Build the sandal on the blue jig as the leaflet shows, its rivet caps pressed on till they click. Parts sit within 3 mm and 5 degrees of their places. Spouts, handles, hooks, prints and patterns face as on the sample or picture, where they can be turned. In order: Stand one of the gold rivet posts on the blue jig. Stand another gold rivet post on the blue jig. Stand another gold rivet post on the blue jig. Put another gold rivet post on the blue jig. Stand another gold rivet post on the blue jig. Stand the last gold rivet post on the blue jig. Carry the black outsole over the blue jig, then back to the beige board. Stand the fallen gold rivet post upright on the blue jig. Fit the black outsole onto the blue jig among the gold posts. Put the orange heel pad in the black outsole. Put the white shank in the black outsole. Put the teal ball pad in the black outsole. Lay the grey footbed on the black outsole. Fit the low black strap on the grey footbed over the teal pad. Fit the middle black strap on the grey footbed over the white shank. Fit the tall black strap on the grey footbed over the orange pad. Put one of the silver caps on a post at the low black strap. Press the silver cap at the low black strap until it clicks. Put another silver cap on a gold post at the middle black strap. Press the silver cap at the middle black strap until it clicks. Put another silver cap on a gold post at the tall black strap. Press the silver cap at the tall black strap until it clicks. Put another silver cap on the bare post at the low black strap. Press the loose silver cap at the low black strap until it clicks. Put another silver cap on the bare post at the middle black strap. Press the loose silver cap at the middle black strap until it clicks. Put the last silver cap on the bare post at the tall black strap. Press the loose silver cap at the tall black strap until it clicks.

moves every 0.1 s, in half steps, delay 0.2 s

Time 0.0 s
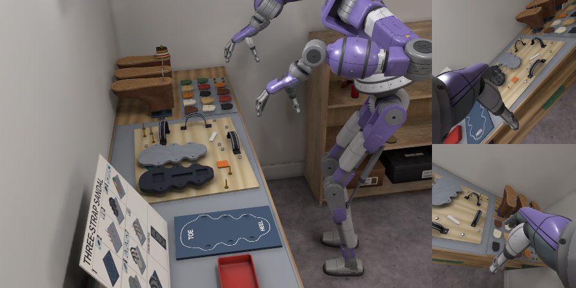C529 R511657696500600500402500519096t515488623i521606624m504606625r487607622e551614766 L534663591500600500598500481096t515512623i521394624m504394625r487393622e629620568

hold
B502502501
B509508505
B517516511
B525523516
B531529519
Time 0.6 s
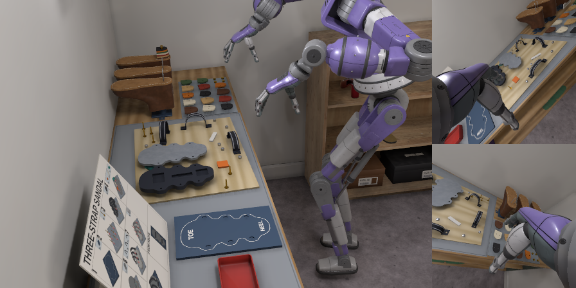C529 R509657694500600500402500518096t515488623i521606624m504606625r487607622e549614765 L533663589500600500598500482096t515512623i521394624m504394625r487393622e628620567

B534533521
B535534522
B534533522
B530529519
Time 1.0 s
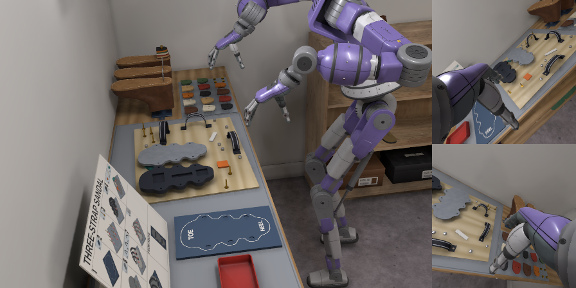C529 R493657678500600500401500512096t515488623i521606624m504606625r487607622e531614752 L523663573500600500599500488096t515512623i521394624m504394625r487393622e621620559

B525524516
B518516511
B509508506
hold
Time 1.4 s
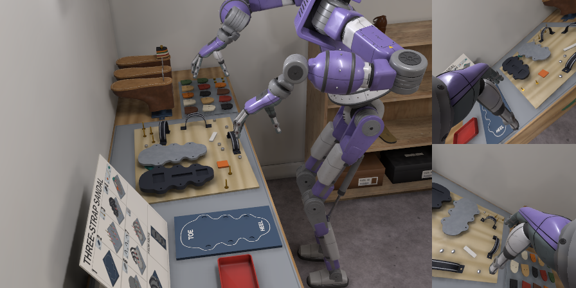C529 R479658661500600500400500507096t515488623i521606624m504606625r487607622e512614736 L514664559500600500600500493096t515512623i521394624m504394625r487393622e613620549

hold
hold
hold
hold
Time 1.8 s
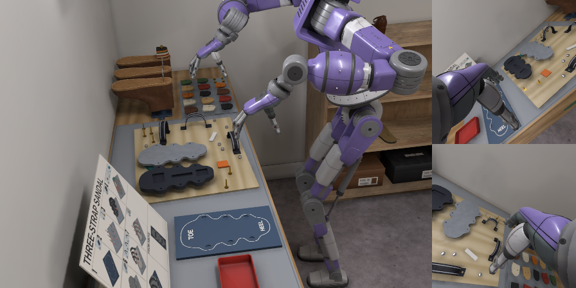C529 R478657660500600500400500507096t515488623i521606624m504606625r487607622e509614734 L514663558500600500600500494096t515512623i521394624m504394625r487393622e612620547

hold
hold
R500502500 L500502500
R500516500e502550496 L500514500e497526507
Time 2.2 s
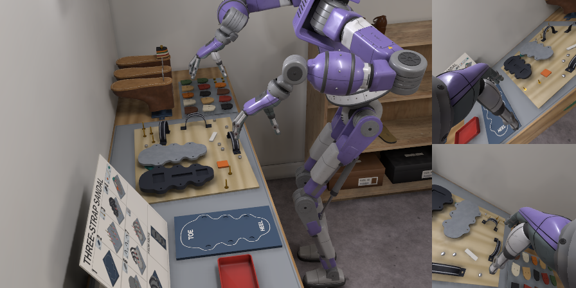C529 R478657660500600500400500507096t515488623i521606624m504606625r487607622e509614734 L514663558500600500600500494096t515512623i521394624m504394625r487393622e612620547

R502536499500500497500e505602489 L502532499500500497500e496556515
R503554500e507632485 L503548500e495574521
R500554500e509628481 L500552500e497574520
R500552500e509616481 L500552500e498570518
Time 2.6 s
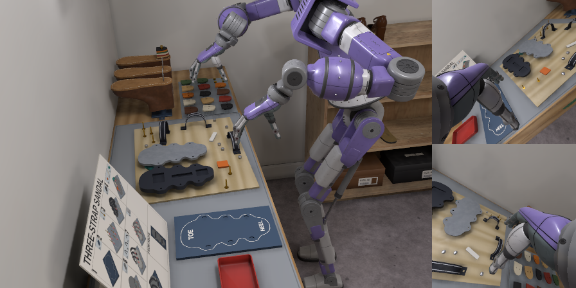C529 R478663660502600500400502507096t515488623i521606624m504606625r487607622e510625733 L514668557501600500600499494096t515512623i521394624m504394625r487393622e611625549

R500544500e508602480 L500546500e498564514
R500538500e508592480 L500540500e498558511
R500536500e506582481 L500538500e498556511
R500532500e496558488 L498532501500500503500e497554510
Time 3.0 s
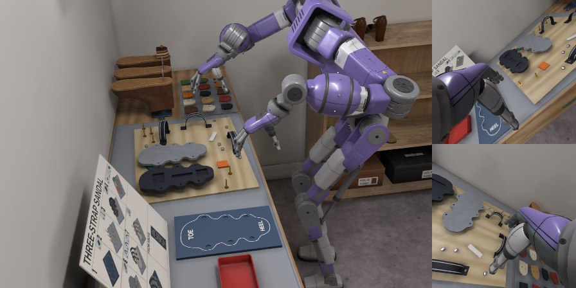C529 R478673660502600500400502506096t515488623i521606624m504606625r487607622e511649729 L514679557501600500600499494096t515512623i521394624m504394625r487393622e611640552

R499520498500500503500e485534496 L497522500e496550508
R499506498 Le496532505
hold
L500498500
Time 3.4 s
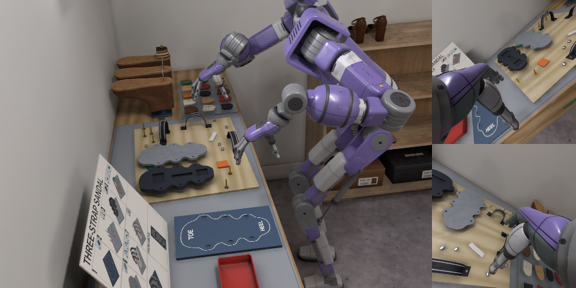C529 R478679660500600500400500506096t515488623i521606624m504606625r487607622e511662726 L514685557500600500600500494096t515512623i521394624m504394625r487393622e610651554

hold
hold
hold
Li499500500m500510500r500504501
Li497500500m500534493r500524499
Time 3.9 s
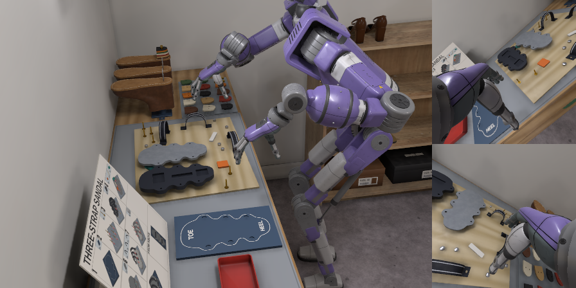C529 R478679660500600500400500506096t515488623i521606624m504606625r487607622e510662726 L514685557500600500600500494096t515512623i521394624m504394625r487393622e610653555

Li495500500m501555471r501558481
Li495500500m502550457r502561455
Lm502529460r503540449
Lm501509478
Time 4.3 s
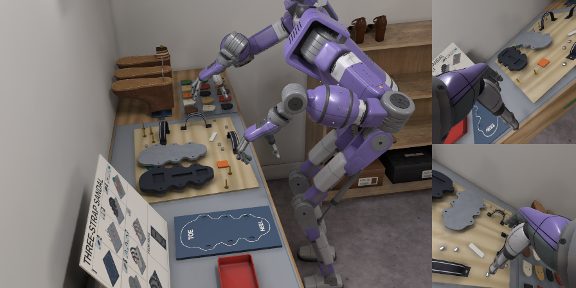C529 R478679660500600500400500506096t515488623i521606624m504606625r487607622e510662726 L514685557500600500600500494080t515512623i517395624m505439609r487435614e610653555

Lm501503492r501501484
Lm500500495
Lm500500496r500500497
Le500508503
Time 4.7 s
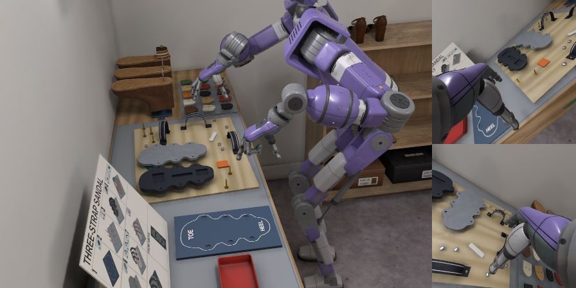C529 R478679660500600500400500506096t515488623i521606624m504606625r487607622e510662726 L514685557500600500600500494072t515512623i515395624m506457578r490460568e610653555

Le493528510
Le486546518
Le481554521
Le477554524
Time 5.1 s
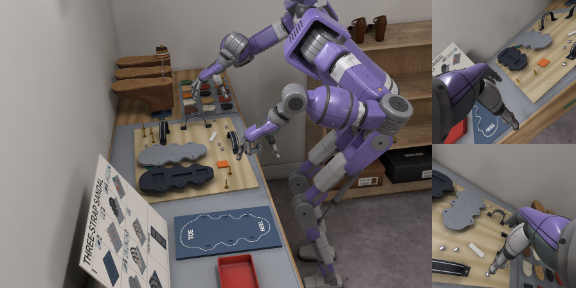C529 R478679660500600500400500507096t515488623i521606624m504606625r487607622e510662726 L514685557500600500600500494072t515512623i515395624m506456575r490460567e609655556

L496500505t500496501i500509502e477546519
L483502517500504500500t500491502i500515502e472526503
L468502531500508500500t500489501i500516501
L449502546501514502500t500487500i500512500
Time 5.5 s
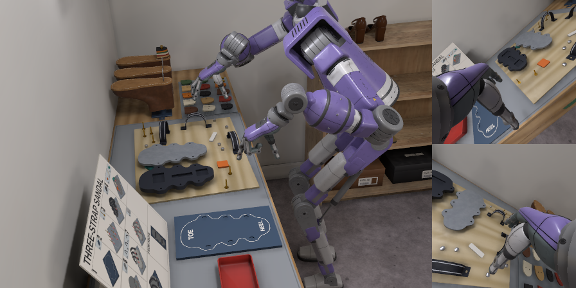C529 R478679660500600500400500506096t515488623i521606624m504606625r487607622e510662726 L513685558500600500600500494068t515510624i515399625m506456575r490460567e605666560

L439504559500516503500t500489500i500511500
L430504567500518503500t500489500i500512500
L425502571500518503500t500487500i500512500
L425504571501518502500t500489500i500512500
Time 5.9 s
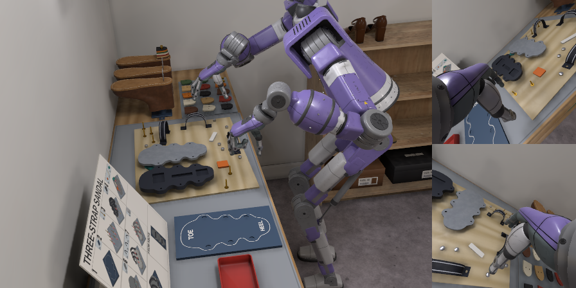C529 R478679660500600500400500506096t515488623i521606624m504606625r487607622e510662726 L502686569499600500599501484045t515496624i515416626m506456575r490460567e596666555

L426504572502518503500t500490500i500512500
L428504571502520503500t500491500i500512500
L427502570502520503500t500491500i500506500e400464478
L424502569502518503500t500490500i500505500e398478492
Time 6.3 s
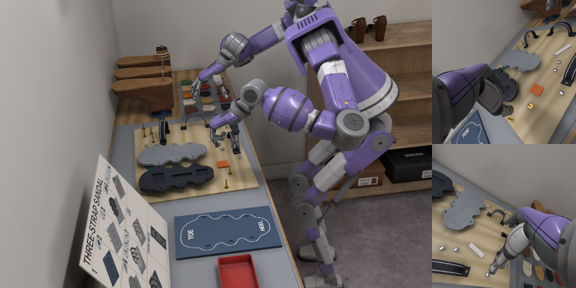C529 R478679660500600500400500507096t515488623i521606624m504606625r487607622e510662726 L487686584498600500596502471024t515483625i515431626m506456574r490460567e577660546

L424504569502518503500t500494500e400508515
L425504571502518503500t501485496i503518494m500500498r500500498e404534537
L426504572502520503500t500498500i500501500m500500499r500500499e407548552
L425502574502520503500t500495499i500505499
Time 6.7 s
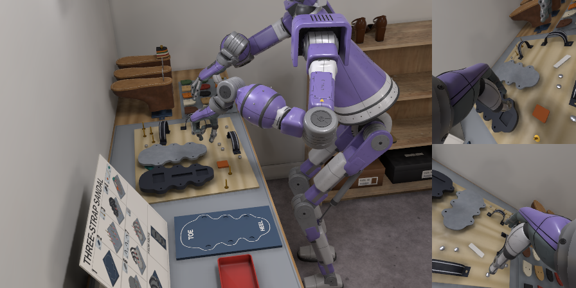C529 R478679660500600500400500507096t515488623i521606624m504606625r487607622e510662726 L471687598497600501591503458011t515473625i516438626m506456574r490460566e556656544

L426502572502520503500t501484495i502512495m500500498r500499498
L425502574502518503500t500500501i499495501m500500501r500500501
L427504570502518503500
L425504571502518503500
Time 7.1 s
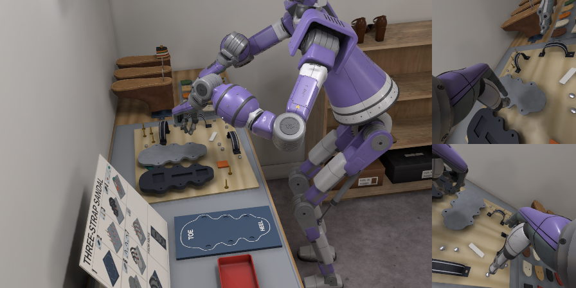C529 R478679660500600500400500506096t515488623i521606624m504606625r487607622e510662726 L456688613496600503584504445000t516461622i517450622m506456572r490460564e537665557

L425504571501518502500
L427504570501518502500
L427502570502520503500
L425504571502520503500
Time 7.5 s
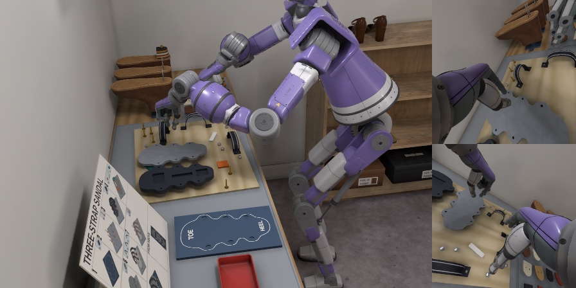C529 R478679660500600500400500507096t515488623i521606624m504606625r487607622e510662726 L440689628496600504576505435006t515468625i515439625m506456574r490460566e520667571

L429510569502518503500
L432524566502516503500
L439540556502516503500
L458558538501514502500
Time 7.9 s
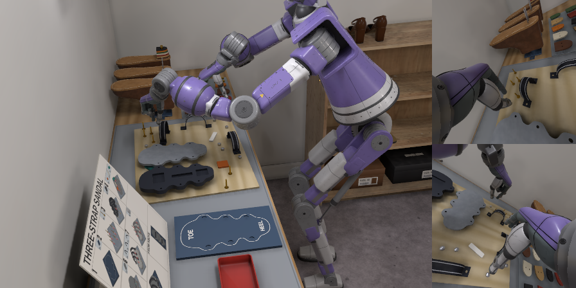C529 R478679660500600500400500507096t515488623i521606624m504606625r487607622e510662726 L425690643496600506566507425006t515468625i515439625m506456574r490460566e507662588

L480564520501508502500
R500500500 L492554506501504502500
L497536500
L500520500
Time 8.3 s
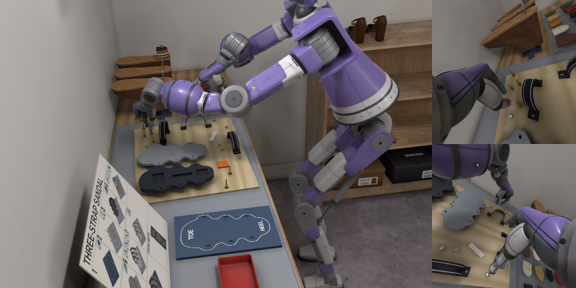C529 R478679660500600500400500506096t515488623i521606624m504606625r487607622e510662726 L417702650496600507559508419006t515468625i515439625m506456574r490460566e501659602

hold
hold
hold
hold
L508510501
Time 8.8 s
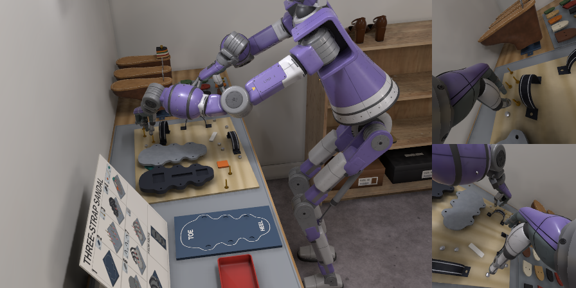C529 R478679660500600500400500506096t515488623i521606624m504606625r487607622e510662726 L417705650495600507558509419006t515468625i515439625m506456574r490460566e501660603

L517520503
L516528501
L506530501
L500520500
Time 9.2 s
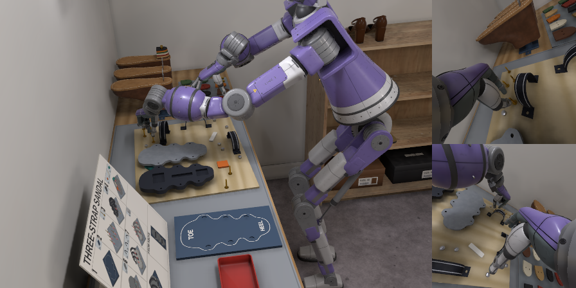C529 R478679660500600500400500506096t515488623i521606624m504606625r487607622e510663726 L419708651495600507558508419006t515468625i515439625m506456574r490460566e502662602

hold
hold
hold
L500498500t500494500i501505500
hold
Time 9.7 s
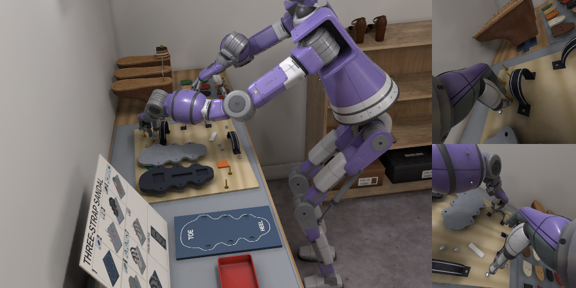C529 R478679660500600500400500506096t515488623i521606624m504606625r487607622e510662726 L420711651495600507558509419006t515468625i515439625m506456574r490460566e503663603

Lt500494500i501505500
Lt499494500i500505500
Lt499495500i500505500
Lt500497500i500504500
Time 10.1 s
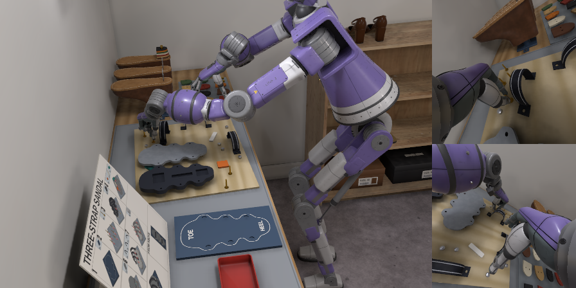C529 R478679660500600500400500506096t515488623i521606624m504606625r487607622e510662726 L420711651495600507558509419000t515462625i516443626m506456574r490460566e503663603

Lt501495498i501506498m500500499r500500499
L500500500t501492496i501508496m500500497r500500497
hold
Lt501489497i502509497m500500497r500500497
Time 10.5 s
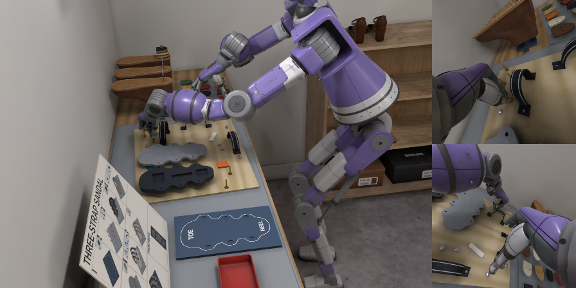C529 R478679660500600500400500506096t515488623i521606624m504606625r487607622e510662726 L420711651495600507558509419000t515461625i516445626m506456574r490460566e503663603

L500496500m500500497r500500497
L502478499500498500500t501490498m500500497r500500497
L504456492500494500500
L513444466500488500500i501510497m500500497r500499497
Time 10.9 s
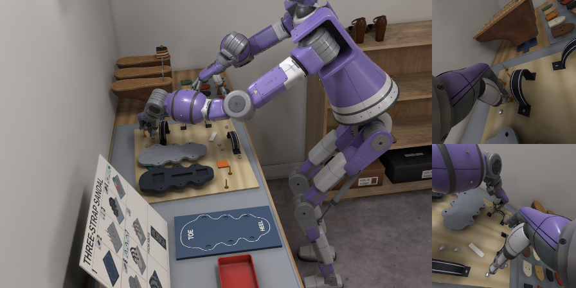C529 R478679660500600500400500506096t515488623i521606624m504606625r487607622e510663726 L420710651495600507559508419000t515460625i517445626m506456570r490460562e503663602

L522444435500484500500
L532464411500482500500
L537488400500480500500m500499498r500499499
L539500393500480500500
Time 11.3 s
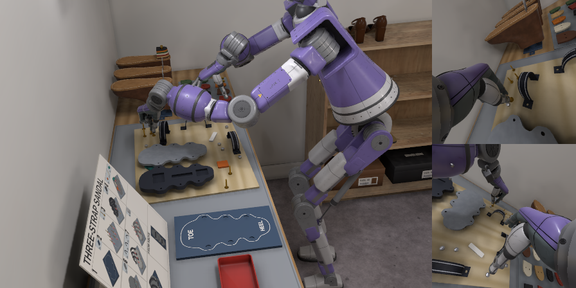C529 R478679660500600500400500506096t515488623i521606624m504606625r487607622e510663726 L423699641494600507566509425000t515460625i516445626m506456567r490459559e506664593

L540502390500480500500
L539500393502480499500
L540500390500480497500e560492425
L538500392499480498500
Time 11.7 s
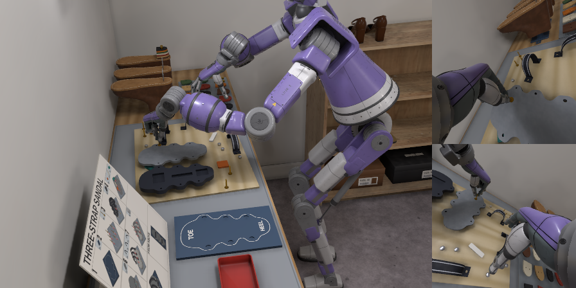C529 R478679660500600500400500506096t515488623i521606624m504606625r487607622e510663726 L431699619493600506576509436000t515460625i516445626m506455565r490458558e517668576

L539502393500480500500
L541502392500480500500
L539500393499480498500
L538500392499480498500
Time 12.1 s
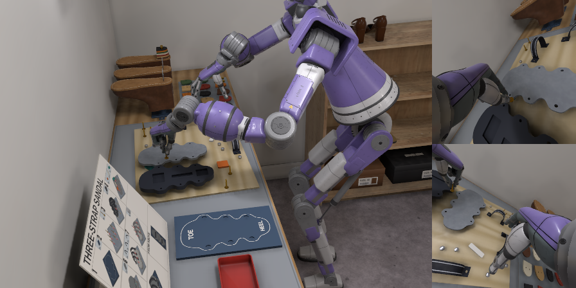C529 R478679660500600500400500506096t515488623i521606624m504606625r487607622e510662726 L439699596492600505585509448000t515460625i516445626m506455565r490458558e531666561

L538502392500480500500
L538502392500480500500
L540500390500480500500
L540500390499480498500
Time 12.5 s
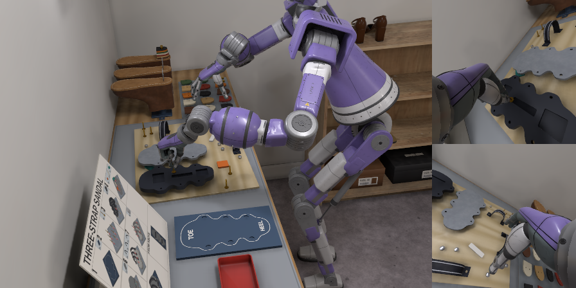C529 R478679660500600500400500506096t515488623i521606624m504606625r487607622e510662726 L447699573492600504591509461000t515460625i516445626m506455565r490458558e544661551

L539500393499480498500
L540500390500478500500
L540500390500478500500
L539502393500480500500
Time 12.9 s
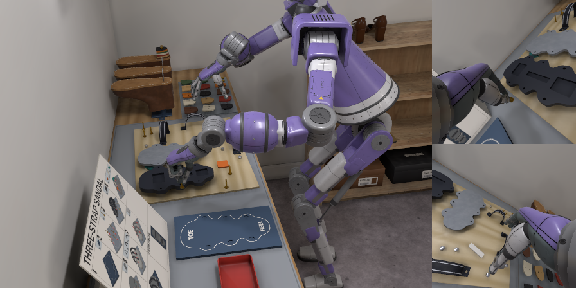C529 R478679660500600500400500506096t515488623i521606624m504606625r487607622e510662726 L456699551492600502596509474000t515460625i516445626m506455565r490458558e555654543

L538502392499480498500
L540502390499480498500
L540500390499480498500
L539500393500480500500
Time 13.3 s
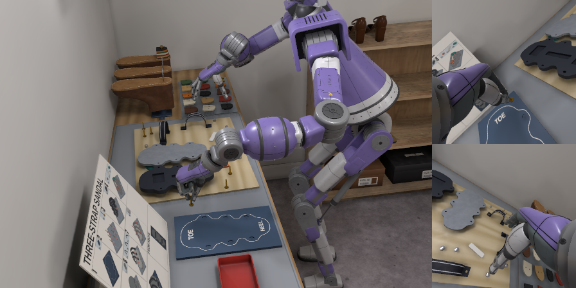C529 R478679660500600500400500506096t515488623i521606624m504606625r487607622e510662726 L464699528491600501599509489000t515460625i516445626m506455565r490458558e562650541

L539504396500480500500t502491497m500500499r500499499
L533526412499482498500
L524546431499484498500
L512550462497488500500
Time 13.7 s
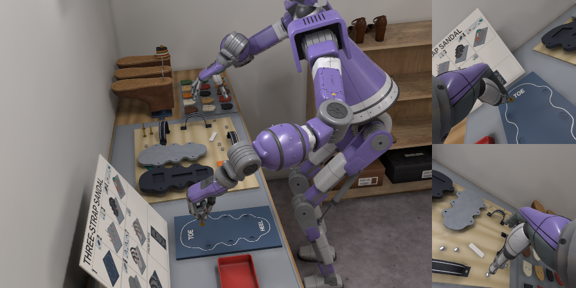C529 R478679660500600500400500506096t515488623i521606624m504606625r487607622e510662726 L472700505491600501600509503000t515460625i516445626m506455565r490458557e564650540

L504544485
L500526497
L498508501500500500500
hold
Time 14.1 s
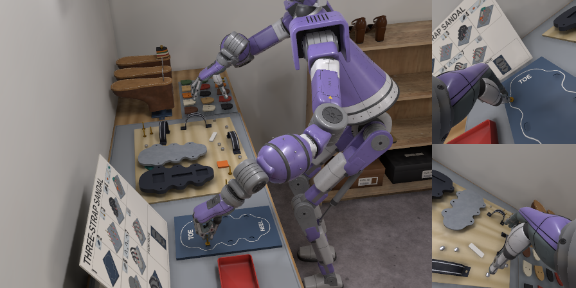C529 R478679660500600500400500506096t515488623i521606624m504606625r487607622e510662726 L474708498491600499599509510000t515460625i516445626m506455564r490457557e561653542

hold
L500500500
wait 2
L504504502
L507506503
L507504503
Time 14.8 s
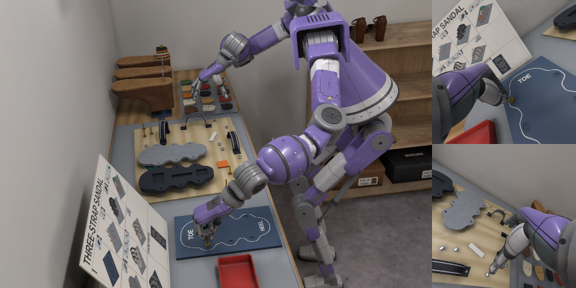C529 R478679660500600500400500506096t515488623i521606624m504606625r487607622e510662726 L474709498491600499599509510000t515460625i516445626m506455564r490457557e561653542

hold
hold
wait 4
L497502500
L496504498
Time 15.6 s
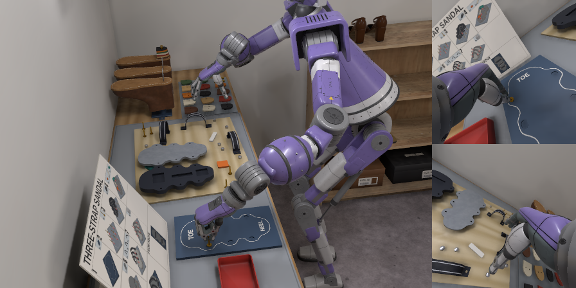C529 R478679660500600500400500506096t515488623i521606624m504606625r487607622e510662726 L475710499491600499599509510000t515460625i516445626m506455564r490457557e562654542

L496506498
L496506498
L499506498
hold
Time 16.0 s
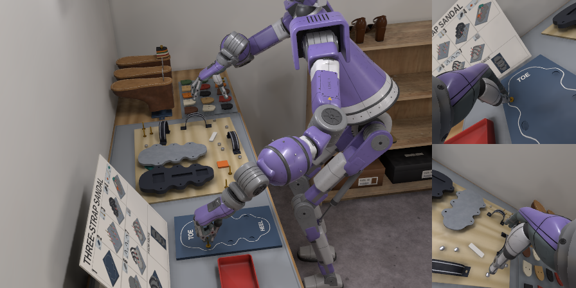C529 R478679660500600500400500506096t515488623i521606624m504606625r487607622e510662726 L475711499491600499599509510000t515460625i516445626m506455564r490457557e561654543

hold
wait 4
Lt501495499i501505499
L501502502t500501500i500501500
Li500499500
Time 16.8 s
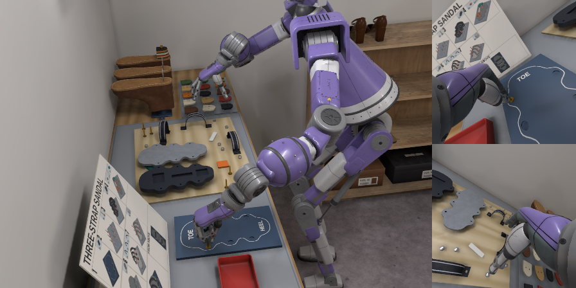C529 R478679660500600500400500506096t515488623i521606624m504606625r487607622e510662726 L474711498491600499599509510000t515460625i516445626m506455564r490457557e560655543

Lt500502500i500499500
Lt500502500i500498500
Lt500503500i499497500
Lt500507499i499493499m500500502r500501503
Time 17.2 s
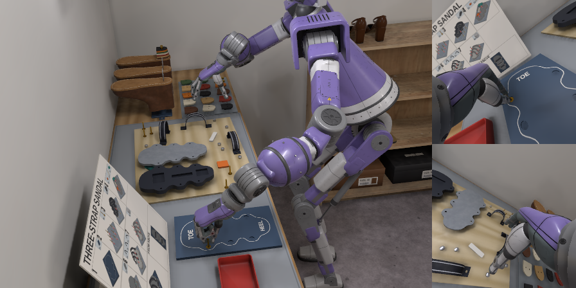C529 R478679660500600500400500506096t515488623i521606624m504606625r487607622e510662726 L475712499491600499599509510000t515462625i516444627m506455564r490457557e561655543

Lt500505499i499495499m500503504r500501505
Lm500502505r500501505
Lm500500503r500501505
Lm500500502r500501504
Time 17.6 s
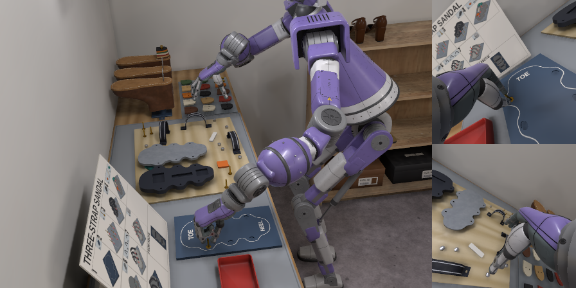C529 R478679660500600500400500506096t515488623i521606624m504606625r487607622e510662726 L475712499491600499599509510005t515467625i516439626m506456566r490458559e561655543

Lm500500502r500501503
L500498500m500500502
L500496500m500500502r500500501
L500486500m500500502r500500501
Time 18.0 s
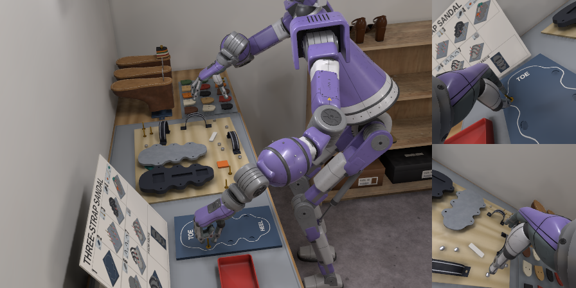C529 R478679660500600500400500506096t515488623i521606624m504606625r487607622e510662726 L475712499491600499599509510006t515468624i516438626m506457570r490459565e561655543

L500470500m500500502
L500448500500504500500m500500502
L500428500499510498500m500500502
L500410503500514497500m500499502
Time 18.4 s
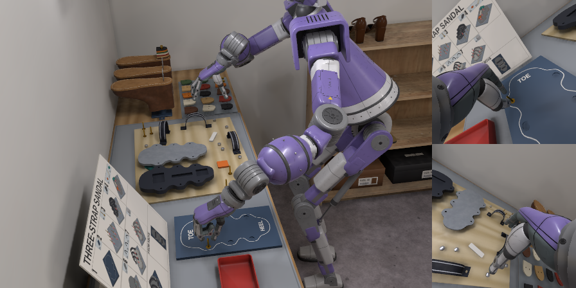C529 R478679660500600500400500506096t515488623i521606624m504606625r487607622e510662726 L475708499491600499599509510006t515468624i515438626m507457572r490460566e562653542

L500400507500516497500
L500394514500518497500
L502392523502518499500
L504392534502520499500
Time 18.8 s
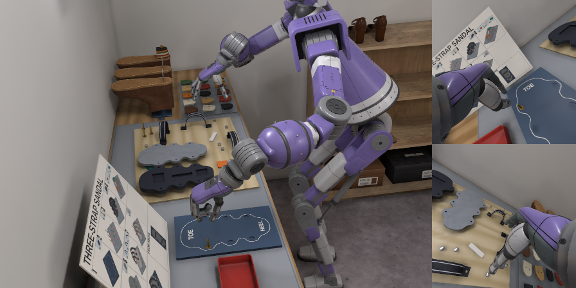C529 R478679660500600500400500506096t515488623i521606624m504606625r487607622e510662726 L475691499493600500600507501006t515468624i515438626m507456574r490460566e562645539

L505398545500520497500
L506410557500518497500
L509418570500518497500
L509430582500518497500
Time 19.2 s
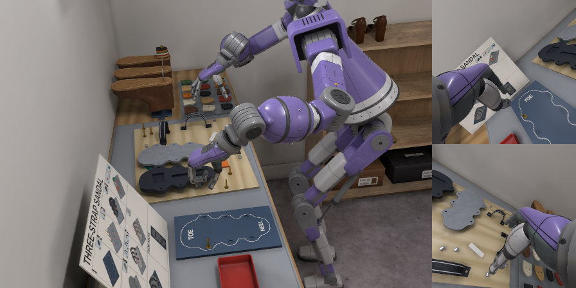C529 R478679660500600500400500506096t515488623i521606624m504606625r487607622e510662726 L475668506494600501599506487007t515468624i515438626m507456575r490460566e563638537

L510442593500520497500
L512458602500520497500
L511474605500520497500e508506501
L510484611500520497500e510502500
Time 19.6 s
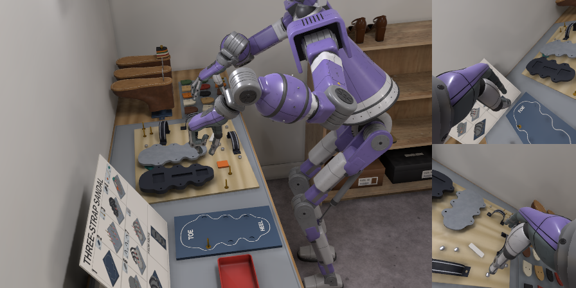C529 R478679660500600500400500506096t515488623i521606624m504606625r487607622e510662726 L477653523495600501596505474007t515468624i515438626m507456575r490460566e564638537

L512494612502518496500e506506501
L512498612503518498500
L512500612502520499500
L513500614502520499500
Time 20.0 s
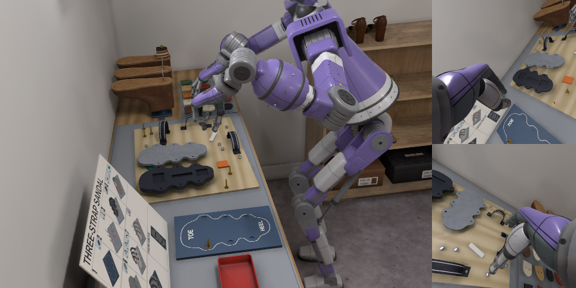C529 R478679660500600500400500507096t515488623i521606624m504606625r487607622e510662726 L480649545497600500592502461007t515468624i515438626m507456575r490460566e565639537

L512500612500518497500
L512502612500520497500
L510502606502518499500
L508502590502516499500
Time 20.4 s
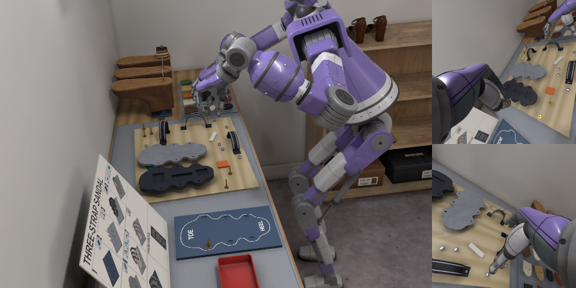C529 R478679660500600500400500506096t515488623i521606624m504606625r487607622e510662726 L483649569499600500586501449007t515468624i515438626m507456575r490460566e564638537

L506500567502512499500
L505500541
hold
L500500503
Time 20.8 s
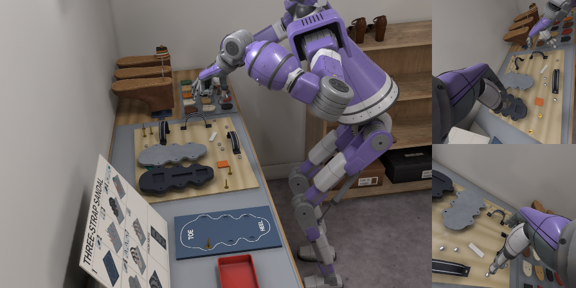C529 R478679660500600500400500506096t515488623i521606624m504606625r487607622e510662726 L485649587500600499580499439007t515468624i515438626m507456575r490460566e560630536

hold
L500500500500502500500
L500500500
hold
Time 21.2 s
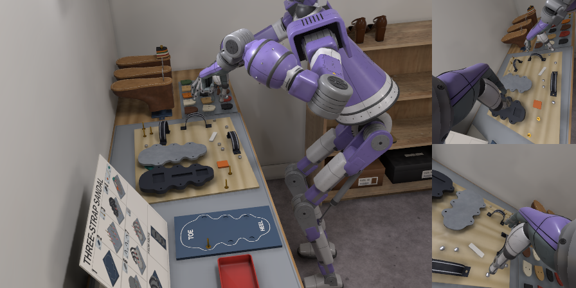C529 R478679660500600500400500506096t515488623i521606624m504606625r487607622e510662726 L485649589500600500579500439007t515468624i515438626m507456575r490460566e560629536

hold
B500503502
B500508505
B500513508
B500516510
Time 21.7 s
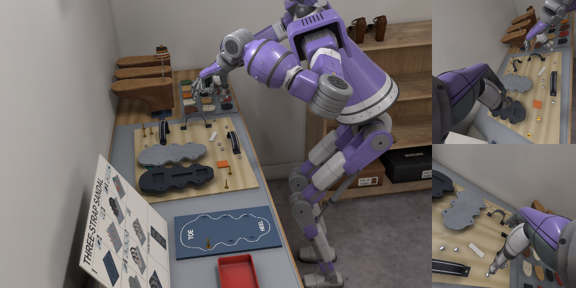C529 R478679659500600500400500506096t515488623i521606624m504606625r487607622e510662726 L485649589500600500579500438007t515468624i515438626m507456575r490460566e560629536

B500520512
B500524515
B500527517
B500529518
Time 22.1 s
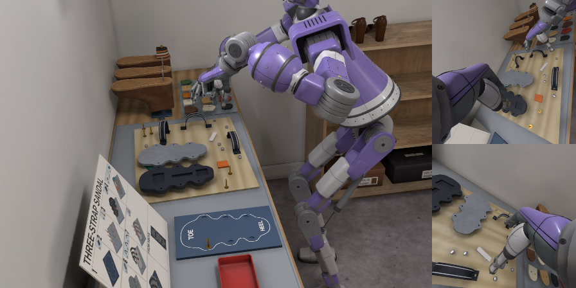C529 R478679650500600500400500504096t515488623i521606624m504606625r487607622e508662717 L487649580500600500581500441007t515468624i515438626m507456575r490460566e563629528

B499532520
B499534521
B500537523
B500538524
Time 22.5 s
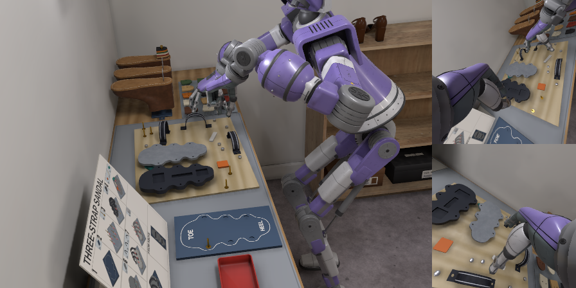C529 R478679632500600500400500498096t515488623i521606624m504606625r487607622e504662701 L491649562500600500584500445007t515468624i515438626m507456575r490460566e570629515

B500539524
B499539524
B499540525
B499539525
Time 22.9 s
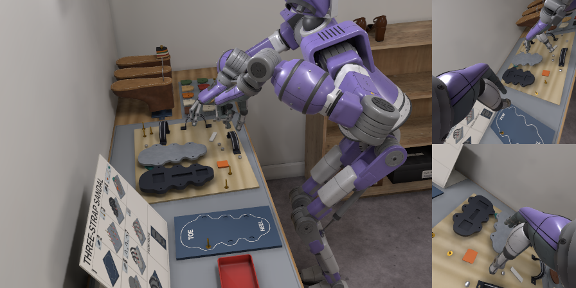C529 R479679608500600500400500491096t515488623i521606624m504606625r487607622e501662679 L497649540500600500587500451007t515468624i515438626m507456575r490460566e579629498

B500538524
B500537523
B500536523
B499534521
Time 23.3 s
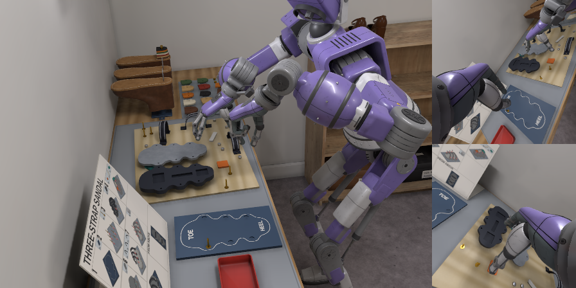C529 R483679583500600500401500484096t515488623i521606624m504606625r487607622e500662656 L506649517500600500590500457007t515468624i515438626m507456575r490460566e591629481

B499532520
B500529518
B500525516
B500522514
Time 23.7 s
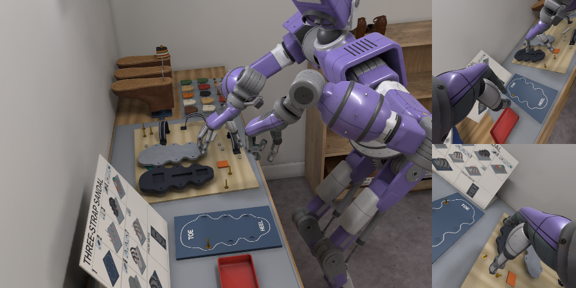C529 R487679562500600500402500478096t515488623i521606624m504606625r487607622e500662635 L514649497500600500593500463007t515468624i515438626m507456575r490460566e601629467

B500519512
B500515509
B500511506
B500506504
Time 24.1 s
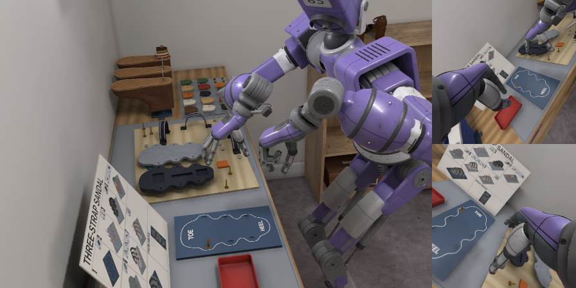C529 R491679548500600500403500474096t515488623i521606624m504606625r487607622e500662622 L521649484500600500594500467007t515468624i515438626m507456575r490460566e609629458

hold
hold
hold
Rm500498500
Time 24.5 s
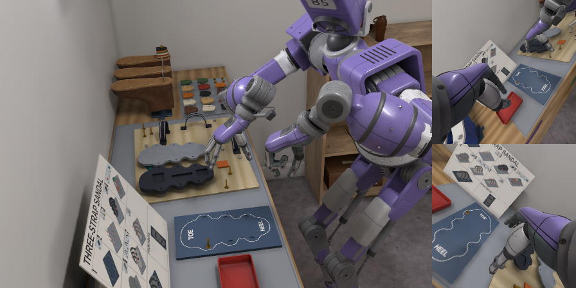C529 R492679544500600500404500473096t515488623i521606624m504606625r487607622e500662618 L523649480500600500595500468007t515468624i515438626m507456575r490460566e611629455

Ri498500500m500481499r500489501
Ri496500500m500456485r500458494
Ri495500500m502444462r502436467
Ri496500500m502457456r503447447
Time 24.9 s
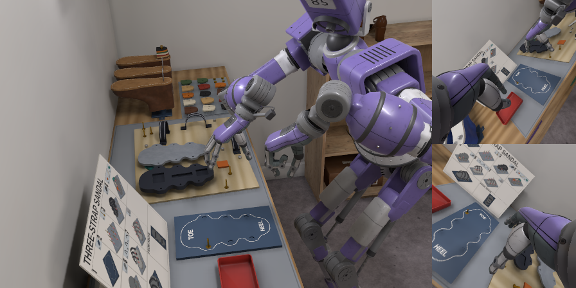C529 R492679544500600500404500473096t515488623i521606624m504602625r487605622e500662618 L523649481500600500595500468007t515468624i515438626m507456575r490460566e611629455

Rm502480467r502475456
Rr501495477
Rm500498493r500499493
Ri500497501m500500495r500500494
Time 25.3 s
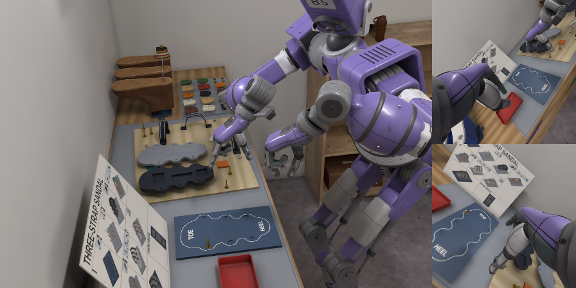C529 R492679544500600500404500473072t515488623i516605624m506544582r490540575e500662618 L523649481500600500595500468007t515468624i515438626m507456575r490460566e611629455

R500502503500498500500t500506501i500489501r500501496
R499504506500494500500t500511501i500484501e493492515
R499506508500488500500t500512501i500486500e490486527
R497508512500484503500t500513500i500488500
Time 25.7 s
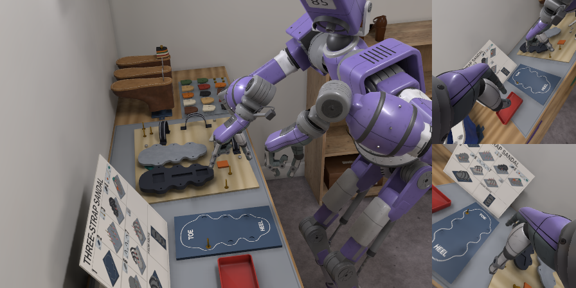C529 R492679544500600500404500472069t515489623i515601625m506543574r490540567e500662618 L523649481500600500595500468007t515468624i515438626m507456575r490460566e611629455

R497512517500480503500t500513500i500487500e495490545
R497516520498478501500t500513500i500487500
R498514521498476501500t500513500i500488500
R496514522498476501500t500511500i500488500
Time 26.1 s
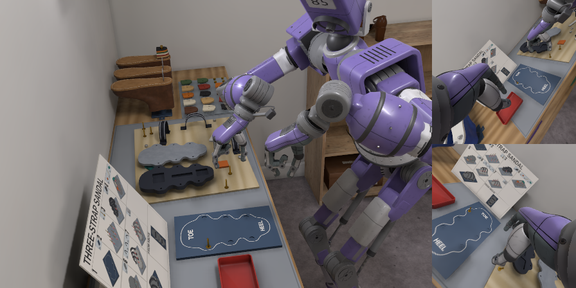C529 R492681547499600500408499462043t515505624i515583625m506544574r490540566e499660625 L523649481500600500595500468007t515468624i515438626m507456575r490460566e611629455

R495514521498476501500t500510500i500489500
R495516521498474501500t500509500i500490500
R497516520498474501500t500509500i500496500
R497516520498476501500t500510500i500496500e515506546
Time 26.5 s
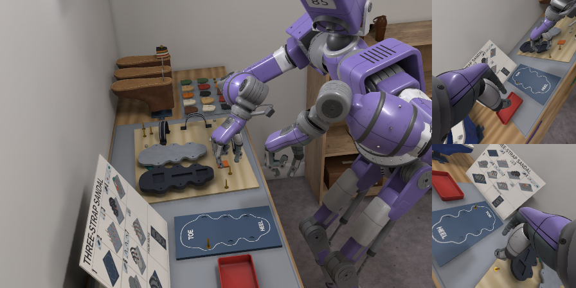C529 R491684551498600499416498446022t515519624i516568625m506543574r490540566e500660636 L523649481500600500595500468007t515468624i515438626m507456575r490460566e611629455

R498516521498476501500t500505499i500493498r500500499
R496514522498476501500t502522493i504475491m500500498r500500497
R495514521498476501500t500503500i499500500m500500501r501500500
R495516521498476501500t501512497i501492497m500500499r500500499
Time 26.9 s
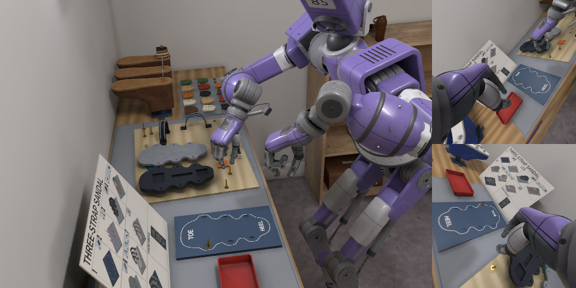C529 R490687555497600497427496432008t515529624i516562625m506543574r490540566e503661646 L523649481500600500595500468007t515468624i515438626m507456575r490460566e611629455

R497516520498476501500t501511496i500494497m500500497r500500497
R497514520498476501500t499495502i498508502m500500501r500500501
R495516521498474501500m500500502r500500502
R495516521498476501500m500500502
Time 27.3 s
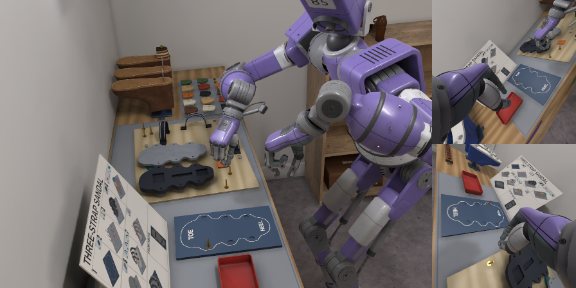C529 R490690560497600496440495420000t516540622i517551622m506544573r490540564e506659655 L523649481500600500595500468007t515468624i515438626m507456575r490460566e611629455

R497518520498476501500t500496501
R497518517498476501500
R496520515497476500500
R498522514499476498500
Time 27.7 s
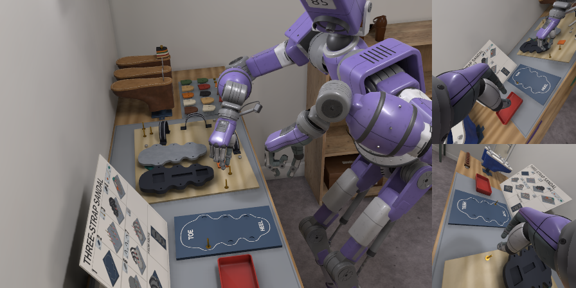C529 R489694564497600494455493411005t515532625i515561625m506544574r490540566e508656663 L523649481500600500595500468007t515468624i515438626m507456575r490460566e611629455

R498522511500476500500
R499522508498476501500
R497522507498480501500
R498524504498484501500
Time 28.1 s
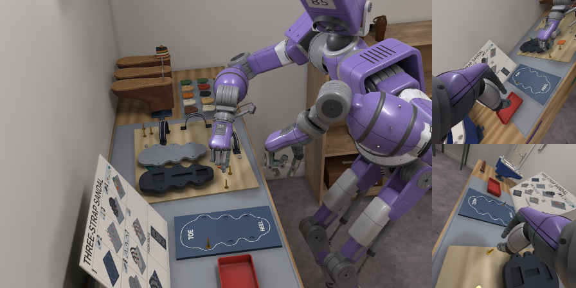C529 R488698567498600493472493404005t515532624i515561625m506544574r490540566e510654666 L523649481500600500595500468007t515468624i515438626m507456575r490460566e611629455

R500524503
R500524500500496500500
R502516499
R500508500
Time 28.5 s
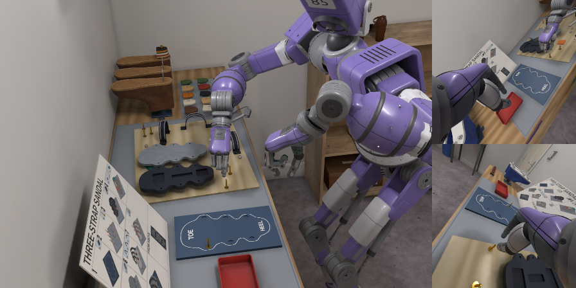C529 R488703568498600491483491402006t515532624i515561625m506544574r490540566e511655667 L523649481500600500595500468007t515468624i515438626m507456575r490460566e611629455

hold
hold
hold
R501512502
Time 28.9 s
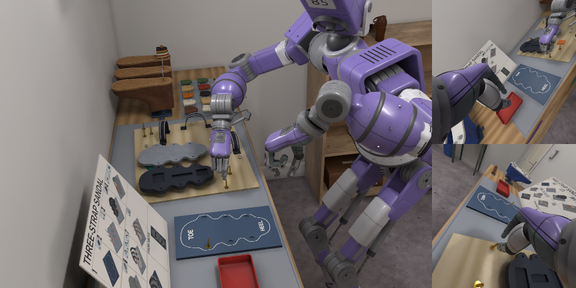C529 R488705568498600492484491402006t515532624i515561625m506544574r490540566e511656667 L523649481500600500595500468007t515468624i515438626m507456575r490460566e611629455

R502524503
R501528502
R500524500
R500514500
R500506500
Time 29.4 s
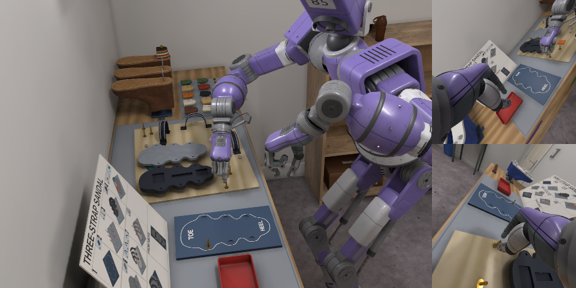C529 R488709568498600492484491402006t515532624i515561625m506544574r490540566e512657667 L523649481500600500595500468007t515468624i515438626m507456575r490460566e611629455

hold
R500500500
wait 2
R500498500t500506500i500496500
hold
R500498500
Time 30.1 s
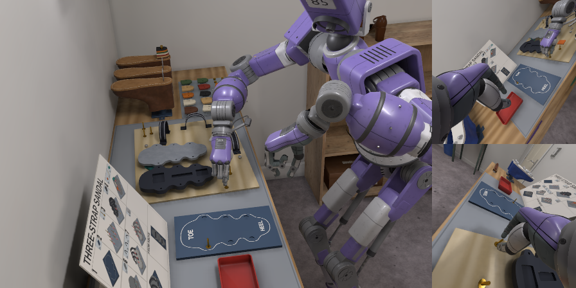C529 R488711568498600492484491402006t515532624i515561625m506544574r490540566e512658667 L523649481500600500595500468007t515468624i515438626m507456575r490460566e611629455

Rt500505500i501496500
Rt500505500i501496500
Rt500505500
Rt500503499i500498499
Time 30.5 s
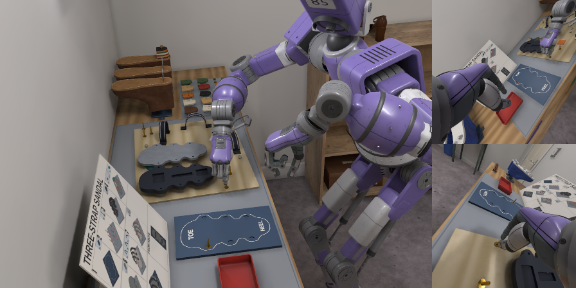C529 R488711568498600492484491402000t515538625i516557625m506544574r490540566e512658667 L523649481500600500595500468007t515468624i515438626m507456575r490460566e611629455

Rt501506497i501494497m500500498r500500498
Rt501507497i501493497m500500497r500500497
Rt501508497i501492498m500500497
R499498498m500500497r500500497
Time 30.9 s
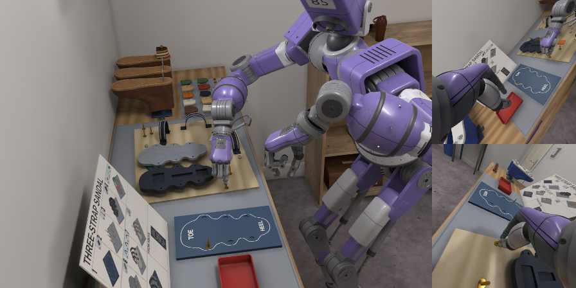C529 R488711568498600492484491402000t515540625i516556625m506544574r490540566e512658667 L523649481500600500595500468007t515468624i515438626m507456575r490460566e611629455

R500484493499502498500i501493498m500500497r500500497
R500472483500504500500t501505499i501495499m500500497e487492489
R502478454500510500500i500496499m500500497r500501498e479508464
R504492423500518500500e475530434
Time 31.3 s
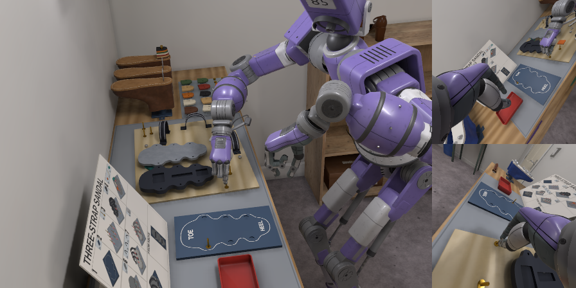C529 R488709567499600491483491402000t515540624i516555625m506544570r490540562e512657666 L523649481500600500595500468007t515468624i515438626m507456575r490460566e611629455

R503498402500524500500m500500499
R501498398500524500500m500500501
R503498394500524500500
R503500397500524500500
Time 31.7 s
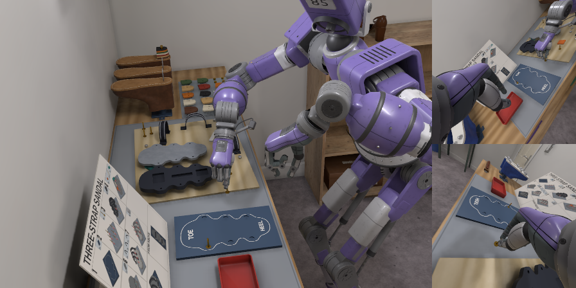C529 R488707554498600492472492404000t515540625i516556626m506544567r490541560e507662655 L523649481500600500595500468007t515468624i515438626m507456575r490460566e611629455

R503500397498524501500i501495498
R503500394500526503500t500506498i501494498m500500499
R503500394500526503500t500508498i501493498
R504500399500524500500i501492497m500500498r500501499e512502390
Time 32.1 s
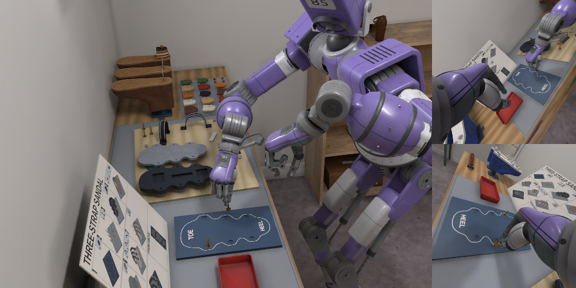C529 R489707532497600492456492411000t515540625i516556626m506544568r490541560e505670632 L523649481500600500595500468007t515468624i515438626m507456575r490460566e611629455

R504498406500520500500t501509497m500500498r500501498
R501500423500516503500m500500498
R501512453500512503500i501493498
R501522477
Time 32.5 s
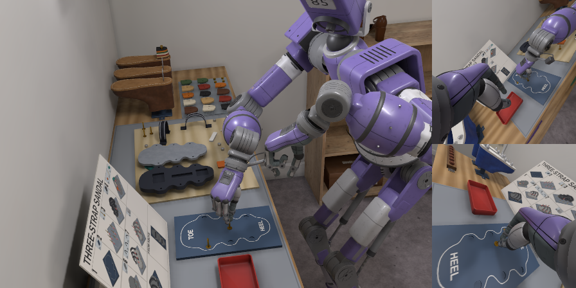C529 R489706511496600493441492420000t515540625i516555625m506544566r490542559e508671608 L523649481500600500595500468007t515468624i515438626m507456575r490460566e611629455

R500518493t501507498i501493498
Rt501504499i501495499
Ri501495498m500500501r500499501
Rm500500502r500499502
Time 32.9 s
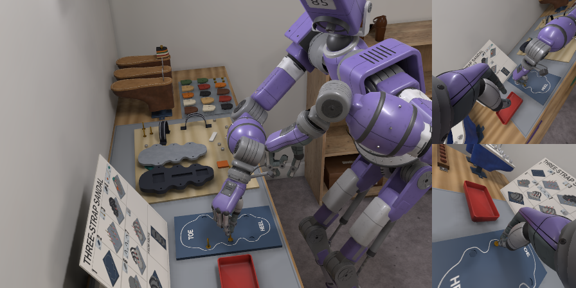C529 R489709504494600494437492423000t515541624i516556626m506544565r490542558e511671601 L523649481500600500595500468007t515468624i515438626m507456575r490460566e611629455

Rt501506498
hold
hold
R503502500
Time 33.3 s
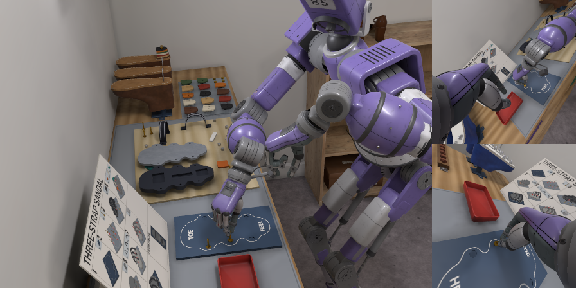C529 R489709504494600493437491423000t515540625i516555625m506544567r490541559e511671601 L523649481500600500595500468007t515468624i515438626m507456575r490460566e611629455

R506502501
hold
hold
hold
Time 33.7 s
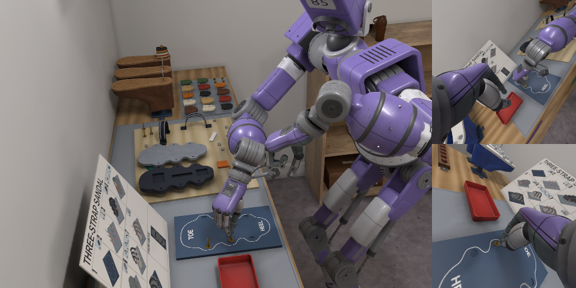C529 R490710504494600493437491423000t515540625i516556625m506544567r490541560e511672601 L523649481500600500595500468007t515468624i515438626m507456575r490460566e611629455

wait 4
R499502498
R497504500
R497506500
R497506500
R499504498
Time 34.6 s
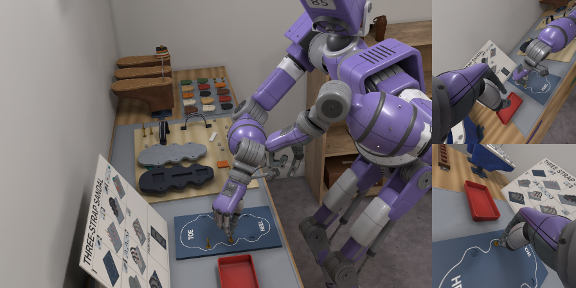C529 R490710504494600493437491423000t515540625i516556625m506544567r490541560e511672601 L523649481500600500595500468007t515468624i515438626m507456575r490460566e611629455

R500502500
R500502500
hold
hold
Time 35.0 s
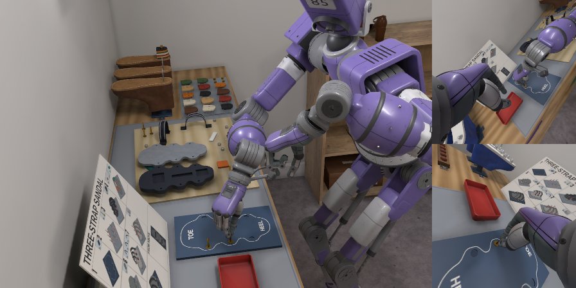C529 R489711504494600493437491423000t515540625i516556625m506544567r490541560e511672601 L523649481500600500595500468007t515468624i515438626m507456575r490460566e611629455

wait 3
Rt500504499i500496499m500500501
Rt500501500i500499500m500500501
Rt500499500i500501500m500500499
Rt500499500i500501500m500500499
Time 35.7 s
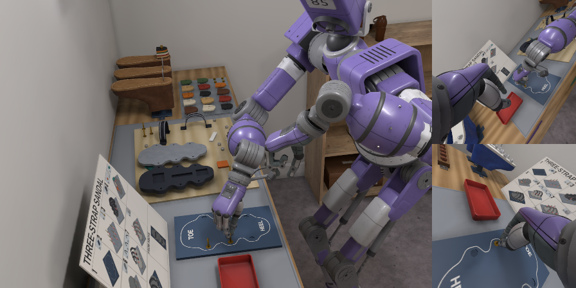C529 R489711504494600493437491423000t515540625i516556626m506544568r490541560e511672601 L523649481500600500595500468007t515468624i515438626m507456575r490460566e611629455

Rt500498500i500502500
R500502500t500498500i500503500
Rt500493500i499506500m500500501r500500501
Ri499504500m500500502r500499503
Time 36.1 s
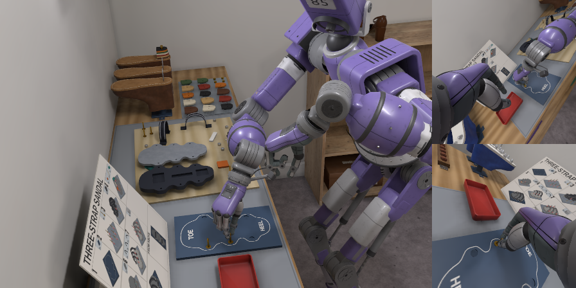C529 R489711504494600493437491423000t515538625i516558626m506544567r490541560e511672601 L523649481500600500595500468007t515468624i515438626m507456575r490460566e611629455

Rr500499505
Rm500500502
Rm500500502r500500503
R500498500m500500502
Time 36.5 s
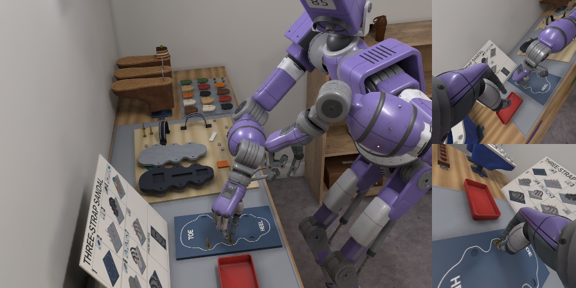C529 R489711504494600493437491423006t515532625i515562626m506544569r490540564e512672601 L523649481500600500595500468007t515468624i515438626m507456575r490460566e611629455

Rm500500502r500500501
R500496500m500500502
R500494500m500500502
R500480500m500500502
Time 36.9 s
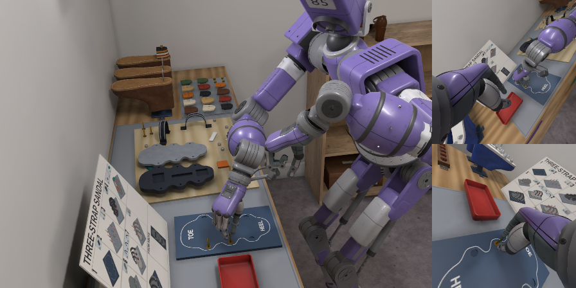C529 R489711504494600493437491423006t515532625i515562626m506544571r490540566e511672601 L523649481500600500595500468007t515468624i515438626m507456575r490460566e611629455

R501464504500498500500m500500502
R501458526500492500500
R502462550500484500500e472488557
R500478579500478500500e471492587
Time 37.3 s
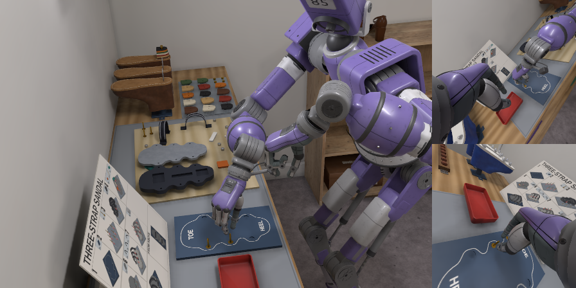C529 R490706504494600493438491422006t515532625i515562626m507544573r490540566e510671601 L523649481500600500595500468007t515468624i515438626m507456575r490460566e611629455

R501492598500474497500e477494608
R504502605500472497500
R504502608500472500500
R504502608500472500500
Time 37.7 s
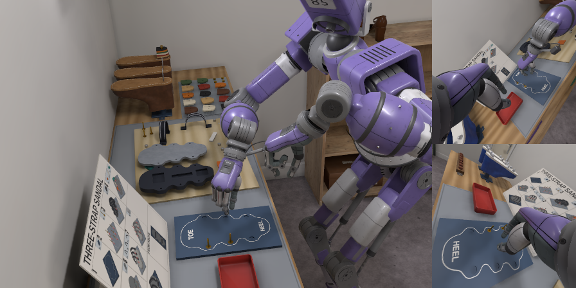C529 R490702522496600492452491413006t515532625i515562626m507544574r490540566e505669618 L523649481500600500595500468007t515468624i515438626m507456575r490460566e611629455

R504502608502470499500
R503502606502470499500
R502500609502470499500
R503500611500472497500
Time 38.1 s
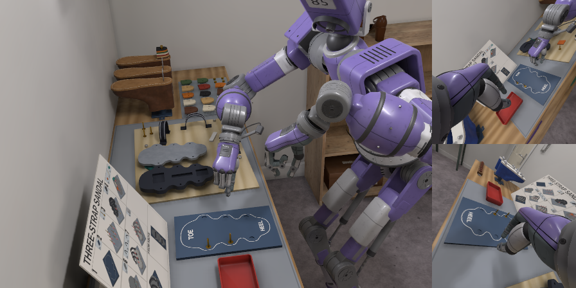C529 R491702544497600492471491405006t515532625i515562626m507544574r490540566e505666642 L523649481500600500595500468007t515468624i515438626m507456575r490460566e611629455

R504502608500472497500
R503502606502472499500e530444589
R501502605500472500500
R503500596499474498500
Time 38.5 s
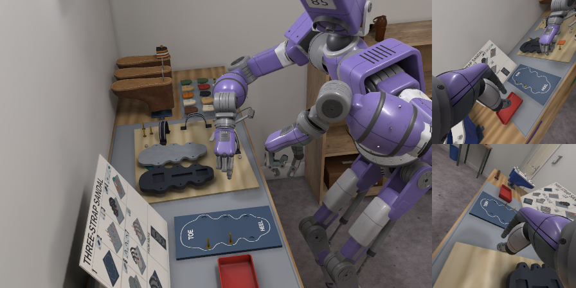C529 R492702566499600491491491401006t515532625i515562626m507544574r490540566e510657664 L523649481500600500595500468007t515468624i515438626m507456575r490460566e611629455

R502502585500478497500
R500512554502486499500
R500524527502492499500
R500520510
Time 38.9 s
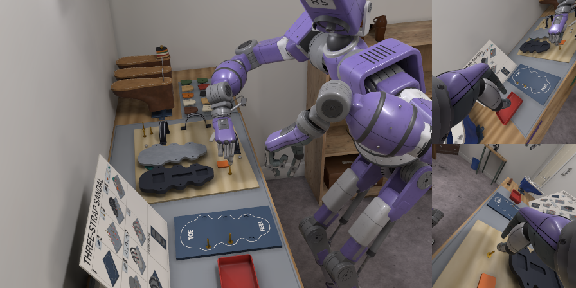C529 R492702585500600491508491401006t515532625i515562626m507544574r490540566e517648679 L523649481500600500595500468007t515468624i515438626m507456575r490460566e611629455

hold
hold
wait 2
R498512501
R495524503
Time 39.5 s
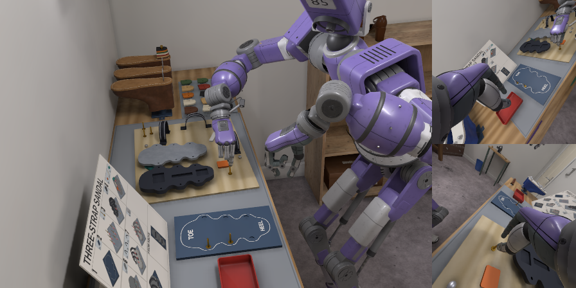C529 R493705587501600491510491401006t515532625i515562626m507544574r490540566e519647680 L523649481500600500595500468007t515468624i515438626m507456575r490460566e611629455

R497530502
R498526501
R500516500
hold
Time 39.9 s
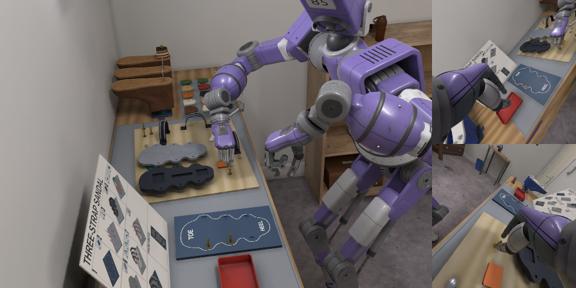C529 R492710588501600491510491401006t515532625i515562626m507544574r490540566e519649680 L523649481500600500595500468007t515468624i515438626m507456575r490460566e611629455

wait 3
R500498500t500504500i500496500
Rt500506500i501494500
Rt500507500i501494500
R500498500t500506500i501494500
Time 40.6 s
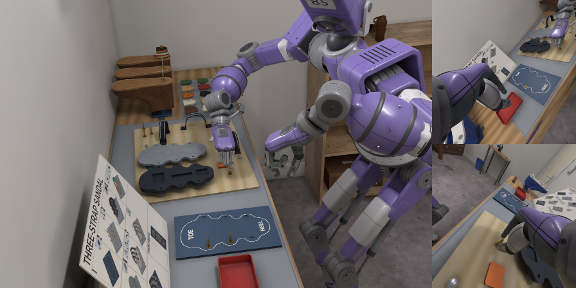C529 R492711588501600491510491401006t515532625i515562626m507544574r490540566e519650679 L523649481500600500595500468007t515468624i515438626m507456575r490460566e611629455

Rt500506500i501494500
Rt500503499i500497499
Rt501507497i501493497m500500498r500500498
Rt501508496i501493496m500500497r500500497
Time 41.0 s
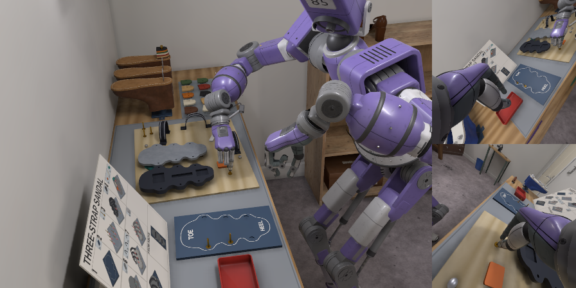C529 R492710588501600491510491401000t515538625i516556626m507544574r490540566e519650679 L523649481500600500595500468007t515468624i515438626m507456575r490460566e611629455

Rt501510497i501491497
Rm500500497r500500497
R499498498m500500497r500500497
R501484492500502500500m500500497
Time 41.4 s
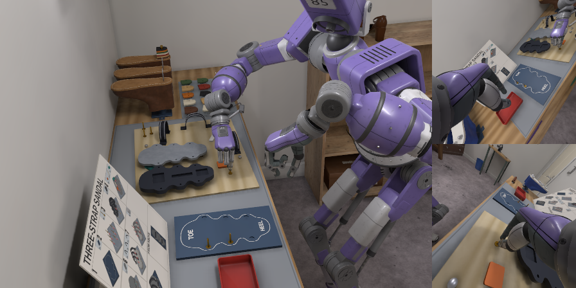C529 R492710588501600491510491401000t515539624i516555625m507544571r490540563e519650679 L523649481500600500595500468007t515468624i515438626m507456575r490460566e611629455

R504472478500506500500m500500497r500500497
R510476446500516500500
R514490413500524500500m500500497r500501498
R517500397500528500500
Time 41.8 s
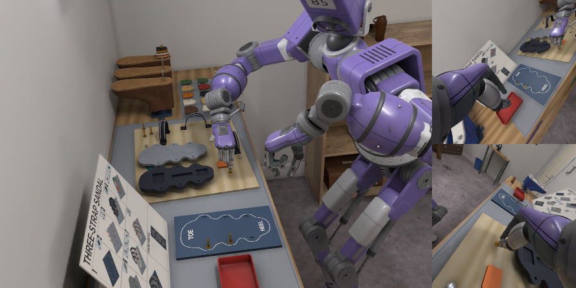C529 R492708586501600492508492401000t515540625i516555626m507544568r490540560e519649679 L523649481500600500595500468007t515468624i515438626m507456575r490460566e611629455

R516500392498530501500
R520498387498532501500r500501499e472556409
R520498387500532500500
R520500390500532500500
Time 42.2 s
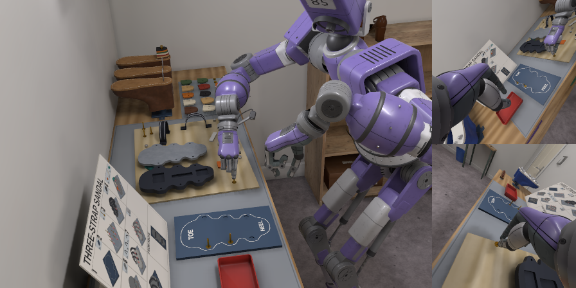C529 R495707566499600492489492401000t515540625i516555626m507544565r490541558e512658666 L523649481500600500595500468007t515468624i515438626m507456575r490460566e611629455

R518500391500532500500
R518500391498530501500
R518500391498530501500
R519502393501530502500e513528375
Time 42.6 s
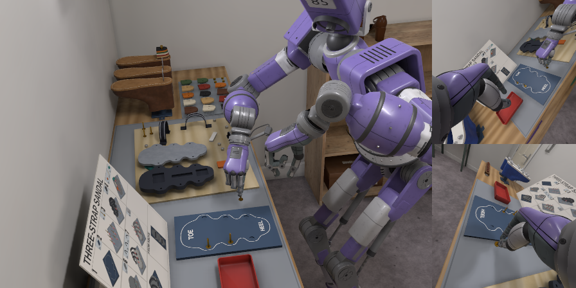C529 R499706542498600492467492406000t515540625i516555626m507544565r490542557e509670643 L523649481500600500595500468007t515468624i515438626m507456575r490460566e611629455

R520500390501532502500e518518371
R517500400501528502500e525508384
R516502412498524501500e528504401
R511512440498516501500
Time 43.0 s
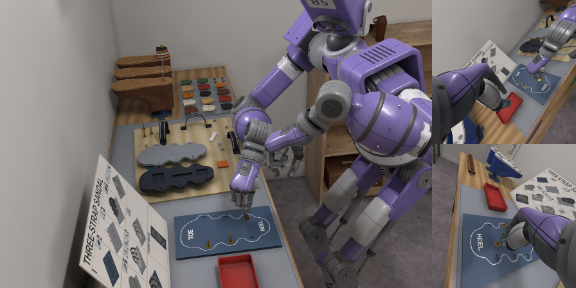C529 R503706519496600493447492416000t515540625i516555626m507544565r490542557e512677617 L523649481500600500595500468007t515468624i515438626m507456575r490460566e611629455

R505522472
R501518492500502500500
hold
R500500500
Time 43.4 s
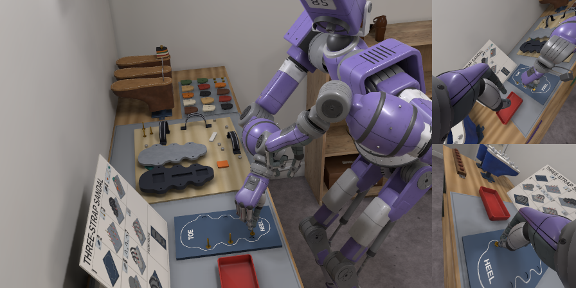C529 R505708506494600493437491423000t515540625i516555626m507544565r490542557e516677602 L523649481500600500595500468007t515468624i515438626m507456575r490460566e611629455

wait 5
R500502500
hold
hold
hold
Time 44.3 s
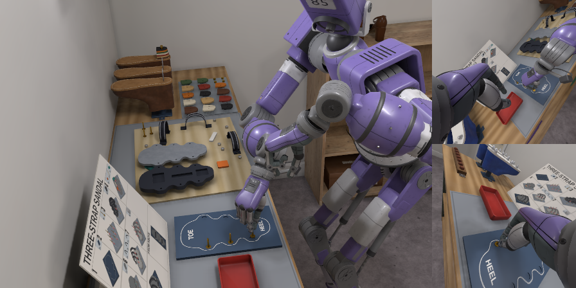C529 R505709506495600493437491423000t515540625i516555626m507544565r490542557e517678602 L523649481500600500595500468007t515468624i515438626m507456575r490460566e611629455

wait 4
R498502501
R498504501
R496506501t502509497
R497506500
R499504498
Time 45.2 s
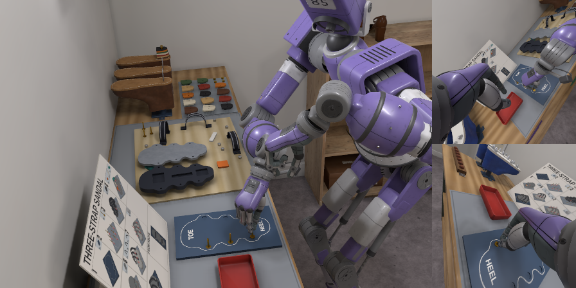C529 R505710506495600493437491423000t515540625i516555626m507544565r490542557e517678603 L523649481500600500595500468007t515468624i515438626m507456575r490460566e611629455

R500502500
R500502500
hold
hold
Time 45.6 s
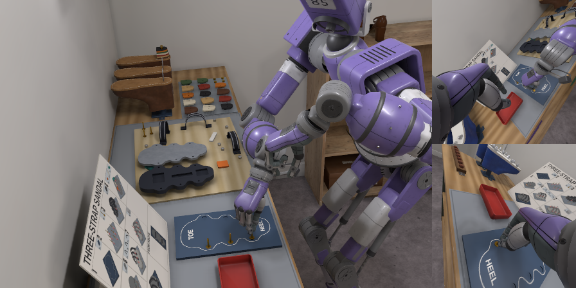C529 R504711506495600493437491423000t515540625i516555626m507544565r490542557e517678603 L523649481500600500595500468007t515468624i515438626m507456575r490460566e611629455

hold
hold
Rt501504499i501495499
Rt500501500i500499500
Rt500499500i500501500
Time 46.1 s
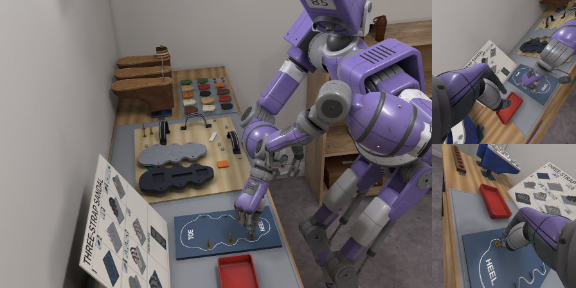C529 R505711506495600493437491423000t515540625i516555626m507544565r490542557e517678603 L523649481500600500595500468007t515468624i515438626m507456575r490460566e611629455

Rt500498500i500502500
Rt500498499i500502499
Rt500497500i499503500
Rt500494500i499506500m500500502r500499503
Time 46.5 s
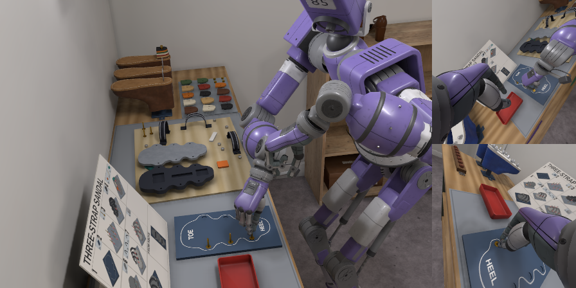C529 R505711506495600493437491423000t515537625i516557626m507544565r490542557e517678603 L523649481500600500595500468007t515468624i515438626m507456575r490460566e611629455

Ri499505500r500499505
Rm500499507r500499506
Rr500499505
Rm500500505r500499504
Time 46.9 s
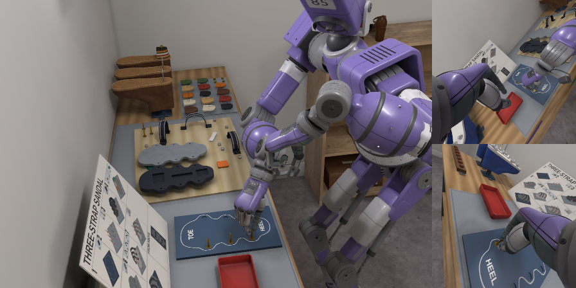C529 R505711506495600493437491423005t515532625i515561626m507544567r490541561e517678603 L523649481500600500595500468007t515468624i515438626m507456575r490460566e611629455

hold
Rm499500502
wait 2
R500498500
R500486500
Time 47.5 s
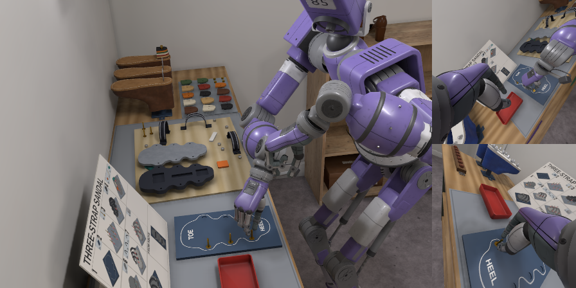C529 R505711506495600493437491423006t515531625i515562626m506543574r490540566e517678603 L523649481500600500595500468007t515468624i515438626m507456575r490460566e611629455

R500468500500502500500
R492458513500506500500
R478460538500510500500
R461472565500514500500
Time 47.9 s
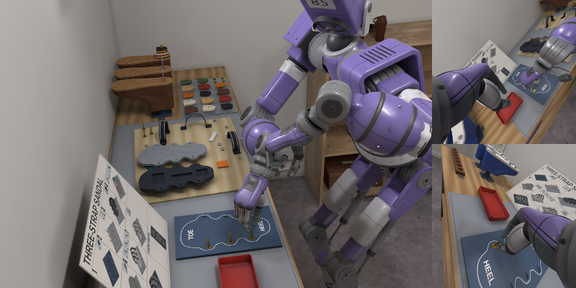C529 R504707506494600493436491423006t515531625i515562626m506543574r490540566e516677602 L523649481500600500595500468007t515468624i515438626m507456575r490460566e611629455

R450488585500520500500e480500568
R443498595500522500500
R441500596500522500500
R443502595502522499500
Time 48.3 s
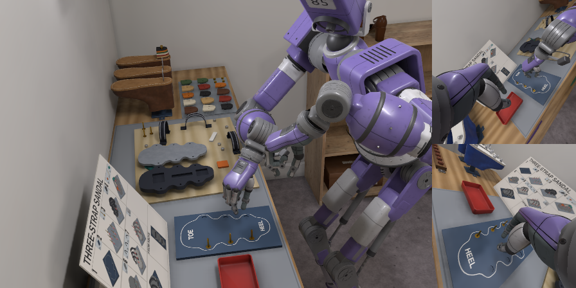C529 R496702521494600493428491432006t515531625i515562626m506543574r490540566e513677611 L523649481500600500595500468007t515468624i515438626m507456575r490460566e611629455

R441502596502524499500
R441500596500524500500e498490576
R443500595500522500500e498486576
R444502594502522499500e502486572
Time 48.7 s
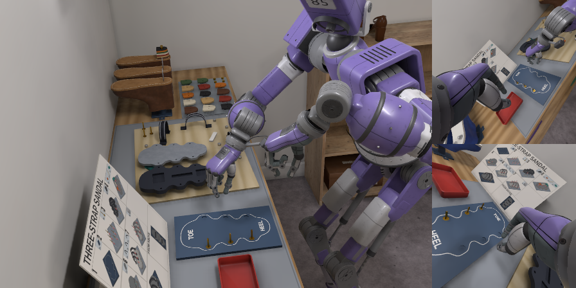C529 R485702539493600495418491443006t515531625i515562626m506543574r490540566e512678628 L523649481500600500595500468007t515468624i515438626m507456575r490460566e611629455

R441502596503524500500e506484570
R442498594501524502500
R443500595500522500500
R443502595500522500500
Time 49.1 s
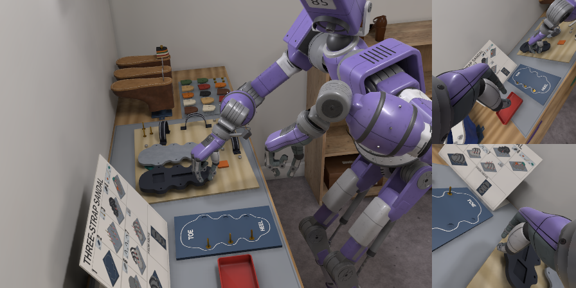C529 R471702561492600496409491459006t515531625i515562626m506543574r490540566e513674644 L523649481500600500595500468007t515468624i515438626m507456575r490460566e611629455

R441500596500522500500
R441500596500524500500e510472555
R441500596500524500500e509470550
R443500595501522502500e510474545
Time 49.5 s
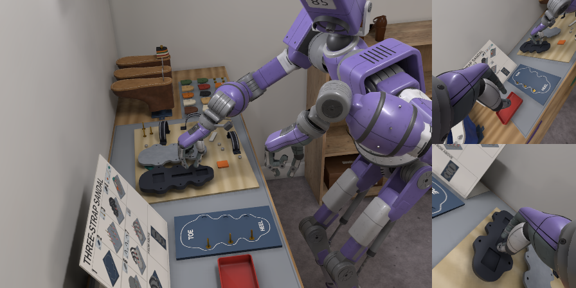C529 R459702582492600497404491475006t515531625i515562626m506543574r490540566e516671657 L523649481500600500595500468007t515468624i515438626m507456575r490460566e611629455

R442500598503522500500e509476540
R444500594500522500500e509476533
R442500594500524500500e508476529
R441502596500524500500
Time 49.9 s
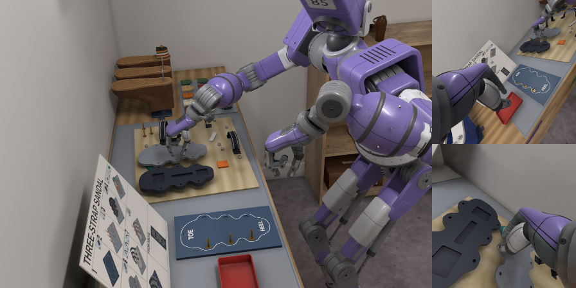C529 R447702602492600499401492491006t515531625i515562626m506543574r490540566e517665667 L523649481500600500595500468007t515468624i515438626m507456575r490460566e611629455

R441500596500524500500
R441500596501522502500
R443500595501522502500
R442498598501524502500
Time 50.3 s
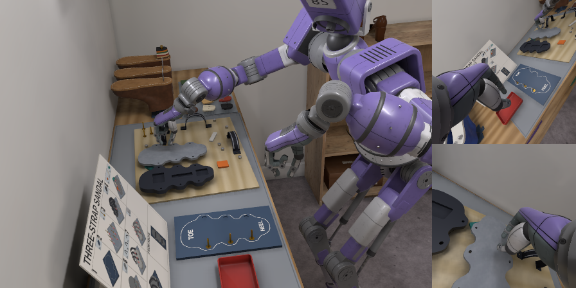C529 R435702622492600500401492508006t515531625i515562626m506543574r490540566e519660672 L523649481500600500595500468007t515468624i515438626m507456575r490460566e611629455

R443500595500522500500
R443500592500522500500
R443500592501522502500e477486489
R443498592501522502500
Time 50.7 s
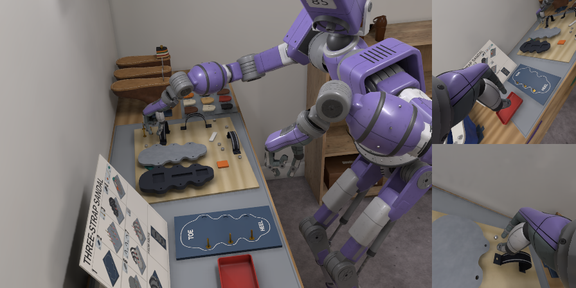C529 R423702643492600501403492524006t515531625i515562626m506543574r490540566e517658673 L523649481500600500595500468007t515468624i515438626m507456575r490460566e611629455

R449500583501520502500
R461506562501514502500
R477518536501508502500
R490520517500504500500
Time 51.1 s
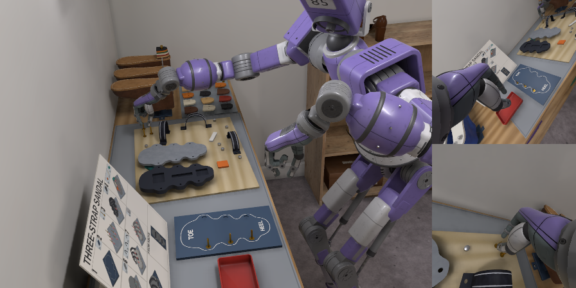C529 R412702661492600503408492538006t515531625i515562626m506543574r490540566e512655669 L523649481500600500595500468007t515468624i515438626m507456575r490460566e611629455

hold
hold
hold
hold
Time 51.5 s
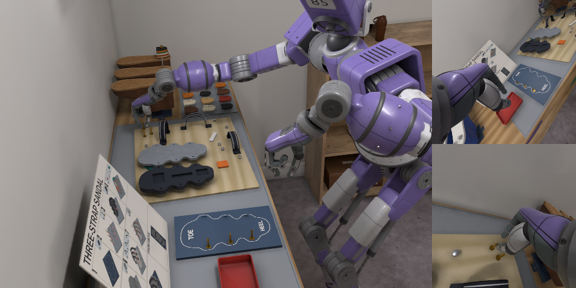C529 R409705665493600503409492541006t515531625i515562626m506543574r490540566e510655666 L523649481500600500595500468007t515468624i515438626m507456575r490460566e611629455

hold
R500512497
R501524494
R501530494
R502526499
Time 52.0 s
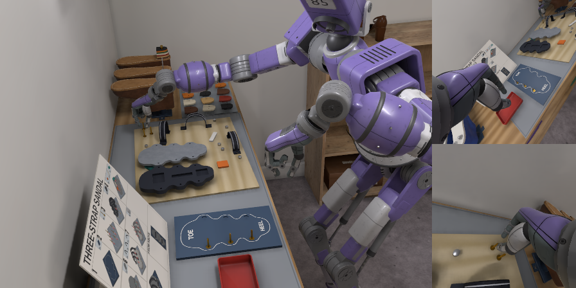C529 R410707664492600503409492541006t515531625i515562626m506543574r490540566e510655666 L523649481500600500595500468007t515468624i515438626m507456575r490460566e611629455

R500516500
R500506500
hold
hold
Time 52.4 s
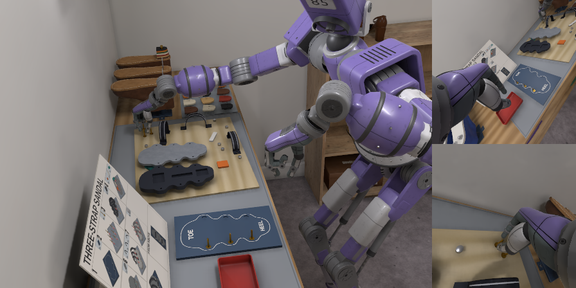C529 R410711664492600503409492541006t515531625i515562626m506543574r490540566e510657664 L523649481500600500595500468007t515468624i515438626m507456575r490460566e611629455

Rt500506500i501494500
R500498500
Rt500507500i501494500
Rt500506500i500494500
Rt500506500i500494500
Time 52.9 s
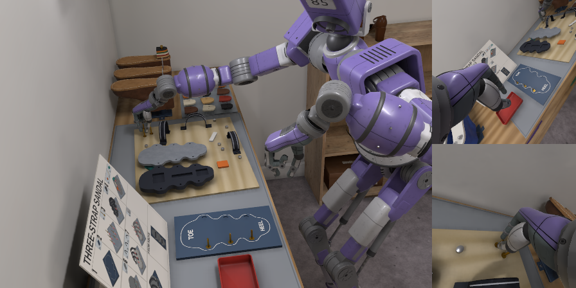C529 R410711664492600503409492540000t515536625i516557626m506543574r490540566e510657664 L523649481500600500595500468007t515468624i515438626m507456575r490460566e611629455

Rt500503499i500496499
Rt501507497i501493497m501500498r500501498
Rt501508496m501500497r500500497
Rt501511497i501490497
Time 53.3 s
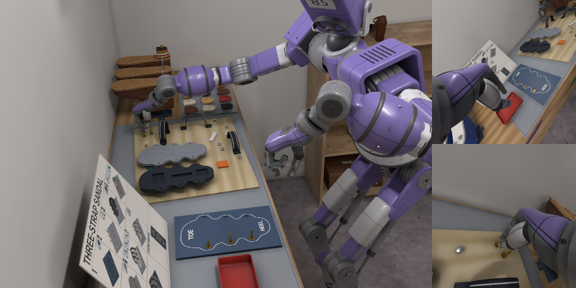C529 R410711664492600503409492541000t515538625i516555626m506543574r490540566e510657664 L523649481500600500595500468007t515468624i515438626m507456575r490460566e611629455

Rm500500497r500500497
R500496500t501509498i502490497m500500497r500500497
R502478499m500500497
R504458492501498502500m500500497r500500497
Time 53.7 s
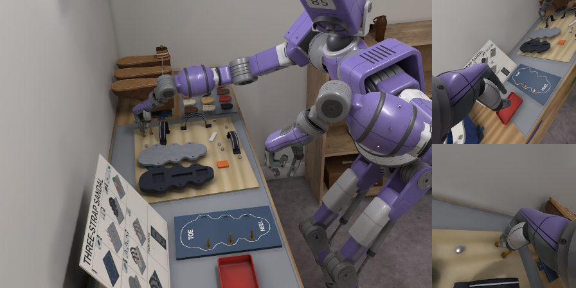C529 R410711664492600503409492541000t514540625i516555626m507543570r490540562e510657664 L523649481500600500595500468007t515468624i515438626m507456575r490460566e611629455

R514446468501494502500
R528448440500492500500m500500497r500501498
R539468418499490498500e513498518
R546488403499488498500e511506509
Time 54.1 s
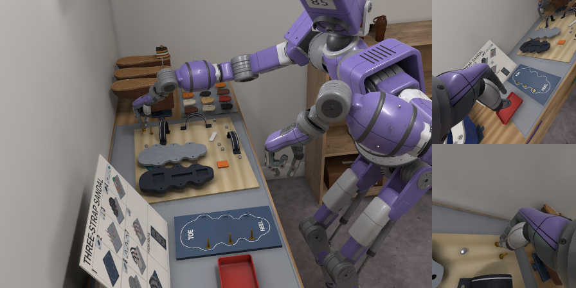C529 R412702660491600503408491538000t514539625i517554626m507543567r490540559e511656667 L523649481500600500595500468007t515468624i515438626m507456575r490460566e611629455

R549500396499488498500m500501499r500501499e509514499
R549502393500488500500e505518489
R549502396500490500500e500520483
R548500399499490498500e496520478
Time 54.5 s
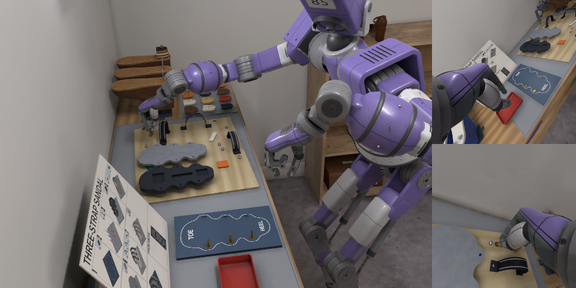C529 R421699639491600502405491531000t514539625i517554626m507544565r490542558e514657670 L523649481500600500595500468007t515468624i515438626m507456575r490460566e611629455

R549502396499488498500e492522471
R547500395500488500500e490522465
R549500396502488499500
R549498396499488498500t502510497i501491497
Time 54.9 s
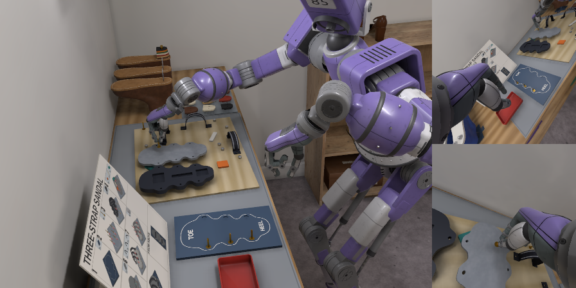C529 R431699618491600502403491523000t514539625i517554626m507544564r490542557e514661665 L523649481500600500595500468007t515468624i515438626m507456575r490460566e611629455

R548500399499490498500
R547500400500490500500
R547500395500488500500e485518442
R549500396500488500500e485516437
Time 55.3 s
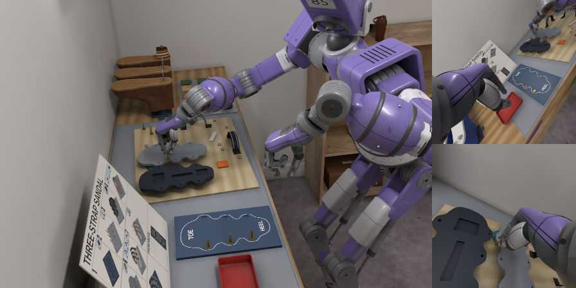C529 R441699596491600501402491516000t515539625i517554626m507544564r490542557e511666656 L523649481500600500595500468007t515468624i515438626m507456575r490460566e611629455

R548500399499488498500e487516433
R549502396499488498500e490516428
R547500397500490500500e492512424
R548500399500490500500e496510422
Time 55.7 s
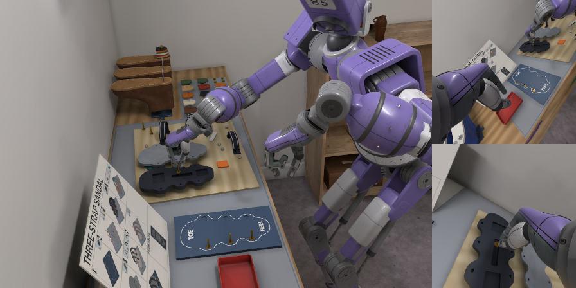C529 R452699574492600500401492507000t515539625i516554626m507544564r490542557e509671643 L523649481500600500595500468007t515468624i515438626m507456575r490460566e611629455

R548500399500488500500e499508420
R549498396500488500500e501504418
R547500400500490500500e503500419
R548506399500488500500e509500420
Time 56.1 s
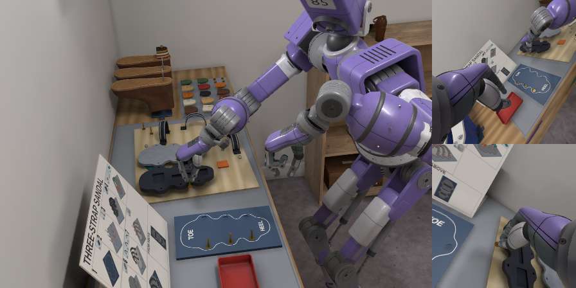C529 R462699553491600500400491499000t515539625i516554626m507544564r490542557e508673627 L523649481500600500595500468007t515468624i515438626m507456575r490460566e611629455

R540524415500490500500e516504437
R531544436500492500500
R516550467
R506542488497496500500
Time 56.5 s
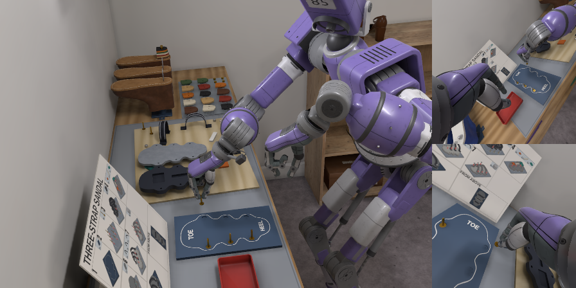C529 R470702534492600500401492492000t515539625i516554626m507544564r490542557e509673610 L523649480500600500595500468007t515468624i515438626m507456575r490460566e611629455

R500524500
R500510503500500500500
hold
hold
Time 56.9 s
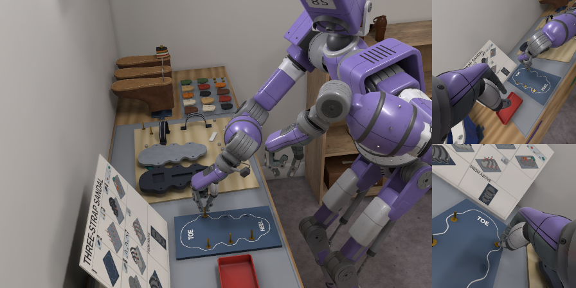C529 R472709531492600499401492490000t515539625i516554626m507544564r490542557e512676608 L523649481500600500595500468007t515468624i515438626m507456575r490460566e611629455

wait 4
R498502501
hold
R497504502
R496506501
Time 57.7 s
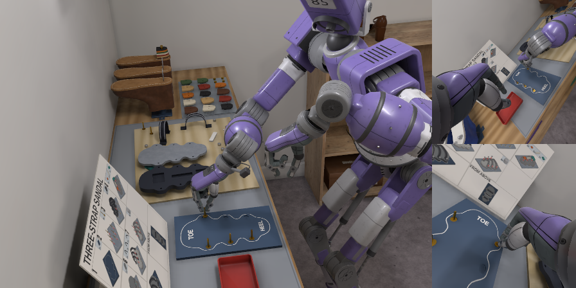C529 R472710531492600499401492490000t515539625i516554626m507544564r490542557e512676608 L523649481500600500595500468007t515468624i515438626m507456575r490460566e611629455

R496506501
R498504501
R500502500
hold
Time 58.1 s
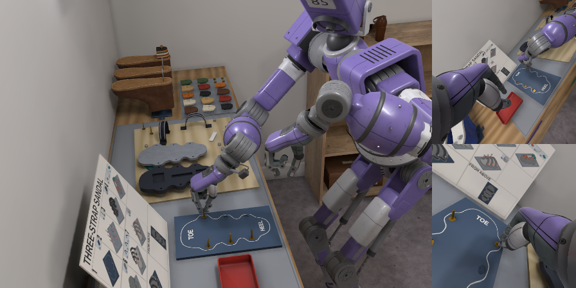C529 R471711531492600499401492490000t515539625i516554626m507544564r490542557e513676608 L523649481500600500595500468007t515468624i515438626m507456575r490460566e611629455

hold
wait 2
Rt503510497
hold
hold
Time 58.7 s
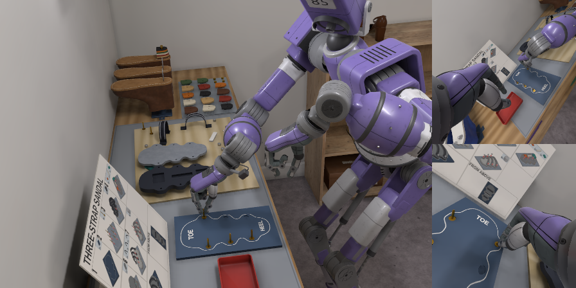C529 R471711531492600499401492490000t515539625i516554626m507544564r490542557e513676608 L523649481500600500595500468007t515468624i515438626m507456575r490460566e611629455

R500502500t501505499i501495499
Rt499500500i500500501
Rt499499500i500501500
Rt500498500
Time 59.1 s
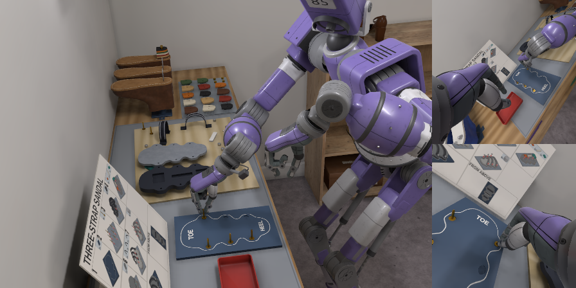C529 R471711531492600499401491490000t516539625i517555627m507544564r490542557e513676608 L523649481500600500595500468007t515468624i515438626m507456575r490460566e611629455

Rt500498500i500503500
Rt500498500i499505500
Rt500494499i498512499m500499504r500499503
Rt500494498i498513498m500500506r500499505
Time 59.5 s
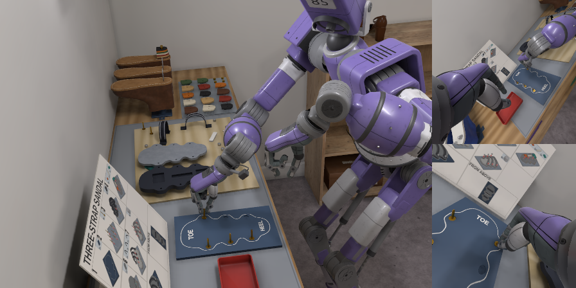C529 R471711531492600499401492490000t515536626i517554626m507544564r490542557e513676608 L523649481500600500595500468007t515468624i515438626m507456575r490460566e611629455

Rt500496499i499507498m500499507r500498506
Rt500499500i500501500m500500502r500499505
Rt500501500m500500502r500500504
Rm500500502
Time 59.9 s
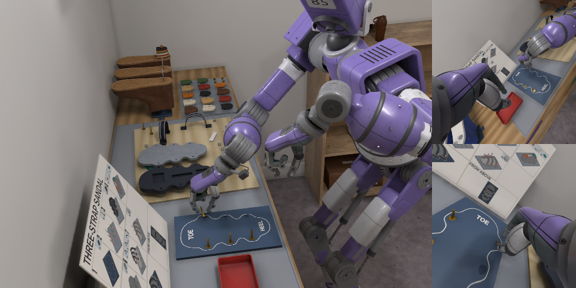C529 R471711531492600499401492490008t515531624i515564625m507543571r490540563e513676608 L523649481500600500595500468007t515468624i515438626m507456575r490460566e611629455

R500498500
R500496500m499500502r500500501
R500486500m499500502
R500470500
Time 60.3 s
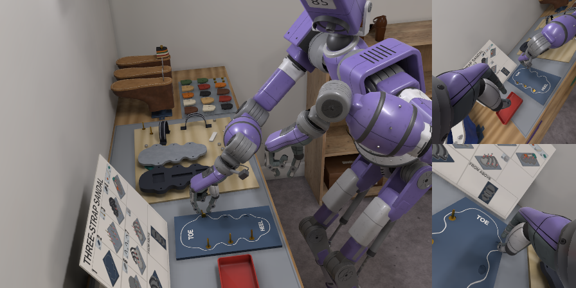C529 R471711531492600499401492490006t515532624i516562626m507543573r490541566e513676608 L523649481500600500595500468007t515468624i515438626m507456575r490460566e611629455

R497450507
R493432517e475478510
R483436542e473480531
R471452570e476486559
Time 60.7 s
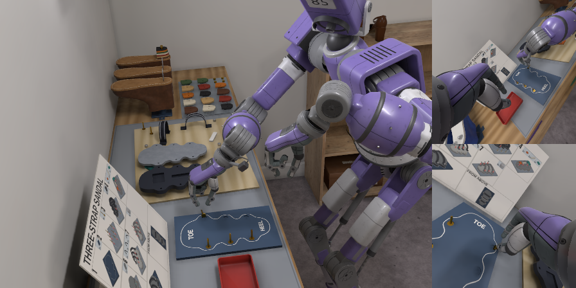C529 R471703532492600499401491490006t515532624i516562626m506543574r490540566e511674608 L523649481500600500595500468007t515468624i515438626m507456575r490460566e611629455

R463474593e485494582
R459488601e492496592
R459498604e499496594
R459502604e504492595
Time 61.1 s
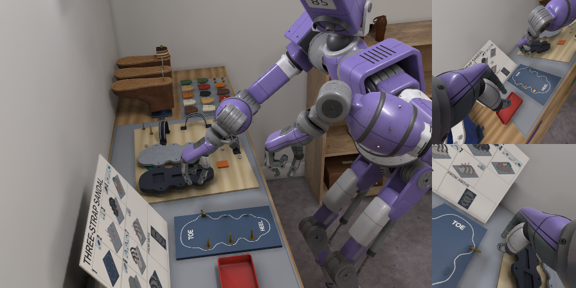C529 R465694548491600499401491490006t515532624i516562626m506543574r490540566e507671619 L523649481500600500595500468007t515468624i515438626m507456575r490460566e611629455

R459500601e508488593
R459500601
R459500601
R457500605
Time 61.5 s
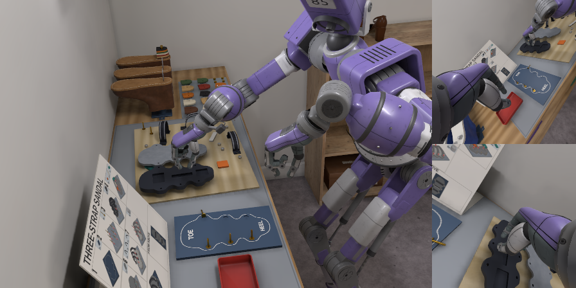C529 R456694569492600499401492490006t515532624i516562626m506543574r490540566e507670639 L523649481500600500595500468007t515468624i515438626m507456575r490460566e611629455

R457500605
R457502605e522468578
R457500602e522466572
R459500604e523466567
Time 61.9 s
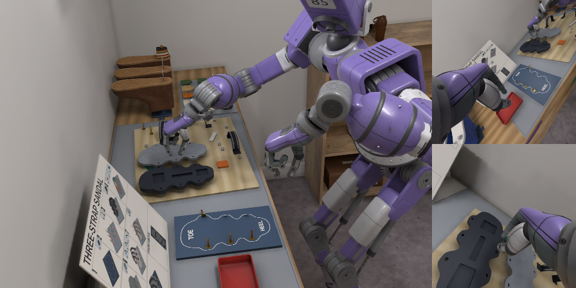C529 R447694591492600499401492490006t515532624i516562626m506543574r490540566e511666657 L523649481500600500595500468007t515468624i515438626m507456575r490460566e611629455

R459500604e526466560
R459500601e525466551
R459500604
R460502602
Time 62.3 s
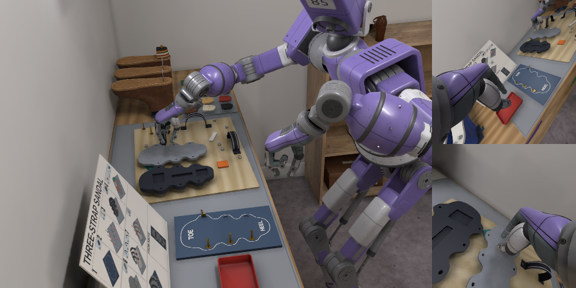C529 R438694612492600499401492490006t515532624i516562626m506543574r490540566e516659671 L523649481500600500595500468007t515468624i515438626m507456575r490460566e611629455

R457500605
R457500605
R459500601
R459500604
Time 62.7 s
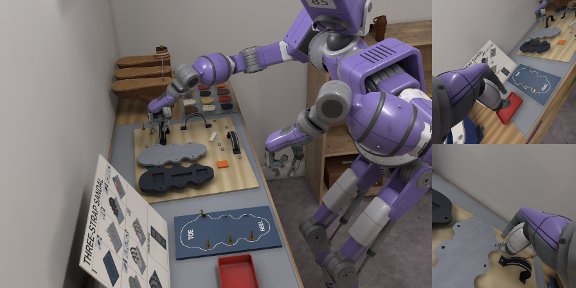C529 R430695634492600499401492490006t515532624i516562626m506543574r490540566e520652679 L523649481500600500595500468007t515468624i515438626m507456575r490460566e611629455

R457500602
R457502602
R464516590
R472538571
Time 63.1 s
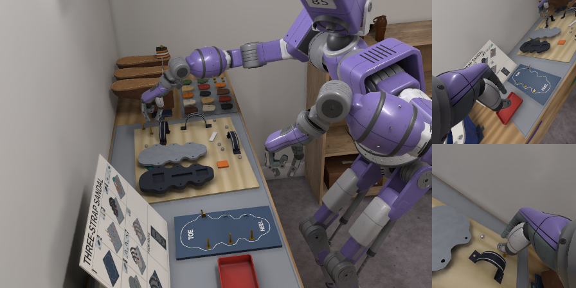C529 R421694656492600499401492490006t515532624i516562626m506543574r490540566e521649681 L523649481500600500595500468007t515468624i515438626m507456575r490460566e611629455

R483548544
R491546519
R496532505
R500516500
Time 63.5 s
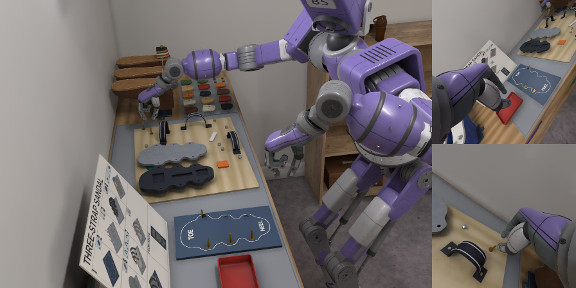C529 R416702669492600499401492490006t515532624i516562626m506543574r490540566e518650678 L523649481500600500595500468007t515468624i515438626m507456575r490460566e611629455

hold
hold
hold
hold
hold
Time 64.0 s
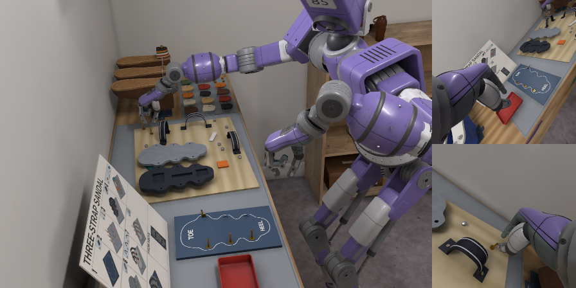C529 R416705669492600499401492490006t515532624i516562626m506543574r490540566e517652676 L523649481500600500595500468007t515468624i515438626m507456575r490460566e611629455

R502514499
R500526497
R500530497
R499524498
R500514500
R500506500
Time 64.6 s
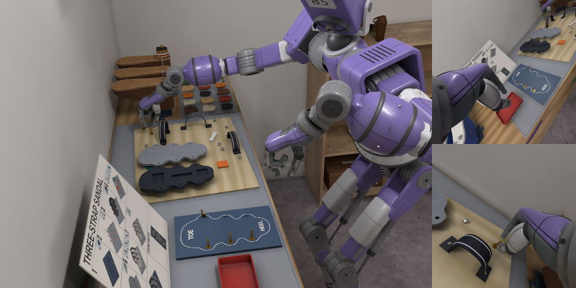C529 R416709669492600499401492490006t515532624i516562626m506543574r490540566e517653675 L523649481500600500595500468007t515468624i515438626m507456575r490460566e611629455

hold
R500500500
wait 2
Rt500504500i500494499
R500498500
Rt500504500i500494500
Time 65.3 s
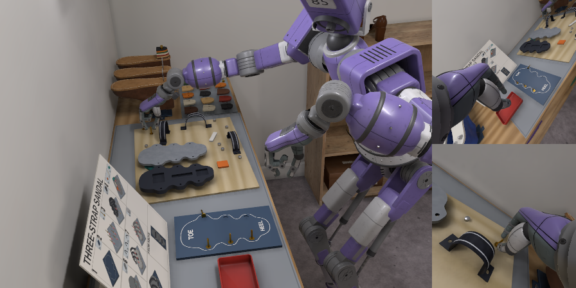C529 R416711669492600499401492490006t515532624i516562626m506543574r490540566e517654675 L523649481500600500595500468007t515468624i515438626m507456575r490460566e611629455

Rt500504500i500496500
Rt500504500i500496500
Rt500504500i501495500
Rt500501500i500498500
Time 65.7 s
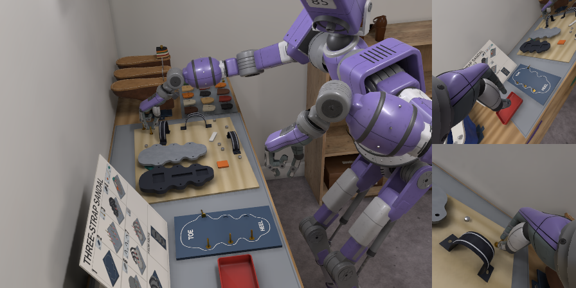C529 R416711669492600499401492490000t515536624i516556626m506543574r490540566e517654675 L523649481500600500595500468007t515468624i515438626m507456575r490460566e611629455

Rt501505498i501494497m500500498r500500498
Rt501506497i501492496m501500497r500500497
Rt501510497i501492497
R500496500m500500497r500500497
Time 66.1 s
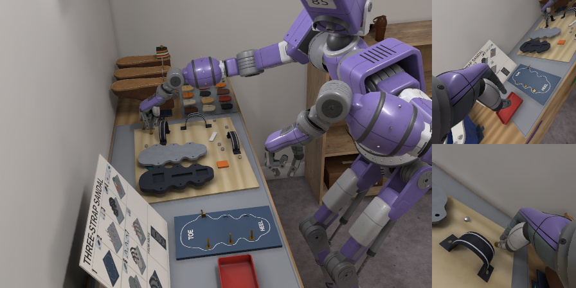C529 R416711669492600499401492490000t515537625i516554626m506543574r490540566e517654675 L523649481500600500595500468007t515468624i515438626m507456575r490460566e611629455

R500478500i502491498m500500497r500500497
R500456497t501508498m500500497e504476519
R506432484m500500497r500500497
R514420465
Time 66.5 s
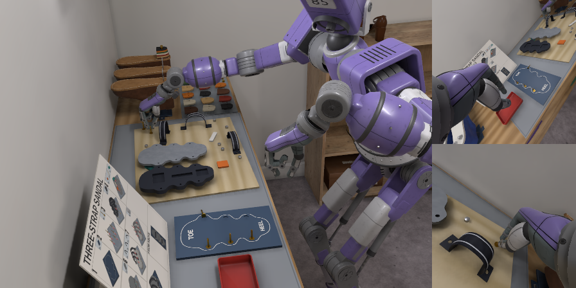C529 R416709669492600499401492490000t515539624i516554626m506543570r490541562e517653675 L523649481500600500595500468007t515468624i515438626m507456575r490460566e611629455

R523430436m500500497r500501498
R531452413
R537478400
R538494399m500501498r500501499
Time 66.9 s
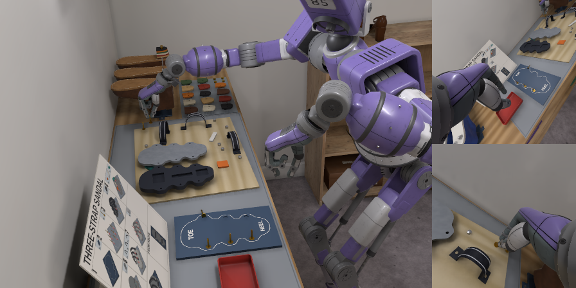C529 R418694662491600499401491490000t515538624i517553626m506543567r490541559e519647681 L523649481500600500595500468007t515468624i515438626m507456575r490460566e611629455

R540502395
R537500394
R537500397
R539500396
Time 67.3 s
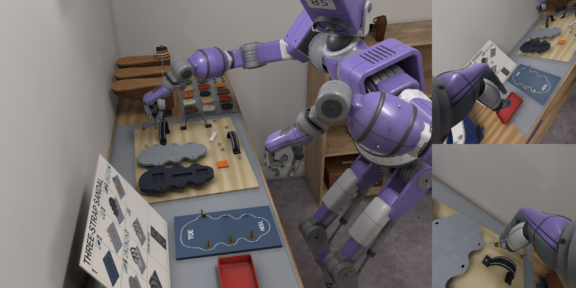C529 R426692640491600499401491490000t515538624i517553626m506544564r490542558e520649680 L523649481500600500595500468007t515468624i515438626m507456575r490460566e611629455

R541500396e481524467
R544500397
R544500400t502509498i500491497
R547500400
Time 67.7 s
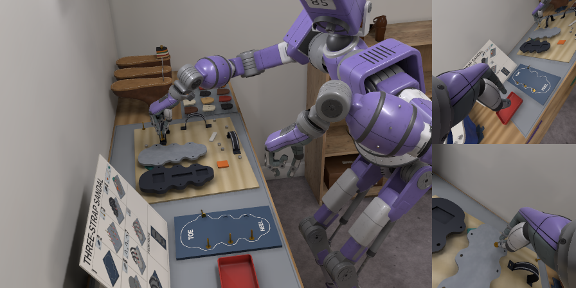C529 R435692618491600499401491490000t515538624i517553626m506544564r490542558e517655674 L523649481500600500595500468007t515468624i515438626m507456575r490460566e611629455

R549500401
R552500401
R552500404e480524438
R554500404e479522434
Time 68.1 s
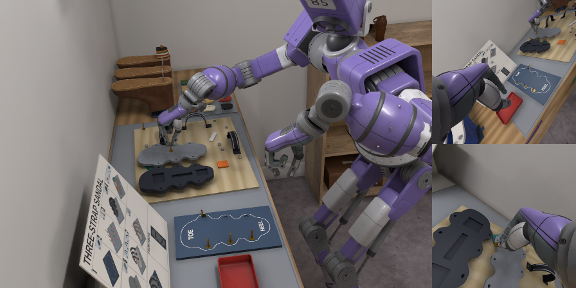C529 R445691597491600499401491490000t515538625i516554626m506544564r490542558e512662663 L523649481500600500595500468007t515468624i515438626m507456575r490460566e611629455

R556500403e482522427
R560502405
R561500407
R561500410
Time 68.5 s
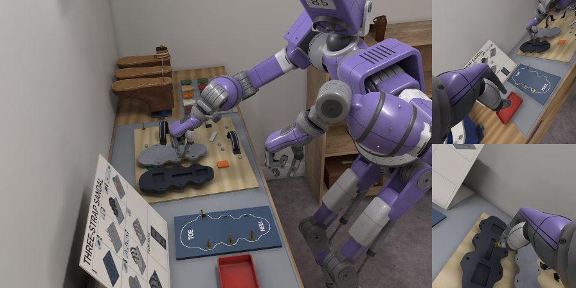C529 R456692577491600499401491490000t515539625i516554626m506544564r490542558e508667649 L523649481500600500595500468007t515468624i515438626m507456575r490460566e611629455

R562498408
R562500408e499510412
R564502407e503506412
R562504411e510506411
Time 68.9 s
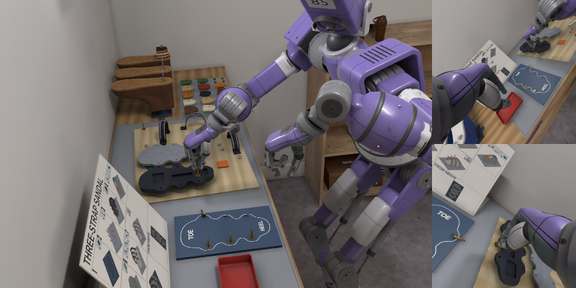C529 R469691557491600499401491490000t515539625i516554626m506544564r490542558e507672631 L523649481500600500595500468007t515468624i515438626m507456575r490460566e611629455

R560520412e521510419
R554540422e527514431
R541562444
R523572466
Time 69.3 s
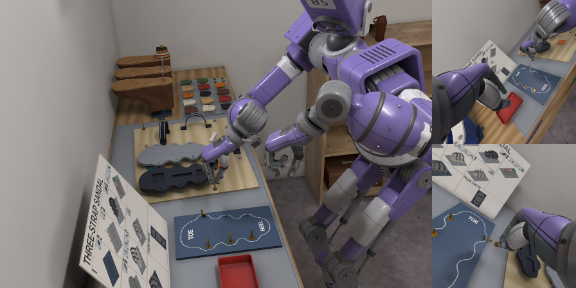C529 R482693538491600499401491490000t515539625i516554626m506544564r490542558e509673612 L523649481500600500595500468007t515468624i515438626m507456575r490460566e611629455

R510566486
R502546496
R500526500
hold
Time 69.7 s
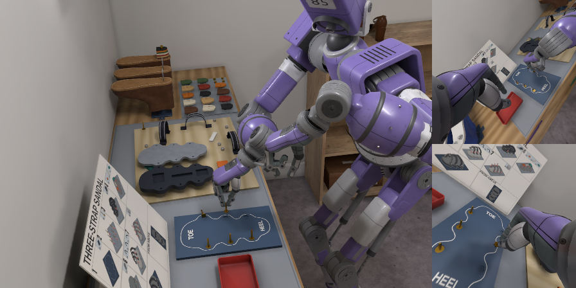C529 R488706530492600500401492490000t515539625i516554626m506544564r490542558e515677606 L523649481500600500595500468007t515468624i515438626m507456575r490460566e611629455

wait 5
R498500501
R498502501
R497504502
R497506502
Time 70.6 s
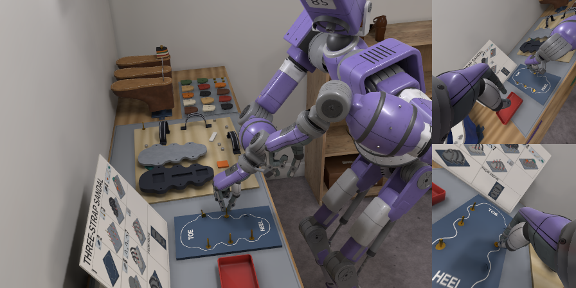C529 R488710530492600499401492490000t515539625i516554626m506544564r490542558e516678607 L523649481500600500595500468007t515468624i515438626m507456575r490460566e611629455

R497506502
R497504502
R498504501
hold
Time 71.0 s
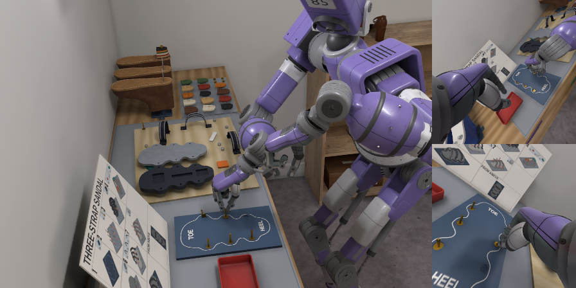C529 R487711530492600499401492490000t515539625i516554626m506544564r490542558e516679608 L523649481500600500595500468007t515468624i515438626m507456575r490460566e611629455

hold
hold
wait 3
Rt501504499i501495499
R502502499t501500500i500499500
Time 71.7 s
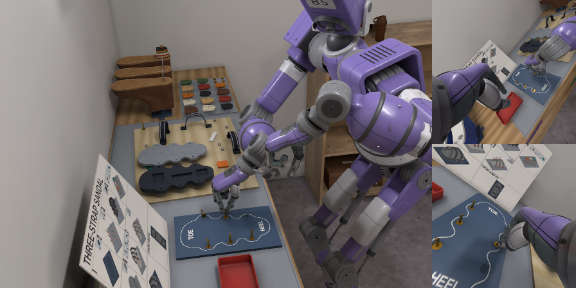C529 R487711530492600499401492490000t515539625i516554626m506544564r490542558e516679608 L523649481500600500595500468007t515468624i515438626m507456575r490460566e611629455

Rt500499500i500501500
Rt500499500i500502500
Rt500498499i500503500
Rt500498499i499505500
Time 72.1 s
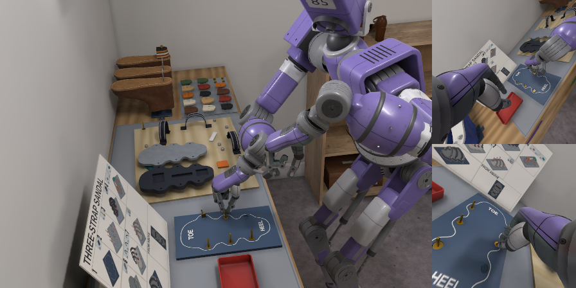C529 R487711530492600499401492490000t515536625i516554626m506544564r490542558e516679608 L523649481500600500595500468007t515468624i515438626m507456575r490460566e611629455

Rt500493499i498513499m500499504r500499503
Ri498514498m500500506r500499505
Rt500497500i499508498m500499507r500498506
Rt500501500i500502500m500500505r500499505
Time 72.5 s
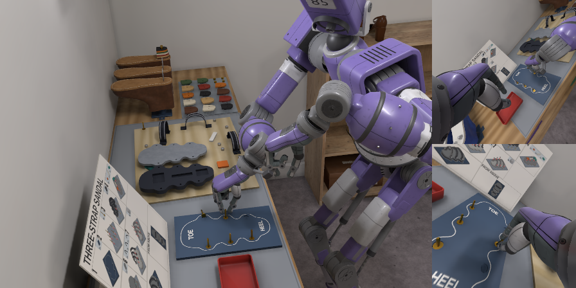C529 R487711530492600499401492490004t515532624i516558627m506544566r490542559e516679608 L523649481500600500595500468007t515468624i515438626m507456575r490460566e611629455

Ri500498501m500499503
Rm500500502r500500502
R498498501i500498500m500500502
R500496500
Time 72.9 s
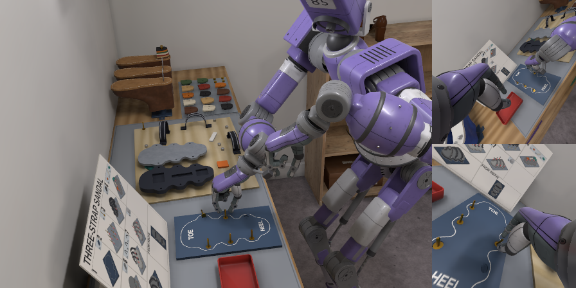C529 R487711530492600499401492490007t515531624i515563626m507543572r490540565e516679608 L523649481500600500595500468007t515468624i515438626m507456575r490460566e611629455

R500486500
R500468500e488488497
R489458513500502500500e482484506
R476460535500504500500e479486525
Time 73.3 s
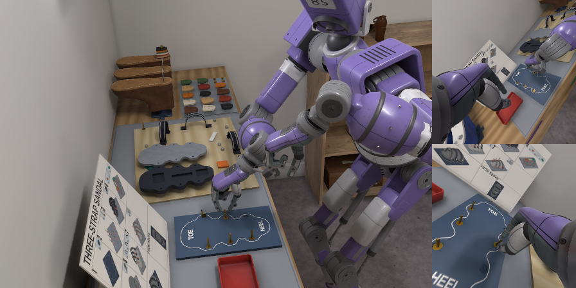C529 R487709530492600499401492490006t515531624i515562626m507543574r490540566e516679608 L523649481500600500595500468007t515468624i515438626m507456575r490460566e611629455

R459470559500506500500
R446486578500508500500
R438496589500510500500
R436502590500510500500e487490578
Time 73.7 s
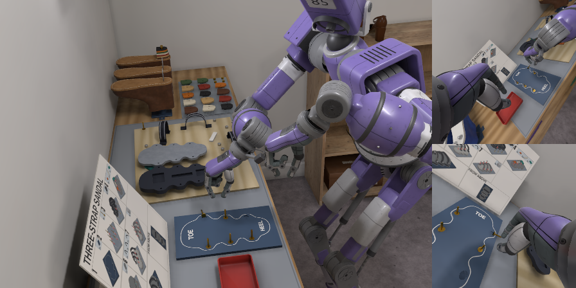C529 R481702539491600499401491493006t515531624i515562626m507543574r490540566e512676612 L523649481500600500595500468007t515468624i515438626m507456575r490460566e611629455

R435502591500510500500e488486580
R435500591500510500500e493484576
R439500590500510500500e499486570
R438500592500510500500e500482569
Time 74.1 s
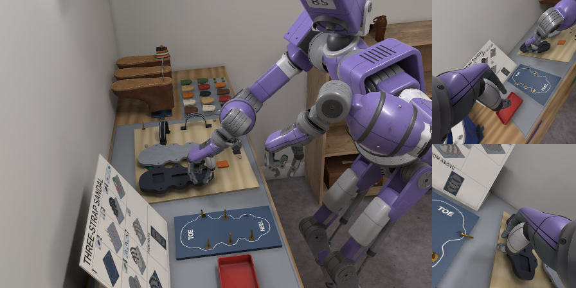C529 R467702558491600499400491500006t515531624i515562626m507543574r490540566e509674629 L523649481500600500595500468007t515468624i515438626m507456575r490460566e611629455

R437500594500510500500e502480568
R439500593500510500500e504480564
R440500595501510502500e506480560
R444500594501510502500e508478556
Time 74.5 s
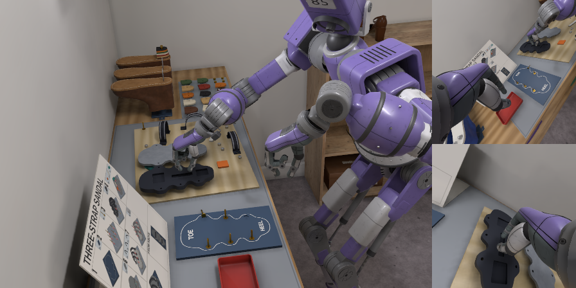C529 R454702578492600500401492508006t515531624i515562626m507543574r490540566e509671644 L523649481500600500595500468007t515468624i515438626m507456575r490460566e611629455

R446500596500510500500e511476553
R445500598500510500500e512476551
R447500597500510500500e510476545
R450500598500510500500e510476542
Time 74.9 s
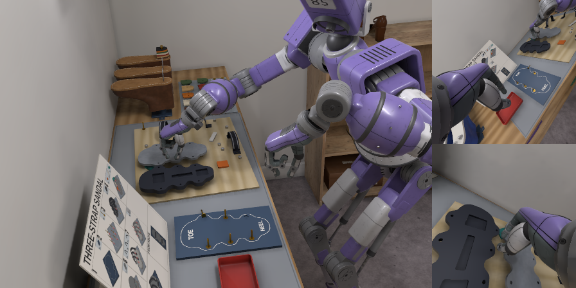C529 R442702598492600501401492515006t515531624i515562626m507543574r490540566e511666656 L523649481500600500595500468007t515468624i515438626m507456575r490460566e611629455

R451500597500510500500e510476537
R452500601501510502500e510476535
R453500600501510502500e509478530
R456500603500510500500e507478527
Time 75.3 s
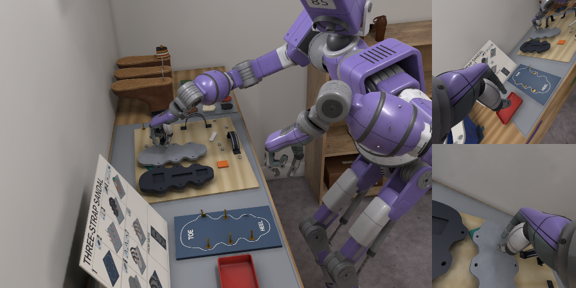C529 R432702618492600501403492522006t515531624i515562626m507543574r490540566e513661665 L523649481500600500595500468007t515468624i515438626m507456575r490460566e611629455

R458500599500510500500
R459498604501510502500
R459500604501510502500
R459500604500510500500
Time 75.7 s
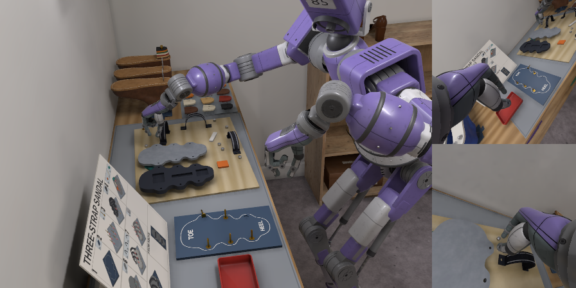C529 R422702640492600502405492529006t515531624i515562626m507543574r490540566e515656671 L523649481500600500595500468007t515468624i515438626m507456575r490460566e611629455

R459500604500510500500
R459500604500510500500
R461500600501510502500
R464500587501508502500
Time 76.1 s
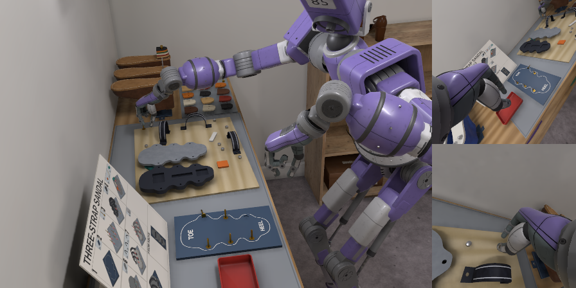C529 R414702662493600503407492536006t515531624i515562626m507543574r490540566e514653672 L523649481500600500595500468007t515468624i515438626m507456575r490460566e611629455

R473506569501506502500
R484518539
R492520516
R497512502
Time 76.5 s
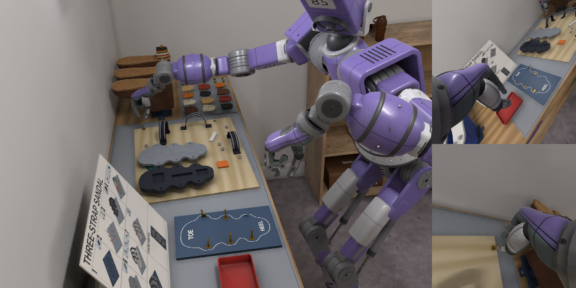C529 R407703679492600503409492540006t515531624i515562626m507543574r490540566e509651668 L523649481500600500595500468007t515468624i515438626m507456575r490460566e611629455

hold
hold
hold
hold
R503512500
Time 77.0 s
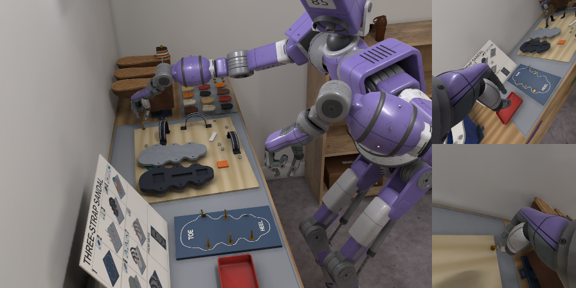C529 R407705680492600503409491540006t515531624i515562626m507543574r490540566e507651666 L523649481500600500595500468007t515468624i515438626m507456575r490460566e611629455

R503524500
R502528499
R500524500
R500514500
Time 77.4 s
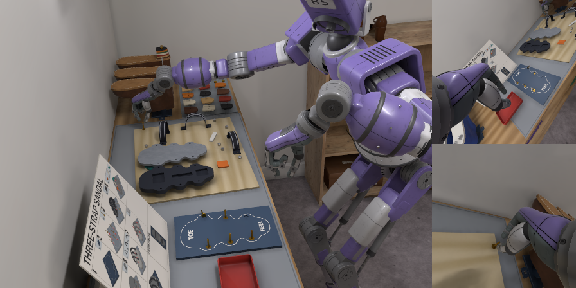C529 R407708680492600503409491540006t515531624i515562626m507543574r490540566e508652665 L523649481500600500595500468007t515468624i515438626m507456575r490460566e611629455

R500506500
hold
hold
hold
R500498500t500505500i501495500
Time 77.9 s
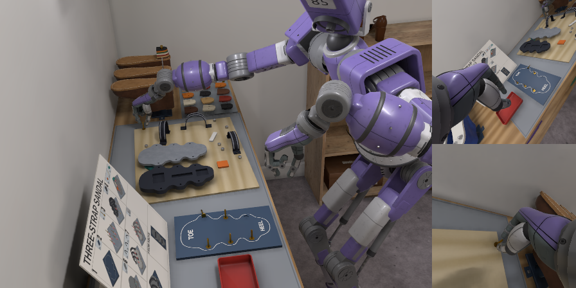C529 R407711680492600503409491540006t515531624i515562626m507543574r490540566e507653664 L523649481500600500595500468007t515468624i515438626m507456575r490460566e611629455

hold
R500498500t500505500i501494500
Rt500505500i500494500
Rt500504500i500495500
Rt500505500i501495500
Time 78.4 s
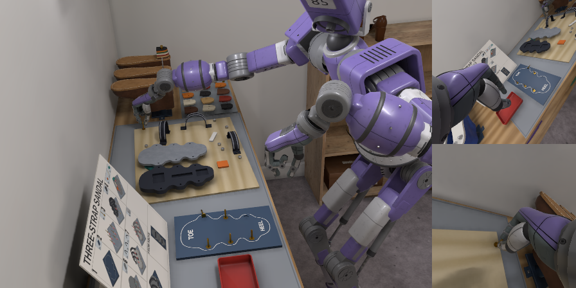C529 R407711680492600503409491540000t515536624i516557626m507543574r490540566e507653664 L523649481500600500595500468007t515468624i515438626m507456575r490460566e611629455

Rt500503499i501496499
Rt500506498i501492497m500500498r500500498
Rt501506497i501493497m500500497r500500497
Rt501509497i500496498m500500497
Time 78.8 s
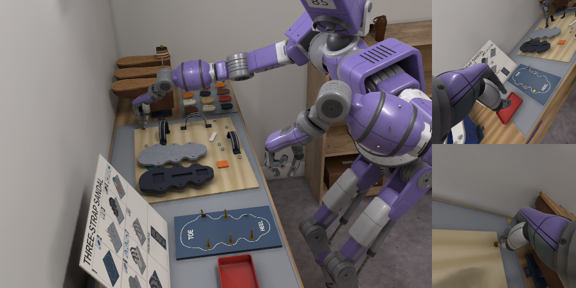C529 R407710680492600503409491540000t515537625i517553626m507543574r490540566e507653664 L523649481500600500595500468007t515468624i515438626m507456575r490460566e611629455

Rt501508497m500500497r500500497
Rt501509497m500500497r500500497
Rm500500497
R499500498m500500497r500500497
Rm500500497r500501498
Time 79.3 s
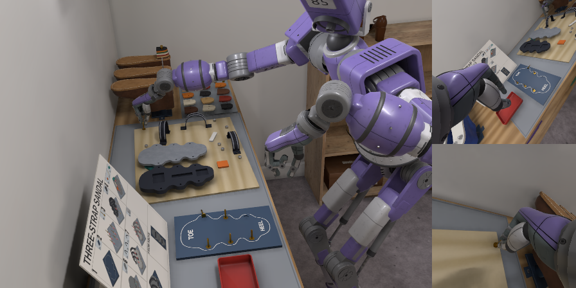C529 R407710680492600503409491540000t515536625i517551625m507543569r490540561e507653664 L523649481500600500595500468007t515468624i515438626m507456575r490460566e611629455

hold
hold
R502480499t502509497m500501499r499501499
R504458492500498500500e510484527
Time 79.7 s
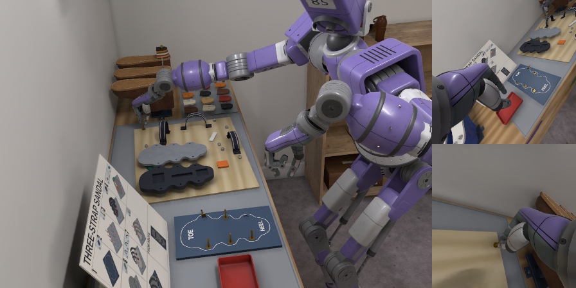C529 R407710680492600503409491540000t515536625i517551625m507543566r490541559e507653664 L523649481500600500595500468007t515468624i515438626m507456575r490460566e611629455

R516444471500494500500
R529446445500490500500
R539468420500488500500
R546486403499486498500
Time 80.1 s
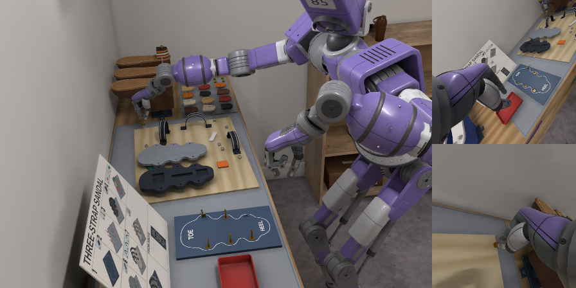C529 R408705678492600504409491539000t515536624i517551625m507544565r489542558e510651669 L523649481500600500595500468007t515468624i515438626m507456575r490460566e611629455

R549500401499486498500
R550500398499486498500
R550500398499486498500
R550500398499486498500e506508501
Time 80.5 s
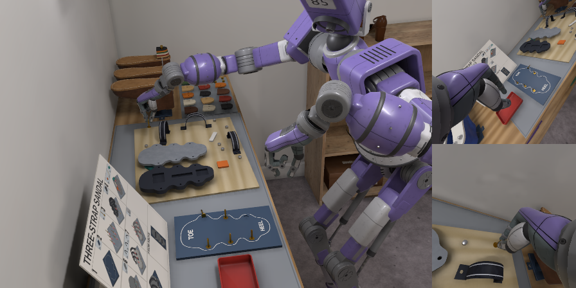C529 R416699661492600503405491531000t515536624i517551625m507544565r489542558e516652675 L523649481500600500595500468007t515468624i515438626m507456575r490460566e611629455

R551502399499486498500e502508496
R549500401499486498500
R551500399499486498500
R554502400500486500500
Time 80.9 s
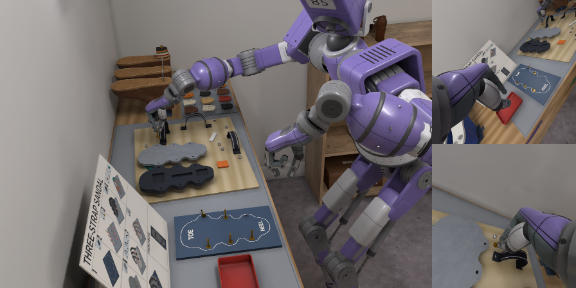C529 R428699638492600502403491520000t515536624i517551625m507544565r489542558e518654676 L523649481500600500595500468007t515468624i515438626m507456575r490460566e611629455

R554502404500486500500
R554500404499486498500
R556500406499486498500e487520468
R559500404500486500500e486522463
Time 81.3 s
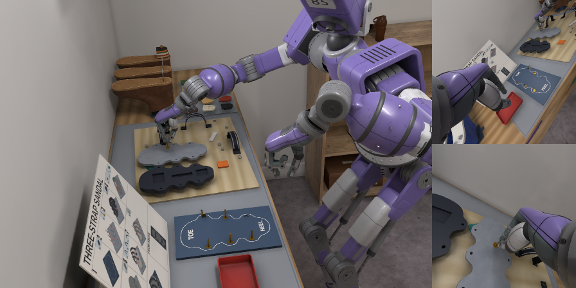C529 R439699617491600501401491510000t515536624i517551625m507544565r489542558e517659671 L523649481500600500595500468007t515468624i515438626m507456575r490460566e611629455

R560500405500486500500e485526459
R561500407500486500500e486528453
R562500408500488500500e487528448
R564498407499488498500
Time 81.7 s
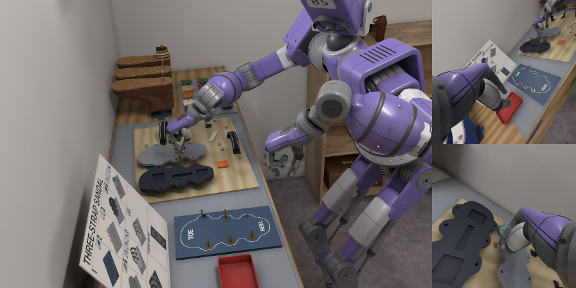C529 R451699597491600500400491500000t515536624i517551625m507544565r489542558e514664664 L523649481500600500595500468007t515468624i515438626m507456575r490460566e611629455

R565500412499486498500
R566500411500486500500
R567500412500486500500e492522434
R567500412500486500500e494520430
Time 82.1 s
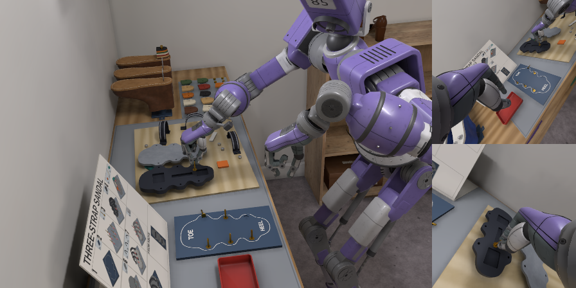C529 R465699577491600499401491491000t515536624i517551625m507544565r489542558e512670652 L523649481500600500595500468007t515468624i515438626m507456575r490460566e611629455

R570500413499486498500e496520426
R570500413499486498500e501518423
R570500413500486500500e503516419
R570500413500486500500t502510497i500499499e509514417
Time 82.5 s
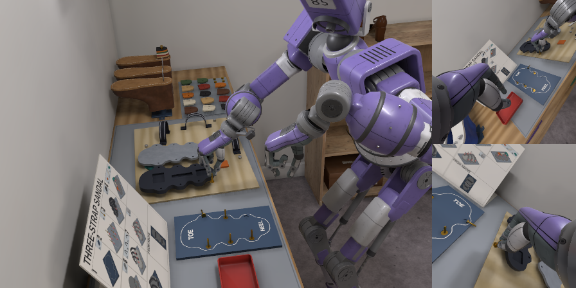C529 R479699559492600498402491481000t515536624i517551625m507544565r489542558e511675637 L523649481500600500595500468007t515468624i515438626m507456575r490460566e611629455

R570502415500486500500e513510419
R568506417500486500500e517508421
R555526433500488500500e520512442
R541546451499492498500e523514466
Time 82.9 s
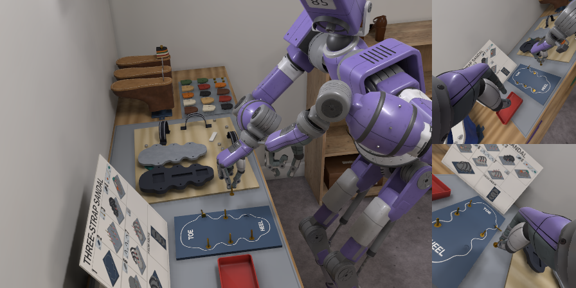C529 R494699540492600497405491471000t516536624i517551625m507544565r489542558e512678620 L523649481500600500595500468007t515468624i515438626m507456575r490460566e611629455

R522550472499494498500
R509540489
R500524500
hold
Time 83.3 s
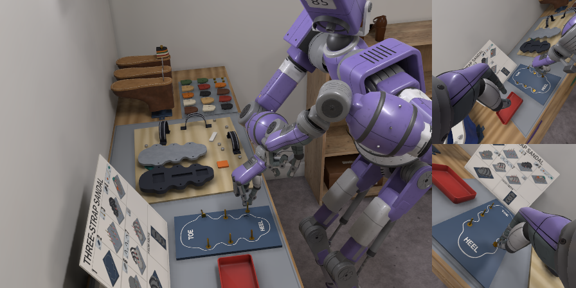C529 R503706529492600497407492465000t516537624i517551625m507544565r489542558e517680611 L523649481500600500595500468007t515468624i515438626m507456575r490460566e611629455

hold
hold
hold
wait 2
R498500504
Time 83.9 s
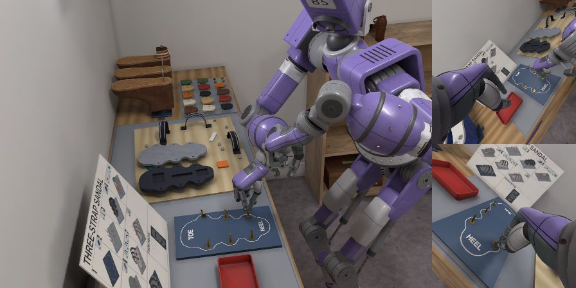C529 R503709529492600497407492465000t516537624i517551625m507544565r489542558e518681612 L523649481500600500595500468007t515468624i515438626m507456575r490460566e611629455

R496500508
hold
hold
hold
hold
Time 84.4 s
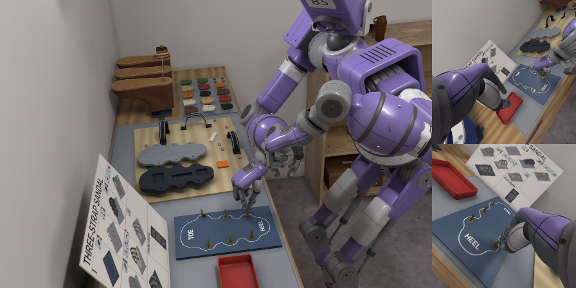C529 R502709530492600497407492465000t516537624i517551625m507544565r489542558e517681613 L523649481500600500595500468007t515468624i515438626m507456575r490460566e611629455

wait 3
R496504501
R494508502
R494508502
R496506501
Rt500509497
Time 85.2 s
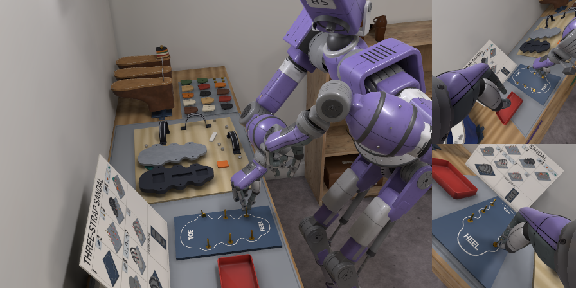C529 R502710530492600497407492465000t516537624i517551625m507544565r489542558e517681614 L523649481500600500595500468007t515468624i515438626m507456575r490460566e611629455

R500502500
hold
hold
hold
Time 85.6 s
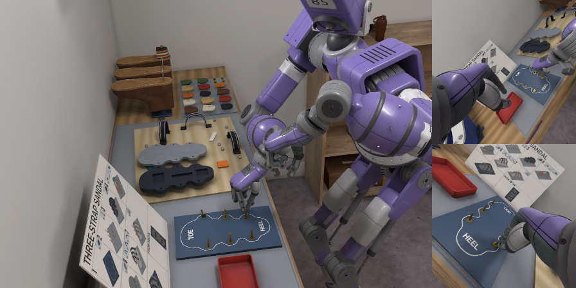C529 R501711530492600497407492465000t516537624i517551625m507544565r489542558e517681614 L523649481500600500595500468007t515468624i515438626m507456575r490460566e611629455

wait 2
Rt500505499i500499500
R500502500t500499500i500501500
hold
Rt500498500i500501500
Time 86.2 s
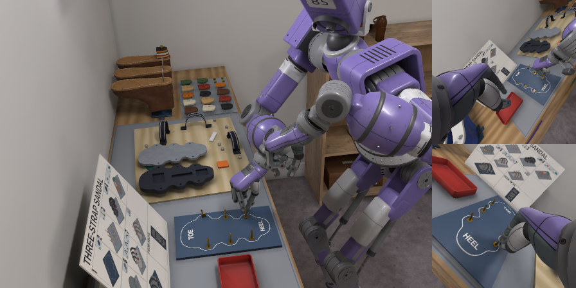C529 R501711530492600497407492465000t516537624i517552626m507544565r489542558e517681614 L523649481500600500595500468007t515468624i515438626m507456575r490460566e611629455

Rt500499500i499503501
Rt500498499i499505501
Rt500493499i498515500m500499503r500499503
Ri499512500m500500506r500499505
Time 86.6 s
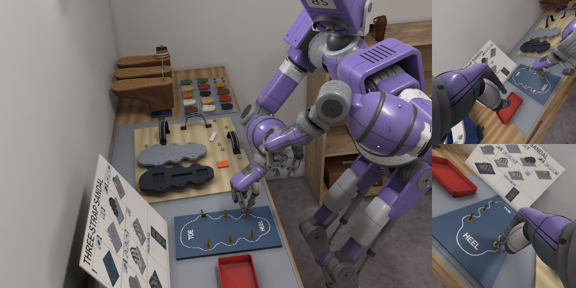C529 R501711530492600497407492465000t515534625i517552626m507544565r489542558e518681614 L523649481500600500595500468007t515468624i515438626m507456575r490460566e611629455

Rt500497500i499508499m500499507r501498506
Rt500501501r501499505
Rt500504501i500499500m500500503
Rm500500502r500500502
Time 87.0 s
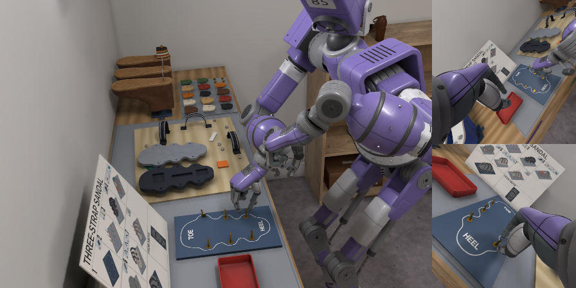C529 R501711530492600497407492465010t515528624i515563626m507543571r490540563e518681614 L523649481500600500595500468007t515468624i515438626m507456575r490460566e611629455

R500498500
R500496500
R500488500
R500476500
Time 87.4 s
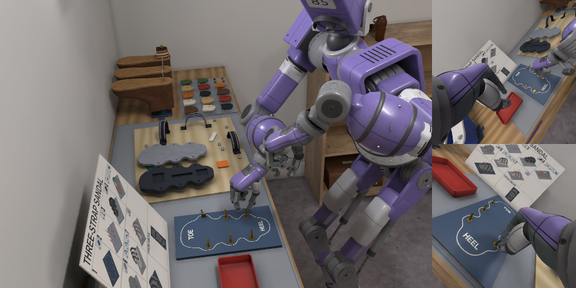C529 R501711530492600497407492465006t515531625i515562626m507543574r490540566e518681614 L523649481500600500595500468007t515468624i515438626m507456575r490460566e611629455

R500470500
R500468500
R500478500
R502488499
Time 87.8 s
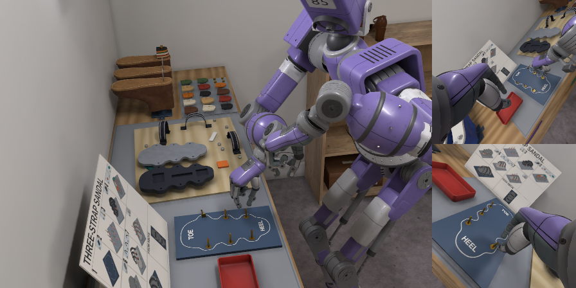C529 R501706530492600497407492465006t515532625i515562626m507543574r490540566e517681613 L523649481500600500595500468007t515468624i515438626m507456575r490460566e611629455

hold
R500500500
hold
Rt500499500i500502500m499500501
Rt499490502i500513502m499501512
Rt499474502i502527502m498511532
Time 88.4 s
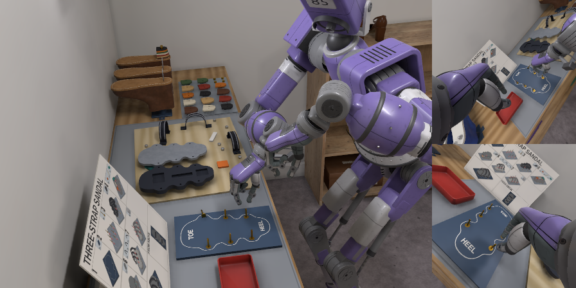C529 R501704530492600497407492465006t515532625i515562626m507543574r490540566e516680612 L523649481500600500595500468007t515468624i515438626m507456575r490460566e611629455

Rt500463499i505537499m498539547
Rt501466497i504530497m500559539
Rt501478496i507519496m502548519
Rm502529503
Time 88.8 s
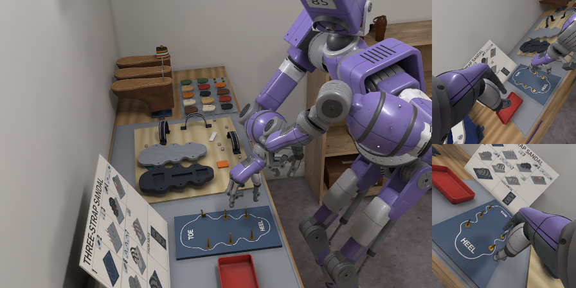C529 R501704530492600497407492465060t514503626i518593627m504563615r490540566e516680612 L523649481500600500595500468007t515468624i515438626m507456575r490460566e611629455

Rm501512499
Ri501503499
Rt499494497i498502499m498504499
Rm498504499
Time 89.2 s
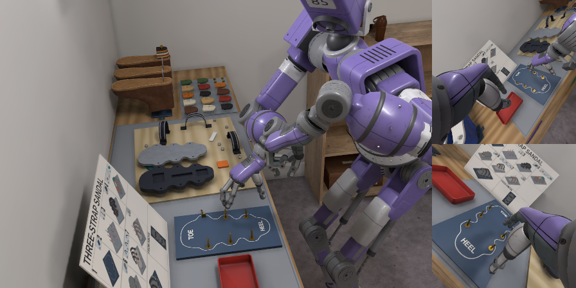C529 R501704530492600497407492465096t515488623i524602625m506605625r490540566e516680612 L523649481500600500595500468007t515468624i515438626m507456575r490460566e611629455

Rt499495498m498504499
Rt503500500i499502499
Ri500502500m500502500
Rt500501501
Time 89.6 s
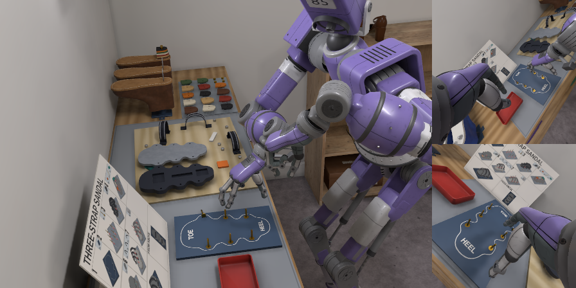C529 R501704530492600497407492465096t514482621i521600626m504610624r490540566e516680612 L523649481500600500595500468007t515468624i515438626m507456575r490460566e611629455

Rt500501500m500501500
Rt500501501i500504499m500501500
Rt499500500i500504499
Rt499500500i500504499m500501500
Rt498499500i500503499m500501500
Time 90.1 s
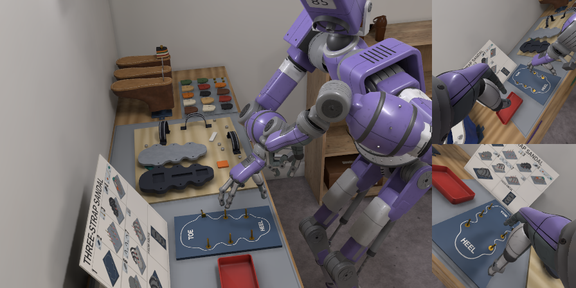C529 R501704530492600497407492465096t516484622i521603625m504611624r490540566e516680612 L523649481500600500595500468007t515468624i515438626m507456575r490460566e611629455

Rt499500500m500501500
Ri500502499m500501500
R497496502500496500500t500498499i500506497m500503500e489494505
R493488507500490500500e483488514
R484486519500480500500
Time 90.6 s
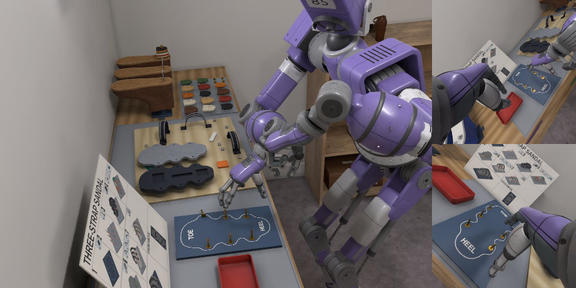C529 R501704530492600497407492465096t515484622i521607624m504613624r490540566e516680612 L523649481500600500595500468007t515468624i515438626m507456575r490460566e611629455

R472492530502472499500
R465498540502468499500
R460498544500466497500
R458500545500464497500
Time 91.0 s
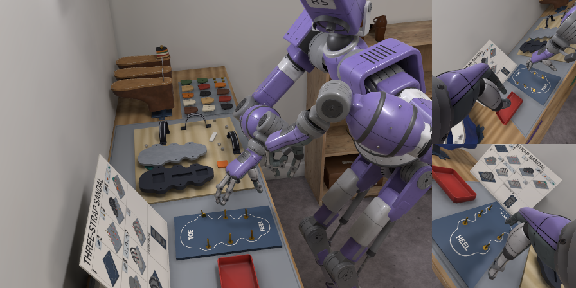C529 R498702534493600496412492453096t515481620i521609623m504615624r490540566e512677619 L523649481500600500595500468007t515468624i515438626m507456575r490460566e611629455

R458500545500464497500
R461500545502466499500
R460500544502466499500e485458568
R460502544502464499500
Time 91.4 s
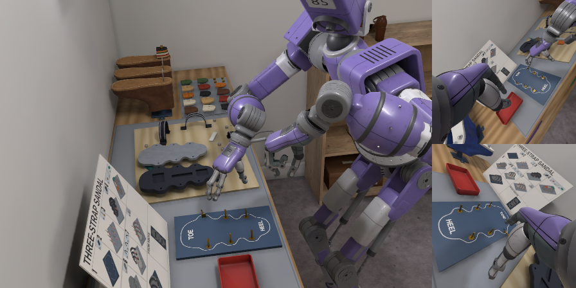C529 R490702543496600496427494432096t515481620i521609623m504615624r490540566e508672636 L523649481500600500595500468007t515468624i515438626m507456575r490460566e611629455

R458500545502464499500
R461500545502464499500
R460500544503464498500
R458500545503464498500
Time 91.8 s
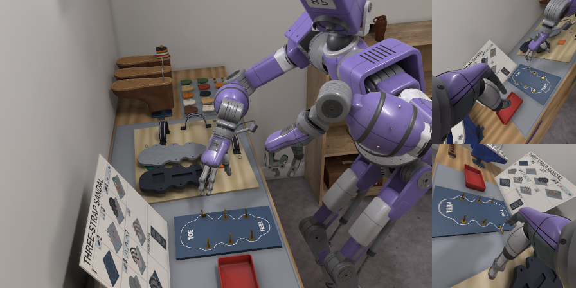C529 R481702552497600496447495415096t515481620i521609623m504615624r490540566e506663649 L523649481500600500595500468007t515468624i515438626m507456575r490460566e611629455

R460500544502466499500
R460500544502466499500
R458500545502464499500
R460500544502462499500
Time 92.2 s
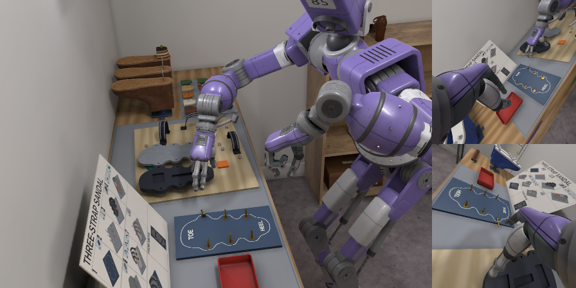C529 R473702562499600497470497405096t515481620i521609623m504615624r490540566e504656656 L523649481500600500595500468007t515468624i515438626m507456575r490460566e611629455

R461500545503462500500
R461500542503466500500
R465502537503470500500
R472506530503476500500
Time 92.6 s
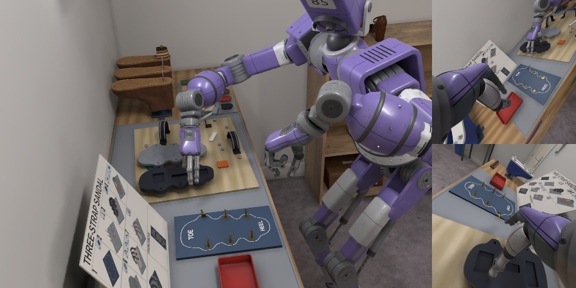C529 R464702571500600499497499400096t515481620i521609623m504615624r490540566e503652657 L523649481500600500595500468007t515468624i515438626m507456575r490460566e611629455

R482518520501484502500
R493520510500492500500
R498512504
hold
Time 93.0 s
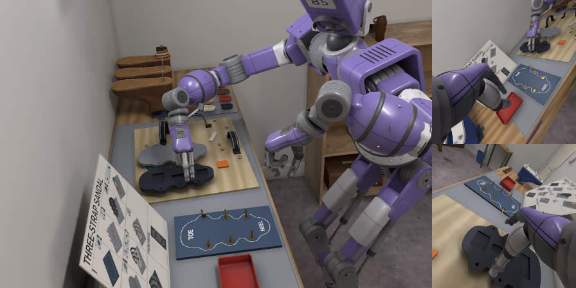C529 R458703578500600500514500401096t515481620i521609623m504615624r490540566e502652655 L523649481500600500595500468007t515468624i515438626m507456575r490460566e611629455

hold
hold
hold
R500514503
R499526506
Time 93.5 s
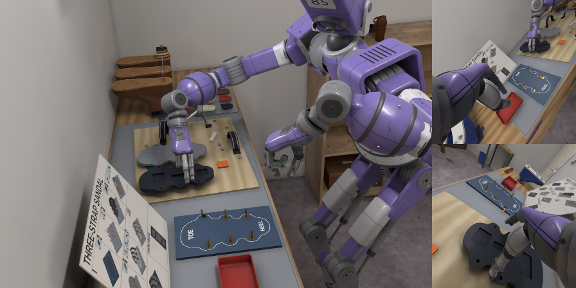C529 R458705578500600499515499401096t515481620i521609623m504615624r490540566e502652654 L523649481500600500595500468007t515468624i515438626m507456575r490460566e611629455

R499532506
R500528503
R500518500
hold
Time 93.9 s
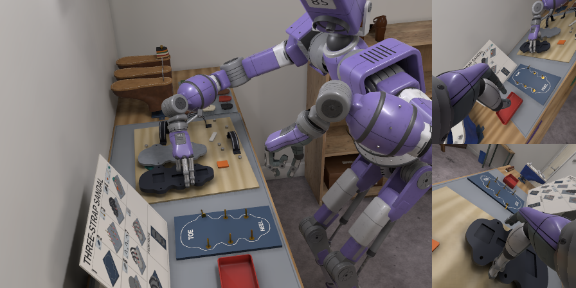C529 R458710579500600500515500401096t515481620i521609623m504615624r490540566e502654654 L523649481500600500595500468007t515468624i515438626m507456575r490460566e611629455

hold
hold
Rt500511504i502492503m502486501
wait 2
Rt500501500i501497500m501494500
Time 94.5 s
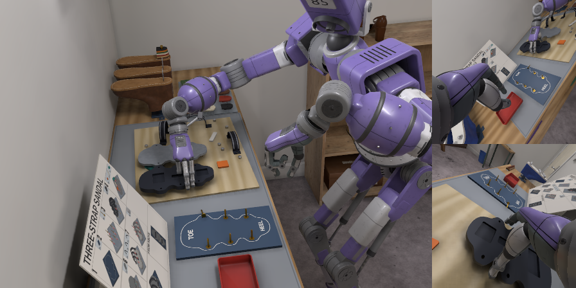C529 R458711579500600500515500401096t515483621i522608623m504613624r490540566e503655654 L523649481500600500595500468007t515468624i515438626m507456575r490460566e611629455

Ri501502499m500494500
hold
Rt500508502i500503499m500499500
Rt501517504i500499500m500497500r500500498
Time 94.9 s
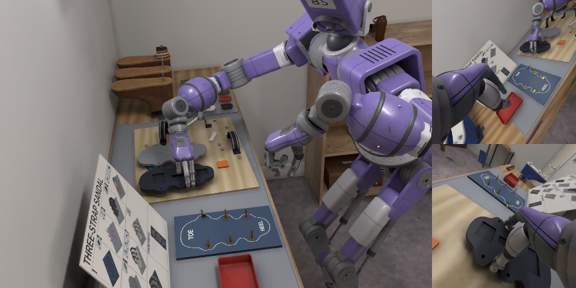C529 R458711579500600500515499401096t515488623i523600626m507600625r490540566e503655654 L523649481500600500595500468007t515468624i515438626m507456575r490460566e611629455

Rt501524505i500495502m500493501r500500497
Rt500523504i500493502m499491501
Ri501492502m499489501r500500497
Ri501491502m499489500r500500497
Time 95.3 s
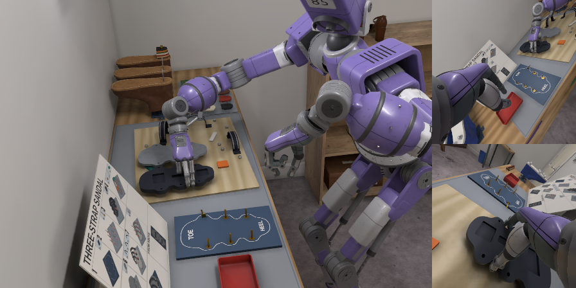C529 R458711579500600499515499401092t515492624i523600626m507599625r490540564e503655654 L523649481500600500595500468007t515468624i515438626m507456575r490460566e611629455

Rt500518502i501490502
Rr500500497
hold
Ri501492502m498490500r500501497
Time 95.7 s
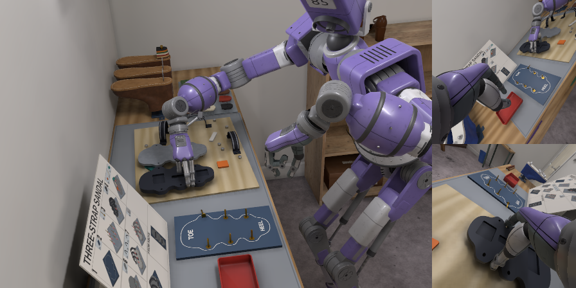C529 R458711579500600500515500401090t515494625i522600626m507598625r490540561e503655654 L523649481500600500595500468007t515468624i515438626m507456575r490460566e611629455

hold
hold
R500482500r500501499
R502464499
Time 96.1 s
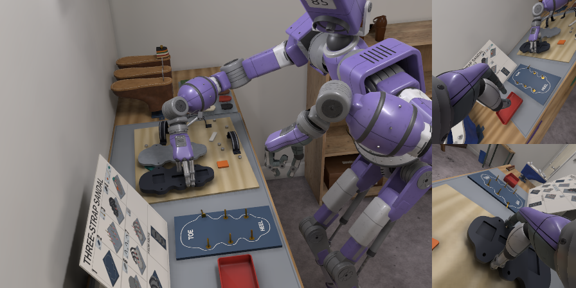C529 R458711579500600500515500401089t515494625i522600626m507598625r490541557e503655654 L523649481500600500595500468007t515468624i515438626m507456575r490460566e611629455

R506452488e491476509
R517454473500500503500i502491502r500501499
R530468449
R541486431500502503500
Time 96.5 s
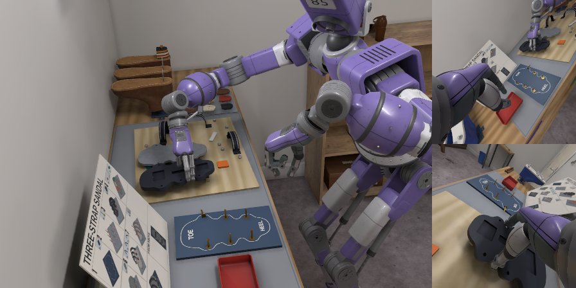C529 R459704578500600500515500401089t515494625i522600626m507598625r490542557e502653655 L523649481500600500595500468007t515468624i515438626m507456575r490460566e611629455

R549498421500502503500
R552498418499502506500
R552500418499502506500
R551498419498502504500
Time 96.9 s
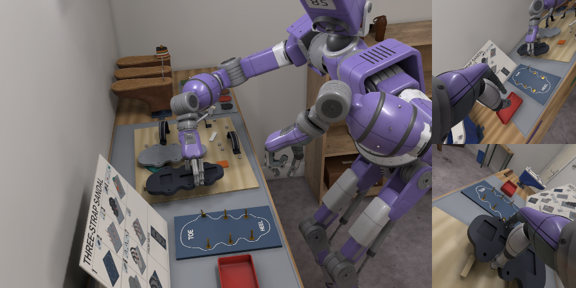C529 R467702563498600500514500401089t515494625i522599626m507598625r490543556e500653651 L523649481500600500595500468007t515468624i515438626m507456575r490460566e611629455

R549498421498502504500e491506453
R552498418498502504500
R552498418498504504500
R551500419498504504500
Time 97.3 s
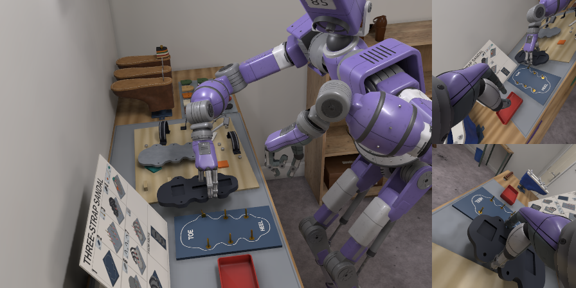C529 R478701546495600499512500401089t515494625i522599626m507598625r490543556e498655642 L523649481500600500595500468007t515468624i515438626m507456575r490460566e611629455

R549500421498502504500
R548500423498502504500
R550500422499502506500
R544500431
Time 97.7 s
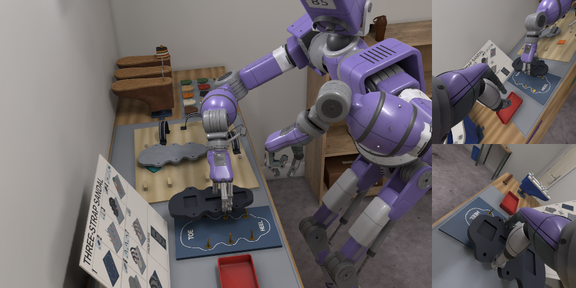C529 R488702529493600498510499401089t515494625i522599626m507598625r490543556e498657629 L523649481500600500595500468007t515468624i515438626m507456575r490460566e611629455

R528506453
R516516474e505504477
R506514491e503502493
Ri503492502m497490500
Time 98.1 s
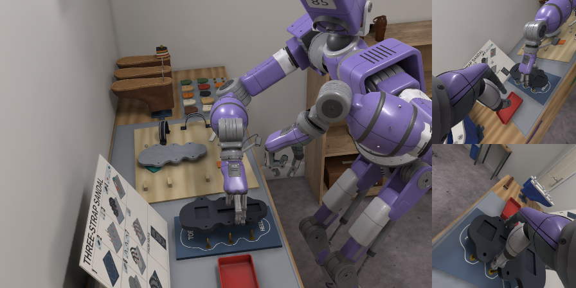C529 R496702517491600498509499400089t515494625i522599626m507598625r490543556e499660616 L523649480500600500595500468007t515468624i515438626m507456575r490460566e611629455

hold
hold
hold
R500510503500502503500
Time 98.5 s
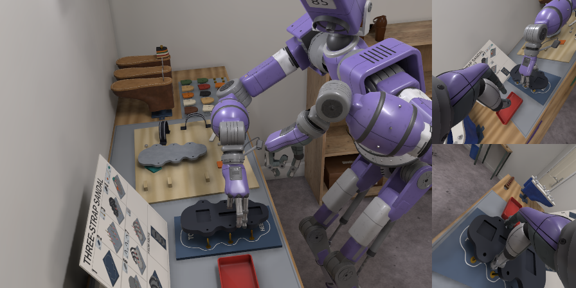C529 R496704516491600498509499400089t515494625i523600626m507598625r490543556e499660615 L523649481500600500595500468007t515468624i515438626m507456575r490460566e611629455

R500518503498502504500
R501514502
hold
hold
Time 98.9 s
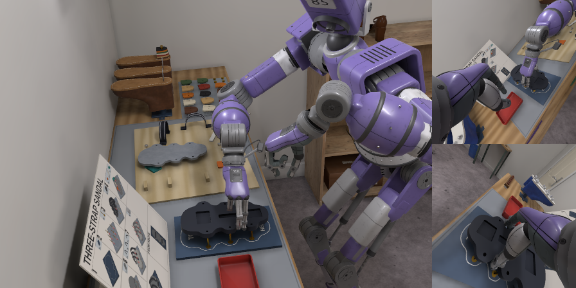C529 R496706516489599497508498400089t515494625i523599626m507598625r490543556e500661616 L523649481500600500595500468007t515468624i515438626m507456575r490460566e611629455

hold
hold
R498500501500500497500
R498500501501500494500
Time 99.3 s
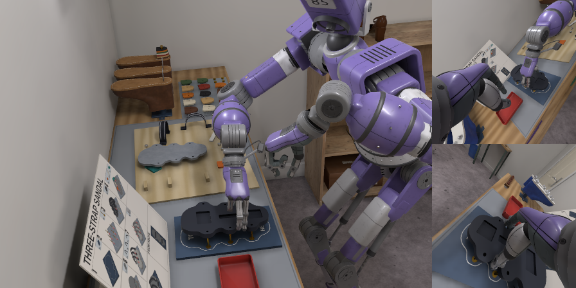C529 R496706516489599497508498400089t515494625i523599626m507598625r490543556e500661616 L523649481500600500595500468007t515468624i515438626m507456575r490460566e611629455

R498498501499500496500
hold
hold
hold
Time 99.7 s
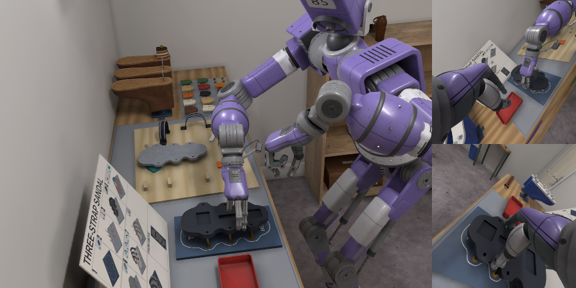C529 R496706517492600497508498400089t515494625i523599626m507598625r490543556e500661616 L523649481500600500595500468007t515468624i515438626m507456575r490460566e611629455

hold
R500500500500498500500
R499500498t500517502i503491502m496490500
R499502498
hold
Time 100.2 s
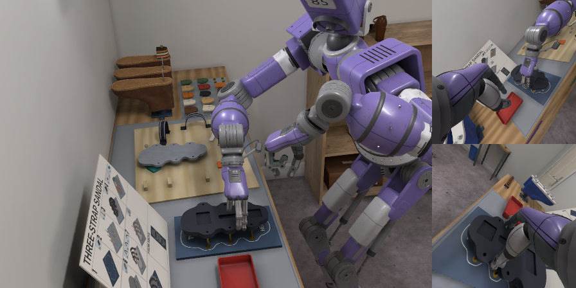C529 R496707517492600497509498400089t515494625i523599626m507598625r490543556e500661616 L523649481500600500595500468007t515468624i515438626m507456575r490460566e611629455

R502504499
R500506500
R500506500
R500506500
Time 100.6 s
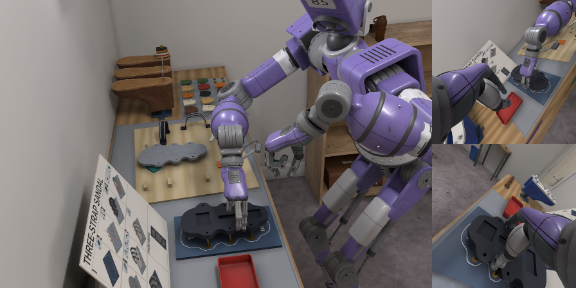C529 R496707516492600497509498400089t515494624i523599626m507597625r490543556e500662616 L523649481500600500595500468007t515468624i515438626m507456575r490460566e611629455

R500510500
R500514500
R500516500
R500516500
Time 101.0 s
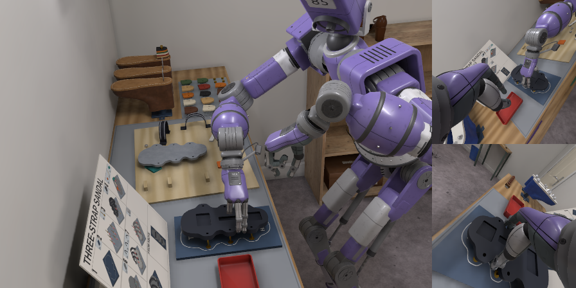C529 R496709516492600497509498400089t515494624i523599627m506597625r490543556e501662616 L523649481500600500595500468007t515468624i515438626m507456575r490460566e611629455

R500514500
R503514500
R502514499
R500514500
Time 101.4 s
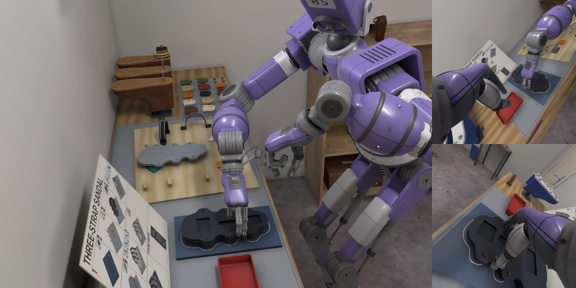C529 R496712516492600497509498400090t515493624i523599626m507597626r490543556e502664616 L523649481500600500595500468007t515468624i515438626m507456575r490460566e611629455

R498508501
hold
hold
R498494501
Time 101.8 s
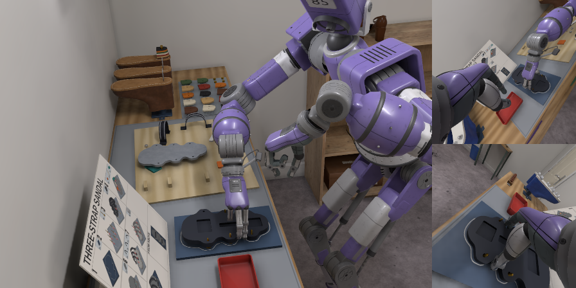C529 R496714516492600497509498400090t515493624i523599626m507597625r490543556e502665615 L523649481500600500595500468007t515468624i515438626m507456575r490460566e611629455

R498482501
R500474500500500500500
R500470500
R502470499
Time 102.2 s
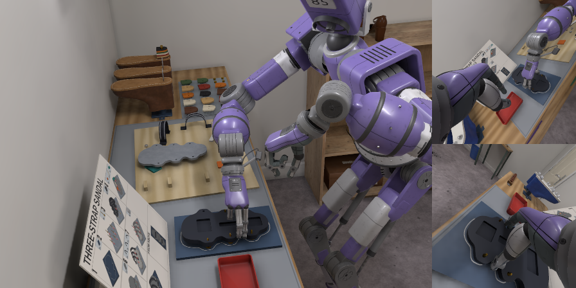C529 R496713516492600497509498400090t515493624i523599626m507597626r490543556e502664615 L523649481500600500595500468007t515468624i515438626m507456575r490460566e611629455

R500474500
R500482500
hold
hold
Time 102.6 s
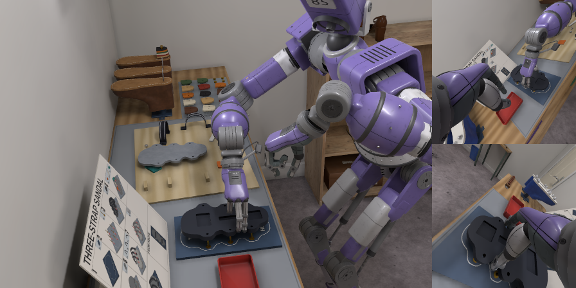C529 R496707516492600497509498400090t515493624i523599626m507597626r490543556e500662615 L523649481500600500595500468007t515468624i515438626m507456575r490460566e611629455

hold
hold
R499500498498500497500
R499502498497502495500
R498504501
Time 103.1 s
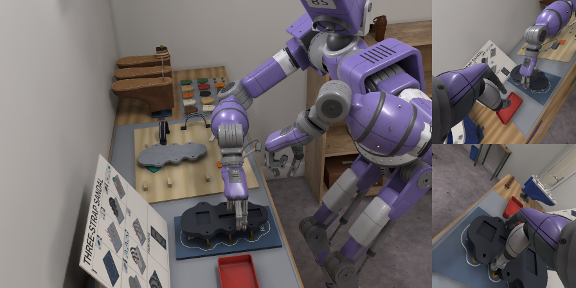C529 R496706516492600497509498400090t515493624i523599626m507597626r490543556e500662615 L523649481500600500595500468007t515468624i515438626m507456575r490460566e611629455

R501504502
R500504500
R500504500
R500506500
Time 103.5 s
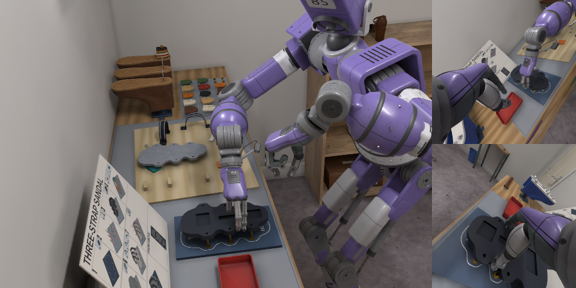C529 R496707516495600496508496400090t515493624i523599626m507597626r490543556e501662616 L523649481500600500595500468007t515468624i515438626m507456575r490460566e611629455

R500506500
R500510500
R500514500e498500501
R500516500
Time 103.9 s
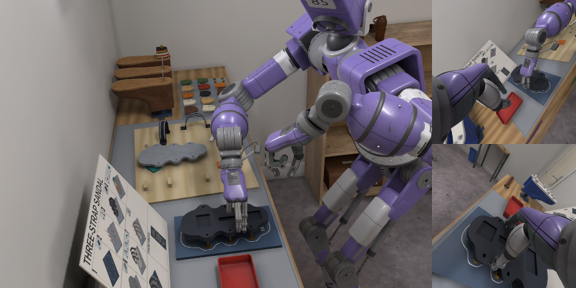C529 R496708516495600496508496400090t515493624i523599626m507597626r490543556e501663616 L523649481500600500595500468007t515468624i515438626m507456575r490460566e611629455

R500514500
R500514500
R500514500
R500514500
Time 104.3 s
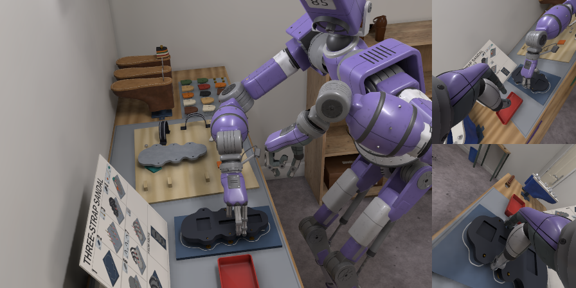C529 R496712516495600496508496400090t515493624i523599626m507597626r490543556e501663616 L523649481500600500595500468007t515468624i515438626m507456575r490460566e611629455

R500514500
R500510500
hold
hold
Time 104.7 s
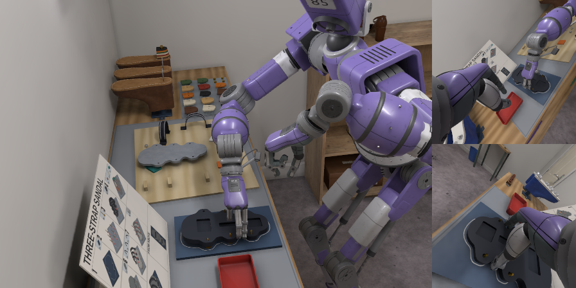C529 R496714516495600496508496400090t515493624i523599626m507597625r490543556e502665616 L523649481500600500595500468007t515468624i515438626m507456575r490460566e611629455

R498496501
R498484501
R500474500t502518503i504491502m496491500
R500468500
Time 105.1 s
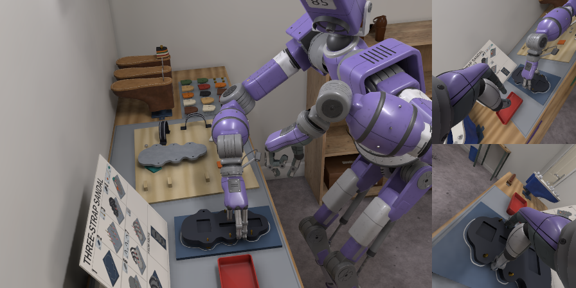C529 R496714516494600497508497400090t514493624i523599626m507597625r490543556e502664615 L523649481500600500595500468007t515468624i515438626m507456575r490460566e611629455

R500470500
R500474500
R500484500
hold
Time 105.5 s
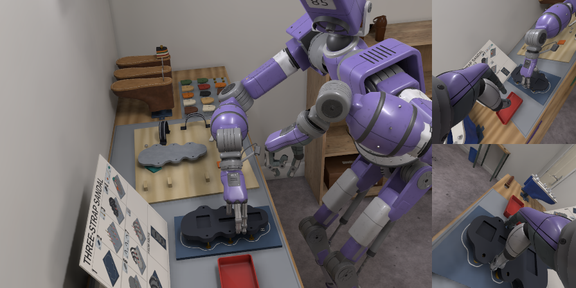C529 R496709516495600496508496400091t516493624i523599626m507597626r490543556e501663616 L523649481500600500595500468007t515468624i515438626m507456575r490460566e611629455

R500498500t499518503
hold
hold
hold
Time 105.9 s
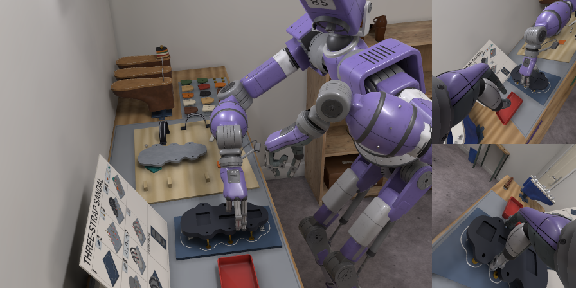C529 R496707516495600496508496400091t516493624i523599626m507597626r490543556e500662616 L523649481500600500595500468007t515468624i515438626m507456575r490460566e611629455

R500500500500498497500
R500502500
R498502501500500500500
R500504500
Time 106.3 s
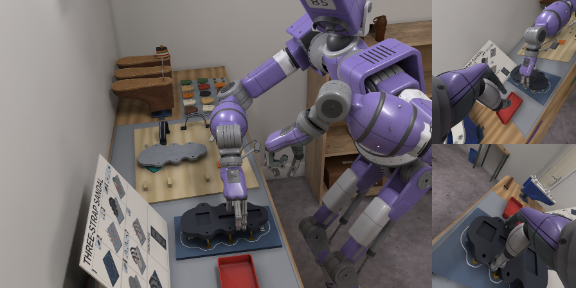C529 R496707516496600496509496400091t515492624i523599626m507597626r490543556e500662616 L523649481500600500595500468007t515468624i515438626m507456575r490460566e611629455

R500506500
R500506500
R500506500
R500510500
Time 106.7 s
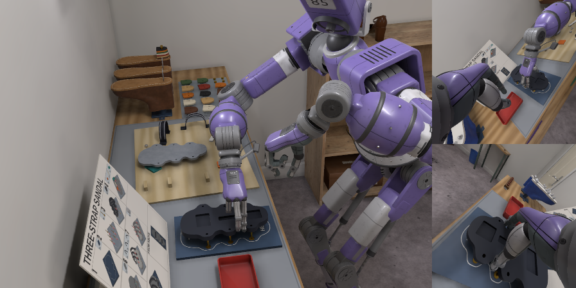C529 R496708516496600496509497400091t515492624i523599626m507597626r490543556e500662616 L523649481500600500595500468007t515468624i515438626m507456575r490460566e611629455

R500514500
R500514500
R500514500
R500514500
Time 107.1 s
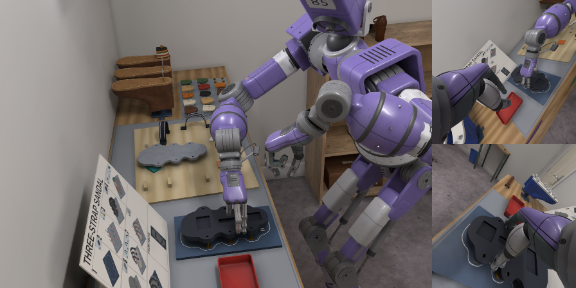C529 R496710516496600496509497400091t515492624i523599626m507597626r490543556e501663616 L523649481500600500595500468007t515468624i515438626m507456575r490460566e611629455

R500514500
R502514499
R500514500
R500510500
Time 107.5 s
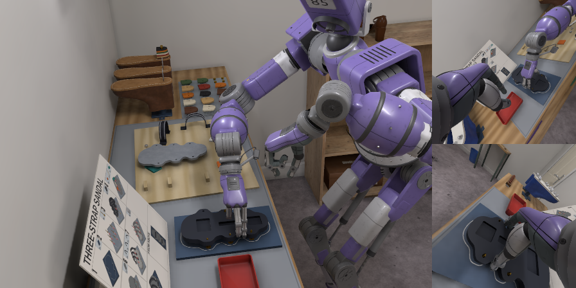C529 R496713516496600496509497400091t515492624i523599626m507597626r490543556e502664616 L523649481500600500595500468007t515468624i515438626m507456575r490460566e611629455

hold
hold
R500496503
R500484503
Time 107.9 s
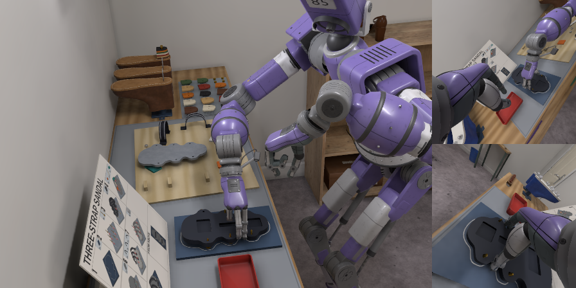C529 R496714516495600496509497400091t514492624i523599626m507597626r490543556e502665615 L523649481500600500595500468007t515468624i515438626m507456575r490460566e611629455

R498474501
R499466498
R500468497
R500468500
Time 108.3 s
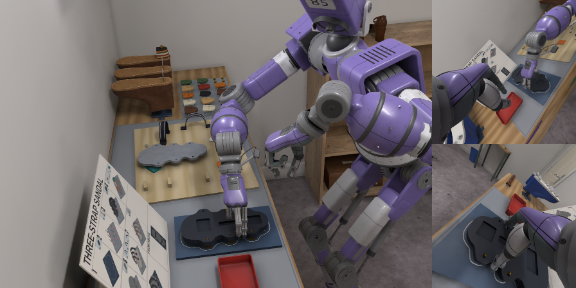C529 R496711516496600496509497400091t515492624i523599626m507597626r490543556e501664616 L523649481500600500595500468007t515468624i515438626m507456575r490460566e611629455

R500470500e488482501
R500474500
R500484500
R500492500
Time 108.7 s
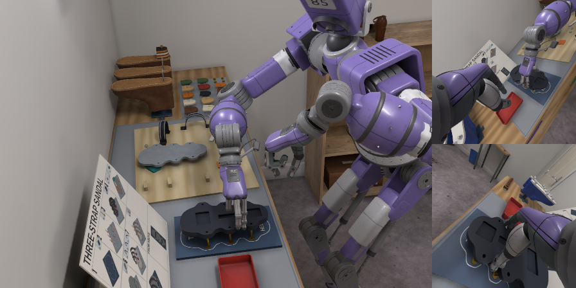C529 R496705516496600496509496400091t515492624i523599626m507597626r490543556e500661616 L523649481500600500595500468007t515468624i515438626m507456575r490460566e611629455

hold
hold
hold
R490494514
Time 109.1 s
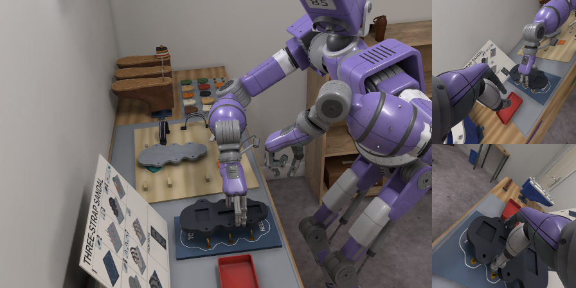C529 R496703516496600496509497400091t515492624i523599626m507597626r490543556e499660616 L523649481500600500595500468007t515468624i515438626m507456575r490460566e611629455

R481490531
R467492553
R460498568500498500500
R455500574
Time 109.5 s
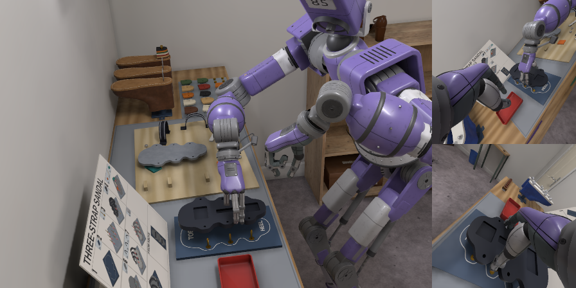C529 R494702519496600496509497400091t515492624i523599626m507597626r490543556e498659618 L523649480500600500595500468007t515468624i515438626m507456575r490460566e611629455

R456500576500498500500
R455498574t501518503
R453500575
R455498574502498499500e504482556
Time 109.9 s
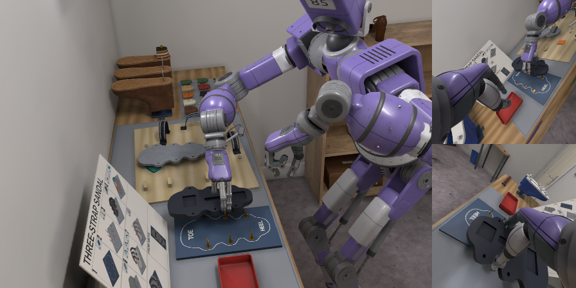C529 R486702534496600496510496401091t515492624i523599626m507597626r490543556e498658632 L523649481500600500595500468007t515468624i515438626m507456575r490460566e611629455

R456500576e506480553
R453500578e507484551
R454500577e509488547
R455500574500498500500e510488542
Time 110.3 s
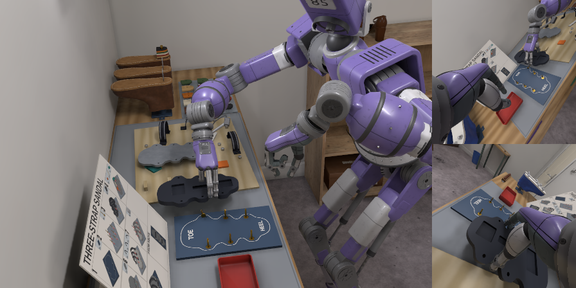C529 R476702550496600496511496401091t515492624i523599626m507597626r490543556e499655644 L523649481500600500595500468007t515468624i515438626m507456575r490460566e611629455

R455498574
R453500575
R456506573
R464520560501498502500
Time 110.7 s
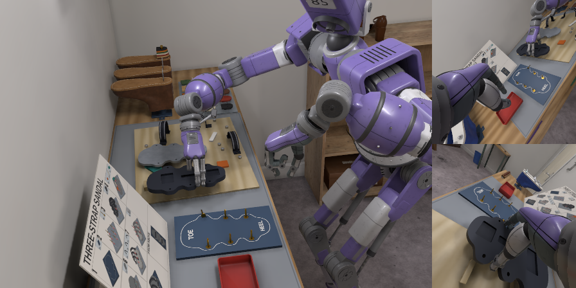C529 R466702566497600496512496401091t515492624i523599626m507597626r490543556e502653654 L523649481500600500595500468007t515468624i515438626m507456575r490460566e611629455

R473538544
R485542523
R496536508
R498522501
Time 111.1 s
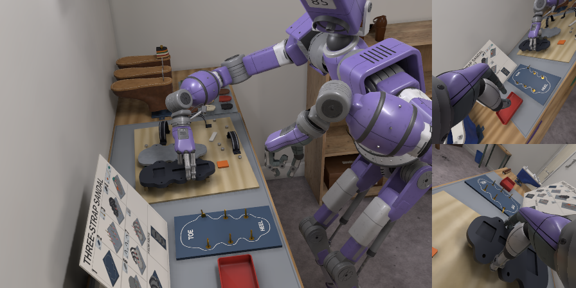C529 R459706579497600496513496401091t515492624i523599626m507597626r490543556e504653658 L523649481500600500595500468007t515468624i515438626m507456575r490460566e611629455

R500508500
hold
hold
R500500500t500513502i502494501m498493500
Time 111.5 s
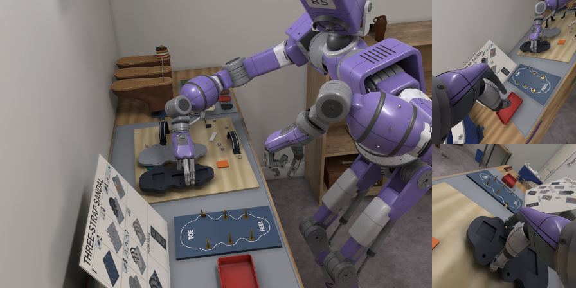C529 R458711580496600496513497401091t515492624i523599626m507597626r490543556e504655657 L523649481500600500595500468007t515468624i515438626m507456575r490460566e611629455

R500502500t500504501i501498500m499498500
Rt500499500i500501500m500501500
Rt500499500i500502500
Rt500499500m499502500
R500498500t500499500i501500500m499503500
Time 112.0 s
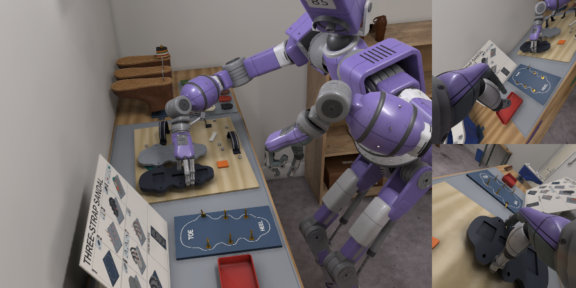C529 R458711580496600496513497401094t515490624i522600626m507598625r490543556e504655657 L523649481500600500595500468007t515468624i515438626m507456575r490460566e611629455

R500496500t500497499m499504500
R500492500m499504500
R500486500m499503500
R500480500
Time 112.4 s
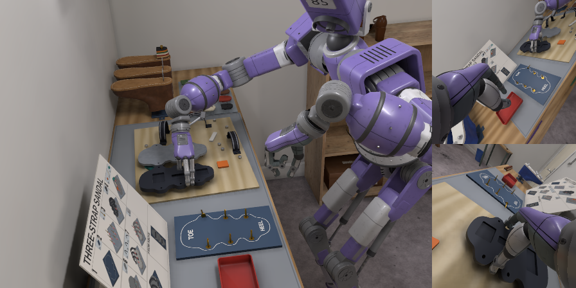C529 R458711580496600496513497401096t515488623i522599626m507602626r490543556e504655657 L523649481500600500595500468007t515468624i515438626m507456575r490460566e611629455

R500476500t501500500i501504499m500503500r500499503
R500474500i501505499r500498506
R500478500t500501500i501506498r500497507
R500484500r500499506
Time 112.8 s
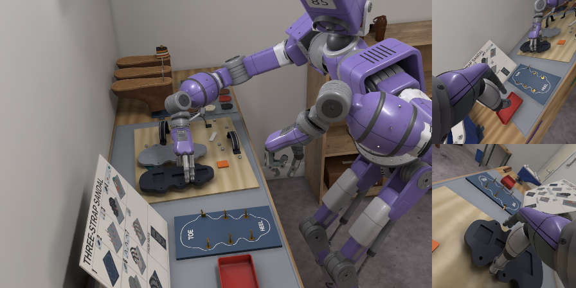C529 R458706580496600496513497401096t515487623i523600626m506605626r490542557e504654658 L523649481500600500595500468007t515468624i515438626m507456575r490460566e611629455

R500490500r500500504
Rr500500503
Ri500503499r500500502
hold
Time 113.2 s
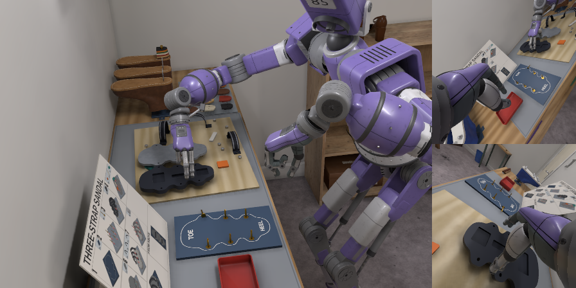C529 R458703580496600496513497401096t515488623i524602625m506606626r490540564e504652658 L523649481500600500595500468007t515468624i515438626m507456575r490460566e611629455

Ri500503499
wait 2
R500494500
R500484500
R500484500e495486503
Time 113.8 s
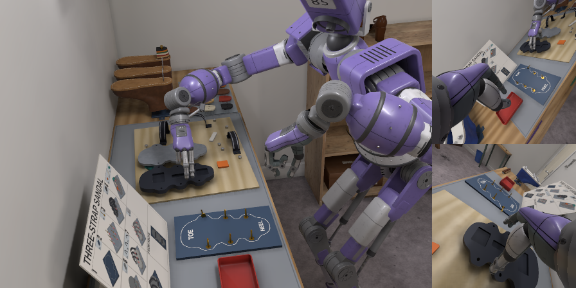C529 R458703580496600496513497401096t515488623i524606624m506606626r490540566e504652658 L523649481500600500595500468007t515468624i515438626m507456575r490460566e611629455

hold
hold
hold
hold
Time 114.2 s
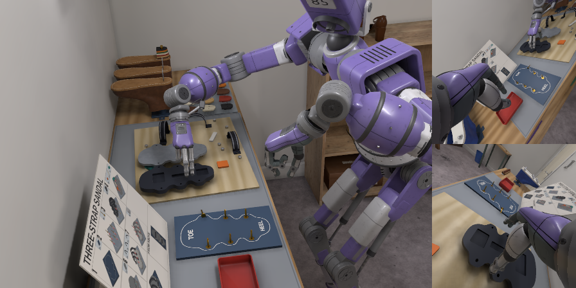C529 R458701580496600496513497401096t515488623i524606624m506606626r490540566e503650659 L523649481500600500595500468007t515468624i515438626m507456575r490460566e611629455

Ri499500500m500496500
Ri496500500m499478496
Ri494500499m498452480
Ri493500499m500445458
Rm501461455
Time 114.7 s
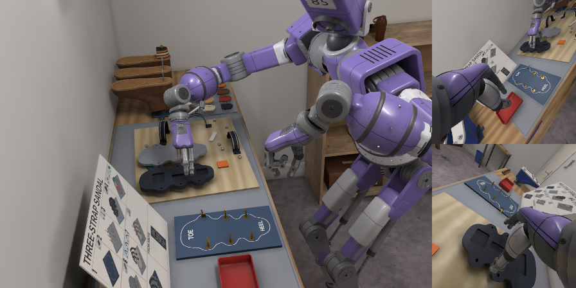C529 R458701580496600496513497401096t515488623i521606624m506592624r490540566e503650659 L523649481500600500595500468007t515468624i515438626m507456575r490460566e611629455

hold
hold
Rm500499495
hold
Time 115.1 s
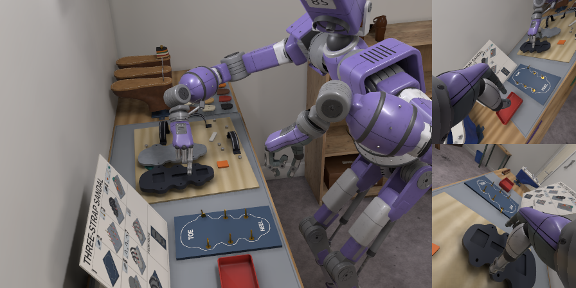C529 R458701580496600496513497401070t515488623i516602625m506544577r490540566e503650659 L523649481500600500595500468007t515468624i515438626m507456575r490460566e611629455

Rt500506501i499499500
R501500494500504497500t500513502i499493501
R502500489501510494500t500517501i499490500
R503500480502516489500t500515501i500493499
R504500475501522487500t500512500
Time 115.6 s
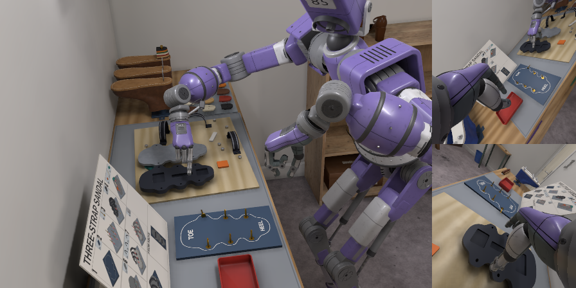C529 R458701580497600496512497401062t515493624i515597626m506543574r490540566e503650659 L523649481500600500595500468007t515468624i515438626m507456575r490460566e611629455

R505502472500526486500t500512500i500495499
R506502474500528486500t500513500i500490500
R506502474500526486500t500511500i500488500
R505502472498526484500t500509500i500488500
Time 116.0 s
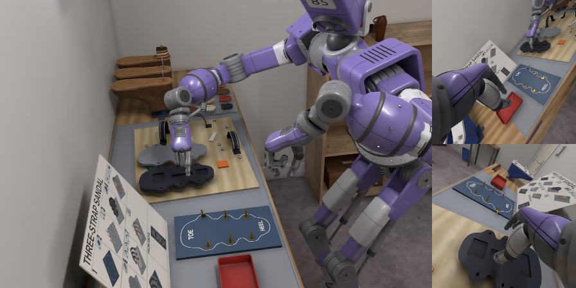C529 R459701575505600497497497400041t515510624i515589625m506543574r490540566e502651656 L523649481500600500595500468007t515468624i515438626m507456575r490460566e611629455

R505502472498528484500t500508500i500488500
R506504474497528485500t500508500i500488500
R507504473495526486500t500509500i500488500
R505502472495526486500t501509498i501489498m500500499r500500499
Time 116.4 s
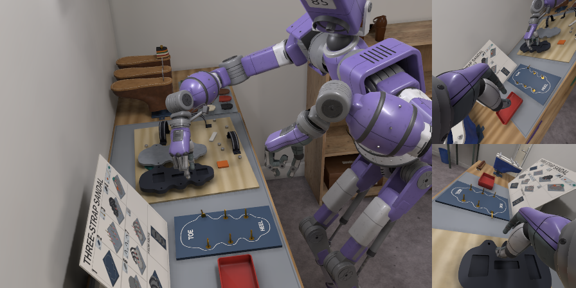C529 R460702569516599494477498403021t515523625i515575626m506543574r490540566e501652654 L523649481500600500595500468007t515468624i515438626m507456575r490460566e611629455

R505502472494526485500t500500499i500498500m500501500r500500501
R506502474494526485500t500501499i500496499r500500501
R506502474492528486500t502517495i503482494m500500499r500500499
R506502474492528489500t500501501i500499500m500500501r500500499e502504499
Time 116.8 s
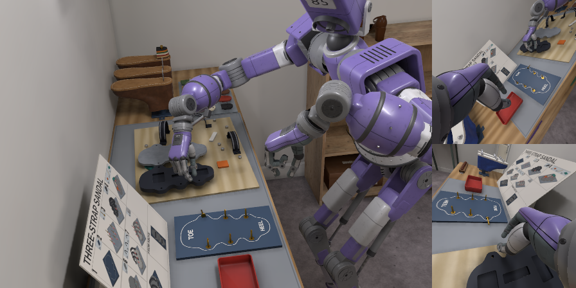C529 R462702563525596487458498409005t515532623i516562625m506543573r490540566e502654652 L523649481500600500595500468007t515468624i515438626m507456575r490460566e611629455

R509502474492526489500t500507498i501492498m500500499
R507502475491526487500t499492503i498510503m500500501r500500501
R507504475491526487500
R506502474489528488500
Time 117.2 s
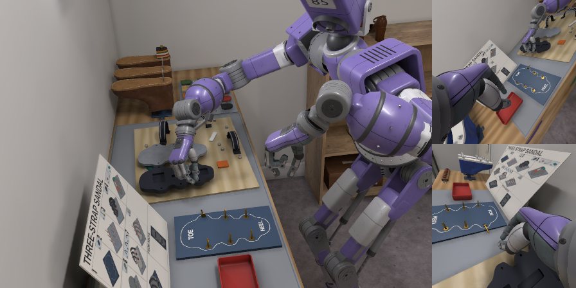C529 R464702557530592476441498419000t516537623i516556624m506544574r490540565e502655652 L523649481500600500595500468007t515468624i515438626m507456575r490460566e611629455

R507504473489528488500
R509504474489528488500t500499500
R507504475489528491500
R507502475487526492500
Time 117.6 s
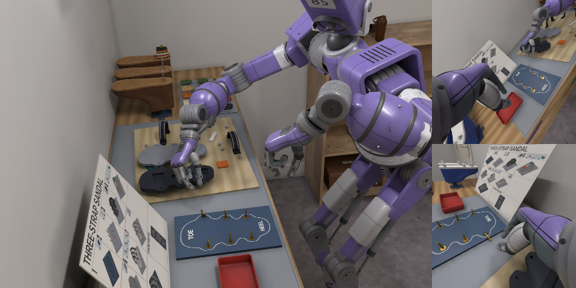C529 R465703551532587463426499432005t515532625i515562625m506544574r490540566e504659651 L523649481500600500595500468007t515468624i515438626m507456575r490460566e611629455

R509506474486526490500
R509510474487528492500
R508516477487528492500
R507520483487528492500
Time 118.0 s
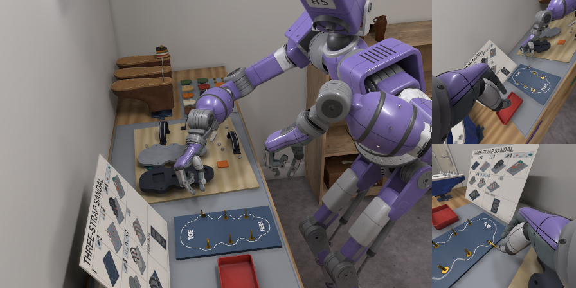C529 R467703545530581450415499448006t515531624i515562625m506544574r490540566e506664650 L523649481500600500595500468007t515468624i515438626m507456575r490460566e611629455

R506524488485526493500
R506528491487524495500e533540494
R503530493490516497500
R500532497496510498500
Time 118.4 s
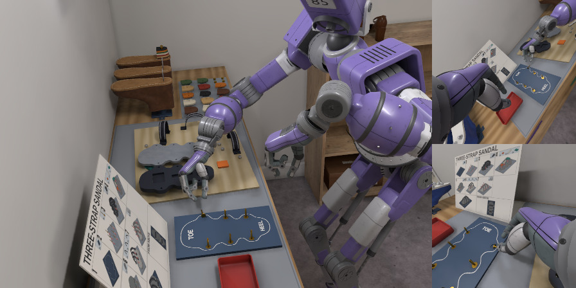C529 R468707541523574437406500466006t515531624i515562625m506544574r490540566e513672648 L523649481500600500595500468007t515468624i515438626m507456575r490460566e611629455

R502524499
hold
hold
hold
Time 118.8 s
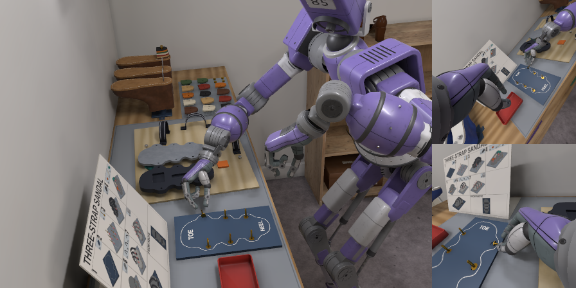C529 R468713540519571432403501474006t515531624i515562625m506544574r490540566e517677647 L523649481500600500595500468007t515468624i515438626m507456575r490460566e611629455

hold
R500510503
R498520504
R498524504
R498520501
hold
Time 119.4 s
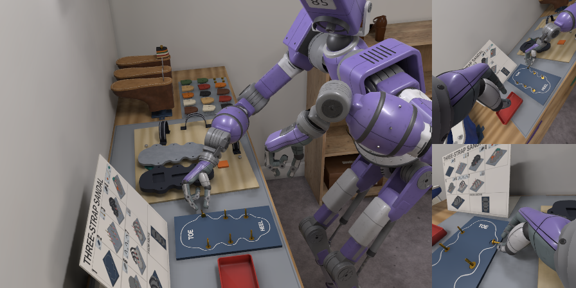C529 R468715540519571432403501474006t515531624i515562625m506544574r490540566e517678646 L523649481500600500595500468007t515468624i515438626m507456575r490460566e611629455

hold
hold
Rt500506500i501496500
hold
Ri500496500
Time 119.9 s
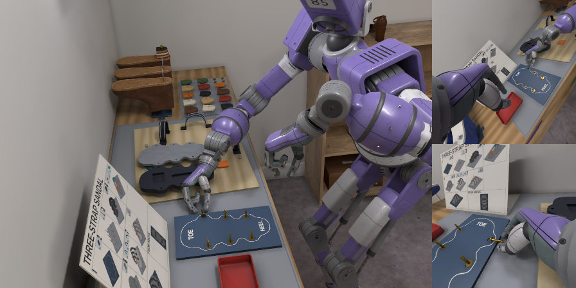C529 R468718540518571432403500474006t515531624i515562625m506544574r490540566e518678646 L523649481500600500595500468007t515468624i515438626m507456575r490460566e611629455

Rt500505500i500496500
Rt500505500i500496500
Rt500505500i501496500
Rt500502499i500499499
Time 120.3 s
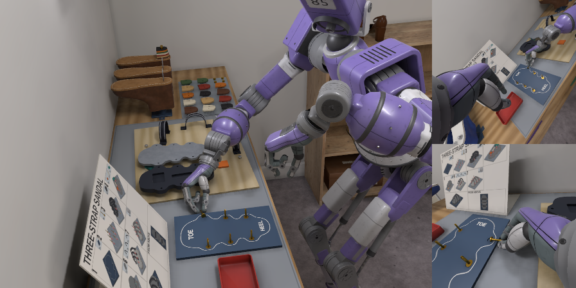C529 R468718540519571432403500474000t515537625i516557625m506544574r490540566e518678646 L523649481500600500595500468007t515468624i515438626m507456575r490460566e611629455

Rt501506498i501494498m500500498r500500498
Rt501507497i501493497m500500497r500500497
hold
Ri501493498m500500497r500500497
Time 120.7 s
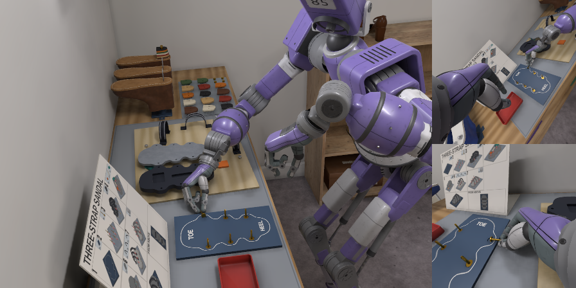C529 R468718540519571432403500474000t515539625i516556625m506544574r490540566e518678646 L523649481500600500595500468007t515468624i515438626m507456575r490460566e611629455

Rm500500497r500500497
Rm500500497
Rm500500497r500500497
hold
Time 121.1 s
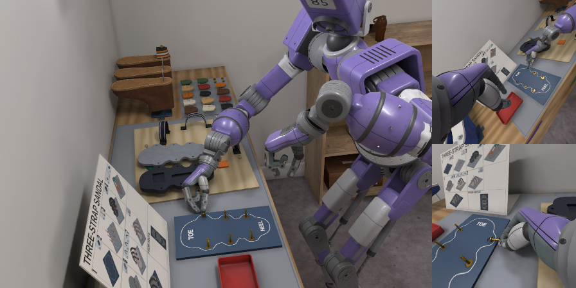C529 R468718540519571432403500474000t515540624i516555625m506544570r490540562e518678646 L523649481500600500595500468007t515468624i515438626m507456575r490460566e611629455

Rt500506498i501495498m500500497r500501498
Rt500504499i500497499
Rm500500499r500501500
Rm500500501r500500501
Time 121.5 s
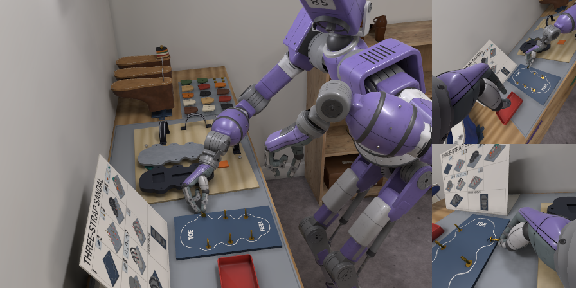C529 R468717540519571432403500474000t515540624i516555625m506544567r490541559e518678646 L523649481500600500595500468007t515468624i515438626m507456575r490460566e611629455

Ri501496499
R500496500
R500492500
R500488500
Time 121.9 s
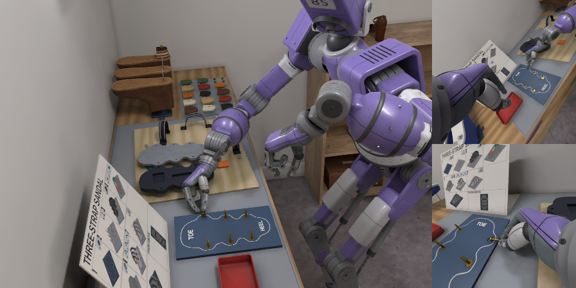C529 R468718540519571432403500474000t515540624i516556625m506544567r490541559e518678646 L523649481500600500595500468007t515468624i515438626m507456575r490460566e611629455

R500486500
R500484500m500500501r500500501
R500484500
R500488500t500503499i500497499
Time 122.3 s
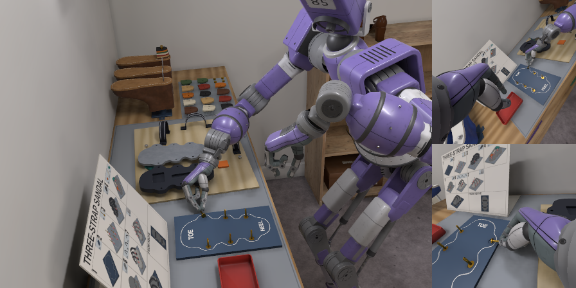C529 R468715540519571432403500474000t515543624i517553625m506544567r490541560e517678646 L523649481500600500595500468007t515468624i515438626m507456575r490460566e611629455

R500492500t500504499m500500499r500500499
Ri500495498
Rt501506498m500500498r500501498
Rt501503499i501497499m500500499
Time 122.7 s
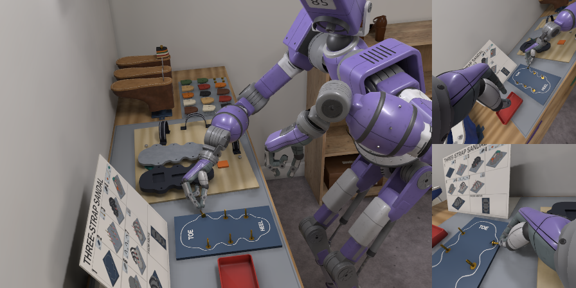C529 R468713540519571432403500474000t515542624i516554625m506544568r490541560e517677647 L523649481500600500595500468007t515468624i515438626m507456575r490460566e611629455

Rm500500501r499500500
Rm500500501r500500501
Ri500497499m500500501
Rt500501499i500499499m500500501r500500502
Rt500496500i499503500m500500502r500499503
R499500498t500490500i499508500m500501504r500499505
Rt500490501i499508501r500499505
Rm500500502
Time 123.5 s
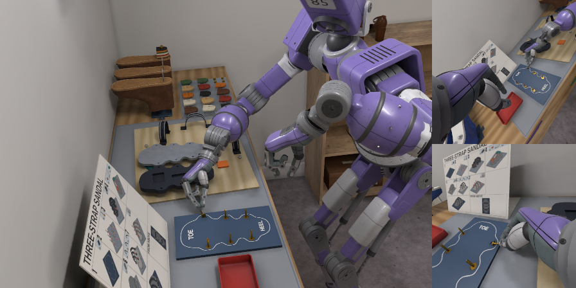C529 R468713540519571432403500474000t515541624i517554625m506544568r490542561e517677647 L523649481500600500595500468007t515468624i515438626m507456575r490460566e611629455

Rm500500502
hold
hold
Rm500499501
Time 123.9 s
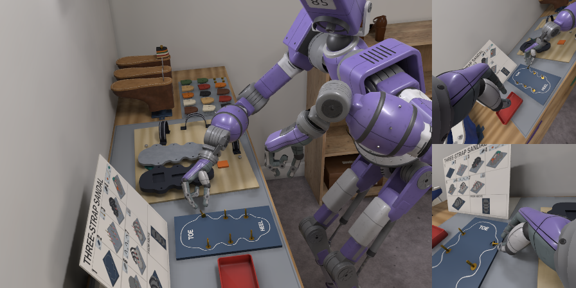C529 R468713540519571432403500474007t515531625i516562626m506545572r490541566e517677647 L523649481500600500595500468007t515468624i515438626m507456575r490460566e611629455

hold
Rm500499501
R499502498
hold
R500504500
R498508501
R498514501
R500516500
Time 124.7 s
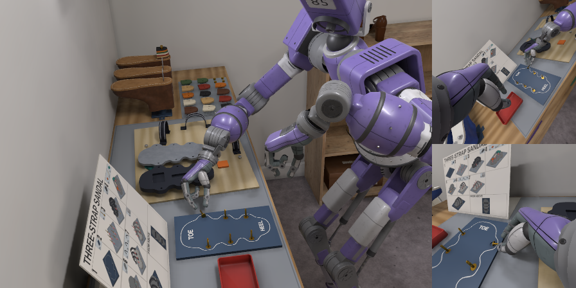C529 R468713540519571432403500474007t515531625i516562626m506544574r490541566e517678646 L523649481500600500595500468007t515468624i515438626m507456575r490460566e611629455

R502516499
R500516500
R500512500
R500508500
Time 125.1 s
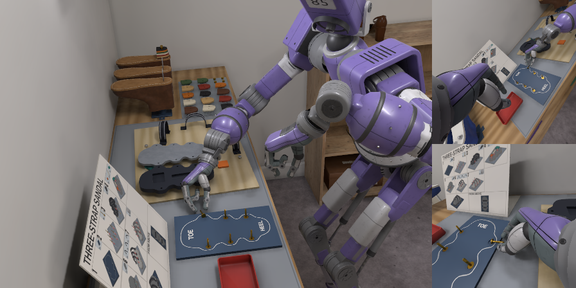C529 R468716540519571432403500474007t515531625i516562626m506544574r490541566e518678646 L523649481500600500595500468007t515468624i515438626m507456575r490460566e611629455

R502506499500500500500i499501500
hold
hold
Rt500504500i501496500
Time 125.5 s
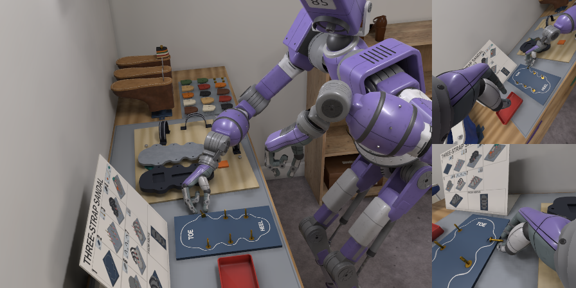C529 R467718540518571432403500474006t515531625i516562626m506544574r490541566e518679646 L523649481500600500595500468007t515468624i515438626m507456575r490460566e611629455

Rt500505500i501494500
Rt500506500
Rt499506500i501493500
Rt499505500i501494500
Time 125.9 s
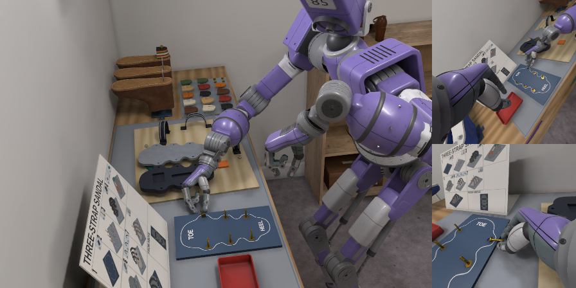C529 R468718540518571432403500474002t516535625i516559626m506544574r490541566e518679646 L523649481500600500595500468007t515468624i515438626m507456575r490460566e611629455

Rt499506499i501494499
Rt499503499
Rt499508497i501492497m500500499r500500499
Rt500512496i502489496m500500497r500500497
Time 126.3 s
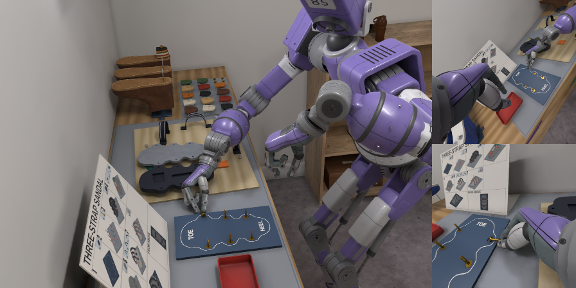C529 R468718540518571432403500474000t516538625i517554626m506544574r490541566e518679646 L523649481500600500595500468007t515468624i515438626m507456575r490460566e611629455

R500502500
Rt500512496i502489496m500500497r500500497
Rm500500497r500500497
hold
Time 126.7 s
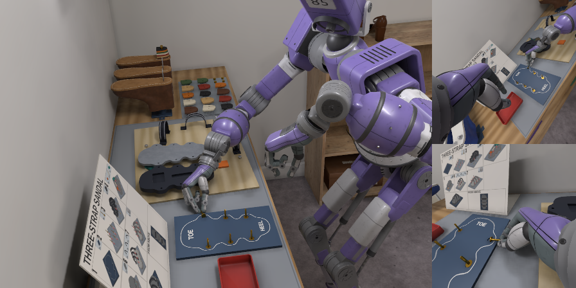C529 R468718540518571432403500474000t517539625i517554626m506544571r490541563e518679646 L523649481500600500595500468007t515468624i515438626m507456575r490460566e611629455

Rm500500497r500500497
hold
Rt500511496m500500497r500501497
hold
R500500497501500502500m500500497r500501498
R499498496508500504500
R503494493516500506500m500501498r500501499
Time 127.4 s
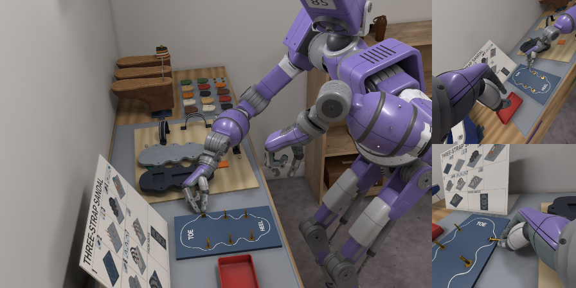C529 R468718540518571432403500474000t517539625i517554626m506544566r490541558e518679646 L523649481500600500595500468007t515468624i515438626m507456575r490460566e611629455

R503490490526500509500e483490480
R502486489530498511500
R501484487531494512500
R500486486531488512500
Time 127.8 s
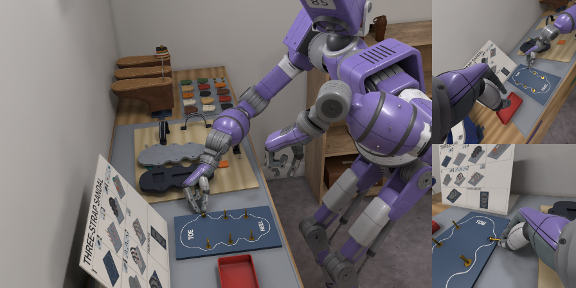C529 R468717540515579440403500474000t516539625i517554626m506545564r490542557e517678643 L523649481500600500595500468007t515468624i515438626m507456575r490460566e611629455

R498488487531482512500
R498488487532480514500
R497490490532478514500
R499490488530478515500
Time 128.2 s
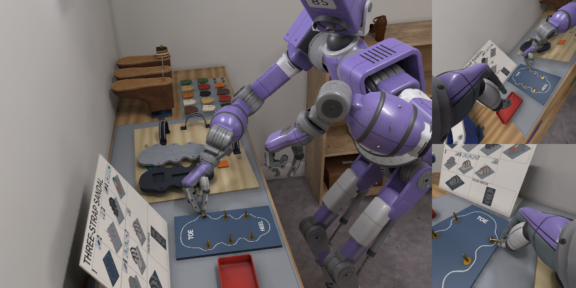C529 R468715538512591460406497467000t516539624i517554626m506545563r490543556e511674637 L523649481500600500595500468007t515468624i515438626m507456575r490460566e611629455

R499492488526480516500
R502494489523482515500
R501494492518486512500t502511496i501489496m500500499r500501499
R501496494513490508500
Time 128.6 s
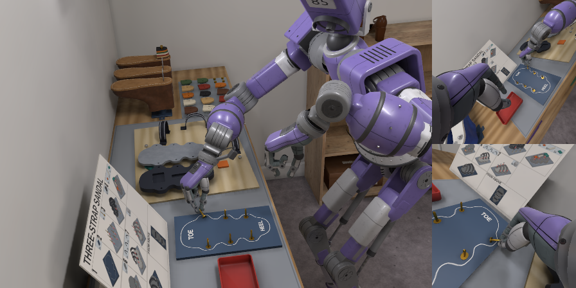C529 R467714536506598482412496452000t516539624i517554626m506545563r490543556e505669630 L523649481500600500595500468007t515468624i515438626m507456575r490460566e611629455

R500498497508494504500
hold
hold
R500500500500500500500
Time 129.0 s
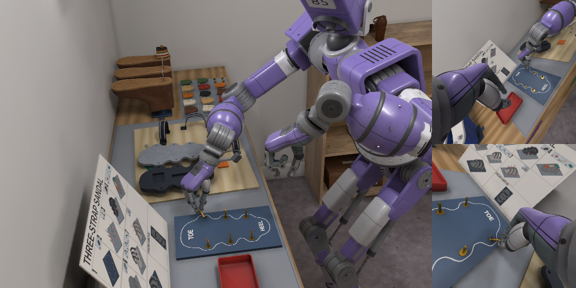C529 R467713536500600493417496445000t516539624i516554626m507545563r490543556e503667627 L523649481500600500595500468007t515468624i515438626m507456575r490460566e611629455

R502498496506496505500
R503496493514492512500e490488485
R506494491519488516500
R506496491520486518500
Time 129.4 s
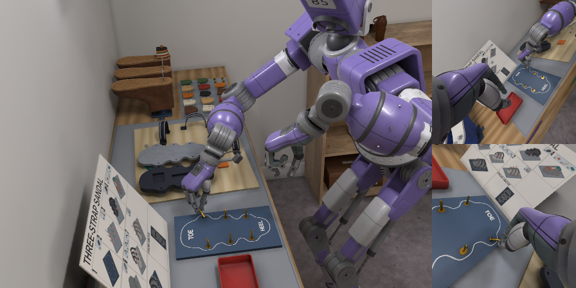C529 R467713535498600496418496443000t516539624i516554626m507545563r490544555e503667626 L523649481500600500595500468007t515468624i515438626m507456575r490460566e611629455

R506496491520486520500
R506496491520486520500
R507496493518486522500
R507498493518484522500
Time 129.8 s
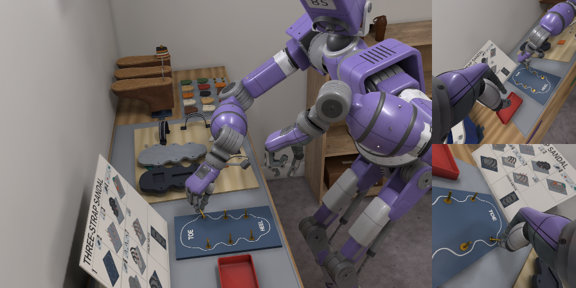C529 R468712534483598510425494434000t516539624i516554626m507545563r490544555e501664622 L523649481500600500595500468007t515468624i515438626m507456575r490460566e611629455

R510500493516484523500
R508498494515486524500
R508500494515486524500
R508500494515486524500
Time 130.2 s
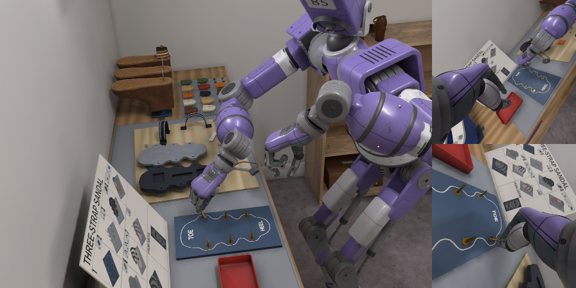C529 R469711533467592519434491426000t516539624i516554626m507545563r490544555e501663618 L523649481500600500595500468007t515468624i515438626m507456575r490460566e611629455

R509500496512486523500e499494491
R508502497509486523500e498494494
R508502497507488520500
R506502498507490517500
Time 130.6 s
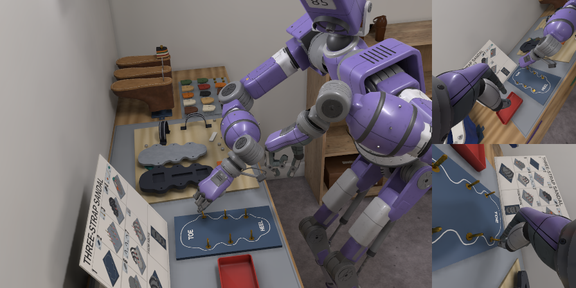C529 R470710532449583523444488418000t516539624i516554626m507545563r490544555e501663616 L523649481500600500595500468007t515468624i515438626m507456575r490460566e611629455

R504502499507492510500
hold
R500500500500500500500
hold
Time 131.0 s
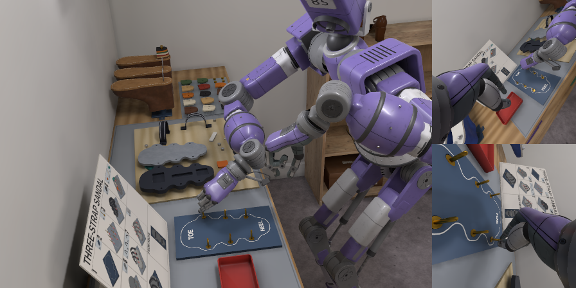C529 R471711532439576523451486414000t516539624i516554626m507545563r490544555e501663615 L523649481500600500595500468007t515468624i515438626m507456575r490460566e611629455

hold
R502502499503494505500
R504504499505488511500
R506504498508486514500
R506502498509488516500
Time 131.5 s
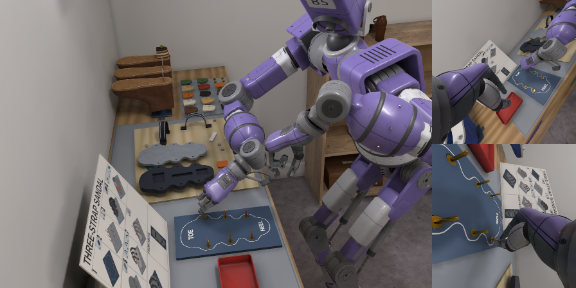C529 R471711532438575523452486413000t516539624i516554626m507545563r490544555e501662615 L523649481500600500595500468007t515468624i515438626m507456575r490460566e611629455

R506502498508492514500
R506504498508496514500
R505504497507500513500
R503504498504500509500
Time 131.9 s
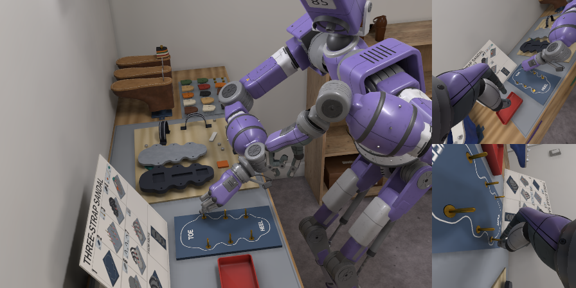C529 R471711531429567521461487409000t516539624i516554626m507545563r490544555e501663615 L523649481500600500595500468007t515468624i515438626m507456575r490460566e611629455

hold
R500502500500500503500
hold
hold
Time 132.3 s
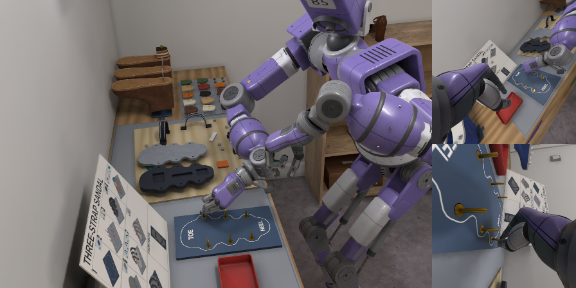C529 R472711531424561523462487408000t516539624i516554626m507545563r490544555e502664613 L523649481500600500595500468007t515468624i515438626m507456575r490460566e611629455

hold
Rt501506498i501494498
Rt501500500i500499500
Rt500499500i500501500
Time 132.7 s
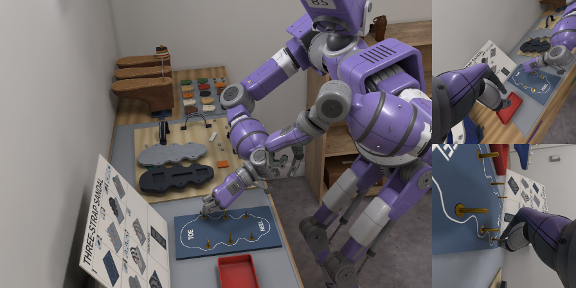C529 R472712531424561523462487408000t516539624i516554626m507545563r490544555e502664613 L523649481500600500595500468007t515468624i515438626m507456575r490460566e611629455

R500500500t500498500i500501500
Rt500498500i500502500
Rt500497500i499503500
Rt500492500i499509499m500499504r500498504
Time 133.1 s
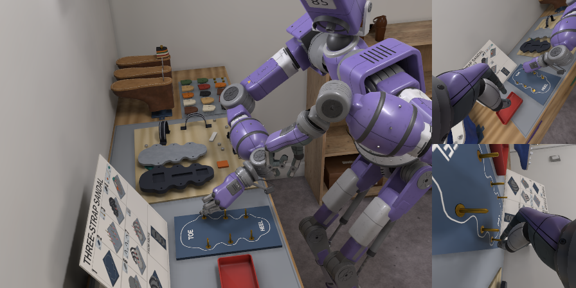C529 R472712531424561523462487408000t516537625i516555626m507545563r490544555e502664613 L523649481500600500595500468007t515468624i515438626m507456575r490460566e611629455

Rt499491500i499510499r500497506
Rt499493500m500499508r500498507
Rr500499506
Rr500500505
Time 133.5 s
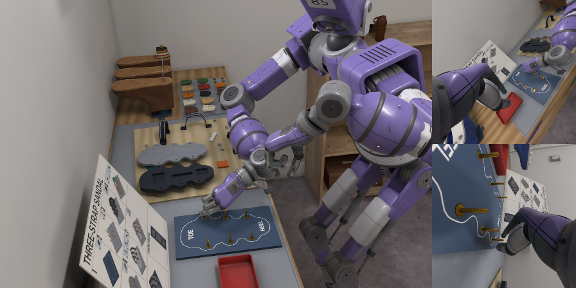C529 R472712531424561523462487408009t516529625i515564625m507544566r490541560e502664613 L523649481500600500595500468007t515468624i515438626m507456575r490460566e611629455

Rm500500502
Rm500500502r500500502
Rm500500502
Rm500500502
Rm500500502
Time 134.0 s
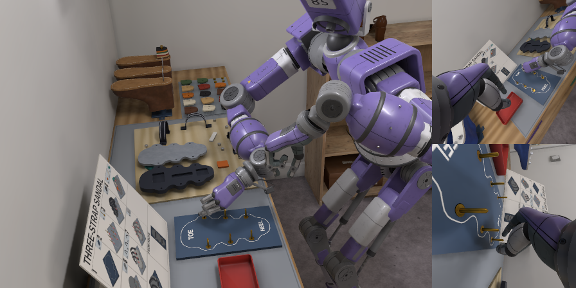C529 R472712531424561523462487408013t515527625i515567625m507543572r490541566e502664613 L523649481500600500595500468007t515468624i515438626m507456575r490460566e611629455

R500496500
R500492500
R500486500
R500480500
R500474500e490484500
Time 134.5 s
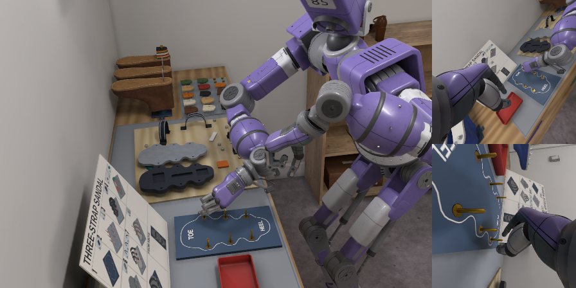C529 R472710531424561523462487408013t515527625i515567625m507543574r490541566e502664613 L523649481500600500595500468007t515468624i515438626m507456575r490460566e611629455

R500466500
R500464500
R498464501
R498470501
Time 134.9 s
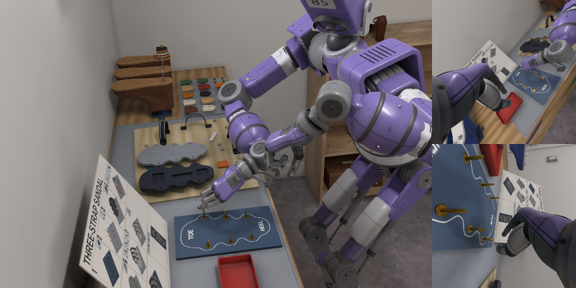C529 R472704531424561523462487408013t515527625i515567625m507543574r490541566e500661614 L523649481500600500595500468007t515468624i515438626m507456575r490460566e611629455

R500478500
R500488500
hold
hold
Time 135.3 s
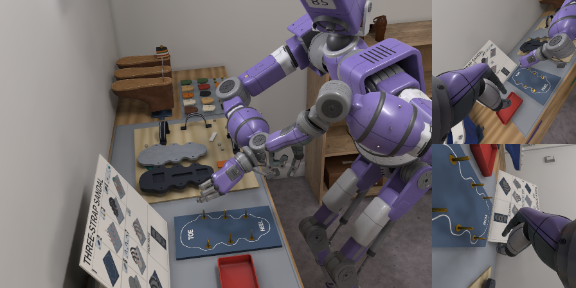C529 R472699531424561523462487408013t515527625i515567625m507543574r490541566e499659614 L523649481500600500595500468007t515468624i515438626m507456575r490460566e611629455

hold
Rt500499500i500502501m499500501
Rt500491502i500511503m499501512
Rt500477502i501524502m498511532
Rt500467499i504531499m498540547
Rt500469497i508527497m500560539
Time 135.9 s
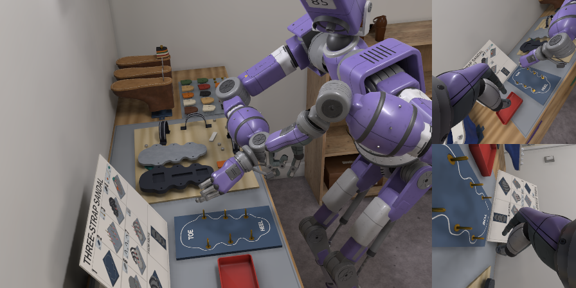C529 R472699531424561523462487408020t515523626i515574627m506543581r490541566e498658614 L523649481500600500595500468007t515468624i515438626m507456575r490460566e611629455

Ri507517496m502548519
Ri505507498m502529503
Rm501511499
hold
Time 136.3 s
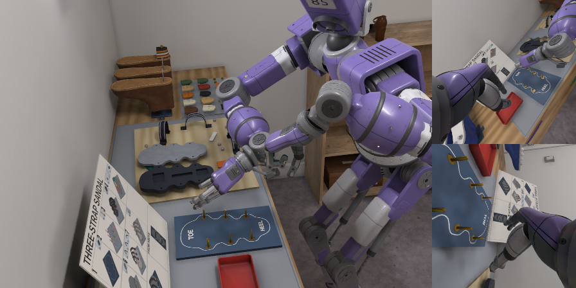C529 R472699531424561523462487408096t515489623i522602625m506599626r490541566e499658614 L523649481500600500595500468007t515468624i515438626m507456575r490460566e611629455

Rt500496499i499510496m498511499
Rt500493498
hold
Ri499502499
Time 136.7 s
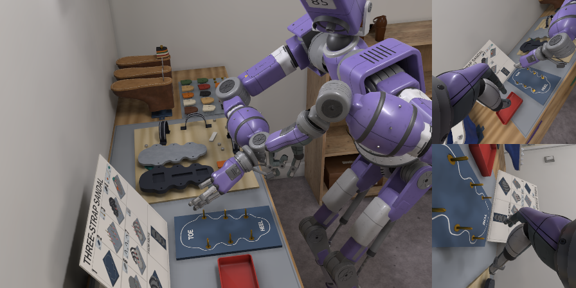C529 R472699531424561523462487408096t515486622i523608623m505610625r490541566e499658614 L523649481500600500595500468007t515468624i515438626m507456575r490460566e611629455

hold
hold
hold
hold
hold
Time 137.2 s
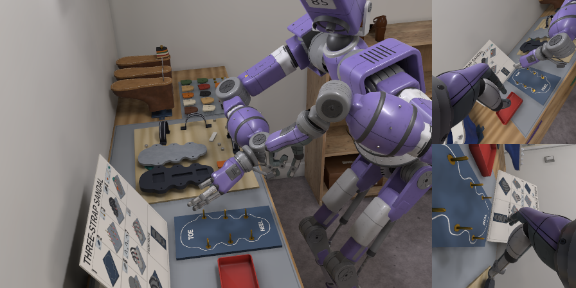C529 R472699531424561523462487408096t515481620i522613621m504615624r490541566e499658614 L523649481500600500595500468007t515468624i515438626m507456575r490460566e611629455

hold
R497500510498496494500
R494498522497492490500
R487498537497488482500e484478560
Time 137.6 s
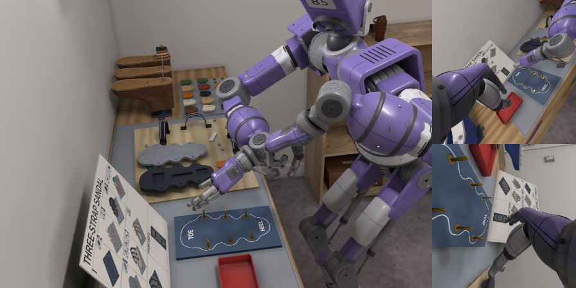C529 R472699531424561522462487408096t515481620i522613621m504615624r490541566e499658614 L523649481500600500595500468007t515468624i515438626m507456575r490460566e611629455

R485498545496486478500e483470576
R485498550496484474500
R483498552496482474500
R481500553496482474500
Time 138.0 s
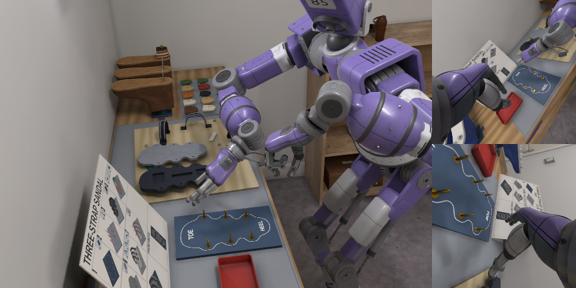C529 R470699539431571514469489406096t515481620i522613621m504615624r490541566e496654626 L523649481500600500595500468007t515468624i515438626m507456575r490460566e611629455

R483500552497482472500
R482500550497484472500
R482498550499484474500
R482500550500482473500e502444550
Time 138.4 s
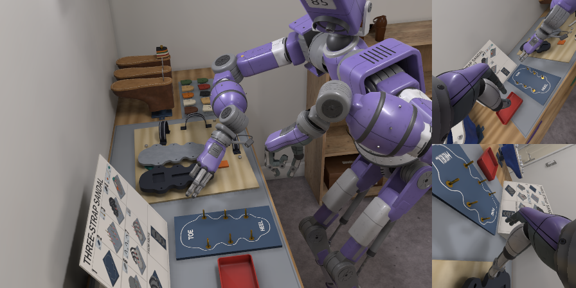C529 R467699549445584504480492402096t515481620i522613621m504615624r490541566e495647643 L523649481500600500595500468007t515468624i515438626m507456575r490460566e611629455

R483500552502482472500e500438542
R482498550502484472500e502440533
R482500550502484472500e502444523
R481500548503484473500
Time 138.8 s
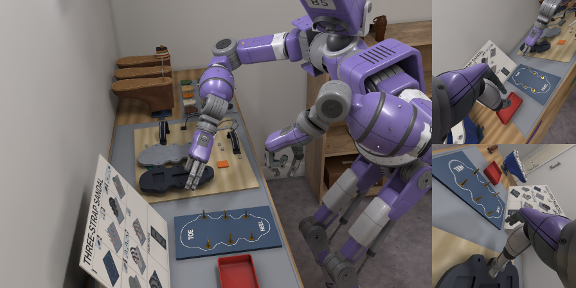C529 R464699560462593499491495401096t515481620i522613621m504615624r490541566e496637654 L523649481500600500595500468007t515468624i515438626m507456575r490460566e611629455

R480500551506482474500
R480500551505482472500
R485502545503482473500
R488508541504484475500
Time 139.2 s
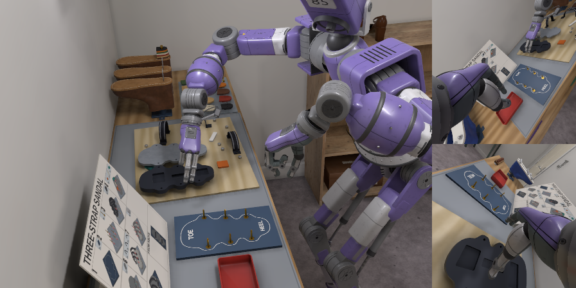C529 R460699570480598498503498400096t515481620i522613621m504615624r490541566e497628658 L523649481500600500595500468007t515468624i515438626m507456575r490460566e611629455

R489514533505484479500
R492524520504488485500
R497530507503494490500
R500522503
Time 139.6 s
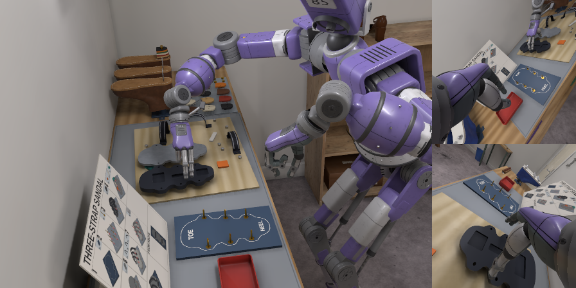C529 R458701578497600499514499401096t515481620i522613621m504615624r490541566e497632658 L523649481500600500595500468007t515468624i515438626m507456575r490460566e611629455

hold
hold
hold
hold
R500514503e498500497
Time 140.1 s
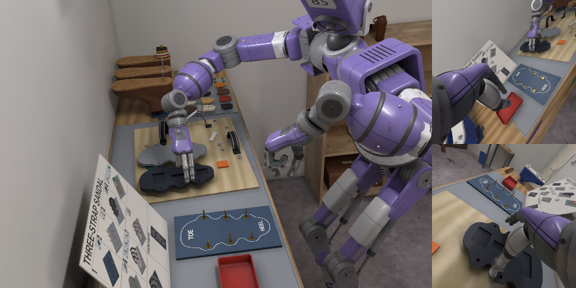C529 R458705579500600500515500401096t515481620i522613621m504615624r490541566e497635656 L523649481500600500595500468007t515468624i515438626m507456575r490460566e611629455

R499526506500498500500
R501530504
R501528502
R500518500
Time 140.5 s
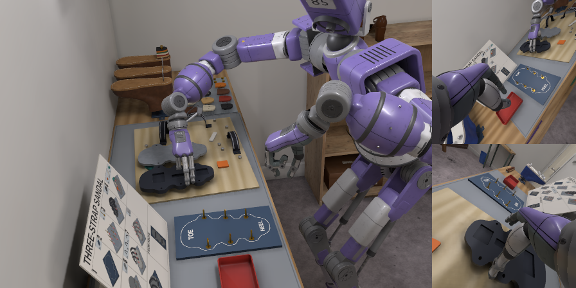C529 R458708580500600500516500401096t515481620i522613621m504615624r490541566e496635655 L523649481500600500595500468007t515468624i515438626m507456575r490460566e611629455

hold
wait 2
Rt500511504i502485504m502487501
hold
Ri502487503
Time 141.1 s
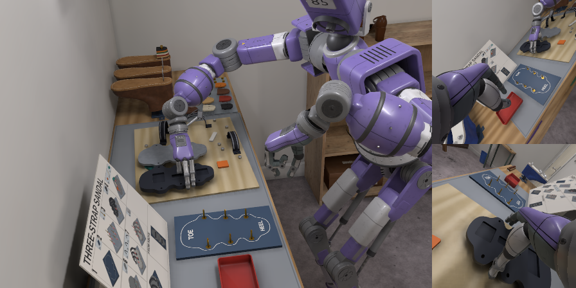C529 R458711580500600500516500401096t515481620i522613621m504615624r490541566e496637654 L523649481500600500595500468007t515468624i515438626m507456575r490460566e611629455

Rt500502501i500495501m501495500
Ri500499500m500495500
hold
Rt500505501i500497500m500499500
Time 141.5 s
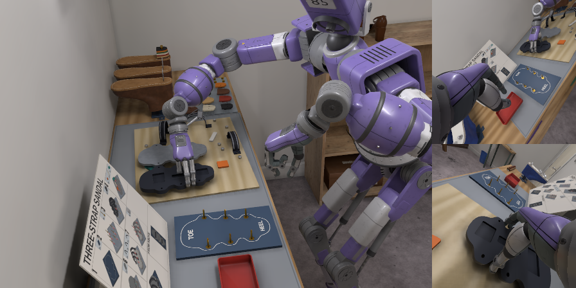C529 R458711580500600500516500401096t515489623i524599625m506602625r490541566e497637654 L523649481500600500595500468007t515468624i515438626m507456575r490460566e611629455

Rt500513503i500493501m500497500r500500498
Rt500520504i500489502m500493501r500500497
Rt500521504i500489502m499491501
Rt500521503i500487501m499488500r500500497
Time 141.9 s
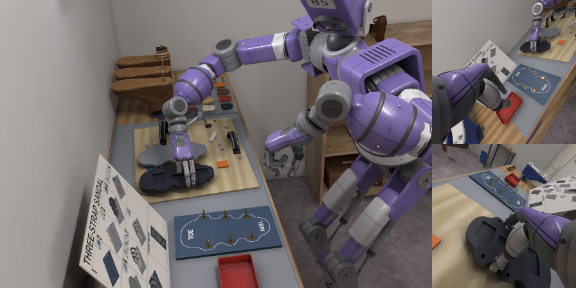C529 R458711580500600500516500401094t515490624i523598625m507600625r490541566e497637654 L523649481500600500595500468007t515468624i515438626m507456575r490460566e611629455

Rr500500497
Rt500520503
Rr500500497
hold
hold
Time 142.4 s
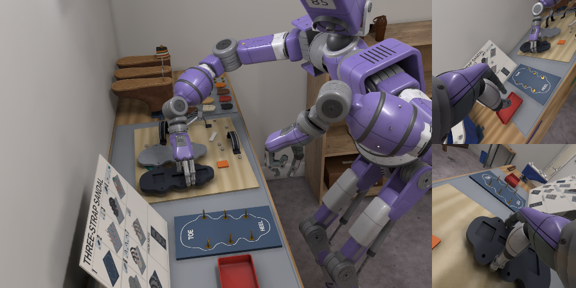C529 R458711580500600500516500401089t515492624i523595625m507598625r490541561e496637654 L523649481500600500595500468007t515468624i515438626m507456575r490460566e611629455

R500482500t501521503r500501497
R502464499
R508452487
R516454471
R532468448500502503500m498491500r500501499e491476487
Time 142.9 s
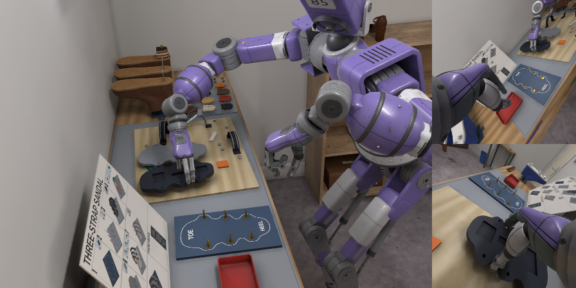C529 R458708580500600500516500401089t515492624i523595625m507598625r490542557e497636655 L523649481500600500595500468007t515468624i515438626m507456575r490460566e611629455

R545486429498504504500e486478478
R549498421499504506500e483486463
R549500418e483488456
R548496419498502504500e483484453
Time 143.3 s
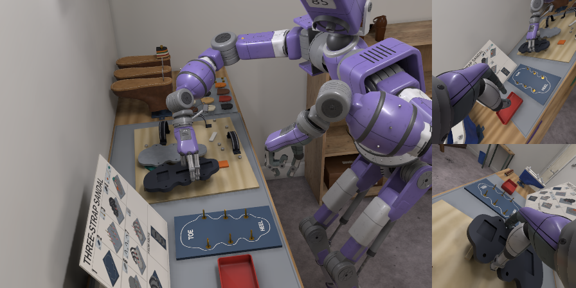C529 R464701570499600499515500401088t515493624i522595625m508598625r490542556e495631653 L523649481500600500595500468007t515468624i515438626m507456575r490460566e611629455

R551500419498502504500e483484446
R552498418498504504500
R551498419498504504500
R552500418498502504500
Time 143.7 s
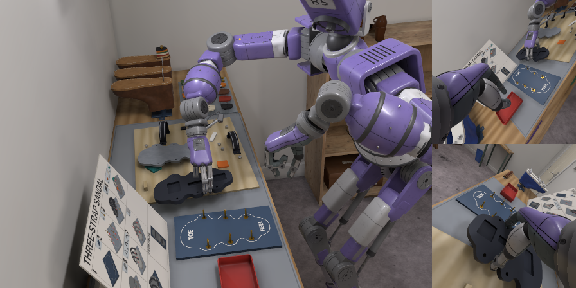C529 R474702553496600499513500401088t515493624i522595625m508598625r490543556e491628643 L523649481500600500595500468007t515468624i515438626m507456575r490460566e611629455

R549498418499502506500e492484427
R549498418t501519503i502490501m497491500r500501500e496486422
R549498418500504503500
R546498423498504504500
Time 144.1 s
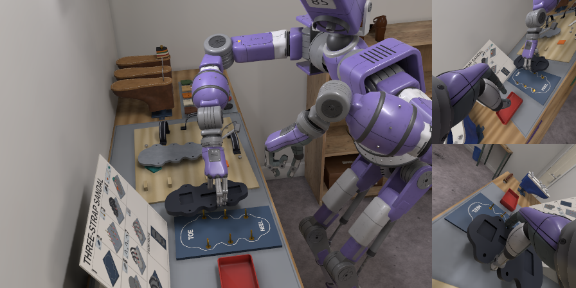C529 R485702535493600499511499401088t515493624i522595625m508598625r490543556e489625628 L523649481500600500595500468007t515468624i515438626m507456575r490460566e611629455

R543500430498504504500
R531508453500502503500
R517516476
R504514492
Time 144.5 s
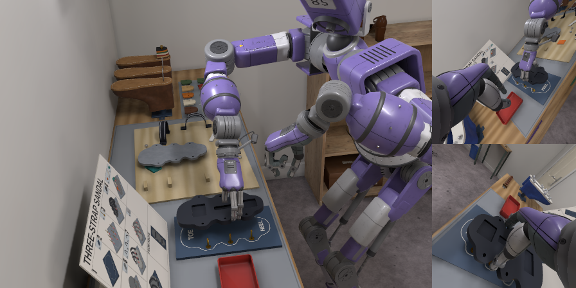C529 R494702519491600498508499400089t515492624i523595625m507597625r490544556e489626613 L523649481500600500595500468007t515468624i515438626m507456575r490460566e611629455

R500504497498500501500
hold
hold
hold
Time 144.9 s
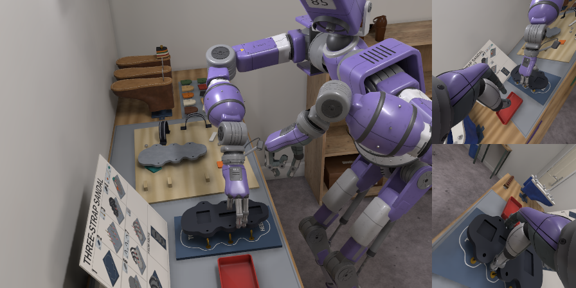C529 R496704516490599498508499400088t515492624i523595625m507597625r490544556e490628609 L523649481500600500595500468007t515468624i515438626m507456575r490460566e611629455

R500510503499498506500
R498518504500498510500e500504497
R500514503499500508500
hold
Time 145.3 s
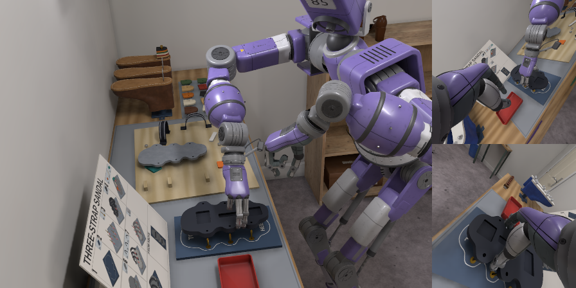C529 R496705516488599498509499400088t515492624i523595625m507597625r490544556e490629609 L523649481500600500595500468007t515468624i515438626m507456575r490460566e611629455

hold
Rt499519503i503490501m497491500
hold
hold
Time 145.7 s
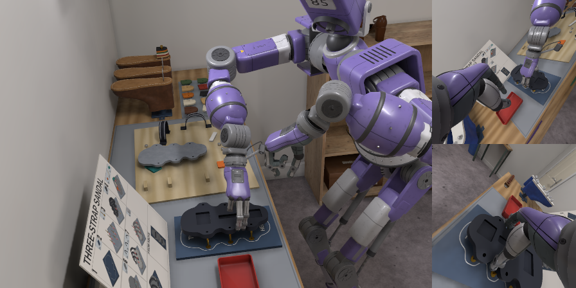C529 R496706516485599497509498400088t515492624i523595625m507597625r490544556e490629609 L523649481500600500595500468007t515468624i515438626m507456575r490460566e611629455

R501500502502500499500
hold
R500502500
R500502500500498500500
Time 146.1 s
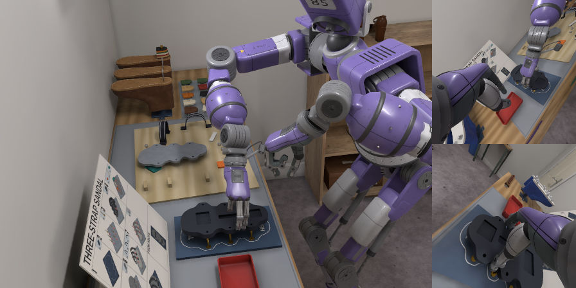C529 R496707516486599498509499400089t515492624i523595625m507597625r490544556e490629609 L523649481500600500595500468007t515468624i515438626m507456575r490460566e611629455

R500504500
R500504500
R500506500
R500506500
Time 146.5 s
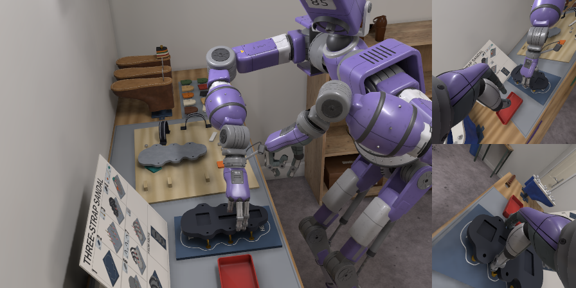C529 R496707516486599498509499400089t515492624i523595625m507597625r490544556e490629609 L523649481500600500595500468007t515468624i515438626m507456575r490460566e611629455

R501512502
R500516500
R498516501t501519503m496490500
R500514500
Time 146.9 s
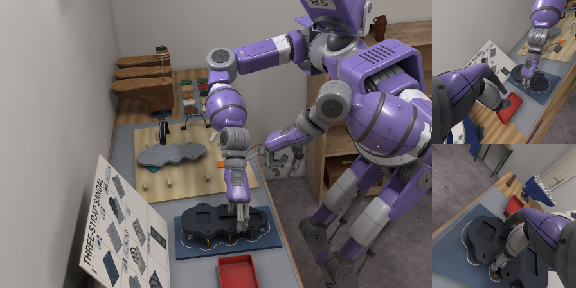C529 R496709516486599498509499400089t515492624i523595625m507597625r490544556e491631609 L523649481500600500595500468007t515468624i515438626m507456575r490460566e611629455

R500516500
R500516500
R500514500
R500512500
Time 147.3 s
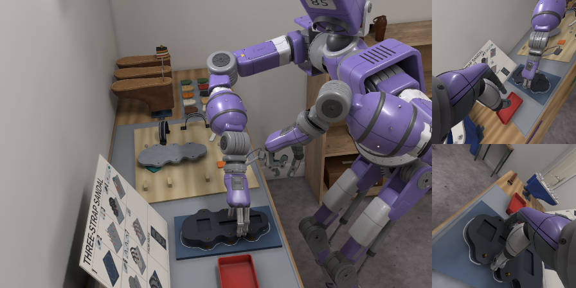C529 R496713516486599498509499400089t515492624i523595625m507598625r490544556e491633608 L523649481500600500595500468007t515468624i515438626m507456575r490460566e611629455

R500508500
hold
hold
hold
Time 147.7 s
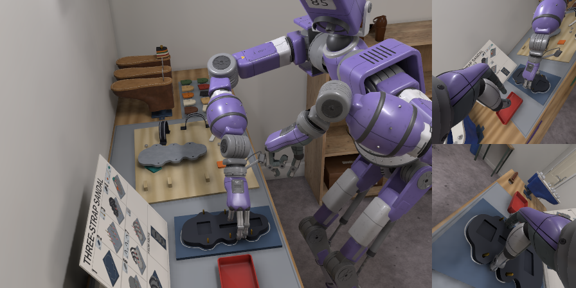C529 R496715516486599498509499400090t515491624i523595625m507598625r490544556e491635608 L523649481500600500595500468007t515468624i515438626m507456575r490460566e611629455

hold
R500502500t500509502i502495501m498495500
Rt499500500i500499500m500499500
R500502500499500498500t500499500i500501500m500501500
Rt500499500i500502500m500502500
Rt501499500i501502500m499503500
R500498500t501499500i501503500m499503500
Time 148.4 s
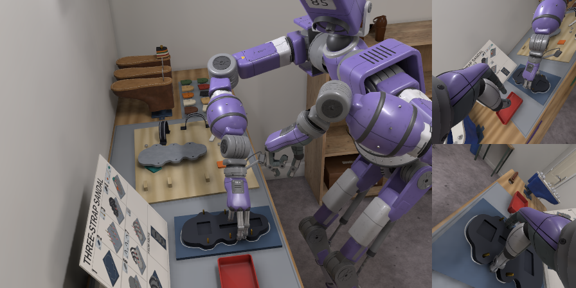C529 R496715516486599498509499400093t515489623i522596625m508598625r490544556e491635608 L523649481500600500595500468007t515468624i515438626m507456575r490460566e611629455

R500496500t500498500i501507500m499508500r500498504
R500492500i501508500m498508500r500497506
R500486500t499500500i501507499r500497507
R500480500i501502499m499501500r500499506
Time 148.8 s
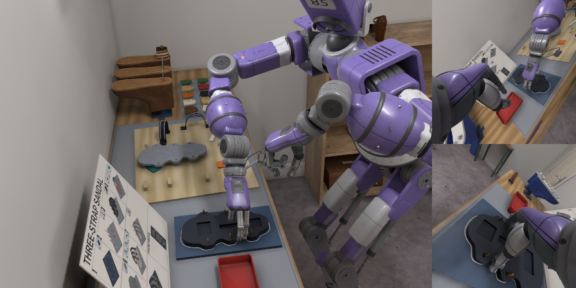C529 R496715516487599497509499400096t516488623i523603625m507605626r490542558e491635608 L523649481500600500595500468007t515468624i515438626m507456575r490460566e611629455

R500476500m500499500r500500504
R500474500m500498500r500500503e497476500
R500476500
R500484500
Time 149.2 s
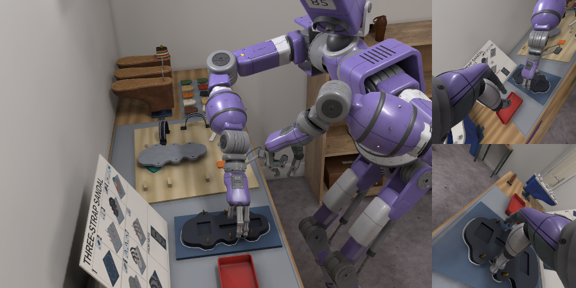C529 R496711516487599497509499400096t515488623i524606624m506607625r490540565e491633609 L523649481500600500595500468007t515468624i515438626m507456575r490460566e611629455

hold
hold
R500500500
hold
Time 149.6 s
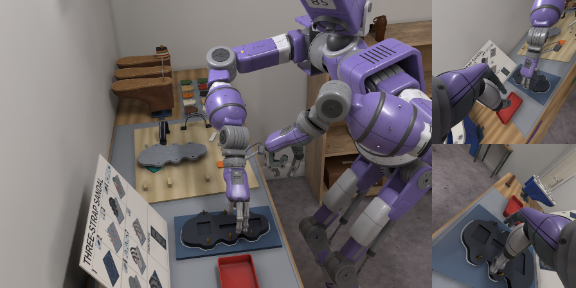C529 R496708516487599497509499400096t515488623i524606624m506606625r490540566e490630609 L523649481500600500595500468007t515468624i515438626m507456575r490460566e611629455

hold
R500490500
R500482500
R500484500
hold
R500500500
hold
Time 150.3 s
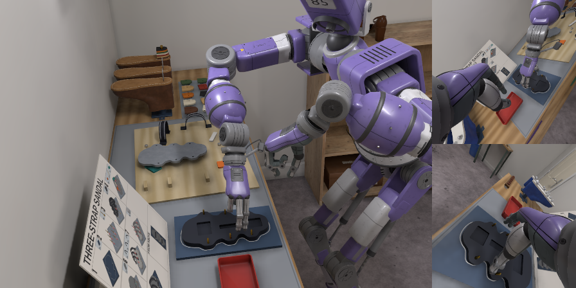C529 R496705516487599497509499400096t515488623i524606624m506606625r490540566e490628609 L523649481500600500595500468007t515468624i515438626m507456575r490460566e611629455

hold
Ri498500501m500493500
Ri496500500m499470495
Ri493499500m499446475
Ri493499500m500447459
Rm501467456
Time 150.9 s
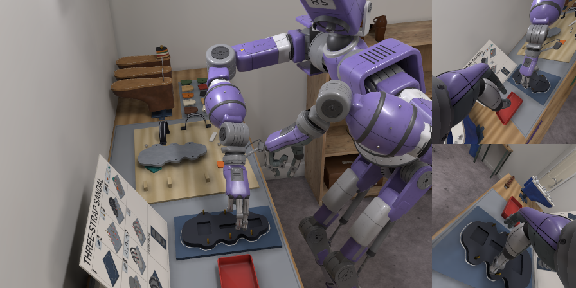C529 R496705516487599497509499400096t515488623i522607624m506597625r490540566e490628609 L523649481500600500595500468007t515468624i515438626m507456575r490460566e611629455

Rm501489472
hold
Rm500500496
R500500503t500502501i500497501
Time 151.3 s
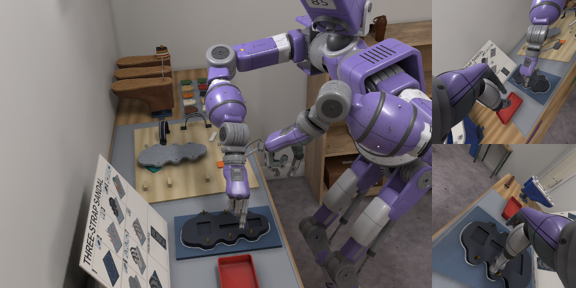C529 R496705516487599497509499400071t515488623i516605624m506544579r490540566e490628609 L523649481500600500595500468007t515468624i515438626m507456575r490460566e611629455

R497500517t500508501i500492501
R496500535t500512501i500489501
R494502556500500497500t500514501i500488501
R492502575502498496500i499487492
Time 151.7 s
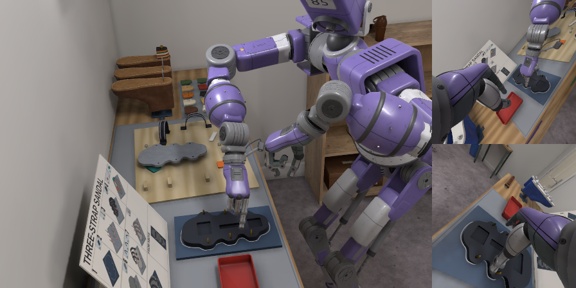C529 R496705518487599497509499400068t515490624i515602625m506544575r490540566e490628611 L523649481500600500595500468007t515468624i515438626m507456575r490460566e611629455

R492502585t500505499i500487486e496482577
R489502591502498496500t500500497i501488483e499478582
R489504591501498494500t500504494i500497493e504480578
R489504591501498494500t501510486i501498495e509478577
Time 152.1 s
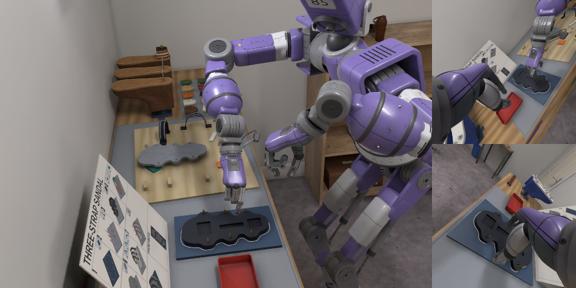C529 R494705532488599498510499401044t515504625i515584619m506544575r490540566e489626624 L523649481500600500595500468007t515468624i515438626m507456575r490460566e611629455

R492502595501498494500t501511485i500501500
R492502595501498494500t501515495i501491495m500500498r500500499
R489504594502498496500t499495504i500499499m500500499r500500501e524490581
R489504591502496496500t500498499r500500501e531504584
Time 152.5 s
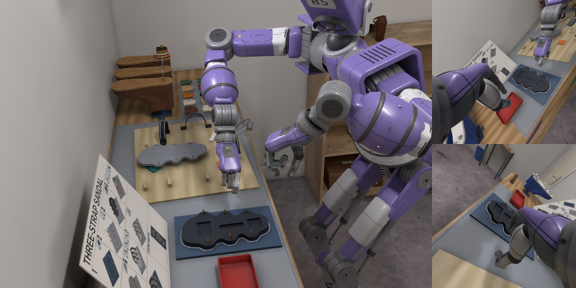C529 R493706552492600498512499401033t516514613i516579609m506544575r490540566e491622641 L523649481500600500595500468007t515468624i515438626m507456575r490460566e611629455

R490504593502496496500t500497494m500500501r500500501
R489502591502498496500
R491502590502498496500t500502495
R490504593504498495500
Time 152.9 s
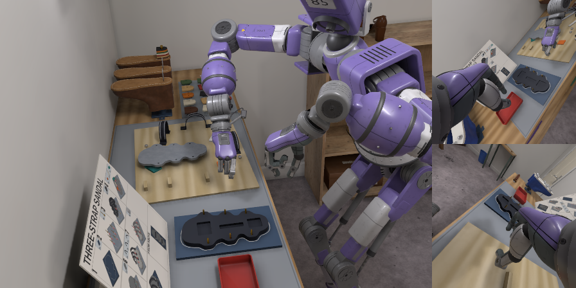C529 R491707572494600498513499401031t516514612i516577608m506544574r490540567e497622660 L523649481500600500595500468007t515468624i515438626m507456575r490460566e611629455

R489504594502496496500
R488508590502496496500
R491522570502498496500
R494536546e516512516
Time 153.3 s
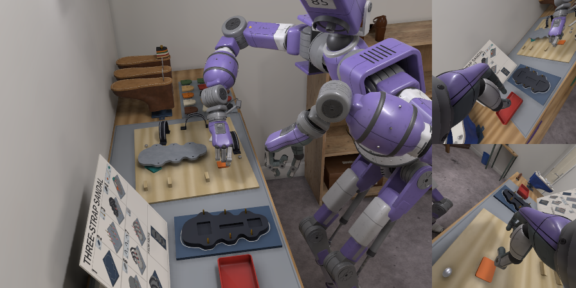C529 R489707588497600499514500401029t516516607i516578608m506544574r490540567e508624675 L523649481500600500595500468007t515468624i515438626m507456575r490460566e611629455

R498536521500498497500e499510498
R497530507
R498518501
R500506500
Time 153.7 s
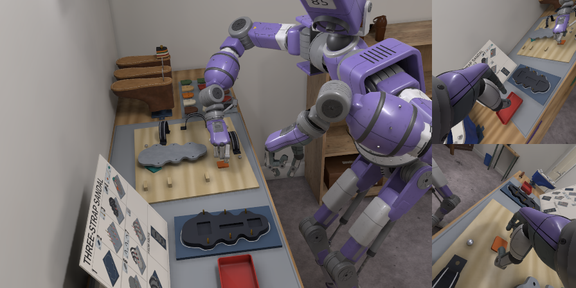C529 R488713602500600500516500401029t516517607i516578608m506544574r490540567e512627680 L523649481500600500595500468007t515468624i515438626m507456575r490460566e611629455

hold
hold
hold
R497490500500504500500
R494482499500508500500
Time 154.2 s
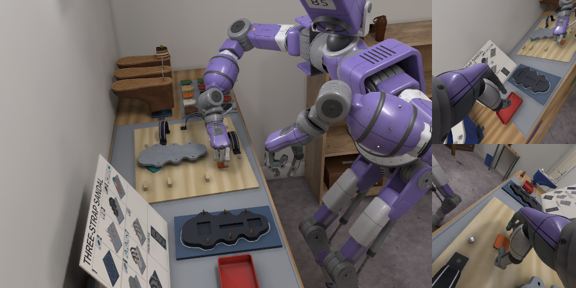C529 R488715602500600500516500401029t516517607i516578608m506544574r490540567e512628679 L523649481500600500595500468007t515468624i515438626m507456575r490460566e611629455

R494494502500508500500
R497512502
R498516501
hold
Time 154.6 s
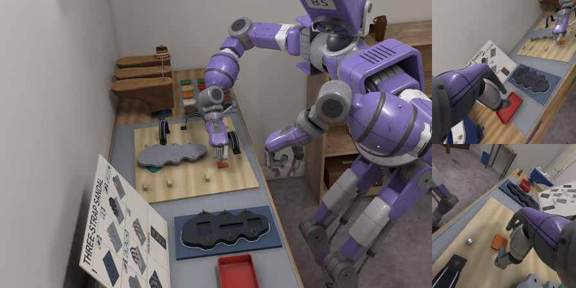C529 R487714602500600500512500401029t516517607i516578608m506544574r490540567e512627680 L523649481500600500595500468007t515468624i515438626m507456575r490460566e611629455

hold
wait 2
R501508502500498500500
R502516503500494500500
R502520503
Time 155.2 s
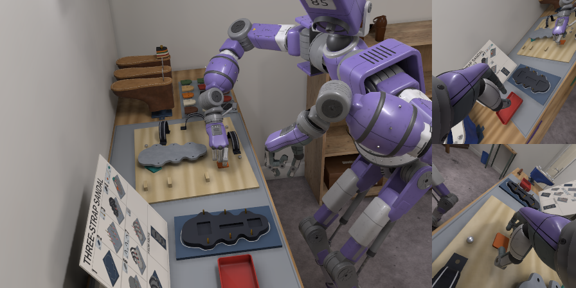C529 R487715602500600500512500401029t516517607i516578608m506544574r490540567e512628679 L523649481500600500595500468007t515468624i515438626m507456575r490460566e611629455

R501516502
R500510500
hold
hold
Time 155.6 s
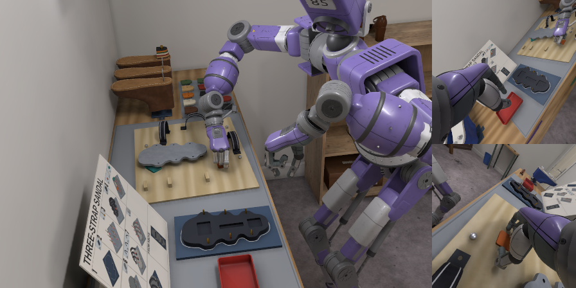C529 R487719603500600500515500401029t516517607i516578608m506544574r490540567e512630679 L523649481500600500595500468007t515468624i515438626m507456575r490460566e611629455

hold
R502500499t500505500i500495500
R500500497
Ri500495500
Rt501503500i501495500
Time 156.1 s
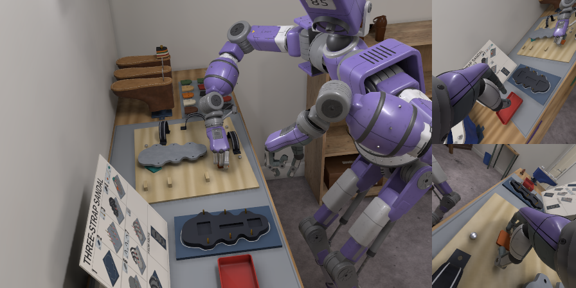C529 R487719603500600500515500401026t516518607i516575608m506544574r490540567e511630679 L523649481500600500595500468007t515468624i515438626m507456575r490460566e611629455

Ri501495500
Rt500502500i500495500
Rt499498499i500499499r500500499
Rt499501499i500497499m500500498r500500498
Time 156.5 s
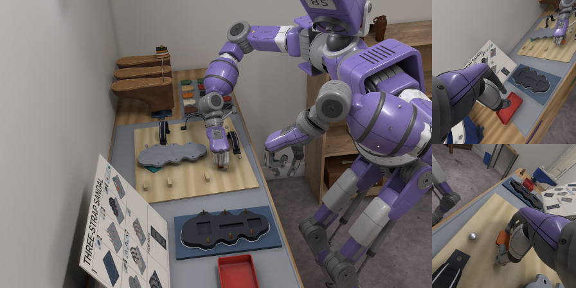C529 R487719602500600500515500401020t517522607i517570608m506544574r490540567e511630678 L523649481500600500595500468007t515468624i515438626m507456575r490460566e611629455

Rt500502499m500500497r500500497
Rt501505499i501496499r500500497
Rt501506499i501494499m500500497r500500497
Rt500506498i501493498m500500497r500500497
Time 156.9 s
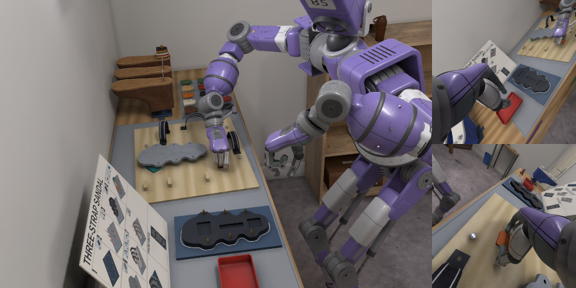C529 R487719602500600500515500401020t516521607i517570608m506544572r490540564e511630678 L523649481500600500595500468007t515468624i515438626m507456575r490460566e611629455

R500498500t500507498m500500497r500500497
R502480499m500500497r500500497
R503458493e506478508
R507440468i501492497m500500497r500501497e493466497
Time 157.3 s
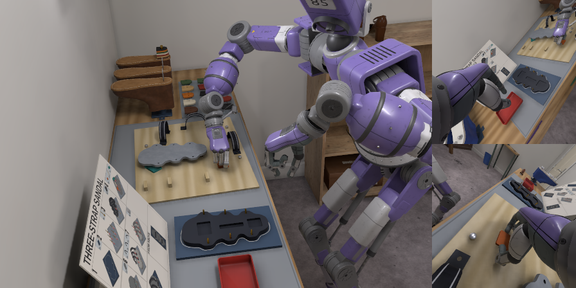C529 R487719602501600500515500401020t517522607i517570608m506544569r490540561e511630678 L523649481500600500595500468007t515468624i515438626m507456575r490460566e611629455

R516440440500502500500
R523460412m500500497r500501498
R526482395500502500500
R528498391500502500500m500501498r500501499
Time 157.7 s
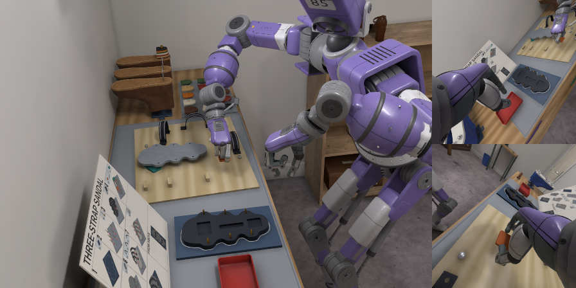C529 R489707594500600500514500401020t517522607i517570608m506544566r490541557e510624678 L523649481500600500595500468007t515468624i515438626m507456575r490460566e611629455

R528500391e447504412
R528500389499502498500
R528500389499504498500
R528500391
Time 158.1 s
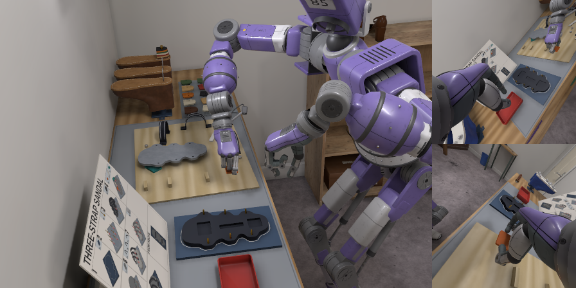C529 R495706571500600500513500401020t517522607i517570608m506545563r490542556e498623661 L523649481500600500595500468007t515468624i515438626m507456575r490460566e611629455

R528498391498504501500
R528500391e480520401
R528500391e488520398
R528500389500502500500e495522397
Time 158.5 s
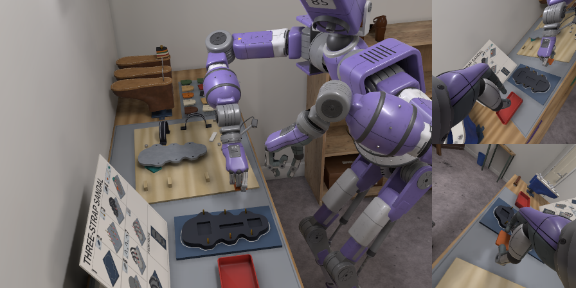C529 R501706548500600500511500401020t517522607i517570608m506545563r490542556e491626641 L523649481500600500595500468007t515468624i515438626m507456575r490460566e611629455

R526500395e503520402
R524514409497502500500e509522413
R518526428
R509534461498502501500
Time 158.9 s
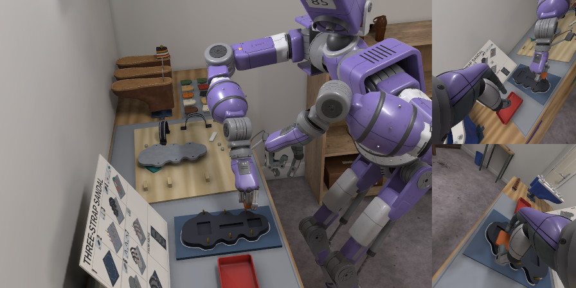C529 R507707525501600500510500400020t517522607i517570608m506545563r490542556e489630619 L523649481500600500595500468007t515468624i515438626m507456575r490460566e611629455

R502534489
R500524500
hold
hold
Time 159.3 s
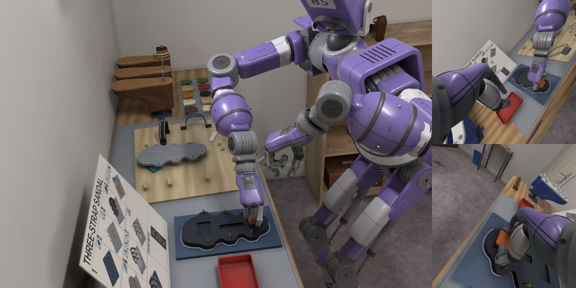C529 R508713517500600500509500400020t517522607i517570608m506545563r490542556e491635609 L523649481500600500595500468007t515468624i515438626m507456575r490460566e611629455

hold
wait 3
R498502504501498494500
R496504505500496490500
R495504503500498490500
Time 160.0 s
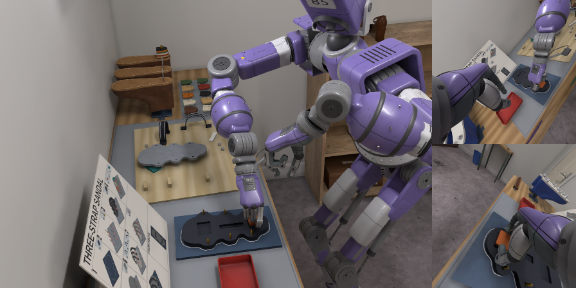C529 R508714517500600499509499400020t517522607i517570608m506545563r490542556e492636609 L523649481500600500595500468007t515468624i515438626m507456575r490460566e611629455

R498504501
R500504500500500500500
R502506499
R502506499
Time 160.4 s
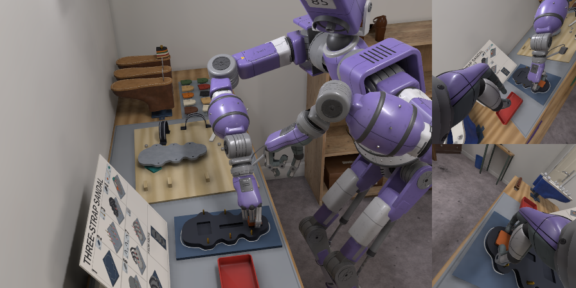C529 R508715518506600500510499401020t517522607i517570608m506545563r490542556e491636609 L523649481500600500595500468007t515468624i515438626m507456575r490460566e611629455

R500506500
hold
hold
hold
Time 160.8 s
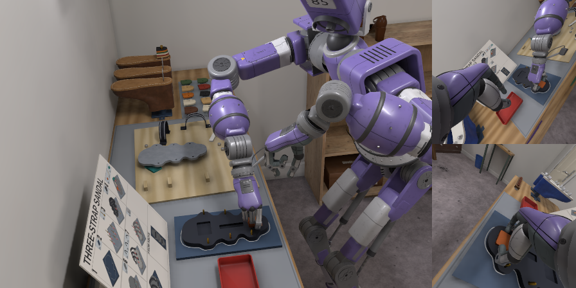C529 R508716518505600500510499401020t517522607i517570608m506545563r490542556e492637609 L523649481500600500595500468007t515468624i515438626m507456575r490460566e611629455

Rt500503499i501496499
R500502500t501500500i500499500
Rt500499500i500501500
Rt500498500i500502500
Rt499497500i499503500
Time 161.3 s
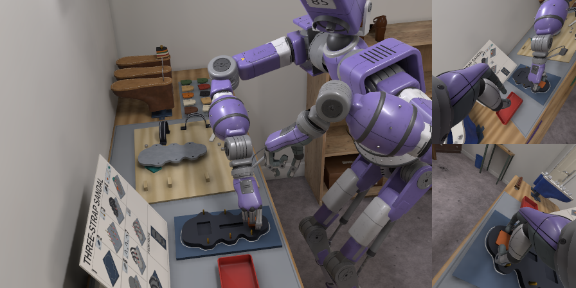C529 R508716518505600500510499401021t517522607i517570608m506545563r490542556e492637609 L523649481500600500595500468007t515468624i515438626m507456575r490460566e611629455

R500498500t499494500i499507499m500499504r500499504
R500492500t499496500m500500506r500498506
R500486500m500500506r500498506
R500478500m500500506r500499506
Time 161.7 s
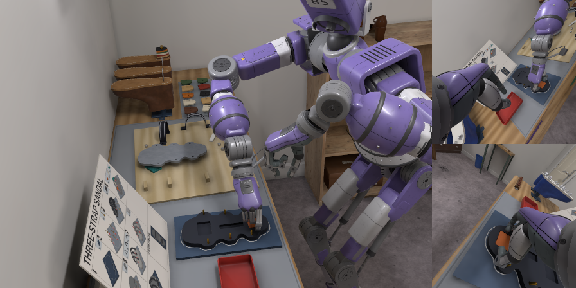C529 R508716518505600500510499401025t517518607i516573608m506545564r490542557e492637609 L523649481500600500595500468007t515468624i515438626m507456575r490460566e611629455

R500474500m500499505
R500476500m500499504e496478501
R500482500r500500501
R500488500
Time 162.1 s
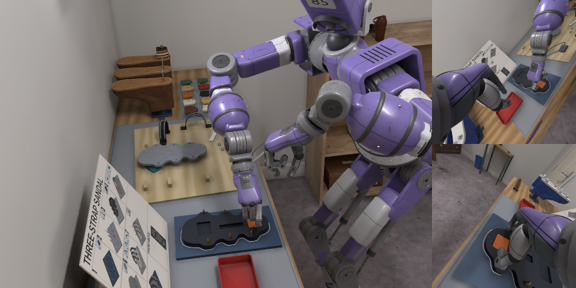C529 R508711518505600500510499401029t516516607i516577607m506544573r490540565e491635610 L523649481500600500595500468007t515468624i515438626m507456575r490460566e611629455

hold
hold
hold
R492500520500508500500t501504499i501495500
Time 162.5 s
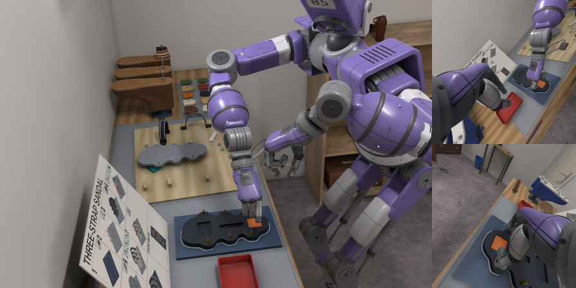C529 R508709518505600500510499401029t516516607i516577607m506543574r490540566e491632610 L523649481500600500595500468007t515468624i515438626m507456575r490460566e611629455

R485500540500516500500t501510499i501490500
R475500562500524500500t500504499i501496499
R472500574500530500500t501512497i502488496m500500498r500501498
R469500584500534500500t500500501i500497500m500500501r500500501
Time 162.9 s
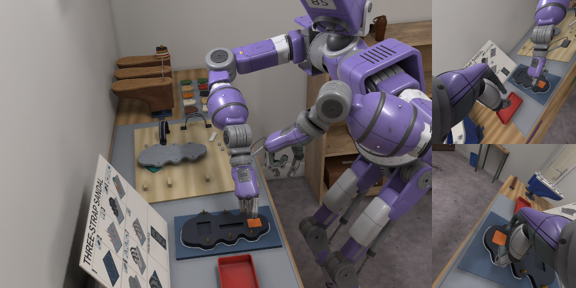C529 R506709523505600499503499400020t517522606i517571607m506543574r490540566e490632614 L523649481500600500595500468007t515468624i515438626m507456575r490460566e611629455

R470500585501536502500t500500501m500500501r500500501
R470500588501538502500t500499501e515514593
R470500588501538502500t500503499i501496499m500500499r500500499e520510589
R470500585500536500500t501514495i502486494m500500497r500500497e525508586
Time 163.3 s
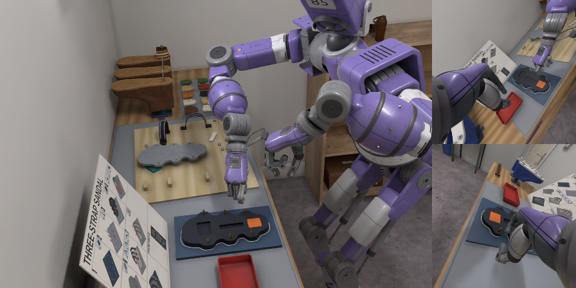C529 R500709541504600498478499403016t517524607i517567607m506543574r490540566e490636633 L523649481500600500595500468007t515468624i515438626m507456575r490460566e611629455

R470500588500536500500t500502500i500498500m500501500r500500499e529506585
R471500587501536502500t500498501i499505502m500500501r500500501
R473500589503536500500
R474500587503536500500
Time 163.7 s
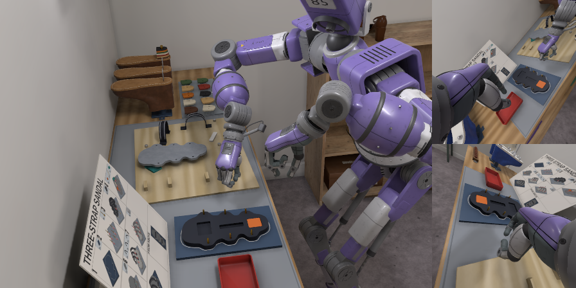C529 R493709559503600497453499412005t517532605i518560605m506544573r490540564e496638652 L523649481500600500595500468007t515468624i515438626m507456575r490460566e611629455

R475500589503536500500
R477500588500536500500e544490565
R477500588500536500500e546488561
R480500588501536502500e547488555
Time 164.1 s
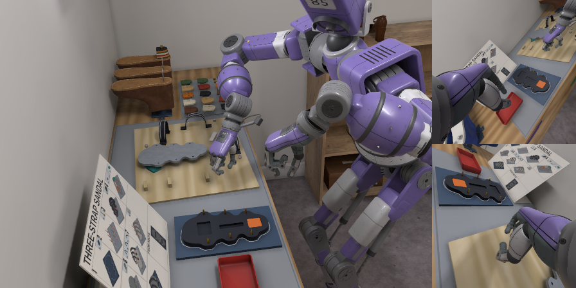C529 R488709578502600498431500428013t517527606i517567608m506543574r490540566e504638668 L523649481500600500595500468007t515468624i515438626m507456575r490460566e611629455

R481500590503536500500e547486552
R482500592503536500500e551486550
R484500590502536499500e551482547
R486500591502538499500
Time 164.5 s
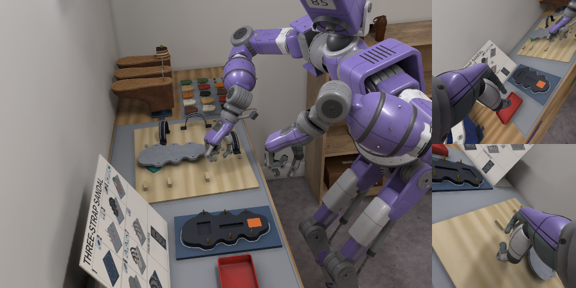C529 R484709597501600497415499448013t517527606i517567608m506543574r490540566e514635680 L523649481500600500595500468007t515468624i515438626m507456575r490460566e611629455

R489502591503538500500
R491502590501536502500
R491500590501536502500
R492500592502536499500
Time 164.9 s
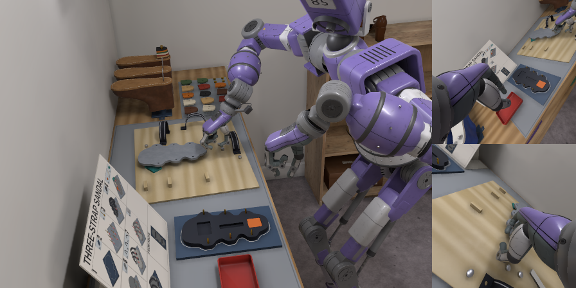C529 R481709616500600498404500473013t517527606i517567608m506543574r490540566e525632689 L523649481500600500595500468007t515468624i515438626m507456575r490460566e611629455

R492500592502536499500
R492500592502536499500
R494502591503538500500
R494510581503534500500
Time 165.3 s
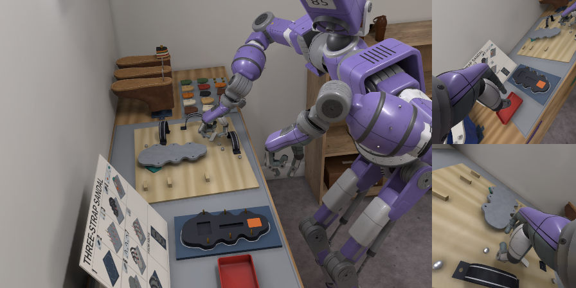C529 R479709635500600498400500499013t517527606i517567608m506543574r490540566e536628696 L523649481500600500595500468007t515468624i515438626m507456575r490460566e611629455

R495520568502528499500
R496530542500520500500
R499534516500510500500
R501522502
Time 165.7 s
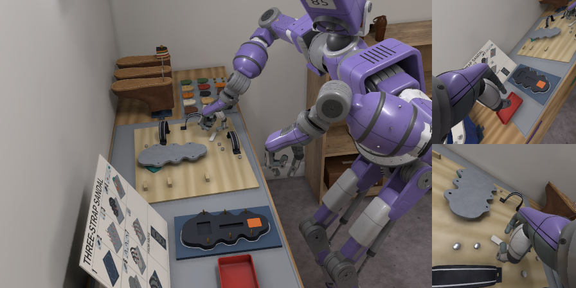C529 R478712652500600499402500522013t517527606i517567608m506543574r490540566e542625698 L523649481500600500595500468007t515468624i515438626m507456575r490460566e611629455

R500508500
hold
hold
hold
R498508501500502500500
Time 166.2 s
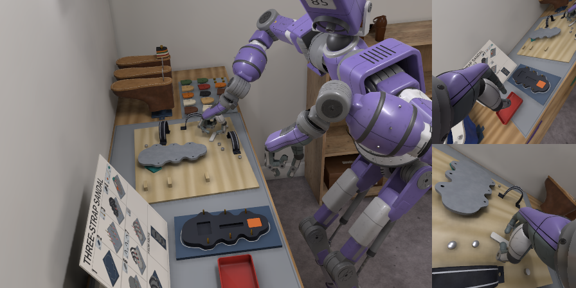C529 R478715652500600499403500524013t517527606i517567608m506543574r490540566e540626697 L523649481500600500595500468007t515468624i515438626m507456575r490460566e611629455

R498518501
R498520501500502500500
R498516501
R500510500
hold
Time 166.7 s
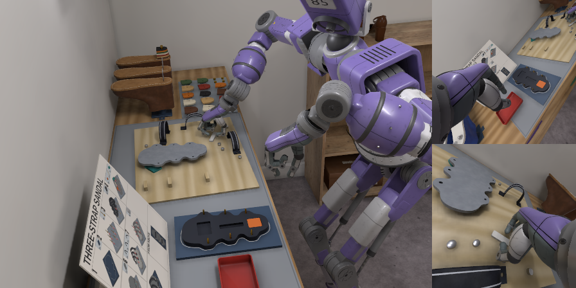C529 R478718652500600499403500525013t517527606i517567608m506543574r490540566e539627697 L523649481500600500595500468007t515468624i515438626m507456575r490460566e611629455

hold
hold
R498500501t500505500i500495500
hold
R497500500
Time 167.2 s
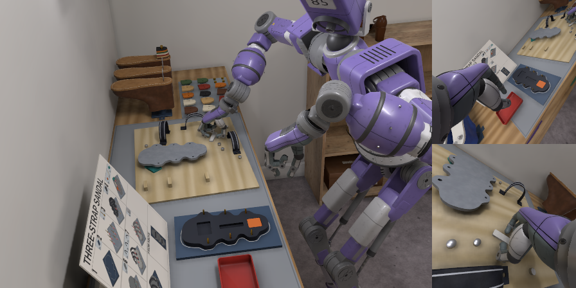C529 R478719652500600499403500526013t517527606i517567608m506543574r490540566e538628697 L523649481500600500595500468007t515468624i515438626m507456575r490460566e611629455

Ri500495500
Ri500495500
Rt500501500
Rt500503500i500495500
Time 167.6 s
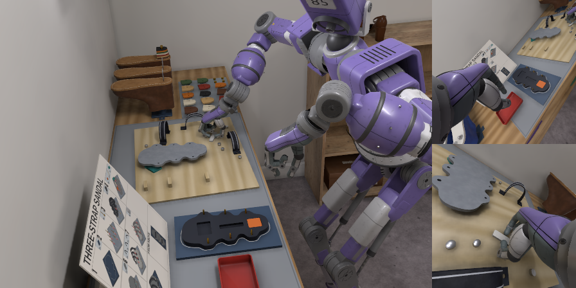C529 R477719653500600499403500526005t517532606i518561608m506543574r490540566e538628696 L523649481500600500595500468007t515468624i515438626m507456575r490460566e611629455

Rt500500499i500498499
Rt501502498i501496497m500500498r500500498
Rt501503498m500500497r500500497
Rt501505498i501495498m500500497
Rt500505498i501494498m500500497r500500497
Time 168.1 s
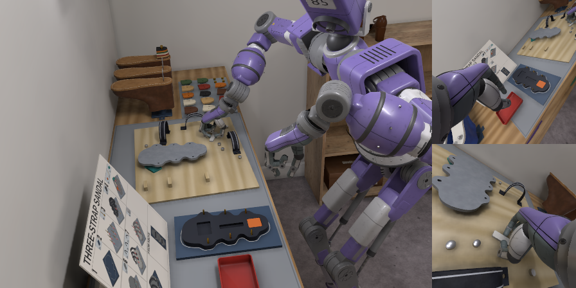C529 R477719652500600499403500526004t517532606i518559608m506543574r490540566e538628697 L523649481500600500595500468007t515468624i515438626m507456575r490460566e611629455

R500498500t500505498i501493497m500500497r500500497
R500480500500496500500t500506497i501492496m500500497
R501458494501490502500m500500497r500500497
R503442473500480500500
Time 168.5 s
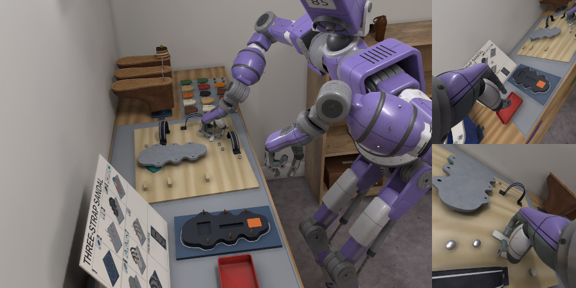C529 R478719652500600499403500526004t518533606i518559608m506543570r490540562e538628697 L523649481500600500595500468007t515468624i515438626m507456575r490460566e611629455

R506442447500470500500m500500497r500501497
R507460424500464500500
R509482410500462500500
R510496404500462500500m500501498r500501499
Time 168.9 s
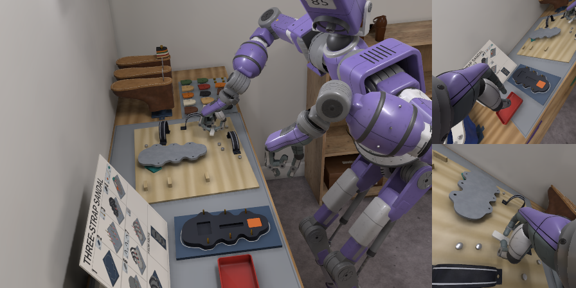C529 R478709647500600500401500512004t518533607i518559608m506543566r490541559e542625698 L523649481500600500595500468007t515468624i515438626m507456575r490460566e611629455

R510500401500462500500e445520475
R510500401500462500500e443516472
R509498403500462500500m500501499r500501499e442518468
R512502403499464498500
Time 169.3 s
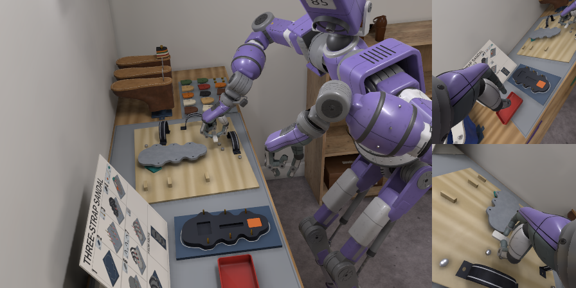C529 R480707627500600500401500485004t518533607i518559608m506544564r490542557e534628695 L523649481500600500595500468007t515468624i515438626m507456575r490460566e611629455

R510500404499464498500
R510500404500462500500
R510500401498462501500
R510500404497464500500
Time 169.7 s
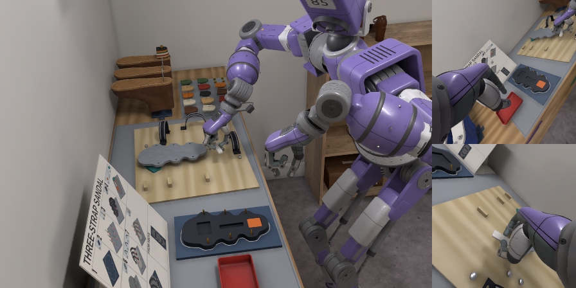C529 R482707607500600500409501459004t518533607i518559608m506545563r490543556e521633687 L523649481500600500595500468007t515468624i515438626m507456575r490460566e611629455

R512500403499462498500e443510438
R510500401500462500500e441506429
R510498401498462501500e446504425
R510500401500462500500e451504425
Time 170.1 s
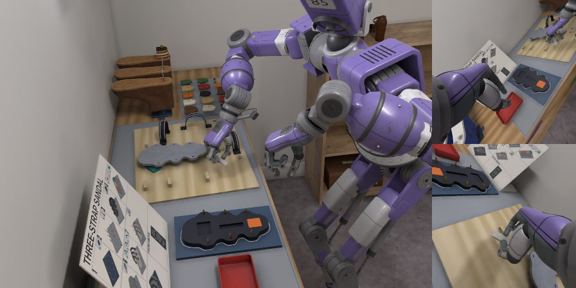C529 R484707586501600500424500435004t518533607i518559608m506545563r490543556e509636675 L523649481500600500595500468007t515468624i515438626m507456575r490460566e611629455

R510498404500464500500e455498424
R510498404500464500500e459496419
R512500403498462501500e464494415
R510500401497462500500
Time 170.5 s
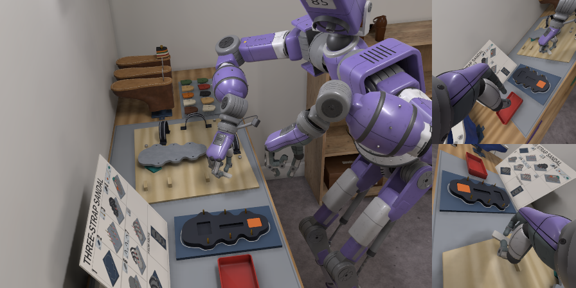C529 R487707566500600500444501417004t518533607i518559608m506545563r490543556e498637659 L523649481500600500595500468007t515468624i515438626m507456575r490460566e611629455

R510500404499464498500
R510498404500464500500
R510498404498462501500
R510500401498462501500e491482395
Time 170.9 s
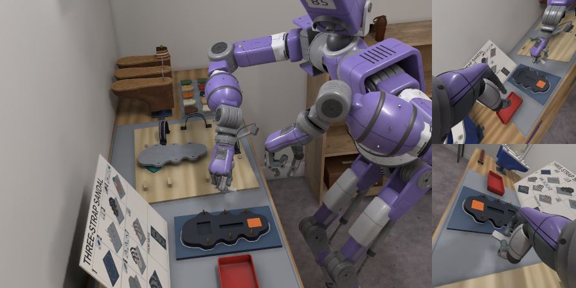C529 R489707545501600500469500405004t518533607i518559608m506545563r490543556e491635639 L523649481500600500595500468007t515468624i515438626m507456575r490460566e611629455

R510502407500464500500
R509512420500468500500
R507524434498472501500
R505536462498482501500
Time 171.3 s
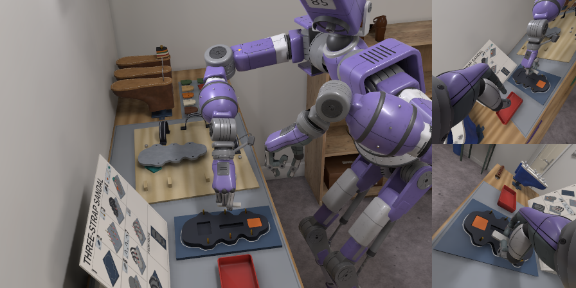C529 R491707525500600501495501400004t518533607i518559608m506545563r490543556e489632618 L523649481500600500595500468007t515468624i515438626m507456575r490460566e611629455

R502536486500490500500
R500522500
hold
hold
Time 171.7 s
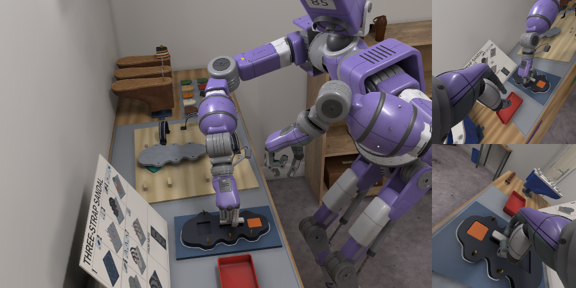C529 R492713516500600501510500400004t518533607i518559608m506545563r490543556e492638608 L523649481500600500595500468007t515468624i515438626m507456575r490460566e611629455

R500500500
hold
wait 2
R497502502502498496500
R495504503504496492500
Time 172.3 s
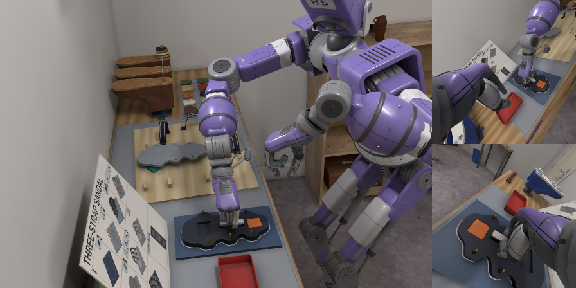C529 R492714516500600500510500401004t518533607i518559608m506545563r490543556e492639608 L523649481500600500595500468007t515468624i515438626m507456575r490460566e611629455

R497506502504496492500
R500506500
R502506499
R500506500
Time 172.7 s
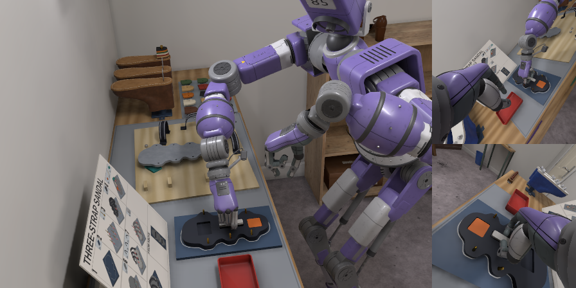C529 R491715516505600503512502401004t518533607i518559608m506545563r490543556e493641608 L523649481500600500595500468007t515468624i515438626m507456575r490460566e611629455

R500506500
R500504500
hold
hold
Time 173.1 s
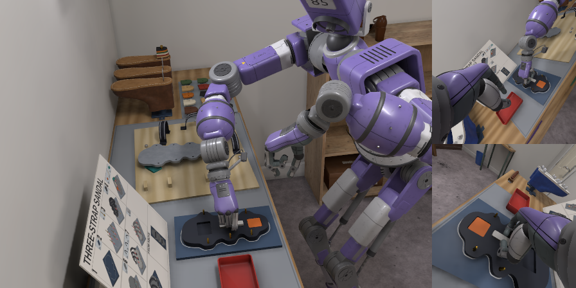C529 R492716516505600503512502401004t518533607i518559608m506545563r490543556e493642607 L523649481500600500595500468007t515468624i515438626m507456575r490460566e611629455

hold
R500502500t500503498i501496498
Rt499500500i500499500
R500502500t500499500i500501500
Rt500498500i500502500
Rt500497501i499503500
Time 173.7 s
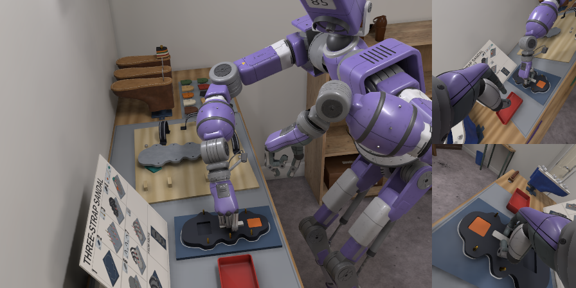C529 R492716516505600503512502401005t517532607i518559609m506545563r490543556e493642607 L523649481500600500595500468007t515468624i515438626m507456575r490460566e611629455

R500498500t500494501i499507500m500499505r500498504
R500492500t500496500m500499506r500497506
R500486500t500498499i500504499m500500506r500497507
R500480500m500500506r500499506e495480503
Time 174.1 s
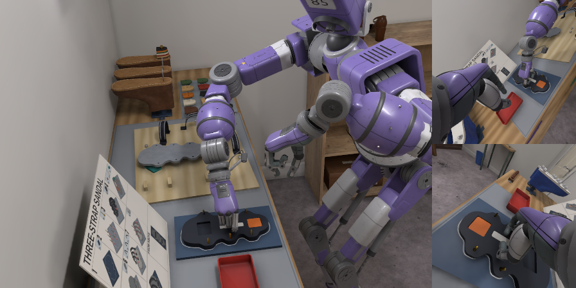C529 R492716516505600503512502401011t517528607i517564609m506544565r490542558e493642607 L523649481500600500595500468007t515468624i515438626m507456575r490460566e611629455

R498474501m500499505
R500476500m500499504r500501503
R500480500
R500490500m500500501
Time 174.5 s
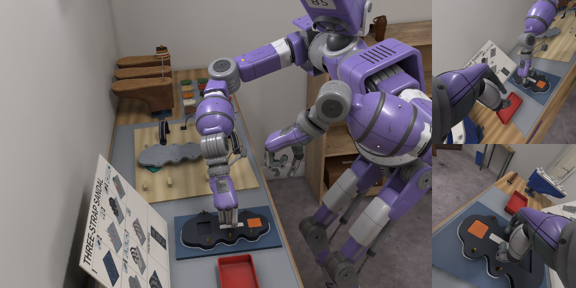C529 R491712516505600503512502401013t517527607i518567608m506544573r490540565e492639608 L523649481500600500595500468007t515468624i515438626m507456575r490460566e611629455

R500496500
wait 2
R500490500
R500480500
R500478500
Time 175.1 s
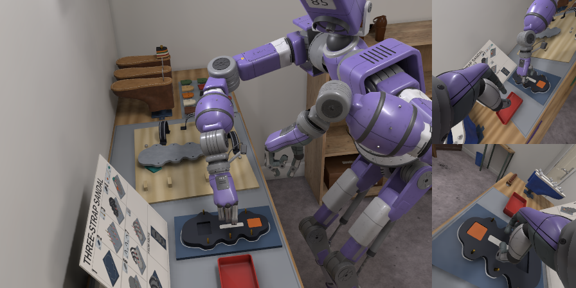C529 R491710516505600503512502401013t517527606i518567608m506543574r490541566e492637608 L523649481500600500595500468007t515468624i515438626m507456575r490460566e611629455

R500482500
R500490500
hold
hold
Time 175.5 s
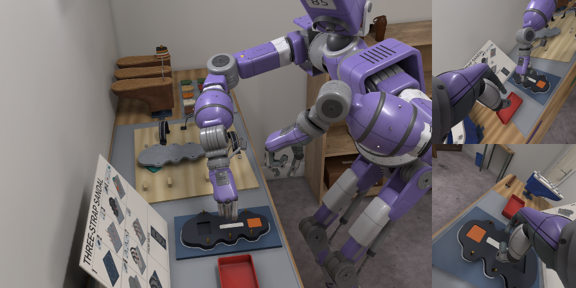C529 R492706516505600503512502401013t517527606i518567608m506543574r490541566e491635609 L523649481500600500595500468007t515468624i515438626m507456575r490460566e611629455

hold
Rt500500501i499501502
Rt501494509i498509511
Rt501480517i497523517
Rt500469516i498532514
Rt498469508i500526506
Rt498478501i501516499
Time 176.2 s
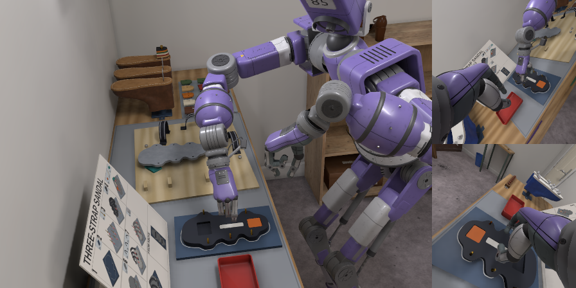C529 R492705516505600503512502401024t518521615i515577619m506543574r490541566e491635609 L523649481500600500595500468007t515468624i515438626m507456575r490460566e611629455

Rt498489498
hold
hold
R498488504500506503500t499508501i500495501
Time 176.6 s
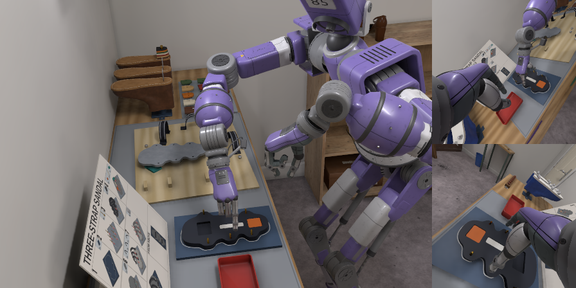C529 R492705516505600503512502401070t516488623i515604624m506543574r490541566e491635609 L523649481500600500595500468007t515468624i515438626m507456575r490460566e611629455

R493480510500512503500
R480480524499520506500i500496501e491464529
R471492535499524506500t500504501i500493500e491466536
R463496544497528507500
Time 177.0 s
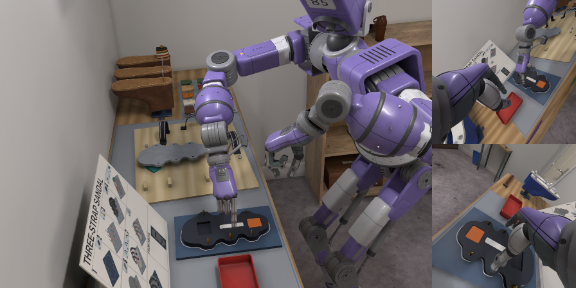C529 R491703517504600502508502400064t515493623i515601625m506543574r490541566e490632610 L523649481500600500595500468007t515468624i515438626m507456575r490460566e611629455

R462500547499528508500t500501500
R462498550500530507500t500502500i500494500
R462500550500530507500t500503500i500494501
R461500548500530507500t500504500i500493500
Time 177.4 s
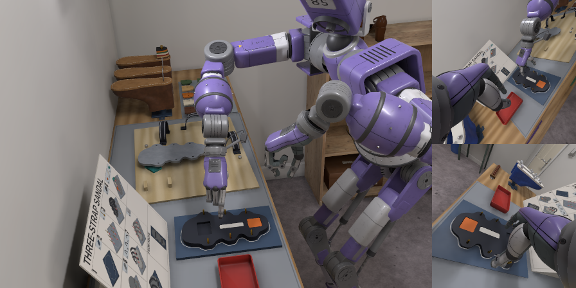C529 R484702526499600501489501401056t515497625i515594625m506543574r490541566e489627619 L523649481500600500595500468007t515468624i515438626m507456575r490460566e611629455

R462500547500530507500t500504500i500495500
R462500547503530508500t500504500i500496500e502502538
R461502548503530508500t500504500i500495500e502500530
R459500546503530508500t500504500i500495500
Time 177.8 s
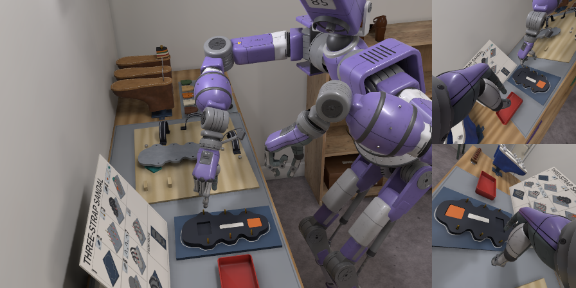C529 R475702536494600502467499406048t515501625i515586625m506543574r490541566e489627628 L523649481500600500595500468007t515468624i515438626m507456575r490460566e611629455

R459502546503528508500t500504500i500495500
R461500548503528508500t500504500i500495500
R461500548503530508500t500504500i500495500
R461500548505530506500t500504500i500495500
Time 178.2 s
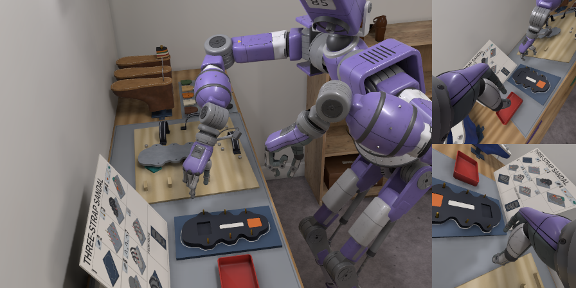C529 R467702546489599505448499415041t515506625i515581625m506543574r490541566e490628635 L523649481500600500595500468007t515468624i515438626m507456575r490460566e611629455

R461502545506530508500t500504500i500495500
R459502546506530508500t500504500i499495500e503498510
R459500546505530506500t500504500i499495500e501494509
R458500548506530505500t500504500i500495500
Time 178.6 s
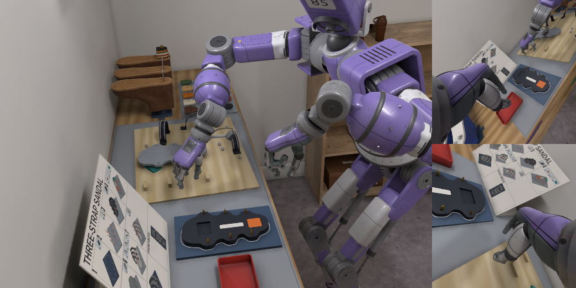C529 R458702557486598511431498428034t515510625i515575625m506543574r490541566e491629640 L523649481500600500595500468007t515468624i515438626m507456575r490460566e611629455

R461502548506528505500t500505500i500494500
R459500546506530505500t500505500i500494500
R459500546506530505500t500505500i500494500
R461500545506530505500t500505500i500494500
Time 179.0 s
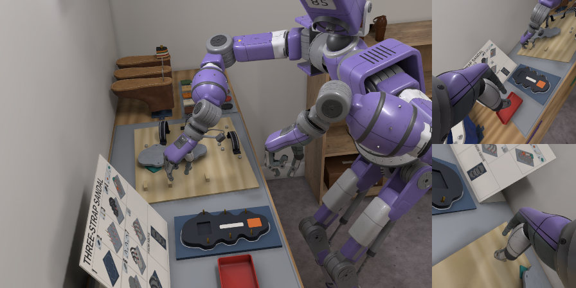C529 R450702567485597518417497445026t515515625i515569626m506543574r490541566e491629642 L523649481500600500595500468007t515468624i515438626m507456575r490460566e611629455

R459500546508530504500t500505500i501494500e498496494
R459500546508528504500t500506500i501494500e497498490
R458500545508528504500t500506500i501495500e499498491
R459502546508530504500t500506500e499502491
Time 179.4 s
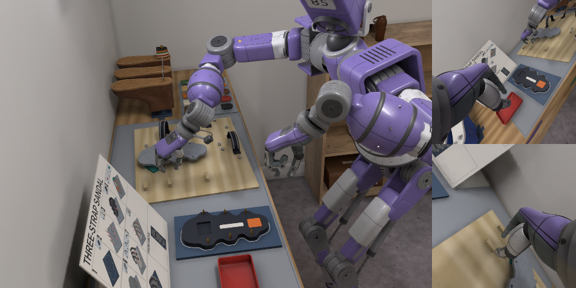C529 R441702577486596526407496464017t515521625i515562626m506543574r490541566e491630642 L523649481500600500595500468007t515468624i515438626m507456575r490460566e611629455

R459502546508530504500t500506500e497504485
R459500546508528504500t500506500e498504487
R458504545508528501500t500506500e498506480
R465518537508526501500t500506500
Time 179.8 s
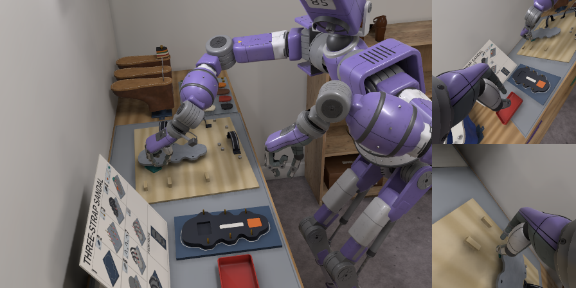C529 R433702587490594533401495484007t515528625i516557626m506543574r490541566e491630640 L523649481500600500595500468007t515468624i515438626m507456575r490460566e611629455

R475532527507524503500t500506500
R486536515504516502500t500504499i500496499
R495534506503508500500t500509497i501490497m500500498r500500498
R498520501t500501500i499500500m500500501r500499500
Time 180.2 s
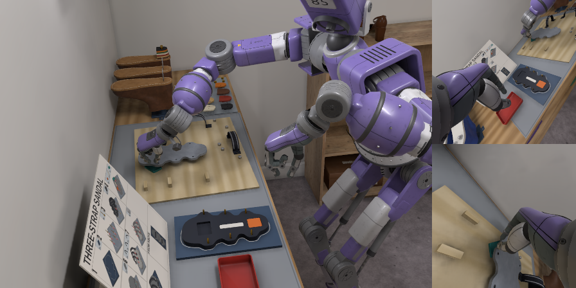C529 R426705595496592540400494503000t515535625i516557626m506543574r490541566e490633635 L523649481500600500595500468007t515468624i515438626m507456575r490460566e611629455

Ri500503501m500500501
Rr500500501
Ri500502500
hold
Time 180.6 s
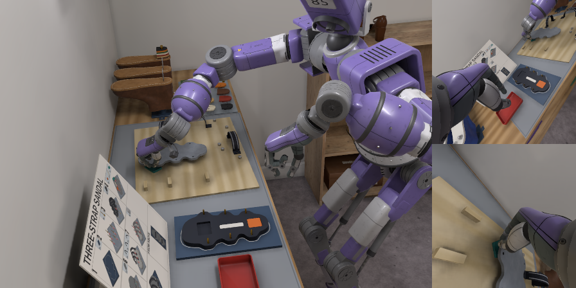C529 R425710596498591541400494507000t515538624i516554625m506543574r490540566e490636632 L523649481500600500595500468007t515468624i515438626m507456575r490460566e611629455

R500498500500502500500
hold
hold
R495510503
R493520507
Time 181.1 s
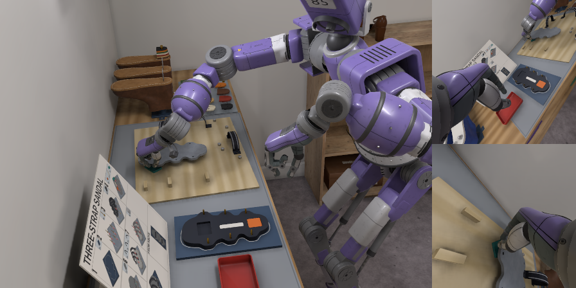C529 R425710596498591541400494508000t515537625i516556625m506543575r490540566e490636632 L523649481500600500595500468007t515468624i515438626m507456575r490460566e611629455

R493524507
R496522501
R502514489
R507510475
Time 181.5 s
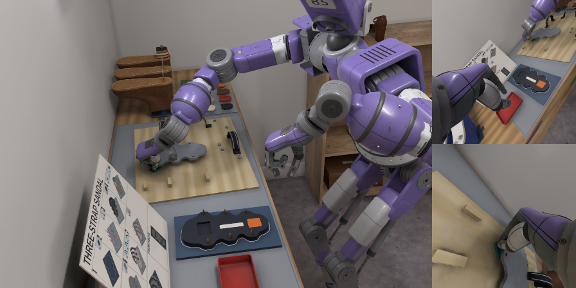C529 R424714597498591541400494508000t515537625i516556625m506543575r490540566e491638631 L523649481500600500595500468007t515468624i515438626m507456575r490460566e611629455

R510508466
R512506462t505498500e499500471
R512506459t506498501
R511506460t507497501
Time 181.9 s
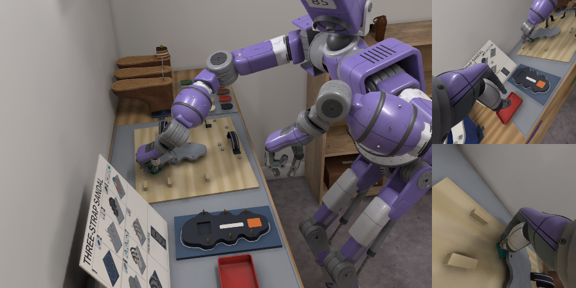C529 R425714592498591541400494508000t511539624i516556625m506543575r490540566e491639627 L523649481500600500595500468007t515468624i515438626m507456575r490460566e611629455

R510506466t508496502
R507506473
R506506484t508495502
hold
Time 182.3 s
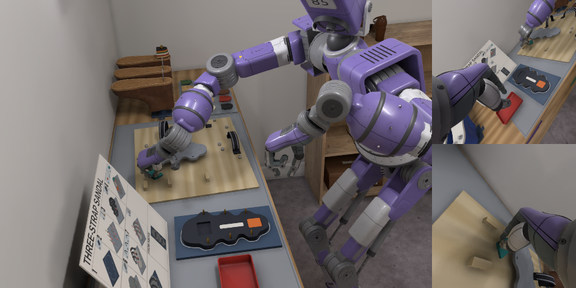C529 R427714585498591541400494508000t512539623i516556625m506543575r490540566e491640621 L523649481500600500595500468007t515468624i515438626m507456575r490460566e611629455

Rt508495501
hold
hold
R501508494t508495502
R500508490
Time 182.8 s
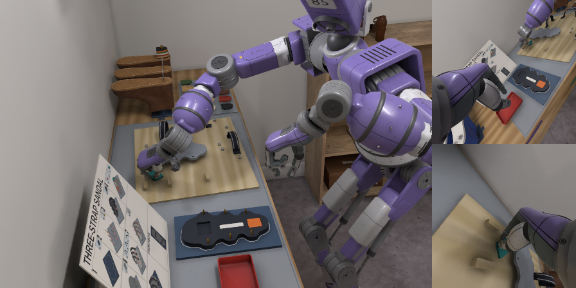C529 R427714584498591541400494508000t514538624i516556625m506543575r490540566e491640620 L523649481500600500595500468007t515468624i515438626m507456575r490460566e611629455

R500510486
R499510488
R497502492t499501500
R499500496t498503499
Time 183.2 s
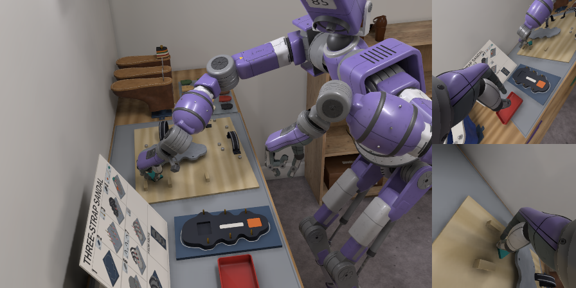C529 R427715582498591541400494508000t520534625i516556625m506543575r490540566e491640618 L523649481500600500595500468007t515468624i515438626m507456575r490460566e611629455

R500490497t497503499
R500480500t497503499
R500484500
R500494500
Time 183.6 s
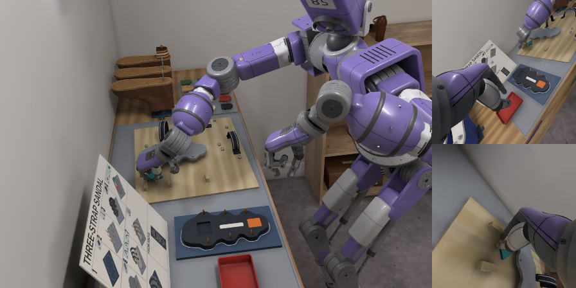C529 R426714581498591541400494508000t518536625i516556625m506543575r490540566e491640617 L523649481500600500595500468007t515468624i515438626m507456575r490460566e611629455

hold
hold
R500488500
R500476500
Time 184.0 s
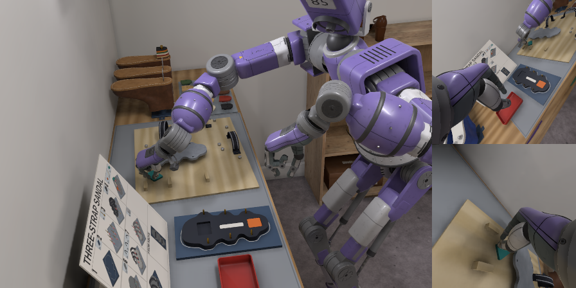C529 R426712581498591541400494508000t516537624i516556625m506543575r490540566e491639618 L523649481500600500595500468007t515468624i515438626m507456575r490460566e611629455

R500480500
hold
hold
hold
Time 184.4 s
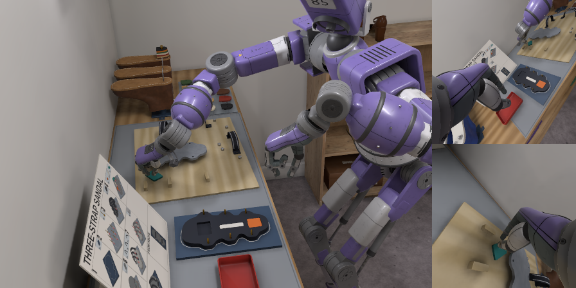C529 R426709581498591541400494508000t516537624i516556625m506543575r490540566e490637619 L523649481500600500595500468007t515468624i515438626m507456575r490460566e611629455

Rt499499500i499503501
Rt499488502i498515503
Rt499471503i498532503
Rt500458500i499542498
Rt501461496i501535495
hold
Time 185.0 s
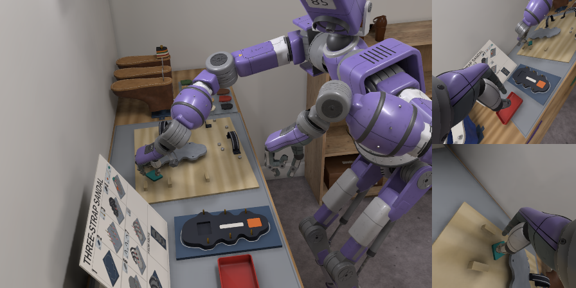C529 R426709581498591541400494508026t514520627i514578629m506543575r490540566e490637619 L523649481500600500595500468007t515468624i515438626m507456575r490460566e611629455

Rt500489497
hold
hold
hold
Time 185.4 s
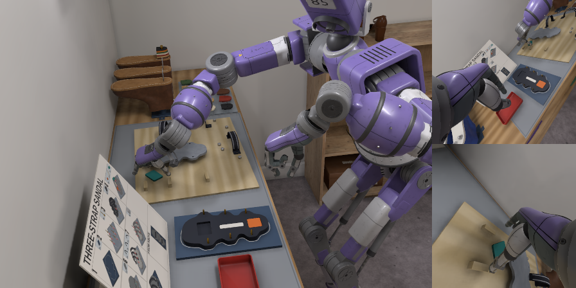C529 R426709581498591541400494508069t515488623i515602625m506543575r490540566e490637619 L523649481500600500595500468007t515468624i515438626m507456575r490460566e611629455

R500502503497494500500t500510501i500495500
R500502507493488500500t500515501i499489500
R501500512489482498500t500515499i500490500e497486551
R500500514486476498500t500512494e498484558
R500502514485474496500t500511487i500494491
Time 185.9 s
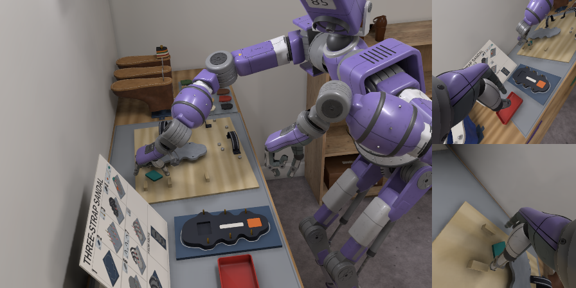C529 R426709582496592539400494504058t515496624i515596627m506543575r490540566e490637622 L523649481500600500595500468007t515468624i515438626m507456575r490460566e611629455

R500502514485474496500t501511484i501489483
R500502514484472494500t500505491i501489483
R499502516484472494500t500504494i500497492
R500502517484474494500t499502499i499500501
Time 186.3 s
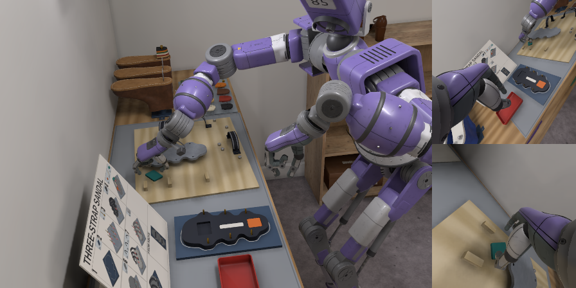C529 R426709584492596528401496486036t516512613i515583618m506543575r490540566e490635634 L523649481500600500595500468007t515468624i515438626m507456575r490460566e611629455

R500504514485474493500t500508498i500495501m500500497r500500498
R500504514486472490500t500501500i500498499m500500499r500499500
R498506514486472490500t501505500i501493497m500500498r500500498
R498506514486474490500t500497499i500502497m500500502r500500501e507492524
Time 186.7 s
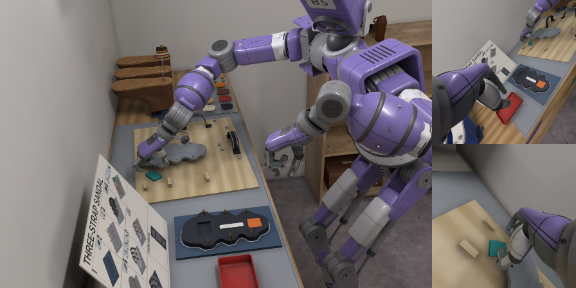C529 R426710587492598516406497467029t515517608i515578611m506543574r490540566e493634645 L523649481500600500595500468007t515468624i515438626m507456575r490460566e611629455

R498508511486474490500t500497499e504492516
R497508507487478492500
R499512506491482494500i500502500
R500516503495488496500
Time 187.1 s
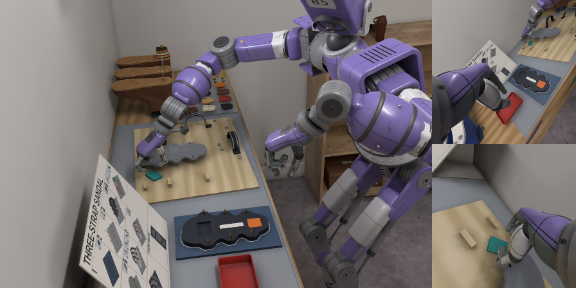C529 R426711589497600505414500449027t516518607i516576607m506543574r490540565e494633651 L523649481500600500595500468007t515468624i515438626m507456575r490460566e611629455

R500522503498494497500
R500516500
hold
R500500500
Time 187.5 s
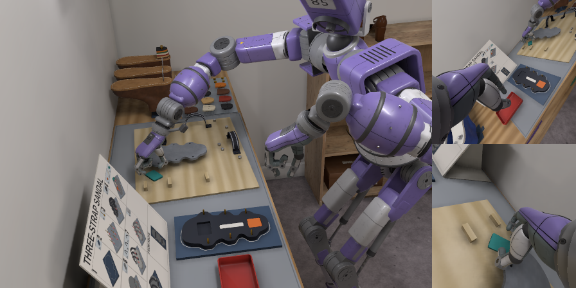C529 R426715590500600500419500442029t516516607i516578607m506543575r490540566e495635651 L523649481500600500595500468007t515468624i515438626m507456575r490460566e611629455

hold
hold
R498506511500490500500
R496512518500482500500
R496518515500486500500
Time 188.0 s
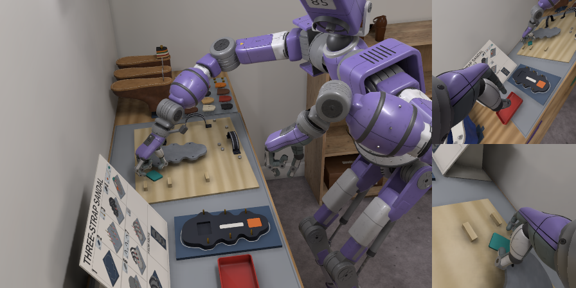C529 R426715590500600500419500441029t516516607i516578607m506543575r490540566e495635651 L523649481500600500595500468007t515468624i515438626m507456575r490460566e611629455

R501522504
R501516502
R500506500
hold
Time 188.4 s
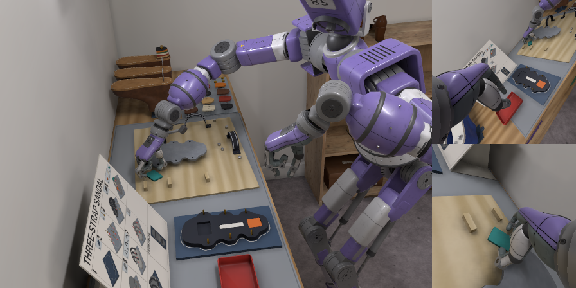C529 R426719592500600500424500435029t516516607i516578607m506543575r490540566e495638651 L523649481500600500595500468007t515468624i515438626m507456575r490460566e611629455

hold
hold
Rt501505499i501495500
R497500500
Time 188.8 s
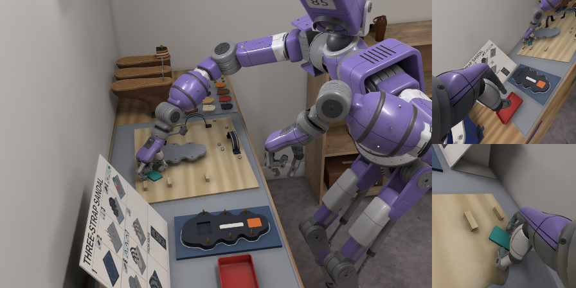C529 R426719592500600500424500435030t516516607i516578607m506543575r490540566e495639651 L523649481500600500595500468007t515468624i515438626m507456575r490460566e611629455

Rt501505500i500495500
Rt500503500i500495500
Rt500502500i500495500
Rt500502500i501495500
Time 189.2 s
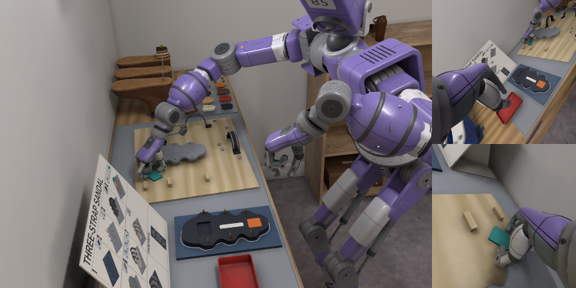C529 R425719592500600500424500435022t517521606i517573607m506543575r490540566e495639650 L523649481500600500595500468007t515468624i515438626m507456575r490460566e611629455

Rt500498500i500499500
Rt500501499i501498499m500500498r500500499
Rt500502499m500500497r500500497
Rt500505499i500496499
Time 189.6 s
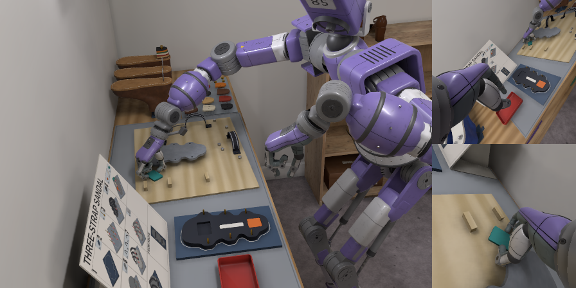C529 R425719592500600500424500435021t517520606i517570608m506543575r490540566e495639650 L523649481500600500595500468007t515468624i515438626m507456575r490460566e611629455

Rm500500497r500500497
Rt500505499i500494498m500500497r500500497
R500498500m500500497
R502480499500502500500t500505498i501493497m500500497r500500497
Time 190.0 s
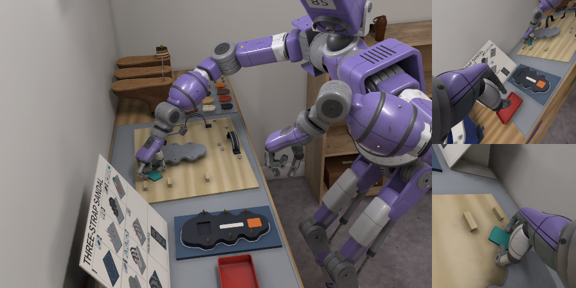C529 R425719592500600500424500435020t517522606i517570608m506544571r490540562e495639650 L523649481500600500595500468007t515468624i515438626m507456575r490460566e611629455

R504458492500506500500t500506498m500500497r500501497
R516440471500512500500e497454510
R532438445500516500500m500500497r500501498e492452499
R546458423500520500500e490470483
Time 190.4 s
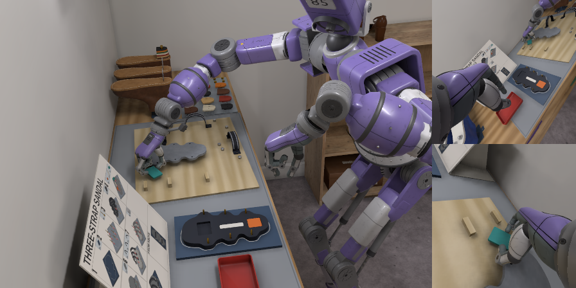C529 R426714591500600500422500437020t517522607i517570608m506544567r490541559e495636652 L523649481500600500595500468007t515468624i515438626m507456575r490460566e611629455

R555486409499522498500m500500497r500501498e487496465
R558496402499522498500e485508452
R561502400500522500500e485514442
R559500401500522500500m500501499r500501499e487514433
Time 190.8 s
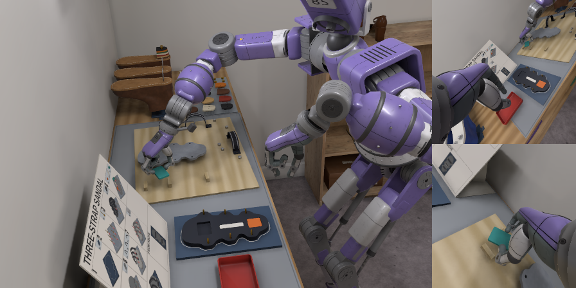C529 R436707574500600500414500449020t517522607i517570608m507544564r490542557e493630649 L523649481500600500595500468007t515468624i515438626m507456575r490460566e611629455

R558498402500522500500e490516424
R562500401500522500500e493518414
R559500404500522500500e496516409
R559502404500520500500e503516404
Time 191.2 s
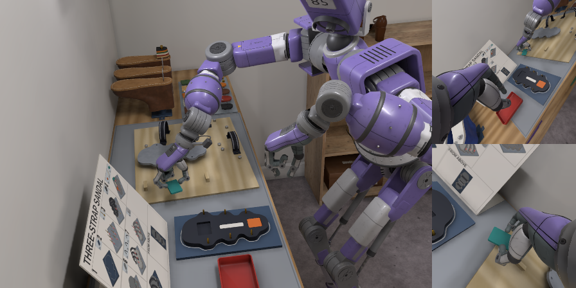C529 R449706554500600500407500463020t517522607i517570608m506545563r490543556e490633635 L523649481500600500595500468007t515468624i515438626m507456575r490460566e611629455

R559502401500520500500e510516397
R559498401500522500500e518514391
R556502406500522500500e527516394
R549512418500518500500e533520405
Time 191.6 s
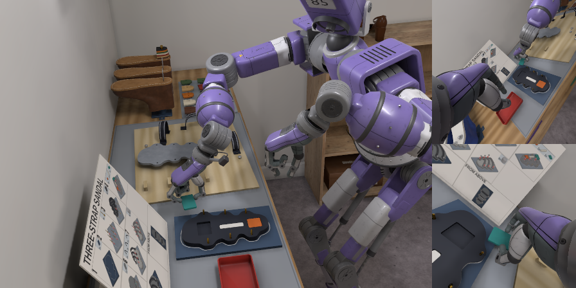C529 R461707533500600500403500478020t517522607i517570608m506545563r490543555e491637614 L523649481500600500595500468007t515468624i515438626m507456575r490460566e611629455

R539526438500514500500e536534427
R522534465500508500500e530544459
R508534487500504500500e521544485
R500524500
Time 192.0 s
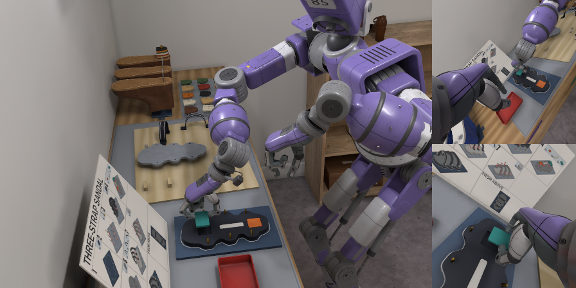C529 R471710517500600500400500490020t517522607i517570608m506545563r490543555e497641594 L523649480500600500595500468007t515468624i515438626m507456575r490460566e611629455

hold
R500500500498500501500
hold
hold
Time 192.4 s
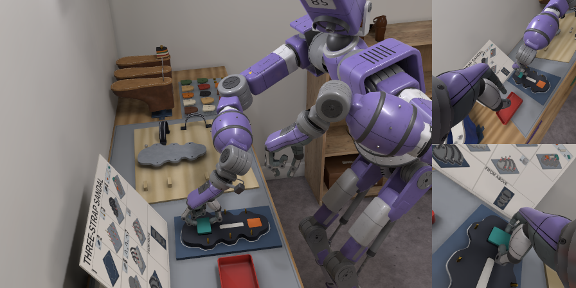C529 R471714517500600500400500491020t517522607i517570608m506545563r490543555e500647593 L523649481500600500595500468007t515468624i515438626m507456575r490460566e611629455

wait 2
R500502503487500499500
R501504504477500499500
R501504504482500498500
R503504500
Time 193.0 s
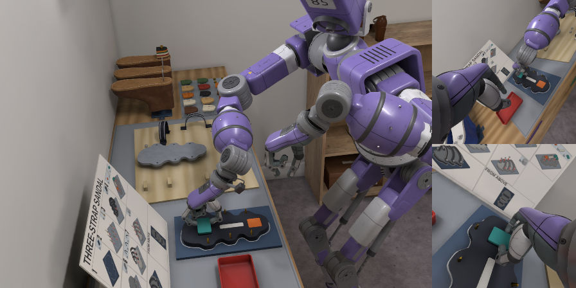C529 R471714516500600497400500491020t517522607i517570608m506545563r490543555e499648594 L523649480500600500595500468007t515468624i515438626m507456575r490460566e611629455

R502506499
R500508500
hold
R500504500
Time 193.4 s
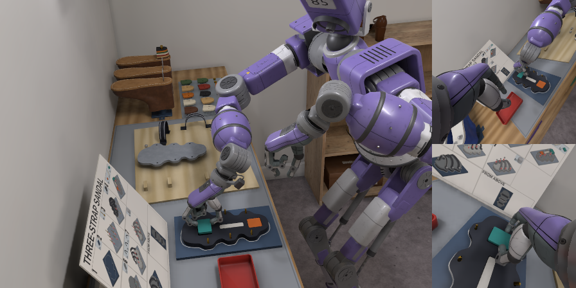C529 R471715517501599489400500491020t517522607i517570608m506545563r490543555e498650598 L523649481500600500595500468007t515468624i515438626m507456575r490460566e611629455

hold
hold
hold
R500502500t500503499i500496499
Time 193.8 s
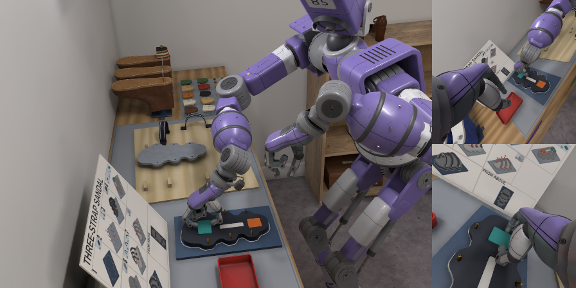C529 R471716517501599489400500491020t517522607i517570608m506545563r490543555e499650598 L523649481500600500595500468007t515468624i515438626m507456575r490460566e611629455

Rt501500500i500499500
Rt500499500i500501500
Rt500498500i500502500
Rt499497500i500503500
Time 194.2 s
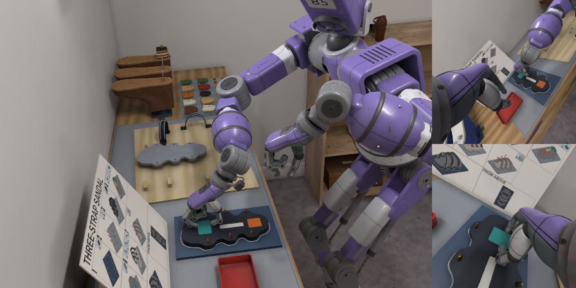C529 R471716517501599489400500491020t517522607i517570608m506545563r490543555e499650598 L523649481500600500595500468007t515468624i515438626m507456575r490460566e611629455

R500498500t499495500i499507500m500499504r500499503
R500492500m500499506r500497506
R500486500m500500506r500497507
R500480500i500501500m500500506r500498506
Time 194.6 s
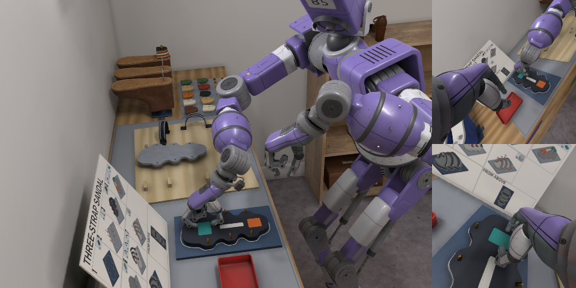C529 R471716517501599489400500491025t516519607i517574608m507544563r490543556e499650598 L523649481500600500595500468007t515468624i515438626m507456575r490460566e611629455

R500476500m500500506r500500505
R498476501
R500480500
R500488500
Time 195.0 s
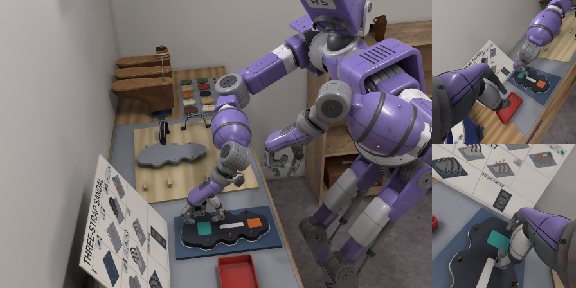C529 R471712517501599489400500491029t516516607i516578608m507544572r490540564e498649599 L523649481500600500595500468007t515468624i515438626m507456575r490460566e611629455

hold
hold
hold
R500492500
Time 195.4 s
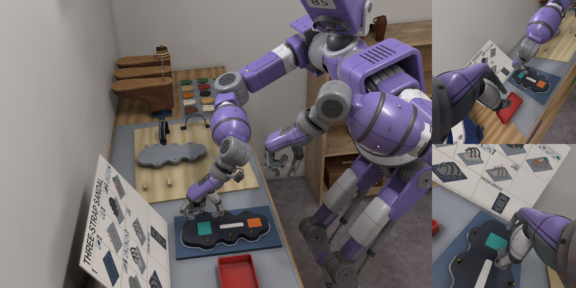C529 R471710517501599489400500491029t516516607i516578608m506544574r490540566e497648599 L523649481500600500595500468007t515468624i515438626m507456575r490460566e611629455

R500486500e494486499
R500488500
hold
hold
hold
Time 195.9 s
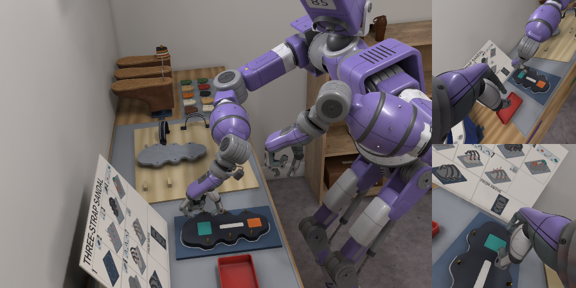C529 R471708517501599489400500491029t516516607i516577608m506544574r490540566e497646599 L523649481500600500595500468007t515468624i515438626m507456575r490460566e611629455

Rt500500501i500501502m500500501
Rt501496508i500507510m499501512
Rt501487515i502517516m498513534
Rt499477515i504524513m499544547
Rt499478509i507519507m501558539
Rt501485502i506510501m502549518
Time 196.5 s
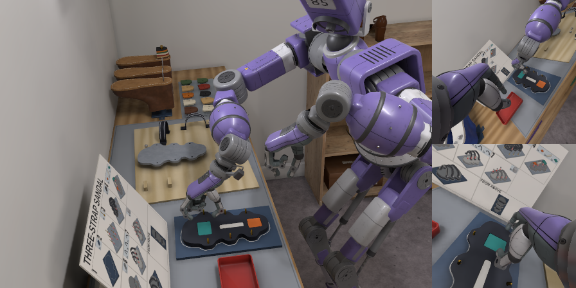C529 R471708517501599489400500491038t517512615i516586618m506544587r490540566e497646599 L523649481500600500595500468007t515468624i515438626m507456575r490460566e611629455

Rt499493499i504503500m501527503
Rt499497499
hold
Rt499497499i498505498m498506499
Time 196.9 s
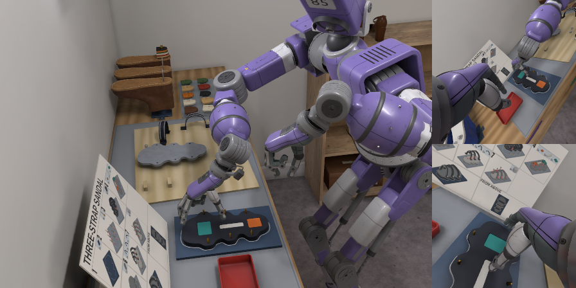C529 R471708517501599489400500491096t517490624i523605624m506602626r490540566e497646599 L523649481500600500595500468007t515468624i515438626m507456575r490460566e611629455

Rt499496499
Ri499505498m498506499
Rt500496499i500504498m499505499
Rt500497499
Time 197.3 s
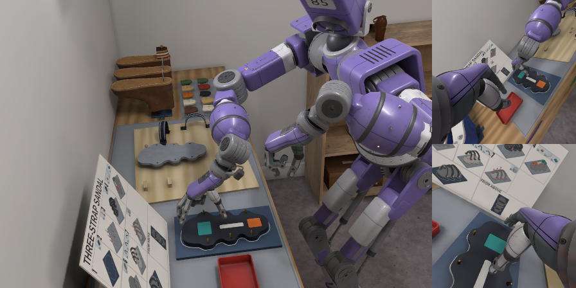C529 R471708517501599489400500491096t515486622i522609623m505610625r490540566e497646599 L523649481500600500595500468007t515468624i515438626m507456575r490460566e611629455

Rt500497499
Ri500499500
Ri500498501
hold
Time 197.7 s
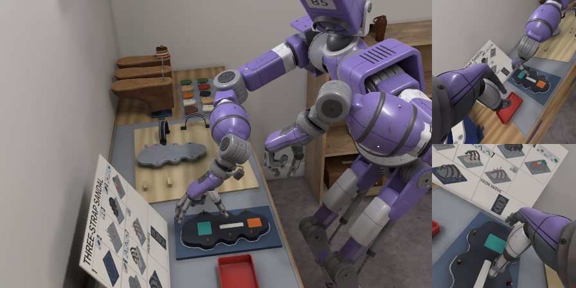C529 R471708517501599489400500491096t514481621i522611622m504614624r490540566e497646599 L523649481500600500595500468007t515468624i515438626m507456575r490460566e611629455

Ri500498501
Ri500499500
Ri500501500
Ri499500500
R500496500500498500500i500503499
R499484506500492500500
R496474515500486500500
R490478541503476500500
R487490564503470500500
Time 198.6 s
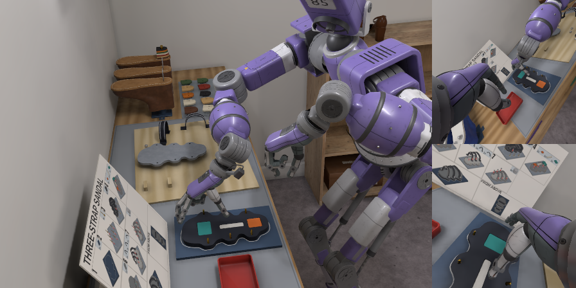C529 R471706517501599489401500489096t514481621i522613621m504614624r490540566e496645600 L523649481500600500595500468007t515468624i515438626m507456575r490460566e611629455

R483498576503466500500e480482598
R484500580503464500500e485476602
R484500580503464500500
R486500579502464499500
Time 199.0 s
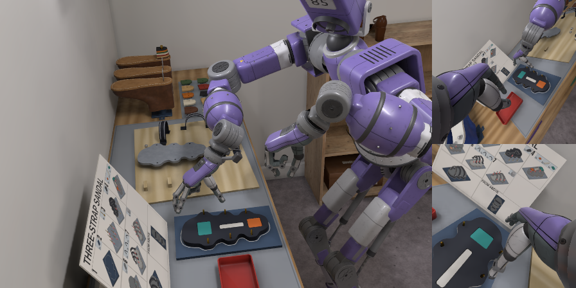C529 R469703529502600491405499469096t514481621i522613621m504614624r490540566e492642616 L523649481500600500595500468007t515468624i515438626m507456575r490460566e611629455

R484498580502464499500
R482500582503464500500
R484502580501464502500e513472579
R484500580501464502500
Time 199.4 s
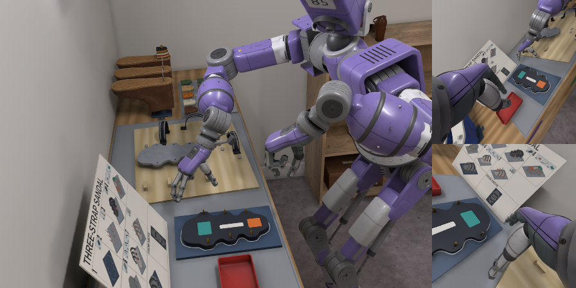C529 R466703546504600493416500445096t514481621i522613621m504614624r490540566e491638636 L523649481500600500595500468007t515468624i515438626m507456575r490460566e611629455

R484500580503464500500
R486502579503464500500
R484500580501464502500
R484500580502464503500
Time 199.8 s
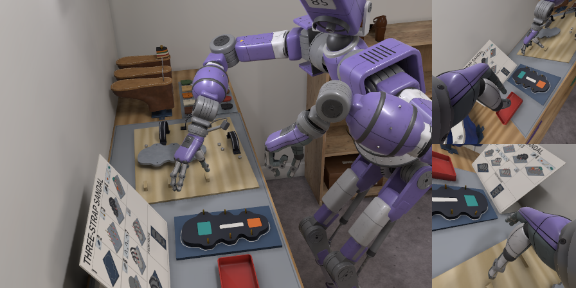C529 R462703563505600496433500425096t514481621i522613621m504614624r490540566e495632652 L523649481500600500595500468007t515468624i515438626m507456575r490460566e611629455

R482500582502464503500
R483502579503464500500
R483500579501464502500
R486500579501464502500
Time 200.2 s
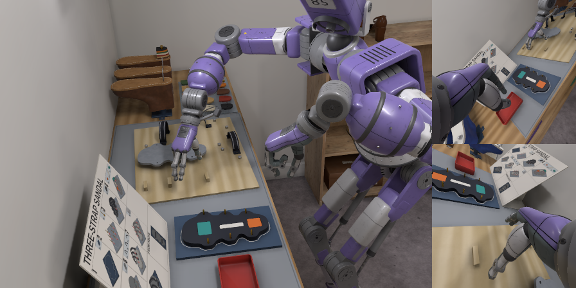C529 R459703580503600498455500411096t514481621i522613621m504614624r490540566e500628664 L523649481500600500595500468007t515468624i515438626m507456575r490460566e611629455

R487500581501462502500e523512528
R486500579501462502500e516508518
R484500580500462503500e512508513
R486502579500464503500e510508510
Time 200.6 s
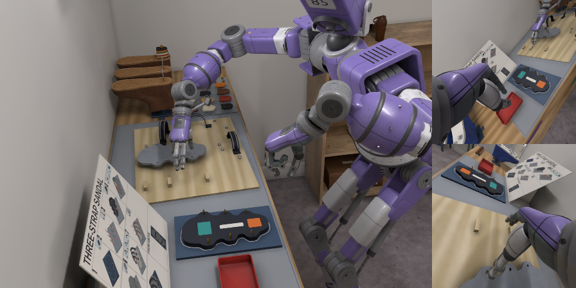C529 R456703597503600499479500402096t514481621i522613621m504614624r490540566e505630671 L523649481500600500595500468007t515468624i515438626m507456575r490460566e611629455

R486502574501466504500
R488502565502472503500
R491512543501482502500
R495522523500488500500
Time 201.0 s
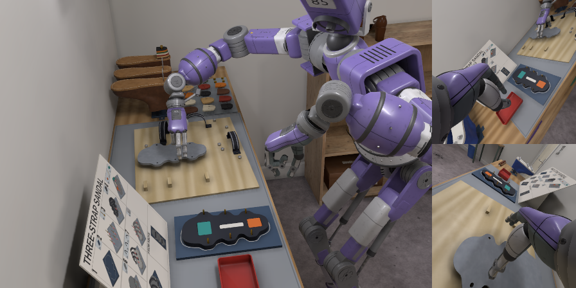C529 R453703613501600499505499400096t514481621i522613621m504614624r490540566e507632673 L523649481500600500595500468007t515468624i515438626m507456575r490460566e611629455

R499518508
hold
R500500500
hold
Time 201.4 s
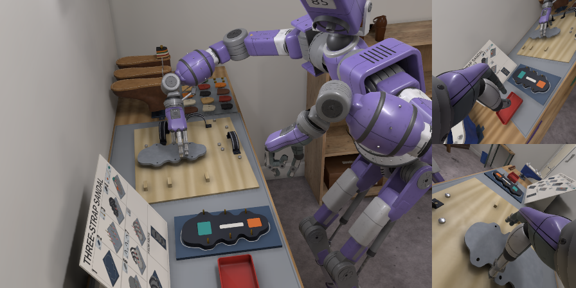C529 R451706619500600499515499401096t514481621i522613621m504614624r490540566e507634672 L523649481500600500595500468007t515468624i515438626m507456575r490460566e611629455

hold
R500502500
R500512503500504500500
R498524504500506500500
R498530504
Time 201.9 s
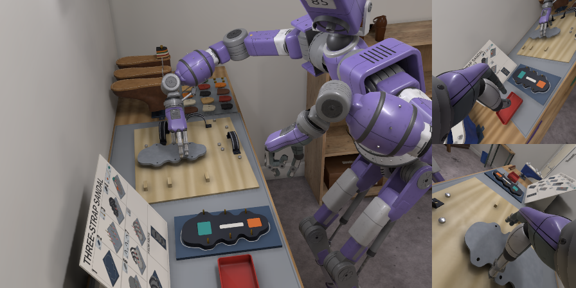C529 R451707620500600499514499401096t514481621i522613621m504614624r490540566e507634672 L523649481500600500595500468007t515468624i515438626m507456575r490460566e611629455

R498526501
R500516500
hold
hold
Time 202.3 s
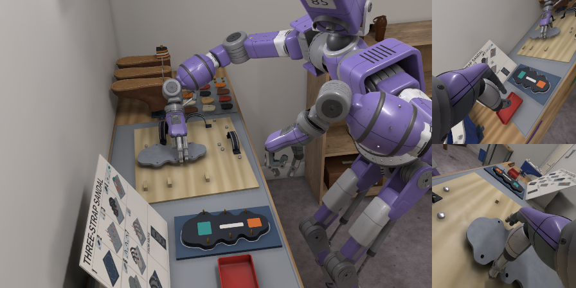C529 R451712620500600499512499401096t514481621i522613621m504614624r490540566e506637671 L523649481500600500595500468007t515468624i515438626m507456575r490460566e611629455

hold
Rt501511504i502488504m503487501
hold
Ri501489503
Rt500501500i500491501m500494500
Ri500498501m500495500
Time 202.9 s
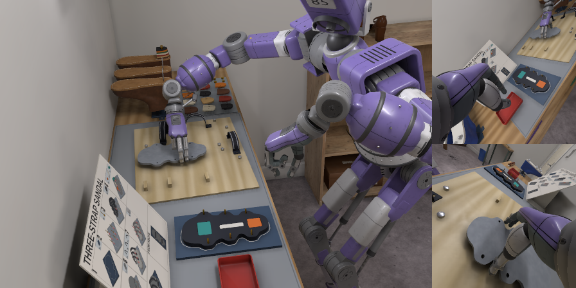C529 R451713620500600499512499401096t515488623i523604624m506605625r490540566e506637671 L523649481500600500595500468007t515468624i515438626m507456575r490460566e611629455

Rm500495500
Rt500508502i500498500m500499500
Rt500514504i500494501m500499501r500500498
Rt500517504i500492501m500497501r500500497
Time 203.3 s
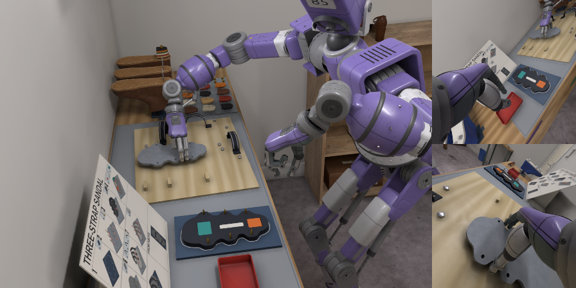C529 R451713620500600499512499401096t515488623i523600625m507599625r490540566e506637671 L523649481500600500595500468007t515468624i515438626m507456575r490460566e611629455

Rt500514503m499495500
Rm499494500r500500497
Rm499494500r500500497
hold
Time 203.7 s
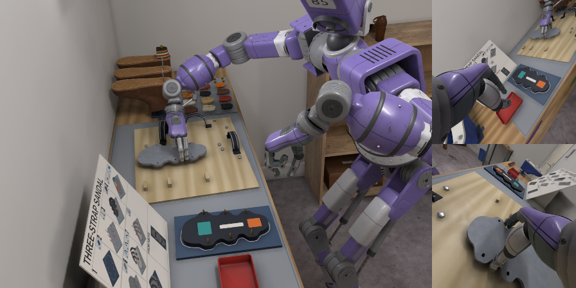C529 R451712620500600499512499401091t515493625i523599625m507600625r490540563e507637671 L523649481500600500595500468007t515468624i515438626m507456575r490460566e611629455

Rr500500497
hold
hold
R500480500r500501498
R500462497
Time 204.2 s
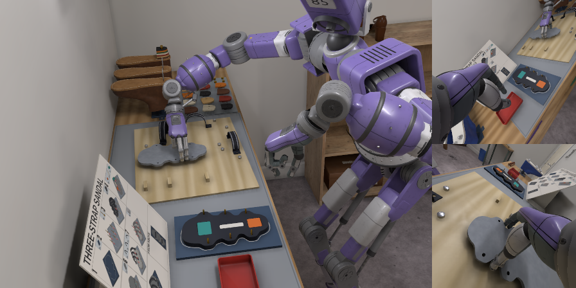C529 R451713620500600499512499401090t515493625i523598625m507599625r490540559e506637671 L523649481500600500595500468007t515468624i515438626m507456575r490460566e611629455

R507452483e504472512
R518458463m499494500r500501499
R529472437501500502500
R537490417
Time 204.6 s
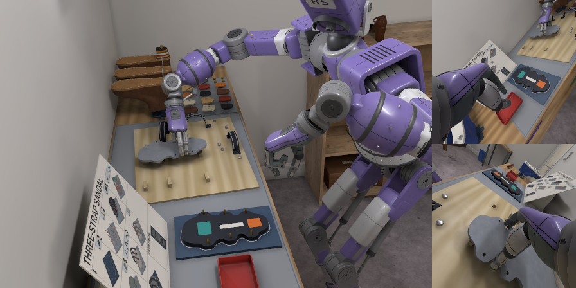C529 R452705618500600499512499401090t515494625i523598626m507599625r490541557e507634673 L523649481500600500595500468007t515468624i515438626m507456575r490460566e611629455

R542500408498502501500i501494501r500501499
R541500406e483494480
R543500405498500501500e477490472
R540498408500500503500
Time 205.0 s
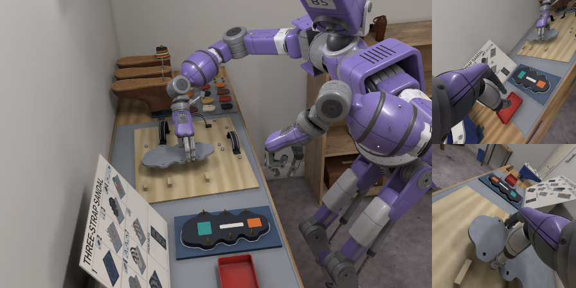C529 R460703600499600500511500401089t515494625i523598626m507598625r490543556e506632672 L523649481500600500595500468007t515468624i515438626m507456575r490460566e611629455

R541500406
R541500406497500502500
R541498409e472496451
R541498409500502503500e470488445
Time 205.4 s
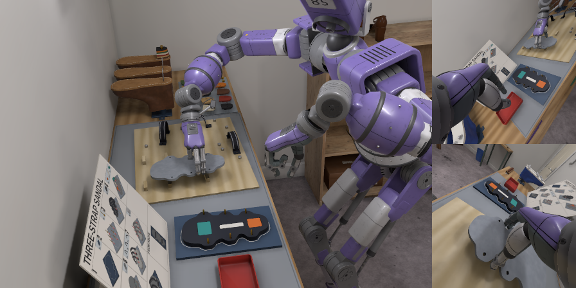C529 R468703581498600500511500401089t515494625i523597626m507598625r490543556e501631665 L523649481500600500595500468007t515468624i515438626m507456575r490460566e611629455

R540498408500502503500e470490438
R543500405e471494429
R541498406498500501500e475494427
R541498409e479494426
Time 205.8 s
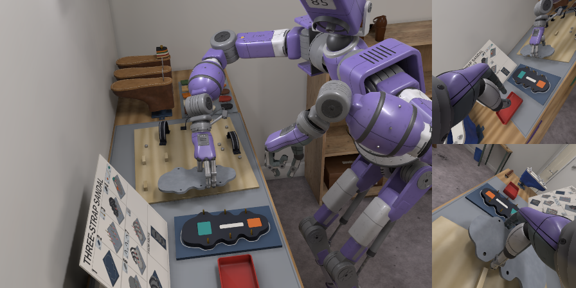C529 R477703561496600499510499401088t515494625i523597626m507598625r490543556e495630653 L523649481500600500595500468007t515468624i515438626m507456575r490460566e611629455

R541500409498500504500
R541500406498502504500i500493501
R543500405
R540498408e497504414
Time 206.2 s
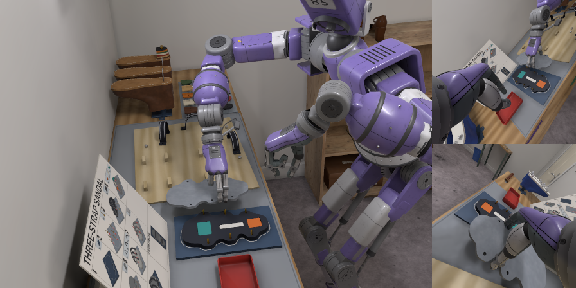C529 R485703542495600498510499401088t515495625i523597626m507598625r490543556e490629638 L523649481500600500595500468007t515468624i515438626m507456575r490460566e611629455

R537498412498500501500e501502416
R535500418
R525510445500500503500
R513516471
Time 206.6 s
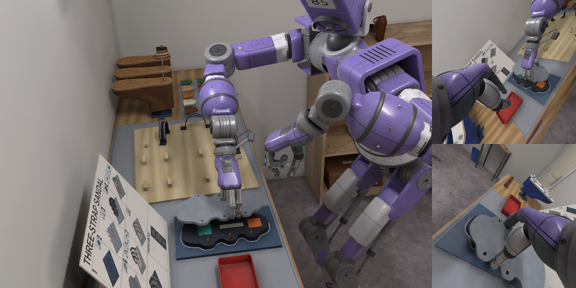C529 R494703522494600498510499400087t515495625i523596626m507598625r490543556e489630619 L523649481500600500595500468007t515468624i515438626m507456575r490460566e611629455

R505514489
Ri501494501m498495501
hold
hold
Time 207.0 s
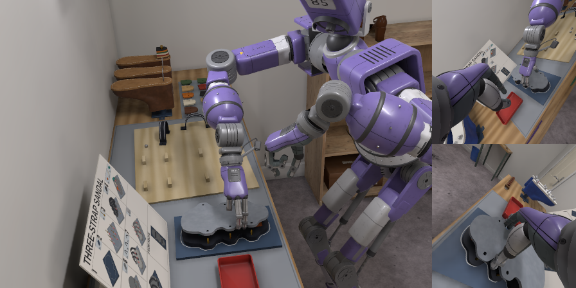C529 R496705516493600498510499400087t515495625i523596626m507597625r490543556e490632611 L523649481500600500595500468007t515468624i515438626m507456575r490460566e611629455

hold
R504506502498500504500
R508512501
R508516501498500504500
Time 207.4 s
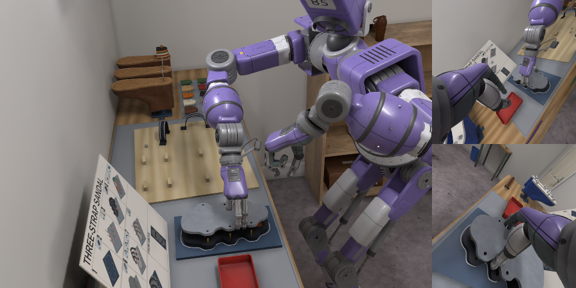C529 R496705516493600498510498400087t515495625i523596626m506597626r490543556e490632611 L523649481500600500595500468007t515468624i515438626m507456575r490460566e611629455

R504514502
R501508502
R500502500
hold
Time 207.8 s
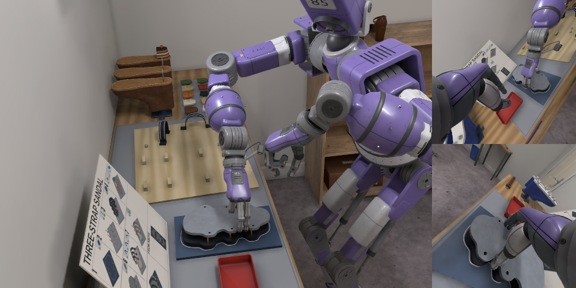C529 R497708517491599496510497401086t515495625i523595626m506597626r490543556e491635612 L523649481500600500595500468007t515468624i515438626m507456575r490460566e611629455

hold
R500500500t500507501i500497500m499497499
R500502500t500502500i500499500m500499500
Rt500499500i500501500m500501500
Rt500498500i500502501m500502501
Ri500502500m500502500
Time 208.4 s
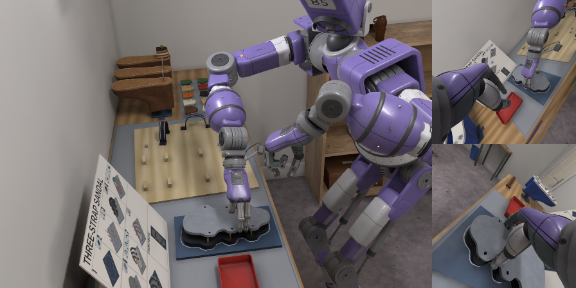C529 R497709517491599496510497401087t515495625i523596626m506597626r490543556e491635611 L523649481500600500595500468007t515468624i515438626m507456575r490460566e611629455

Rt500498499i500502500m500503500
Rt500497499i501507498m500507499r500499502
Rt500496499i501508498m499508499r500499505
Rt500501500i501505499m499503499r500497510
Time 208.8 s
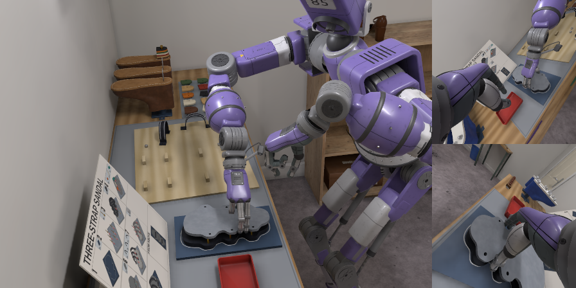C529 R497709517491599496510497401092t515492624i523598626m507600626r490543556e491635611 L523649481500600500595500468007t515468624i515438626m507456575r490460566e611629455

R498500501t500508501i500498501m500496500
R498500504t500506501m500495500
Rt500503501i500497501m500495500
Rm500499500
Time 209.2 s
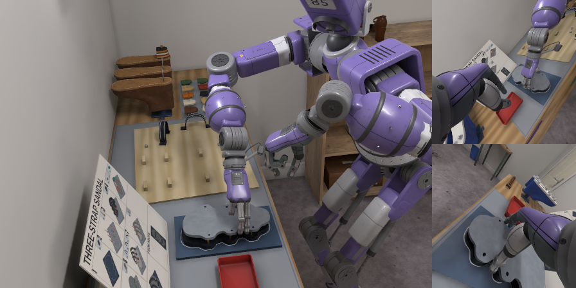C529 R497709517491599496510497401096t515491624i524605624m506604625r490540564e491635612 L523649481500600500595500468007t515468624i515438626m507456575r490460566e611629455

Rr500501499
Rr500501498
hold
hold
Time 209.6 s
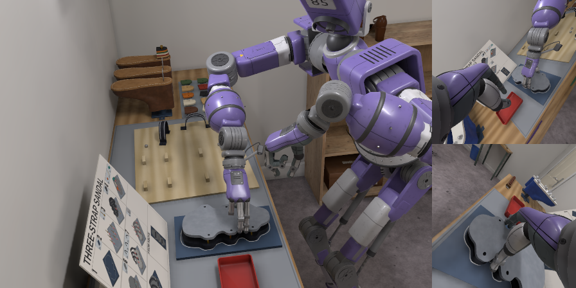C529 R497709517490599496510497401096t515492624i523604625m506602625r490540566e491635612 L523649481500600500595500468007t515468624i515438626m507456575r490460566e611629455

hold
R497500500500498500500
R496500498
R494498499r500500499
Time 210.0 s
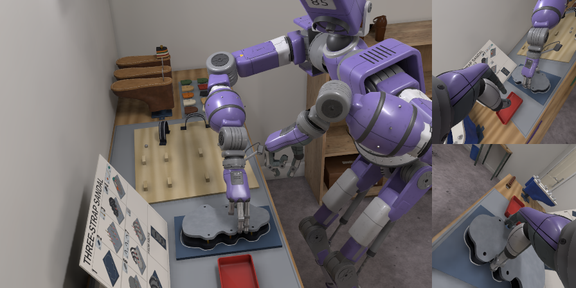C529 R497709517490599496510497401096t515492624i523604625m506602625r490541564e491635612 L523649481500600500595500468007t515468624i515438626m507456575r490460566e611629455

R494500499t500502501i500498501
hold
Rm500499500
R502502499i500499500
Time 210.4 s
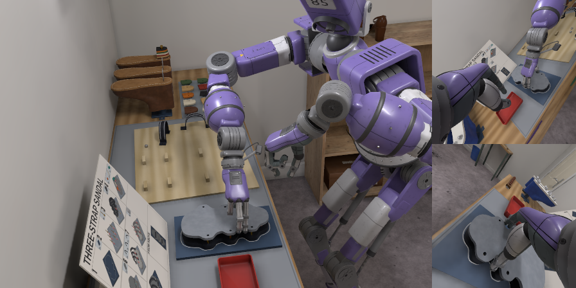C529 R496709517491599496511497401096t515492624i523603625m506602625r490541563e491635612 L523649481500600500595500468007t515468624i515438626m507456575r490460566e611629455

R502504499
R500504500t500502499i500499499m500495500r500499503
R498504501i501501499
Rt500503499i501502498m500495500
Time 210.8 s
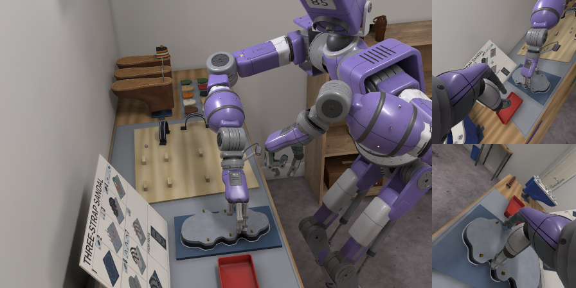C529 R496709517491599496511497401090t515494625i523598627m506602625r490541563e491635611 L523649481500600500595500468007t515468624i515438626m507456575r490460566e611629455

Rt500504500i501504498m500495500
Rt500506500i500504498m500495500
Rt500506500i500504498m500495500
Rt500505500i500509498m500495500
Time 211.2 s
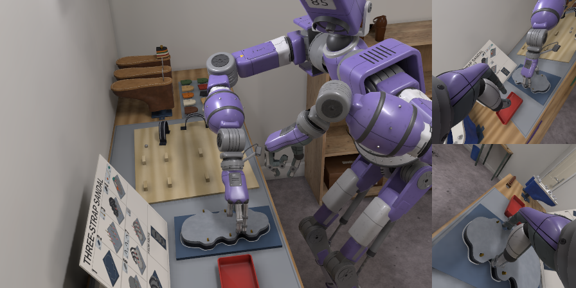C529 R496710517491599496511497401082t515498624i524595627m506596625r490540566e491635611 L523649481500600500595500468007t515468624i515438626m507456575r490460566e611629455

Rt500505500m500495500
Rt500505500m500495500
Rt500492500i500497499m500507500
R500502500t500485500i500501500m500514500
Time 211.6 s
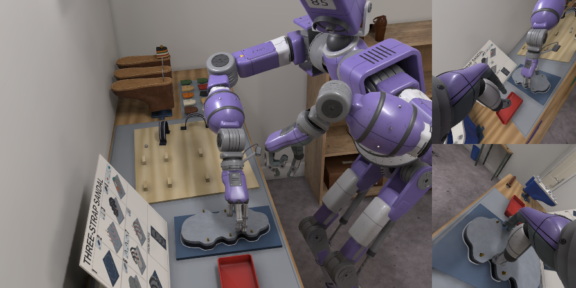C529 R496710517491599496511497401075t515504624i523598627m506590625r490540566e491635611 L523649481500600500595500468007t515468624i515438626m507456575r490460566e611629455

Rt500482498i500505498m500518500
R500500500t500489498
R500498500i500503499
R500496500
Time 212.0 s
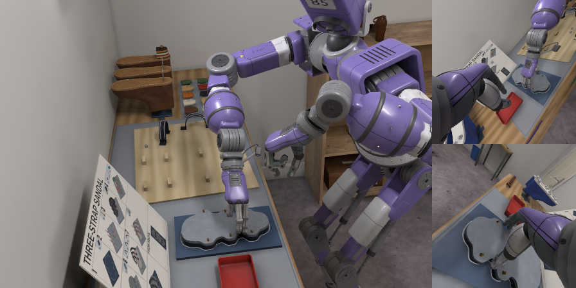C529 R496710517491599496511497401094t515493624i523603625m506601625r490540566e491636611 L523649481500600500595500468007t515468624i515438626m507456575r490460566e611629455

R500492500
R500486500
R500480500
R500476500
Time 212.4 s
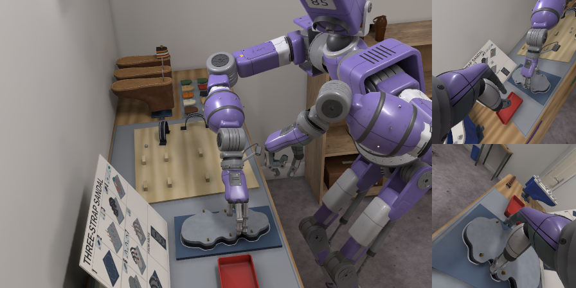C529 R496709517491599496511497401096t515488623i523605624m506606625r490540566e491635612 L523649481500600500595500468007t515468624i515438626m507456575r490460566e611629455

R500474500
R500478500
R500484500
hold
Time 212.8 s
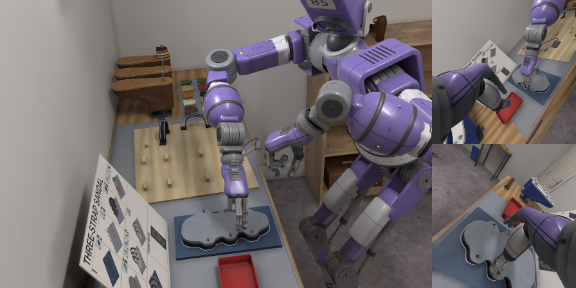C529 R496704517490599496511497401096t515488623i523606624m506606625r490540566e490632612 L523649481500600500595500468007t515468624i515438626m507456575r490460566e611629455

hold
hold
hold
hold
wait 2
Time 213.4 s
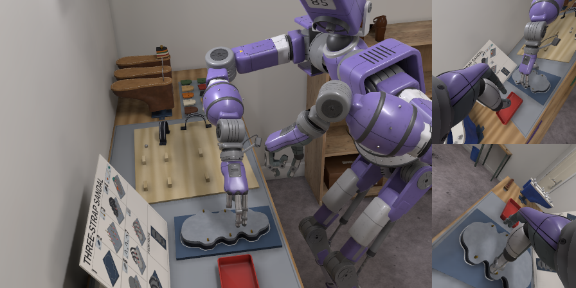C529 R496702517491599496511497401096t515488623i523606624m506606625r490540566e490631613 L523649481500600500595500468007t515468624i515438626m507456575r490460566e611629455

R502486499
R500470500
R500454500
R500450500e496464505
R500456500
R498468501
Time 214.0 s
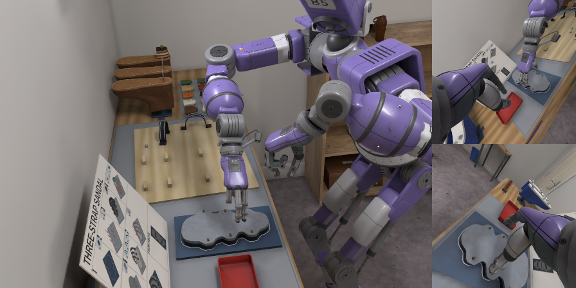C529 R496697517490599496511497401096t515488623i523606624m506606625r490540566e490628613 L523649481500600500595500468007t515468624i515438626m507456575r490460566e611629455

R500482500
hold
hold
hold
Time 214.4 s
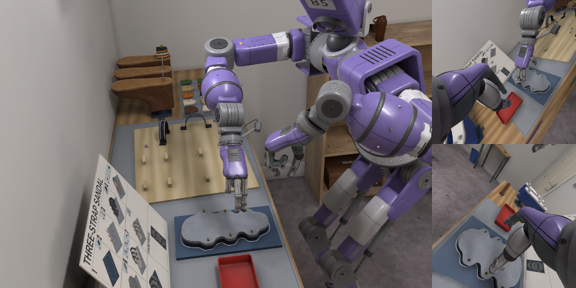C529 R496690517490599496511497401096t515488623i523606624m506606625r490540566e489623614 L523649481500600500595500468007t515468624i515438626m507456575r490460566e611629455

B499501500
B492506500
B481514500
B470522499
B464526499
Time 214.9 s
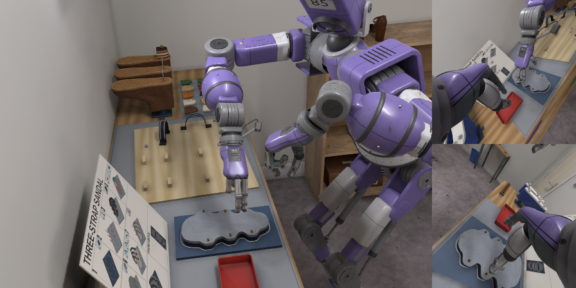C529 R497690516491600496511497401096t515488623i523606624m506606625r490540566e490623613 L523649480500600500595500468007t515468624i515438626m507456575r490460566e613629455

B462527499
B469523499
B479516499
B492506500
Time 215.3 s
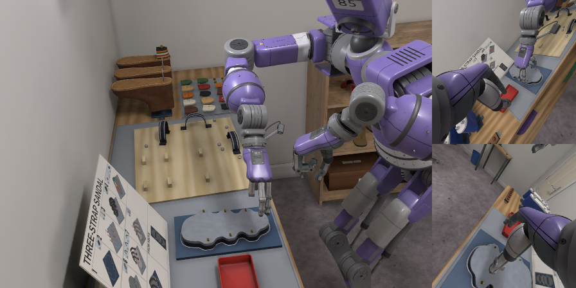C529 R514690510490599496510497401096t515488623i523606624m506606625r490540566e506623608 L540649474500600500595500468007t515468624i515438626m507456575r490460566e628629449

hold
hold
hold
hold
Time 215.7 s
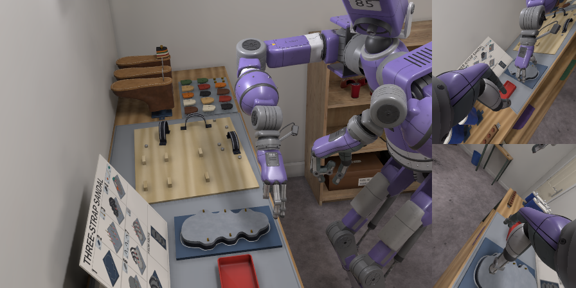C529 R520690508490599496510497401096t515488623i523606624m506606625r490540566e513623605 L546649472500600500595500468007t515468624i515438626m507456575r490460566e635629447

hold
hold
hold
R500500503t500502501i500499500
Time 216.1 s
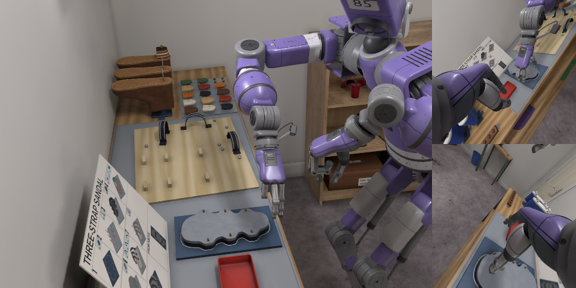C529 R519690508490599496510497401096t515488623i523606624m506606625r490540566e513623606 L546649472500600500595500468007t515468624i515438626m507456575r490460566e634629447

R498500521500506500500t500511502i500494501m500494500
R493500545500516500500t500517502i500489501m500488500
R486502574500524497500t500514501i500486501m500488500
R483502593500530497500t500510500i500488500m500488500
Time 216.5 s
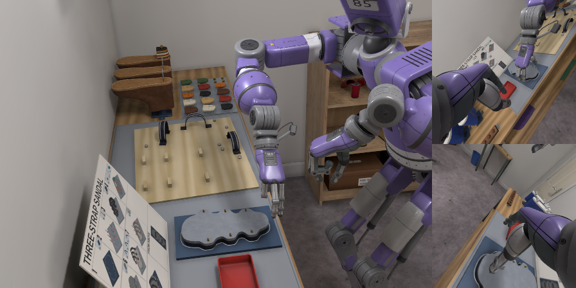C529 R519690510490599497509497400096t515490624i523603625m506605625r490540566e512623607 L546649472500600500595500468007t515468624i515438626m507456575r490460566e634629447

R481502607500534497500t500508499i500489500m500488500e507504603
R480502610500536497500t500511500i500490500m500488500e514502606
R482504612502536496500t500512500i500489500m500488500e521502605
R482504609502536496500t500501500i500498500m500496500e530506599
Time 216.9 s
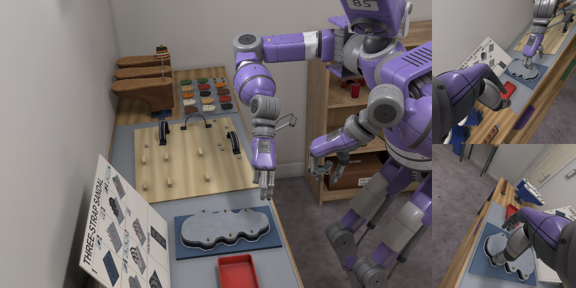C529 R516690528491600498488497401067t515507625i523588626m506589625r490540566e513624625 L546649472500600500595500468007t515468624i515438626m507456575r490460566e634629447

R482502612500536497500t501513498i500494499m500494499r500501499e539504602
R482502609500534497500t500499500i500498500m500498500r500501500
R480502610500536497500t500503500i500495500m500495500
R479502608500536497500t500511498i500493499m500493499r500499500
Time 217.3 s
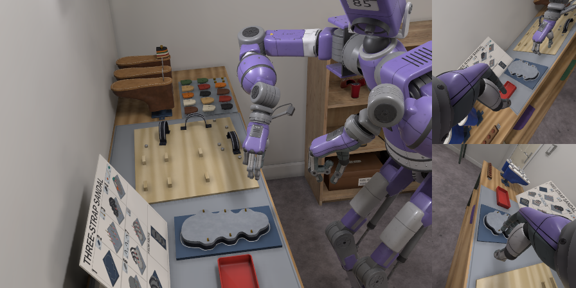C529 R512690552493600500463498407049t515515625i523580626m506580625r490540566e519625647 L546649472500600500595500468007t515468624i515438626m507456575r490460566e634629447

R480502610500536497500t502531491i499485497m500485496r500500497
R480502613500536497500t500503500i500498500m500498500r500499500e574494582
R482502609500534497500t499489502i501504501m500504501r500500501e576492571
R480504610500536497500i501508502e581494568
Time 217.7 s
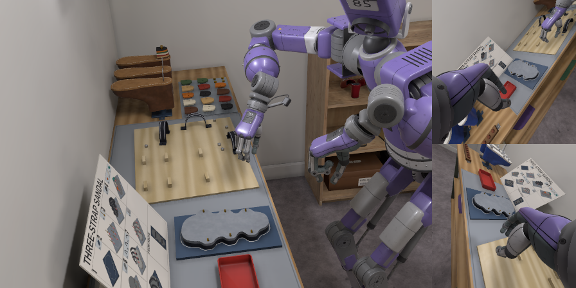C529 R508691575495600501439498420025t516530622i523570624m506570624r490540565e532626667 L546649472500600500595500468007t515468624i515438626m507456575r490460566e634629447

R480504610500536497500m500504501e582494559
R480502613499536498500t500497500
R482502612499536498500
R482504609499536498500
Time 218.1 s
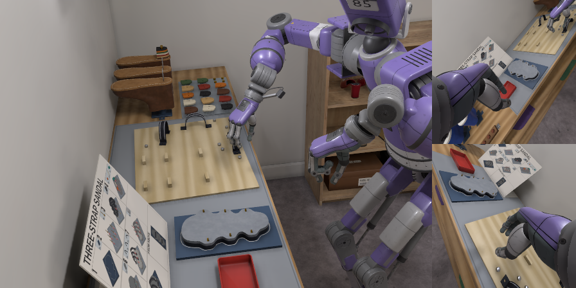C529 R504692598498600501421499439039t515520624i524574626m506574625r490540566e549625682 L546649472500600500595500468007t515468624i515438626m507456575r490460566e634629447

R479502608499536498500
R481504607500534497500
R484520595502532499500
R488536575500528500500
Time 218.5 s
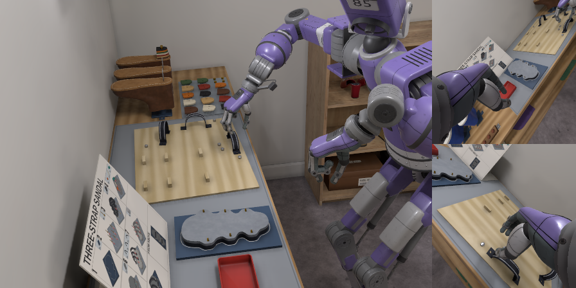C529 R500692622499600500408499461040t515520624i524574626m506575625r490540566e567624690 L546649472500600500595500468007t515468624i515438626m507456575r490460566e634629447

R491542543500518500500
R496538515500508500500
R498524501
R500508500500502500500
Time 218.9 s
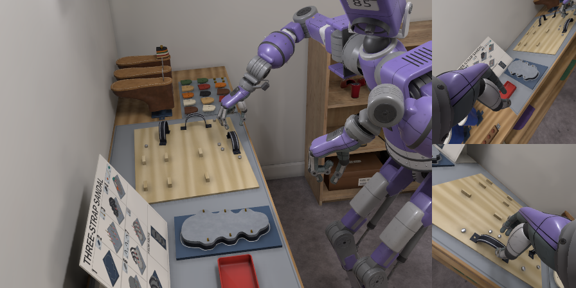C529 R498698637500600500402500480040t515520624i524574626m506575625r490540566e573624692 L546649472500600500595500468007t515468624i515438626m507456575r490460566e634629447

hold
R502500499
hold
hold
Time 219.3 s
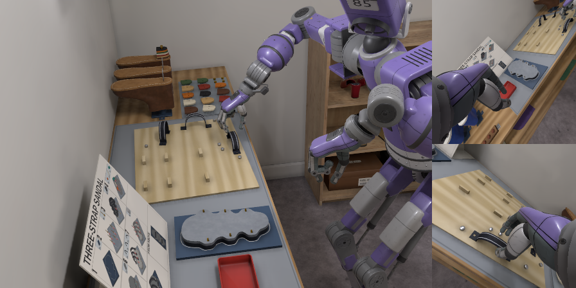C529 R498701638500600500402500482040t515520624i524574626m506575625r490540566e572624691 L546649472500600500595500468007t515468624i515438626m507456575r490460566e634629447

hold
hold
hold
R498498501
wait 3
R496512501500502500500
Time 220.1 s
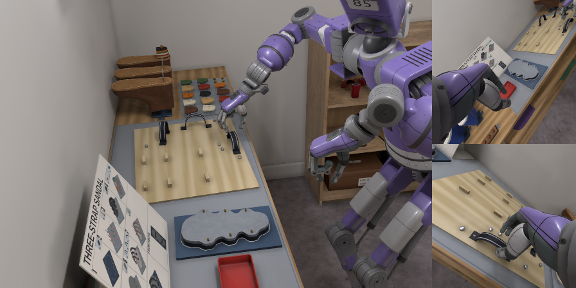C529 R498701638500600500402500481040t515520624i524574626m506575625r490540566e572624691 L546649472500600500595500468007t515468624i515438626m507456575r490460566e634629447

R490522500500506500500
R493528500
R497526500
R502518499
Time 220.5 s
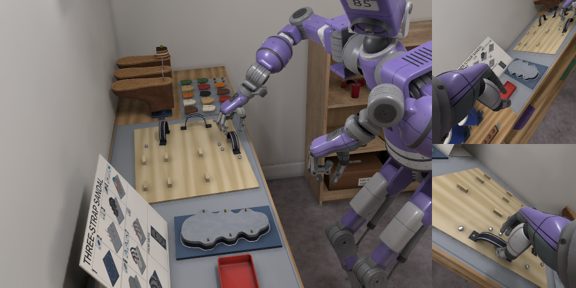C529 R496704638500600500401500484040t515520624i524574626m506575625r490540566e570624691 L546649472500600500595500468007t515468624i515438626m507456575r490460566e634629447

R502506499
hold
hold
Rt500505500i500494500m500495500
R498502501
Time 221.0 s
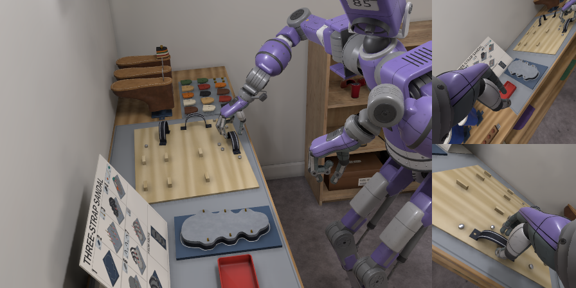C529 R497707638500600500401500484040t515520624i524574626m506575625r490540566e568625690 L546649472500600500595500468007t515468624i515438626m507456575r490460566e634629447

Ri500494500m500495500
Rt500504500i500494500m500495500
Rt500503500i500494500m500495500
Rt500503500i500494500m500495500
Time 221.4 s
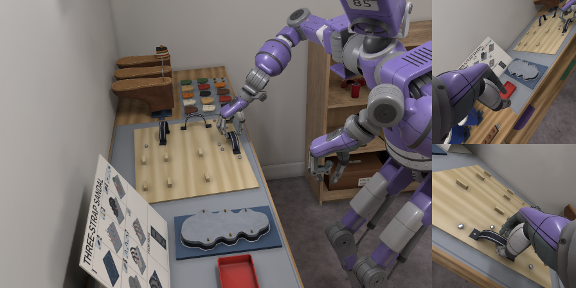C529 R496707638500600500401500484029t515524624i524568626m506570625r490540566e568625690 L546649472500600500595500468007t515468624i515438626m507456575r490460566e634629447

Rt500501500i500498499m500495500
Rt500499500m500495500
Rt500501500i500497500m500499500
Rt501507499i499495500m500499499r500500499
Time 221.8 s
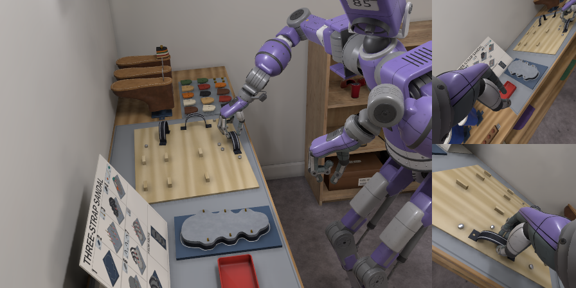C529 R496707638500600500401500484024t515525624i524564626m506564626r490540566e568625690 L546649472500600500595500468007t515468624i515438626m507456575r490460566e634629447

Rt501512498i499493499m500498498r500500497
Rt501514497i499493498m500496498
R502496499t501512497m500495498r500500497
R500478497t501513497i499492497m500494498r500500497
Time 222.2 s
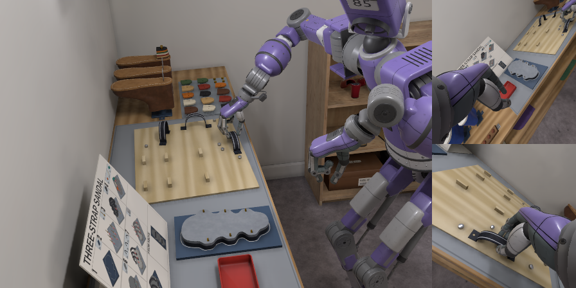C529 R496707638500600500401500484022t515526624i524562626m506564625r490540564e568625690 L546649472500600500595500468007t515468624i515438626m507456575r490460566e634629447

R498458494
R493444470r500500497
R489442444500502500500
R484460416t502513497r500501497
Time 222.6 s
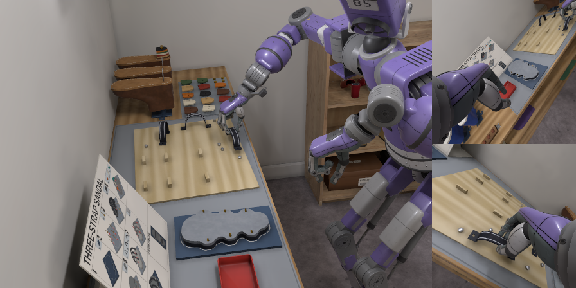C529 R496701637500600500401500484021t514526624i524562626m507563625r490540561e569624691 L546649472500600500595500468007t515468624i515438626m507456575r490460566e634629447

R479484399
R477498389499502498500e390502446
R477500389t503513497r500501498
R475496390
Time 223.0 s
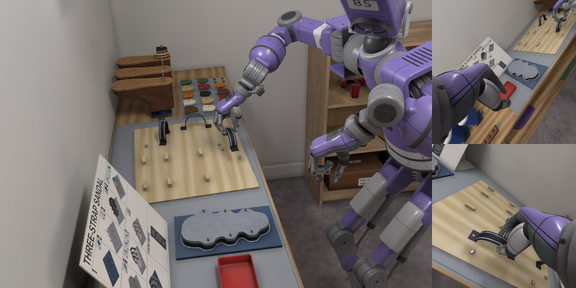C529 R493694618500600500401500485021t514526624i524562625m507563625r490541558e558625686 L546649472500600500595500468007t515468624i515438626m507456575r490460566e634629447

R480502389502502499500
R480500389m499495499r500501499
R478500388500502500500e421504404
R478500390e433502403
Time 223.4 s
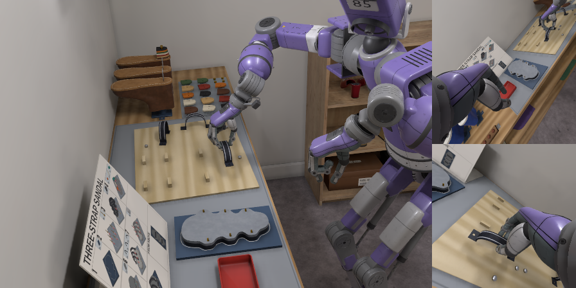C529 R488694595501600500401501487021t515526625i524562625m507563625r490542556e535625671 L546649472500600500595500468007t515468624i515438626m507456575r490460566e634629447

R478500390e441504397
R478500390500502500500e451508397
R478498390e459506392
R478498388498502501500e468506390
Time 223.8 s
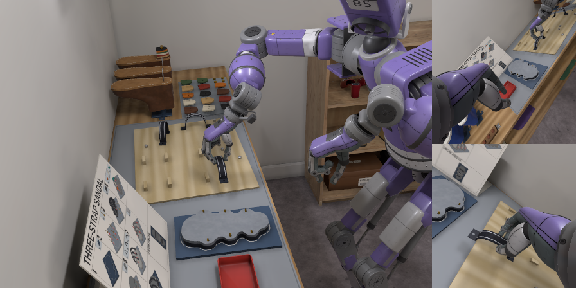C529 R483694572502600500401502488021t515526625i524562625m506563626r490543556e520626650 L546649472500600500595500468007t515468624i515438626m507456575r490460566e634629447

R480500389498502501500e477508393
R478500388e485510390
R478502390500502500500e495510390
R478500390e503510387
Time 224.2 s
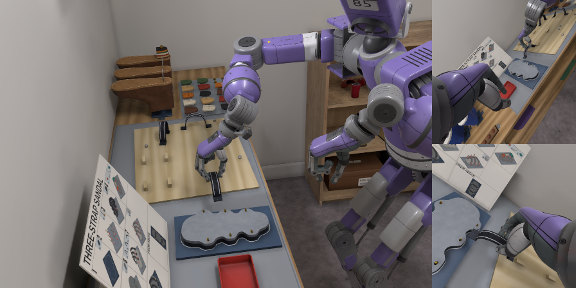C529 R478694548502600500401502489021t515526625i524562625m506563626r490543555e513628627 L546649472500600500595500468007t515468624i515438626m507456575r490460566e634629447

R478498390e512510386
R479500399498502501500e519510396
R482502417
R488516449
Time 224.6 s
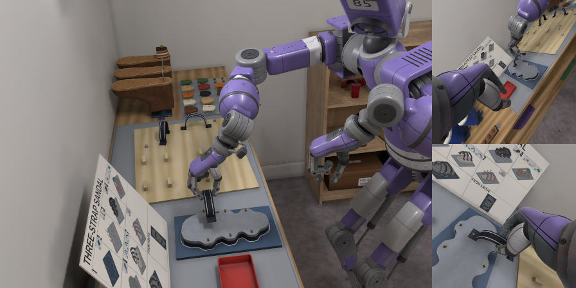C529 R474694525502600500400502491021t515526625i524562625m506563626r490543555e513630603 L546649472500600500595500468007t515468624i515438626m507456575r490460566e634629447

R494524477
R498520497
R498508501t501513497
hold
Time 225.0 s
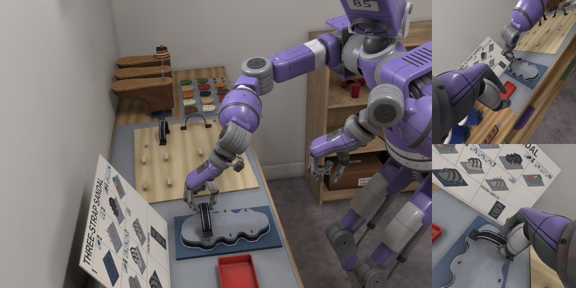C529 R472698515502600500400502491021t515526625i524562625m506563626r490543555e517633589 L546649472500600500595500468007t515468624i515438626m507456575r490460566e634629447

hold
hold
R500500500
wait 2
R502504499506502501500
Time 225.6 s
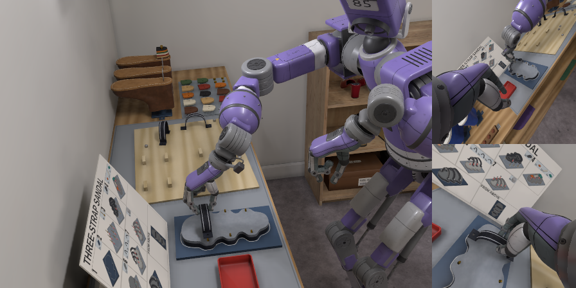C529 R472698516502600500400502491021t515526625i524562625m506563626r490543555e517633589 L546649472500600500595500468007t515468624i515438626m507456575r490460566e634629447

R502506496510502503500
R502506496508502504500
R502504499
R500504500
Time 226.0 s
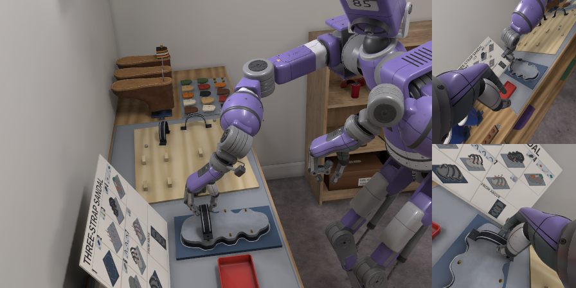C529 R472699515500600504400501492021t515526625i524562625m506563626r490543555e518634587 L546649472500600500595500468007t515468624i515438626m507456575r490460566e634629447

R500506500
R500506500
R500504500
hold
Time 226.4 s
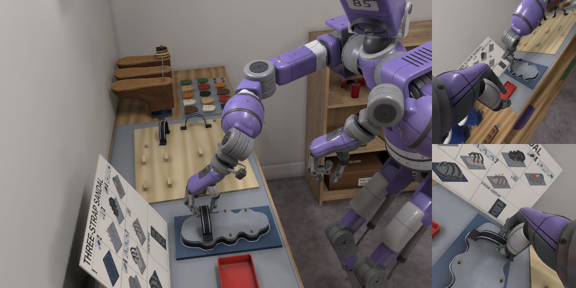C529 R472700515500600504400500493021t515526625i524562625m506563626r490543555e519634586 L546649472500600500595500468007t515468624i515438626m507456575r490460566e634629447

hold
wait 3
R498504501
R498506501
R500506500
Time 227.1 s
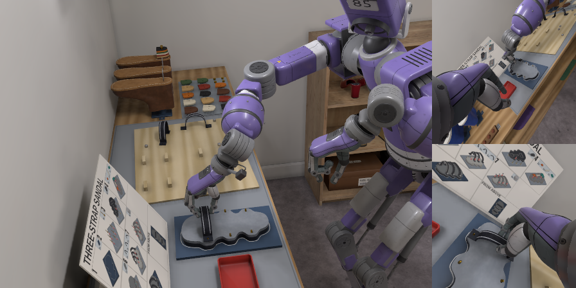C529 R472700515500600504400500493021t515526625i524562625m506563626r490543555e519635586 L546649472500600500595500468007t515468624i515438626m507456575r490460566e634629447

R500504500
hold
R500502500
hold
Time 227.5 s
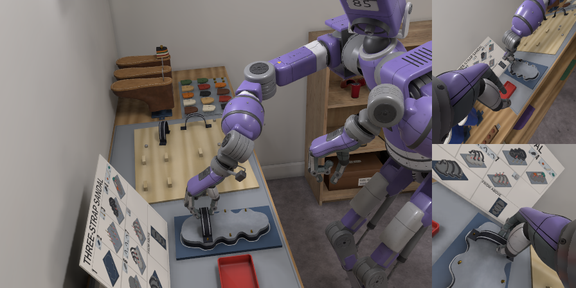C529 R472701515500600504400500493021t515526625i524562625m506563626r490543555e519635586 L546649472500600500595500468007t515468624i515438626m507456575r490460566e634629447

hold
Rt500510498i499494499m500497499
R500502500t500503499i500498499m500499499
Rt500499500i500501500m500501500
R500500500t500499500i500501500m500501500
R500498500t500498500i500502500m500502500
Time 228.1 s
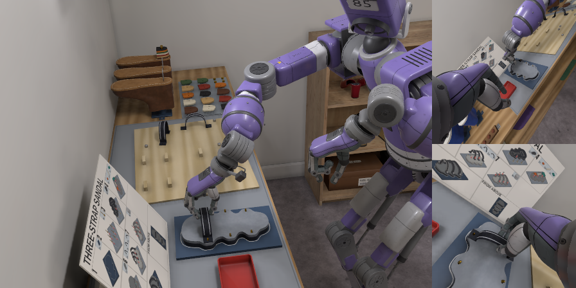C529 R472702515500600504400500493022t515525625i525562626m506563626r490543555e519635586 L546649472500600500595500468007t515468624i515438626m507456575r490460566e634629447

R500492500t500498500i500503500m500503500
R501476502500502500500t501495500i500507500m500507500r500499502
R499462508500504500500t501494500i500510500m500509500r500499505
R497464537499512498500t500496500i499508500r500499505e483472532
R494476571499520498500t500499500r500499505e476474556
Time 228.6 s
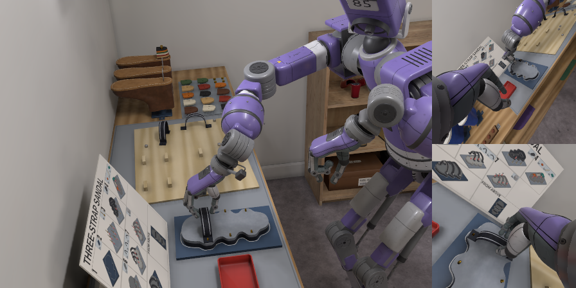C529 R472700515500600504400500493027t514523625i525565626m506566626r490543556e519634586 L546649472500600500595500468007t515468624i515438626m507456575r490460566e634629447

R491488597500526500500r500499505
R491496607500530500500r500499505
R492498609500532500500
R493500613499532498500e490494586
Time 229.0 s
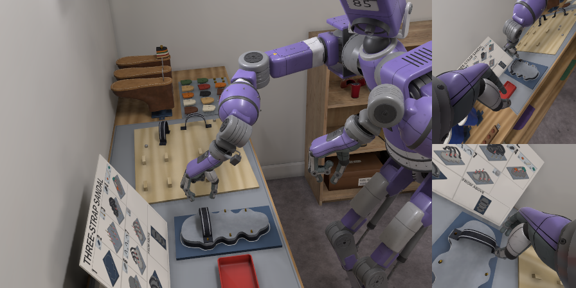C529 R471694528500600504400500506040t515519625i524574626m506574626r490541562e515630597 L546649472500600500595500468007t515468624i515438626m507456575r490460566e634629447

R493502613499532498500r500500501e494492581
R491500615502532499500e500494579
R493502613502532499500e504496578
R492500609500532500500e507494571
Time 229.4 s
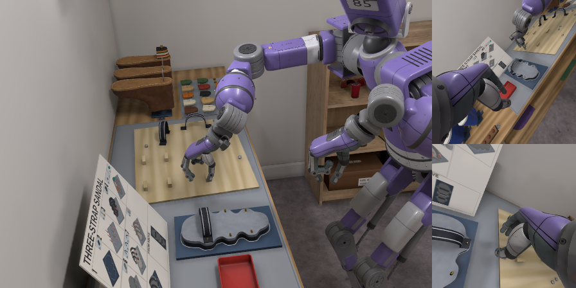C529 R469694551501600502404500529040t515519625i524574626m506574626r490540566e512629615 L546649472500600500595500468007t515468624i515438626m507456575r490460566e634629447

R492502612500532500500
R490500610500532500500
R492500609500532500500
R492500612500532500500e521494566
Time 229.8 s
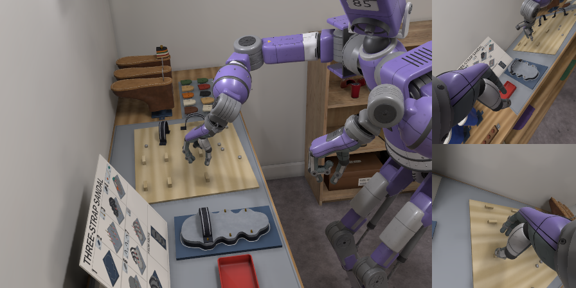C529 R468694575501600502414500550040t515519625i524574626m506574626r490540566e514628631 L546649472500600500595500468007t515468624i515438626m507456575r490460566e634629447

R493500613500532500500e523494562
R492500612500532500500e525496559
R493500611500532500500e528496559
R492500612500532500500e528496553
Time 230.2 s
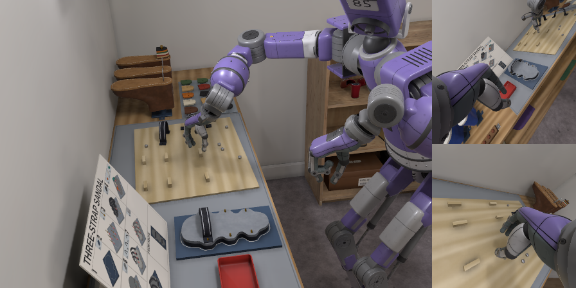C529 R466694599501600501428500569040t515519625i524574626m506574626r490540566e519628646 L546649472500600500595500468007t515468624i515438626m507456575r490460566e634629447

R493500613500532500500e528498549
R492500612501530502500e530500545
R493502611501532502500e529500541
R490498610500532500500e523496532
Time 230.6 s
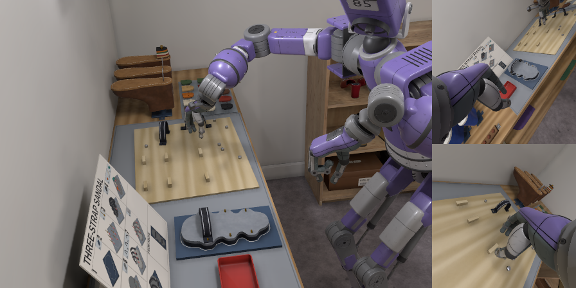C529 R465694622501600500446501584040t515519625i524574626m506574626r490540566e525627658 L546649472500600500595500468007t515468624i515438626m507456575r490460566e634629447

R493502613500532500500e525498531
R492500612501532502500e520500525
R493498611501532502500e517500520
R493500611500530500500e514502517
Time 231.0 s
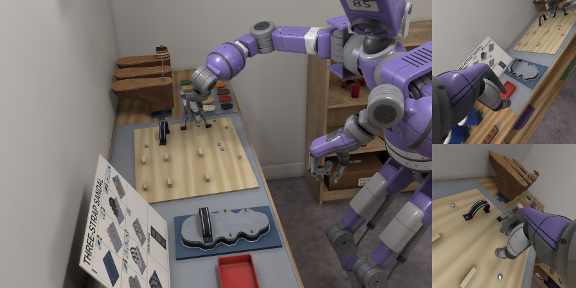C529 R463694646501600500467501594040t515519625i524574626m506574626r490540566e530627665 L546649472500600500595500468007t515468624i515438626m507456575r490460566e634629447

R493498601501526502500e511500512
R494502588501524502500
R495512558501516502500
R498520528500508500500
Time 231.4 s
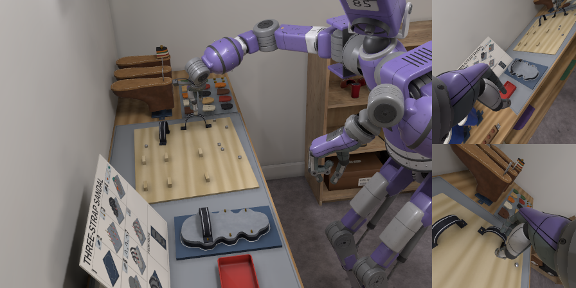C529 R462694669501600499488501599040t515519625i524574626m506574626r490540566e534627669 L546649472500600500595500468007t515468624i515438626m507456575r490460566e634629447

R499518508
R500506503
hold
hold
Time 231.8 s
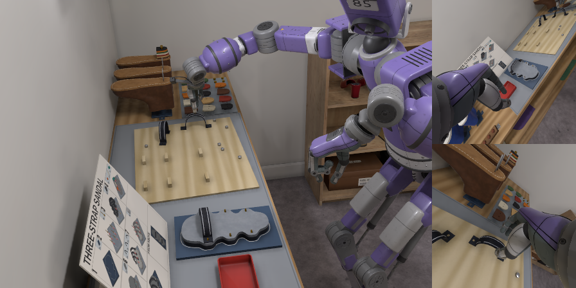C529 R461697677500600499496501600040t515519625i524574626m506574626r490540566e533628669 L546649472500600500595500468007t515468624i515438626m507456575r490460566e634629447

hold
R496512498
R495524496
R495530496
R498524497
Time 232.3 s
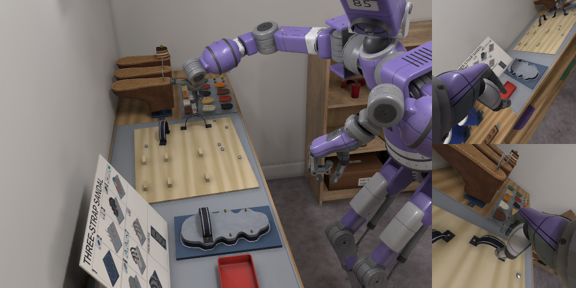C529 R461698677500600500496501600040t515519625i524574626m506574626r490540566e533629668 L546649472500600500595500468007t515468624i515438626m507456575r490460566e634629447

R500514500
hold
R500500500
hold
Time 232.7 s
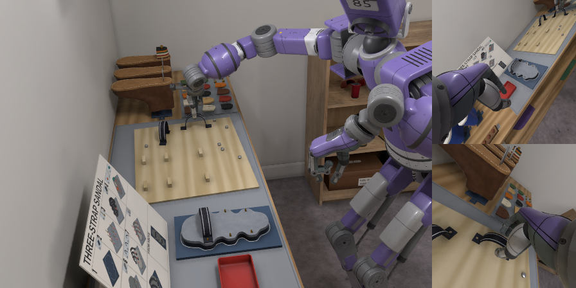C529 R460703677500600500496500600040t515519625i524574626m506574626r490540566e532631667 L546649472500600500595500468007t515468624i515438626m507456575r490460566e634629447

Rt500503500i500496500m500497500
R500502500t500506500i500494500m500494500
Ri500494500
Rt500505500i500494500m500494500
Rt500505500i500494500m500494500
Rt500505500i500494500m500494500
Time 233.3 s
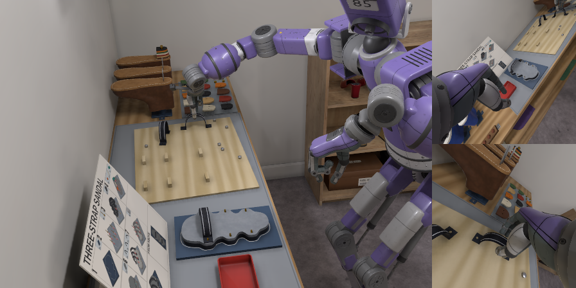C529 R460703677500600500495500600030t515524625i524569626m506570626r490540566e532631666 L546649472500600500595500468007t515468624i515438626m507456575r490460566e634629447

Rt500505500i500494500m500494500
Rt500503499i500498499m500498499
Rt500508498i499496498m500497498r500500498
Rt501513496i499495498m500496497r500500497
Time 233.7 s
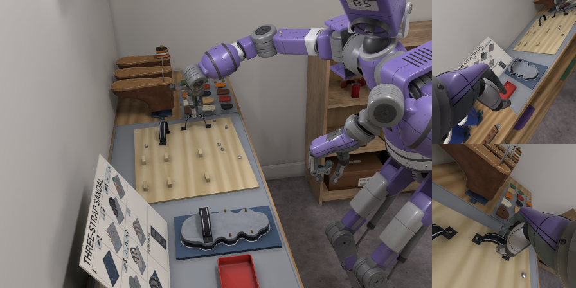C529 R460703677500600500495500600023t515526625i524564626m506564626r490540566e532631666 L546649472500600500595500468007t515468624i515438626m507456575r490460566e634629447

Rt501513496
Rt501513497i499494499m500494498r500500497
Ri499493498r500500497
R500496500
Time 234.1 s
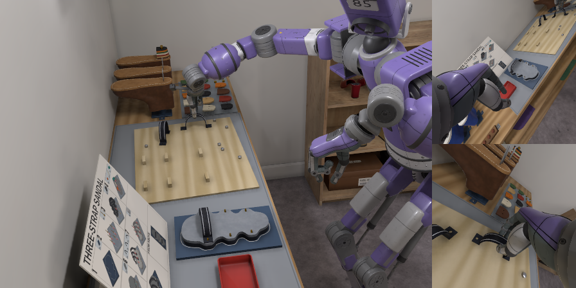C529 R460703677500600500495500600021t515528624i524564626m507565625r490540563e532631666 L546649472500600500595500468007t515468624i515438626m507456575r490460566e634629447

R500480500500496500500r500500497
R501458494500492500500
R505442469500486500500
R511440440500478500500r500501497
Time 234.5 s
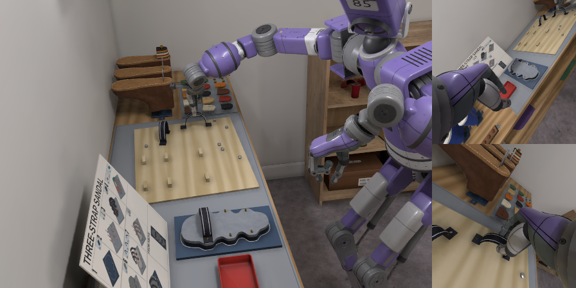C529 R460701676500600500494500600021t515527624i524563626m507564625r490540560e532630667 L546649472500600500595500468007t515468624i515438626m507456575r490460566e634629447

R515460415500472500500e507478510
R517484397500470500500e500486500
R518500388499470498500e490496490
R520502387499468498500r500502499e483500483
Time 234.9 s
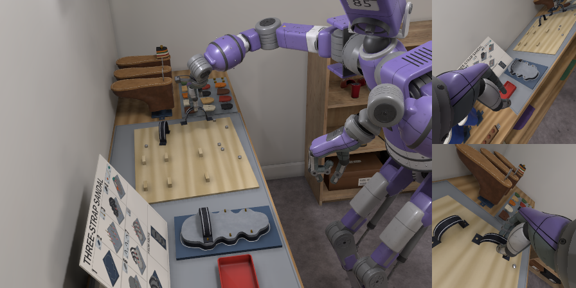C529 R463690663500600500477500597021t515527625i524563625m507564625r490541557e535626671 L546649472500600500595500468007t515468624i515438626m507456575r490460566e634629447

R520500387499468498500
R520500384499468498500
R519500386499468498500
R519500386499468498500e472500464
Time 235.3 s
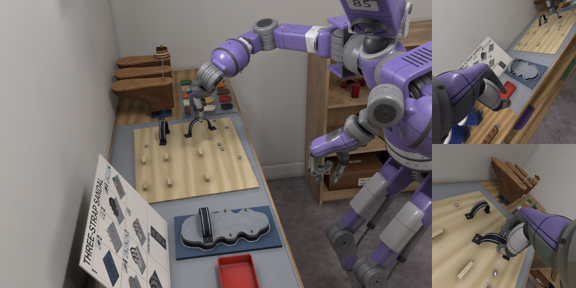C529 R467690639500600500455500589021t515527625i524563625m507564625r490543556e532625668 L546649472500600500595500468007t515468624i515438626m507456575r490460566e634629447

R520500387499468498500e469500456
R520500387499468498500e467502450
R520500387498468501500e468502449
R520502387498468501500e469498446
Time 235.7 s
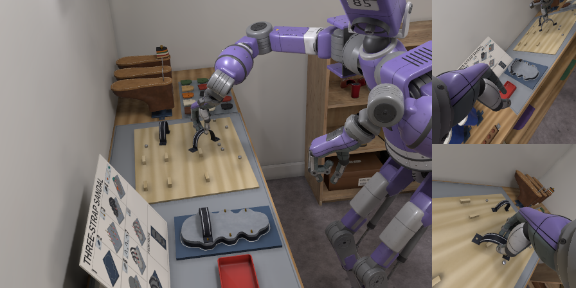C529 R471690615501600500436501577021t515527625i524563625m507564625r490543556e526626660 L546649472500600500595500468007t515468624i515438626m507456575r490460566e634629447

R518500388499470498500
R519500386499468498500
R519500386499468498500
R520500390499468498500e477500430
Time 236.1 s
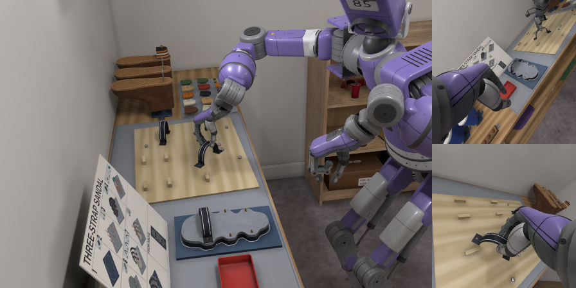C529 R475690591501600500420501560021t515527625i524563625m507564625r490543556e519626648 L546649472500600500595500468007t515468624i515438626m507456575r490460566e634629447

R522500386500468500500e480498424
R520498387498470501500t502513497e484500423
R519500386497468500500e487504421
R520500387499468498500e492504420
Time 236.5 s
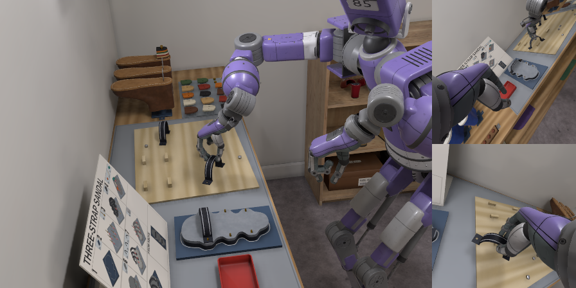C529 R479690567502600500408502540021t515527625i524563625m507564625r490543556e514627633 L546649472500600500595500468007t515468624i515438626m507456575r490460566e634629447

R520498387500468500500e496502419
R519498386500468500500e502502420
R520500387500468500500e506504419
R520500387498468501500e511502419
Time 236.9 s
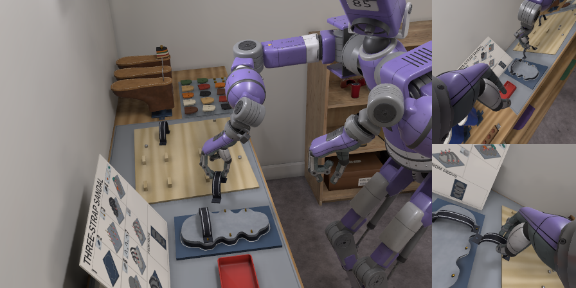C529 R483690543503600501402502518021t516527625i524564626m507564625r490543556e512627615 L546649472500600500595500468007t515468624i515438626m507456575r490460566e634629447

R518502398498472501500e514504423
R515502415497478500500e515506435
R510514449499486498500
R504526475
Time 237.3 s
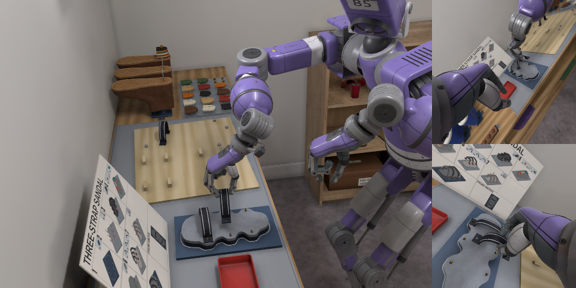C529 R487690521502600501400502497021t516527625i524564626m507564625r490543556e514628598 L546649472500600500595500468007t515468624i515438626m507456575r490460566e634629447

R499520496498498501500
hold
hold
R500500500
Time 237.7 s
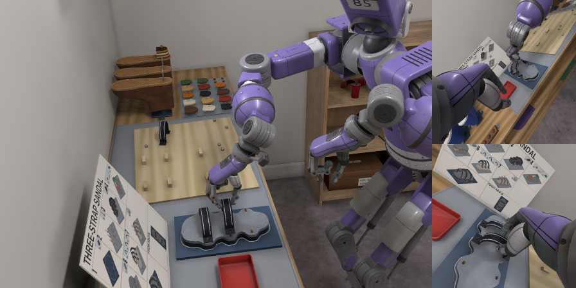C529 R488694516503600501400503492021t516527625i524564626m507564625r490543556e516630592 L546649472500600500595500468007t515468624i515438626m507456575r490460566e634629447

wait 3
R500504500498498501500
R501508502497496502500
R500508503
R498506501
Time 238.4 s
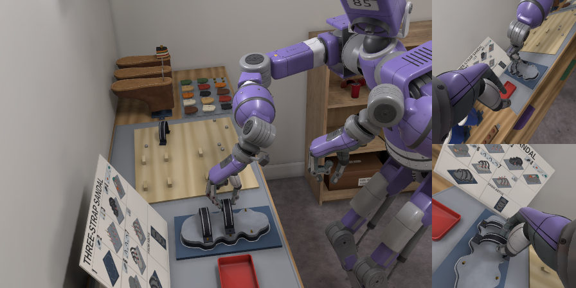C529 R488694516502600500400502491021t516527625i524564626m507564625r490543556e516631593 L546649472500600500595500468007t515468624i515438626m507456575r490460566e634629447

R499506498
R502506499
R500504500
R500504500
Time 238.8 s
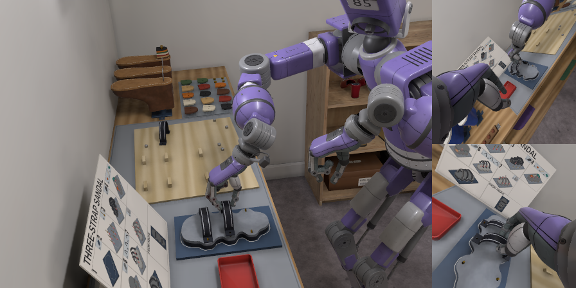C529 R488696516502600499401502490021t516527625i524564626m507564625r490543556e516632594 L546649472500600500595500468007t515468624i515438626m507456575r490460566e634629447

hold
hold
hold
hold
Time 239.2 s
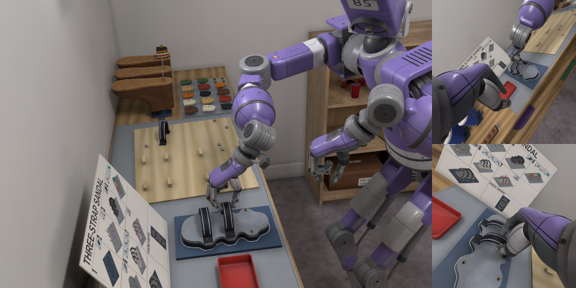C529 R488697516502600499401502490021t516527625i524564626m507564625r490543556e516632594 L546649472500600500595500468007t515468624i515438626m507456575r490460566e634629447

hold
R500502500
R500506500
R500506500
R500506500
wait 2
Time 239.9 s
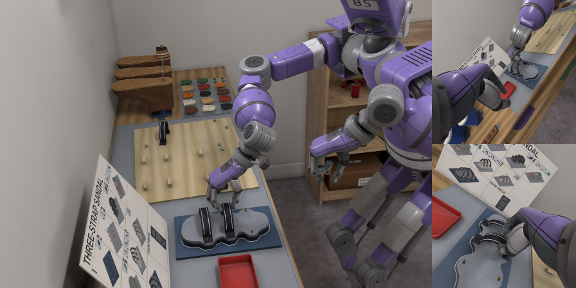C529 R488697516502600499401502490021t516527625i524564626m507564625r490543556e516633593 L546649472500600500595500468007t515468624i515438626m507456575r490460566e634629447

hold
Rt500507498i500497499m499497499
Rt500501500i500499500m500499500
Rt500499500i500501500m500501500
Rt500498500i500502500m500502500
R500500500t500498500i500503500m500503500
R498494501t500497500i500503500m500503500
R500476503t500493500i500509500m500509500r500498504
R497462510t500495500r500497506
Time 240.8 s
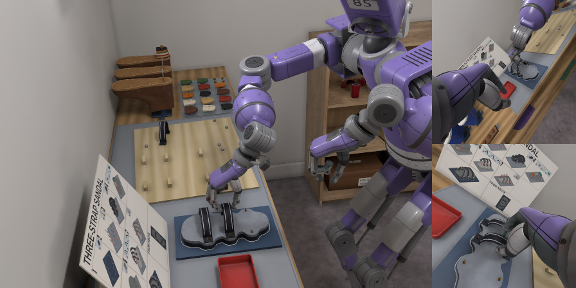C529 R488698516502600499401502490026t515525625i524566626m506566625r490543556e516633593 L546649472500600500595500468007t515468624i515438626m507456575r490460566e634629447

R485468538r500498507e487474537
R470482568500502500500i500502500m500502500r500499506e483478566
R460494592500504500500r500500504e485488585
R457498602r500500503e489492594
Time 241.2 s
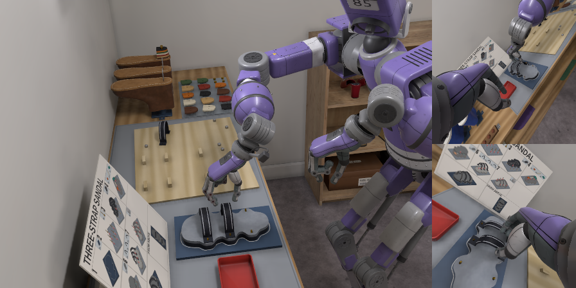C529 R486692519501600499401501490040t515519625i524574626m506574625r490541561e515629597 L546649472500600500595500468007t515468624i515438626m507456575r490460566e634629447

R457502605500502500500e494494595
R457500605500504500500e502496595
R455500606e508492593
R457500608503504500500e512492585
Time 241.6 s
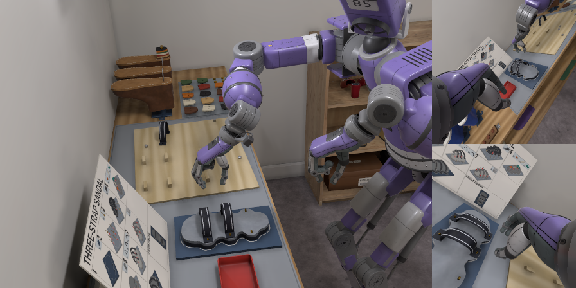C529 R478691540501600499400501492040t515519625i524574626m506575625r490541565e512627616 L546649472500600500595500468007t515468624i515438626m507456575r490460566e634629447

R458502606e517494586
R459500604500504500500e521494581
R457500605e524494574
R455500606500504500500e527494572
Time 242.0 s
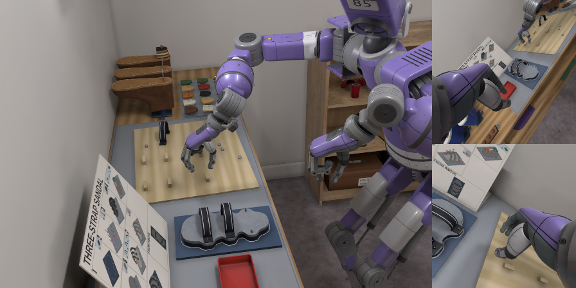C529 R469691562501600500400501494040t515519625i524574626m506575625r490541566e515626635 L546649472500600500595500468007t515468624i515438626m507456575r490460566e634629447

R455502606e527498562
R455500606500504500500e529498558
R455498606501504502500e528496553
R459502604501504502500e528502546
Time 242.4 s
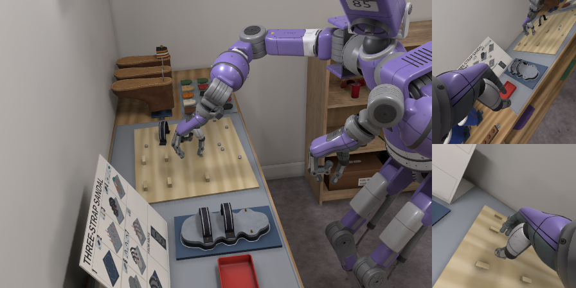C529 R460692584501600499400501497040t515519625i524574626m506575625r490541566e520625650 L546649472500600500595500468007t515468624i515438626m507456575r490460566e634629447

R457500605500504500500e526500540
R456496603e524496534
R459504604502504499500e519500526
R457500605501504502500e515500521
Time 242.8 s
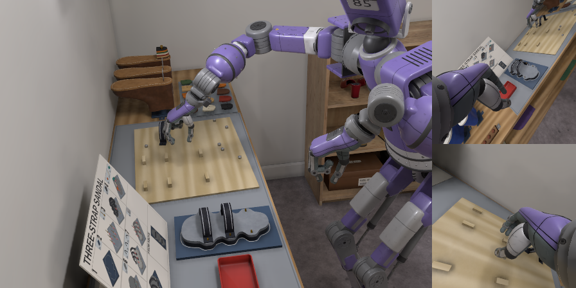C529 R451691606500600499400500500040t515519625i524574626m506575625r490541566e526625660 L546648472500600500595500468007t515468624i515438626m507456575r490460566e634629447

R457500605501504502500
R455498606
R457500602500504500500
R457500605
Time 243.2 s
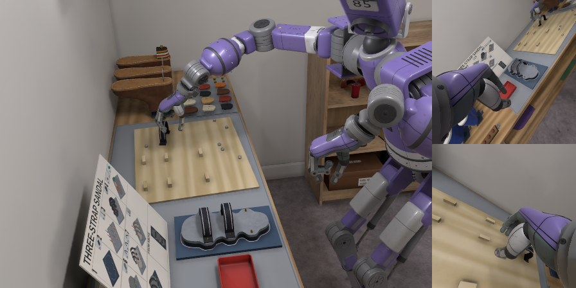C529 R442691629501600500400501502040t515519625i524574626m506575625r490541566e530625665 L546649472500600500595500468007t515468624i515438626m507456575r490460566e634629447

R460500598501502502500
R466502586501502502500
R478512555
R488522528
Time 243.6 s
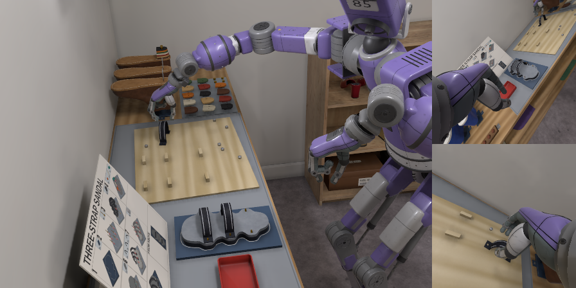C529 R433691650501600499400501504040t515519625i524574626m506575625r490541566e529627664 L546649472500600500595500468007t515468624i515438626m507456575r490460566e634629447

R494518509
hold
R500500500
hold
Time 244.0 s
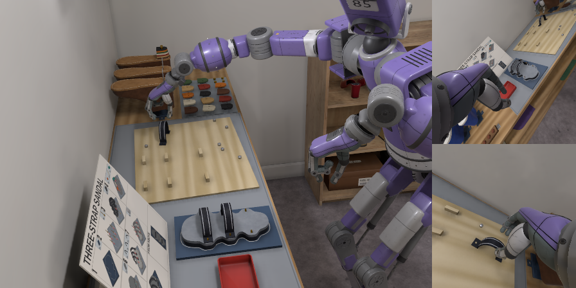C529 R430694658500600500400500505040t515519625i524574626m506575625r490541566e527631660 L546649472500600500595500468007t515468624i515438626m507456575r490460566e634629447

hold
R502512499500504500500
R506524498500506500500e500500500
R506528498
R500522500500502500500
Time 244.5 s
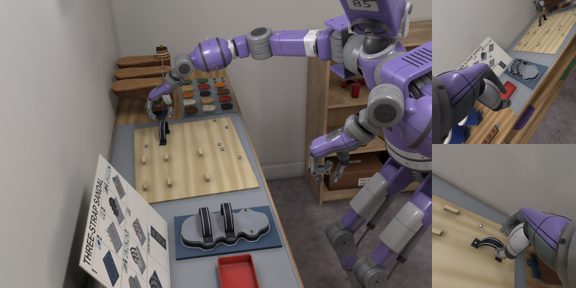C529 R430695658500600500400500506040t515519625i524574626m506575625r490541566e527631660 L546649472500600500595500468007t515468624i515438626m507456575r490460566e634629447

R500516500
hold
hold
R500502500t500504500i500496500m500497500
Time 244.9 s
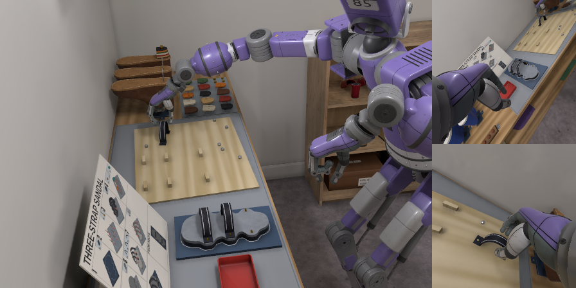C529 R430700658500600500400500508040t515519625i524574626m506575625r490541566e526632659 L546649472500600500595500468007t515468624i515438626m507456575r490460566e634629447

Rt500506500i500494500m500495500
R500502500m500495500
Rt500505500i500494500m500495500
Rt500505500i500494500m500495500
Rt500505500i500494500m500495500
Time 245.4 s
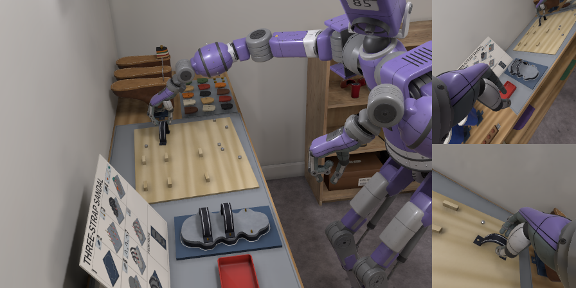C529 R430700658500600500400500508031t515524625i524569626m506571625r490541566e526632659 L546649472500600500595500468007t515468624i515438626m507456575r490460566e634629447

Rt499505500i500494500m500495500
Rt500500499i500499500m500494500
Rt500505499i499497499m500498499
Rt501511497i499495498m500497498r500500498
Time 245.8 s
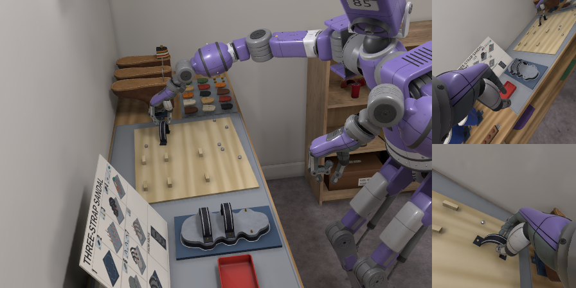C529 R430700658500600500400500508023t515527625i524565626m506566626r490541566e526632659 L546649472500600500595500468007t515468624i515438626m507456575r490460566e634629447

Rt501515496i499494498m500497498r500500497
hold
R500496500i499493498m499495498r500500497
R502478499t501512497m499494498r500500497
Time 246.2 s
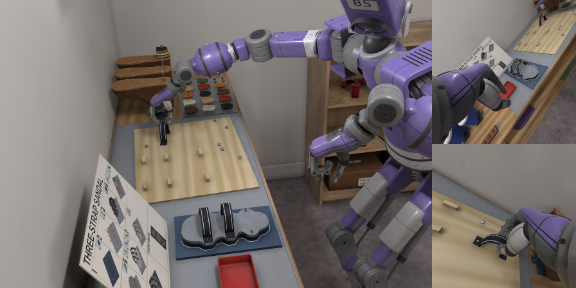C529 R430700658500600500400500508022t515528624i524564626m507565625r490541564e526632659 L546649472500600500595500468007t515468624i515438626m507456575r490460566e634629447

R504458495
R518442477500498500500r500500497
R539442455
R559458435500496500500
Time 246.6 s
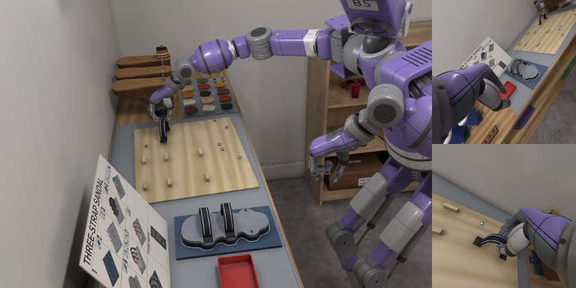C529 R431696657500600500400500508021t515528624i524564626m506565625r490541561e527630661 L546649472500600500595500468007t515468624i515438626m507456575r490460566e634629447

R570484423r500501498
R576498414499496498500e531488532
R576502414e524490523
R576500414500496497500r500501498e515494514
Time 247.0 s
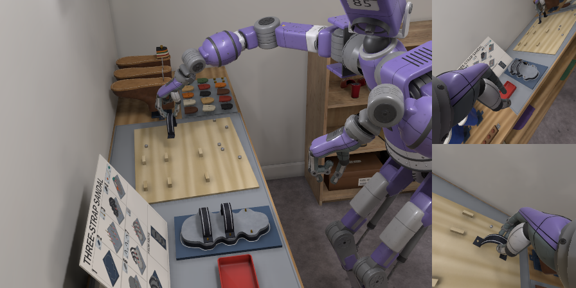C529 R442687645500600500400500506021t515528624i524564626m506565625r490541558e535624670 L546649472500600500595500468007t515468624i515438626m507456575r490460566e634629447

R576500414e507496507
R576502411499496498500
R572500409499496498500
R567502408500496497500
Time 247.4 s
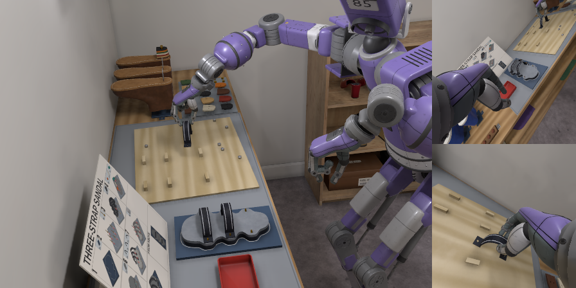C529 R457688627500600500400500504021t515528624i524564626m506565625r490542556e538623674 L546649472500600500595500468007t515468624i515438626m507456575r490460566e634629447

R562500408500496497500
R560500405499496498500e467496467
R558502402499496498500
R554500397
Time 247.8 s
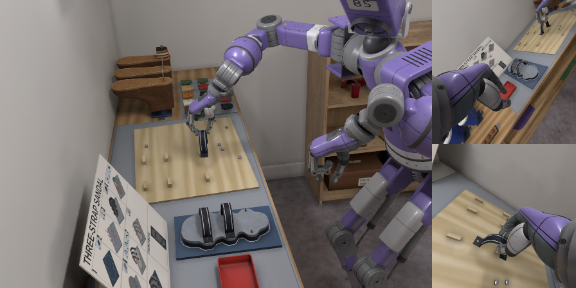C529 R472688608501600500400501501021t515528624i524564626m506565625r490542556e535624671 L546649472500600500595500468007t515468624i515438626m507456575r490460566e634629447

R550500395499496498500
R544500397499496498500e451502425
R543502395500496497500e451502415
R538500392e453502403
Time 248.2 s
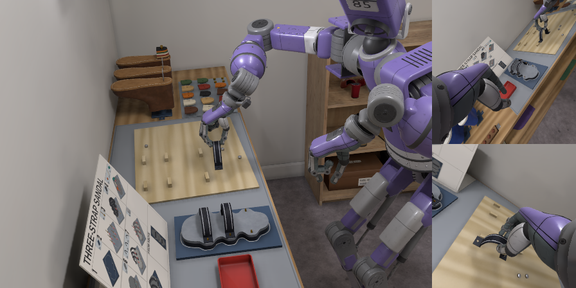C529 R483687587501600500400501499021t515528624i524564626m506565625r490542556e526624660 L546649472500600500595500468007t515468624i515438626m507456575r490460566e634629447

R535500391499496498500e460504400
R531498389e467504396
R528500391500496500500e475504393
R527502390500496500500
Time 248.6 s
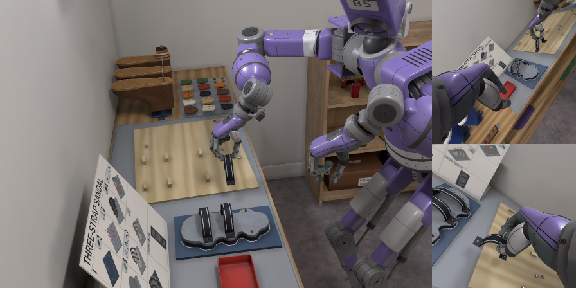C529 R492688564502600500400502496021t515528624i524564626m506565625r490542556e516625640 L546649472500600500595500468007t515468624i515438626m507456575r490460566e634629447

R526500388500496500500
R525500391500496500500
R527500390e508504391
R522500400498498501500e513500402
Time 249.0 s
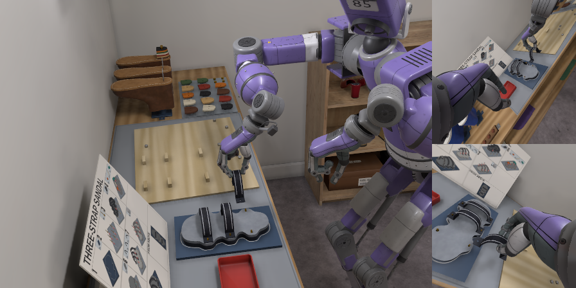C529 R497688541503600500400503494021t515528624i524564626m506565625r490542556e512626617 L546649472500600500595500468007t515468624i515438626m507456575r490460566e634629447

R518502416498498501500e516502420
R512514447499498498500
R505522479
R501520494
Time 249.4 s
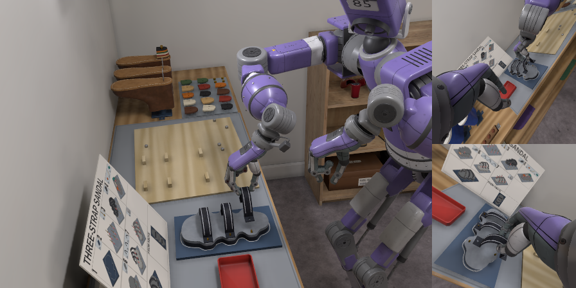C529 R502688520503600500400503492021t515528624i524564626m506565625r490542556e515627596 L546649472500600500595500468007t515468624i515438626m507456575r490460566e634629447

hold
hold
hold
hold
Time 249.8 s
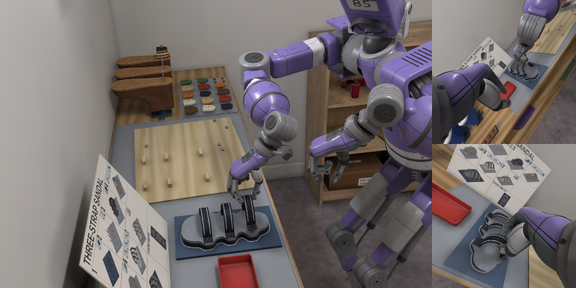C529 R503691517503600500400503491021t515528624i524564626m506565625r490542556e516630593 L546649472500600500595500468007t515468624i515438626m507456575r490460566e634629447

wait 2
R501506502499500506500
R504510502500500510500
R503510500t502512497i499492498m500494497r500501500
R502506499
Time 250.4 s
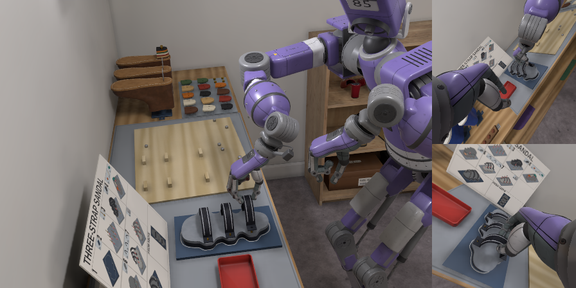C529 R503692517502600500400502491021t515528624i524564626m506565625r490542556e516630593 L546649472500600500595500468007t515468624i515438626m507456575r490460566e634629447

R500506500
R500506500
R500506500
R500506500
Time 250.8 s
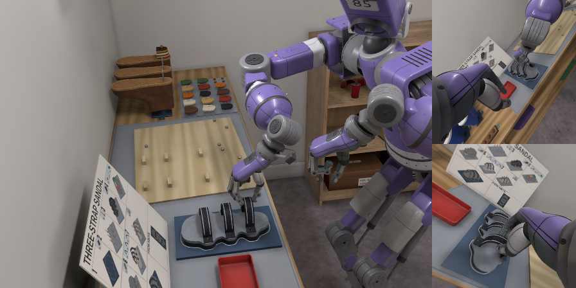C529 R503693517499600500400499491021t516528624i524564626m506565625r490543556e516631593 L546649472500600500595500468007t515468624i515438626m507456575r490460566e634629447

hold
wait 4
R500502500
R502506499
R502506499
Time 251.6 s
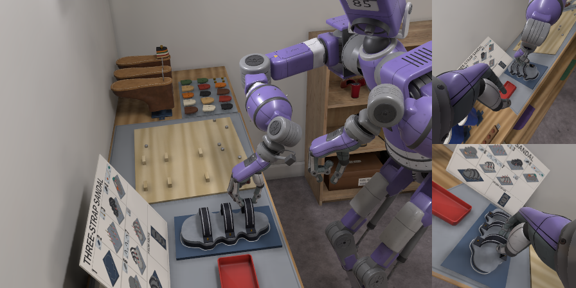C529 R503694517499600500400499491021t516528624i524564626m506565625r490543556e516631593 L546649472500600500595500468007t515468624i515438626m507456575r490460566e634629447

R502506499
hold
hold
hold
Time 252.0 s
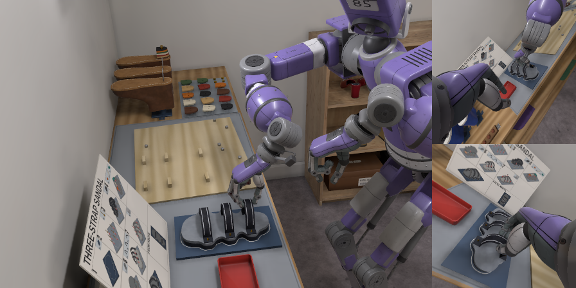C529 R503695517499600500400499491021t516528624i524564626m506565625r490543556e516632593 L546649472500600500595500468007t515468624i515438626m507456575r490460566e634629447

Rt501506499i499496499m500497499
R500504500t500501500i500499500m500499500
Rt500499500i500501500m500501500
Rt500499500i500502500m500502500
R501500502t500498500i500503500m500503500
R500496500t500497500i500503500m500503500
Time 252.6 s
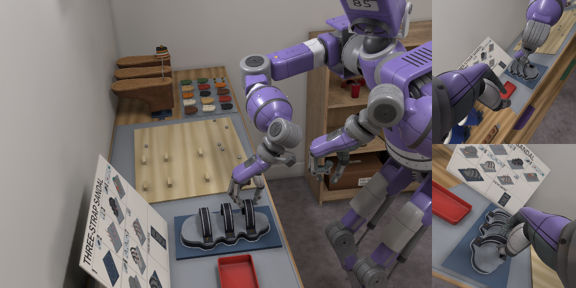C529 R503695517499600500400499491023t515527625i524565626m506565625r490543556e516632593 L546649472500600500595500468007t515468624i515438626m507456575r490460566e634629447

R500482500t500492500i500509500m500508500r500498504
R500472500t500494499m500506500r500497506
R500470500t500496500i500505500r500498507
R500474500r500499506
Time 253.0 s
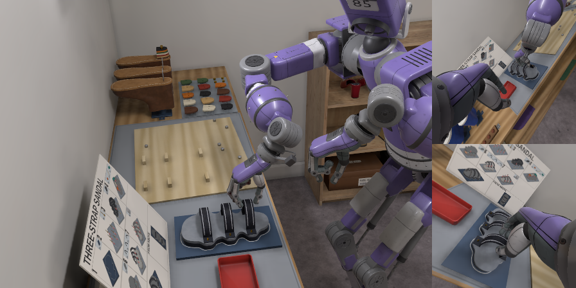C529 R503694517499600500400499491031t515523625i524569626m506569625r490543556e516632593 L546649472500600500595500468007t515468624i515438626m507456575r490460566e634629447

R500484500m500501500r500500504
Rr500500503
Rr500500502
hold
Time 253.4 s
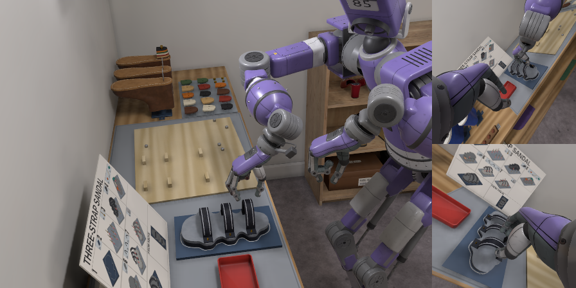C529 R503689517499600500400499491040t515519625i524574626m507574625r490541564e516629593 L546649472500600500595500468007t515468624i515438626m507456575r490460566e634629447

hold
Rt500497501i499505501m499496498
Rt500487501i497515501m498481487
Rt500477500i495525500m499473471
Rt500473498i494526497m501475456
Rt500480497i494517496m501486467
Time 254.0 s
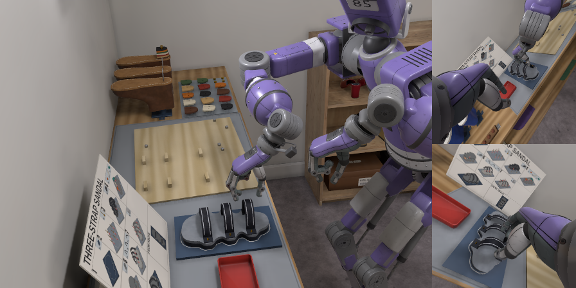C529 R503689517499600500400499491046t515512626i522584627m505563618r490541566e516629593 L546649472500600500595500468007t515468624i515438626m507456575r490460566e634629447

Rm501498481
Rm500499493
Rm500500495
hold
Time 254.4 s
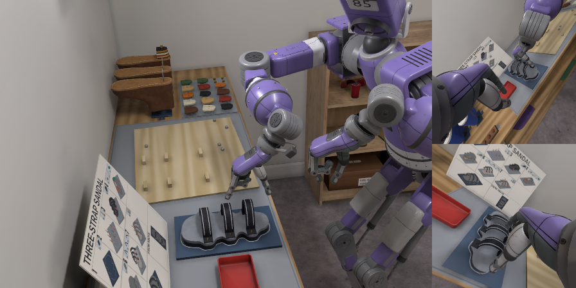C529 R503689517499600500400499491069t515489623i516602625m506544578r490541566e516629593 L546649472500600500595500468007t515468624i515438626m507456575r490460566e634629447

Lt500502501i500497501
Lt500512502i499486502
Lt500527502i499470501
Lt500537499i500463498
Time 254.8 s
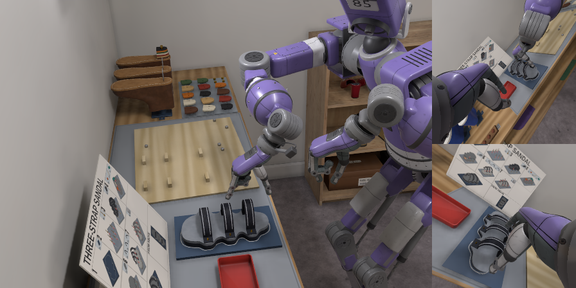C529 R503689517499600500400499491069t515488623i516601625m506544574r490541566e516629593 L546649472500600500595500468008t515469625i515436626m507456575r490460566e634629447

Lt500533497i500470496
Li501484496
hold
Lt500503499
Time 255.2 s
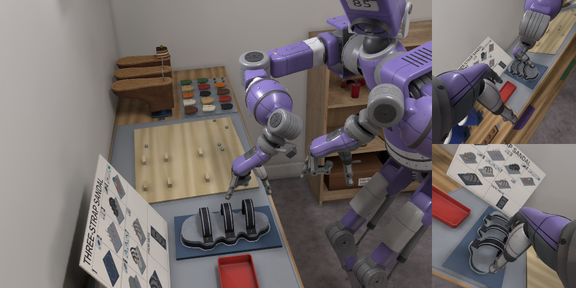C529 R503689517499600500400499491069t515488623i516601625m506544574r490541566e516629593 L546649472500600500595500468066t515507625i515397625m507456575r490460566e634629447

Li500499500
Rt500504501i499500500
R499500516t500512501i499494500e497494512
R497502537t500515500i499489500e490492534
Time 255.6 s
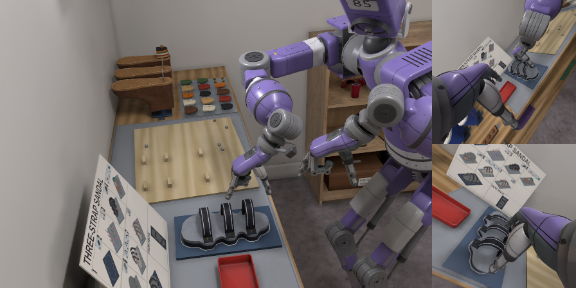C529 R503689517499600500400499491069t515488623i516601625m506544574r490541566e516629593 L546649472500600500595500468072t515512623i515394623m507456575r490460566e634629447

R495502565t500515495i500489498e486494559
R493506589t500513489i500490491e485496585
R492504602t501513484i501488483e488496600
R492506609t501510487i501489484e494496608
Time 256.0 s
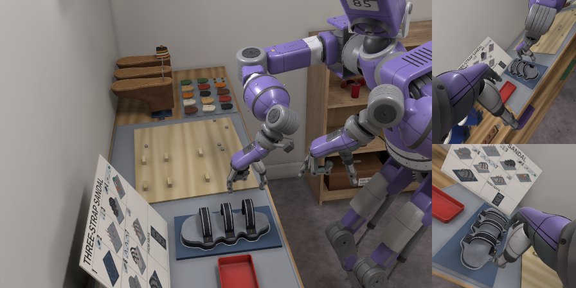C529 R502689526499600500400499491046t515505622i515589624m506544574r490541566e514628600 L546649472500600500595500468072t515512623i515394624m507456575r490460566e634629447

R492506612t501512492i501490490e500492610
R492504612t501510497i502490497e510494611
R492504609i501490500e519494612
R492506612t501506500i501495500e529492612
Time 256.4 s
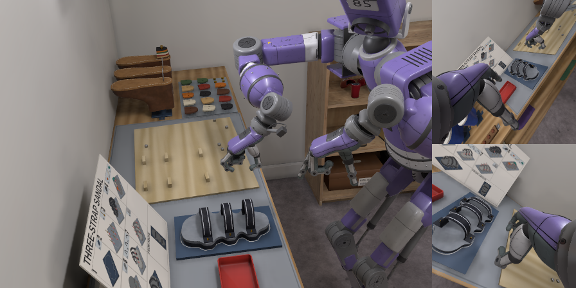C529 R501690549499600499400499491025t517520607i516575608m506544574r490541566e512627622 L546649472500600500595500468072t515512623i515394624m507456575r490460566e634629447

R491506607t500502500i500499500e537492609
R491504607t499504498i501492497m500500498r500500499e547494607
R492506609502500499500t499498500i500498500m501500500r500499500e558494611
R492504609t500501500m500500501e569494606
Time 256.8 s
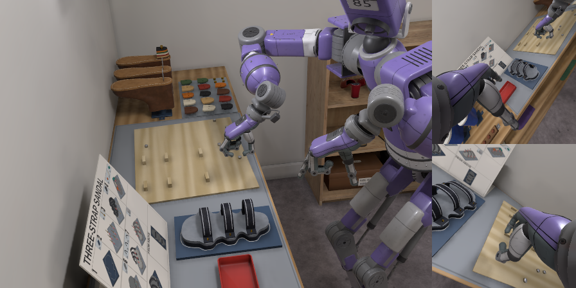C529 R499691572499600499400499491014t517526607i517568608m506543574r490541566e518625646 L546649472500600500595500468072t515512623i515394624m507456575r490460566e634629447

R492504609t501510497i501491497m500500499r500500498e577498597
R492506609t501502500i500501500m500500501r500501500e587496597
R492506609t501499501i500502501e593500586
R490504610t500495502m500500501e599500577
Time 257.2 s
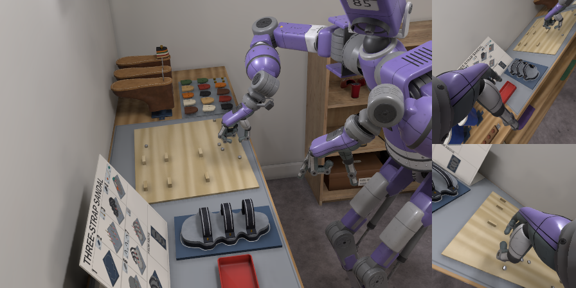C529 R498692595499600500400499491006t517531605i518561606m506543573r490540565e532624668 L546649472500600500595500468072t515512623i515394624m507456575r490460566e634629447

R492504612r500500501e601498565
R492506609
R492506609
R492506609
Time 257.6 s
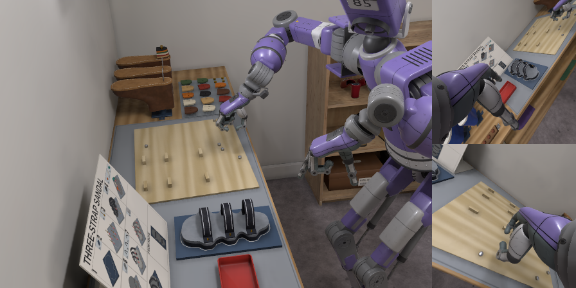C529 R496693619499600500400499491011t518528606i518566608m506543574r490541566e553624684 L546649472500600500595500468072t515512623i515394624m507456575r490460566e634629447

R490504610500498500500
R492504609e573502516
R492506609e563504512
R492510609e547504508
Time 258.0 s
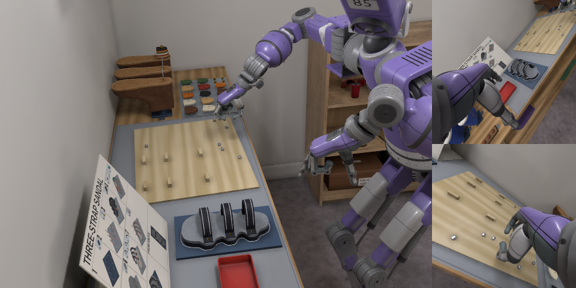C529 R494694642499600500400499490012t517528606i518566608m506543574r490541566e571624691 L546649472500600500595500468072t515512623i515394624m507456575r490460566e634629447

R492524602502500499500e530500503
R493546596
R496564570
R498574541
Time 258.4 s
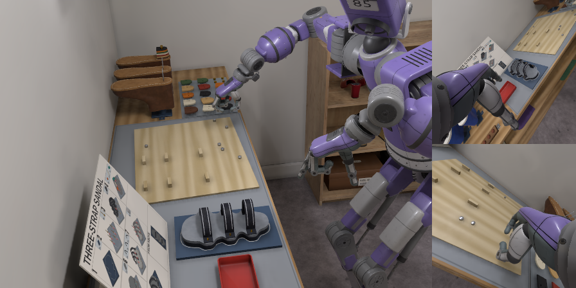C529 R493698664500600500400500490012t517528606i518566608m506543574r490541566e582625693 L546649472500600500595500468072t515512623i515394624m507456575r490460566e634629447

R498566518
R499550506500500500500
R500528500
hold
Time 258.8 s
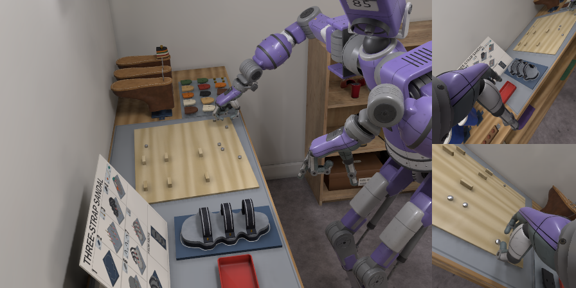C529 R492712672500600500401500490012t517528606i518566608m506543574r490541566e578625693 L546649472500600500595500468072t515512623i515394624m507456575r490460566e634629447

hold
R500500500
hold
hold
R496510501
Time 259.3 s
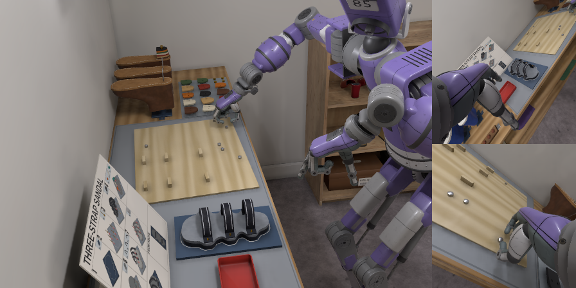C529 R492715672500600500400500490012t517528606i518566608m506543574r490541566e576625692 L546649472500600500595500468072t515512623i515394624m507456575r490460566e634629447

R493518500
R494522499
R497520500
R500512500
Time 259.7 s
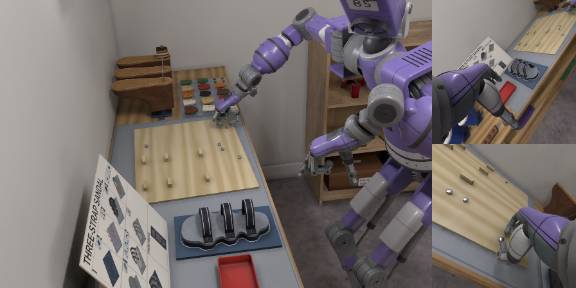C529 R491717672500600500400500490012t517528606i518566608m506543574r490541566e574625692 L546649472500600500595500468072t515512623i515394624m507456575r490460566e634629447

R500504500
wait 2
Rt500505500i500495500
R500498500
Ri500495500
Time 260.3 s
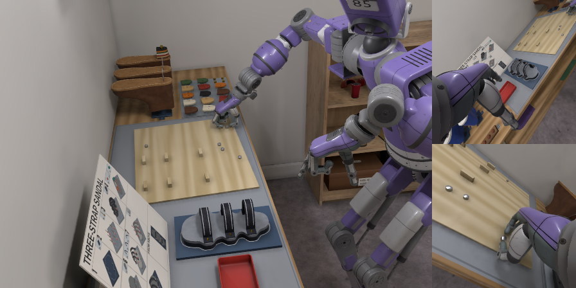C529 R491719672500600500400500490012t517528606i518566608m506543574r490541566e572626691 L546649472500600500595500468072t515512623i515394624m507456575r490460566e634629447

Rt500502500i501495500
Ri501495500
Rt500501500i501495500
Rt500502500i500495500
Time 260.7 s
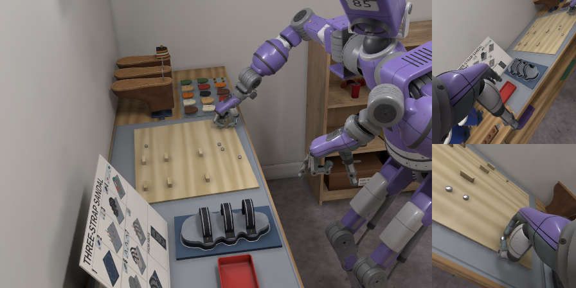C529 R491719672500600500400500490004t517533607i518561608m506543574r490541566e572626691 L546649472500600500595500468072t515512623i515394624m507456575r490460566e634629447

Rt500500499i500499499
Rt500502498i500497498m500500498r500500498
Rt501503498i501497497m500500497r500500497
Rt501504498i501496498m500500497
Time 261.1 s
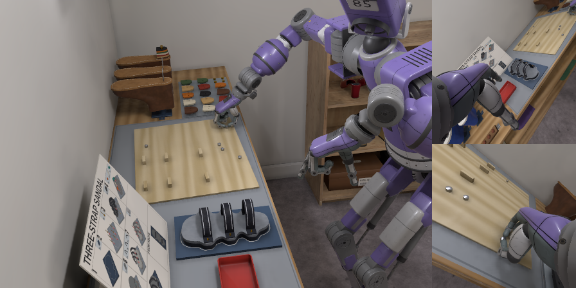C529 R491719672500600500400500490002t517533607i518557609m506543574r490541566e572626691 L546649472500600500595500468072t515512623i515394624m507456575r490460566e634629447

Rm500500497r500500497
R500498500i501495498m500500497r500500497
R499480498m500500497
R498458497t500504498m500500497r500500497
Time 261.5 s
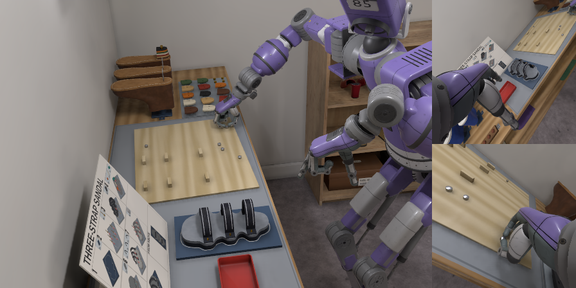C529 R491719672500600500400500490001t518534606i519557608m506543571r490541563e572626691 L546649472500600500595500468072t515512623i515394624m507456575r490460566e634629447

R498436484
R496422466500502500500m500500497r500501497e530498503
R491430435e510502500
R487454411500502500500m500500497r500501498e477504495
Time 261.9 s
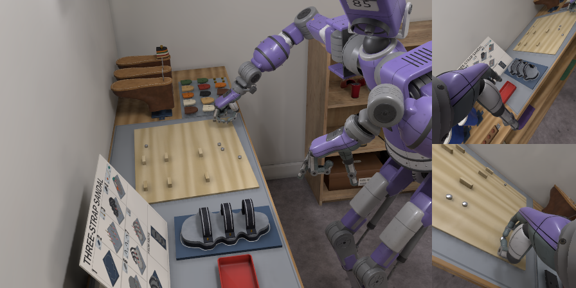C529 R491711671500600500400500490001t518534606i519557608m506543567r490541560e576624692 L546649472500600500595500468072t515512623i515394624m507456575r490460566e634629447

R484478396500504500500e450502489
R483494391m500501498r500501498
R485500390499502498500
R485502390499502498500
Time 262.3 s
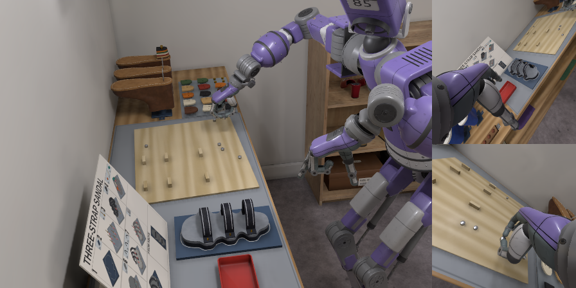C529 R488700654500600500400500492001t518534606i519557608m506543564r490542557e573625692 L546649472500600500595500468072t515512623i515394624m507456575r490460566e634629447

R484502388500502500500
R483500387500502500500e406500452
R484500388500502500500e409498445
R484498388500502500500e409500435
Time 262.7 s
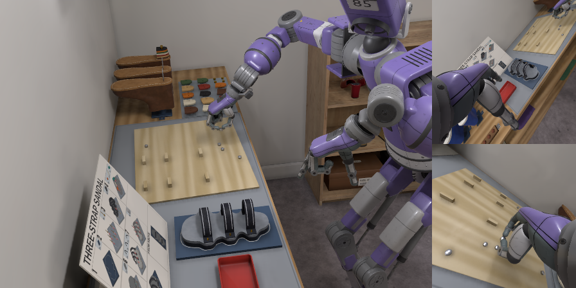C529 R485701631500600500400500494002t518534606i519557608m506544563r490543556e556625686 L546649472500600500595500468072t515512623i515394624m507456575r490460566e634629447

R484500388500502500500e413498430
R485500393500504500500
R485498390
R485500390
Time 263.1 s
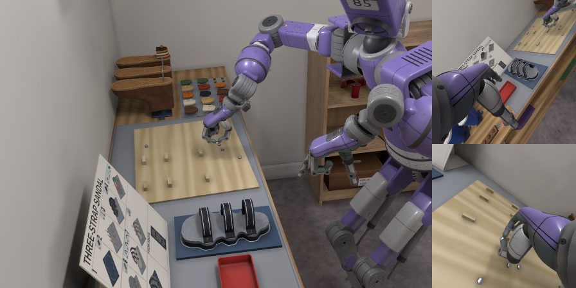C529 R482701607500600500400500496002t518534606i519557608m506544563r490543556e537625672 L546649472500600500595500468072t515512623i515394624m507456575r490460566e634629447

R485500390498502501500e441506407
R485500393e448502404
R483500391500502500500e454506395
R484500388500502500500e462510392
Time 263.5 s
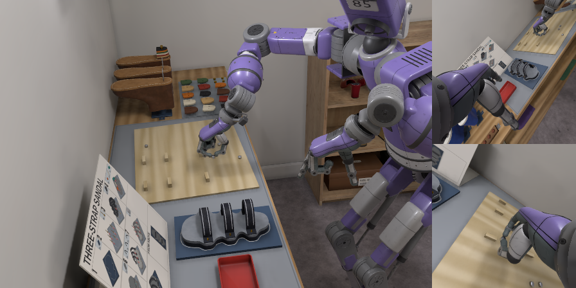C529 R478701584500600500400500498002t518534606i519557608m506544563r490543556e522626654 L546649472500600500595500468072t515512623i515394624m507456575r490460566e634629447

R484500388e471512395
R485500390498502501500e479510392
R485500390500504500500
R485498393
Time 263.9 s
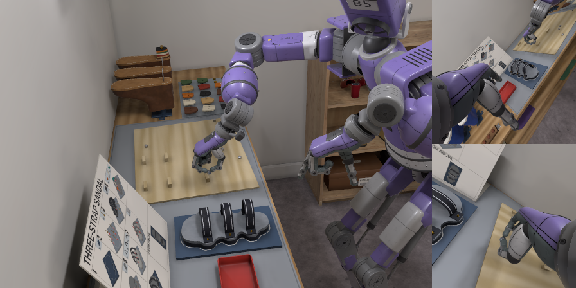C529 R475701561500600500400500499001t518534606i519557608m506544563r490543556e514628632 L546649472500600500595500468072t515512623i515394624m507456575r490460566e634629447

R486500402
R489502419500502503500
R494514450
R498524480
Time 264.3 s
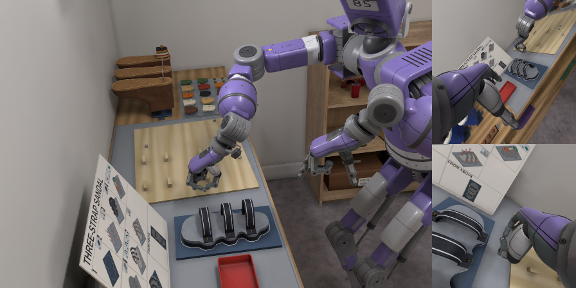C529 R472701538501600500400501501001t518534606i519557608m506544563r490543556e513631609 L546649472500600500595500468072t515512623i515394624m507456575r490460566e634629447

R498520497e502506489
hold
hold
hold
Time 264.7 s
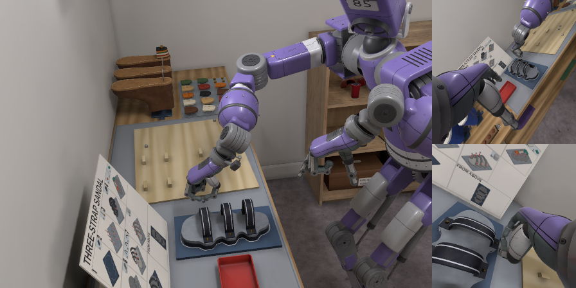C529 R471704532500600500400500502001t518534606i519557608m506544563r490543556e514634602 L546649472500600500595500468072t515512623i515394624m507456575r490460566e634629447

hold
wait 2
R500504500
R500510500
R500518500
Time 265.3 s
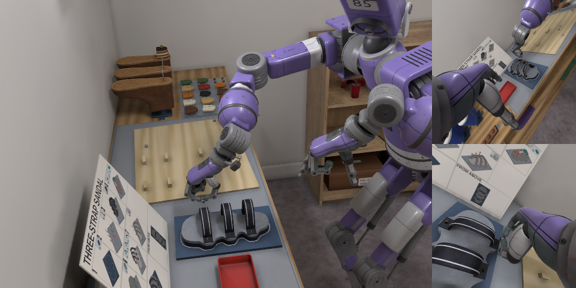C529 R471704532500600500400500502001t518534606i519557608m506544563r490543556e514633602 L546649472500600500595500468072t515512623i515394624m507456575r490460566e634629447

R500522500
R500520500
R500518500
R500516500
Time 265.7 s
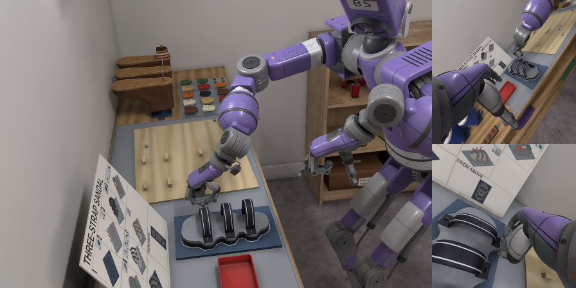C529 R471708532500600500400500502001t518534606i519557608m506544563r490543556e515635601 L546649472500600500595500468072t515512623i515394624m507456575r490460566e634629447

R500512500
R500510500
R500508500
hold
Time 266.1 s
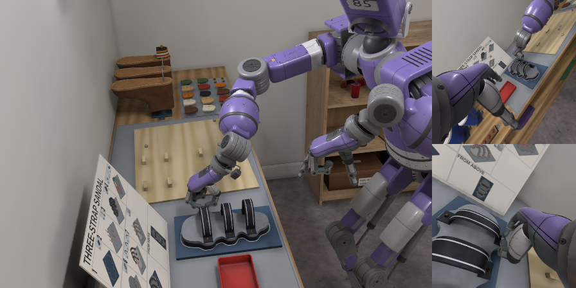C529 R471711532500600500400500502001t518534606i519557608m506544563r490543556e515637601 L546649472500600500595500468072t515512623i515394624m507456575r490460566e634629447

hold
hold
Rt500502499i500497498
R500498500t501500500i500499500
Rt500499500i500501500
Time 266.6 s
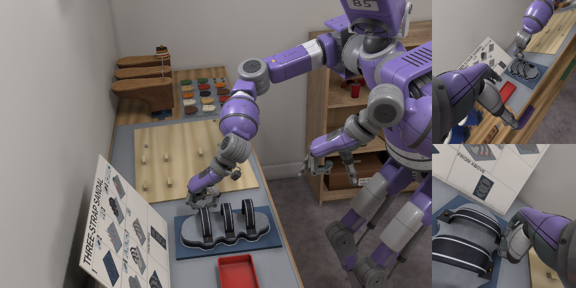C529 R471712532500600500400500502001t518534606i519557608m506544563r490543556e515638600 L546649472500600500595500468072t515512623i515394624m507456575r490460566e634629447

R498498501t500498500i500502500
R498496501t500497500i500503500
R496494501t500496500i500506500m500499504r500499503
R498492501t500499500i499505500m500500506r500499505
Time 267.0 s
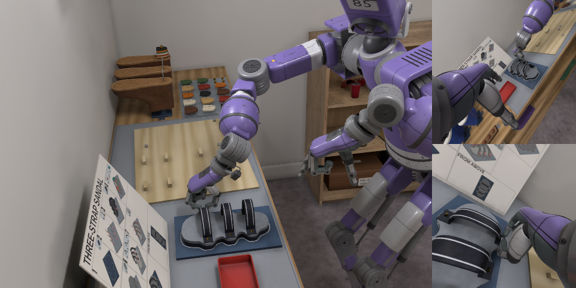C529 R470711532500600500400500502003t518533606i519558608m506544563r490543556e515638601 L546649472500600500595500468072t515512623i515394624m507456575r490460566e634629447

R498492501m500500506r500499505
R500494500m500500506r500499506
Rm500500505r500499505
Rm500500504r500499504
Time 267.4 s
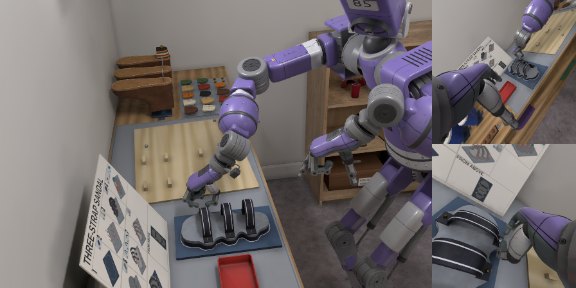C529 R470710532500600500400500502008t518531606i518563608m506544569r490541561e515637601 L546649472500600500595500468072t515512623i515394624m507456575r490460566e634629447

hold
Rt499503500i500497500m500500502r500500502
R500498500t500505500i501494500m500500501r500500501
hold
Ri501494499
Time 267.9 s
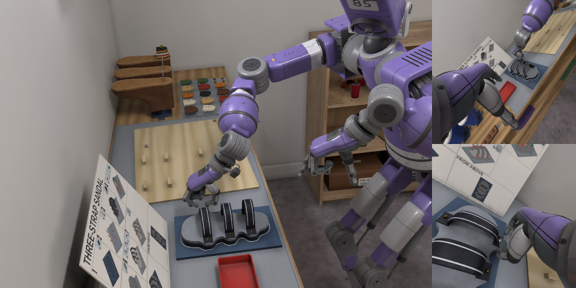C529 R470710532500600500400500502007t518531606i518563608m506544574r490540565e515637601 L546649472500600500595500468072t515512623i515394624m507456575r490460566e634629447

Rt500501500i501494500
Rt500501500
R500502500t500502500i500495500
R500504500t500503500
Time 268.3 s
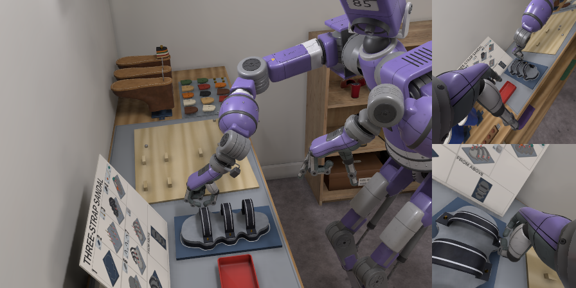C529 R470710532500600500400500502000t518536606i519556608m506544574r490540566e515637601 L546649472500600500595500468072t515512623i515394624m507456575r490460566e634629447

R500506500t500503500
R500508500t500504500
R500510500t500505500
R500514500t500502498i501497498
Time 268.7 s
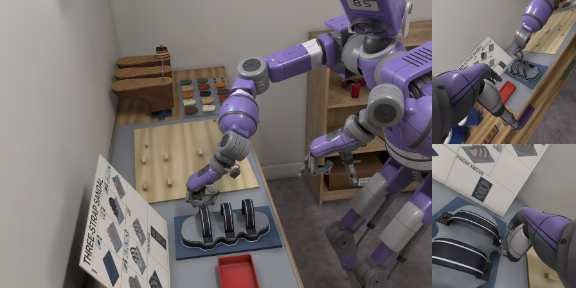C529 R470710532500600500400500502000t518538607i519552608m506544574r490540566e515637601 L546649472500600500595500468072t515512623i515394624m507456575r490460566e634629447

R500516500t502511492i503488492m500500498r500500498
R501522502t504521484i505480483m500500497r500500497
R501524502t505527479i506476479m500500497
R501526502m500500497r500500497
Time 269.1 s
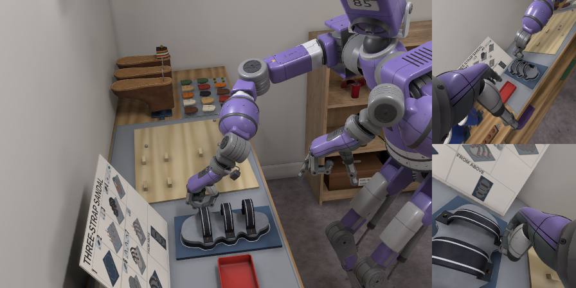C529 R470712532499600500400499502000t518540605i520551607m507544574r490540566e515638600 L546649472500600500595500468072t515512623i515394624m507456575r490460566e634629447

R501528502t505526480m500500497r500500497
Rm500500497e503506493
Rm500500497r500500497
Rm500500497
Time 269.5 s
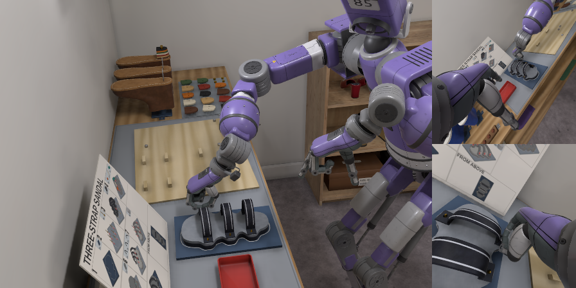C529 R470712532499600499400499502000t517541605i520551606m507544570r490540562e516639600 L546649472500600500595500468072t515512623i515394624m507456575r490460566e634629447

Rm500500497r500501497
Rm500500497
Rm500500497r500501498
Rm500501498r500501498
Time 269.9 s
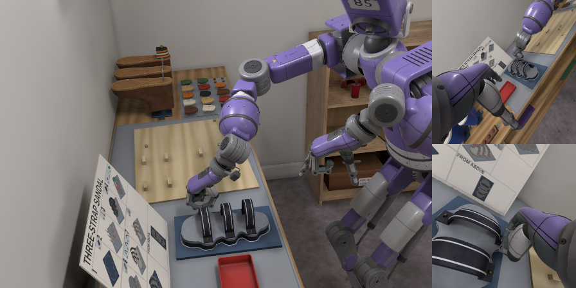C529 R470712532499600499400499502000t517541605i520551606m507544566r490541559e515638600 L546649472500600500595500468072t515512623i515394624m507456575r490460566e634629447

Rm500501498 Le497508500
Rr500501499 Le493516500
Le490522500
Le486526500
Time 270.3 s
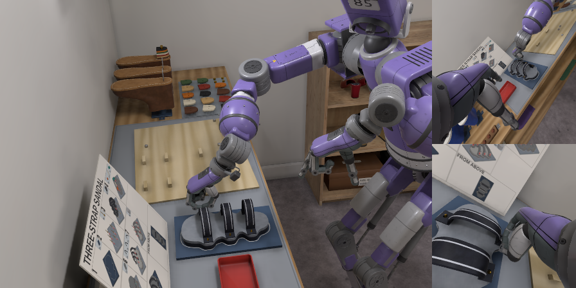C529 R470712532499600499400499502000t517541605i520551606m507545563r490542556e515638600 L546649472500600500595500468072t515512623i515394624m507456575r490460566e634629447

Le481532501
Le480534502
Le478538504
Le481528504
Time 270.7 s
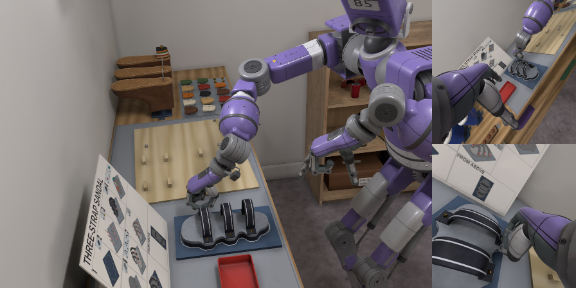C529 R470712532499600499400499502000t517541605i520551606m507545563r490543556e515638600 L546649472500600500595500468072t515512623i515394624m507456575r490460566e631635447

hold
hold
hold
R502510503t505525481i506477481 L496516498
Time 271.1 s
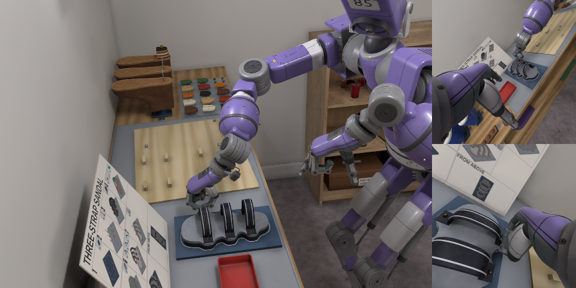C529 R470712532499600499400499502000t517541605i520551606m507545563r490543556e515638600 L546648472500600500595500468072t515512623i515394624m507456575r490460566e628641447

R503494505t503515490i503487490m500499503r500499503 L496534498
R501476504t501499499i500504499m500499507r500498507 L496554498
R501464512t500488501i498515501m500498509r500499507 L499566498
R503470542t500487502i498515502m499500508r500499506 L499572498
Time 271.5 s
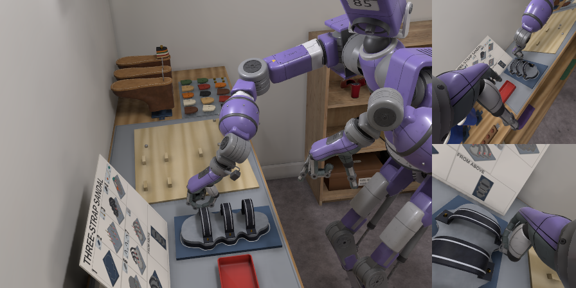C529 R470712532500600500400500502000t517541605i519550607m507545563r490542556e515638601 L546652472500600500595500468072t515512623i515394624m507456575r490460566e628644448

R505488575m499500506r500499505e488480575 L499566498
R504498598500498500500t500495501r500499503e492480595 L498552501
R505500607t500498500e500484606 L500538500
R507500609500496497500e507486606 L500518500
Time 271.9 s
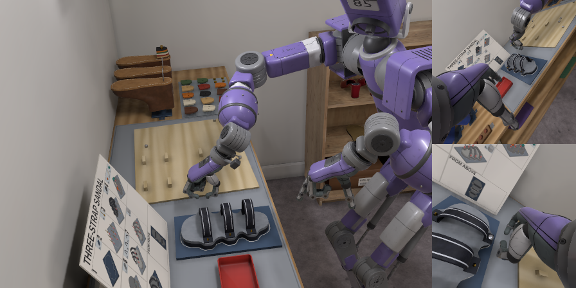C529 R471706540499600500400499502009t517530607i518565608m506543573r490540564e513634610 L546666472500600500595500468072t515512623i515394624m507456575r490460566e631655453

R506502611e515488607 L500508500
R507502613e523488604
R507502609500498500500e530486599
R506502611
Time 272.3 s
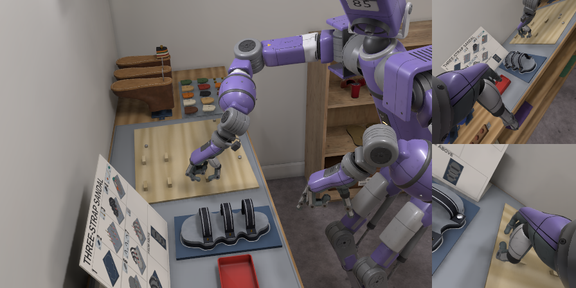C529 R472706563500600500400500500012t518528607i518566608m506543574r490540566e514631632 L546671472500600500595500468072t515512623i515394624m507456575r490460566e632658455

R508500610502498499500
R508500610502498499500
R507500609500496500500e555490584
R506502611e560488580
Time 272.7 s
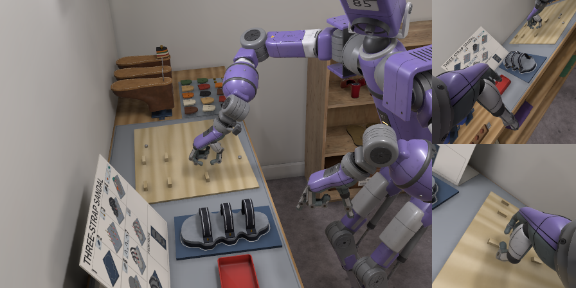C529 R474706586500600500400500498012t518528607i518566608m506543575r490540566e522629653 L545671472500600500595500468072t515512623i515394624m507456575r490460566e632658455

R505500610500498500500e564488575
R507502609e566492568
R507500609500498500500e570490563
R507502609
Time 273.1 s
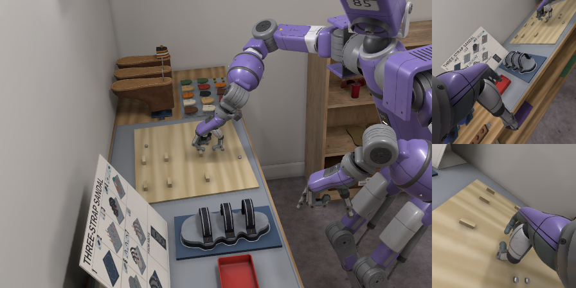C529 R475706609500600500400500496012t518528607i518566608m506543575r490540566e534627670 L545671472500600500595500468072t515512623i515394624m507456575r490460566e632658455

R505500610500498500500
R507500613
R508500610500498500500
R507500609500496500500
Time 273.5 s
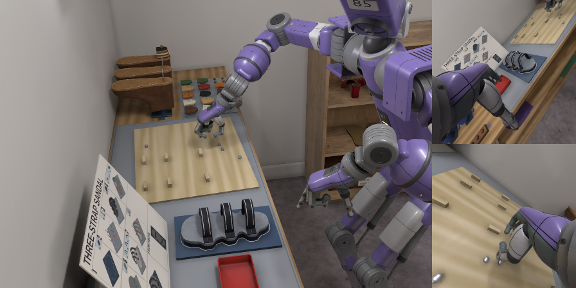C529 R476706632500600500400500495012t518528607i518566608m506543575r490540566e549625682 L545671472500600500595500468072t515512623i515394624m507456575r490460566e632658455

R507502609
R506500611502498499500
R507500609502498499500
R506500611
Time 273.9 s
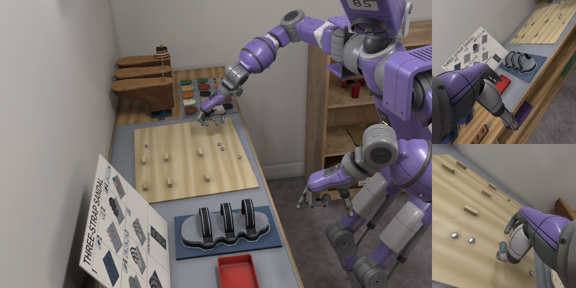C529 R478706656500600499400500493012t518528607i518566608m506543575r490540566e563625688 L545671472500600500595500468072t515512623i515394624m507456575r490460566e632658455

R505504607500496500500
R505518590
R505532568
R501538539
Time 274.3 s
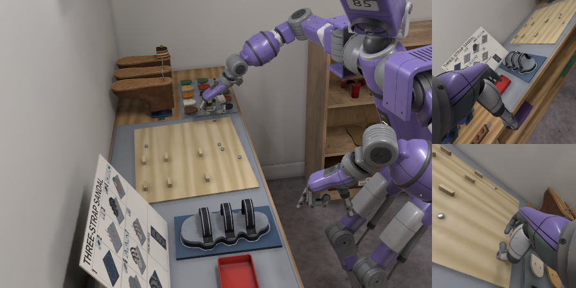C529 R479707679500600500400500491012t518528607i518566608m506543575r490540566e569625691 L546671472500600500595500468072t515512623i515394624m507456575r490460566e632658455

R500536517
R500522503
hold
R502502499
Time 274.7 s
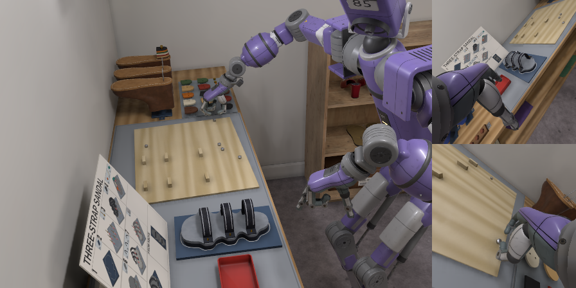C529 R480713688500600500400500490012t518528607i518566608m506543575r490540566e566626690 L545671472500600500595500468072t515512623i515394624m507456575r490460566e632658455

hold
hold
hold
R496510498
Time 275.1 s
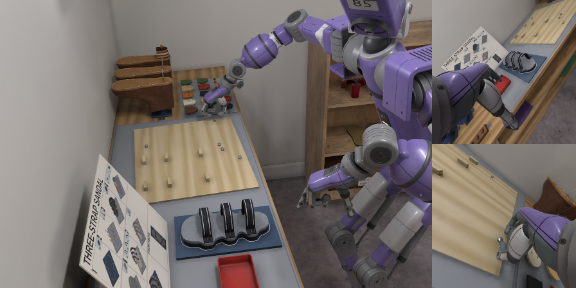C529 R480715689500600500400500490012t518528607i518566608m506543575r490540566e565626689 L545671472500600500595500468072t515512623i515394624m507456575r490460566e632658455

R493520497
R496522498
R498520501
R500512500
hold
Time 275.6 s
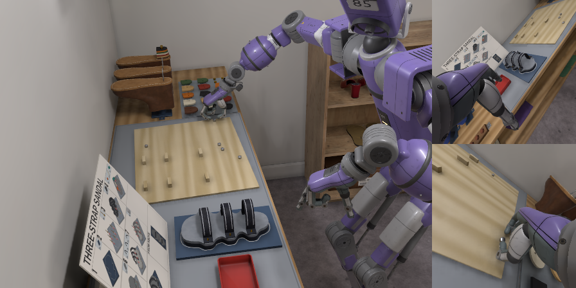C529 R479718688500600500400500490012t518528607i518566608m506543575r490540566e563627689 L545671472500600500595500468072t515512623i515394624m507456575r490460566e632658455

hold
hold
Rt500505500i500495500
R500498500
Ri501495500
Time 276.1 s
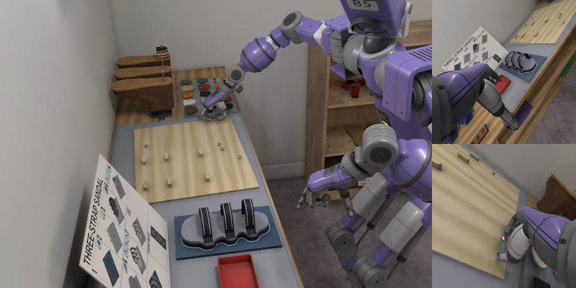C529 R479719688500600500400500490012t518528607i518566608m506543575r490540566e562627688 L545671472500600500595500468072t515512623i515394624m507456575r490460566e632658455

Ri501494500
Rt500501500i501494500
Rt500502500i500494500
Rt500503500i500494500
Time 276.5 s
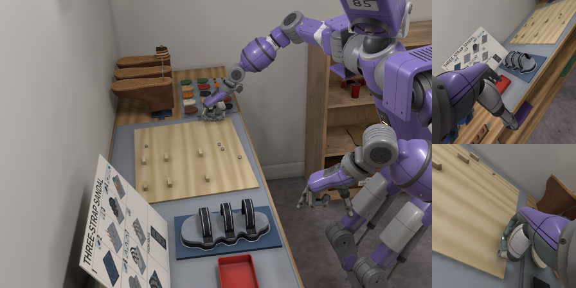C529 R479719688500600500400500490003t518533607i519559608m506543574r490540566e562627688 L545671472500600500595500468072t515512623i515394624m507456575r490460566e632658455

Rt500500499i500498498m500500499
Rt501502498i501496497m500500497r500501498
Rr500500497
Rt501505498i501496498m500500497
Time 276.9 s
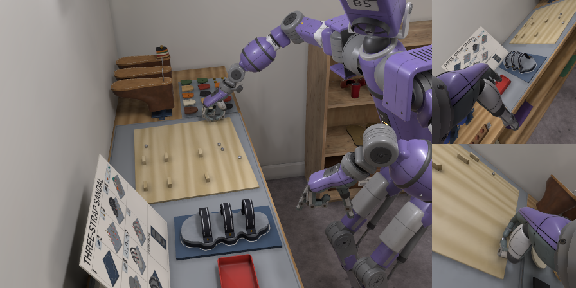C529 R479719688500600500400500490002t517533607i518556609m506543574r490540566e562627688 L546671472500600500595500468072t515512623i515394624m507456575r490460566e632658455

Rt500505498i501495498m500500497r500500497
R499498498m500500497r500500497
R499480498m500500497
R499456496m500500497r500500497
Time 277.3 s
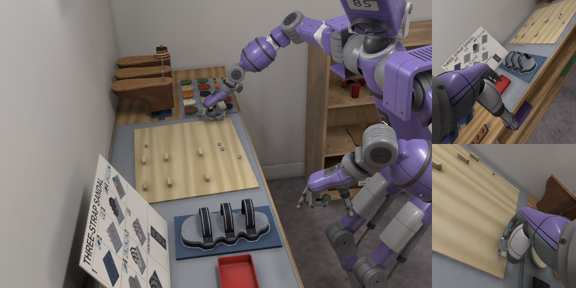C529 R479719688500600500400500490001t518534607i519556608m506543570r490540562e562627688 L546671472500600500595500468072t515512623i515394624m507456575r490460566e632658455

R502432482
R502422462m500500497r500501497
R503434432500502500500
R504456406m500500497r500501498
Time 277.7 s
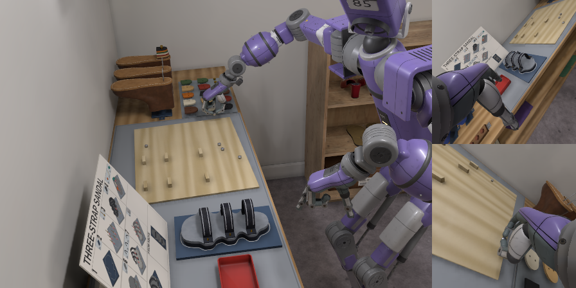C529 R479709685500600500400500490001t518534607i519556609m506543567r490540559e567625690 L545671472500600500595500468072t515512623i515394624m507456575r490460566e632658455

R503478392500502500500
R504492386500504500500
R506500385m500502499r500501499
R506502385
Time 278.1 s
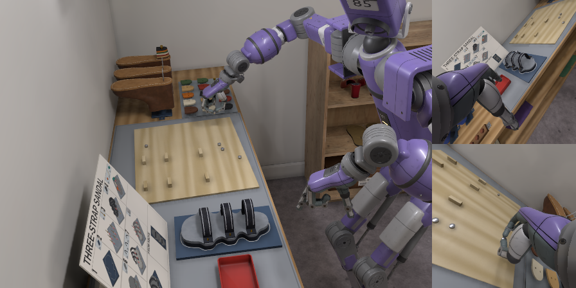C529 R480700666500600500400500492001t518534607i519556609m506543564r490542557e570624691 L545671472500600500595500468072t515512623i515394624m507456575r490460566e632658455

R506502388499502498500
R504500386
R506500382498502501500e432504470
R506500385498504501500
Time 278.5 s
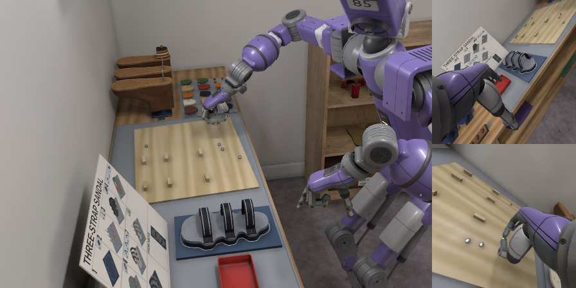C529 R481701642500600500400500494002t518534607i519556609m506545563r490542556e562625688 L545671472500600500595500468072t515512623i515394624m507456575r490460566e632658455

R504498386
R507502387
R505500383500502500500
R506500385
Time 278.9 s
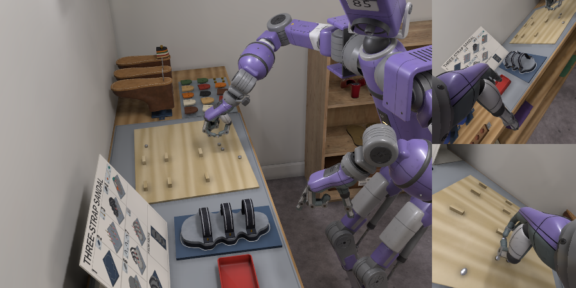C529 R482700618500600500400500496002t518534607i519556609m506545563r490542556e548626681 L545671472500600500595500468072t515512623i515394624m507456575r490460566e632658454

R506500388500502500500e424508419
R506500385500502500500e427504412
R504500386500502500500
R506500388500502500500
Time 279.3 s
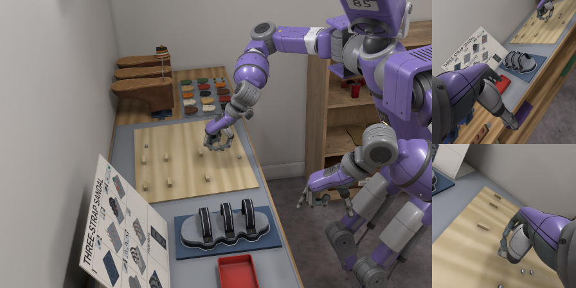C529 R483700593500600500400500497002t518534607i519556609m506545563r490542556e531628666 L545671472500600500595500468072t515512623i515394624m507456575r490460566e632658454

R507500387500502500500e450512393
R507500387500502500500e459510392
R505498383500502500500e467510388
R506500385e477514389
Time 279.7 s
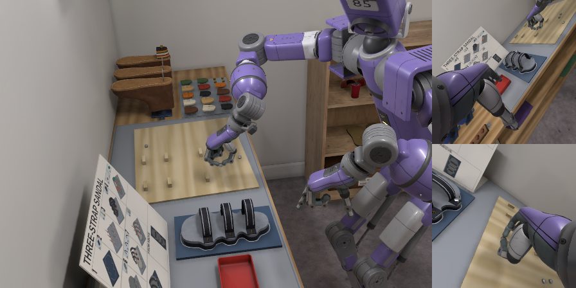C529 R485701570500600500400500499002t518534607i519556609m506545563r490542556e519631645 L545671472500600500595500468072t515512623i515394624m507456575r490460566e632658454

R507500387498502501500e485512390
R507500387498504501500e494512389
R505500400e502510400
R503502414e507508417
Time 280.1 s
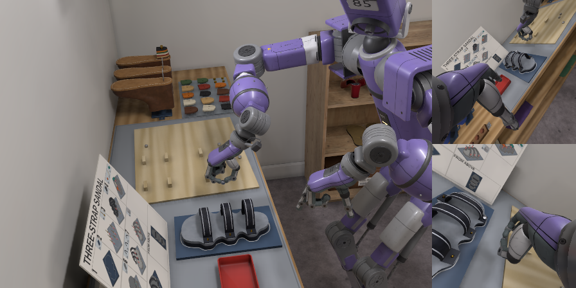C529 R486701545500600500400500501002t518534607i519556609m506545563r490542556e513633622 L545671472500600500595500468072t515512623i515394624m507456575r490460566e632658455

R502514444500500500500
R503526476
R501520494
hold
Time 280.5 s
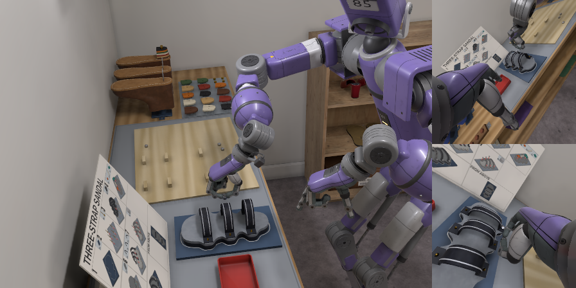C529 R487702530500600500400500502002t518534607i519556609m506545563r490542556e514635604 L546671472500600500595500468072t515512623i515394624m507456575r490460566e632658455

hold
hold
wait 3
R498504501
R497510502
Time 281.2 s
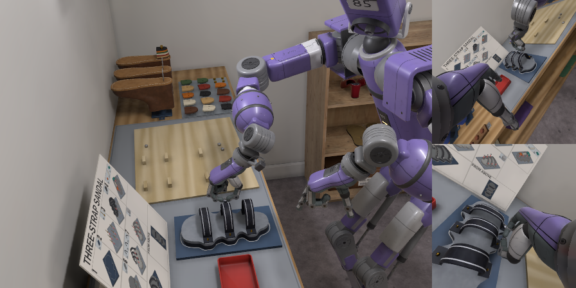C529 R487704530500600500400500502002t518534607i519556609m506545563r490542556e515637603 L545671472500600500595500468072t515512623i515394624m507456575r490460566e632658455

R497518502
R498522501
R500522500
R500518500
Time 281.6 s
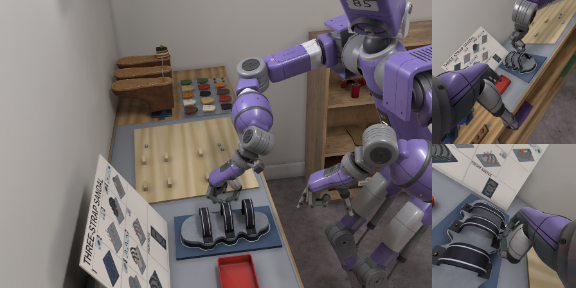C529 R486707530500600500400500502002t518534607i519556609m506545563r490542556e515638603 L545671472500600500595500468072t515512623i515394624m507456575r490460566e632658455

R500514500
R500512500
R500510500
R500510500
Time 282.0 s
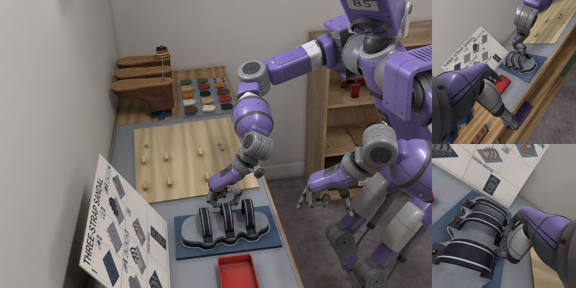C529 R486710530500600500400500502002t518534607i519556609m506545563r490542556e515640603 L545671472500600500595500468072t515512623i515394624m507456575r490460566e632658455

hold
hold
hold
Rt500502499i500497499
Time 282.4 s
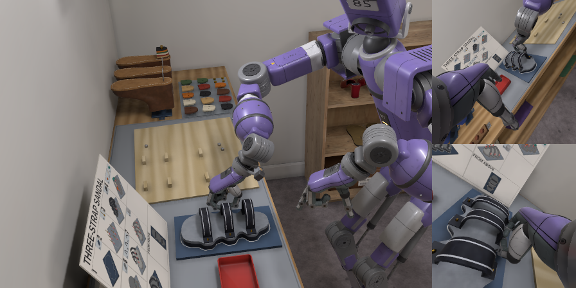C529 R486712530500600500400500502002t518534607i519556609m506545563r490542556e516642602 L545671472500600500595500468072t515512623i515394624m507456575r490460566e632658455

R500498500t501500500i500499500
R500496500t500499500i500501500
Rt500498500i500502500
R500496503t500497500i500503500
R497496507t500495500i500507500m500499503r500499502
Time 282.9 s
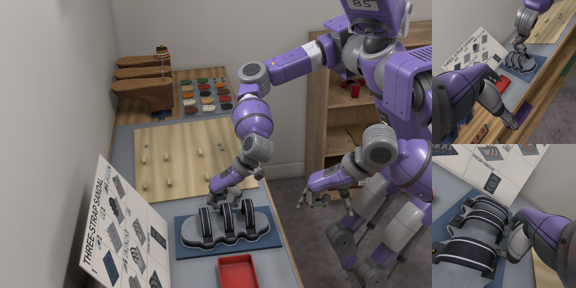C529 R486712530500600500400500502002t518533607i519556609m506545563r490542556e516641602 L545671472500600500595500468072t515512623i515394624m507456575r490460566e632658455

R498492504t500498500i499506499m500499506r500499505
R498492501t500500499i499504499r500499505
Rm500500506r500499506
Rm500500505r500499505
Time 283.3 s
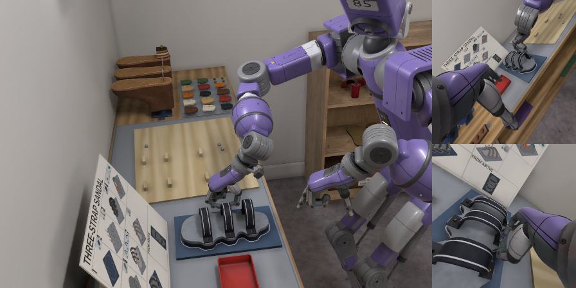C529 R486711531500600500400500502009t518529607i519562609m506544565r490542558e515641603 L545671472500600500595500468072t515512623i515394624m507456575r490460566e632658455

Rt500501500m500499505r500499504
Rr500500503
Rt499502501i500497500m500500502
R500498500t500505500i501495500r500500501
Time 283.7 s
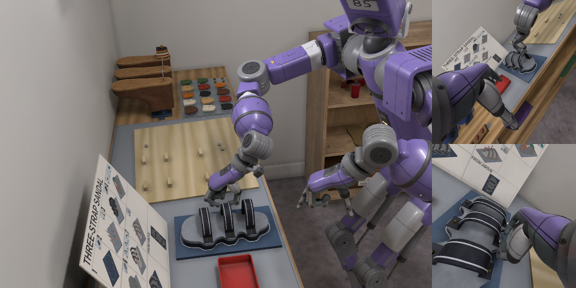C529 R486710531500600500400500502008t518530606i518564608m506544572r490540565e515641603 L545671472500600500595500468072t515512623i515394624m507456575r490460566e632658455

Ri501495500
Ri501495500
Ri500495500
Rt500501500i500495500
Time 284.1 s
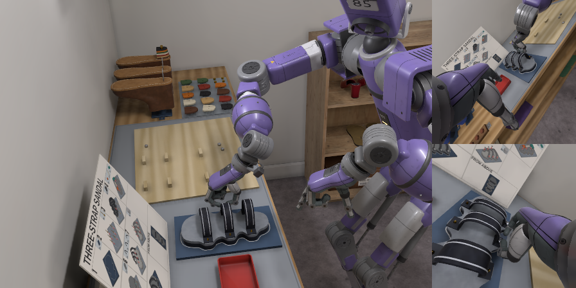C529 R486710531500600500400500502002t518534606i518560608m506544574r490540566e515640603 L545671472500600500595500468072t515512623i515394624m507456575r490460566e632658455

R500502500t499502500i500495499
R500504500t500502500i501495499
R500506500t500503500
R500508500t500503500
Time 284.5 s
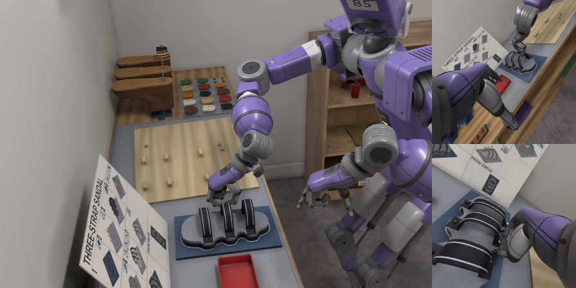C529 R486710531500600500400500502000t518536606i519554608m506544574r490540566e515641603 L545671472500600500595500468072t515512623i515394624m507456575r490460566e632658455

R500510500t500504500i500499500e500498497
R500512500t500504500
R500516500t500500499
R501522502t502510493i502489493m500500498r500500498
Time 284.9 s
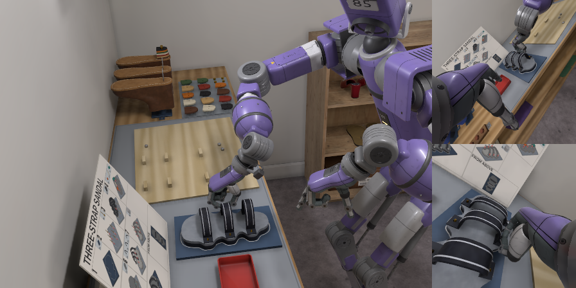C529 R486711531500600500400500502000t517539606i519552608m506544574r490540566e515641603 L545671472500600500595500468072t515512623i515394624m507456575r490460566e632658455

R501526502t504520486i505481485m500500497r500500497
R501526502t505527480i506477480m500500497
R501526502t505526481i505477481m500500497r500500497
R501526502m500500497r500500497
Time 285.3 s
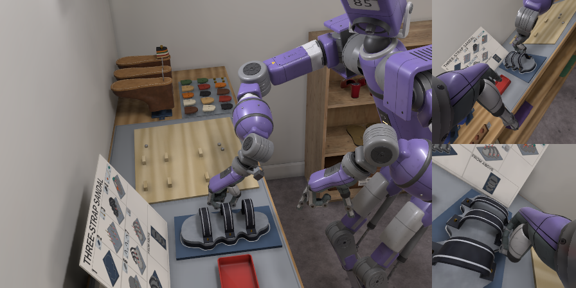C529 R486712531499600499400499502000t517540604i520550605m506544573r490540565e516641603 L546671472500600500595500468072t515512623i515394624m507456575r490460566e632658455

Rm500500497
Rm500500497r500500497
Rm500500497
Rm500500497r500501497
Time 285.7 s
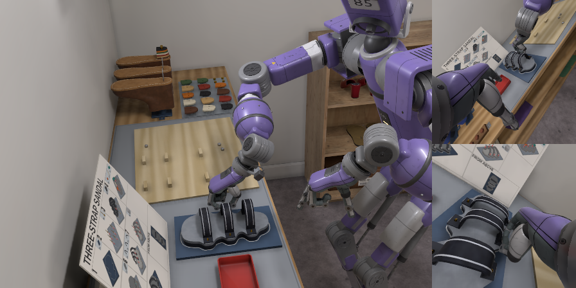C529 R486712530499600499400499502000t517540604i520550605m506544568r490540561e516642603 L546671472500600500595500468072t515512623i515394624m507456575r490460566e632658455

Rm500500497r500501497
R501524504t505525482i505477482
R501510504t503518489i503485489m500500501r500499501
R501494504t502502499i500501499m500498504r500499506
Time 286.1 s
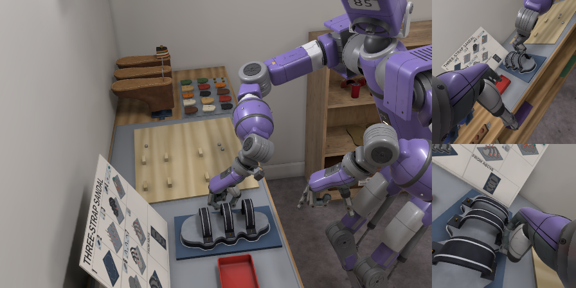C529 R486712530499600499400499502000t517540604i520551605m506544565r490541557e516642603 L546671472500600500595500468072t515512623i515394624m507456575r490460566e632658455

R501476504t501489503i498514502m500500508r500499508
R501462509500498500500t501487503i498516502m500501505r500500507
R507470537500490500500t500488503i498513502m500501504e489474547
R512486568500480500500t499494500m500500502e489476581
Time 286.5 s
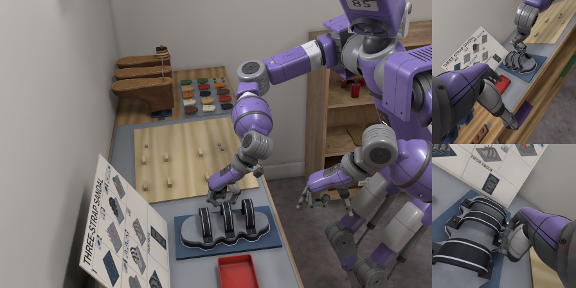C529 R486710531500600500400500502000t518540604i520553606m506542568r490540562e515641604 L545671472500600500595500468072t515512623i515394624m507456575r490460566e632658455

R515498590500474500500m500500503e495482610
R520502599500470500500e504482618
R520500604502468499500
R520500604500468497500
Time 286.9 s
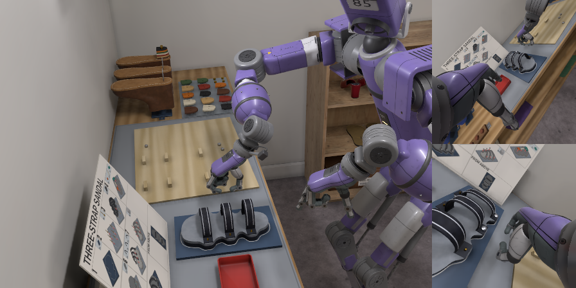C529 R489706546499600500401499487012t517528606i518566608m506544573r490540566e514636619 L545671472500600500595500468072t515512623i515394624m507456575r490460566e632658455

R519500605499468498500
R519502605500468500500e548476618
R519502602502468499500
R521500605502468499500
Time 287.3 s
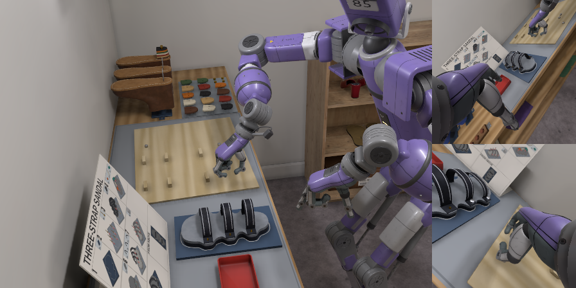C529 R493706568500600499407500464012t517528606i518566608m506544574r490540566e519633646 L545671472500600500595500468072t515512623i515394624m507456575r490460566e632658455

R520500606499468498500
R520500606499466498500
R520502606502466499500
R519504602502468499500
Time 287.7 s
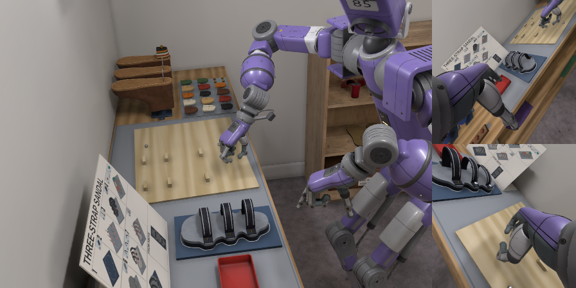C529 R497706590500600500418500443012t517528606i518566608m506544574r490540566e533628669 L545671472500600500595500468072t515512623i515394624m507456575r490460566e632658455

R515518586500472500500
R511532566500476500500
R505540538500484500500
R500536514500492500500
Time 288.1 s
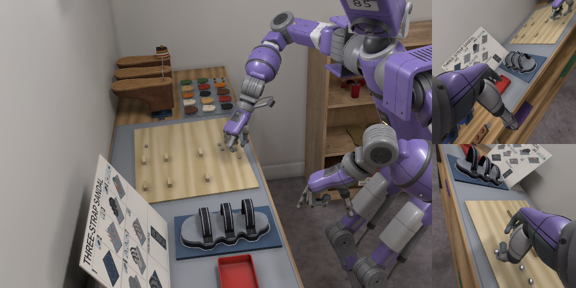C529 R501709610500600499432500426012t517528606i518566608m506544574r490540566e551625683 L546671472500600500595500468072t515512623i515394624m507456575r490460566e632658455

R501522502
R502508499
hold
hold
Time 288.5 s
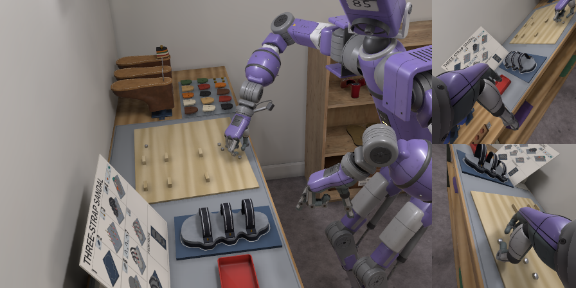C529 R501714613500600499436500423012t517528606i518566608m506544574r490540566e552626684 L545671472500600500595500468072t515512623i515394624m507456575r490460566e632658455

hold
R497512500
R496522498
R497524500
R499520498
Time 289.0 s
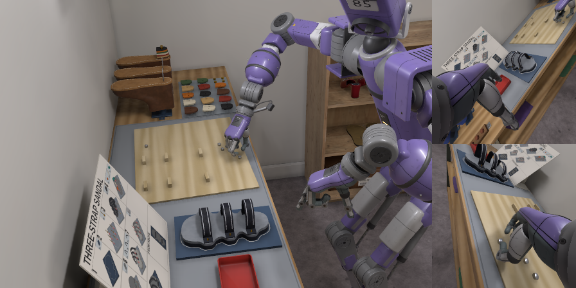C529 R501715613500600499436500423012t517528606i518566608m506544574r490540566e552627683 L546671472500600500595500468072t515512623i515394624m507456575r490460566e632658455

R500512500
hold
hold
hold
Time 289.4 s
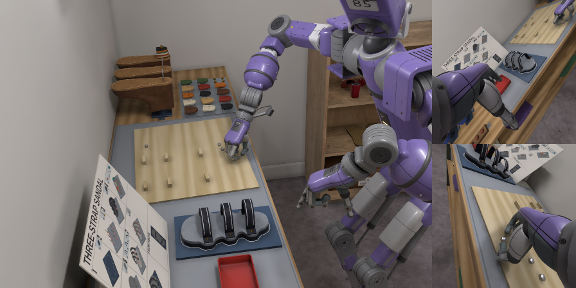C529 R501720612500600499436500423012t517528606i518566608m506544574r490540566e549628682 L545671472500600500595500468072t515512623i515394624m507456575r490460566e632658455

Rt500505500i500495500
R500498500
hold
Ri501495500
Ri501495500
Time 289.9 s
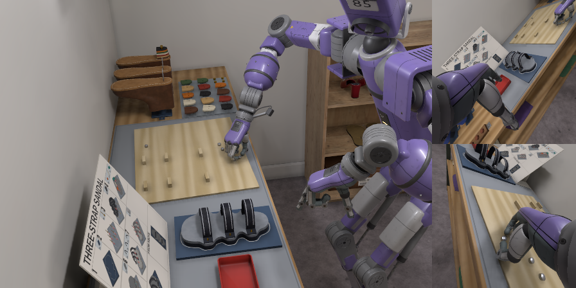C529 R501719613500600499436500423008t517531606i518563608m506544574r490540566e549628682 L545671472500600500595500468072t515512623i515394624m507456575r490460566e632658455

Rt501501500i501495500
Rt500503500i500495500
Rt501500500i500499500
Rt500502499i500498499m500500499r500500499
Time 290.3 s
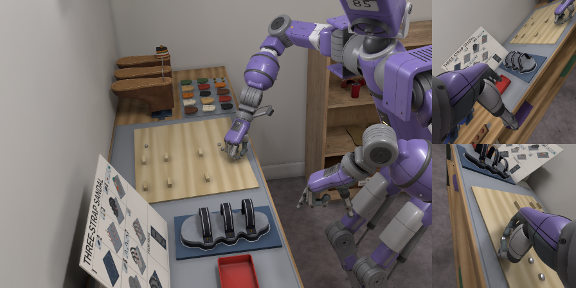C529 R501719613500600499436500423003t517533606i519558608m506544574r490540566e550628682 L545671472500600500595500468072t515512623i515394624m507456575r490460566e632658455

Rt501503498i501497498m500500497r500500497
Rt500503498
Rt500504498i501495498m500500497r500500497
R500498500m500500497r500500497
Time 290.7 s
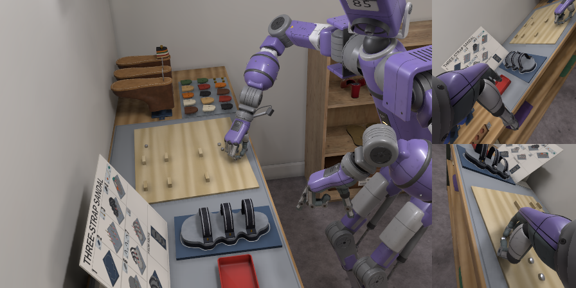C529 R501719613500600499436500423002t518533606i519557608m506544573r490540565e550628682 L545671472500600500595500468072t515512623i515394624m507456575r490460566e632658455

R500480500500502500500t500503499m500500497
R499458496500506500500m500500497r500500497
R500434483500514500500
R500422466502522499500t500504498i501495497m500500497r500501498
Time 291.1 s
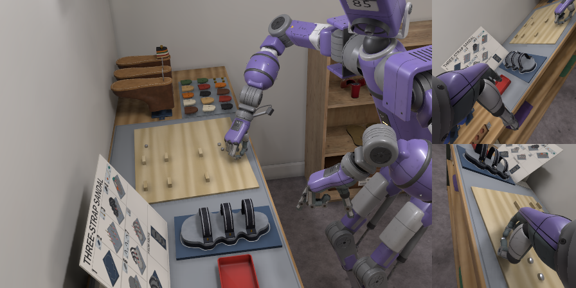C529 R501718613500600500436500423001t518534606i519557608m507544569r490540561e550627682 L545671472500600500595500468072t515512623i515394624m507456575r490460566e632658455

R499434437500528500500
R500456411500530500500m500500497r500501498
R501478396500532500500
R501492388500532500500
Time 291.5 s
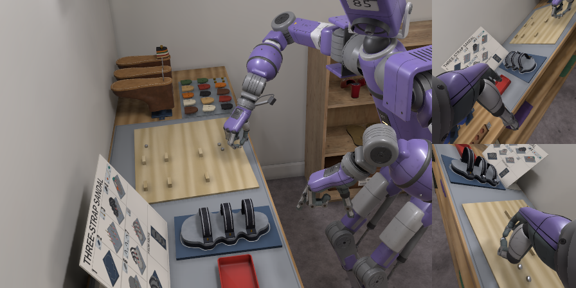C529 R501703605500600500425500433001t518534606i519556608m507544566r490541559e551626683 L546671472500600500595500468072t515512623i515394624m507456575r490460566e632658455

R503498384500532500500m500501498r499501499
R501500388500532500500e409524383
R500500387500534500500e417522375
R502500390500532500500e434524370
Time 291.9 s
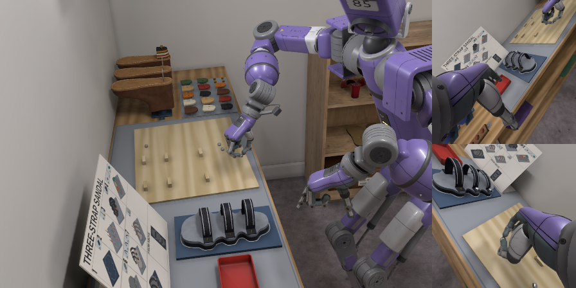C529 R501701583500600500413500452001t518534606i519556608m507544564r490542557e532629667 L545671472500600500595500468072t515512623i515394624m507456575r490460566e632658454

R503502387500532500500e446526364
R503500387498532501500e461524360
R503500387498532501500e477526361
R502500393501530502500e490520367
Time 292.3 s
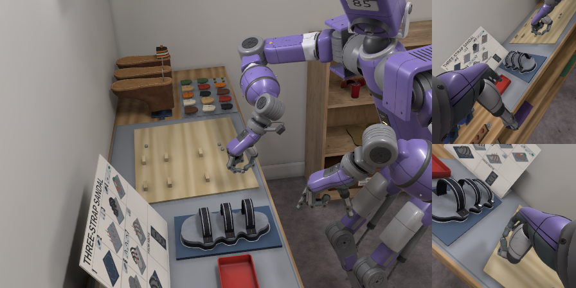C529 R501701559501600500404501474002t518534606i519556608m507545563r489543556e517634639 L545671472500600500595500468072t515512623i515394624m507456575r490460566e632658455

R502500403500526500500e501516378
R502502417500522500500e508514401
R502514447500514500500e510516439
R499524478e507516473
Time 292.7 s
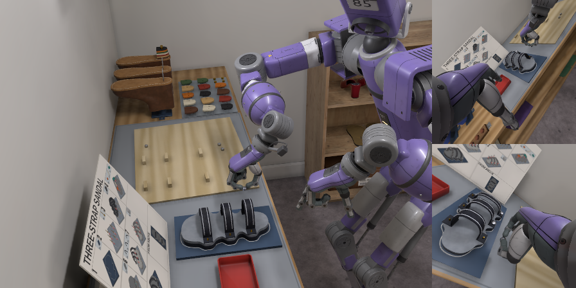C529 R501701537500600500400500496002t518534606i519556608m507545563r489543556e514638612 L545671472500600500595500468072t515512623i515394624m507456575r490460566e632658455

R499520496
R500510500498500501500
hold
hold
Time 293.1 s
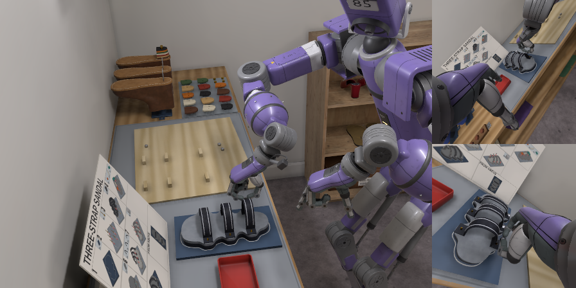C529 R502704530501600500400501502002t518534606i519556608m507545563r489543556e516641603 L545671472500600500595500468072t515512623i515394624m507456575r490460566e632658455

hold
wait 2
R498504501
R498508501
R500516503
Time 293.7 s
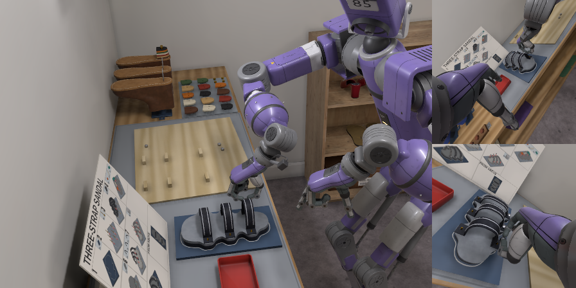C529 R502705530500600500400500502002t518534606i519556608m507545563r489543556e516642603 L545671472500600500595500468072t515512623i515394624m507456575r490460566e632658455

R501522502
R500522500
R499518498
R500514500
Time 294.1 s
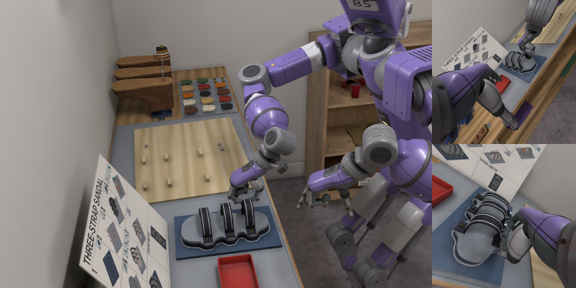C529 R502708530500600500400500502002t518534606i519556608m507545563r489543556e516643603 L545671472500600500595500468072t515512623i515394624m507456575r490460566e632658455

R500512500
R500510500
R500508500
R500506500
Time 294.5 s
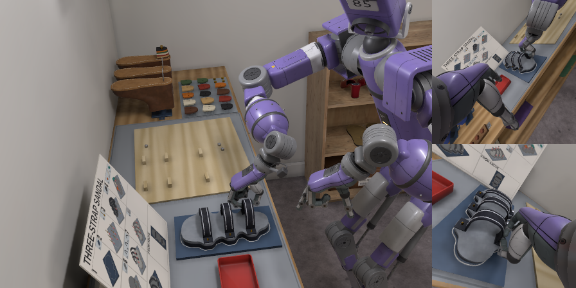C529 R501711530500600500400500502002t518534606i519556608m507545563r489543556e517645603 L545671472500600500595500468072t515512623i515394624m507456575r490460566e632658455

hold
hold
hold
R500498500t500502499i500497498
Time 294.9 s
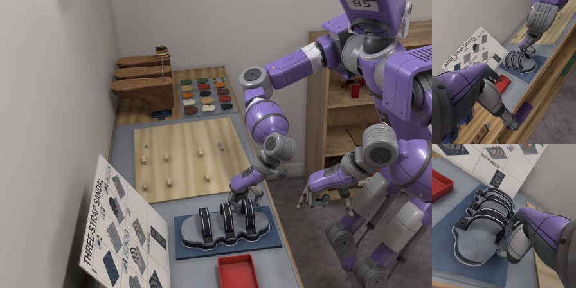C529 R501712530500600500400500502002t518534606i519556608m507545563r489543556e517646603 L545671472500600500595500468072t515512623i515394624m507456575r490460566e632658455

Rt499500500i500499500
R500496500t500499500i500501500
Rt500498500i500502500
R498496501t500497500i500503500
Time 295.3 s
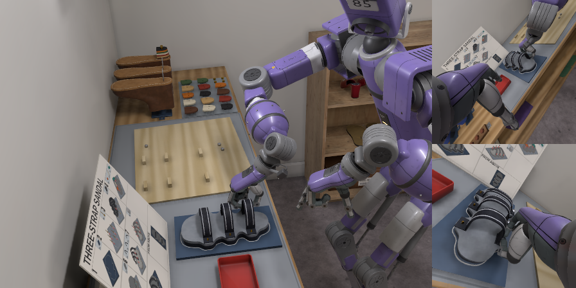C529 R501712530500600500400500502002t517534607i519557608m507545563r489543556e517646603 L545671472500600500595500468072t515512623i515394624m507456575r490460566e632658455

R498494504t500496500i499506500m500499504r500499503
R500492503t500499500m500499506r501498506
R498492501r501498507
R500494500m500500506r500499506
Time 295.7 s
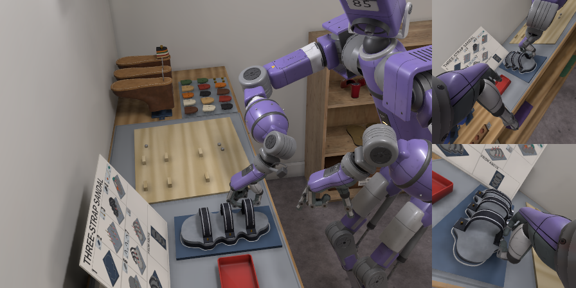C529 R501711530500600500400500502007t517530606i518561608m507544565r489542558e517645603 L545671472500600500595500468072t515512623i515394624m507456575r490460566e632658455

Rm500500506r500500504
hold
Ri500500499
Rt500503500i500496499
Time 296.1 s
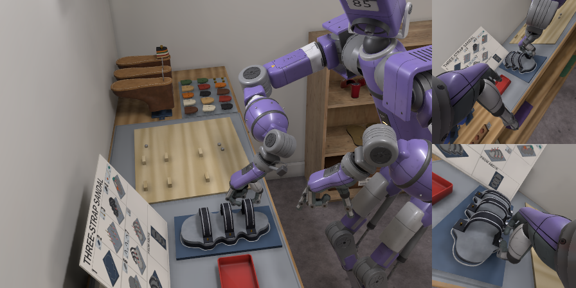C529 R501710530500600500400500502007t517531606i518563608m507544572r490540565e516645604 L545671472500600500595500468072t515512623i515394624m507456575r490460566e632658455

Rt500505500i500495500
R500498500
Ri501495500
Ri501495500
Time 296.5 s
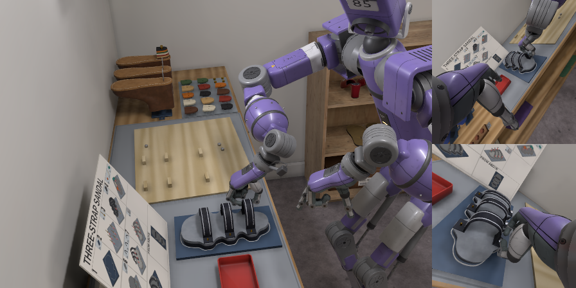C529 R501710530500600500400500502003t517534606i518560608m507544574r490541566e516645604 L545671472500600500595500468072t515512623i515394624m507456575r490460566e632658455

Rt500501500i501495500
R500502500t500502500i500495500
R500504500t500503500e499494496
R500506500t500503500
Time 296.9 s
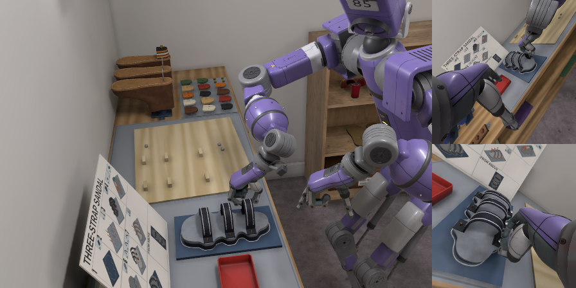C529 R501709530500600500400500502000t517536607i519554608m507544574r490541566e516645604 L545671472500600500595500468072t515512623i515394624m507456575r490460566e632658455

R499508498t500504500
R500512500t500504500 L500500500
R500514500t501502498i501497498
R500516500t501505496i502493496m500500497r500500497
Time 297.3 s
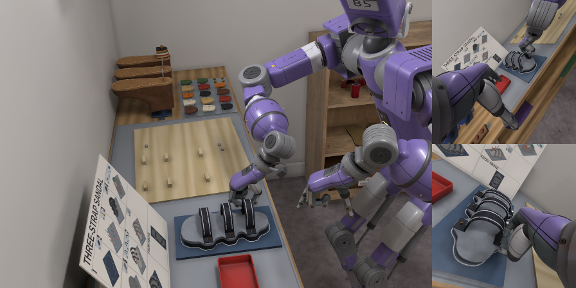C529 R501711530500600500400500502000t517539607i519552608m507544574r490541566e516644603 L545671472500600500595500468072t515512623i515394624m507456575r490460566e632658455

R501520502t502514491i503485490
R501522502t504523483i505478482m500500497r500500497
R501524502t504526480i504476479m500500497r500500497
R502524503t505524483i505478482m500500497
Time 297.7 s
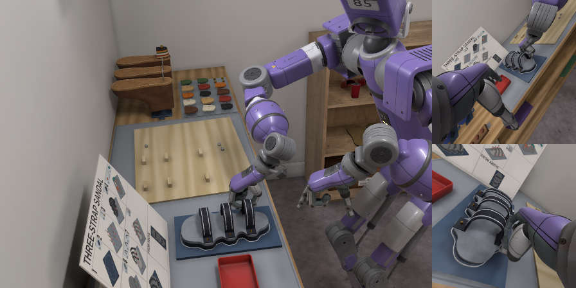C529 R501712530500600499400500502000t517541604i521550606m507544571r490541563e517645603 L546671472500600500595500468072t515512623i515394624m507456575r490460566e632658455

Rt505522485i505479484m500500497r500500497
Rt504519488i504481487m500500497r500501497
Rt504517490i504484489m500500497
Rt503514492i503486491
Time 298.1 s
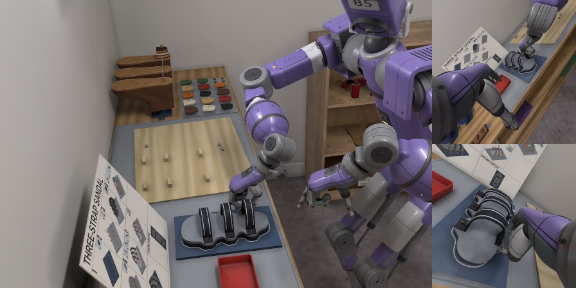C529 R501712530499600499400499502000t517541604i520550606m507544568r490541560e517646603 L546671472500600500595500468072t515512623i515394624m507456575r490460566e632658455

Rt502511495i502488494m499500500
Rt502508497i502491496m500500501r500500501
R503522505t502507498i501493497m500500502r500500502
R503508505t501499504i500501503m500500502r500500503
R503492505t499483510i497519509m500501504r500499505
R501472502502498499500t496473511i497531510m500500506r500499505
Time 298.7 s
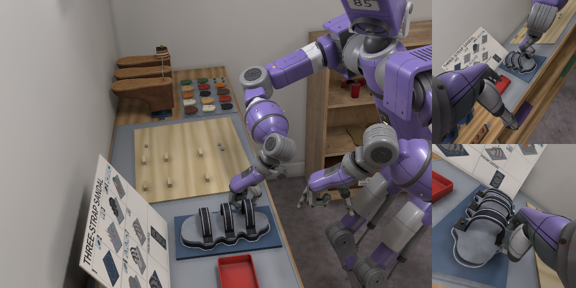C529 R501712530499600499400499502000t517541604i520550606m507544566r490542559e517646603 L546671472500600500595500468072t515512623i515394624m507456575r490460566e632658455

R501454502503496500500t497471508i496535508m500500506r500499505e491470504
R500430503501490502500t498479503i497520502m500499504e486454515
R500414507500484500500t500491501i498507500e484446526
R501402522500478500500e484440546
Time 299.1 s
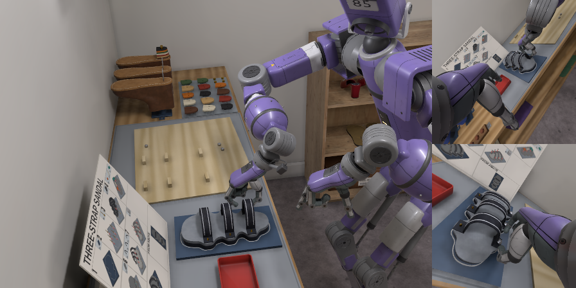C529 R501707531500600500400500501028t514518615i517578616m507544572r490540565e516643604 L545671472500600500595500468072t515512623i515394624m507456575r490460566e632658455

R500394537500474500500e487436564
R500406559502474499500t501501500e493444583
R500418576502474499500e502452602
R500438593499474498500e514462618
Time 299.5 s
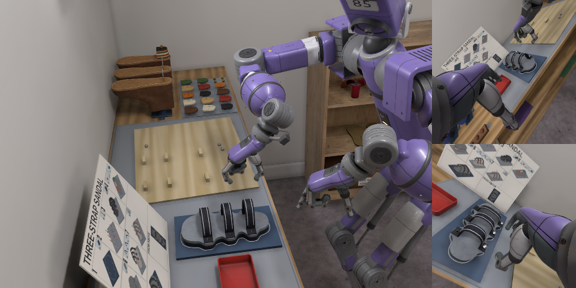C529 R501687535499600500401499486040t514509616i515585616m506543574r490540566e513630613 L545671472500600500595500468072t515512623i515394624m507456575r490460566e632658455

R502456602499474498500e527472631
R503472611502474499500e543484642
R501484615502472499500e560490642
R501496615502474499500e574498634
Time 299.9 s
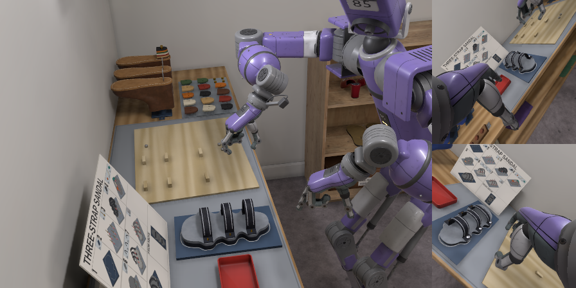C529 R502673553500600499406500467039t515510616i515585616m506543574r490540566e515622637 L545671472500600500595500468072t515512623i515394624m507456575r490460566e632658455

R500498616500474500500e592502631
R501500618500474500500e605502619
R502502616502474499500
R501500618502474499500
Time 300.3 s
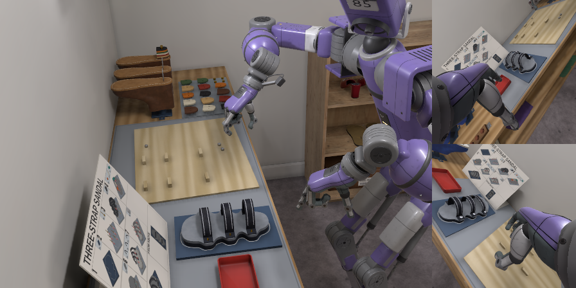C529 R502671578499600500414499449039t515510616i515585616m506543574r490540566e531621666 L545671472500600500595500468072t515512623i515394624m507456575r490460566e632658455

R501502615500474500500
R500500613500474500500
R500500606502476499500
R499500582502480499500e565504522
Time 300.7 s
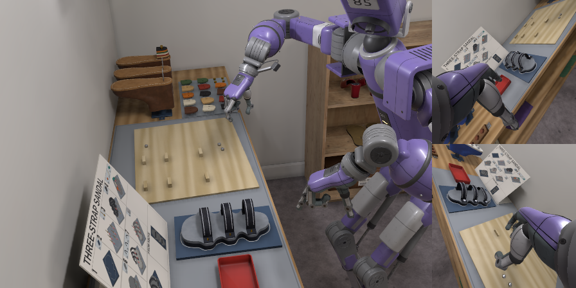C529 R503671602500600500425500434039t515510616i515585616m506543574r490540566e555622685 L545671472500600500595500468072t515512623i515394624m507456575r490460566e632657455

R499502557500486500500e540506515
R499502530500492500500e519504506
Re504500502
R500500500
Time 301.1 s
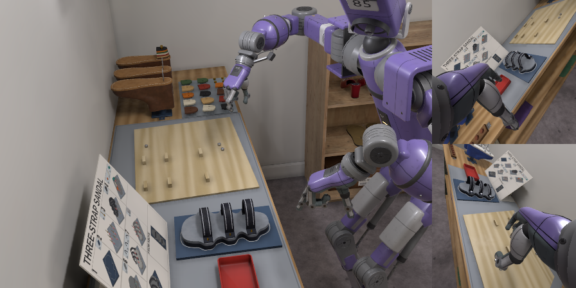C529 R503671619500600499435499424039t515510616i515585616m506543574r490540566e570622691 L546671472500600500595500468072t515512623i515394624m507456575r490460566e632658455

hold
hold
B501498500
B501495499
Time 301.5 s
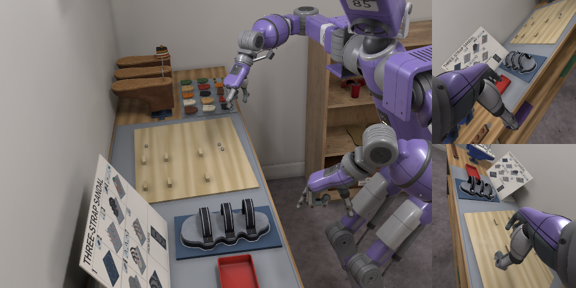C529 R503671621500600499436500423039t515510616i515585616m506543574r490540566e571622691 L545671472500600500595500468072t515512623i515394624m507456575r490460566e632658454

B502491497
B502487496
B503484496
B503480495
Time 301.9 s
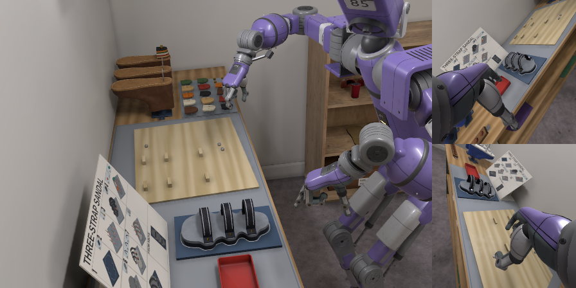C529 R502671623500600500436500423039t515510616i515585616m506543574r490540566e570622693 L544671474500600500595500468072t515512623i515394624m507456575r490460566e630658456

B504477494
B504474493
B505471492
B505469491
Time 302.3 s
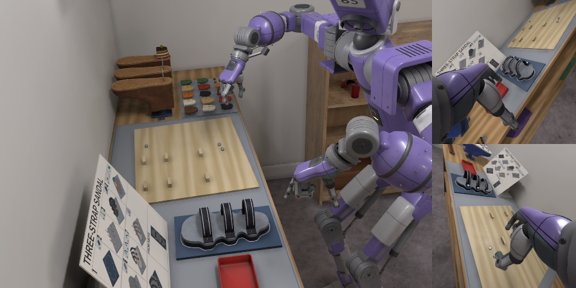C529 R499671633500600500435500424039t515510616i515585616m506543574r490540566e569622701 L539671483500600500594500466072t515512623i515394624m507456575r490460566e625658463

B506467491
B506465491
B506463491
B506461490
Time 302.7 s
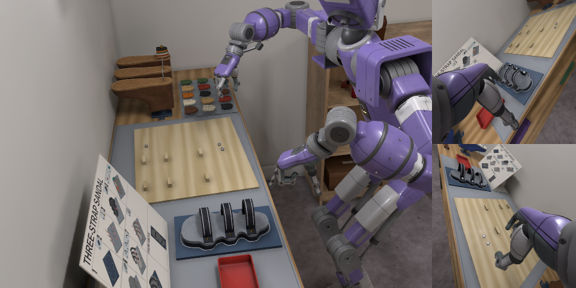C529 R495671649500600500433500426039t515510616i515585616m506543574r490540566e566622714 L530671498500600500593500464072t515512623i515394624m507456575r490460566e617658475

B507460489
B507460489
B506460489
B506459489
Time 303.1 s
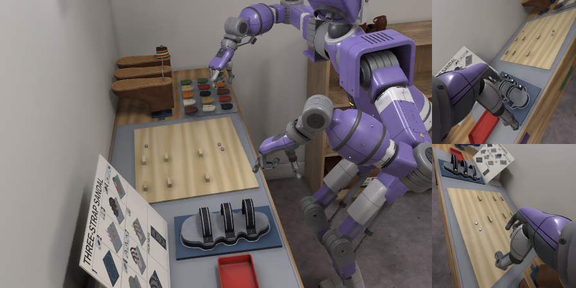C529 R490671668500600499430500428039t515510616i515585616m506543574r490540566e563622730 L521671516500600500592500461072t515512623i515394624m507456575r490460566e607658490

B507460489
B507462490
B506462490
B506464490
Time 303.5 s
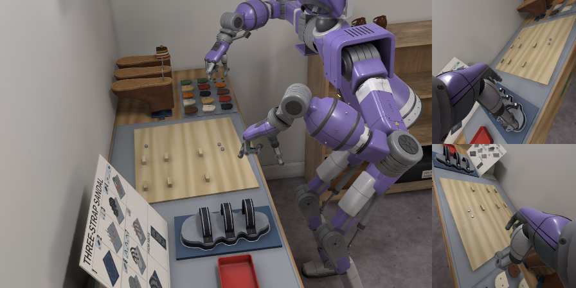C529 R486671688500600499428500430039t515510616i515585616m506543574r490540566e561622748 L512671535500600500591500458072t515512623i515394624m507456575r490460566e597658506

B506465490
B506467491
B505469492
B504472493
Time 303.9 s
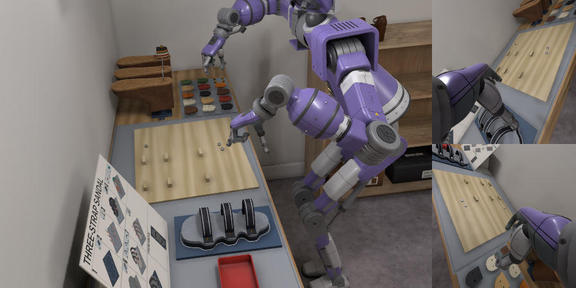C529 R482671705500600499426500433039t515510616i515585616m506543574r490540566e560622764 L505671552500600500590500455072t515512623i515394624m507456575r490460566e589658521

B504475493
B504478494
B503481495
B503485496
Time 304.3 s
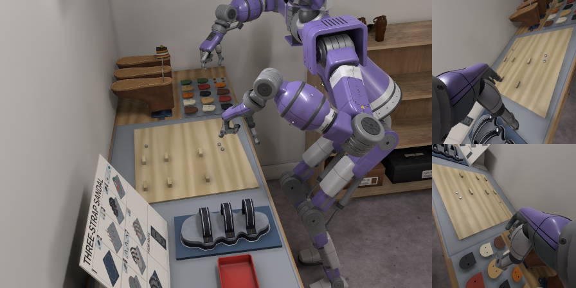C529 R481671719500600499425500434039t515510616i515585616m506543574r490540566e559622776 L499671565500600500589500454072t515512623i515394624m507456575r490460566e582658533

B502488497
B501492498
B501495498
hold
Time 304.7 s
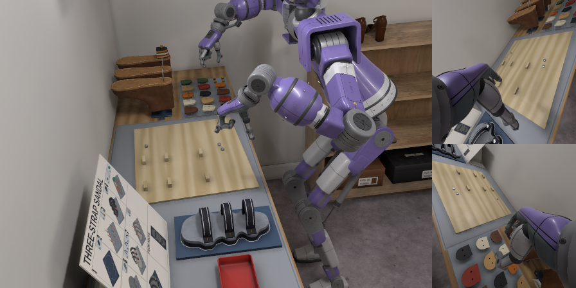C529 R479671726500600499424500435039t515510616i515585616m506543574r490540566e558622783 L496671572500600500588500453072t515512623i515394624m507456575r490460566e579658540

hold
hold
hold
hold
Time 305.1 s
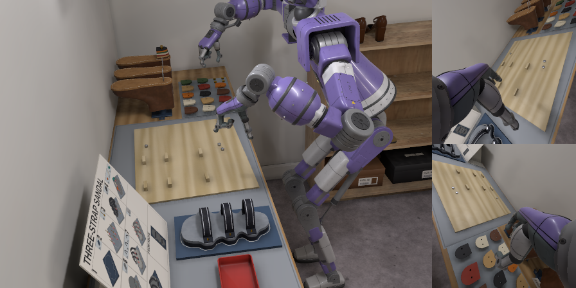C529 R479671727500600500424500435039t515510616i515585616m506543574r490540566e559622785 L496671573500600500588500452072t515512623i515394624m507456575r490460566e578658541

hold
L494504509500496500500t500491501i500504501
L490508520500490500500t500485502i500510502
L484512533500484500500t500485499i500511501
L480516541500480500500t500488494i500513498
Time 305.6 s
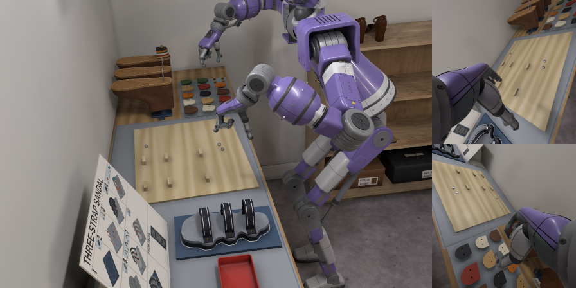C529 R479671727500600500424500435039t515510616i515585616m506543574r490540566e558622784 L496671573500600500588500453070t515511623i515395624m507456575r490460566e578658541

L476520549500476500500t500489487i500511492
L474522553500474500500t501489484i500513485
L473524559501472502500t501490488i501511485
L476522559501474502500t501488493i501510490e443542531
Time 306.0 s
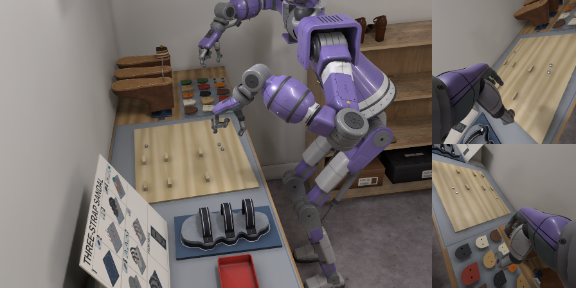C529 R479671727500600500424500435039t515510616i515585616m506543574r490540566e558622785 L492674581501600500594499466043t515492619i515412623m507456575r490460566e573657540

L477522561500474500500t501490497i501510496
L479524560500472500500t501494499i501509499
L483524562500472500500t501499500i501505500
L485524562500474500500t500501500i501505500
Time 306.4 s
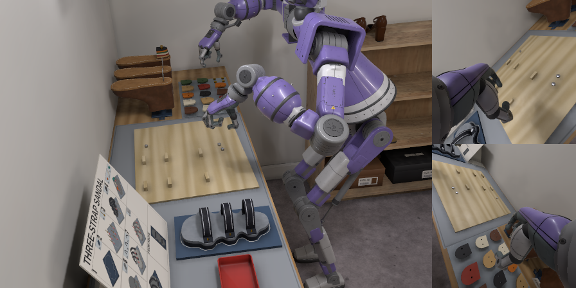C529 R479671727500600500424500435039t515510616i515585616m506543574r490540566e558622785 L486679594501600500599499485023t516478607i516426608m507456575r490460566e561664546

L488522563498474501500
L488522563500472503500t500497500
L493522562501472502500t500496500
L498524563500472500500t501496500
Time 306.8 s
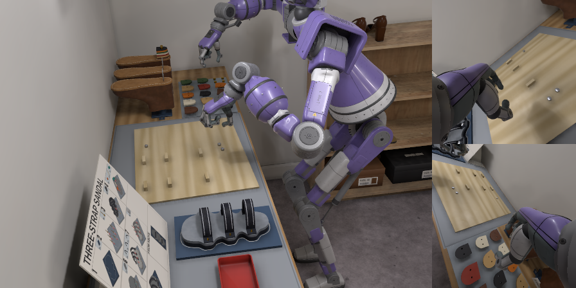C529 R479671727500600500424500435039t515510616i515585616m506543574r490540566e558622785 L483684606501600500600499505018t517477606i518433608m507456575r490460566e549673557

L504524564500474500500t500498499i500503499m500500499r500500499
L505524565500474500500t500499500i499500500r500501500e446492534
L505530563500474500500t500499500i500499500r500501500e417436491
L506536553499474498500r500500501e406404479
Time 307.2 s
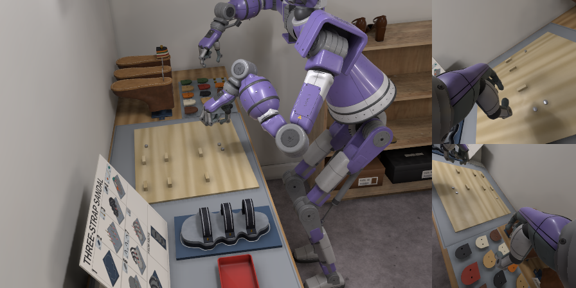C529 R479671727500600500424500435039t515510616i515585616m506543574r490540566e558622785 L483689620500600500597500525013t517473606i518435608m507456574r490460566e541681572

L506544543500472497500i500499500m500500501e418418499
L506552540502472499500r500499500e435442519
L505558531502474499500e462480530
L504558522500476500500e483504532
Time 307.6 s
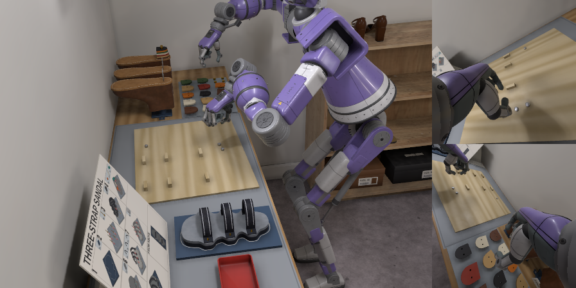C529 R479671727500600500424500435039t515510616i515585616m506543574r490540566e558622785 L484696632500600499590501543012t517472606i518434608m507456574r490460566e523666571

L503558515502484499500e499518523
L503550508502492499500e507518510
L501538502
L500526500
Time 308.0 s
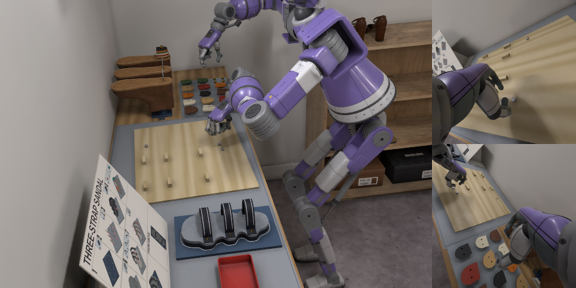C529 R479671727500600500424500435039t515510616i515585616m506543574r490540566e558622785 L484708637500600500582500557012t517472606i517434608m507456575r490459566e518665577

L500516500
hold
hold
hold
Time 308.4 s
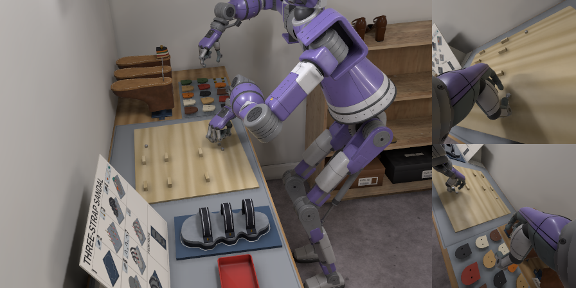C529 R479671727500600500424500435039t515510616i515585616m506543574r490540566e558622785 L485715637500600500581500558012t517472606i517434608m507456575r490459566e520667578

hold
L496508501
L493518500
L493522500
L497520500
L500512500
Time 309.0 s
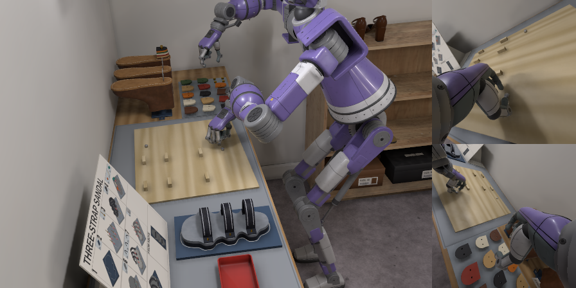C529 R479671727500600500424500435039t515510616i515585616m506543574r490540566e558622785 L484716637500600500581500558012t517472606i517434608m507456575r490459566e520668578

hold
hold
Lt500497500i500503500
L500498500t500495500i500505500
hold
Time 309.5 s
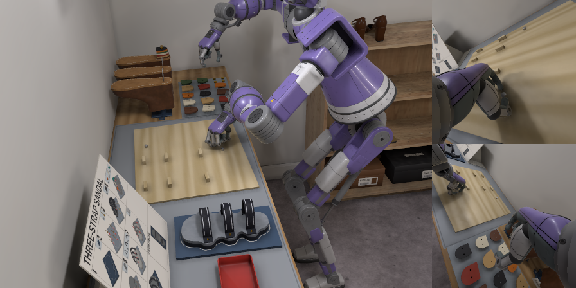C529 R479671727500600500424500435039t515510616i515585616m506543574r490540566e558622785 L484719637500600500581500558012t517472606i517434608m507456575r490459566e521669578

Li501505500
Li501505500
Lt500499500i501505500
Lt500498500i500505500
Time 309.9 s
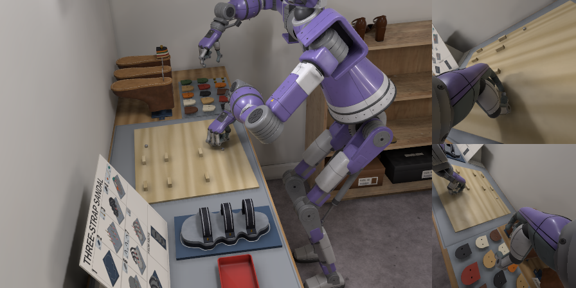C529 R479671727500600500424500435039t515510616i515585616m506543574r490540566e558622785 L484719637500600500581500558005t517467606i518439608m507456575r490459566e521669578

Lt500497500i500505500
Lt500500499i500502499m500500499
Lt501497498i501503497m500500497r500500497
hold
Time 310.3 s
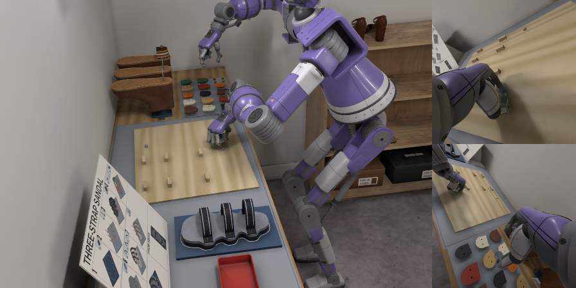C529 R479671727500600500424500435039t515510616i515585616m506543574r490540566e558622785 L483719637500600500581500558002t517466607i518443609m507456575r490459566e521669578

Lt501495498i501504498m500500497r500500497
L500496500t500496498m500500497r500500497
L500480500m500500497r500500497
L499458498500502500500m500500497
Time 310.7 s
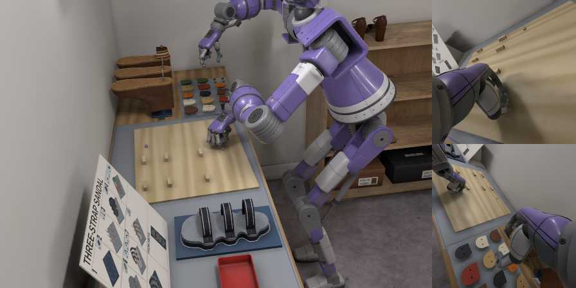C529 R479671727500600500424500435039t515510616i515585616m506543574r490540566e558622785 L484719637500600500581500558002t518466606i519443608m507456571r490459563e521669578

L498432487500504500500m500500497r500499497e486468483
L497416472500506500500e488456467
L496420444500508500500e504450440
L496438419500508500500e526452420
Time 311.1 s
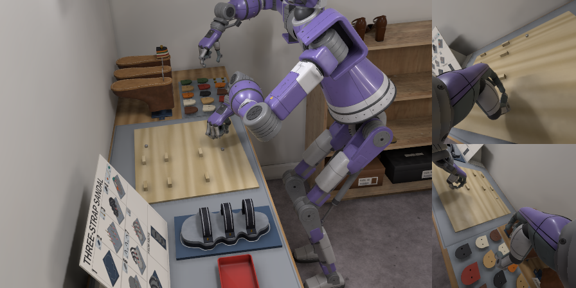C529 R479671727500600499424500435039t515510616i515585616m506543574r490540566e558622785 L483708635500600500582500557002t518466606i519443608m507456567r490459559e519666577

L494462399500508500500e550452405
L492482390500510500500e570452403
L491496388499510498500e581452407
L492498385500508500500e588450417
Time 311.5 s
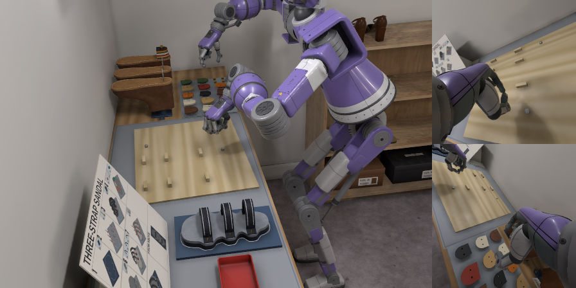C529 R479671727500600499424500435039t515510616i515585616m506543574r490540566e559622785 L482697618500600500586500552002t518466606i519443608m507456567r490458559e524655561

L493500387500508500500e590452430
L493500387500508500500e592450439
L492500390500508500500e585452454
L492500385500508500500e581448462
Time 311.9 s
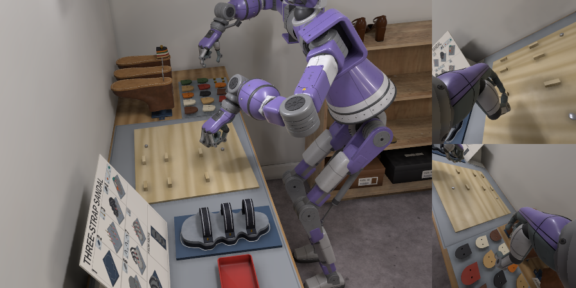C529 R479671727500600499424500435039t515510616i515585616m506543574r490540566e559622785 L480697594500600500589500546002t518466606i519443608m507456567r490458559e542645543

L493500387500508500500
L492500385500508503500
L492500390500508503500
L492500390500508500500
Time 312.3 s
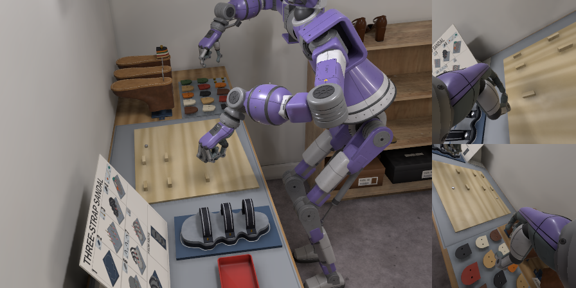C529 R479671727500600499424500435039t515510616i515585616m506543574r490540566e558622785 L479697570501600500592500540002t518466606i519443608m507456567r490458559e559635535

L492498390500508500500
L491498388500508500500
L493500387500508500500
L493500387500508500500
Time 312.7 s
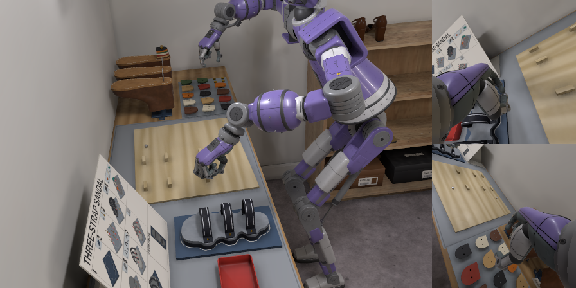C529 R479671727500600499424500435039t515510616i515585616m506543574r490540566e559622785 L477697547500600500594500534002t518466606i519443608m507456567r490458559e569629533

L492500385498510501500
L492500385498510501500
L491500388498508501500
L492502390500508500500
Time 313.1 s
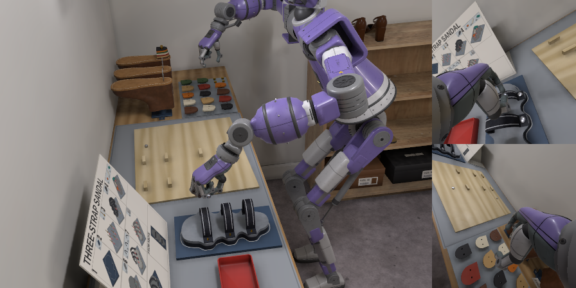C529 R479671727500600499424500435039t515510616i515585616m506543574r490540566e559622785 L475697523500600500596500528002t518466606i519443608m507456567r490458559e571628533

L494514406500508500500
L495528427498506501500
L498536460498504501500e467516506
L501534484e481510504
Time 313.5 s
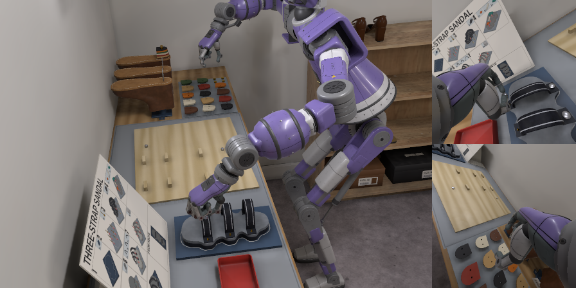C529 R479671727500600500424500435039t515510616i515585616m506543574r490540566e559622785 L474698502500600501597500523002t518466606i519443608m507456567r490458559e564631534

L500520497
L500510500497500500500
hold
hold
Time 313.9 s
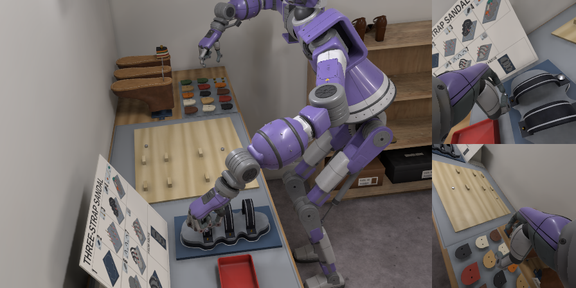C529 R479671727500600500424500435039t515510616i515585616m506543574r490540566e558622785 L473704498500600500598500522002t518466606i519443608m507456567r490458559e560634535

hold
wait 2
L502506503
L505512504
L504520502
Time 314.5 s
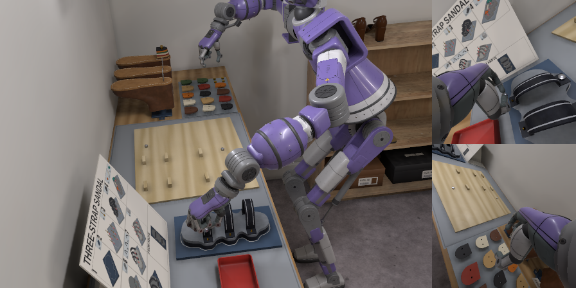C529 R479671727500600500424500435039t515510616i515585616m506543574r490540566e558622785 L473704498500600499598500522002t518466606i519443608m507456567r490458559e560634535

L500522500
L498520501
L500518500
L502516499
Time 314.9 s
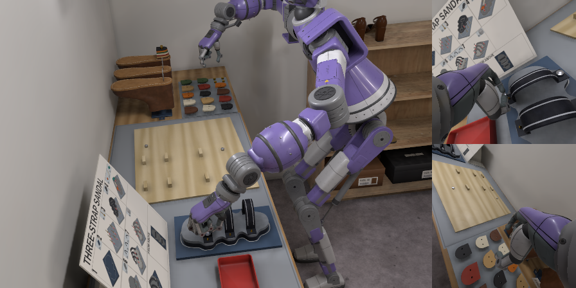C529 R479671727500600500424500435039t515510616i515585616m506543574r490540566e558622785 L474708499500600500598500522002t518466606i519443608m507456567r490458559e560636535

L500512500
L500510500
L500508500t499497499i501505497m500500499
L500506500
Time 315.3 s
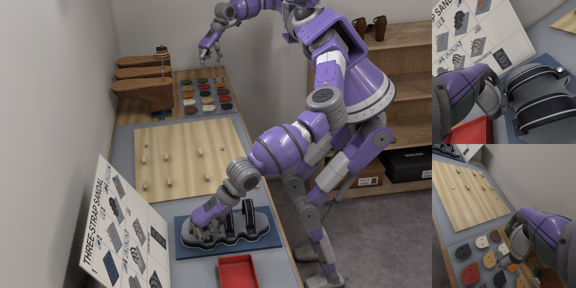C529 R479671727500600500424500435039t515510616i515585616m506543574r490540566e558622785 L474711499500600499598500522002t518466606i519443608m507456567r490458559e559637535

hold
hold
hold
L500498500t500498499i500503499
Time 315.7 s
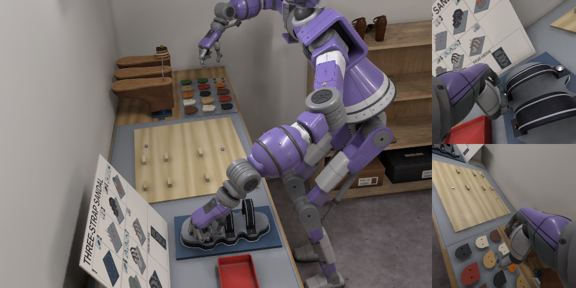C529 R479671727500600500424500435039t515510616i515585616m506543574r490540566e558622785 L474712499500600500598500522002t517466607i519443608m507456566r490458559e558638536

Lt501500500i500500501
L500498500t500501500i500499500
L500498500t500502500i500498500
L499496498t500503500i500495500m500500501r500500501
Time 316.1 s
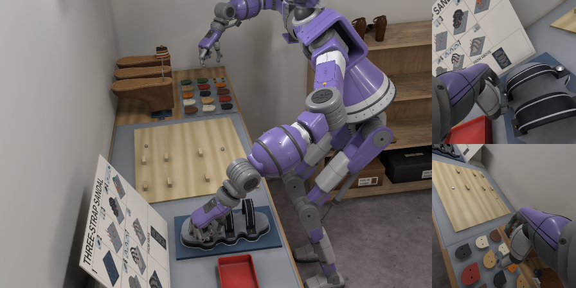C529 R479671727500600500424500435039t515510616i515585616m506543574r490540566e558622785 L474712499500600499598500522002t517467607i519443609m507456566r490458559e558638536

L498494497i499494500m500500504r500501504
L498494497m500500506r500501505
L499492498m500500506r500501505
Lm499500504r500500504
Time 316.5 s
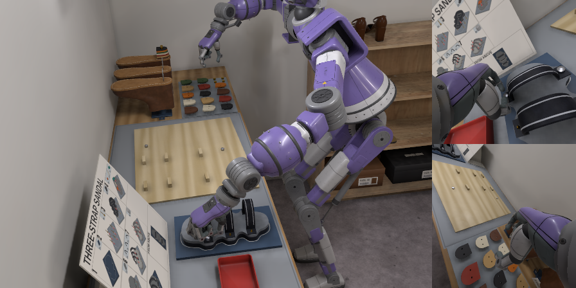C529 R479671727500600500424500435039t515510616i515585616m506543574r490540566e558622785 L474711498500600500598500522008t517469607i519438608m507456568r490459561e558638536

Lm499500503
hold
Lm500500501
Lt500497500i500503500
L500498500t500495500i500505500
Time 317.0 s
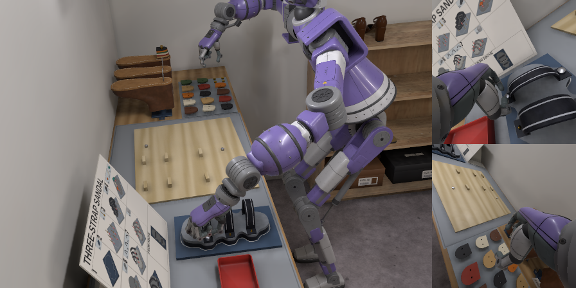C529 R479671727500600500424500435039t515510616i515585616m506543574r490540566e558622785 L474710498500600499598500522009t517470607i518437608m506456574r490459566e558637536

Li500506500
Li501506500
Li501506500
Lt500499499i501506499
L500502500t500498499i500505499
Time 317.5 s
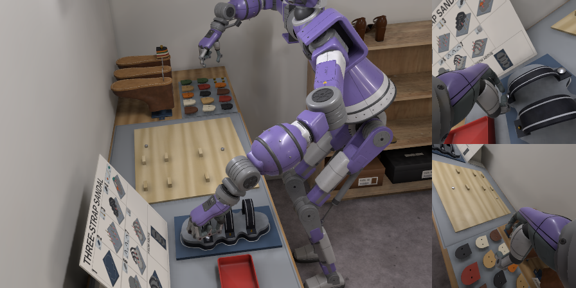C529 R479671727500600500424500435039t515510616i515585616m506543574r490540566e558622785 L474710498500600499598500522001t517465607i518442608m506456574r490459566e559637536

L500504500t500497499
L500506500t500497500i500502500
L500508500t500497500
L500510500t500496501
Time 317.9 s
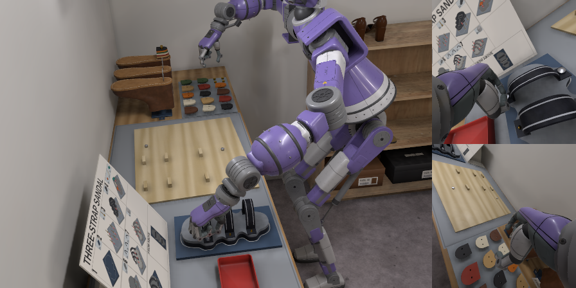C529 R479671727500600500424500435039t515510616i515585616m506543574r490540566e558622785 L474710498500600499598500522000t517463606i519448608m506456574r490459566e558637536

L500514500t500496500
L502518499t501496497i501505497
L503524500t502485490i503515490m500500498r500500498
L501526502t504477482i505522481m500500497r500500497
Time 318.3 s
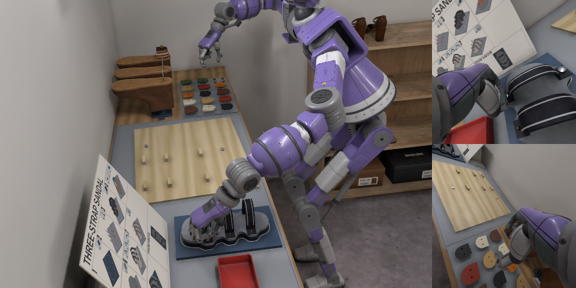C529 R479671727500600499424500435039t515510616i515585616m506543574r490540566e558622785 L473711498499600499598501522000t517460607i519448608m506456574r490459566e558638536

L501528502t505474480i506524480m500500497
L502528503m500500497r500500497
L502528503m500500497r500500497
Lm500500497
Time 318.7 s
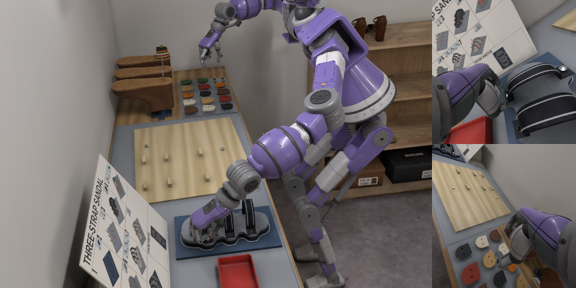C529 R480671727500600499424500435039t515510616i515585616m506543574r490540566e558622785 L473712498499600499597501522000t517459604i520450606m506456571r490459563e557639536

Lm500500497r500500497
Lm500500497
Lm500500497r500499497
Lm500500497
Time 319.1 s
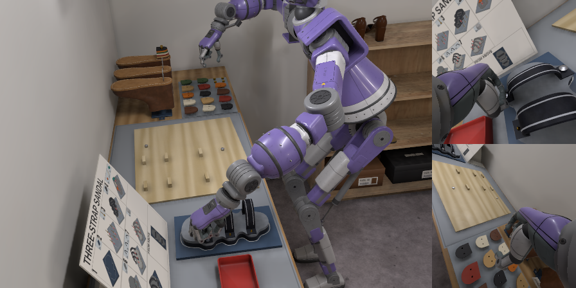C529 R480671727500600499424499435039t515510616i515585616m506543574r490540566e558622785 L473712498499600499597501522000t517459604i520449606m506456567r490459559e557639536

L502526503t505475481i506523481
L502512503t504483488i504516488m500500501r500501501
L502496503t501499498i500499498m500502504r500501505
L501478502502502499500t500511502i498486502m500500506r500500507
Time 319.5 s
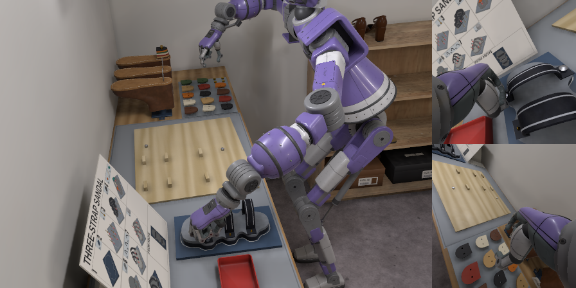C529 R480671727500600499424500435039t515510616i515585616m506543574r490540566e558622785 L473712498499600499598501522000t517459604i520449606m506456564r490458557e557639536

L502456503500504500500t500513502i498485502m500500505r500500507
L503436515500510500500m500500504
L503430532500516500500m500500502
L504444561500520500500m500499504r500501501
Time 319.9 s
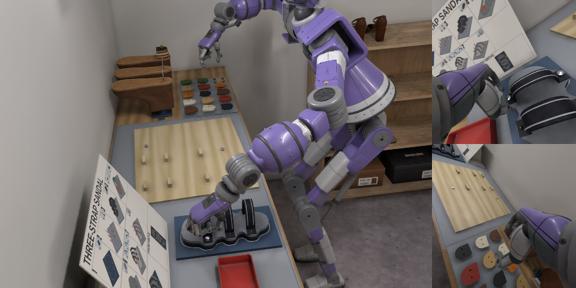C529 R479671727500600500424500435039t515510616i515585616m506543574r490540566e558622784 L474706499500600500598500520007t517469606i518437608m506457570r490459565e559636535

L509464587500524500500i500499500m500499503
L510484603502526499500
L511494608502526499500
L510500611502526499500
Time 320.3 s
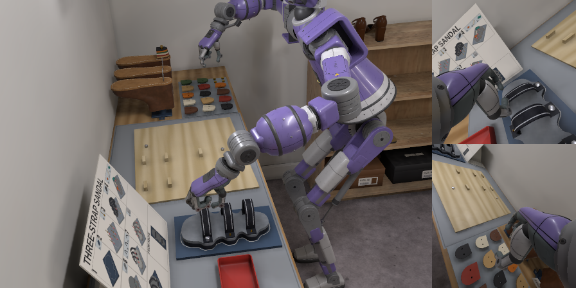C529 R479671727500600500424500435039t515510616i515585616m506543574r490540566e558622785 L475695513500600499600500504012t517472607i518434608m506456574r490460566e567630533

L509502609502526499500
L509502609503526500500
L509502609503526500500
L510500606500526500500
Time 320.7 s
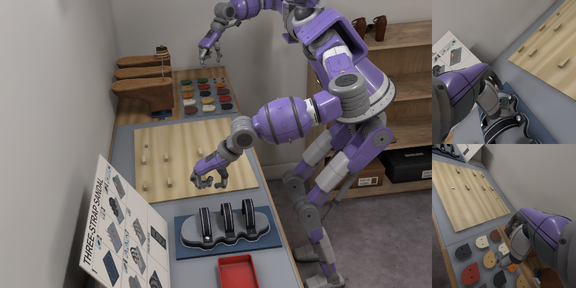C529 R479671727500600500424500435039t515510616i515585616m506543574r490540566e558622785 L477695536500600499599500485012t517472607i518434608m506456574r490460566e572627533

L510500611500526500500
L510500611502526499500
L510502611502526499500
L509502609502526499500e474512501
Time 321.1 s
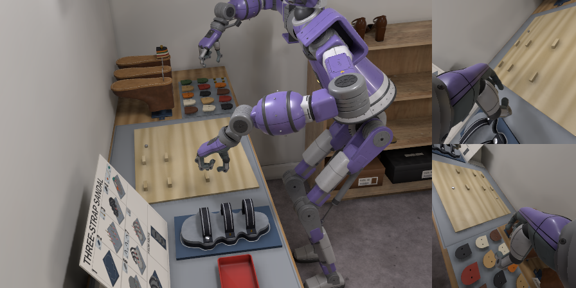C529 R479671727500600500424500435039t515510616i515585616m506543574r490540566e558622785 L480695559499600499594500467012t517472607i518434608m506456574r490460566e572627533

L509500609502526499500e468514503
L508498607500526500500e460518506
L511502608500526500500
L509500609500526500500
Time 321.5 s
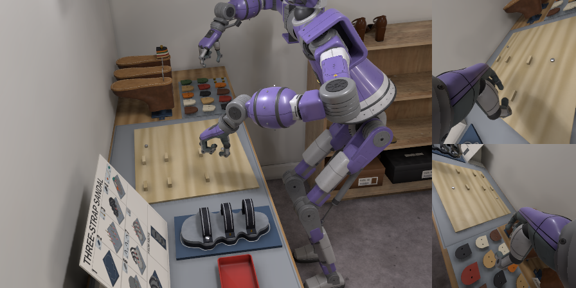C529 R479671727500600500424500435039t515510616i515585616m506543574r490540566e558622785 L482695582500600500587500450012t517472607i518434608m506456574r490460566e566630533

L511500608502526499500
L511502608502526499500
L510508606500524500500
L509526602500526500500e435538532
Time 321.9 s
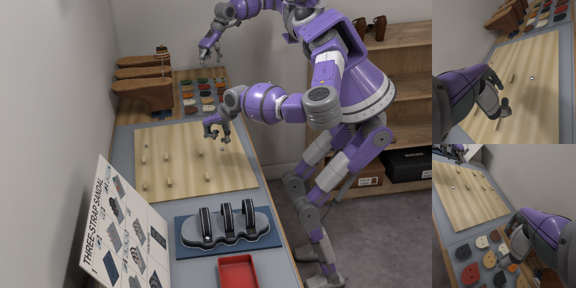C529 R479671727500600500424500435039t515510616i515585616m506543574r490540566e558622785 L484695605500600500576500434012t517472607i518434608m506456574r490460566e556636536

L510548589500524500500
L505568563501520502500
L503576535501516502500
L502564513
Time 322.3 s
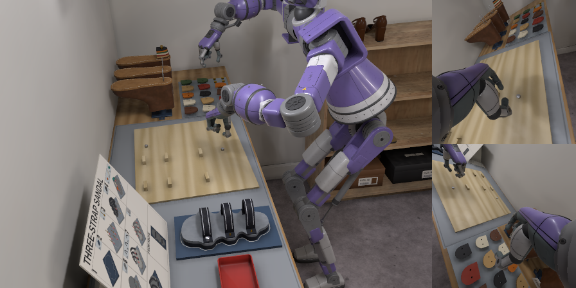C529 R479671727500600500424500435039t515510616i515585616m506543574r490540566e558622785 L486702625500600499563499422012t517472607i518434608m506456574r490460566e543645543

L501546504
L500522500
L499508498500500500500
hold
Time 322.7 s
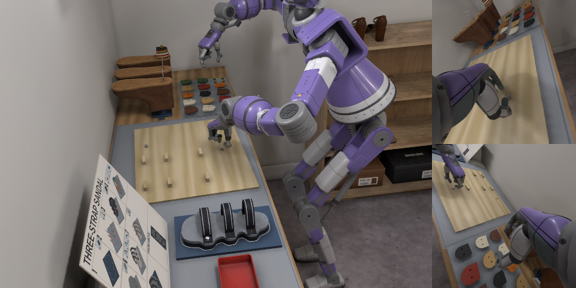C529 R479671727500600500424500435039t515510616i515585616m506543574r490540566e558622784 L486714628500600500559500419012t517472607i518434608m506456574r490460566e540652547

hold
hold
L498510501
L498520501
L500524503
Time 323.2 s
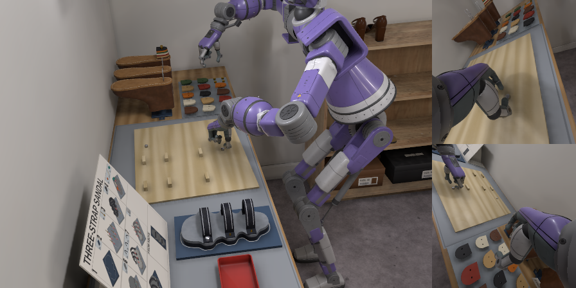C529 R479671727500600500424500435039t515510616i515585616m506543574r490540566e558622785 L486715628500600500558500419012t517472607i518434608m506456574r490460566e540652547

L498520501
L500512500
hold
hold
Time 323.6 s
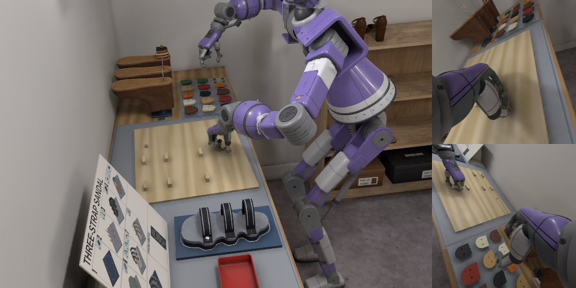C529 R479671727500600500424500435039t515510616i515585616m506543574r490540566e558622785 L486719628500600500559500419012t517472607i518434608m506456574r490460566e540654548

hold
Lt500495500i500505500
L500498500
Li500505500
Li501505500
Lt500499500i501505500
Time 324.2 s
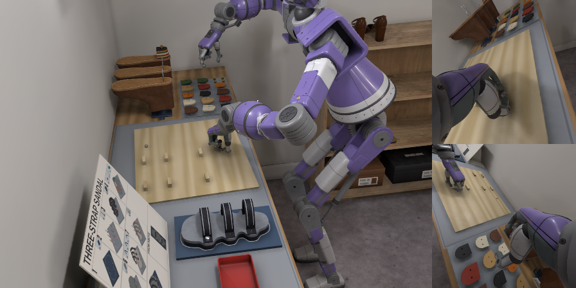C529 R479671727500600500424500435039t515510616i515585616m506543574r490540566e558622785 L486719628500600500559500419008t517469607i518437608m506456574r490460566e540654548

Lt500499500i501505500
Lt500498500i500505500
Lt500501499i500501499
Lt500498498i500503498m500500498r500500499
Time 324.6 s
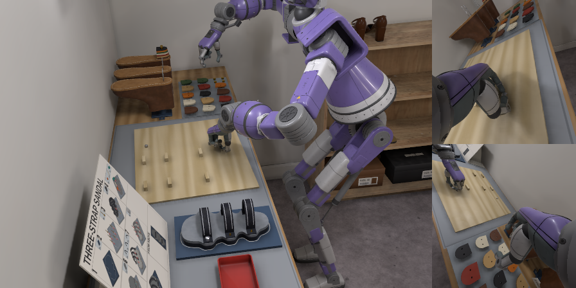C529 R479671727500600500424500435039t515510616i515585616m506543574r490540566e558622785 L486719628500600500559500419003t517467607i519442608m506456574r490460566e540654548

Lt501497497i501503497m500500497r500500497
Lt501496498
Lt501496498i501504498m500500497r500500497
L500498500m500500497r500500497
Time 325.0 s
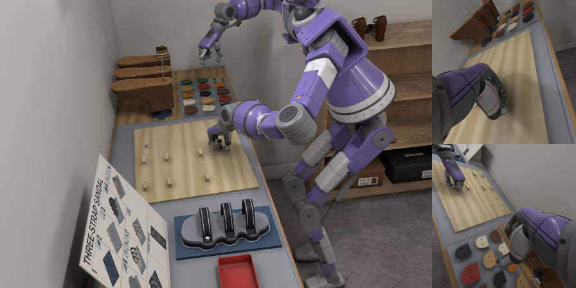C529 R479671727500600500424500435039t515510616i515585616m506543574r490540566e558622785 L486719628500600500559500419002t517467606i519443608m507456573r490460565e540654548

L500480500500498500500m500500497r500500497
L499454498500494500500i501505498m500500497r500500497
L500428490500486500500
L501410477500480500500m500500497r500499497e511454475
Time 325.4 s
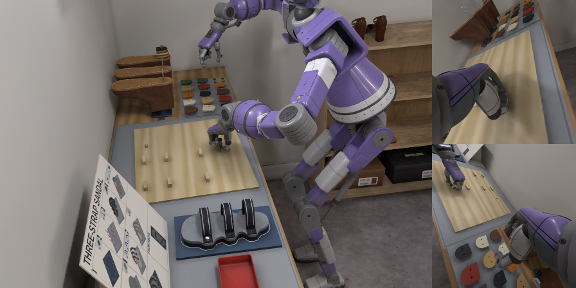C529 R479671727500600500424500435039t515510616i515585616m506543574r490540566e558622785 L486717628500600500559500419002t518466606i519443608m507456569r490460561e540654548

L502412452500476500500
L501424426502474499500m500500497
L503448404502474499500m500500497r500499498
L503470394499474498500
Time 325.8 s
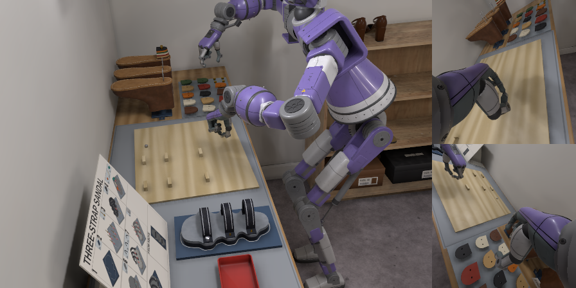C529 R479671727500600499424500435039t515510616i515585616m506543574r490540566e559622785 L486701623499600500569500428002t518466606i519443608m507456566r490459558e544645543

L504488389499474498500
L503498387500474500500m500499499r499498499
L503502384500472500500
L503500384500472500500
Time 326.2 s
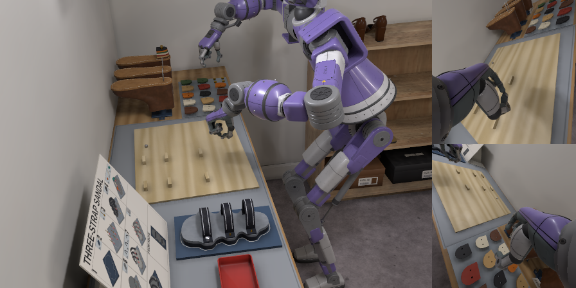C529 R479671727500600499424500435039t515510616i515585616m506543574r490540566e559622784 L487693601500600500582500442002t518466606i519443608m507456563r490458556e559635535

L504500382500472500500
L504500382498474501500
L503500384497474500500
L503500387499474498500
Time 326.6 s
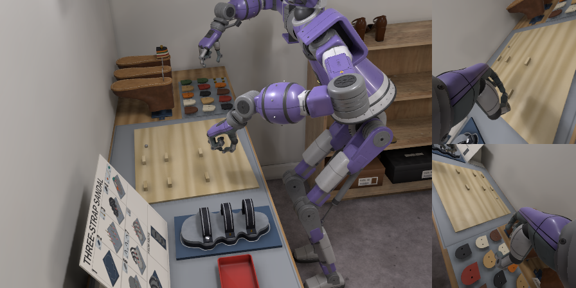C529 R479671727500600499424500435039t515510616i515585616m506543574r490540566e559622785 L487693577500600501592500460002t518466606i519443608m507455562r489456555e573626532

L503502387500474500500
L503500384500472500500
L504500386498472501500
L504500386498474501500
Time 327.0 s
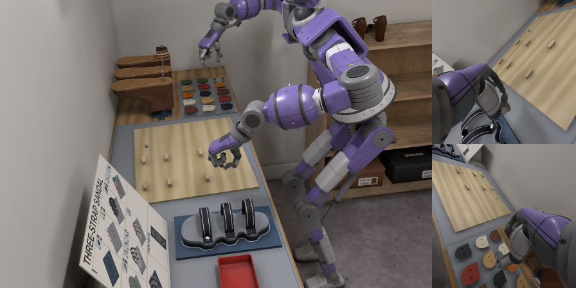C529 R479671727500600499424500435039t515510616i515585616m506543574r490540566e559622785 L488693556500600500597500475002t518466606i519443608m507455562r489456555e580621532

L503500384500474500500
L502500386500472500500
L503502384497472500500
L504508389497474500500
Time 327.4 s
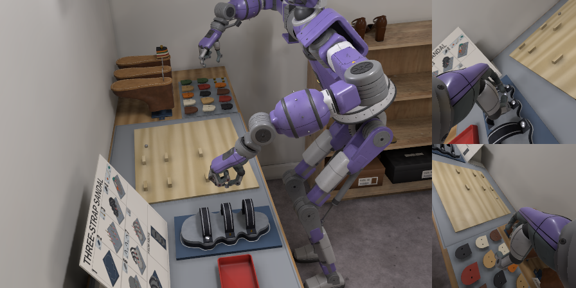C529 R479671727500600499424500435039t515510616i515585616m506543574r490540566e559622785 L489693528500600500600500497002t518466606i519443608m507455562r489456555e582619533

L503528412500478500500
L501550440500482500500
L501554467497488500500
L500542490498494501500
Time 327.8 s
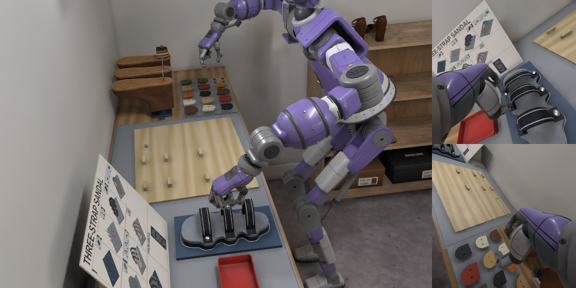C529 R479671727500600500424500435039t515510616i515585616m506543574r490540566e559622785 L489695506500600500599500516002t518466606i519443608m507455562r489456555e579622532

L502524499
hold
hold
hold
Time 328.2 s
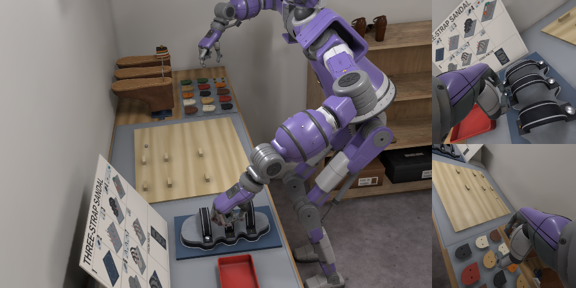C529 R479671727500600500424500435039t515510616i515585616m506543574r490540566e559622785 L489704502500600500598500522002t518466606i519443608m507455562r489456555e575626532

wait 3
L500506500
L500514500
L500520500
L500522500
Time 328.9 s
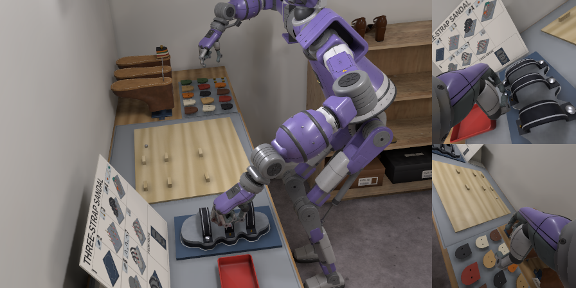C529 R479671727500600500424500435039t515510616i515585616m506543574r490540566e558622785 L489704502499600500598501522002t518466606i519443608m507455562r489456555e575626532

L498520501
L498518501
L500514500
L502512499
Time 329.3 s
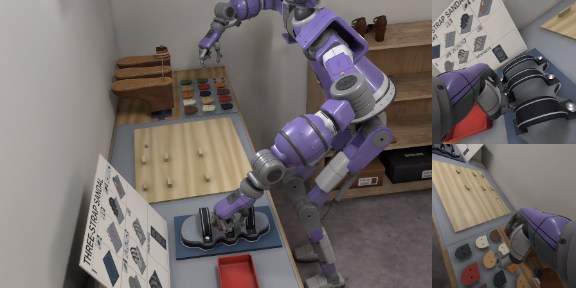C529 R479671727500600500424500435039t515510616i515585616m506543574r490540566e558622785 L489709502500600500598500521002t518466606i519443608m507455562r489456555e574628533

L500510500
L500510500
hold
hold
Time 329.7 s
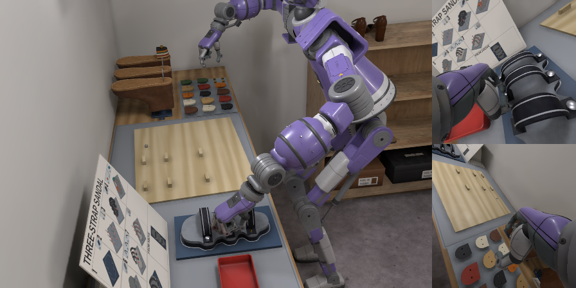C529 R479671727500600500424500435039t515510616i515585616m506543574r490540566e558622785 L489711502500600500598500522002t518466606i519443608m507455562r489456555e573629533

hold
Lt500498499i500503498
L500498500t499500500i500501500
Lt500501500i500499500
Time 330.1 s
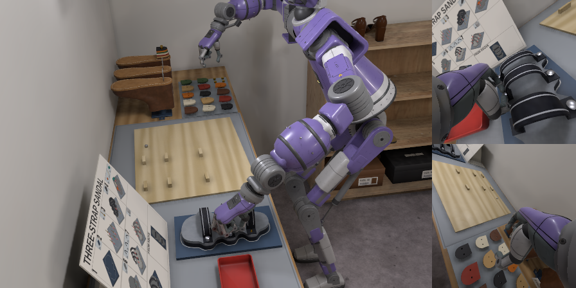C529 R479671727500600500424500435039t515510616i515585616m506543574r490540566e558622785 L489712502500600500598500522002t518466606i519443608m507455562r489456555e573630533

L500496500t500502500i500498500
L497496500t501503500i500497500
L496496498t500503500i499494500m500501505r500502504
L497494500t500501500m500502507r501503506
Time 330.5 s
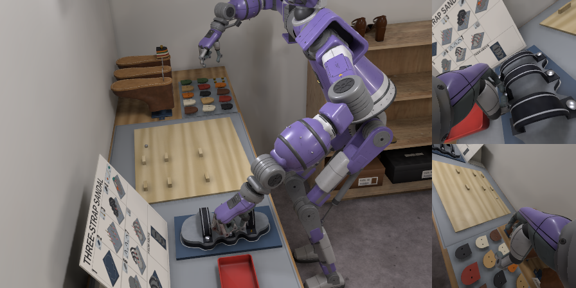C529 R479671727500600500424500435039t515510616i515585616m506543574r490540566e558622785 L489712502500600500598500522003t518467606i519442608m507455562r489456555e573629533

L500492500i499497500m500502508r501502507
L500494500m500500506r500501506
Lm500499505r500501505
hold
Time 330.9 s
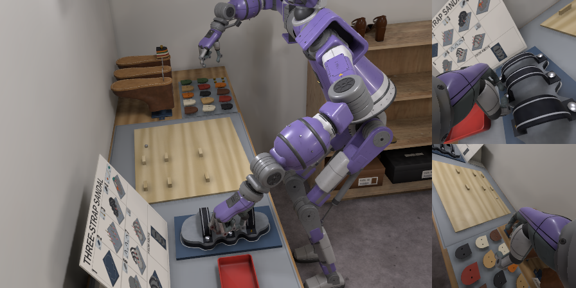C529 R479671727500600500424500435039t515510616i515585616m506543574r490540566e558622785 L489710502500600500598500522008t518469606i518437608m507457569r490459561e573629533

L500500500r500500502
Lt499497500i500503500
L500498500t500495500i501505500
Li501505500
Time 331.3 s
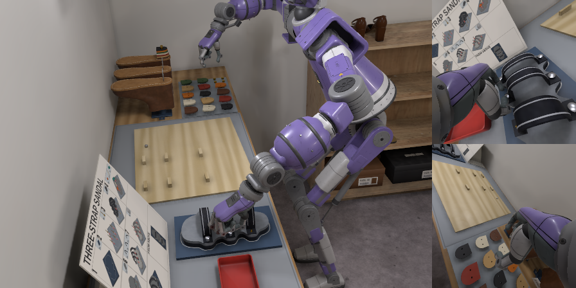C529 R479671727500600500424500435039t515510616i515585616m506543574r490540566e558622785 L489710502500600500598500522008t518469606i518437608m507456574r490460566e573629533

Li500505500
Li500505500
Lt500499500i501505500
L500502500t500498500i501506499
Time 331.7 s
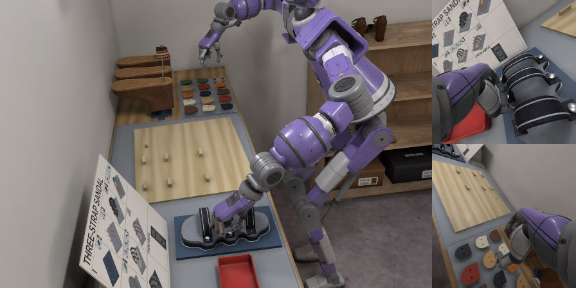C529 R479671727500600500424500435039t515510616i515585616m506543574r490540566e558622785 L489710502500600500598500522000t518464606i518443608m507456574r490460566e573629533

L500504500t500497500
L500506500t500497500
L500508500t500496500
L500510500t500496500
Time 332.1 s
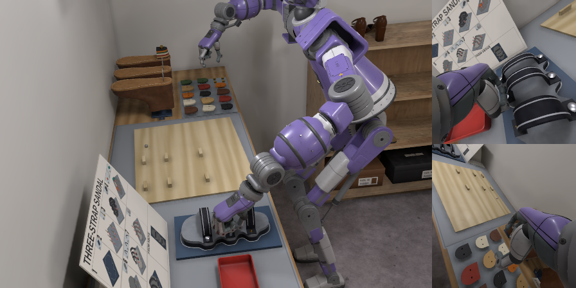C529 R479671727500600500424500435039t515510616i515585616m506543574r490540566e558622785 L489710502500600500598500522000t518462606i519449608m507456574r490460566e573629533

L500514500t500500499
L500518500t501490493i502511493m500500499r500500498
L500522500t503480486i504519485m500500497r500500497
L501526502t505473480i506524479
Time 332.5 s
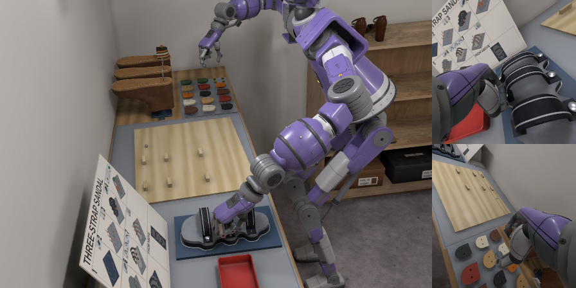C529 R479671727500600499424500435039t515510616i515585616m506543574r490540566e558622785 L489712502499600500598501522000t518461606i519448607m507456574r490460566e573630533

L502528503500500497500i506523480m500500497r500500497
L502530503m500500497r500500497
Li506523481m500500497
Lt505474481m500500497r500500497
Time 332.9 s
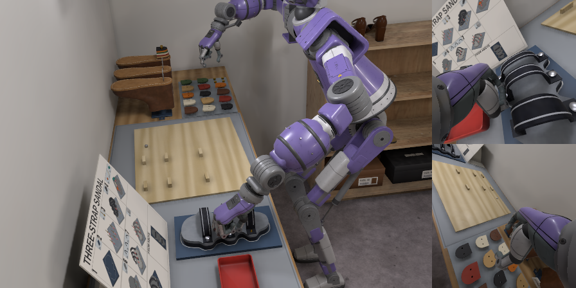C529 R480671727500600499424499435039t515510616i515585616m506543574r490540566e558622785 L489712502499600500597501522000t517460604i520450606m507456570r490460562e572630533

Lm500500497
Lm500500497r500499497
Lm500500497
Lm500500497r500499498
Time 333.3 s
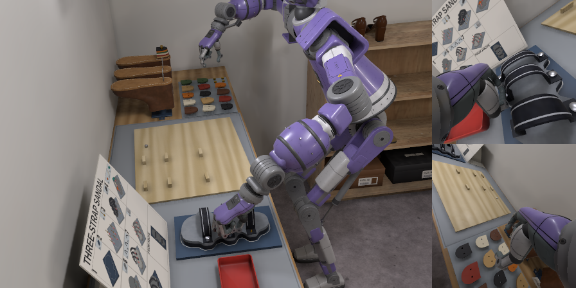C529 R480671727500600499424499435039t515510616i515585616m506543574r490540566e558622785 L489712501499600500597501522000t517460604i520450606m507456567r490460559e572631533

L502526503t505475481
L502512503t504482488i504515488m500500501r500500501
L501496502t501498498i500499498m500500504r500501505
L501476502t500511503i498486502m499501509r500503507
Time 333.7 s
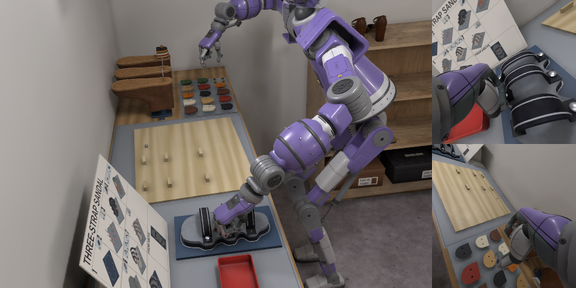C529 R480671727500600499424500435039t515510616i515585616m506543574r490540566e558622785 L489712502499600500597501522000t517460604i520450606m507456563r490458557e572630533

L500456503t500513503i498484502r500502507
L493436515r500500505
L483428532500502500500t500506500m500500502
L467440561m500499502
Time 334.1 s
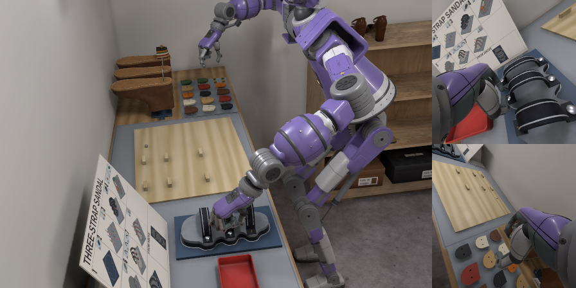C529 R479671727500600500424500435039t515510616i515585616m506543574r490540566e558622784 L489706502500600500598500522008t517469607i518437607m506457572r490461564e574628532

L455464584500502500500t500500499
L447486597500502500500
L447496597500502500500
L446500600500502500500
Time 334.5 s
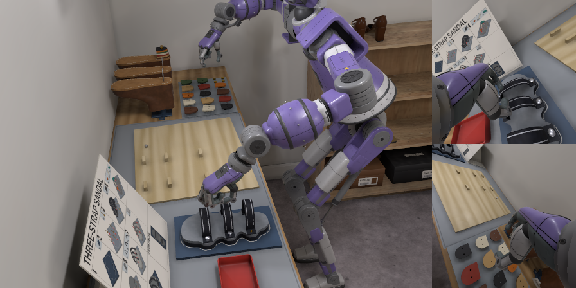C529 R479671727500600500424500435039t515510616i515585616m506543574r490540566e558622785 L481695516500600500598500521013t517472606i518434608m506456574r490460566e576625532

L446502600500504500500
L446500600
L445500601e444530511
L448502599500502500500
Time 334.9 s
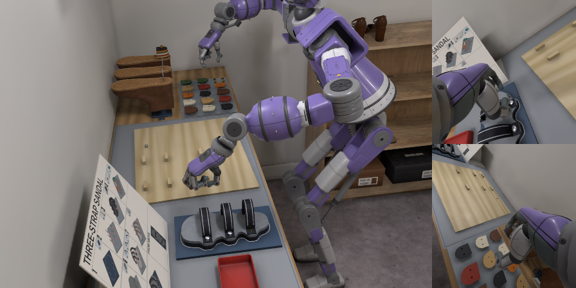C529 R479671727500600500424500435039t515510616i515585616m506543574r490540566e558622785 L470695537500600499598500519012t517472606i518433608m506456574r490460566e569630533

L446500600
L446502600502504499500
L446500600
L446500600
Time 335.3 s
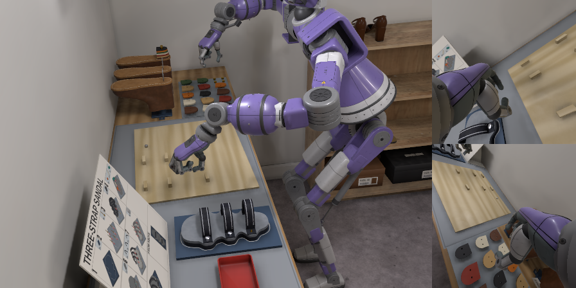C529 R479671727500600500424500435039t515510616i515585616m506543574r490540566e558622785 L459695558500600500598500517012t517472606i518433608m506456574r490460566e556637536

L446500600498502501500e424526542
L446500600
L448500599500502500500
L448502599501504502500
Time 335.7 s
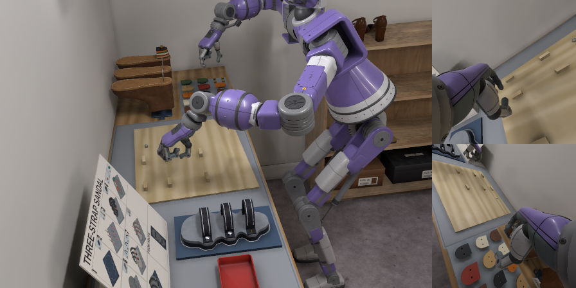C529 R479671727500600500424500435039t515510616i515585616m506543574r490540566e558622785 L448695579500600500599500516012t517472606i518433608m506456574r490460566e540644544

L446500600
L446500600500502500500e431508572
L448500599500502500500e432502576
L448500599e438502582
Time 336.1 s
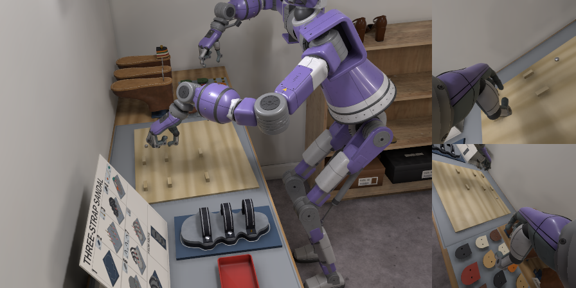C529 R479671727500600500424500435039t515510616i515585616m506543574r490540566e558622785 L437695600500600500599500514012t517472606i518433608m506456574r490460566e525649557

L448502599500502500500e443502588
L446500600500502500500e446496596
L448506596498504501500e454494597
L450522592e462498601
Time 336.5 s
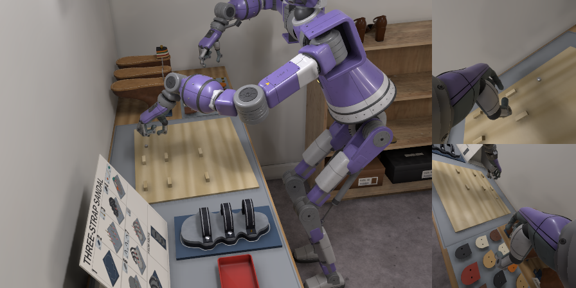C529 R479671727500600500424500435039t515510616i515585616m506543574r490540566e558622785 L426695621501600500599499513012t517472606i518433608m506456574r490460566e511649574

L455544584501502502500e473504603
L469566559501502502500
L482576533
L492570513
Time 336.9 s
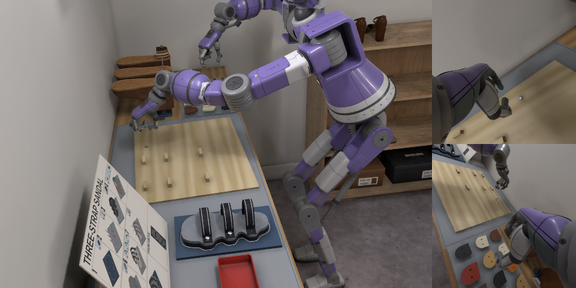C529 R479671727500600500424500435039t515510616i515585616m506543574r490540566e558622785 L416702639501600500599499511012t517472606i518433608m506456574r490460566e502649596

L497550502
L502526499
L500508497
hold
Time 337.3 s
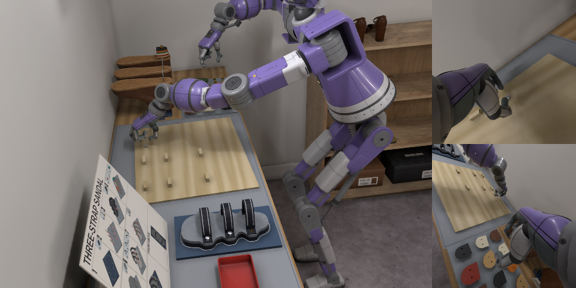C529 R479671727500600500424500435039t515510616i515585616m506543574r490540566e558622785 L414714642500600500599500510012t517472606i518433608m506456574r490460566e503653607

hold
hold
L499512498
L498522497
L499526498
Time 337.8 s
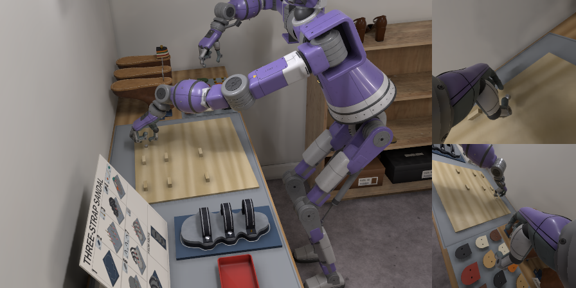C529 R479671727500600500424500435039t515510616i515585616m506543574r490540566e558622785 L414714642500600500599500510012t517472606i518433608m506456574r490460566e503653607

L497520500
L500512500
hold
L500500500
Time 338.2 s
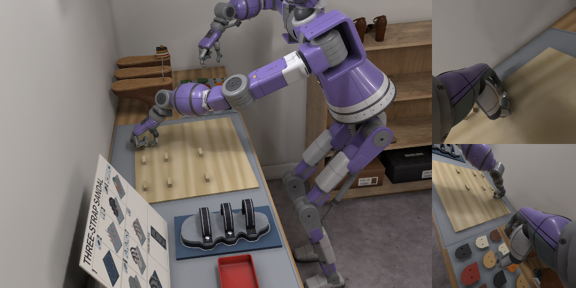C529 R479671727500600500424500435039t515510616i515585616m506543574r490540566e558622785 L414719642500600500599500510012t517472606i518433608m506456574r490460566e503654609

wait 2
Lt500497500i500503500
L500498500t500495500i500505500
hold
Li500505500
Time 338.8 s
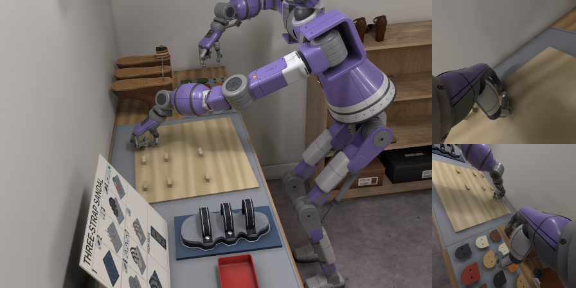C529 R479671727500600500424500435039t515510616i515585616m506543574r490540566e558622785 L414720642500600500599500510012t517472606i518434608m506456574r490460566e503655610

Li501505500
Lt500499500i501505500
Lt500498500i501505500
Lt500497500i500505500
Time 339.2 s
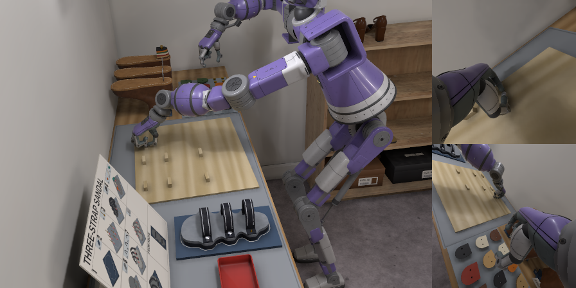C529 R479671727500600500424500435039t515510616i515585616m506543574r490540566e558622785 L414719642500600500599500510004t517467606i518440608m506456574r490460566e503655609

Lt500500499i500502498r500500499
Lt501498498i501503497m500500497r500500497
Li501503497
L500500500t501495498i501504499m500500497r500500497
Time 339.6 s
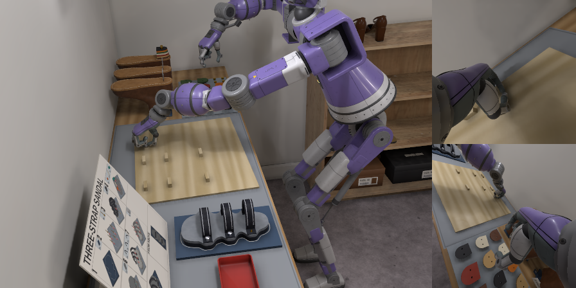C529 R479671727500600500424500435039t515510616i515585616m506543574r490540566e558622785 L414719642500600500599500510002t517466607i518443609m506456574r490460566e503654609

L500496500m500500497r500500497
L500480500t500497499m500500497
L500456500i500504498m500500497r500500497
L503430493
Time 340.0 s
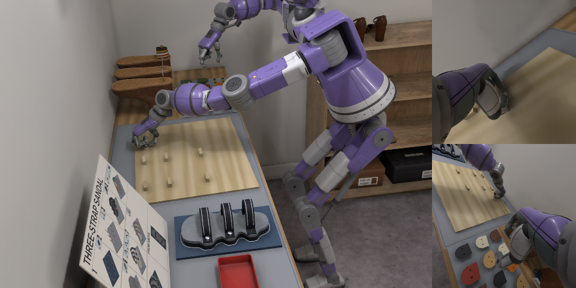C529 R479671727500600500424500435039t515510616i515585616m506543574r490540566e558622785 L414719642500600500599500510002t518466606i519443608m506456570r490460562e503654609

L510410486500498500500t500496498m500500497r500499498e493470446
L521406468e499468427
L534414451e507474414
L546434430500498497500
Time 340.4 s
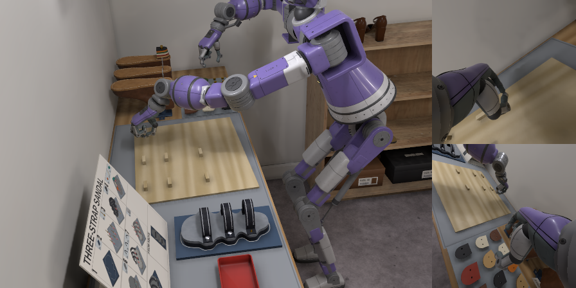C529 R479671727500600499424500435039t515510616i515585616m506543574r490540566e558622785 L415706640499600500599501511002t518466606i518443608m506456567r490460559e502651601

L555454419500498497500
L561474410500498500500
L563490406500498500500
L562498404500498497500e560498408
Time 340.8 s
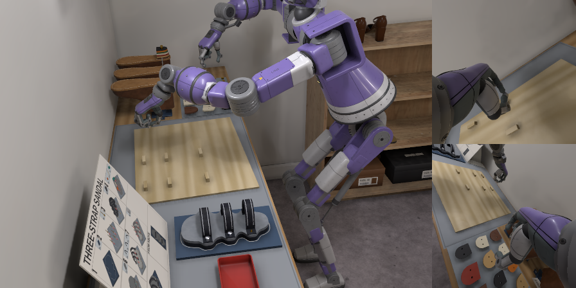C529 R479671727500600499424500435039t515510616i515585616m506543574r490540566e559622785 L423691627499600500599501512002t518466606i518443608m506456565r490459559e506647582

L563502406500498497500e563492413
L563502406500498497500
L563502406500498497500
L562500404
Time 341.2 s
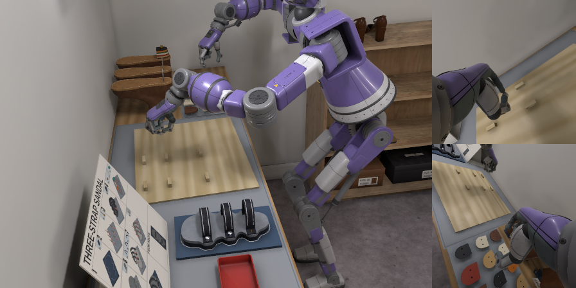C529 R479671727500600499424500435039t515510616i515585616m506543574r490540566e559622785 L436689607499600500599501513002t518466606i518443608m506456565r490459559e519647562

L562502408500498500500
L563500406500496500500
L563500406e585464447
L561500407
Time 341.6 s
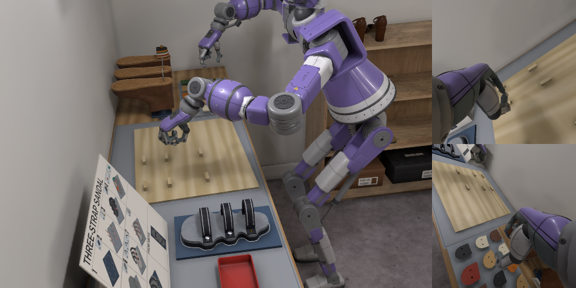C529 R479671727500600499424500435039t515510616i515585616m506543574r490540566e559622785 L449689588499600500599501515002t518466606i518443608m506456565r490459559e535645547

L561502407500498497500
L561502407
L563500406500498500500
L563500406500498500500
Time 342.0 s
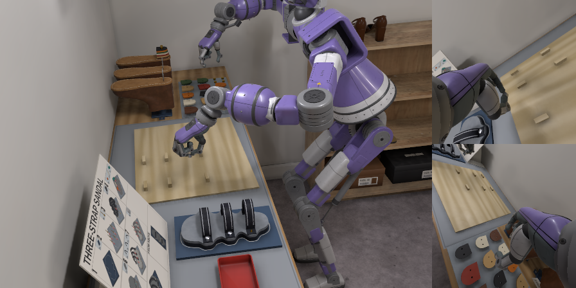C529 R479671727500600499424500435039t515510616i515585616m506543574r490540566e559622785 L462690568500600500599500516002t518466606i518443608m506456565r490459559e554638537

L563500406500496500500
L561500407
L561500407
L561500407502498499500
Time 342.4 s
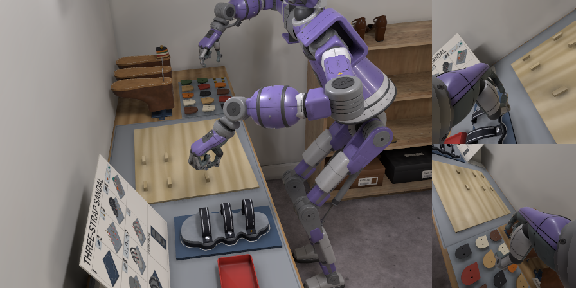C529 R479671727500600499424500435039t515510616i515585616m506543574r490540566e559622785 L476690548500600500598500518002t518466606i518443608m506456565r490459559e571627533

L562500404
L561500407500498500500
L561502407e537474508
L561512410499496498500e529486506
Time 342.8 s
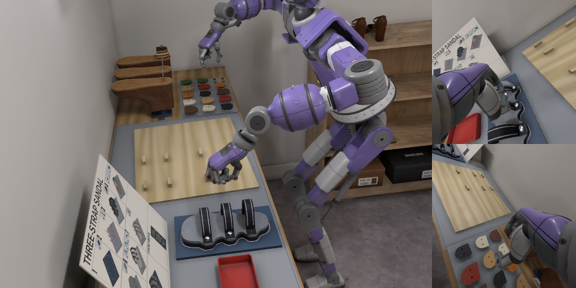C529 R479671727500600499424500435039t515510616i515585616m506543574r490540566e559622785 L488690528500600501598500519002t518466606i518443608m506456565r490459559e583617533

L555526416
L541548436
L525564463500500500500
L511558485
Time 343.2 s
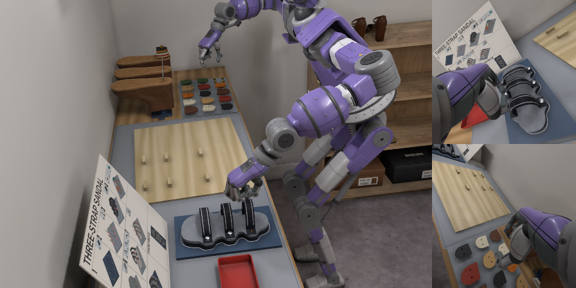C529 R479671727500600499424500435039t515510616i515585616m506543574r490540566e559622785 L501692509500600500598500522002t518466606i518443608m506456565r490459559e589614534

L504544495
L500524500
hold
hold
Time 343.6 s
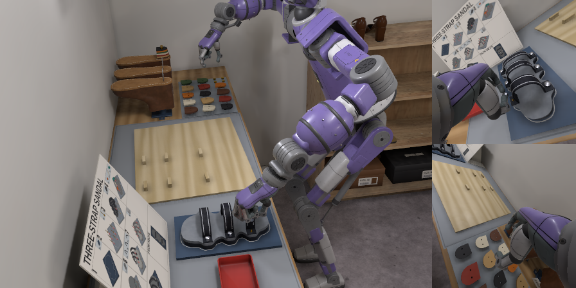C529 R479671727500600500424500435039t515510616i515585616m506543574r490540566e559622785 L504703504500600500598500522002t518466606i518443608m506456565r490459559e586617533

hold
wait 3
L500506500
L498512501
L498520501
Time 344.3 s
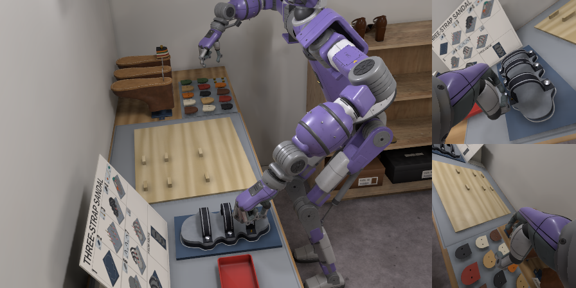C529 R479671727500600500424500435039t515510616i515585616m506543574r490540566e558622785 L504705504500600500598500522002t518466606i518443608m506456565r490459559e586618533

L500522500
L500520500
L500518500
L500516500
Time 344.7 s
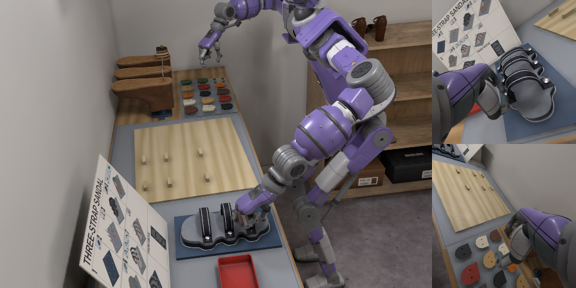C529 R479671727500600500424500435039t515510616i515585616m506543574r490540566e558622785 L504708504500600500598500522002t518466606i518443608m506456565r490459559e585619533

L500512500
L500510500
L500508500
hold
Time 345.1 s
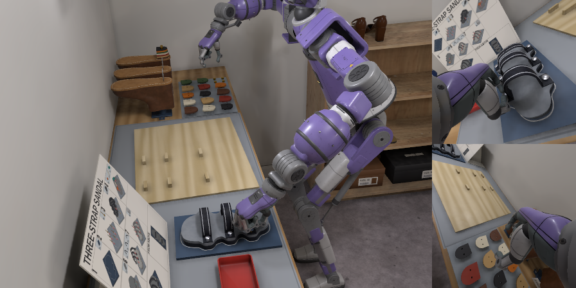C529 R479671727500600500424500435039t515510616i515585616m506543574r490540566e558622785 L504711505500600500598500522002t518466606i518443608m506456565r490459559e583621533

hold
hold
L500500500t499498499i500502499
Lt501500500i500501500
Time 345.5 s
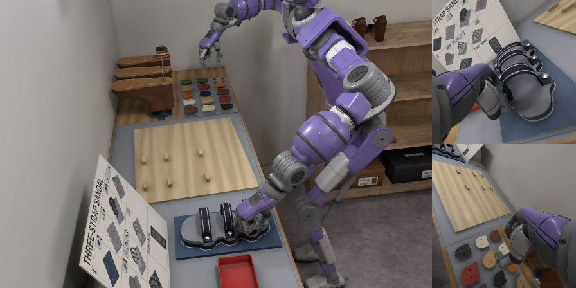C529 R479671727500600500424500435039t515510616i515585616m506543574r490540566e558622785 L504712504500600500598500522002t518466606i518443608m506456565r490459559e583621533

L500498500t500501500i500499500
Lt500502500i500498500
L499496498t500503500i500497500
L497492500t500504500i499495500m500500501r500500501
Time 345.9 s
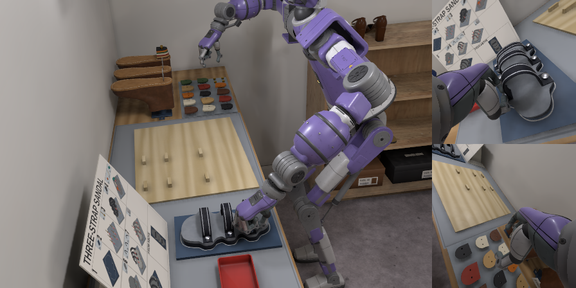C529 R479671727500600500424500435039t515510616i515585616m506543574r490540566e558622785 L504712504500600500598500522002t518466606i518443608m506456565r490459559e583621533

L497490500t500502500i499495500m500501504r500501504
L500490500m500500506r500501505
Lt500499500m500500506r500501505
L500498500m500500502
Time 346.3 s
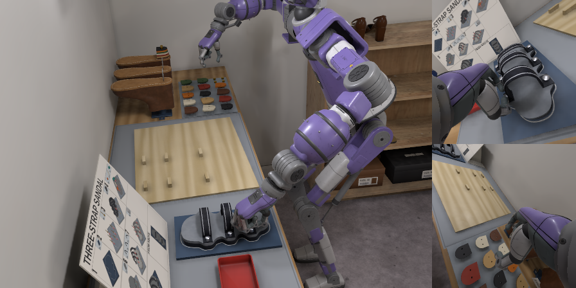C529 R479671727500600500424500435039t515510616i515585616m506543574r490540566e558622785 L504711504500600500598500522008t518470606i518438608m506456567r490459560e583621533

Lm500500502r500500502
Lm500500502
Lt500497500i501503499m500500503
Lt500495500i501506499
L500498500
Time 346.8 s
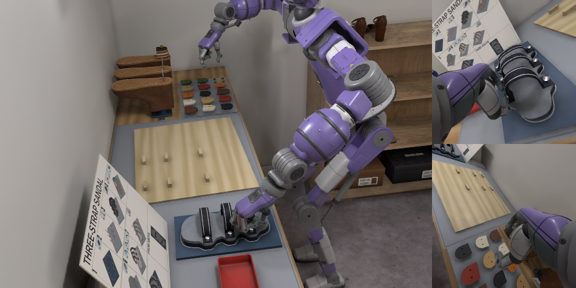C529 R479671727500600500424500435039t515510616i515585616m506543574r490540566e558622785 L504710504500600500598500522008t518469606i518436608m506457573r490460565e583620533

Li500505500
Li500505500
Lt500499500
L500502500t500498500i501505500
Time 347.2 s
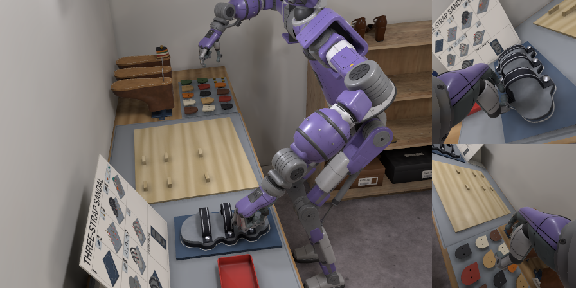C529 R479671727500600500424500435039t515510616i515585616m506543574r490540566e558622785 L504710504500600500598500522000t518464606i518443608m506457574r490460566e584620533

L500504500t500497500i501504500
L500506500t500497500
L500508500t500496500i500502500
L500510500t500496500
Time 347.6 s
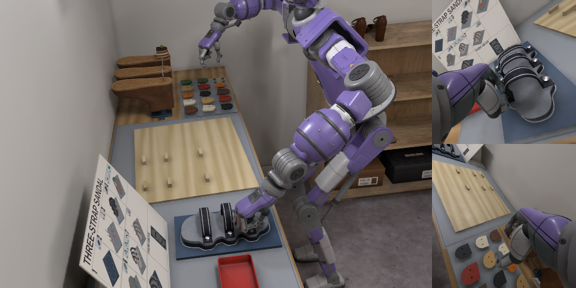C529 R479671727500600500424500435039t515510616i515585616m506543574r490540566e558622785 L504710504500600500598500522000t518463606i519447608m506457574r490460566e583620533

L500514500t500496500
L500518500500500500500t501493495i502508495m500500499r500500499
L501524502t503483488i504518487m500500497r500500497
L501526502t505475480i506524479
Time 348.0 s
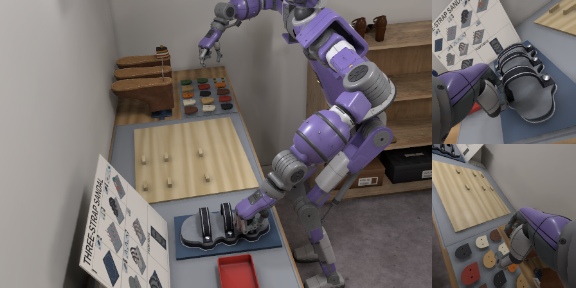C529 R479671727500600499424500435039t515510616i515585616m506543574r490540566e558622785 L503711504500600500598500522000t517459606i519448608m506457574r490460566e583621533

L502528503t505474480i506524480m500500497r500500497
L502530503m500500497r500500497
Lm500500497
Lm500500497r500500497
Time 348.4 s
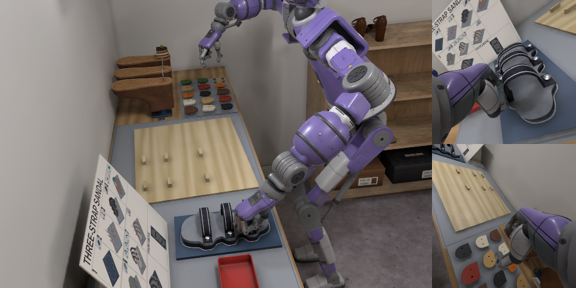C529 R480671727500600499424499435039t515510616i515585616m506543574r490540566e558622785 L503712504499600500597501522000t518459604i520449606m506457571r490460562e582622533

Lm500500497r500499497
Lm500500497
Lm500500497r500499498
Lm500500497r500499498
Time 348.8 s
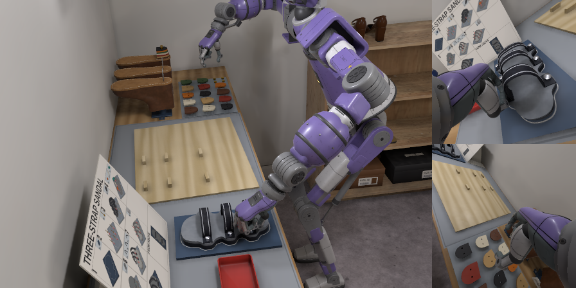C529 R480671727500600499424500435039t515510616i515585616m506543574r490540566e558622785 L503712504499600500597501522000t518459604i520449606m506457567r490459558e582622533

L503526505t505475481i506524481
L503512505t503484497i502515497m500500501r500500501
L503498505t502510516i497486517m500500505r500501505
L502492503t496535519i495464519m500500509r500503507
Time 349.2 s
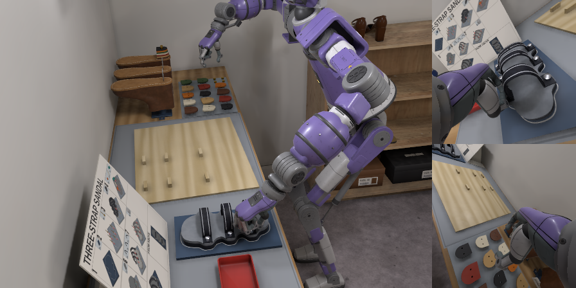C529 R479671727500600499424500435039t515510616i515585616m506543574r490540566e558622785 L503712504499600500597501522000t518459605i520449606m507457564r490458556e582622533

L504496502t495540515i496457515r500502507
L505498504t494548509i498468504m500500506r500500505
L510504503t498549502r500499503
L499486498t501518499
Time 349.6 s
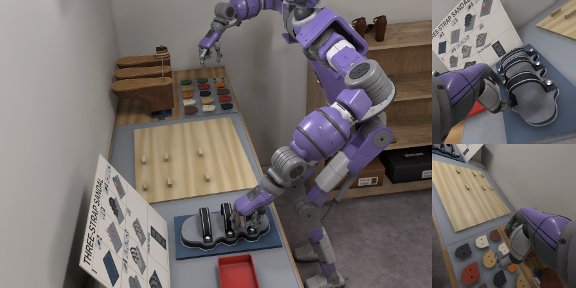C529 R479671727500600499424500435039t515510616i515585616m506543574r490540566e559622784 L503708504499600500598501522028t515477623i515413626m507457573r490461564e584620533

L498476501t502499500
L500474503500502500500
L500474500500504500500t500493501
L500470497500506500500
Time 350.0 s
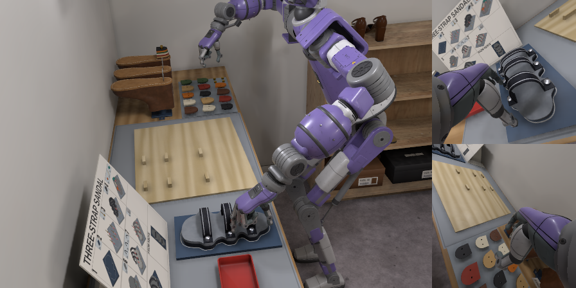C529 R479671727500600500424500435039t515510616i515585616m506543574r490540566e558622784 L504706504500600500598500522060t515505624i515406626m507457575r490460566e585619533

L502468499500506500500
L502466499500506500500
L503462498500506500500
L503462498500506500500
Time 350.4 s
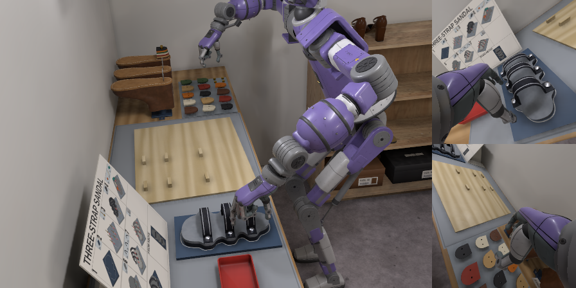C529 R479671727500600500424500435039t515510616i515585616m506543574r490540566e558622785 L504700504500600500598500518055t515501624i515405626m507457575r490460566e587617533

L505462497500506500500
L506462495500506500500
L507460493500506500500
L510464490500506500500
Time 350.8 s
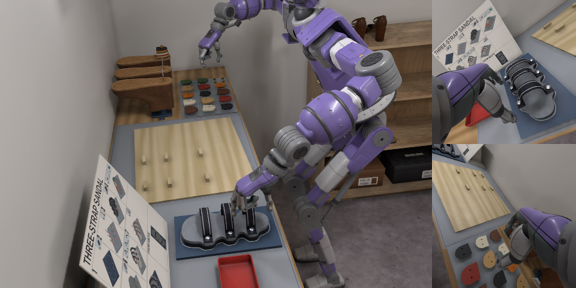C529 R479671727500600500424500435039t515510616i515585616m506543574r490540566e558622785 L505691503500600500599500514055t515501624i515405626m507457575r490460566e590614534

L512466489500506500500e514504502
L517470486500506500500e514504502
L522476482500506500500
L526484479502506499500
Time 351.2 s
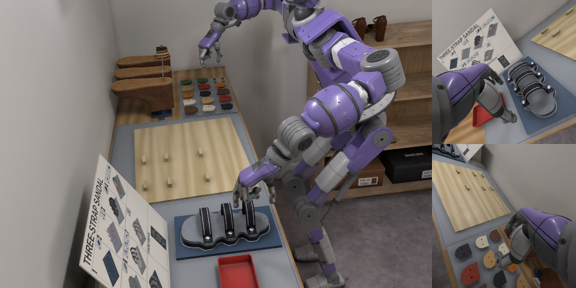C529 R479671727500600500424500435039t515510616i515585616m506543574r490540566e558622785 L507684502500600500600500509055t515501624i515405626m507457575r490460566e593613535

L527492476502506499500
L525498477500506500500
L524500478
L522500482500504500500
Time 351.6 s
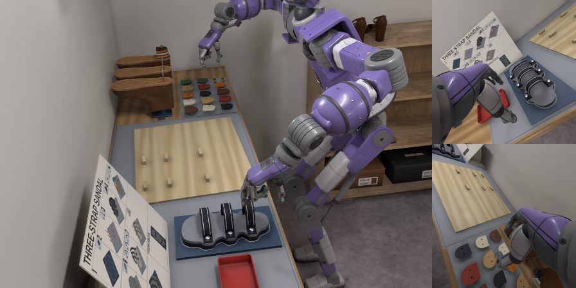C529 R479671727500600500424500435039t515510616i515585616m506543574r490540566e558622785 L512681497500600500600500505055t515501624i515405626m507457575r490460566e595613535

L518500484500504500500
L515500487500504500500
L513500488
L511500492500502500500
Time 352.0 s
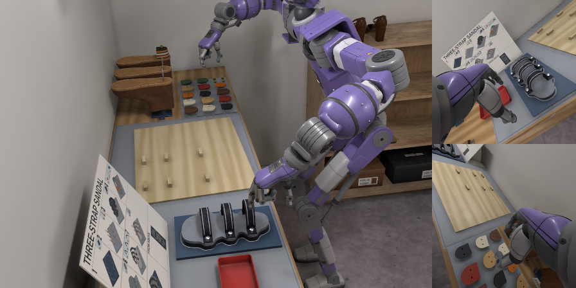C529 R479671727500600500424500435039t515510616i515585616m506543574r490540566e558622785 L517681493500600500600500502055t515501624i515405626m507457575r490460566e596614536

L508500494
hold
hold
hold
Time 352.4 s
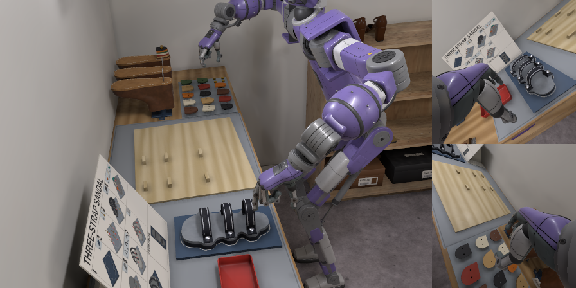C529 R479671727500600500424500435039t515510616i515585616m506543574r490540566e558622785 L519681491500600500600500500055t515501624i515405626m507457575r490460566e596614536

hold
hold
hold
hold
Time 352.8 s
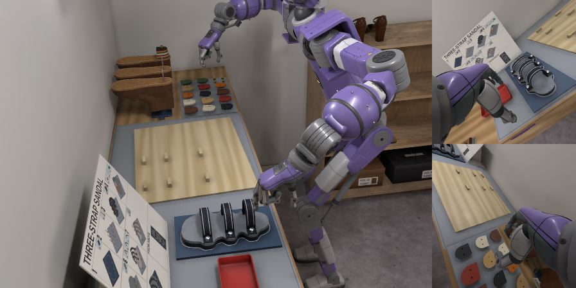C529 R479671727500600500424500435039t515510616i515585616m506543574r490540566e558622785 L519681491500600500600500500055t515501624i515405626m507457575r490460566e596614536

hold
hold
hold
hold
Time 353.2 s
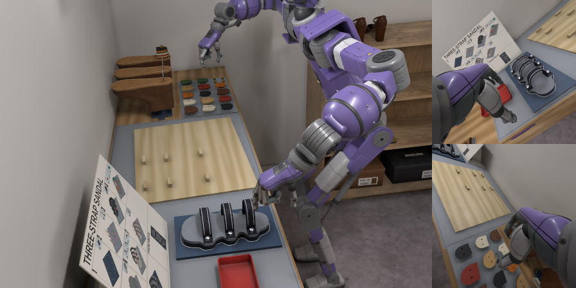C529 R479671727500600500424500435039t515510616i515585616m506543574r490540566e558622785 L519681491500600500600500500055t515501624i515405626m507457575r490460566e596614536

done
